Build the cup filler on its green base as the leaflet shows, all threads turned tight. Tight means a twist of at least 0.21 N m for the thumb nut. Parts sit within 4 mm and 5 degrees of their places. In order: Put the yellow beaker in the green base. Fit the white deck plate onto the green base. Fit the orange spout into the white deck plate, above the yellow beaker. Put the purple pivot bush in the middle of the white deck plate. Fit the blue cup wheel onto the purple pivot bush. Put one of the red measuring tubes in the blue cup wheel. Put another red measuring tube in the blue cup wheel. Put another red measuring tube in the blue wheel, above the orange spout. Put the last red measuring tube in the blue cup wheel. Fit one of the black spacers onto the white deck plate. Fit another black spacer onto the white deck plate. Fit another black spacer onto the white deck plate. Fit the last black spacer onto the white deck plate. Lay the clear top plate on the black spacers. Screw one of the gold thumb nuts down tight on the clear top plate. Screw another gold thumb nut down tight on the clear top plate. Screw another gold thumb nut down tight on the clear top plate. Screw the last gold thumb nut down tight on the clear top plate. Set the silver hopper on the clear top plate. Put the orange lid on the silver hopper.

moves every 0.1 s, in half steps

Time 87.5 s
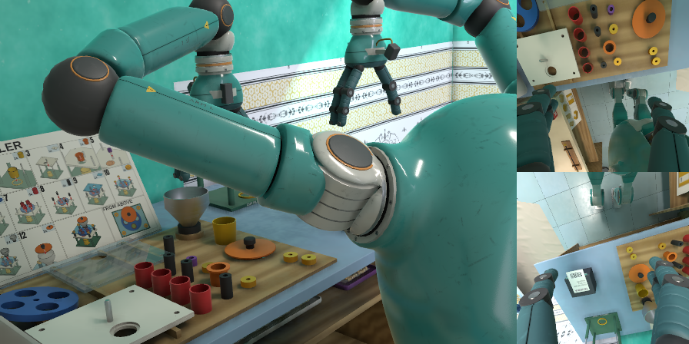C514 R549547531500600500415500447126t500425646i512574647m488574647e615505561 L480557487500600499584500554126t500575645i512426647m488426647e446519424

hold
R500494500e493508508 L500494500
R500482498e483514517 L500480500e491502509
R502466498502500500500e477510518 L500466500502500500500e489498517
R502452500e475500514 L500454498e491488517
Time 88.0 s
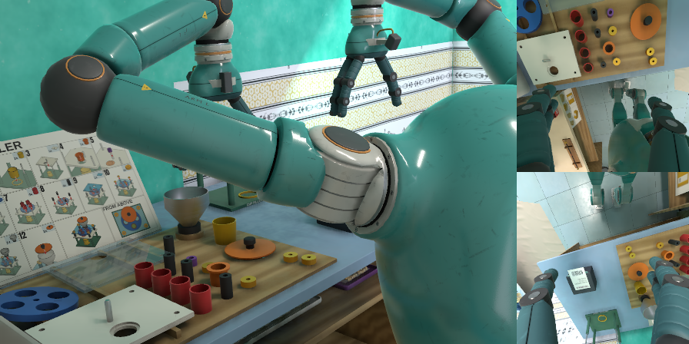C514 R549541531499600501415500447126t500425646i512574647m488574647e612506563 L480551487500600500584500554126t500575645i512426647m488426647e445518426

R500446498e475492508 L502446498e495480518
R500456498e484484505 L502454498500500502500e497478514
R500462500500500500500e490480501 L500460500e497476510
R500462500e492478499 L500462500e500474506
R500462500e494478498 L500464500e500476506
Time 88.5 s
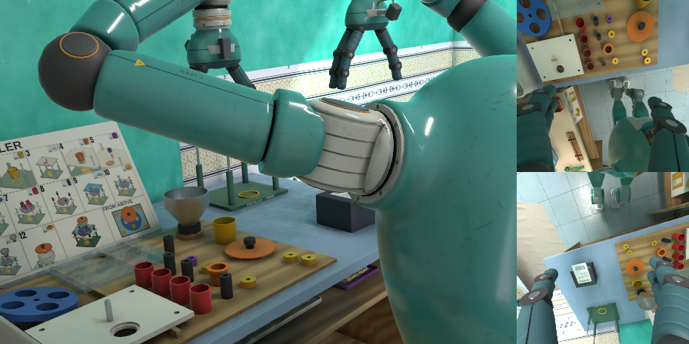C514 R549528531499600501415500447126t500425646i512574647m488574647e608502564 L481539487499600500585500553126t500575645i512426647m488426647e444512429

R500468500e494480498 L500468500e500478504
R500470500e494482498 L500468500e500480506
R500472502e492486499 L500472502e499486510
R498484502e494492500 L498484502498500498500e497490508
R498500504498500498500e496502502 L498500504e497504510
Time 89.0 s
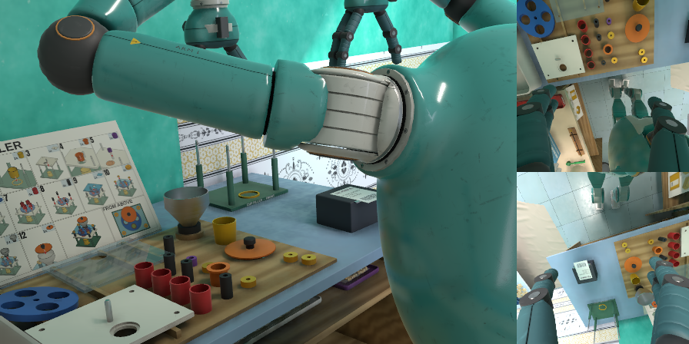C514 R549521531499600501415500447126t500425646i512574647m488574647e606498564 L480532487500600500584500554126t500575645i512426647m488426647e444507432

Re498506502 L498506502
hold
hold
R500496498
B500500501
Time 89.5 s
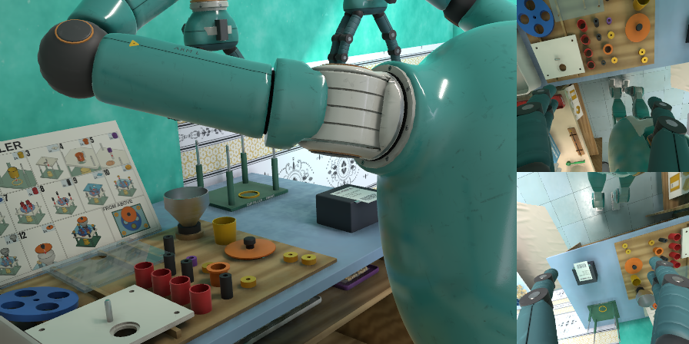C514 R549522531500600500415500447126t500425646i512574647m488574647e606498564 L480533487500600499584500554126t500575645i512426647m488426647e444508432

B500499505
B501497512
B502495520
B503493528
B504492536
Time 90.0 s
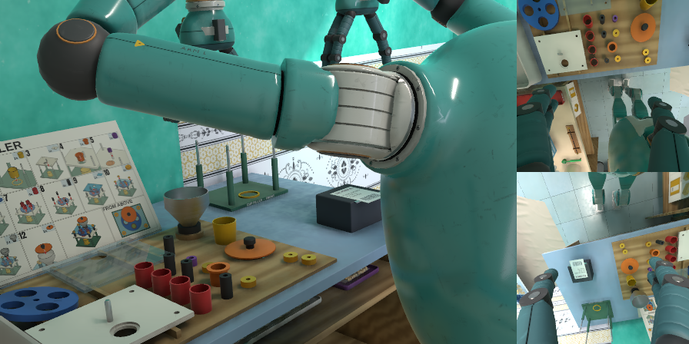C514 R544522531500600500419500441126t500425646i512574647m488574647e600498567 L479533482500600499580500559126t500575645i512426647m488426647e446508426

B505490543
B505489549
B505487555
B506486560
B507485566
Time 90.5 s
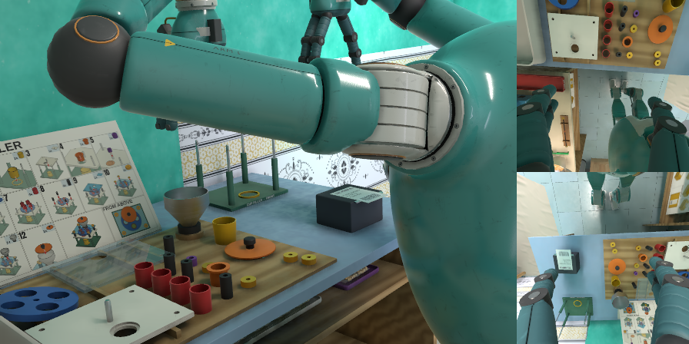C514 R531522528500600500433500426126t500425646i512574647m488574647e580498574 L477533467500600500567500575126t500575645i512426647m488426647e455508406

B508484571
B508483574
B508482578
B509482580
B509482582
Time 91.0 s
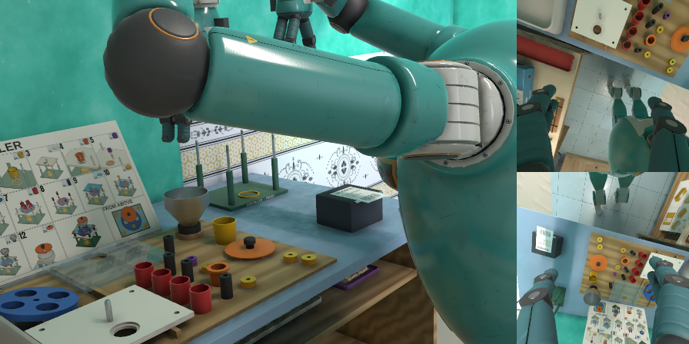C514 R514522519500600500457500410126t500425646i512574647m488574647e547498577 L480533445500600500542500591126t500575645i512426647m488426647e476508381

B509481583
B509481583
B509481582
B509481582
B509482579
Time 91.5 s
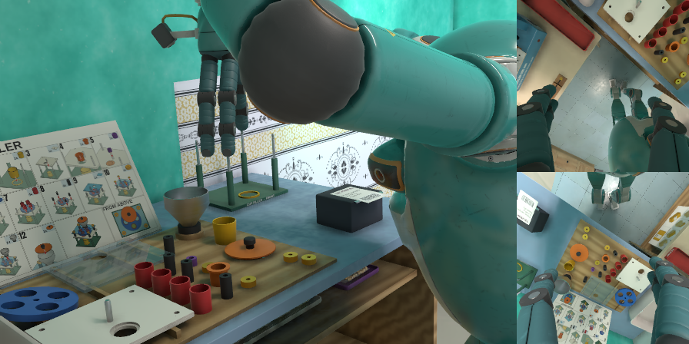C514 R499522504500600500488500401126t500425646i512574647m488574647e513498570 L490533424501600500512500599126t500575645i512426647m488426647e506508362

B509483577
B508484573
B507484569
B506485564
B506486559
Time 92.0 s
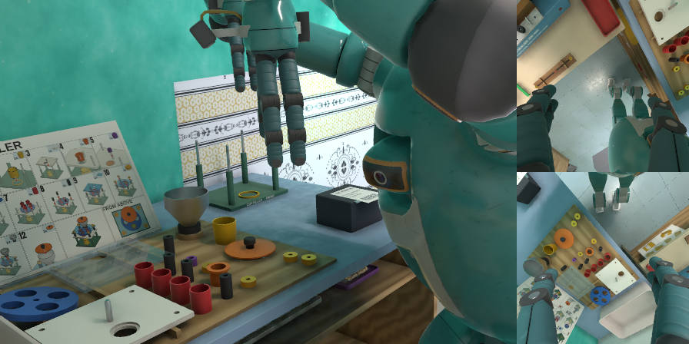C514 R491522490500600500512500401126t500425646i512574647m488574647e486498556 L502533410501600500488500599126t500575645i512426647m488426647e536508353

B506488553
B505489547
B504491541
B503493534
B503494526
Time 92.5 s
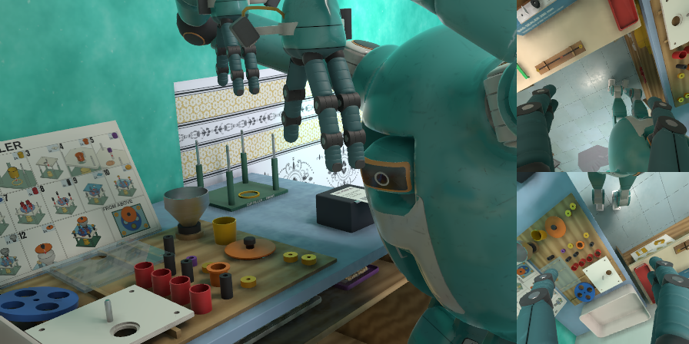C514 R488522479500600500530500404126t500425646i512574647m488574647e471498543 L512533402501600500470500595126t500575645i512426647m488426647e555508352

B502496517
B501498510
hold
hold
hold
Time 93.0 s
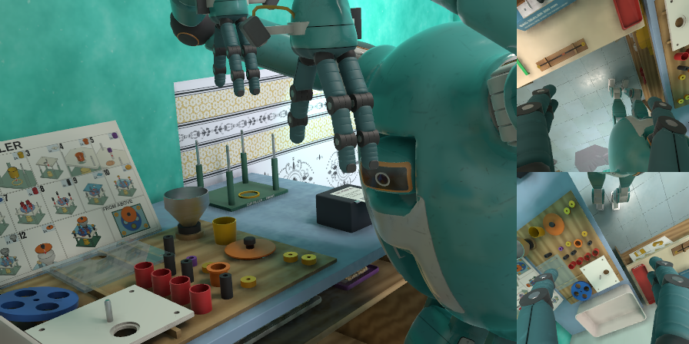C514 R487522477500600500532500405126t500425646i512574647m488574647e469498540 L514533400501600500468500595126t500575645i512426647m488426647e559508352

hold
R495498518t500502500i500498500m500498500e504490522
R488500535t500511500i500489500m500489500e509484551
R478518559500502500500t500512500i500488500m500488500e518484587
R467544578t500511499i500489499m500489499e526490616
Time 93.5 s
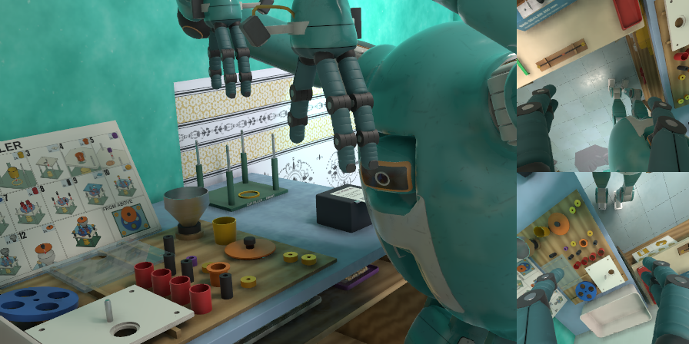C514 R485524484500600500532500405113t500434646i512564647m488564647e471495551 L514533400500600500468500595126t500575645i512426647m488426647e559508352

R460562593500504500500t500508499i500490499m500490499e535502627
R459568599498504500500t500506500i500489500m500489500e540518623
R463582600500506498500t500505500i500488500m500488500e538540613
R467582600500506500500t500506500i500487500m500487500e549538604
R473586598500506500500t500507500i500495500m500495500
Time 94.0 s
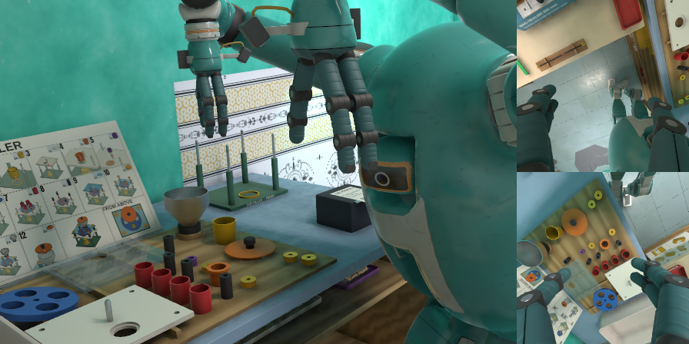C514 R474546514500600500527500404084t500445646i512546646m488546646e482502583 L514533400501600500468500595126t500575645i512426647m488426647e559508352

R479586599500506500500t500508500i500495500m500495500
R487586599500506500500t500509500i500497500m500497500
R493588600500506500500t500499500
R497590600502506502500t500507500i500490500m500490500
R501590596502506502500t500503500i500499500m500499500
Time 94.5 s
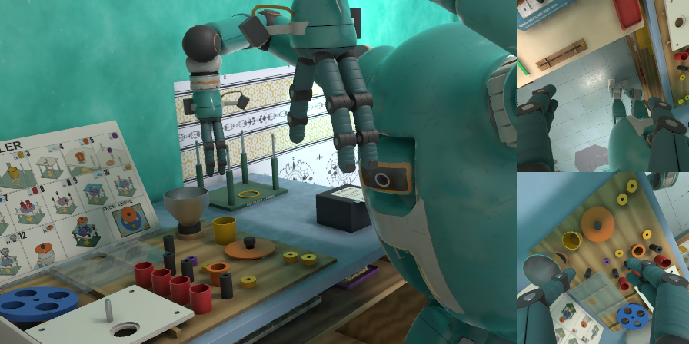C514 R472570541500600500522500402069t500453646i512540647m488540647e504506605 L514533400501600500468500595126t500575645i512426647m488426647e559508352

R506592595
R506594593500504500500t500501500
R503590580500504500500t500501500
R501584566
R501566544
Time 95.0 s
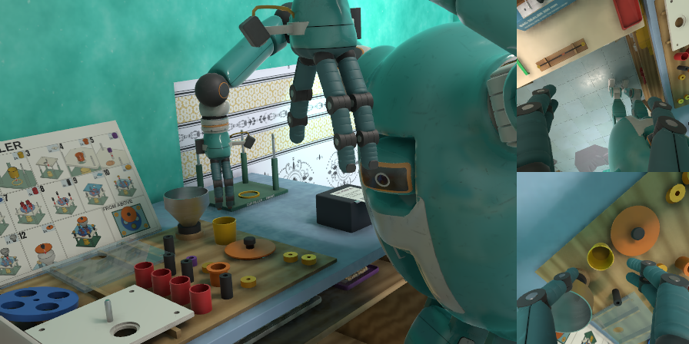C514 R473594562501600500519500402069t500456646i512542646m488542646e519503611 L514533400501600500468500595126t500575645i512426647m488426647e559508352

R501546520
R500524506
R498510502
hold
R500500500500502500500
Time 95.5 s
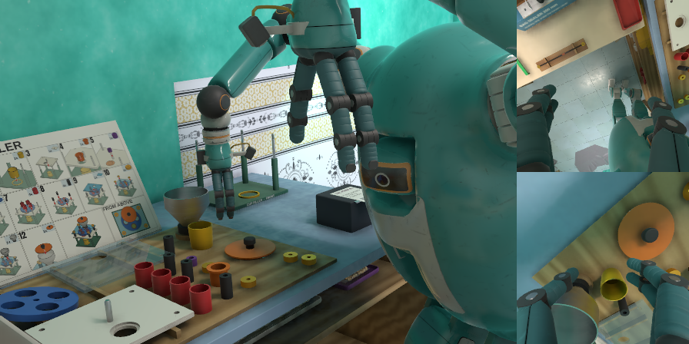C514 R473599564500600500519500402069t500456646i512542646m488542646e518504611 L514533400501600500468500595126t500575645i512426647m488426647e559508352

hold
hold
hold
R490490493500522500500
R479482487500544500500
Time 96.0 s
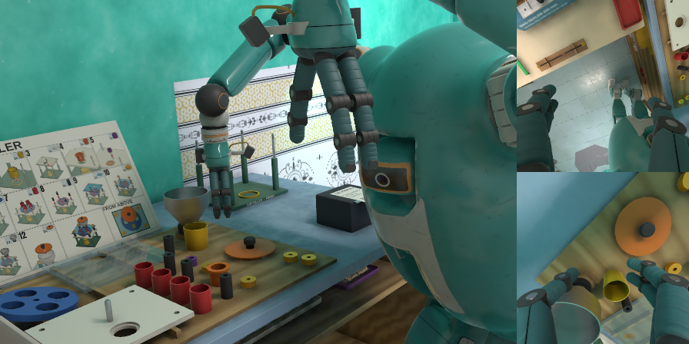C514 R472598563500600500507500400069t500456646i512542646m488542646e517504611 L514533400501600500468500595126t500575645i512426647m488426647e559508352

R473486482500558500500
R471496482500564500500
R469504482500568500500
R471510482500564500500
R481518489500544500500
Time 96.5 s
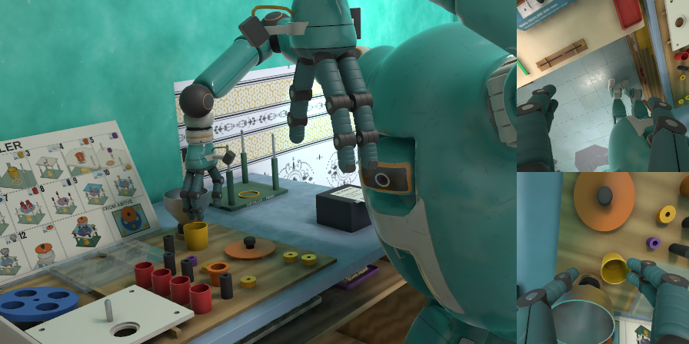C514 R464598558500600500452500412069t500456646i512542646m488542646e510508609 L514533400501600500468500595126t500575645i512426647m488426647e559508352

R488520493500524500500
R494516498500510500500
R498508498500504500500
R500502500
hold
hold
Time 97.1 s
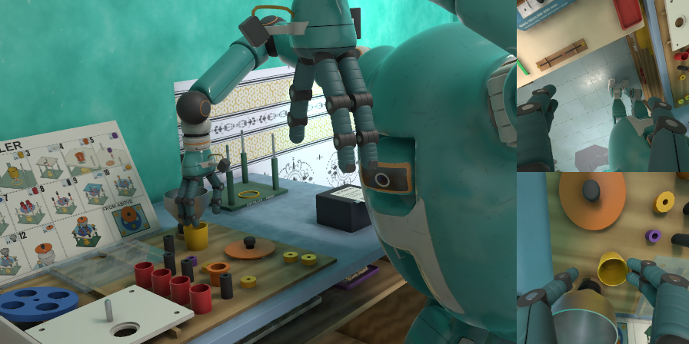C514 R463601558500600500445500417069t500456646i512542646m488542646e507510608 L514533400501600500468500595126t500575645i512426647m488426647e559508352

R500472500500488500500
R500444500500474500500
R498428498500454502500
R498422498500438500500
R498422498500430500500
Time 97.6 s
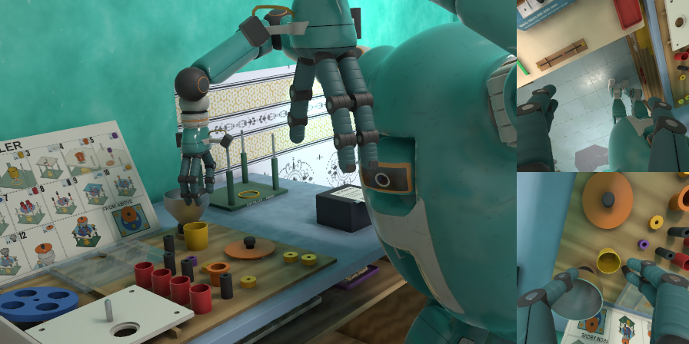C514 R463586558500600500474500403069t500456646i512542646m488542646e512505609 L514533400501600500468500595126t500575645i512426647m488426647e559508352

R496428500500428500500
R494432500500428500500
R492436497500430500500
R490452495500438500500
R486474495500446500500
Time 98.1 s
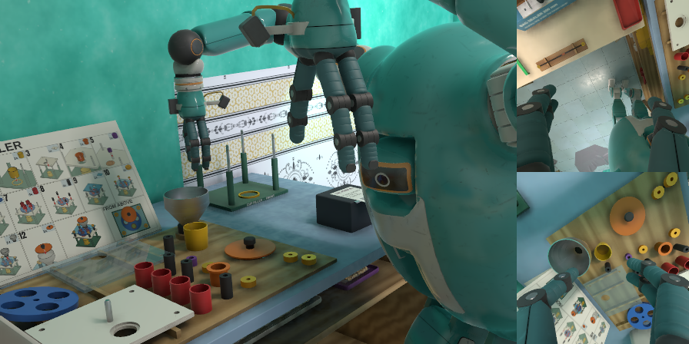C514 R461569557500600500537500407069t500456646i512542646m488542646e514503609 L514533400501600500468500595126t500575645i512426647m488426647e559508352

R486510495500444500500
R490542495500440500500
R494562498500434500500
R494568498502432500500
R496572500500432500500
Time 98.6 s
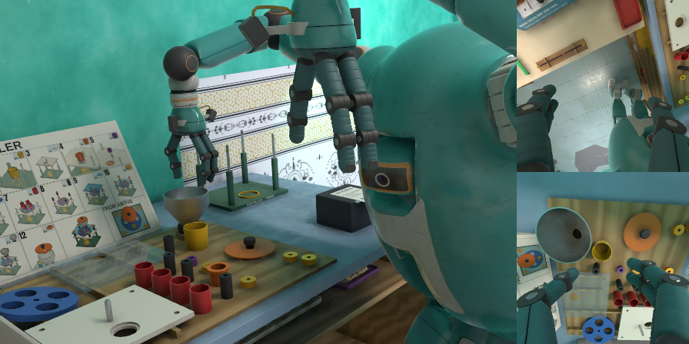C514 R458580556500600500582500443069t500456646i512542646m488542646e509506608 L514533400501600500468500595126t500575645i512426647m488426647e559508352

R498574500500434500500
R500572500500446502500
R500566498500462502500
R500554500500476500500
R500542500500486500500e486504493
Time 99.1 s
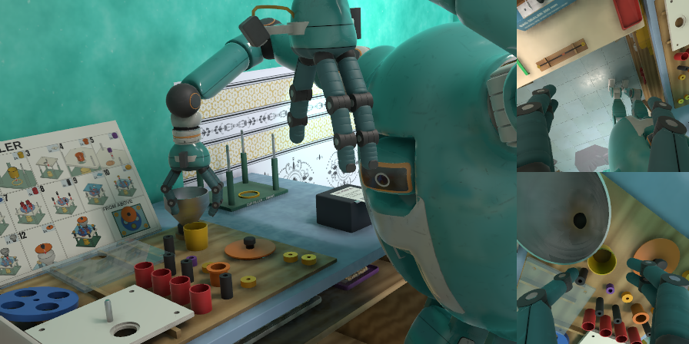C514 R458598556500600500599500484069t500456646i512542646m488542646e504511607 L514533400501600500468500595126t500575645i512426647m488426647e559508352

R500524500500494500500e490502495
R498508498e496500498
R502506502500500500500
hold
hold
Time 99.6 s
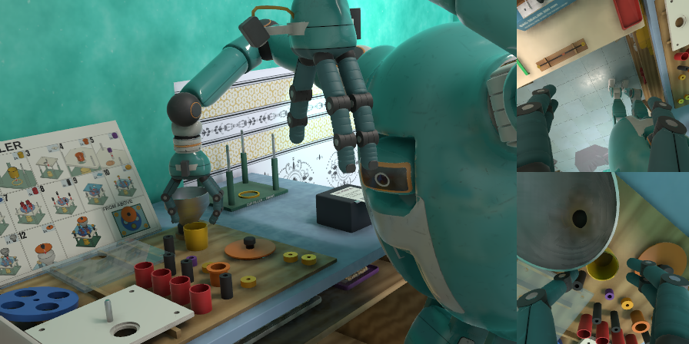C514 R458601556500600500599500487069t500456646i512542646m488542646e503511606 L514533400501600500468500595126t500575645i512426647m488426647e559508352

hold
R498526500t500504500i500496500m500496500
R498550500t500505500i500495500m500495500
R498542500t500505500i500495500m500495500
R498520500t500505500i500495500m500495500
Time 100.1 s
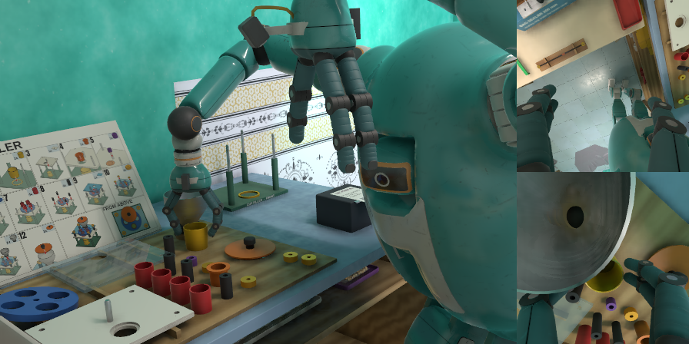C514 R458609556500600500599500487060t500461646i512538647m488538647e500514605 L514533400501600500468500595126t500575645i512426647m488426647e559508352

R500506500t500505500i500495500m500495500
R502502500t500505500i500495500m500495500
Rt500505500i500495500m500495500
Rt500505500i500495500m500495500
Rt500505500i500495500m500495500
Rt500501500i500495500m500499500
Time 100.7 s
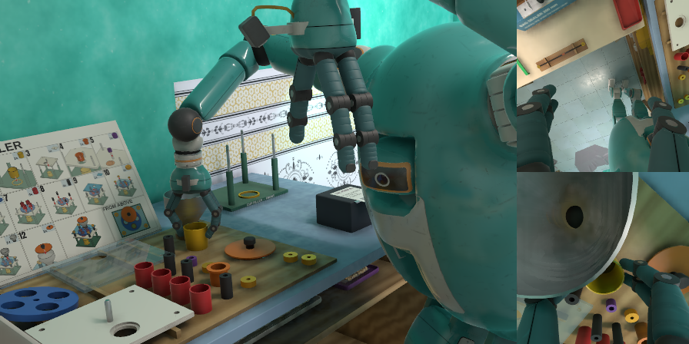C514 R458609556500600500599500487047t500467646i512531647m488531647e500514605 L514533400501600500468500595126t500575645i512426647m488426647e559508352

R500496500t500504499i500498500m500498500
R500490500t500509498i500495499m500494499
R500472500t500515496i500491498m500490498
R500448500
R500422500t500514496i500489497m500488497
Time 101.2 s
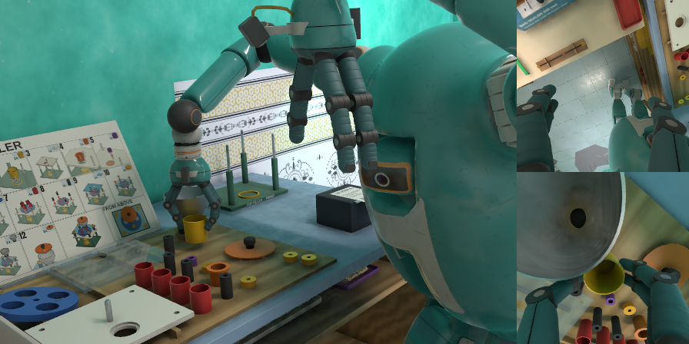C514 R458603556500600500599500487044t500469645i512530647m488531647e503512606 L514533400501600500468500595126t500575645i512426647m488426647e559508352

R500404500
R500398500
R500400504t500514497
R500414526500512500500
R498428556500528500500
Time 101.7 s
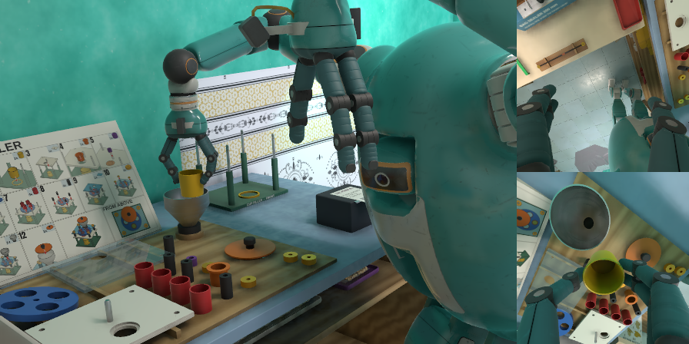C514 R458577558500600500599500483044t500469645i512530646m488530646e511505609 L514533400501600500468500595126t500575645i512426647m488426647e559508352

R494442584500548498500
R491452606500564498500
R488464611500572500500
R491472608500576500500
R497478604500578500500e536494506
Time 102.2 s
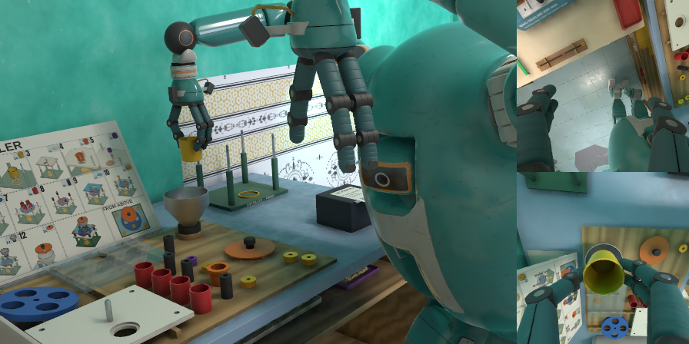C514 R456565585500600500573500431044t500469645i512530646m488530646e525500612 L514533400501600500468500595126t500575645i512426647m488426647e559508352

R503482600502576500500
R509484597502574500500
R520486596500576500500
R530490592500576500500
R540494589500574498500
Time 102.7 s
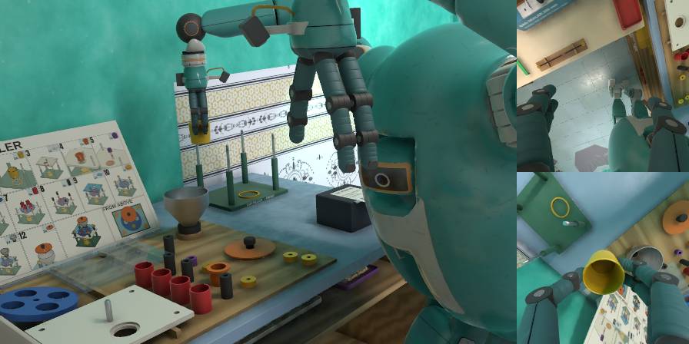C514 R460561612500600499509499400044t500469645i512530646m488530646e535497612 L514533400501600500468500595126t500575645i512426647m488426647e559508352

R550496588502574498500
R556500588502574500500e546490499
R566504587502574500500
R572510587500572500500
R570522587500564500500
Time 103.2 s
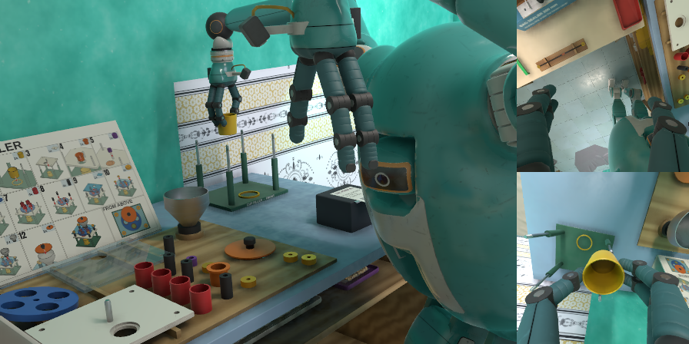C514 R477561636500600500442500418044t500469645i512530646m488530646e547494611 L514533400501600500468500595126t500575645i512426647m488426647e559508352

R563534580500550500500
R542550557502528500500
R522564532502510500500
R505576510
R500582502
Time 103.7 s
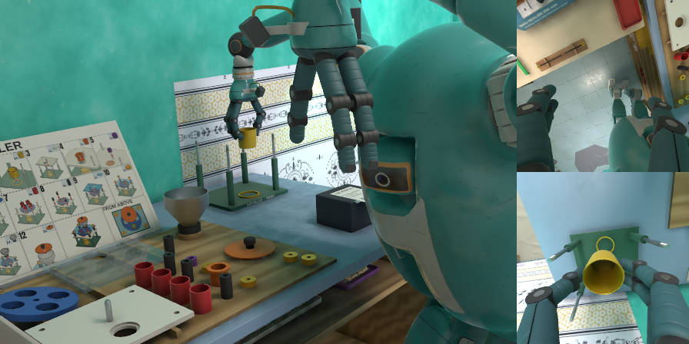C514 R487576649500600500424500435044t500469645i512530646m488530646e548496612 L514533400501600500468500595126t500575645i512426647m488426647e559508352

R498578500
R500568500
R500552500
R500538500
R500522500
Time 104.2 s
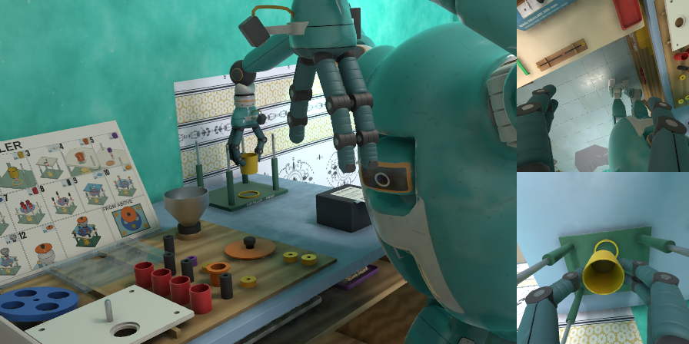C514 R487593649500600500424500435044t500469645i512530646m488530646e543500614 L514533400501600500468500595126t500575645i512426647m488426647e559508352

R500508500
hold
R500500500
hold
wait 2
R496520494
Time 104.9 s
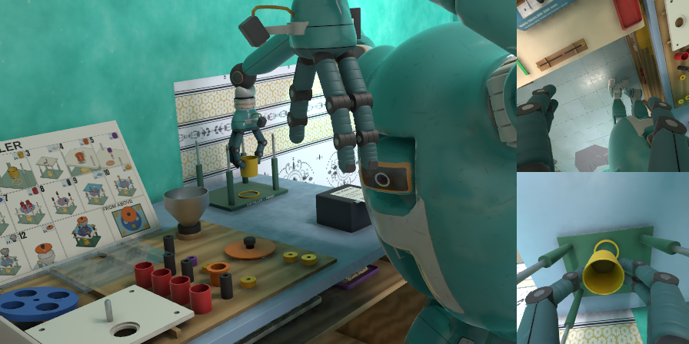C514 R487595649500600500424500435044t500469645i512530646m488530646e543500614 L514533400501600500468500595126t500575645i512426647m488426647e559508352

R493542487
R493548489
R498542496
R500532498
R500524500
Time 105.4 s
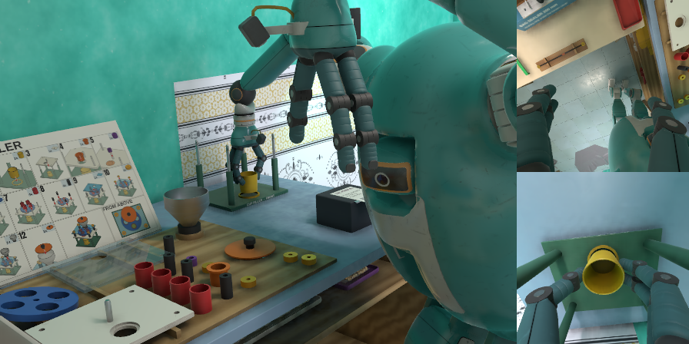C514 R486606647500600500424500435044t500469645i512530646m488530646e537503615 L514533400501600500468500595126t500575645i512426647m488426647e559508352

R500520500
R500518500
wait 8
Rt500511497i500492498m500491498
Rt500504499i500497499m500497499
Rt500499500i500501500m500501500
R500496500t500498500i500502500m500502500
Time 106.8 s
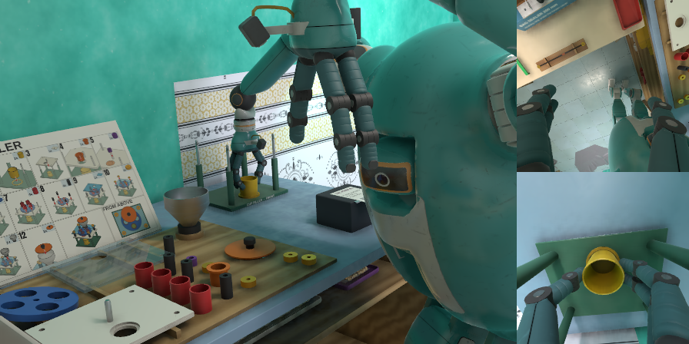C514 R486608647500600500424500435046t500468645i512530646m488531646e535504615 L514533400501600500468500595126t500575645i512426647m488426647e559508352

R500476500t500497500i500503500m500503500
R500452500500502500500t500496500i500504500m500504500
R500434502500508500500t500489500i500511500m500511500
R496428504500518500500t500486500i500515500m500514500e530484496
R494438506498540500500m500512500
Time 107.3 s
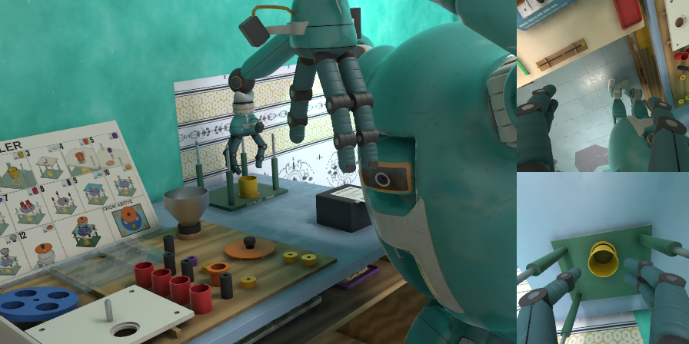C514 R485595647500600501420500440066t500457646i512540646m488541647e542500614 L514533400501600500468500595126t500575645i512426647m488426647e559508352

R489452509498560500500
R489462511500568498500i500503500
R487468509500570498500
R487468509500572500500
R489470509500570500500
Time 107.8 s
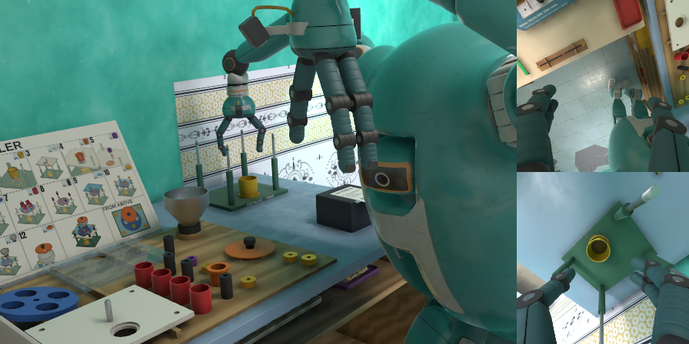C514 R482584650500600500400500498079t500451645i512548646m488547646e540497613 L514533400501600500468500595126t500575645i512426647m488426647e559508352

R489470511500570500500
R489468511498570500500
R489466513500570500500
R487468513500566500500
R485472513500550500500
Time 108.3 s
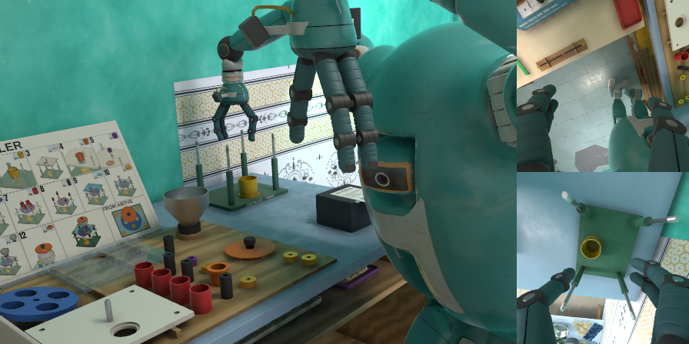C514 R480576653500600500416500554079t500451645i512548646m488547646e537494611 L514533400501600500468500595126t500575645i512426647m488426647e559508352

R485478513500532500500
R491486507500518500500
R496494504500508500500
hold
hold
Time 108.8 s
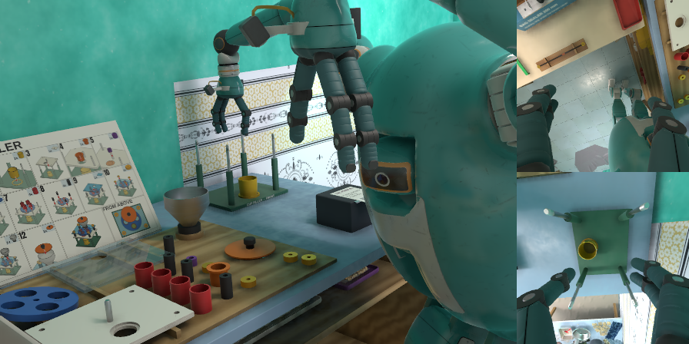C514 R477572655500600500430500572079t500451645i512548646m488547646e534495611 L514533400501600500468500595126t500575645i512426647m488426647e559508352

hold
R495492482t500492500i500508500m500508500
R491482459t500487500i500516500m500516500
R483486431t500482501i500517501m500517501
R474494406i500514500m500514500
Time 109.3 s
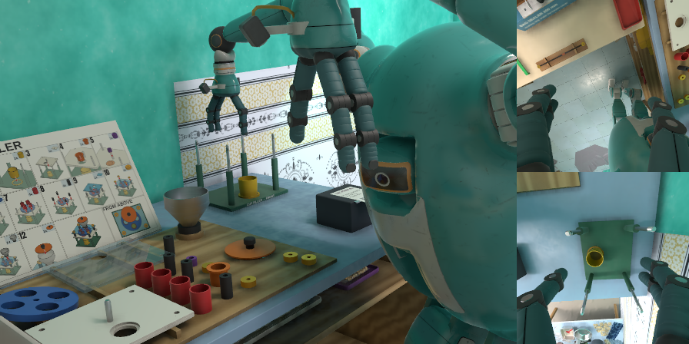C514 R474570644500600500430500571110t500436646i512563647m488563647e537492610 L514533400501600500468500595126t500575645i512426647m488426647e559508352

R470502388t500491500i500509500m500509500
R468508382t500493499e504492496
R468512378
R466512377t500498500
R466516377t500501500
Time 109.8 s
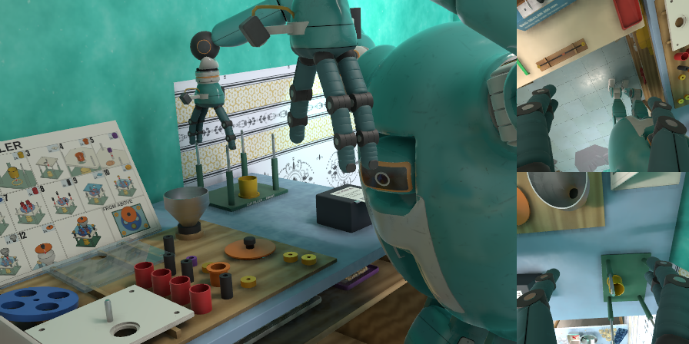C514 R465572611500600501430499571125t500428646i512570647m488570647e536489609 L514533400501600500468500595126t500575645i512426647m488426647e559508352

R466518377t500501500
R468518380
R468518380
R468520380
R466520379
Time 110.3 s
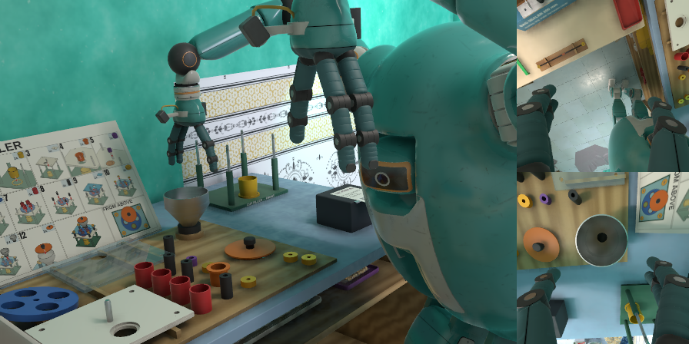C514 R456577578500600501430500571124t500429646i512570647m488570647e522496609 L514533400501600500468500595126t500575645i512426647m488426647e559508352

R466522379
R466522377498498500500
R468524378
R468524382500500500500e403578457
R468524382e404572441
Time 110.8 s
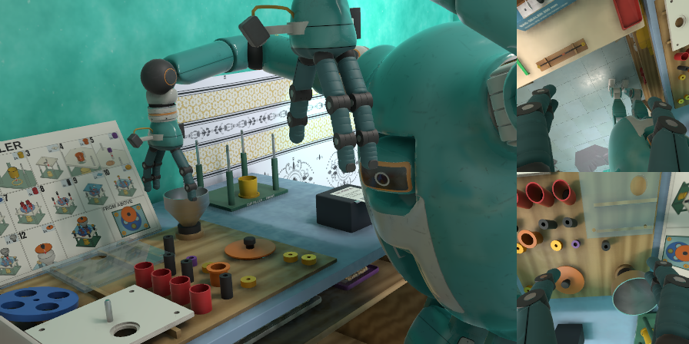C514 R447583545500600500429500571124t500429646i512570647m488570647e497516603 L514533400501600500468500595126t500575645i512426647m488426647e559508352

R466524377e409566430
R468528380
R468526382
R470530380
R468530380
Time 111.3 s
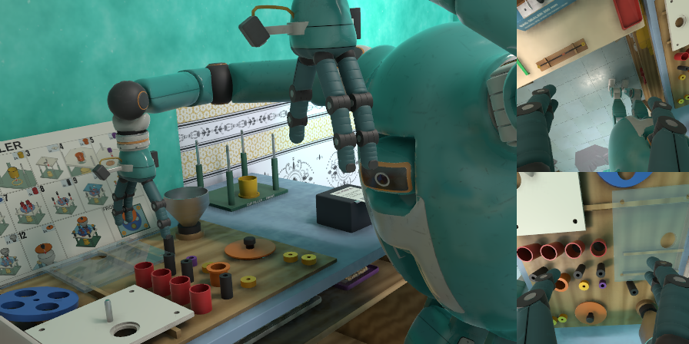C514 R438591512500600500430500571124t500429646i512570647m488570647e475533581 L514533400501600500468500595126t500575645i512426647m488426647e559508352

R468532380500498500500
R468532382
R470534382e470522384
R472538386e480518384
R473540398
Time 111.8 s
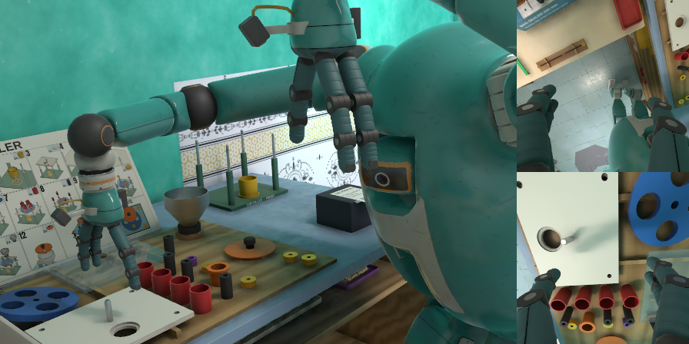C514 R429601481501600500429500570124t500429646i512570647m488570647e465541549 L514533400501600500468500595126t500575645i512426647m488426647e559508352

R478540418
R485534449
R494530476
R497518492
R498508496
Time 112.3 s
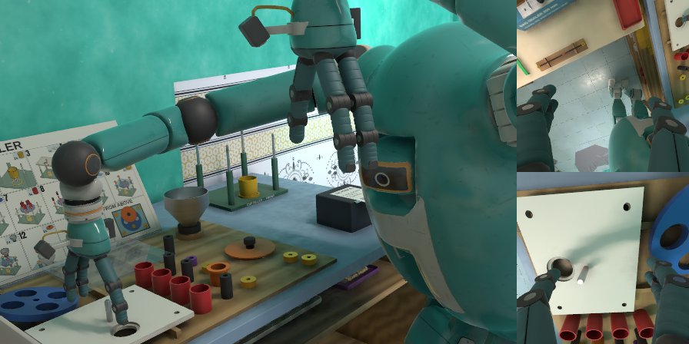C514 R426608471500600500429500570124t500429646i512570647m488570647e465545534 L514533400501600500468500595126t500575645i512426647m488426647e559508352

hold
hold
hold
R500522504500498500500t500505500i500496500m500496500
R500540504
R500534504500498500500i500496500m500496500
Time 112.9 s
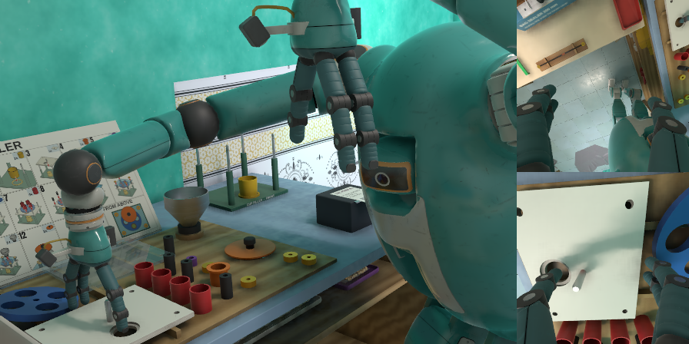C514 R426613471500600500428500570117t500433646i512567647m488567647e465547534 L514533400501600500468500595126t500575645i512426647m488426647e559508352

R500514500t500503500i500497500m500496500
Ri500496500m500496500
Rt500502500
R500500500t500503500i500497500m500497500
Ri500497500m500496500
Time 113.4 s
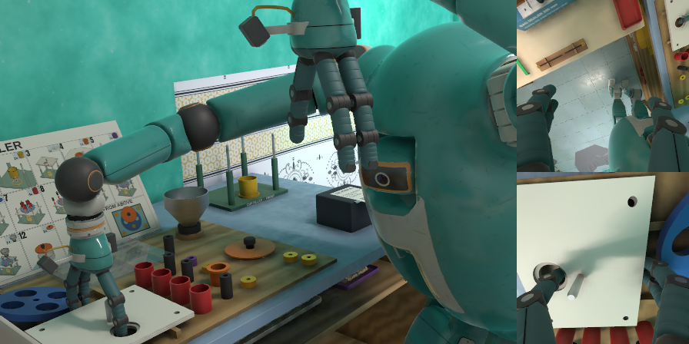C514 R426614471500600500428500569108t500437646i512562647m488561647e466548534 L514533400501600500468500595126t500575645i512426647m488426647e559508352

Rt500503500i500497500
Rt500498500i500497500m500502500
Rt500509502i500494501m500494501
Rt500520502i500486502m500485502
R500498500t500530500i500478501m500477501
R500492502t500528500
R502472504t500529500i500476501m500477501
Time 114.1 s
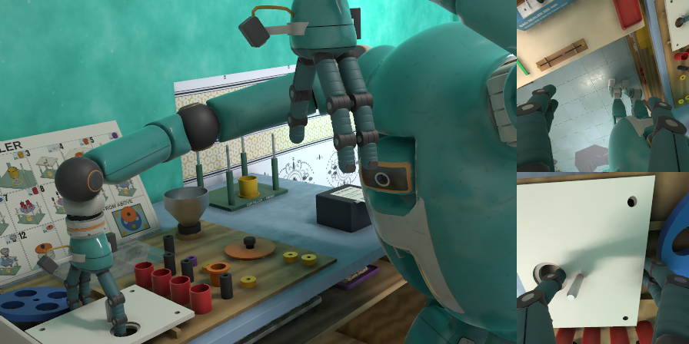C514 R426614471500600500428500569103t500440646i512559647m488559647e466548534 L514533400501600500468500595126t500575645i512426647m488426647e559508352

R503452512
R511438539i500477501
R523434570e496464586
R532438596e505462609
R537444609e514468617
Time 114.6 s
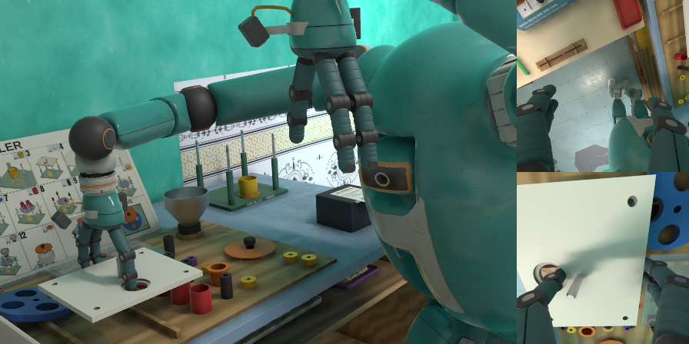C514 R430600482499600500428500569102t500440646i512559647m488559647e465540551 L514533400501600500468500595126t500575645i512426647m488426647e559508352

R540452615e526470618
R542458615e536468615
R540458617e546460613
R542466617500502498500e557458610
R540466617e565452601
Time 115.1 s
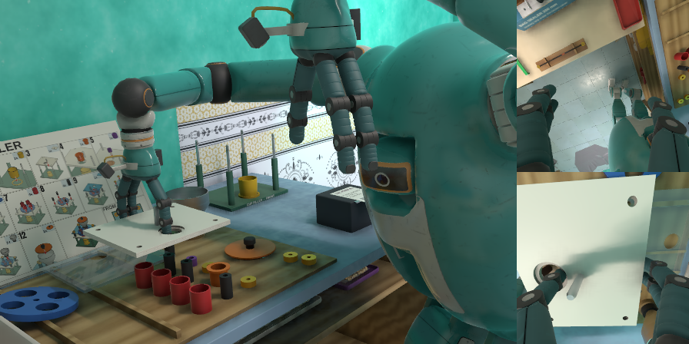C514 R442588516499600500428500570102t500440646i512559647m488559647e476531583 L514533400501600500468500595126t500575645i512426647m488426647e559508352

R540466619e576444593
R540470621e586436586
R538472621
R534472621500502498500
R532474622
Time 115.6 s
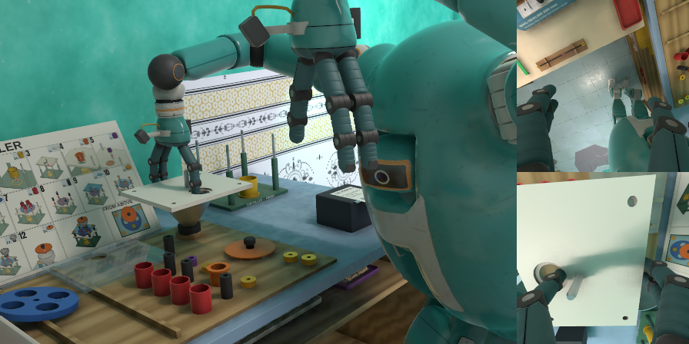C514 R453580549500600500429500570102t500440646i512559647m488559647e501513605 L514533400501600500468500595126t500575645i512426647m488426647e560508352

R532474622
R532474624e603422515
R528476624500502500500e592436504
R524478624e580450499
R521476626
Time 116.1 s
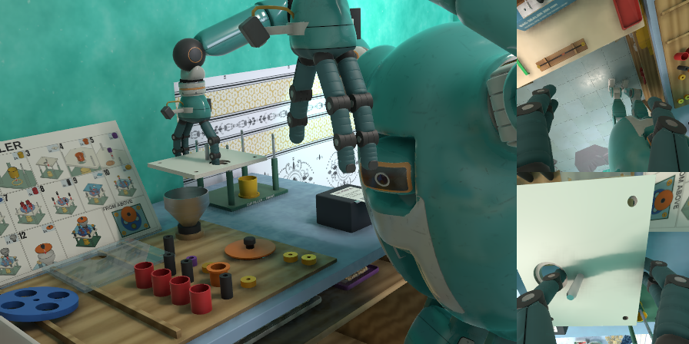C514 R461574583500600500430500571102t500440646i512559647m488559647e527493609 L514533400501600500468500595126t500575645i512426647m488426647e559508352

R521480626
R519482626
R517484625
R517484627
R517486625500502500500
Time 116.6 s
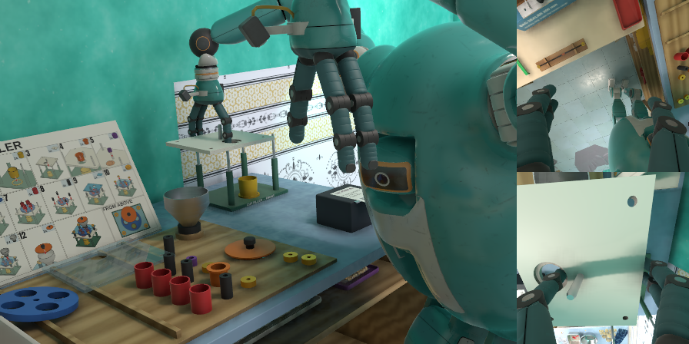C514 R466569617500600500430500571102t500440646i512559647m488559647e537489608 L514533400501600500468500595126t500575645i512426647m488426647e559508352

R517488625
R517492625
R516496621
R514500615502500500500
R514506593
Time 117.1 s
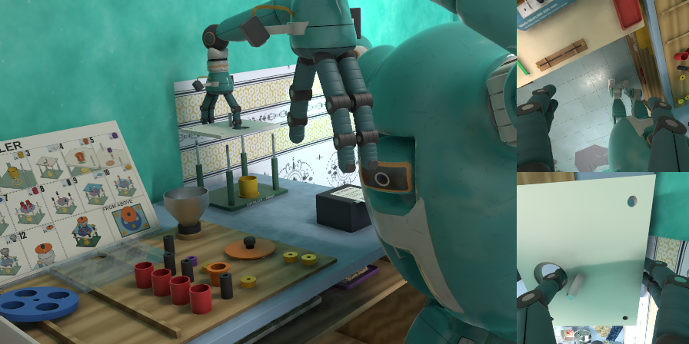C514 R471568648500600499430501572102t500440646i512559647m488559647e532494611 L514533400501600500468500595126t500575645i512426647m488426647e559508352

R511514567
R506520536
R501524512
R502516502
R502506500
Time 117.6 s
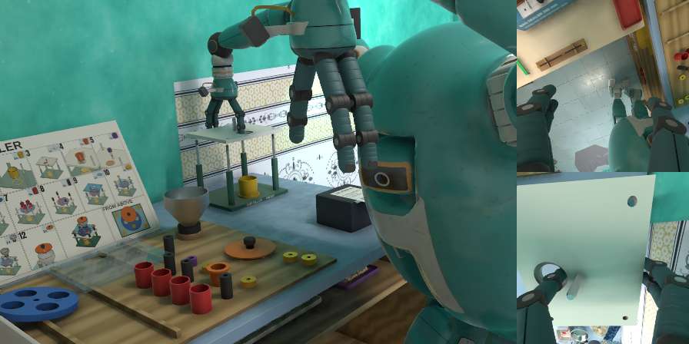C514 R473574660500600500430500572102t500440646i512559647m488559647e527499612 L514533400501600500468500595126t500575645i512426647m488426647e559508352

hold
hold
hold
hold
R498502498498500496500
R496506496499500492500
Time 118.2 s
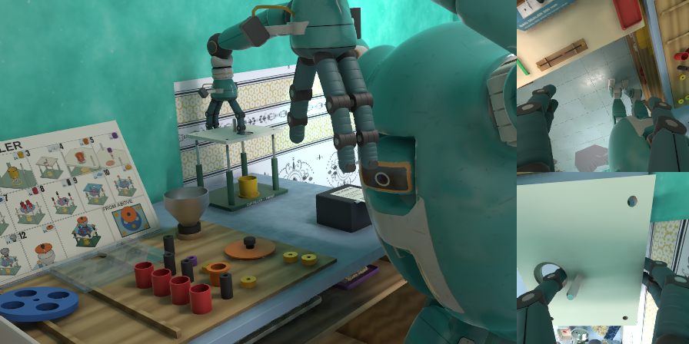C514 R473574660502600499431502572102t500440646i512559647m488559647e526499612 L514533400501600500468500595126t500575645i512426647m488426647e559508352

R496512496
R498516498
R500512500
R500504500
R500500500
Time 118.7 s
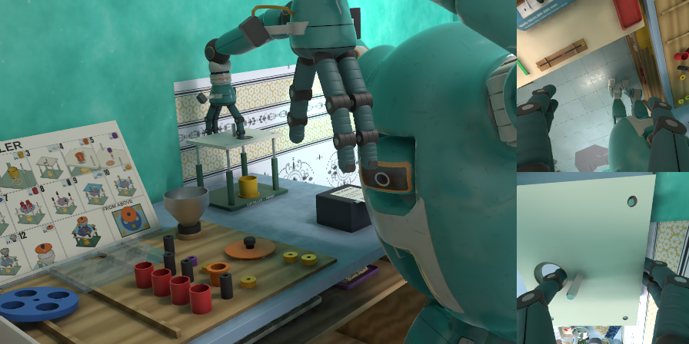C514 R472577660503600500431503572102t500440646i512559647m488559647e524501612 L514533400501600500468500595126t500575645i512426647m488426647e559508352

hold
hold
hold
R500508500
R500516500
R500514498
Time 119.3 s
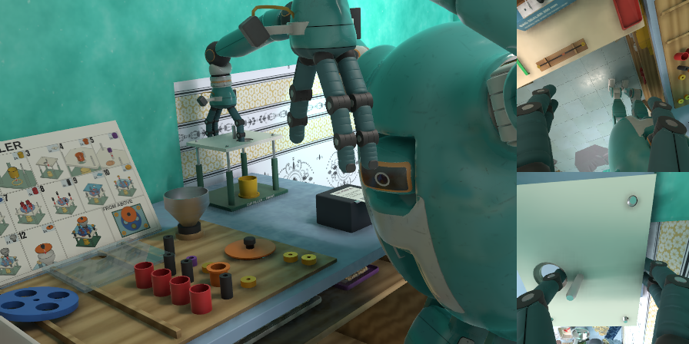C514 R472579660503600500431503572102t500440646i512559647m488559647e524501612 L514533400501600500468500595126t500575645i512426647m488426647e559508352

R500508498
hold
hold
hold
hold
hold
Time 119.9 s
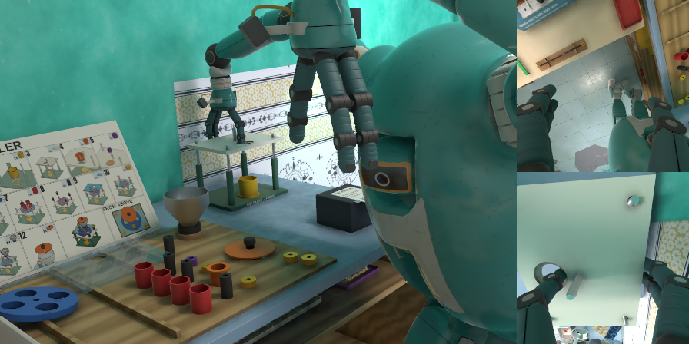C514 R472581660503600500431503572102t500440646i512559647m488559647e524501612 L514533400501600500468500595126t500575645i512426647m488426647e559508352

R500522500
R500546500
R500554500
R500546500
R500530500
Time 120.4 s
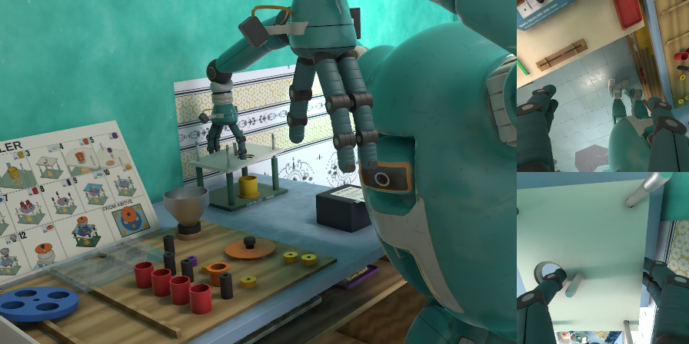C514 R473591660504600499431503572102t500440646i512559647m488559647e520505612 L514533401501600500468500595126t500575645i512426647m488426647e559508352

R500514500
R500502500
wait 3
R500498500t500521500i500483501m500483501
Rt500507501i500494501m500494501
Rt500499500i500501500m500501500
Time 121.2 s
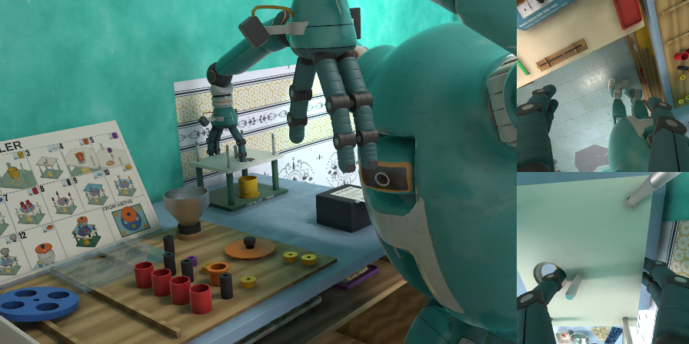C514 R472593660503600499431503572104t500438646i512559647m488559647e519505612 L514533400501600500468500595126t500575645i512426647m488426647e559508352

Rt500498500i500502500m500502500
Rt500498500i500504500m500504500
R500494500t500497500i500504500m500504500
R500478500t500492500i500508500m500508500
R500466500t500494500
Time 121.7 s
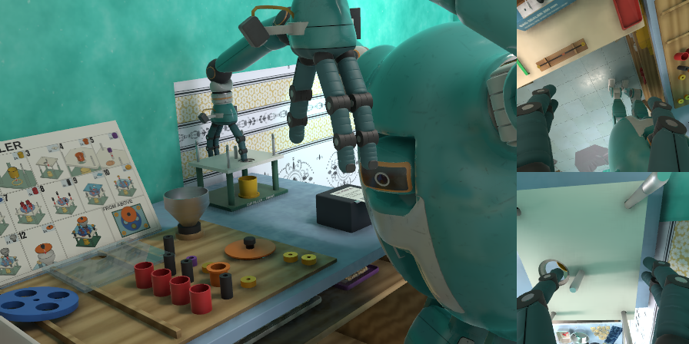C514 R472591660504600499431503572115t500433646i512565647m488565647e520505612 L514533400501600500468500595126t500575645i512426647m488426647e559508352

R502476500
R500492498
hold
hold
R500474496t500505500i500497500m500497500
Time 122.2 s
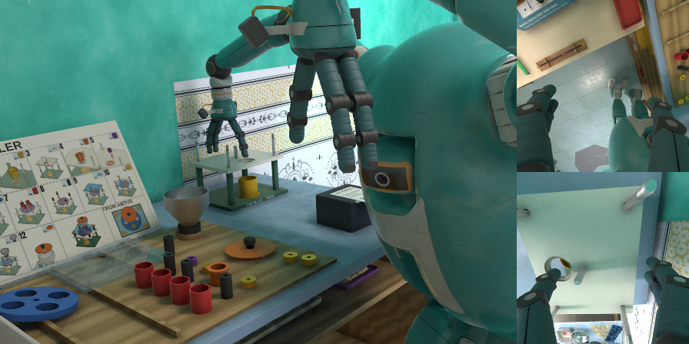C514 R473587660504600499431503572123t500429646i512569647m488569647e521504612 L514533400501600500468500595126t500575645i512426647m488426647e559508352

R501446488500498502500t500512500i500489500m500489500
R498428464500492502500e546468499
R496424436500484500500t500509499i500490499m500490499
R490436409500478500500t500505499i500490499m500490499
R487454391498476502500t500504500i500489500m500489500
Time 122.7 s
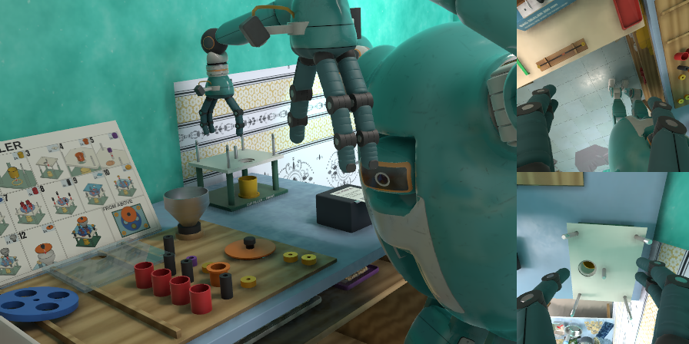C514 R471569643502600500422502562093t500443645i512554646m488554647e533495611 L514533400501600500468500595126t500575645i512426647m488426647e559508352

R486476379498474502500t500505500i500488500m500488500
R487490375498472500500t500507500i500488500m500488500
R485500375498468500500t500508500i500495500m500495500
R487506375498468500500t500509500i500495500m500495500
R490512375498468500500t500509500
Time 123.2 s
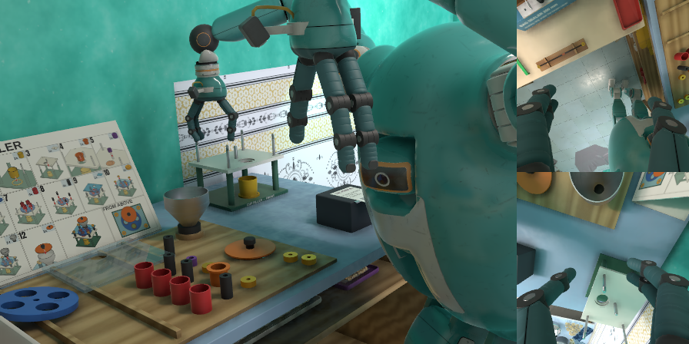C514 R467568609502600501407501538071t500454646i512542647m488542647e538490609 L514533400501600500468500595126t500575645i512426647m488426647e559508352

R492518375498466502500t500499500e484512505
R494522375498466502500t500507500i500490499m500490499
R496524375498466502500t500502500i500499500m500499500
R502530378500466500500t500512499i500493499m500493499
R504532378500464500500t500501500i500504501m500504501
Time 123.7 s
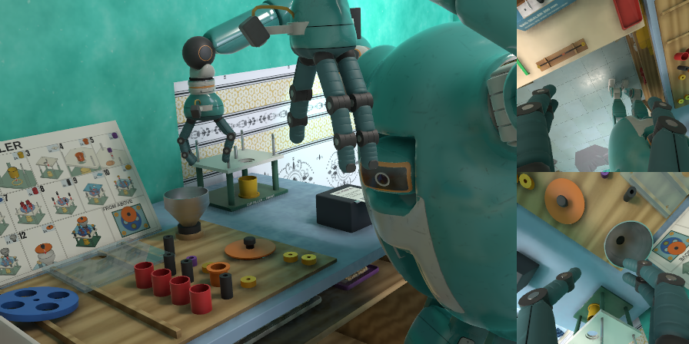C514 R466575576500600501400500506056t500462645i512535646m488535646e530493610 L514533400501600500468500595126t500575645i512426647m488426647e559508352

R508534378498466500500i500503500m500503500
R510536378498468500500
R512538381500468500500
R516540383500468500500
R518544383498470500500
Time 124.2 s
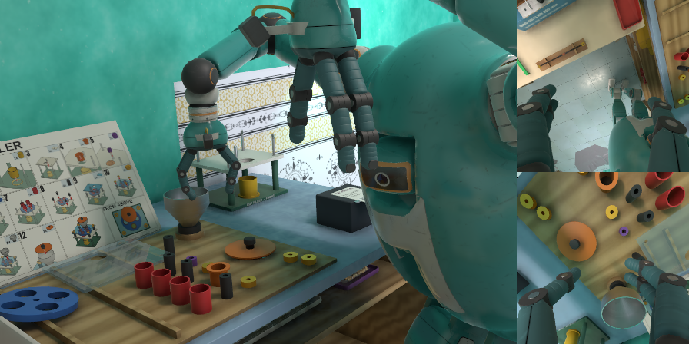C514 R469585543500600501403500475063t500460646i512539646m488539646e507508607 L514533400501600500468500595126t500575645i512426647m488426647e559508352

R518546383498472500500e397580451
R516550385500476500500e396582433
R516552389500478500500e407580423
R515554401498484500500
R512552419500492500500
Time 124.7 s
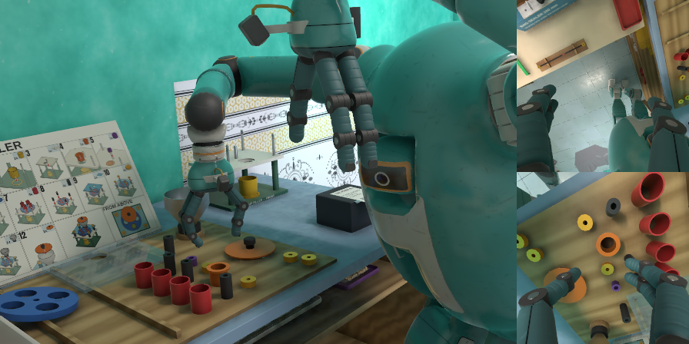C514 R473599514500600500410500457063t500460646i512539646m488539646e481530589 L514533400501600500468500595126t500575645i512426647m488426647e559508352

R508546448500496500500
R502534474
R501520492
R502510498
R500502500
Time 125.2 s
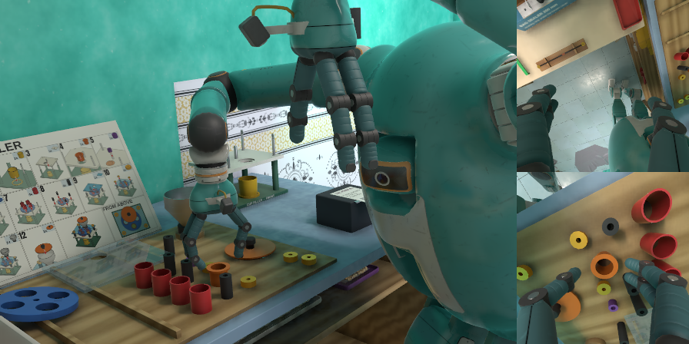C514 R474605508500600500410500456063t500460646i512539646m488539646e476538582 L514533400501600500468500595126t500575645i512426647m488426647e559508352

hold
hold
R498516500t500505500i500495500m500495500
R496530500
R498526500t500505500i500495500m500495500
R498514500t500505500i500495500m500495500
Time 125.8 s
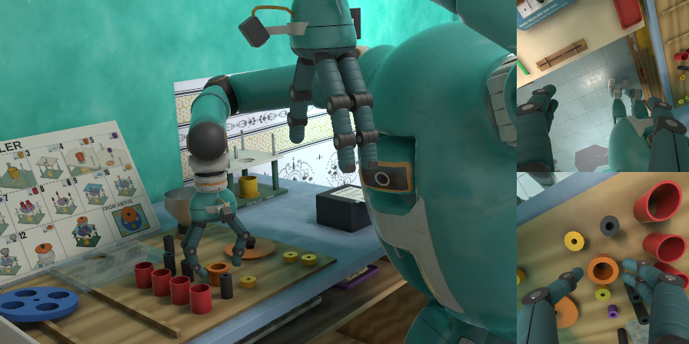C514 R473610508500600500410500456054t500464646i512535646m488535646e476540582 L514533400501600500468500595126t500575645i512426647m488426647e559508352

Rt500505500i500495500m500495500
Rt500505500i500495500m500495500
Rt500506500i500495500m500495500
Rt500506500i500495500m500495500
Rt500506500i500495500m500495500
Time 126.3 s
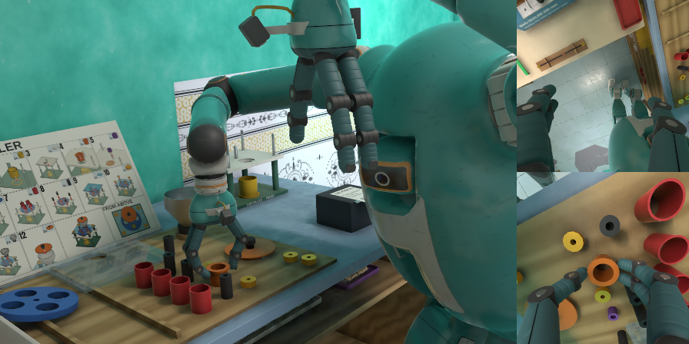C514 R473611508500600500410500456040t500472646i512528647m488528647e476541582 L514533400501600500468500595126t500575645i512426647m488426647e559508352

Rt500506500i500495500m500495500
Rt500502499i500499500m500499500
Rt500505498i500497499m500498499
R500498500t500508497i500494498m500495498
R500490500t500510497i500493498m500493498
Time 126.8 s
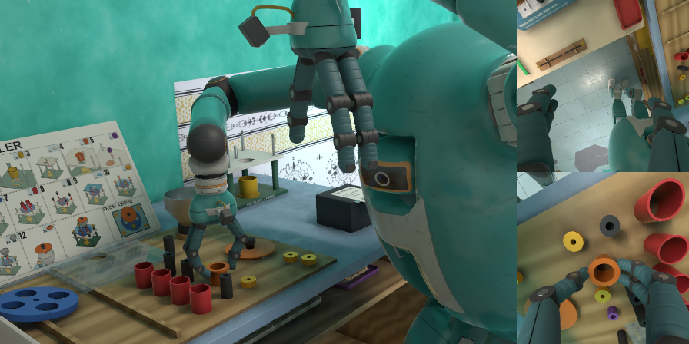C514 R473610508500600500410500456036t500474645i512527646m488526646e476541582 L514533400501600500468500595126t500575645i512426647m488426647e559508352

R500470500
R502446500i500493499
R500418506
R497396514
R492386528e516430523
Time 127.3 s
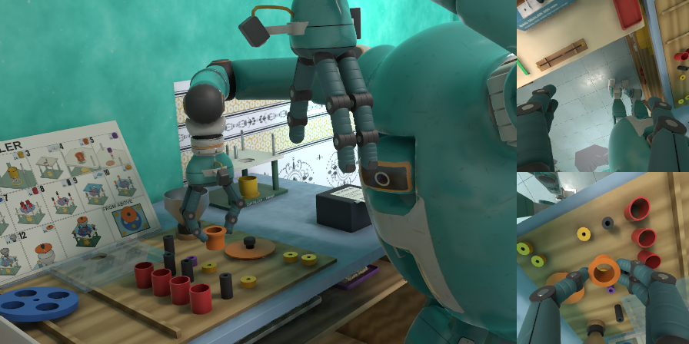C514 R473590510500600500410500456035t500474645i512527647m488526646e477531584 L514533400501600500468500595126t500575645i512426647m488426647e559508352

R485384539e528424534
R476390555
R467398568
R458412581
R452426591
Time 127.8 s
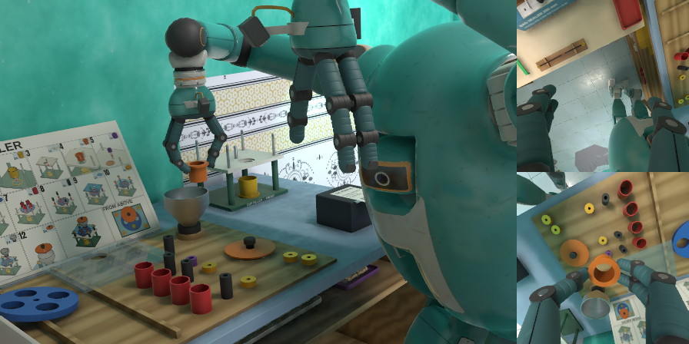C514 R464562528500600500410500456035t500474645i512527647m488526646e489514596 L514533400501600500468500595126t500575645i512426647m488426647e559508352

R445440598
R445452602500500500500
R446464609
R450472615
R458482619
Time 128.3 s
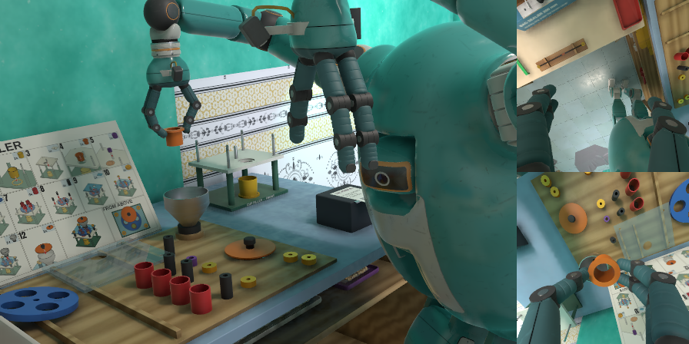C514 R450551558500600500410500456035t500474645i512527647m488526646e505506605 L514533400501600500468500595126t500575645i512426647m488426647e559508352

R468490622
R482498623
R498504624
R518510623e565474514
R534516623e569476513
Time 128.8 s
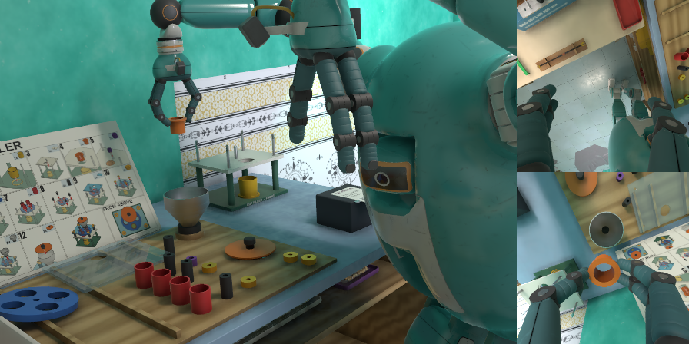C514 R449552589500600500410500456035t500474645i512527647m488526646e520499610 L514533400501600500468500595126t500575645i512426647m488426647e559508352

R546522615
R557526610
R565530605
R571534603
R574538597
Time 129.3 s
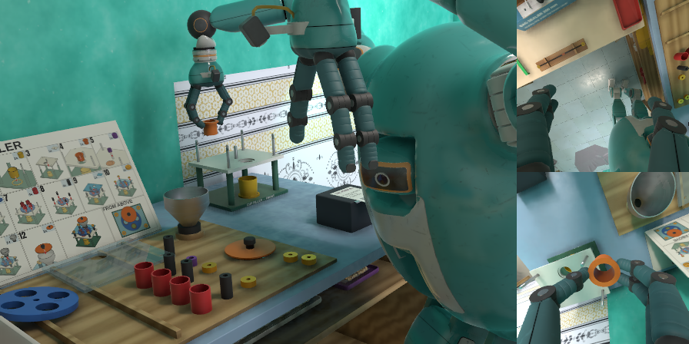C514 R467560621500600500410500456035t500474645i512527647m488526646e539493611 L514533400501600500468500595126t500575645i512426647m488426647e559508352

R572540593
R570548593t500508498i500492498
R566554591e530514508
R551560578
R532562560
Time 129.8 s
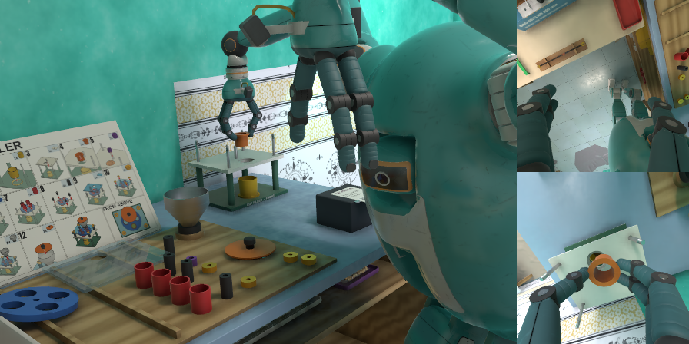C514 R484575644500600500410500456035t500474645i512527646m488526646e548494612 L514533400501600500468500595126t500575645i512426647m488426647e559508352

R516554533
R505538510
R500520500
R498508500
hold
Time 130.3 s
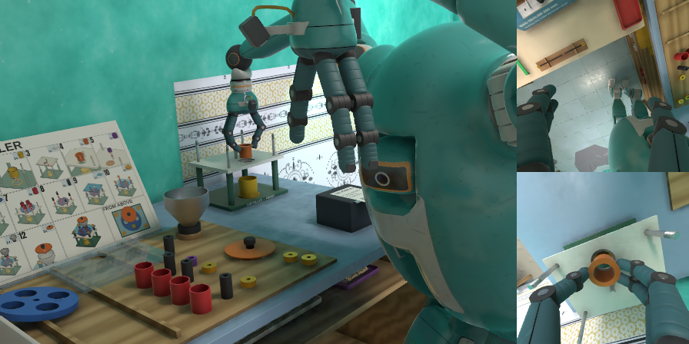C514 R485582647501600500410501456035t500474645i512527646m488526646e546497613 L514533400501600500468500595126t500575645i512426647m488426647e559508352

hold
hold
R502506500
R502514500
R500522500
R500524500
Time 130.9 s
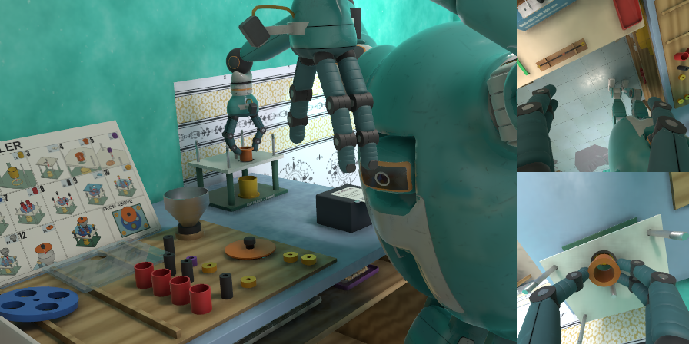C514 R486584647501600500410501456035t500474645i512527646m488526646e545497613 L514533400501600500468500595126t500575645i512426647m488426647e559508352

R500518500
R500510498
hold
R500500500
hold
hold
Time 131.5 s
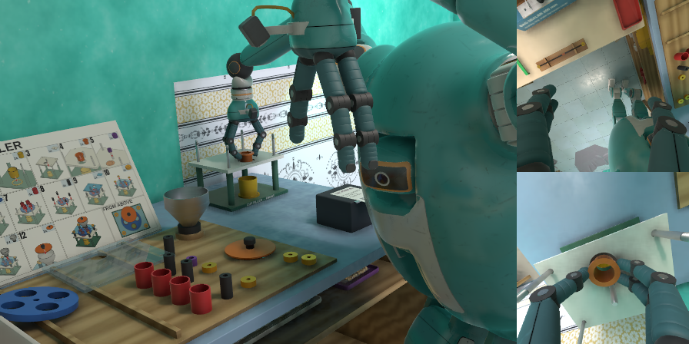C514 R486587647501600500410501456035t500474645i512527646m488526646e544498613 L514533400501600500468500595126t500575645i512426647m488426647e559508352

R500506500
R500512500
hold
hold
hold
Rt500504499i500496499m500497500
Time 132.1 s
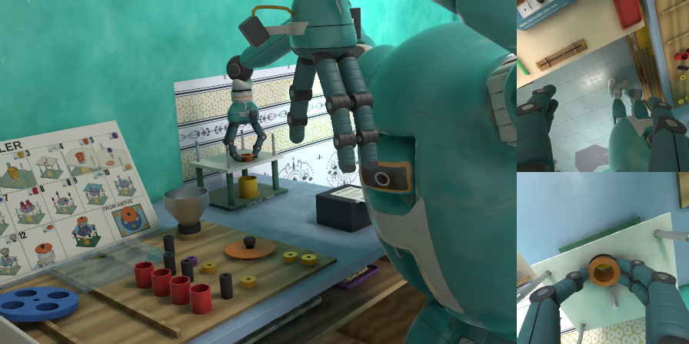C514 R486589647501600500410501456035t500474645i512527646m488526646e543498614 L514533400501600500468500595126t500575645i512426647m488426647e559508352

Rt500499500i500499500m500499500
R500498500t500498500i500502500m500502500
Rt500498500i500503500m500503500
Rt500497500i500504500m500504500
R500498500t500492500i500508500m500508500
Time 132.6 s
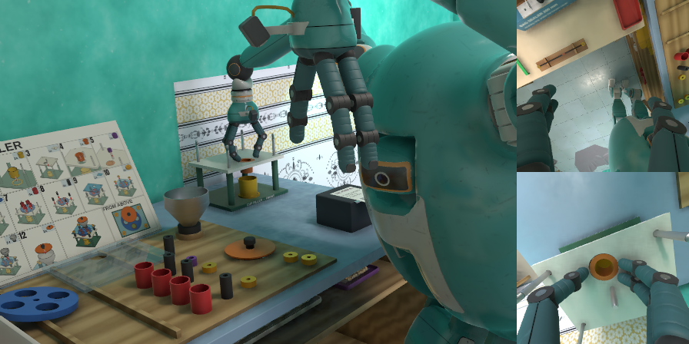C514 R486589647501600500410501456043t500470645i512530647m488529646e544498614 L514533400501600500468500595126t500575645i512426647m488426647e559508352

R500486500t500491500m500508500
R500474500
R500480500i500503500
R500492500
hold
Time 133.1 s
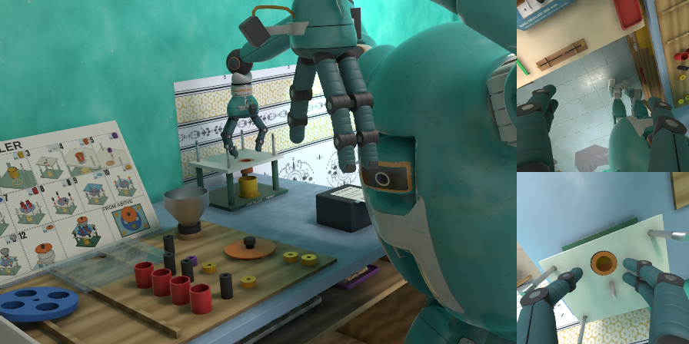C514 R486585647501600500410501456057t500462645i512536647m488536646e545497613 L514533400501600500468500595126t500575645i512426647m488426647e559508352

hold
R498472498t500504500i500496500m500496500
R493442491500502502500t500505500i500495500m500495500
R479418479500510502500t500505500i500495500
R460406465500518500500t500505500i500495500m500495500
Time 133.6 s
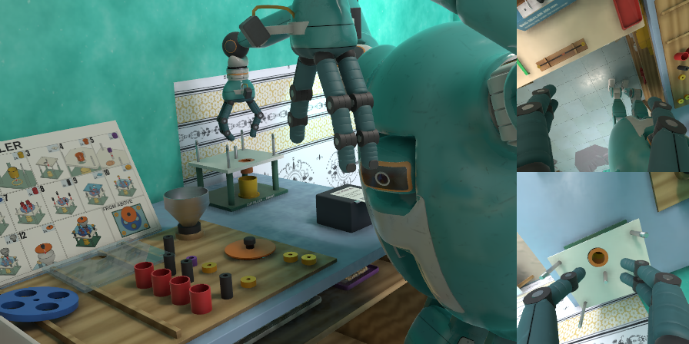C514 R482571644500600500408500460048t500467645i512532647m488532646e547494612 L514533400501600500468500595126t500575645i512426647m488426647e559508352

R437408456500526498500t500505500i500495500m500495500
R419418448498530498500t500502500i500499500m500499500
R406432441498532500500t500504499i500497499m500497499
R398442441500534500500t500502500i500498500m500498500
R394452439500536500500t500503500i500497500
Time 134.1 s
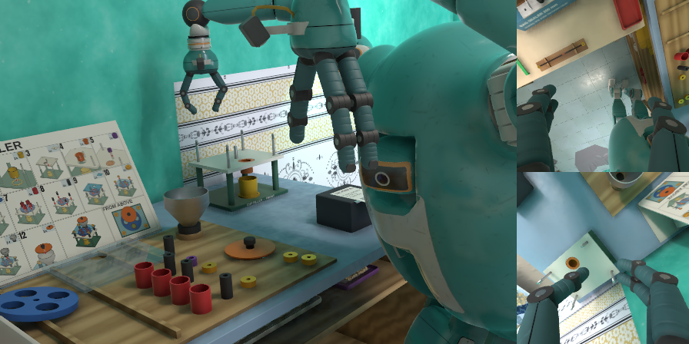C514 R458551629500600500401500489039t500472645i512528646m488528646e533494610 L514533400501600500468500595126t500575645i512426647m488426647e559508352

R394460433500538500500t500506499i500495500m500496500
R397468427500540500500t500501500i500499500m500499500
R401472419500542500500t500498500
R412478408500542500500
R427486395500542500500
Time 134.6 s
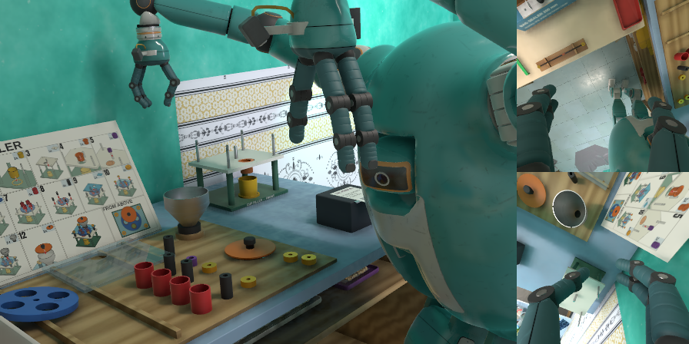C514 R432543607501600500404501527037t500472645i512526646m488526646e505507606 L514533400501600500468500595126t500575645i512426647m488426647e559508352

R454496381500542500500e448520470
R485504375500544500500
R514516377500544500500
R536528380500544500500
R552536385500544500500
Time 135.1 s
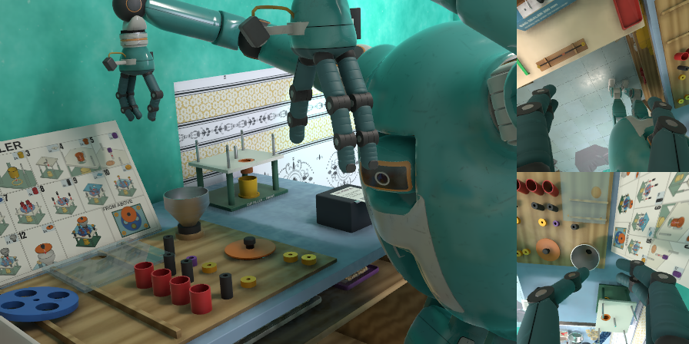C514 R433547574500600501422499563038t500472645i512527646m488526646e498510602 L514533400501600500468500595126t500575645i512426647m488426647e559508352

R560544392498542500500
R565554398498542500500
R565562404498540500500
R560572410498540498500
R556584416498538498500
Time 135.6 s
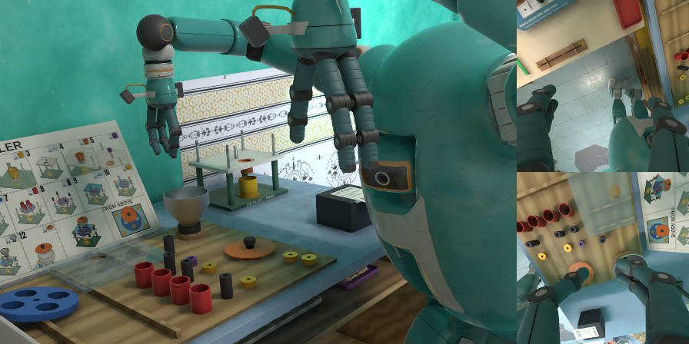C514 R449564547500600501451499587038t500472645i512527646m488526646e498512603 L514533400501600500468500595126t500575645i512426647m488426647e559508352

R547598425498536500500e477526488
R536608436498534500500e471532484
R525614450498532500500
R519620461500528500500
R510614477500518500500
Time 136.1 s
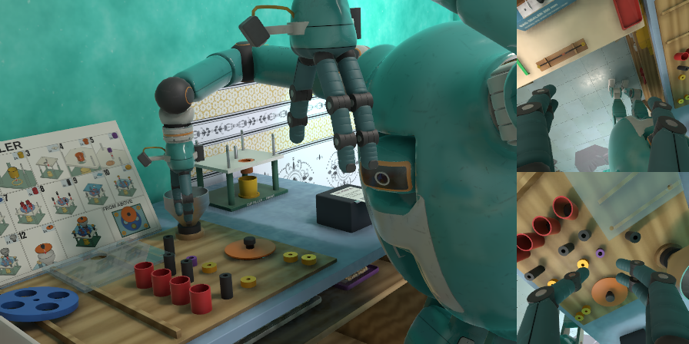C514 R457594533500600501477500597038t500472645i512527646m488526646e490523599 L514533400501600500468500595126t500575645i512426647m488426647e559508352

R503600486500510500500
R500576494
R500554498
R500530500
R500512500
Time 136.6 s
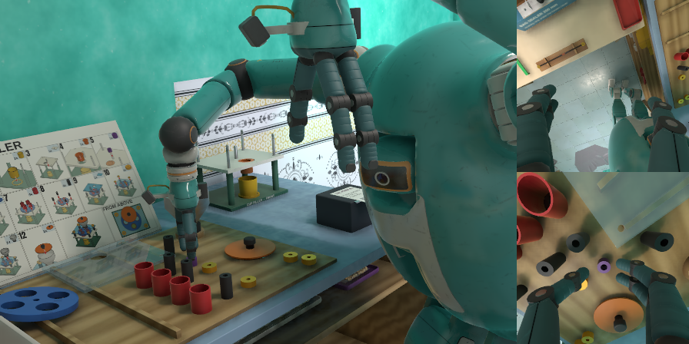C514 R457610531500600500479500598038t500472645i512527646m488526646e487533597 L514533400501600500468500595126t500575645i512426647m488426647e559508352

hold
hold
hold
R500516502t500504500i500495500m500496500
R500532502
R502528500t500504500m500496500
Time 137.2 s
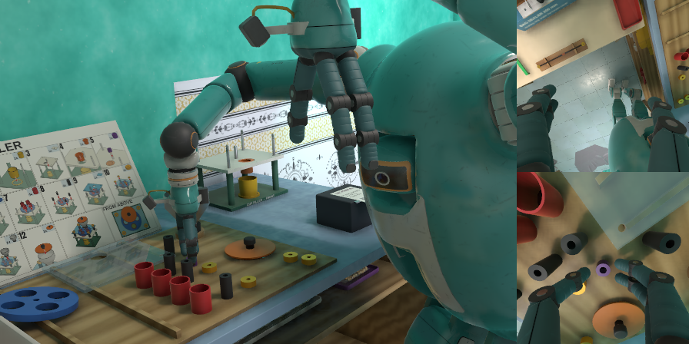C514 R457614532500600500479500598033t500474645i512524646m488524646e487535596 L514533400501600500468500595126t500575645i512426647m488426647e559508352

R502514500t500504500i500495500m500496500
R500506500t500504500i500495500m500496500
Rt500504500m500496500
Rt500504500i500495500m500496500
Rt500504500i500495500m500496500
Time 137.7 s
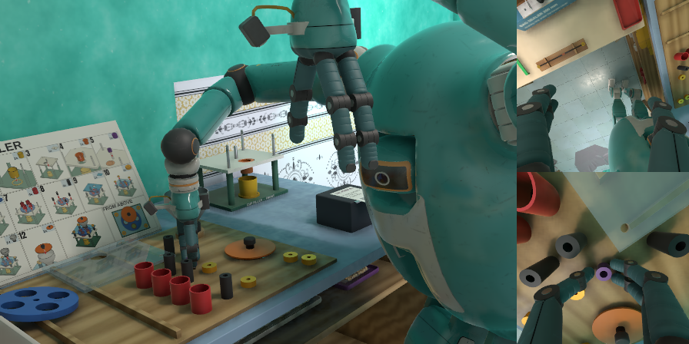C514 R458616532500600500479500598021t500480645i512518646m488519646e487536596 L514533400501600500468500595126t500575645i512426647m488426647e559508352

Rt500504500m500496500
Rt500504500i500495500m500496500
Rt500504500i500495500m500496500
Rt500499500i500495500m500501500
R500498500t500502499i500499499m500499499
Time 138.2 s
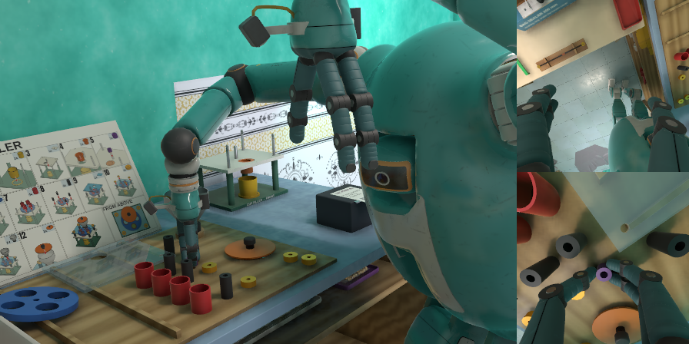C514 R458615532500600500479500598014t500483646i512513647m488515647e487536596 L514533400501600500468500595126t500575645i512426647m488426647e559508352

R500492502t500505498i500497498m500497499
R500470504t500509497i500496498m500495498
R501448508t500506498i500497499m500496499
R506426530i500496499
R510412561m500496499
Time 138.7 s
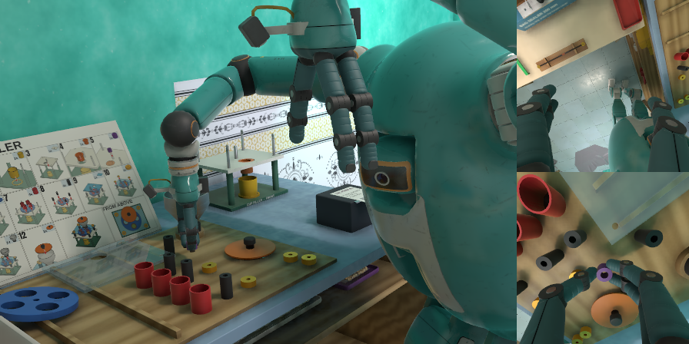C514 R458607533500600500479500598012t500485645i512513646m488515646e490529599 L514533400501600500468500595126t500575645i512426647m488426647e559508352

R514414585i500495498
R517424599t500506498m500494498
R517434609i500494498
R518442616t500507498
R518448619e602416507
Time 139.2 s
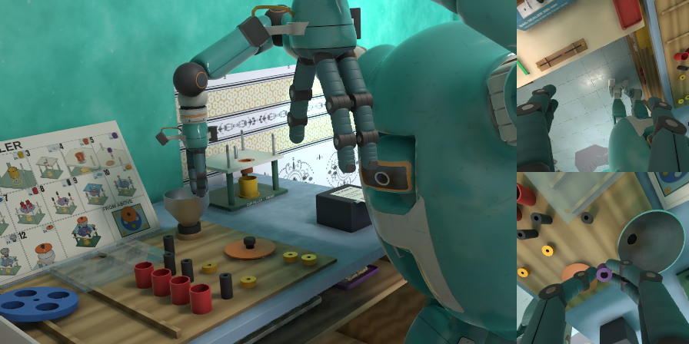C514 R462586559500600500479499598012t500485645i512512646m488514646e515501609 L514533400501600500468500595126t500575645i512426647m488426647e559508352

R518454621e594436500
R520460624t500507497m500494498e584450498
R520462624
R519468626500498500500
R519472626
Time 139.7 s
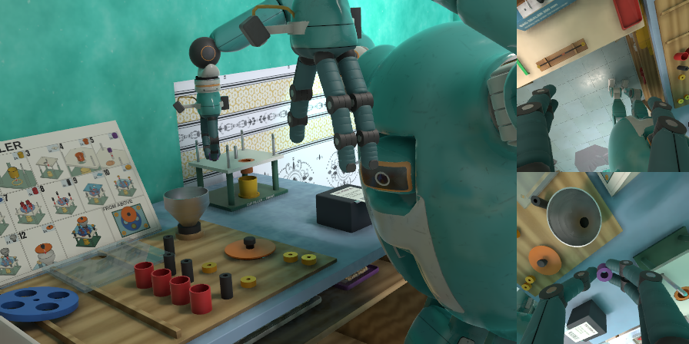C514 R468574595500600500479500598012t500485645i512512646m488514646e536488608 L514533400501600500468500595126t500575645i512426647m488426647e559508352

R519474628
R521478628
R521484630
R521490628
R519498626e491524515
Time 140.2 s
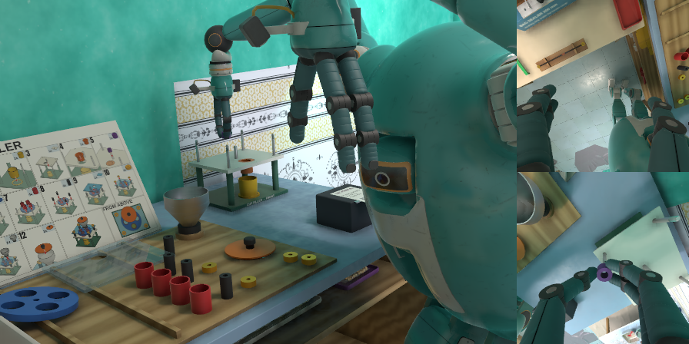C514 R474568631500600500479500598012t500485645i512512646m488514646e542488608 L514533400501600500468500595126t500575645i512426647m488426647e559508352

R518508619e481532517
R515522601
R511534573
R505536540
R501534514
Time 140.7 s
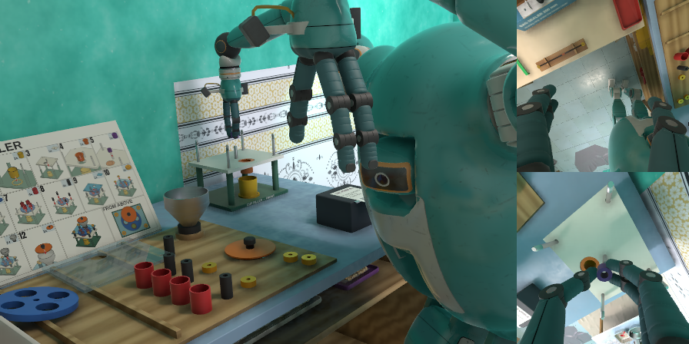C514 R478575654500600499479501598012t500485645i512512646m488514646e536495612 L514533400501600500468500595126t500575645i512426647m488426647e559508352

R500522502
R500510498
hold
hold
R500500500
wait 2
R500504500
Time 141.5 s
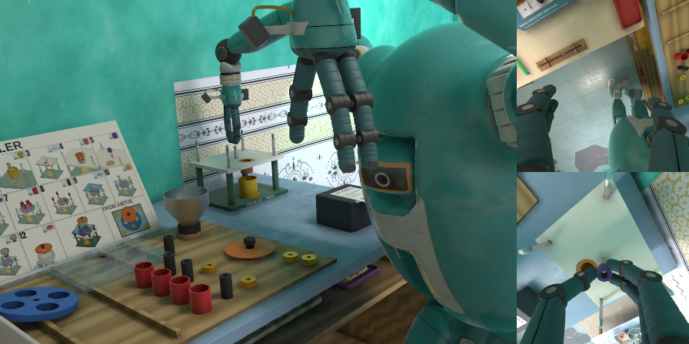C514 R478578654500600500479500598012t500485645i512512646m488514646e535496612 L514533400501600500468500595126t500575645i512426647m488426647e559508352

R498510498
R498516498
R500518500
R500514500
hold
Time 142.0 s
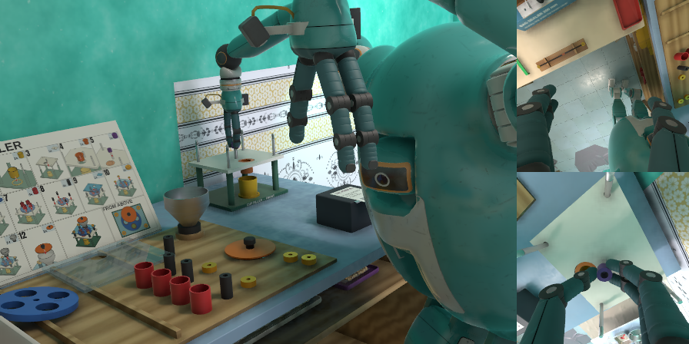C514 R478582654500600500479500598012t500485645i512512646m488514646e534497612 L514533400501600500468500595126t500575645i512426647m488426647e559508352

R500502500
hold
hold
hold
R500528500
R500550500
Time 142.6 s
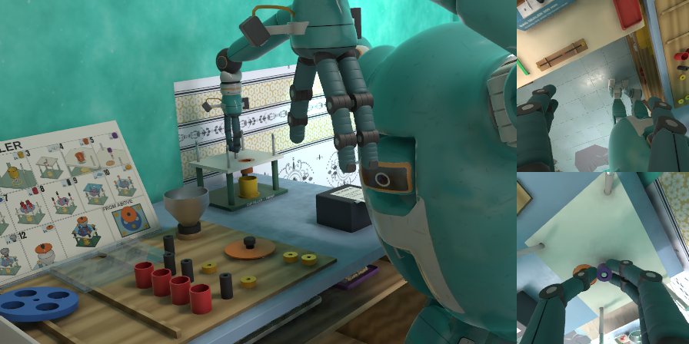C514 R478586654500600500479500598012t500485645i512512646m488514646e533498612 L514533400501600500468500595126t500575645i512426647m488426647e559508352

R500538500
hold
R500500500
hold
Rt500505498i500495498m500495498
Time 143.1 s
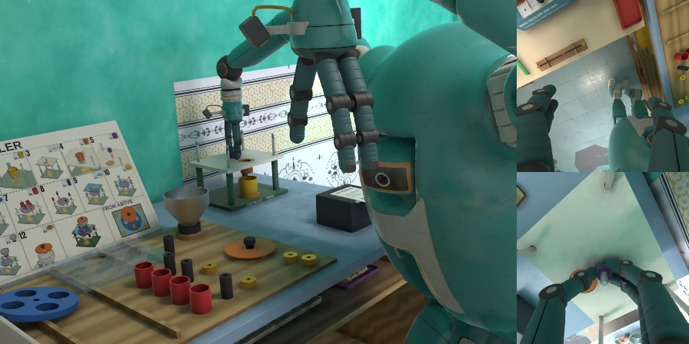C514 R478589654500600500479500598012t500485645i512512646m488514646e531499613 L514533400501600500468500595126t500575645i512426647m488426647e559508352

Rt500502499i500498499m500498499
R500498500t500499500i500501500m500501500
Rt500498500i500503500m500502500
R500496500t500497500i500504500m500504500
R500482500t500496500i500504500m500505500
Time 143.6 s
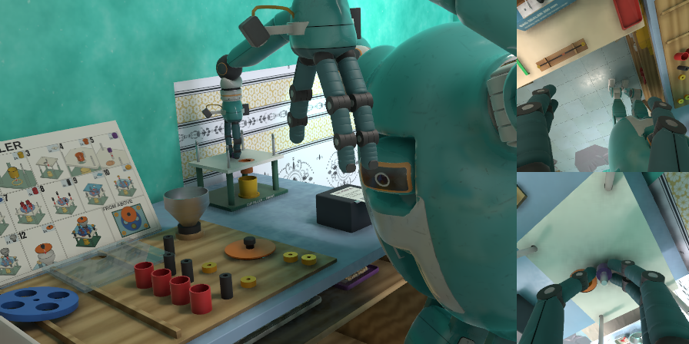C514 R478588654500600500479500598018t500482645i512515646m488517646e531499613 L514533400501600500468500595126t500575645i512426647m488426647e559508352

R500470500t500492500i500511500m500509500
R502476500i500509500m500507500
hold
hold
hold
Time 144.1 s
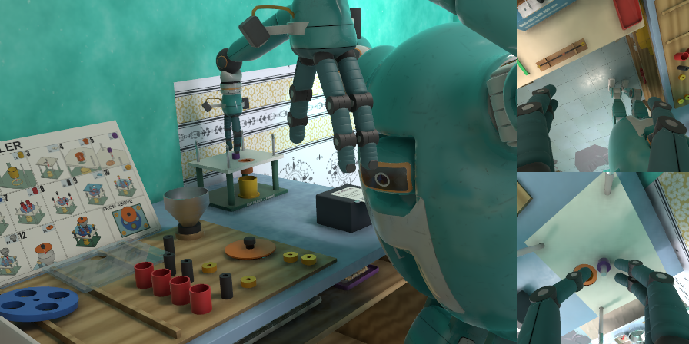C514 R478584654500600500479500598033t500474645i512525647m488525646e533497612 L514533400501600500468500595126t500575645i512426647m488426647e559508352

R496474494500500502500t500495500i500505500m500505500
R493446485498500504500t500487500i500513500m500513500
R489430461498498506500t500479500i500521500m500521500
R479430432498496506500t500474500i500526500m500525500
R470442406498494506500t500475500i500527500m500526500
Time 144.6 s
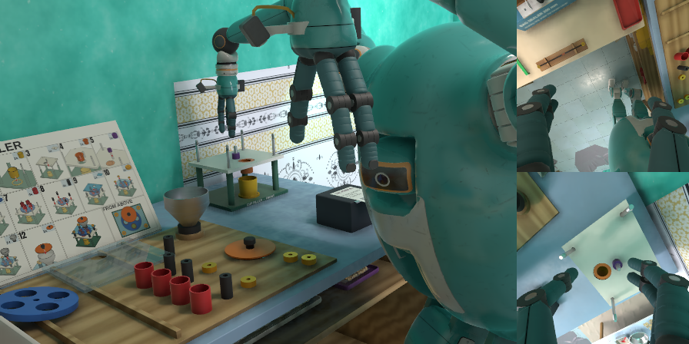C514 R475570646496600499477500597071t500455646i512543647m488543647e539492610 L514533400501600500468500595126t500575645i512426647m488426647e559508352

R467460390498492506500t500481500i500522499m500521500
R468478382498492504500t500488500i500513499m500514500
R466490377496490504500t500492500e504492496
R464498377496490504500t500495500i500502500e492500501
R464504377498490504500e480504501
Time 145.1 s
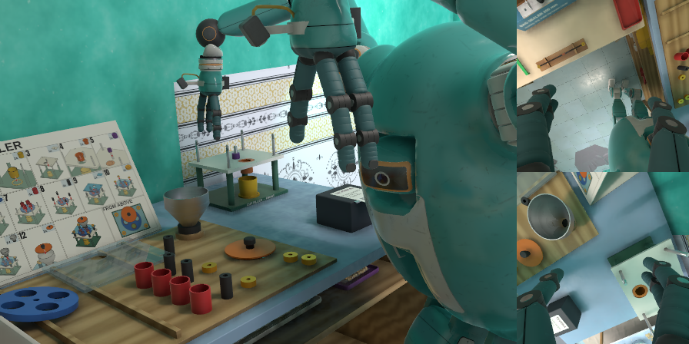C514 R464565610492600497468500595115t500433646i512565646m488565647e542488608 L514533400501600500468500595126t500575645i512426647m488426647e559508352

R462512377498490504500t500500499
R460514381496490504500t500501500
R456516383496490504500
R454520385498488504500
R450524386498488504500
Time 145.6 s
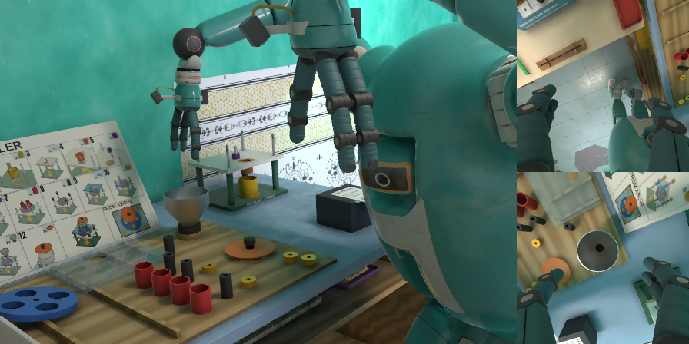C514 R452569578489599494459501591114t500434646i512565647m488565647e528493609 L514533400501600500468500595126t500575645i512426647m488426647e559508352

R446526388496488504500
R439530390496488504500
R437530393498490504500
R433532397498490504500
R429534399498488504500e399578451
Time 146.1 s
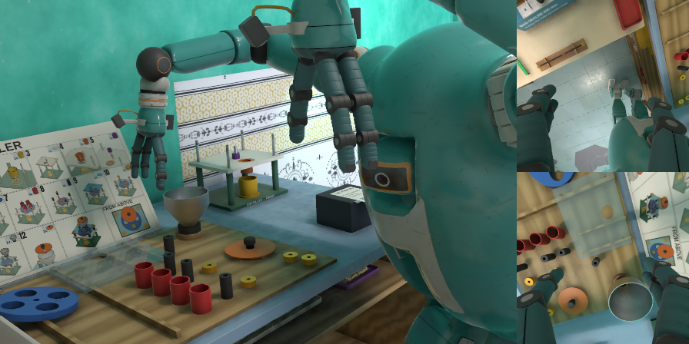C514 R435578548487599490449502586114t500434646i512565647m488565647e501513605 L514533400501600500468500595126t500575645i512426647m488426647e559508352

R427536401498488502500
R424536403500490502500
R424540405500490500500
R422540406500490500500
R420542408500490502500
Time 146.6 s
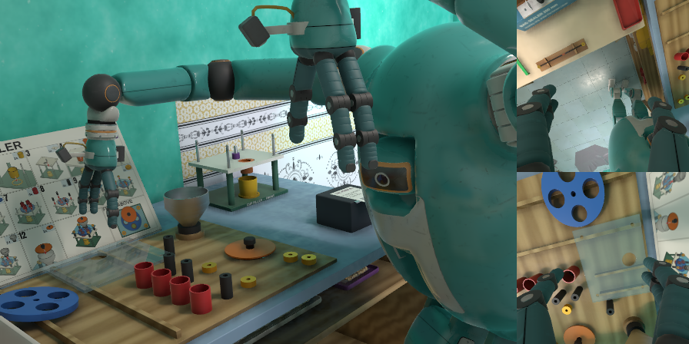C514 R414588522488599489441502581114t500434646i512565647m488565647e476531583 L514533400501600500468500595126t500575645i512426647m488426647e559508352

R420546410500492502500
R422548410500492502500e454528381
R426550415500492502500
R435548425
R446548436
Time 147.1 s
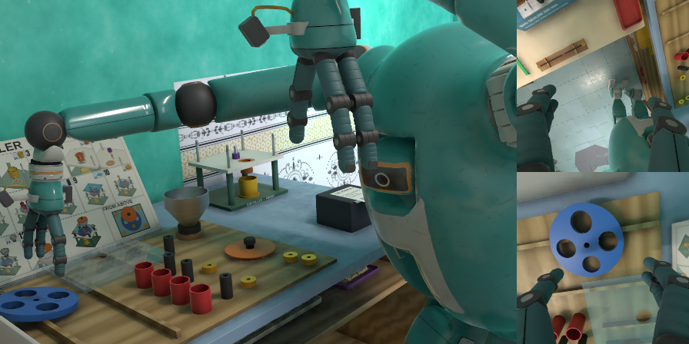C514 R394601500489599488437502577114t500434646i512565647m488565647e464540549 L514533400501600500468500595126t500575645i512426647m488426647e559508352

R465542458
R482536477
R490524493
R494510498
R498504500
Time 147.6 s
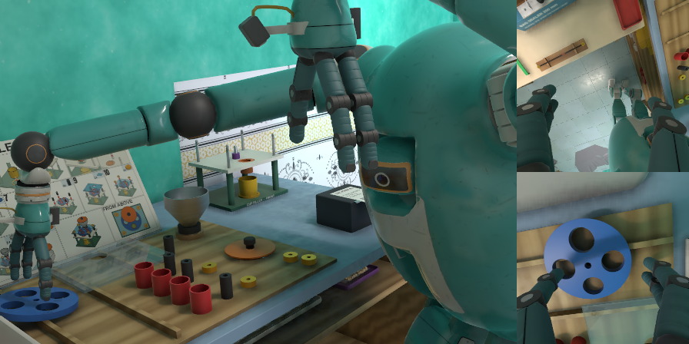C514 R390607495488599488437502577114t500434646i512565647m488565647e464542534 L514533400501600500468500595126t500575645i512426647m488426647e559508352

hold
hold
hold
R498520500502498502500t500505500i500495500m500496500
R498540498
R498536498502498500500i500495500m500496500
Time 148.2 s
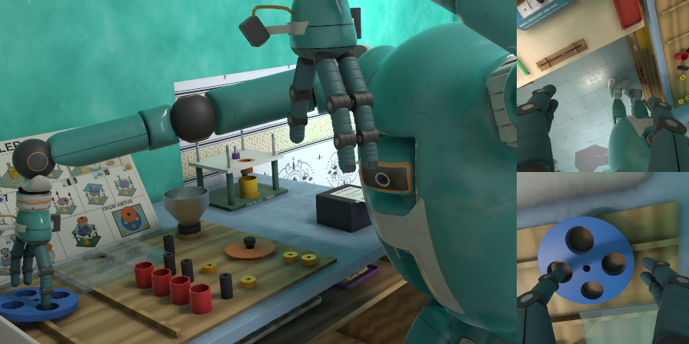C514 R390612495487599489436501577108t500437646i512562647m488562647e465545532 L514533400501600500468500595126t500575645i512426647m488426647e559508352

R498516500t500502500i500495500m500496500
R498504500i500495500m500496500
Rt500502500i500495500m500496500
Rt500503500i500495500m500496500
Rt500503500i500495500m500496500
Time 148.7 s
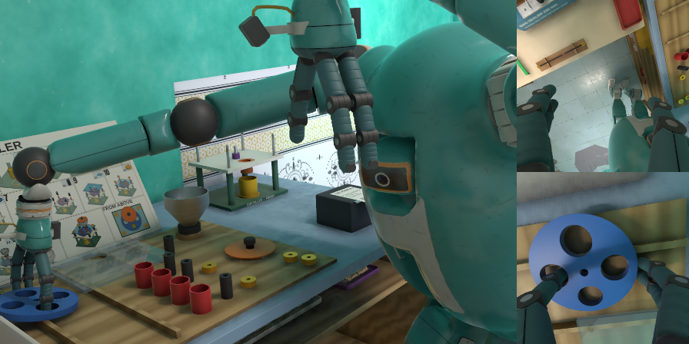C514 R390614495488599489435500576098t500441646i512555646m488557647e465545529 L514533400501600500468500595126t500575645i512426647m488426647e559508352

Rt500503500i500495500m500496500
Rt500503500i500494500m500496500
Rt500504500m500495500
Rt500499500i500499500
Rm500495500
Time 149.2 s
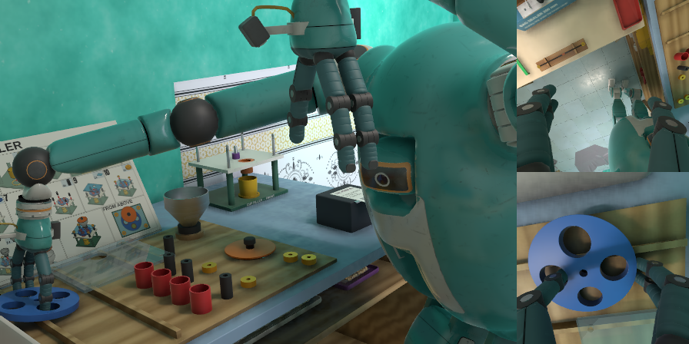C514 R390614495488599489435500576091t500443646i512551646m488551647e465545529 L514533400501600500468500595126t500575645i512426647m488426647e559508352

Rm500495500
R500496500m500495500
R500490500t500508500i500495500m500497500
R500472500t500518500i500489500m500492500
R500456500t500527499i500483500m500485500
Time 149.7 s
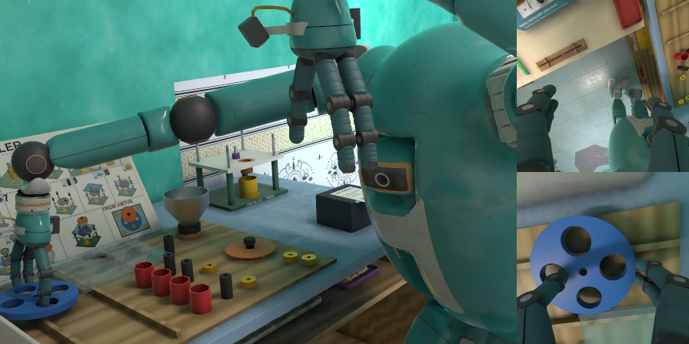C514 R390610495487599489435500576088t500445645i512550646m488549647e465544531 L514533400501600500468500595126t500575645i512426647m488426647e559508352

R507448511500500498500t500526499i500481499m500482499
R516452525502500496500t500527499i500479499m500480499
R533456548504500494500e498478586
R548458565504500494500e506478613
R563458580502500494500e517478627
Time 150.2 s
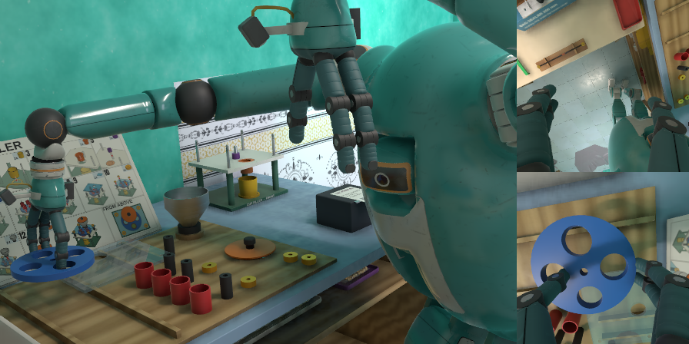C514 R398598506490599492435500576087t500446646i512550646m488549647e464538550 L514533400501600500468500595126t500575645i512426647m488426647e559508352

R574460591502500494500
R580460596
R582462598502500494500
R580464598502502494500
R580466598502502494500
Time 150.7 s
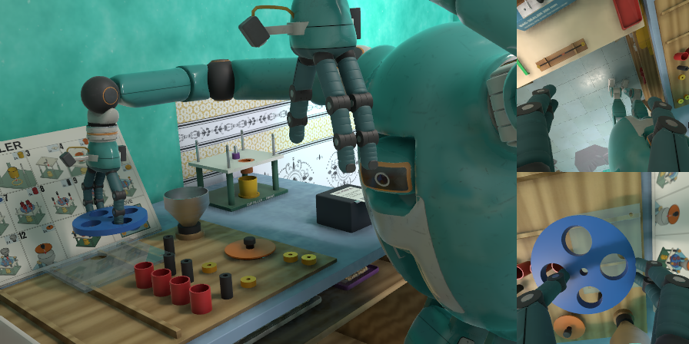C514 R420588532493600495436500577087t500446646i512550646m488549647e476531583 L514533400501600500468500595126t500575645i512426647m488426647e559508352

R577468600e570446589
R575468601502500496500
R573470607502500496500
R569472607502500494500
R565472609
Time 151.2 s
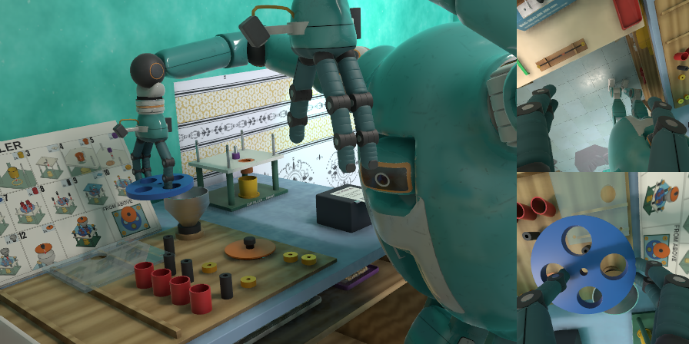C514 R438580558496600497436500577087t500446646i512550646m488549647e499515604 L514533400501600500468500595126t500575645i512426647m488426647e559508352

R561472610502502496500
R556474614
R552476616502502496500
R548478620
R544478619502500496500e564460500
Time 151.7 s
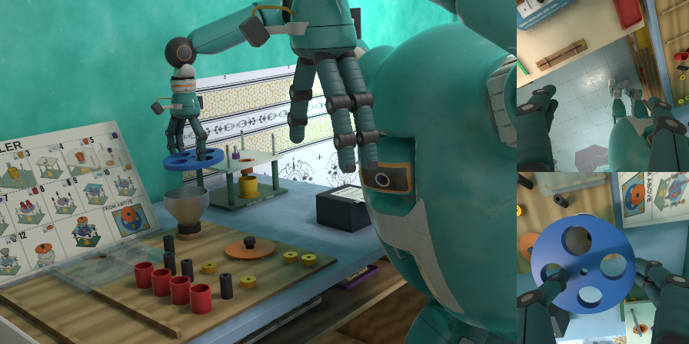C514 R455573592499600499437500578087t500446646i512550646m488549647e523495609 L514533400501600500468500595126t500575645i512426647m488426647e559508352

R542480621e554474502
R538482623
R536486625502502500500
R531488626
R532490624
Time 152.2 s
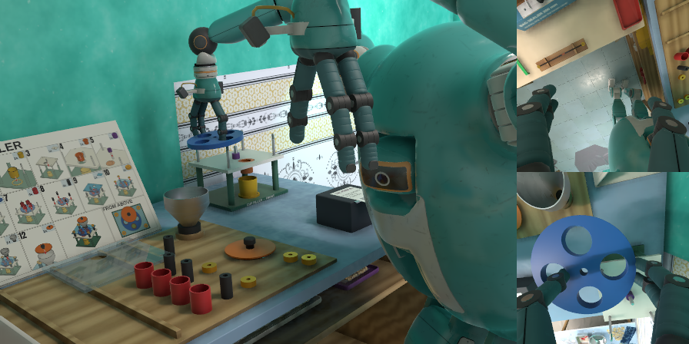C514 R465569626500600500438500578087t500446646i512550646m488549647e535490609 L514533400501600500468500595126t500575645i512426647m488426647e559508352

R532494624
R532502624
R532512620
R527524600
R523534576
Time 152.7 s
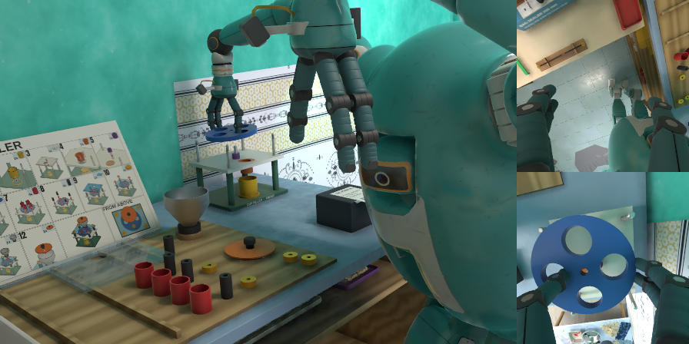C514 R474572656500600499438501578087t500446646i512550646m488549647e531495611 L514533400501600500468500595126t500575645i512426647m488426647e559508352

R515538543
R505536516
R500524502
R500512500
hold
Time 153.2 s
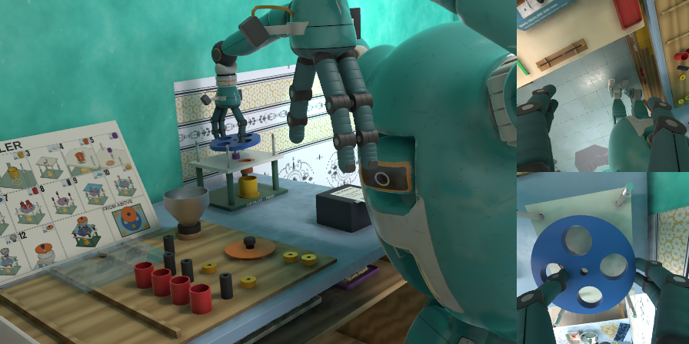C514 R475579660500600500438500578087t500446646i512550646m488549647e528499612 L514533400501600500468500595126t500575645i512426647m488426647e559508352

hold
hold
R502502500493502510500
R504506500489502517500
R504512502491502513500
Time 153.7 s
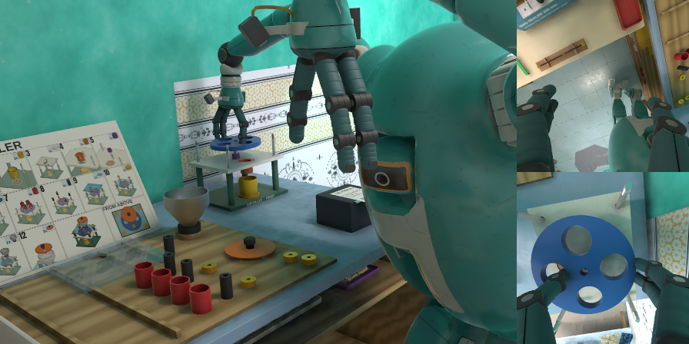C514 R476580660492600495439499579087t500446646i512550646m488549647e529499612 L514533400501600500468500595126t500575645i512426647m488426647e559508352

R500516500
R498512500
R500508500
hold
hold
hold
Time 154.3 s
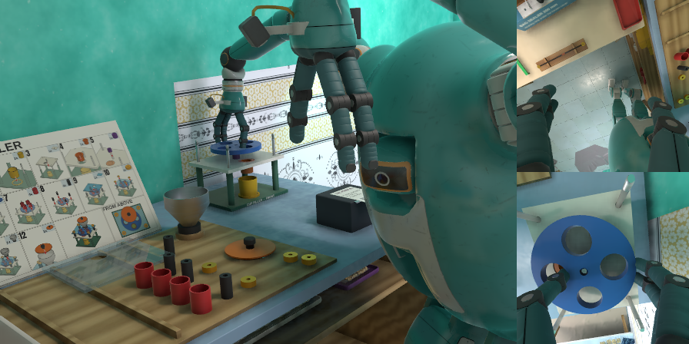C514 R476583660492599494439499579087t500446646i512550646m488549647e529500613 L514533400501600500468500595126t500575645i512426647m488426647e559508352

R500510500
R500520500
R500516500
R500504500
hold
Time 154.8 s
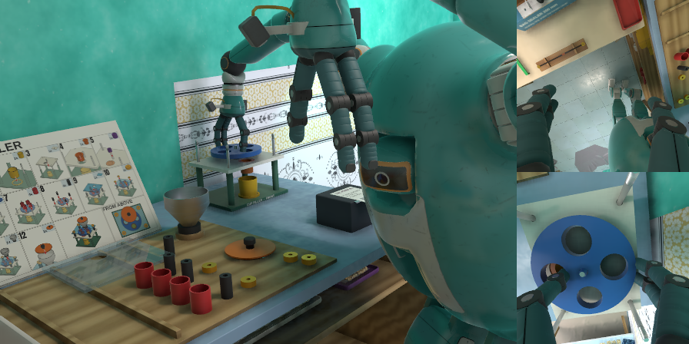C514 R475586660492599494439499579087t500446646i512550646m488549647e528501613 L514533400501600500468500595126t500575645i512426647m488426647e559508352

hold
Rt500523499i500481499m500482499
Rt500511500i500491500m500492500
Rt500499500i500501500m500501500
R500498500t500498500i500502500m500502500
Rt500498500i500503500m500503500
R500496500t500497500i500504500m500504500
R500480500t500492500i500509500m500510500
R500466500i500509500m500510500
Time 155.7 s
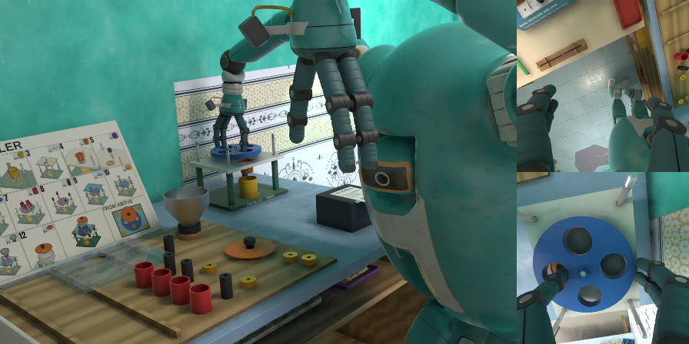C514 R475584660492599494439499579098t500440646i512555646m488555647e529500613 L514533400501600500468500595126t500575645i512426647m488426647e559508352

R502474500t500496500
hold
Rt500501500
hold
R500498500
R498482498
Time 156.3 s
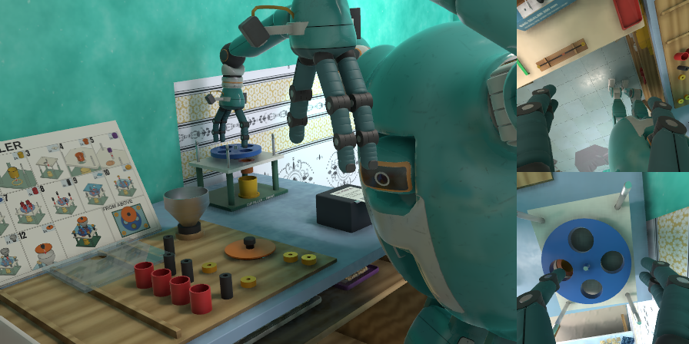C514 R476581660492600494439499579108t500436645i512562646m488562647e530499613 L514533400501600500468500595126t500575645i512426647m488426647e559508352

R497464492
R492462469502500498500
R486470441502500496500
R476474414502500496500
R469478394500500496500
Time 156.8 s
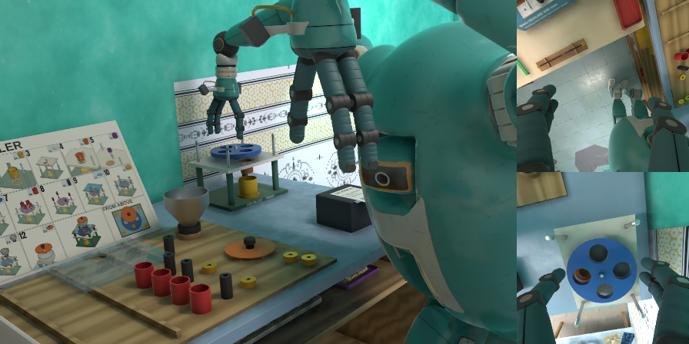C514 R472572648493600496439499579108t500436645i512562646m488562647e535493610 L514533400501600500468500595126t500575645i512426647m488426647e559508352

R466482381500500496500e515480489
R464486379
R464488377500500498500
R464488377500500498500
R464492377500500498500
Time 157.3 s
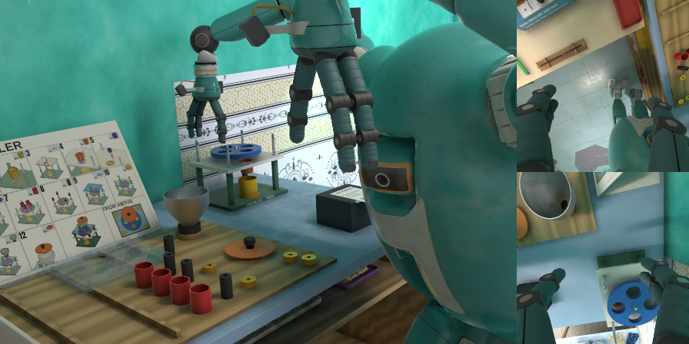C514 R462568616496600498439499579108t500436645i512562646m488562647e535488608 L514533400501600500468500595126t500575645i512426647m488426647e559508352

R464492377500500498500
R464494377500500498500
R464494377
R464496377500502498500
R464496377500502496500
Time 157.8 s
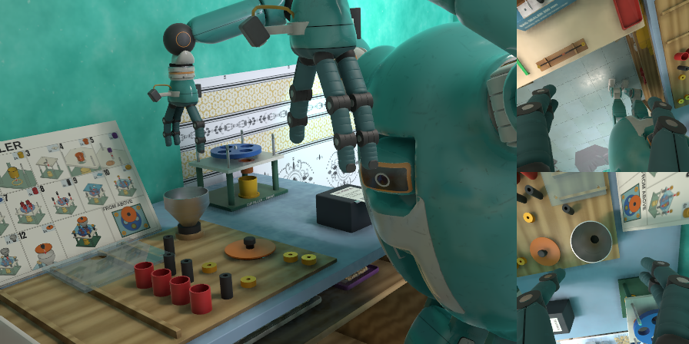C514 R452566582497600499439499579108t500436645i512562646m488562647e522494608 L514533400501600500468500595126t500575645i512426647m488426647e559508352

R464498377
R464498377500500498500
R464498377e390592466
R464500377500500498500e390580444
R464500375
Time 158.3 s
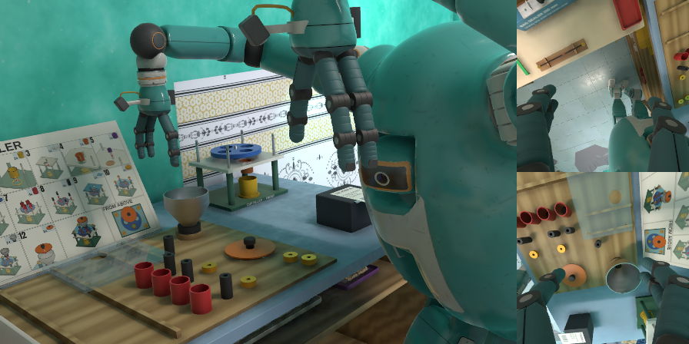C514 R442565549499600500439500579108t500436645i512562646m488562647e494517601 L514532401501600500468500595126t500575645i512426647m488426647e559508352

R464506375
R464502377500500500500
R466504375e427514399
R464506375e437502393
R464506377e447506390
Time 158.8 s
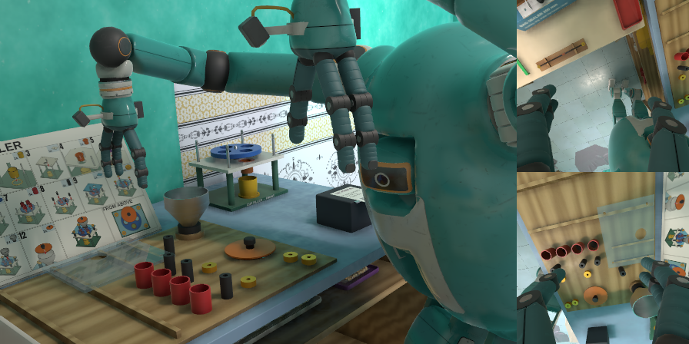C514 R432566515500600500439500579108t500436645i512562646m488562647e472526575 L514533400501600500468500595126t500575645i512426647m488426647e559508352

R466508377e456508385
R466512379
R468516386
R471518396
R479524422
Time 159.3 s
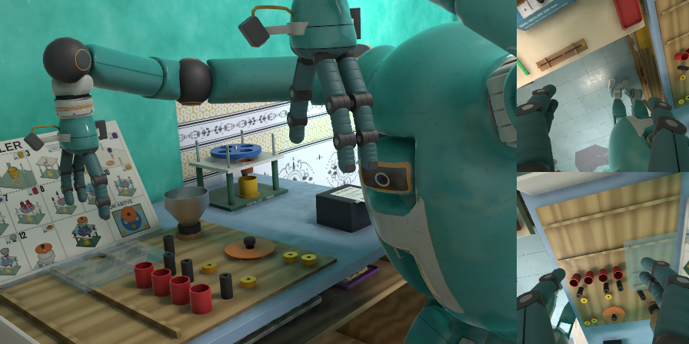C514 R423570483501600500439500579108t500436645i512562646m488562647e463528543 L514533400501600500468500595126t500575645i512426647m488426647e559508352

R485526451
R492518477
hold
R500500500500500500500
hold
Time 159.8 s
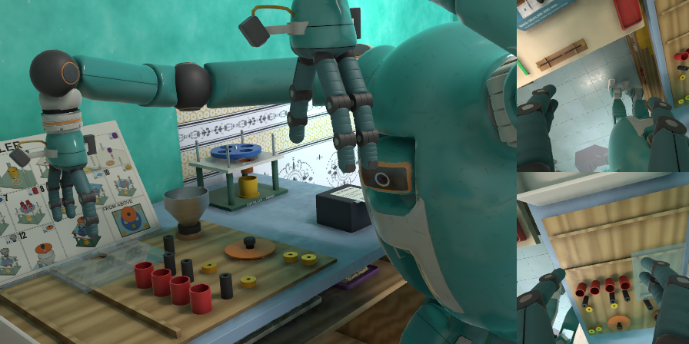C514 R421574476500600500439500579108t500436645i512562646m488562647e463529536 L514533400501600500468500595126t500575645i512426647m488426647e559508352

hold
B499500499
B492495493
B478488483
B465481473
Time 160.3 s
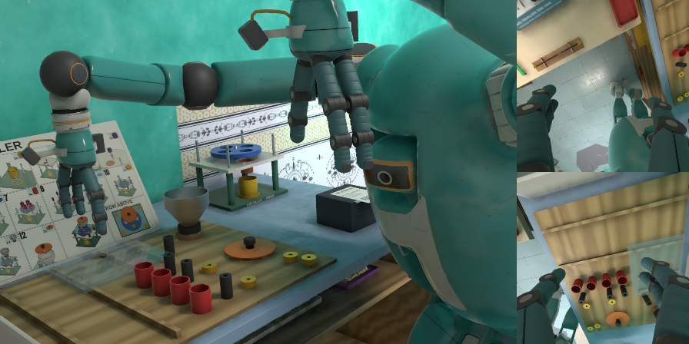C514 R424574486501600501442500581108t500436645i512562646m488562647e467529542 L515533407501600501471500596126t500575645i512426647m488426647e559508356

B459478469
B462479470
B472484477
B486492489
hold
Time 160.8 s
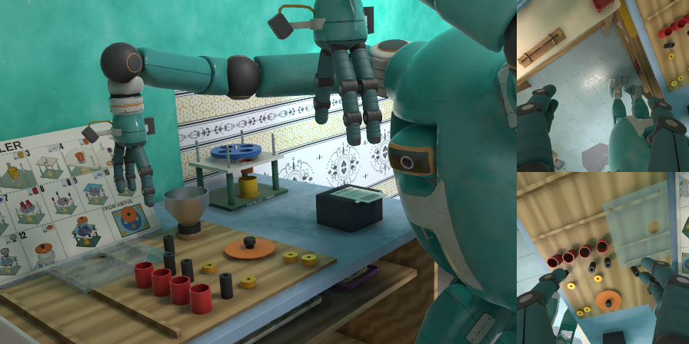C514 R438573513500600500449500586108t500436645i512562646m488562647e486529566 L522532426500600500479500598126t500575645i512426647m488426647e560508373

hold
hold
hold
hold
hold
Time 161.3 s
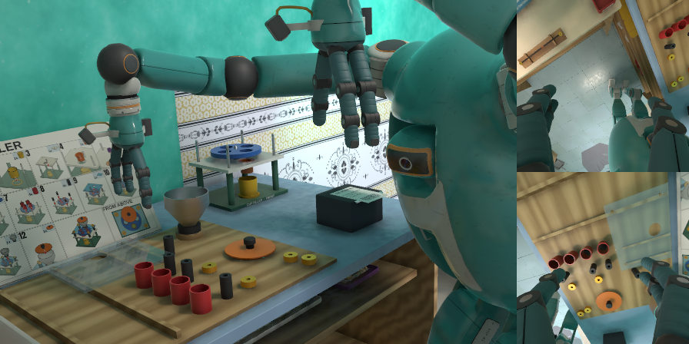C514 R437573511500600500448500586108t500436645i512562646m488562647e486529565 L521533425501600500478500598126t500575645i512426647m488426647e560508372

hold
hold
hold
R500518500500484500500t500503500i500497500m500498500
R498540498500466500500t500512500i500489500m500490500
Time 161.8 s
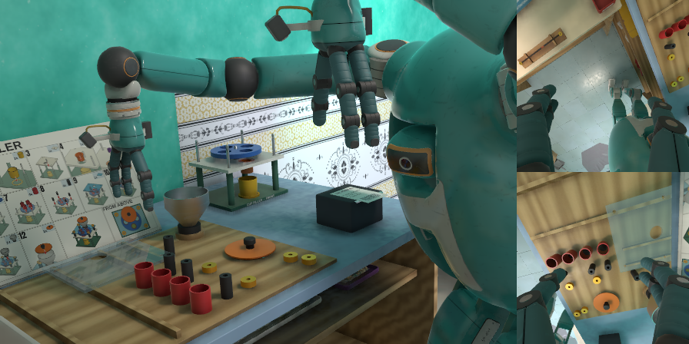C514 R437576511500600500442500581106t500438645i512560646m488561647e486530566 L521533425501600500478500598126t500575645i512426647m488426647e560508372

R498556498500446500500t500512500i500487500m500489500
R498560498500432502500t500510500i500488500m500489500
R500562498500424502500t500505500i500488500m500489500
R500560498498424500500t500504500i500488500m500488500
R500560498498426500500t500505500i500488500m500488500
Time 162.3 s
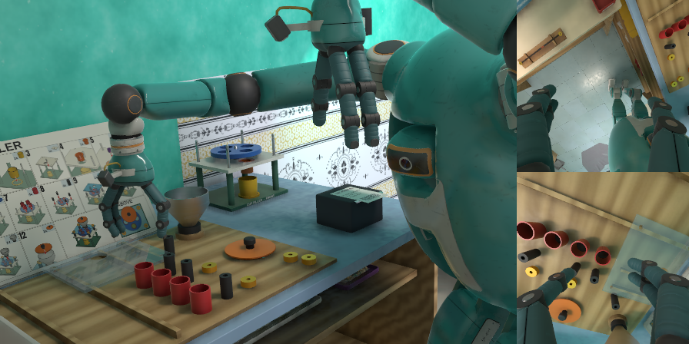C514 R437592511500600500404500529075t500451646i512541646m488543647e486538566 L521533425501600500478500598126t500575645i512426647m488426647e560508372

R498562498500430500500t500507500i500495500m500489500e502520498
R498556500500452500500t500509500i500495500m500495500e502518496
R498540500500476500500t500509500i500496500m500495500
R500524500t500509500
R502512500500498500500t500504499i500495499m500494499
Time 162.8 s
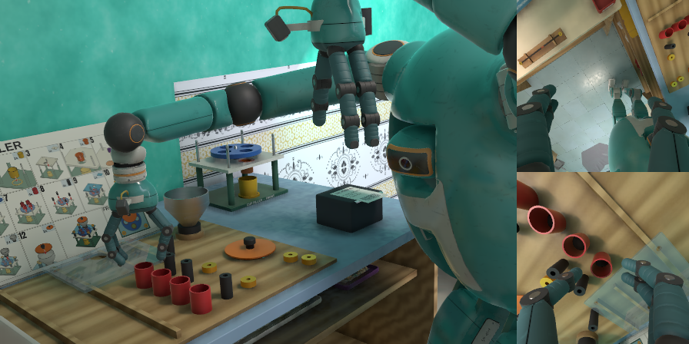C514 R436604510500600500400500499055t500463646i512534646m488534647e487543565 L521533425501600500478500598126t500575645i512426647m488426647e560508372

R500502500t500502500i500499500m500499500
Rt500505499i500496499m500496499
Rt500512498i500492499m500492499
Rt500501500i500501500m500501500
R500502500t500501501i500498501m500498501
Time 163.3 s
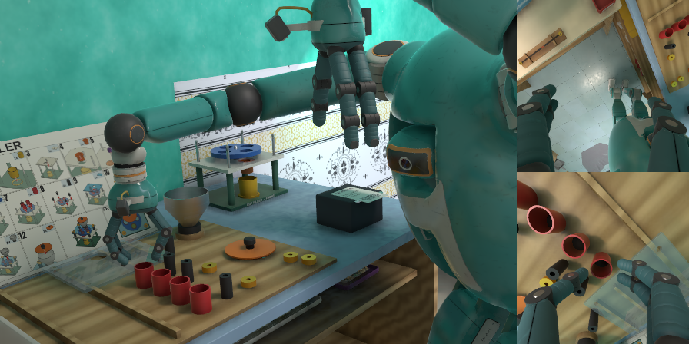C514 R436604510500600500400500499041t500471644i512528645m488528646e487543565 L521533425501600500478500598126t500575645i512426647m488426647e560508372

R504518504t500503501i500497501m500497501
R505532508t500504501i500496501
R504528506t500505500i500496500m500495500
R500514502t500505500i500495500m500495500
Rt500505500i500495500m500495500
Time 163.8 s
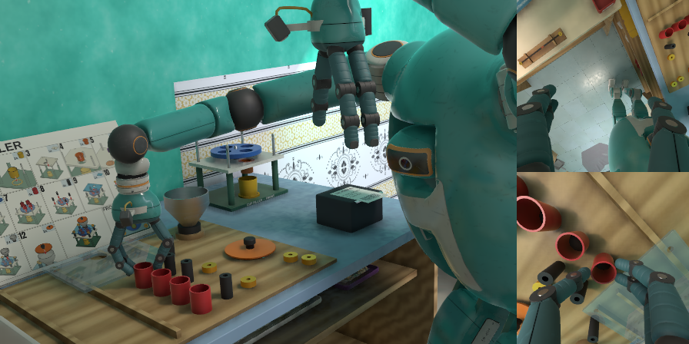C514 R437609511500600500400500499034t500474645i512525647m488524647e488546566 L521533425501600500478500598126t500575645i512426647m488426647e560508372

Rt500505500i500495500m500495500
Rt500501500i500499500m500499500
Rt500507498i500495498m500495498
Rt500513496i500491497m500490497
Rt500517494i500488496m500487496
R500498500
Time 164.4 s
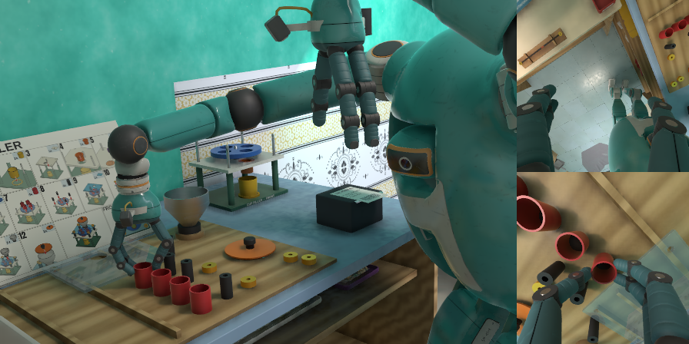C514 R437609511500600500400500499028t500477645i512523646m488521647e488546566 L521533425501600500478500598126t500575645i512426647m488426647e560508372

R500490500t500516494i500487496m500487496
R502470502
R503446508t500511497i500491498m500491498
R510422531
R518408557500502500500m500490497
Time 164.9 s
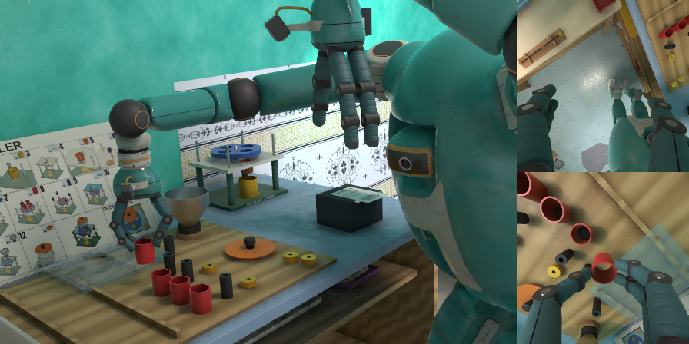C514 R439596516500600500400500499028t500477645i512523647m488522647e487541571 L521533425501600500478500598126t500575645i512426647m488426647e560508372

R524410584500504500500t500512496i500490497e514452589
R531420600500504500500t500514495i500489497m500488496e523454600
R535432609500504498500t500516494i500487496m500487496e535462603
R536442615500504498500e543466601
R536448619500506498500
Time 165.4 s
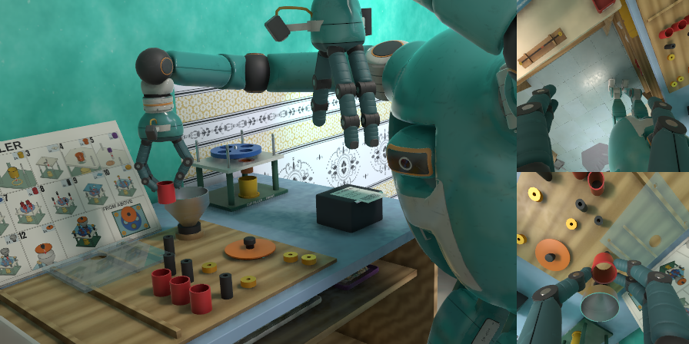C514 R448576545499600500400499503028t500477645i512523646m488521647e495530597 L521533425501600500478500598126t500575645i512426647m488426647e560508372

R538456621500506498500
R538460621500506498500
R538464623500506498500t500513496i500489497m500489497
R540468625500506500500t500512496i500490497m500490497
R540472625500506500500t500511496i500491497m500491497
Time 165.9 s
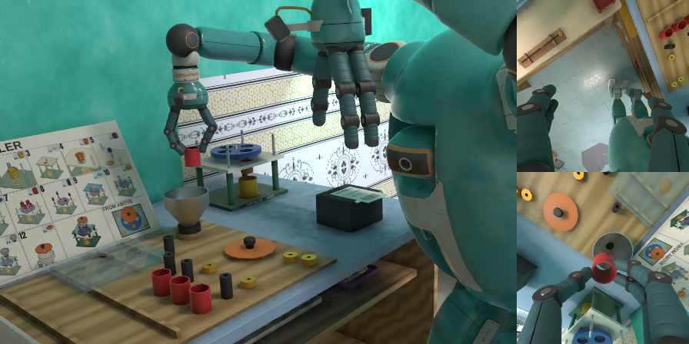C514 R459566578499600500400499509028t500477645i512523646m488521647e515520621 L521533425501600500478500598126t500575645i512426647m488426647e560508372

R540476625500506500500
R538478625500506500500
R538480625500506498500
R539484627500506498500
R539488627
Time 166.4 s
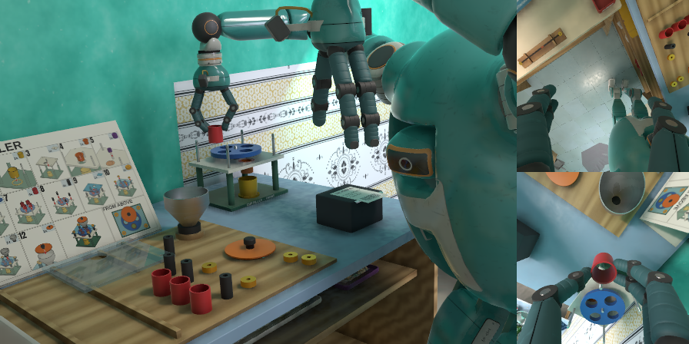C514 R470561613500600499401500514028t500477645i512522646m488521647e540505632 L521533425501600500478500598126t500575645i512426647m488426647e560508372

R539492627502504500500e566456504
R539498629502506500500e556468502
R539504629500506500500e542478501
R539514627500504500500
R538522621502504500500
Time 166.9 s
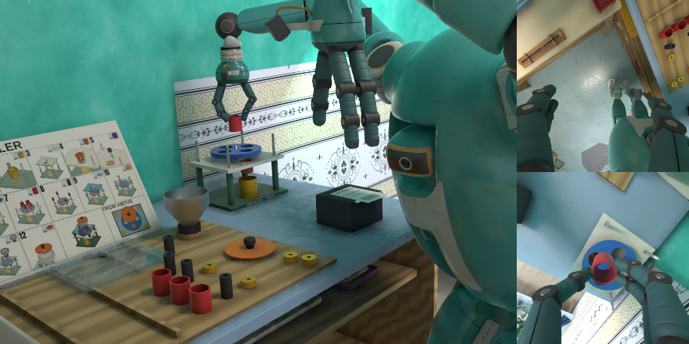C514 R481562647500600499402500518028t500477645i512522646m488521647e553497632 L521533425501600500478500598126t500575645i512426647m488426647e560508372

R531538600
R523548576
R513550541t500513496i500490497m500490497
R505540514t500512497i500491498m500491498
R500524500
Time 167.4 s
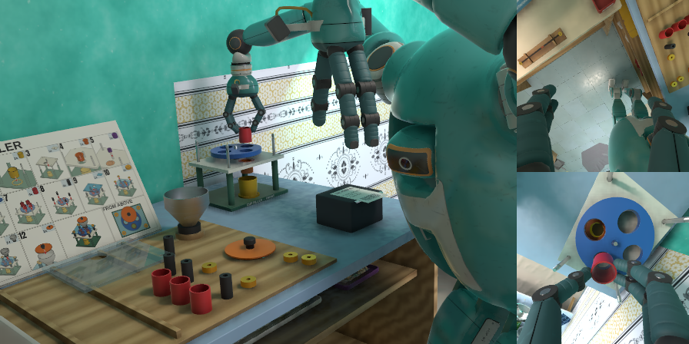C514 R486573661500600500402500519028t500477645i512523646m488521647e553498633 L521533425501600500478500598126t500575645i512426647m488426647e560508372

R500510498m500491497
Rt500511496
hold
hold
R502506502
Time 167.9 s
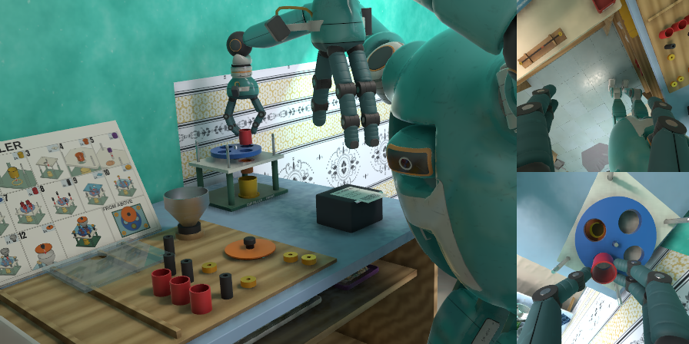C514 R486574661500600500402500519028t500477645i512523647m488521647e552498633 L521533425501600500478500598126t500575645i512426647m488426647e560508372

R504510506
R504508504
R502504502
R500510500
R500516500
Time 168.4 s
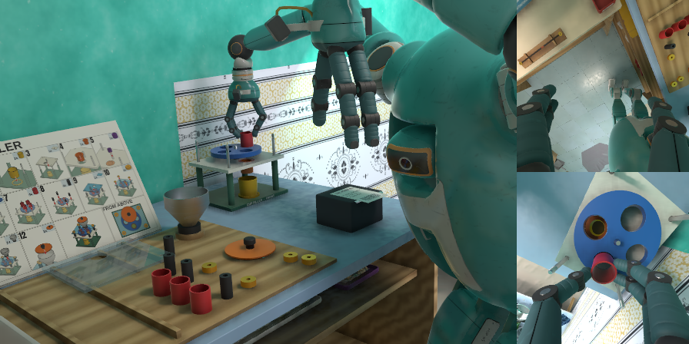C514 R486577662500600500402500519028t500477645i512523647m488521647e552499633 L521533425501600500478500598126t500575645i512426647m488426647e560508372

R498514498
R498506500
R500502500
hold
hold
hold
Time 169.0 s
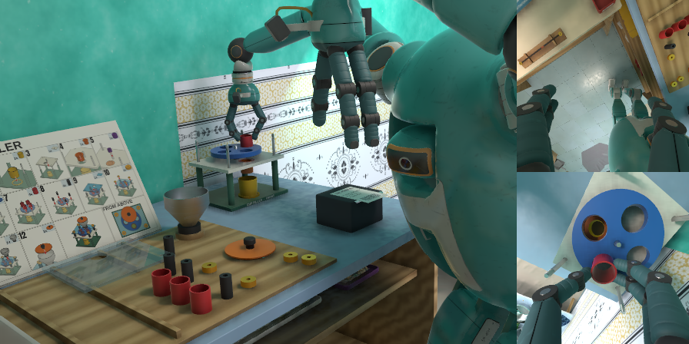C514 R486578662500600500402500519028t500477645i512523647m488521647e552499633 L521533425501600500478500598126t500575645i512426647m488426647e560508372

R500516500
R500528500
R500522500
hold
hold
hold
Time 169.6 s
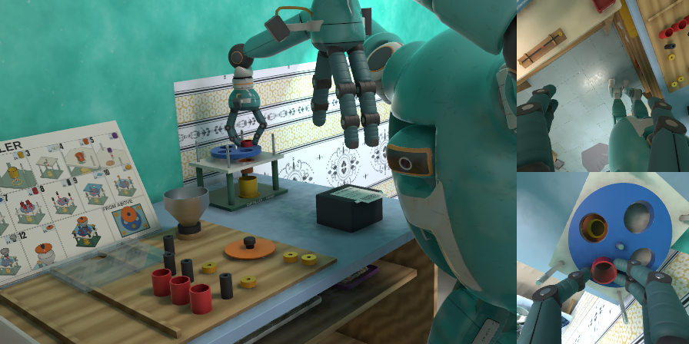C514 R486582662500600500402500519028t500477645i512523647m488521647e551500633 L521533425501600500478500598126t500575645i512426647m488426647e560508372

Rt500506499i500495499m500495499
Rt500499500i500499500m500499500
Rt500498500i500502500m500502500
R500494500t500498500i500503500m500503500
R500476500t500497500i500504500m500504500
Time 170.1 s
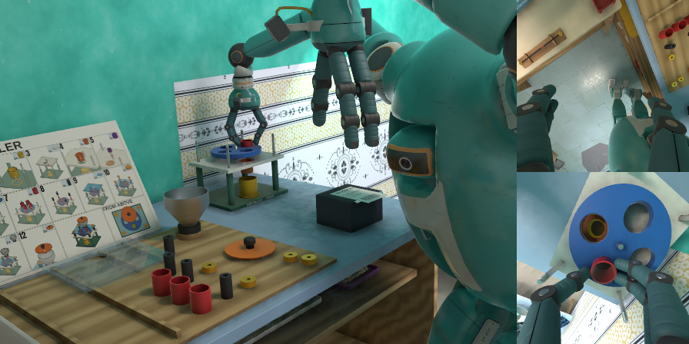C514 R486581662500600500402500519033t500474646i512525647m488524647e551500633 L521533425501600500478500598126t500575645i512426647m488426647e560508372

R498456494t500493500i500508500m500509500
R492454469t500492500i500508500m500509500
R486464439
R478476406500498500500
R472488384498496500500
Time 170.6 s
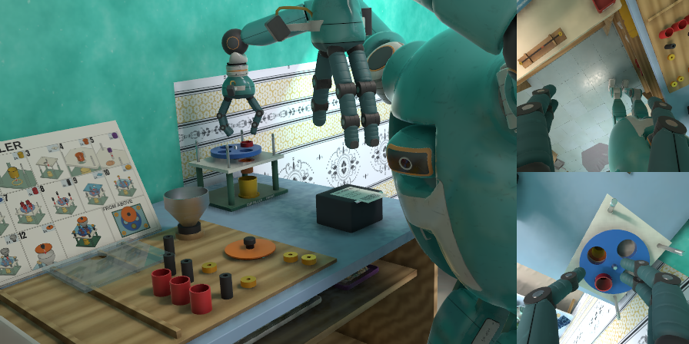C514 R482571646500600500402500518050t500466646i512533647m488533647e554497632 L521533425501600500478500598126t500575645i512426647m488426647e560508372

R469498372498494500500
R469506370
R471510370500496500500
R471512370500494500500
R469516370498494500500
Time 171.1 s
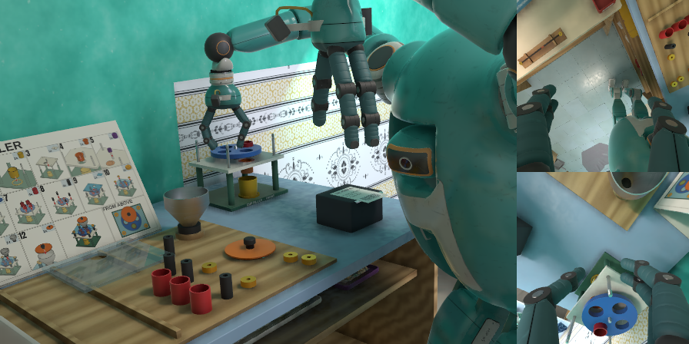C514 R474574610500600501401500513050t500466646i512533647m488533647e546501632 L521533425501600500478500598126t500575645i512426647m488426647e560508372

R469518372498494500500
R469518372500494500500
R469520372500494500500e412560472
R471522372498494500500e408556462
R471522372500494500500e407556448
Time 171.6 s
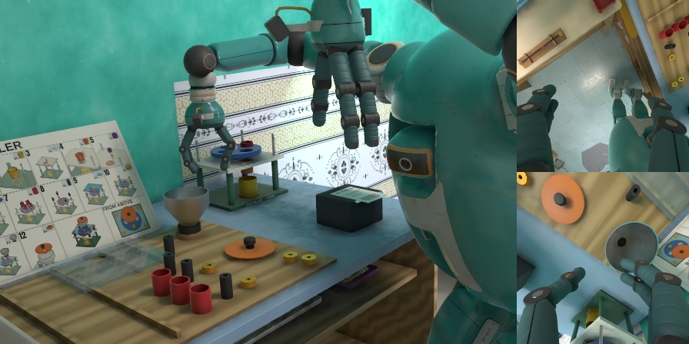C514 R465579575500600500400500507050t500466646i512533647m488533647e523518626 L521533425501600500478500598126t500575645i512426647m488426647e560508372

R471524372500494500500e408554436
R469528372500494500500e413552424
R469528372500494500500e420546414
R471530374498494500500e428540407
R473536374500494500500e435538399
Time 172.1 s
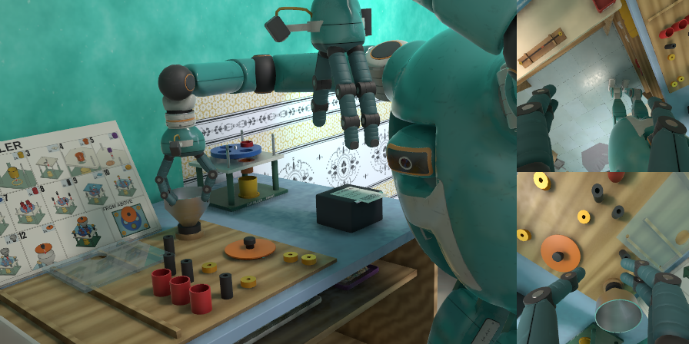C514 R456587541501600500400501502050t500466646i512533647m488533647e500531605 L521533425501600500478500598126t500575645i512426647m488426647e560508372

R471532374500496502500
R471536374500496502500
R472538378498496502500
R476542388
R478544406500498500500
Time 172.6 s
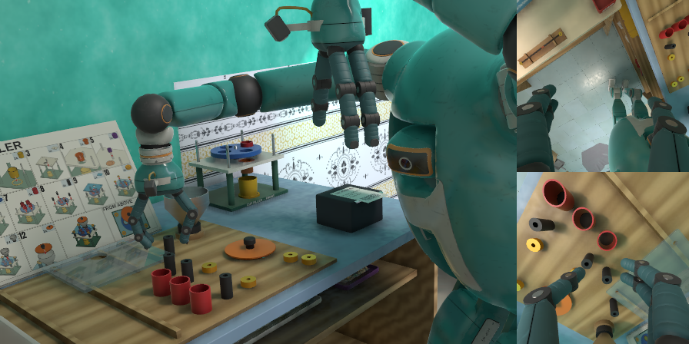C514 R449596511500600500400500499050t500466646i512533647m488533647e488540574 L521533425501600500478500598126t500575645i512426647m488426647e560508372

R486540439
R492532471
R497520492
R500508498
R500502498
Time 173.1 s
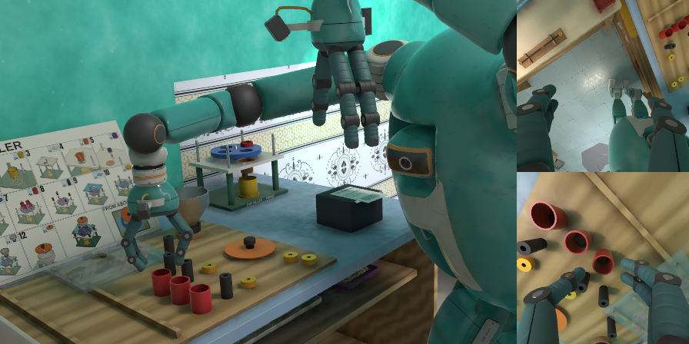C514 R447603502500600500400500498050t500466646i512533647m488533647e487543564 L521533425501600500478500598126t500575645i512426647m488426647e560508372

hold
hold
hold
R500520500t500505500i500495500m500495500
R502538498
R502534498t500505500i500495500m500495500
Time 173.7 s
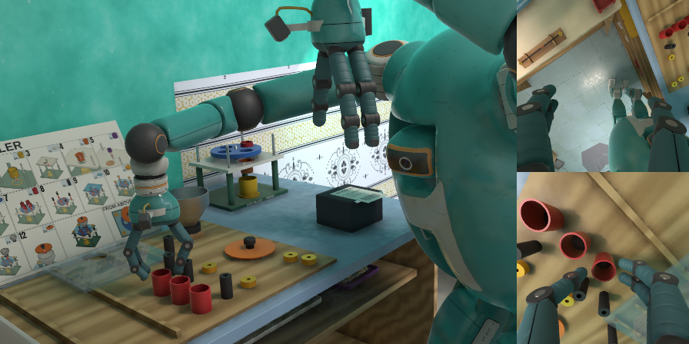C514 R447609502501600500400501498043t500470646i512530647m488529647e487546564 L521533425501600500478500598126t500575645i512426647m488426647e560508372

R500516500t500506500i500494500m500494500
Rt500506500i500494500m500494500
R500502500t500506500i500494500m500494500
Rt500506500i500494500m500494500
Rt500501500i500494500m500499500
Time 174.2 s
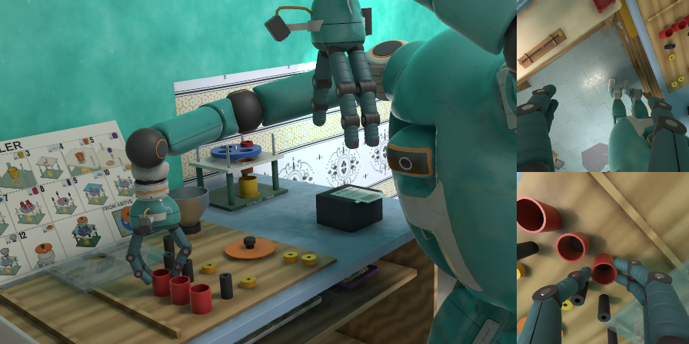C514 R447610501500600500400500498031t500476646i512523647m488523647e488547564 L521533425501600500478500598126t500575645i512426647m488426647e560508372

Rt500504499i500497499m500497499
Rt500511496i500493497m500492497
R500498502t500516494i500490496m500488496
R500492502t500513495i500492497m500491497e498488506
R500472504i500492498
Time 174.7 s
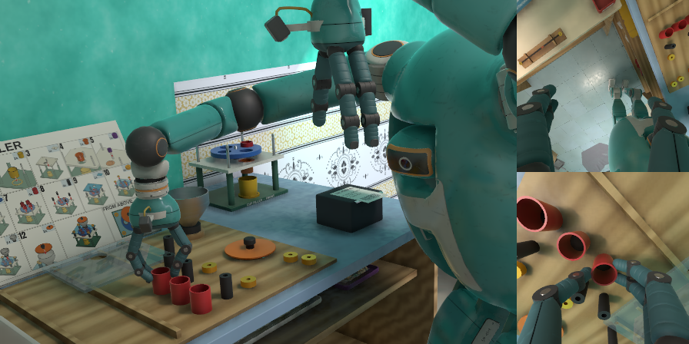C514 R447608502500600500400500498028t500477645i512522646m488523647e487546564 L521533425501600500478500598126t500575645i512426647m488426647e560508372

R501452512t500512496m500491497
R505438538500498500500m500490497
R509432569500494500500
R514432593500490500500
R515440605500488500500t500512496i500490497m500489497
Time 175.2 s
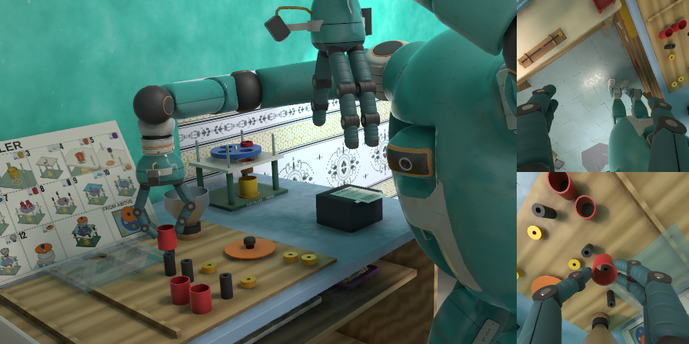C514 R450591518499600500400499493028t500477645i512522647m488523647e488538579 L521533425501600500478500598126t500575645i512426647m488426647e560508372

R516446613500488498500t500514496i500489497m500488497
R516452615500486498500t500516495i500487496m500487496e539462599
R516456617500486500500t500516494m500486496
R516462615500486500500
R518464618500484498500
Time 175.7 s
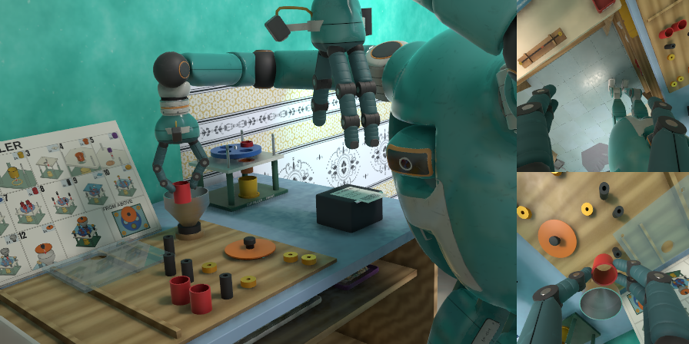C514 R455579550499600500402499480028t500478645i512522647m488523647e500528606 L521533425501600500478500598126t500575645i512426647m488426647e560508372

R516464619500484498500
R516468621500484500500
R518470619500484500500
R518472621500484498500
R516474621500484500500
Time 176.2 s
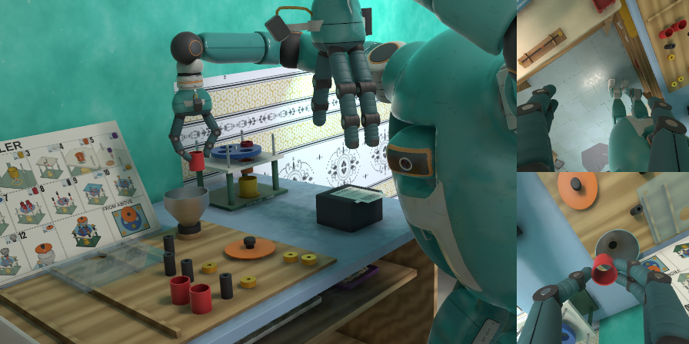C514 R460570583500600499406500465028t500478645i512522647m488523647e519519624 L521533425501600500478500598126t500575645i512426647m488426647e560508372

R516476621502482500500
R518476623502482500500
R518480623500484500500
R518484623500484500500
R516486623502484500500
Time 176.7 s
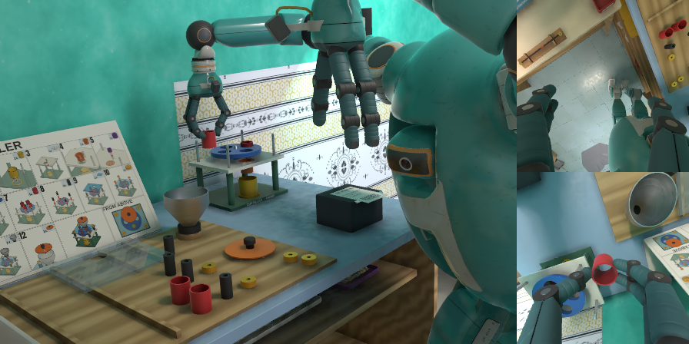C514 R465565617500600500413500451028t500478645i512522647m488523647e537508631 L521533425501600500478500598126t500575645i512426647m488426647e560508372

R518488623502486500500
R518494623500486500500
R518500623500488500500
R518506623502488500500
R516516613502490500500
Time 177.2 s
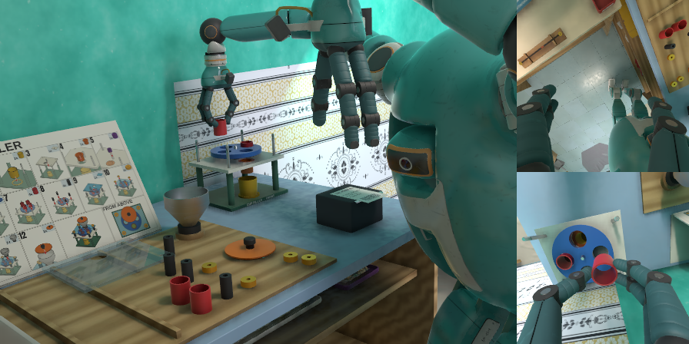C514 R470564651500600500419500441028t500478645i512522647m488523647e542505632 L521533425501600500478500598126t500575645i512426647m488426647e560508372

R512532591502494500500
R508544565
R504542534
R501536510
R500522500
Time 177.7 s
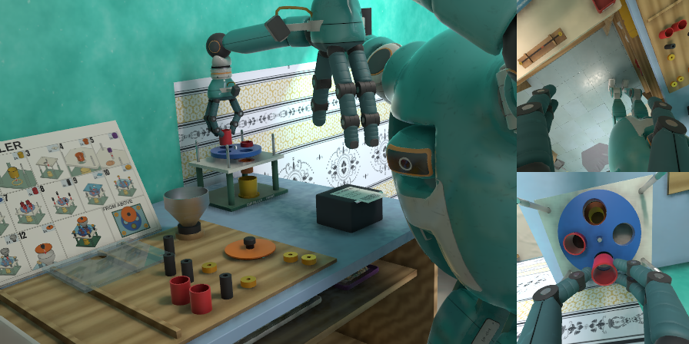C514 R471574662500600500420500440028t500478645i512522647m488523647e539509633 L521533425501600500478500598126t500575645i512426647m488426647e560508372

hold
R500502500
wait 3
R500500500
R500504500
R500512500
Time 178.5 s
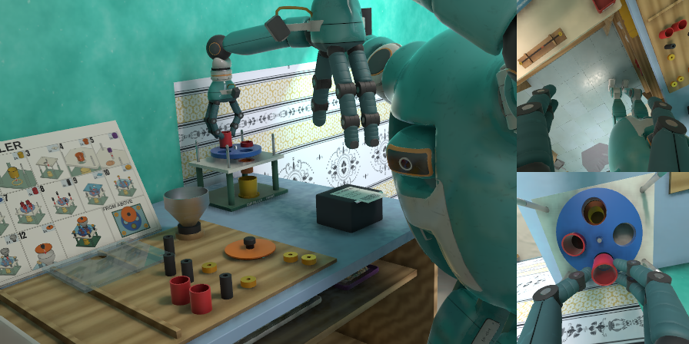C514 R471575662500600500420500440028t500478645i512522647m488523647e539509633 L521533425501600500478500598126t500575645i512426647m488426647e560508372

R500516500
R500514500
R500508500
hold
hold
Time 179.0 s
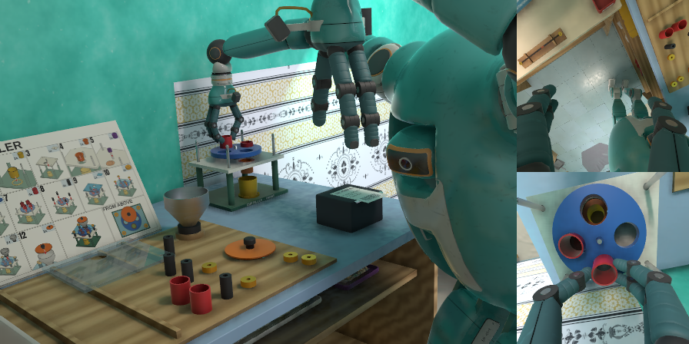C514 R471578662500600500420500440028t500478645i512522647m488523647e539509633 L521533425501600500478500598126t500575645i512426647m488426647e560508372

R498516500
R498530500
R500524500
hold
hold
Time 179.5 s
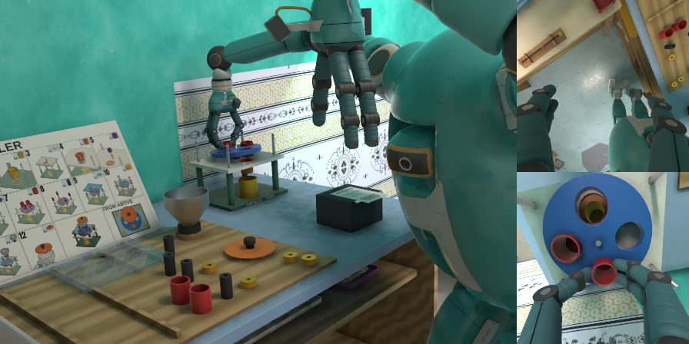C514 R471582662500600500420500440028t500478645i512522647m488523647e538511633 L521533425501600500478500598126t500575645i512426647m488426647e560508372

hold
hold
Rt500509498i500493498m500492498
Rt500501500i500499500m500499500
Rt500499500i500501500m500501500
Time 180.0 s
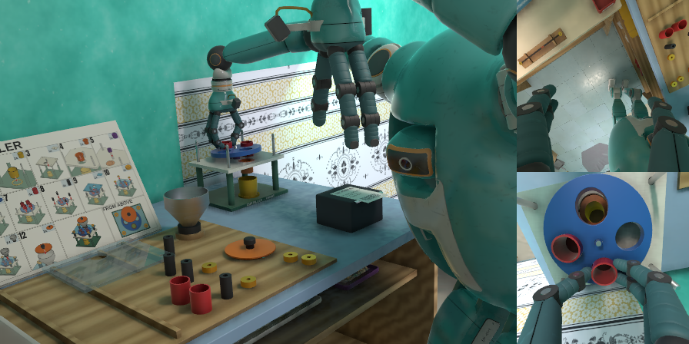C514 R471582662500600500420500440029t500477646i512522647m488523647e538511633 L521533425501600500478500598126t500575645i512426647m488426647e560508372

R500496500t500498500i500503500m500503500
R500476500t500497500i500504500m500504500
R500454494t500493500i500507500m500507500
R498446472t500491500i500509500m500509500
R496452442m500506500
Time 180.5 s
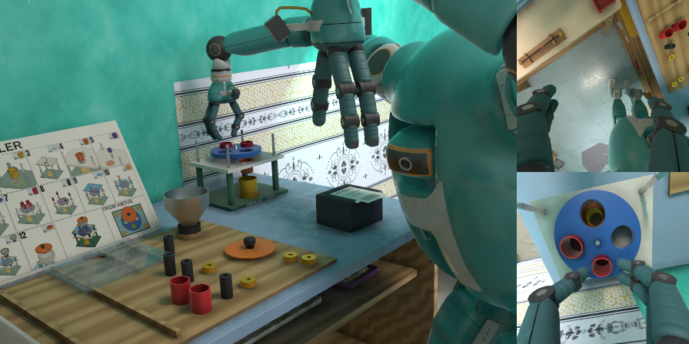C514 R471574660500600500420500440043t500470646i512529647m488530647e540508633 L521533425501600500478500598126t500575645i512426647m488426647e560508372

R492466409
R492480385
R490492375498500500500t500499500
R491498373
R491506371
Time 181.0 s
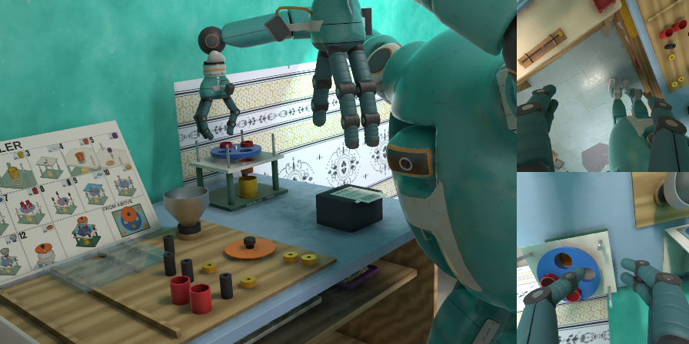C514 R469569630500600500420500440051t500466646i512534647m488533647e543503632 L521533425501600500478500598126t500575645i512426647m488426647e560508372

R491510371
R489512371
R489514373
R491518373
R491520371e433550477
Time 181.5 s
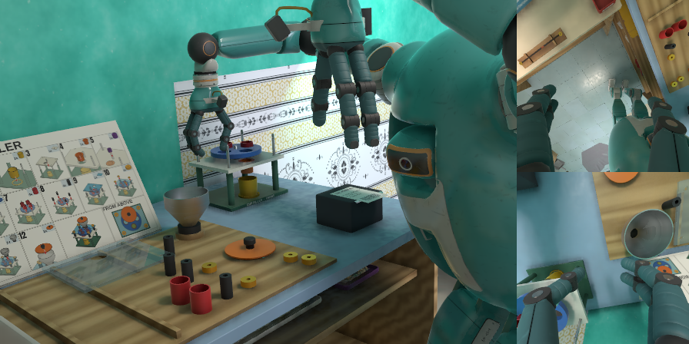C514 R466573595499600500420500440051t500466646i512534647m488533647e531513630 L521533425501600500478500598126t500575645i512426647m488426647e560508372

R491522373500500498500
R491522373
R491524373
R490526375
R490528375
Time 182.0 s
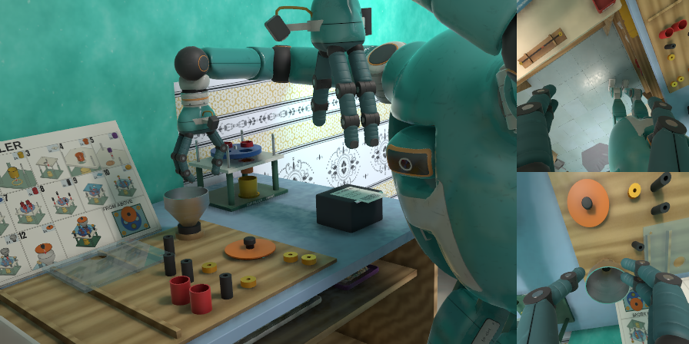C514 R463579560500600500420500440051t500466646i512534647m488533647e510528617 L521533425501600500478500598126t500575645i512426647m488426647e560508372

R490528375
R492530375e438532412
R493532373
R490532375
R490536377
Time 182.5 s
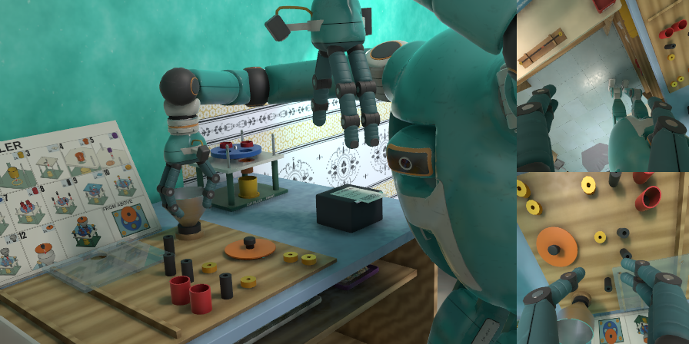C514 R460588525500600500420500440051t500466646i512534647m488533647e493538591 L521533425501600500478500598126t500575645i512426647m488426647e560508372

R490538379
R492542381
R493544395
R494542411
R496538444
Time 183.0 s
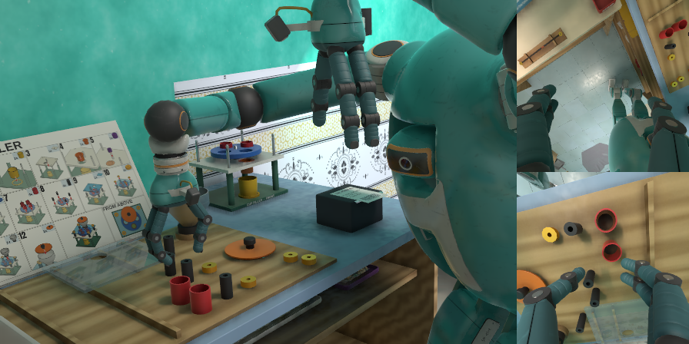C514 R458599496501600500420501440051t500466646i512534647m488533647e487545564 L521533425501600500478500598126t500575645i512426647m488426647e560508372

R498530474
R499520492
R500508496
R500502498
hold
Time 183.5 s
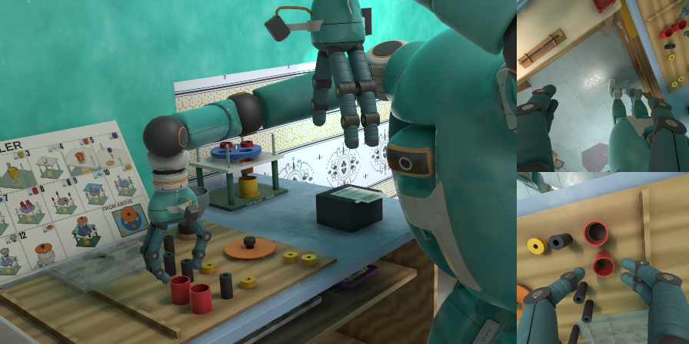C514 R457603492500600500420500440051t500466646i512534647m488533647e488548560 L521533425501600500478500598126t500575645i512426647m488426647e560508372

hold
R498520502t500505500i500496500m500495500
R498538502i500495500
R500532502t500505500i500495500m500494500e500508498
R498514500t500506500i500495500m500494500
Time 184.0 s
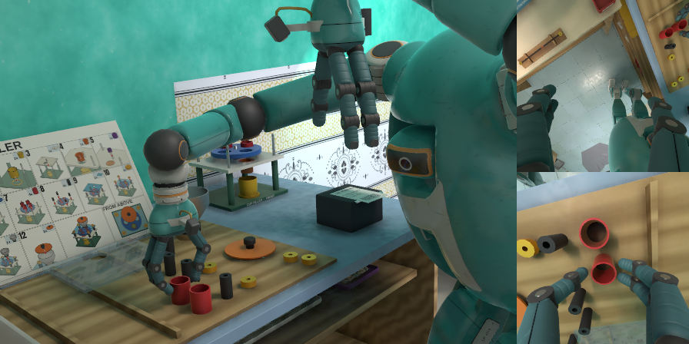C514 R457609492500600500420500440042t500470646i512530647m488529647e488550560 L521533425501600500478500598126t500575645i512426647m488426647e560508372

R498504500t500506500i500494500m500494500
Rt500506500m500494500
Rt500506500i500495500m500494500
Rt500501500i500494500m500497500
Rm500499500
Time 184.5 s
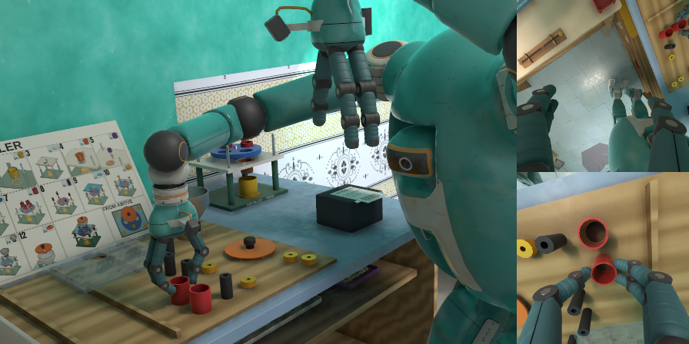C514 R457610492500600500420500440031t500475646i512523647m488523647e488550560 L521533425501600500478500598126t500575645i512426647m488426647e560508372

Rt500505498i500497499m500495498
R500498502t500513496i500494498m500491497
R500492502t500515495i500493497m500490497
R502474504i500492497
R503456514m500490497
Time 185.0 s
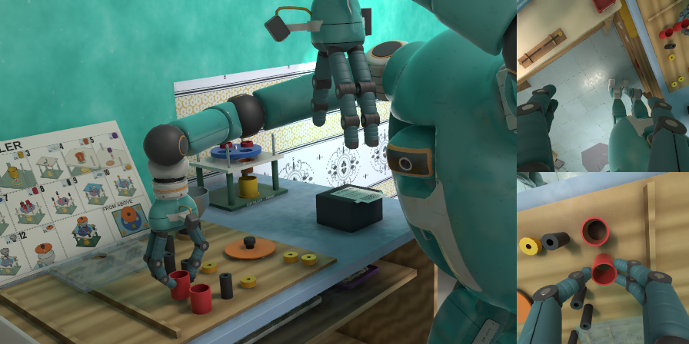C514 R457607493500600500420500440028t500477645i512522647m488522647e488549561 L521533425501600500478500598126t500575645i512426647m488426647e560508372

R509442543500502500500
R513438575500504500500
R517438599500506500500t500514495i500491497m500489496
R520444614502508498500t500515495i500489497m500487496
R520448620502510498500t500517494i500488497m500486496
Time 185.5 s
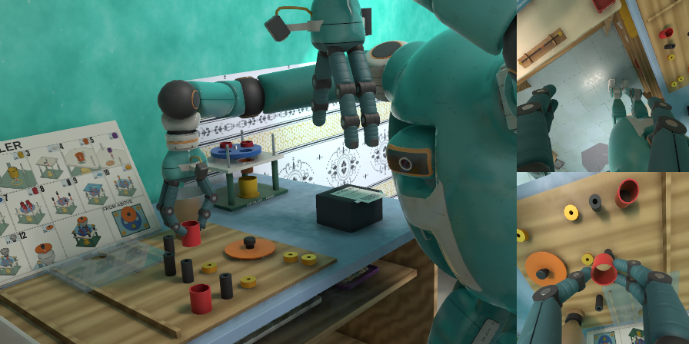C514 R461591514499600500417499444028t500477645i512522646m488522647e490542582 L521533425501600500478500598126t500575645i512426647m488426647e560508372

R520452622500510498500e539462611
R522456622500510498500i500488496e549458610
R522458624500510498500
R521462626500512498500
R522464624500512500500
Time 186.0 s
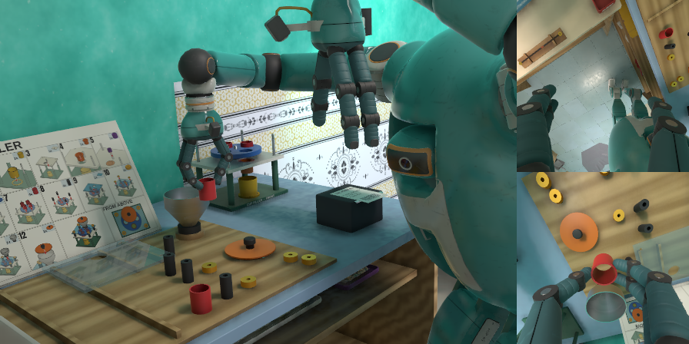C514 R468578551500600499412499453028t500478645i512522646m488522647e504531611 L521533425501600500478500598126t500575645i512426647m488426647e560508372

R522466624500512500500
R521466626500512498500
R521468626500512498500
R521472628502512500500
R523474628502512500500
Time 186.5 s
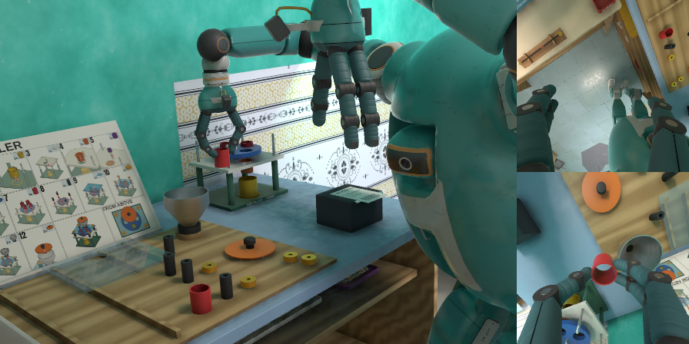C514 R474570585500600500407500463028t500478645i512522646m488522647e531513630 L521533425501600500478500598126t500575645i512426647m488426647e560508372

R521476628500512500500
R521478628500512500500e586426504
R521480628502512500500e572442497
R523486630502510500500e559456494
R523492630500508500500
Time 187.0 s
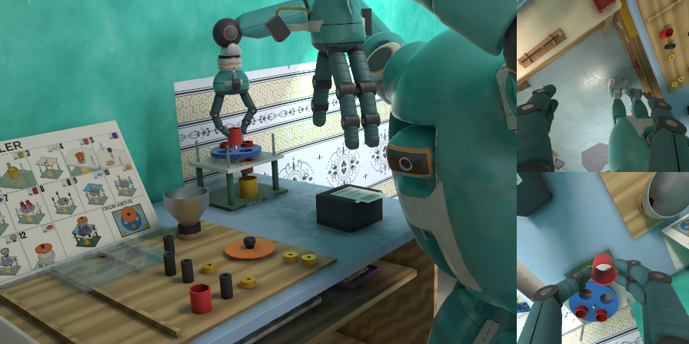C514 R481565620500600500404500473028t500478645i512522646m488522647e552495631 L521533425501600500478500598126t500575645i512426647m488426647e560508372

R521498630500508500500
R522510624502508500500
R519528600
R513540573
R505544538
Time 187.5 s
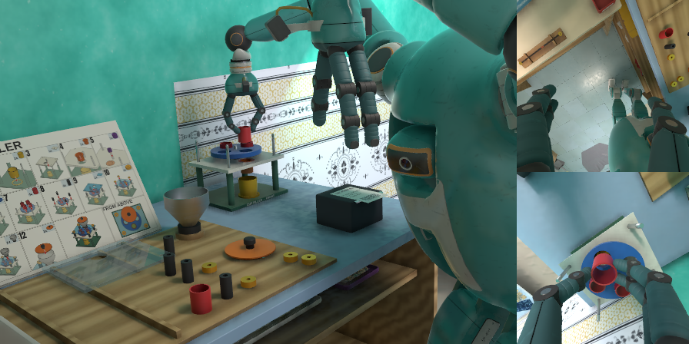C514 R486571647500600500403500477028t500478645i512522646m488522647e556493631 L521533425501600500478500598126t500575645i512426647m488426647e560508372

R501538512
R500524500
hold
R500502500
hold
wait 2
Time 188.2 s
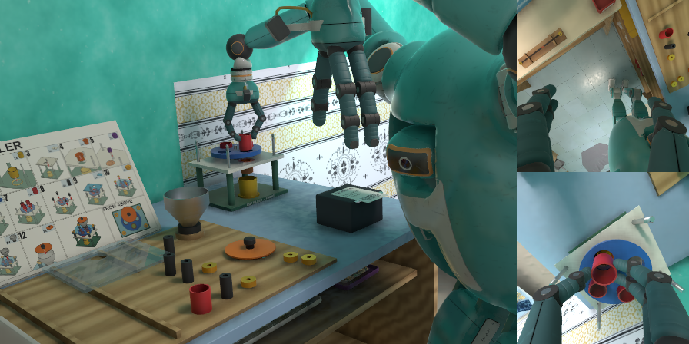C514 R486575648500600500403500477028t500478645i512522646m488522647e555494631 L521533425501600500478500598126t500575645i512426647m488426647e560508372

R500500496
R501502492
hold
R500502498
R500510500
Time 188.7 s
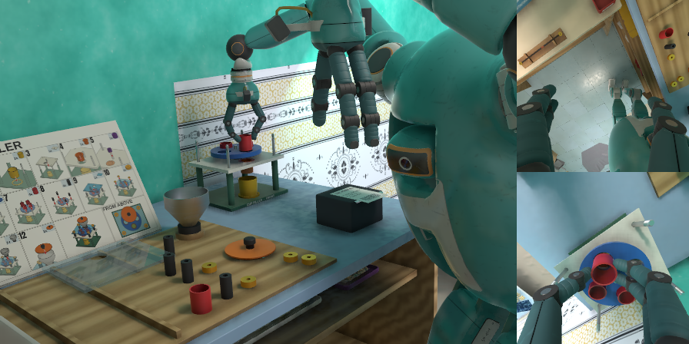C514 R486575647500600500403500477028t500478645i512522646m488522647e555494631 L521533425501600500478500598126t500575645i512426647m488426647e560508372

R500516500
R500514500
R500508500
hold
hold
hold
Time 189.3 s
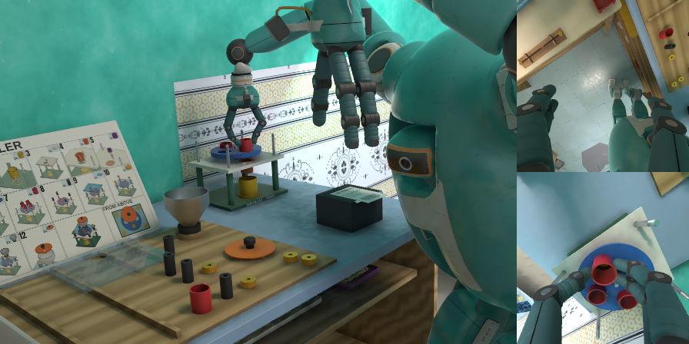C514 R486578647500600500403500477028t500478645i512522646m488522647e554495631 L521533425501600500478500598126t500575645i512426647m488426647e560508372

R500516502
R500530502
R500524500
hold
hold
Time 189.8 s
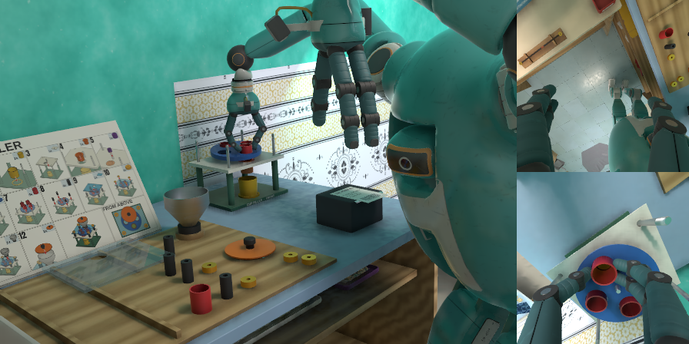C514 R486582647500600500403500477027t500478645i512522646m488522647e553496632 L521533425501600500478500598126t500575645i512426647m488426647e560508372

hold
R500500500t500512496i500492497m500490497
Rt500503499i500498499m500497499
Rt500499500i500501500m500501500
R500496500t500498500i500502500m500502500
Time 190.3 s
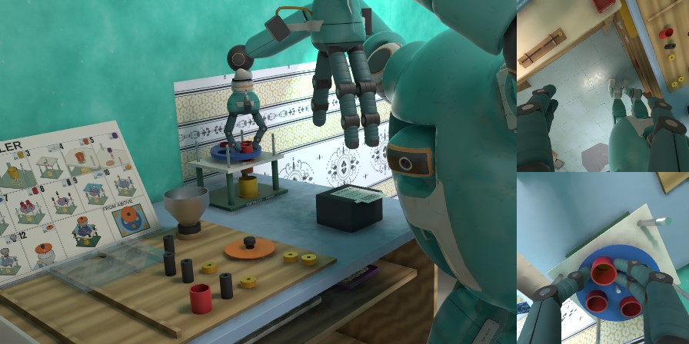C514 R486582647500600500403500477031t500476646i512523646m488523647e553496631 L521533425501600500478500598126t500575645i512426647m488426647e560508372

R500476500t500497500i500503500m500504500
R498456494t500496500i500504500m500505500
R498448474t500490500i500510500m500510500
R496452448t500492500i500508500m500508500
R490464415
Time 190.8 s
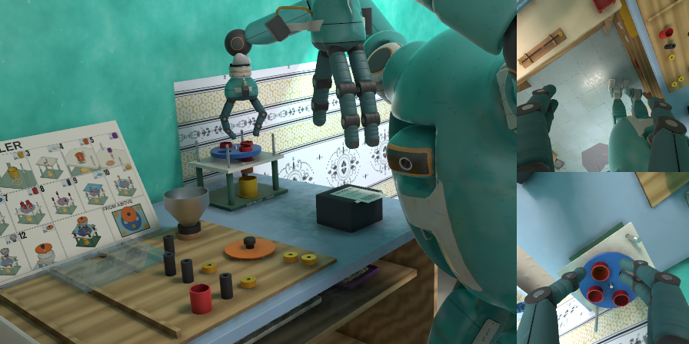C514 R485572641500600500403500477047t500467646i512531646m488532647e556493630 L521533425501600500478500598126t500575645i512426647m488426647e560508372

R487478391m500502500
R488492377
R487500375
R487506375
R487510375
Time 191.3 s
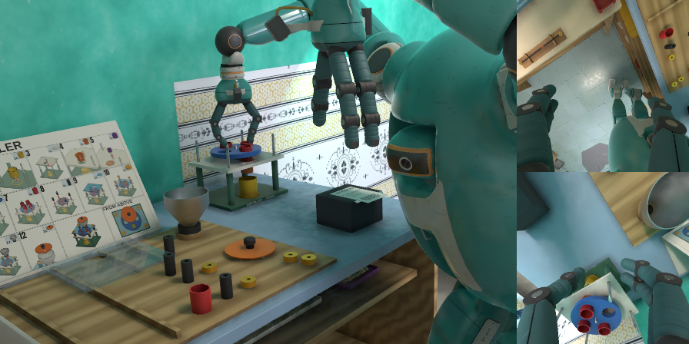C514 R481570605500600501403500477051t500466646i512533646m488533647e551495631 L521533425501600500478500598126t500575645i512426647m488426647e560508372

R486514377
R487516375498500498500
R486518377
R486520377e401584475
R487520375e399574457
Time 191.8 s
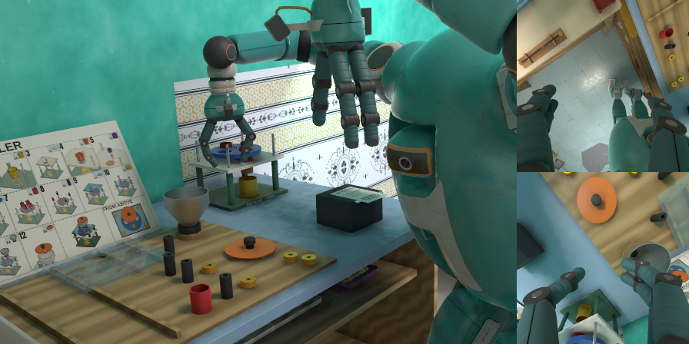C514 R478574575500600500403500477051t500466646i512533646m488533647e528516629 L521533425501600500478500598126t500575645i512426647m488426647e560508372

R487522375
R488526377
R488526379
R488528379
R488528377
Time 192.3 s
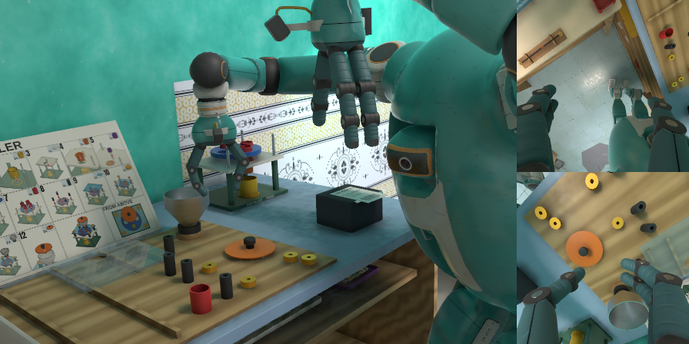C514 R473582538500600500403500477051t500466646i512533646m488533647e503533609 L521533425501600500478500598126t500575645i512426647m488426647e560508372

R488530377
R488532379
R488534379
R488536381
R488538383
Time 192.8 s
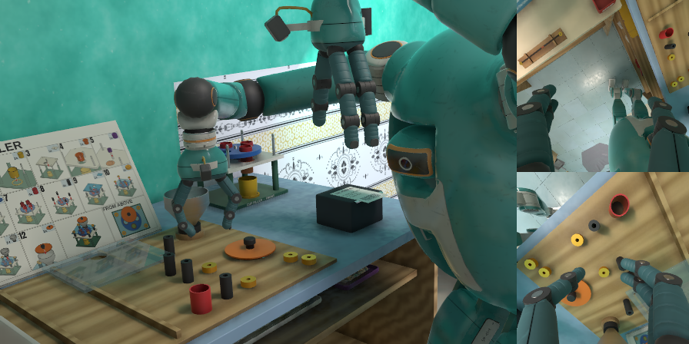C514 R470591505501600500403501477051t500466646i512533646m488533647e489543579 L521533425501600500478500598126t500575645i512426647m488426647e560508372

R488540385500500502500e485514391
R489542397
R492542415
R494540447
R496532476
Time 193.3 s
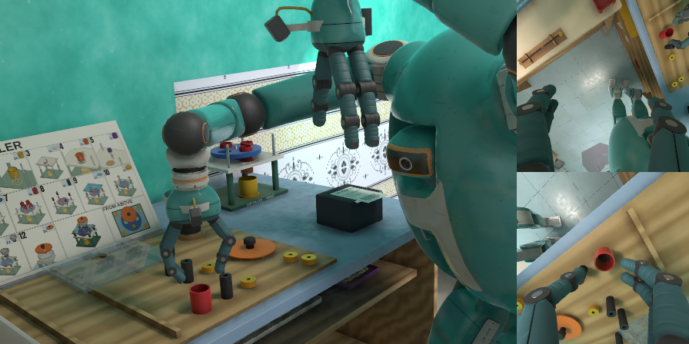C514 R467602483500600500403500477051t500466646i512533646m488533647e488547555 L521533425501600500478500598126t500575645i512426647m488426647e560508372

R499520492
R500508498
hold
hold
R500520502t500504500i500496500m500496500
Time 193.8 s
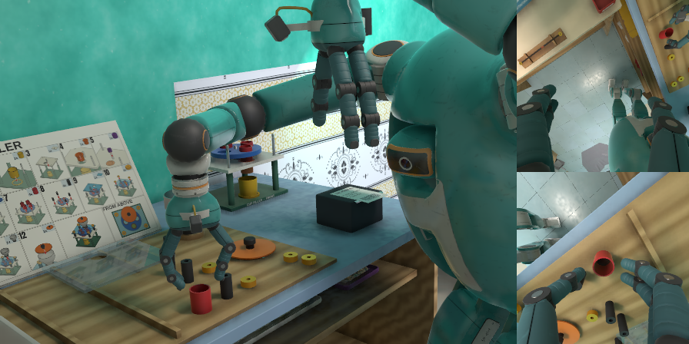C514 R467604482500600500403499477051t500466646i512533646m488533647e488548554 L521533425501600500478500598126t500575645i512426647m488426647e560508372

R500538502t500505500i500495500m500495500
R500534500t500505500m500495500
R500516500t500505500i500495500m500495500
R500506500t500505500i500495500m500495500
Rt500505500i500495500m500495500
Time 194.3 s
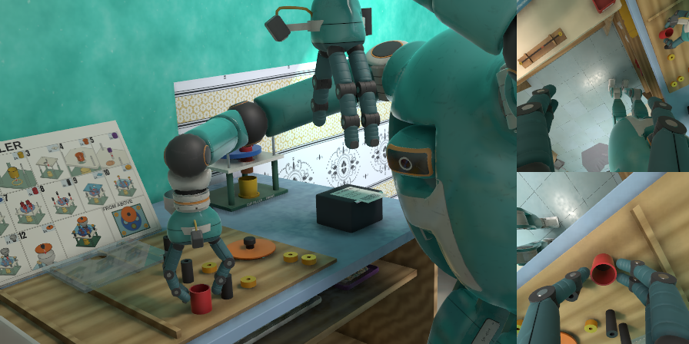C514 R467610482500600500403500477036t500473646i512526646m488526647e489552554 L521533425501600500478500598126t500575645i512426647m488426647e560508372

Rt500505500i500495500m500495500
Rt500505500i500495500m500495500
Rt500501500i500495500m500494500
Rt500504499i500498500m500497499
R500498500t500510496i500494498m500493497
R500492502t500517494i500490497m500490496
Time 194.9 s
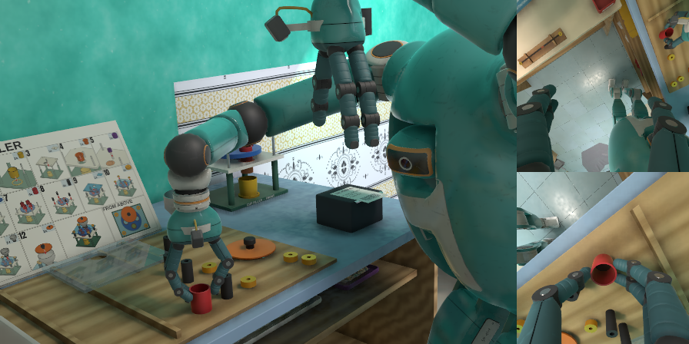C514 R467610482500600500403500477029t500476646i512522647m488522647e489552554 L521533425501600500478500598126t500575645i512426647m488426647e560508372

R500472504t500518494i500489496m500488496
R499454512i500488496m500487496
R501438540500504500500
R501430570500508498500e491464570
R501432596500512498500e496462590
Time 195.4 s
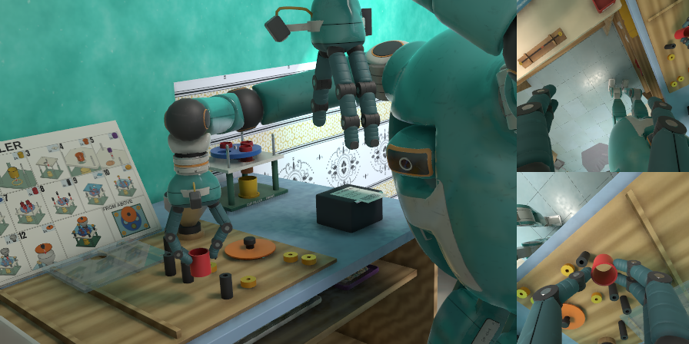C514 R467595494500600500402500481028t500478645i512522646m488522646e487546563 L521533425501600500478500598126t500575645i512426647m488426647e560508372

R501438608500514500500
R502446616500516500500
R502452618500518498500
R502458620502520498500
R502460618502520498500
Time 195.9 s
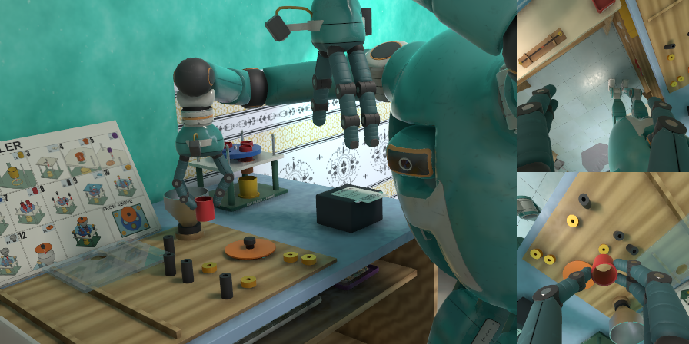C514 R468581526499600500400499498028t500478645i512522646m488522646e493538591 L521533425501600500478500598126t500575645i512426647m488426647e560508372

R502464620500520498500
R502466622500522498500
R502468622500522500500e568454593
R502470622500522500500
R502470624500522498500
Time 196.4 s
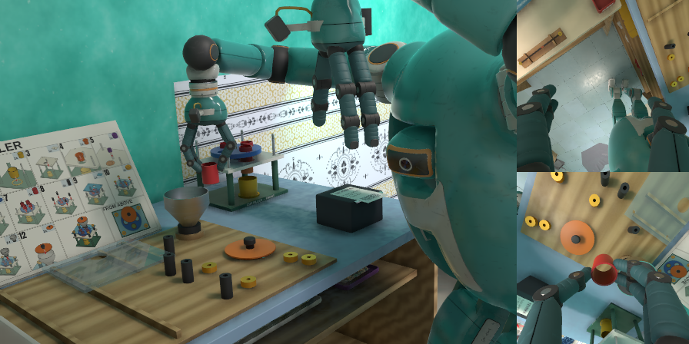C514 R469573556499600499401500516028t500478645i512522646m488522646e510527617 L521533425501600500478500598126t500575645i512426647m488426647e560508372

R502472624500522498500
R502476624502522500500
R502478624502522500500
R502480624500522500500
R502482624500520500500
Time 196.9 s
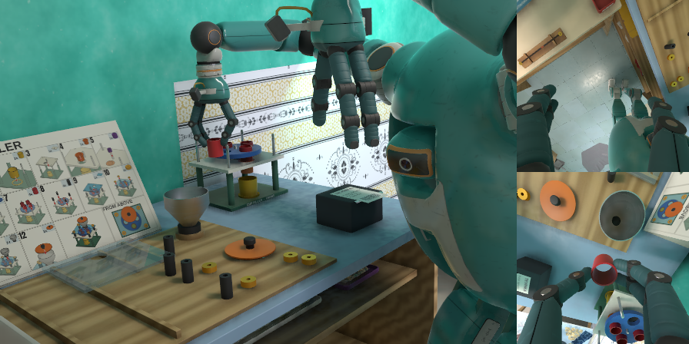C514 R470566593500600499408500538028t500478645i512522646m488522646e532512630 L521533425501600500478500598126t500575645i512426647m488426647e560508372

R501486626502520500500
R501490626502520500500
R501494626500518500500
R501498626500516500500
R501506626502516500500
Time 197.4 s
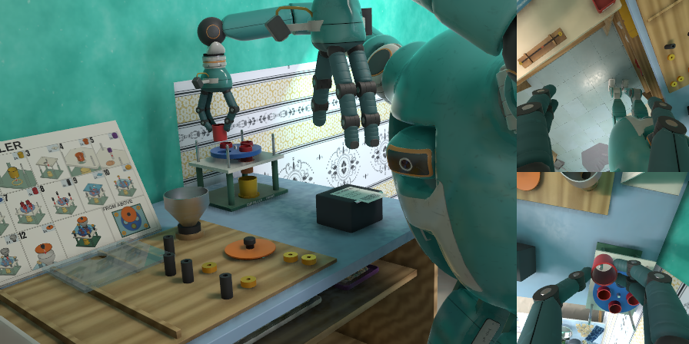C514 R470564628500600499415501553028t500478645i512522646m488522646e544501631 L521533425501600500478500598126t500575645i512426647m488426647e560508372

R502516618502512500500
R502530594502508500500
R501544568
R500544536
R499536510
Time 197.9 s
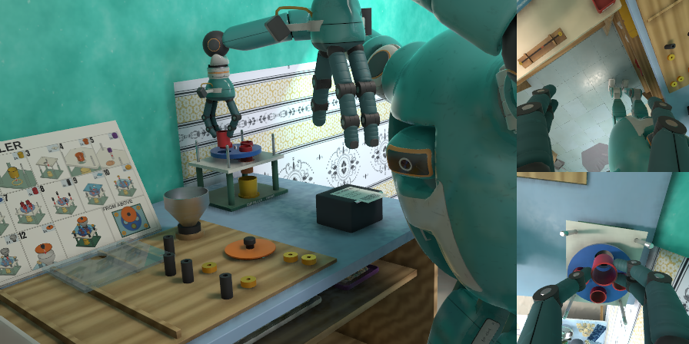C514 R471573647500600500418500558028t500478645i512522646m488522646e543504632 L521533425501600500478500598126t500575645i512426647m488426647e560508372

R500522500
R500510500
hold
hold
hold
R500504498
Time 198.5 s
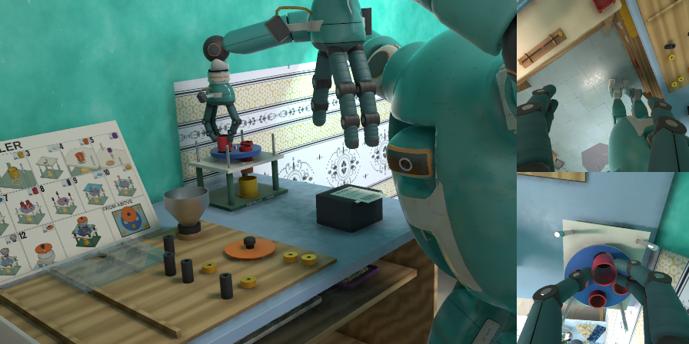C514 R471575647500600500418500558028t500478645i512522646m488522646e543504632 L521533425501600500478500598126t500575645i512426647m488426647e560508372

R498510498
R498516500
R500518500
R500514500
hold
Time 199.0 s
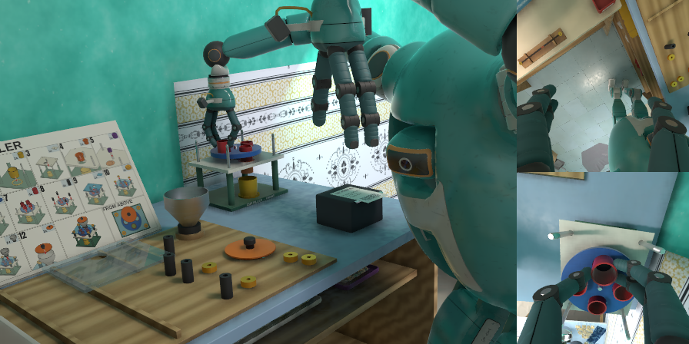C514 R471579647500600500418500558028t500478645i512522646m488522646e542505632 L521533425501600500478500598126t500575645i512426647m488426647e560508372

R500502500
hold
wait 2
R500516500
R502528500
R502522498
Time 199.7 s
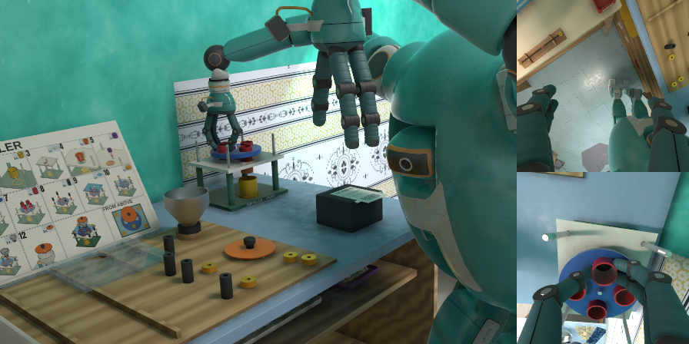C514 R471582647500600500418500557028t500478645i512522646m488522646e542506632 L521533425501600500478500598126t500575645i512426647m488426647e560508372

R500508500
hold
R500504500
Rt500512496i500490497m500491498
R500502500t500504499i500497499m500497499
Rt500499500i500501500m500501500
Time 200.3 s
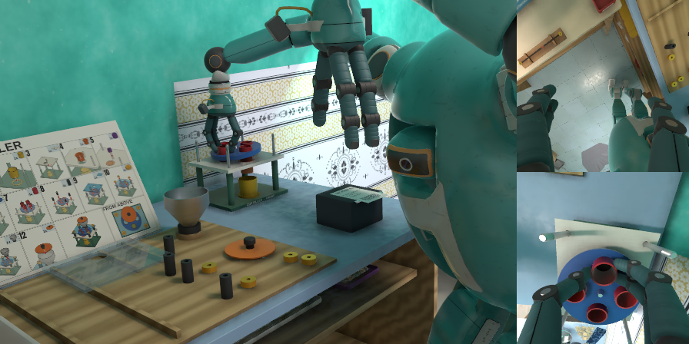C514 R471583647500600501418500558029t500477645i512523647m488523646e542506632 L521533425501600500478500598126t500575645i512426647m488426647e560508372

Rt500498500i500502500m500502500
R500498500t500497500i500503500m500503500
R500478500t500496500i500504500m500505500
R498456494498500502500t500493500i500506500m500508500
R494446474498498502500m500505500
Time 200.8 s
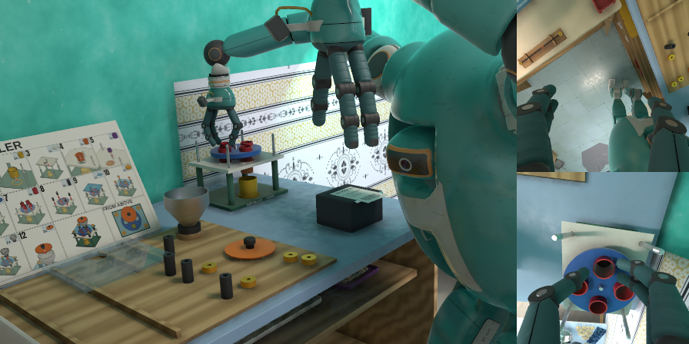C514 R471578646500600500418500558038t500472645i512527647m488528646e542505632 L521533425501600500478500598126t500575645i512426647m488426647e560508372

R486450447
R478462416500496498500
R471476394500494498500
R468488384500494500500
R468496380500494500500
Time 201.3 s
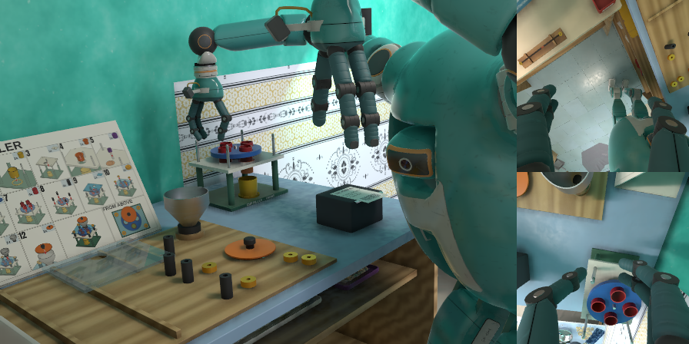C514 R463569620500600500416500554045t500468645i512530647m488530646e538508632 L521533425501600500478500598126t500575645i512426647m488426647e560508372

R468504378500492500500e445546488
R468512380500492500500e437544480
R468518380500492500500e430548471
R468522380500492500500e428550463
R468528382498492500500e425548453
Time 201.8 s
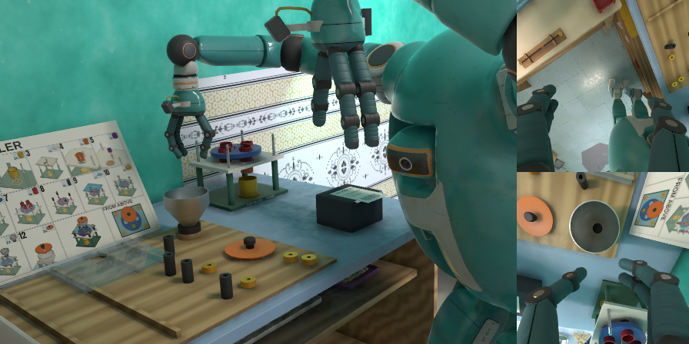C514 R454573587500600500412500547045t500468645i512530647m488530646e521521625 L521533425501600500478500598126t500575645i512426647m488426647e560508372

R470532384498492500500
R470542386500492500500
R472550388500492500500
R473560394500492500500
R474568406500494500500
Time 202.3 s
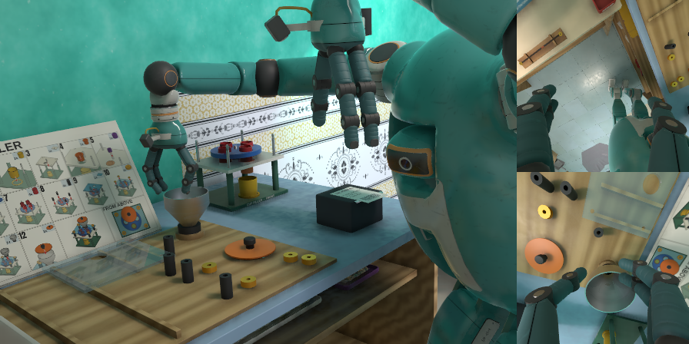C514 R447585560500600500409500541045t500468645i512530647m488530646e502534608 L521533425501600500478500598126t500575645i512426647m488426647e560508372

R479576424
R485578449500498502500
R494566474
R499542490
R500522498e500504500
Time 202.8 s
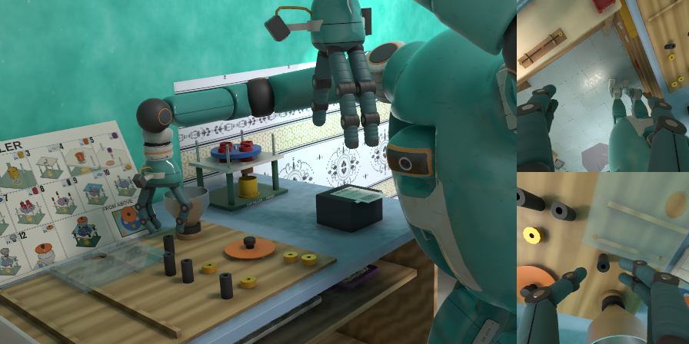C514 R444603547500600500408500539045t500468645i512530647m488530646e497544598 L521533425501600500478500598126t500575645i512426647m488426647e560508372

R500510502
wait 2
R500500500
hold
R500504500t500504500i500496500m500496500
R502524500t500505500i500495500m500495500
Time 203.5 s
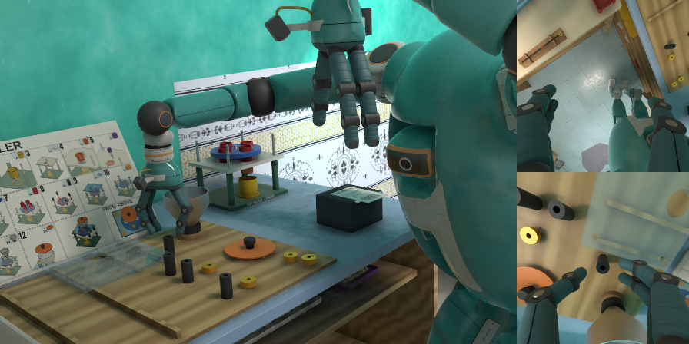C514 R444604547500600500408500539044t500469645i512530647m488530646e497544599 L521533425501600500478500598126t500575645i512426647m488426647e560508372

R504542502t500505500i500495500
R502534502t500505500i500495500m500495500
R500518502t500505500i500495500m500496500
R500506500t500505500i500495500m500496500
Rt500505500i500495500m500496500
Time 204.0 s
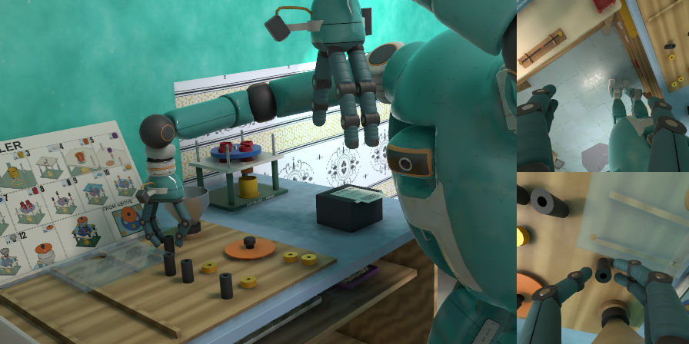C514 R444611548500600500408500539029t500477645i512522647m488523646e498547599 L521533425501600500478500598126t500575645i512426647m488426647e560508372

Rt500505500i500495500m500496500
Rt500505500i500495500m500496500
Rt500505500i500495500m500496500
Rt500505500i500495500m500496500
Rt500505500i500495500m500496500
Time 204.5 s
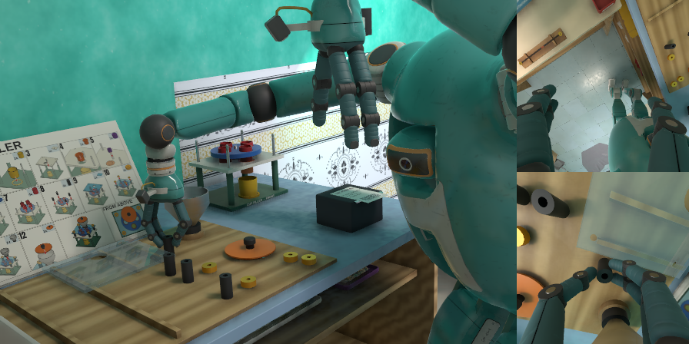C514 R444611547500600500408500539016t500484646i512516647m488517646e498547599 L521533425501600500478500598126t500575645i512426647m488426647e560508372

Rt500499500i500500499m500496500
Rt500501499i500498499m500499500
Rt500508497i500494498m500496499
R500498500t500514495i500490497m500493497
R500490500
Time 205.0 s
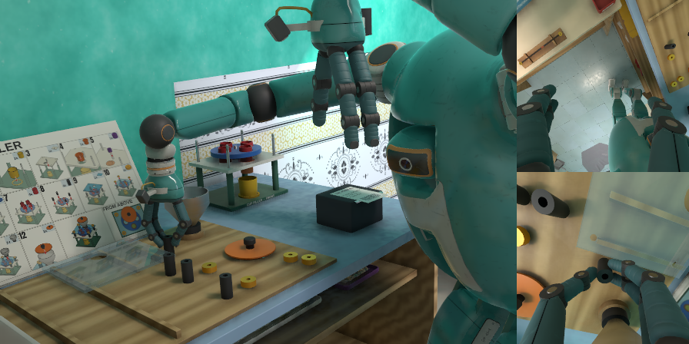C514 R444610547500600500408500539013t500485645i512515647m488516647e498547599 L521533425501600500478500598126t500575645i512426647m488426647e560508372

R500470500i500490497m500492497
R500450504
R503422514m500491497
R508400527i500490496
R515392547t500511495i500489496e517440539
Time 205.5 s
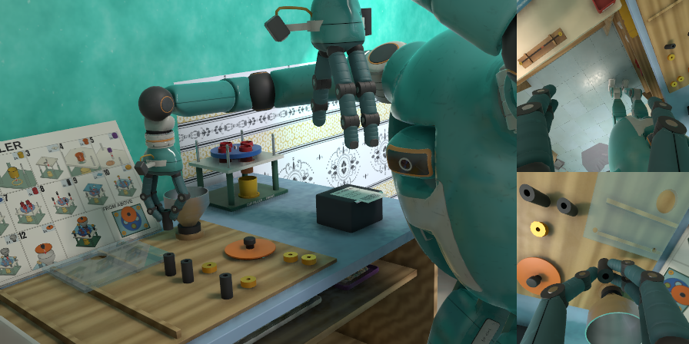C514 R445594551499600500408499539012t500486645i512515647m488515646e499540602 L521533425501600500478500598126t500575645i512426647m488426647e560508372

R520398565t500512495
R522408584m500491497
R526422594t500514494i500487495m500489496
R529434606
R531442610
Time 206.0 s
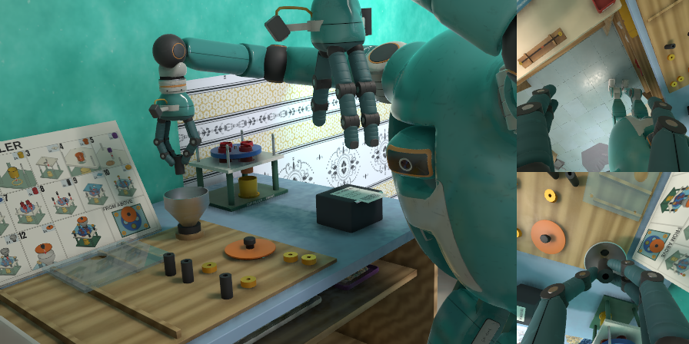C514 R451570574499600500408499539011t500486645i512514647m488515646e510525618 L521533425501600500478500598126t500575645i512426647m488426647e560508372

R532452612
R532460614
R532468616
R532472620
R534478623
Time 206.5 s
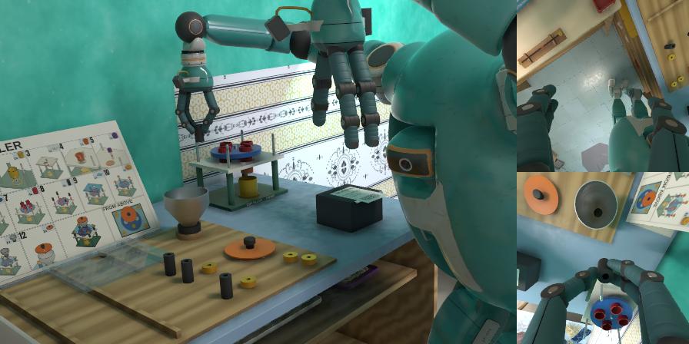C514 R461559605500600500408500539011t500486645i512514647m488515646e530513630 L521533425501600500478500598126t500575645i512426647m488426647e560508372

R534482623
R534486621500500500500
R534492621
R534496625
R534500625
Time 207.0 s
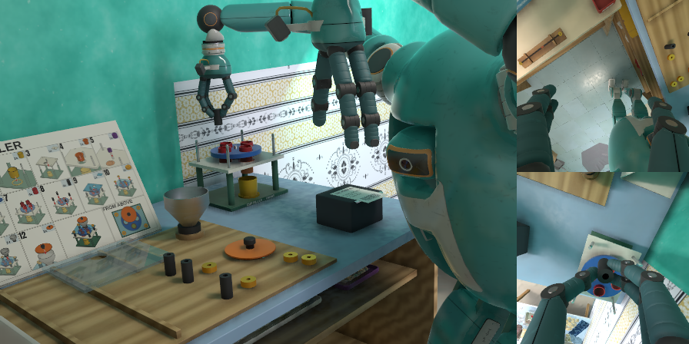C514 R470556639500600500408500539011t500486645i512514647m488515646e544501632 L521533425501600500478500598126t500575645i512426647m488426647e560508372

R534504621
R534510621
R532516618
R530522612
R526528592
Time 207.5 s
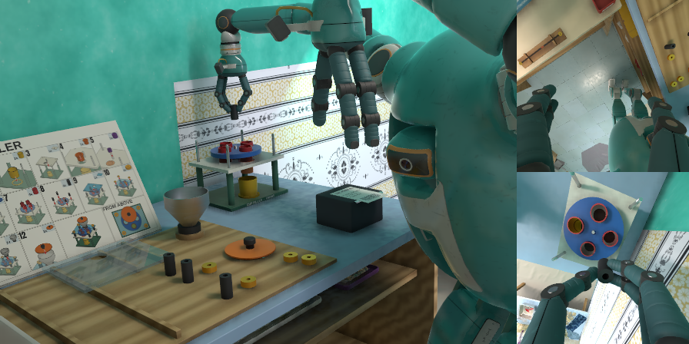C514 R480559671500600500408500539011t500486645i512514647m488515646e543504632 L521533425501600500478500598126t500575645i512426647m488426647e560508372

R518532565
R510534537
R503532512
R500520502
R500508500
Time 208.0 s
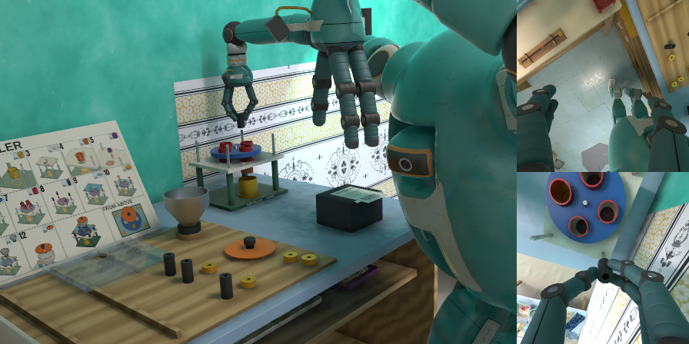C514 R482567681501600500408500539011t500486645i512514647m488515646e539509633 L521533425501600500478500598126t500575645i512426647m488426647e560508372

hold
hold
hold
R500502500
R502506500
R502514500
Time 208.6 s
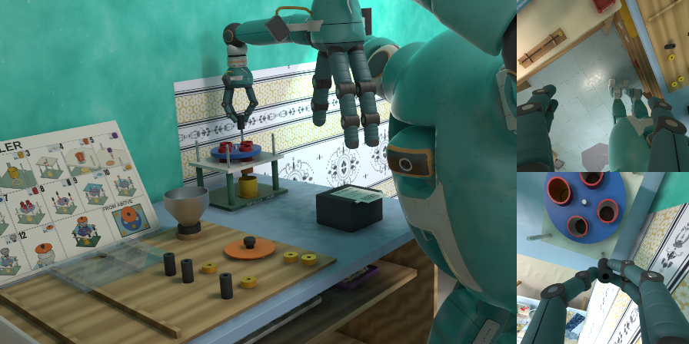C514 R482568681500600500408500539011t500486645i512514647m488515646e540509633 L521533425501600500478500598126t500575645i512426647m488426647e560508372

R500516502
R500514500
R500508500
R500502500500500502500
hold
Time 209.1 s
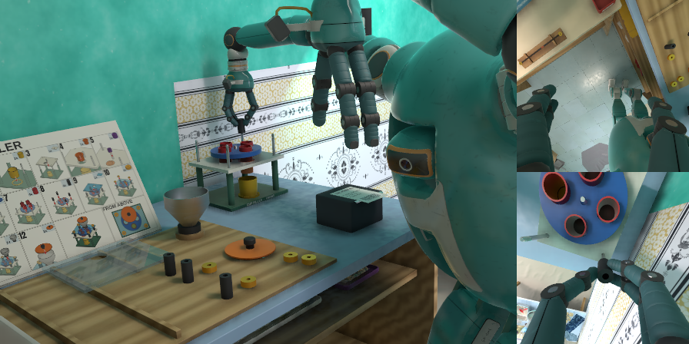C514 R482571681500600500408500539011t500486645i512514647m488515646e540510633 L521533425501600500478500598126t500575645i512426647m488426647e560508372

hold
hold
R500510500
R500520500
R500516500
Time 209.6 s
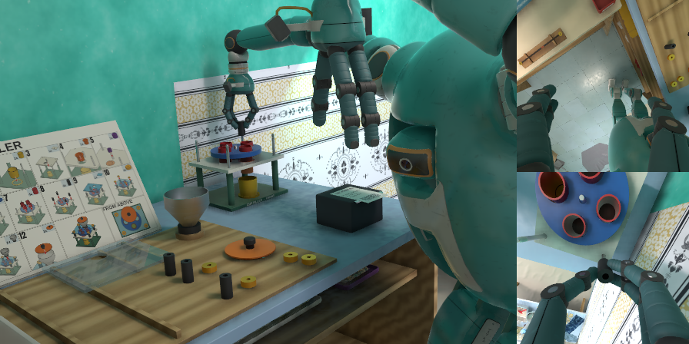C514 R483573681500600500408500539011t500486645i512514647m488515646e540510633 L521533425501600500478500598126t500575645i512426647m488426647e560508372

R498508500
hold
hold
hold
R500520500
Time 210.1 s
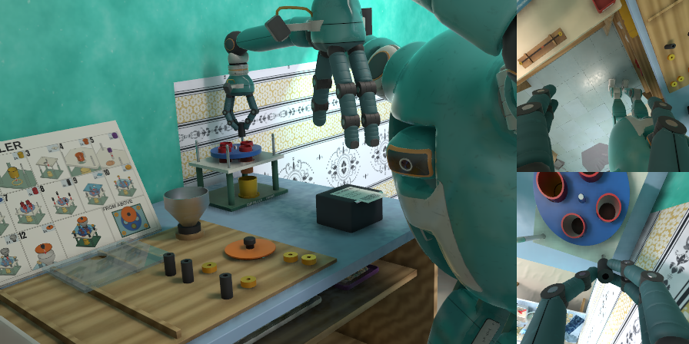C514 R483574681500600500408500539011t500486645i512514647m488514646e540510633 L521533425501600500478500598126t500575645i512426647m488426647e560508372

R500540500
R498546502
R498540502
R498526500
R498514500
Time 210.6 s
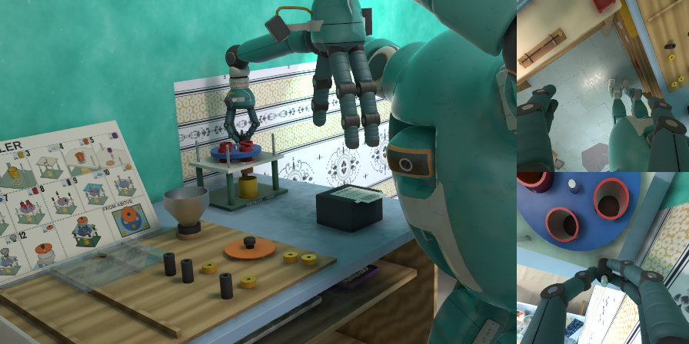C514 R483583681500600500408500539011t500486645i512513646m488514646e539513634 L521533425501600500478500598126t500575645i512426647m488426647e560508372

hold
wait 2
Rt500508497i500494498m500495498
Rt500501500i500499500m500499500
Rt500499500i500502500m500502500
R500494500t500498500i500503500m500503500
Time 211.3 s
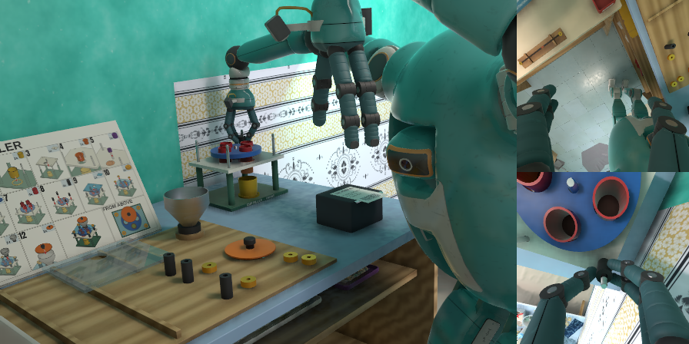C514 R482584681500600500408500539015t500483646i512515647m488515646e539513634 L521533425501600500478500598126t500575645i512426647m488426647e560508372

R500472500t500497500i500504500m500504500
R498450496t500492499i500508500m500508500
R496442478t500490499i500510500m500509500
R491448451500498498500
R484460417t500496500
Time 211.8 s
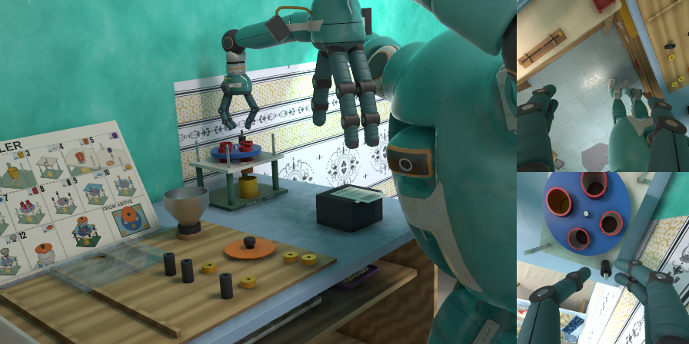C514 R481571673500600500408500539035t500473645i512525647m488525646e542506633 L521533425501600500478500598126t500575645i512426647m488426647e560508372

R478476388500498500500e532458496
R475488372498496500500e526474498
R473498370498494500500
R473510370
R471512368498494500500
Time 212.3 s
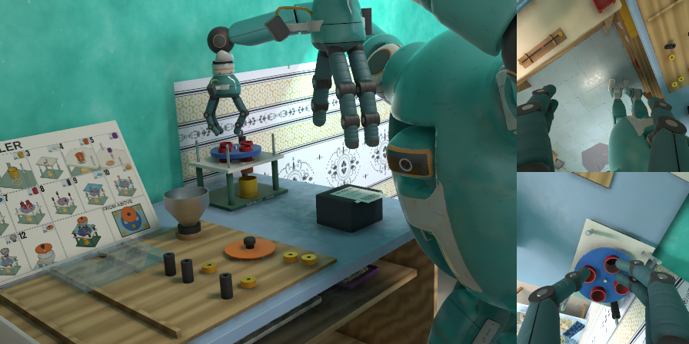C514 R473570639500600501406500535036t500473645i512526647m488526646e547500632 L521533425501600500478500598126t500575645i512426647m488426647e560508372

R473516368498494500500
R473518370500494500500
R473520370500494500500
R473522370498494500500
R473524372498494500500
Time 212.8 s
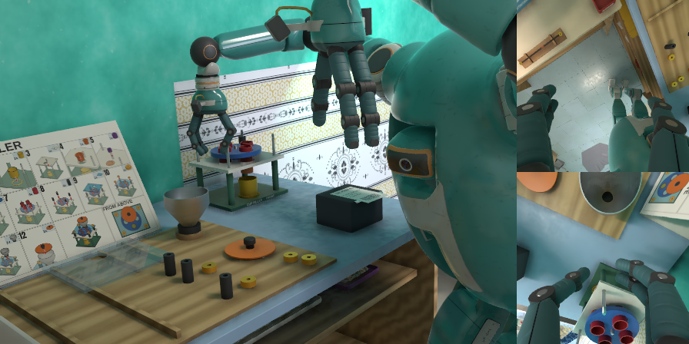C514 R466575603500600500404499529036t500473645i512526647m488526646e536510632 L521533425501600500478500598126t500575645i512426647m488426647e560508372

R473526370498494500500
R473528370500494500500e416564464
R473528372500494498500e415560452
R473530372500494500500e418558442
R473534372500494500500e419556430
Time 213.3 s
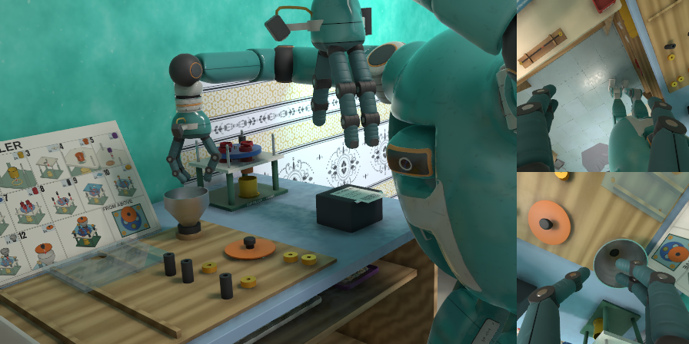C514 R458583568500600500403500524036t500473645i512526647m488526646e514527621 L521533425501600500478500598126t500575645i512426647m488426647e560508372

R475536372500494500500
R475538372
R473538374498496502500
R474544378500496500500
R477546390500496500500
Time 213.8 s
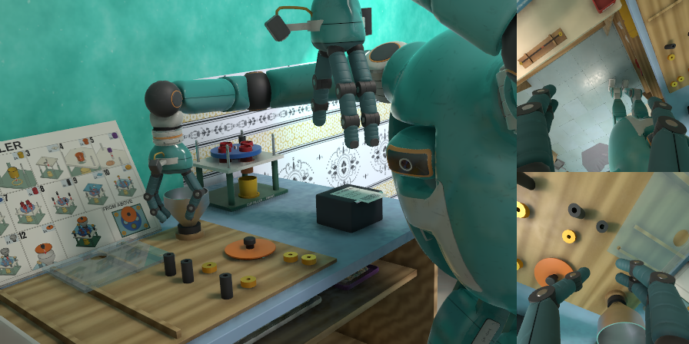C514 R451593537500600500402500520036t500473645i512526647m488526646e495540596 L521533425501600500478500598126t500575645i512426647m488426647e560508372

R482546407
R488542441
R494534472
R499522490
hold
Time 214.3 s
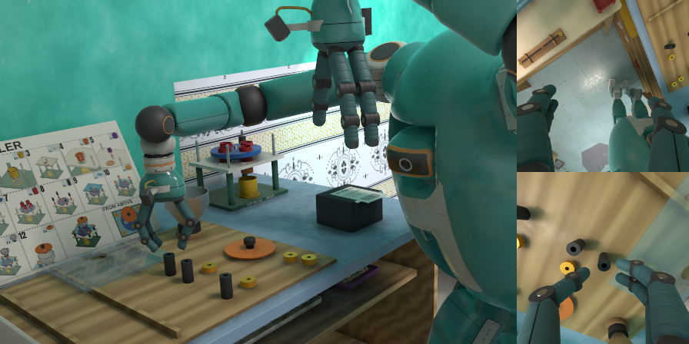C514 R448603522500600500402500519036t500473645i512526647m488526646e491546583 L521533425501600500478500598126t500575645i512426647m488426647e560508372

R500502500
hold
hold
R498526500t500505500i500495500m500496500e502504498
R496548500
R498540498i500495500m500496500
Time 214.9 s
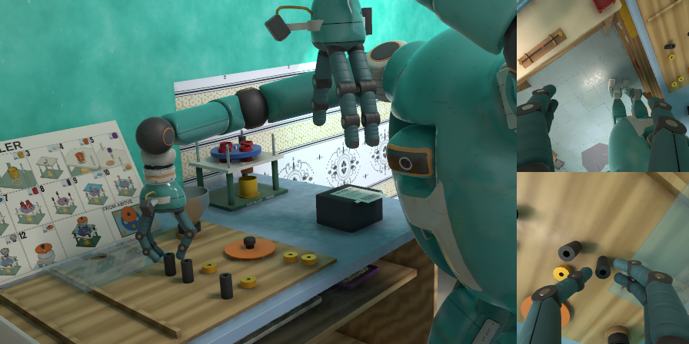C514 R448609522500600500402500519029t500477645i512522647m488523646e491548582 L521533425501600500478500598126t500575645i512426647m488426647e560508372

R500520498t500505500i500495500m500496500
R500506500i500495500m500496500
Rt500504500i500495500m500496500
Rt500504500i500495500m500496500
Rt500504500i500495500m500496500
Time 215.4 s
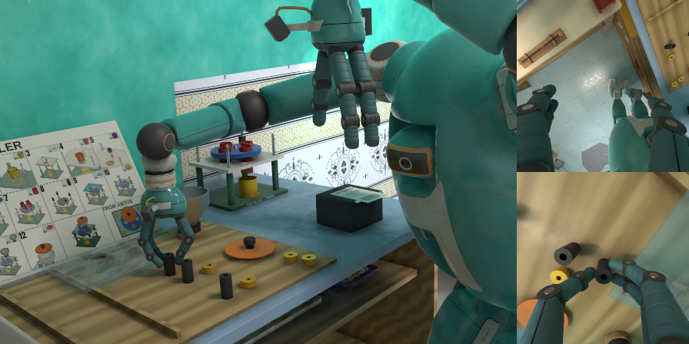C514 R448611522500600500402500519017t500483645i512516647m488518646e491549582 L521533425501600500478500598126t500575645i512426647m488426647e560508372

Rt500504500i500495500m500496500
Rt500505500i500494500m500496500
Rt500499500i500500499m500496500
Rt500503498i500496498m500498499
R500498500t500510496i500492497m500494498
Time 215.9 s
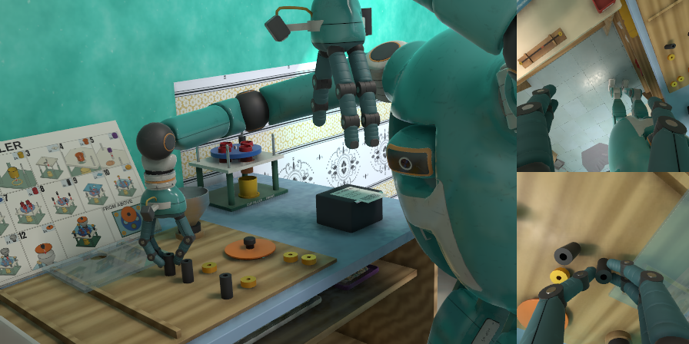C514 R448611522500600500402500519014t500484645i512513647m488515646e491549582 L521533425501600500478500598126t500575645i512426647m488426647e560508372

R500492500t500516494i500489496m500491497
R502474504t500512496i500491497m500493498
R505458512i500490496m500493497
R516446535500504500500m500492497
R526440562500510500500
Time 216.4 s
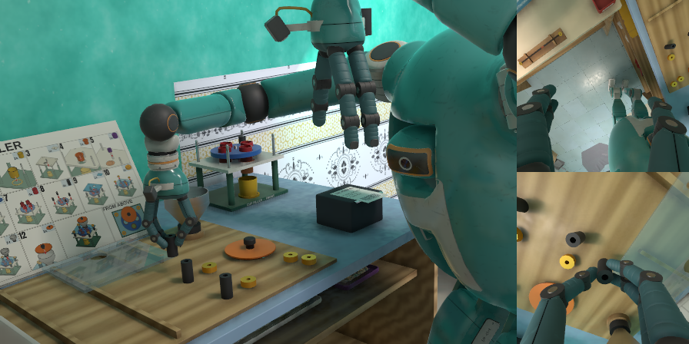C514 R450601527500600500402500521011t500486645i512513647m488514646e492546587 L521533425501600500478500598126t500575645i512426647m488426647e560508372

R534440587500516500500
R541444601500520498500t500512495i500489496m500491497
R543448605500522498500t500513494i500488495m500490496
R545452607500524498500t500515493i500487494m500489495e562448592
R545456609500524500500i500487495e572442589
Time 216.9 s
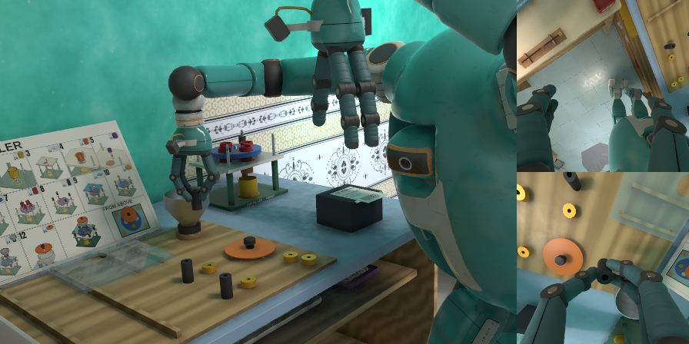C514 R462586555500600500408500540010t500486645i512513646m488514646e505535612 L521533425501600500478500598126t500575645i512426647m488426647e560508372

R545460609500526500500t500512495i500489496m500491497e581438582
R545462609500528498500t500511496i500490497m500493498
R545462611500528498500t500510496i500491497
R545464611500528498500
R547464611500530500500i500490496m500492497
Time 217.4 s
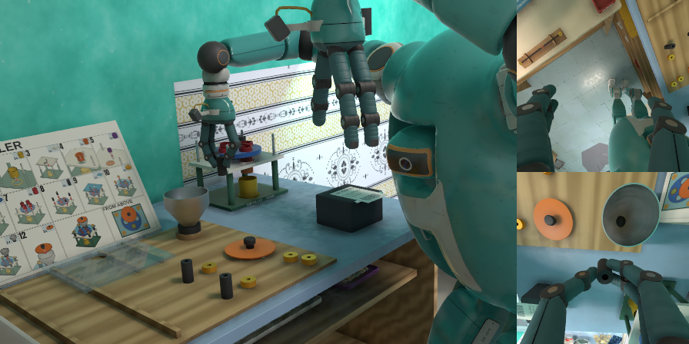C514 R474576585500600500422500563011t500486645i512513647m488514646e530515630 L521533425501600500478500598126t500575645i512426647m488426647e560508372

R545466611500530500500
R544468613500528500500
R546470615500528500500e591420488
R546470615500528500500
R546472615500526500500
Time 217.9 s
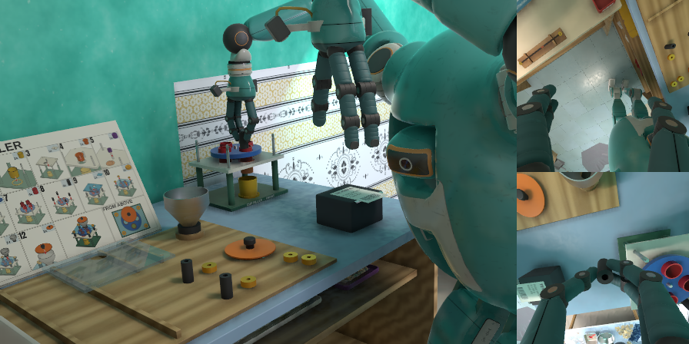C514 R487568616499600499442500581011t500486645i512513647m488514646e556491629 L521533425501600500478500598126t500575645i512426647m488426647e560508372

R546474615502524498500
R546478613502524498500
R546480613500522500500
R545486611500518500500
R543492603502514498500
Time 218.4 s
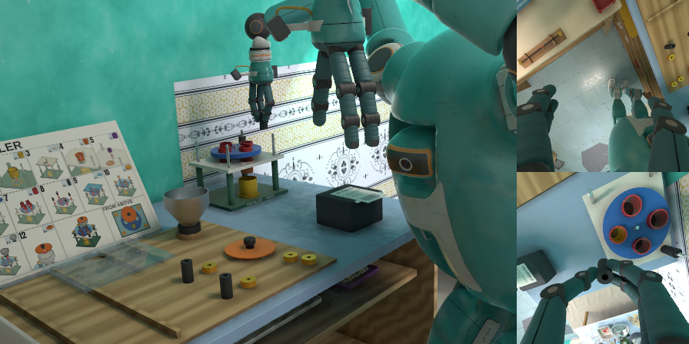C514 R500563647500600499459500591011t500486645i512513647m488514646e569485626 L521533425501600500478500598126t500575645i512426647m488426647e560508372

R534502585502508498500
R524514560
R514524533
R503526510
R500518500
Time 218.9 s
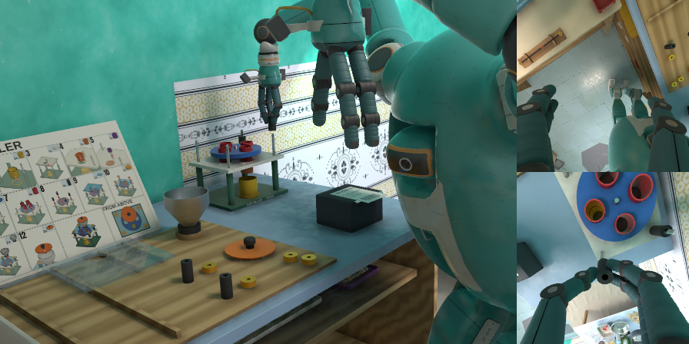C514 R505567658500600500461500592011t500486645i512513647m488514646e569486627 L521533425501600500478500598126t500575645i512426647m488426647e560508372

R500508498
R500502500
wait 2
R500504498
R500506496
R502512496
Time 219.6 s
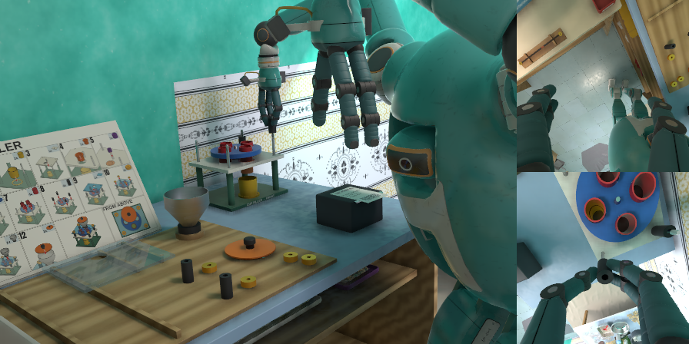C514 R505568657500600500461500592011t500486645i512513647m488514646e569486627 L521533425501600500478500598126t500575645i512426647m488426647e560508372

R502516498
R500514500
R498508500500500502500
hold
hold
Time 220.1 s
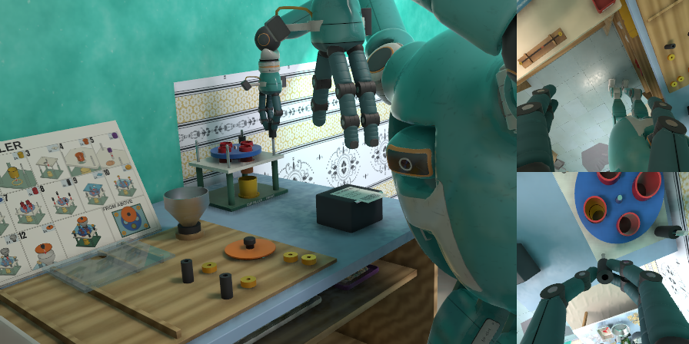C514 R505571657500600500461500592011t500486645i512513647m488514646e568487628 L521533425501600500478500598126t500575645i512426647m488426647e560508372

R502510500
R500520500
R500518500
R500508500
R500502500
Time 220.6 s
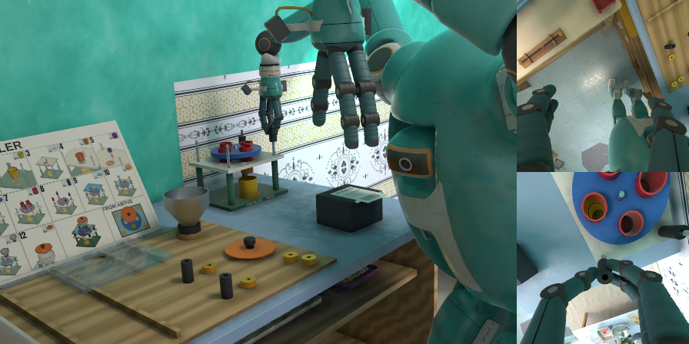C514 R505574657500600500461500592011t500486645i512513647m488514646e568487628 L521533425501600500478500598126t500575645i512426647m488426647e560508372

hold
hold
R500520500
R500538500
R500544502
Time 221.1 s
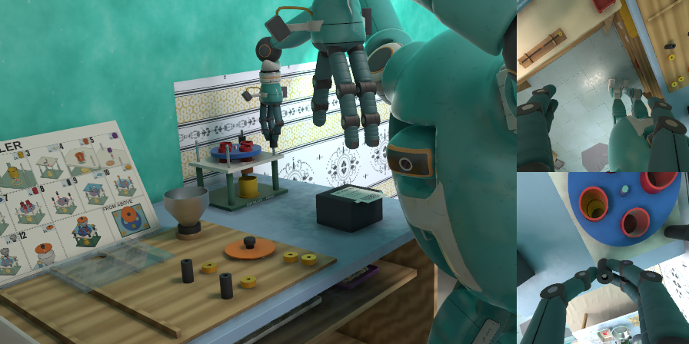C514 R505578657500600500461500592011t500486645i512513647m488514646e566488629 L521533425501600500478500598126t500575645i512426647m488426647e560508372

R500538502
R500526502
R500514502
hold
Rm500492497
Rt500513494i500490496m500491496
Rt500514494i500488496m500490496
Rt500512495i500491497m500492497
Rt500504499i500497499m500497499
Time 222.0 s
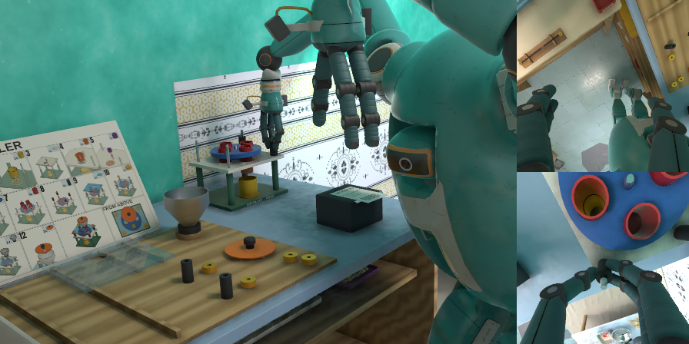C514 R505584657500600500461500592010t500485645i512512647m488513646e564490630 L521533425501600500478500598126t500575645i512426647m488426647e560508372

R500500500t500499500i500501500m500501500
Rt500498500i500503500m500503500
R500496500t500497500i500504500m500504500
R500476500t500496500i500504500m500504500
R498452498t500490500i500512500m500510501
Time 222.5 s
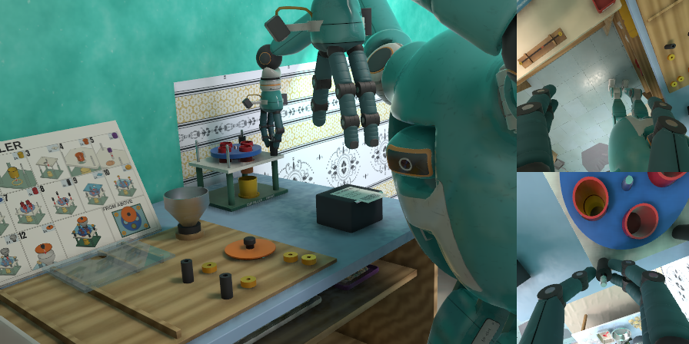C514 R505582657500600500461500592018t500481646i512516647m488517646e565489629 L521533425501600500478500598126t500575645i512426647m488426647e560508372

R495436484500498500500i500510500
R489434461500496500500t500494500e523486492
R479446428500490498500
R469462400498482498500
R464480385498478500500
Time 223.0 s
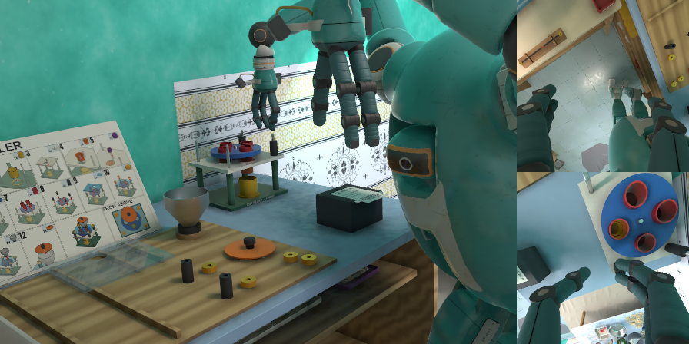C514 R501568646500600500456500590035t500473646i512526647m488525647e569485627 L521533425501600500478500598126t500575645i512426647m488426647e560508372

R460494379500474500500
R460504377500472500500
R460510377498472500500
R462516377498470500500
R462520377500468500500
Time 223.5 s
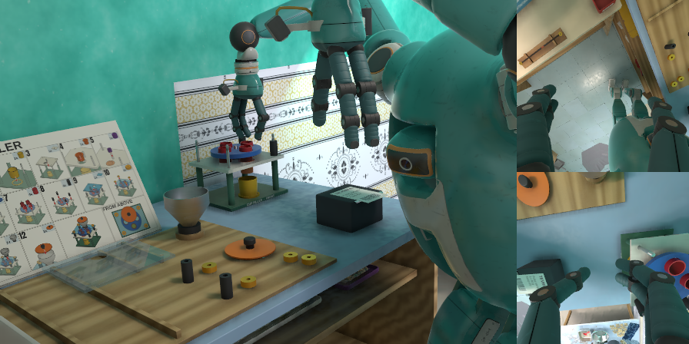C514 R489568609500600500432500573036t500473646i512526647m488526647e558490629 L521533425501600500478500598126t500575645i512426647m488426647e560508372

R462522379500468500500
R460524379498468500500
R460528379498468500500
R462530381498468500500e385606482
R462532379500468500500e382602460 Le500498500
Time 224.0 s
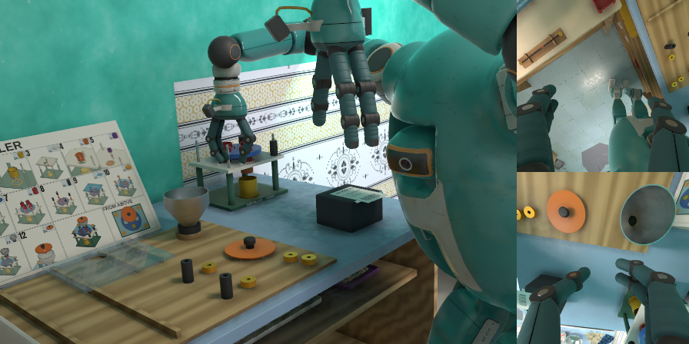C514 R479575577500600500413500550036t500473646i512526647m488526647e530514630 L521533425501600500478500598126t500575645i512426647m488426647e560508372

R462532379500468500500
R464536381500468500500
R464538381500468502500
R464540381500472502500
R464542383500474500500
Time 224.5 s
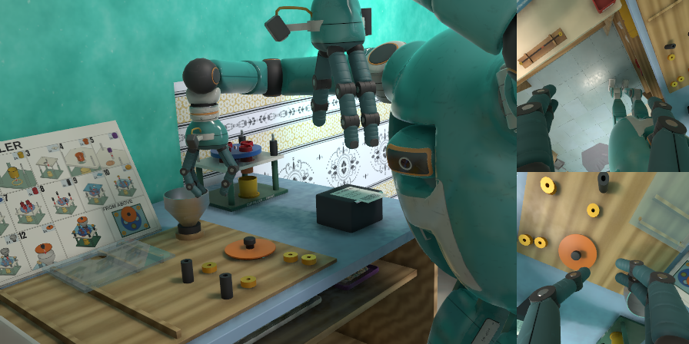C514 R468585544500600500403500523036t500473646i512526647m488526647e503536609 L521533425501600500478500598126t500575645i512426647m488426647e560508372

R464546383498474500500
R466548387498478500500
R471550400500484502500
R476550416500490502500
R484544447
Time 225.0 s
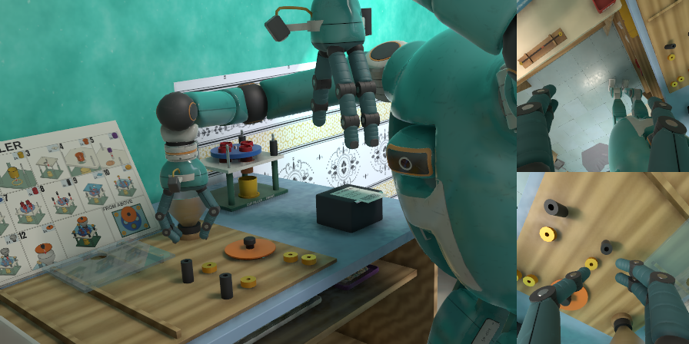C514 R459598516500600501400500505036t500473646i512526647m488526647e491546582 L521533425501600500478500598126t500575645i512426647m488426647e560508372

R492534475e496510478
R496520494
R498510498
hold
hold
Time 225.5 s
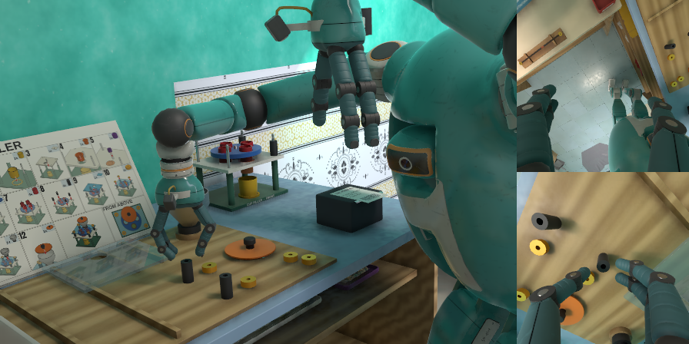C514 R458603512500600500400500505036t500473646i512526647m488526647e490548579 L521533425501600500478500598126t500575645i512426647m488426647e560508372

hold
R500524498t500506500i500494500m500495500
R500546498
R500540500m500495500
R500518500t500506500i500494500m500495500
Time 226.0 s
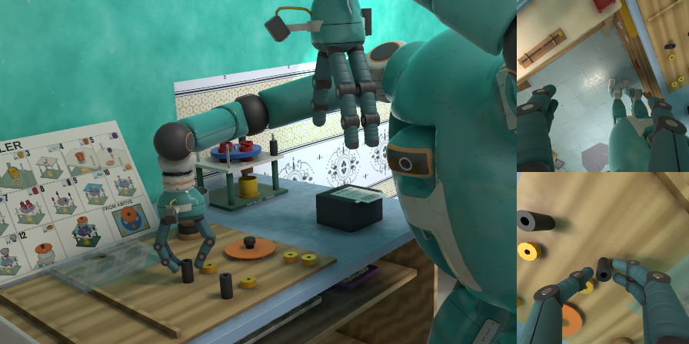C514 R458610512500600500400500505026t500478646i512521647m488521647e491551579 L521533425501600500478500598126t500575645i512426647m488426647e560508372

Rt500505500i500494500m500495500
R500502500t500505500i500494500m500495500
Rt500505500i500494500m500495500
Rt500506500i500494500m500495500
Rt500502499i500498499m500499499
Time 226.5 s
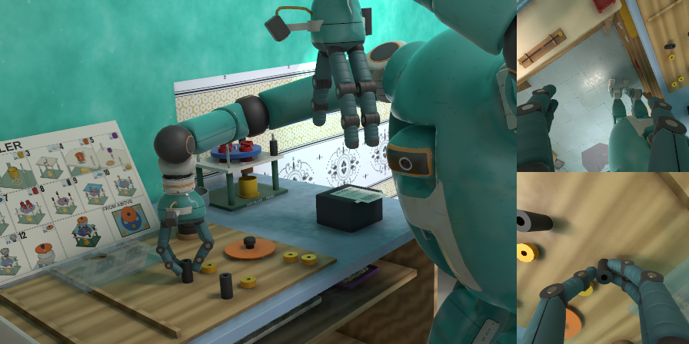C514 R458611512500600500400500505015t500484646i512515647m488516647e491552579 L521533425501600500478500598126t500575645i512426647m488426647e560508372

Rt500507497i500495498m500494498
R500498500t500513494i500491496m500490496
R500492502t500517492i500488495m500487495
R500474506i500488495
R499456514i500487495m500486495
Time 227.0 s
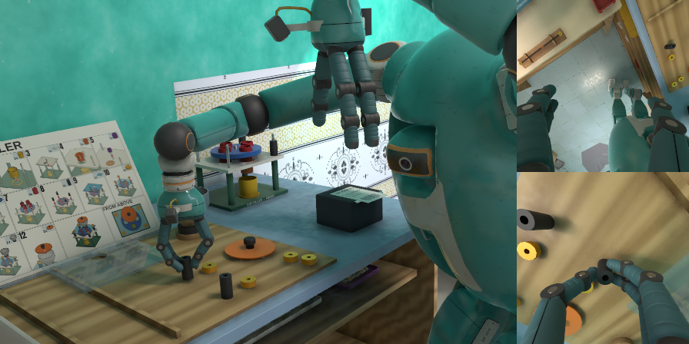C514 R458608513500600500400500505011t500486645i512513647m488516647e491551579 L521533425501600500478500598126t500575645i512426647m488426647e560508372

R497442542500504500500
R497436572500508500500t500515494
R495436596500512500500
R495440610500516498500
R494446618500518498500e538454587
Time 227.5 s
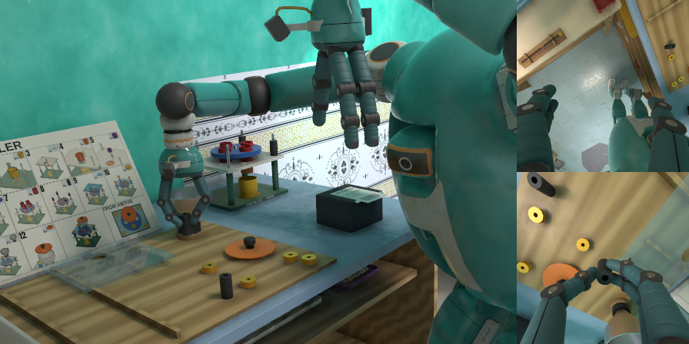C514 R457592533500600500401500514011t500486645i512513646m488515647e496542596 L521533425501600500478500598126t500575645i512426647m488426647e560508372

R494450618500520500500
R494454622500520500500
R494456622500520498500
R492458622500522498500
R492460624500524500500
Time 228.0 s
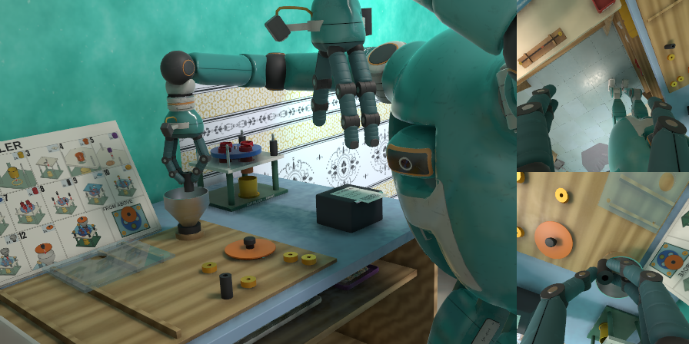C514 R455579566500600500406500533011t500486645i512513646m488515647e509530617 L521533425501600500478500598126t500575645i512426647m488426647e560508372

R494462624500522500500
R494464624502522500500
R494466624502522500500
R494468624500522500500e542464527
R493470626500520500500e533466516
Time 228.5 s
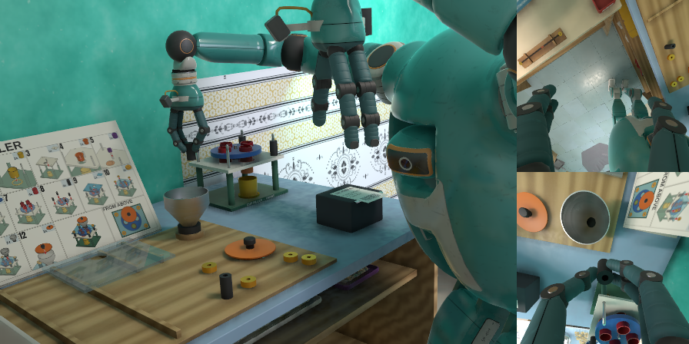C514 R454569600500600499415500552011t500486645i512513646m488515647e523520627 L521533425501600500478500598126t500575645i512426647m488426647e560508372

R494472624502520500500
R493476626502520500500
R493476626500518500500
R494484624500514500500
R492490614502512500500
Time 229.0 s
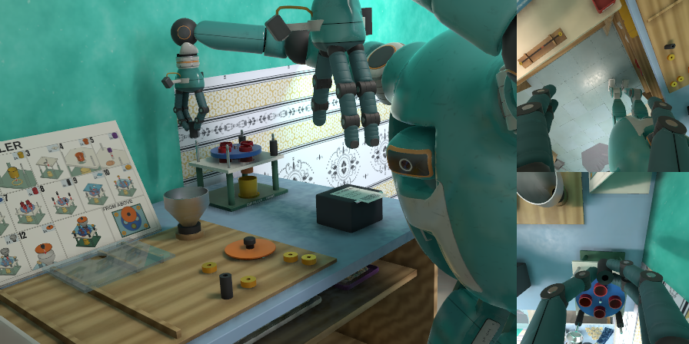C514 R452563635500600499425501566011t500486645i512513646m488515647e525517628 L521533425501600500478500598126t500575645i512426647m488426647e560508372

R494502594
R495512568502502500500
R495522538
R497528514
R500522502
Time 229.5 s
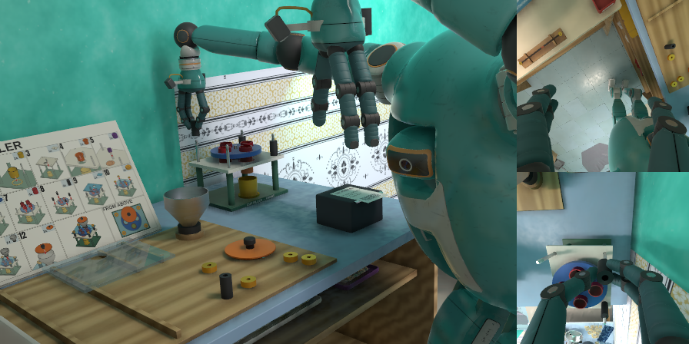C514 R452566651500600500427500568011t500486645i512513646m488515647e520521625 L521533425501600500478500598126t500575645i512426647m488426647e560508372

R500508500
hold
hold
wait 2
R500504502
R500508504
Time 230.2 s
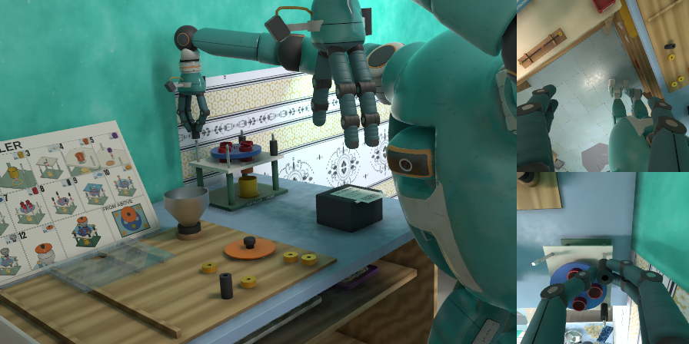C514 R452568651500600500427500568011t500486645i512513646m488515647e521521626 L521533425501600500478500598126t500575645i512426647m488426647e560508372

R500514504
R500516502
R500512500
R500506498
R500502498
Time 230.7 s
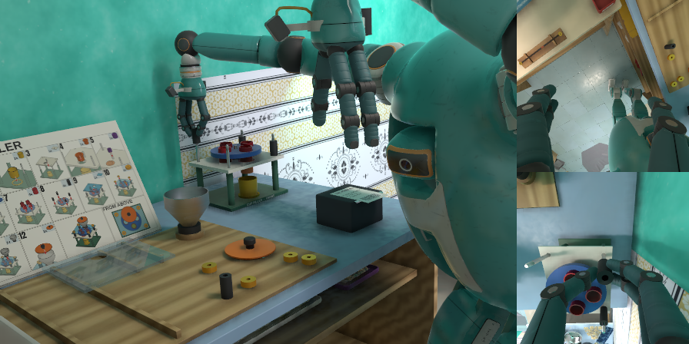C514 R452571651500600500427500568011t500486645i512513646m488515647e521522626 L521533425501600500478500598126t500575645i512426647m488426647e560508372

hold
hold
R500512502
R500520502
R500516500
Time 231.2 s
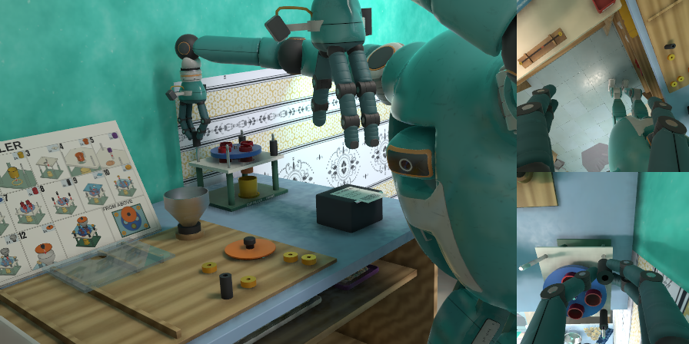C514 R452573651500600500427500568011t500486645i512513646m488515647e521523626 L521533425501600500478500598126t500575645i512426647m488426647e560508372

R500508500
hold
hold
hold
R500520500
R500538500
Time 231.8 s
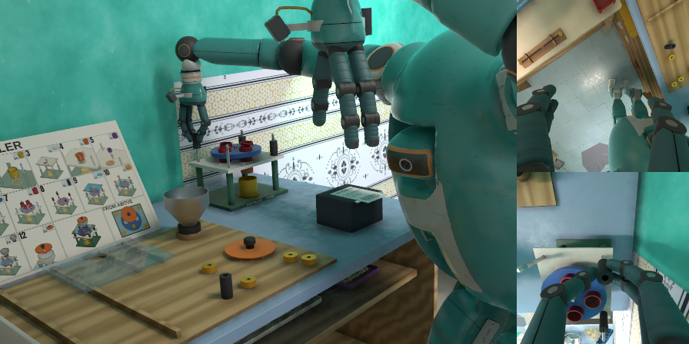C514 R451576651500600500427500568011t500486645i512513646m488515647e522524626 L521533425501600500478500598126t500575645i512426647m488426647e560508372

R500546500
R500540500
R500526500
R500512500
hold
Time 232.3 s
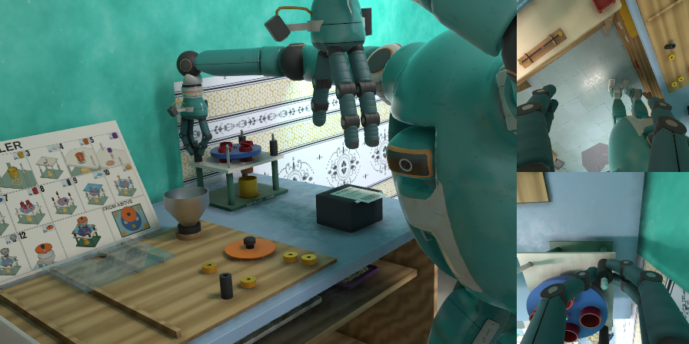C514 R452584651500600500427500568011t500486645i512513646m488515647e522527627 L521533425501600500478500598126t500575645i512426647m488426647e560508372

hold
hold
Rt500508497i500494498m500493497
Rt500501500i500499500m500499500
Rt500499500i500501500m500501500
R500496500t500498500i500503500m500503500
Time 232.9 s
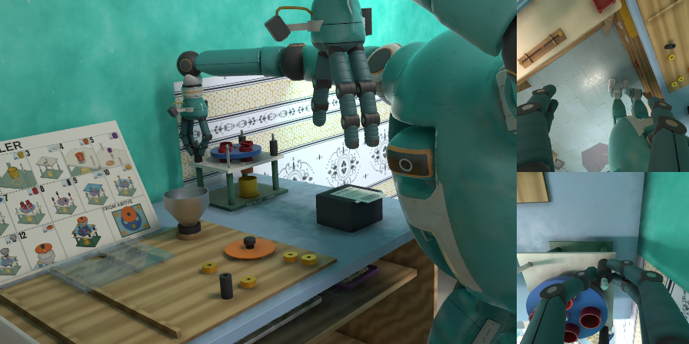C514 R452584651500600500427500568015t500484646i512514647m488516647e522527627 L521533425501600500478500598126t500575645i512426647m488426647e560508372

R500474500t500497500i500504500m500504500
R500450498t500492500i500509500m500508500
R503434480500498500500t500490500i500511500m500509500e510462503
R509434455500496500500m500506500e521458509
R516446419500490500500i500505500
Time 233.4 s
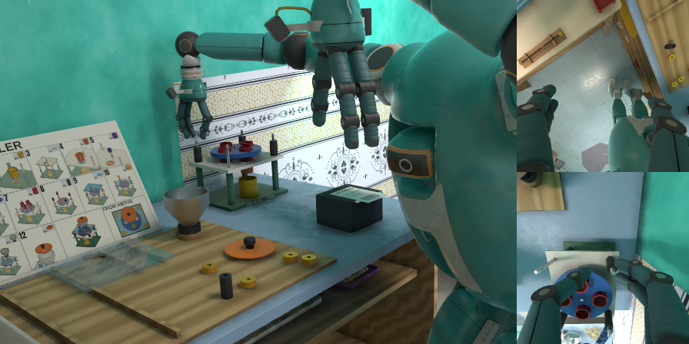C514 R453570644499600500425499567035t500474646i512525647m488525647e524520628 L521532425501600500478500598126t500575645i512426647m488426647e560509372

R519464391500484500500
R523484373500480498500
R523494367498478498500
R523504367498476500500
R521512369498474500500
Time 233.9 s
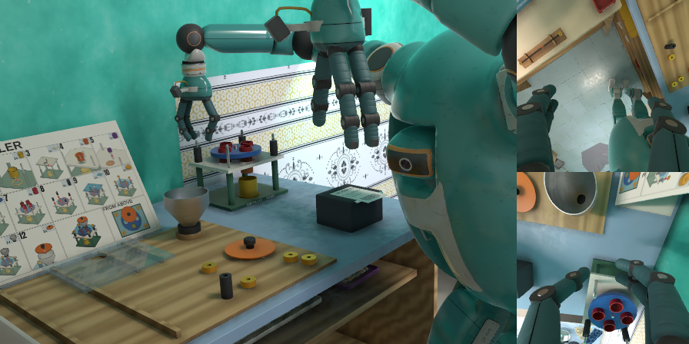C514 R459567610500600501413499550036t500473646i512526647m488526647e530514630 L521533425501600500478500598126t500575645i512426647m488426647e560508372

R521516367498474500500
R521520367498472500500
R523522367498472500500e455530479
R523524369498472498500e448532470
R521526371498472498500e439542460
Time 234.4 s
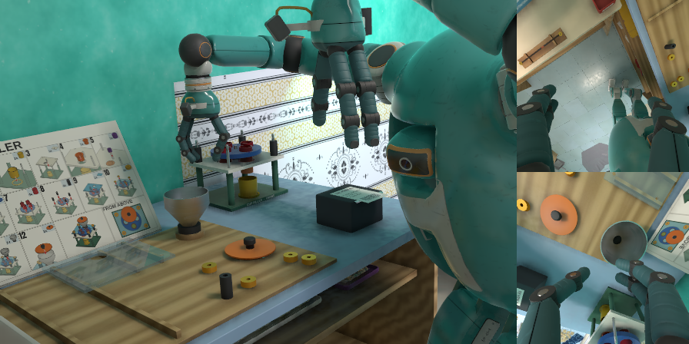C514 R465573574500600500403500526036t500473646i512526647m488526647e520522625 L521533425501600500478500598126t500575645i512426647m488426647e560508372

R521528371500472500500e435548451
R523532371500472500500e432548439
R523534371500472500500
R521534373500472500500
R521538373498474500500
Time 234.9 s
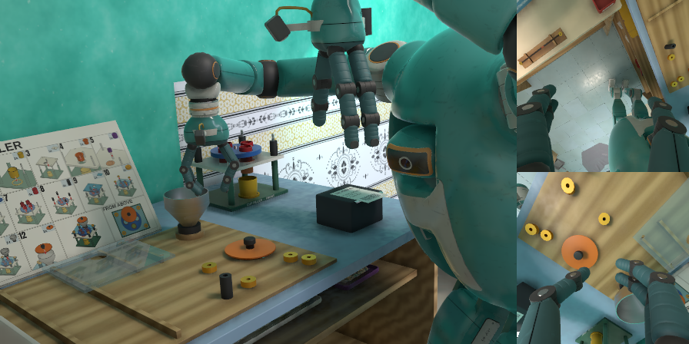C514 R470582538500600501400500500036t500473646i512526647m488526647e502535608 L521533425501600500478500598126t500575645i512426647m488426647e560508372

R523540373498476500500
R523542375500478500500
R521544375500478500500
R520548379498480500500
R519550391498486500500e480528406
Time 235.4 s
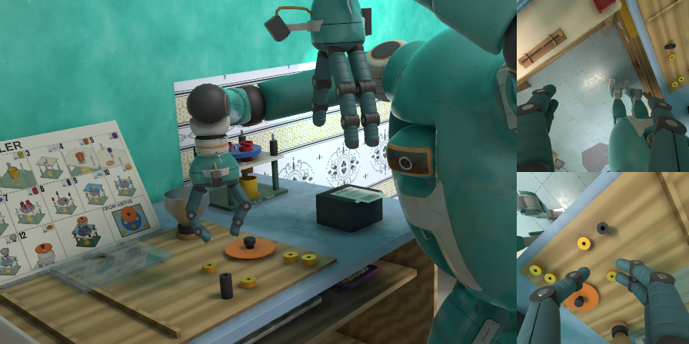C514 R476594505500600500402500480036t500473646i512526647m488526647e490546579 L521533425501600500478500598126t500575645i512426647m488426647e560508372

R516548409500492500500
R510544441
R506534470
R503522492
R500510498
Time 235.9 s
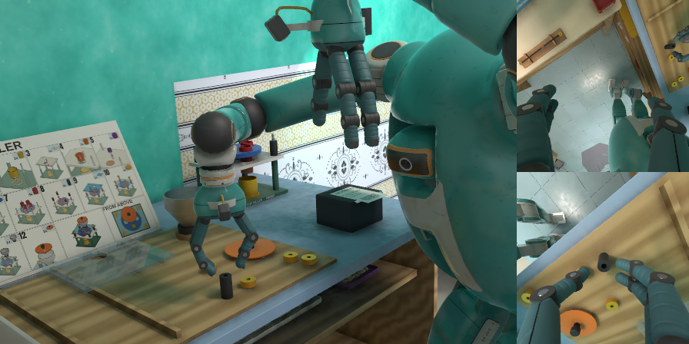C514 R478603493500600500403500477036t500473646i512526647m488526647e489551566 L521533425501600500478500598126t500575645i512426647m488426647e560508372

hold
hold
hold
R500524500t500506500i500494500m500494500
R500546498
R500540498t500506500i500494500m500494500
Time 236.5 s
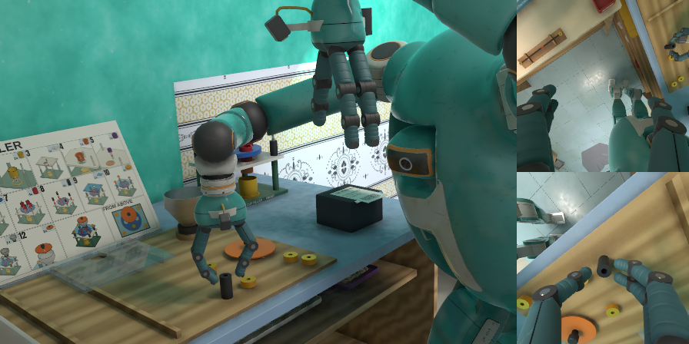C514 R478609493500600500403500477029t500477646i512523647m488522647e490554566 L521533425501600500478500598126t500575645i512426647m488426647e560508372

R498518500t500506500i500494500m500494500
Rt500506500i500494500m500494500
R500502500t500506500i500494500m500494500
Rt500506500i500494500m500494500
Rt500501500i500494500m500497500
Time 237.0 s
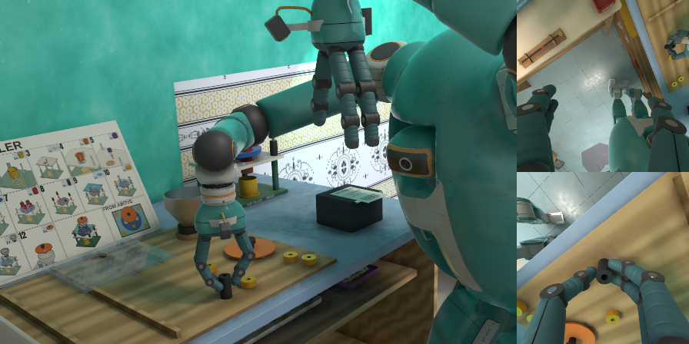C514 R477611493500600500403500477014t500484646i512515647m488515647e490555566 L521533425501600500478500598126t500575645i512426647m488426647e560508372

Rt500504499i500497499m500497499
Rt500510496i500494497m500492497
R500498500t500516493i500490495m500489495
R500492502t500513494i500492496m500491496
R500478506t500513495i500491497m500490496
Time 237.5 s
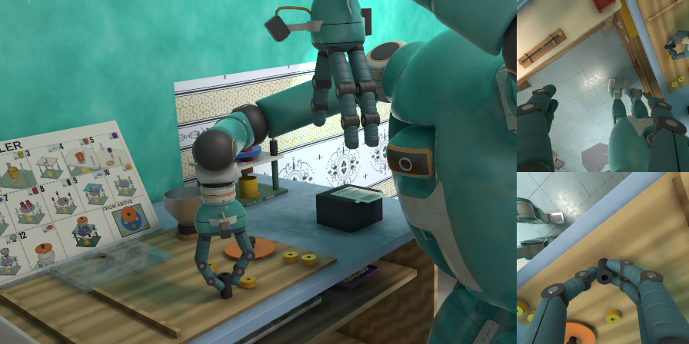C514 R477610493500600500403500477011t500486645i512513646m488514647e490555566 L521533425501600500478500598126t500575645i512426647m488426647e560508372

R499464512t500512495
R499454538
R497448566
R496446594
R497446608t500513495i500490496m500489496e519458604
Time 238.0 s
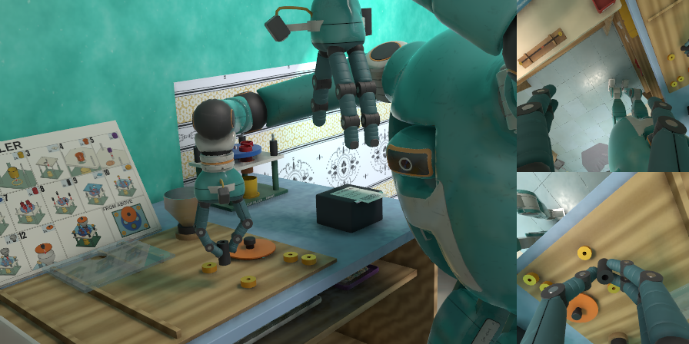C514 R477598507500600500403500478011t500486645i512513647m488514647e490549579 L521533425501600500478500598126t500575645i512426647m488426647e560508372

R498448616500500500500m500488496
R496448616t500515493i500488495m500487495
R496454618t500517493i500487495m500486495
R496456620m500486494
R498458620t500516493
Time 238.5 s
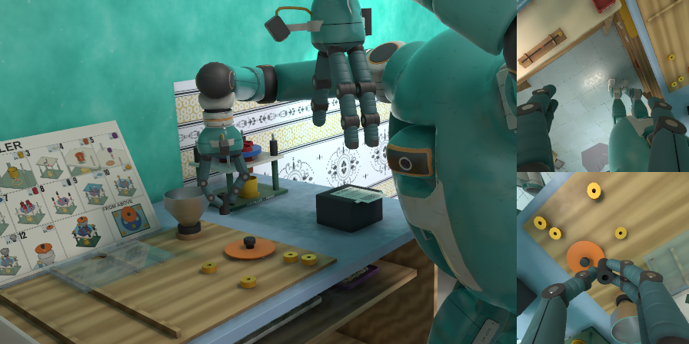C514 R476584539499600500403499478010t500486645i512513647m488514647e502536608 L521533425501600500478500598126t500575645i512426647m488426647e560508372

R496458620
R496460620
R496460622
R496462622
R496464622500500500500
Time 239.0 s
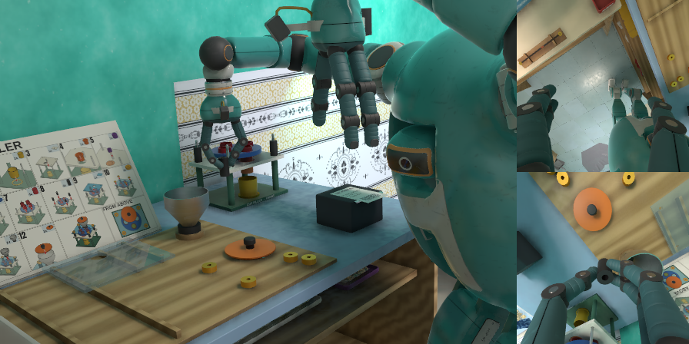C514 R476574569500600500403500477010t500486645i512513647m488514647e525519628 L521533425501600500478500598126t500575645i512426647m488426647e560508372

R496466622
R496466622
R496470624
R496474624
R496478622e540466499
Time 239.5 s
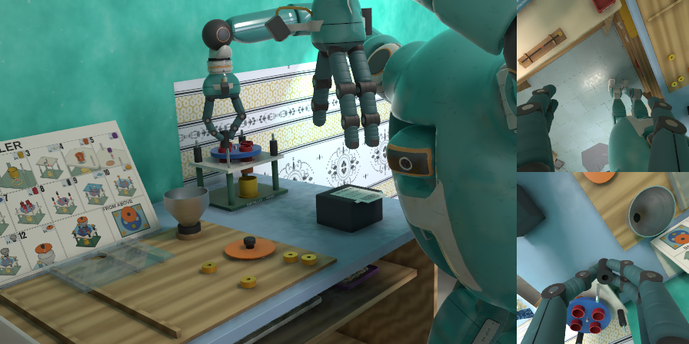C514 R475565606500600500403500478010t500486645i512513647m488514647e545500631 L521533425501600500478500598126t500575645i512426647m488426647e560508372

R496484614e528482500
R498496594e516492501
R499510568
R498520536
R499528512
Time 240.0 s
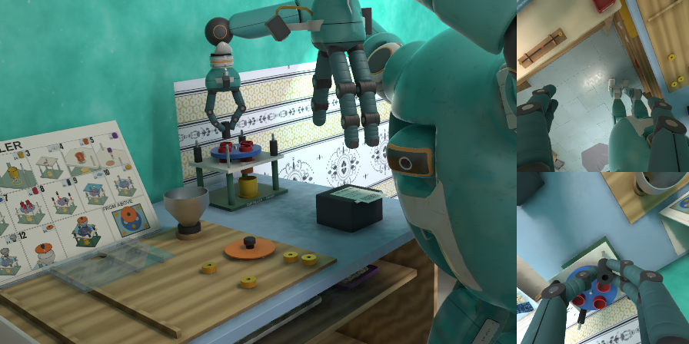C514 R474565628500600500403500477010t500486645i512513647m488514647e548498631 L521533425501600500478500598126t500575645i512426647m488426647e560508372

R500520502
R500508500
hold
hold
hold
R500504500
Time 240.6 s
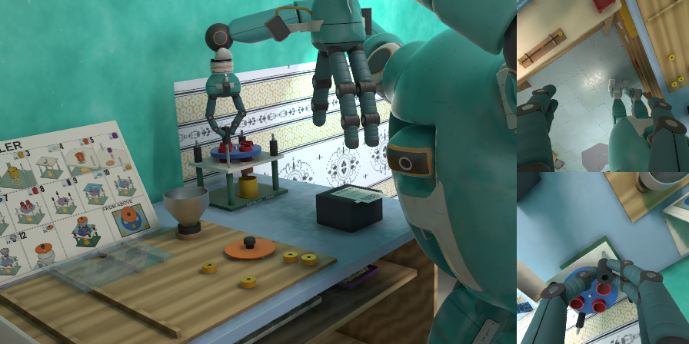C514 R474568628500600500403500477010t500486645i512513647m488514647e548498631 L521533425501600500478500598126t500575645i512426647m488426647e560508372

R502508500
R502514500
R500518500
R500514500
R500508500
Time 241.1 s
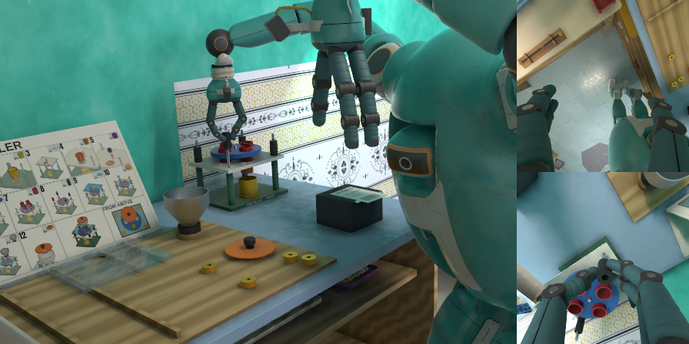C514 R475571628500600500403500477010t500486645i512513647m488514647e548499631 L521533425501600500478500598126t500575645i512426647m488426647e560508372

hold
hold
hold
R500510500
R500520500
R500516500
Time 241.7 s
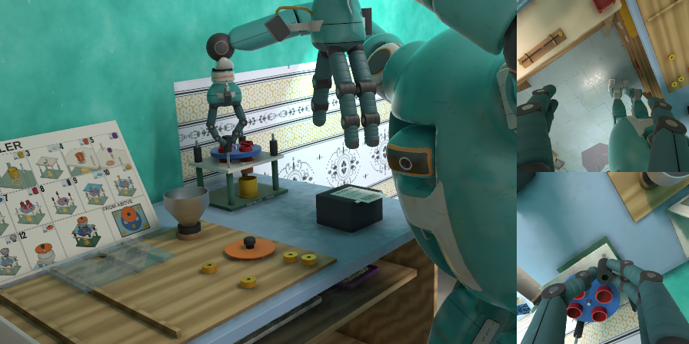C514 R475574628500600500403500477010t500486645i512513647m488513647e547499632 L521533425501600500478500598126t500575645i512426647m488426647e560508372

R500508500
hold
hold
hold
R500520500
R500540500
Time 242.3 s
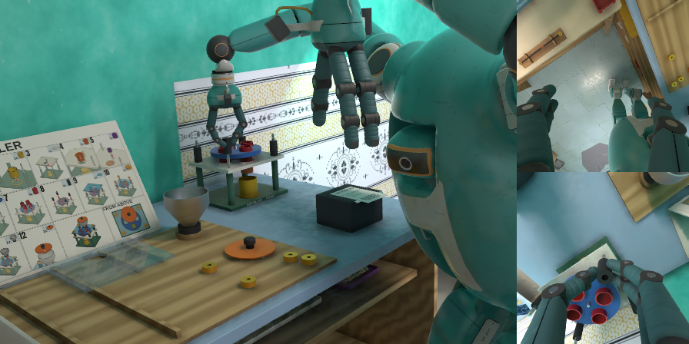C514 R475576628500600500403500477010t500486645i512513647m488513647e547500632 L521533425501600500478500598126t500575645i512426647m488426647e560508372

R500546500
R498538502
R500524502
R500512502
Rt500514494i500489496m500488495
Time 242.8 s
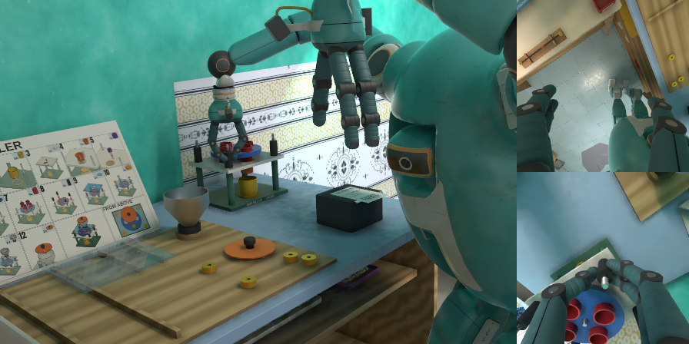C514 R475584628500600500403500477010t500486645i512513647m488513647e545502632 L521533425501600500478500598126t500575645i512426647m488426647e560508372

Rt500512495i500491497m500489496
hold
Rt500514494i500489496m500488495
Rt500511496i500491497m500490497
Rt500504499i500497499m500497499
Rt500499500i500501500m500501500
Rt500498500i500502500m500502500
R500496500t500497500i500503500m500503500
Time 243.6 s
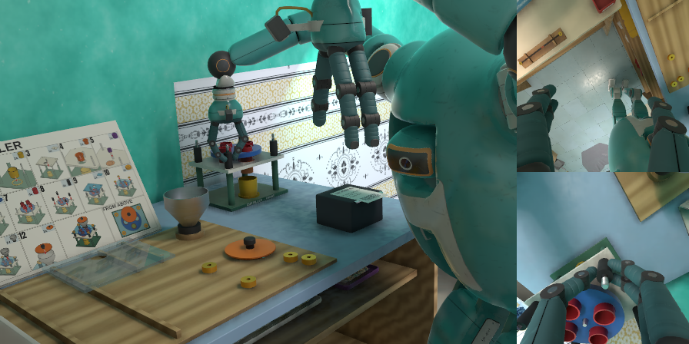C514 R475584628500600500403500477015t500484646i512515647m488515647e545502632 L521533425501600500478500598126t500575645i512426647m488426647e560508372

R500476500t500496500i500504500m500504500
R500458500t500490499i500511499m500510499
R500468500i500509500m500508500
R500488500i500506500
Rt500498500
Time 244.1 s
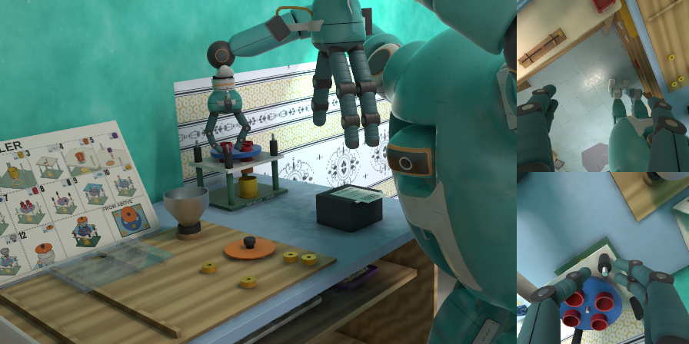C514 R475578629500600500403500477034t500474645i512525647m488524647e546500632 L521533425501600500478500598126t500575645i512426647m488426647e560508372

Rm500501500
R498498496t500496500i500504500m500505500
R491488481t500487500i500513500m500513500
R481480463500494500500t500480500i500520500m500521500
R468484436500478500500t500475500i500526500m500526500
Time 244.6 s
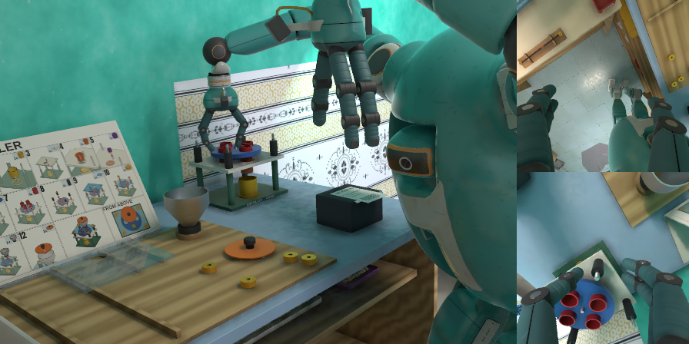C514 R472575623500600500404500473062t500460646i512539647m488539647e545501632 L521533425501600500478500598126t500575645i512426647m488426647e560508372

R456494413498460500500t500472500i500528500m500528500
R445504398500446500500t500472500i500526500m500526500
R441510390500436500500t500482500m500517499
R442516388500430500500i500511499m500511499
R443518390500428502500t500496499
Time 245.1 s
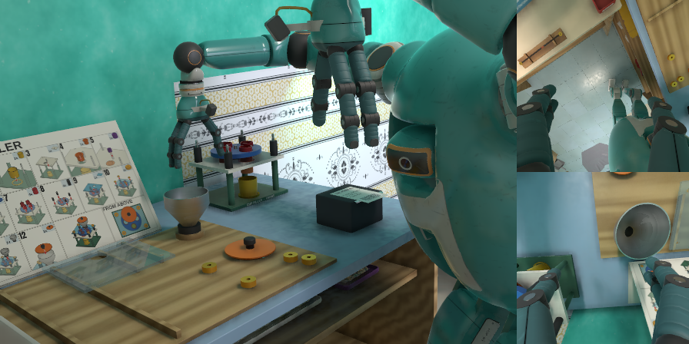C514 R456577594500600500433500426123t500429646i512570647m488570647e526520628 L521533425501600500478500598126t500575645i512426647m488426647e560508372

R445522394500426502500e419554448
R447522396500426500500t500499500e422544439
R449524398500426500500
R449526400500428502500
R447532400500426502500
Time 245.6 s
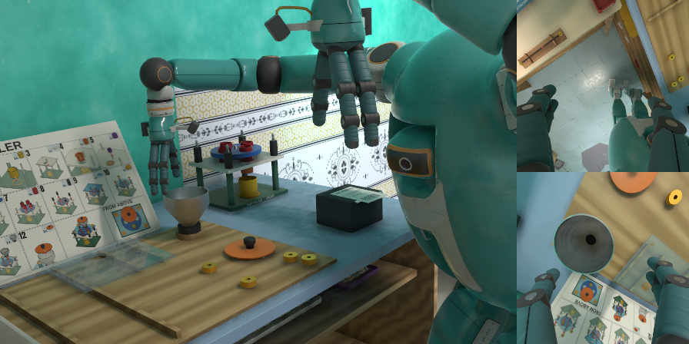C514 R442584567500600500496500400126t500428646i512571647m488572647e504532611 L521533425501600500478500598126t500575645i512426647m488426647e560508372

R447532398500426500500
R447536398500428500500
R447540396500430502500
R447546396498432502500
R449552400498440502500
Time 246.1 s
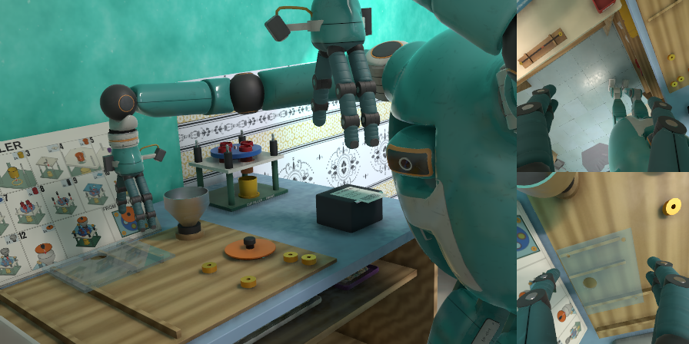C514 R427595539501600500558499419126t500428646i512571647m488572647e490539582 L521533425501600500478500598126t500575645i512426647m488426647e560508372

R454556413500456502500
R463558429500470502500
R479552458500486502500
R489540485
R496524498500500502500
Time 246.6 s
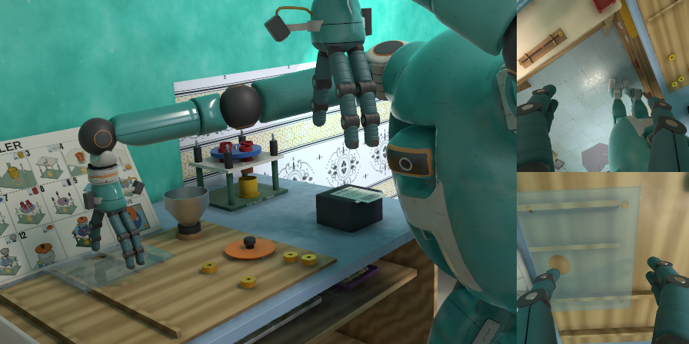C514 R420608526500600500572500431126t500428646i512571647m488571647e487543558 L521533425501600500478500598126t500575645i512426647m488426647e560508372

R498510500
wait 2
R500500500
hold
R500504502t500504500i500496500m500496500
R502518504t500505500m500495500
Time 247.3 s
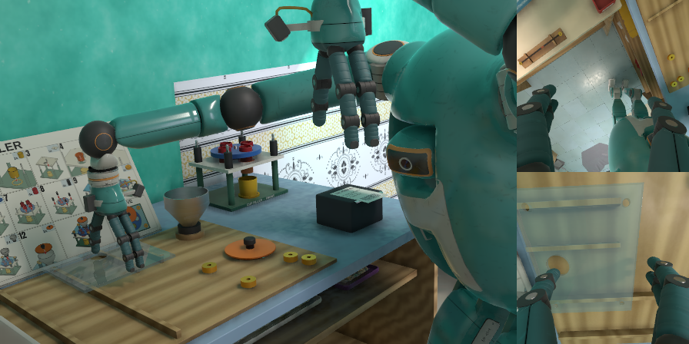C514 R420609526500600500572500431125t500429646i512570647m488571647e487544558 L521533425501600500478500598126t500575645i512426647m488426647e560508372

R504530504500502500500i500496500
R504524504t500503500i500496500m500496500
R502512502t500502500i500496500m500496500
R500504500t500502500i500496500m500496500
Rt500503500i500496500m500496500
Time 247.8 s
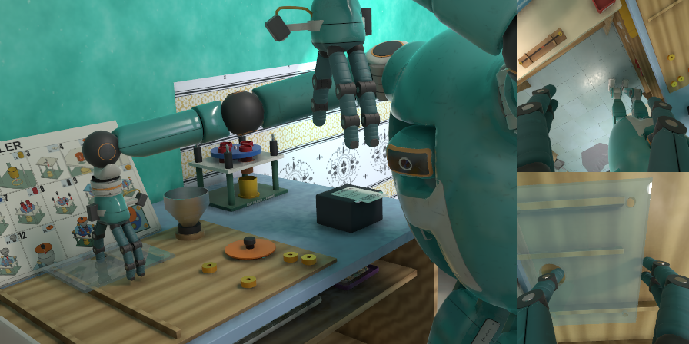C514 R420614527500600500572500430111t500434646i512563647m488563647e487547558 L521533425501600500478500598126t500575645i512426647m488426647e560508372

Ri500496500m500496500
Rt500503500i500496500m500496500
Rt500503500i500501500m500496500
Ri500498500m500498500
Rt500512502i500491501m500491501
Rt500521502i500483502m500484502
R500496500t500524502i500482502m500481502
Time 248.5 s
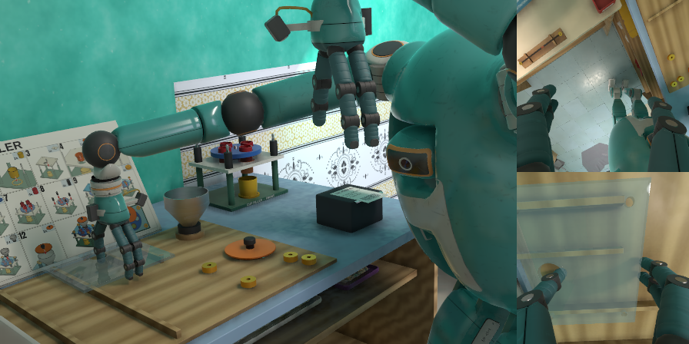C514 R420614526500600500572500430103t500439646i512559647m488559647e487547558 L521533425501600500478500598126t500575645i512426647m488426647e560508372

R500490500t500525501i500481501m500480501
R500470502
R504446504
R515420515e496462556
R530400530
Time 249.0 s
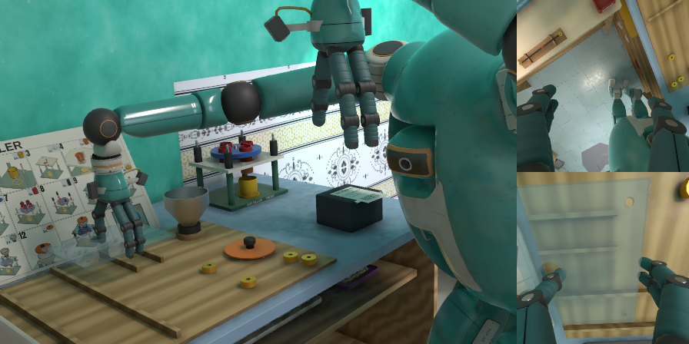C514 R422600529500600500572500430103t500439646i512559647m488558647e487542565 L521533425501600500478500598126t500575645i512426647m488426647e560508372

R549400549
R566412559
R580426568
R587434570500502498500
R593446575e553470610
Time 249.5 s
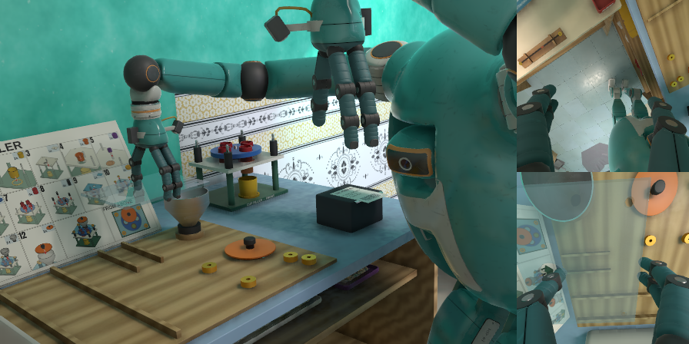C514 R442579545499600500571501430103t500439646i512559647m488558647e494534594 L521533425501600500478500598126t500575645i512426647m488426647e560508372

R593454579e561464604
R592460584
R590464588
R584468596500502498500
R575472601
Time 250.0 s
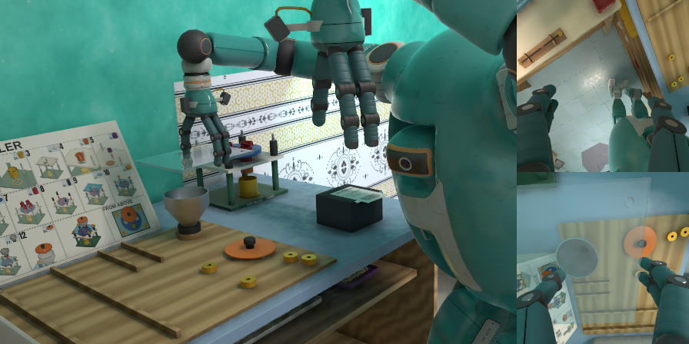C514 R467569570500600500571500429103t500439646i512559647m488558647e515523621 L521533425501600500478500598126t500575645i512426647m488426647e560508372

R565478609
R554480616
R542484619500502500500
R532486622
R521490626e580436499
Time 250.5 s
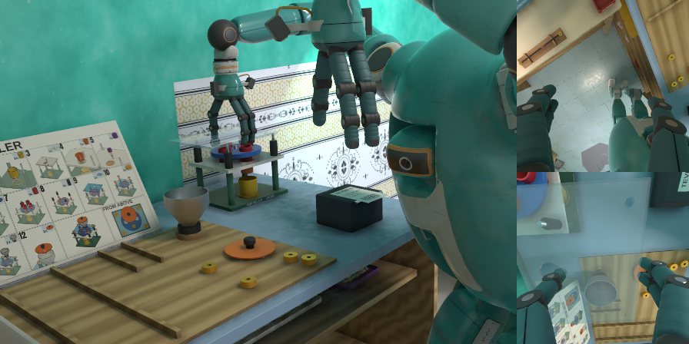C514 R479565601500600500570500429103t500439646i512559647m488558647e545501632 L521533425501600500478500598126t500575645i512426647m488426647e560508372

R515494629e560458496
R509498629
R505502629
R505506627
R508514619502502502500
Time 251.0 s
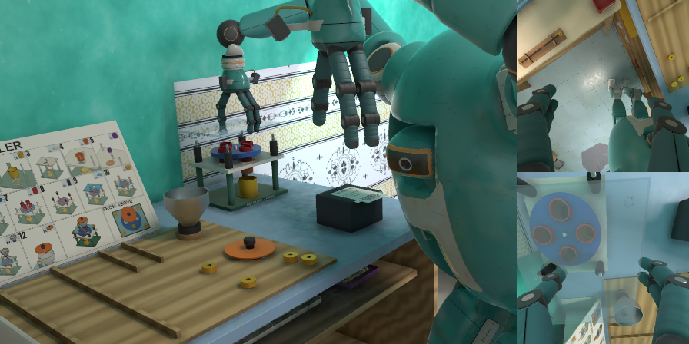C514 R482566636500600499570499428103t500439646i512558647m488558647e555494631 L521533425501600500478500598126t500575645i512426647m488426647e560508372

R509520599
R509526569
R506530536
R503528512
R500518500
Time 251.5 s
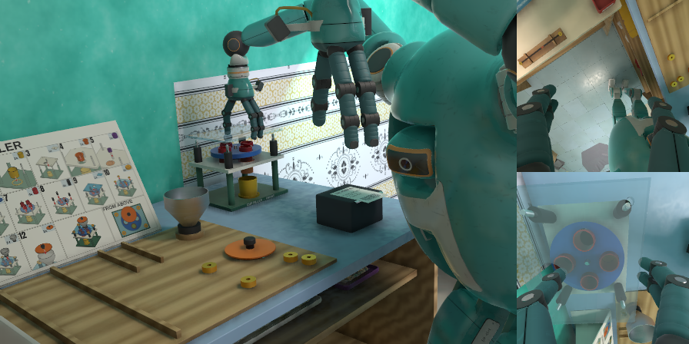C514 R484574649500600500569500428103t500439646i512559647m488558647e554496631 L521533425501600500478500598126t500575645i512426647m488426647e560508372

R500508498
R500502500
hold
hold
hold
R500498498500498500500
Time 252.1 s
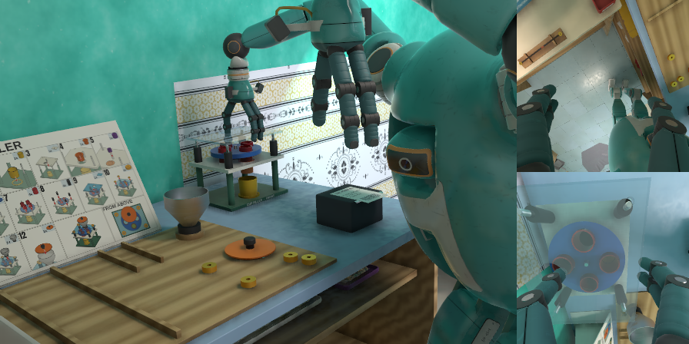C514 R484574649500600500569500428103t500439646i512558647m488558647e553496632 L521533425501600500478500598126t500575645i512426647m488426647e560508372

R500500496
R500506496
R500514498
R500512500
R500506500
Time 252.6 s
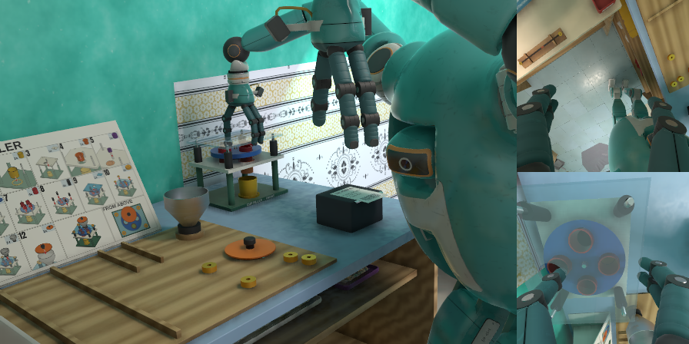C514 R484577649500600500570500429103t500439646i512558647m488558647e553497632 L521533425501600500478500598126t500575645i512426647m488426647e560508372

hold
hold
hold
R500508500
R500516500
R500514500
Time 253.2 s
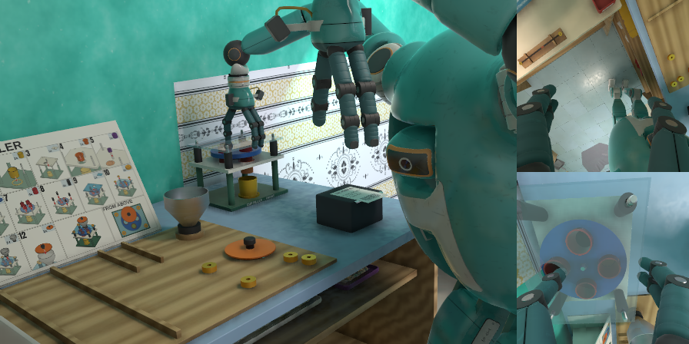C514 R484580649500600500570500429103t500439646i512558647m488558647e552497632 L521533425501600500478500598126t500575645i512426647m488426647e560508372

R500506500
hold
hold
hold
Rt500523501i500482501m500481501
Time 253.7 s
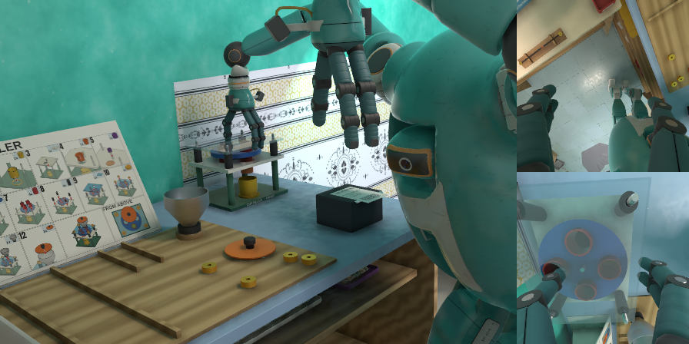C514 R484580649500600500570500429103t500439646i512558647m488558647e552497632 L521533425501600500478500598126t500575645i512426647m488426647e560508372

Rt500511501i500492501m500491501
Rt500499500i500501500m500501500
Rt500499500i500502500m500502500
R500498500t500498500i500503500m500503500
Rt500497500i500504500m500504500
R500496500t500495500i500508500m500508500
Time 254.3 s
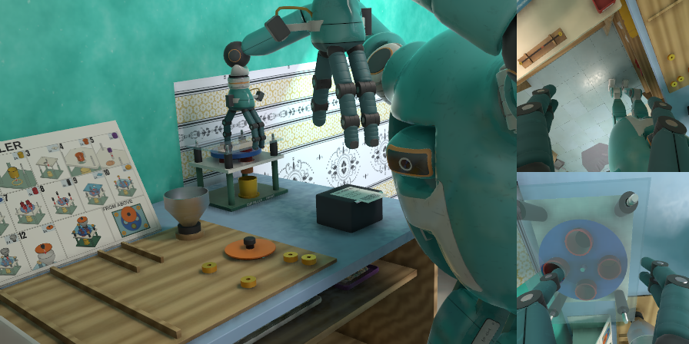C514 R484580649500600500570500429110t500435646i512562647m488562647e552497632 L521533425501600500478500598126t500575645i512426647m488426647e560508372

R500484500t500494500
R500472500m500505500
R500478500i500502500
hold
R500500500
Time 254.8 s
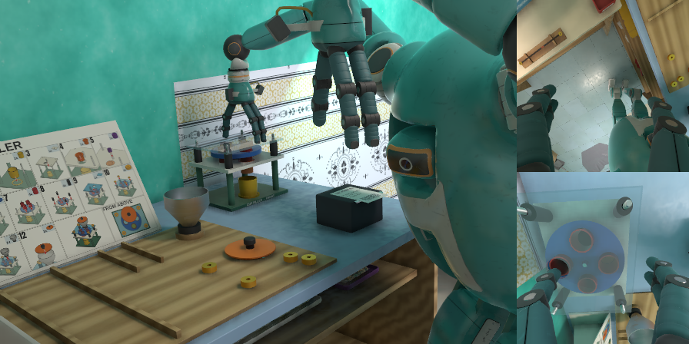C514 R484576649500600500570500429123t500429646i512570647m488569647e553496632 L521533425501600500478500598126t500575645i512426647m488426647e560508372

hold
R500496500
R500480498
R501462490
R505458462
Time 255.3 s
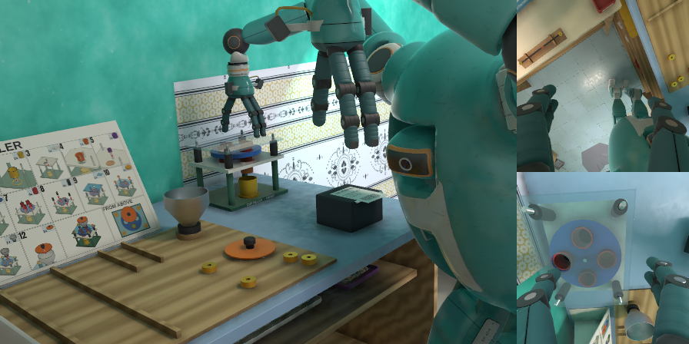C514 R484571648500600500570500429123t500429646i512570647m488569647e554495631 L521533425501600500478500598126t500575645i512426647m488426647e560508372

R509462432
R513468403
R514474383
R515480373
R515484371
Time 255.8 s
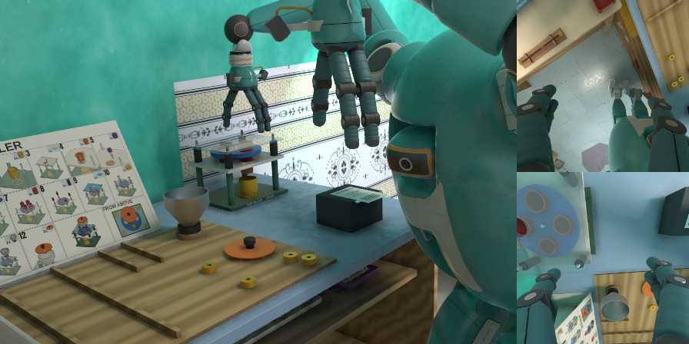C514 R487563618499600501570501429123t500429646i512570647m488569647e560490629 L521533425501600500478500598126t500575645i512426647m488426647e560508372

R515486371
R515490369
R515494369
R515496369498500498500
R515496367
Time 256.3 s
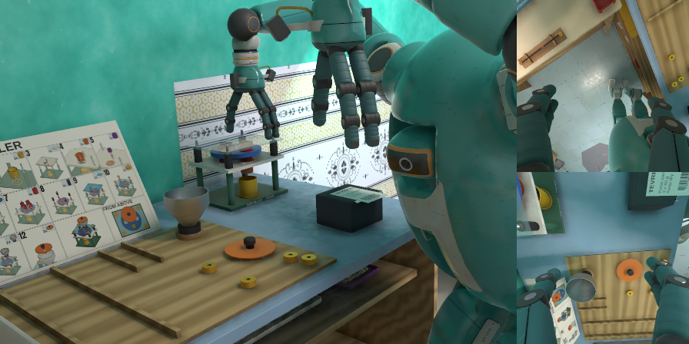C514 R491561582500600501570501429123t500429646i512570647m488569647e550496630 L521533425501600500478500598126t500575645i512426647m488426647e560508372

R515498369
R515502371e360612472
R515504369e354596438
R515506367e364568413
R515512367e381536396
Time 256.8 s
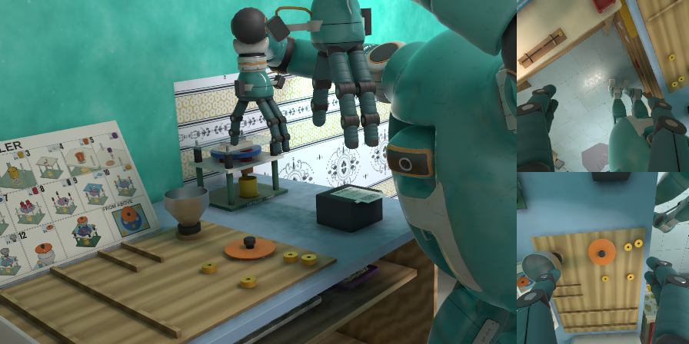C514 R495561546499600500570501429123t500429646i512570647m488569647e513521620 L521533425501600500478500598126t500575645i512426647m488426647e560508372

R515516375e407506395
R514522389e427506401
R512526417
R508530448
R502520474
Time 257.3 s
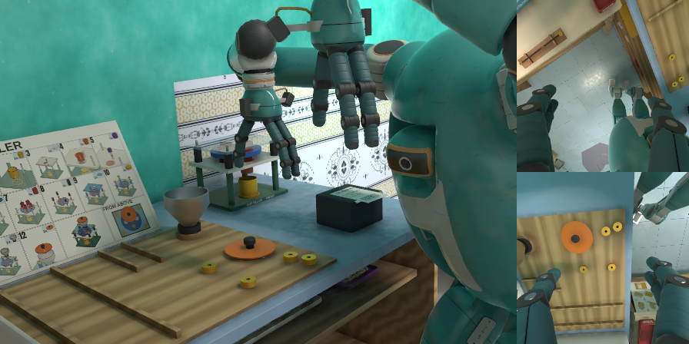C514 R498568523500600500570500428123t500429646i512570647m488569647e495525596 L521533425501600500478500598126t500575645i512426647m488426647e560508372

R501506492500498500500
hold
R500500502500500500500
B499500501
B492495504
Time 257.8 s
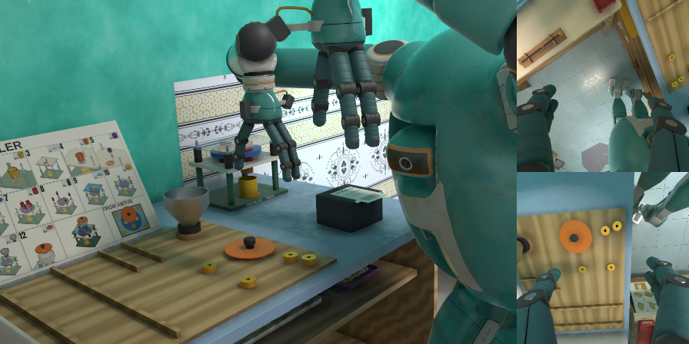C514 R497568523500600500570500429123t500429646i512570647m488569647e494526595 L521533425501600500478500598126t500575645i512426647m488426647e561508372

B481486510
R506498504 B471479516
B468478518
B474483514
B488492506
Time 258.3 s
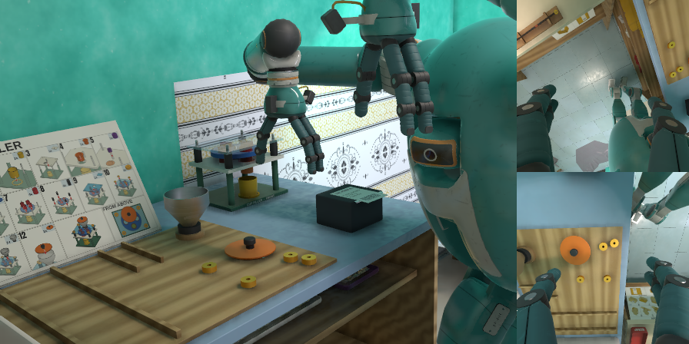C514 R509568531499600500574500433123t500429646i512570647m488569647e501526602 L538532435500600500473500596126t500575645i512426647m488426647e578508382

hold
hold
hold
hold
hold
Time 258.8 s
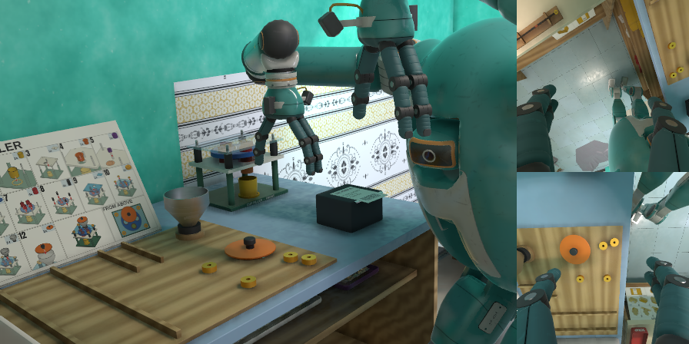C514 R508568530500600500574500432123t500429646i512570647m488569647e501526602 L537533434501600500473500596126t500575645i512426647m488426647e579508383

hold
hold
R500518500500508500500t500508500i500493500m500493500
R500538500500520500500t500512500i500489500m500489500
R500560500500538500500i500489499m500489499
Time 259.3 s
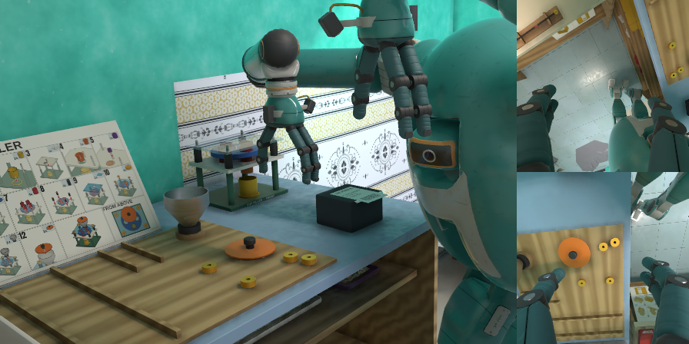C514 R508574530500600500566500425106t500438646i512561647m488561647e501528603 L537533434501600500473500596126t500575645i512426647m488426647e579508383

R498572500500556500500t500507499i500490499m500490499
R500576498500564500500t500505500i500489500m500489500
R500576500500568500500t500505500i500488500m500488500
R500574500500568500500t500506500i500488500m500487500
R500574500500568502500t500507500i500488500m500488500
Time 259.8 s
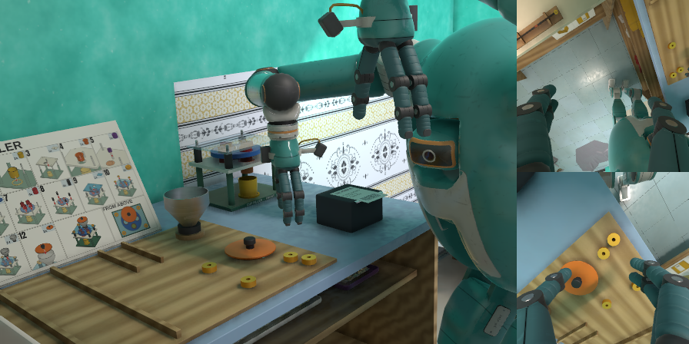C514 R508594530500600500511500401081t500447646i512545647m488544646e502539604 L536533434501600500473500596126t500575645i512426647m488426647e579508383

R500576500500562502500t500508500i500488500m500488500
R500574500500552500500t500509500i500488500m500489500
R498558500500532500500t500509500i500495500m500495500
R500540500t500509500i500495500m500495500
R500520500t500509500i500497500
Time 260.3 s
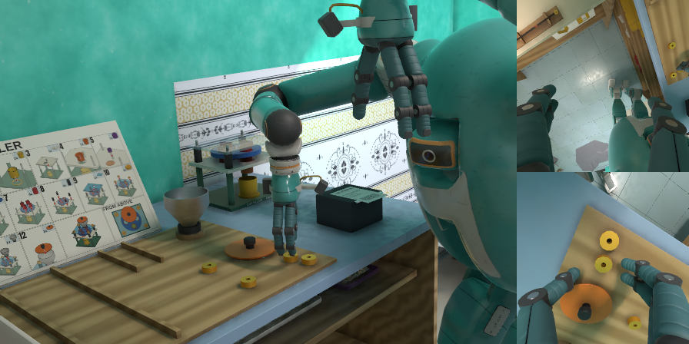C514 R508610530500600500479501402057t500459646i512533647m488533647e504549604 L536533434501600500473500596126t500575645i512426647m488426647e579508383

R500508500500500500500t500501500i500498500m500498500
Rt500508499i500492499m500492499
Rt500505500i500499500m500499500
hold
Rt500502500
R500502500t500504500i500496500m500496500
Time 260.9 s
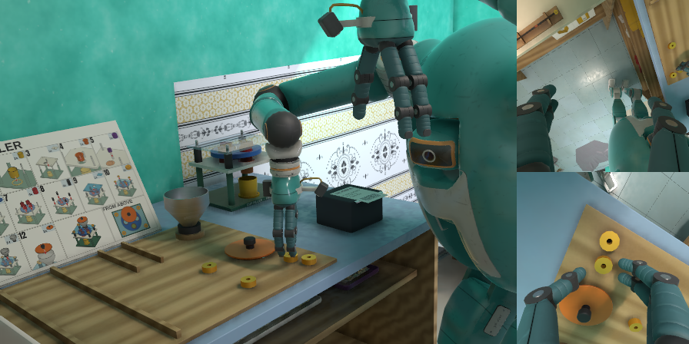C514 R508610530500600500479500402046t500467646i512530647m488530647e504550604 L536533434501600500473500596126t500575645i512426647m488426647e579508383

R500516500t500506500
R502530500i500495500m500495500
R502526500t500505500i500495500m500495500
R500514498t500506500i500495500m500495500
Rt500506500i500495500m500495500
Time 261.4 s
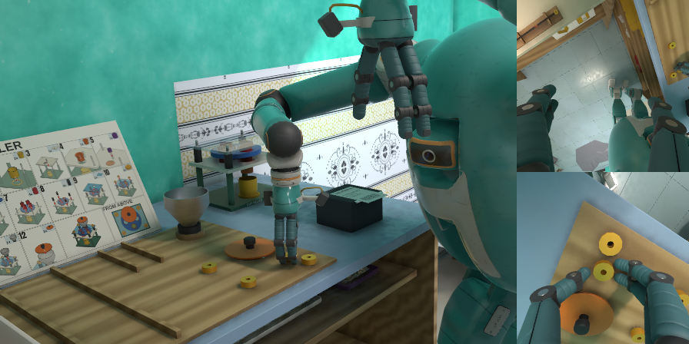C514 R508615530500600500479500402032t500474646i512524647m488523647e505552604 L536533434501600500473500596126t500575645i512426647m488426647e579508383

Rt500506500i500495500m500495500
Rt500506500i500495500m500495500
R500500502t500506500i500495500m500495500
Rt500500499i500495500m500499500
Rt500506497i500496498m500495498
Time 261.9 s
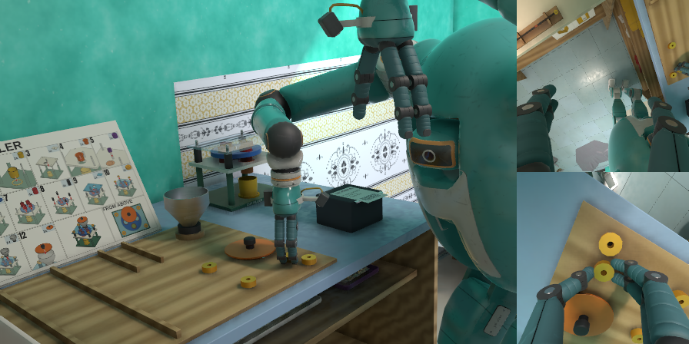C514 R508615530500600500479500402022t500480646i512519647m488519647e505552604 L536533434501600500473500596126t500575645i512426647m488426647e579508383

Rt500513495i500492497m500491497
Rt500516494i500491496m500490496
R500496500
R500492502i500489496m500489496
R500478504
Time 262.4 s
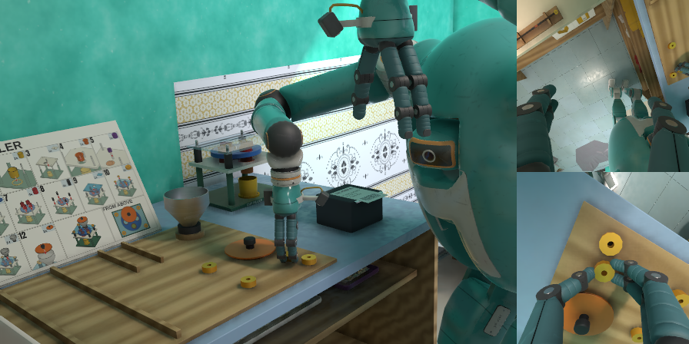C514 R508615530500600500479500402019t500482645i512518646m488518646e505552604 L536533434501600500473500596126t500575645i512426647m488426647e579508383

R499462512t500514495
R493450540498498500500
R487444569500494500500t500516494i500488496m500488496
R484442593500490500500
R481440609500484500500t500515494e563410599
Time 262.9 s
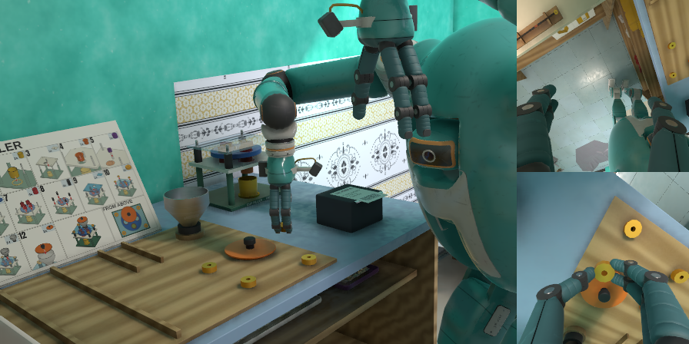C514 R506602544500600500483500401019t500482645i512518646m488518646e511540618 L536533434501600500473500596126t500575645i512426647m488426647e579508383

R478442615500482500500e581402600
R478444617500480500500e594404587
R478448619500478498500e603400571
R478450621500478498500
R478452623500476500500
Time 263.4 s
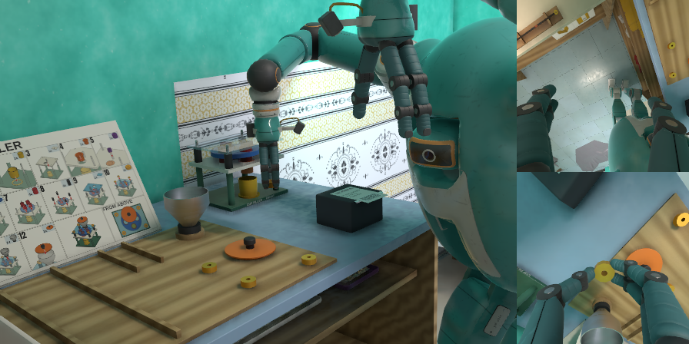C514 R500587576500600500502500400019t500482645i512518646m488518646e537513639 L536532434501600500473500596126t500575645i512426647m488426647e579508383

R478454623502476500500
R478452623502476502500
R478456623500474500500
R478458623500474500500
R478460623502474500500
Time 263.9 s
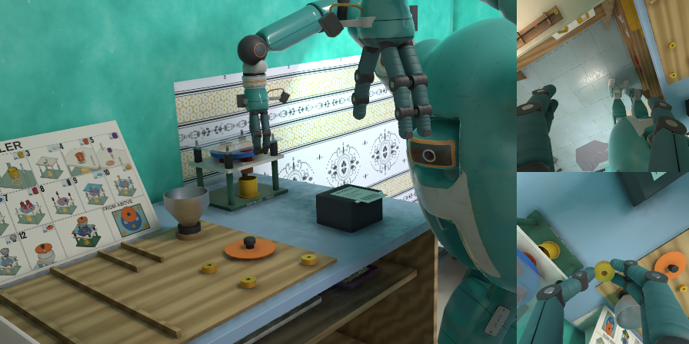C514 R494574609500600499524499403019t500482645i512518646m488518646e558495641 L537533434501600500473500596126t500575645i512426647m488426647e579508383

R477462625502474500500
R477464625502474500500e518500503
R477466625502476500500
R477470625500478502500
R477474627500478502500
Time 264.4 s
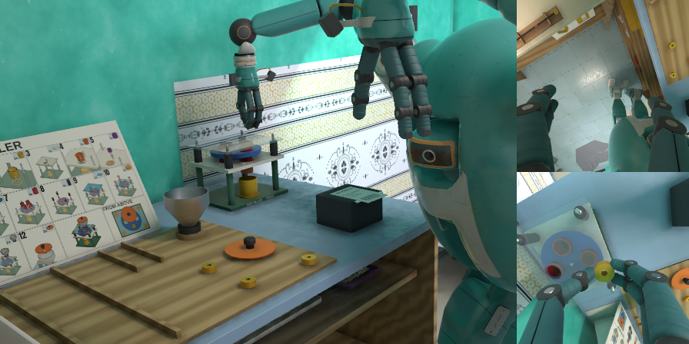C514 R488565644500600499545499411019t500482645i512518646m488518646e562494642 L536533434501600500473500596126t500575645i512426647m488426647e579508383

R477478627502480500500
R478488623502482500500
R478498617502484500500
R481516595502490500500
R485534571
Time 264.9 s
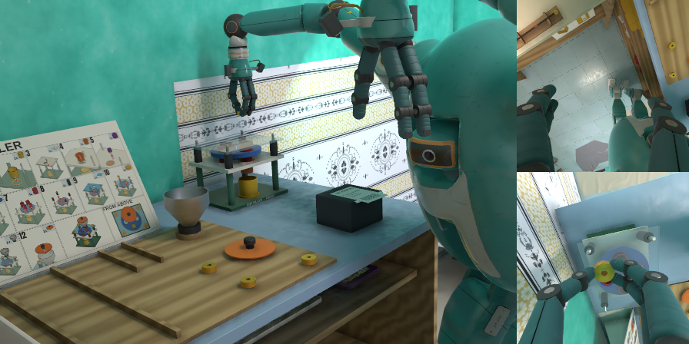C514 R483563675500600499558499418019t500482645i512518646m488518646e550504642 L536533434501600500473500596126t500575645i512426647m488426647e579508383

R491540541
R495538514
R500524502
R500512498502500500500
hold
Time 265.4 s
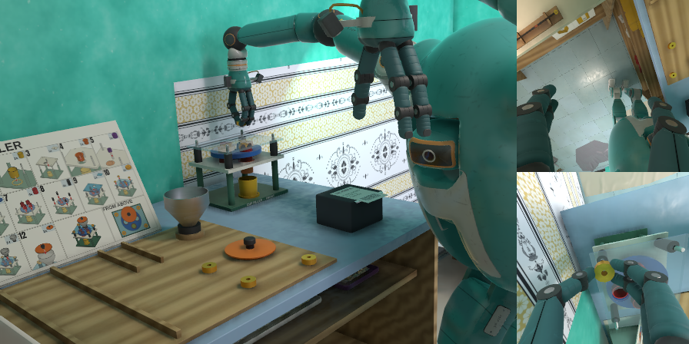C514 R482571681500600500558500419019t500482645i512518646m488518646e546508642 L537533434501600500473500596126t500575645i512426647m488426647e579508383

hold
hold
R498506504
R498514506
hold
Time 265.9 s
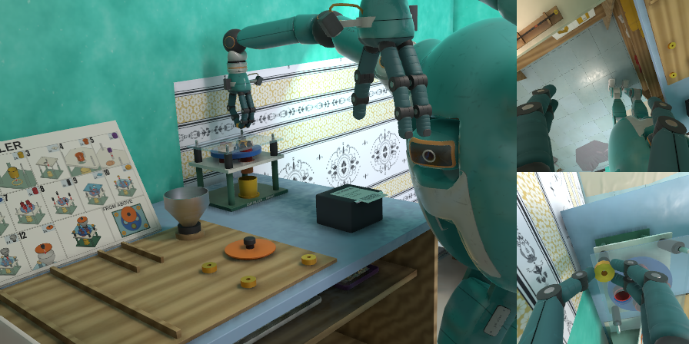C514 R482573682500600500558500419019t500482645i512518646m488518646e545508642 L536533434501600500473500596126t500575645i512426647m488426647e579508383

R498506500
R500510500i500487495
R500518500
R500514500
R498508500
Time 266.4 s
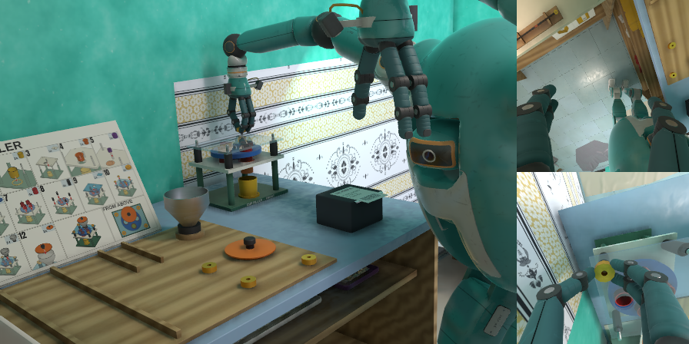C514 R482576681500600500558500419019t500482645i512518646m488518646e545509642 L536533434501600500473500596126t500575645i512426647m488426647e579508383

R500502502
hold
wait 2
R500500502500544500500
R500500502500588500500
R500500502500604500500
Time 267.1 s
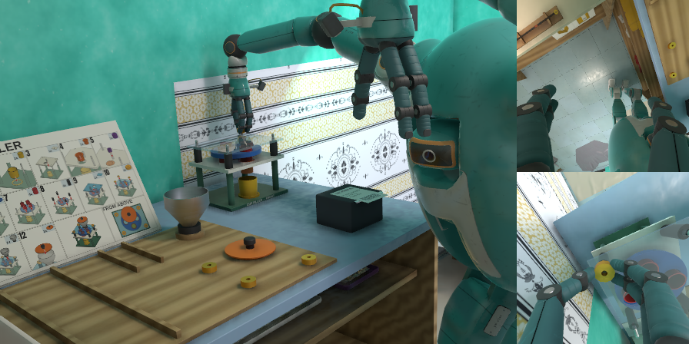C514 R482576682500600500530500404019t500482645i512518646m488518646e545509642 L537533434501600500473500596126t500575645i512426647m488426647e579508383

R500500502500604500500
R500500502500606500500
R500500502500606500500
R500500502500606500500
R500500500500608500500
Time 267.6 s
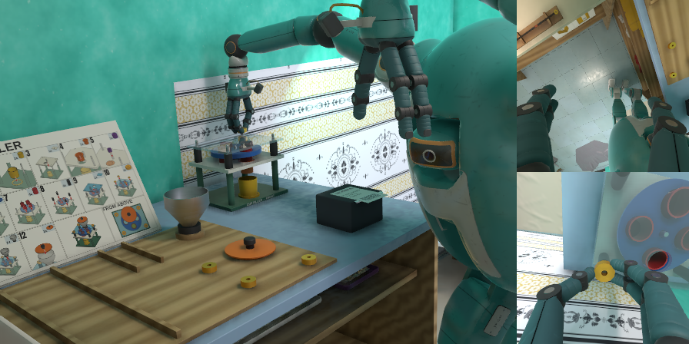C514 R482576682500600500437500422019t500482645i512518646m488518646e545509642 L537533434501600500473500596126t500575645i512426647m488426647e579508383

R500500500500606500500
R500500500498606500500
R500500500498606500500
R500500500500606500500
R498500500500606498500
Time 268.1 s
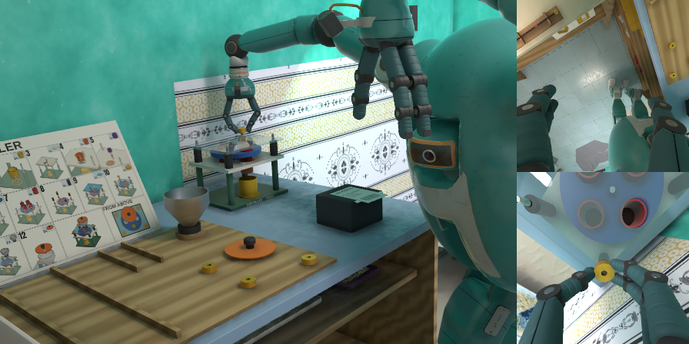C514 R483576681500600500400500509019t500482645i512518646m488518646e546508642 L536533434501600500473500596126t500575645i512426647m488426647e579508383

R498500500500606498500
R498500500500606500500
R498500500500606500500
R498500500500606500500
R498500500500606500500
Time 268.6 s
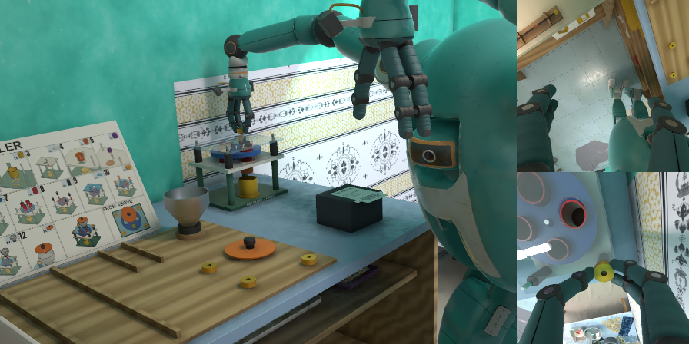C514 R482576681500600500453500588019t500481645i512517646m488517646e546508642 L537533434501600500473500596126t500575645i512426647m488426647e579508383

R498500500500606500500
R498500502498606500500
R498500502498604500500
R498500502500606500500
R498500502500606500500
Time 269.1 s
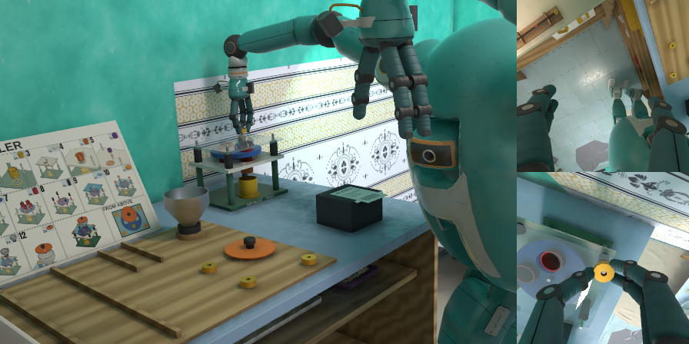C514 R482576681500600500548500588019t500481645i512517646m488517646e545508642 L537533434501600500473500596126t500575645i512426647m488426647e579508383

R498500502500604500500
R498500502500604500500
R498500502500606500500
R498500504498606500500
R498500504498598500500
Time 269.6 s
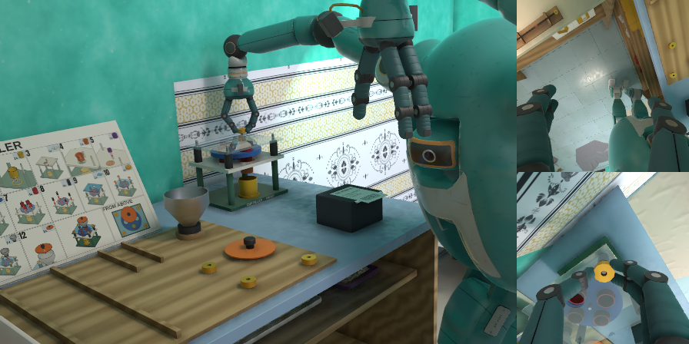C514 R482576681500600500600500509019t500482645i512517646m488518646e545509642 L537533434501600500473500596126t500575645i512426647m488426647e579508383

R498500502500562500500
R498500502500524500500
R498500502500504500500
hold
Rt500511496i500491497m500490497
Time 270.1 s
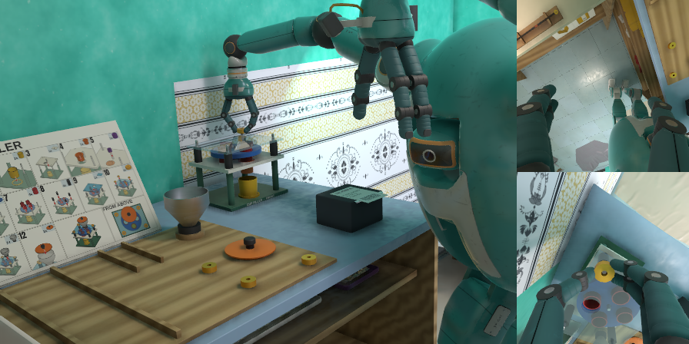C514 R482576681500600500598500480019t500482645i512518646m488518646e545509642 L537533434501600500473500596126t500575645i512426647m488426647e579508383

R498500502500496500500t500504499i500497499m500497499
R498500502500494500500t500499500i500501500m500501500
R500500502500494500500t500498500i500502500m500502500
R500500502500490500500t500496500i500502500m500502500
R500500500500456500500t500496500i500503500m500503500
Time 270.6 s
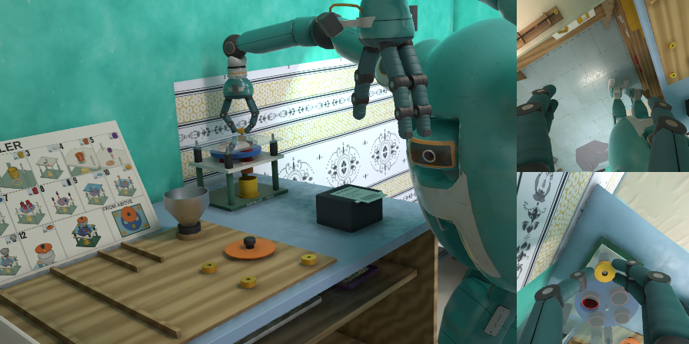C514 R482576681500600500599500489025t500479645i512521646m488521647e545509642 L536533434501600500473500596126t500575645i512426647m488426647e579508383

R500498498502418500500t500494500i500506500m500505500
R500498498502398502500i500504500m500505500
R502498498500392502500m500503500
R502500498500392500500
R500500498500390500500
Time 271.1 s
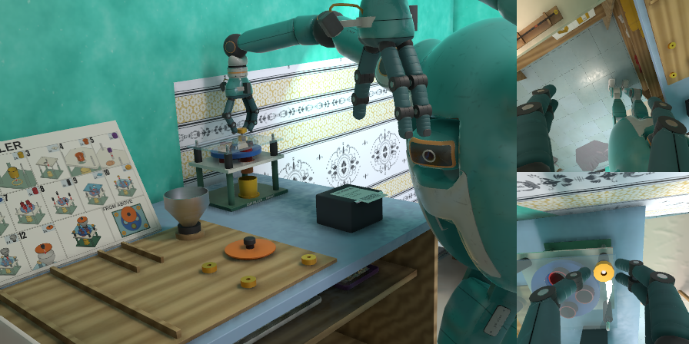C514 R482575681500600500573500568035t500474645i512525646m488526647e545508642 L537533434501600500473500596126t500575645i512426647m488426647e579508383

R500502498500392500500
R502500500500392500500
R504500500500390500500
R502500500500390502500
R502500500500390502500
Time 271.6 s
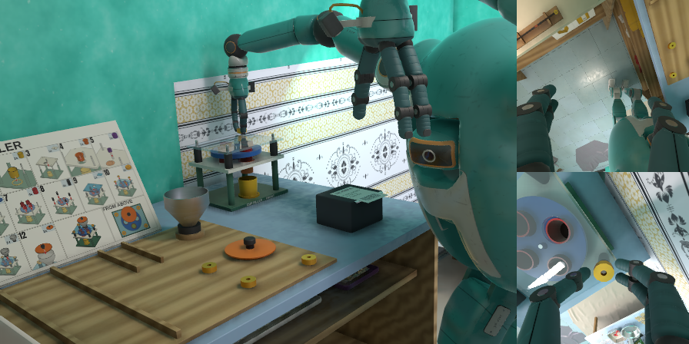C514 R482576681500600500470500595035t500474645i512525646m488526647e546508642 L536533434501600500473500596126t500575645i512426647m488426647e579508383

R502500502502390500500
R500500502502390500500
R500500502500390502500
R502500502500392502500
R502500502500392500500
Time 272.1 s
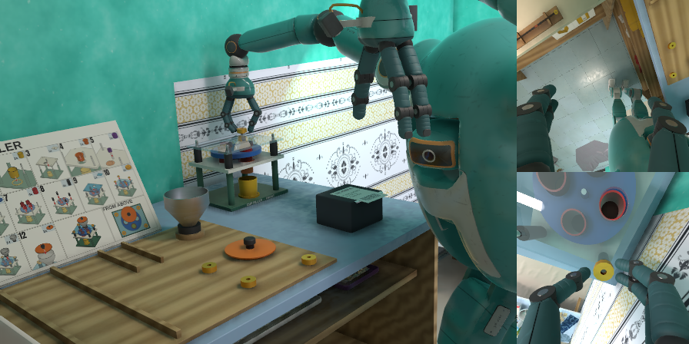C514 R483576681500600500403500524035t500474645i512525646m488526647e546508642 L536533434501600500473500596126t500575645i512426647m488426647e579508383

R500500502500392500500
R498500502500390500500
R498500502502390500500
R500500502502392502500
R500500500500390502500
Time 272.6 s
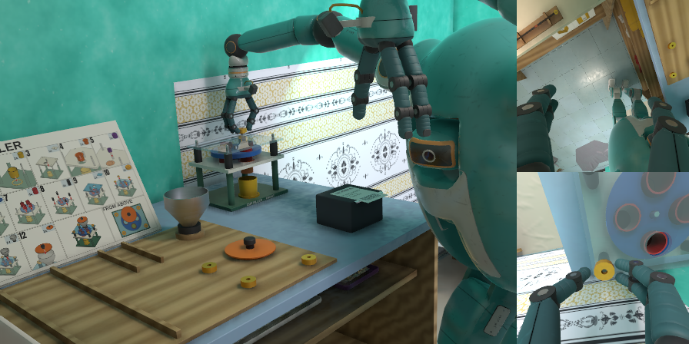C514 R482576682500600500429500430035t500474645i512525646m488526647e545508642 L536533434501600500473500596126t500575645i512426647m488426647e579508383

R498500500500392500500
R498500500502390500500
R498500500502390500500
R498500500500390500500
R498500500500392500500
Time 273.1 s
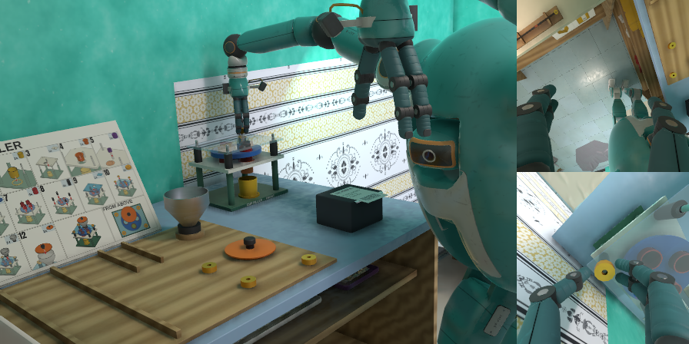C514 R482576682500600500524500403035t500474645i512525646m488526647e545509642 L537533434501600500473500596126t500575645i512426647m488426647e579508383

R498500500500392502500
R498500500500398502500
R500500500500436500500
R500500500500478500500
hold
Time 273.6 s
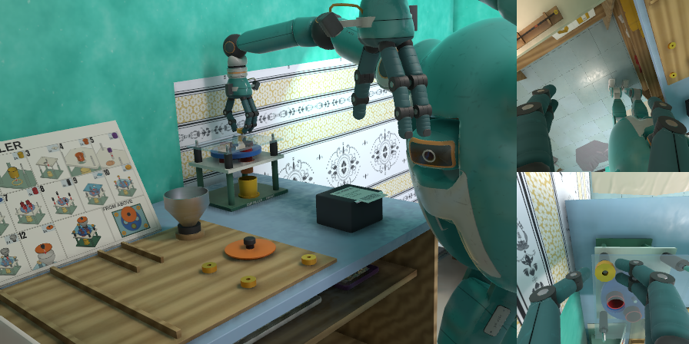C514 R482576682500600500574500432035t500474645i512525646m488526647e545510642 L536533434501600500473500596126t500575645i512426647m488426647e579508383

hold
R502500498500504500500t500504500i500496500m500495500
R504498496500506500500t500505500
Ri500496500m500495500
Rt500505500i500496500m500495500
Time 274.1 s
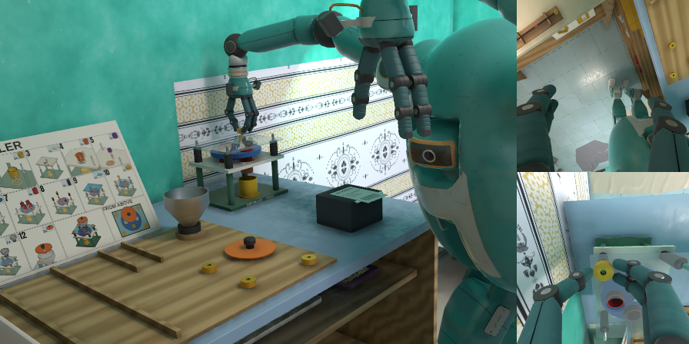C514 R482575681500600500572500430026t500478645i512521646m488521647e545508642 L537533434501600500473500596126t500575645i512426647m488426647e579508383

Rt500505500i500496500m500495500
Rt500499500i500496500m500495500
Rt500499500i500496501m500499500
R500502500500506500500i500495500
R500502500500542500500t500501500i500499500m500498499
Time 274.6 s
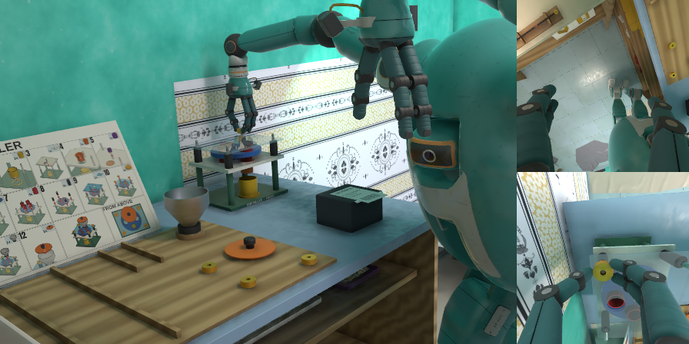C514 R482575681500600500568500426024t500478646i512517647m488519647e545509642 L537533434501600500473500596126t500575645i512426647m488426647e579508383

R500502500500582498500t500508498i500496498m500493498
R498500500500602498500t500513495i500492496m500488496
R498500500500606500500t500517493i500488495m500486495
R498500500500608500500
R498498500500610500500i500488496m500486495
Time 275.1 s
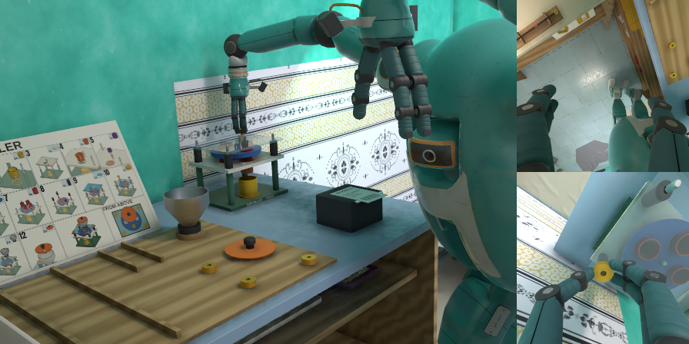C514 R482576681500600500479500402019t500481645i512516646m488517646e545509642 L537533434501600500473500596126t500575645i512426647m488426647e579508383

R498498500500610500500
R498498502500610500500
R498498502500610500500
R498498502500610500500
R498498502500610500500
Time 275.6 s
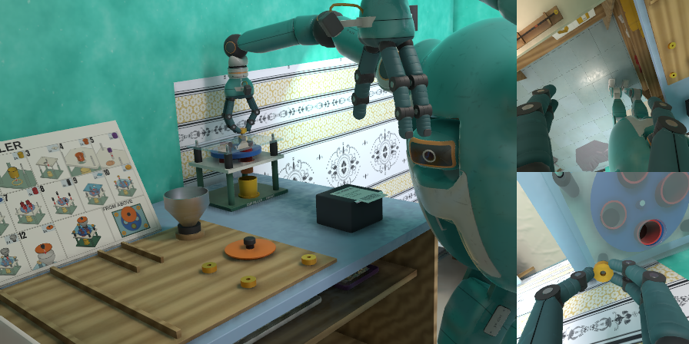C514 R482576681500600500409500458019t500480645i512516646m488517646e545508642 L537533434501600500473500596126t500575645i512426647m488426647e579508383

R498498502500610500500
R500498502500608500500
R500500502500610500500
R500500502500610500500
R500498502500610500500
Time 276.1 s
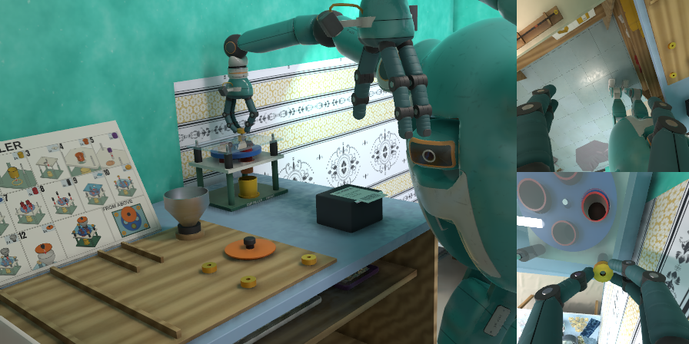C514 R482576681500600500423500564019t500480645i512515646m488517646e545508642 L536533434501600500473500596126t500575645i512426647m488426647e579508383

R500498502500610500500
R500500502498610498500
R500500502498608500500
R502498502500610500500
R502498502500610498500t500511496i500493497m500491497
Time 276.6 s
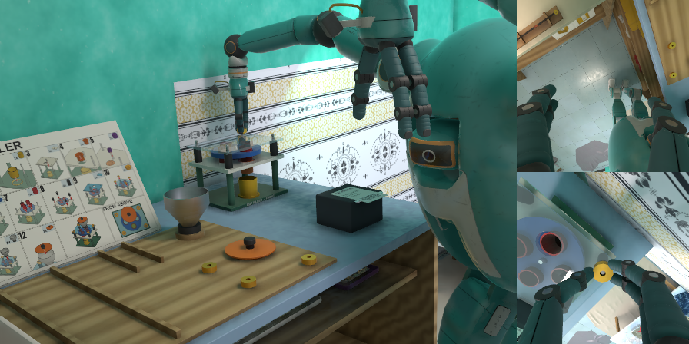C514 R482576681500600500515500599019t500480645i512515646m488516646e545508642 L536533434501600500473500596126t500575645i512426647m488426647e579508383

R500500502500610498500t500513496i500492497m500490497
R500500500500610500500t500515495i500491497m500489496
R502500500500610500500t500512496i500494498m500491497
R500500500498610500500
R500500500498608500500i500493498
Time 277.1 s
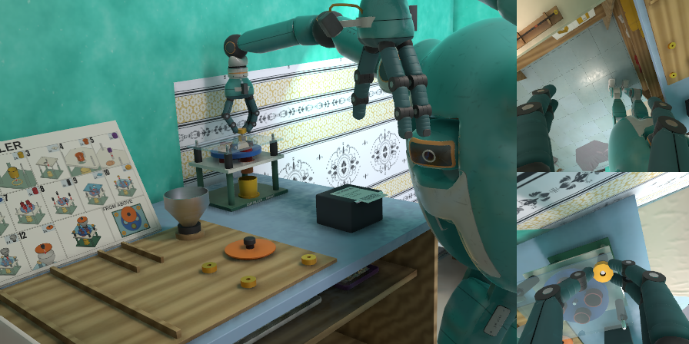C514 R482576681500600500592500539019t500480645i512515646m488517647e545509642 L536533434501600500473500596126t500575645i512426647m488426647e579508383

R500500500500608500500
R500500500500602498500
R500500500500566500500
hold
R500500500500504500500
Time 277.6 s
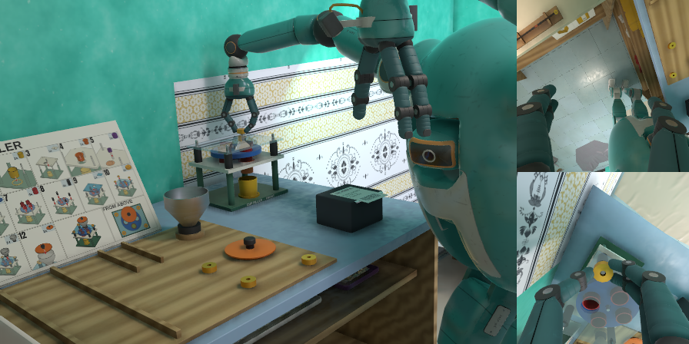C514 R482576681500600500598500480020t500480645i512515646m488517647e545508642 L537533434501600500473500596126t500575645i512426647m488426647e579508383

hold
hold
R500500500500496500500t500509497i500495498m500493498
R500500500500494500500t500503499i500498499m500498499
Rt500499500i500501500m500501500
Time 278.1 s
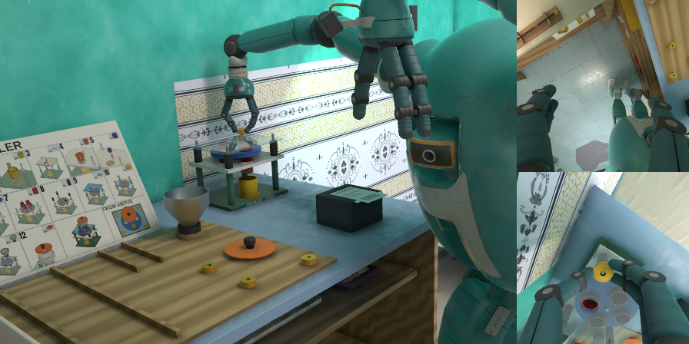C514 R482576681500600500598500483021t500479645i512516646m488518647e545508642 L536533434501600500473500596126t500575645i512426647m488426647e579508383

R500500500500492500500t500498500i500502500m500502500
R500498500500456500500t500497500i500503500m500503500
R500498500500418500500t500496500i500504500m500504500
R500498500500398502500t500494500i500508500m500507500
R500500498500392502500t500497500m500505500
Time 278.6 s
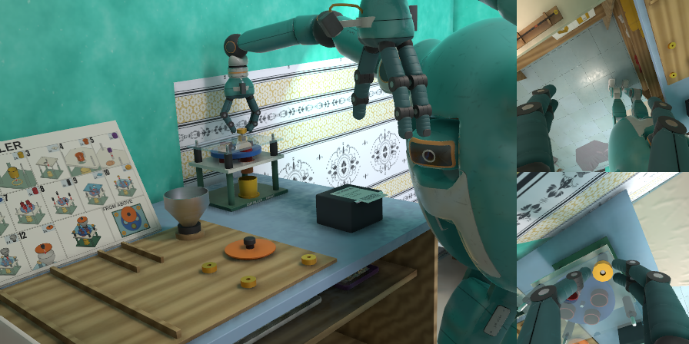C514 R482575681500600500591500542033t500473646i512522647m488523647e545508642 L536533434501600500473500596126t500575645i512426647m488426647e579508383

R500500498500392500500t500499500
R500500500502390500500i500502500
R500500500500390502500
R502500500500390500500
R500500500500390500500
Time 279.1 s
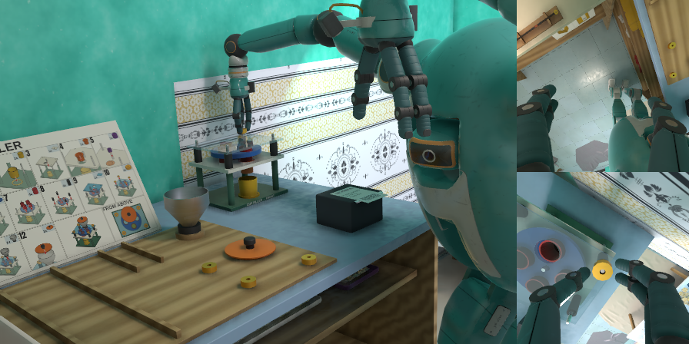C514 R482575681500600500511500599035t500473646i512525647m488525647e545508642 L537533434501600500473500596126t500575645i512426647m488426647e579508383

R500500500500390500500
R500500500500392502500
R502500500500392502500
R502500500502392500500
R500500502502390500500
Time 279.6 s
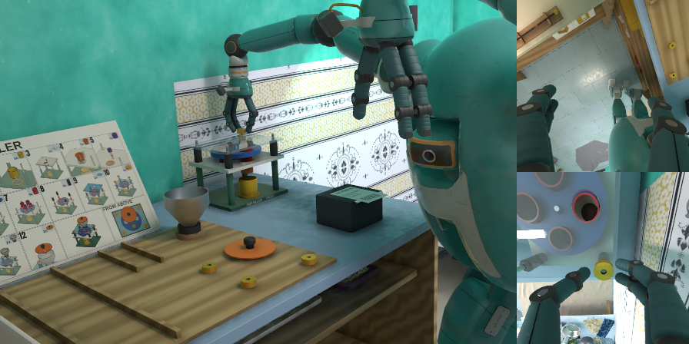C514 R483575681500600500421500561035t500473646i512525647m488525647e546508642 L537533434501600500473500596126t500575645i512426647m488426647e579508383

R500500502500390502500
R500500500500390502500
R500500500502390500500
R500500500502390500500
R500500500500390500500
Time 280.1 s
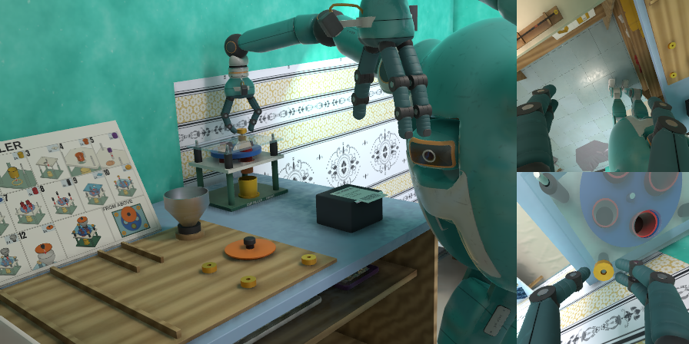C514 R482575681500600500407500463035t500473646i512525647m488525647e546508642 L536533434501600500473500596126t500575645i512426647m488426647e579508383

R500500502500392500500
R498500502500392500500
R500500500500392500500
R500500500500390500500
R500500500502390502500
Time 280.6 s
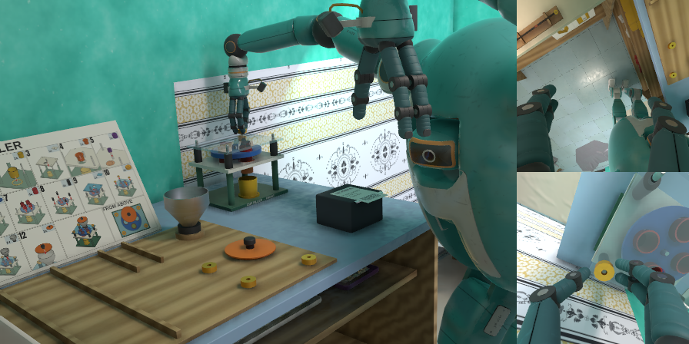C514 R482575681500600500483500401035t500473646i512525647m488525647e545509642 L536533434501600500473500596126t500575645i512426647m488426647e579508383

R498500500500390502500
R500500500500392500500
R500502500500392500500
R500500498502398500500
R500498498502436502500
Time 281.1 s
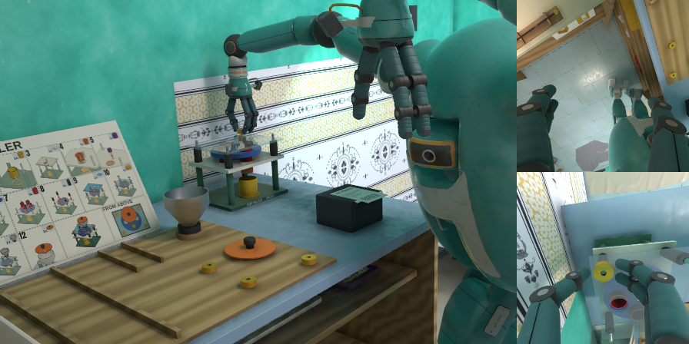C514 R482576681500600500571500429035t500473646i512525647m488525647e545509642 L536533434501600500473500596126t500575645i512426647m488426647e579508383

R500498500500476500500
hold
hold
R500500500500504500500t500505500i500496500m500495500
R500500500500506500500i500495500m500494500
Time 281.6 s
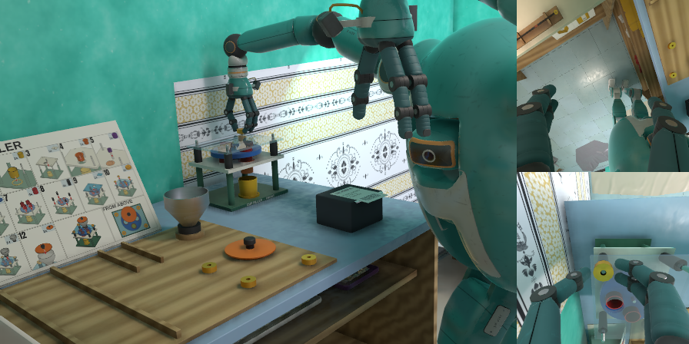C514 R482575681500600500573500432031t500475646i512524647m488523647e545509642 L536533434501600500473500596126t500575645i512426647m488426647e579508383

Rt500505500i500495500
R500500500500502500500t500505500i500495500m500494500
Rt500505500i500495500m500494500
Rt500501500i500495500m500499500
Ri500495500
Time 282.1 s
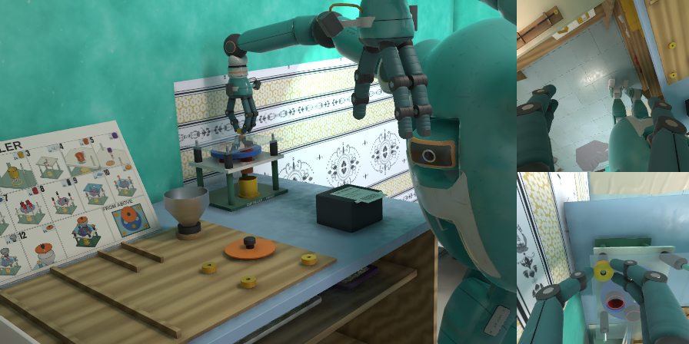C514 R482575681500600500572500431023t500479646i512518647m488520648e545509642 L536533434501600500473500596126t500575645i512426647m488426647e579508383

R500500500500508500500t500503499i500499500m500497499
R500500500500542500500t500509497i500496498m500492497
R500500500500580500500t500514495i500493497m500488496
R500500500500600500500i500492497m500488496
R498500500500608500500
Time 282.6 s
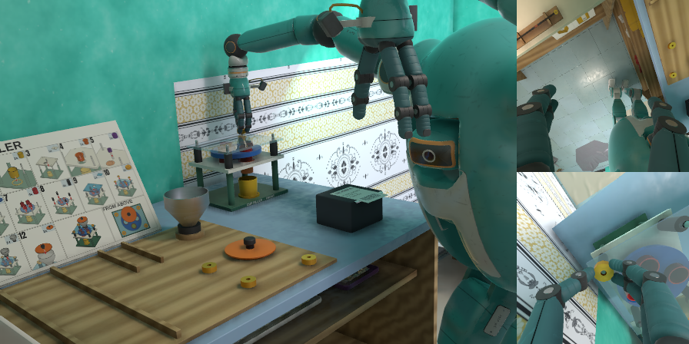C514 R482575681500600500519500402020t500481645i512516646m488519647e545508642 L536533434501600500473500596126t500575645i512426647m488426647e579508383

R498500500500610500500m500488496
R498500500498610500500t500513495i500491497m500487496
R498500500498608500500t500515494i500490496m500486495
R498500502500610500500t500517494i500489496m500485495
R498500502500610500500t500517493
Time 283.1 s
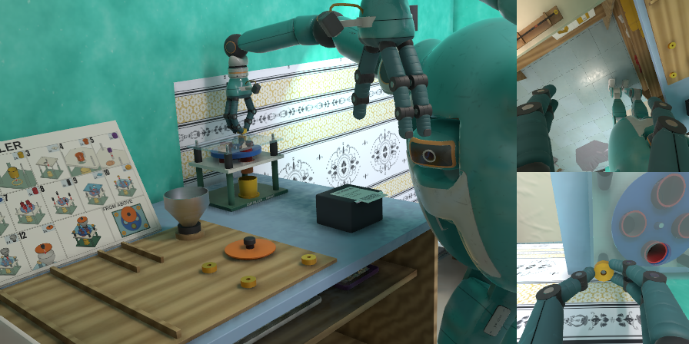C514 R482576681500600500426500433019t500481645i512516646m488518647e545509642 L537533434501600500473500596126t500575645i512426647m488426647e579508383

R498500502500610500500
R498500502500610500500
R498500502500610500500
R498500502500608500500
R498500504500610500500
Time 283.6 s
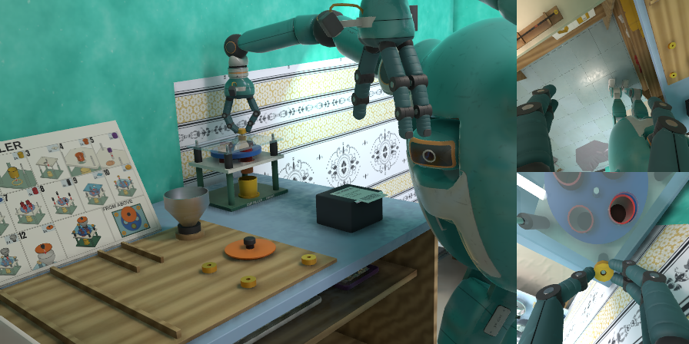C514 R482576681500600500402500518019t500481645i512516646m488518647e545508642 L537533434501600500473500596126t500575645i512426647m488426647e579508383

R498500504500610500500
R500500504500610498500
R500500504500608498500
R500500504500610500500
R500500504500610500500
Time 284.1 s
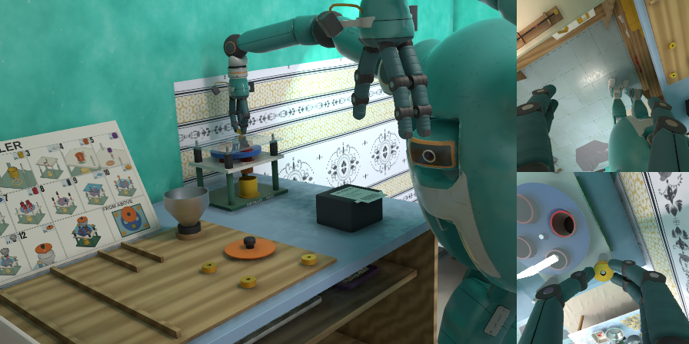C514 R482576681500600500474500597019t500481645i512516646m488518647e545509642 L536533434501600500473500596126t500575645i512426647m488426647e579508383

R500500504500610500500
R502500504500610500500
R502500502500610498500
R502500502500610498500
R502500502500610500500
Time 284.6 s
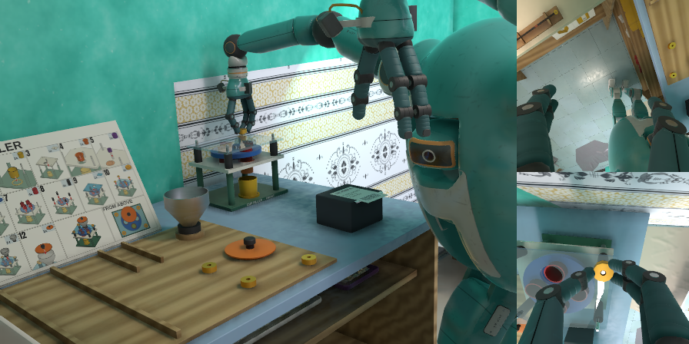C514 R482576681500600500569500572019t500481645i512515646m488518647e545509642 L536533434501600500473500596126t500575645i512426647m488426647e579508383

R502500502500610500500
R502500502498610498500
R502500502498608498500
R502500500500602500500
R502500500500564500500
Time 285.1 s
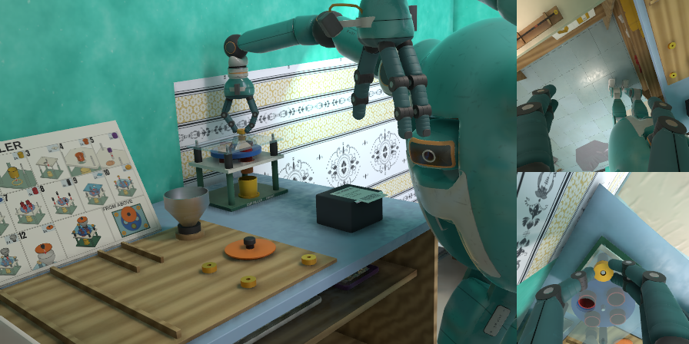C514 R482576681500600500599500485019t500480645i512515646m488518647e545508642 L536533434501600500473500596126t500575645i512426647m488426647e579508383

R500500500500524500500
hold
hold
R500500500500496500500t500513495i500492497m500490496
R500500500500494500500t500504499i500497499m500496499
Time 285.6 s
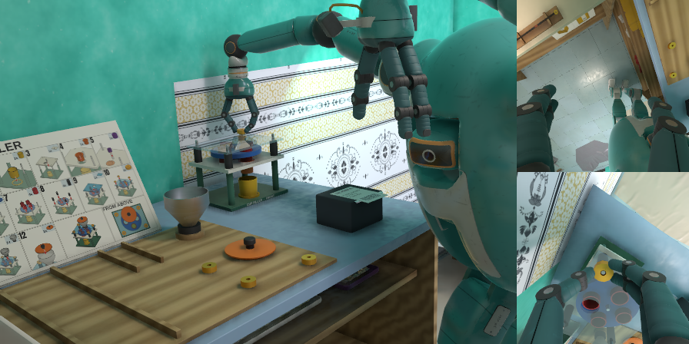C514 R482576681500600500598500482019t500480645i512516646m488518647e545509642 L536533434501600500473500596126t500575645i512426647m488426647e579508383

Rt500499500i500501500m500501500
R500500500500490500500t500498500i500502500m500502500
R500498500500456500500t500497500i500503500m500503500
R500498500500420500500t500496500i500504500m500504500
R500498500500400500500t500494499i500507500m500506499
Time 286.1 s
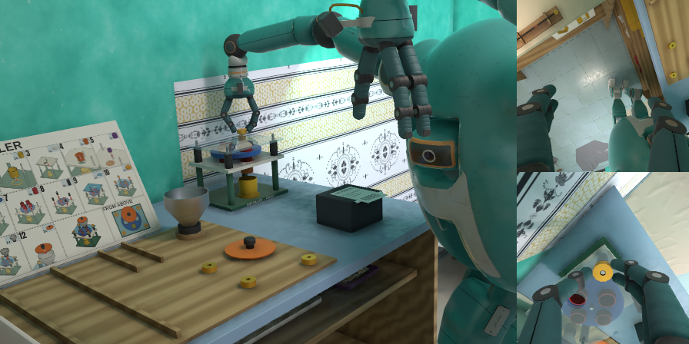C514 R482575681500600500597500523028t500476646i512520646m488522647e545509642 L536533434501600500473500596126t500575645i512426647m488426647e579508383

R500498500500392502500
R500500500500392502500t500499500m500503500
R500500500502390500500
R498500498502390500500i500501500
R498500498500392502500
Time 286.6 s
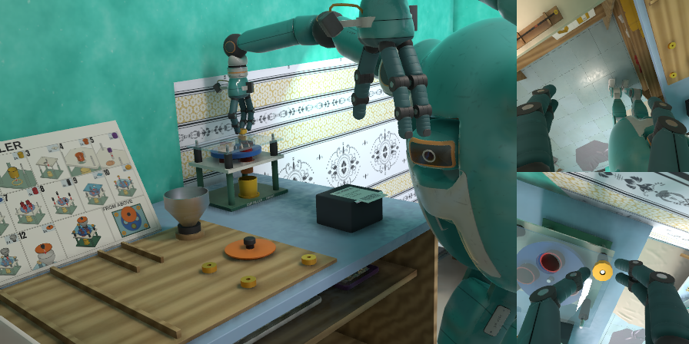C514 R482575681500600501540499591035t500473646i512525646m488526647e545509642 L536533434501600500473500596126t500575645i512426647m488426647e579508383

R500500500500390502500
R502500500500392500500
R500500500500392500500
R500500500500390500500
R500500500502390500500
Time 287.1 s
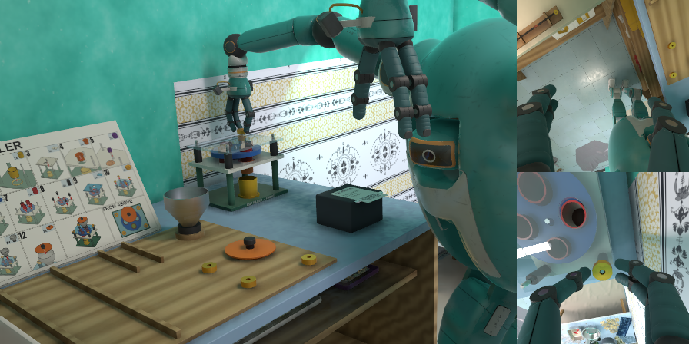C514 R482575681500600500434500576035t500474646i512525646m488526647e545509642 L536533434501600500473500596126t500575645i512426647m488426647e579508383

R500500500502392502500
R502500500500392502500
R502500500500392500500
R500500500500390500500
R500500500500390500500
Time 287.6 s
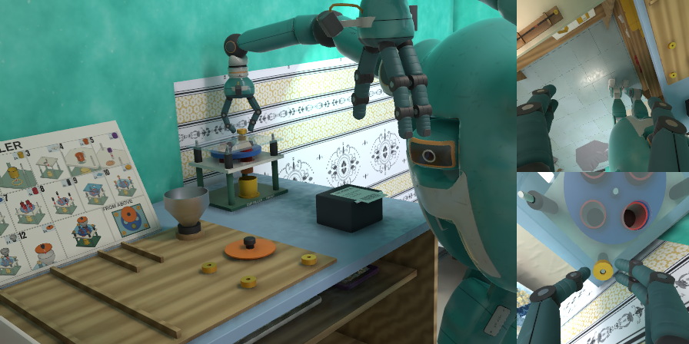C514 R482575681500600500401500484035t500474646i512525646m488526647e545508642 L536533434501600500473500596126t500575645i512426647m488426647e579508383

R500500500502392500500
R500500500502390500500
R500500500500390500500
R500500500500390502500
R500500500500392502500
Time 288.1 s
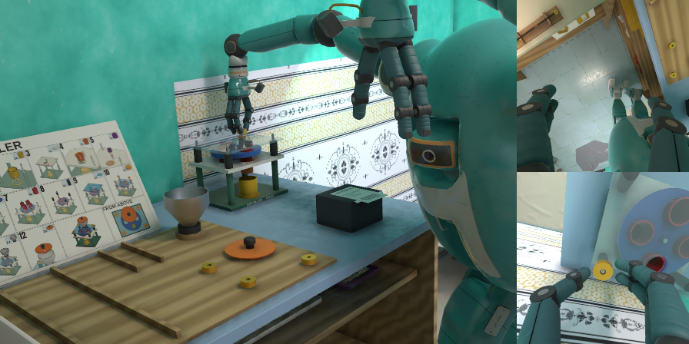C514 R482575681500600500463500407035t500474646i512525646m488526647e545508642 L536533434501600500473500596126t500575645i512426647m488426647e579508383

R500500502500392500500
R500500500500392500500
R500500500502390500500
R500500500502390500500
R500500500500398500500
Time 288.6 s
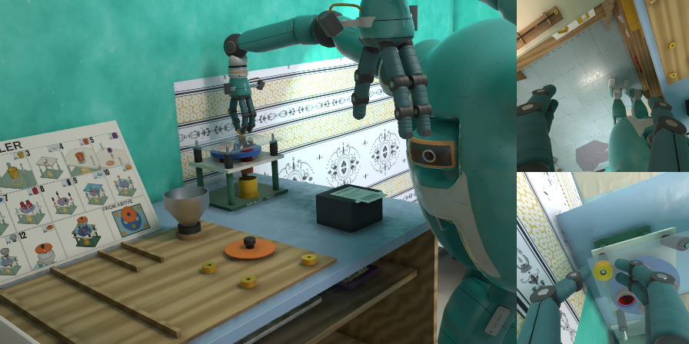C514 R482575681500600500559500420035t500474646i512525646m488526647e545508642 L537533434501600500473500596126t500575645i512426647m488426647e579508383

R500500500500436502500
hold
R500500500500496500500
hold
hold
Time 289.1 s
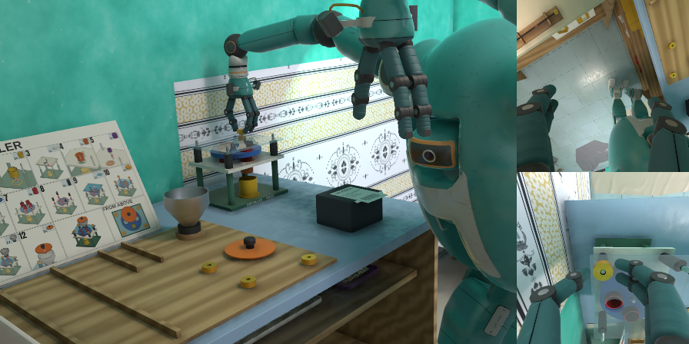C514 R482575681500600500574500432035t500474646i512525646m488526647e545508642 L536533434501600500473500596126t500575645i512426647m488426647e579508383

R500500500500504500500t500505500i500497500m500495500
R500502500500506500500i500496500
Rt500505500m500495500
R500502500500502500500t500505500i500496501m500494500
Rt500500499i500496501m500495500
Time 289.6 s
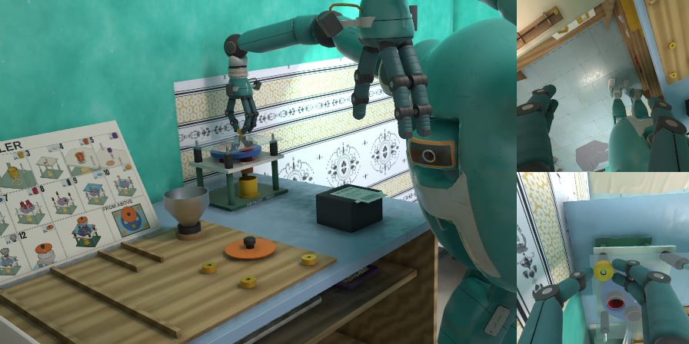C514 R482576681500600500572500430025t500479646i512521647m488520647e545508642 L536533434501600500473500596126t500575645i512426647m488426647e579508383

Ri500495500m500494500
Rt500499500i500494500m500499500
R500500502500506500500i500494499
R500500502500542500500i500499499m500498499
R500500500500582500500t500506498i500495498m500493498
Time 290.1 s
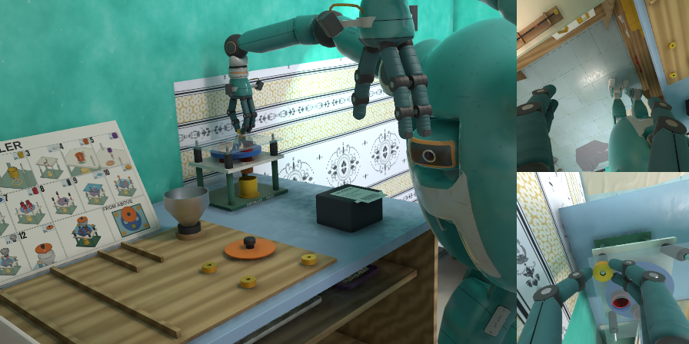C514 R482576681500600500555500416023t500477646i512516647m488519647e545508642 L537533434501600500473500596126t500575645i512426647m488426647e579508383

R498500500500602500500t500512495i500491496m500487496
R498500502500606500500t500516494i500488496m500484495
R498500502500608500500t500514495
R498498502500610500500i500488496m500485495
R498498502498610500500
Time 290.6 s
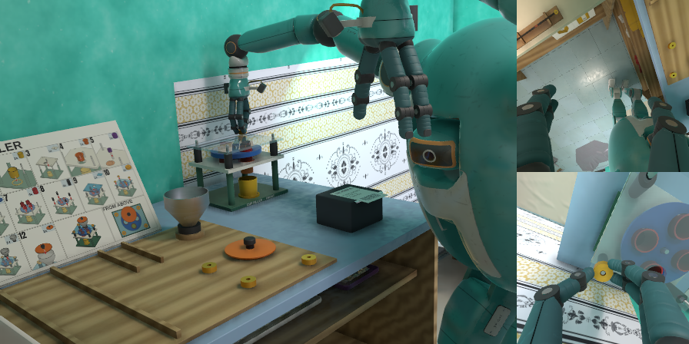C514 R482576681500600500459500409019t500480645i512515646m488517647e545508642 L537533434501600500473500596126t500575645i512426647m488426647e579508383

R498500502500610500500
R498500504500610498500t500514495
R500500504500610500500
R500500504500610500500
R500500504500610498500
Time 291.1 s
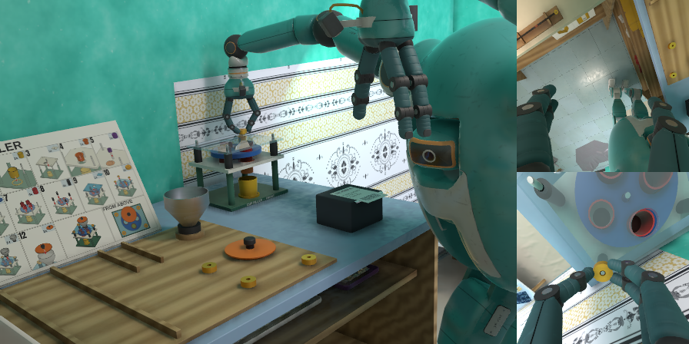C514 R482576681500600500401500488019t500480645i512514646m488517647e545508642 L536533434501600500473500596126t500575645i512426647m488426647e579508383

R500500504500608498500
R502500504500608500500
R502500504500610500500
R502500504500610498500
R502500504500610498500
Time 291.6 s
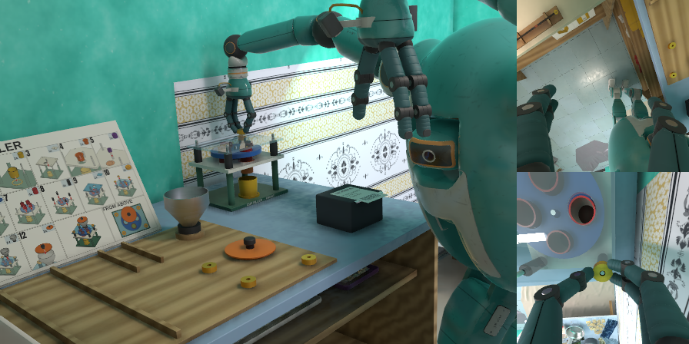C514 R482576681500600500438500578019t500479645i512514646m488516647e545509642 L536533434501600500473500596126t500575645i512426647m488426647e579508383

R502500502500610498500
R504500502500610500500
R504500502500610500500
R502500500498608498500
R502500500498610498500
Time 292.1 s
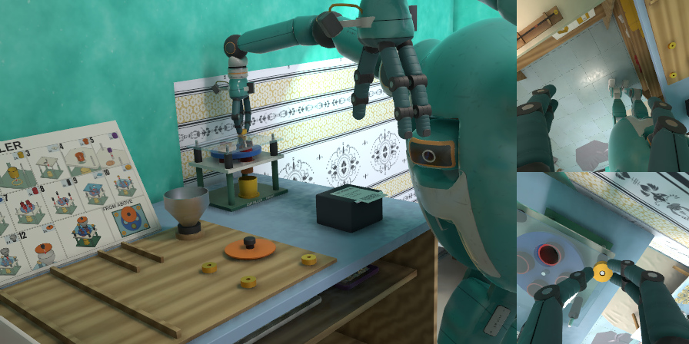C514 R482576681500600500534500594019t500479645i512514646m488516647e545509642 L536533434501600500473500596126t500575645i512426647m488426647e579508383

R502500500500610498500
R502500500500610500500
R502500500500610500500
R502500500498610500500
R500500500498610500500
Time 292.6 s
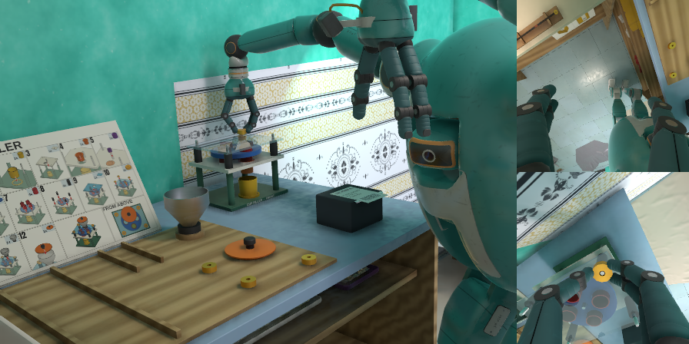C514 R482576681500600500598500519019t500479645i512514646m488516647e545508642 L536533434501600500473500596126t500575645i512426647m488426647e579508383

R500500500500602500500
R500500500500564500500t500512496i500491497m500489496
R498500500500522500500t500510496i500493497m500490496
R498500500
R498500500500500500500
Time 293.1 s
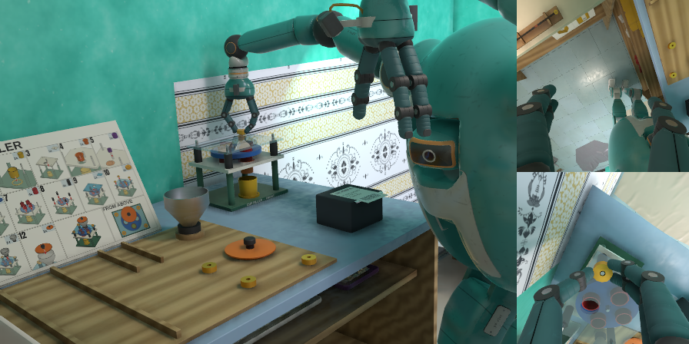C514 R482576681500600500598500480019t500479645i512514646m488517647e545508642 L537533434501600500473500596126t500575645i512426647m488426647e579508383

Rt500511496i500491497m500488496
hold
Rt500509497i500493497m500491497
R500500500500496500500t500503499i500498499m500497499
R500500500500494500500t500499500i500501500m500501500
Rt500498500i500502500m500502500
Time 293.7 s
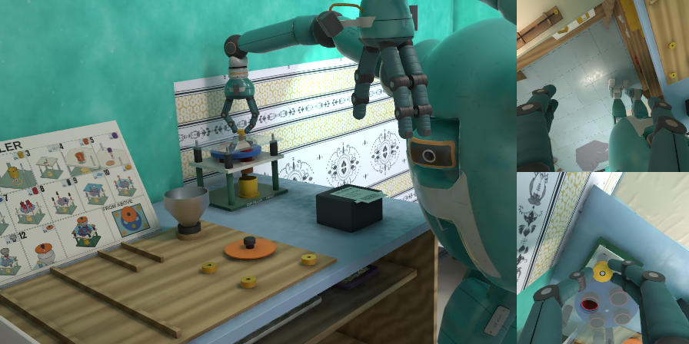C514 R482576681500600500598500482021t500479645i512515646m488517647e545508642 L537533434501600500473500596126t500575645i512426647m488426647e579508383

R500500500500492500500t500497500i500503500m500503500
R498498500500458500500t500496500i500504500m500504500
R498498500500420500500t500495500i500510500m500508499
R500500500500398500500t500498500i500508500m500506499
R500500500500392502500
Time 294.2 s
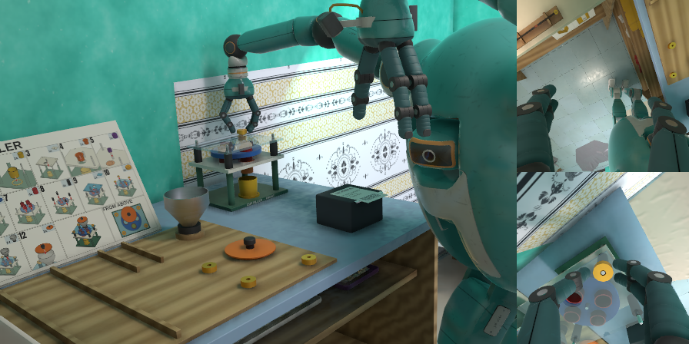C514 R482576681500600500597500524033t500473645i512522646m488524647e545509642 L536533434501600500473500596126t500575645i512426647m488426647e579508383

R500500500500392502500m500501500
R500498500502392500500
R500500500502390500500
R500500498500390500500
R500500498500390500500
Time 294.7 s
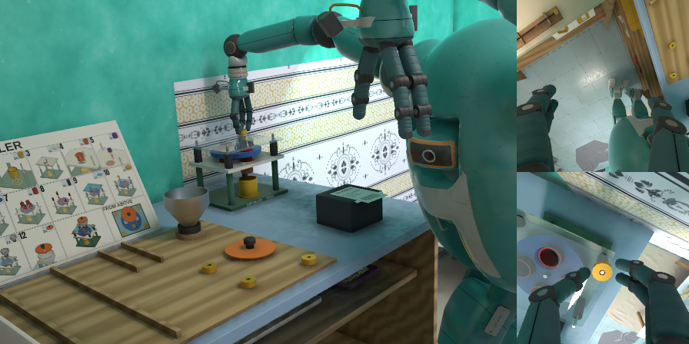C514 R482576681500600500521500598036t500473645i512526646m488526646e545509642 L536533434501600500473500596126t500575645i512426647m488426647e579508383

R500500500500392502500
R500500500500392502500
R500500500500390500500
R500500500500390500500
R500500500502392500500
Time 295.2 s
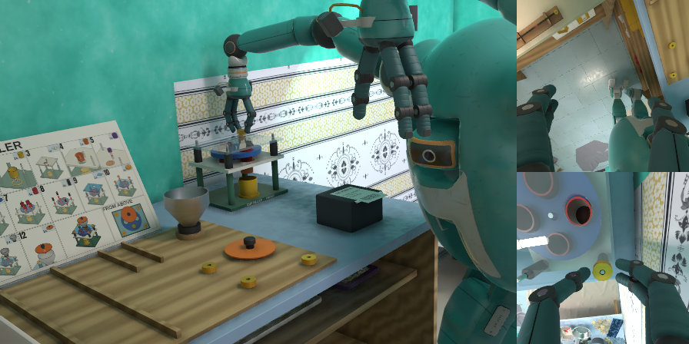C514 R482576681500600500427500569035t500473645i512526646m488526646e545509642 L536533434501600500473500596126t500575645i512426647m488426647e579508383

R500500500502392502500
R500500498500392500500
R502500500500390500500
R500500500500390500500
R502500500500392500500
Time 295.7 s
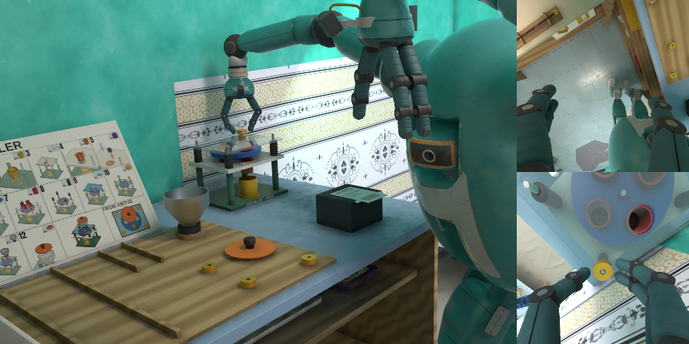C514 R482576681500600500403500474035t500473645i512526646m488526646e545508642 L536533434501600500473500596126t500575645i512426647m488426647e579508383

R500500500500392502500
R500500500500390502500
R500500500502390500500
R500500500502392500500
R500500502500392500500
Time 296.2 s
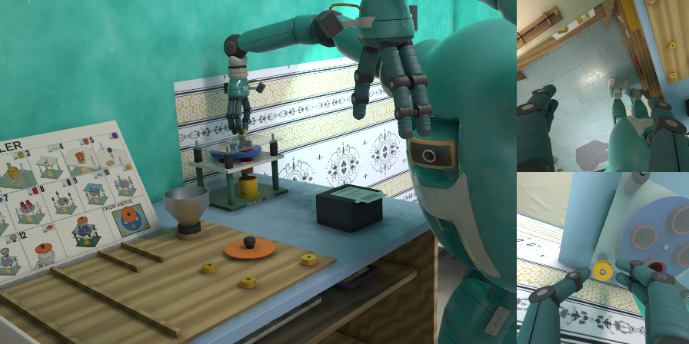C514 R482576681500600500472500404035t500473645i512526646m488526646e545508642 L536533434501600500473500596126t500575645i512426647m488426647e579508383

R502500502500392500500
R502500500500390502500
R500500500500390502500
R498500500500398500500
R498500500502436500500
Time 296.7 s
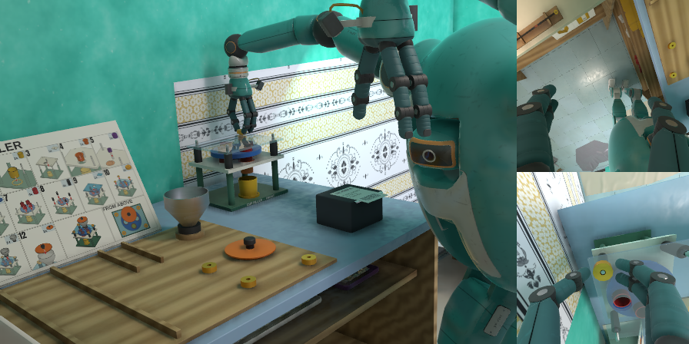C514 R482576681500600500559500420035t500473645i512526646m488526646e545509642 L537533434501600500473500596126t500575645i512426647m488426647e579508383

hold
hold
hold
R500502500500504500500t500504500i500496500m500496500
R500504500500506500500m500495500
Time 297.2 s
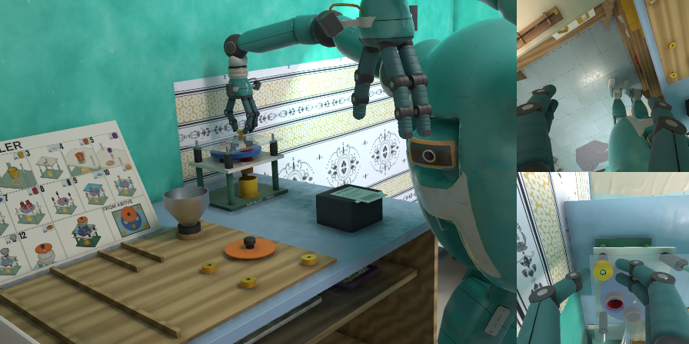C514 R482576681500600501572500431034t500474645i512525646m488525646e545508642 L536533434501600500473500596126t500575645i512426647m488426647e579508383

Rt500504500i500496500
Rt500504500i500496500m500495500
Rt500504500i500496500m500495500
Rt500499500i500496500
Ri500496500m500500501
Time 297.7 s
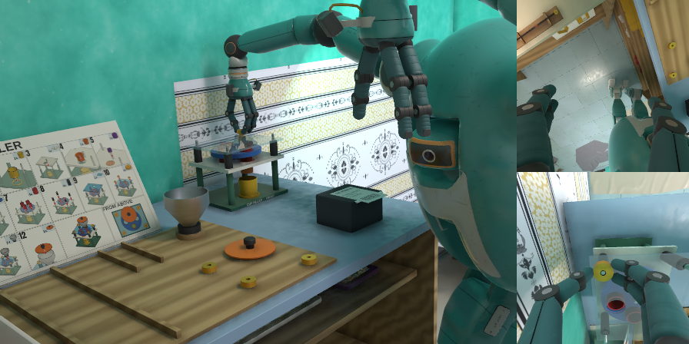C514 R482576681500600501571500430024t500478645i512519646m488519647e545508642 L536533434501600500473500596126t500575645i512426647m488426647e579508383

R500500500498506500500t500499500i500496500m500501500
R500500500498540500500i500496500
R500500502500576500500i500499500
R500500500500594500500t500507498i500496498m500493498
R498500498500600500500t500514495i500490496m500487496
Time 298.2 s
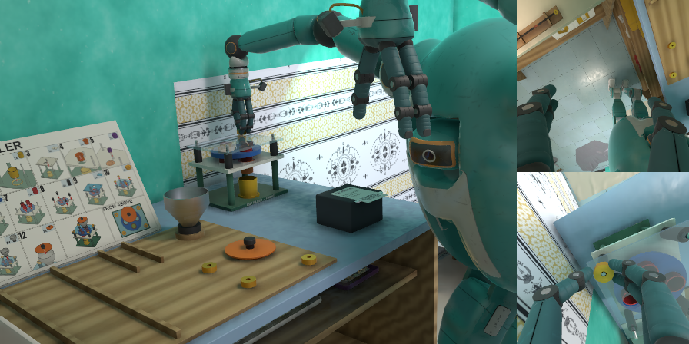C514 R483576681500600500531500405023t500478645i512516646m488520647e545508642 L537533434501600500473500596126t500575645i512426647m488426647e579508383

R498500500500602500500t500521491i500485494m500481493
R498500500500602500500t500523489i500483492m500480492
R498498500500602500500t500522490i500483493
R496498502500604500500
R496498502500604500500
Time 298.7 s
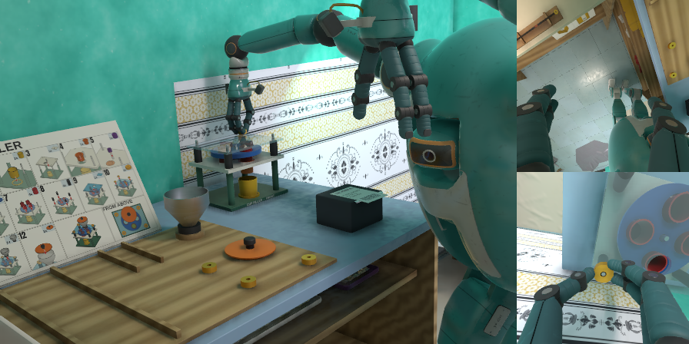C514 R483576681500600500440500420018t500481644i512514645m488517646e545508642 L537533434501600500473500596126t500575645i512426647m488426647e579508383

R498498502500602500500
R498498504500602500500
R498498504500604500500
R498498504500604500500
R500498504500602500500
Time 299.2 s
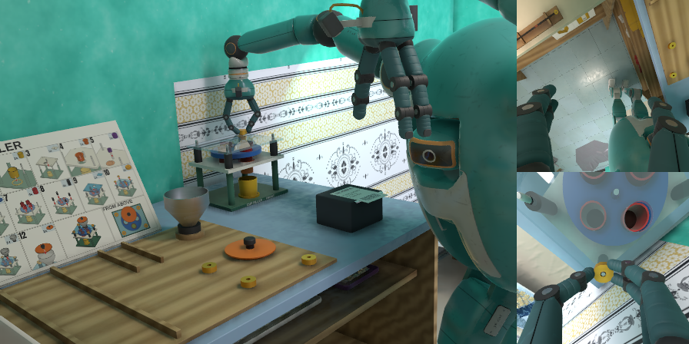C514 R482576680500600500400500503018t500480644i512514645m488517646e545508642 L537533434501600500473500596126t500575645i512426647m488426647e579508383

R500498506500602498500
R500498506500602498500
R502498504500602500500
R502498504502604500500
R502498504500604498500
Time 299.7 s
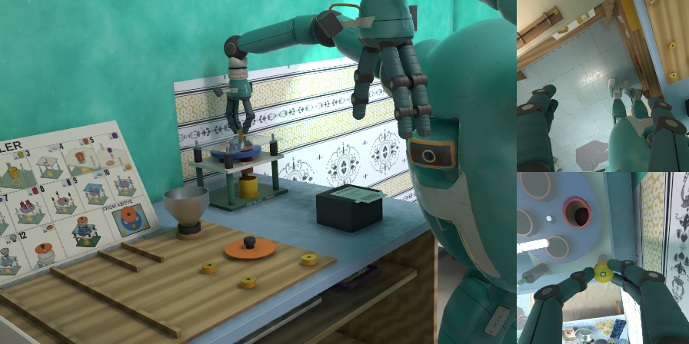C514 R482577680499600500445500584018t500480644i512514645m488517646e545508642 L536533434501600500473500596126t500575645i512426647m488426647e579508383

R504498504500602498500
R504498504500602498500
R504498502500596498500
R504498502500560500500
R504498502500522500500
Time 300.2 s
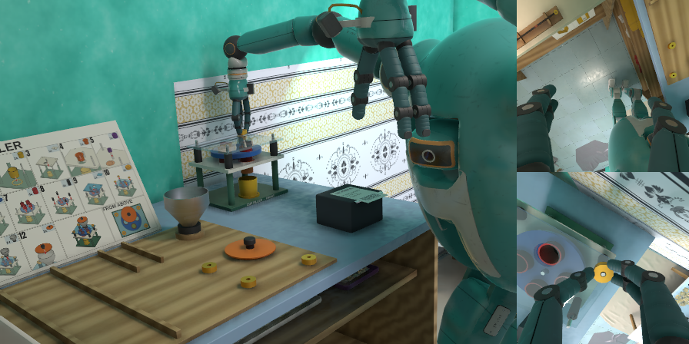C514 R482577681500600500524500597018t500480644i512514645m488517646e545508642 L536533434501600500473500596126t500575645i512426647m488426647e579508383

hold
hold
R506498502500532498500
R506498502500562498500
R504498500498572500500
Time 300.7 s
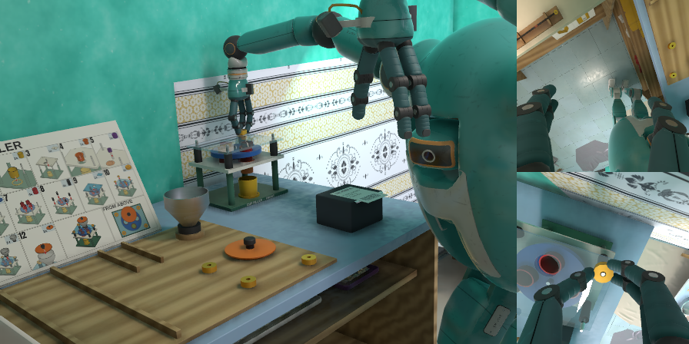C514 R482577681500600500547500588018t500480644i512514645m488517646e545509642 L536533434501600500473500596126t500575645i512426647m488426647e579508383

R504498500498570500500
R504498500500546498500
hold
hold
hold
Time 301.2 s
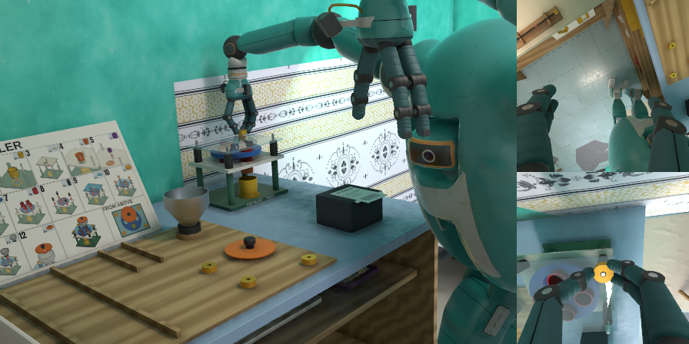C514 R482577681500600500573500568018t500480644i512514645m488517646e545509642 L536533434501600500473500596126t500575645i512426647m488426647e579508383

R504498500500528500500
R504498498500550500500
R504498498500538500500
hold
R504498498
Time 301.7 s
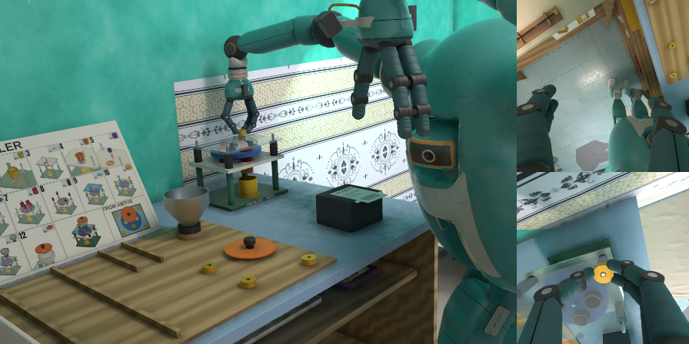C514 R482577681499600501587500549018t500480644i512513645m488517646e545508642 L536533434501600500473500596126t500575645i512426647m488426647e579508383

hold
R504498498498510498500
R504498498498546498500
R504498496498578500500
R504498494498560500500i500488495
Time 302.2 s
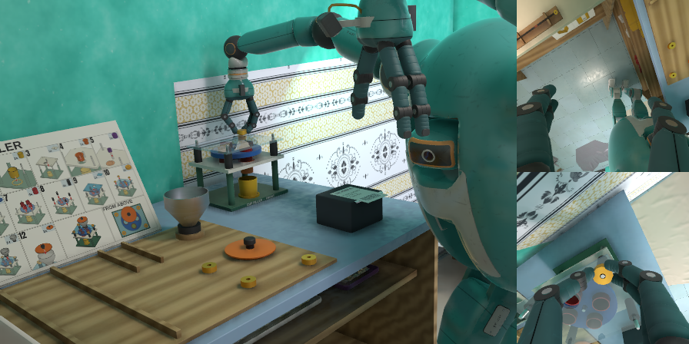C514 R482577682500600501598500521016t500480644i512509644m488518646e545509642 L536533434501600500473500596126t500575645i512426647m488426647e579508383

Rt500522490i500492496m500480492
hold
Ri500495497
Rt500517493i500496498m500484494
Rt500506498i500498499m500494498
R501496490t500499500i500501500m500501500
Rt500498500i500502500m500502500
R501496490t500497500i500503500m500503500
Rt500496500i500505500m500504500
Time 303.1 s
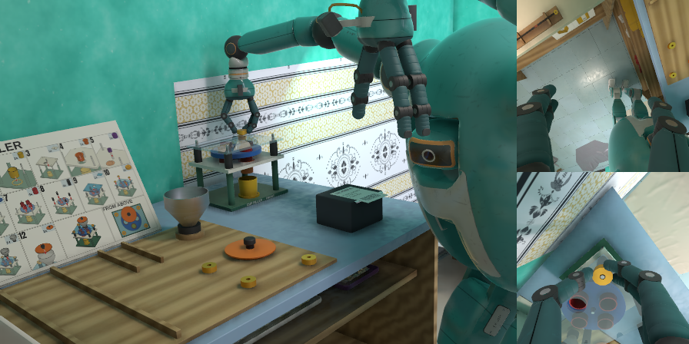C514 R482577682500600500599500511020t500477645i512509644m488520646e545509642 L536533434501600500473500596126t500575645i512426647m488426647e579508383

R501492490t500488500i500519501m500511500
R501472490500500500500t500491501i500524501
R499454490t500495501i500522501m500507500
R496450470500494500500i500509501
R494456439500484500500i500501501e515444483
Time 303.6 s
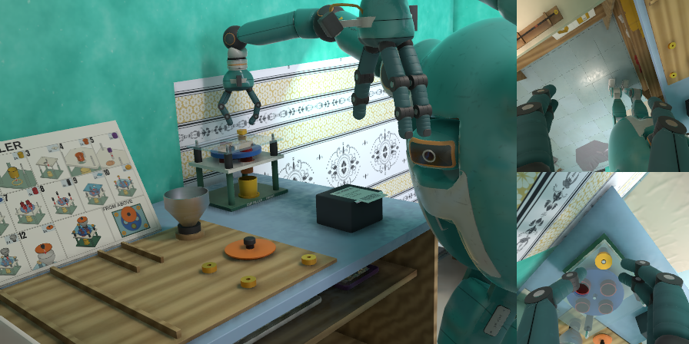C514 R482569678500600500599500512047t500468646i512534646m488530646e546503640 L536533434501600500473500596126t500575645i512426647m488426647e579508383

R492470407500468500500i500497500
R492484383500452500500
R490498375500442500500t500499500
R489508373498436500500i500499500
R489514373498430500500
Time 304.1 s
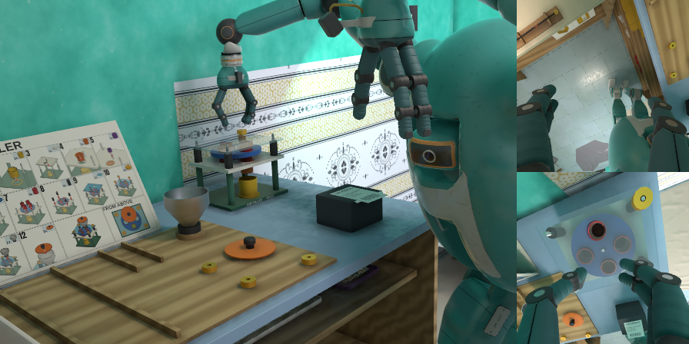C514 R479565648500600501584500554046t500468646i512531646m488531646e551490635 L537533434501600500473500596126t500575645i512426647m488426647e579508383

R490516375500428500500
R490520377500426500500
R490522383498426500500
R491524391498430498500
R493524401498436498500e454628533
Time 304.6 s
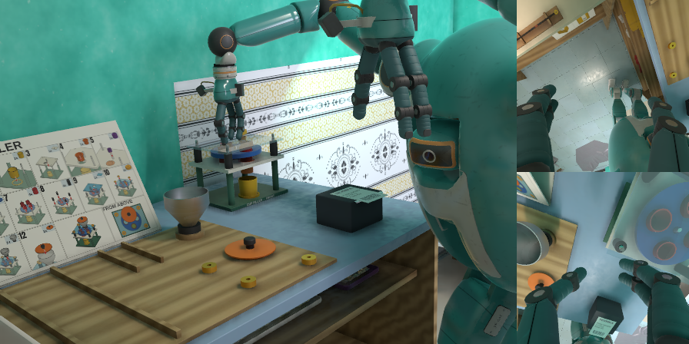C514 R476571615500600501530499595046t500468646i512531646m488531646e546501639 L537533434501600500473500596126t500575645i512426647m488426647e579508383

R491524403498436500500
R487524393498430502500
R490528387500426500500
R492530385500426500500
R492532387500426500500
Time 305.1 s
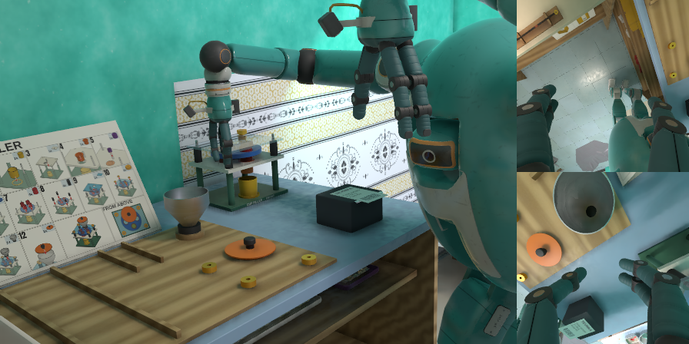C514 R473578586500600500465500594046t500468646i512531646m488531646e528533636 L536533434501600500473500596126t500575645i512426647m488426647e579508383

R490534387500426500500e432542437
R490536385498428500500e437532432
R490540381498428500500e439538424
R492546381500428500500
R490546381500432500500
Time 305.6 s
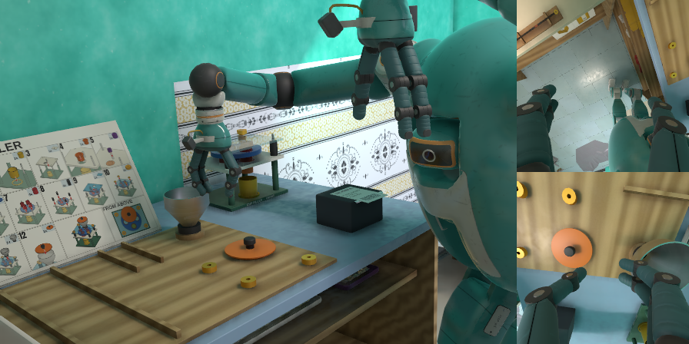C514 R471588555500600501413500550046t500468646i512531646m488531646e510545616 L536533434501600500473500596126t500575645i512426647m488426647e579508383

R490548381498436500500
R492552385498442500500
R491556395498456502500
R492560409500472502500
R494554439500488502500
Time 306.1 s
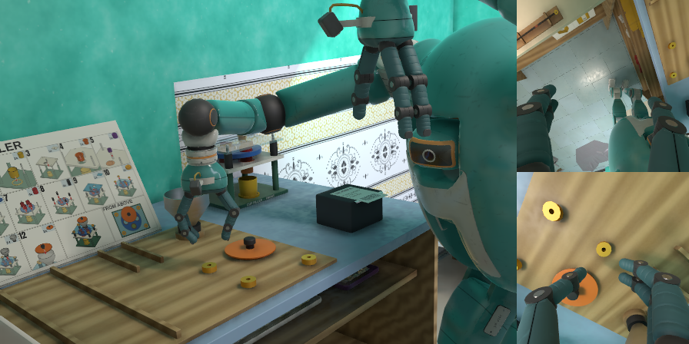C514 R468603525500600501400500505046t500468646i512531646m488531646e501554590 L536533434501600500473500596126t500575645i512426647m488426647e579508383

R498544470
R501530490498500500500
R500514498
R498504500
hold
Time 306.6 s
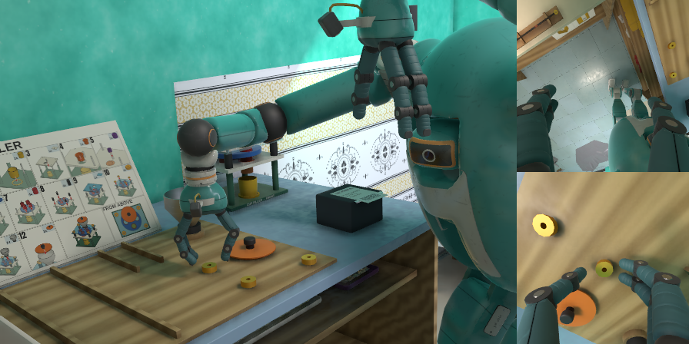C514 R467610521500600500400500504046t500468646i512531646m488531646e501558587 L536533434501600500473500596126t500575645i512426647m488426647e579508383

hold
hold
R500502506
R497506510
R497504508
hold
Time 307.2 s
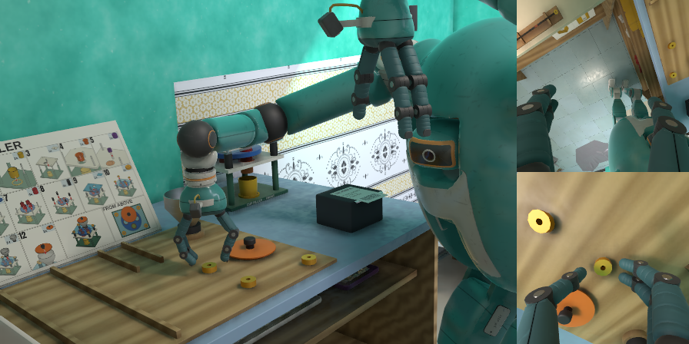C514 R467611522500600500400500504046t500468646i512531646m488531646e501558588 L536533434501600500473500596126t500575645i512426647m488426647e579508383

hold
hold
R500516502t500505500i500496500m500495500
R500530502
R500526500t500505500i500496500m500495500
R500512500t500505500i500496500m500495500
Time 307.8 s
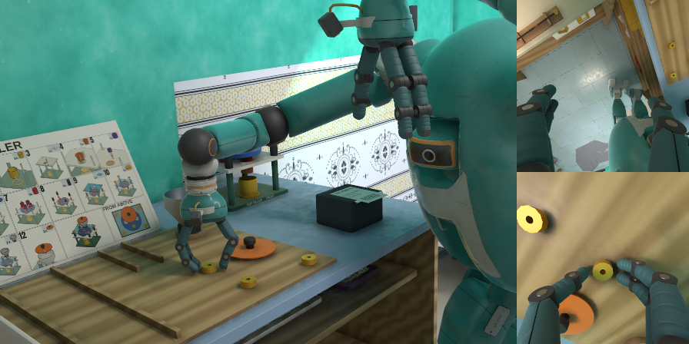C514 R467615522500600500400500504038t500472646i512527646m488526646e502560588 L536533434501600500473500596126t500575645i512426647m488426647e579508383

R500504500t500505500i500496500m500495500
Rt500505500i500496500m500495500
Rt500505500i500496500m500495500
Rt500505500i500496500m500495500
Rt500505500i500496500m500495500
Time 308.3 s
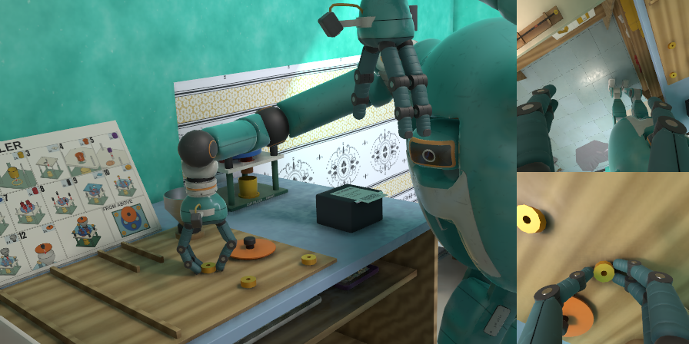C514 R467616522500600500400500504025t500479646i512522646m488520647e502560588 L536533434501600500473500596126t500575645i512426647m488426647e579508383

Rt500500499i500496501m500501500
Ri500496501m500501500
Rt500500499i500495500
R500498500t500506499i500498499m500496499
R502492502t500512496i500494497m500491497
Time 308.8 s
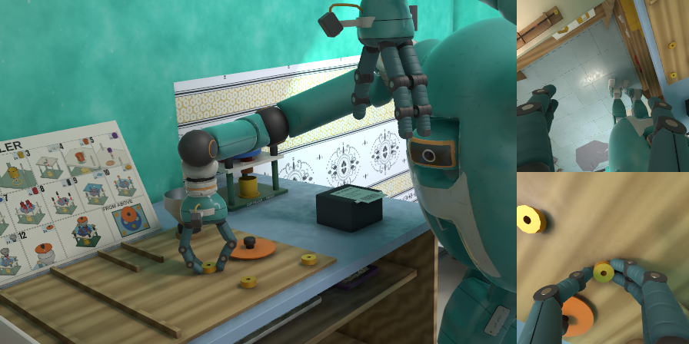C514 R467615522500600500400500504024t500479645i512518647m488520647e502560588 L536533434501600500473500596126t500575645i512426647m488426647e579508383

R502478506t500516494i500491496m500488496
R503462512500498500500t500512496i500492497m500490497
R509450539500490500500e499470542
R517448569500480500500t500512496i500491497m500489497e509464571
R524446594500464500500t500514495i500490496m500487496
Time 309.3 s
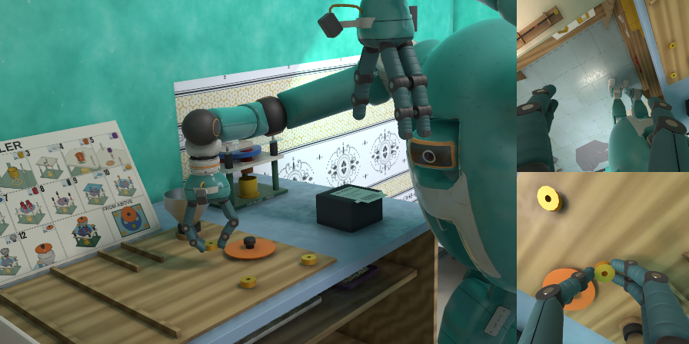C514 R469605531500600500400500496021t500481645i512518646m488519647e503554597 L536533434501600500473500596126t500575645i512426647m488426647e579508383

R529444608500450500500t500515494i500489496
R532448616500442498500
R532450618500436498500m500487495
R532454620500432500500
R532456620500430500500
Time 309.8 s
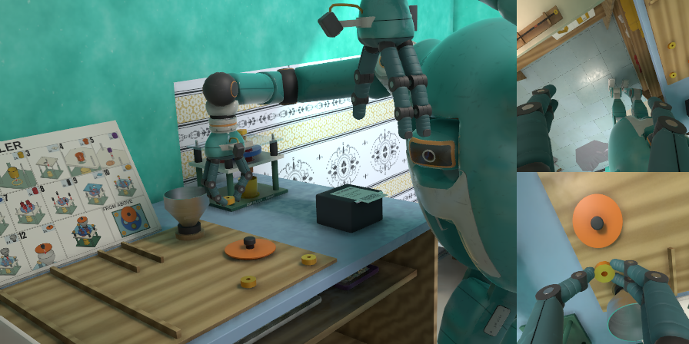C514 R478591562499600500417499444020t500481645i512518646m488519646e517540625 L536533434501600500473500596126t500575645i512426647m488426647e579508383

R532456620500428498500
R532458620500426498500
R530460620500426500500
R530460618500426500500
R530462614500428500500e597348493
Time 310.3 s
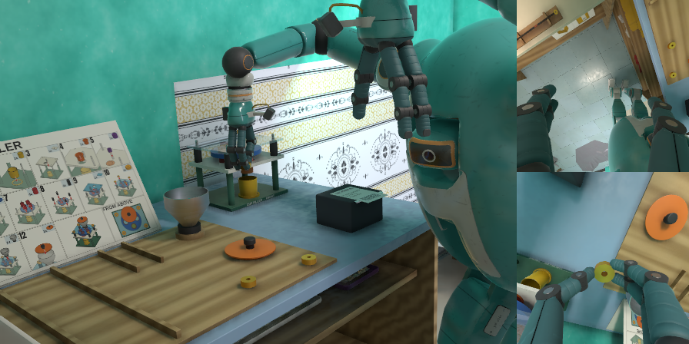C514 R487580595500600500471500404020t500481645i512518646m488519646e544508641 L536533434501600500473500596126t500575645i512426647m488426647e579508383

R528464612502432502500e587388484
R528464618500432502500e583430492
R532466622500432500500e575454493
R534468625502434500500
R535472627502436500500
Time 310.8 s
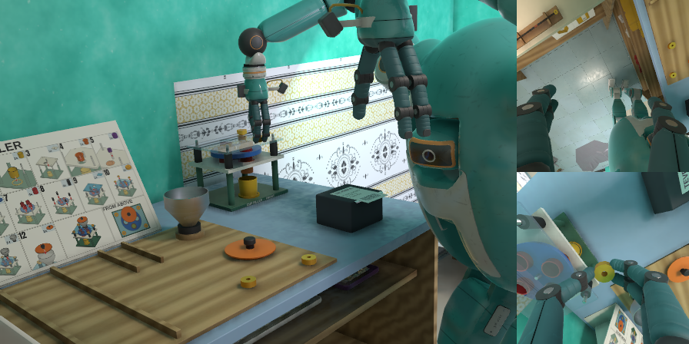C514 R496571627500600500533500405020t500481645i512518646m488519646e565487638 L536533434501600500473500596126t500575645i512426647m488426647e579508383

R532474622502444500500
R532480620502450500500
R527492602502466498500
R521504578
R513518547502496500500
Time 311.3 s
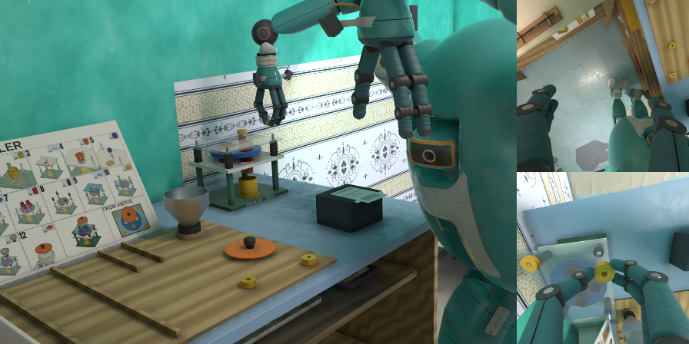C514 R504567656500600500564500423020t500481645i512518646m488519646e573487639 L537533434501600500473500596126t500575645i512426647m488426647e579508383

R505526520
R500522504
R500512500
hold
hold
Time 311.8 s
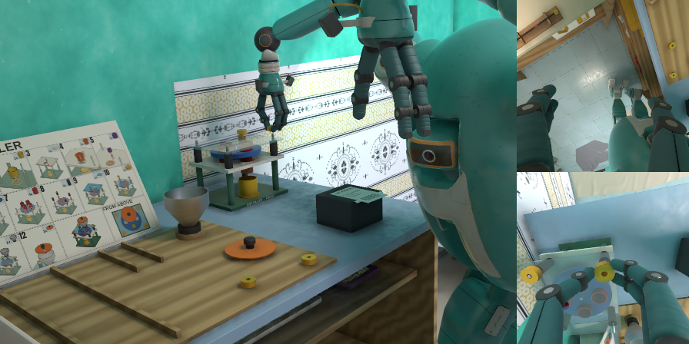C514 R505572658500600500564500423020t500481645i512518646m488519646e572488639 L536533434501600500473500596126t500575645i512426647m488426647e579508383

R500504498
R500508496
R500516498
R500520500
R500516500
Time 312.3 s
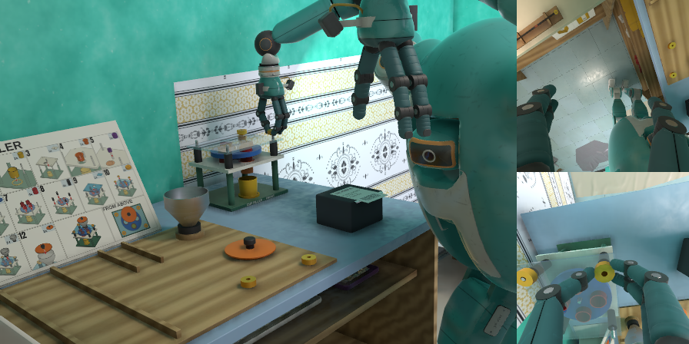C514 R505575658500600500564501423020t500481645i512518646m488519646e571488639 L536533434501600500473500596126t500575645i512426647m488426647e579508383

R500508500
hold
hold
R500500500500546500500
R502500500500590500500
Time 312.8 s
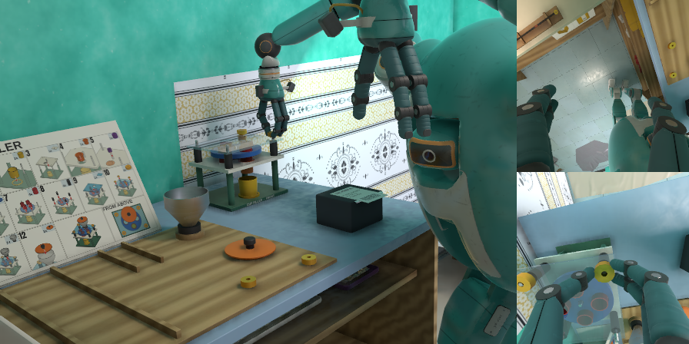C514 R505576658500600500561500421020t500481645i512518646m488519646e571488639 L536533434501600500473500596126t500575645i512426647m488426647e579508383

R502500500500606500500
R502500500498608500500
R502500500498608500500
R502500500500610500500
R500500498500610498500
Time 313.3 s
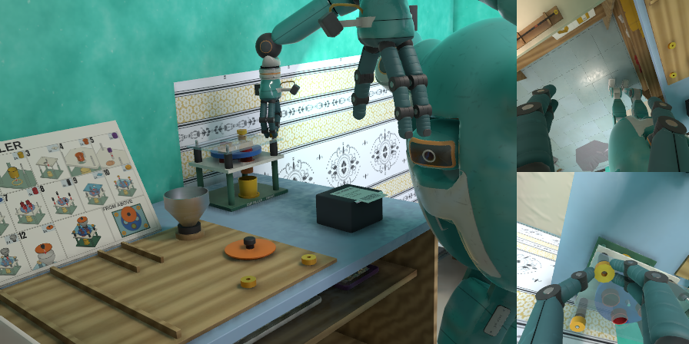C514 R505576658500600500466500406020t500481645i512518646m488519646e569484636 L536533434501600500473500596126t500575645i512426647m488426647e579508383

R500500498500608500500
R500500500500608500500e483480481
R500500498500610500500
R500500498500610500500e491492491
R498500500498608500500e500500502
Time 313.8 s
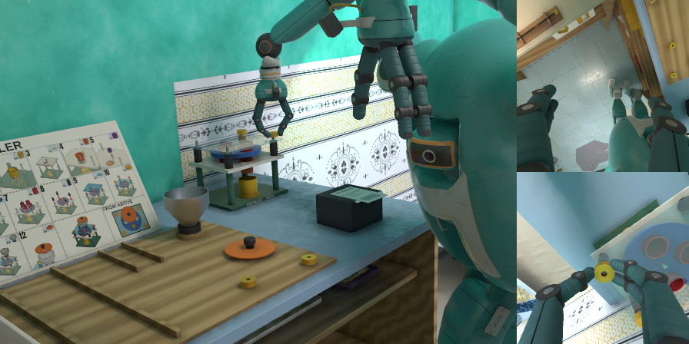C514 R505576657500600501401500490020t500481645i512518646m488519646e565480633 L536533434501600500473500596126t500575645i512426647m488426647e579508383

R498500500498608500500e498500500
R498500500500610500500e498500500
R498500500500610500500
R498500500500608500500e498500500
R498500500500608500500e500504504
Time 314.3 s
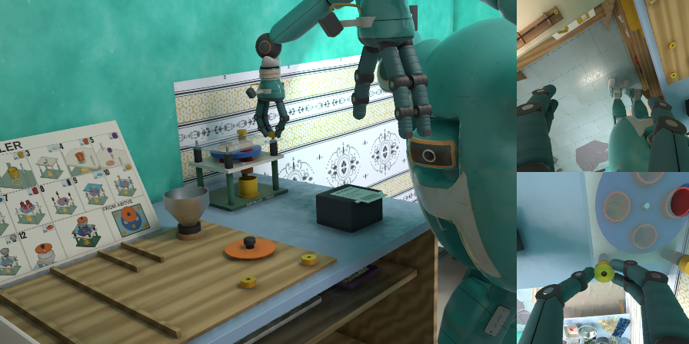C514 R505576657500600500439500579020t500481645i512517646m488519646e565480632 L536533434501600500473500596126t500575645i512426647m488426647e579508383

R498500500498608500500e500504502
R498500500498610500500e498502502
R498500502500610500500e498502502
R498502502500610500500
R498500502498608500500e496502500
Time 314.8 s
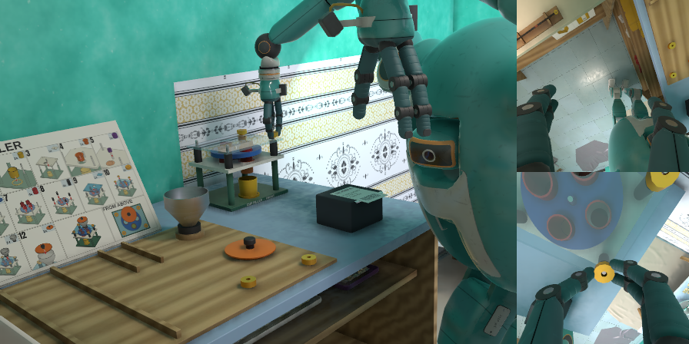C514 R505576657500600500536500593020t500481645i512517646m488519646e564480632 L537533434501600500473500596126t500575645i512426647m488426647e579508383

R498500502498608500500e500504502
R498502502500610500500e500502502
R500500502500610500500
R500500502500600500500
R500500502500562498500
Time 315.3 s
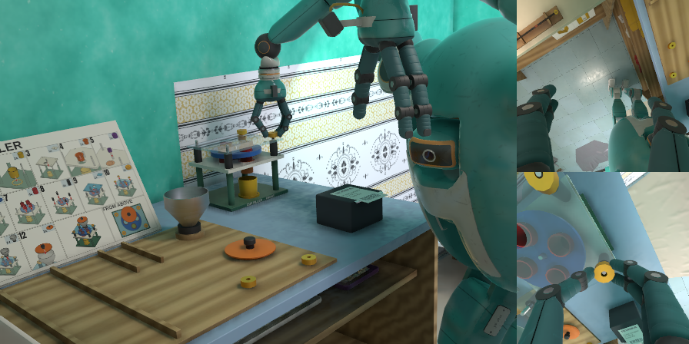C514 R504576657500600500598500521020t500481645i512517646m488519646e563479631 L537533434501600500473500596126t500575645i512426647m488426647e579508383

R498500502500524500500
hold
hold
R500502500500496500500t500511497i500492498m500489497
R500502500500494500500t500504499i500497499m500496499
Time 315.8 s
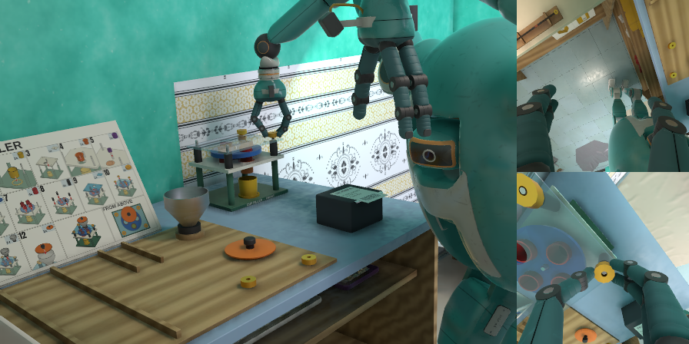C514 R504576657500600500599500511020t500481645i512517646m488519646e562479630 L537533434501600500473500596126t500575645i512426647m488426647e579508383

R500500500500494500500t500499500i500501500m500501500
R500502500500490500500t500498500i500502500m500502500
R500500500500458500500t500497500i500503500m500503500
R500498500500422500500t500496500i500504500m500504500
R500498498500402500500t500495500i500505500m500504500
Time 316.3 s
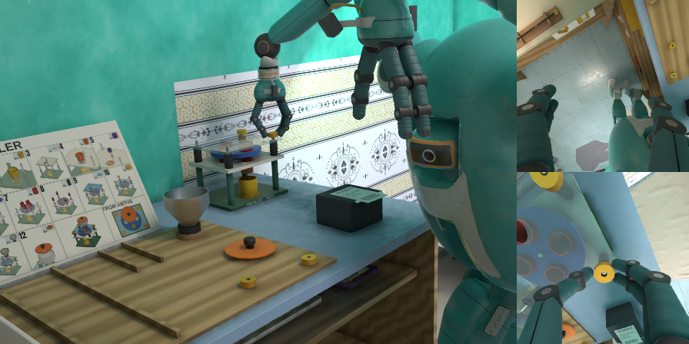C514 R504576657500600500591500542027t500477646i512521646m488522646e564480632 L536533434501600500473500596126t500575645i512426647m488426647e579508383

R500500498500396500500
R500500498500396500500t500498500
R502500498500394500500
R502500498500394500500m500501500
R502500500500396500500
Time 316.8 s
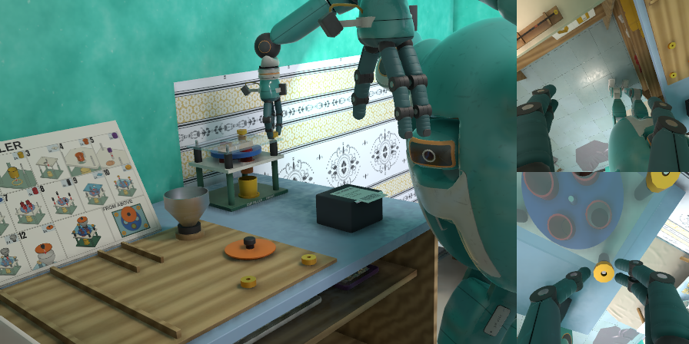C514 R505576657500600500516500599034t500474646i512525646m488525646e568484636 L536533434501600500473500596126t500575645i512426647m488426647e579508383

R500500500500396500500
R502500500500394500500
R502500500500394502500
R502500500500394502500
R502500500500396500500
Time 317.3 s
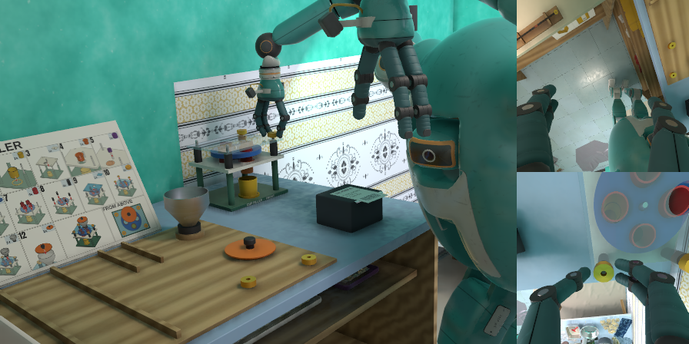C514 R505576657500600500433500574035t500474646i512525646m488526646e571487639 L536533434501600500473500596126t500575645i512426647m488426647e579508383

R500500500502394500500
R500500502502396500500
R500500502500396500500
R500500502500394500500
R500500502500394500500
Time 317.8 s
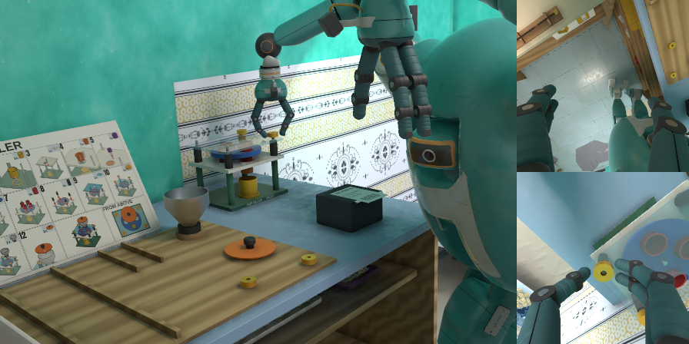C514 R505576657500600500401500485035t500474646i512525646m488526646e573491641 L536533434501600500473500596126t500575645i512426647m488426647e579508383

R500500502500396500500
R500500502500396500500
R500500500500396500500e507516509
R500500500500394500500
R498500500500394500500
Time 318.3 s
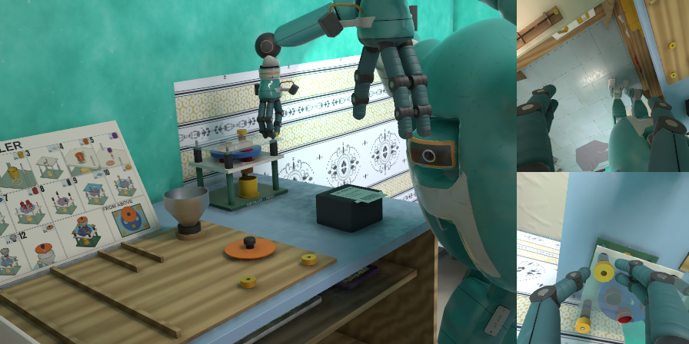C514 R505576658500600500468500405035t500474646i512525646m488526646e574494643 L536533434501600500473500596126t500575645i512426647m488426647e579508383

R498500502502396500500
R498500502500394502500
R498500500500394502500
R500500500500396500500
R500500500500402500500
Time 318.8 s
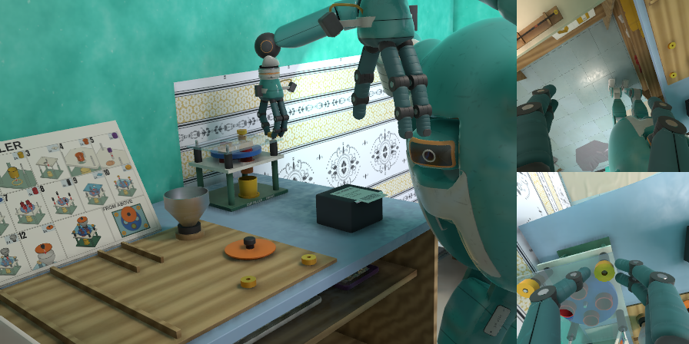C514 R505576658500600500561500420035t500474646i512525646m488526646e575497644 L537533434501600500473500596126t500575645i512426647m488426647e579508383

R498500500500438500500
R498500500502478500500
hold
R500500500500500500500
hold
hold
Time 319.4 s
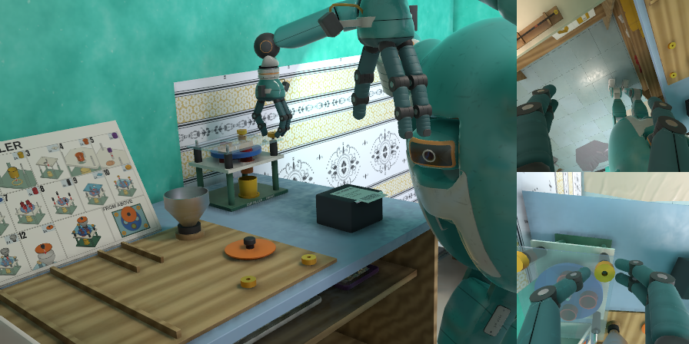C514 R504576658500600500580500440035t500474646i512525646m488526646e575497644 L536533434501600500473500596126t500575645i512426647m488426647e579508383

R502498498500504500500t500505500i500497500m500496500
R502498496500506500500i500496500
Rt500505500i500496500m500496500
Rt500505500i500496500m500496500
Rt500500499i500496500m500496500
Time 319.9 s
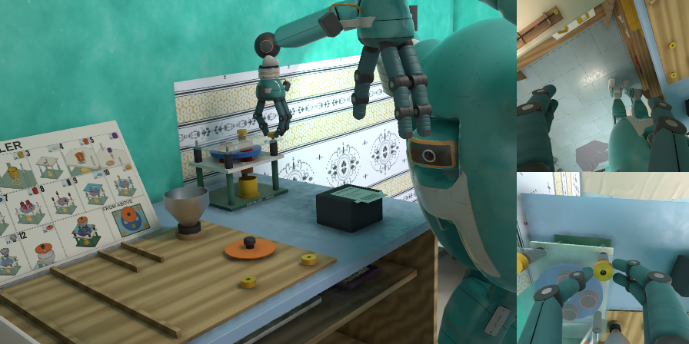C514 R505576657500600500579500438027t500478646i512521646m488522646e575497644 L536533434501600500473500596126t500575645i512426647m488426647e579508383

Ri500496500m500496500
Ri500496500m500496500
R500500500500508500500i500496500m500501500e504506502
R500500500500540500500i500501500m500499500
R500500500500576500500t500507499i500497499m500495499
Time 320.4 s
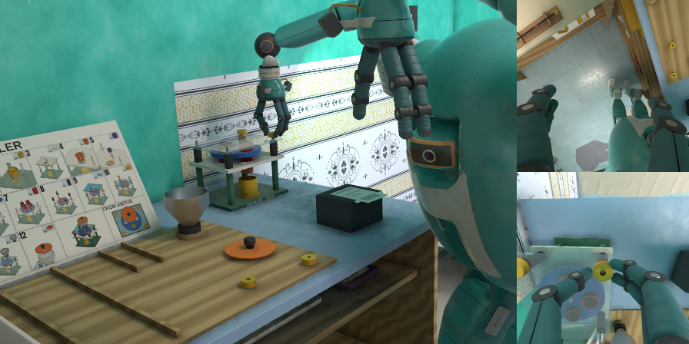C514 R505576657500600500570500429024t500477645i512517647m488519647e575498644 L537533434501600500473500596126t500575645i512426647m488426647e579508383

R498500500500596500500t500511497i500493497m500491497
R498500500500602500500t500509498i500493498m500493498
R500500500500604500500t500509497i500492497m500492497
R500500500500604500500
R498500500500604500500t500510496i500491497m500491497
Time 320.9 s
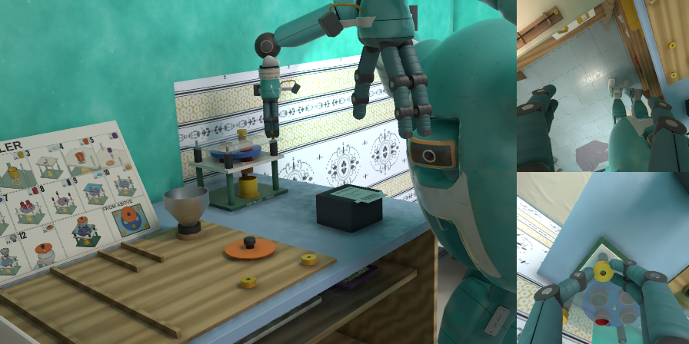C514 R505576657500600500484500401020t500480645i512517646m488517646e574494643 L537533434501600500473500596126t500575645i512426647m488426647e579508383

R498500500500604500500t500511496e498494498
R498500500500604500500
R498500500500604500500t500512496i500490497m500490497
R498500500500604500500t500514495i500489496m500489496
R500500500500604500500t500515494i500488496
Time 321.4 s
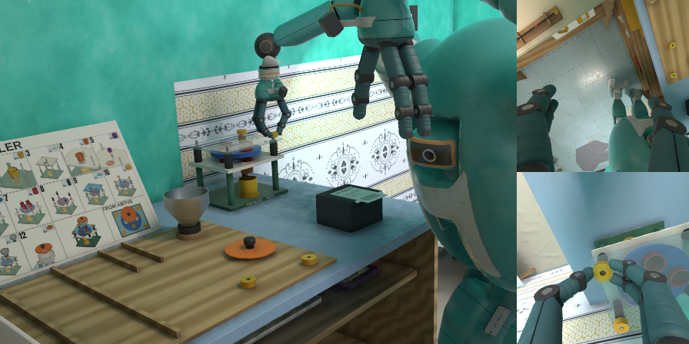C514 R505576657500600501409501458019t500480645i512516646m488516646e573492642 L537533434501600500473500596126t500575645i512426647m488426647e579508383

R500500502500604500500i500489496
R500500502500604500500
R500500500500606500500
R500500500500604502500
R500500500500604500500
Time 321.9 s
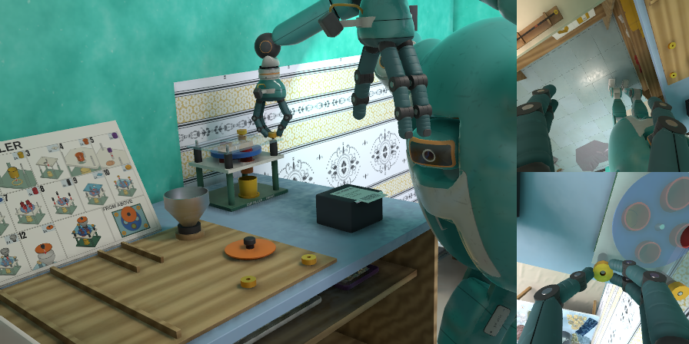C514 R505576657500600500414500551019t500480645i512516646m488516646e571488639 L536533434501600500473500596126t500575645i512426647m488426647e579508383

R500500502498604500500
R500500502498604500500
R500500500500604500500t500512495i500491497m500491497e495492492
R500500500500604500500t500513495i500490497
R500500500500604500500t500512496i500491497m500492497
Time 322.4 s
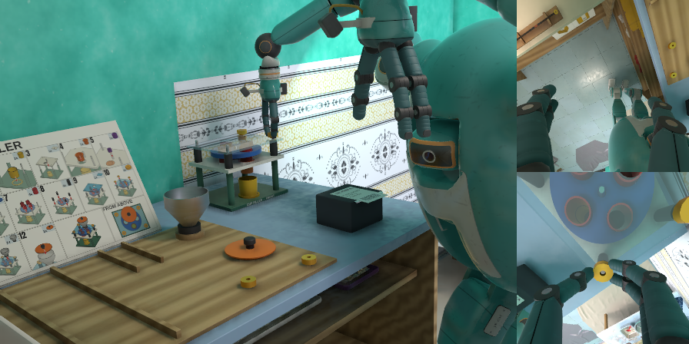C514 R505576657500600500494500600019t500480645i512516646m488516646e569485637 L536533434501600500473500596126t500575645i512426647m488426647e579508383

R500500500500604500500t500510497i500493498m500493498
R500500500500604500500
R500500500498604500500
R500500500498604500500
R500500500500604498500
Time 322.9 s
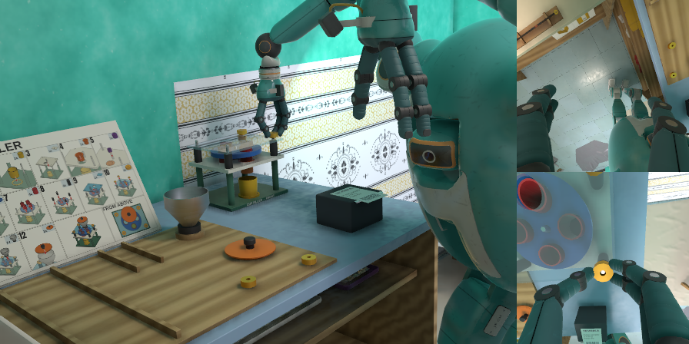C514 R505576657500600500580500560020t500480645i512516646m488517646e565481633 L536533434501600500473500596126t500575645i512426647m488426647e579508383

R500500500500596498500
R500500500500560500500
hold
R500500500500504500500
hold
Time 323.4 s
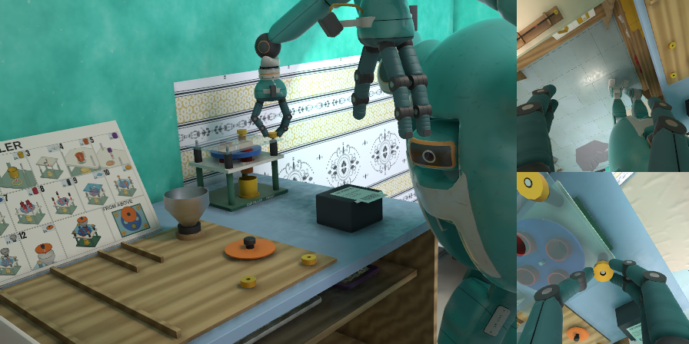C514 R505576657500600500598500518020t500480645i512516646m488517646e563479631 L536533434501600500473500596126t500575645i512426647m488426647e579508383

hold
R500500500500526500500
R500500500500550500500
R500500500500538500500
hold
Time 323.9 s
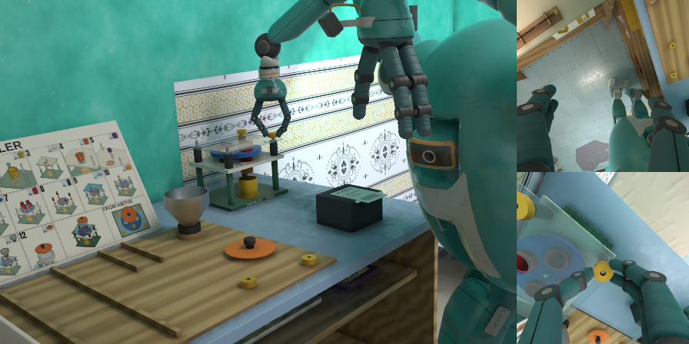C514 R505576657500600501600500494020t500480645i512516646m488517646e562478629 L536533434501600500473500596126t500575645i512426647m488426647e579508383

hold
R500500500500498500500t500508497i500494498m500494498
R500500500500496500500t500503499i500498499m500498499
R500500500500496500500t500499500i500501500m500501500
R500500500500490500500t500498500i500502500m500502500
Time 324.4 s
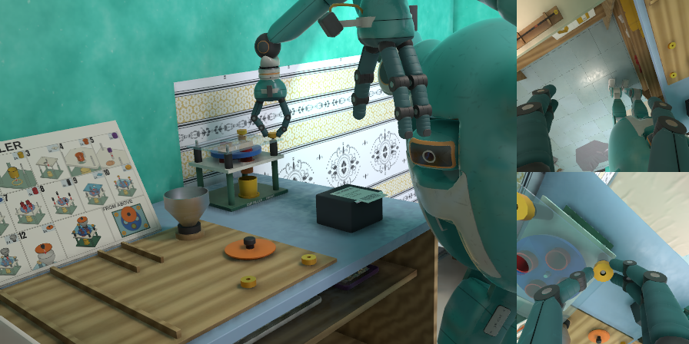C514 R505576657500600500600500495022t500479645i512517646m488518646e562478630 L536533434501600500473500596126t500575645i512426647m488426647e579508383

R500500500500458500500t500497500i500503500m500503500
R500500500500420500500t500496500i500504500m500504500
R500500500500400500500t500495500i500507500m500507500
R500500500500394500500t500497500
R500500500500392500500i500504500m500504500
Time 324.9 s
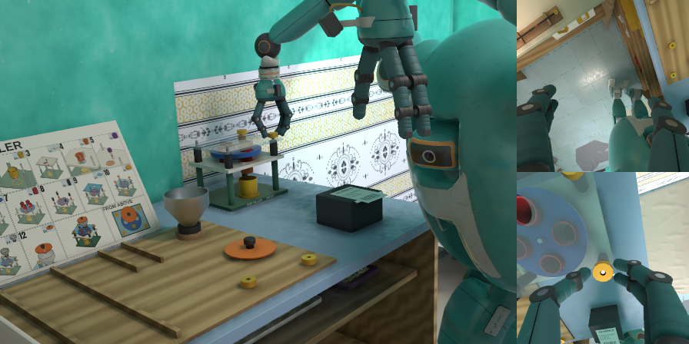C514 R505576657500600500579500561034t500473645i512524647m488524647e565481633 L536533434501600500473500596126t500575645i512426647m488426647e579508383

R500500498500390500500m500501500
R500500500500392502500
R502500500500394500500
R502500500500392500500
R500500500500392500500
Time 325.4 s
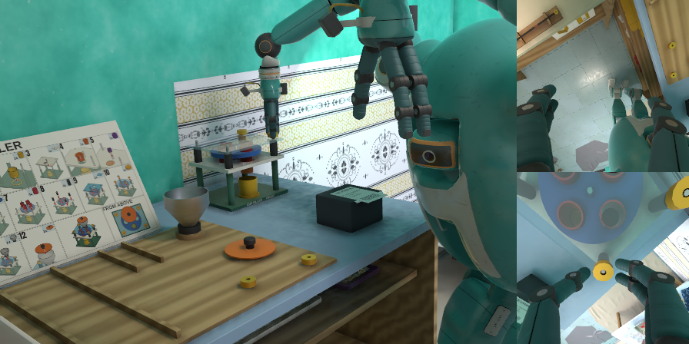C514 R505576657500600500489500599035t500473645i512525647m488526647e569485637 L536533434501600500473500596126t500575645i512426647m488426647e579508383

R500500500500392500500
R500500500500392502500
R502500500500392500500
R500498502502392500500
R500500502500392500500
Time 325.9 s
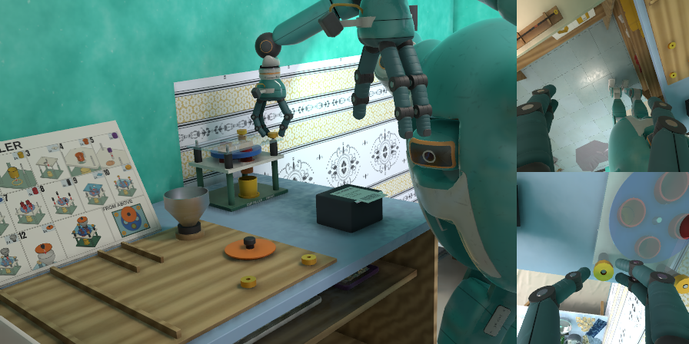C514 R505576657500600500410500543035t500473645i512525647m488526647e572489640 L537533434501600500473500596126t500575645i512426647m488426647e579508383

R500500500500392500500
R500500500500392502500
R500500500500392500500
R500500500500392500500
R498500500500392500500
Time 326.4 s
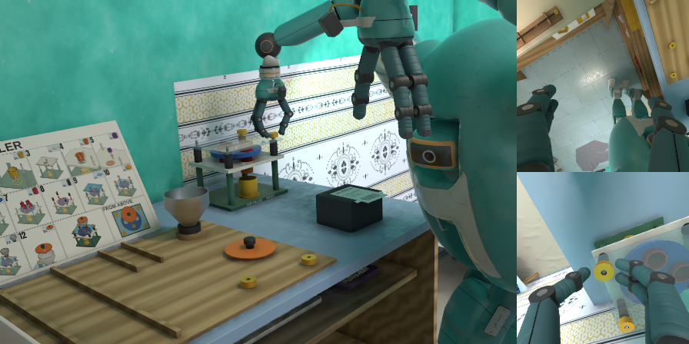C514 R505576657500600500416500446035t500473645i512525647m488526647e573492642 L537533434501600500473500596126t500575645i512426647m488426647e579508383

R500500502500392500500
R500500502502392500500e507516509
R498500500500392502500
R500500498500392500500
R500500500500392500500
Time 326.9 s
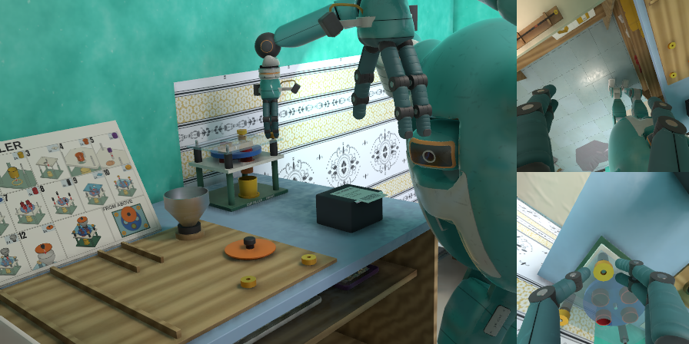C514 R505576658500600500502500400035t500473645i512525647m488526647e575496643 L536533434501600500473500596126t500575645i512426647m488426647e579508383

R500500500500392500500
R500500500500392502500
R500500500500400502500
R500500500502438500500
R498500500502478500500
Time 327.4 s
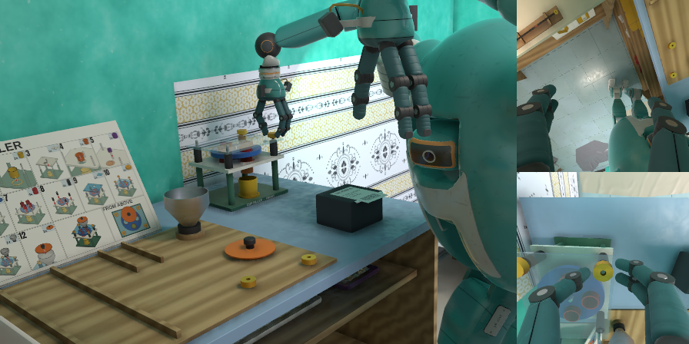C514 R505576658500600500577500437035t500473645i512525647m488526647e575497644 L537533434501600500473500596126t500575645i512426647m488426647e579508383

R498500500500496500500
hold
hold
R500500500500504500500t500503500i500496500m500496500
R500500500500506500500t500504500i500495500m500495500
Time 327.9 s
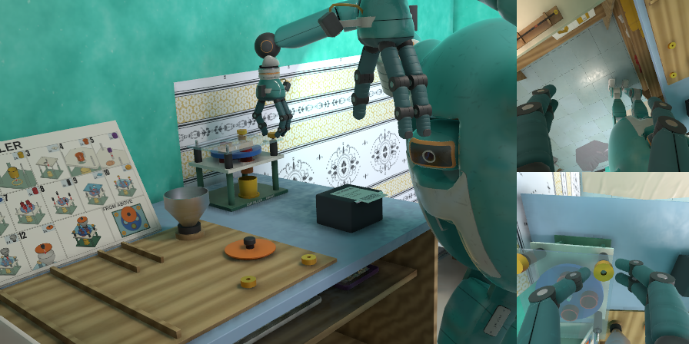C514 R505576658500600500578500437034t500474645i512525647m488525647e575498644 L536533434501600500473500596126t500575645i512426647m488426647e579508383

Rt500504500i500495500m500495500
Rt500504500i500495500m500495500
Rt500504500i500495500m500495500
Rt500504500i500495500m500495500
Rt500499500i500495500m500500499
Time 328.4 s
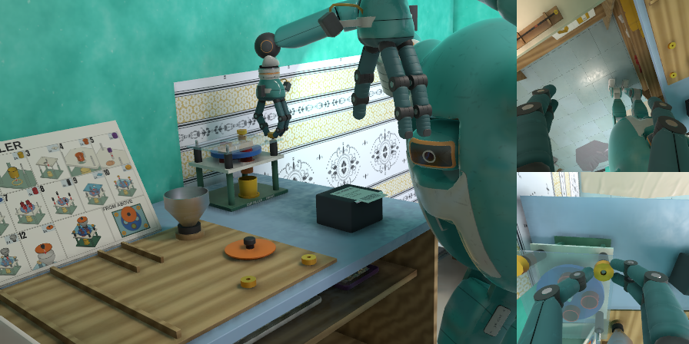C514 R505576658500600500577500436023t500479645i512518647m488519647e575497644 L537533434501600500473500596126t500575645i512426647m488426647e579508383

R500500500500508500500t500503499i500498499m500497499
R500500500500540500500t500509497i500494497m500492497
R500500500500576500500t500515495i500491496m500488496e500498500
R500500500500596500500t500511496i500492497m500491497
R500500500500602500500
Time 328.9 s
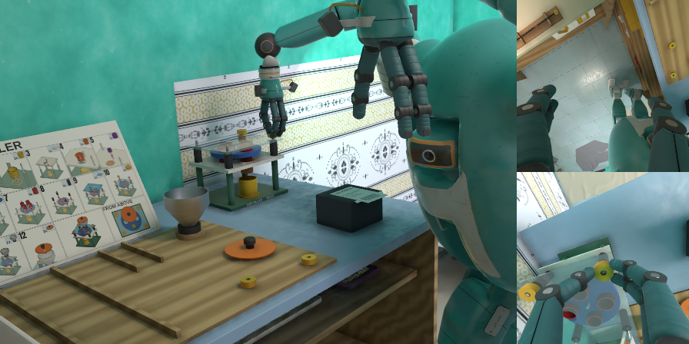C514 R505576658500600500539500408020t500481645i512517646m488518646e575497644 L536533434501600500473500596126t500575645i512426647m488426647e579508383

R500498500500604500500m500491497
R498498500498602500500i500492497
R498500500498602500500t500511496i500491497
R498500500500604500500t500512496m500490497
R498500500500604500500t500514495i500489497m500489497e496494496
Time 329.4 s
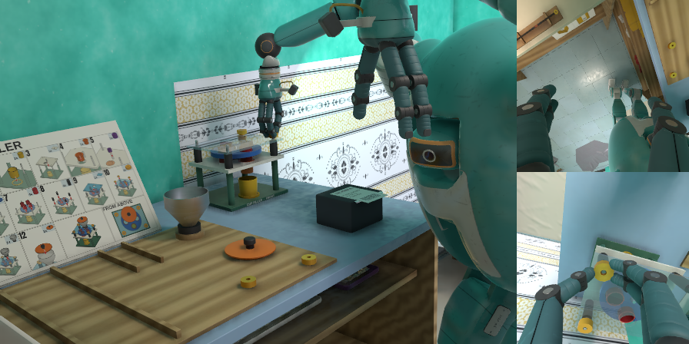C514 R505576658500600500446500416020t500481645i512517646m488518646e574493642 L537533434501600500473500596126t500575645i512426647m488426647e579508383

R498500500500604500500t500515494i500488496m500488496
R498500500500604500500
R498500500500604500500i500489496
R498500502500604500500
R498500502500602500500
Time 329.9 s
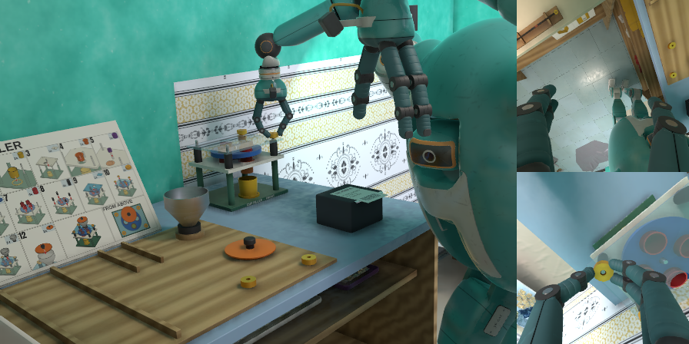C514 R505576657500600500400500497019t500480645i512516646m488517646e572490641 L537533434501600500473500596126t500575645i512426647m488426647e579508383

R498500502500604500500
R498500502500604500500
R498500502500602500500e496492496
R498500502500604500500
R498500502500604500500
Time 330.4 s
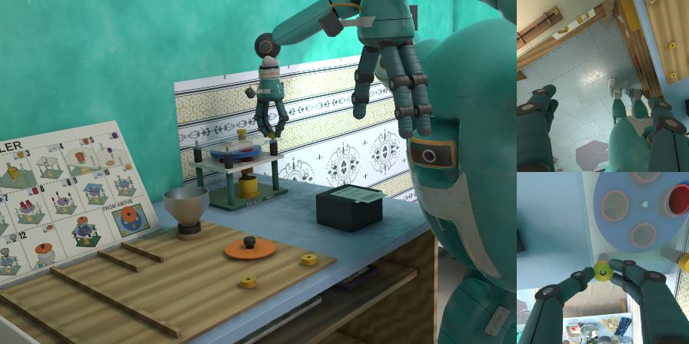C514 R505576657500600500441500581019t500480645i512516646m488517646e570488639 L537533434501600500473500596126t500575645i512426647m488426647e579508383

R500500502500604500500
R500500502500604500500
R500500502500604500500
R500500502500602500500
R500500502500604500500
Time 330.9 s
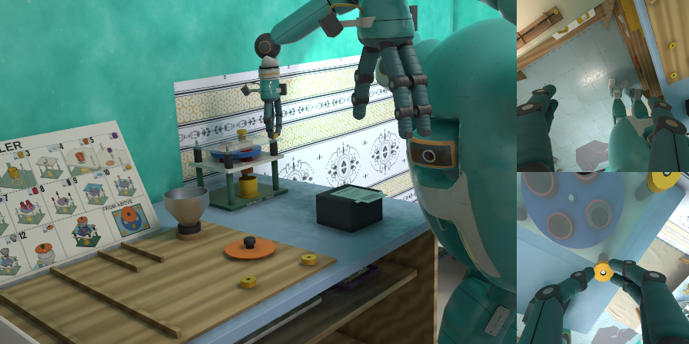C514 R505576657500600500533500594019t500481645i512516646m488517646e567484636 L537533434501600500473500596126t500575645i512426647m488426647e579508383

R500500502500604500500
R500500502500604500500
R500500502500602500500
R500500502500596500500
R500500502500560500500
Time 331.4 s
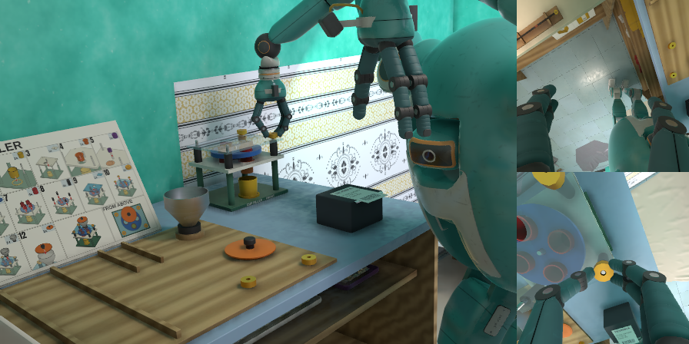C514 R505576657500600500596500528019t500481645i512516646m488517646e564480632 L536533434501600500473500596126t500575645i512426647m488426647e579508383

R500500502500522500500
hold
hold
R500500502500526500500
R500500502500548500500
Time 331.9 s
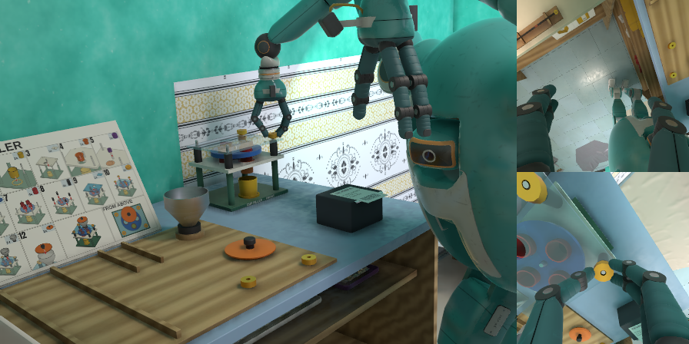C514 R505576657500600500599500516019t500481645i512516646m488517646e563479631 L537533434501600500473500596126t500575645i512426647m488426647e579508383

R500500500500536500500
R500500500500514500500
hold
hold
R500500502500496500500t500512496i500492497m500492498
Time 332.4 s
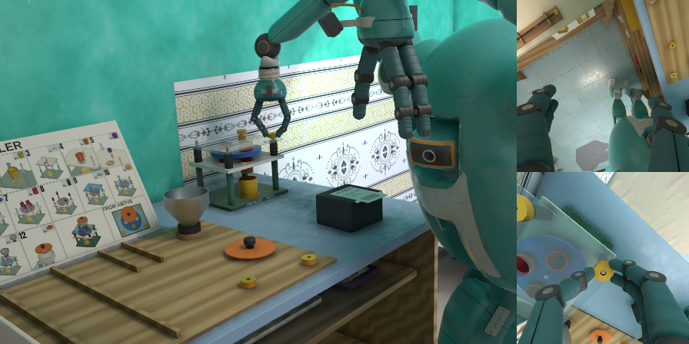C514 R505576657500600500600500494019t500481645i512516646m488517646e562478630 L536533434501600500473500596126t500575645i512426647m488426647e579508383

R500500502500494500500t500504499i500497499m500497499
Rt500499500i500501500m500501500
R500500500500492500500t500498500i500502500m500502500
R500500500500458500500t500497500i500503500m500503500
R500500500500420500500t500496500i500504500m500504500
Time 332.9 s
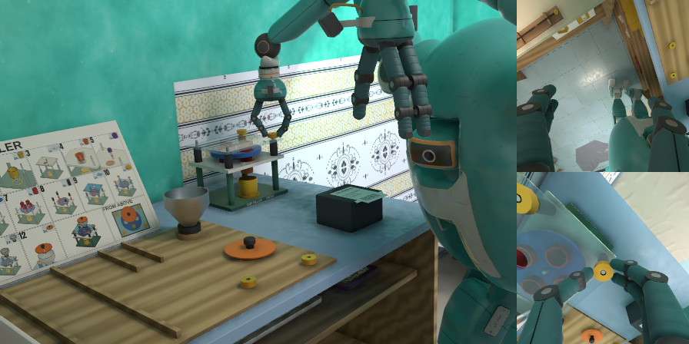C514 R505576658500600500600500510024t500478645i512519647m488520647e563479631 L536533434501600500473500596126t500575645i512426647m488426647e579508383

R500500500500398502500t500494500i500507500m500506500
R500500500500392502500t500496500m500505500
R498500498500392500500t500498500m500503500
R500500498500392500500
R500500498500392500500
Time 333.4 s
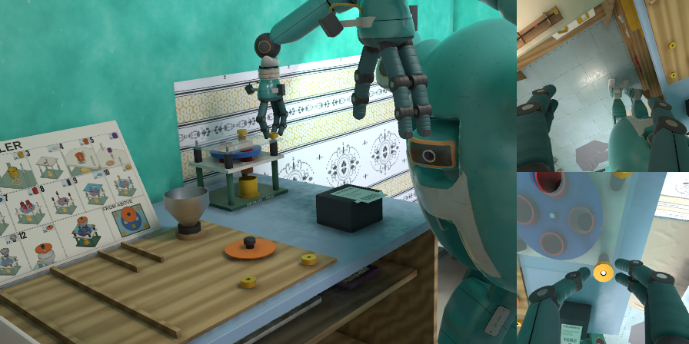C514 R504576657500600500547500588035t500473645i512525647m488525647e567483636 L536533434501600500473500596126t500575645i512426647m488426647e579508383

R500500498502392500500
R500500500502392500500
R500500500500392500500
R500500500500392500500
R500500500500392500500
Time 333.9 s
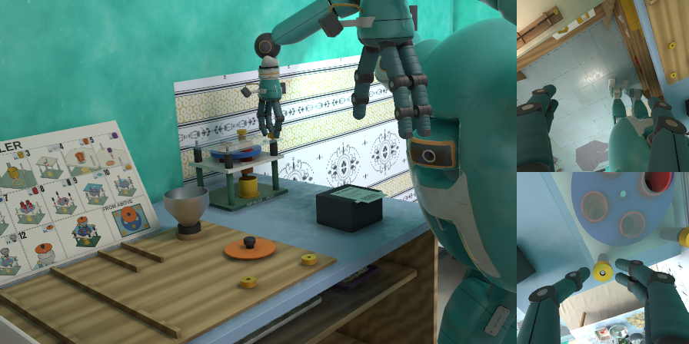C514 R504576657500600500450500586035t500473645i512525647m488525647e570487638 L536533434501600500473500596126t500575645i512426647m488426647e579508383

R502500498500392500500
R500500498500392500500
R500500500500392500500
R500500500500392500500
R502500502500392502500
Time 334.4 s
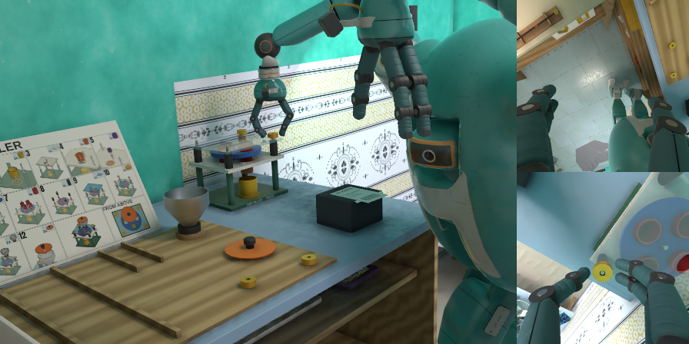C514 R505576657500600500400500503035t500473645i512525647m488525647e572490641 L536533434501600500473500596126t500575645i512426647m488426647e579508383

R502500500500392500500
R500500500502392500500e509518511
R498500500500392500500
R500500502500392500500
R502500502500392500500
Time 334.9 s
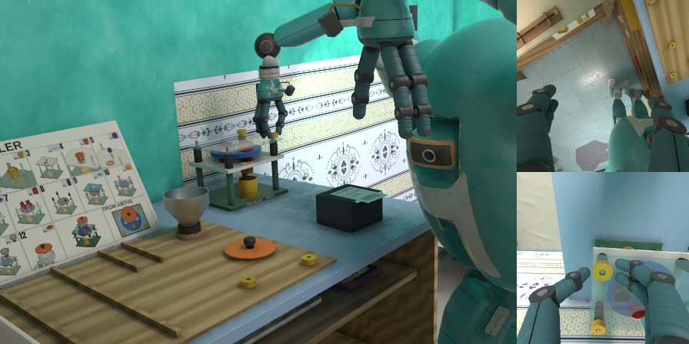C514 R505576657500600500445500417035t500473645i512525647m488525647e574494643 L536533434501600500473500596126t500575645i512426647m488426647e579508383

R502500500500390500500
R500500500500390500500
R500500500500392502500
R500500502500392502500
R500500502502392500500
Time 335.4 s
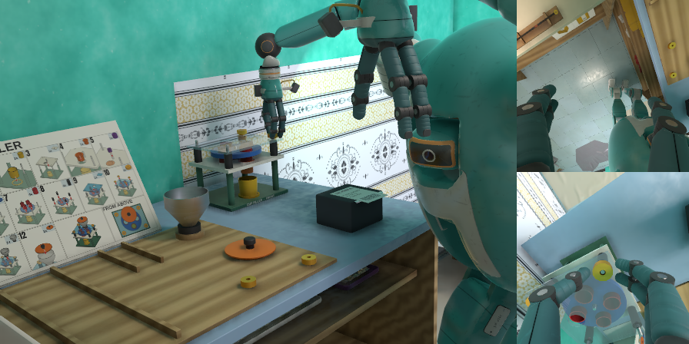C514 R505576657500600500542500409035t500473645i512525647m488525647e575496644 L536533434501600500473500596126t500575645i512426647m488426647e579508383

R500500500502400500500e504514506
R498500498500436500500
hold
R500500500500496500500
hold
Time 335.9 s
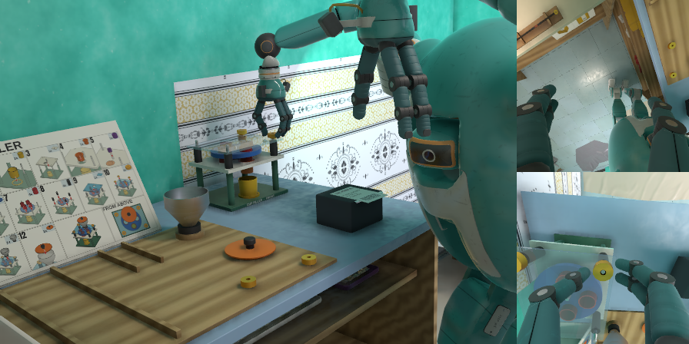C514 R505576657500600500580500440035t500473645i512525647m488525647e576498645 L536533434501600500473500596126t500575645i512426647m488426647e579508383

hold
R500500500500504500500t500504500i500496500m500496500
R500500500500506500500t500505500i500495500m500495500
Ri500495500m500495500
R500498500500502500500t500505500i500495500m500495500
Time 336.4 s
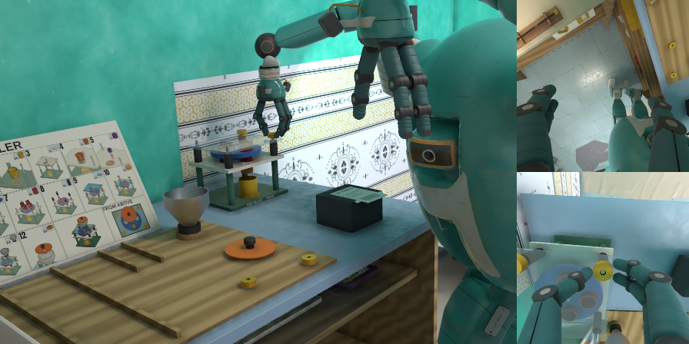C514 R505576657500600500578500438027t500477645i512521647m488521647e576498645 L536533434501600500473500596126t500575645i512426647m488426647e579508383

Rt500505500i500495500m500495500
Rt500499500i500495500m500495500
Rt500499500i500495500m500499500
R500500500500506500500t500504499i500498500m500497499
R500502502500540500500t500512496i500495498m500493497
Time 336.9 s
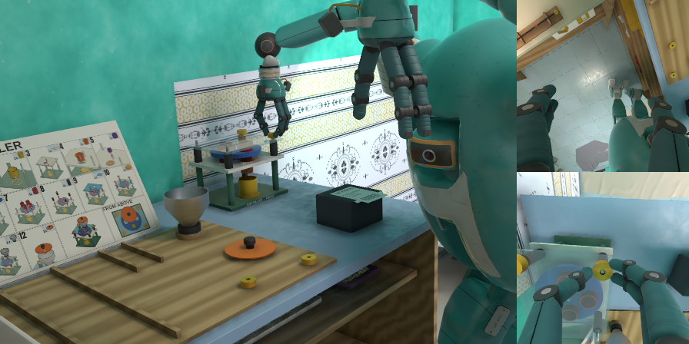C514 R505576657500600500577500436023t500477646i512517647m488519647e576498645 L537533434501600500473500596126t500575645i512426647m488426647e579508383

R500502502500578500500t500517494i500491496m500489496
R500500500500596500500t500513496i500493497m500490497
R500500500500600500500t500512496i500493497m500490497
R500500500500604500500i500492497
R500500500500604500500m500489496
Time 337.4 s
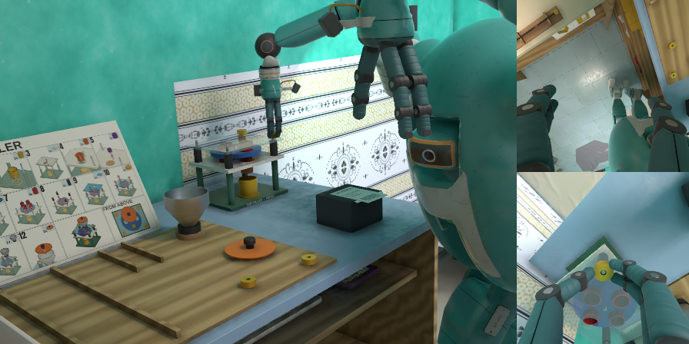C514 R505576658500600500503500400020t500480645i512516646m488518647e575495643 L537533434501600500473500596126t500575645i512426647m488426647e579508383

R500500500500604500500t500513495e498496498
R500500500498604500500
R498500500498604500500i500491497
R498500500500602500500m500488496
R498500500500602500500t500514495
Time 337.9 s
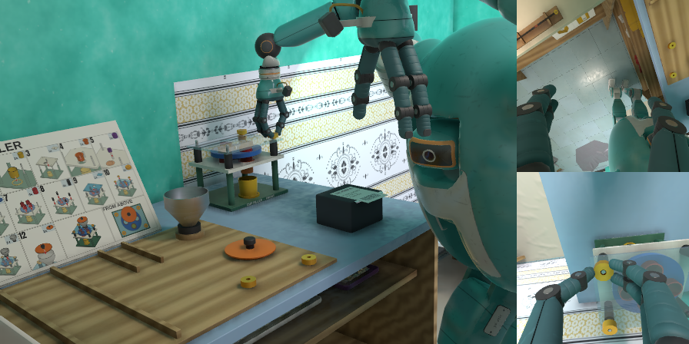C514 R505576657500600500419500441020t500481645i512516646m488518646e574493642 L537533434501600500473500596126t500575645i512426647m488426647e579508383

R498500500500604500500t500515494i500489496m500487496
R498500502500604500500t500516494
R498500502500602500500
R500500502500604500500
R500500502500606500500
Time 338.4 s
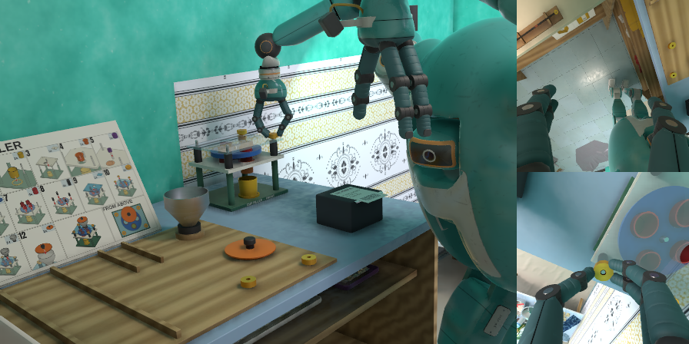C514 R505576657500600500403500524019t500480645i512516646m488517647e572489640 L537533434501600500473500596126t500575645i512426647m488426647e579508383

R500500502500604500500e494494496
R500500502500604500500
R500500502500604500500
R500500502500604500500
R500500502500604500500
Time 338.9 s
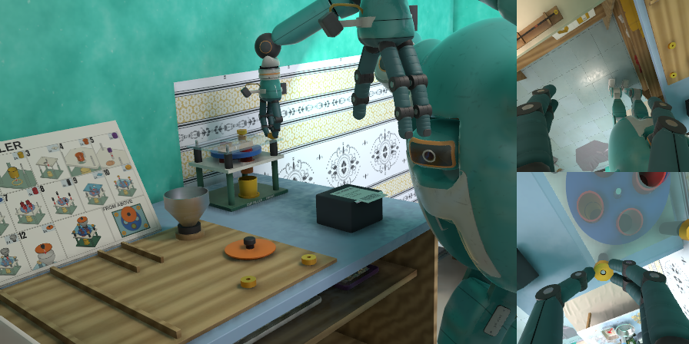C514 R505576657500600500474500597019t500480645i512516646m488517647e570486638 L536533434501600500473500596126t500575645i512426647m488426647e579508383

R500500502500604500500
R500500502500604500500
R500500502498604500500
R500500502498604500500
R502500502500604500500
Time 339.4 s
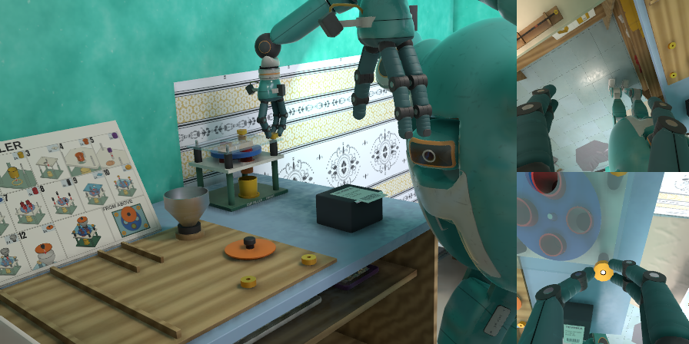C514 R505576657500600500566500576019t500480645i512516646m488517647e566483635 L536533434501600500473500596126t500575645i512426647m488426647e579508383

R502500502500604500500
R500500500500596500500
R500502500500560500500
R500500500500522500500
hold
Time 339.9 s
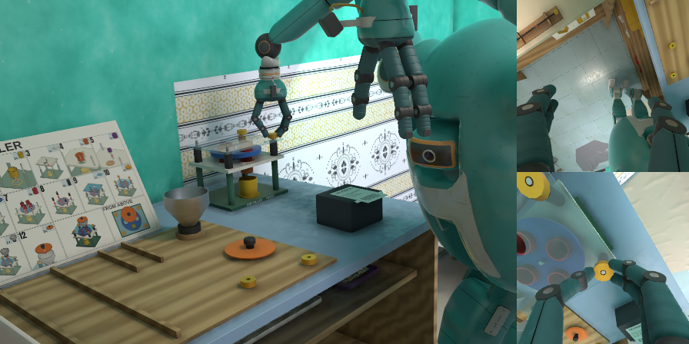C514 R505576657500600500598500519019t500480645i512516646m488517647e564480632 L536533434501600500473500596126t500575645i512426647m488426647e579508383

hold
R502500500500526500500
R500500502500550500500
R500500502500538500500
R500500500500514500500
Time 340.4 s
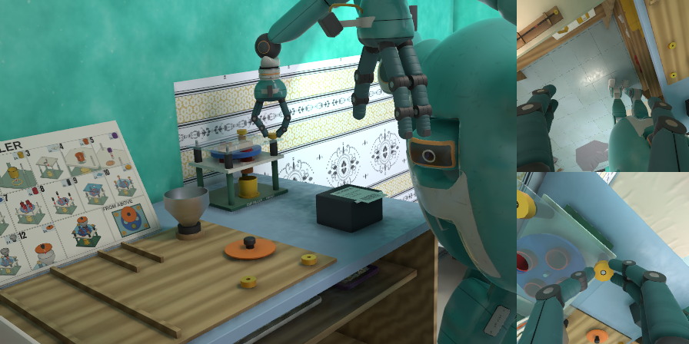C514 R505576657500600500600500496019t500481645i512516646m488518647e562479631 L536533434501600500473500596126t500575645i512426647m488426647e579508383

hold
hold
R500500500500496500500t500512495i500492497m500490496
R500500500500494500500t500504499i500497499m500497499
Rt500499500i500501500m500501500
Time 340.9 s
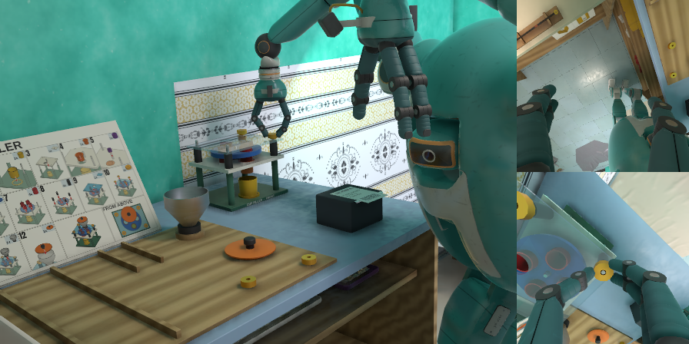C514 R505576657500600500600500497020t500480645i512516646m488518647e563479631 L536533434501600500473500596126t500575645i512426647m488426647e579508383

R500500500500492500500t500498500i500502500m500502500
R500500500500458500500t500497500i500503500m500503500
R500500500500420500500t500496500i500504500m500504500
R500500500500398500500t500494500i500507500m500506500
R502500500500392500500t500496500
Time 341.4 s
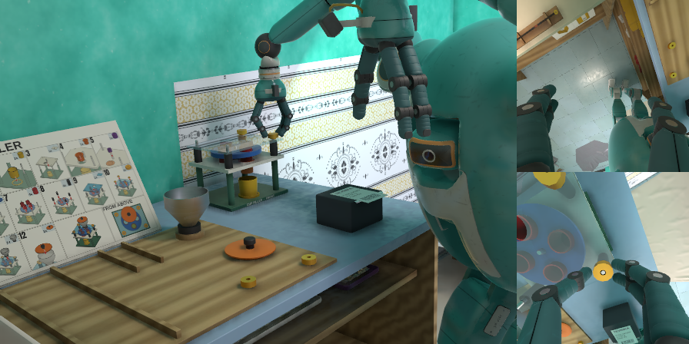C514 R505576657500600500589500546030t500475646i512521646m488523647e565481633 L536533434501600500473500596126t500575645i512426647m488426647e579508383

R500500500500392500500t500499500m500503500
R500502500500392500500
R500502500500392500500
R500500500500392502500
R500498500500392502500
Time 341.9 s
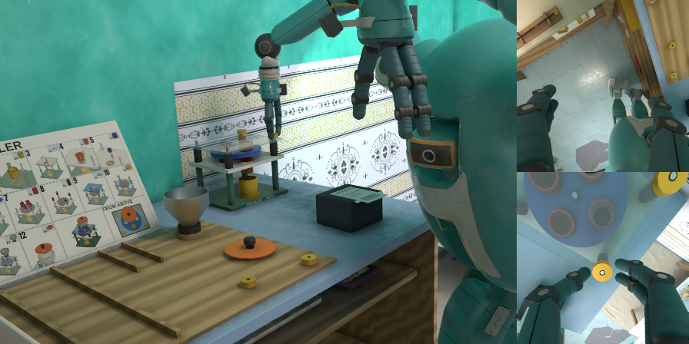C514 R505576658500600500507500600035t500474646i512525646m488526647e569485637 L536533434501600500473500596126t500575645i512426647m488426647e579508383

R500500500502392500500
R500500500502392500500
R500500500500392500500
R500500500500392500500
R500500500500390500500
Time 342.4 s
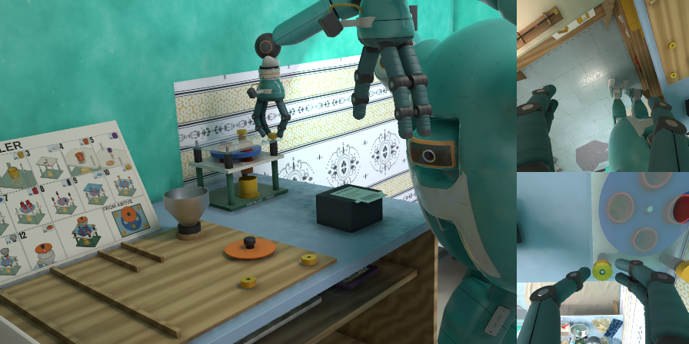C514 R505576658500600500426500567035t500474646i512525646m488526647e571489640 L536533434501600500473500596126t500575645i512426647m488426647e579508383

R500500500500392500500
R500500500500392500500
R500500500500392500500
R500500500500392500500e509516511
R500500500502390500500
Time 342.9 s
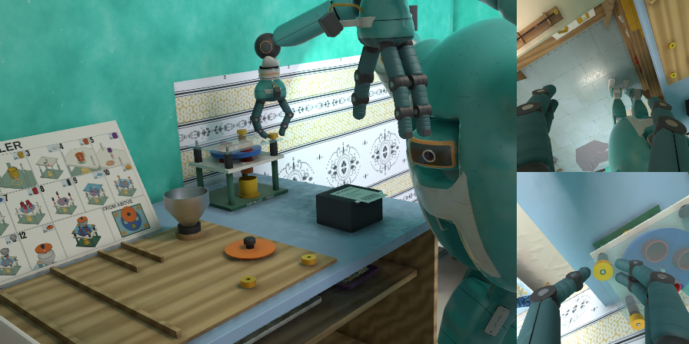C514 R505576658500600500408500462035t500474646i512525646m488526647e573492642 L536533434501600500473500596126t500575645i512426647m488426647e579508383

R500500500500392502500
R500500500500392500500
R500500500500392500500
R500500500500392500500
R500500500500392500500
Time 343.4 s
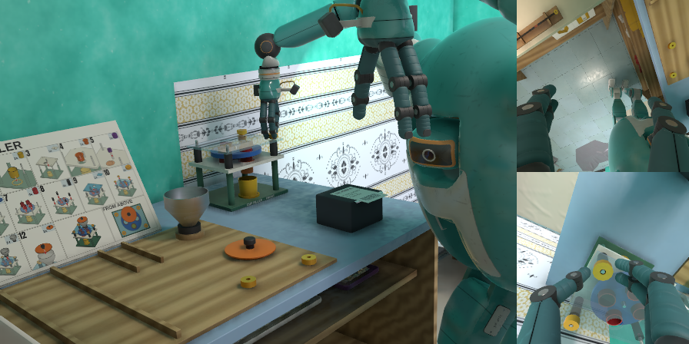C514 R505576658500600500483500401035t500474646i512525646m488526647e574495643 L536533434501600500473500596126t500575645i512426647m488426647e579508383

R500500500500392500500e508516507
R500500500500390502500
R500500500500392502500
R500500500502400500500
R500500500502438500500
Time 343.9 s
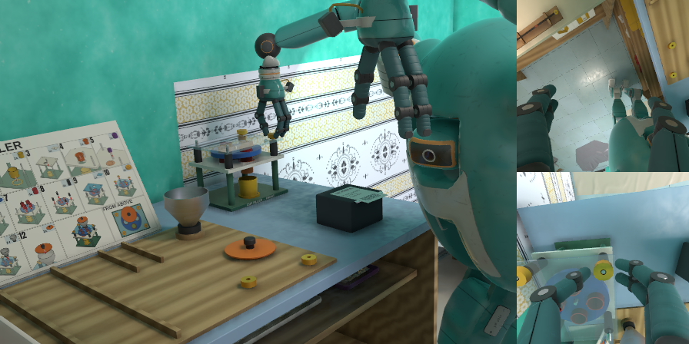C514 R505576658500600500568500426035t500474646i512525646m488526647e575498645 L537533434501600500473500596126t500575645i512426647m488426647e579508383

R500500500500478500500
hold
R500500500500500500500
Rt500505500i500496500m500495500
R500500500500504500500m500494500
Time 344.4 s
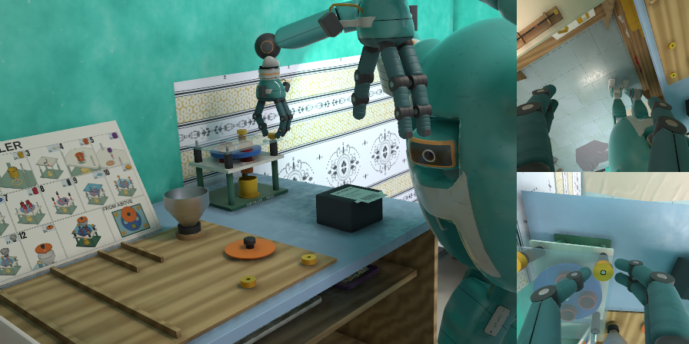C514 R505576658500600500580500440031t500476646i512524646m488524647e576498645 L536533434501600500473500596126t500575645i512426647m488426647e579508383

R500500500500506500500t500506500i500495500
Rt500505500i500495500m500494500
Rt500501500i500495500m500494500
Ri500495500m500497499
Ri500495500m500499499
R500500500t500506498i500498499m500495498
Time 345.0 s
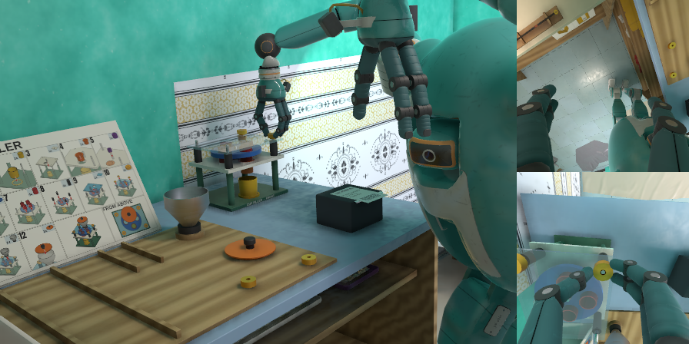C514 R505576657500600500579500438023t500478646i512517647m488519647e576498645 L537533434501600500473500596126t500575645i512426647m488426647e579508383

R500500500500508500500t500516494i500492497m500488496
R500500500500544500500t500521492i500488495m500484495
R500500500500582500500i500488495
R500498500500602500500
R500498500500608500500m500484494e498494498
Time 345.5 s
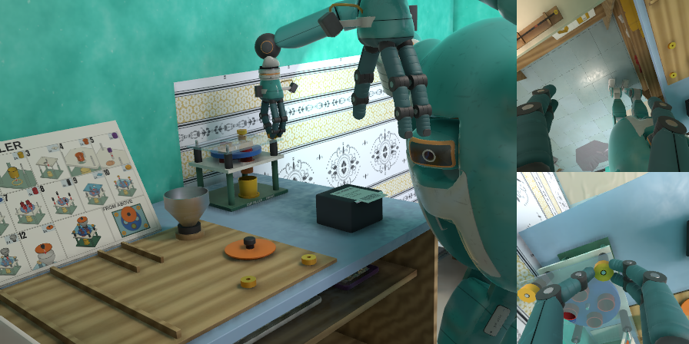C514 R505576658500600500538500408020t500481645i512516646m488518647e575496644 L536533434501600500473500596126t500575645i512426647m488426647e579508383

R500500500500612500500
R500500500500612500500t500518493
R498498500500612500500
R498498500500610500500
R498500500500610500500t500519492i500487495m500483494
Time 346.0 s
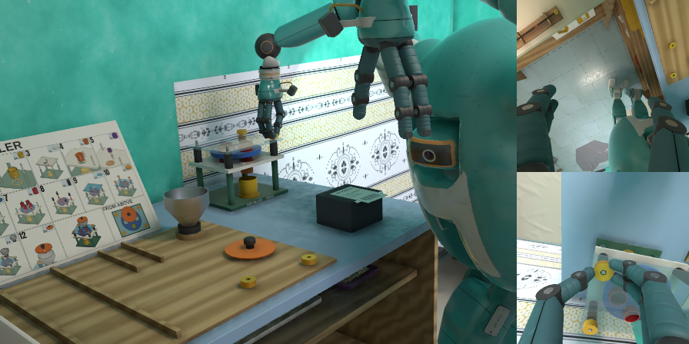C514 R505576657500600500439500420020t500481645i512516646m488518647e574494643 L537533434501600500473500596126t500575645i512426647m488426647e579508383

R498500500500612500500t500522490i500485494m500481493
R498498500500612500500t500524489i500483493m500479492
R498500502500612500500t500525488i500483493m500479491e498494496
R498500502500612500500
R500498502500610500500
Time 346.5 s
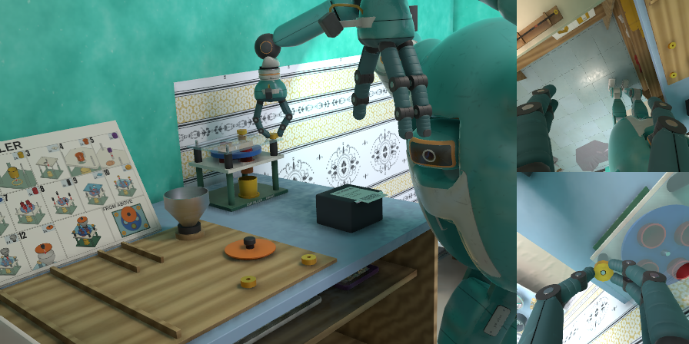C514 R505576657500600500401500512019t500481645i512516646m488517647e572491641 L537533434501600500473500596126t500575645i512426647m488426647e579508383

R500500502500612500500
R500500502500612500500
R500498502500610500500
R500500502500610500500
R500500502500612500500
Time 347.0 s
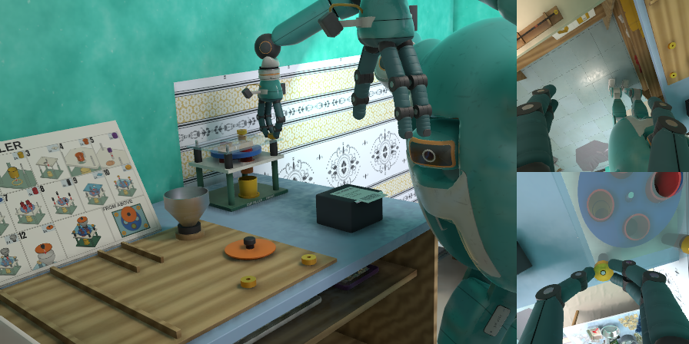C514 R505576657500600500460500592019t500481645i512515646m488517647e570487639 L536533434501600500473500596126t500575645i512426647m488426647e579508383

R500500502500612500500
R500500502500612500500
R502500502500604500500
R502500502500564500500
R502500502500524500500
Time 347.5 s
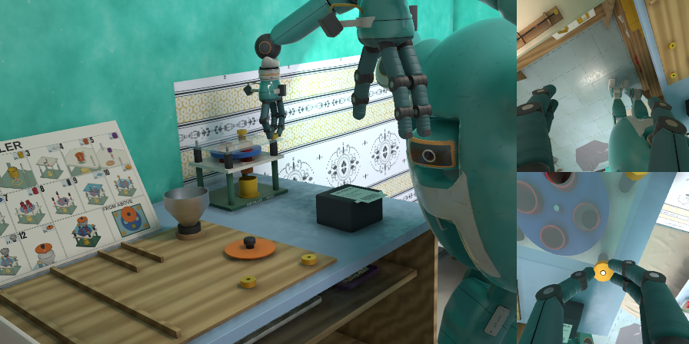C514 R505576657500600500547500588019t500481645i512515646m488517646e567483636 L536533434501600500473500596126t500575645i512426647m488426647e579508383

hold
hold
R500498502500544500500
R502498502500582500500
R502500500500560500500
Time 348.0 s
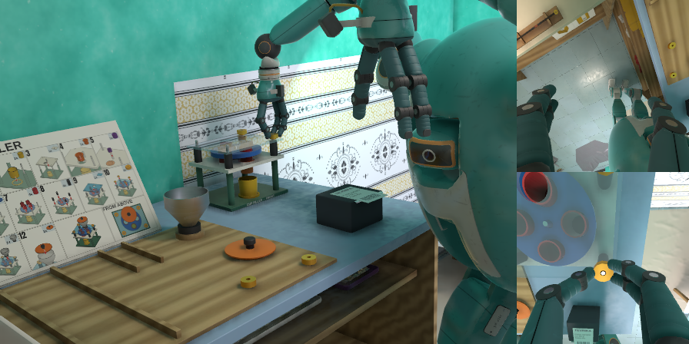C514 R505576657500600500573500569018t500481645i512514646m488517647e566482634 L536533434501600500473500596126t500575645i512426647m488426647e579508383

R502500500500522500500
hold
hold
R502498500498528500500
R502498500498552500500
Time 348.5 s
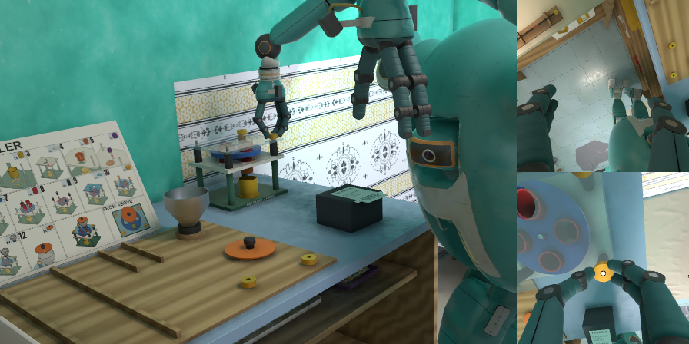C514 R505576658500600500583500556018t500481645i512514646m488517647e565481634 L536533434501600500473500596126t500575645i512426647m488426647e579508383

R502500500500540500500
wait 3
R502498498t500513495i500493497m500489496
Rt500500501i500499500m500499500
Rt500498500i500501500m500501500
R502498498t500497500i500503500m500502500
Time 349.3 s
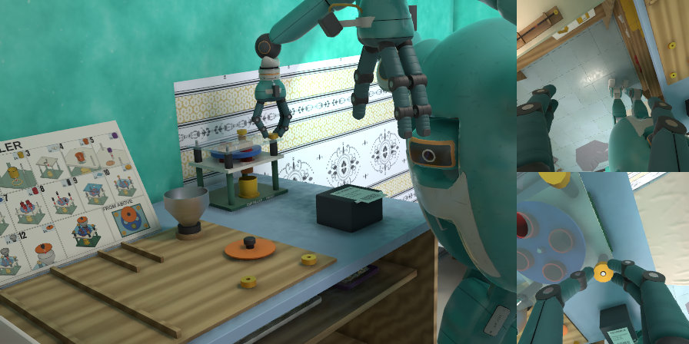C514 R505576658500600500591500541021t500479646i512515646m488519647e565481633 L536533434501600500473500596126t500575645i512426647m488426647e579508383

Rt500497499i500504500m500503500
R500496498t500493499i500511500m500508499
R500478500t500491500i500515501m500510500
R496458504500498500500t500493500
R481456519500484500500t500497500i500506500
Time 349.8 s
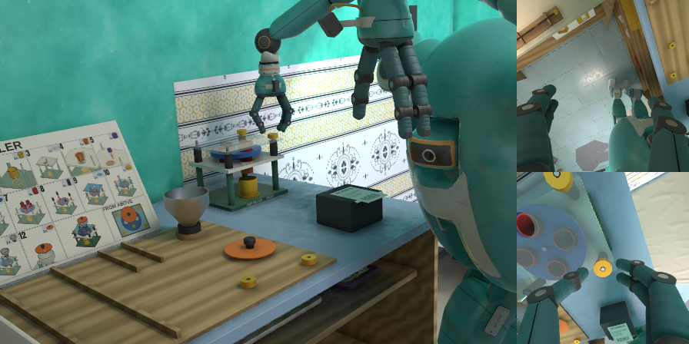C514 R504571658500600500591500541042t500470645i512528647m488528647e566479632 L536533434501600500473500596126t500575645i512426647m488426647e579508383

R461466537500466500500
R444480556500446500500
R433492568500432500500
R429506569500430500500
R433518566502434500500
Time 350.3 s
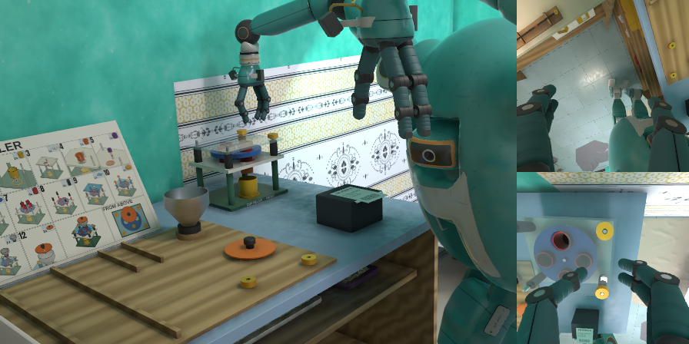C514 R490567673500600499560500580044t500469645i512530646m488530647e555495640 L536533434501600500473500596126t500575645i512426647m488426647e579508383

R450530551502454500500
R470540534502474502500
R485540517502488502500
R496532506
R500520502
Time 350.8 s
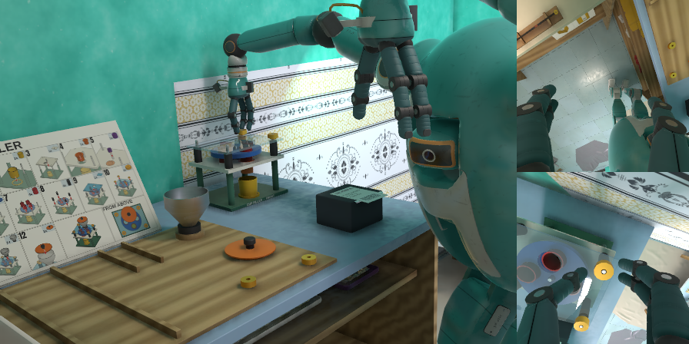C514 R482576681500600500539500592044t500469645i512530646m488530647e545509642 L537533434501600500473500596126t500575645i512426647m488426647e579508383

R500508500
hold
R500500500
hold
hold
R502496500500504500500t500504500i500497500m500495500
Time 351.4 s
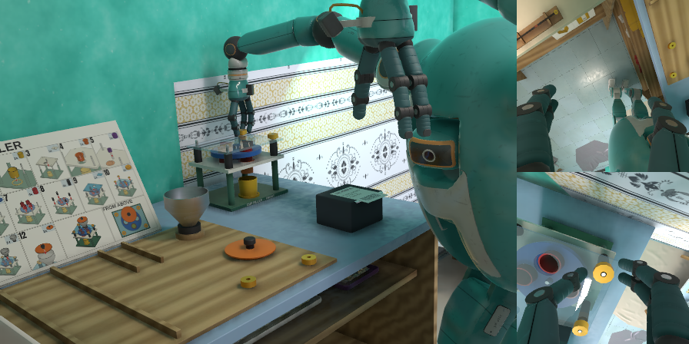C514 R482577681500600500540500592044t500469645i512530646m488530647e545509642 L536533434501600500473500596126t500575645i512426647m488426647e579508383

R502494498500506500500t500505500i500496500
R502494498i500496500m500495499
Rt500505500i500496500m500495499
Rt500504500i500496500m500495500
Rt500504500i500496500
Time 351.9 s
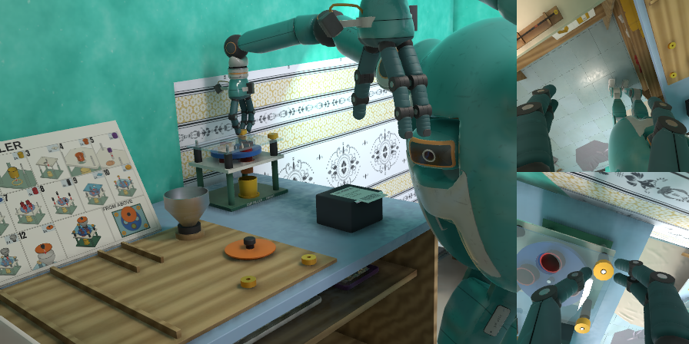C514 R482576681500600500542500591030t500476645i512524646m488522646e546508642 L536533434501600500473500596126t500575645i512426647m488426647e579508383

Rt500504500i500496500m500496500
Rt500504500i500496500m500495500
Rt500499500i500496500m500495500
Rt500499500i500496500m500495500
Ri500496501m500501500
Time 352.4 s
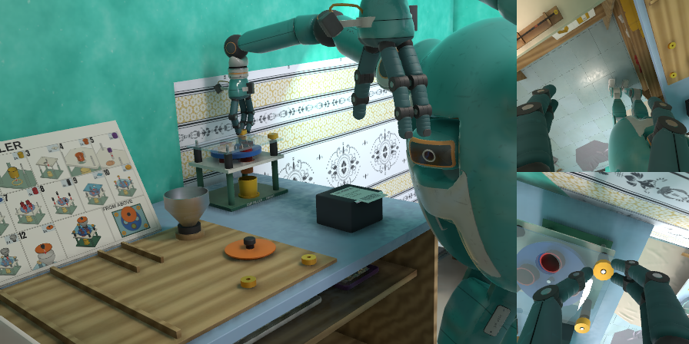C514 R482576681500600500542500591025t500477646i512519646m488518647e546508642 L536533434501600500473500596126t500575645i512426647m488426647e579508383

R500500500500508500500i500496500m500501500
R500500500500542500500t500505498i500498499m500496498
R500502500500572500500t500514495i500491496m500488496
R500502500498554500500t500519493i500488495m500484495
R500500500498520500500m500485495
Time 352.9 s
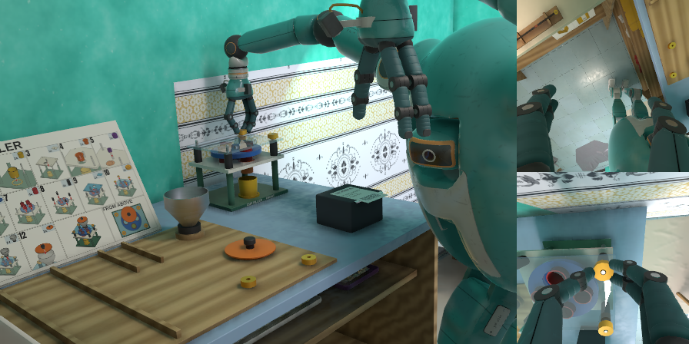C514 R482576681500600500572500570019t500480644i512516646m488517646e546508642 L536533434501600500473500596126t500575645i512426647m488426647e579508383

R500500500500504498500t500518493i500487495m500484494
Rt500520491i500486494m500482493
Rt500522490i500484493m500481492
R500498500500508500500
R500498500500546500500m500481492
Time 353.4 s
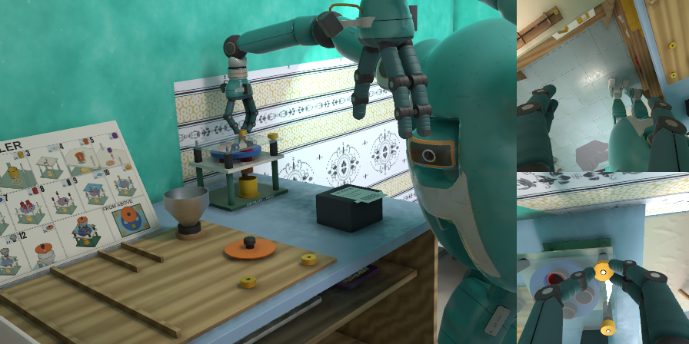C514 R482576681500600500576500565018t500481644i512516645m488516646e545509642 L536533434501600500473500596126t500575645i512426647m488426647e579508383

R500500500500578500500
R502500498500560500500
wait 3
R502498496t500511496i500493498m500489497
Rt500501500i500499500m500499500
Rt500499500i500501500m500501500
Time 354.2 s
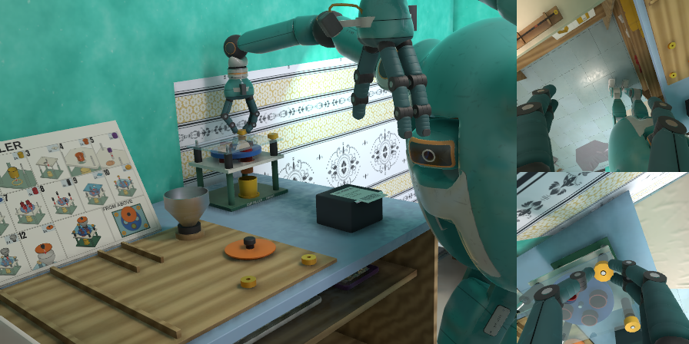C514 R482576681500600500593500537020t500479645i512516646m488518647e545508642 L536533434501600500473500596126t500575645i512426647m488426647e579508383

R502498496t500498500i500503500m500503500
Rt500497500i500504500m500503500
R500496496500502500500t500492500i500510500m500510500
R500478498t500489500i500514500m500511500
R500460494t500493500
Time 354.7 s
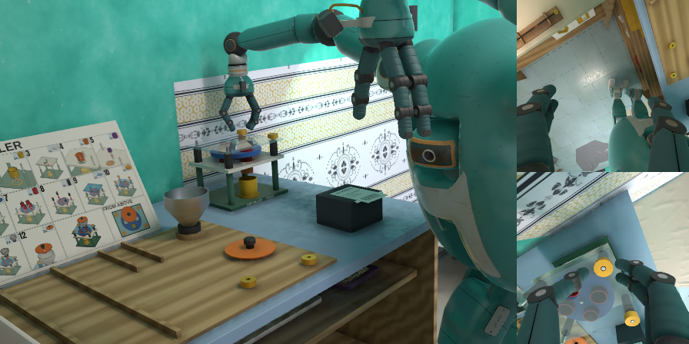C514 R482573680500600500594500535041t500470645i512528646m488528647e546508642 L536533434501600500473500596126t500575645i512426647m488426647e579508383

R500456470500496500500i500506500
R498464440500488500500i500501501
R492476409500470500500
R488488387500452500500
R485498375498440500500
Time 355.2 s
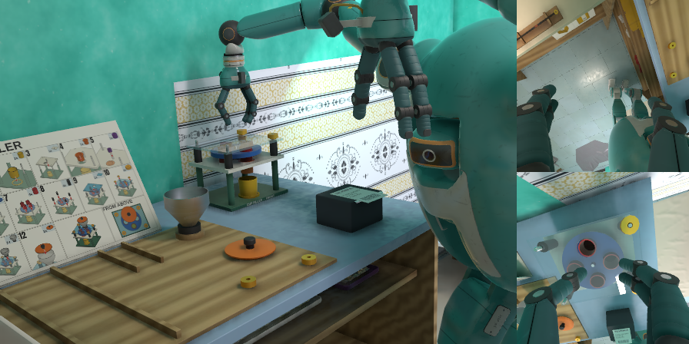C514 R480566658500600501580500559045t500468645i512531647m488531647e552498640 L537533434501600500473500596126t500575645i512426647m488426647e579508383

R482504377498434500500
R484510377498430500500
R486512377500428500500
R490514381500428500500
R494516385498426500500
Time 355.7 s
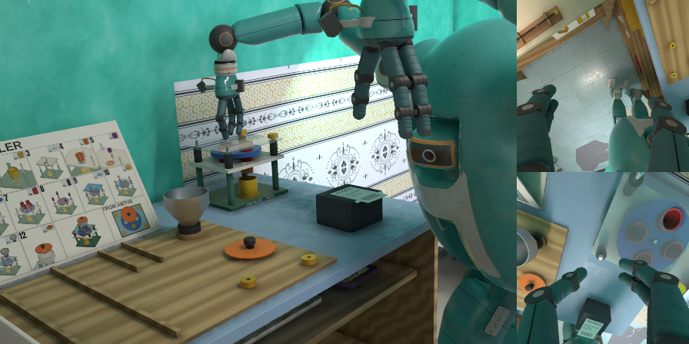C514 R476569625500600501526499597045t500468645i512531647m488531647e549500641 L536533434501600500473500596126t500575645i512426647m488426647e579508383

R500516390498426500500
R505518392498426500500
R511520393500426500500
R517522395500426500500
R525522397498428500500e461536489
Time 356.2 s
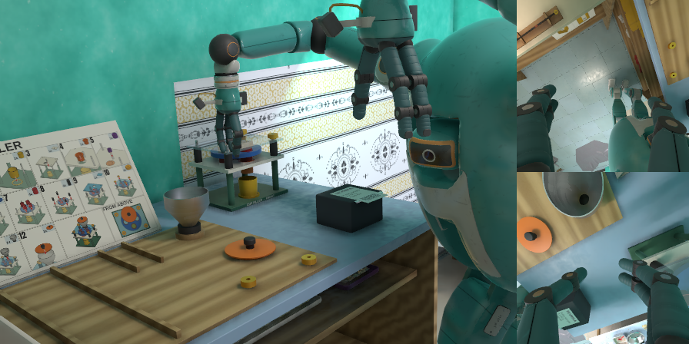C514 R479574596500600501456499590045t500468645i512531647m488531647e540512641 L536533434501600500473500596126t500575645i512426647m488426647e579508383

R531524400498428498500
R537524400500426500500
R545528403500426500500
R551528405498428500500
R555530405498428498500
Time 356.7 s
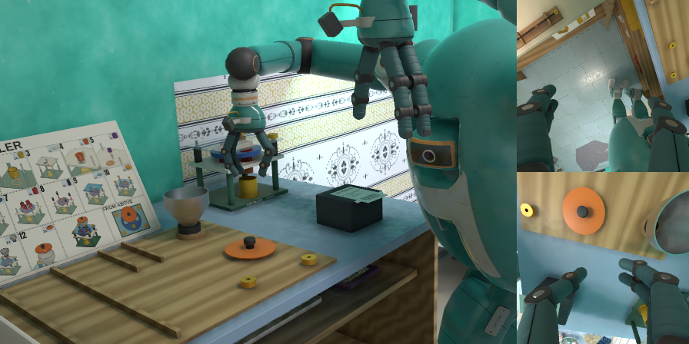C514 R491582569500600500409500541045t500468645i512531647m488531647e527524635 L536533434501600500473500596126t500575645i512426647m488426647e579508383

R559534406500428500500
R563538406500428500500
R565540404500428498500
R567544402500432498500
R567550404500436500500
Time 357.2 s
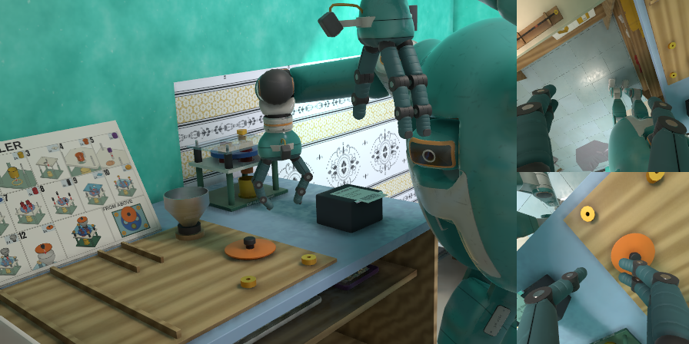C514 R508593542500600501403500475045t500468645i512531647m488531647e511541618 L536533434501600500473500596126t500575645i512426647m488426647e579508383

R562556408498444500500
R552560419498462500500
R539562434500480500500
R521554461500492500500
R509542485
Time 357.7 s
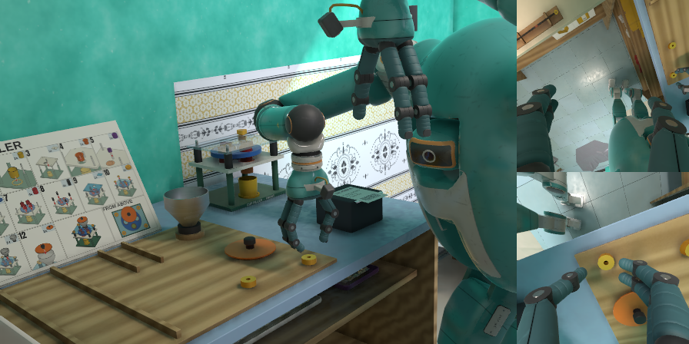C514 R518608525500600501413500451045t500468645i512531647m488531647e504557598 L536533434501600500473500596126t500575645i512426647m488426647e579508383

R502524496
R500510500
R500502500
hold
hold
R494518500t500504501i500494500m500495500
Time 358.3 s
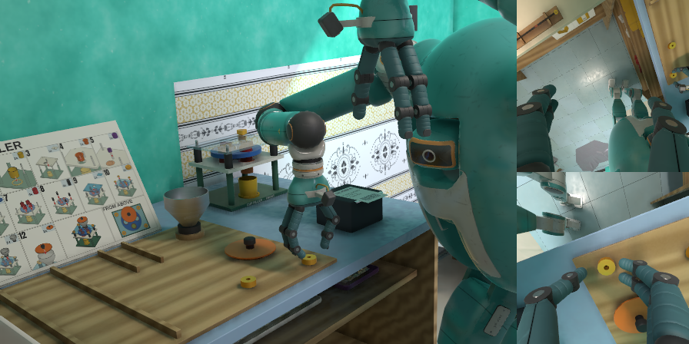C514 R519610525500600500412500452045t500468645i512531647m488531647e505559598 L536533434501600500473500596126t500575645i512426647m488426647e579508383

R490534499
R494528500t500505501i500494500m500494500
R498512500t500506500i500494500m500494500
R500504500t500506500i500494500m500494500
R500502500t500506500i500494500m500494500
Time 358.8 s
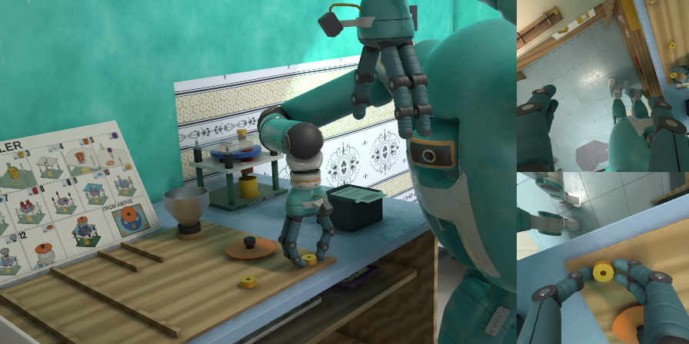C514 R517615525500600500412500452030t500476646i512522647m488523647e506562598 L537533434501600500473500596126t500575645i512426647m488426647e579508383

Rt500506500i500494500m500494500
Rt500506500i500494500m500494500
Rt500502500i500499500m500494500
Rt500505498i500496499m500497499
Rt500511496i500492497m500493497
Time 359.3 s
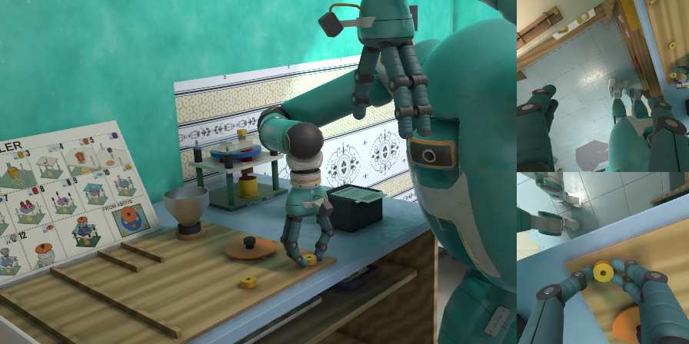C514 R517615525500600500412500452022t500479647i512519647m488518647e506562598 L537533434501600500473500596126t500575645i512426647m488426647e579508383

Rt500517493i500487495m500489495
R500500500t500518493i500486495m500488495
R498494502m500488495
R498478506
R493462512e491468511
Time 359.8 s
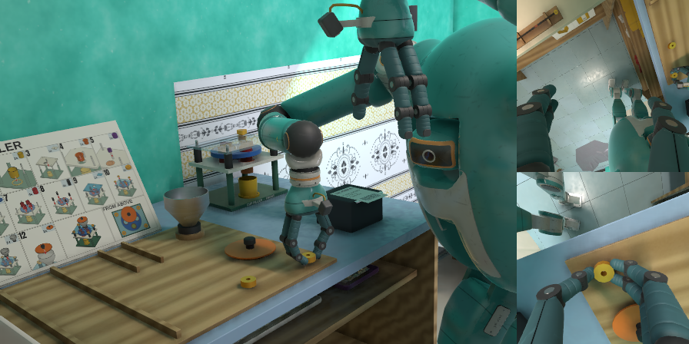C514 R517613525500600500412500452019t500481646i512518647m488517646e506561599 L536533434501600500473500596126t500575645i512426647m488426647e579508383

R480450535500492500500
R466446564500482500500
R454446587500468498500
R445444600500458498500
R443446606500452500500
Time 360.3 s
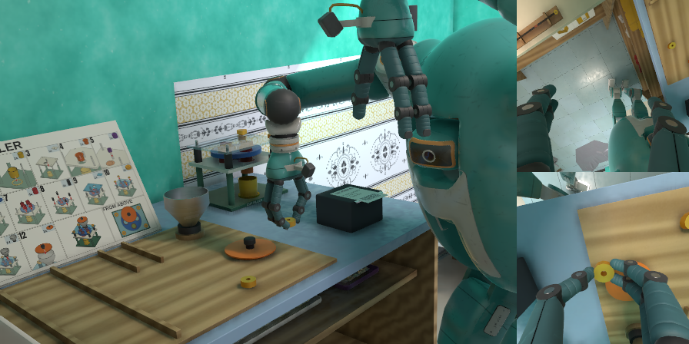C514 R507599544500600500425500434019t500481646i512518647m488517646e511543618 L536533434501600500473500596126t500575645i512426647m488426647e579508383

R442450608500446500500
R440454610500442500500
R440456610500440500500
R440456612500438500500
R440458612500436500500
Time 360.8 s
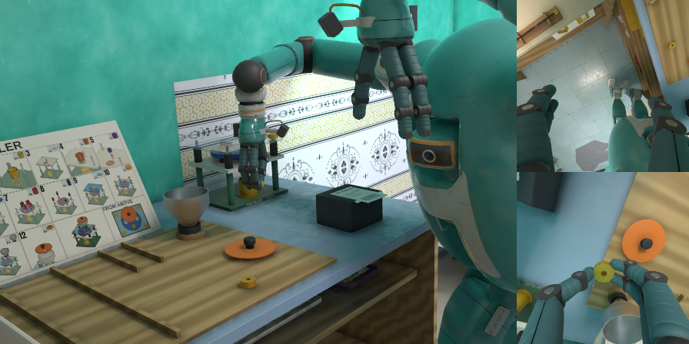C514 R491586574500600500469500405019t500481646i512518647m488517646e530521637 L536533434501600500473500596126t500575645i512426647m488426647e579508383

R440460610500434500500
R438460610500434502500
R438462612500434502500
R440464614502436502500
R440466612502438502500
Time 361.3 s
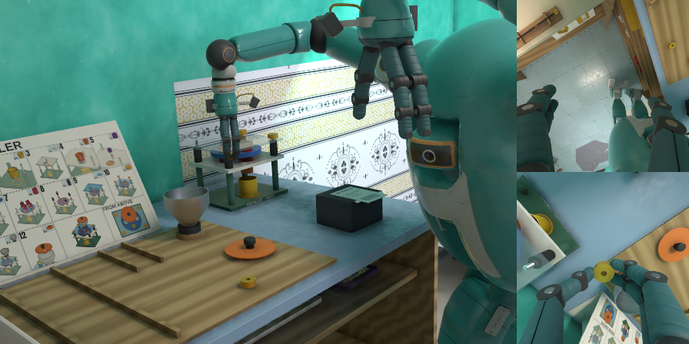C514 R475576605500600500528500404019t500481646i512518647m488517646e540511641 L537533434501600500473500596126t500575645i512426647m488426647e579508383

R438468612500440500500
R438472612500444500500
R438474614502448502500e465528488
R440478608502454502500e455528479
R445484598502462500500
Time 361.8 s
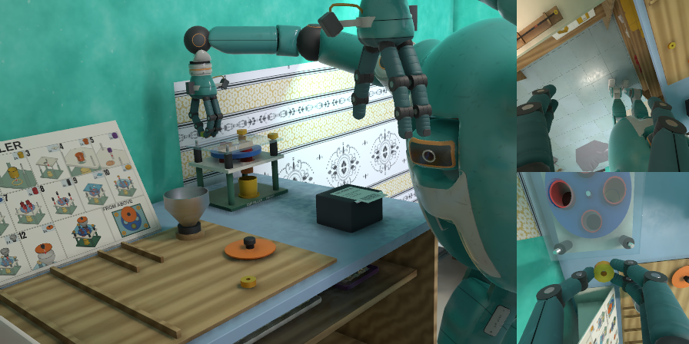C514 R460568633500600499567499426019t500481646i512518647m488517646e533517638 L536533434501600500473500596126t500575645i512426647m488426647e579508383

R452496583504476500500
R464510564
R477520539
R489528515502498500500
R496522502
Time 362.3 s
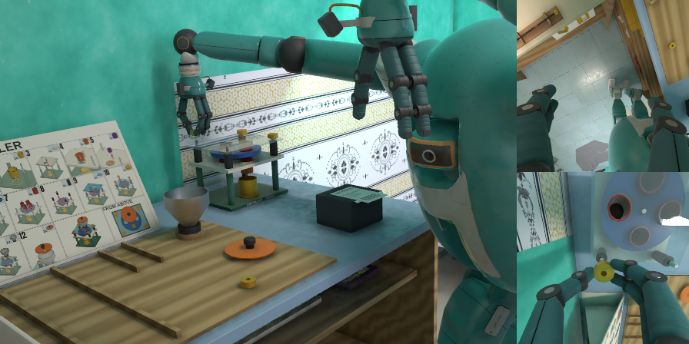C514 R451571651500600500577500437019t500481646i512518647m488517646e522523630 L536533434501600500473500596126t500575645i512426647m488426647e579508383

R498510500
hold
R498502498
hold
hold
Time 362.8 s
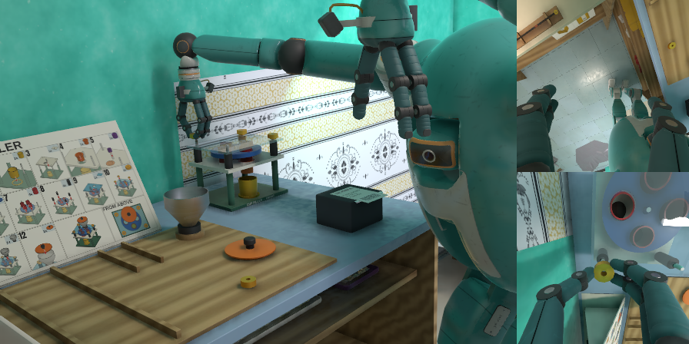C514 R450572651500600500578500437019t500481646i512518647m488517646e521524630 L536533434501600500473500596126t500575645i512426647m488426647e579508383

R502502504
R503504508
R504504506
hold
R500510500
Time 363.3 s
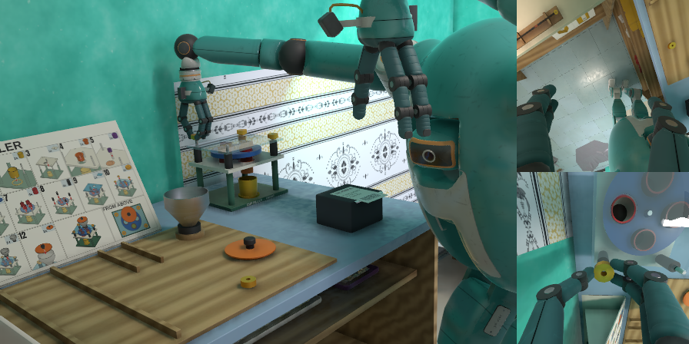C514 R451573652500600500578500437019t500481646i512518647m488517646e522524631 L536533434501600500473500596126t500575645i512426647m488426647e579508383

R500518500
R500516500
R500508500
hold
hold
hold
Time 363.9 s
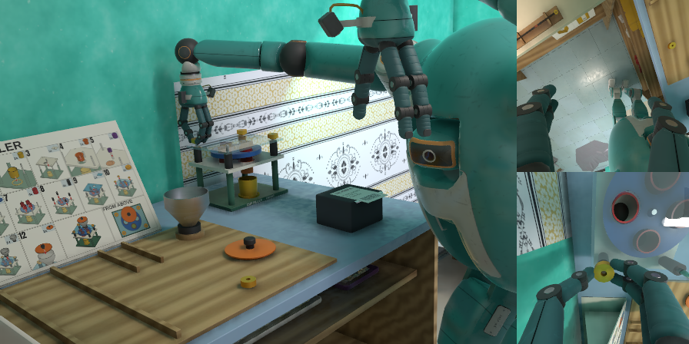C514 R451576652500600500578500437019t500481645i512518647m488517646e522525631 L537533434501600500473500596126t500575645i512426647m488426647e579508383

R500502500500544500500
R500502500500588500500
R498502500500604500500
R498502500500604498500
R498502500500604498500
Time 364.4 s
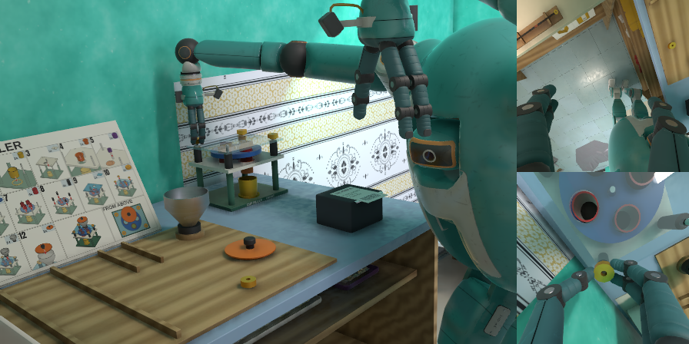C514 R451576652500600500518500402019t500481645i512518647m488517646e522525631 L537533434501600500473500596126t500575645i512426647m488426647e579508383

R498502498500604500500
R498502500500606500500e504494500
R498502500500606500500
R496502500500606500500
R496502500500604500500
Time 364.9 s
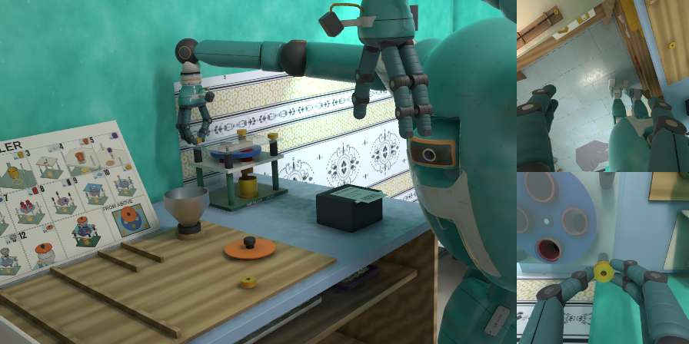C514 R451576652500600500428501431019t500481646i512518647m488516646e522525631 L537533434501600500473500596126t500575645i512426647m488426647e579508383

R496502500500604500500
R496502500500606500500
R496502500500604500500
R496502500500604500500
R496502502500606500500
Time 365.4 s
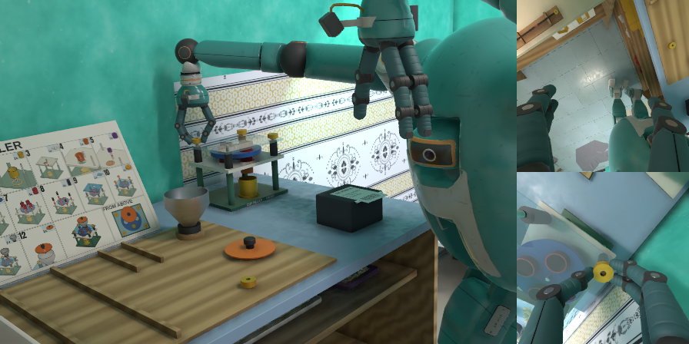C514 R451576652500600500402500521019t500480646i512517646m488516646e522526631 L537533434501600500473500596126t500575645i512426647m488426647e579508383

R496502502500604500500e500494500
R496502502500606500500
R496502502500606500500
R496502502500604500500
R498502502500604500500
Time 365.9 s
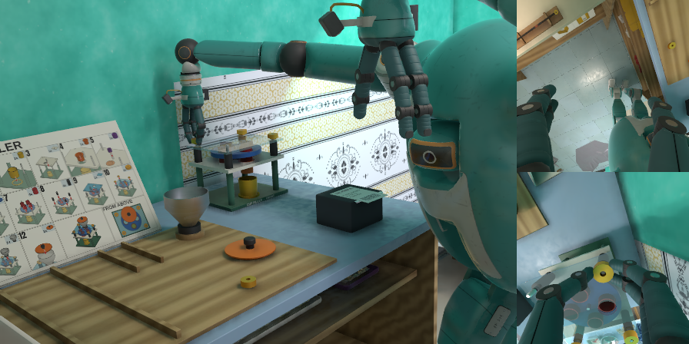C514 R451576652500600500464500593019t500480646i512517646m488516646e522525631 L537533434501600500473500596126t500575645i512426647m488426647e578508383

R498502502500604500500
R498502502500606500500
R498502502500606498500
R498502502500606498500
R498502502502606498500e498496498
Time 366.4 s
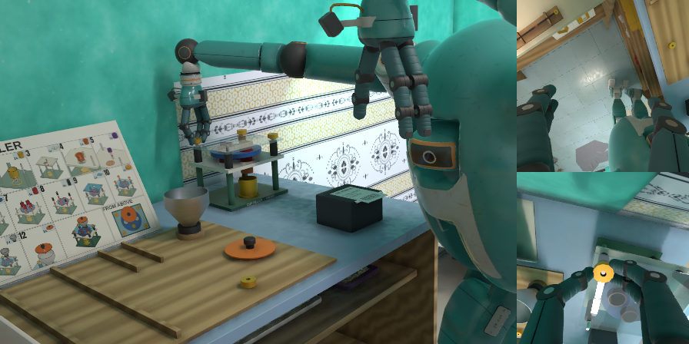C514 R451576652500600500558500582019t500481646i512517646m488516646e522526631 L537533434501600500473500596126t500575645i512426647m488426647e578508383

R498502502502604500500
R498502502500604500500
R500502502500598500500
R500502502500562500500
hold
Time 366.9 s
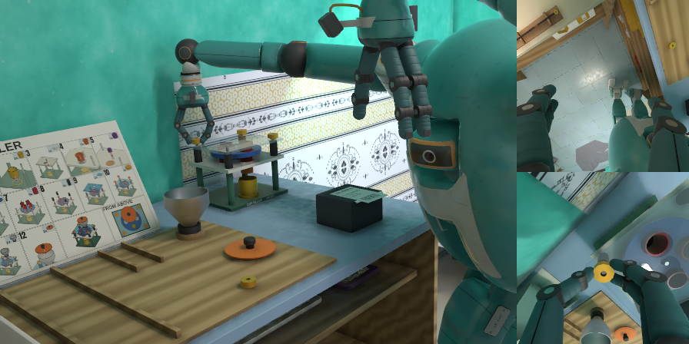C514 R451576652500600500599500512019t500481646i512517646m488517646e523526632 L537533434501600500473500596126t500575645i512426647m488426647e579508383

R498502502500504500500
hold
hold
R500502500500496500500t500513495i500490496m500491497
R500502500500494500500t500504498i500497499m500497499
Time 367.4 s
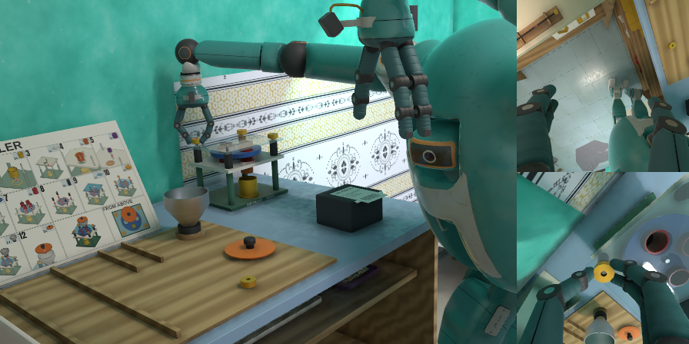C514 R451576652500600500599500511019t500481646i512518646m488517646e523526632 L537533434501600500473500596126t500575645i512426647m488426647e579508383

Rt500499500i500501500m500501500
R500502502500492500500t500498500i500502500m500502500
R500500500500456500500t500497500i500503500m500503500
R500498500500418500500t500496500i500504500m500504500
R500498500500400500500t500494500i500505500m500507500
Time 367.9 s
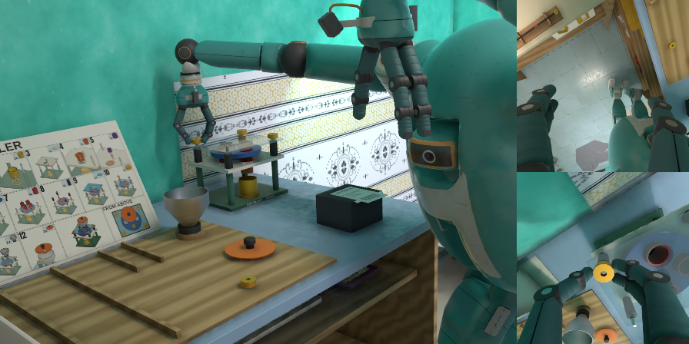C514 R451576652500600500591500542027t500477646i512521647m488521646e523526632 L536533434501600500473500596126t500575645i512426647m488426647e579508383

R500500500500394500500t500496500
R500500498500390502500m500504500e500494502
R500500498500390502500m500501500
R500498500500390500500i500501500
R500504500500390500500
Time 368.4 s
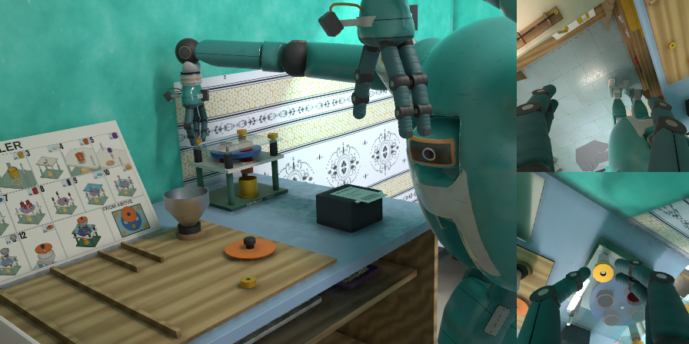C514 R451576652500600500512500599035t500473646i512525647m488526646e522525631 L537533434501600500473500596126t500575645i512426647m488426647e579508383

R500500500500392502500
R502498500500392502500
R502500500500390500500
R502500500500390500500e502494500
R500500500500390500500
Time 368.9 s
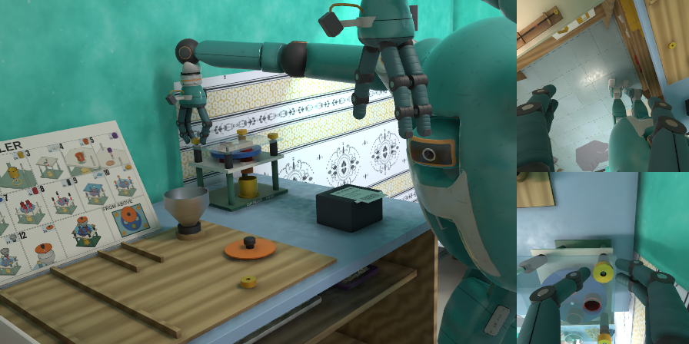C514 R451576652500600500421500561035t500473646i512526647m488526646e523525632 L536533434501600500473500596126t500575645i512426647m488426647e579508383

R500500502500392502500
R500500500500392502500
R500500502500392500500
R500500502500390500500
R500500500500390500500
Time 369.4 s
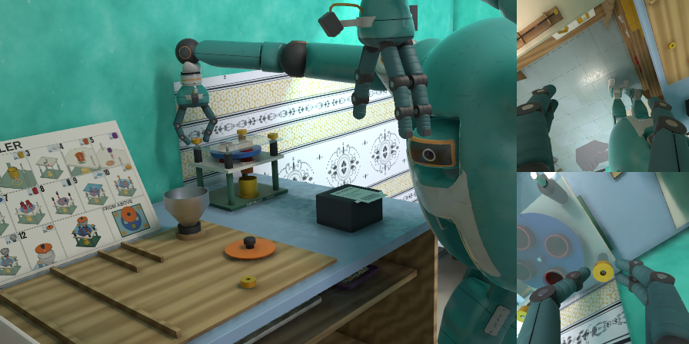C514 R451576652500600500406500465035t500473646i512526647m488526646e523525632 L536533434501600500473500596126t500575645i512426647m488426647e579508383

R500500500500392502500
R500500500500392502500
R500500502502390500500e500494500
R500500502502390500500
R498500500500390502500
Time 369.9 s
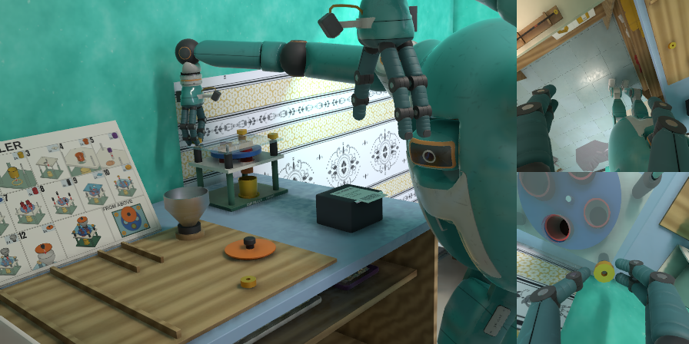C514 R451576652500600501481501402035t500473646i512526647m488526646e523525632 L536533434501600500473500596126t500575645i512426647m488426647e578509383

R498498500498392502500
R500502500500392500500
R500500500500390500500
R500500500500390500500
R498500498500398502500
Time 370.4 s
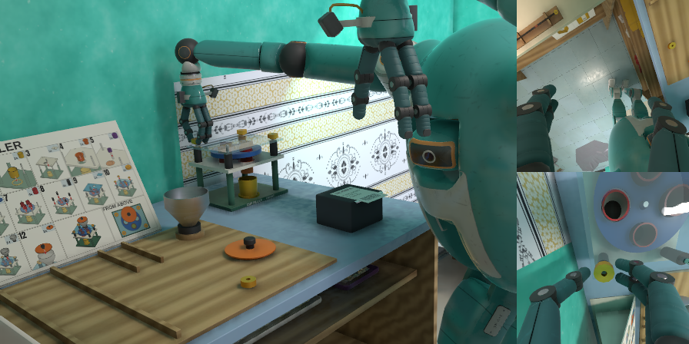C514 R451576652500600500567500426035t500473646i512526647m488526646e522526631 L536533434501600500473500596126t500575645i512426647m488426647e579508383

R498502500500436502500
R500500500
R500500500500496500500
hold
hold
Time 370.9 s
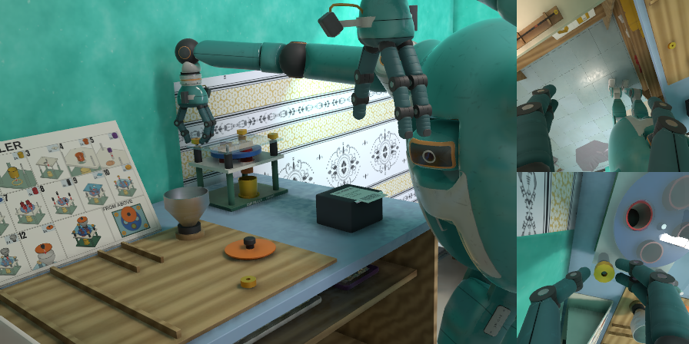C514 R451576652500600500590500457035t500473646i512526647m488526646e522526631 L536533434501600500473500596126t500575645i512426647m488426647e579508383

R500498500500504500500t500505500i500496500m500497500
R500494500500506500500i500495500m500496500
Rt500505500i500495500m500496500
R500498500500502500500t500505500i500495500m500496500
Rt500505500i500495500m500496500
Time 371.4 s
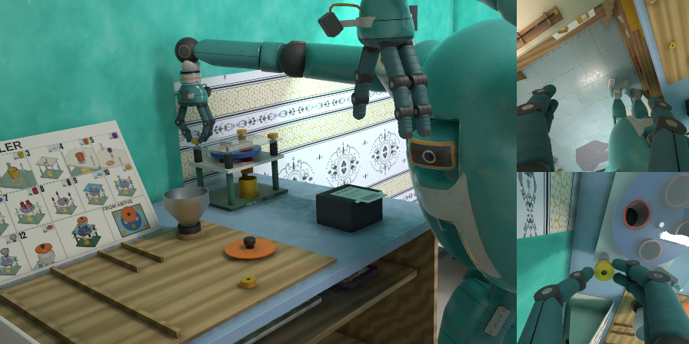C514 R451575652500600500589500454025t500479646i512520647m488522646e522525631 L536533434501600500473500596126t500575645i512426647m488426647e579508383

Rt500505500i500495500m500496500
Rt500502499i500499499m500499500
R500502500500508500500t500507497i500495498m500496499
R500502500500542500500t500513494i500491496m500491497e502492502
R502500500500580498500t500517493i500488496m500488496
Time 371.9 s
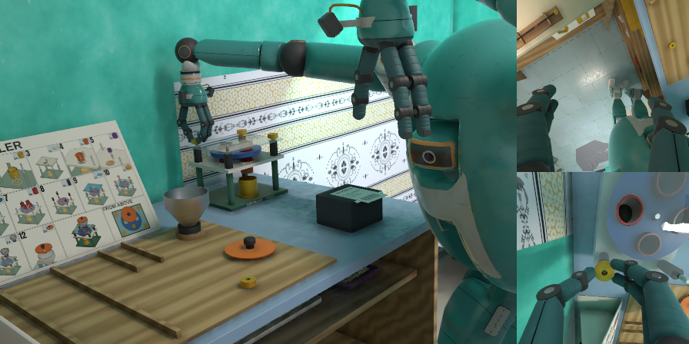C514 R451575652500600500577500436020t500482645i512518646m488519646e522525631 L536533434501600500473500596126t500575645i512426647m488426647e578508383

R502500500500602498500t500511496i500492497m500493497
R502500500500608500500t500511496i500492498m500493498
R502500498500608500500t500512495i500491497m500492497
R502500498500608498500
R502500498500610498500t500513495i500490497
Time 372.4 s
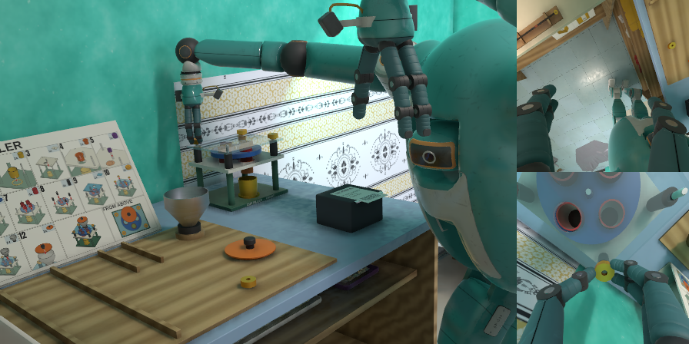C514 R451575652500600500487500401020t500482645i512518646m488519646e523525632 L536533434501600500473500596126t500575645i512426647m488426647e578508383

R502500498500610500500t500515494i500489496m500490497
R500500498500610500500
R500500498498610500500e500494500
R500500498500608500500
R500500498500608498500
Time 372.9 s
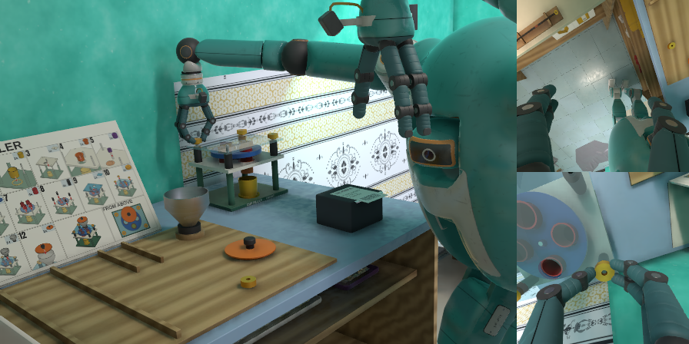C514 R452576652500600500409500460019t500482645i512518646m488519646e524524632 L537533434501600500473500596126t500575645i512426647m488426647e579508383

R498500498500610498500
R498500498500610500500
R498500498500610500500
R498500500500610500500
R498500500500610500500
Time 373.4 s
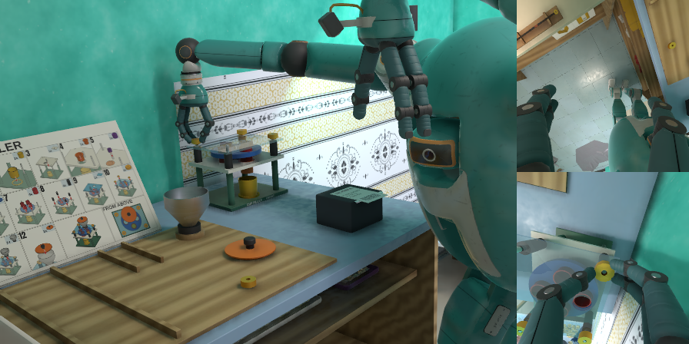C514 R452576651500600500418500557019t500482645i512517646m488519646e523525632 L537533434501600500473500596126t500575645i512426647m488426647e579508383

R498500500500608500500e500494500
R498500500500610500500
R498500500500610498500
R498500502500610498500
R498500502500610500500
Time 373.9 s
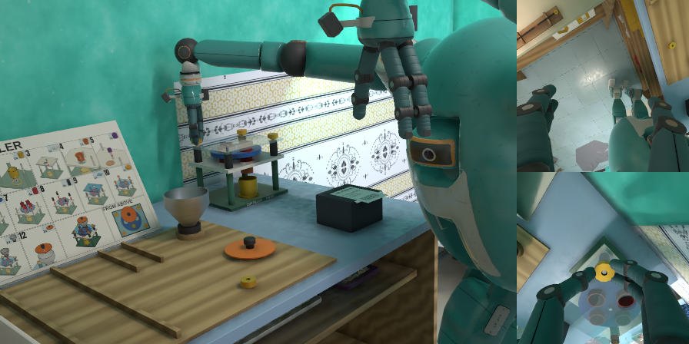C514 R451576651500600500507500600019t500482645i512517646m488519646e522525631 L536533434501600500473500596126t500575645i512426647m488426647e579508383

R498500502500610500500
R500500502500610500500
R500500502500610500500
R500500502500610498500e498494498
R500500502500608498500
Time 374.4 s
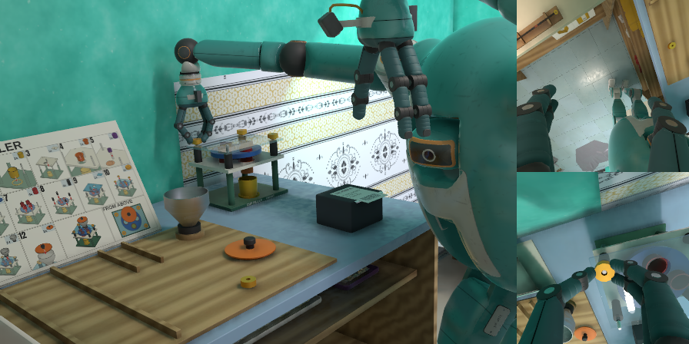C514 R451576652500600500589500546019t500482645i512517646m488519646e522525631 L536533434501600500473500596126t500575645i512426647m488426647e579508383

R500500502500602500500
R500500502500564500500
hold
R500500500500504500500
hold
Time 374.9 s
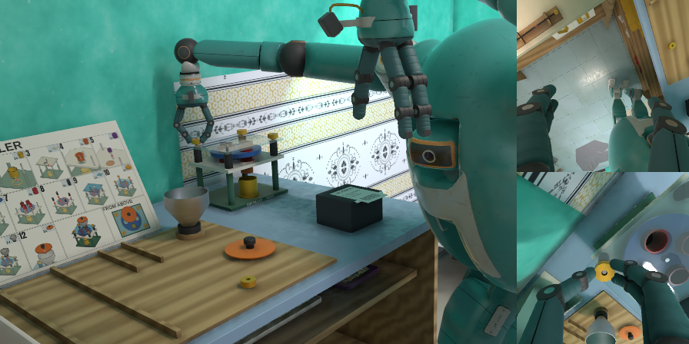C514 R451576652500600500600500509019t500482645i512518646m488519646e522525631 L536533434501600500473500596126t500575645i512426647m488426647e579508383

hold
R502500500500496500500t500511496i500492498m500492498
R502500500500494500500t500504499i500497499m500497499
Rt500499500i500501500m500501500
R500500500500492500500t500498500i500502500m500502500
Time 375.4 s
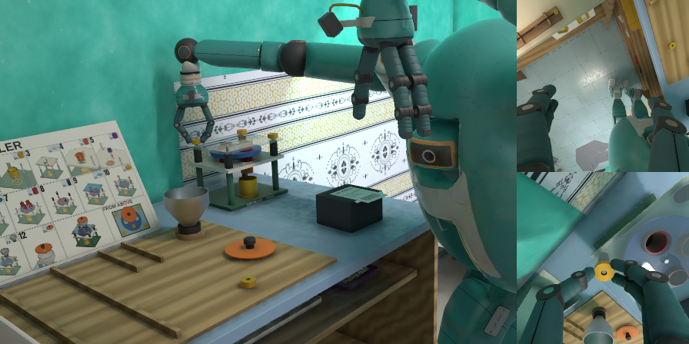C514 R451576652500600500599500512022t500480645i512519646m488520646e522525631 L536533434501600500473500596126t500575645i512426647m488426647e579508383

R500500500500456500500t500497500i500503500m500504500
R500498498500418500500t500497500i500504500m500505500
R500498498500398500500t500494500i500505500m500505500
R500500498500392502500t500494499m500503500
R500500498500392502500t500497500i500503500
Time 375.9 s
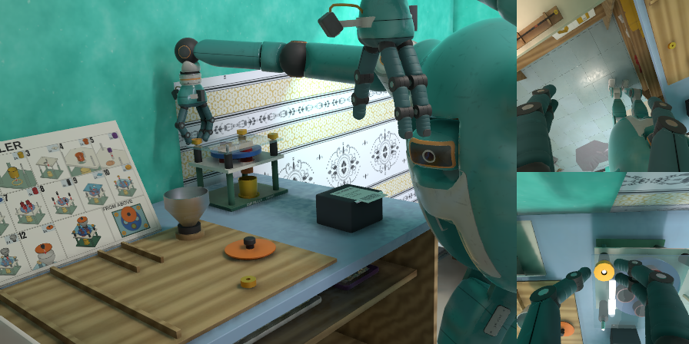C514 R451575651500600500560500580034t500473645i512524646m488525646e522525631 L536533434501600500473500596126t500575645i512426647m488426647e579508383

R502500500500390500500
R502500500500390500500
R500500498500390500500e502492500
R500498500500392502500
R502498500500392502500
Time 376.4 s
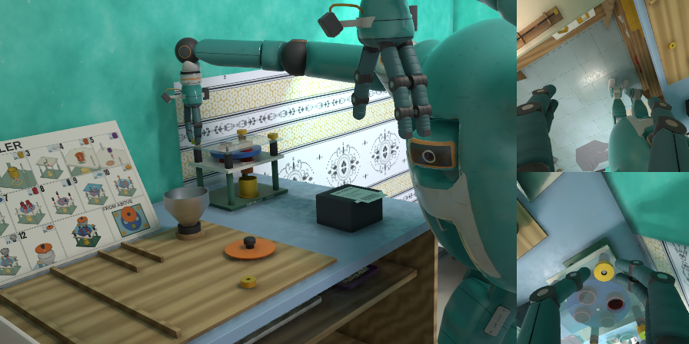C514 R451575651500600500462500593035t500473646i512525646m488525646e523524632 L536533434501600500473500596126t500575645i512426647m488426647e579508383

R502500502500390500500
R502500502500390500500
R502500500500390500500
R502500500500392500500
R500500502500392502500
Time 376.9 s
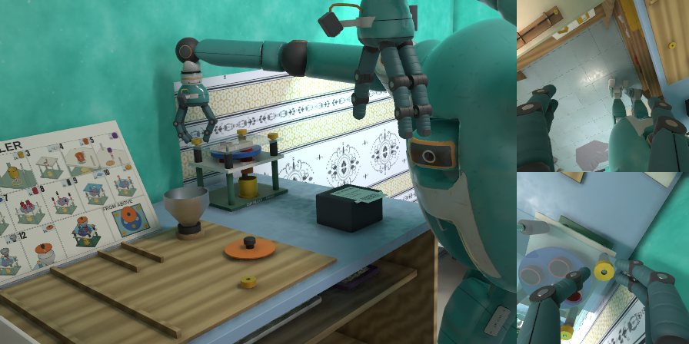C514 R452575652500600500401500516035t500473646i512525646m488525646e523525632 L537533434501600500473500596126t500575645i512426647m488426647e579508383

R500500502500392502500
R500500502500390500500
R500500502500390500500e498494496
R500500500500390500500
R500500502500390502500
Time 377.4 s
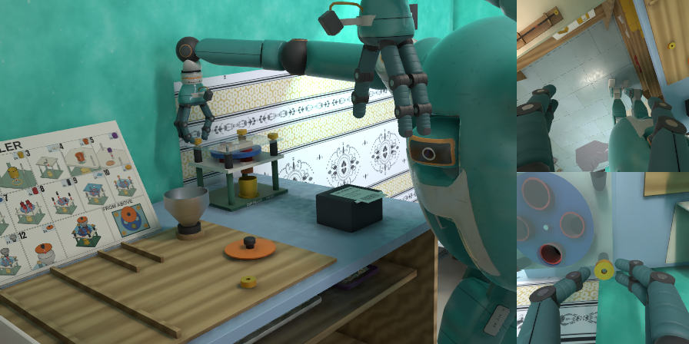C514 R452575652500600500436500423035t500473646i512525646m488525646e523524632 L537533434501600500473500596126t500575645i512426647m488426647e579507383

R498504500500392500500
R498500502500392500500
R498500500500390502500
R498500500500390502500
R498498500502390502500
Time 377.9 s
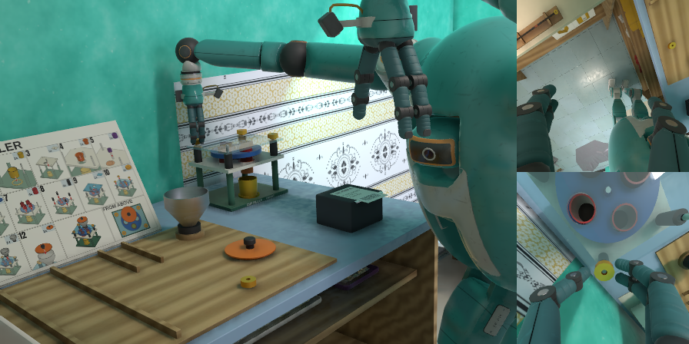C514 R451575652500600500522500402035t500473646i512525646m488525646e522525631 L537533434501600500473500596126t500575645i512426647m488426647e579508383

R498500498500390500500
R500500500500392500500
R498500500500400502500e502494502
R500500500500436502500
R500500500500476500500
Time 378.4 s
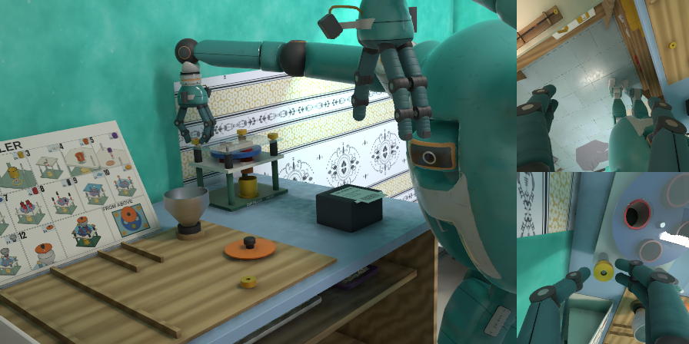C514 R451576652500600500589500455035t500473646i512525646m488525646e522525631 L536533434501600500473500596126t500575645i512426647m488426647e578509383

hold
hold
hold
hold
R500500500500504500500t500505500i500496500m500496500
R500502500500506500500
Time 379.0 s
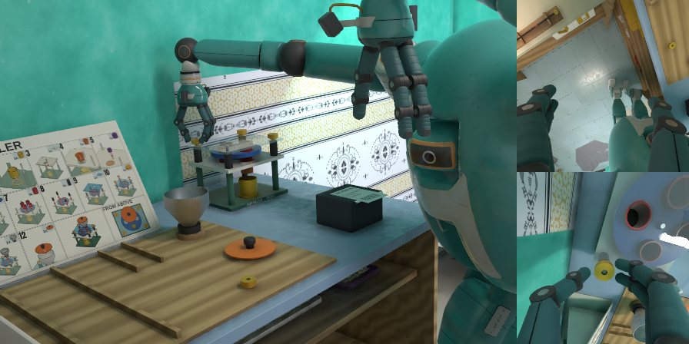C514 R451575652500600500590500456034t500474646i512525646m488525646e522525631 L536533434501600500473500596126t500575645i512426647m488426647e578508383

Rt500505500i500496500m500496500
R500500500500502500500t500505500i500496500m500496500
Rt500505500i500496500m500496500
Rt500505500i500496500m500496500
Rt500499500i500496500m500501500
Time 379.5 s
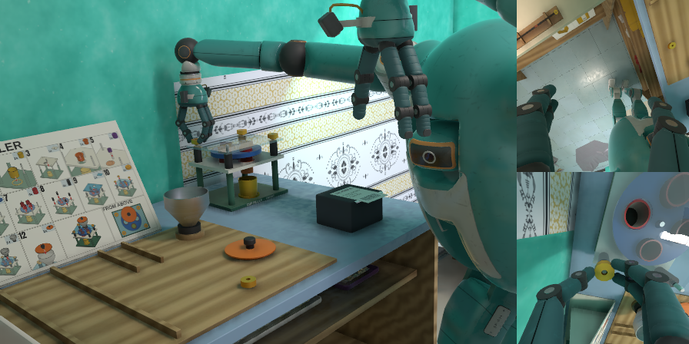C514 R451575652500600500589500454023t500480646i512519647m488521647e522525631 L536533434501600500473500596126t500575645i512426647m488426647e578509383

R500500500500506500500t500506498i500497499m500496499
R500500500500542500500t500513495i500492497m500491497
R500500500500580500500t500516494i500491497m500489497
R502500500500602498500t500512495i500493497m500491497
R502500500500608498500i500492497m500490497
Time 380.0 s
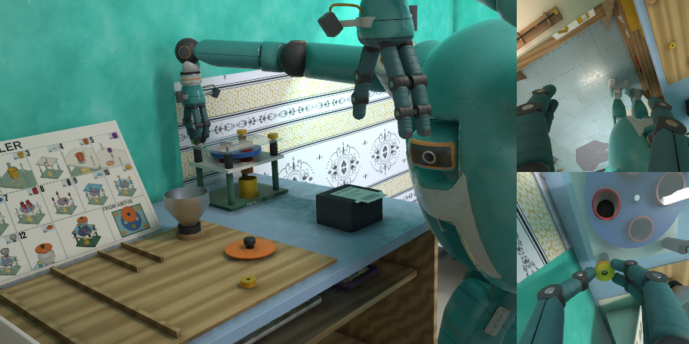C514 R451576652500600500546500411020t500482645i512518646m488520646e522525631 L536533434501600500473500596126t500575645i512426647m488426647e578509383

R502500500500610500500t500512495
R502500500500610500500
R500500500500610498500
R500500500500610498500t500513495i500491497m500489496e498494498
R500500500500610500500t500514495i500490497m500488496
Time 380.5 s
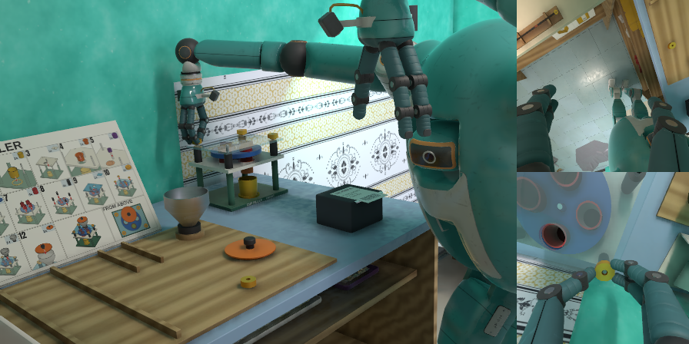C514 R452576652500600500448500414020t500482645i512518646m488520646e523525632 L537533434501600500473500596126t500575645i512426647m488426647e578509383

R500500500500608500500t500515494i500489496m500487496
R500500500500610500500t500516493
R500500500500610500500
R498500500500610500500
R498500500500610500500
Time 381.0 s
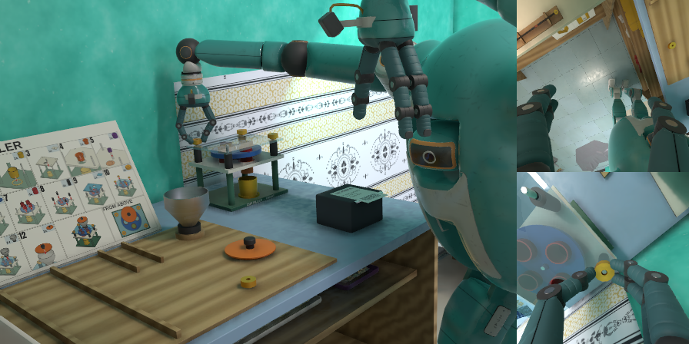C514 R452576652500600500400500500020t500482645i512518646m488519646e523525632 L537533434501600500473500596126t500575645i512426647m488426647e578508383

R498500500500608500500
R498500502500610498500
R498500502500610498500e498494496
R500500502500610500500
R500500502500610500500
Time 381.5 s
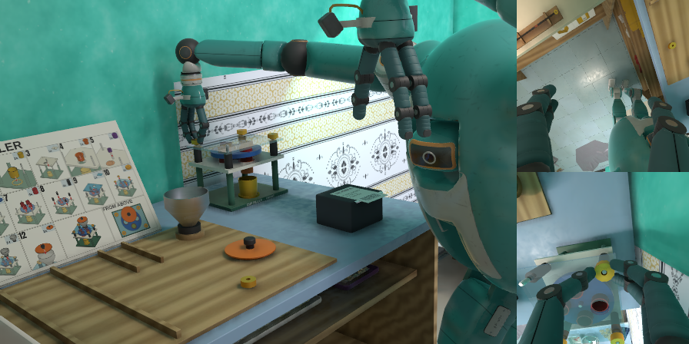C514 R452576651500600500448500585020t500482645i512517646m488519646e523525632 L536533434501600500473500596126t500575645i512426647m488426647e578509383

R498500502500610500500
R498500502500610498500
R500500502500608498500
R500500502500610500500
R500500502500610500500
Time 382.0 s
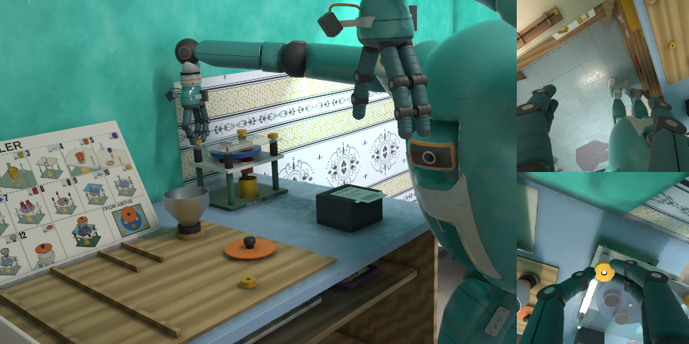C514 R451576651500600500546500589020t500482645i512517646m488519646e523525632 L536533434501600500473500596126t500575645i512426647m488426647e578509383

R500500502500610498500
R500500502500610498500e496494496
R500500502500608498500
R500500502500602500500
R502500502500564500500
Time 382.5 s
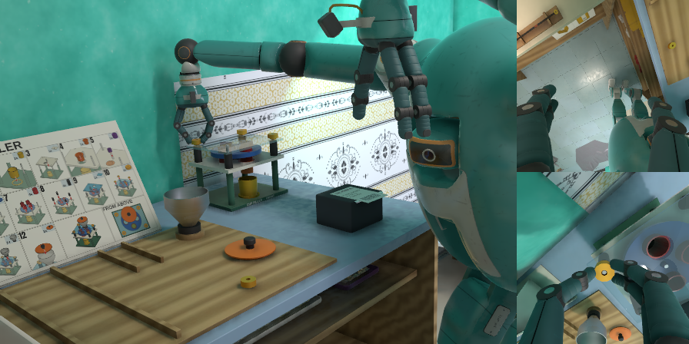C514 R451576652500600500599500513020t500482645i512517646m488519646e522525631 L536533434501600500473500596126t500575645i512426647m488426647e579508383

R502500500500524500500
hold
hold
R502500500500496500500t500512496i500492498m500491497
R500500500500492500500t500504498i500497499m500497499
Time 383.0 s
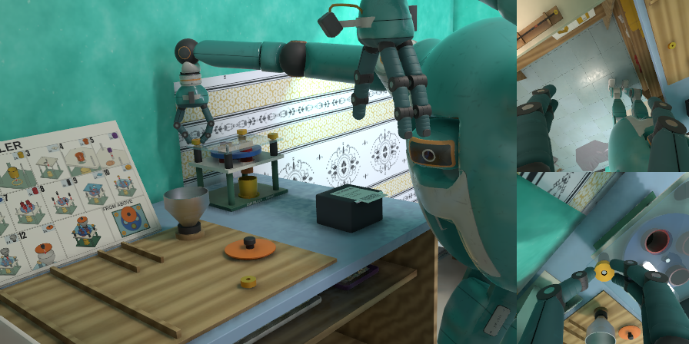C514 R451576652500600500600500510020t500481645i512517646m488519646e522525631 L536533434501600500473500596126t500575645i512426647m488426647e579508383

Rt500499500i500501500m500501500
R500500500500490500500t500498500i500502500m500502500
R500498500500456500500t500497500i500503500m500503500
R500498498500418500500t500497500i500504500m500504500
R502498498500400502500t500494500i500505500m500504500
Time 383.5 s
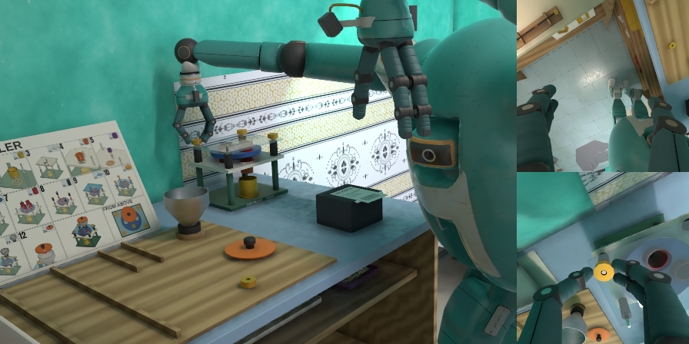C514 R451576652500600500591500542027t500477646i512521646m488522646e522525631 L536533434501600500473500596126t500575645i512426647m488426647e579508383

R502500498500392502500
R502500500500390500500t500497500i500503501
R500500500500390500500
R500500500500392502500
R502500500500392502500e504492504
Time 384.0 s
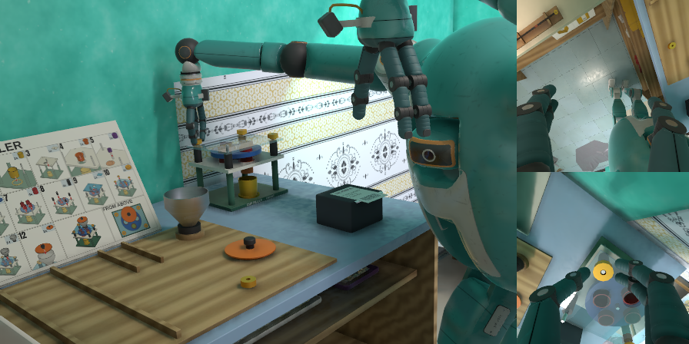C514 R451576652500600500502500600035t500473646i512525647m488525646e523526632 L536533434501600500473500596126t500575645i512426647m488426647e579508383

R502500500500390500500
R500498500500390500500
R500500500500390502500
R500500502500390502500
R502500502500392500500
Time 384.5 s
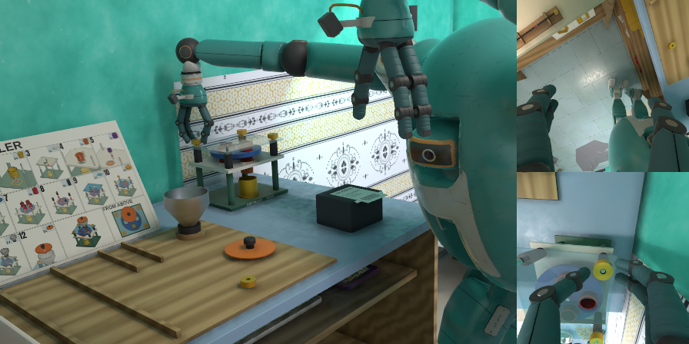C514 R452576652500600500416500554035t500473646i512525647m488525646e523525632 L537533434501600500473500596126t500575645i512426647m488426647e579508383

R500500500500390500500
R500500500500390500500
R500500502500390502500
R500500502500392502500e502494502
R500500502500392500500
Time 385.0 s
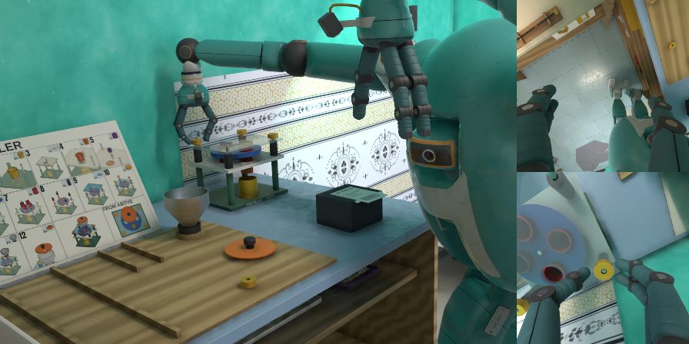C514 R452576652500600500410500456035t500473646i512525647m488525646e523525632 L536533434501600500473500596126t500575645i512426647m488426647e579508383

R500500500500390500500
R498500500500390502500
R498500500500390502500
R498500500500392500500
R500500500502392500500
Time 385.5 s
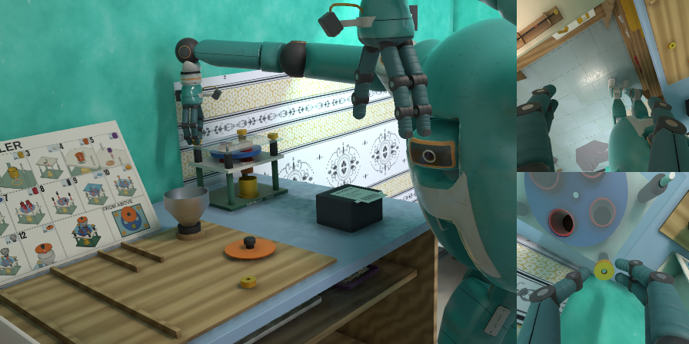C514 R451575652500600500481500402035t500473646i512525647m488525646e522525631 L537533434501600500473500596126t500575645i512426647m488426647e579508383

R500500500500390502500
R500500500500390502500e500494502
R498500498500390500500
R498500500500390500500
R498502498500398502500
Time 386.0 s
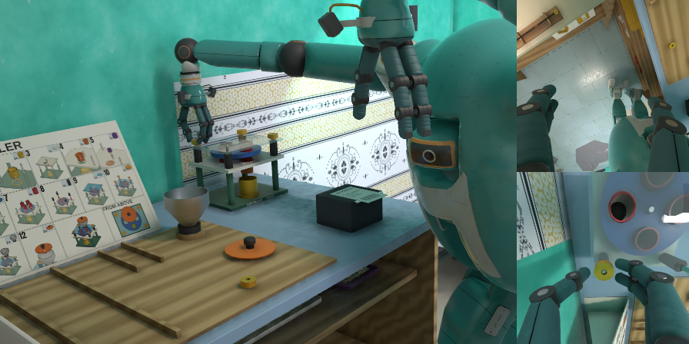C514 R451576652500600500574500433035t500473646i512525647m488525646e522525631 L537533434501600500473500596126t500575645i512426647m488426647e579508383

R500500500500436502500
R502498502500476500500
R500500500
hold
hold
hold
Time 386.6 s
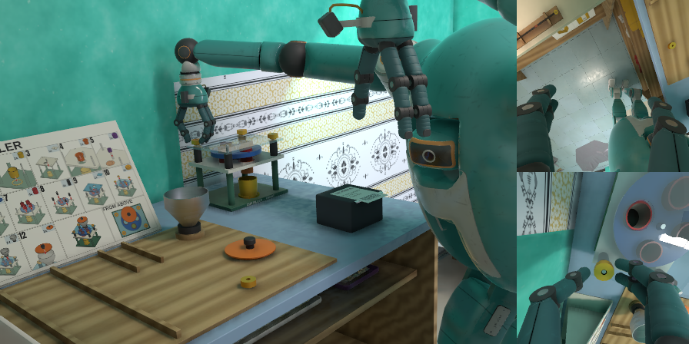C514 R451576652500600500590500457035t500473646i512525647m488525646e522525631 L536533434501600500473500596126t500575645i512426647m488426647e579508383

R500500500500504500500t500505500i500494500m500495500
R500500500500506500500
Rt500505500i500494500
R500500500500502500500t500505500i500494500m500495500
Rt500505500i500494500m500495500
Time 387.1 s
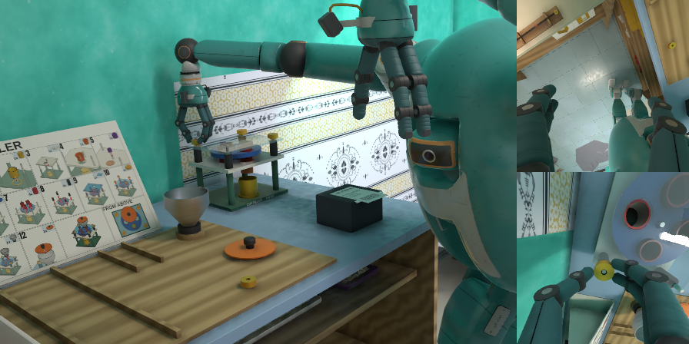C514 R451576652500600500589500454024t500478646i512519647m488520646e522525631 L536533434501600500473500596126t500575645i512426647m488426647e579508383

Rt500501500i500499499
Rt500504498i500496498m500498499
R500500500500506500500t500510496i500491497m500494498
R500500500500542500500t500516494i500487496m500489496
R500500500500582500500t500517493i500486495m500488495
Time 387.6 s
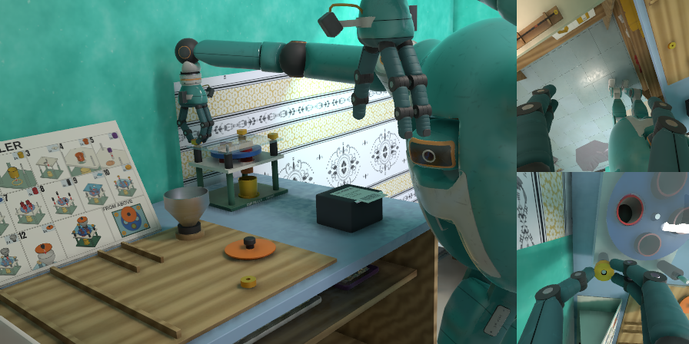C514 R451576652500600500577500436021t500480645i512517647m488519646e522525631 L536533434501600500473500596126t500575645i512426647m488426647e579508383

R500500500500602498500
R500500500500606498500m500488496e502494498
R500500498500608500500t500516494
R500500498500610500500
R500500498500610500500
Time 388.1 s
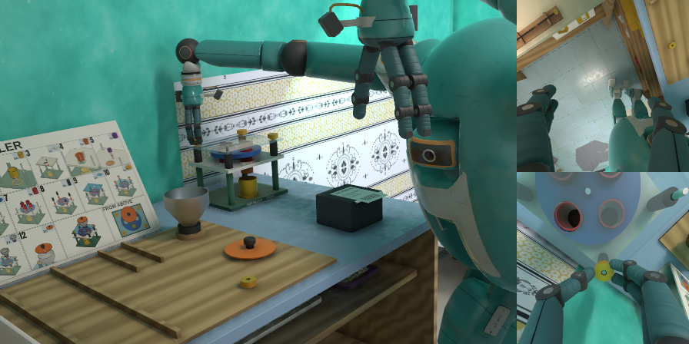C514 R451576652500600500497500400020t500481645i512517647m488519646e523525632 L537533434501600500473500596126t500575645i512426647m488426647e579508383

R500500498500610498500
R500500498500610498500
R498500498500610500500t500513495i500489497m500490497
R498500500500610500500t500515494i500488496m500489496
R498500500500608500500t500516494m500488496
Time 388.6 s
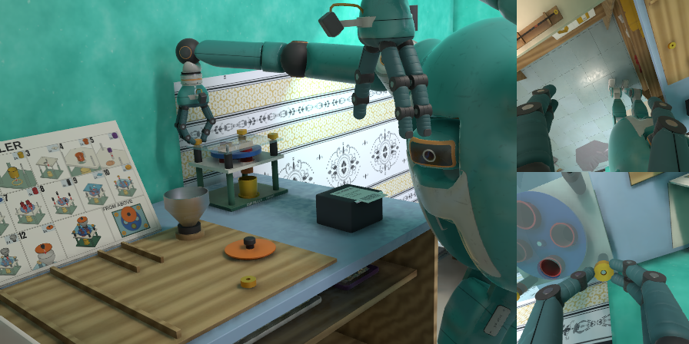C514 R452576652500600500413500450020t500480645i512517647m488518646e523525632 L537533434501600500473500596126t500575645i512426647m488426647e579508383

R498500500500610500500e500494500
R498500500500610500500
R498500500500610500500
R498500500500610498500
R498500500500610498500
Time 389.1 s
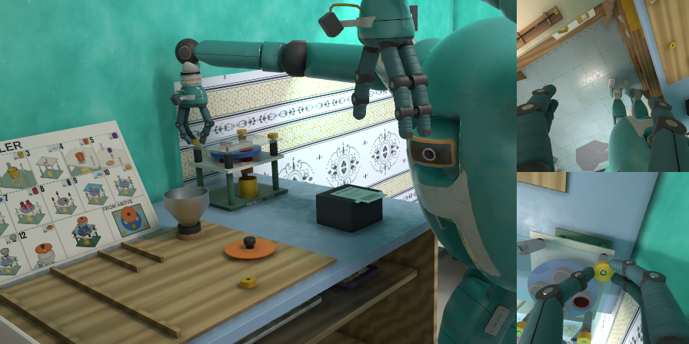C514 R451576652500600500413500549020t500480645i512516647m488518646e523525632 L537533434501600500473500596126t500575645i512426647m488426647e579508383

R498500500500610500500
R498500500500610500500
R498500500500610500500e500494500
R498500500500610500500
R498500500500610500500
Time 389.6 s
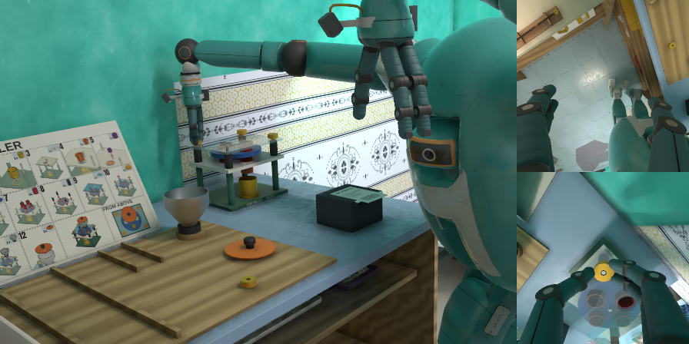C514 R451576652500600500497500600020t500480645i512516647m488518646e523525632 L537533434501600500473500596126t500575645i512426647m488426647e579508383

R498500500500608500500
R498500500500610498500
R500500502498610498500
R500500502500610500500
R500500500500610500500
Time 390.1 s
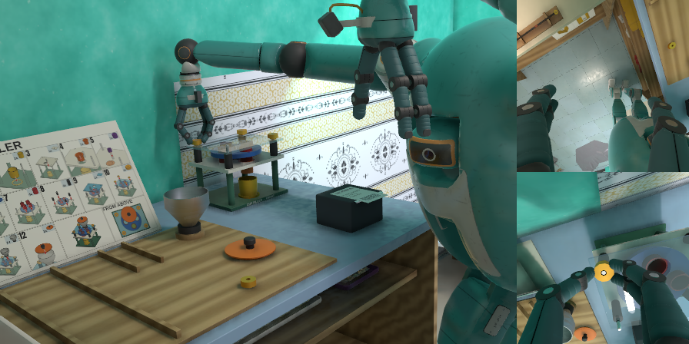C514 R451576652500600500589500546020t500481645i512517647m488518646e522526631 L536533434501600500473500596126t500575645i512426647m488426647e579508383

R500500500500602500500
R500500500500564500500t500514495i500490497m500490497
Rt500512496i500492497m500492497e498494500
hold
R500500500500500500500
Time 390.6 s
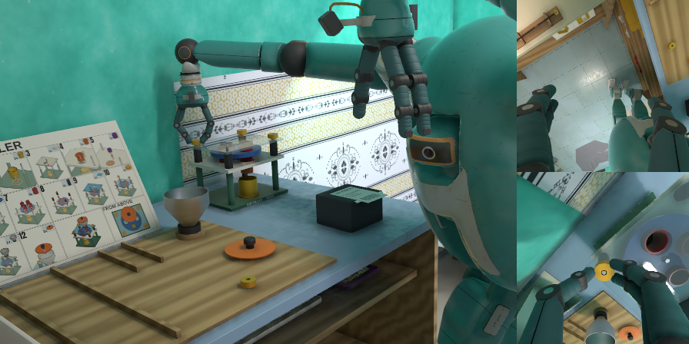C514 R451576652500600500600500509021t500481645i512517647m488519646e522525631 L537533434501600500473500596126t500575645i512426647m488426647e579507383

Rt500509497i500493498m500493498
R500500500500498500500t500503499i500498499m500498499
R500500500500494500500t500499500i500501500m500501500
Rt500498500i500502500m500502500
R500500500500492500500t500497500i500503500m500503500
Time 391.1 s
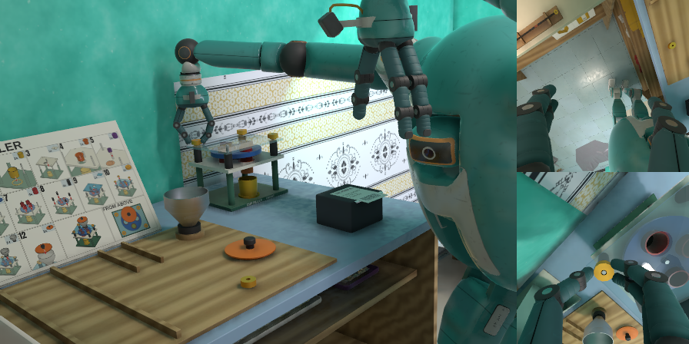C514 R451576652500600500599500512025t500478646i512519647m488521646e522525631 L537533434501600500473500596126t500575645i512426647m488426647e579507383

R500500500500458500500t500496500i500504500m500504500
R500500500500418500500t500495500i500507500m500505500
R500500498500400500500i500505500m500503500
R500500498500392500500t500498500m500502500
R500500500500390500500
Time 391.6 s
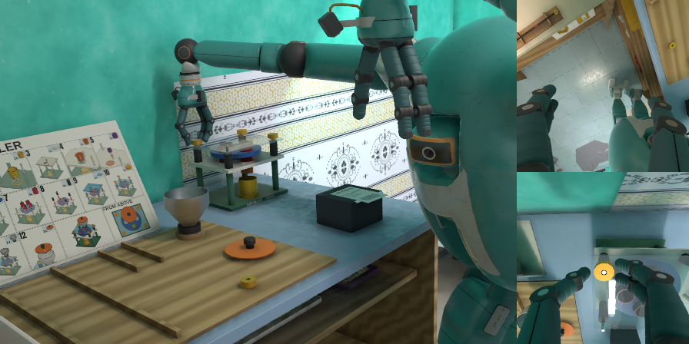C514 R451576652500600500559500580035t500473646i512525647m488525646e522526631 L537533434501600500473500596126t500575645i512426647m488426647e579507383

R500500500500392502500
R500500498500392502500e506494506
R502500500500390500500
R502500500500390500500
R500496500500392502500
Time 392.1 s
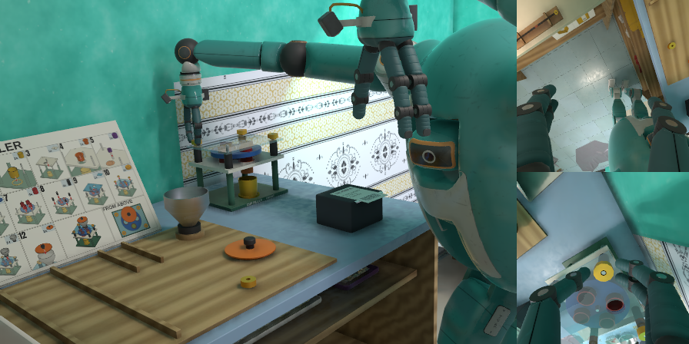C514 R451576651500600500462500592035t500473646i512526647m488525646e523525632 L536533434500600500473500596126t500575645i512426647m488426647e579508383

R502502500500392500500
R502500500500392500500
R500500500500390500500
R500500502500390502500
R500500500500390502500e502494502
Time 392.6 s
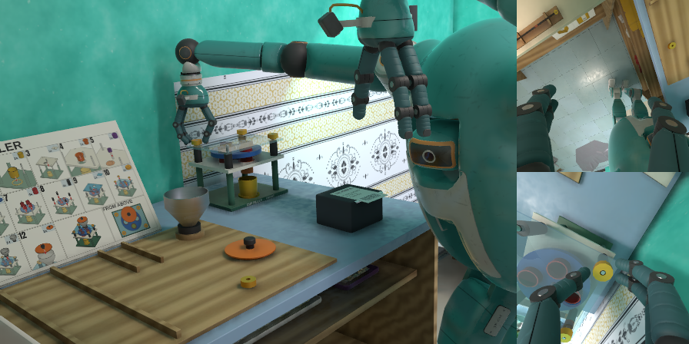C514 R451576652500600500401500516035t500473646i512526647m488525646e523526632 L536533434501600500473500596126t500575645i512426647m488426647e579508383

R502500502500390500500
R500500502500390500500
R500504500500390500500
R500500500500392500500
R500500502500392500500
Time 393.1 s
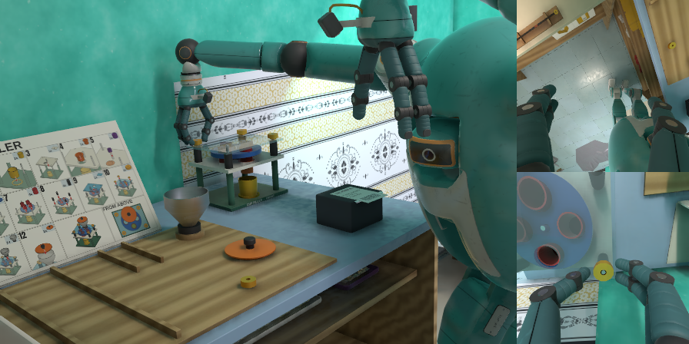C514 R451576652500600500435500424035t500473646i512526647m488525646e523525632 L536533434501600500473500596126t500575645i512426647m488426647e579508383

R500500502500390502500
R500500500500390502500
R500500500500390500500e500494498
R498500500500390500500
R498498500500392502500
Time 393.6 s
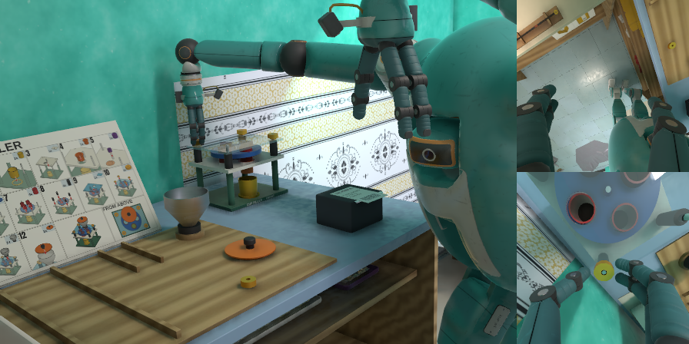C514 R451576652500600500531500405035t500473646i512526647m488525646e523525631 L536533434501600500473500596126t500575645i512426647m488426647e579508383

R498500500500392502500
R498500500500390500500
R498500500500398500500
R500500500500436502500
hold
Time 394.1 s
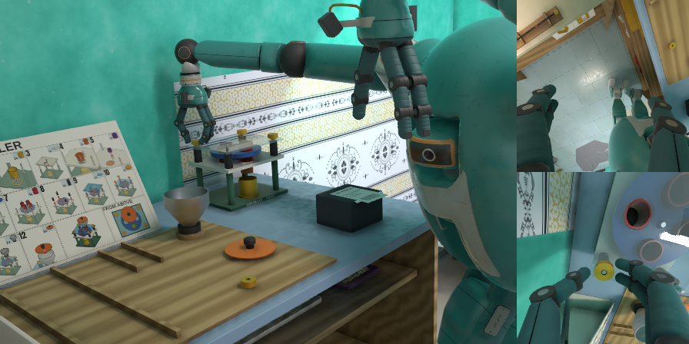C514 R451576652500600500590500456035t500473646i512526647m488525646e522525631 L536533434501600500473500596126t500575645i512426647m488426647e579508383

hold
hold
R498500500500504500500t500505500i500495500m500496500
R500500500500506500500t500506500i500494500m500495500
hold
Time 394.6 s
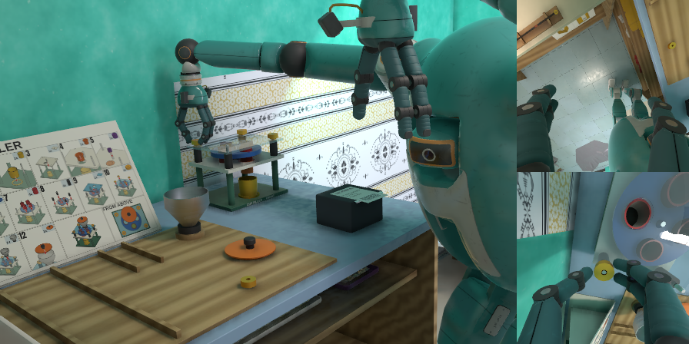C514 R451576652500600500589500454029t500477646i512522647m488523646e522525631 L536533434501600500473500596126t500575645i512426647m488426647e579508383

Rt500506500i500494500m500495500
Rt500506500i500494500m500495500
Rt500501499i500499499
Rt500506498i500495498m500497499
R500500500500506498500t500516493i500488495m500490496
R500500500500540498500t500525489i500481493m500484493
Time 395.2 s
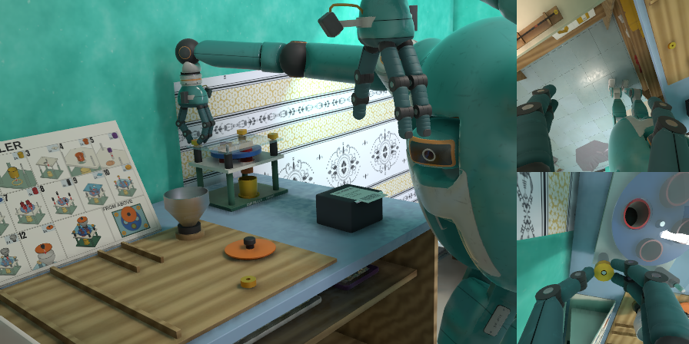C514 R451576652500600500588500452022t500480646i512519647m488519646e522526631 L537533434501600500473500596126t500575645i512426647m488426647e579508383

R500500500500576500500t500527487i500479492m500481492
R500498500502594500500m500482493
R502498500500600500500t500525488e502492504
R502498500500604500500
R502498500500604498500
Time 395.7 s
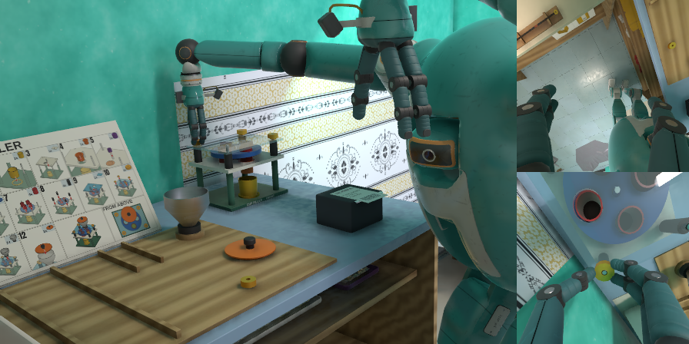C514 R451576652500600500522500403019t500482645i512518647m488518646e523525632 L536533434501600500473500596126t500575645i512426647m488426647e579508383

R500498500500602498500t500521490i500482493m500485494
R500498500500604500500
R500498500500604500500t500522490i500481493m500484494
R500498500500604500500t500525488i500479491m500482493
R500498500500604500500
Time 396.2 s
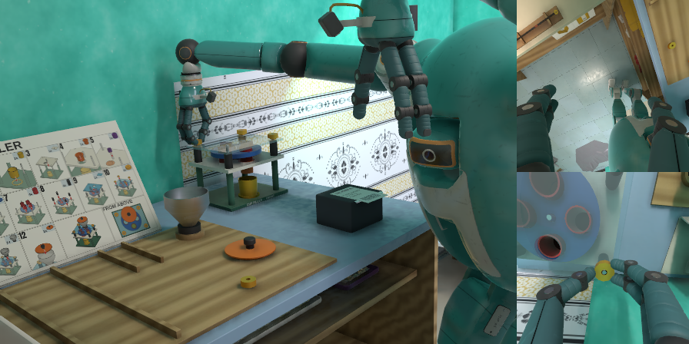C514 R452576652500600500433500426019t500482645i512518647m488518646e523526632 L537533434501600500473500596126t500575645i512426647m488426647e579508383

R500498500500602500500e504494502
R500498500500602500500m500483493
R500498500500602498500
R500498500500604498500
R500498500500604500500
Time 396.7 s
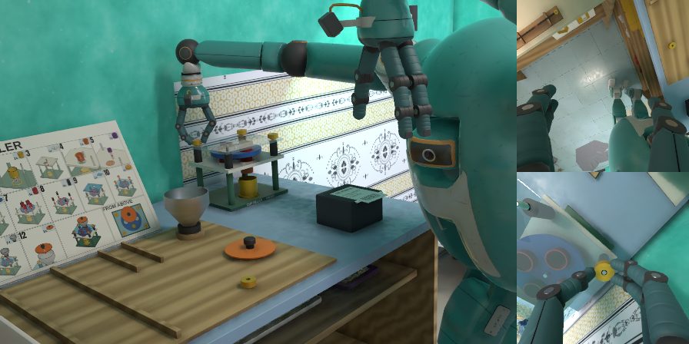C514 R452576652500600500401500513019t500482645i512518646m488517646e523525632 L536533434501600500473500596126t500575645i512426647m488426647e579508383

R500498500500604500500
R500498500500602500500
R500498500500604498500e500494498
R500498502500604498500
R498498502500604498500
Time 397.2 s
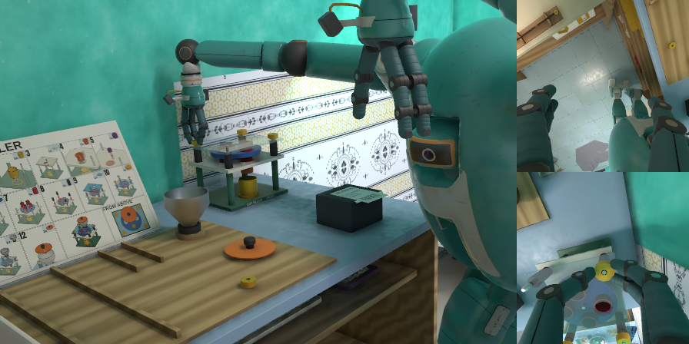C514 R451576651500600500454500589020t500481645i512518646m488518646e523525632 L536533434501600500473500596126t500575645i512426647m488426647e579508383

R500500502500596500500
R502500502500562500500
Ri500484494m500479492
hold
hold
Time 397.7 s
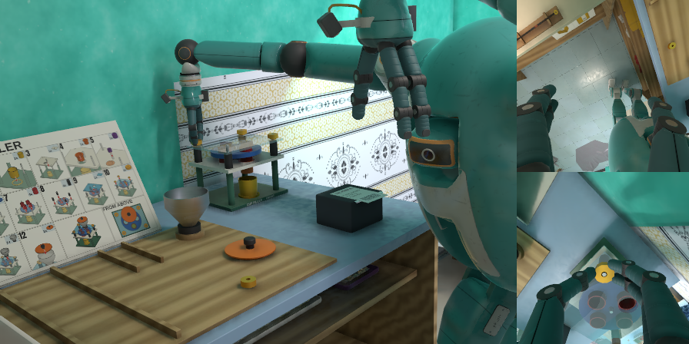C514 R451576651499600500498500600018t500482645i512515646m488520646e523525632 L536533434501600500473500596126t500575645i512426647m488426647e579508383

R506498502500528498500
R506498502500552498500
R506500500500540498500
hold
hold
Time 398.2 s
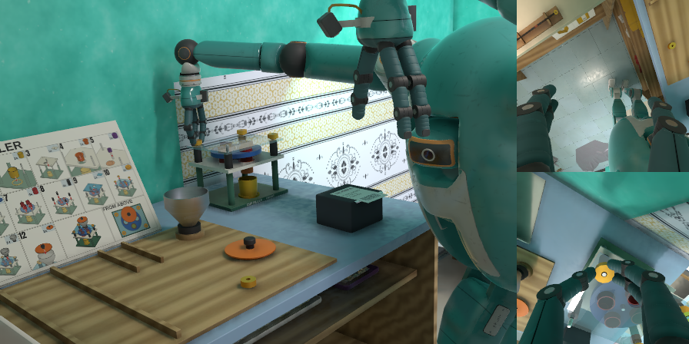C514 R450576651499600500522500598018t500482645i512514646m488520646e523525632 L536533434501600500473500596126t500575645i512426647m488426647e579508383

R506498500500500498500t500518492i500489496m500483494
R506498500500496498500t500506498i500496499m500494499
Rt500499500i500501500m500501500
Rt500498500i500502500m500502500
R506500500t500497500i500503500m500503500
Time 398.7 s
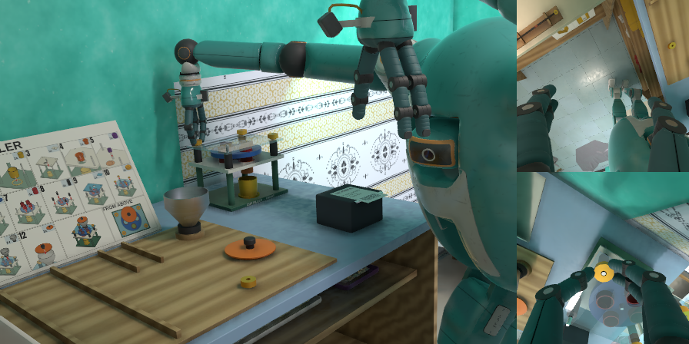C514 R451576652500600500520500598021t500480645i512516646m488521647e522525631 L536533434501600500473500596126t500575645i512426647m488426647e579508383

R504500500500494500500t500497500i500504500m500504500
R502500500500464500500t500495500i500509500m500504500
R502500500500432500500t500495500i500509500m500502500
R502500498500414500500t500497500i500506500
R502500500500408500500i500502500
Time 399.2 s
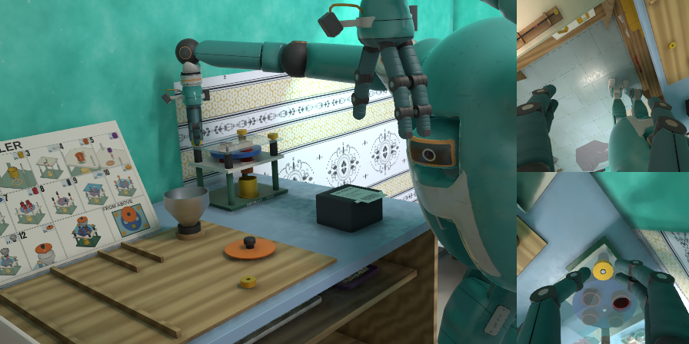C514 R452576652500600501478499598035t500474646i512526647m488525647e523525632 L536533434501600500473500596126t500575645i512426647m488426647e579508383

R500500500500406500500e502494500
R500500500498408500500
R500498502500408502500
R500498502500408502500
R502500502500406500500
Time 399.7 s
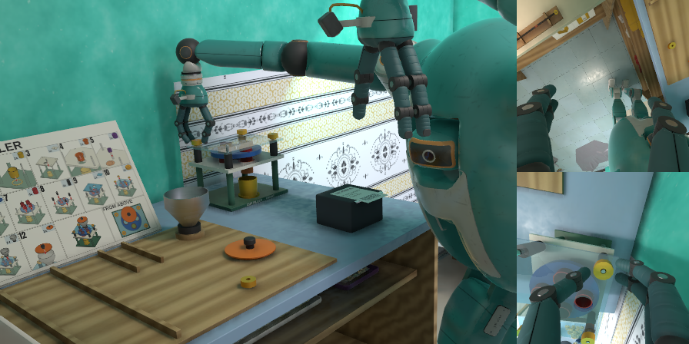C514 R452576652500600500415500553035t500473646i512526647m488525647e523525632 L536533434501600500473500596126t500575645i512426647m488426647e579508383

R500500500500414500500
R500500500500446500500
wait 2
R500500500500500500500
hold
Rt500504500i500496500m500496500
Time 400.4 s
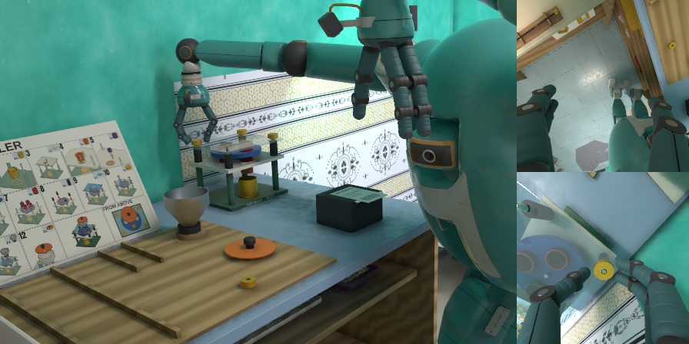C514 R452576652500600500400500505035t500473646i512526647m488525647e523525632 L536533434501600500473500596126t500575645i512426647m488426647e579508383

R500500500500504500500t500505500i500495500m500495500
R500500500500506500500t500505500i500495500m500495500
Rt500505500i500495500m500495500
R500500500500502500500t500505500i500495500m500495500
Rt500501500i500495500m500495500
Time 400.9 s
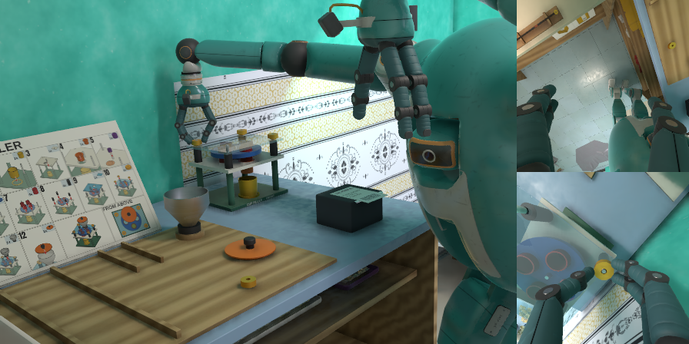C514 R452576652500600500400500508023t500480646i512519647m488519647e523525632 L536533434501600500473500596126t500575645i512426647m488426647e579508383

Rt500501500i500499500m500499500
Rt500511496i500493497m500492497
R500502500500504500500t500521491i500486494m500485494
R500500500500524500500t500527487i500481492m500480491
R500500500500542500500t500525488
R500500500500530500500
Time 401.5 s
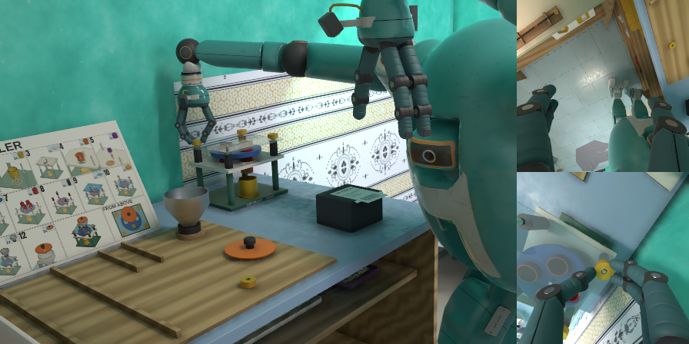C514 R452576652500600500403500525018t500482645i512517646m488517646e523525632 L537533434501600500473500596126t500575645i512426647m488426647e579508383

R500500502500512500500i500482493m500481493
R500500502
hold
R500500502500506500500
R500500502500528500500
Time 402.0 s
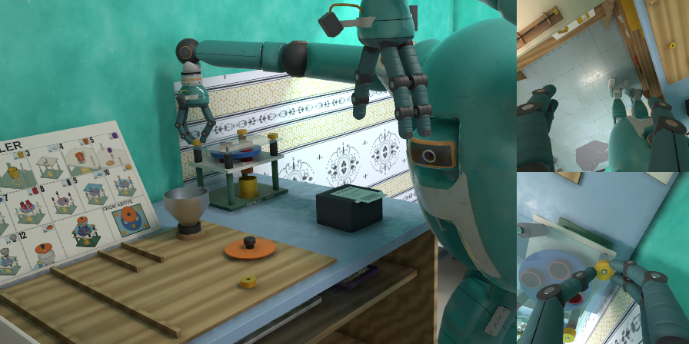C514 R452576652500600500405500530018t500482645i512517646m488518646e523525632 L537533434501600500473500596126t500575645i512426647m488426647e579508383

R500500502500548500500
R500502502502538500500
Rt500520491i500484494m500479491
Rt500518492i500484493
hold
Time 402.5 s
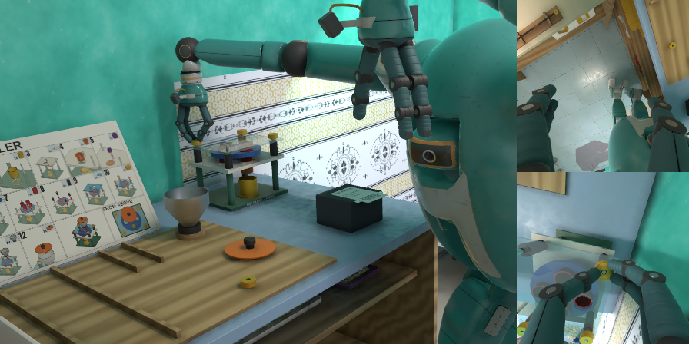C514 R451575651500600500414500551011t500488642i512515646m488517646e523525632 L537533434501600500473500596126t500575645i512426647m488426647e579508383

R502506504500508500500t500518491
R502506504500530500500m500481492
R502508504500550498500e500496500
R502508504502538498500
R504506504502518498500
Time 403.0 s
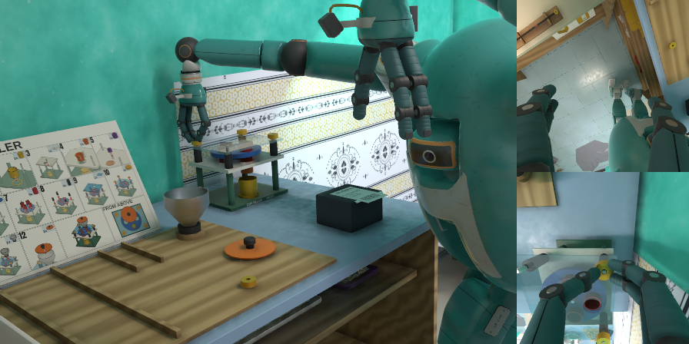C514 R451575651500600500427500568011t500488643i512515646m488517646e523525632 L537533434501600500473500596126t500575645i512426647m488426647e579508383

hold
R504508506500504500500
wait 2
R504506504
Rt500509496i500491496m500489496
Rt500493501i500505499m500503499
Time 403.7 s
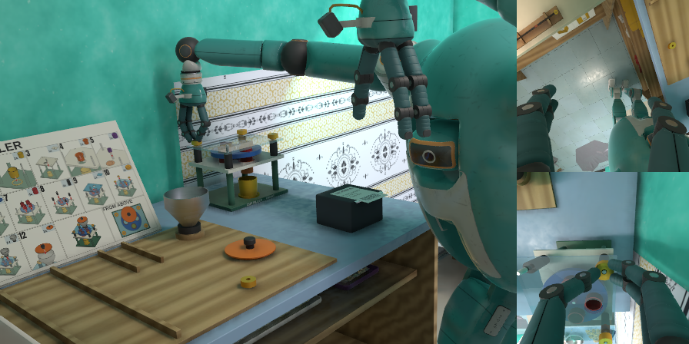C514 R451575651499600499428500570011t500488643i512515646m488517646e523524632 L536533434501600500473500596126t500575645i512426647m488426647e579508383

Rt500481503i500515501m500513501
Rt500478503i500517501m500514500
R502502502t500477503i500516501
R500482500t500490501i500506500m500505500
R500464494t500499500
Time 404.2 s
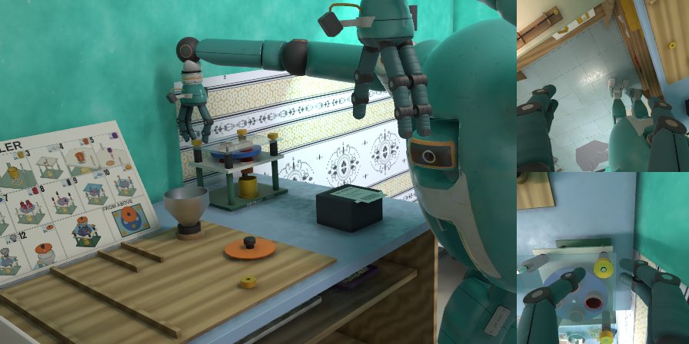C514 R452574652500600500429500571049t500465645i512532646m488531646e523524632 L536533434501600500473500596126t500575645i512426647m488426647e578508383

R506466472500498500500i500499500
R512480447500494500500
R521496421500482500500
R527504398500466500500t500501500
R530512382500456500500
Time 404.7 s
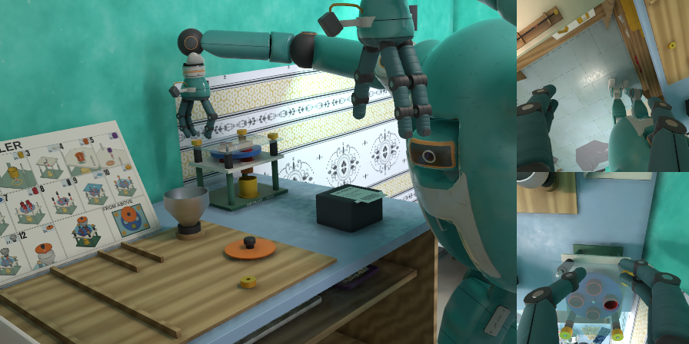C514 R456570635499600501420499560047t500467645i512531646m488531647e530520637 L536533434501600500473500596126t500575645i512426647m488426647e578508383

R530518378498450498500
R533522376498446498500
R530524378498442500500e494506496
R530526380498438500500e483510491
R530526378498436500500
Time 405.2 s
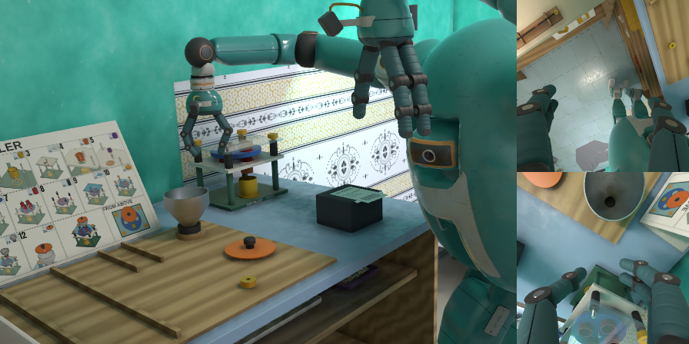C514 R464576601500600501401500512047t500468645i512531646m488531647e530520637 L537533434501600500473500596126t500575645i512426647m488426647e579508383

R530530380500436500500
R530528380500434500500
R530530380498434498500
R530532380498434498500
R530534380500434500500
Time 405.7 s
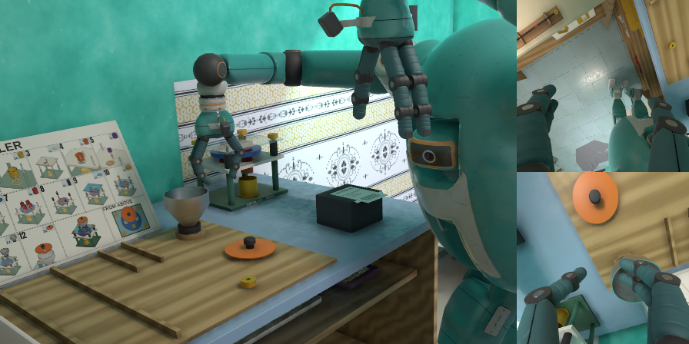C514 R472584568500600500412500452047t500468645i512531646m488531647e518532627 L536533434501600500473500596126t500575645i512426647m488426647e578508383

R530536380500436500500
R530536382500438500500e449540426
R530538382498440500500e453536419
R530538382498442500500
R530540382500444500500
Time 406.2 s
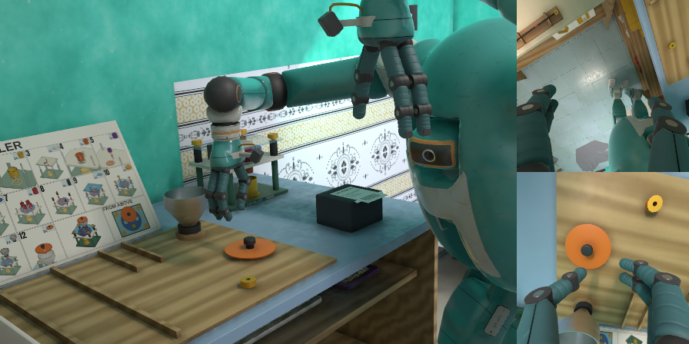C514 R481594536500600500454500411047t500468645i512531646m488531647e504544606 L536533434501600500473500596126t500575645i512426647m488426647e579508383

R530544384500450500500
R530546388498456500500
R527548400498470500500
R522548417500482500500
R514542447
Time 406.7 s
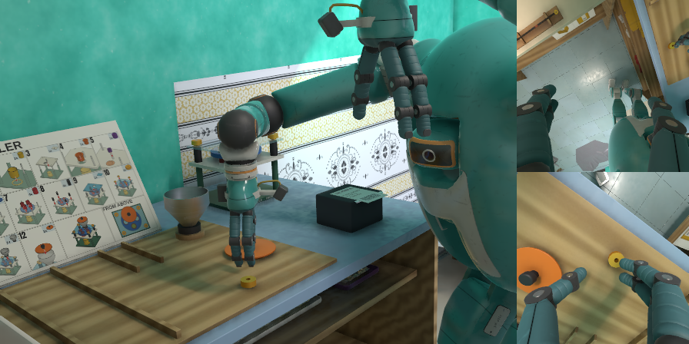C514 R488606507500600501487501401047t500468645i512531646m488531647e498553580 L536533434501600500473500596126t500575645i512426647m488426647e579508383

R506534474
R503520492
R500508498
hold
hold
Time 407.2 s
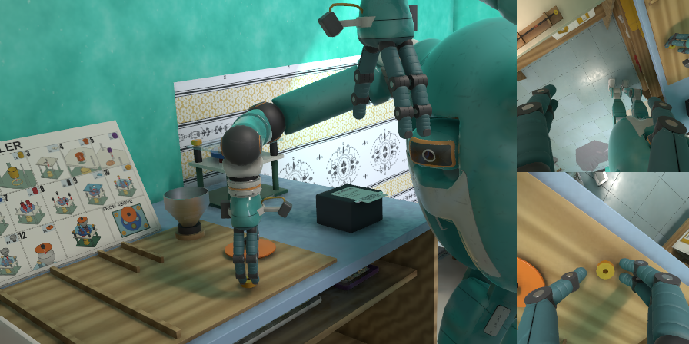C514 R488611504500600501487501401047t500468645i512531646m488531647e499556577 L536533434501600500473500596126t500575645i512426647m488426647e579508383

hold
R494502500
R488504497
R490504495
hold
hold
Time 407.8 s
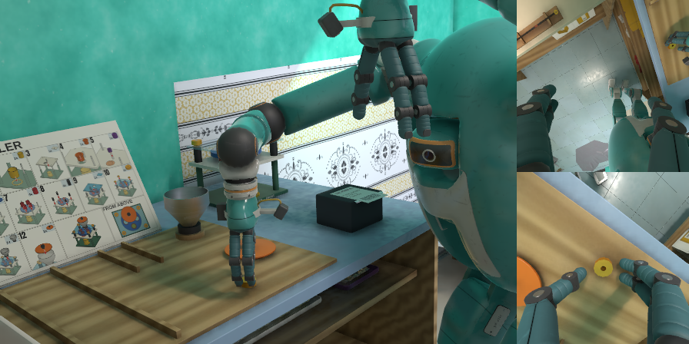C514 R487612503500600500487501401047t500468645i512531646m488531647e499556576 L536533434501600500473500596126t500575645i512426647m488426647e579508383

hold
R500512500t500505500i500495500m500495500
R500522500
R500520500t500505500m500495500
Rt500505500i500495500m500495500
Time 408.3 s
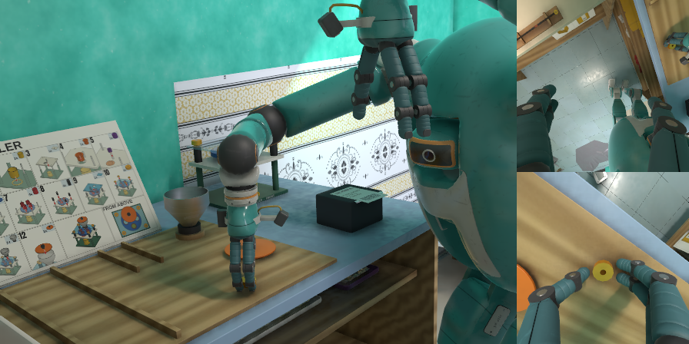C514 R487615503500600500487500401037t500473645i512527646m488526647e499558576 L536533434501600500473500596126t500575645i512426647m488426647e579508383

Rt500505500i500496500m500495500
R500502500t500505500i500496500m500495500
Rt500505500i500496500m500495500
Rt500505500i500496500m500495500
Rt500505500i500496500m500495500
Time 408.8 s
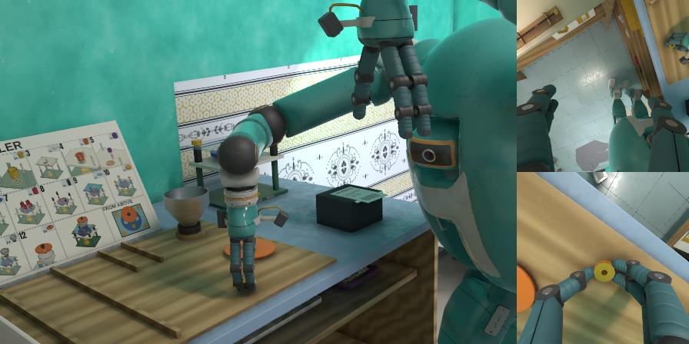C514 R487616503500600500487500401024t500480646i512521646m488520647e499558576 L536533434501600500473500596126t500575645i512426647m488426647e579508383

Rt500499500i500496500m500499500
Rt500501500i500500501
Rt500507497i500496498m500495498
R502498502t500514495i500492497m500490497
R500492502t500517493i500488496m500487496
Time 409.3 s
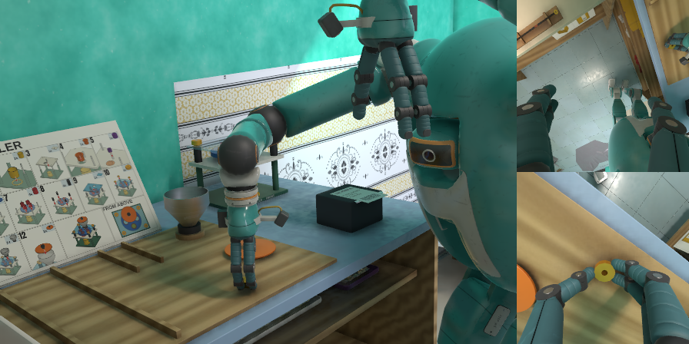C514 R487615503500600500487501401021t500482645i512519646m488519646e499558576 L536533434501600500473500596126t500575645i512426647m488426647e579508383

R500476506m500487496
R499460514500498500500
R493448540500492500500
R489442569500484500500i500489496
R487442595498472500500e506452593
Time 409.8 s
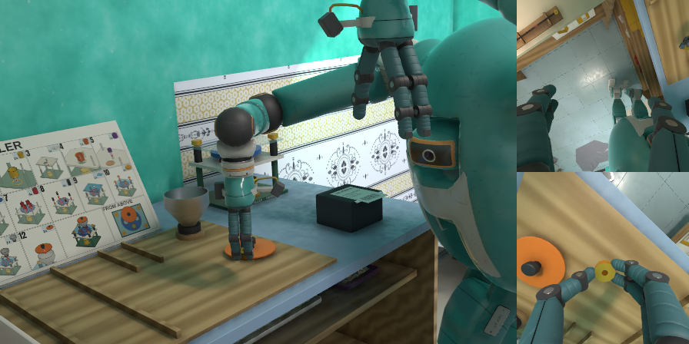C514 R485603515500600500496500400020t500482645i512519646m488519646e499552585 L536533434501600500473500596126t500575645i512426647m488426647e579508383

R486442611500464500500
R486444617500458500500
R486446619500454498500
R486450621500452498500
R486452621500450500500
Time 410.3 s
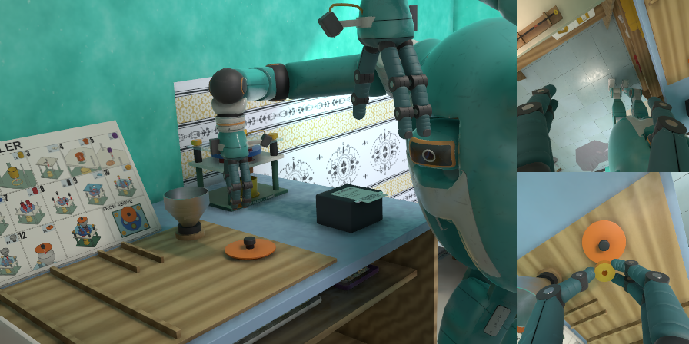C514 R482588547500600500537500407020t500482645i512519646m488519646e508538614 L536533434501600500473500596126t500575645i512426647m488426647e579508383

R486456621500448500500
R486456621500446500500
R484456623502446500500
R483458625502448500500
R486462623500448500500
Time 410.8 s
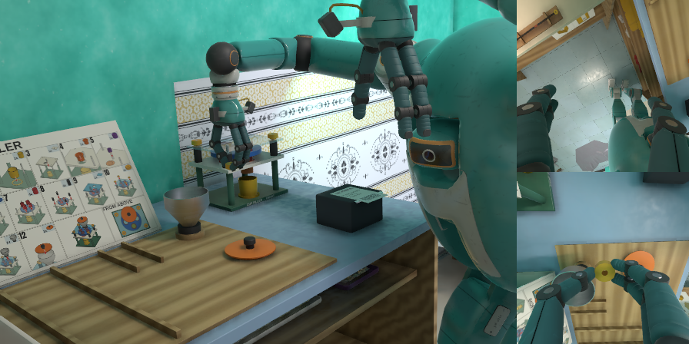C514 R478577581500600500577500436020t500482645i512519646m488519646e527522634 L536533434501600500473500596126t500575645i512426647m488426647e579508383

R485462625500450500500
R485464625500454500500
R485468625500456500500
R483474625502460502500
R486480617502466502500
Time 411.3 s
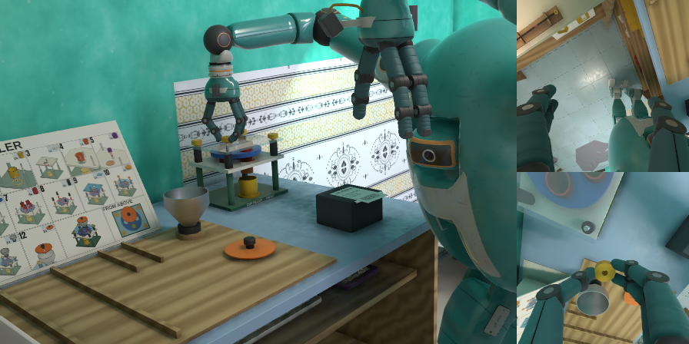C514 R474568615500600500596500471020t500482645i512519646m488519646e543507641 L536533434501600500473500596126t500575645i512426647m488426647e579508383

R489494596500478500500
R491506572
R495520542
R497526516
R500520502
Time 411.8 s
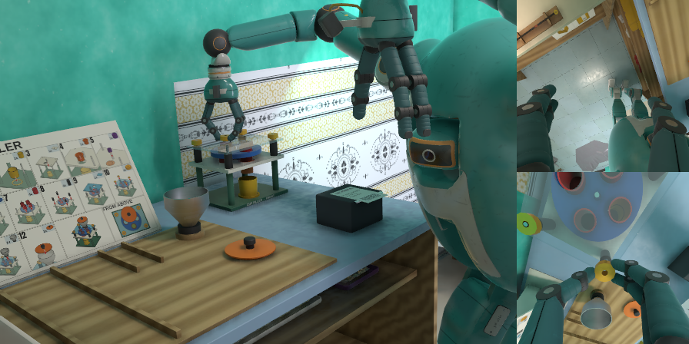C514 R473572629500600499597500477020t500482645i512519646m488519646e546505641 L536533434501600500473500596126t500575645i512426647m488426647e579508383

R500510498502500500500
hold
hold
hold
R502504498
R504508498
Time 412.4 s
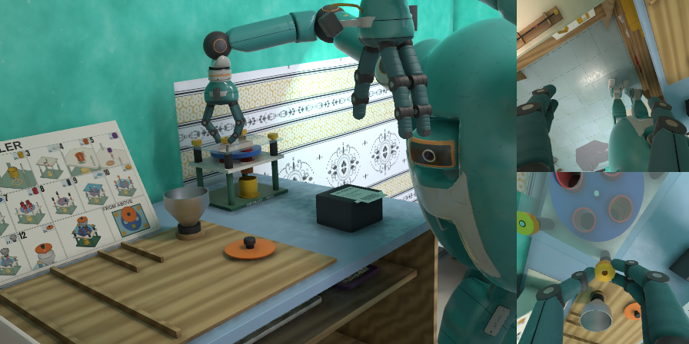C514 R473573628500600500597500477020t500482645i512519646m488519646e546505641 L536533434501600500473500596126t500575645i512426647m488426647e579508383

R504514498
R502518500
R500516500
R498510500
hold
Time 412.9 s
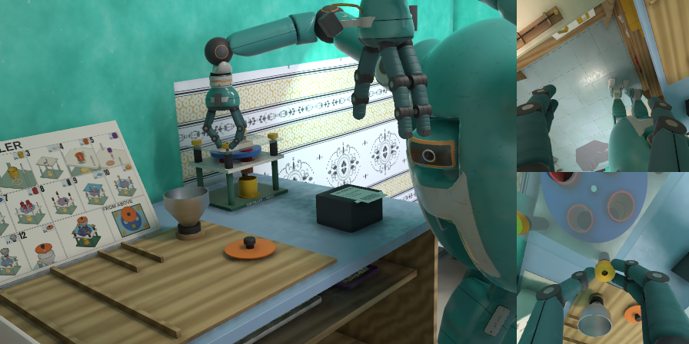C514 R473576628500600500597500477020t500482645i512519646m488519646e545505641 L537533434501600500473500596126t500575645i512426647m488426647e579508383

hold
hold
R500502502500544500500
R500502502500588500500
R500502502500604500500
R500502502500604500500
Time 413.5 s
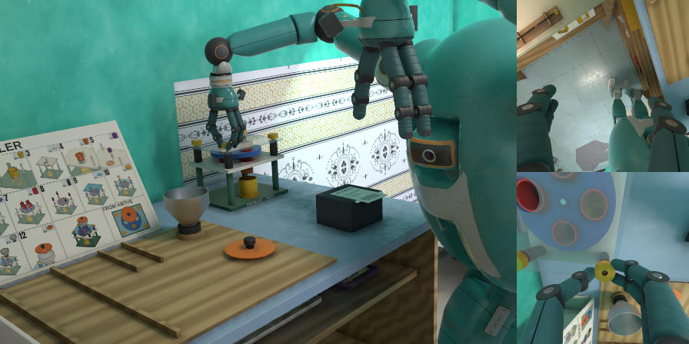C514 R473576628500600500574500433020t500482645i512519646m488518646e546505641 L537533434501600500473500596126t500575645i512426647m488426647e579508383

R500502502500606500500
R502502502500606500500
R502502502500606500500
R502502500500604498500
R500502500500604498500
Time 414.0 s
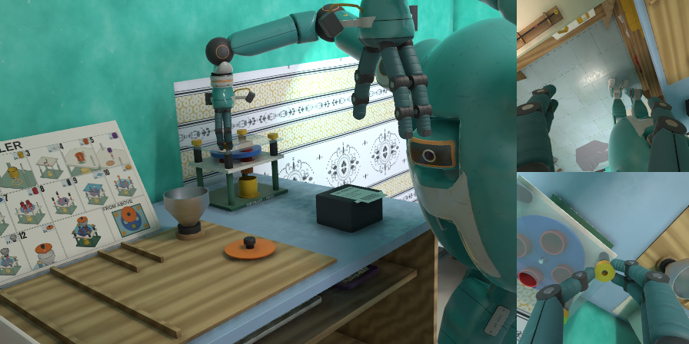C514 R474576629500600501485501401020t500482645i512519646m488518646e546505641 L537533434501600500473500596126t500575645i512426647m488426647e579508383

R500502500500606500500
R502502500500606500500
R500502500500604500500
R500502498500604500500t500514495i500489496
R500502498500606500500
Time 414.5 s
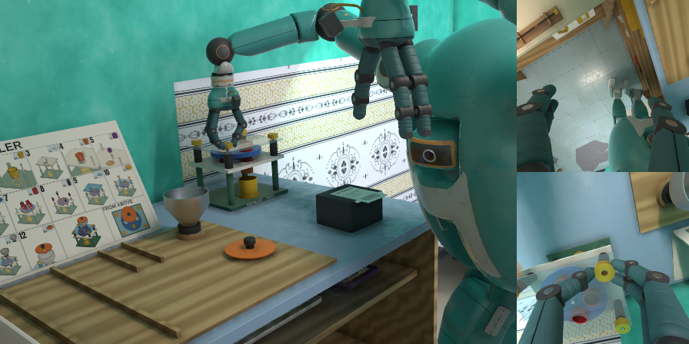C514 R474576629500600501410500457019t500482645i512519646m488518646e546504641 L537533434501600500473500596126t500575645i512426647m488426647e579508383

R500502498500606500500
R500502498500606500500
R500502498500604500500
R498502498498604500500
R498502498498604500500
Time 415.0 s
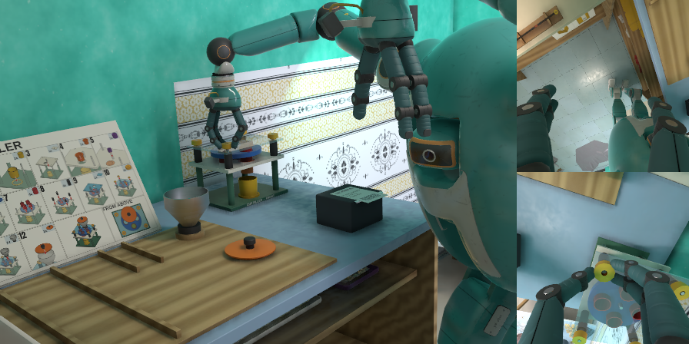C514 R474576628500600500414500551020t500482645i512518646m488518646e546504641 L537533434501600500473500596126t500575645i512426647m488426647e579508383

R498502498500606500500
R498502500500606498500
R498502500500606498500
R496502500500604500500
R496504500500604500500
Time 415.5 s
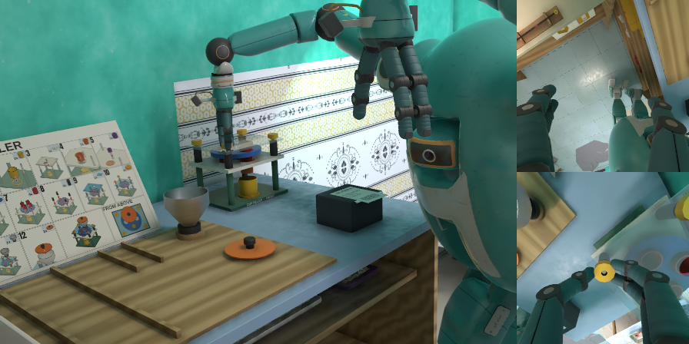C514 R474576628500600500496500600020t500482645i512518645m488518646e546504641 L537533434501600500473500596126t500575645i512426647m488426647e579508383

R496502500500604500500
R496502500500604500500
R496504502500606500500
R498502502500598500500
R498502502500562500500
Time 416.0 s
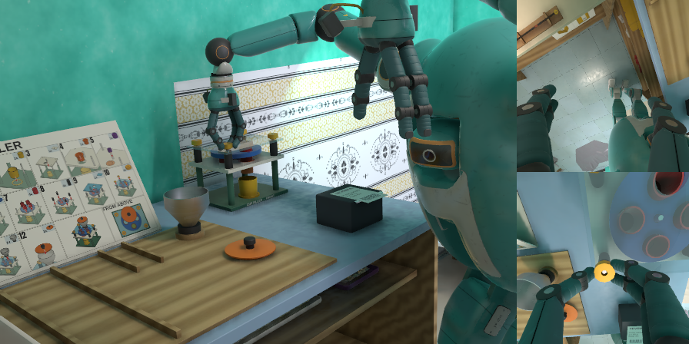C514 R474576627500600500579500561019t500482645i512518645m488518646e546505641 L537533434501600500473500596126t500575645i512426647m488426647e579508383

hold
R498502502500504500500
hold
hold
R498504500500496500500t500511496i500492498m500491497
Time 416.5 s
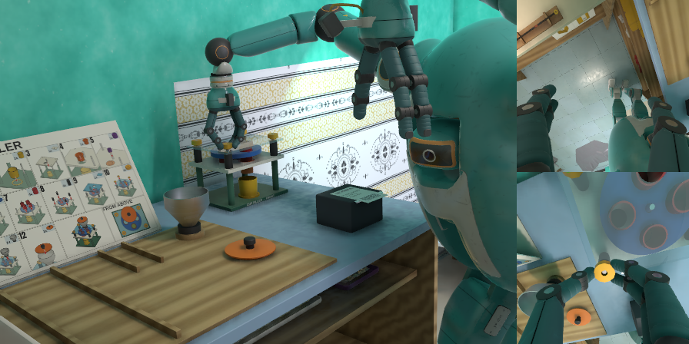C514 R474576628500600500585500552019t500482645i512518645m488518646e546505641 L537533434501600500473500596126t500575645i512426647m488426647e579508383

R498504500500494500500t500504499i500497499m500497499
R500502502500494500500t500499500i500501500m500501500
R500502502500490500500t500498500i500502500m500502500
R500502500500456500500t500497500i500503500m500503500
R500500500500418500500t500496500i500504500m500504500
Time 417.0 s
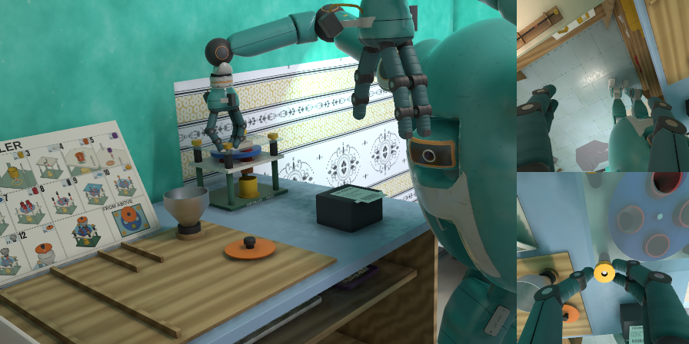C514 R474577628500600500570500572026t500479645i512521646m488521646e546505641 L536533434501600500473500596126t500575645i512426647m488426647e579508383

R502498500500398500500t500494500i500505500m500505500
R502498500500392502500i500503500
R502500500500390502500t500497500i500502501
R502500500500390500500m500501500
R502500502500392500500
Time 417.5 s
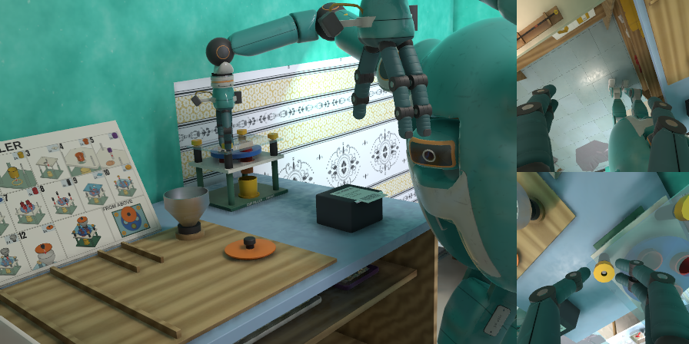C514 R474576628500600500476500597035t500473645i512526647m488526647e546504641 L537533434501600500473500596126t500575645i512426647m488426647e579508383

R502500502500392500500
R502500502500390500500
R502500502500390500500
R500500502500392500500
R500500502500392502500
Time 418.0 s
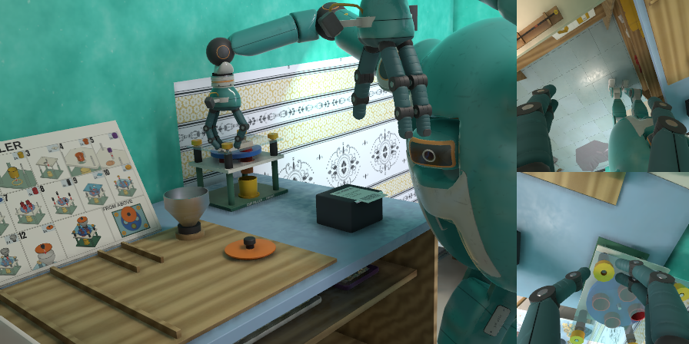C514 R474576628500600500405500531035t500473645i512526647m488526647e546504641 L536533434501600500473500596126t500575645i512426647m488426647e579508383

R500500502500390502500
R500500502500390500500
R498500502500392500500
R498500502500390500500
R498500502500390500500
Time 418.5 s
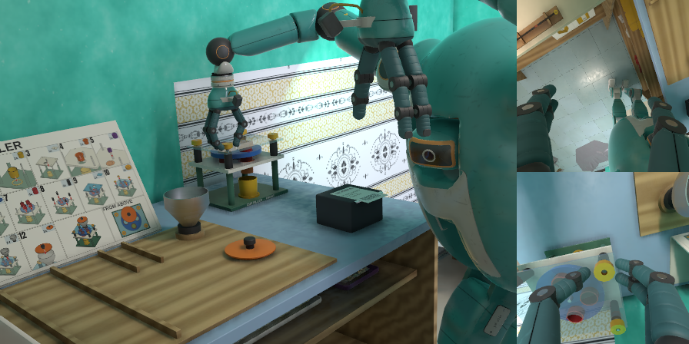C514 R474576629500600500425500434035t500473645i512526647m488526647e546504641 L536533434501600500473500596126t500575645i512426647m488426647e579508383

R498500500500392500500
R498502500500392502500
R498502500500392502500
R498500500500392500500
R498500500500390500500
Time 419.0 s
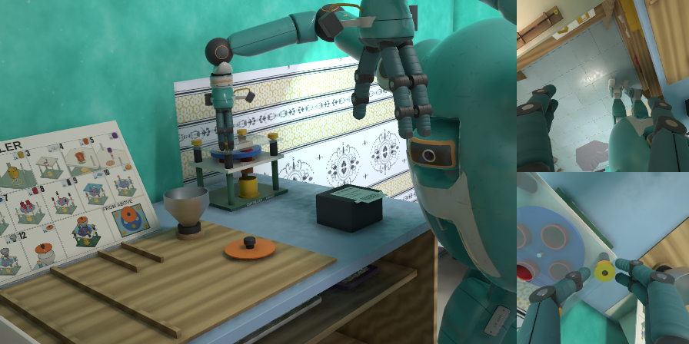C514 R473576629500600500516500401035t500473645i512526647m488526647e546505641 L537533434501600500473500596126t500575645i512426647m488426647e579508383

R498500498500390502500
R498500498500392502500
R498500498500392500500
R498500498500390500500
R500500498500390502500
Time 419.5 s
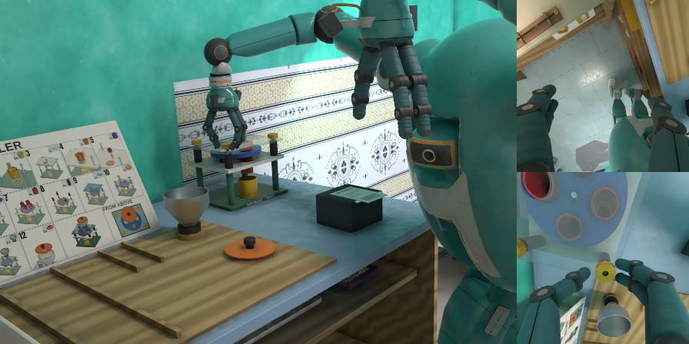C514 R473576628500600500593500463035t500473645i512526647m488526647e545506641 L536533434501600500473500596126t500575645i512426647m488426647e579508383

R502500496500398502500
R502500498502436500500
R500500500500476500500
R498500500500496500500
hold
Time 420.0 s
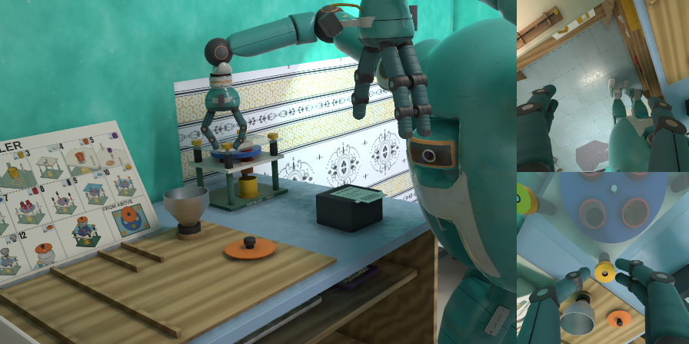C514 R473576628500600500600500501035t500473645i512526647m488526647e545505641 L536533434501600500473500596126t500575645i512426647m488426647e579508383

hold
R500496500500504500500t500504500i500495500m500496500
R500494500500506500500t500505500m500495500
Ri500495500
R500500500500502500500t500505500i500495500m500495500
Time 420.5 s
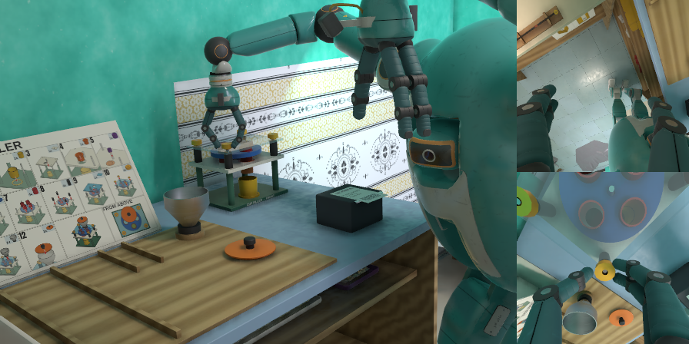C514 R473576628500600500600500498026t500478645i512521647m488521647e545505641 L536533434501600500473500596126t500575645i512426647m488426647e579508383

R500500500t500505500i500494500m500495500
Rt500505500i500499500m500499500
Rt500502499i500497499m500498499
R500500500500506500500t500508497i500492497m500493498
R500500500500542500500t500514494i500487495m500488496
R500500502500582500500t500515494i500486495m500487496
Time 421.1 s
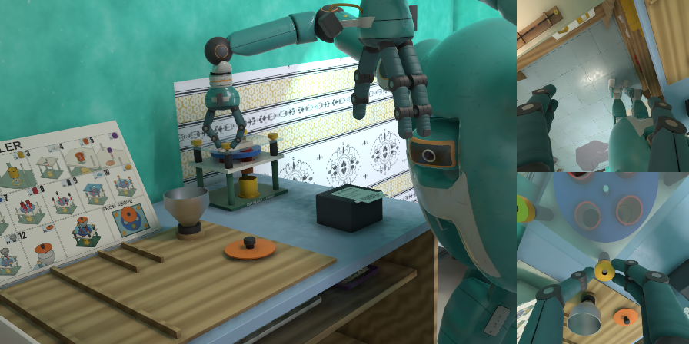C514 R473576628500600500599500485021t500481645i512519647m488519647e546505641 L536533434501600500473500596126t500575645i512426647m488426647e579508383

R500500502500602500500t500516494m500487496
R500500502500606500500t500515494
R500500502500608500500
R500500500500610500500
R500500500500610500500
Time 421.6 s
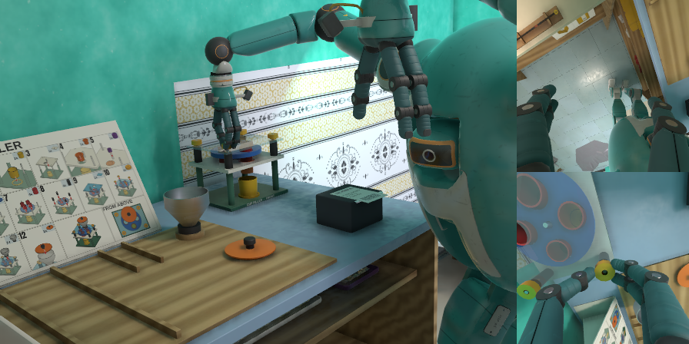C514 R473576628500600500550500414021t500481645i512519646m488519646e546504641 L537533434501600500473500596126t500575645i512426647m488426647e579508383

R500500500498608500500
R500500500498610500500
R500500500500610498500
R500500498500608498500
R500500498500608500500
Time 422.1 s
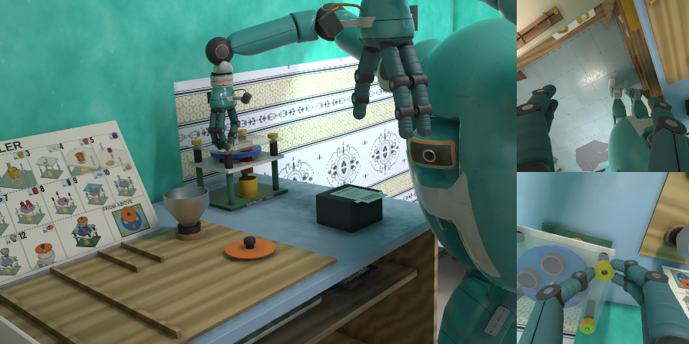C514 R474576629500600500444500417020t500481645i512518646m488519646e546504641 L537533434501600500473500596126t500575645i512426647m488426647e579508383

R500500498500610500500
R500500498500610500500
R498500498500610500500
R498500498500610500500
R498500500500610500500
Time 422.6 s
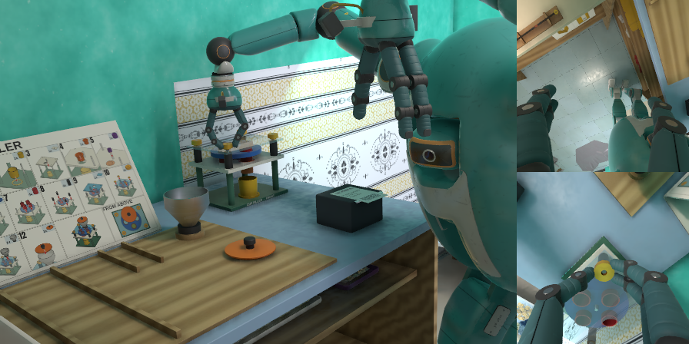C514 R474576628500600500400500505020t500481645i512518646m488518646e546503641 L537533434501600500473500596126t500575645i512426647m488426647e579508383

R498500500500608500500
R498500500500608500500
R498500500500610500500
R498500500500610500500
R498500500500610500500
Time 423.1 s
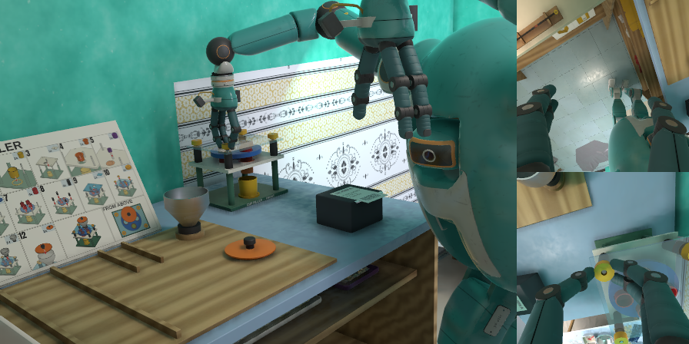C514 R474576628500600500452500588020t500481645i512518646m488518646e546503641 L537533434501600500473500596126t500575645i512426647m488426647e579508383

R498500500500610500500
R498500500500610500500
R496500500498610500500t500511496i500493498m500492497
R496500500498608500500
R498500500500608498500t500512496i500492498m500491497
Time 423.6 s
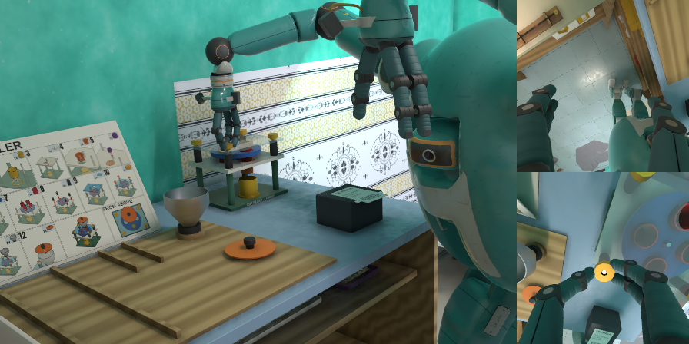C514 R474576628500600500541500591021t500481645i512518647m488519646e546503641 L537533434501600500473500596126t500575645i512426647m488426647e579508383

R498500502500602498500t500514495i500490497m500489496
R498500502500564500500t500512496i500491497m500490497
R500500500500522500500t500511496i500492497m500491497
R500500500500504500500t500512496i500490497m500489497
Rt500511496i500492497m500491497
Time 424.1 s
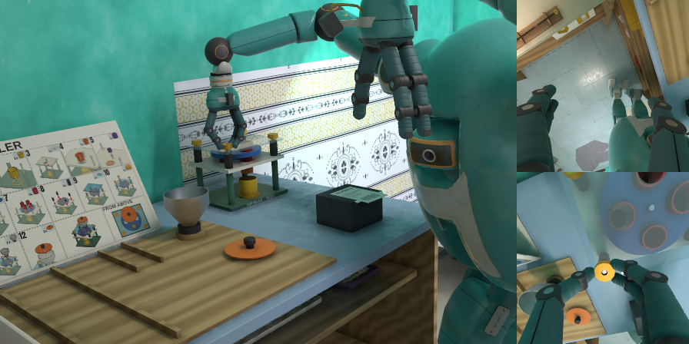C514 R473576628500600500585500552021t500481645i512518647m488519647e546504641 L536533434501600500473500596126t500575645i512426647m488426647e579508383

Rt500508497i500494498m500493498
R500500500500496500500t500503499i500498499m500498499
R500500500500494500500t500499500i500501500m500501500
Rt500498500i500502500m500502500
R500500500500492500500t500497500i500503500m500503500
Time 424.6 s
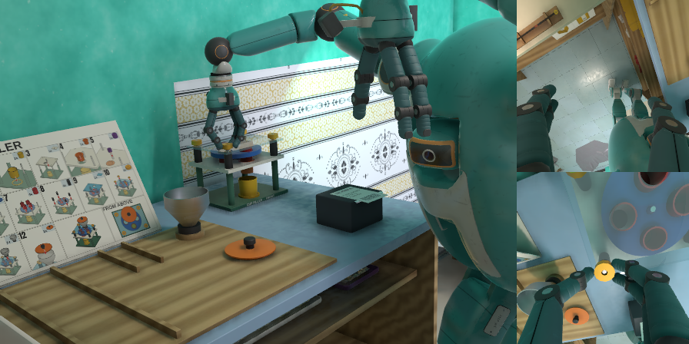C514 R473576628500600500584500555024t500479645i512520647m488521647e546504641 L536533434501600500473500596126t500575645i512426647m488426647e579508383

R500500500500458500500t500496500i500504500m500504500
R500500500500420500500t500495500i500505500m500504500
R502500500500398502500
R502500498500392502500
R502500498500392500500
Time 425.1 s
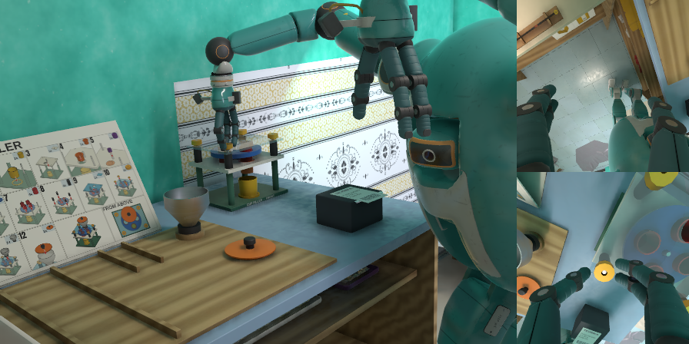C514 R474576627500600500517500598035t500474645i512526647m488525647e546503641 L537533434501600500473500596126t500575645i512426647m488426647e579508383

R502500500500392500500
R502500502500392500500
R502500502500390500500
R502500502500390500500
R500500502500392502500
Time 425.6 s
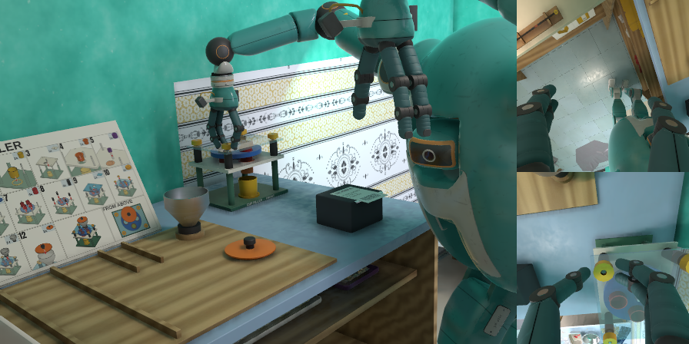C514 R474576628500600500425500567035t500473645i512526647m488525647e546503641 L536533434501600500473500596126t500575645i512426647m488426647e579508383

R500500502500390502500
R500498502500390500500
R500498502500392500500
R500500502500392500500
R500502502500392500500
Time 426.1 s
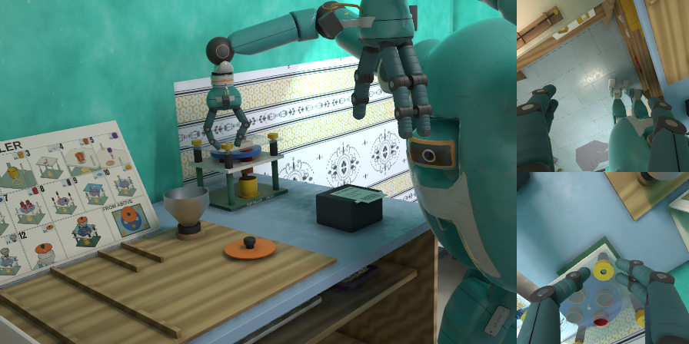C514 R474576628500600500404500471035t500473645i512526647m488525647e546503641 L536533434501600500473500596126t500575645i512426647m488426647e579508383

R498500500500390500500
R498500500500390502500
R498500500500392502500
R500500500500392500500
R498500500500392500500
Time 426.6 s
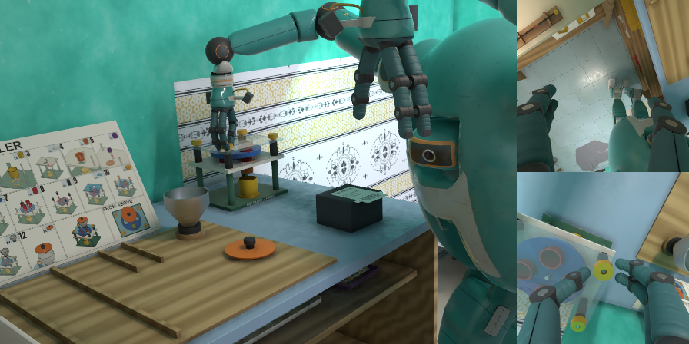C514 R474576628500600500475500403035t500473645i512526647m488525647e546504641 L537533434501600500473500596126t500575645i512426647m488426647e579508383

R498500500500390500500
R498500500500390500500
R498500500500390502500
R498500498500392502500
R500500498502392502500
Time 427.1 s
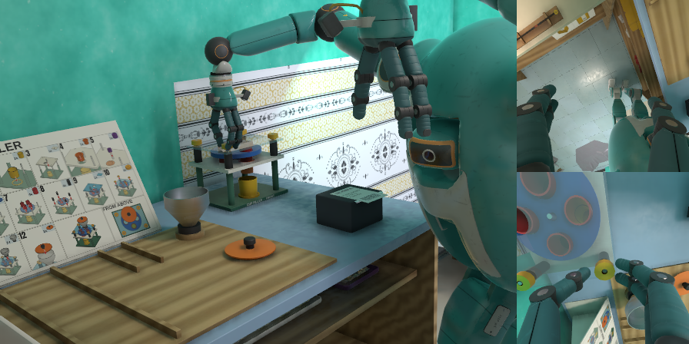C514 R473576628500600500569500428035t500473645i512526647m488525647e546504641 L537533434501600500473500596126t500575645i512426647m488426647e579508383

R500500498500390500500
R500500498500390500500
R500500498500398500500
R500500500500438500500
R500500500500476500500
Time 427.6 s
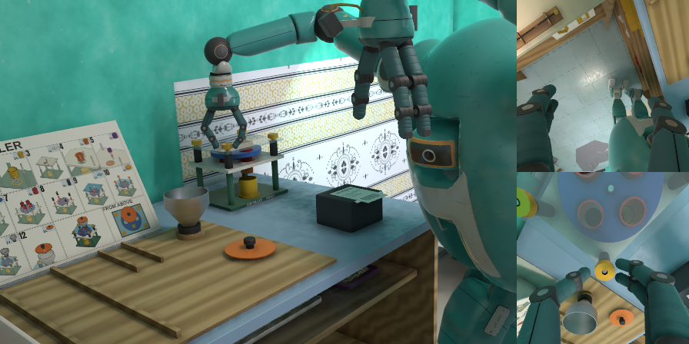C514 R473576628500600500600500499035t500473645i512526647m488525647e545505641 L536533434501600500473500596126t500575645i512426647m488426647e579508383

hold
hold
R502500500500504500500t500504500i500495500m500496500
R502500502500506500500t500505500i500494500m500495500
R502500502500506500500t500505500m500495500
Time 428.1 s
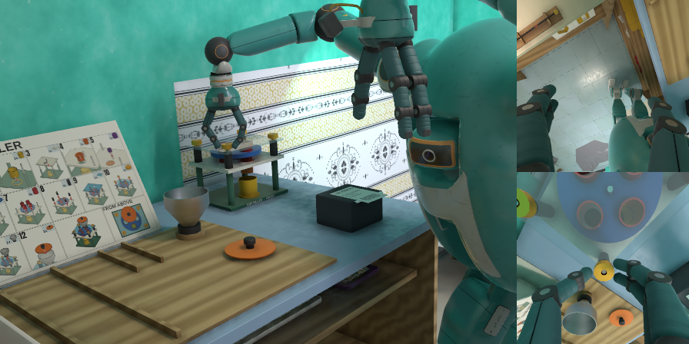C514 R474576628500600500600500497028t500477645i512522647m488522647e546504641 L536533434501600500473500596126t500575645i512426647m488426647e579508383

Rt500505500i500494500m500495500
Rt500505500i500494500m500495500
Rt500499500i500494500m500495500
Rt500503499i500497499m500498499
R500502500500506500500t500510497i500493497m500494498
R498502500500542500500t500517494i500489495m500490496
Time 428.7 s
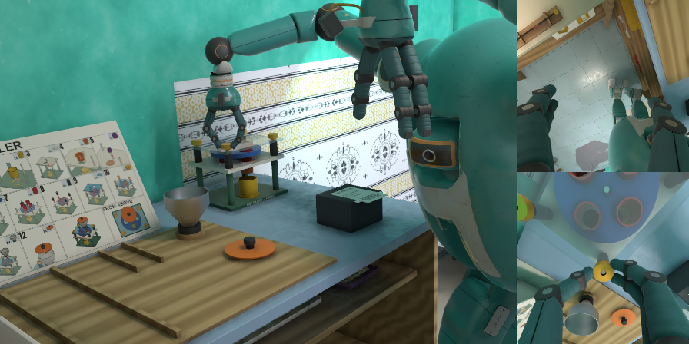C514 R474576628500600500600500490022t500479646i512518647m488518647e546504641 L537533434501600500473500596126t500575645i512426647m488426647e579508383

R498500500500580500500t500518493i500487495m500488496
R500500500500600500500i500486495
R500500500500606500500
R500500498500610500500m500488496
R500500498500610500500
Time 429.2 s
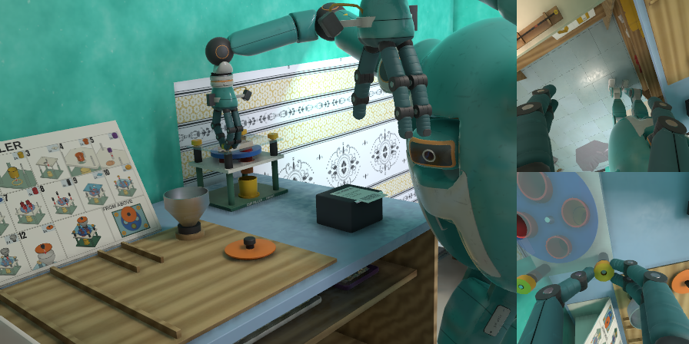C514 R474576628500600500549500413020t500480645i512518647m488517646e546504641 L537533434501600500473500596126t500575645i512426647m488426647e579508383

R500500498500610500500
R498500498500608500500
R498500498500610500500
R498500500498610500500
R498500500498610500500
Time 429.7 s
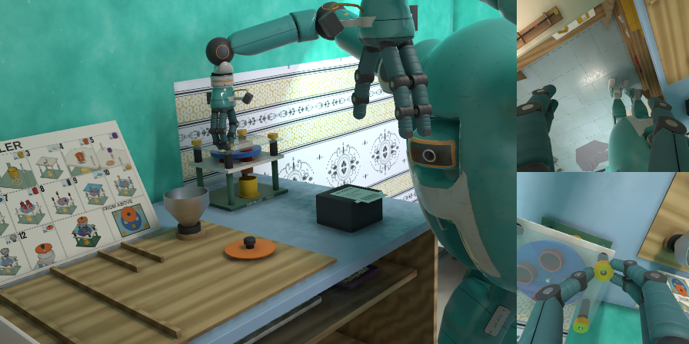C514 R474576628500600500452500413020t500480645i512518647m488517646e546503641 L537533434501600500473500596126t500575645i512426647m488426647e579508383

R498500498500608500500
R496500498500608500500
R496500500500610500500
R496500500500610500500
R496500500500610500500
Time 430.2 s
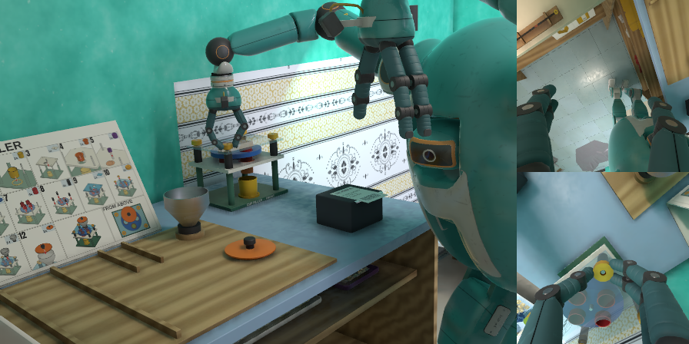C514 R474576628500600501400500495020t500480645i512517647m488516646e546504641 L537533434501600500473500596126t500575645i512426647m488426647e579508383

R496500500500610500500
R496500500500610500500
R496500502500608500500
R498500502500610500500
R498500502500610500500
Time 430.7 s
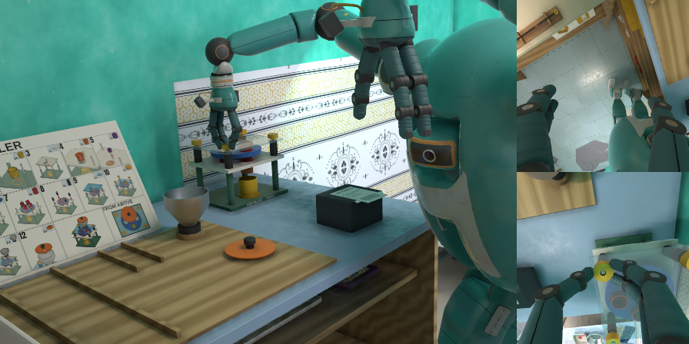C514 R474576628500600500444500583020t500480645i512517647m488516646e546504641 L537533434501600500473500596126t500575645i512426647m488426647e579508383

R498500502500610500500
R498500502500610500500
R498500502500610500500
R498500502500610500500
R498500502500610500500
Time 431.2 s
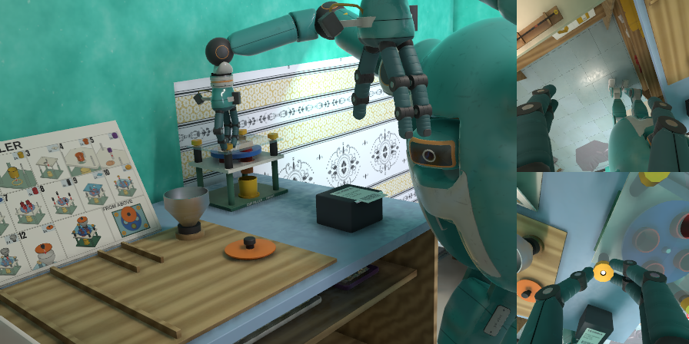C514 R474576628500600500542500591020t500480645i512517647m488517646e546503640 L537533434501600500473500596126t500575645i512426647m488426647e579508383

R498500502500608500500
R498500502500600500500
R498500502500564500500
R498500502500524500500
hold
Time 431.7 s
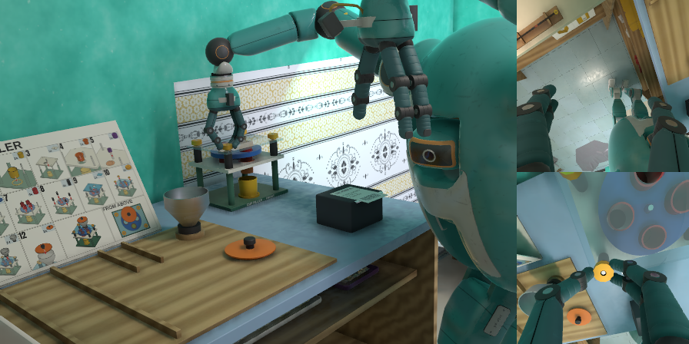C514 R474576628500600500586500552020t500480645i512517647m488517646e546503640 L537533434501600500473500596126t500575645i512426647m488426647e579508383

hold
R500500500500496500500t500513495i500491497m500492497
R500500500500494500500t500505499i500497499m500497499
Rt500499500i500501500m500501500
R498500502500490500500t500498500i500502500m500502500
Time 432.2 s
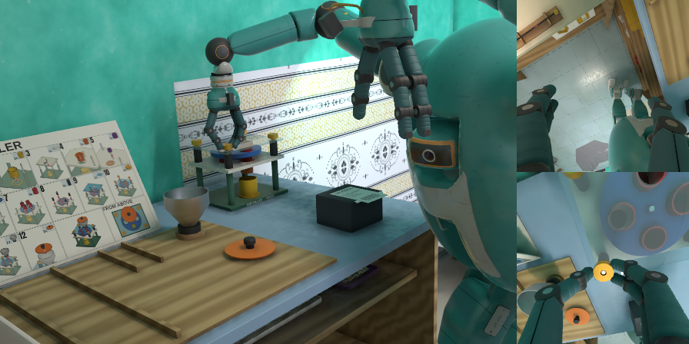C514 R474576628500600500584500554023t500478646i512519647m488518647e546503640 L536533434501600500473500596126t500575645i512426647m488426647e579508383

R500500502500456500500t500497500i500503500m500503500
R500498500500418500500t500496500i500504500m500504500
R500498498500398500500t500495500i500506500m500507500
R500500500500394502500t500497500m500505500
R502500500500392502500
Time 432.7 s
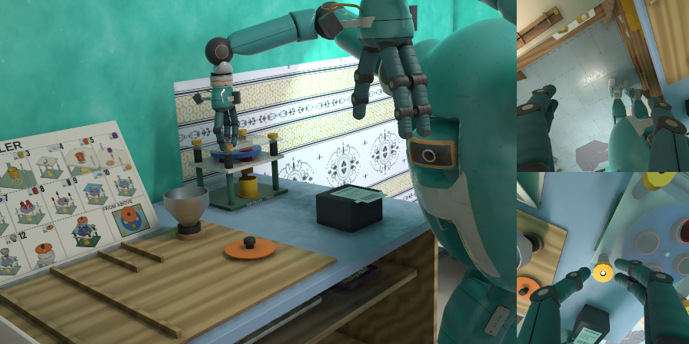C514 R473576628500600500528500596034t500473646i512525647m488524647e546503640 L536533434501600500473500596126t500575645i512426647m488426647e579508383

R502500500500392500500i500501500
R500500500500392500500
R500500500500390500500
R500500500500390502500
R502500500500390502500
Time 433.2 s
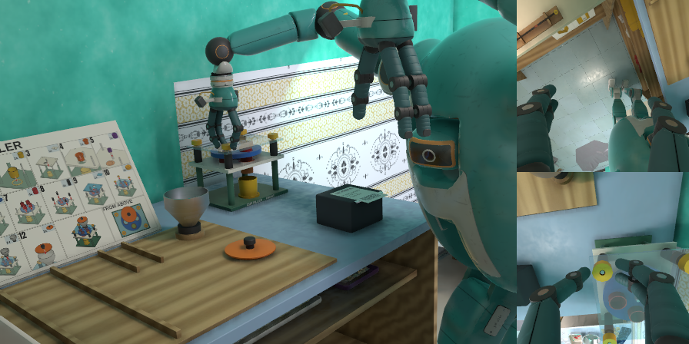C514 R474576628500600500426500567035t500473646i512526647m488525647e546503640 L536533434501600500473500596126t500575645i512426647m488426647e579508383

R502500500500392500500
R500500502500392500500
R498500502500390500500
R500500500500390502500
R500500500500390502500
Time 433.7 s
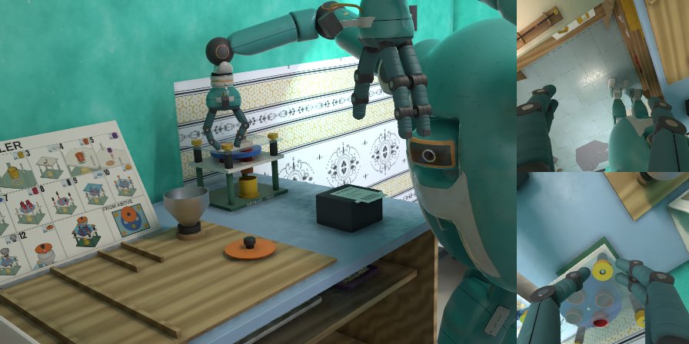C514 R474576628500600500404500471035t500473646i512526647m488525647e546503640 L536533434501600500473500596126t500575645i512426647m488426647e579508383

R500500500500392500500
R500500502500392500500
R500500502500392500500
R500500500500390502500
R500500498500390502500
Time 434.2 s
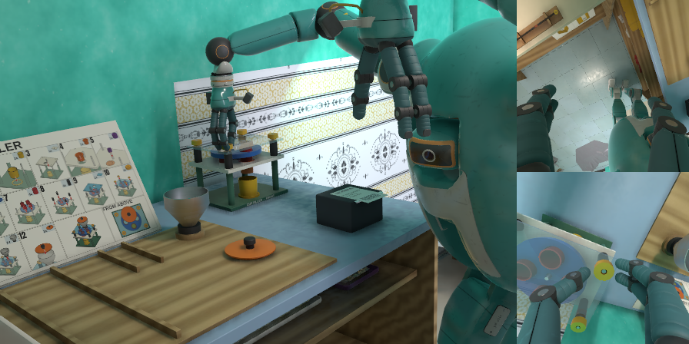C514 R474576628500600500474500403035t500473646i512526647m488525647e546503641 L536533434501600500473500596126t500575645i512426647m488426647e579508383

R498500500502392500500
R498500500502392500500
R500500500500390500500
R500500500500390500500
R500500500500392500500
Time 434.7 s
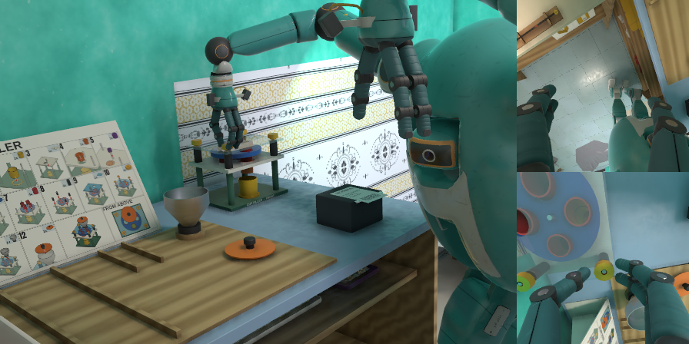C514 R474576628500600500569500428035t500473646i512526647m488525647e546504641 L537533434501600500473500596126t500575645i512426647m488426647e579508383

R500502500500392500500
R500500500500390502500
R500500498500398502500
R500498498500436500500
hold
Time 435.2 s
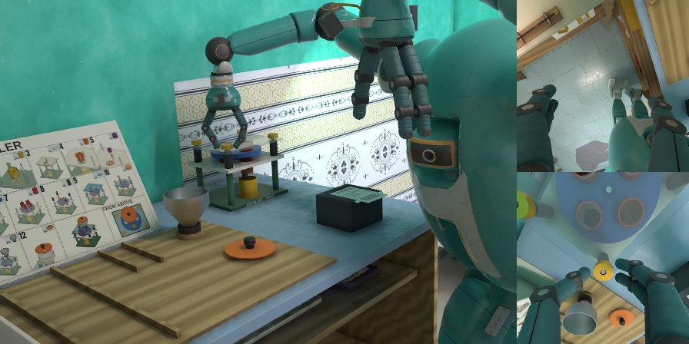C514 R474576628500600500600500497035t500473646i512526647m488525647e546504641 L537533434501600500473500596126t500575645i512426647m488426647e579508383

R498500500
hold
Rt500505500i500495500m500496500
R500500500500504500500t500506500i500494500m500495500
R500500500500506500500i500494500m500495500
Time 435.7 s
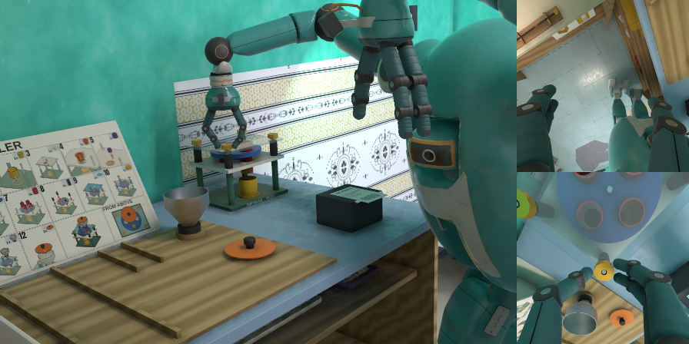C514 R473576628500600500600500497027t500478646i512522647m488522647e546504641 L536533434501600500473500596126t500575645i512426647m488426647e579508383

Rt500506500i500494500m500495500
Rt500506500i500494500m500495500
Rt500501500i500499500m500495500
Rt500504498i500496498m500498499
Rt500510496i500491497m500493498
R500502500500508500500t500516494i500487496m500490496
R500500500500542500500t500513496i500490497m500492497
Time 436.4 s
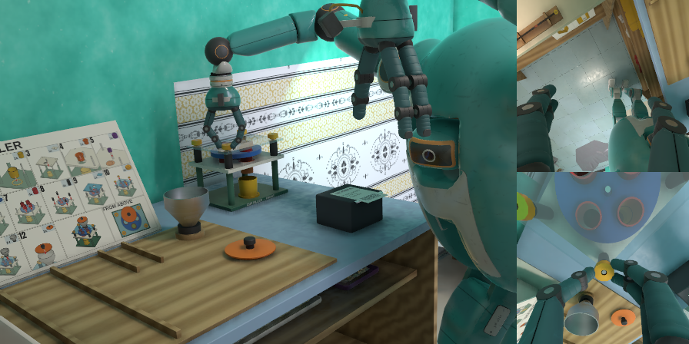C514 R473576628500600500600500493020t500481645i512518647m488518647e546504641 L536533434501600500473500596126t500575645i512426647m488426647e579508383

R500500502500580500500i500490497m500492497
R502500500500600500500
R502500500500606500500
R502500500500610500500
R502500500500610498500
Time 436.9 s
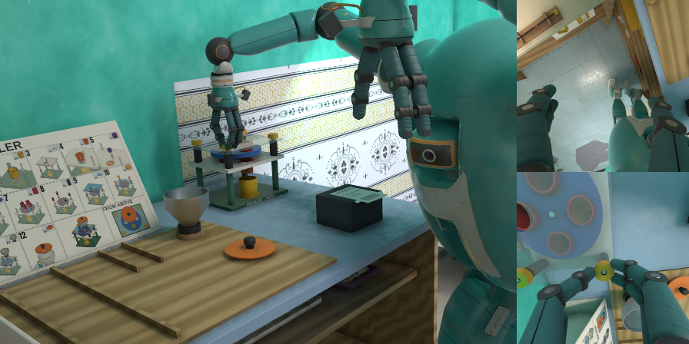C514 R474576628500600501558501418020t500481646i512518647m488518646e546503641 L536533434501600500473500596126t500575645i512426647m488426647e579508383

R500500500498610498500
R500500498500608500500
R500500498500608500500
R500500498500610500500
R500500498500610500500t500514494i500489496m500491497
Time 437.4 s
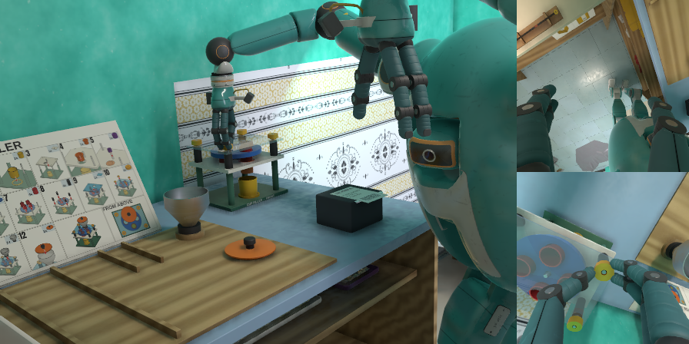C514 R474576628500600500460500408020t500481646i512518647m488518646e546503640 L537533434501600500473500596126t500575645i512426647m488426647e579508383

R500500498500610500500t500515494i500488496m500489497
R498500498498608500500t500517493i500487495m500488496
R498500498500608500500
R498500498500608500500
R498500498500610500500
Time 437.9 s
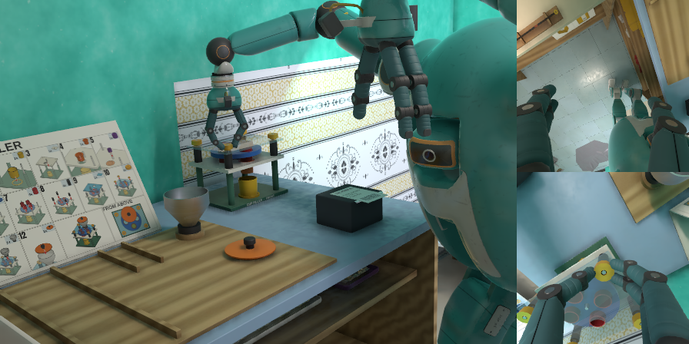C514 R474576628500600500401500485019t500482646i512518647m488518646e546503640 L537533434501600500473500596126t500575645i512426647m488426647e579508383

R496500500500610500500
R496500500500610500500
R496500500500610500500
R496500500500610500500
R496500502500608500500
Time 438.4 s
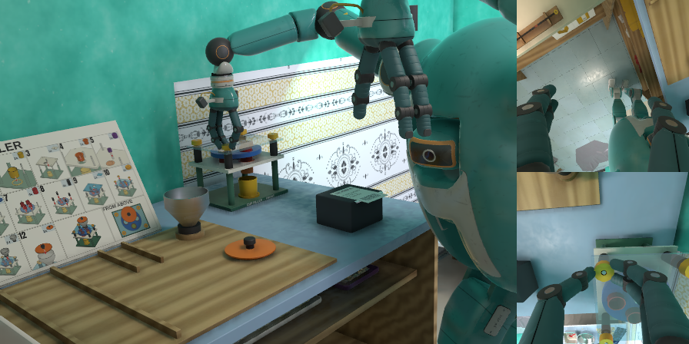C514 R474576628500600500436500577019t500481646i512518647m488518646e546503640 L537533434501600500473500596126t500575645i512426647m488426647e579508383

R498500502500608500500
R498500502500610500500
R498500502500610500500e500508504
R498500502500608500500t500512495i500491497m500492497
R498500502500610500500t500514495i500490497m500491497
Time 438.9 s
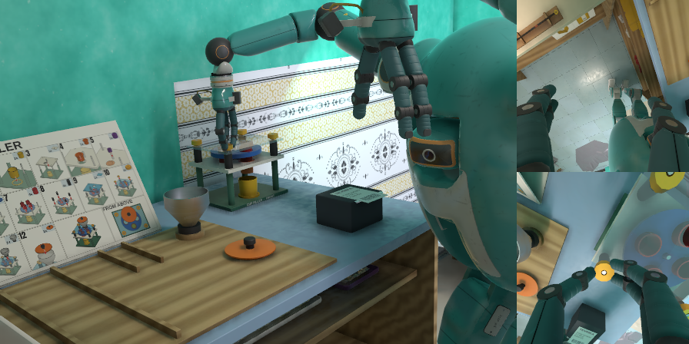C514 R474576628500600500532500595019t500481646i512518647m488518646e546504641 L537533434501600500473500596126t500575645i512426647m488426647e579508383

R498500502500610498500t500515493i500489496m500490496
R498500502500602498500t500517493i500487496m500488496
R500500502500564500500t500515494i500489496m500490496
Rt500512495i500491497m500492497
Rt500513495i500489497m500491497
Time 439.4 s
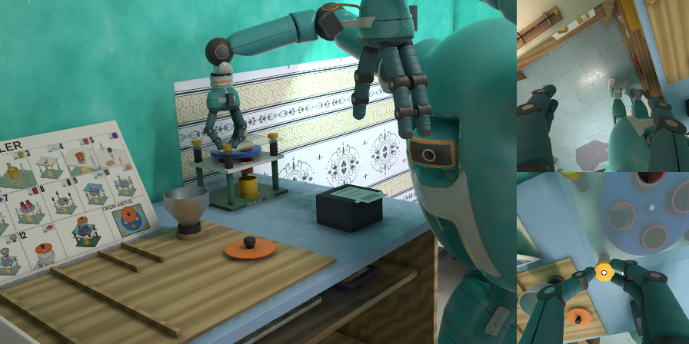C514 R473576628500600500585500552019t500482645i512518647m488518646e546504641 L536533434501600500473500596126t500575645i512426647m488426647e579508383

Rt500512495i500491497m500492497
Rt500509497i500493498m500494498
R500500502500498500500t500503499i500498499m500498499
R500500502500494500500t500499500i500501500m500501500
Rt500498500i500502500m500502500
R500500500500492500500t500497500i500503500m500503500
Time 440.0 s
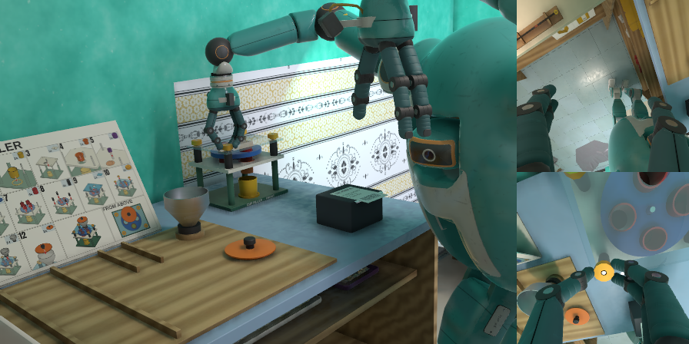C514 R473576628500600500584500554023t500480646i512519647m488519646e546504641 L537533434501600500473500596126t500575645i512426647m488426647e579508383

R500500500500458500500t500496500i500504500m500504500
R500498500500418500500t500494500i500506500m500507500
R500500498500398500500t500496500i500504500m500505500
R500500498500392502500m500502500
R500500498500392502500
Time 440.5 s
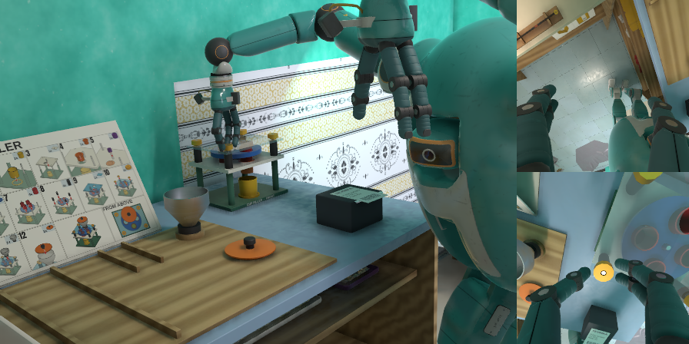C514 R474576628500600500528500596035t500474646i512525647m488526647e546504641 L536533434501600500473500596126t500575645i512426647m488426647e579508383

R502498500500392500500
R502500500500392500500
R500500500500390502500
R500500500500390502500
R502500500500392500500
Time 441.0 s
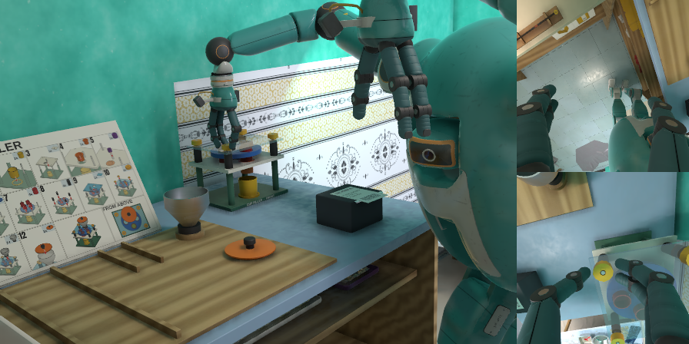C514 R474576628500600500432500574035t500474646i512525647m488525647e546503641 L536533434501600500473500596126t500575645i512426647m488426647e579508383

R502500500500392500500
R500502502500392500500
R500500502500390500500
R500500500500390502500
R500500500500390502500
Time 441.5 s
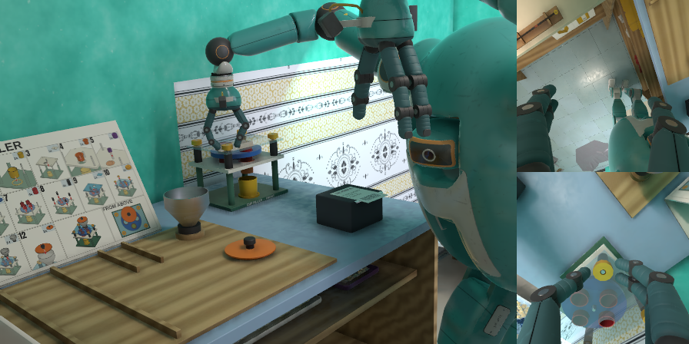C514 R474576628500600500402500481035t500474646i512525647m488525647e546503641 L536533434501600500473500596126t500575645i512426647m488426647e579508383

R500500500500392500500
R500500502500392500500
R500500502500390502500
R500500500500392502500
R500500500502390500500
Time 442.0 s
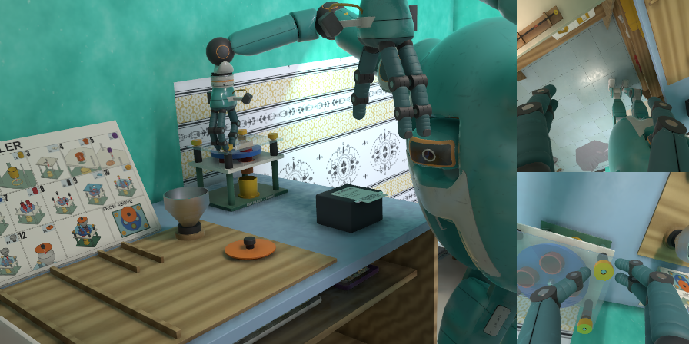C514 R474576628500600500464500407035t500474646i512525647m488525647e546503641 L536533434501600500473500596126t500575645i512426647m488426647e579508383

R500500500502390500500
R498500500500392500500
R498500500500390500500
R498500500500390500500
R500500500500392502500
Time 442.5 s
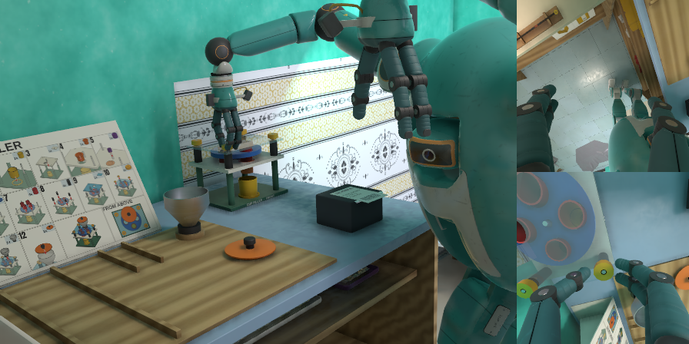C514 R474576628500600500562500421035t500474646i512525647m488525647e546504641 L536533434501600500473500596126t500575645i512426647m488426647e579508383

R500500500500392502500
R500500500500390500500
R498500500500398500500
R498500500500436500500
hold
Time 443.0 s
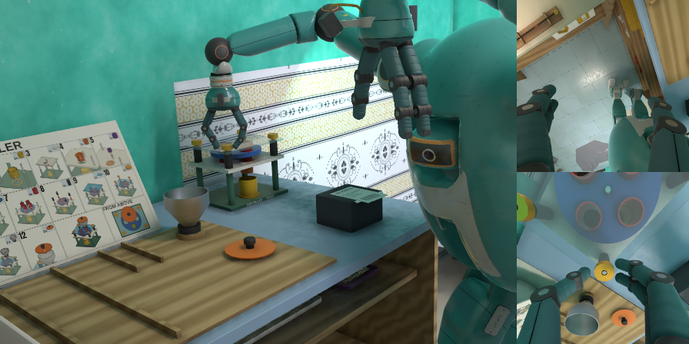C514 R473576628500600500600500497035t500474646i512525647m488525647e546505641 L536533434501600500473500596126t500575645i512426647m488426647e579508383

hold
hold
R500500500500502500500t500506500i500494500m500495500
R500498500500506500500
Rt500506500i500494500m500495500
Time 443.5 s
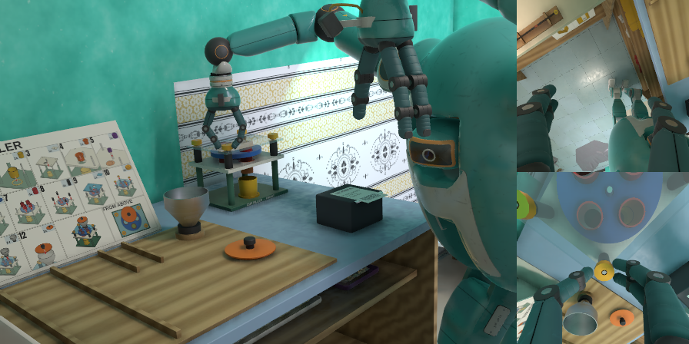C514 R473576628500600500600500496026t500478646i512521647m488522647e546505641 L536533434501600500473500596126t500575645i512426647m488426647e579508383

Rt500506500i500494500m500495500
Rt500506500i500494500m500498500
Rt500501500i500497500m500500499
Rt500510496i500492497m500492498
R500502500500506500500t500519492i500485494m500485495
R500502500500540500500t500519491i500485494m500485495
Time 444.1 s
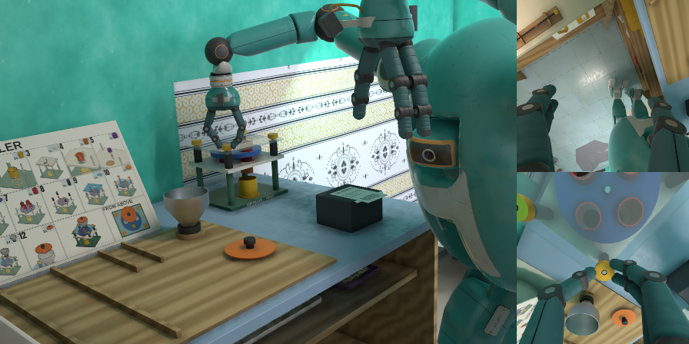C514 R473576628500600500600500491019t500482646i512517647m488519646e546505641 L536533434501600500473500596126t500575645i512426647m488426647e579508383

R502500500500576500500t500519492i500485494m500485495
R502500500500596500500
R502500500500602500500
R502500500500604500500t500520491i500484494m500484495
R500500500500604500500t500521491
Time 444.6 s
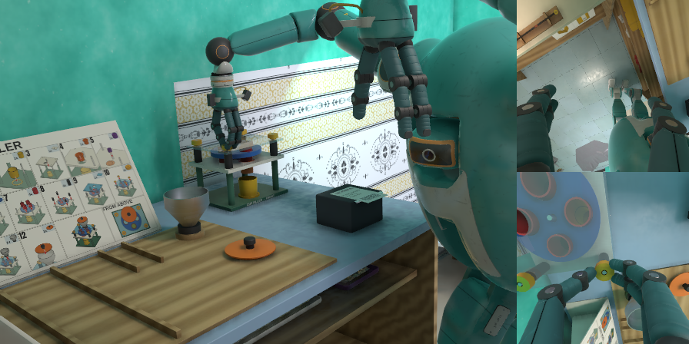C514 R474576629500600500554500416019t500482645i512517647m488519646e546504641 L536533434501600500473500596126t500575645i512426647m488426647e579508383

R500500498500604498500t500521490m500484494
R500500498500604500500i500483493
R500500498500604500500t500524488i500481492m500482493
R500500498500604500500t500525487i500480491m500481492
R500500498500604500500
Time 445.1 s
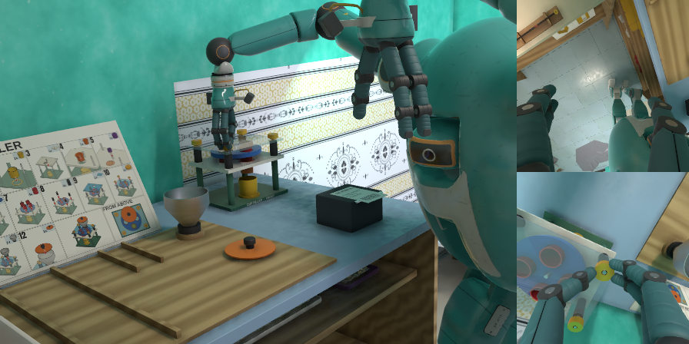C514 R474576628500600501460501408018t500482645i512516646m488518646e546503641 L537533434501600500473500596126t500575645i512426647m488426647e579508383

R498500498500604500500i500480492m500481493
R498500498498604500500
R498500498500604500500
R498500498500604500500
R498500500500604500500
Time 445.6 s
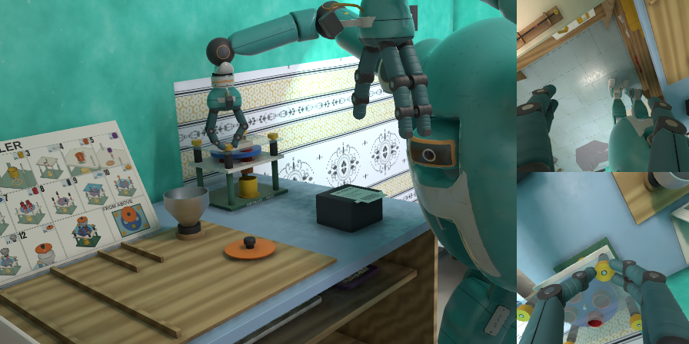C514 R474576628500600500404500472018t500482645i512516646m488518646e546503641 L537533434501600500473500596126t500575645i512426647m488426647e579508383

R498500500500604500500
R496500500500604500500
R496500500500604500500
R496500500500604500500
R498500502500606500500
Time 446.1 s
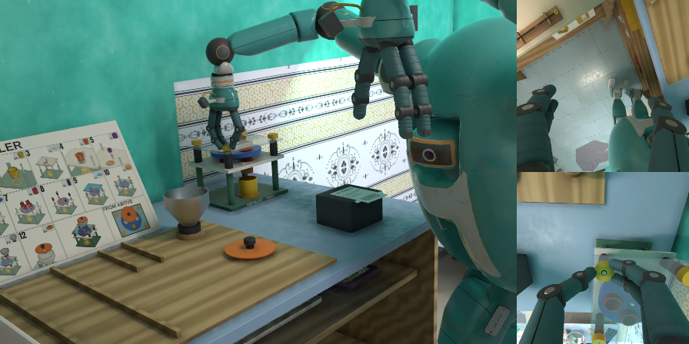C514 R474576627500600500429500570018t500482645i512516646m488518646e546503641 L537533434501600500473500596126t500575645i512426647m488426647e579508383

R498500502500598500500
R498500502500562500500
hold
hold
hold
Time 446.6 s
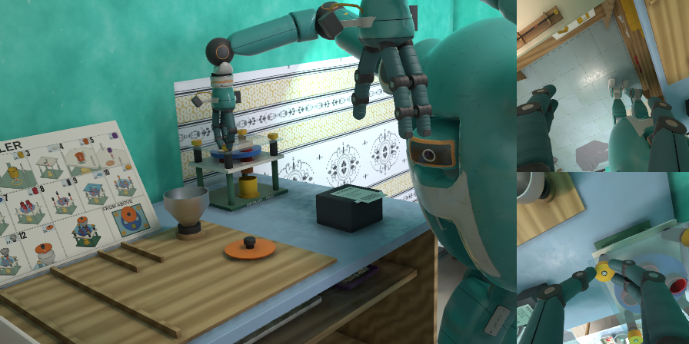C514 R474576627500600500459500591018t500482645i512516646m488519646e546503641 L537533434501600500473500596126t500575645i512426647m488426647e579508383

R500500502500528500500
R500500502500552500500
R500500502500540498500
hold
hold
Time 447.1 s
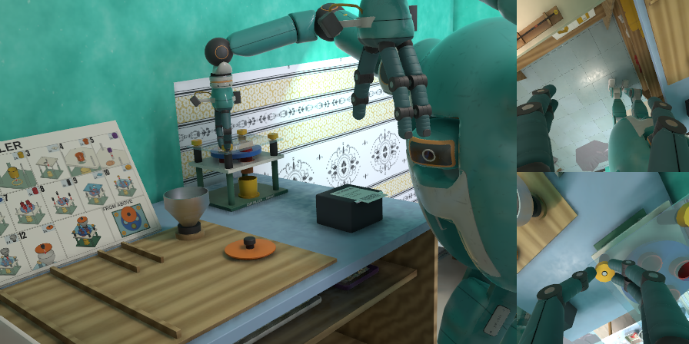C514 R473576627500600500481500598018t500482645i512515646m488519646e546504641 L536533434501600500473500596126t500575645i512426647m488426647e579508383

hold
Rt500513495i500491497m500489497
R502498504t500499500i500499500m500499500
Rt500499500i500501500m500501500
Rt500498500i500503500m500503500
R502500500500502500500t500498500i500505500m500504500
R502496500t500493500i500511500m500508500
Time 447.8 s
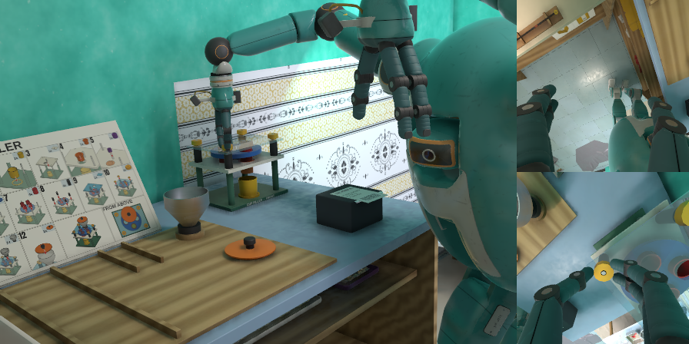C514 R473576628500600500483500598025t500478646i512518647m488522647e546504641 L536533434501600500473500596126t500575645i512426647m488426647e579508383

R502484500t500492500i500512500m500506500
R500472500t500494500i500509500
R500478500t500498500i500503500
R500492500
hold
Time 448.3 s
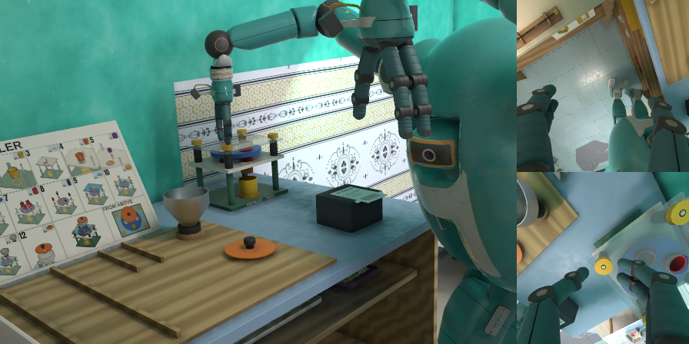C514 R474572628500600500483500599040t500471646i512528647m488528647e546502640 L537533434501600500473500596126t500575645i512426647m488426647e579508383

Ri500499500
R498498496t500496500i500503500m500504500
R493492481500494500500t500488500i500511500m500512500
R483488461500486500500t500480500i500520500m500520500
R471496432500472500500t500475500i500525500m500525500e454584505
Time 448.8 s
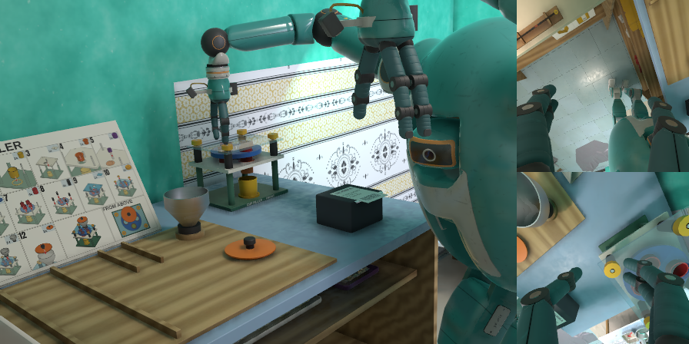C514 R471570622500600500476500597067t500457646i512541647m488541647e544507641 L537533434501600500473500596126t500575645i512426647m488426647e579508383

R460508409500458500500t500472499i500528499m500526499e434602492
R453518393500442500500t500478499i500523499m500521499e416600468
R450526386500434500500m500515499
R452536384500432500500t500494500
R452538386500434500500
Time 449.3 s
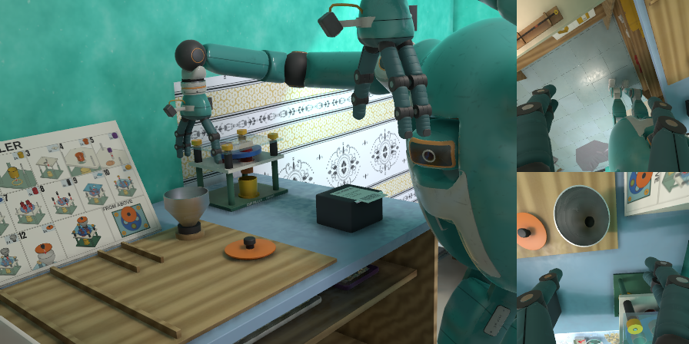C514 R458577592500600500427500568119t500431646i512568646m488568647e523532632 L536533434501600500473500596126t500575645i512426647m488426647e579508383

R457542399500444500500t500499500m500501500
R464544415500458502500
R478540446500476502500
R490534473
R497522492
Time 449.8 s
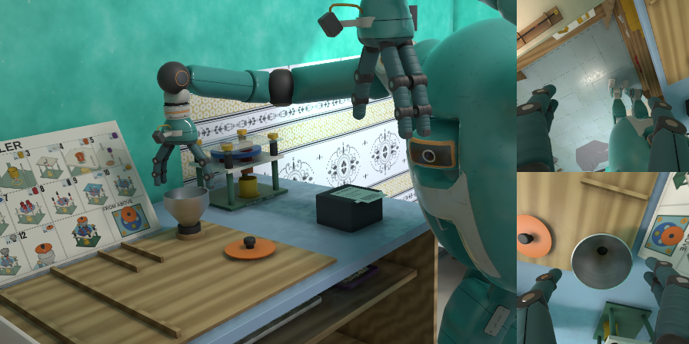C514 R451586576500600501412500547120t500431646i512568646m488568646e511542618 L536533434501600500473500596126t500575645i512426647m488426647e579508383

hold
R500502500
hold
hold
R500526502t500506500i500495500m500495500
R500548502
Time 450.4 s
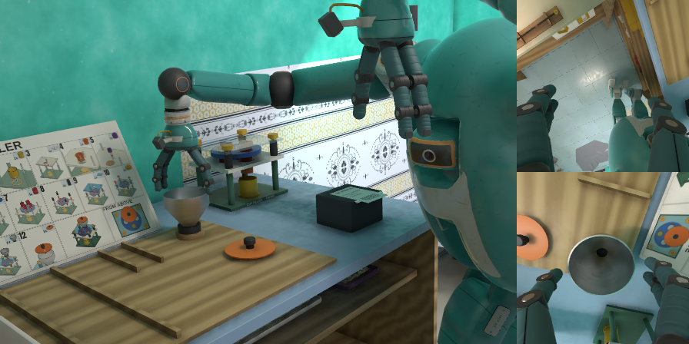C514 R451591576500600500412500547115t500434646i512565647m488566647e511543618 L537533434501600500473500596126t500575645i512426647m488426647e579508383

R502540502i500495500m500495500
R500518502t500502500i500495500m500495500
Rt500501500i500495500m500495500
R500502500t500502500i500495500m500495500
Rt500503500i500495500m500495500
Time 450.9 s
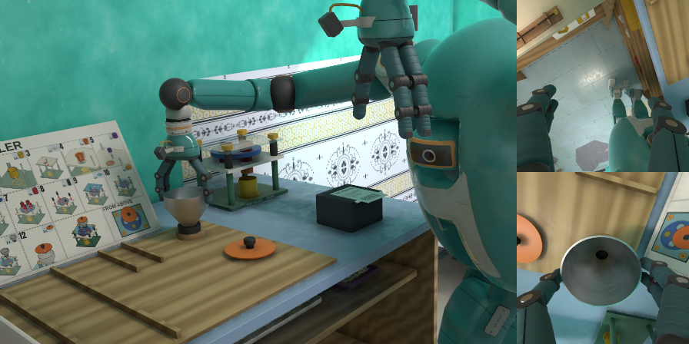C514 R451595577500600500412500547103t500438646i512558646m488558647e512546618 L537533434501600500473500596126t500575645i512426647m488426647e579508383

Rt500503500i500495500m500495500
Rt500499500i500495500m500495500
Rt500498500i500495500m500495500
R500496500t500501500i500499500m500499500
R500490500t500508501i500497501m500497501
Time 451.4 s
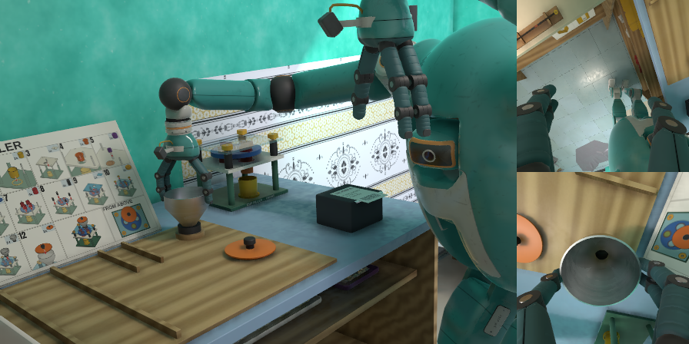C514 R451595577500600500412500547099t500438645i512554646m488554646e512545618 L536533434501600500473500596126t500575645i512426647m488426647e579508383

R500470500t500515501i500493501m500494501
R500448502t500517501i500489501m500490501
R505420512t500514501i500488500m500489500
R512402527500502498500t500515501i500486500m500487500e507438519
R523394552500504500500e523422538
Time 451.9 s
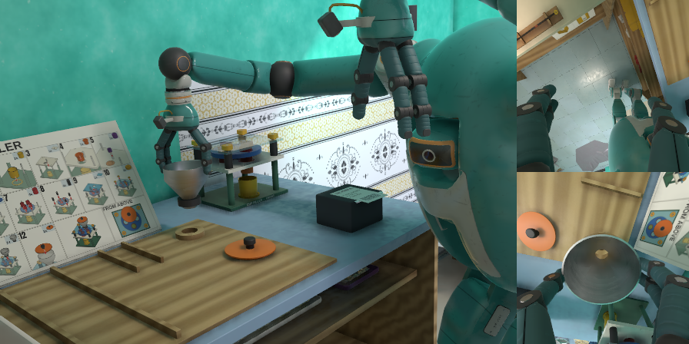C514 R453576581500600500412500548096t500441646i512554646m488553647e512537620 L536533434501600500473500596126t500575645i512426647m488426647e579508383

R533400572500504500500e543418551
R542416589500506500500e558426558
R543426599498506500500e566438557
R545440609498506498500e571446551
R540448613500506500500e573444543
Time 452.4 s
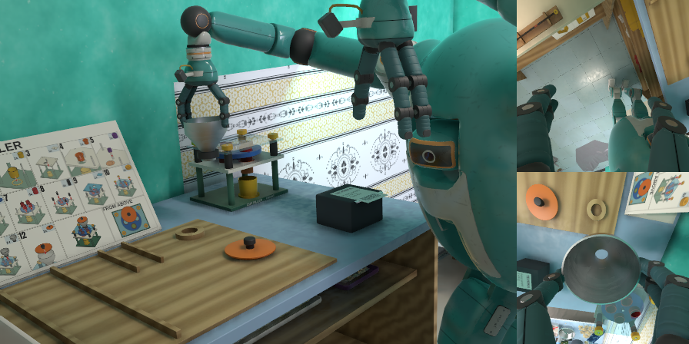C514 R463557604500600500415500552096t500441646i512554646m488553647e528518635 L536533434501600500473500596126t500575645i512426647m488426647e579508383

R534458619500506500500e570444533
R528468624500506498500
R515474627502506500500
R507480629502506500500
R501492628500506500500
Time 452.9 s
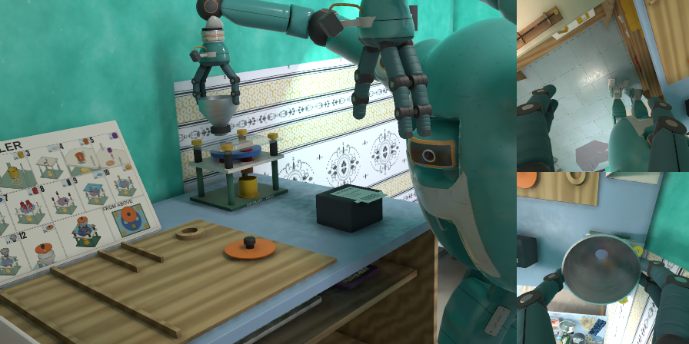C514 R469548641500600500418500557096t500441646i512554646m488553647e542507640 L537533434501600500473500596126t500575645i512426647m488426647e579508383

R498502622500504500500
R499516602502502500500
R501528576502502500500
R499534542
R499532516
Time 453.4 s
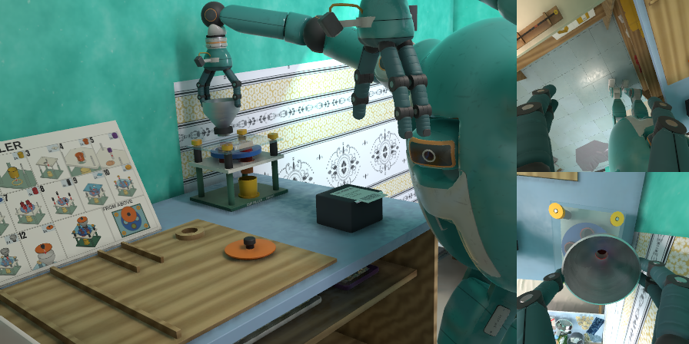C514 R469554662500600500419500559096t500441646i512554646m488553647e539511640 L536533434501600500473500596126t500575645i512426647m488426647e579508383

R500520502
R500508500
hold
hold
hold
R504500500504500502500
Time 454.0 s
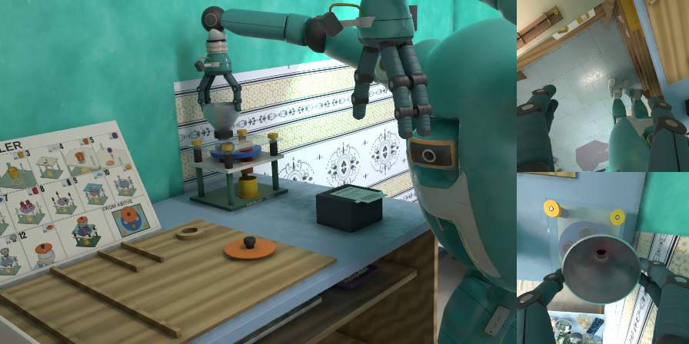C514 R469556662500600500419500559096t500441646i512554646m488553647e539511640 L536533434501600500473500596126t500575645i512426647m488426647e579508383

R506500498506500502500
R506500498
hold
R500508500
R500514500
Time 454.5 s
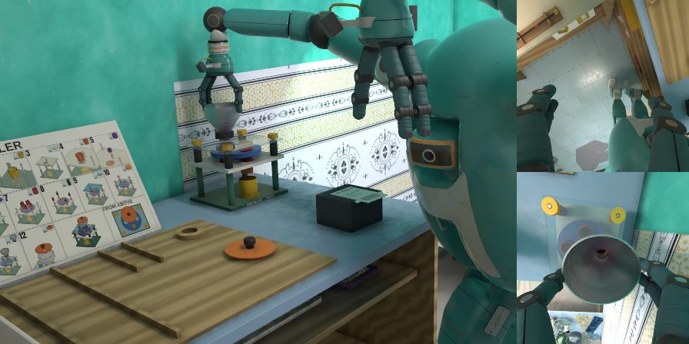C514 R470557662499600503419498559096t500441646i512554646m488553647e542509641 L536533434501600500473500596126t500575645i512426647m488426647e579508383

R500510500
R500510500
hold
R498510500
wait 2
R498498498
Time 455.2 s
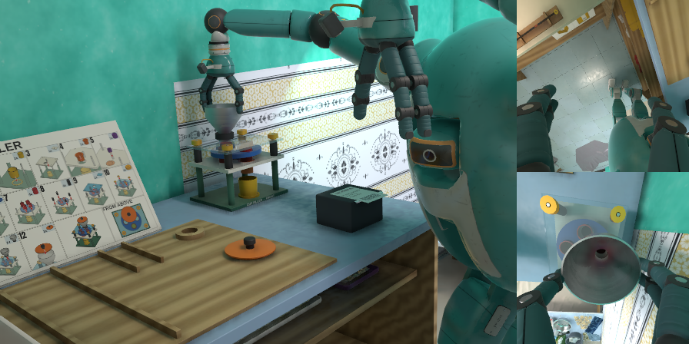C514 R471557663499600503419497559096t500440646i512554646m488553646e542508641 L537533434501600500473500596126t500575645i512426647m488426647e579508383

R498490498
R500488500
R500490500
hold
hold
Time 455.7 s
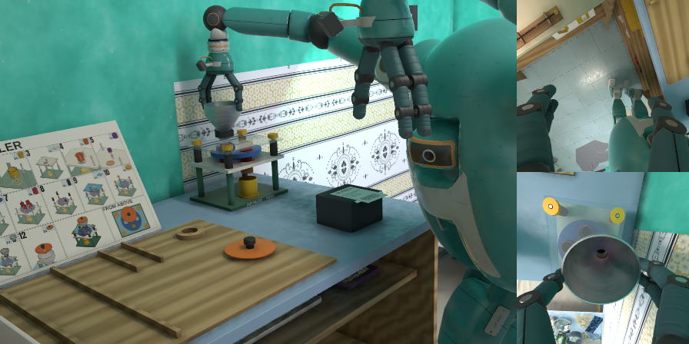C514 R470556662499600503419498559096t500440646i512553646m488553647e542509641 L537533434501600500473500596126t500575645i512426647m488426647e579508383

hold
R502498500
hold
hold
R502500500
R502506500
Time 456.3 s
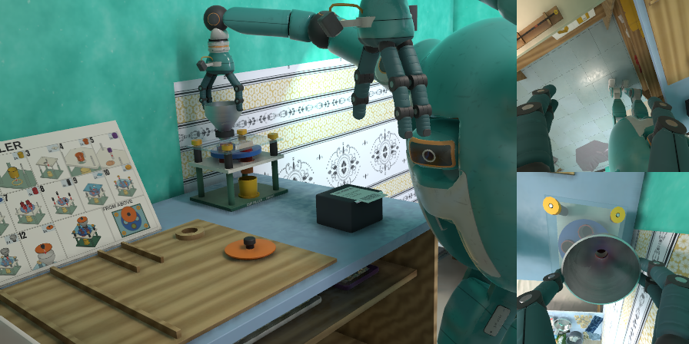C514 R471556663499600503419498559096t500440646i512553646m488553647e542509641 L536533434501600500473500596126t500575645i512426647m488426647e579508383

R500512500
R500510500
R500506500
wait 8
Rt500509501i500493501m500494501
Rt500501500i500499500m500499500
Rt500499500i500501500m500501500
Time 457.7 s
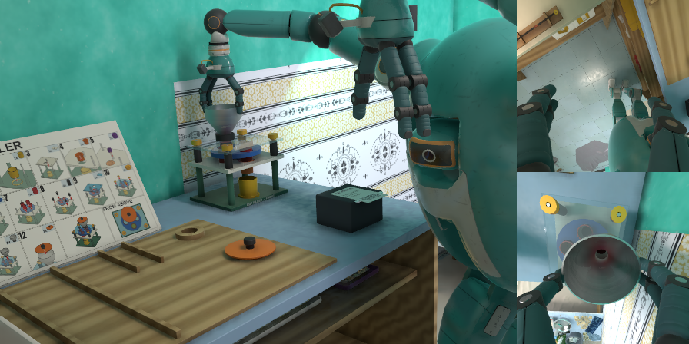C514 R471558663499600503419498559097t500440645i512554646m488554647e542508641 L536533434501600500473500596126t500575645i512426647m488426647e579508383

R500494500t500497500i500502500m500502500
R500474500t500497500i500504500m500504500
R500458500t500494500i500508500m500509500
R500468498t500493500i500511500m500512500
Rt500495500m500509500
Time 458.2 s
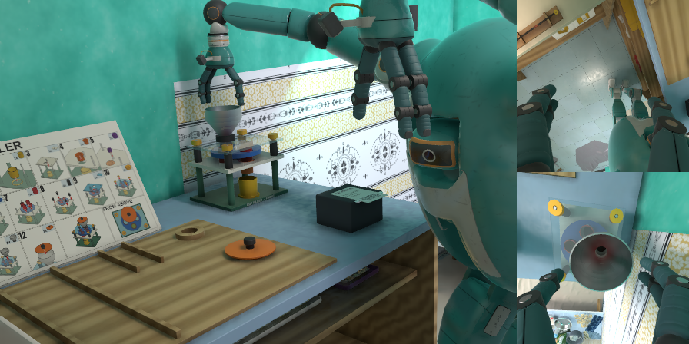C514 R471551662499600502419498559112t500433645i512562647m488562647e541509641 L537533434501600500473500596126t500575645i512426647m488426647e579508383

Rt500499500
hold
R500498498t500508500i500495500m500496500
R503486484t500515500i500487500m500488500
R507476462500498500500t500512500m500488500
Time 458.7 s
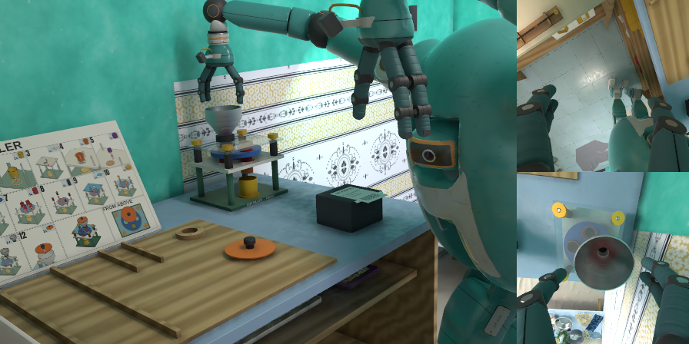C514 R471549660499600503419498559101t500441645i512559647m488560647e542508641 L536533434501600500473500596126t500575645i512426647m488426647e579508383

R511486431500494500500t500508500i500488500m500489500
R515508403498488500500i500488500m500488500
R520526385498484498500t500503500i500487500m500488500
R520536377498480498500t500505500i500488500m500488500
R520546377498478498500t500507500i500488500m500488500
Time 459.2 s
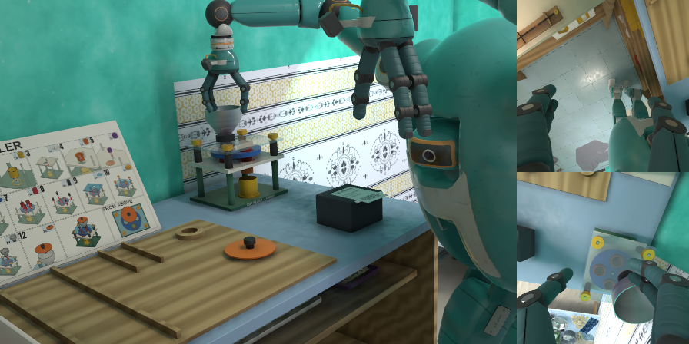C514 R475554631500600503411499547077t500449646i512542646m488543647e549500640 L537533434501600500473500596126t500575645i512426647m488426647e579508383

R520550377496478500500t500509500i500488500m500488500
R520552377496476500500t500509500i500488500m500488500
R520554379498474500500t500509500i500495500m500495500
R518556381498474500500t500509500i500495500m500495500
R518558381498476500500t500512500m500496500e446564496
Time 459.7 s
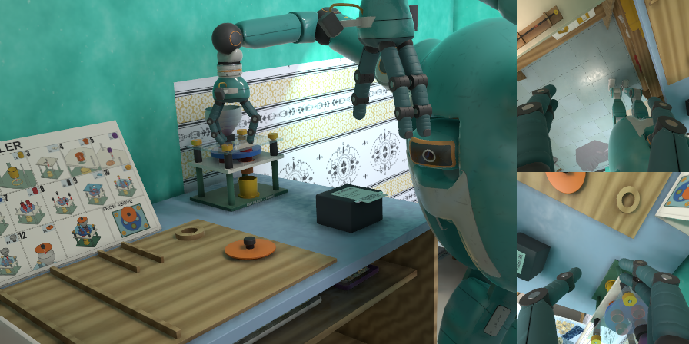C514 R481569598500600501403499525052t500462646i512530647m488531647e543507641 L537533434501600500473500596126t500575645i512426647m488426647e579508383

R518558383498476498500t500501500i500499500m500498500e437570488
R518560383498474498500t500504499i500494499m500494499
R518564385498476500500t500505500i500499500m500499500
R518568387500478500500t500507499i500497499m500496499
R518568387500480500500t500502500i500502500m500501500
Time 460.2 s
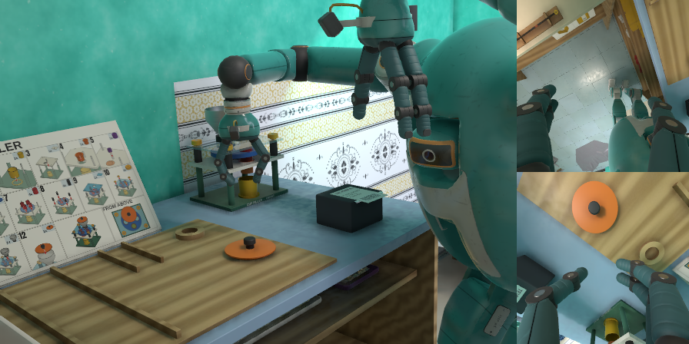C514 R486587567500600501400500503039t500470645i512526646m488527646e524528633 L537533434501600500473500596126t500575645i512426647m488426647e579508383

R519570391500480500500t500501500
R517570403500486500500i500502501
R514568419498490500500
R508556448
R504542476
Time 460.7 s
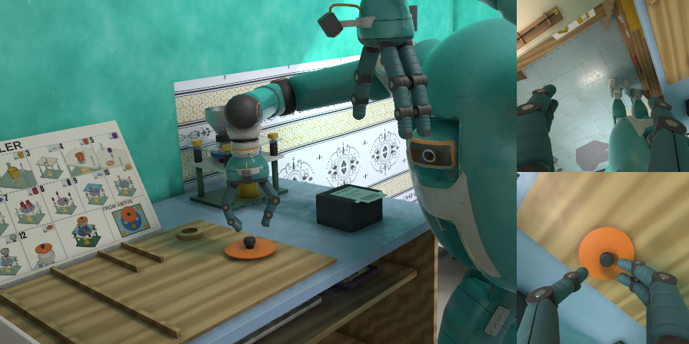C514 R489604546500600500400500493041t500470645i512528647m488528646e511547617 L536533434501600500473500596126t500575645i512426647m488426647e579508383

R503524492
R500510498
R500502500
hold
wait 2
R494502500
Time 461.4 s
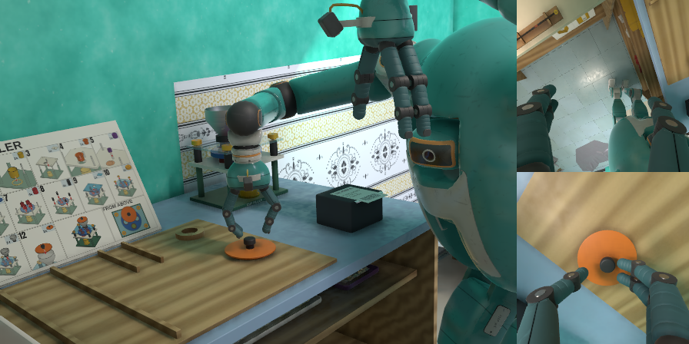C514 R489606545500600500400500493041t500470645i512528647m488528646e511549616 L536533434501600500473500596126t500575645i512426647m488426647e579508383

R488506499
hold
hold
hold
R500516498t500505500i500495500m500496500
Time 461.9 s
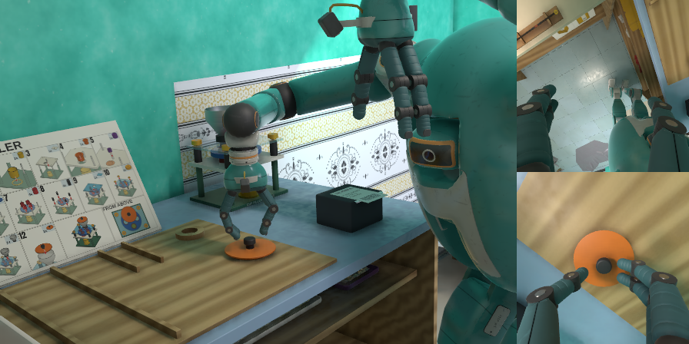C514 R488607545500600500400500493041t500470645i512528647m488528646e511549616 L536533434501600500473500596126t500575645i512426647m488426647e579508383

R500532496
R500528498i500495500m500496500
R500512500t500504500i500494500m500496500
Rt500504500i500495500m500496500
Rt500504500i500494500m500496500
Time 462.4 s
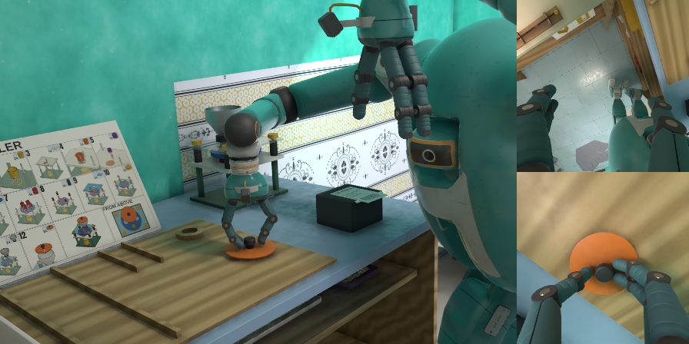C514 R488612544500600500400500493029t500476645i512522647m488523646e511552615 L536533434501600500473500596126t500575645i512426647m488426647e579508383

Rt500504500i500494500m500496500
Rt500504500i500494500m500496500
Rt500504500i500494499m500496500
Rt500499500i500499499m500496500
Rt500499500m500496500
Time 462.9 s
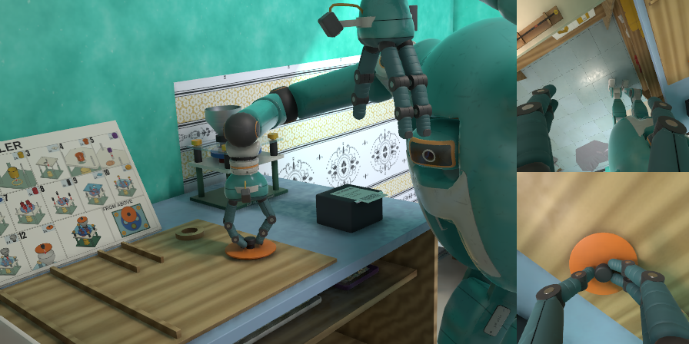C514 R488612544500600500400500493019t500480646i512515647m488518647e511552615 L536533434501600500473500596126t500575645i512426647m488426647e579508383

Rt500504499i500496499m500498500
R500498500t500512496i500492498m500495498
R500492502m500496498
R498476506t500511496i500492497m500494497
R497460512t500511496i500490496m500492497
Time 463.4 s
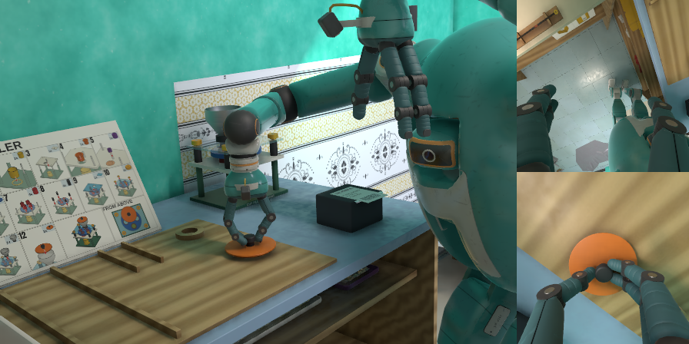C514 R487610545500600500400500493017t500482645i512515647m488517646e511551616 L536533434501600500473500596126t500575645i512426647m488426647e579508383

R496442536500504500500e508454529
R492430562500508500500t500511496e523438550
R490422582500512500500t500513495i500489496m500491497e538428561
R490422594500516500500t500514494i500488495m500489496
R487424599500518500500t500515494i500487495
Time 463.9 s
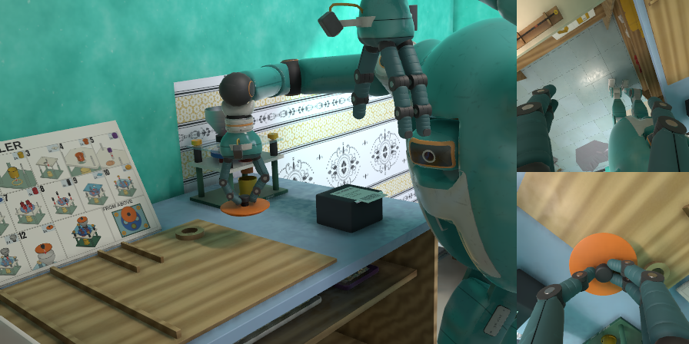C514 R485591562500600500400500502016t500483645i512514646m488516646e519534629 L536533434501600500473500596126t500575645i512426647m488426647e579508383

R487426601500518498500
R485428603500520498500
R485430605500522500500
R487430605500522500500
R487432605502522500500
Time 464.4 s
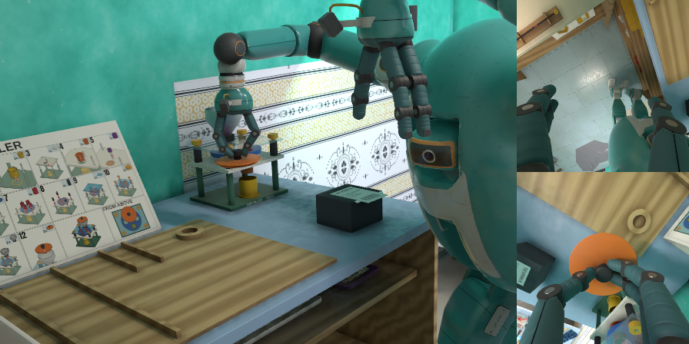C514 R482571591500600500402500521016t500483645i512514646m488516646e538512640 L536533434501600500473500596126t500575645i512426647m488426647e579508383

R485434607502522500500
R485436609500522500500
R487438609500522500500
R486440611502522500500
R486444611502522500500
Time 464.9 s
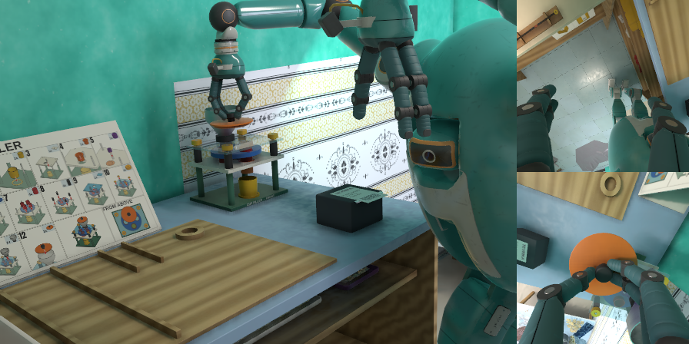C514 R478554621500600500409500541016t500483645i512514646m488516646e550499640 L537533434501600500473500596126t500575645i512426647m488426647e579508383

R486446613500520500500
R484450615500520500500
R484454615502518500500
R484466613502514500500
R485480605502512500500
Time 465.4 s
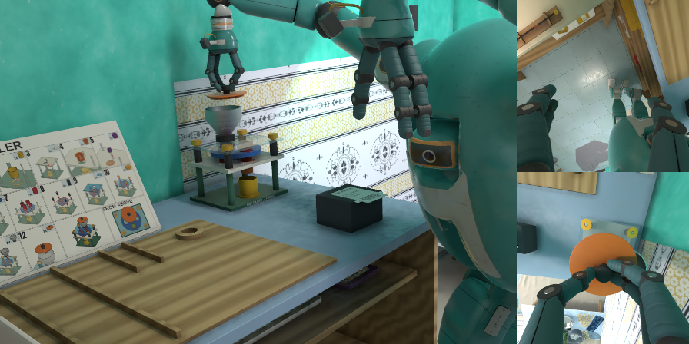C514 R474540652500600499417500556016t500483645i512514646m488516646e545504641 L537533434501600500473500596126t500575645i512426647m488426647e579508383

R488506581
R492528554502502498500
R496534528
R497532510
R498522502
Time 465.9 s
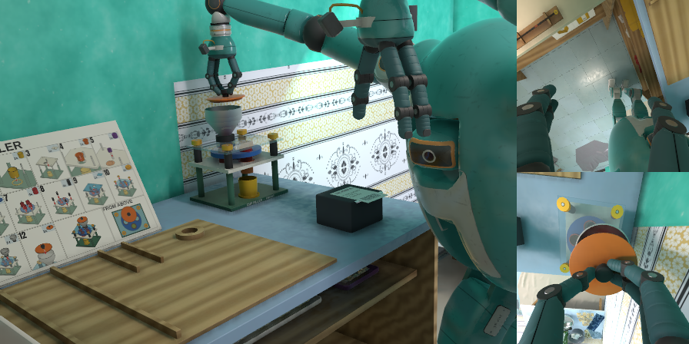C514 R473545665500600500419501559016t500483645i512514646m488516646e539511640 L536533434501600500473500596126t500575645i512426647m488426647e579508383

R498510500
hold
hold
R491508485502500502500
R484516473504500504500
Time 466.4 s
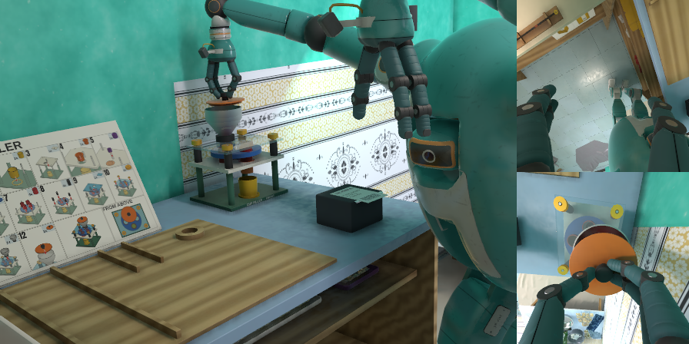C514 R472548664500600501419499559016t500483645i512514646m488516646e540510640 L536533434501600500473500596126t500575645i512426647m488426647e579508383

R489512481
R496504494
R500506500
R500514500
R500512500
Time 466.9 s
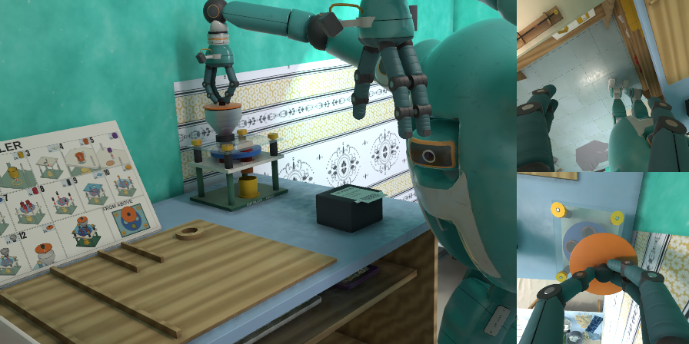C514 R470551662498600502419498559016t500483645i512514646m488516646e541509641 L536533434501600500473500596126t500575645i512426647m488426647e579508383

R500508500
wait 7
Rt500508497i500492497m500494498
R500500500t500501500i500499500m500499500
Rt500499500i500501500m500501500
R500496500t500498500i500503500m500503500
R500476500t500496500i500503500m500504500
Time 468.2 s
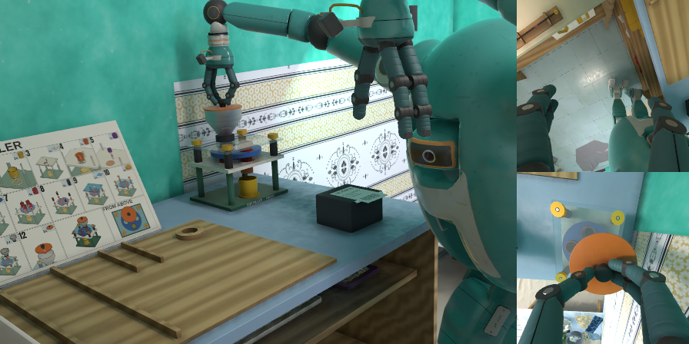C514 R471551662499600502419498559020t500480645i512516647m488519646e541509641 L536533434501600500473500596126t500575645i512426647m488426647e579508383

R498456496t500493500i500509500m500507500
R495448482t500485500i500517500m500515500e483500491
R490450465t500483500i500519500m500517500
R485456449
R482468439i500508500
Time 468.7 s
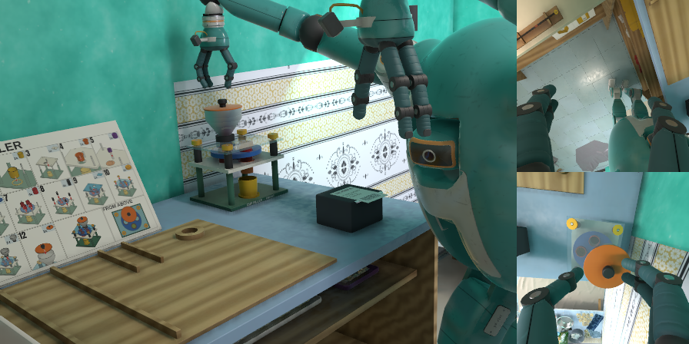C514 R468538653498600502419498559057t500462645i512536647m488536646e536510638 L537533434501600500473500596126t500575645i512426647m488426647e579508383

R484474443e483498489
R489480455e491488491
R494488474e494490494
R497498488
R498500498
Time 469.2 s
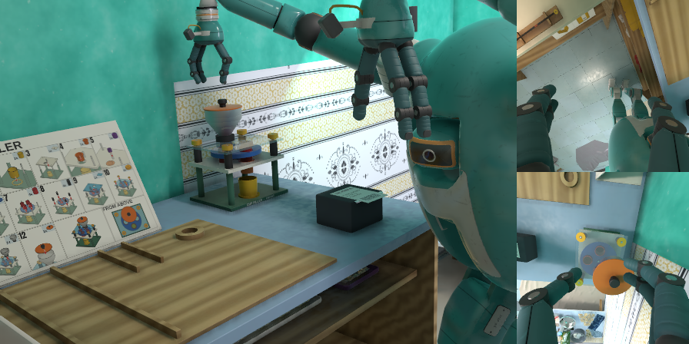C514 R466535645498600502419498559060t500461645i512538647m488538646e533509636 L536533434501600500473500596126t500575645i512426647m488426647e579508383

hold
hold
hold
hold
hold
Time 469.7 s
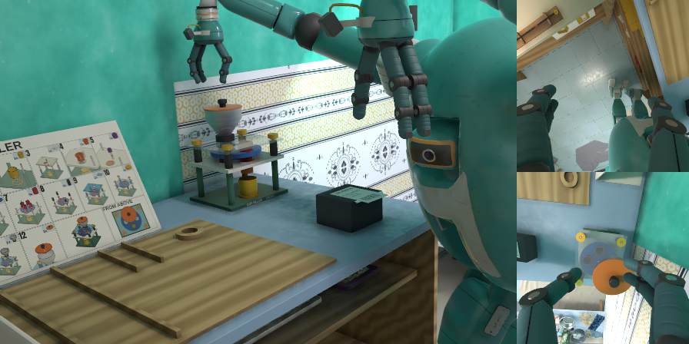C514 R466534645498600502419498559060t500461645i512538647m488538646e533509636 L536533434501600500473500596126t500575645i512426647m488426647e579508383

hold
hold
hold
hold
hold
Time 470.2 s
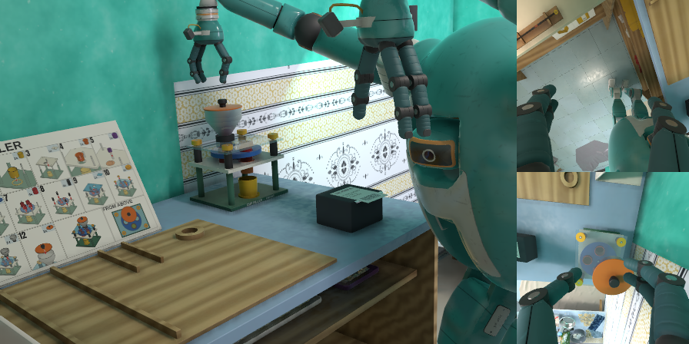C514 R466534645498600502419498559060t500461645i512538647m488538646e533509636 L536533434501600500473500596126t500575645i512426647m488426647e579508383

done
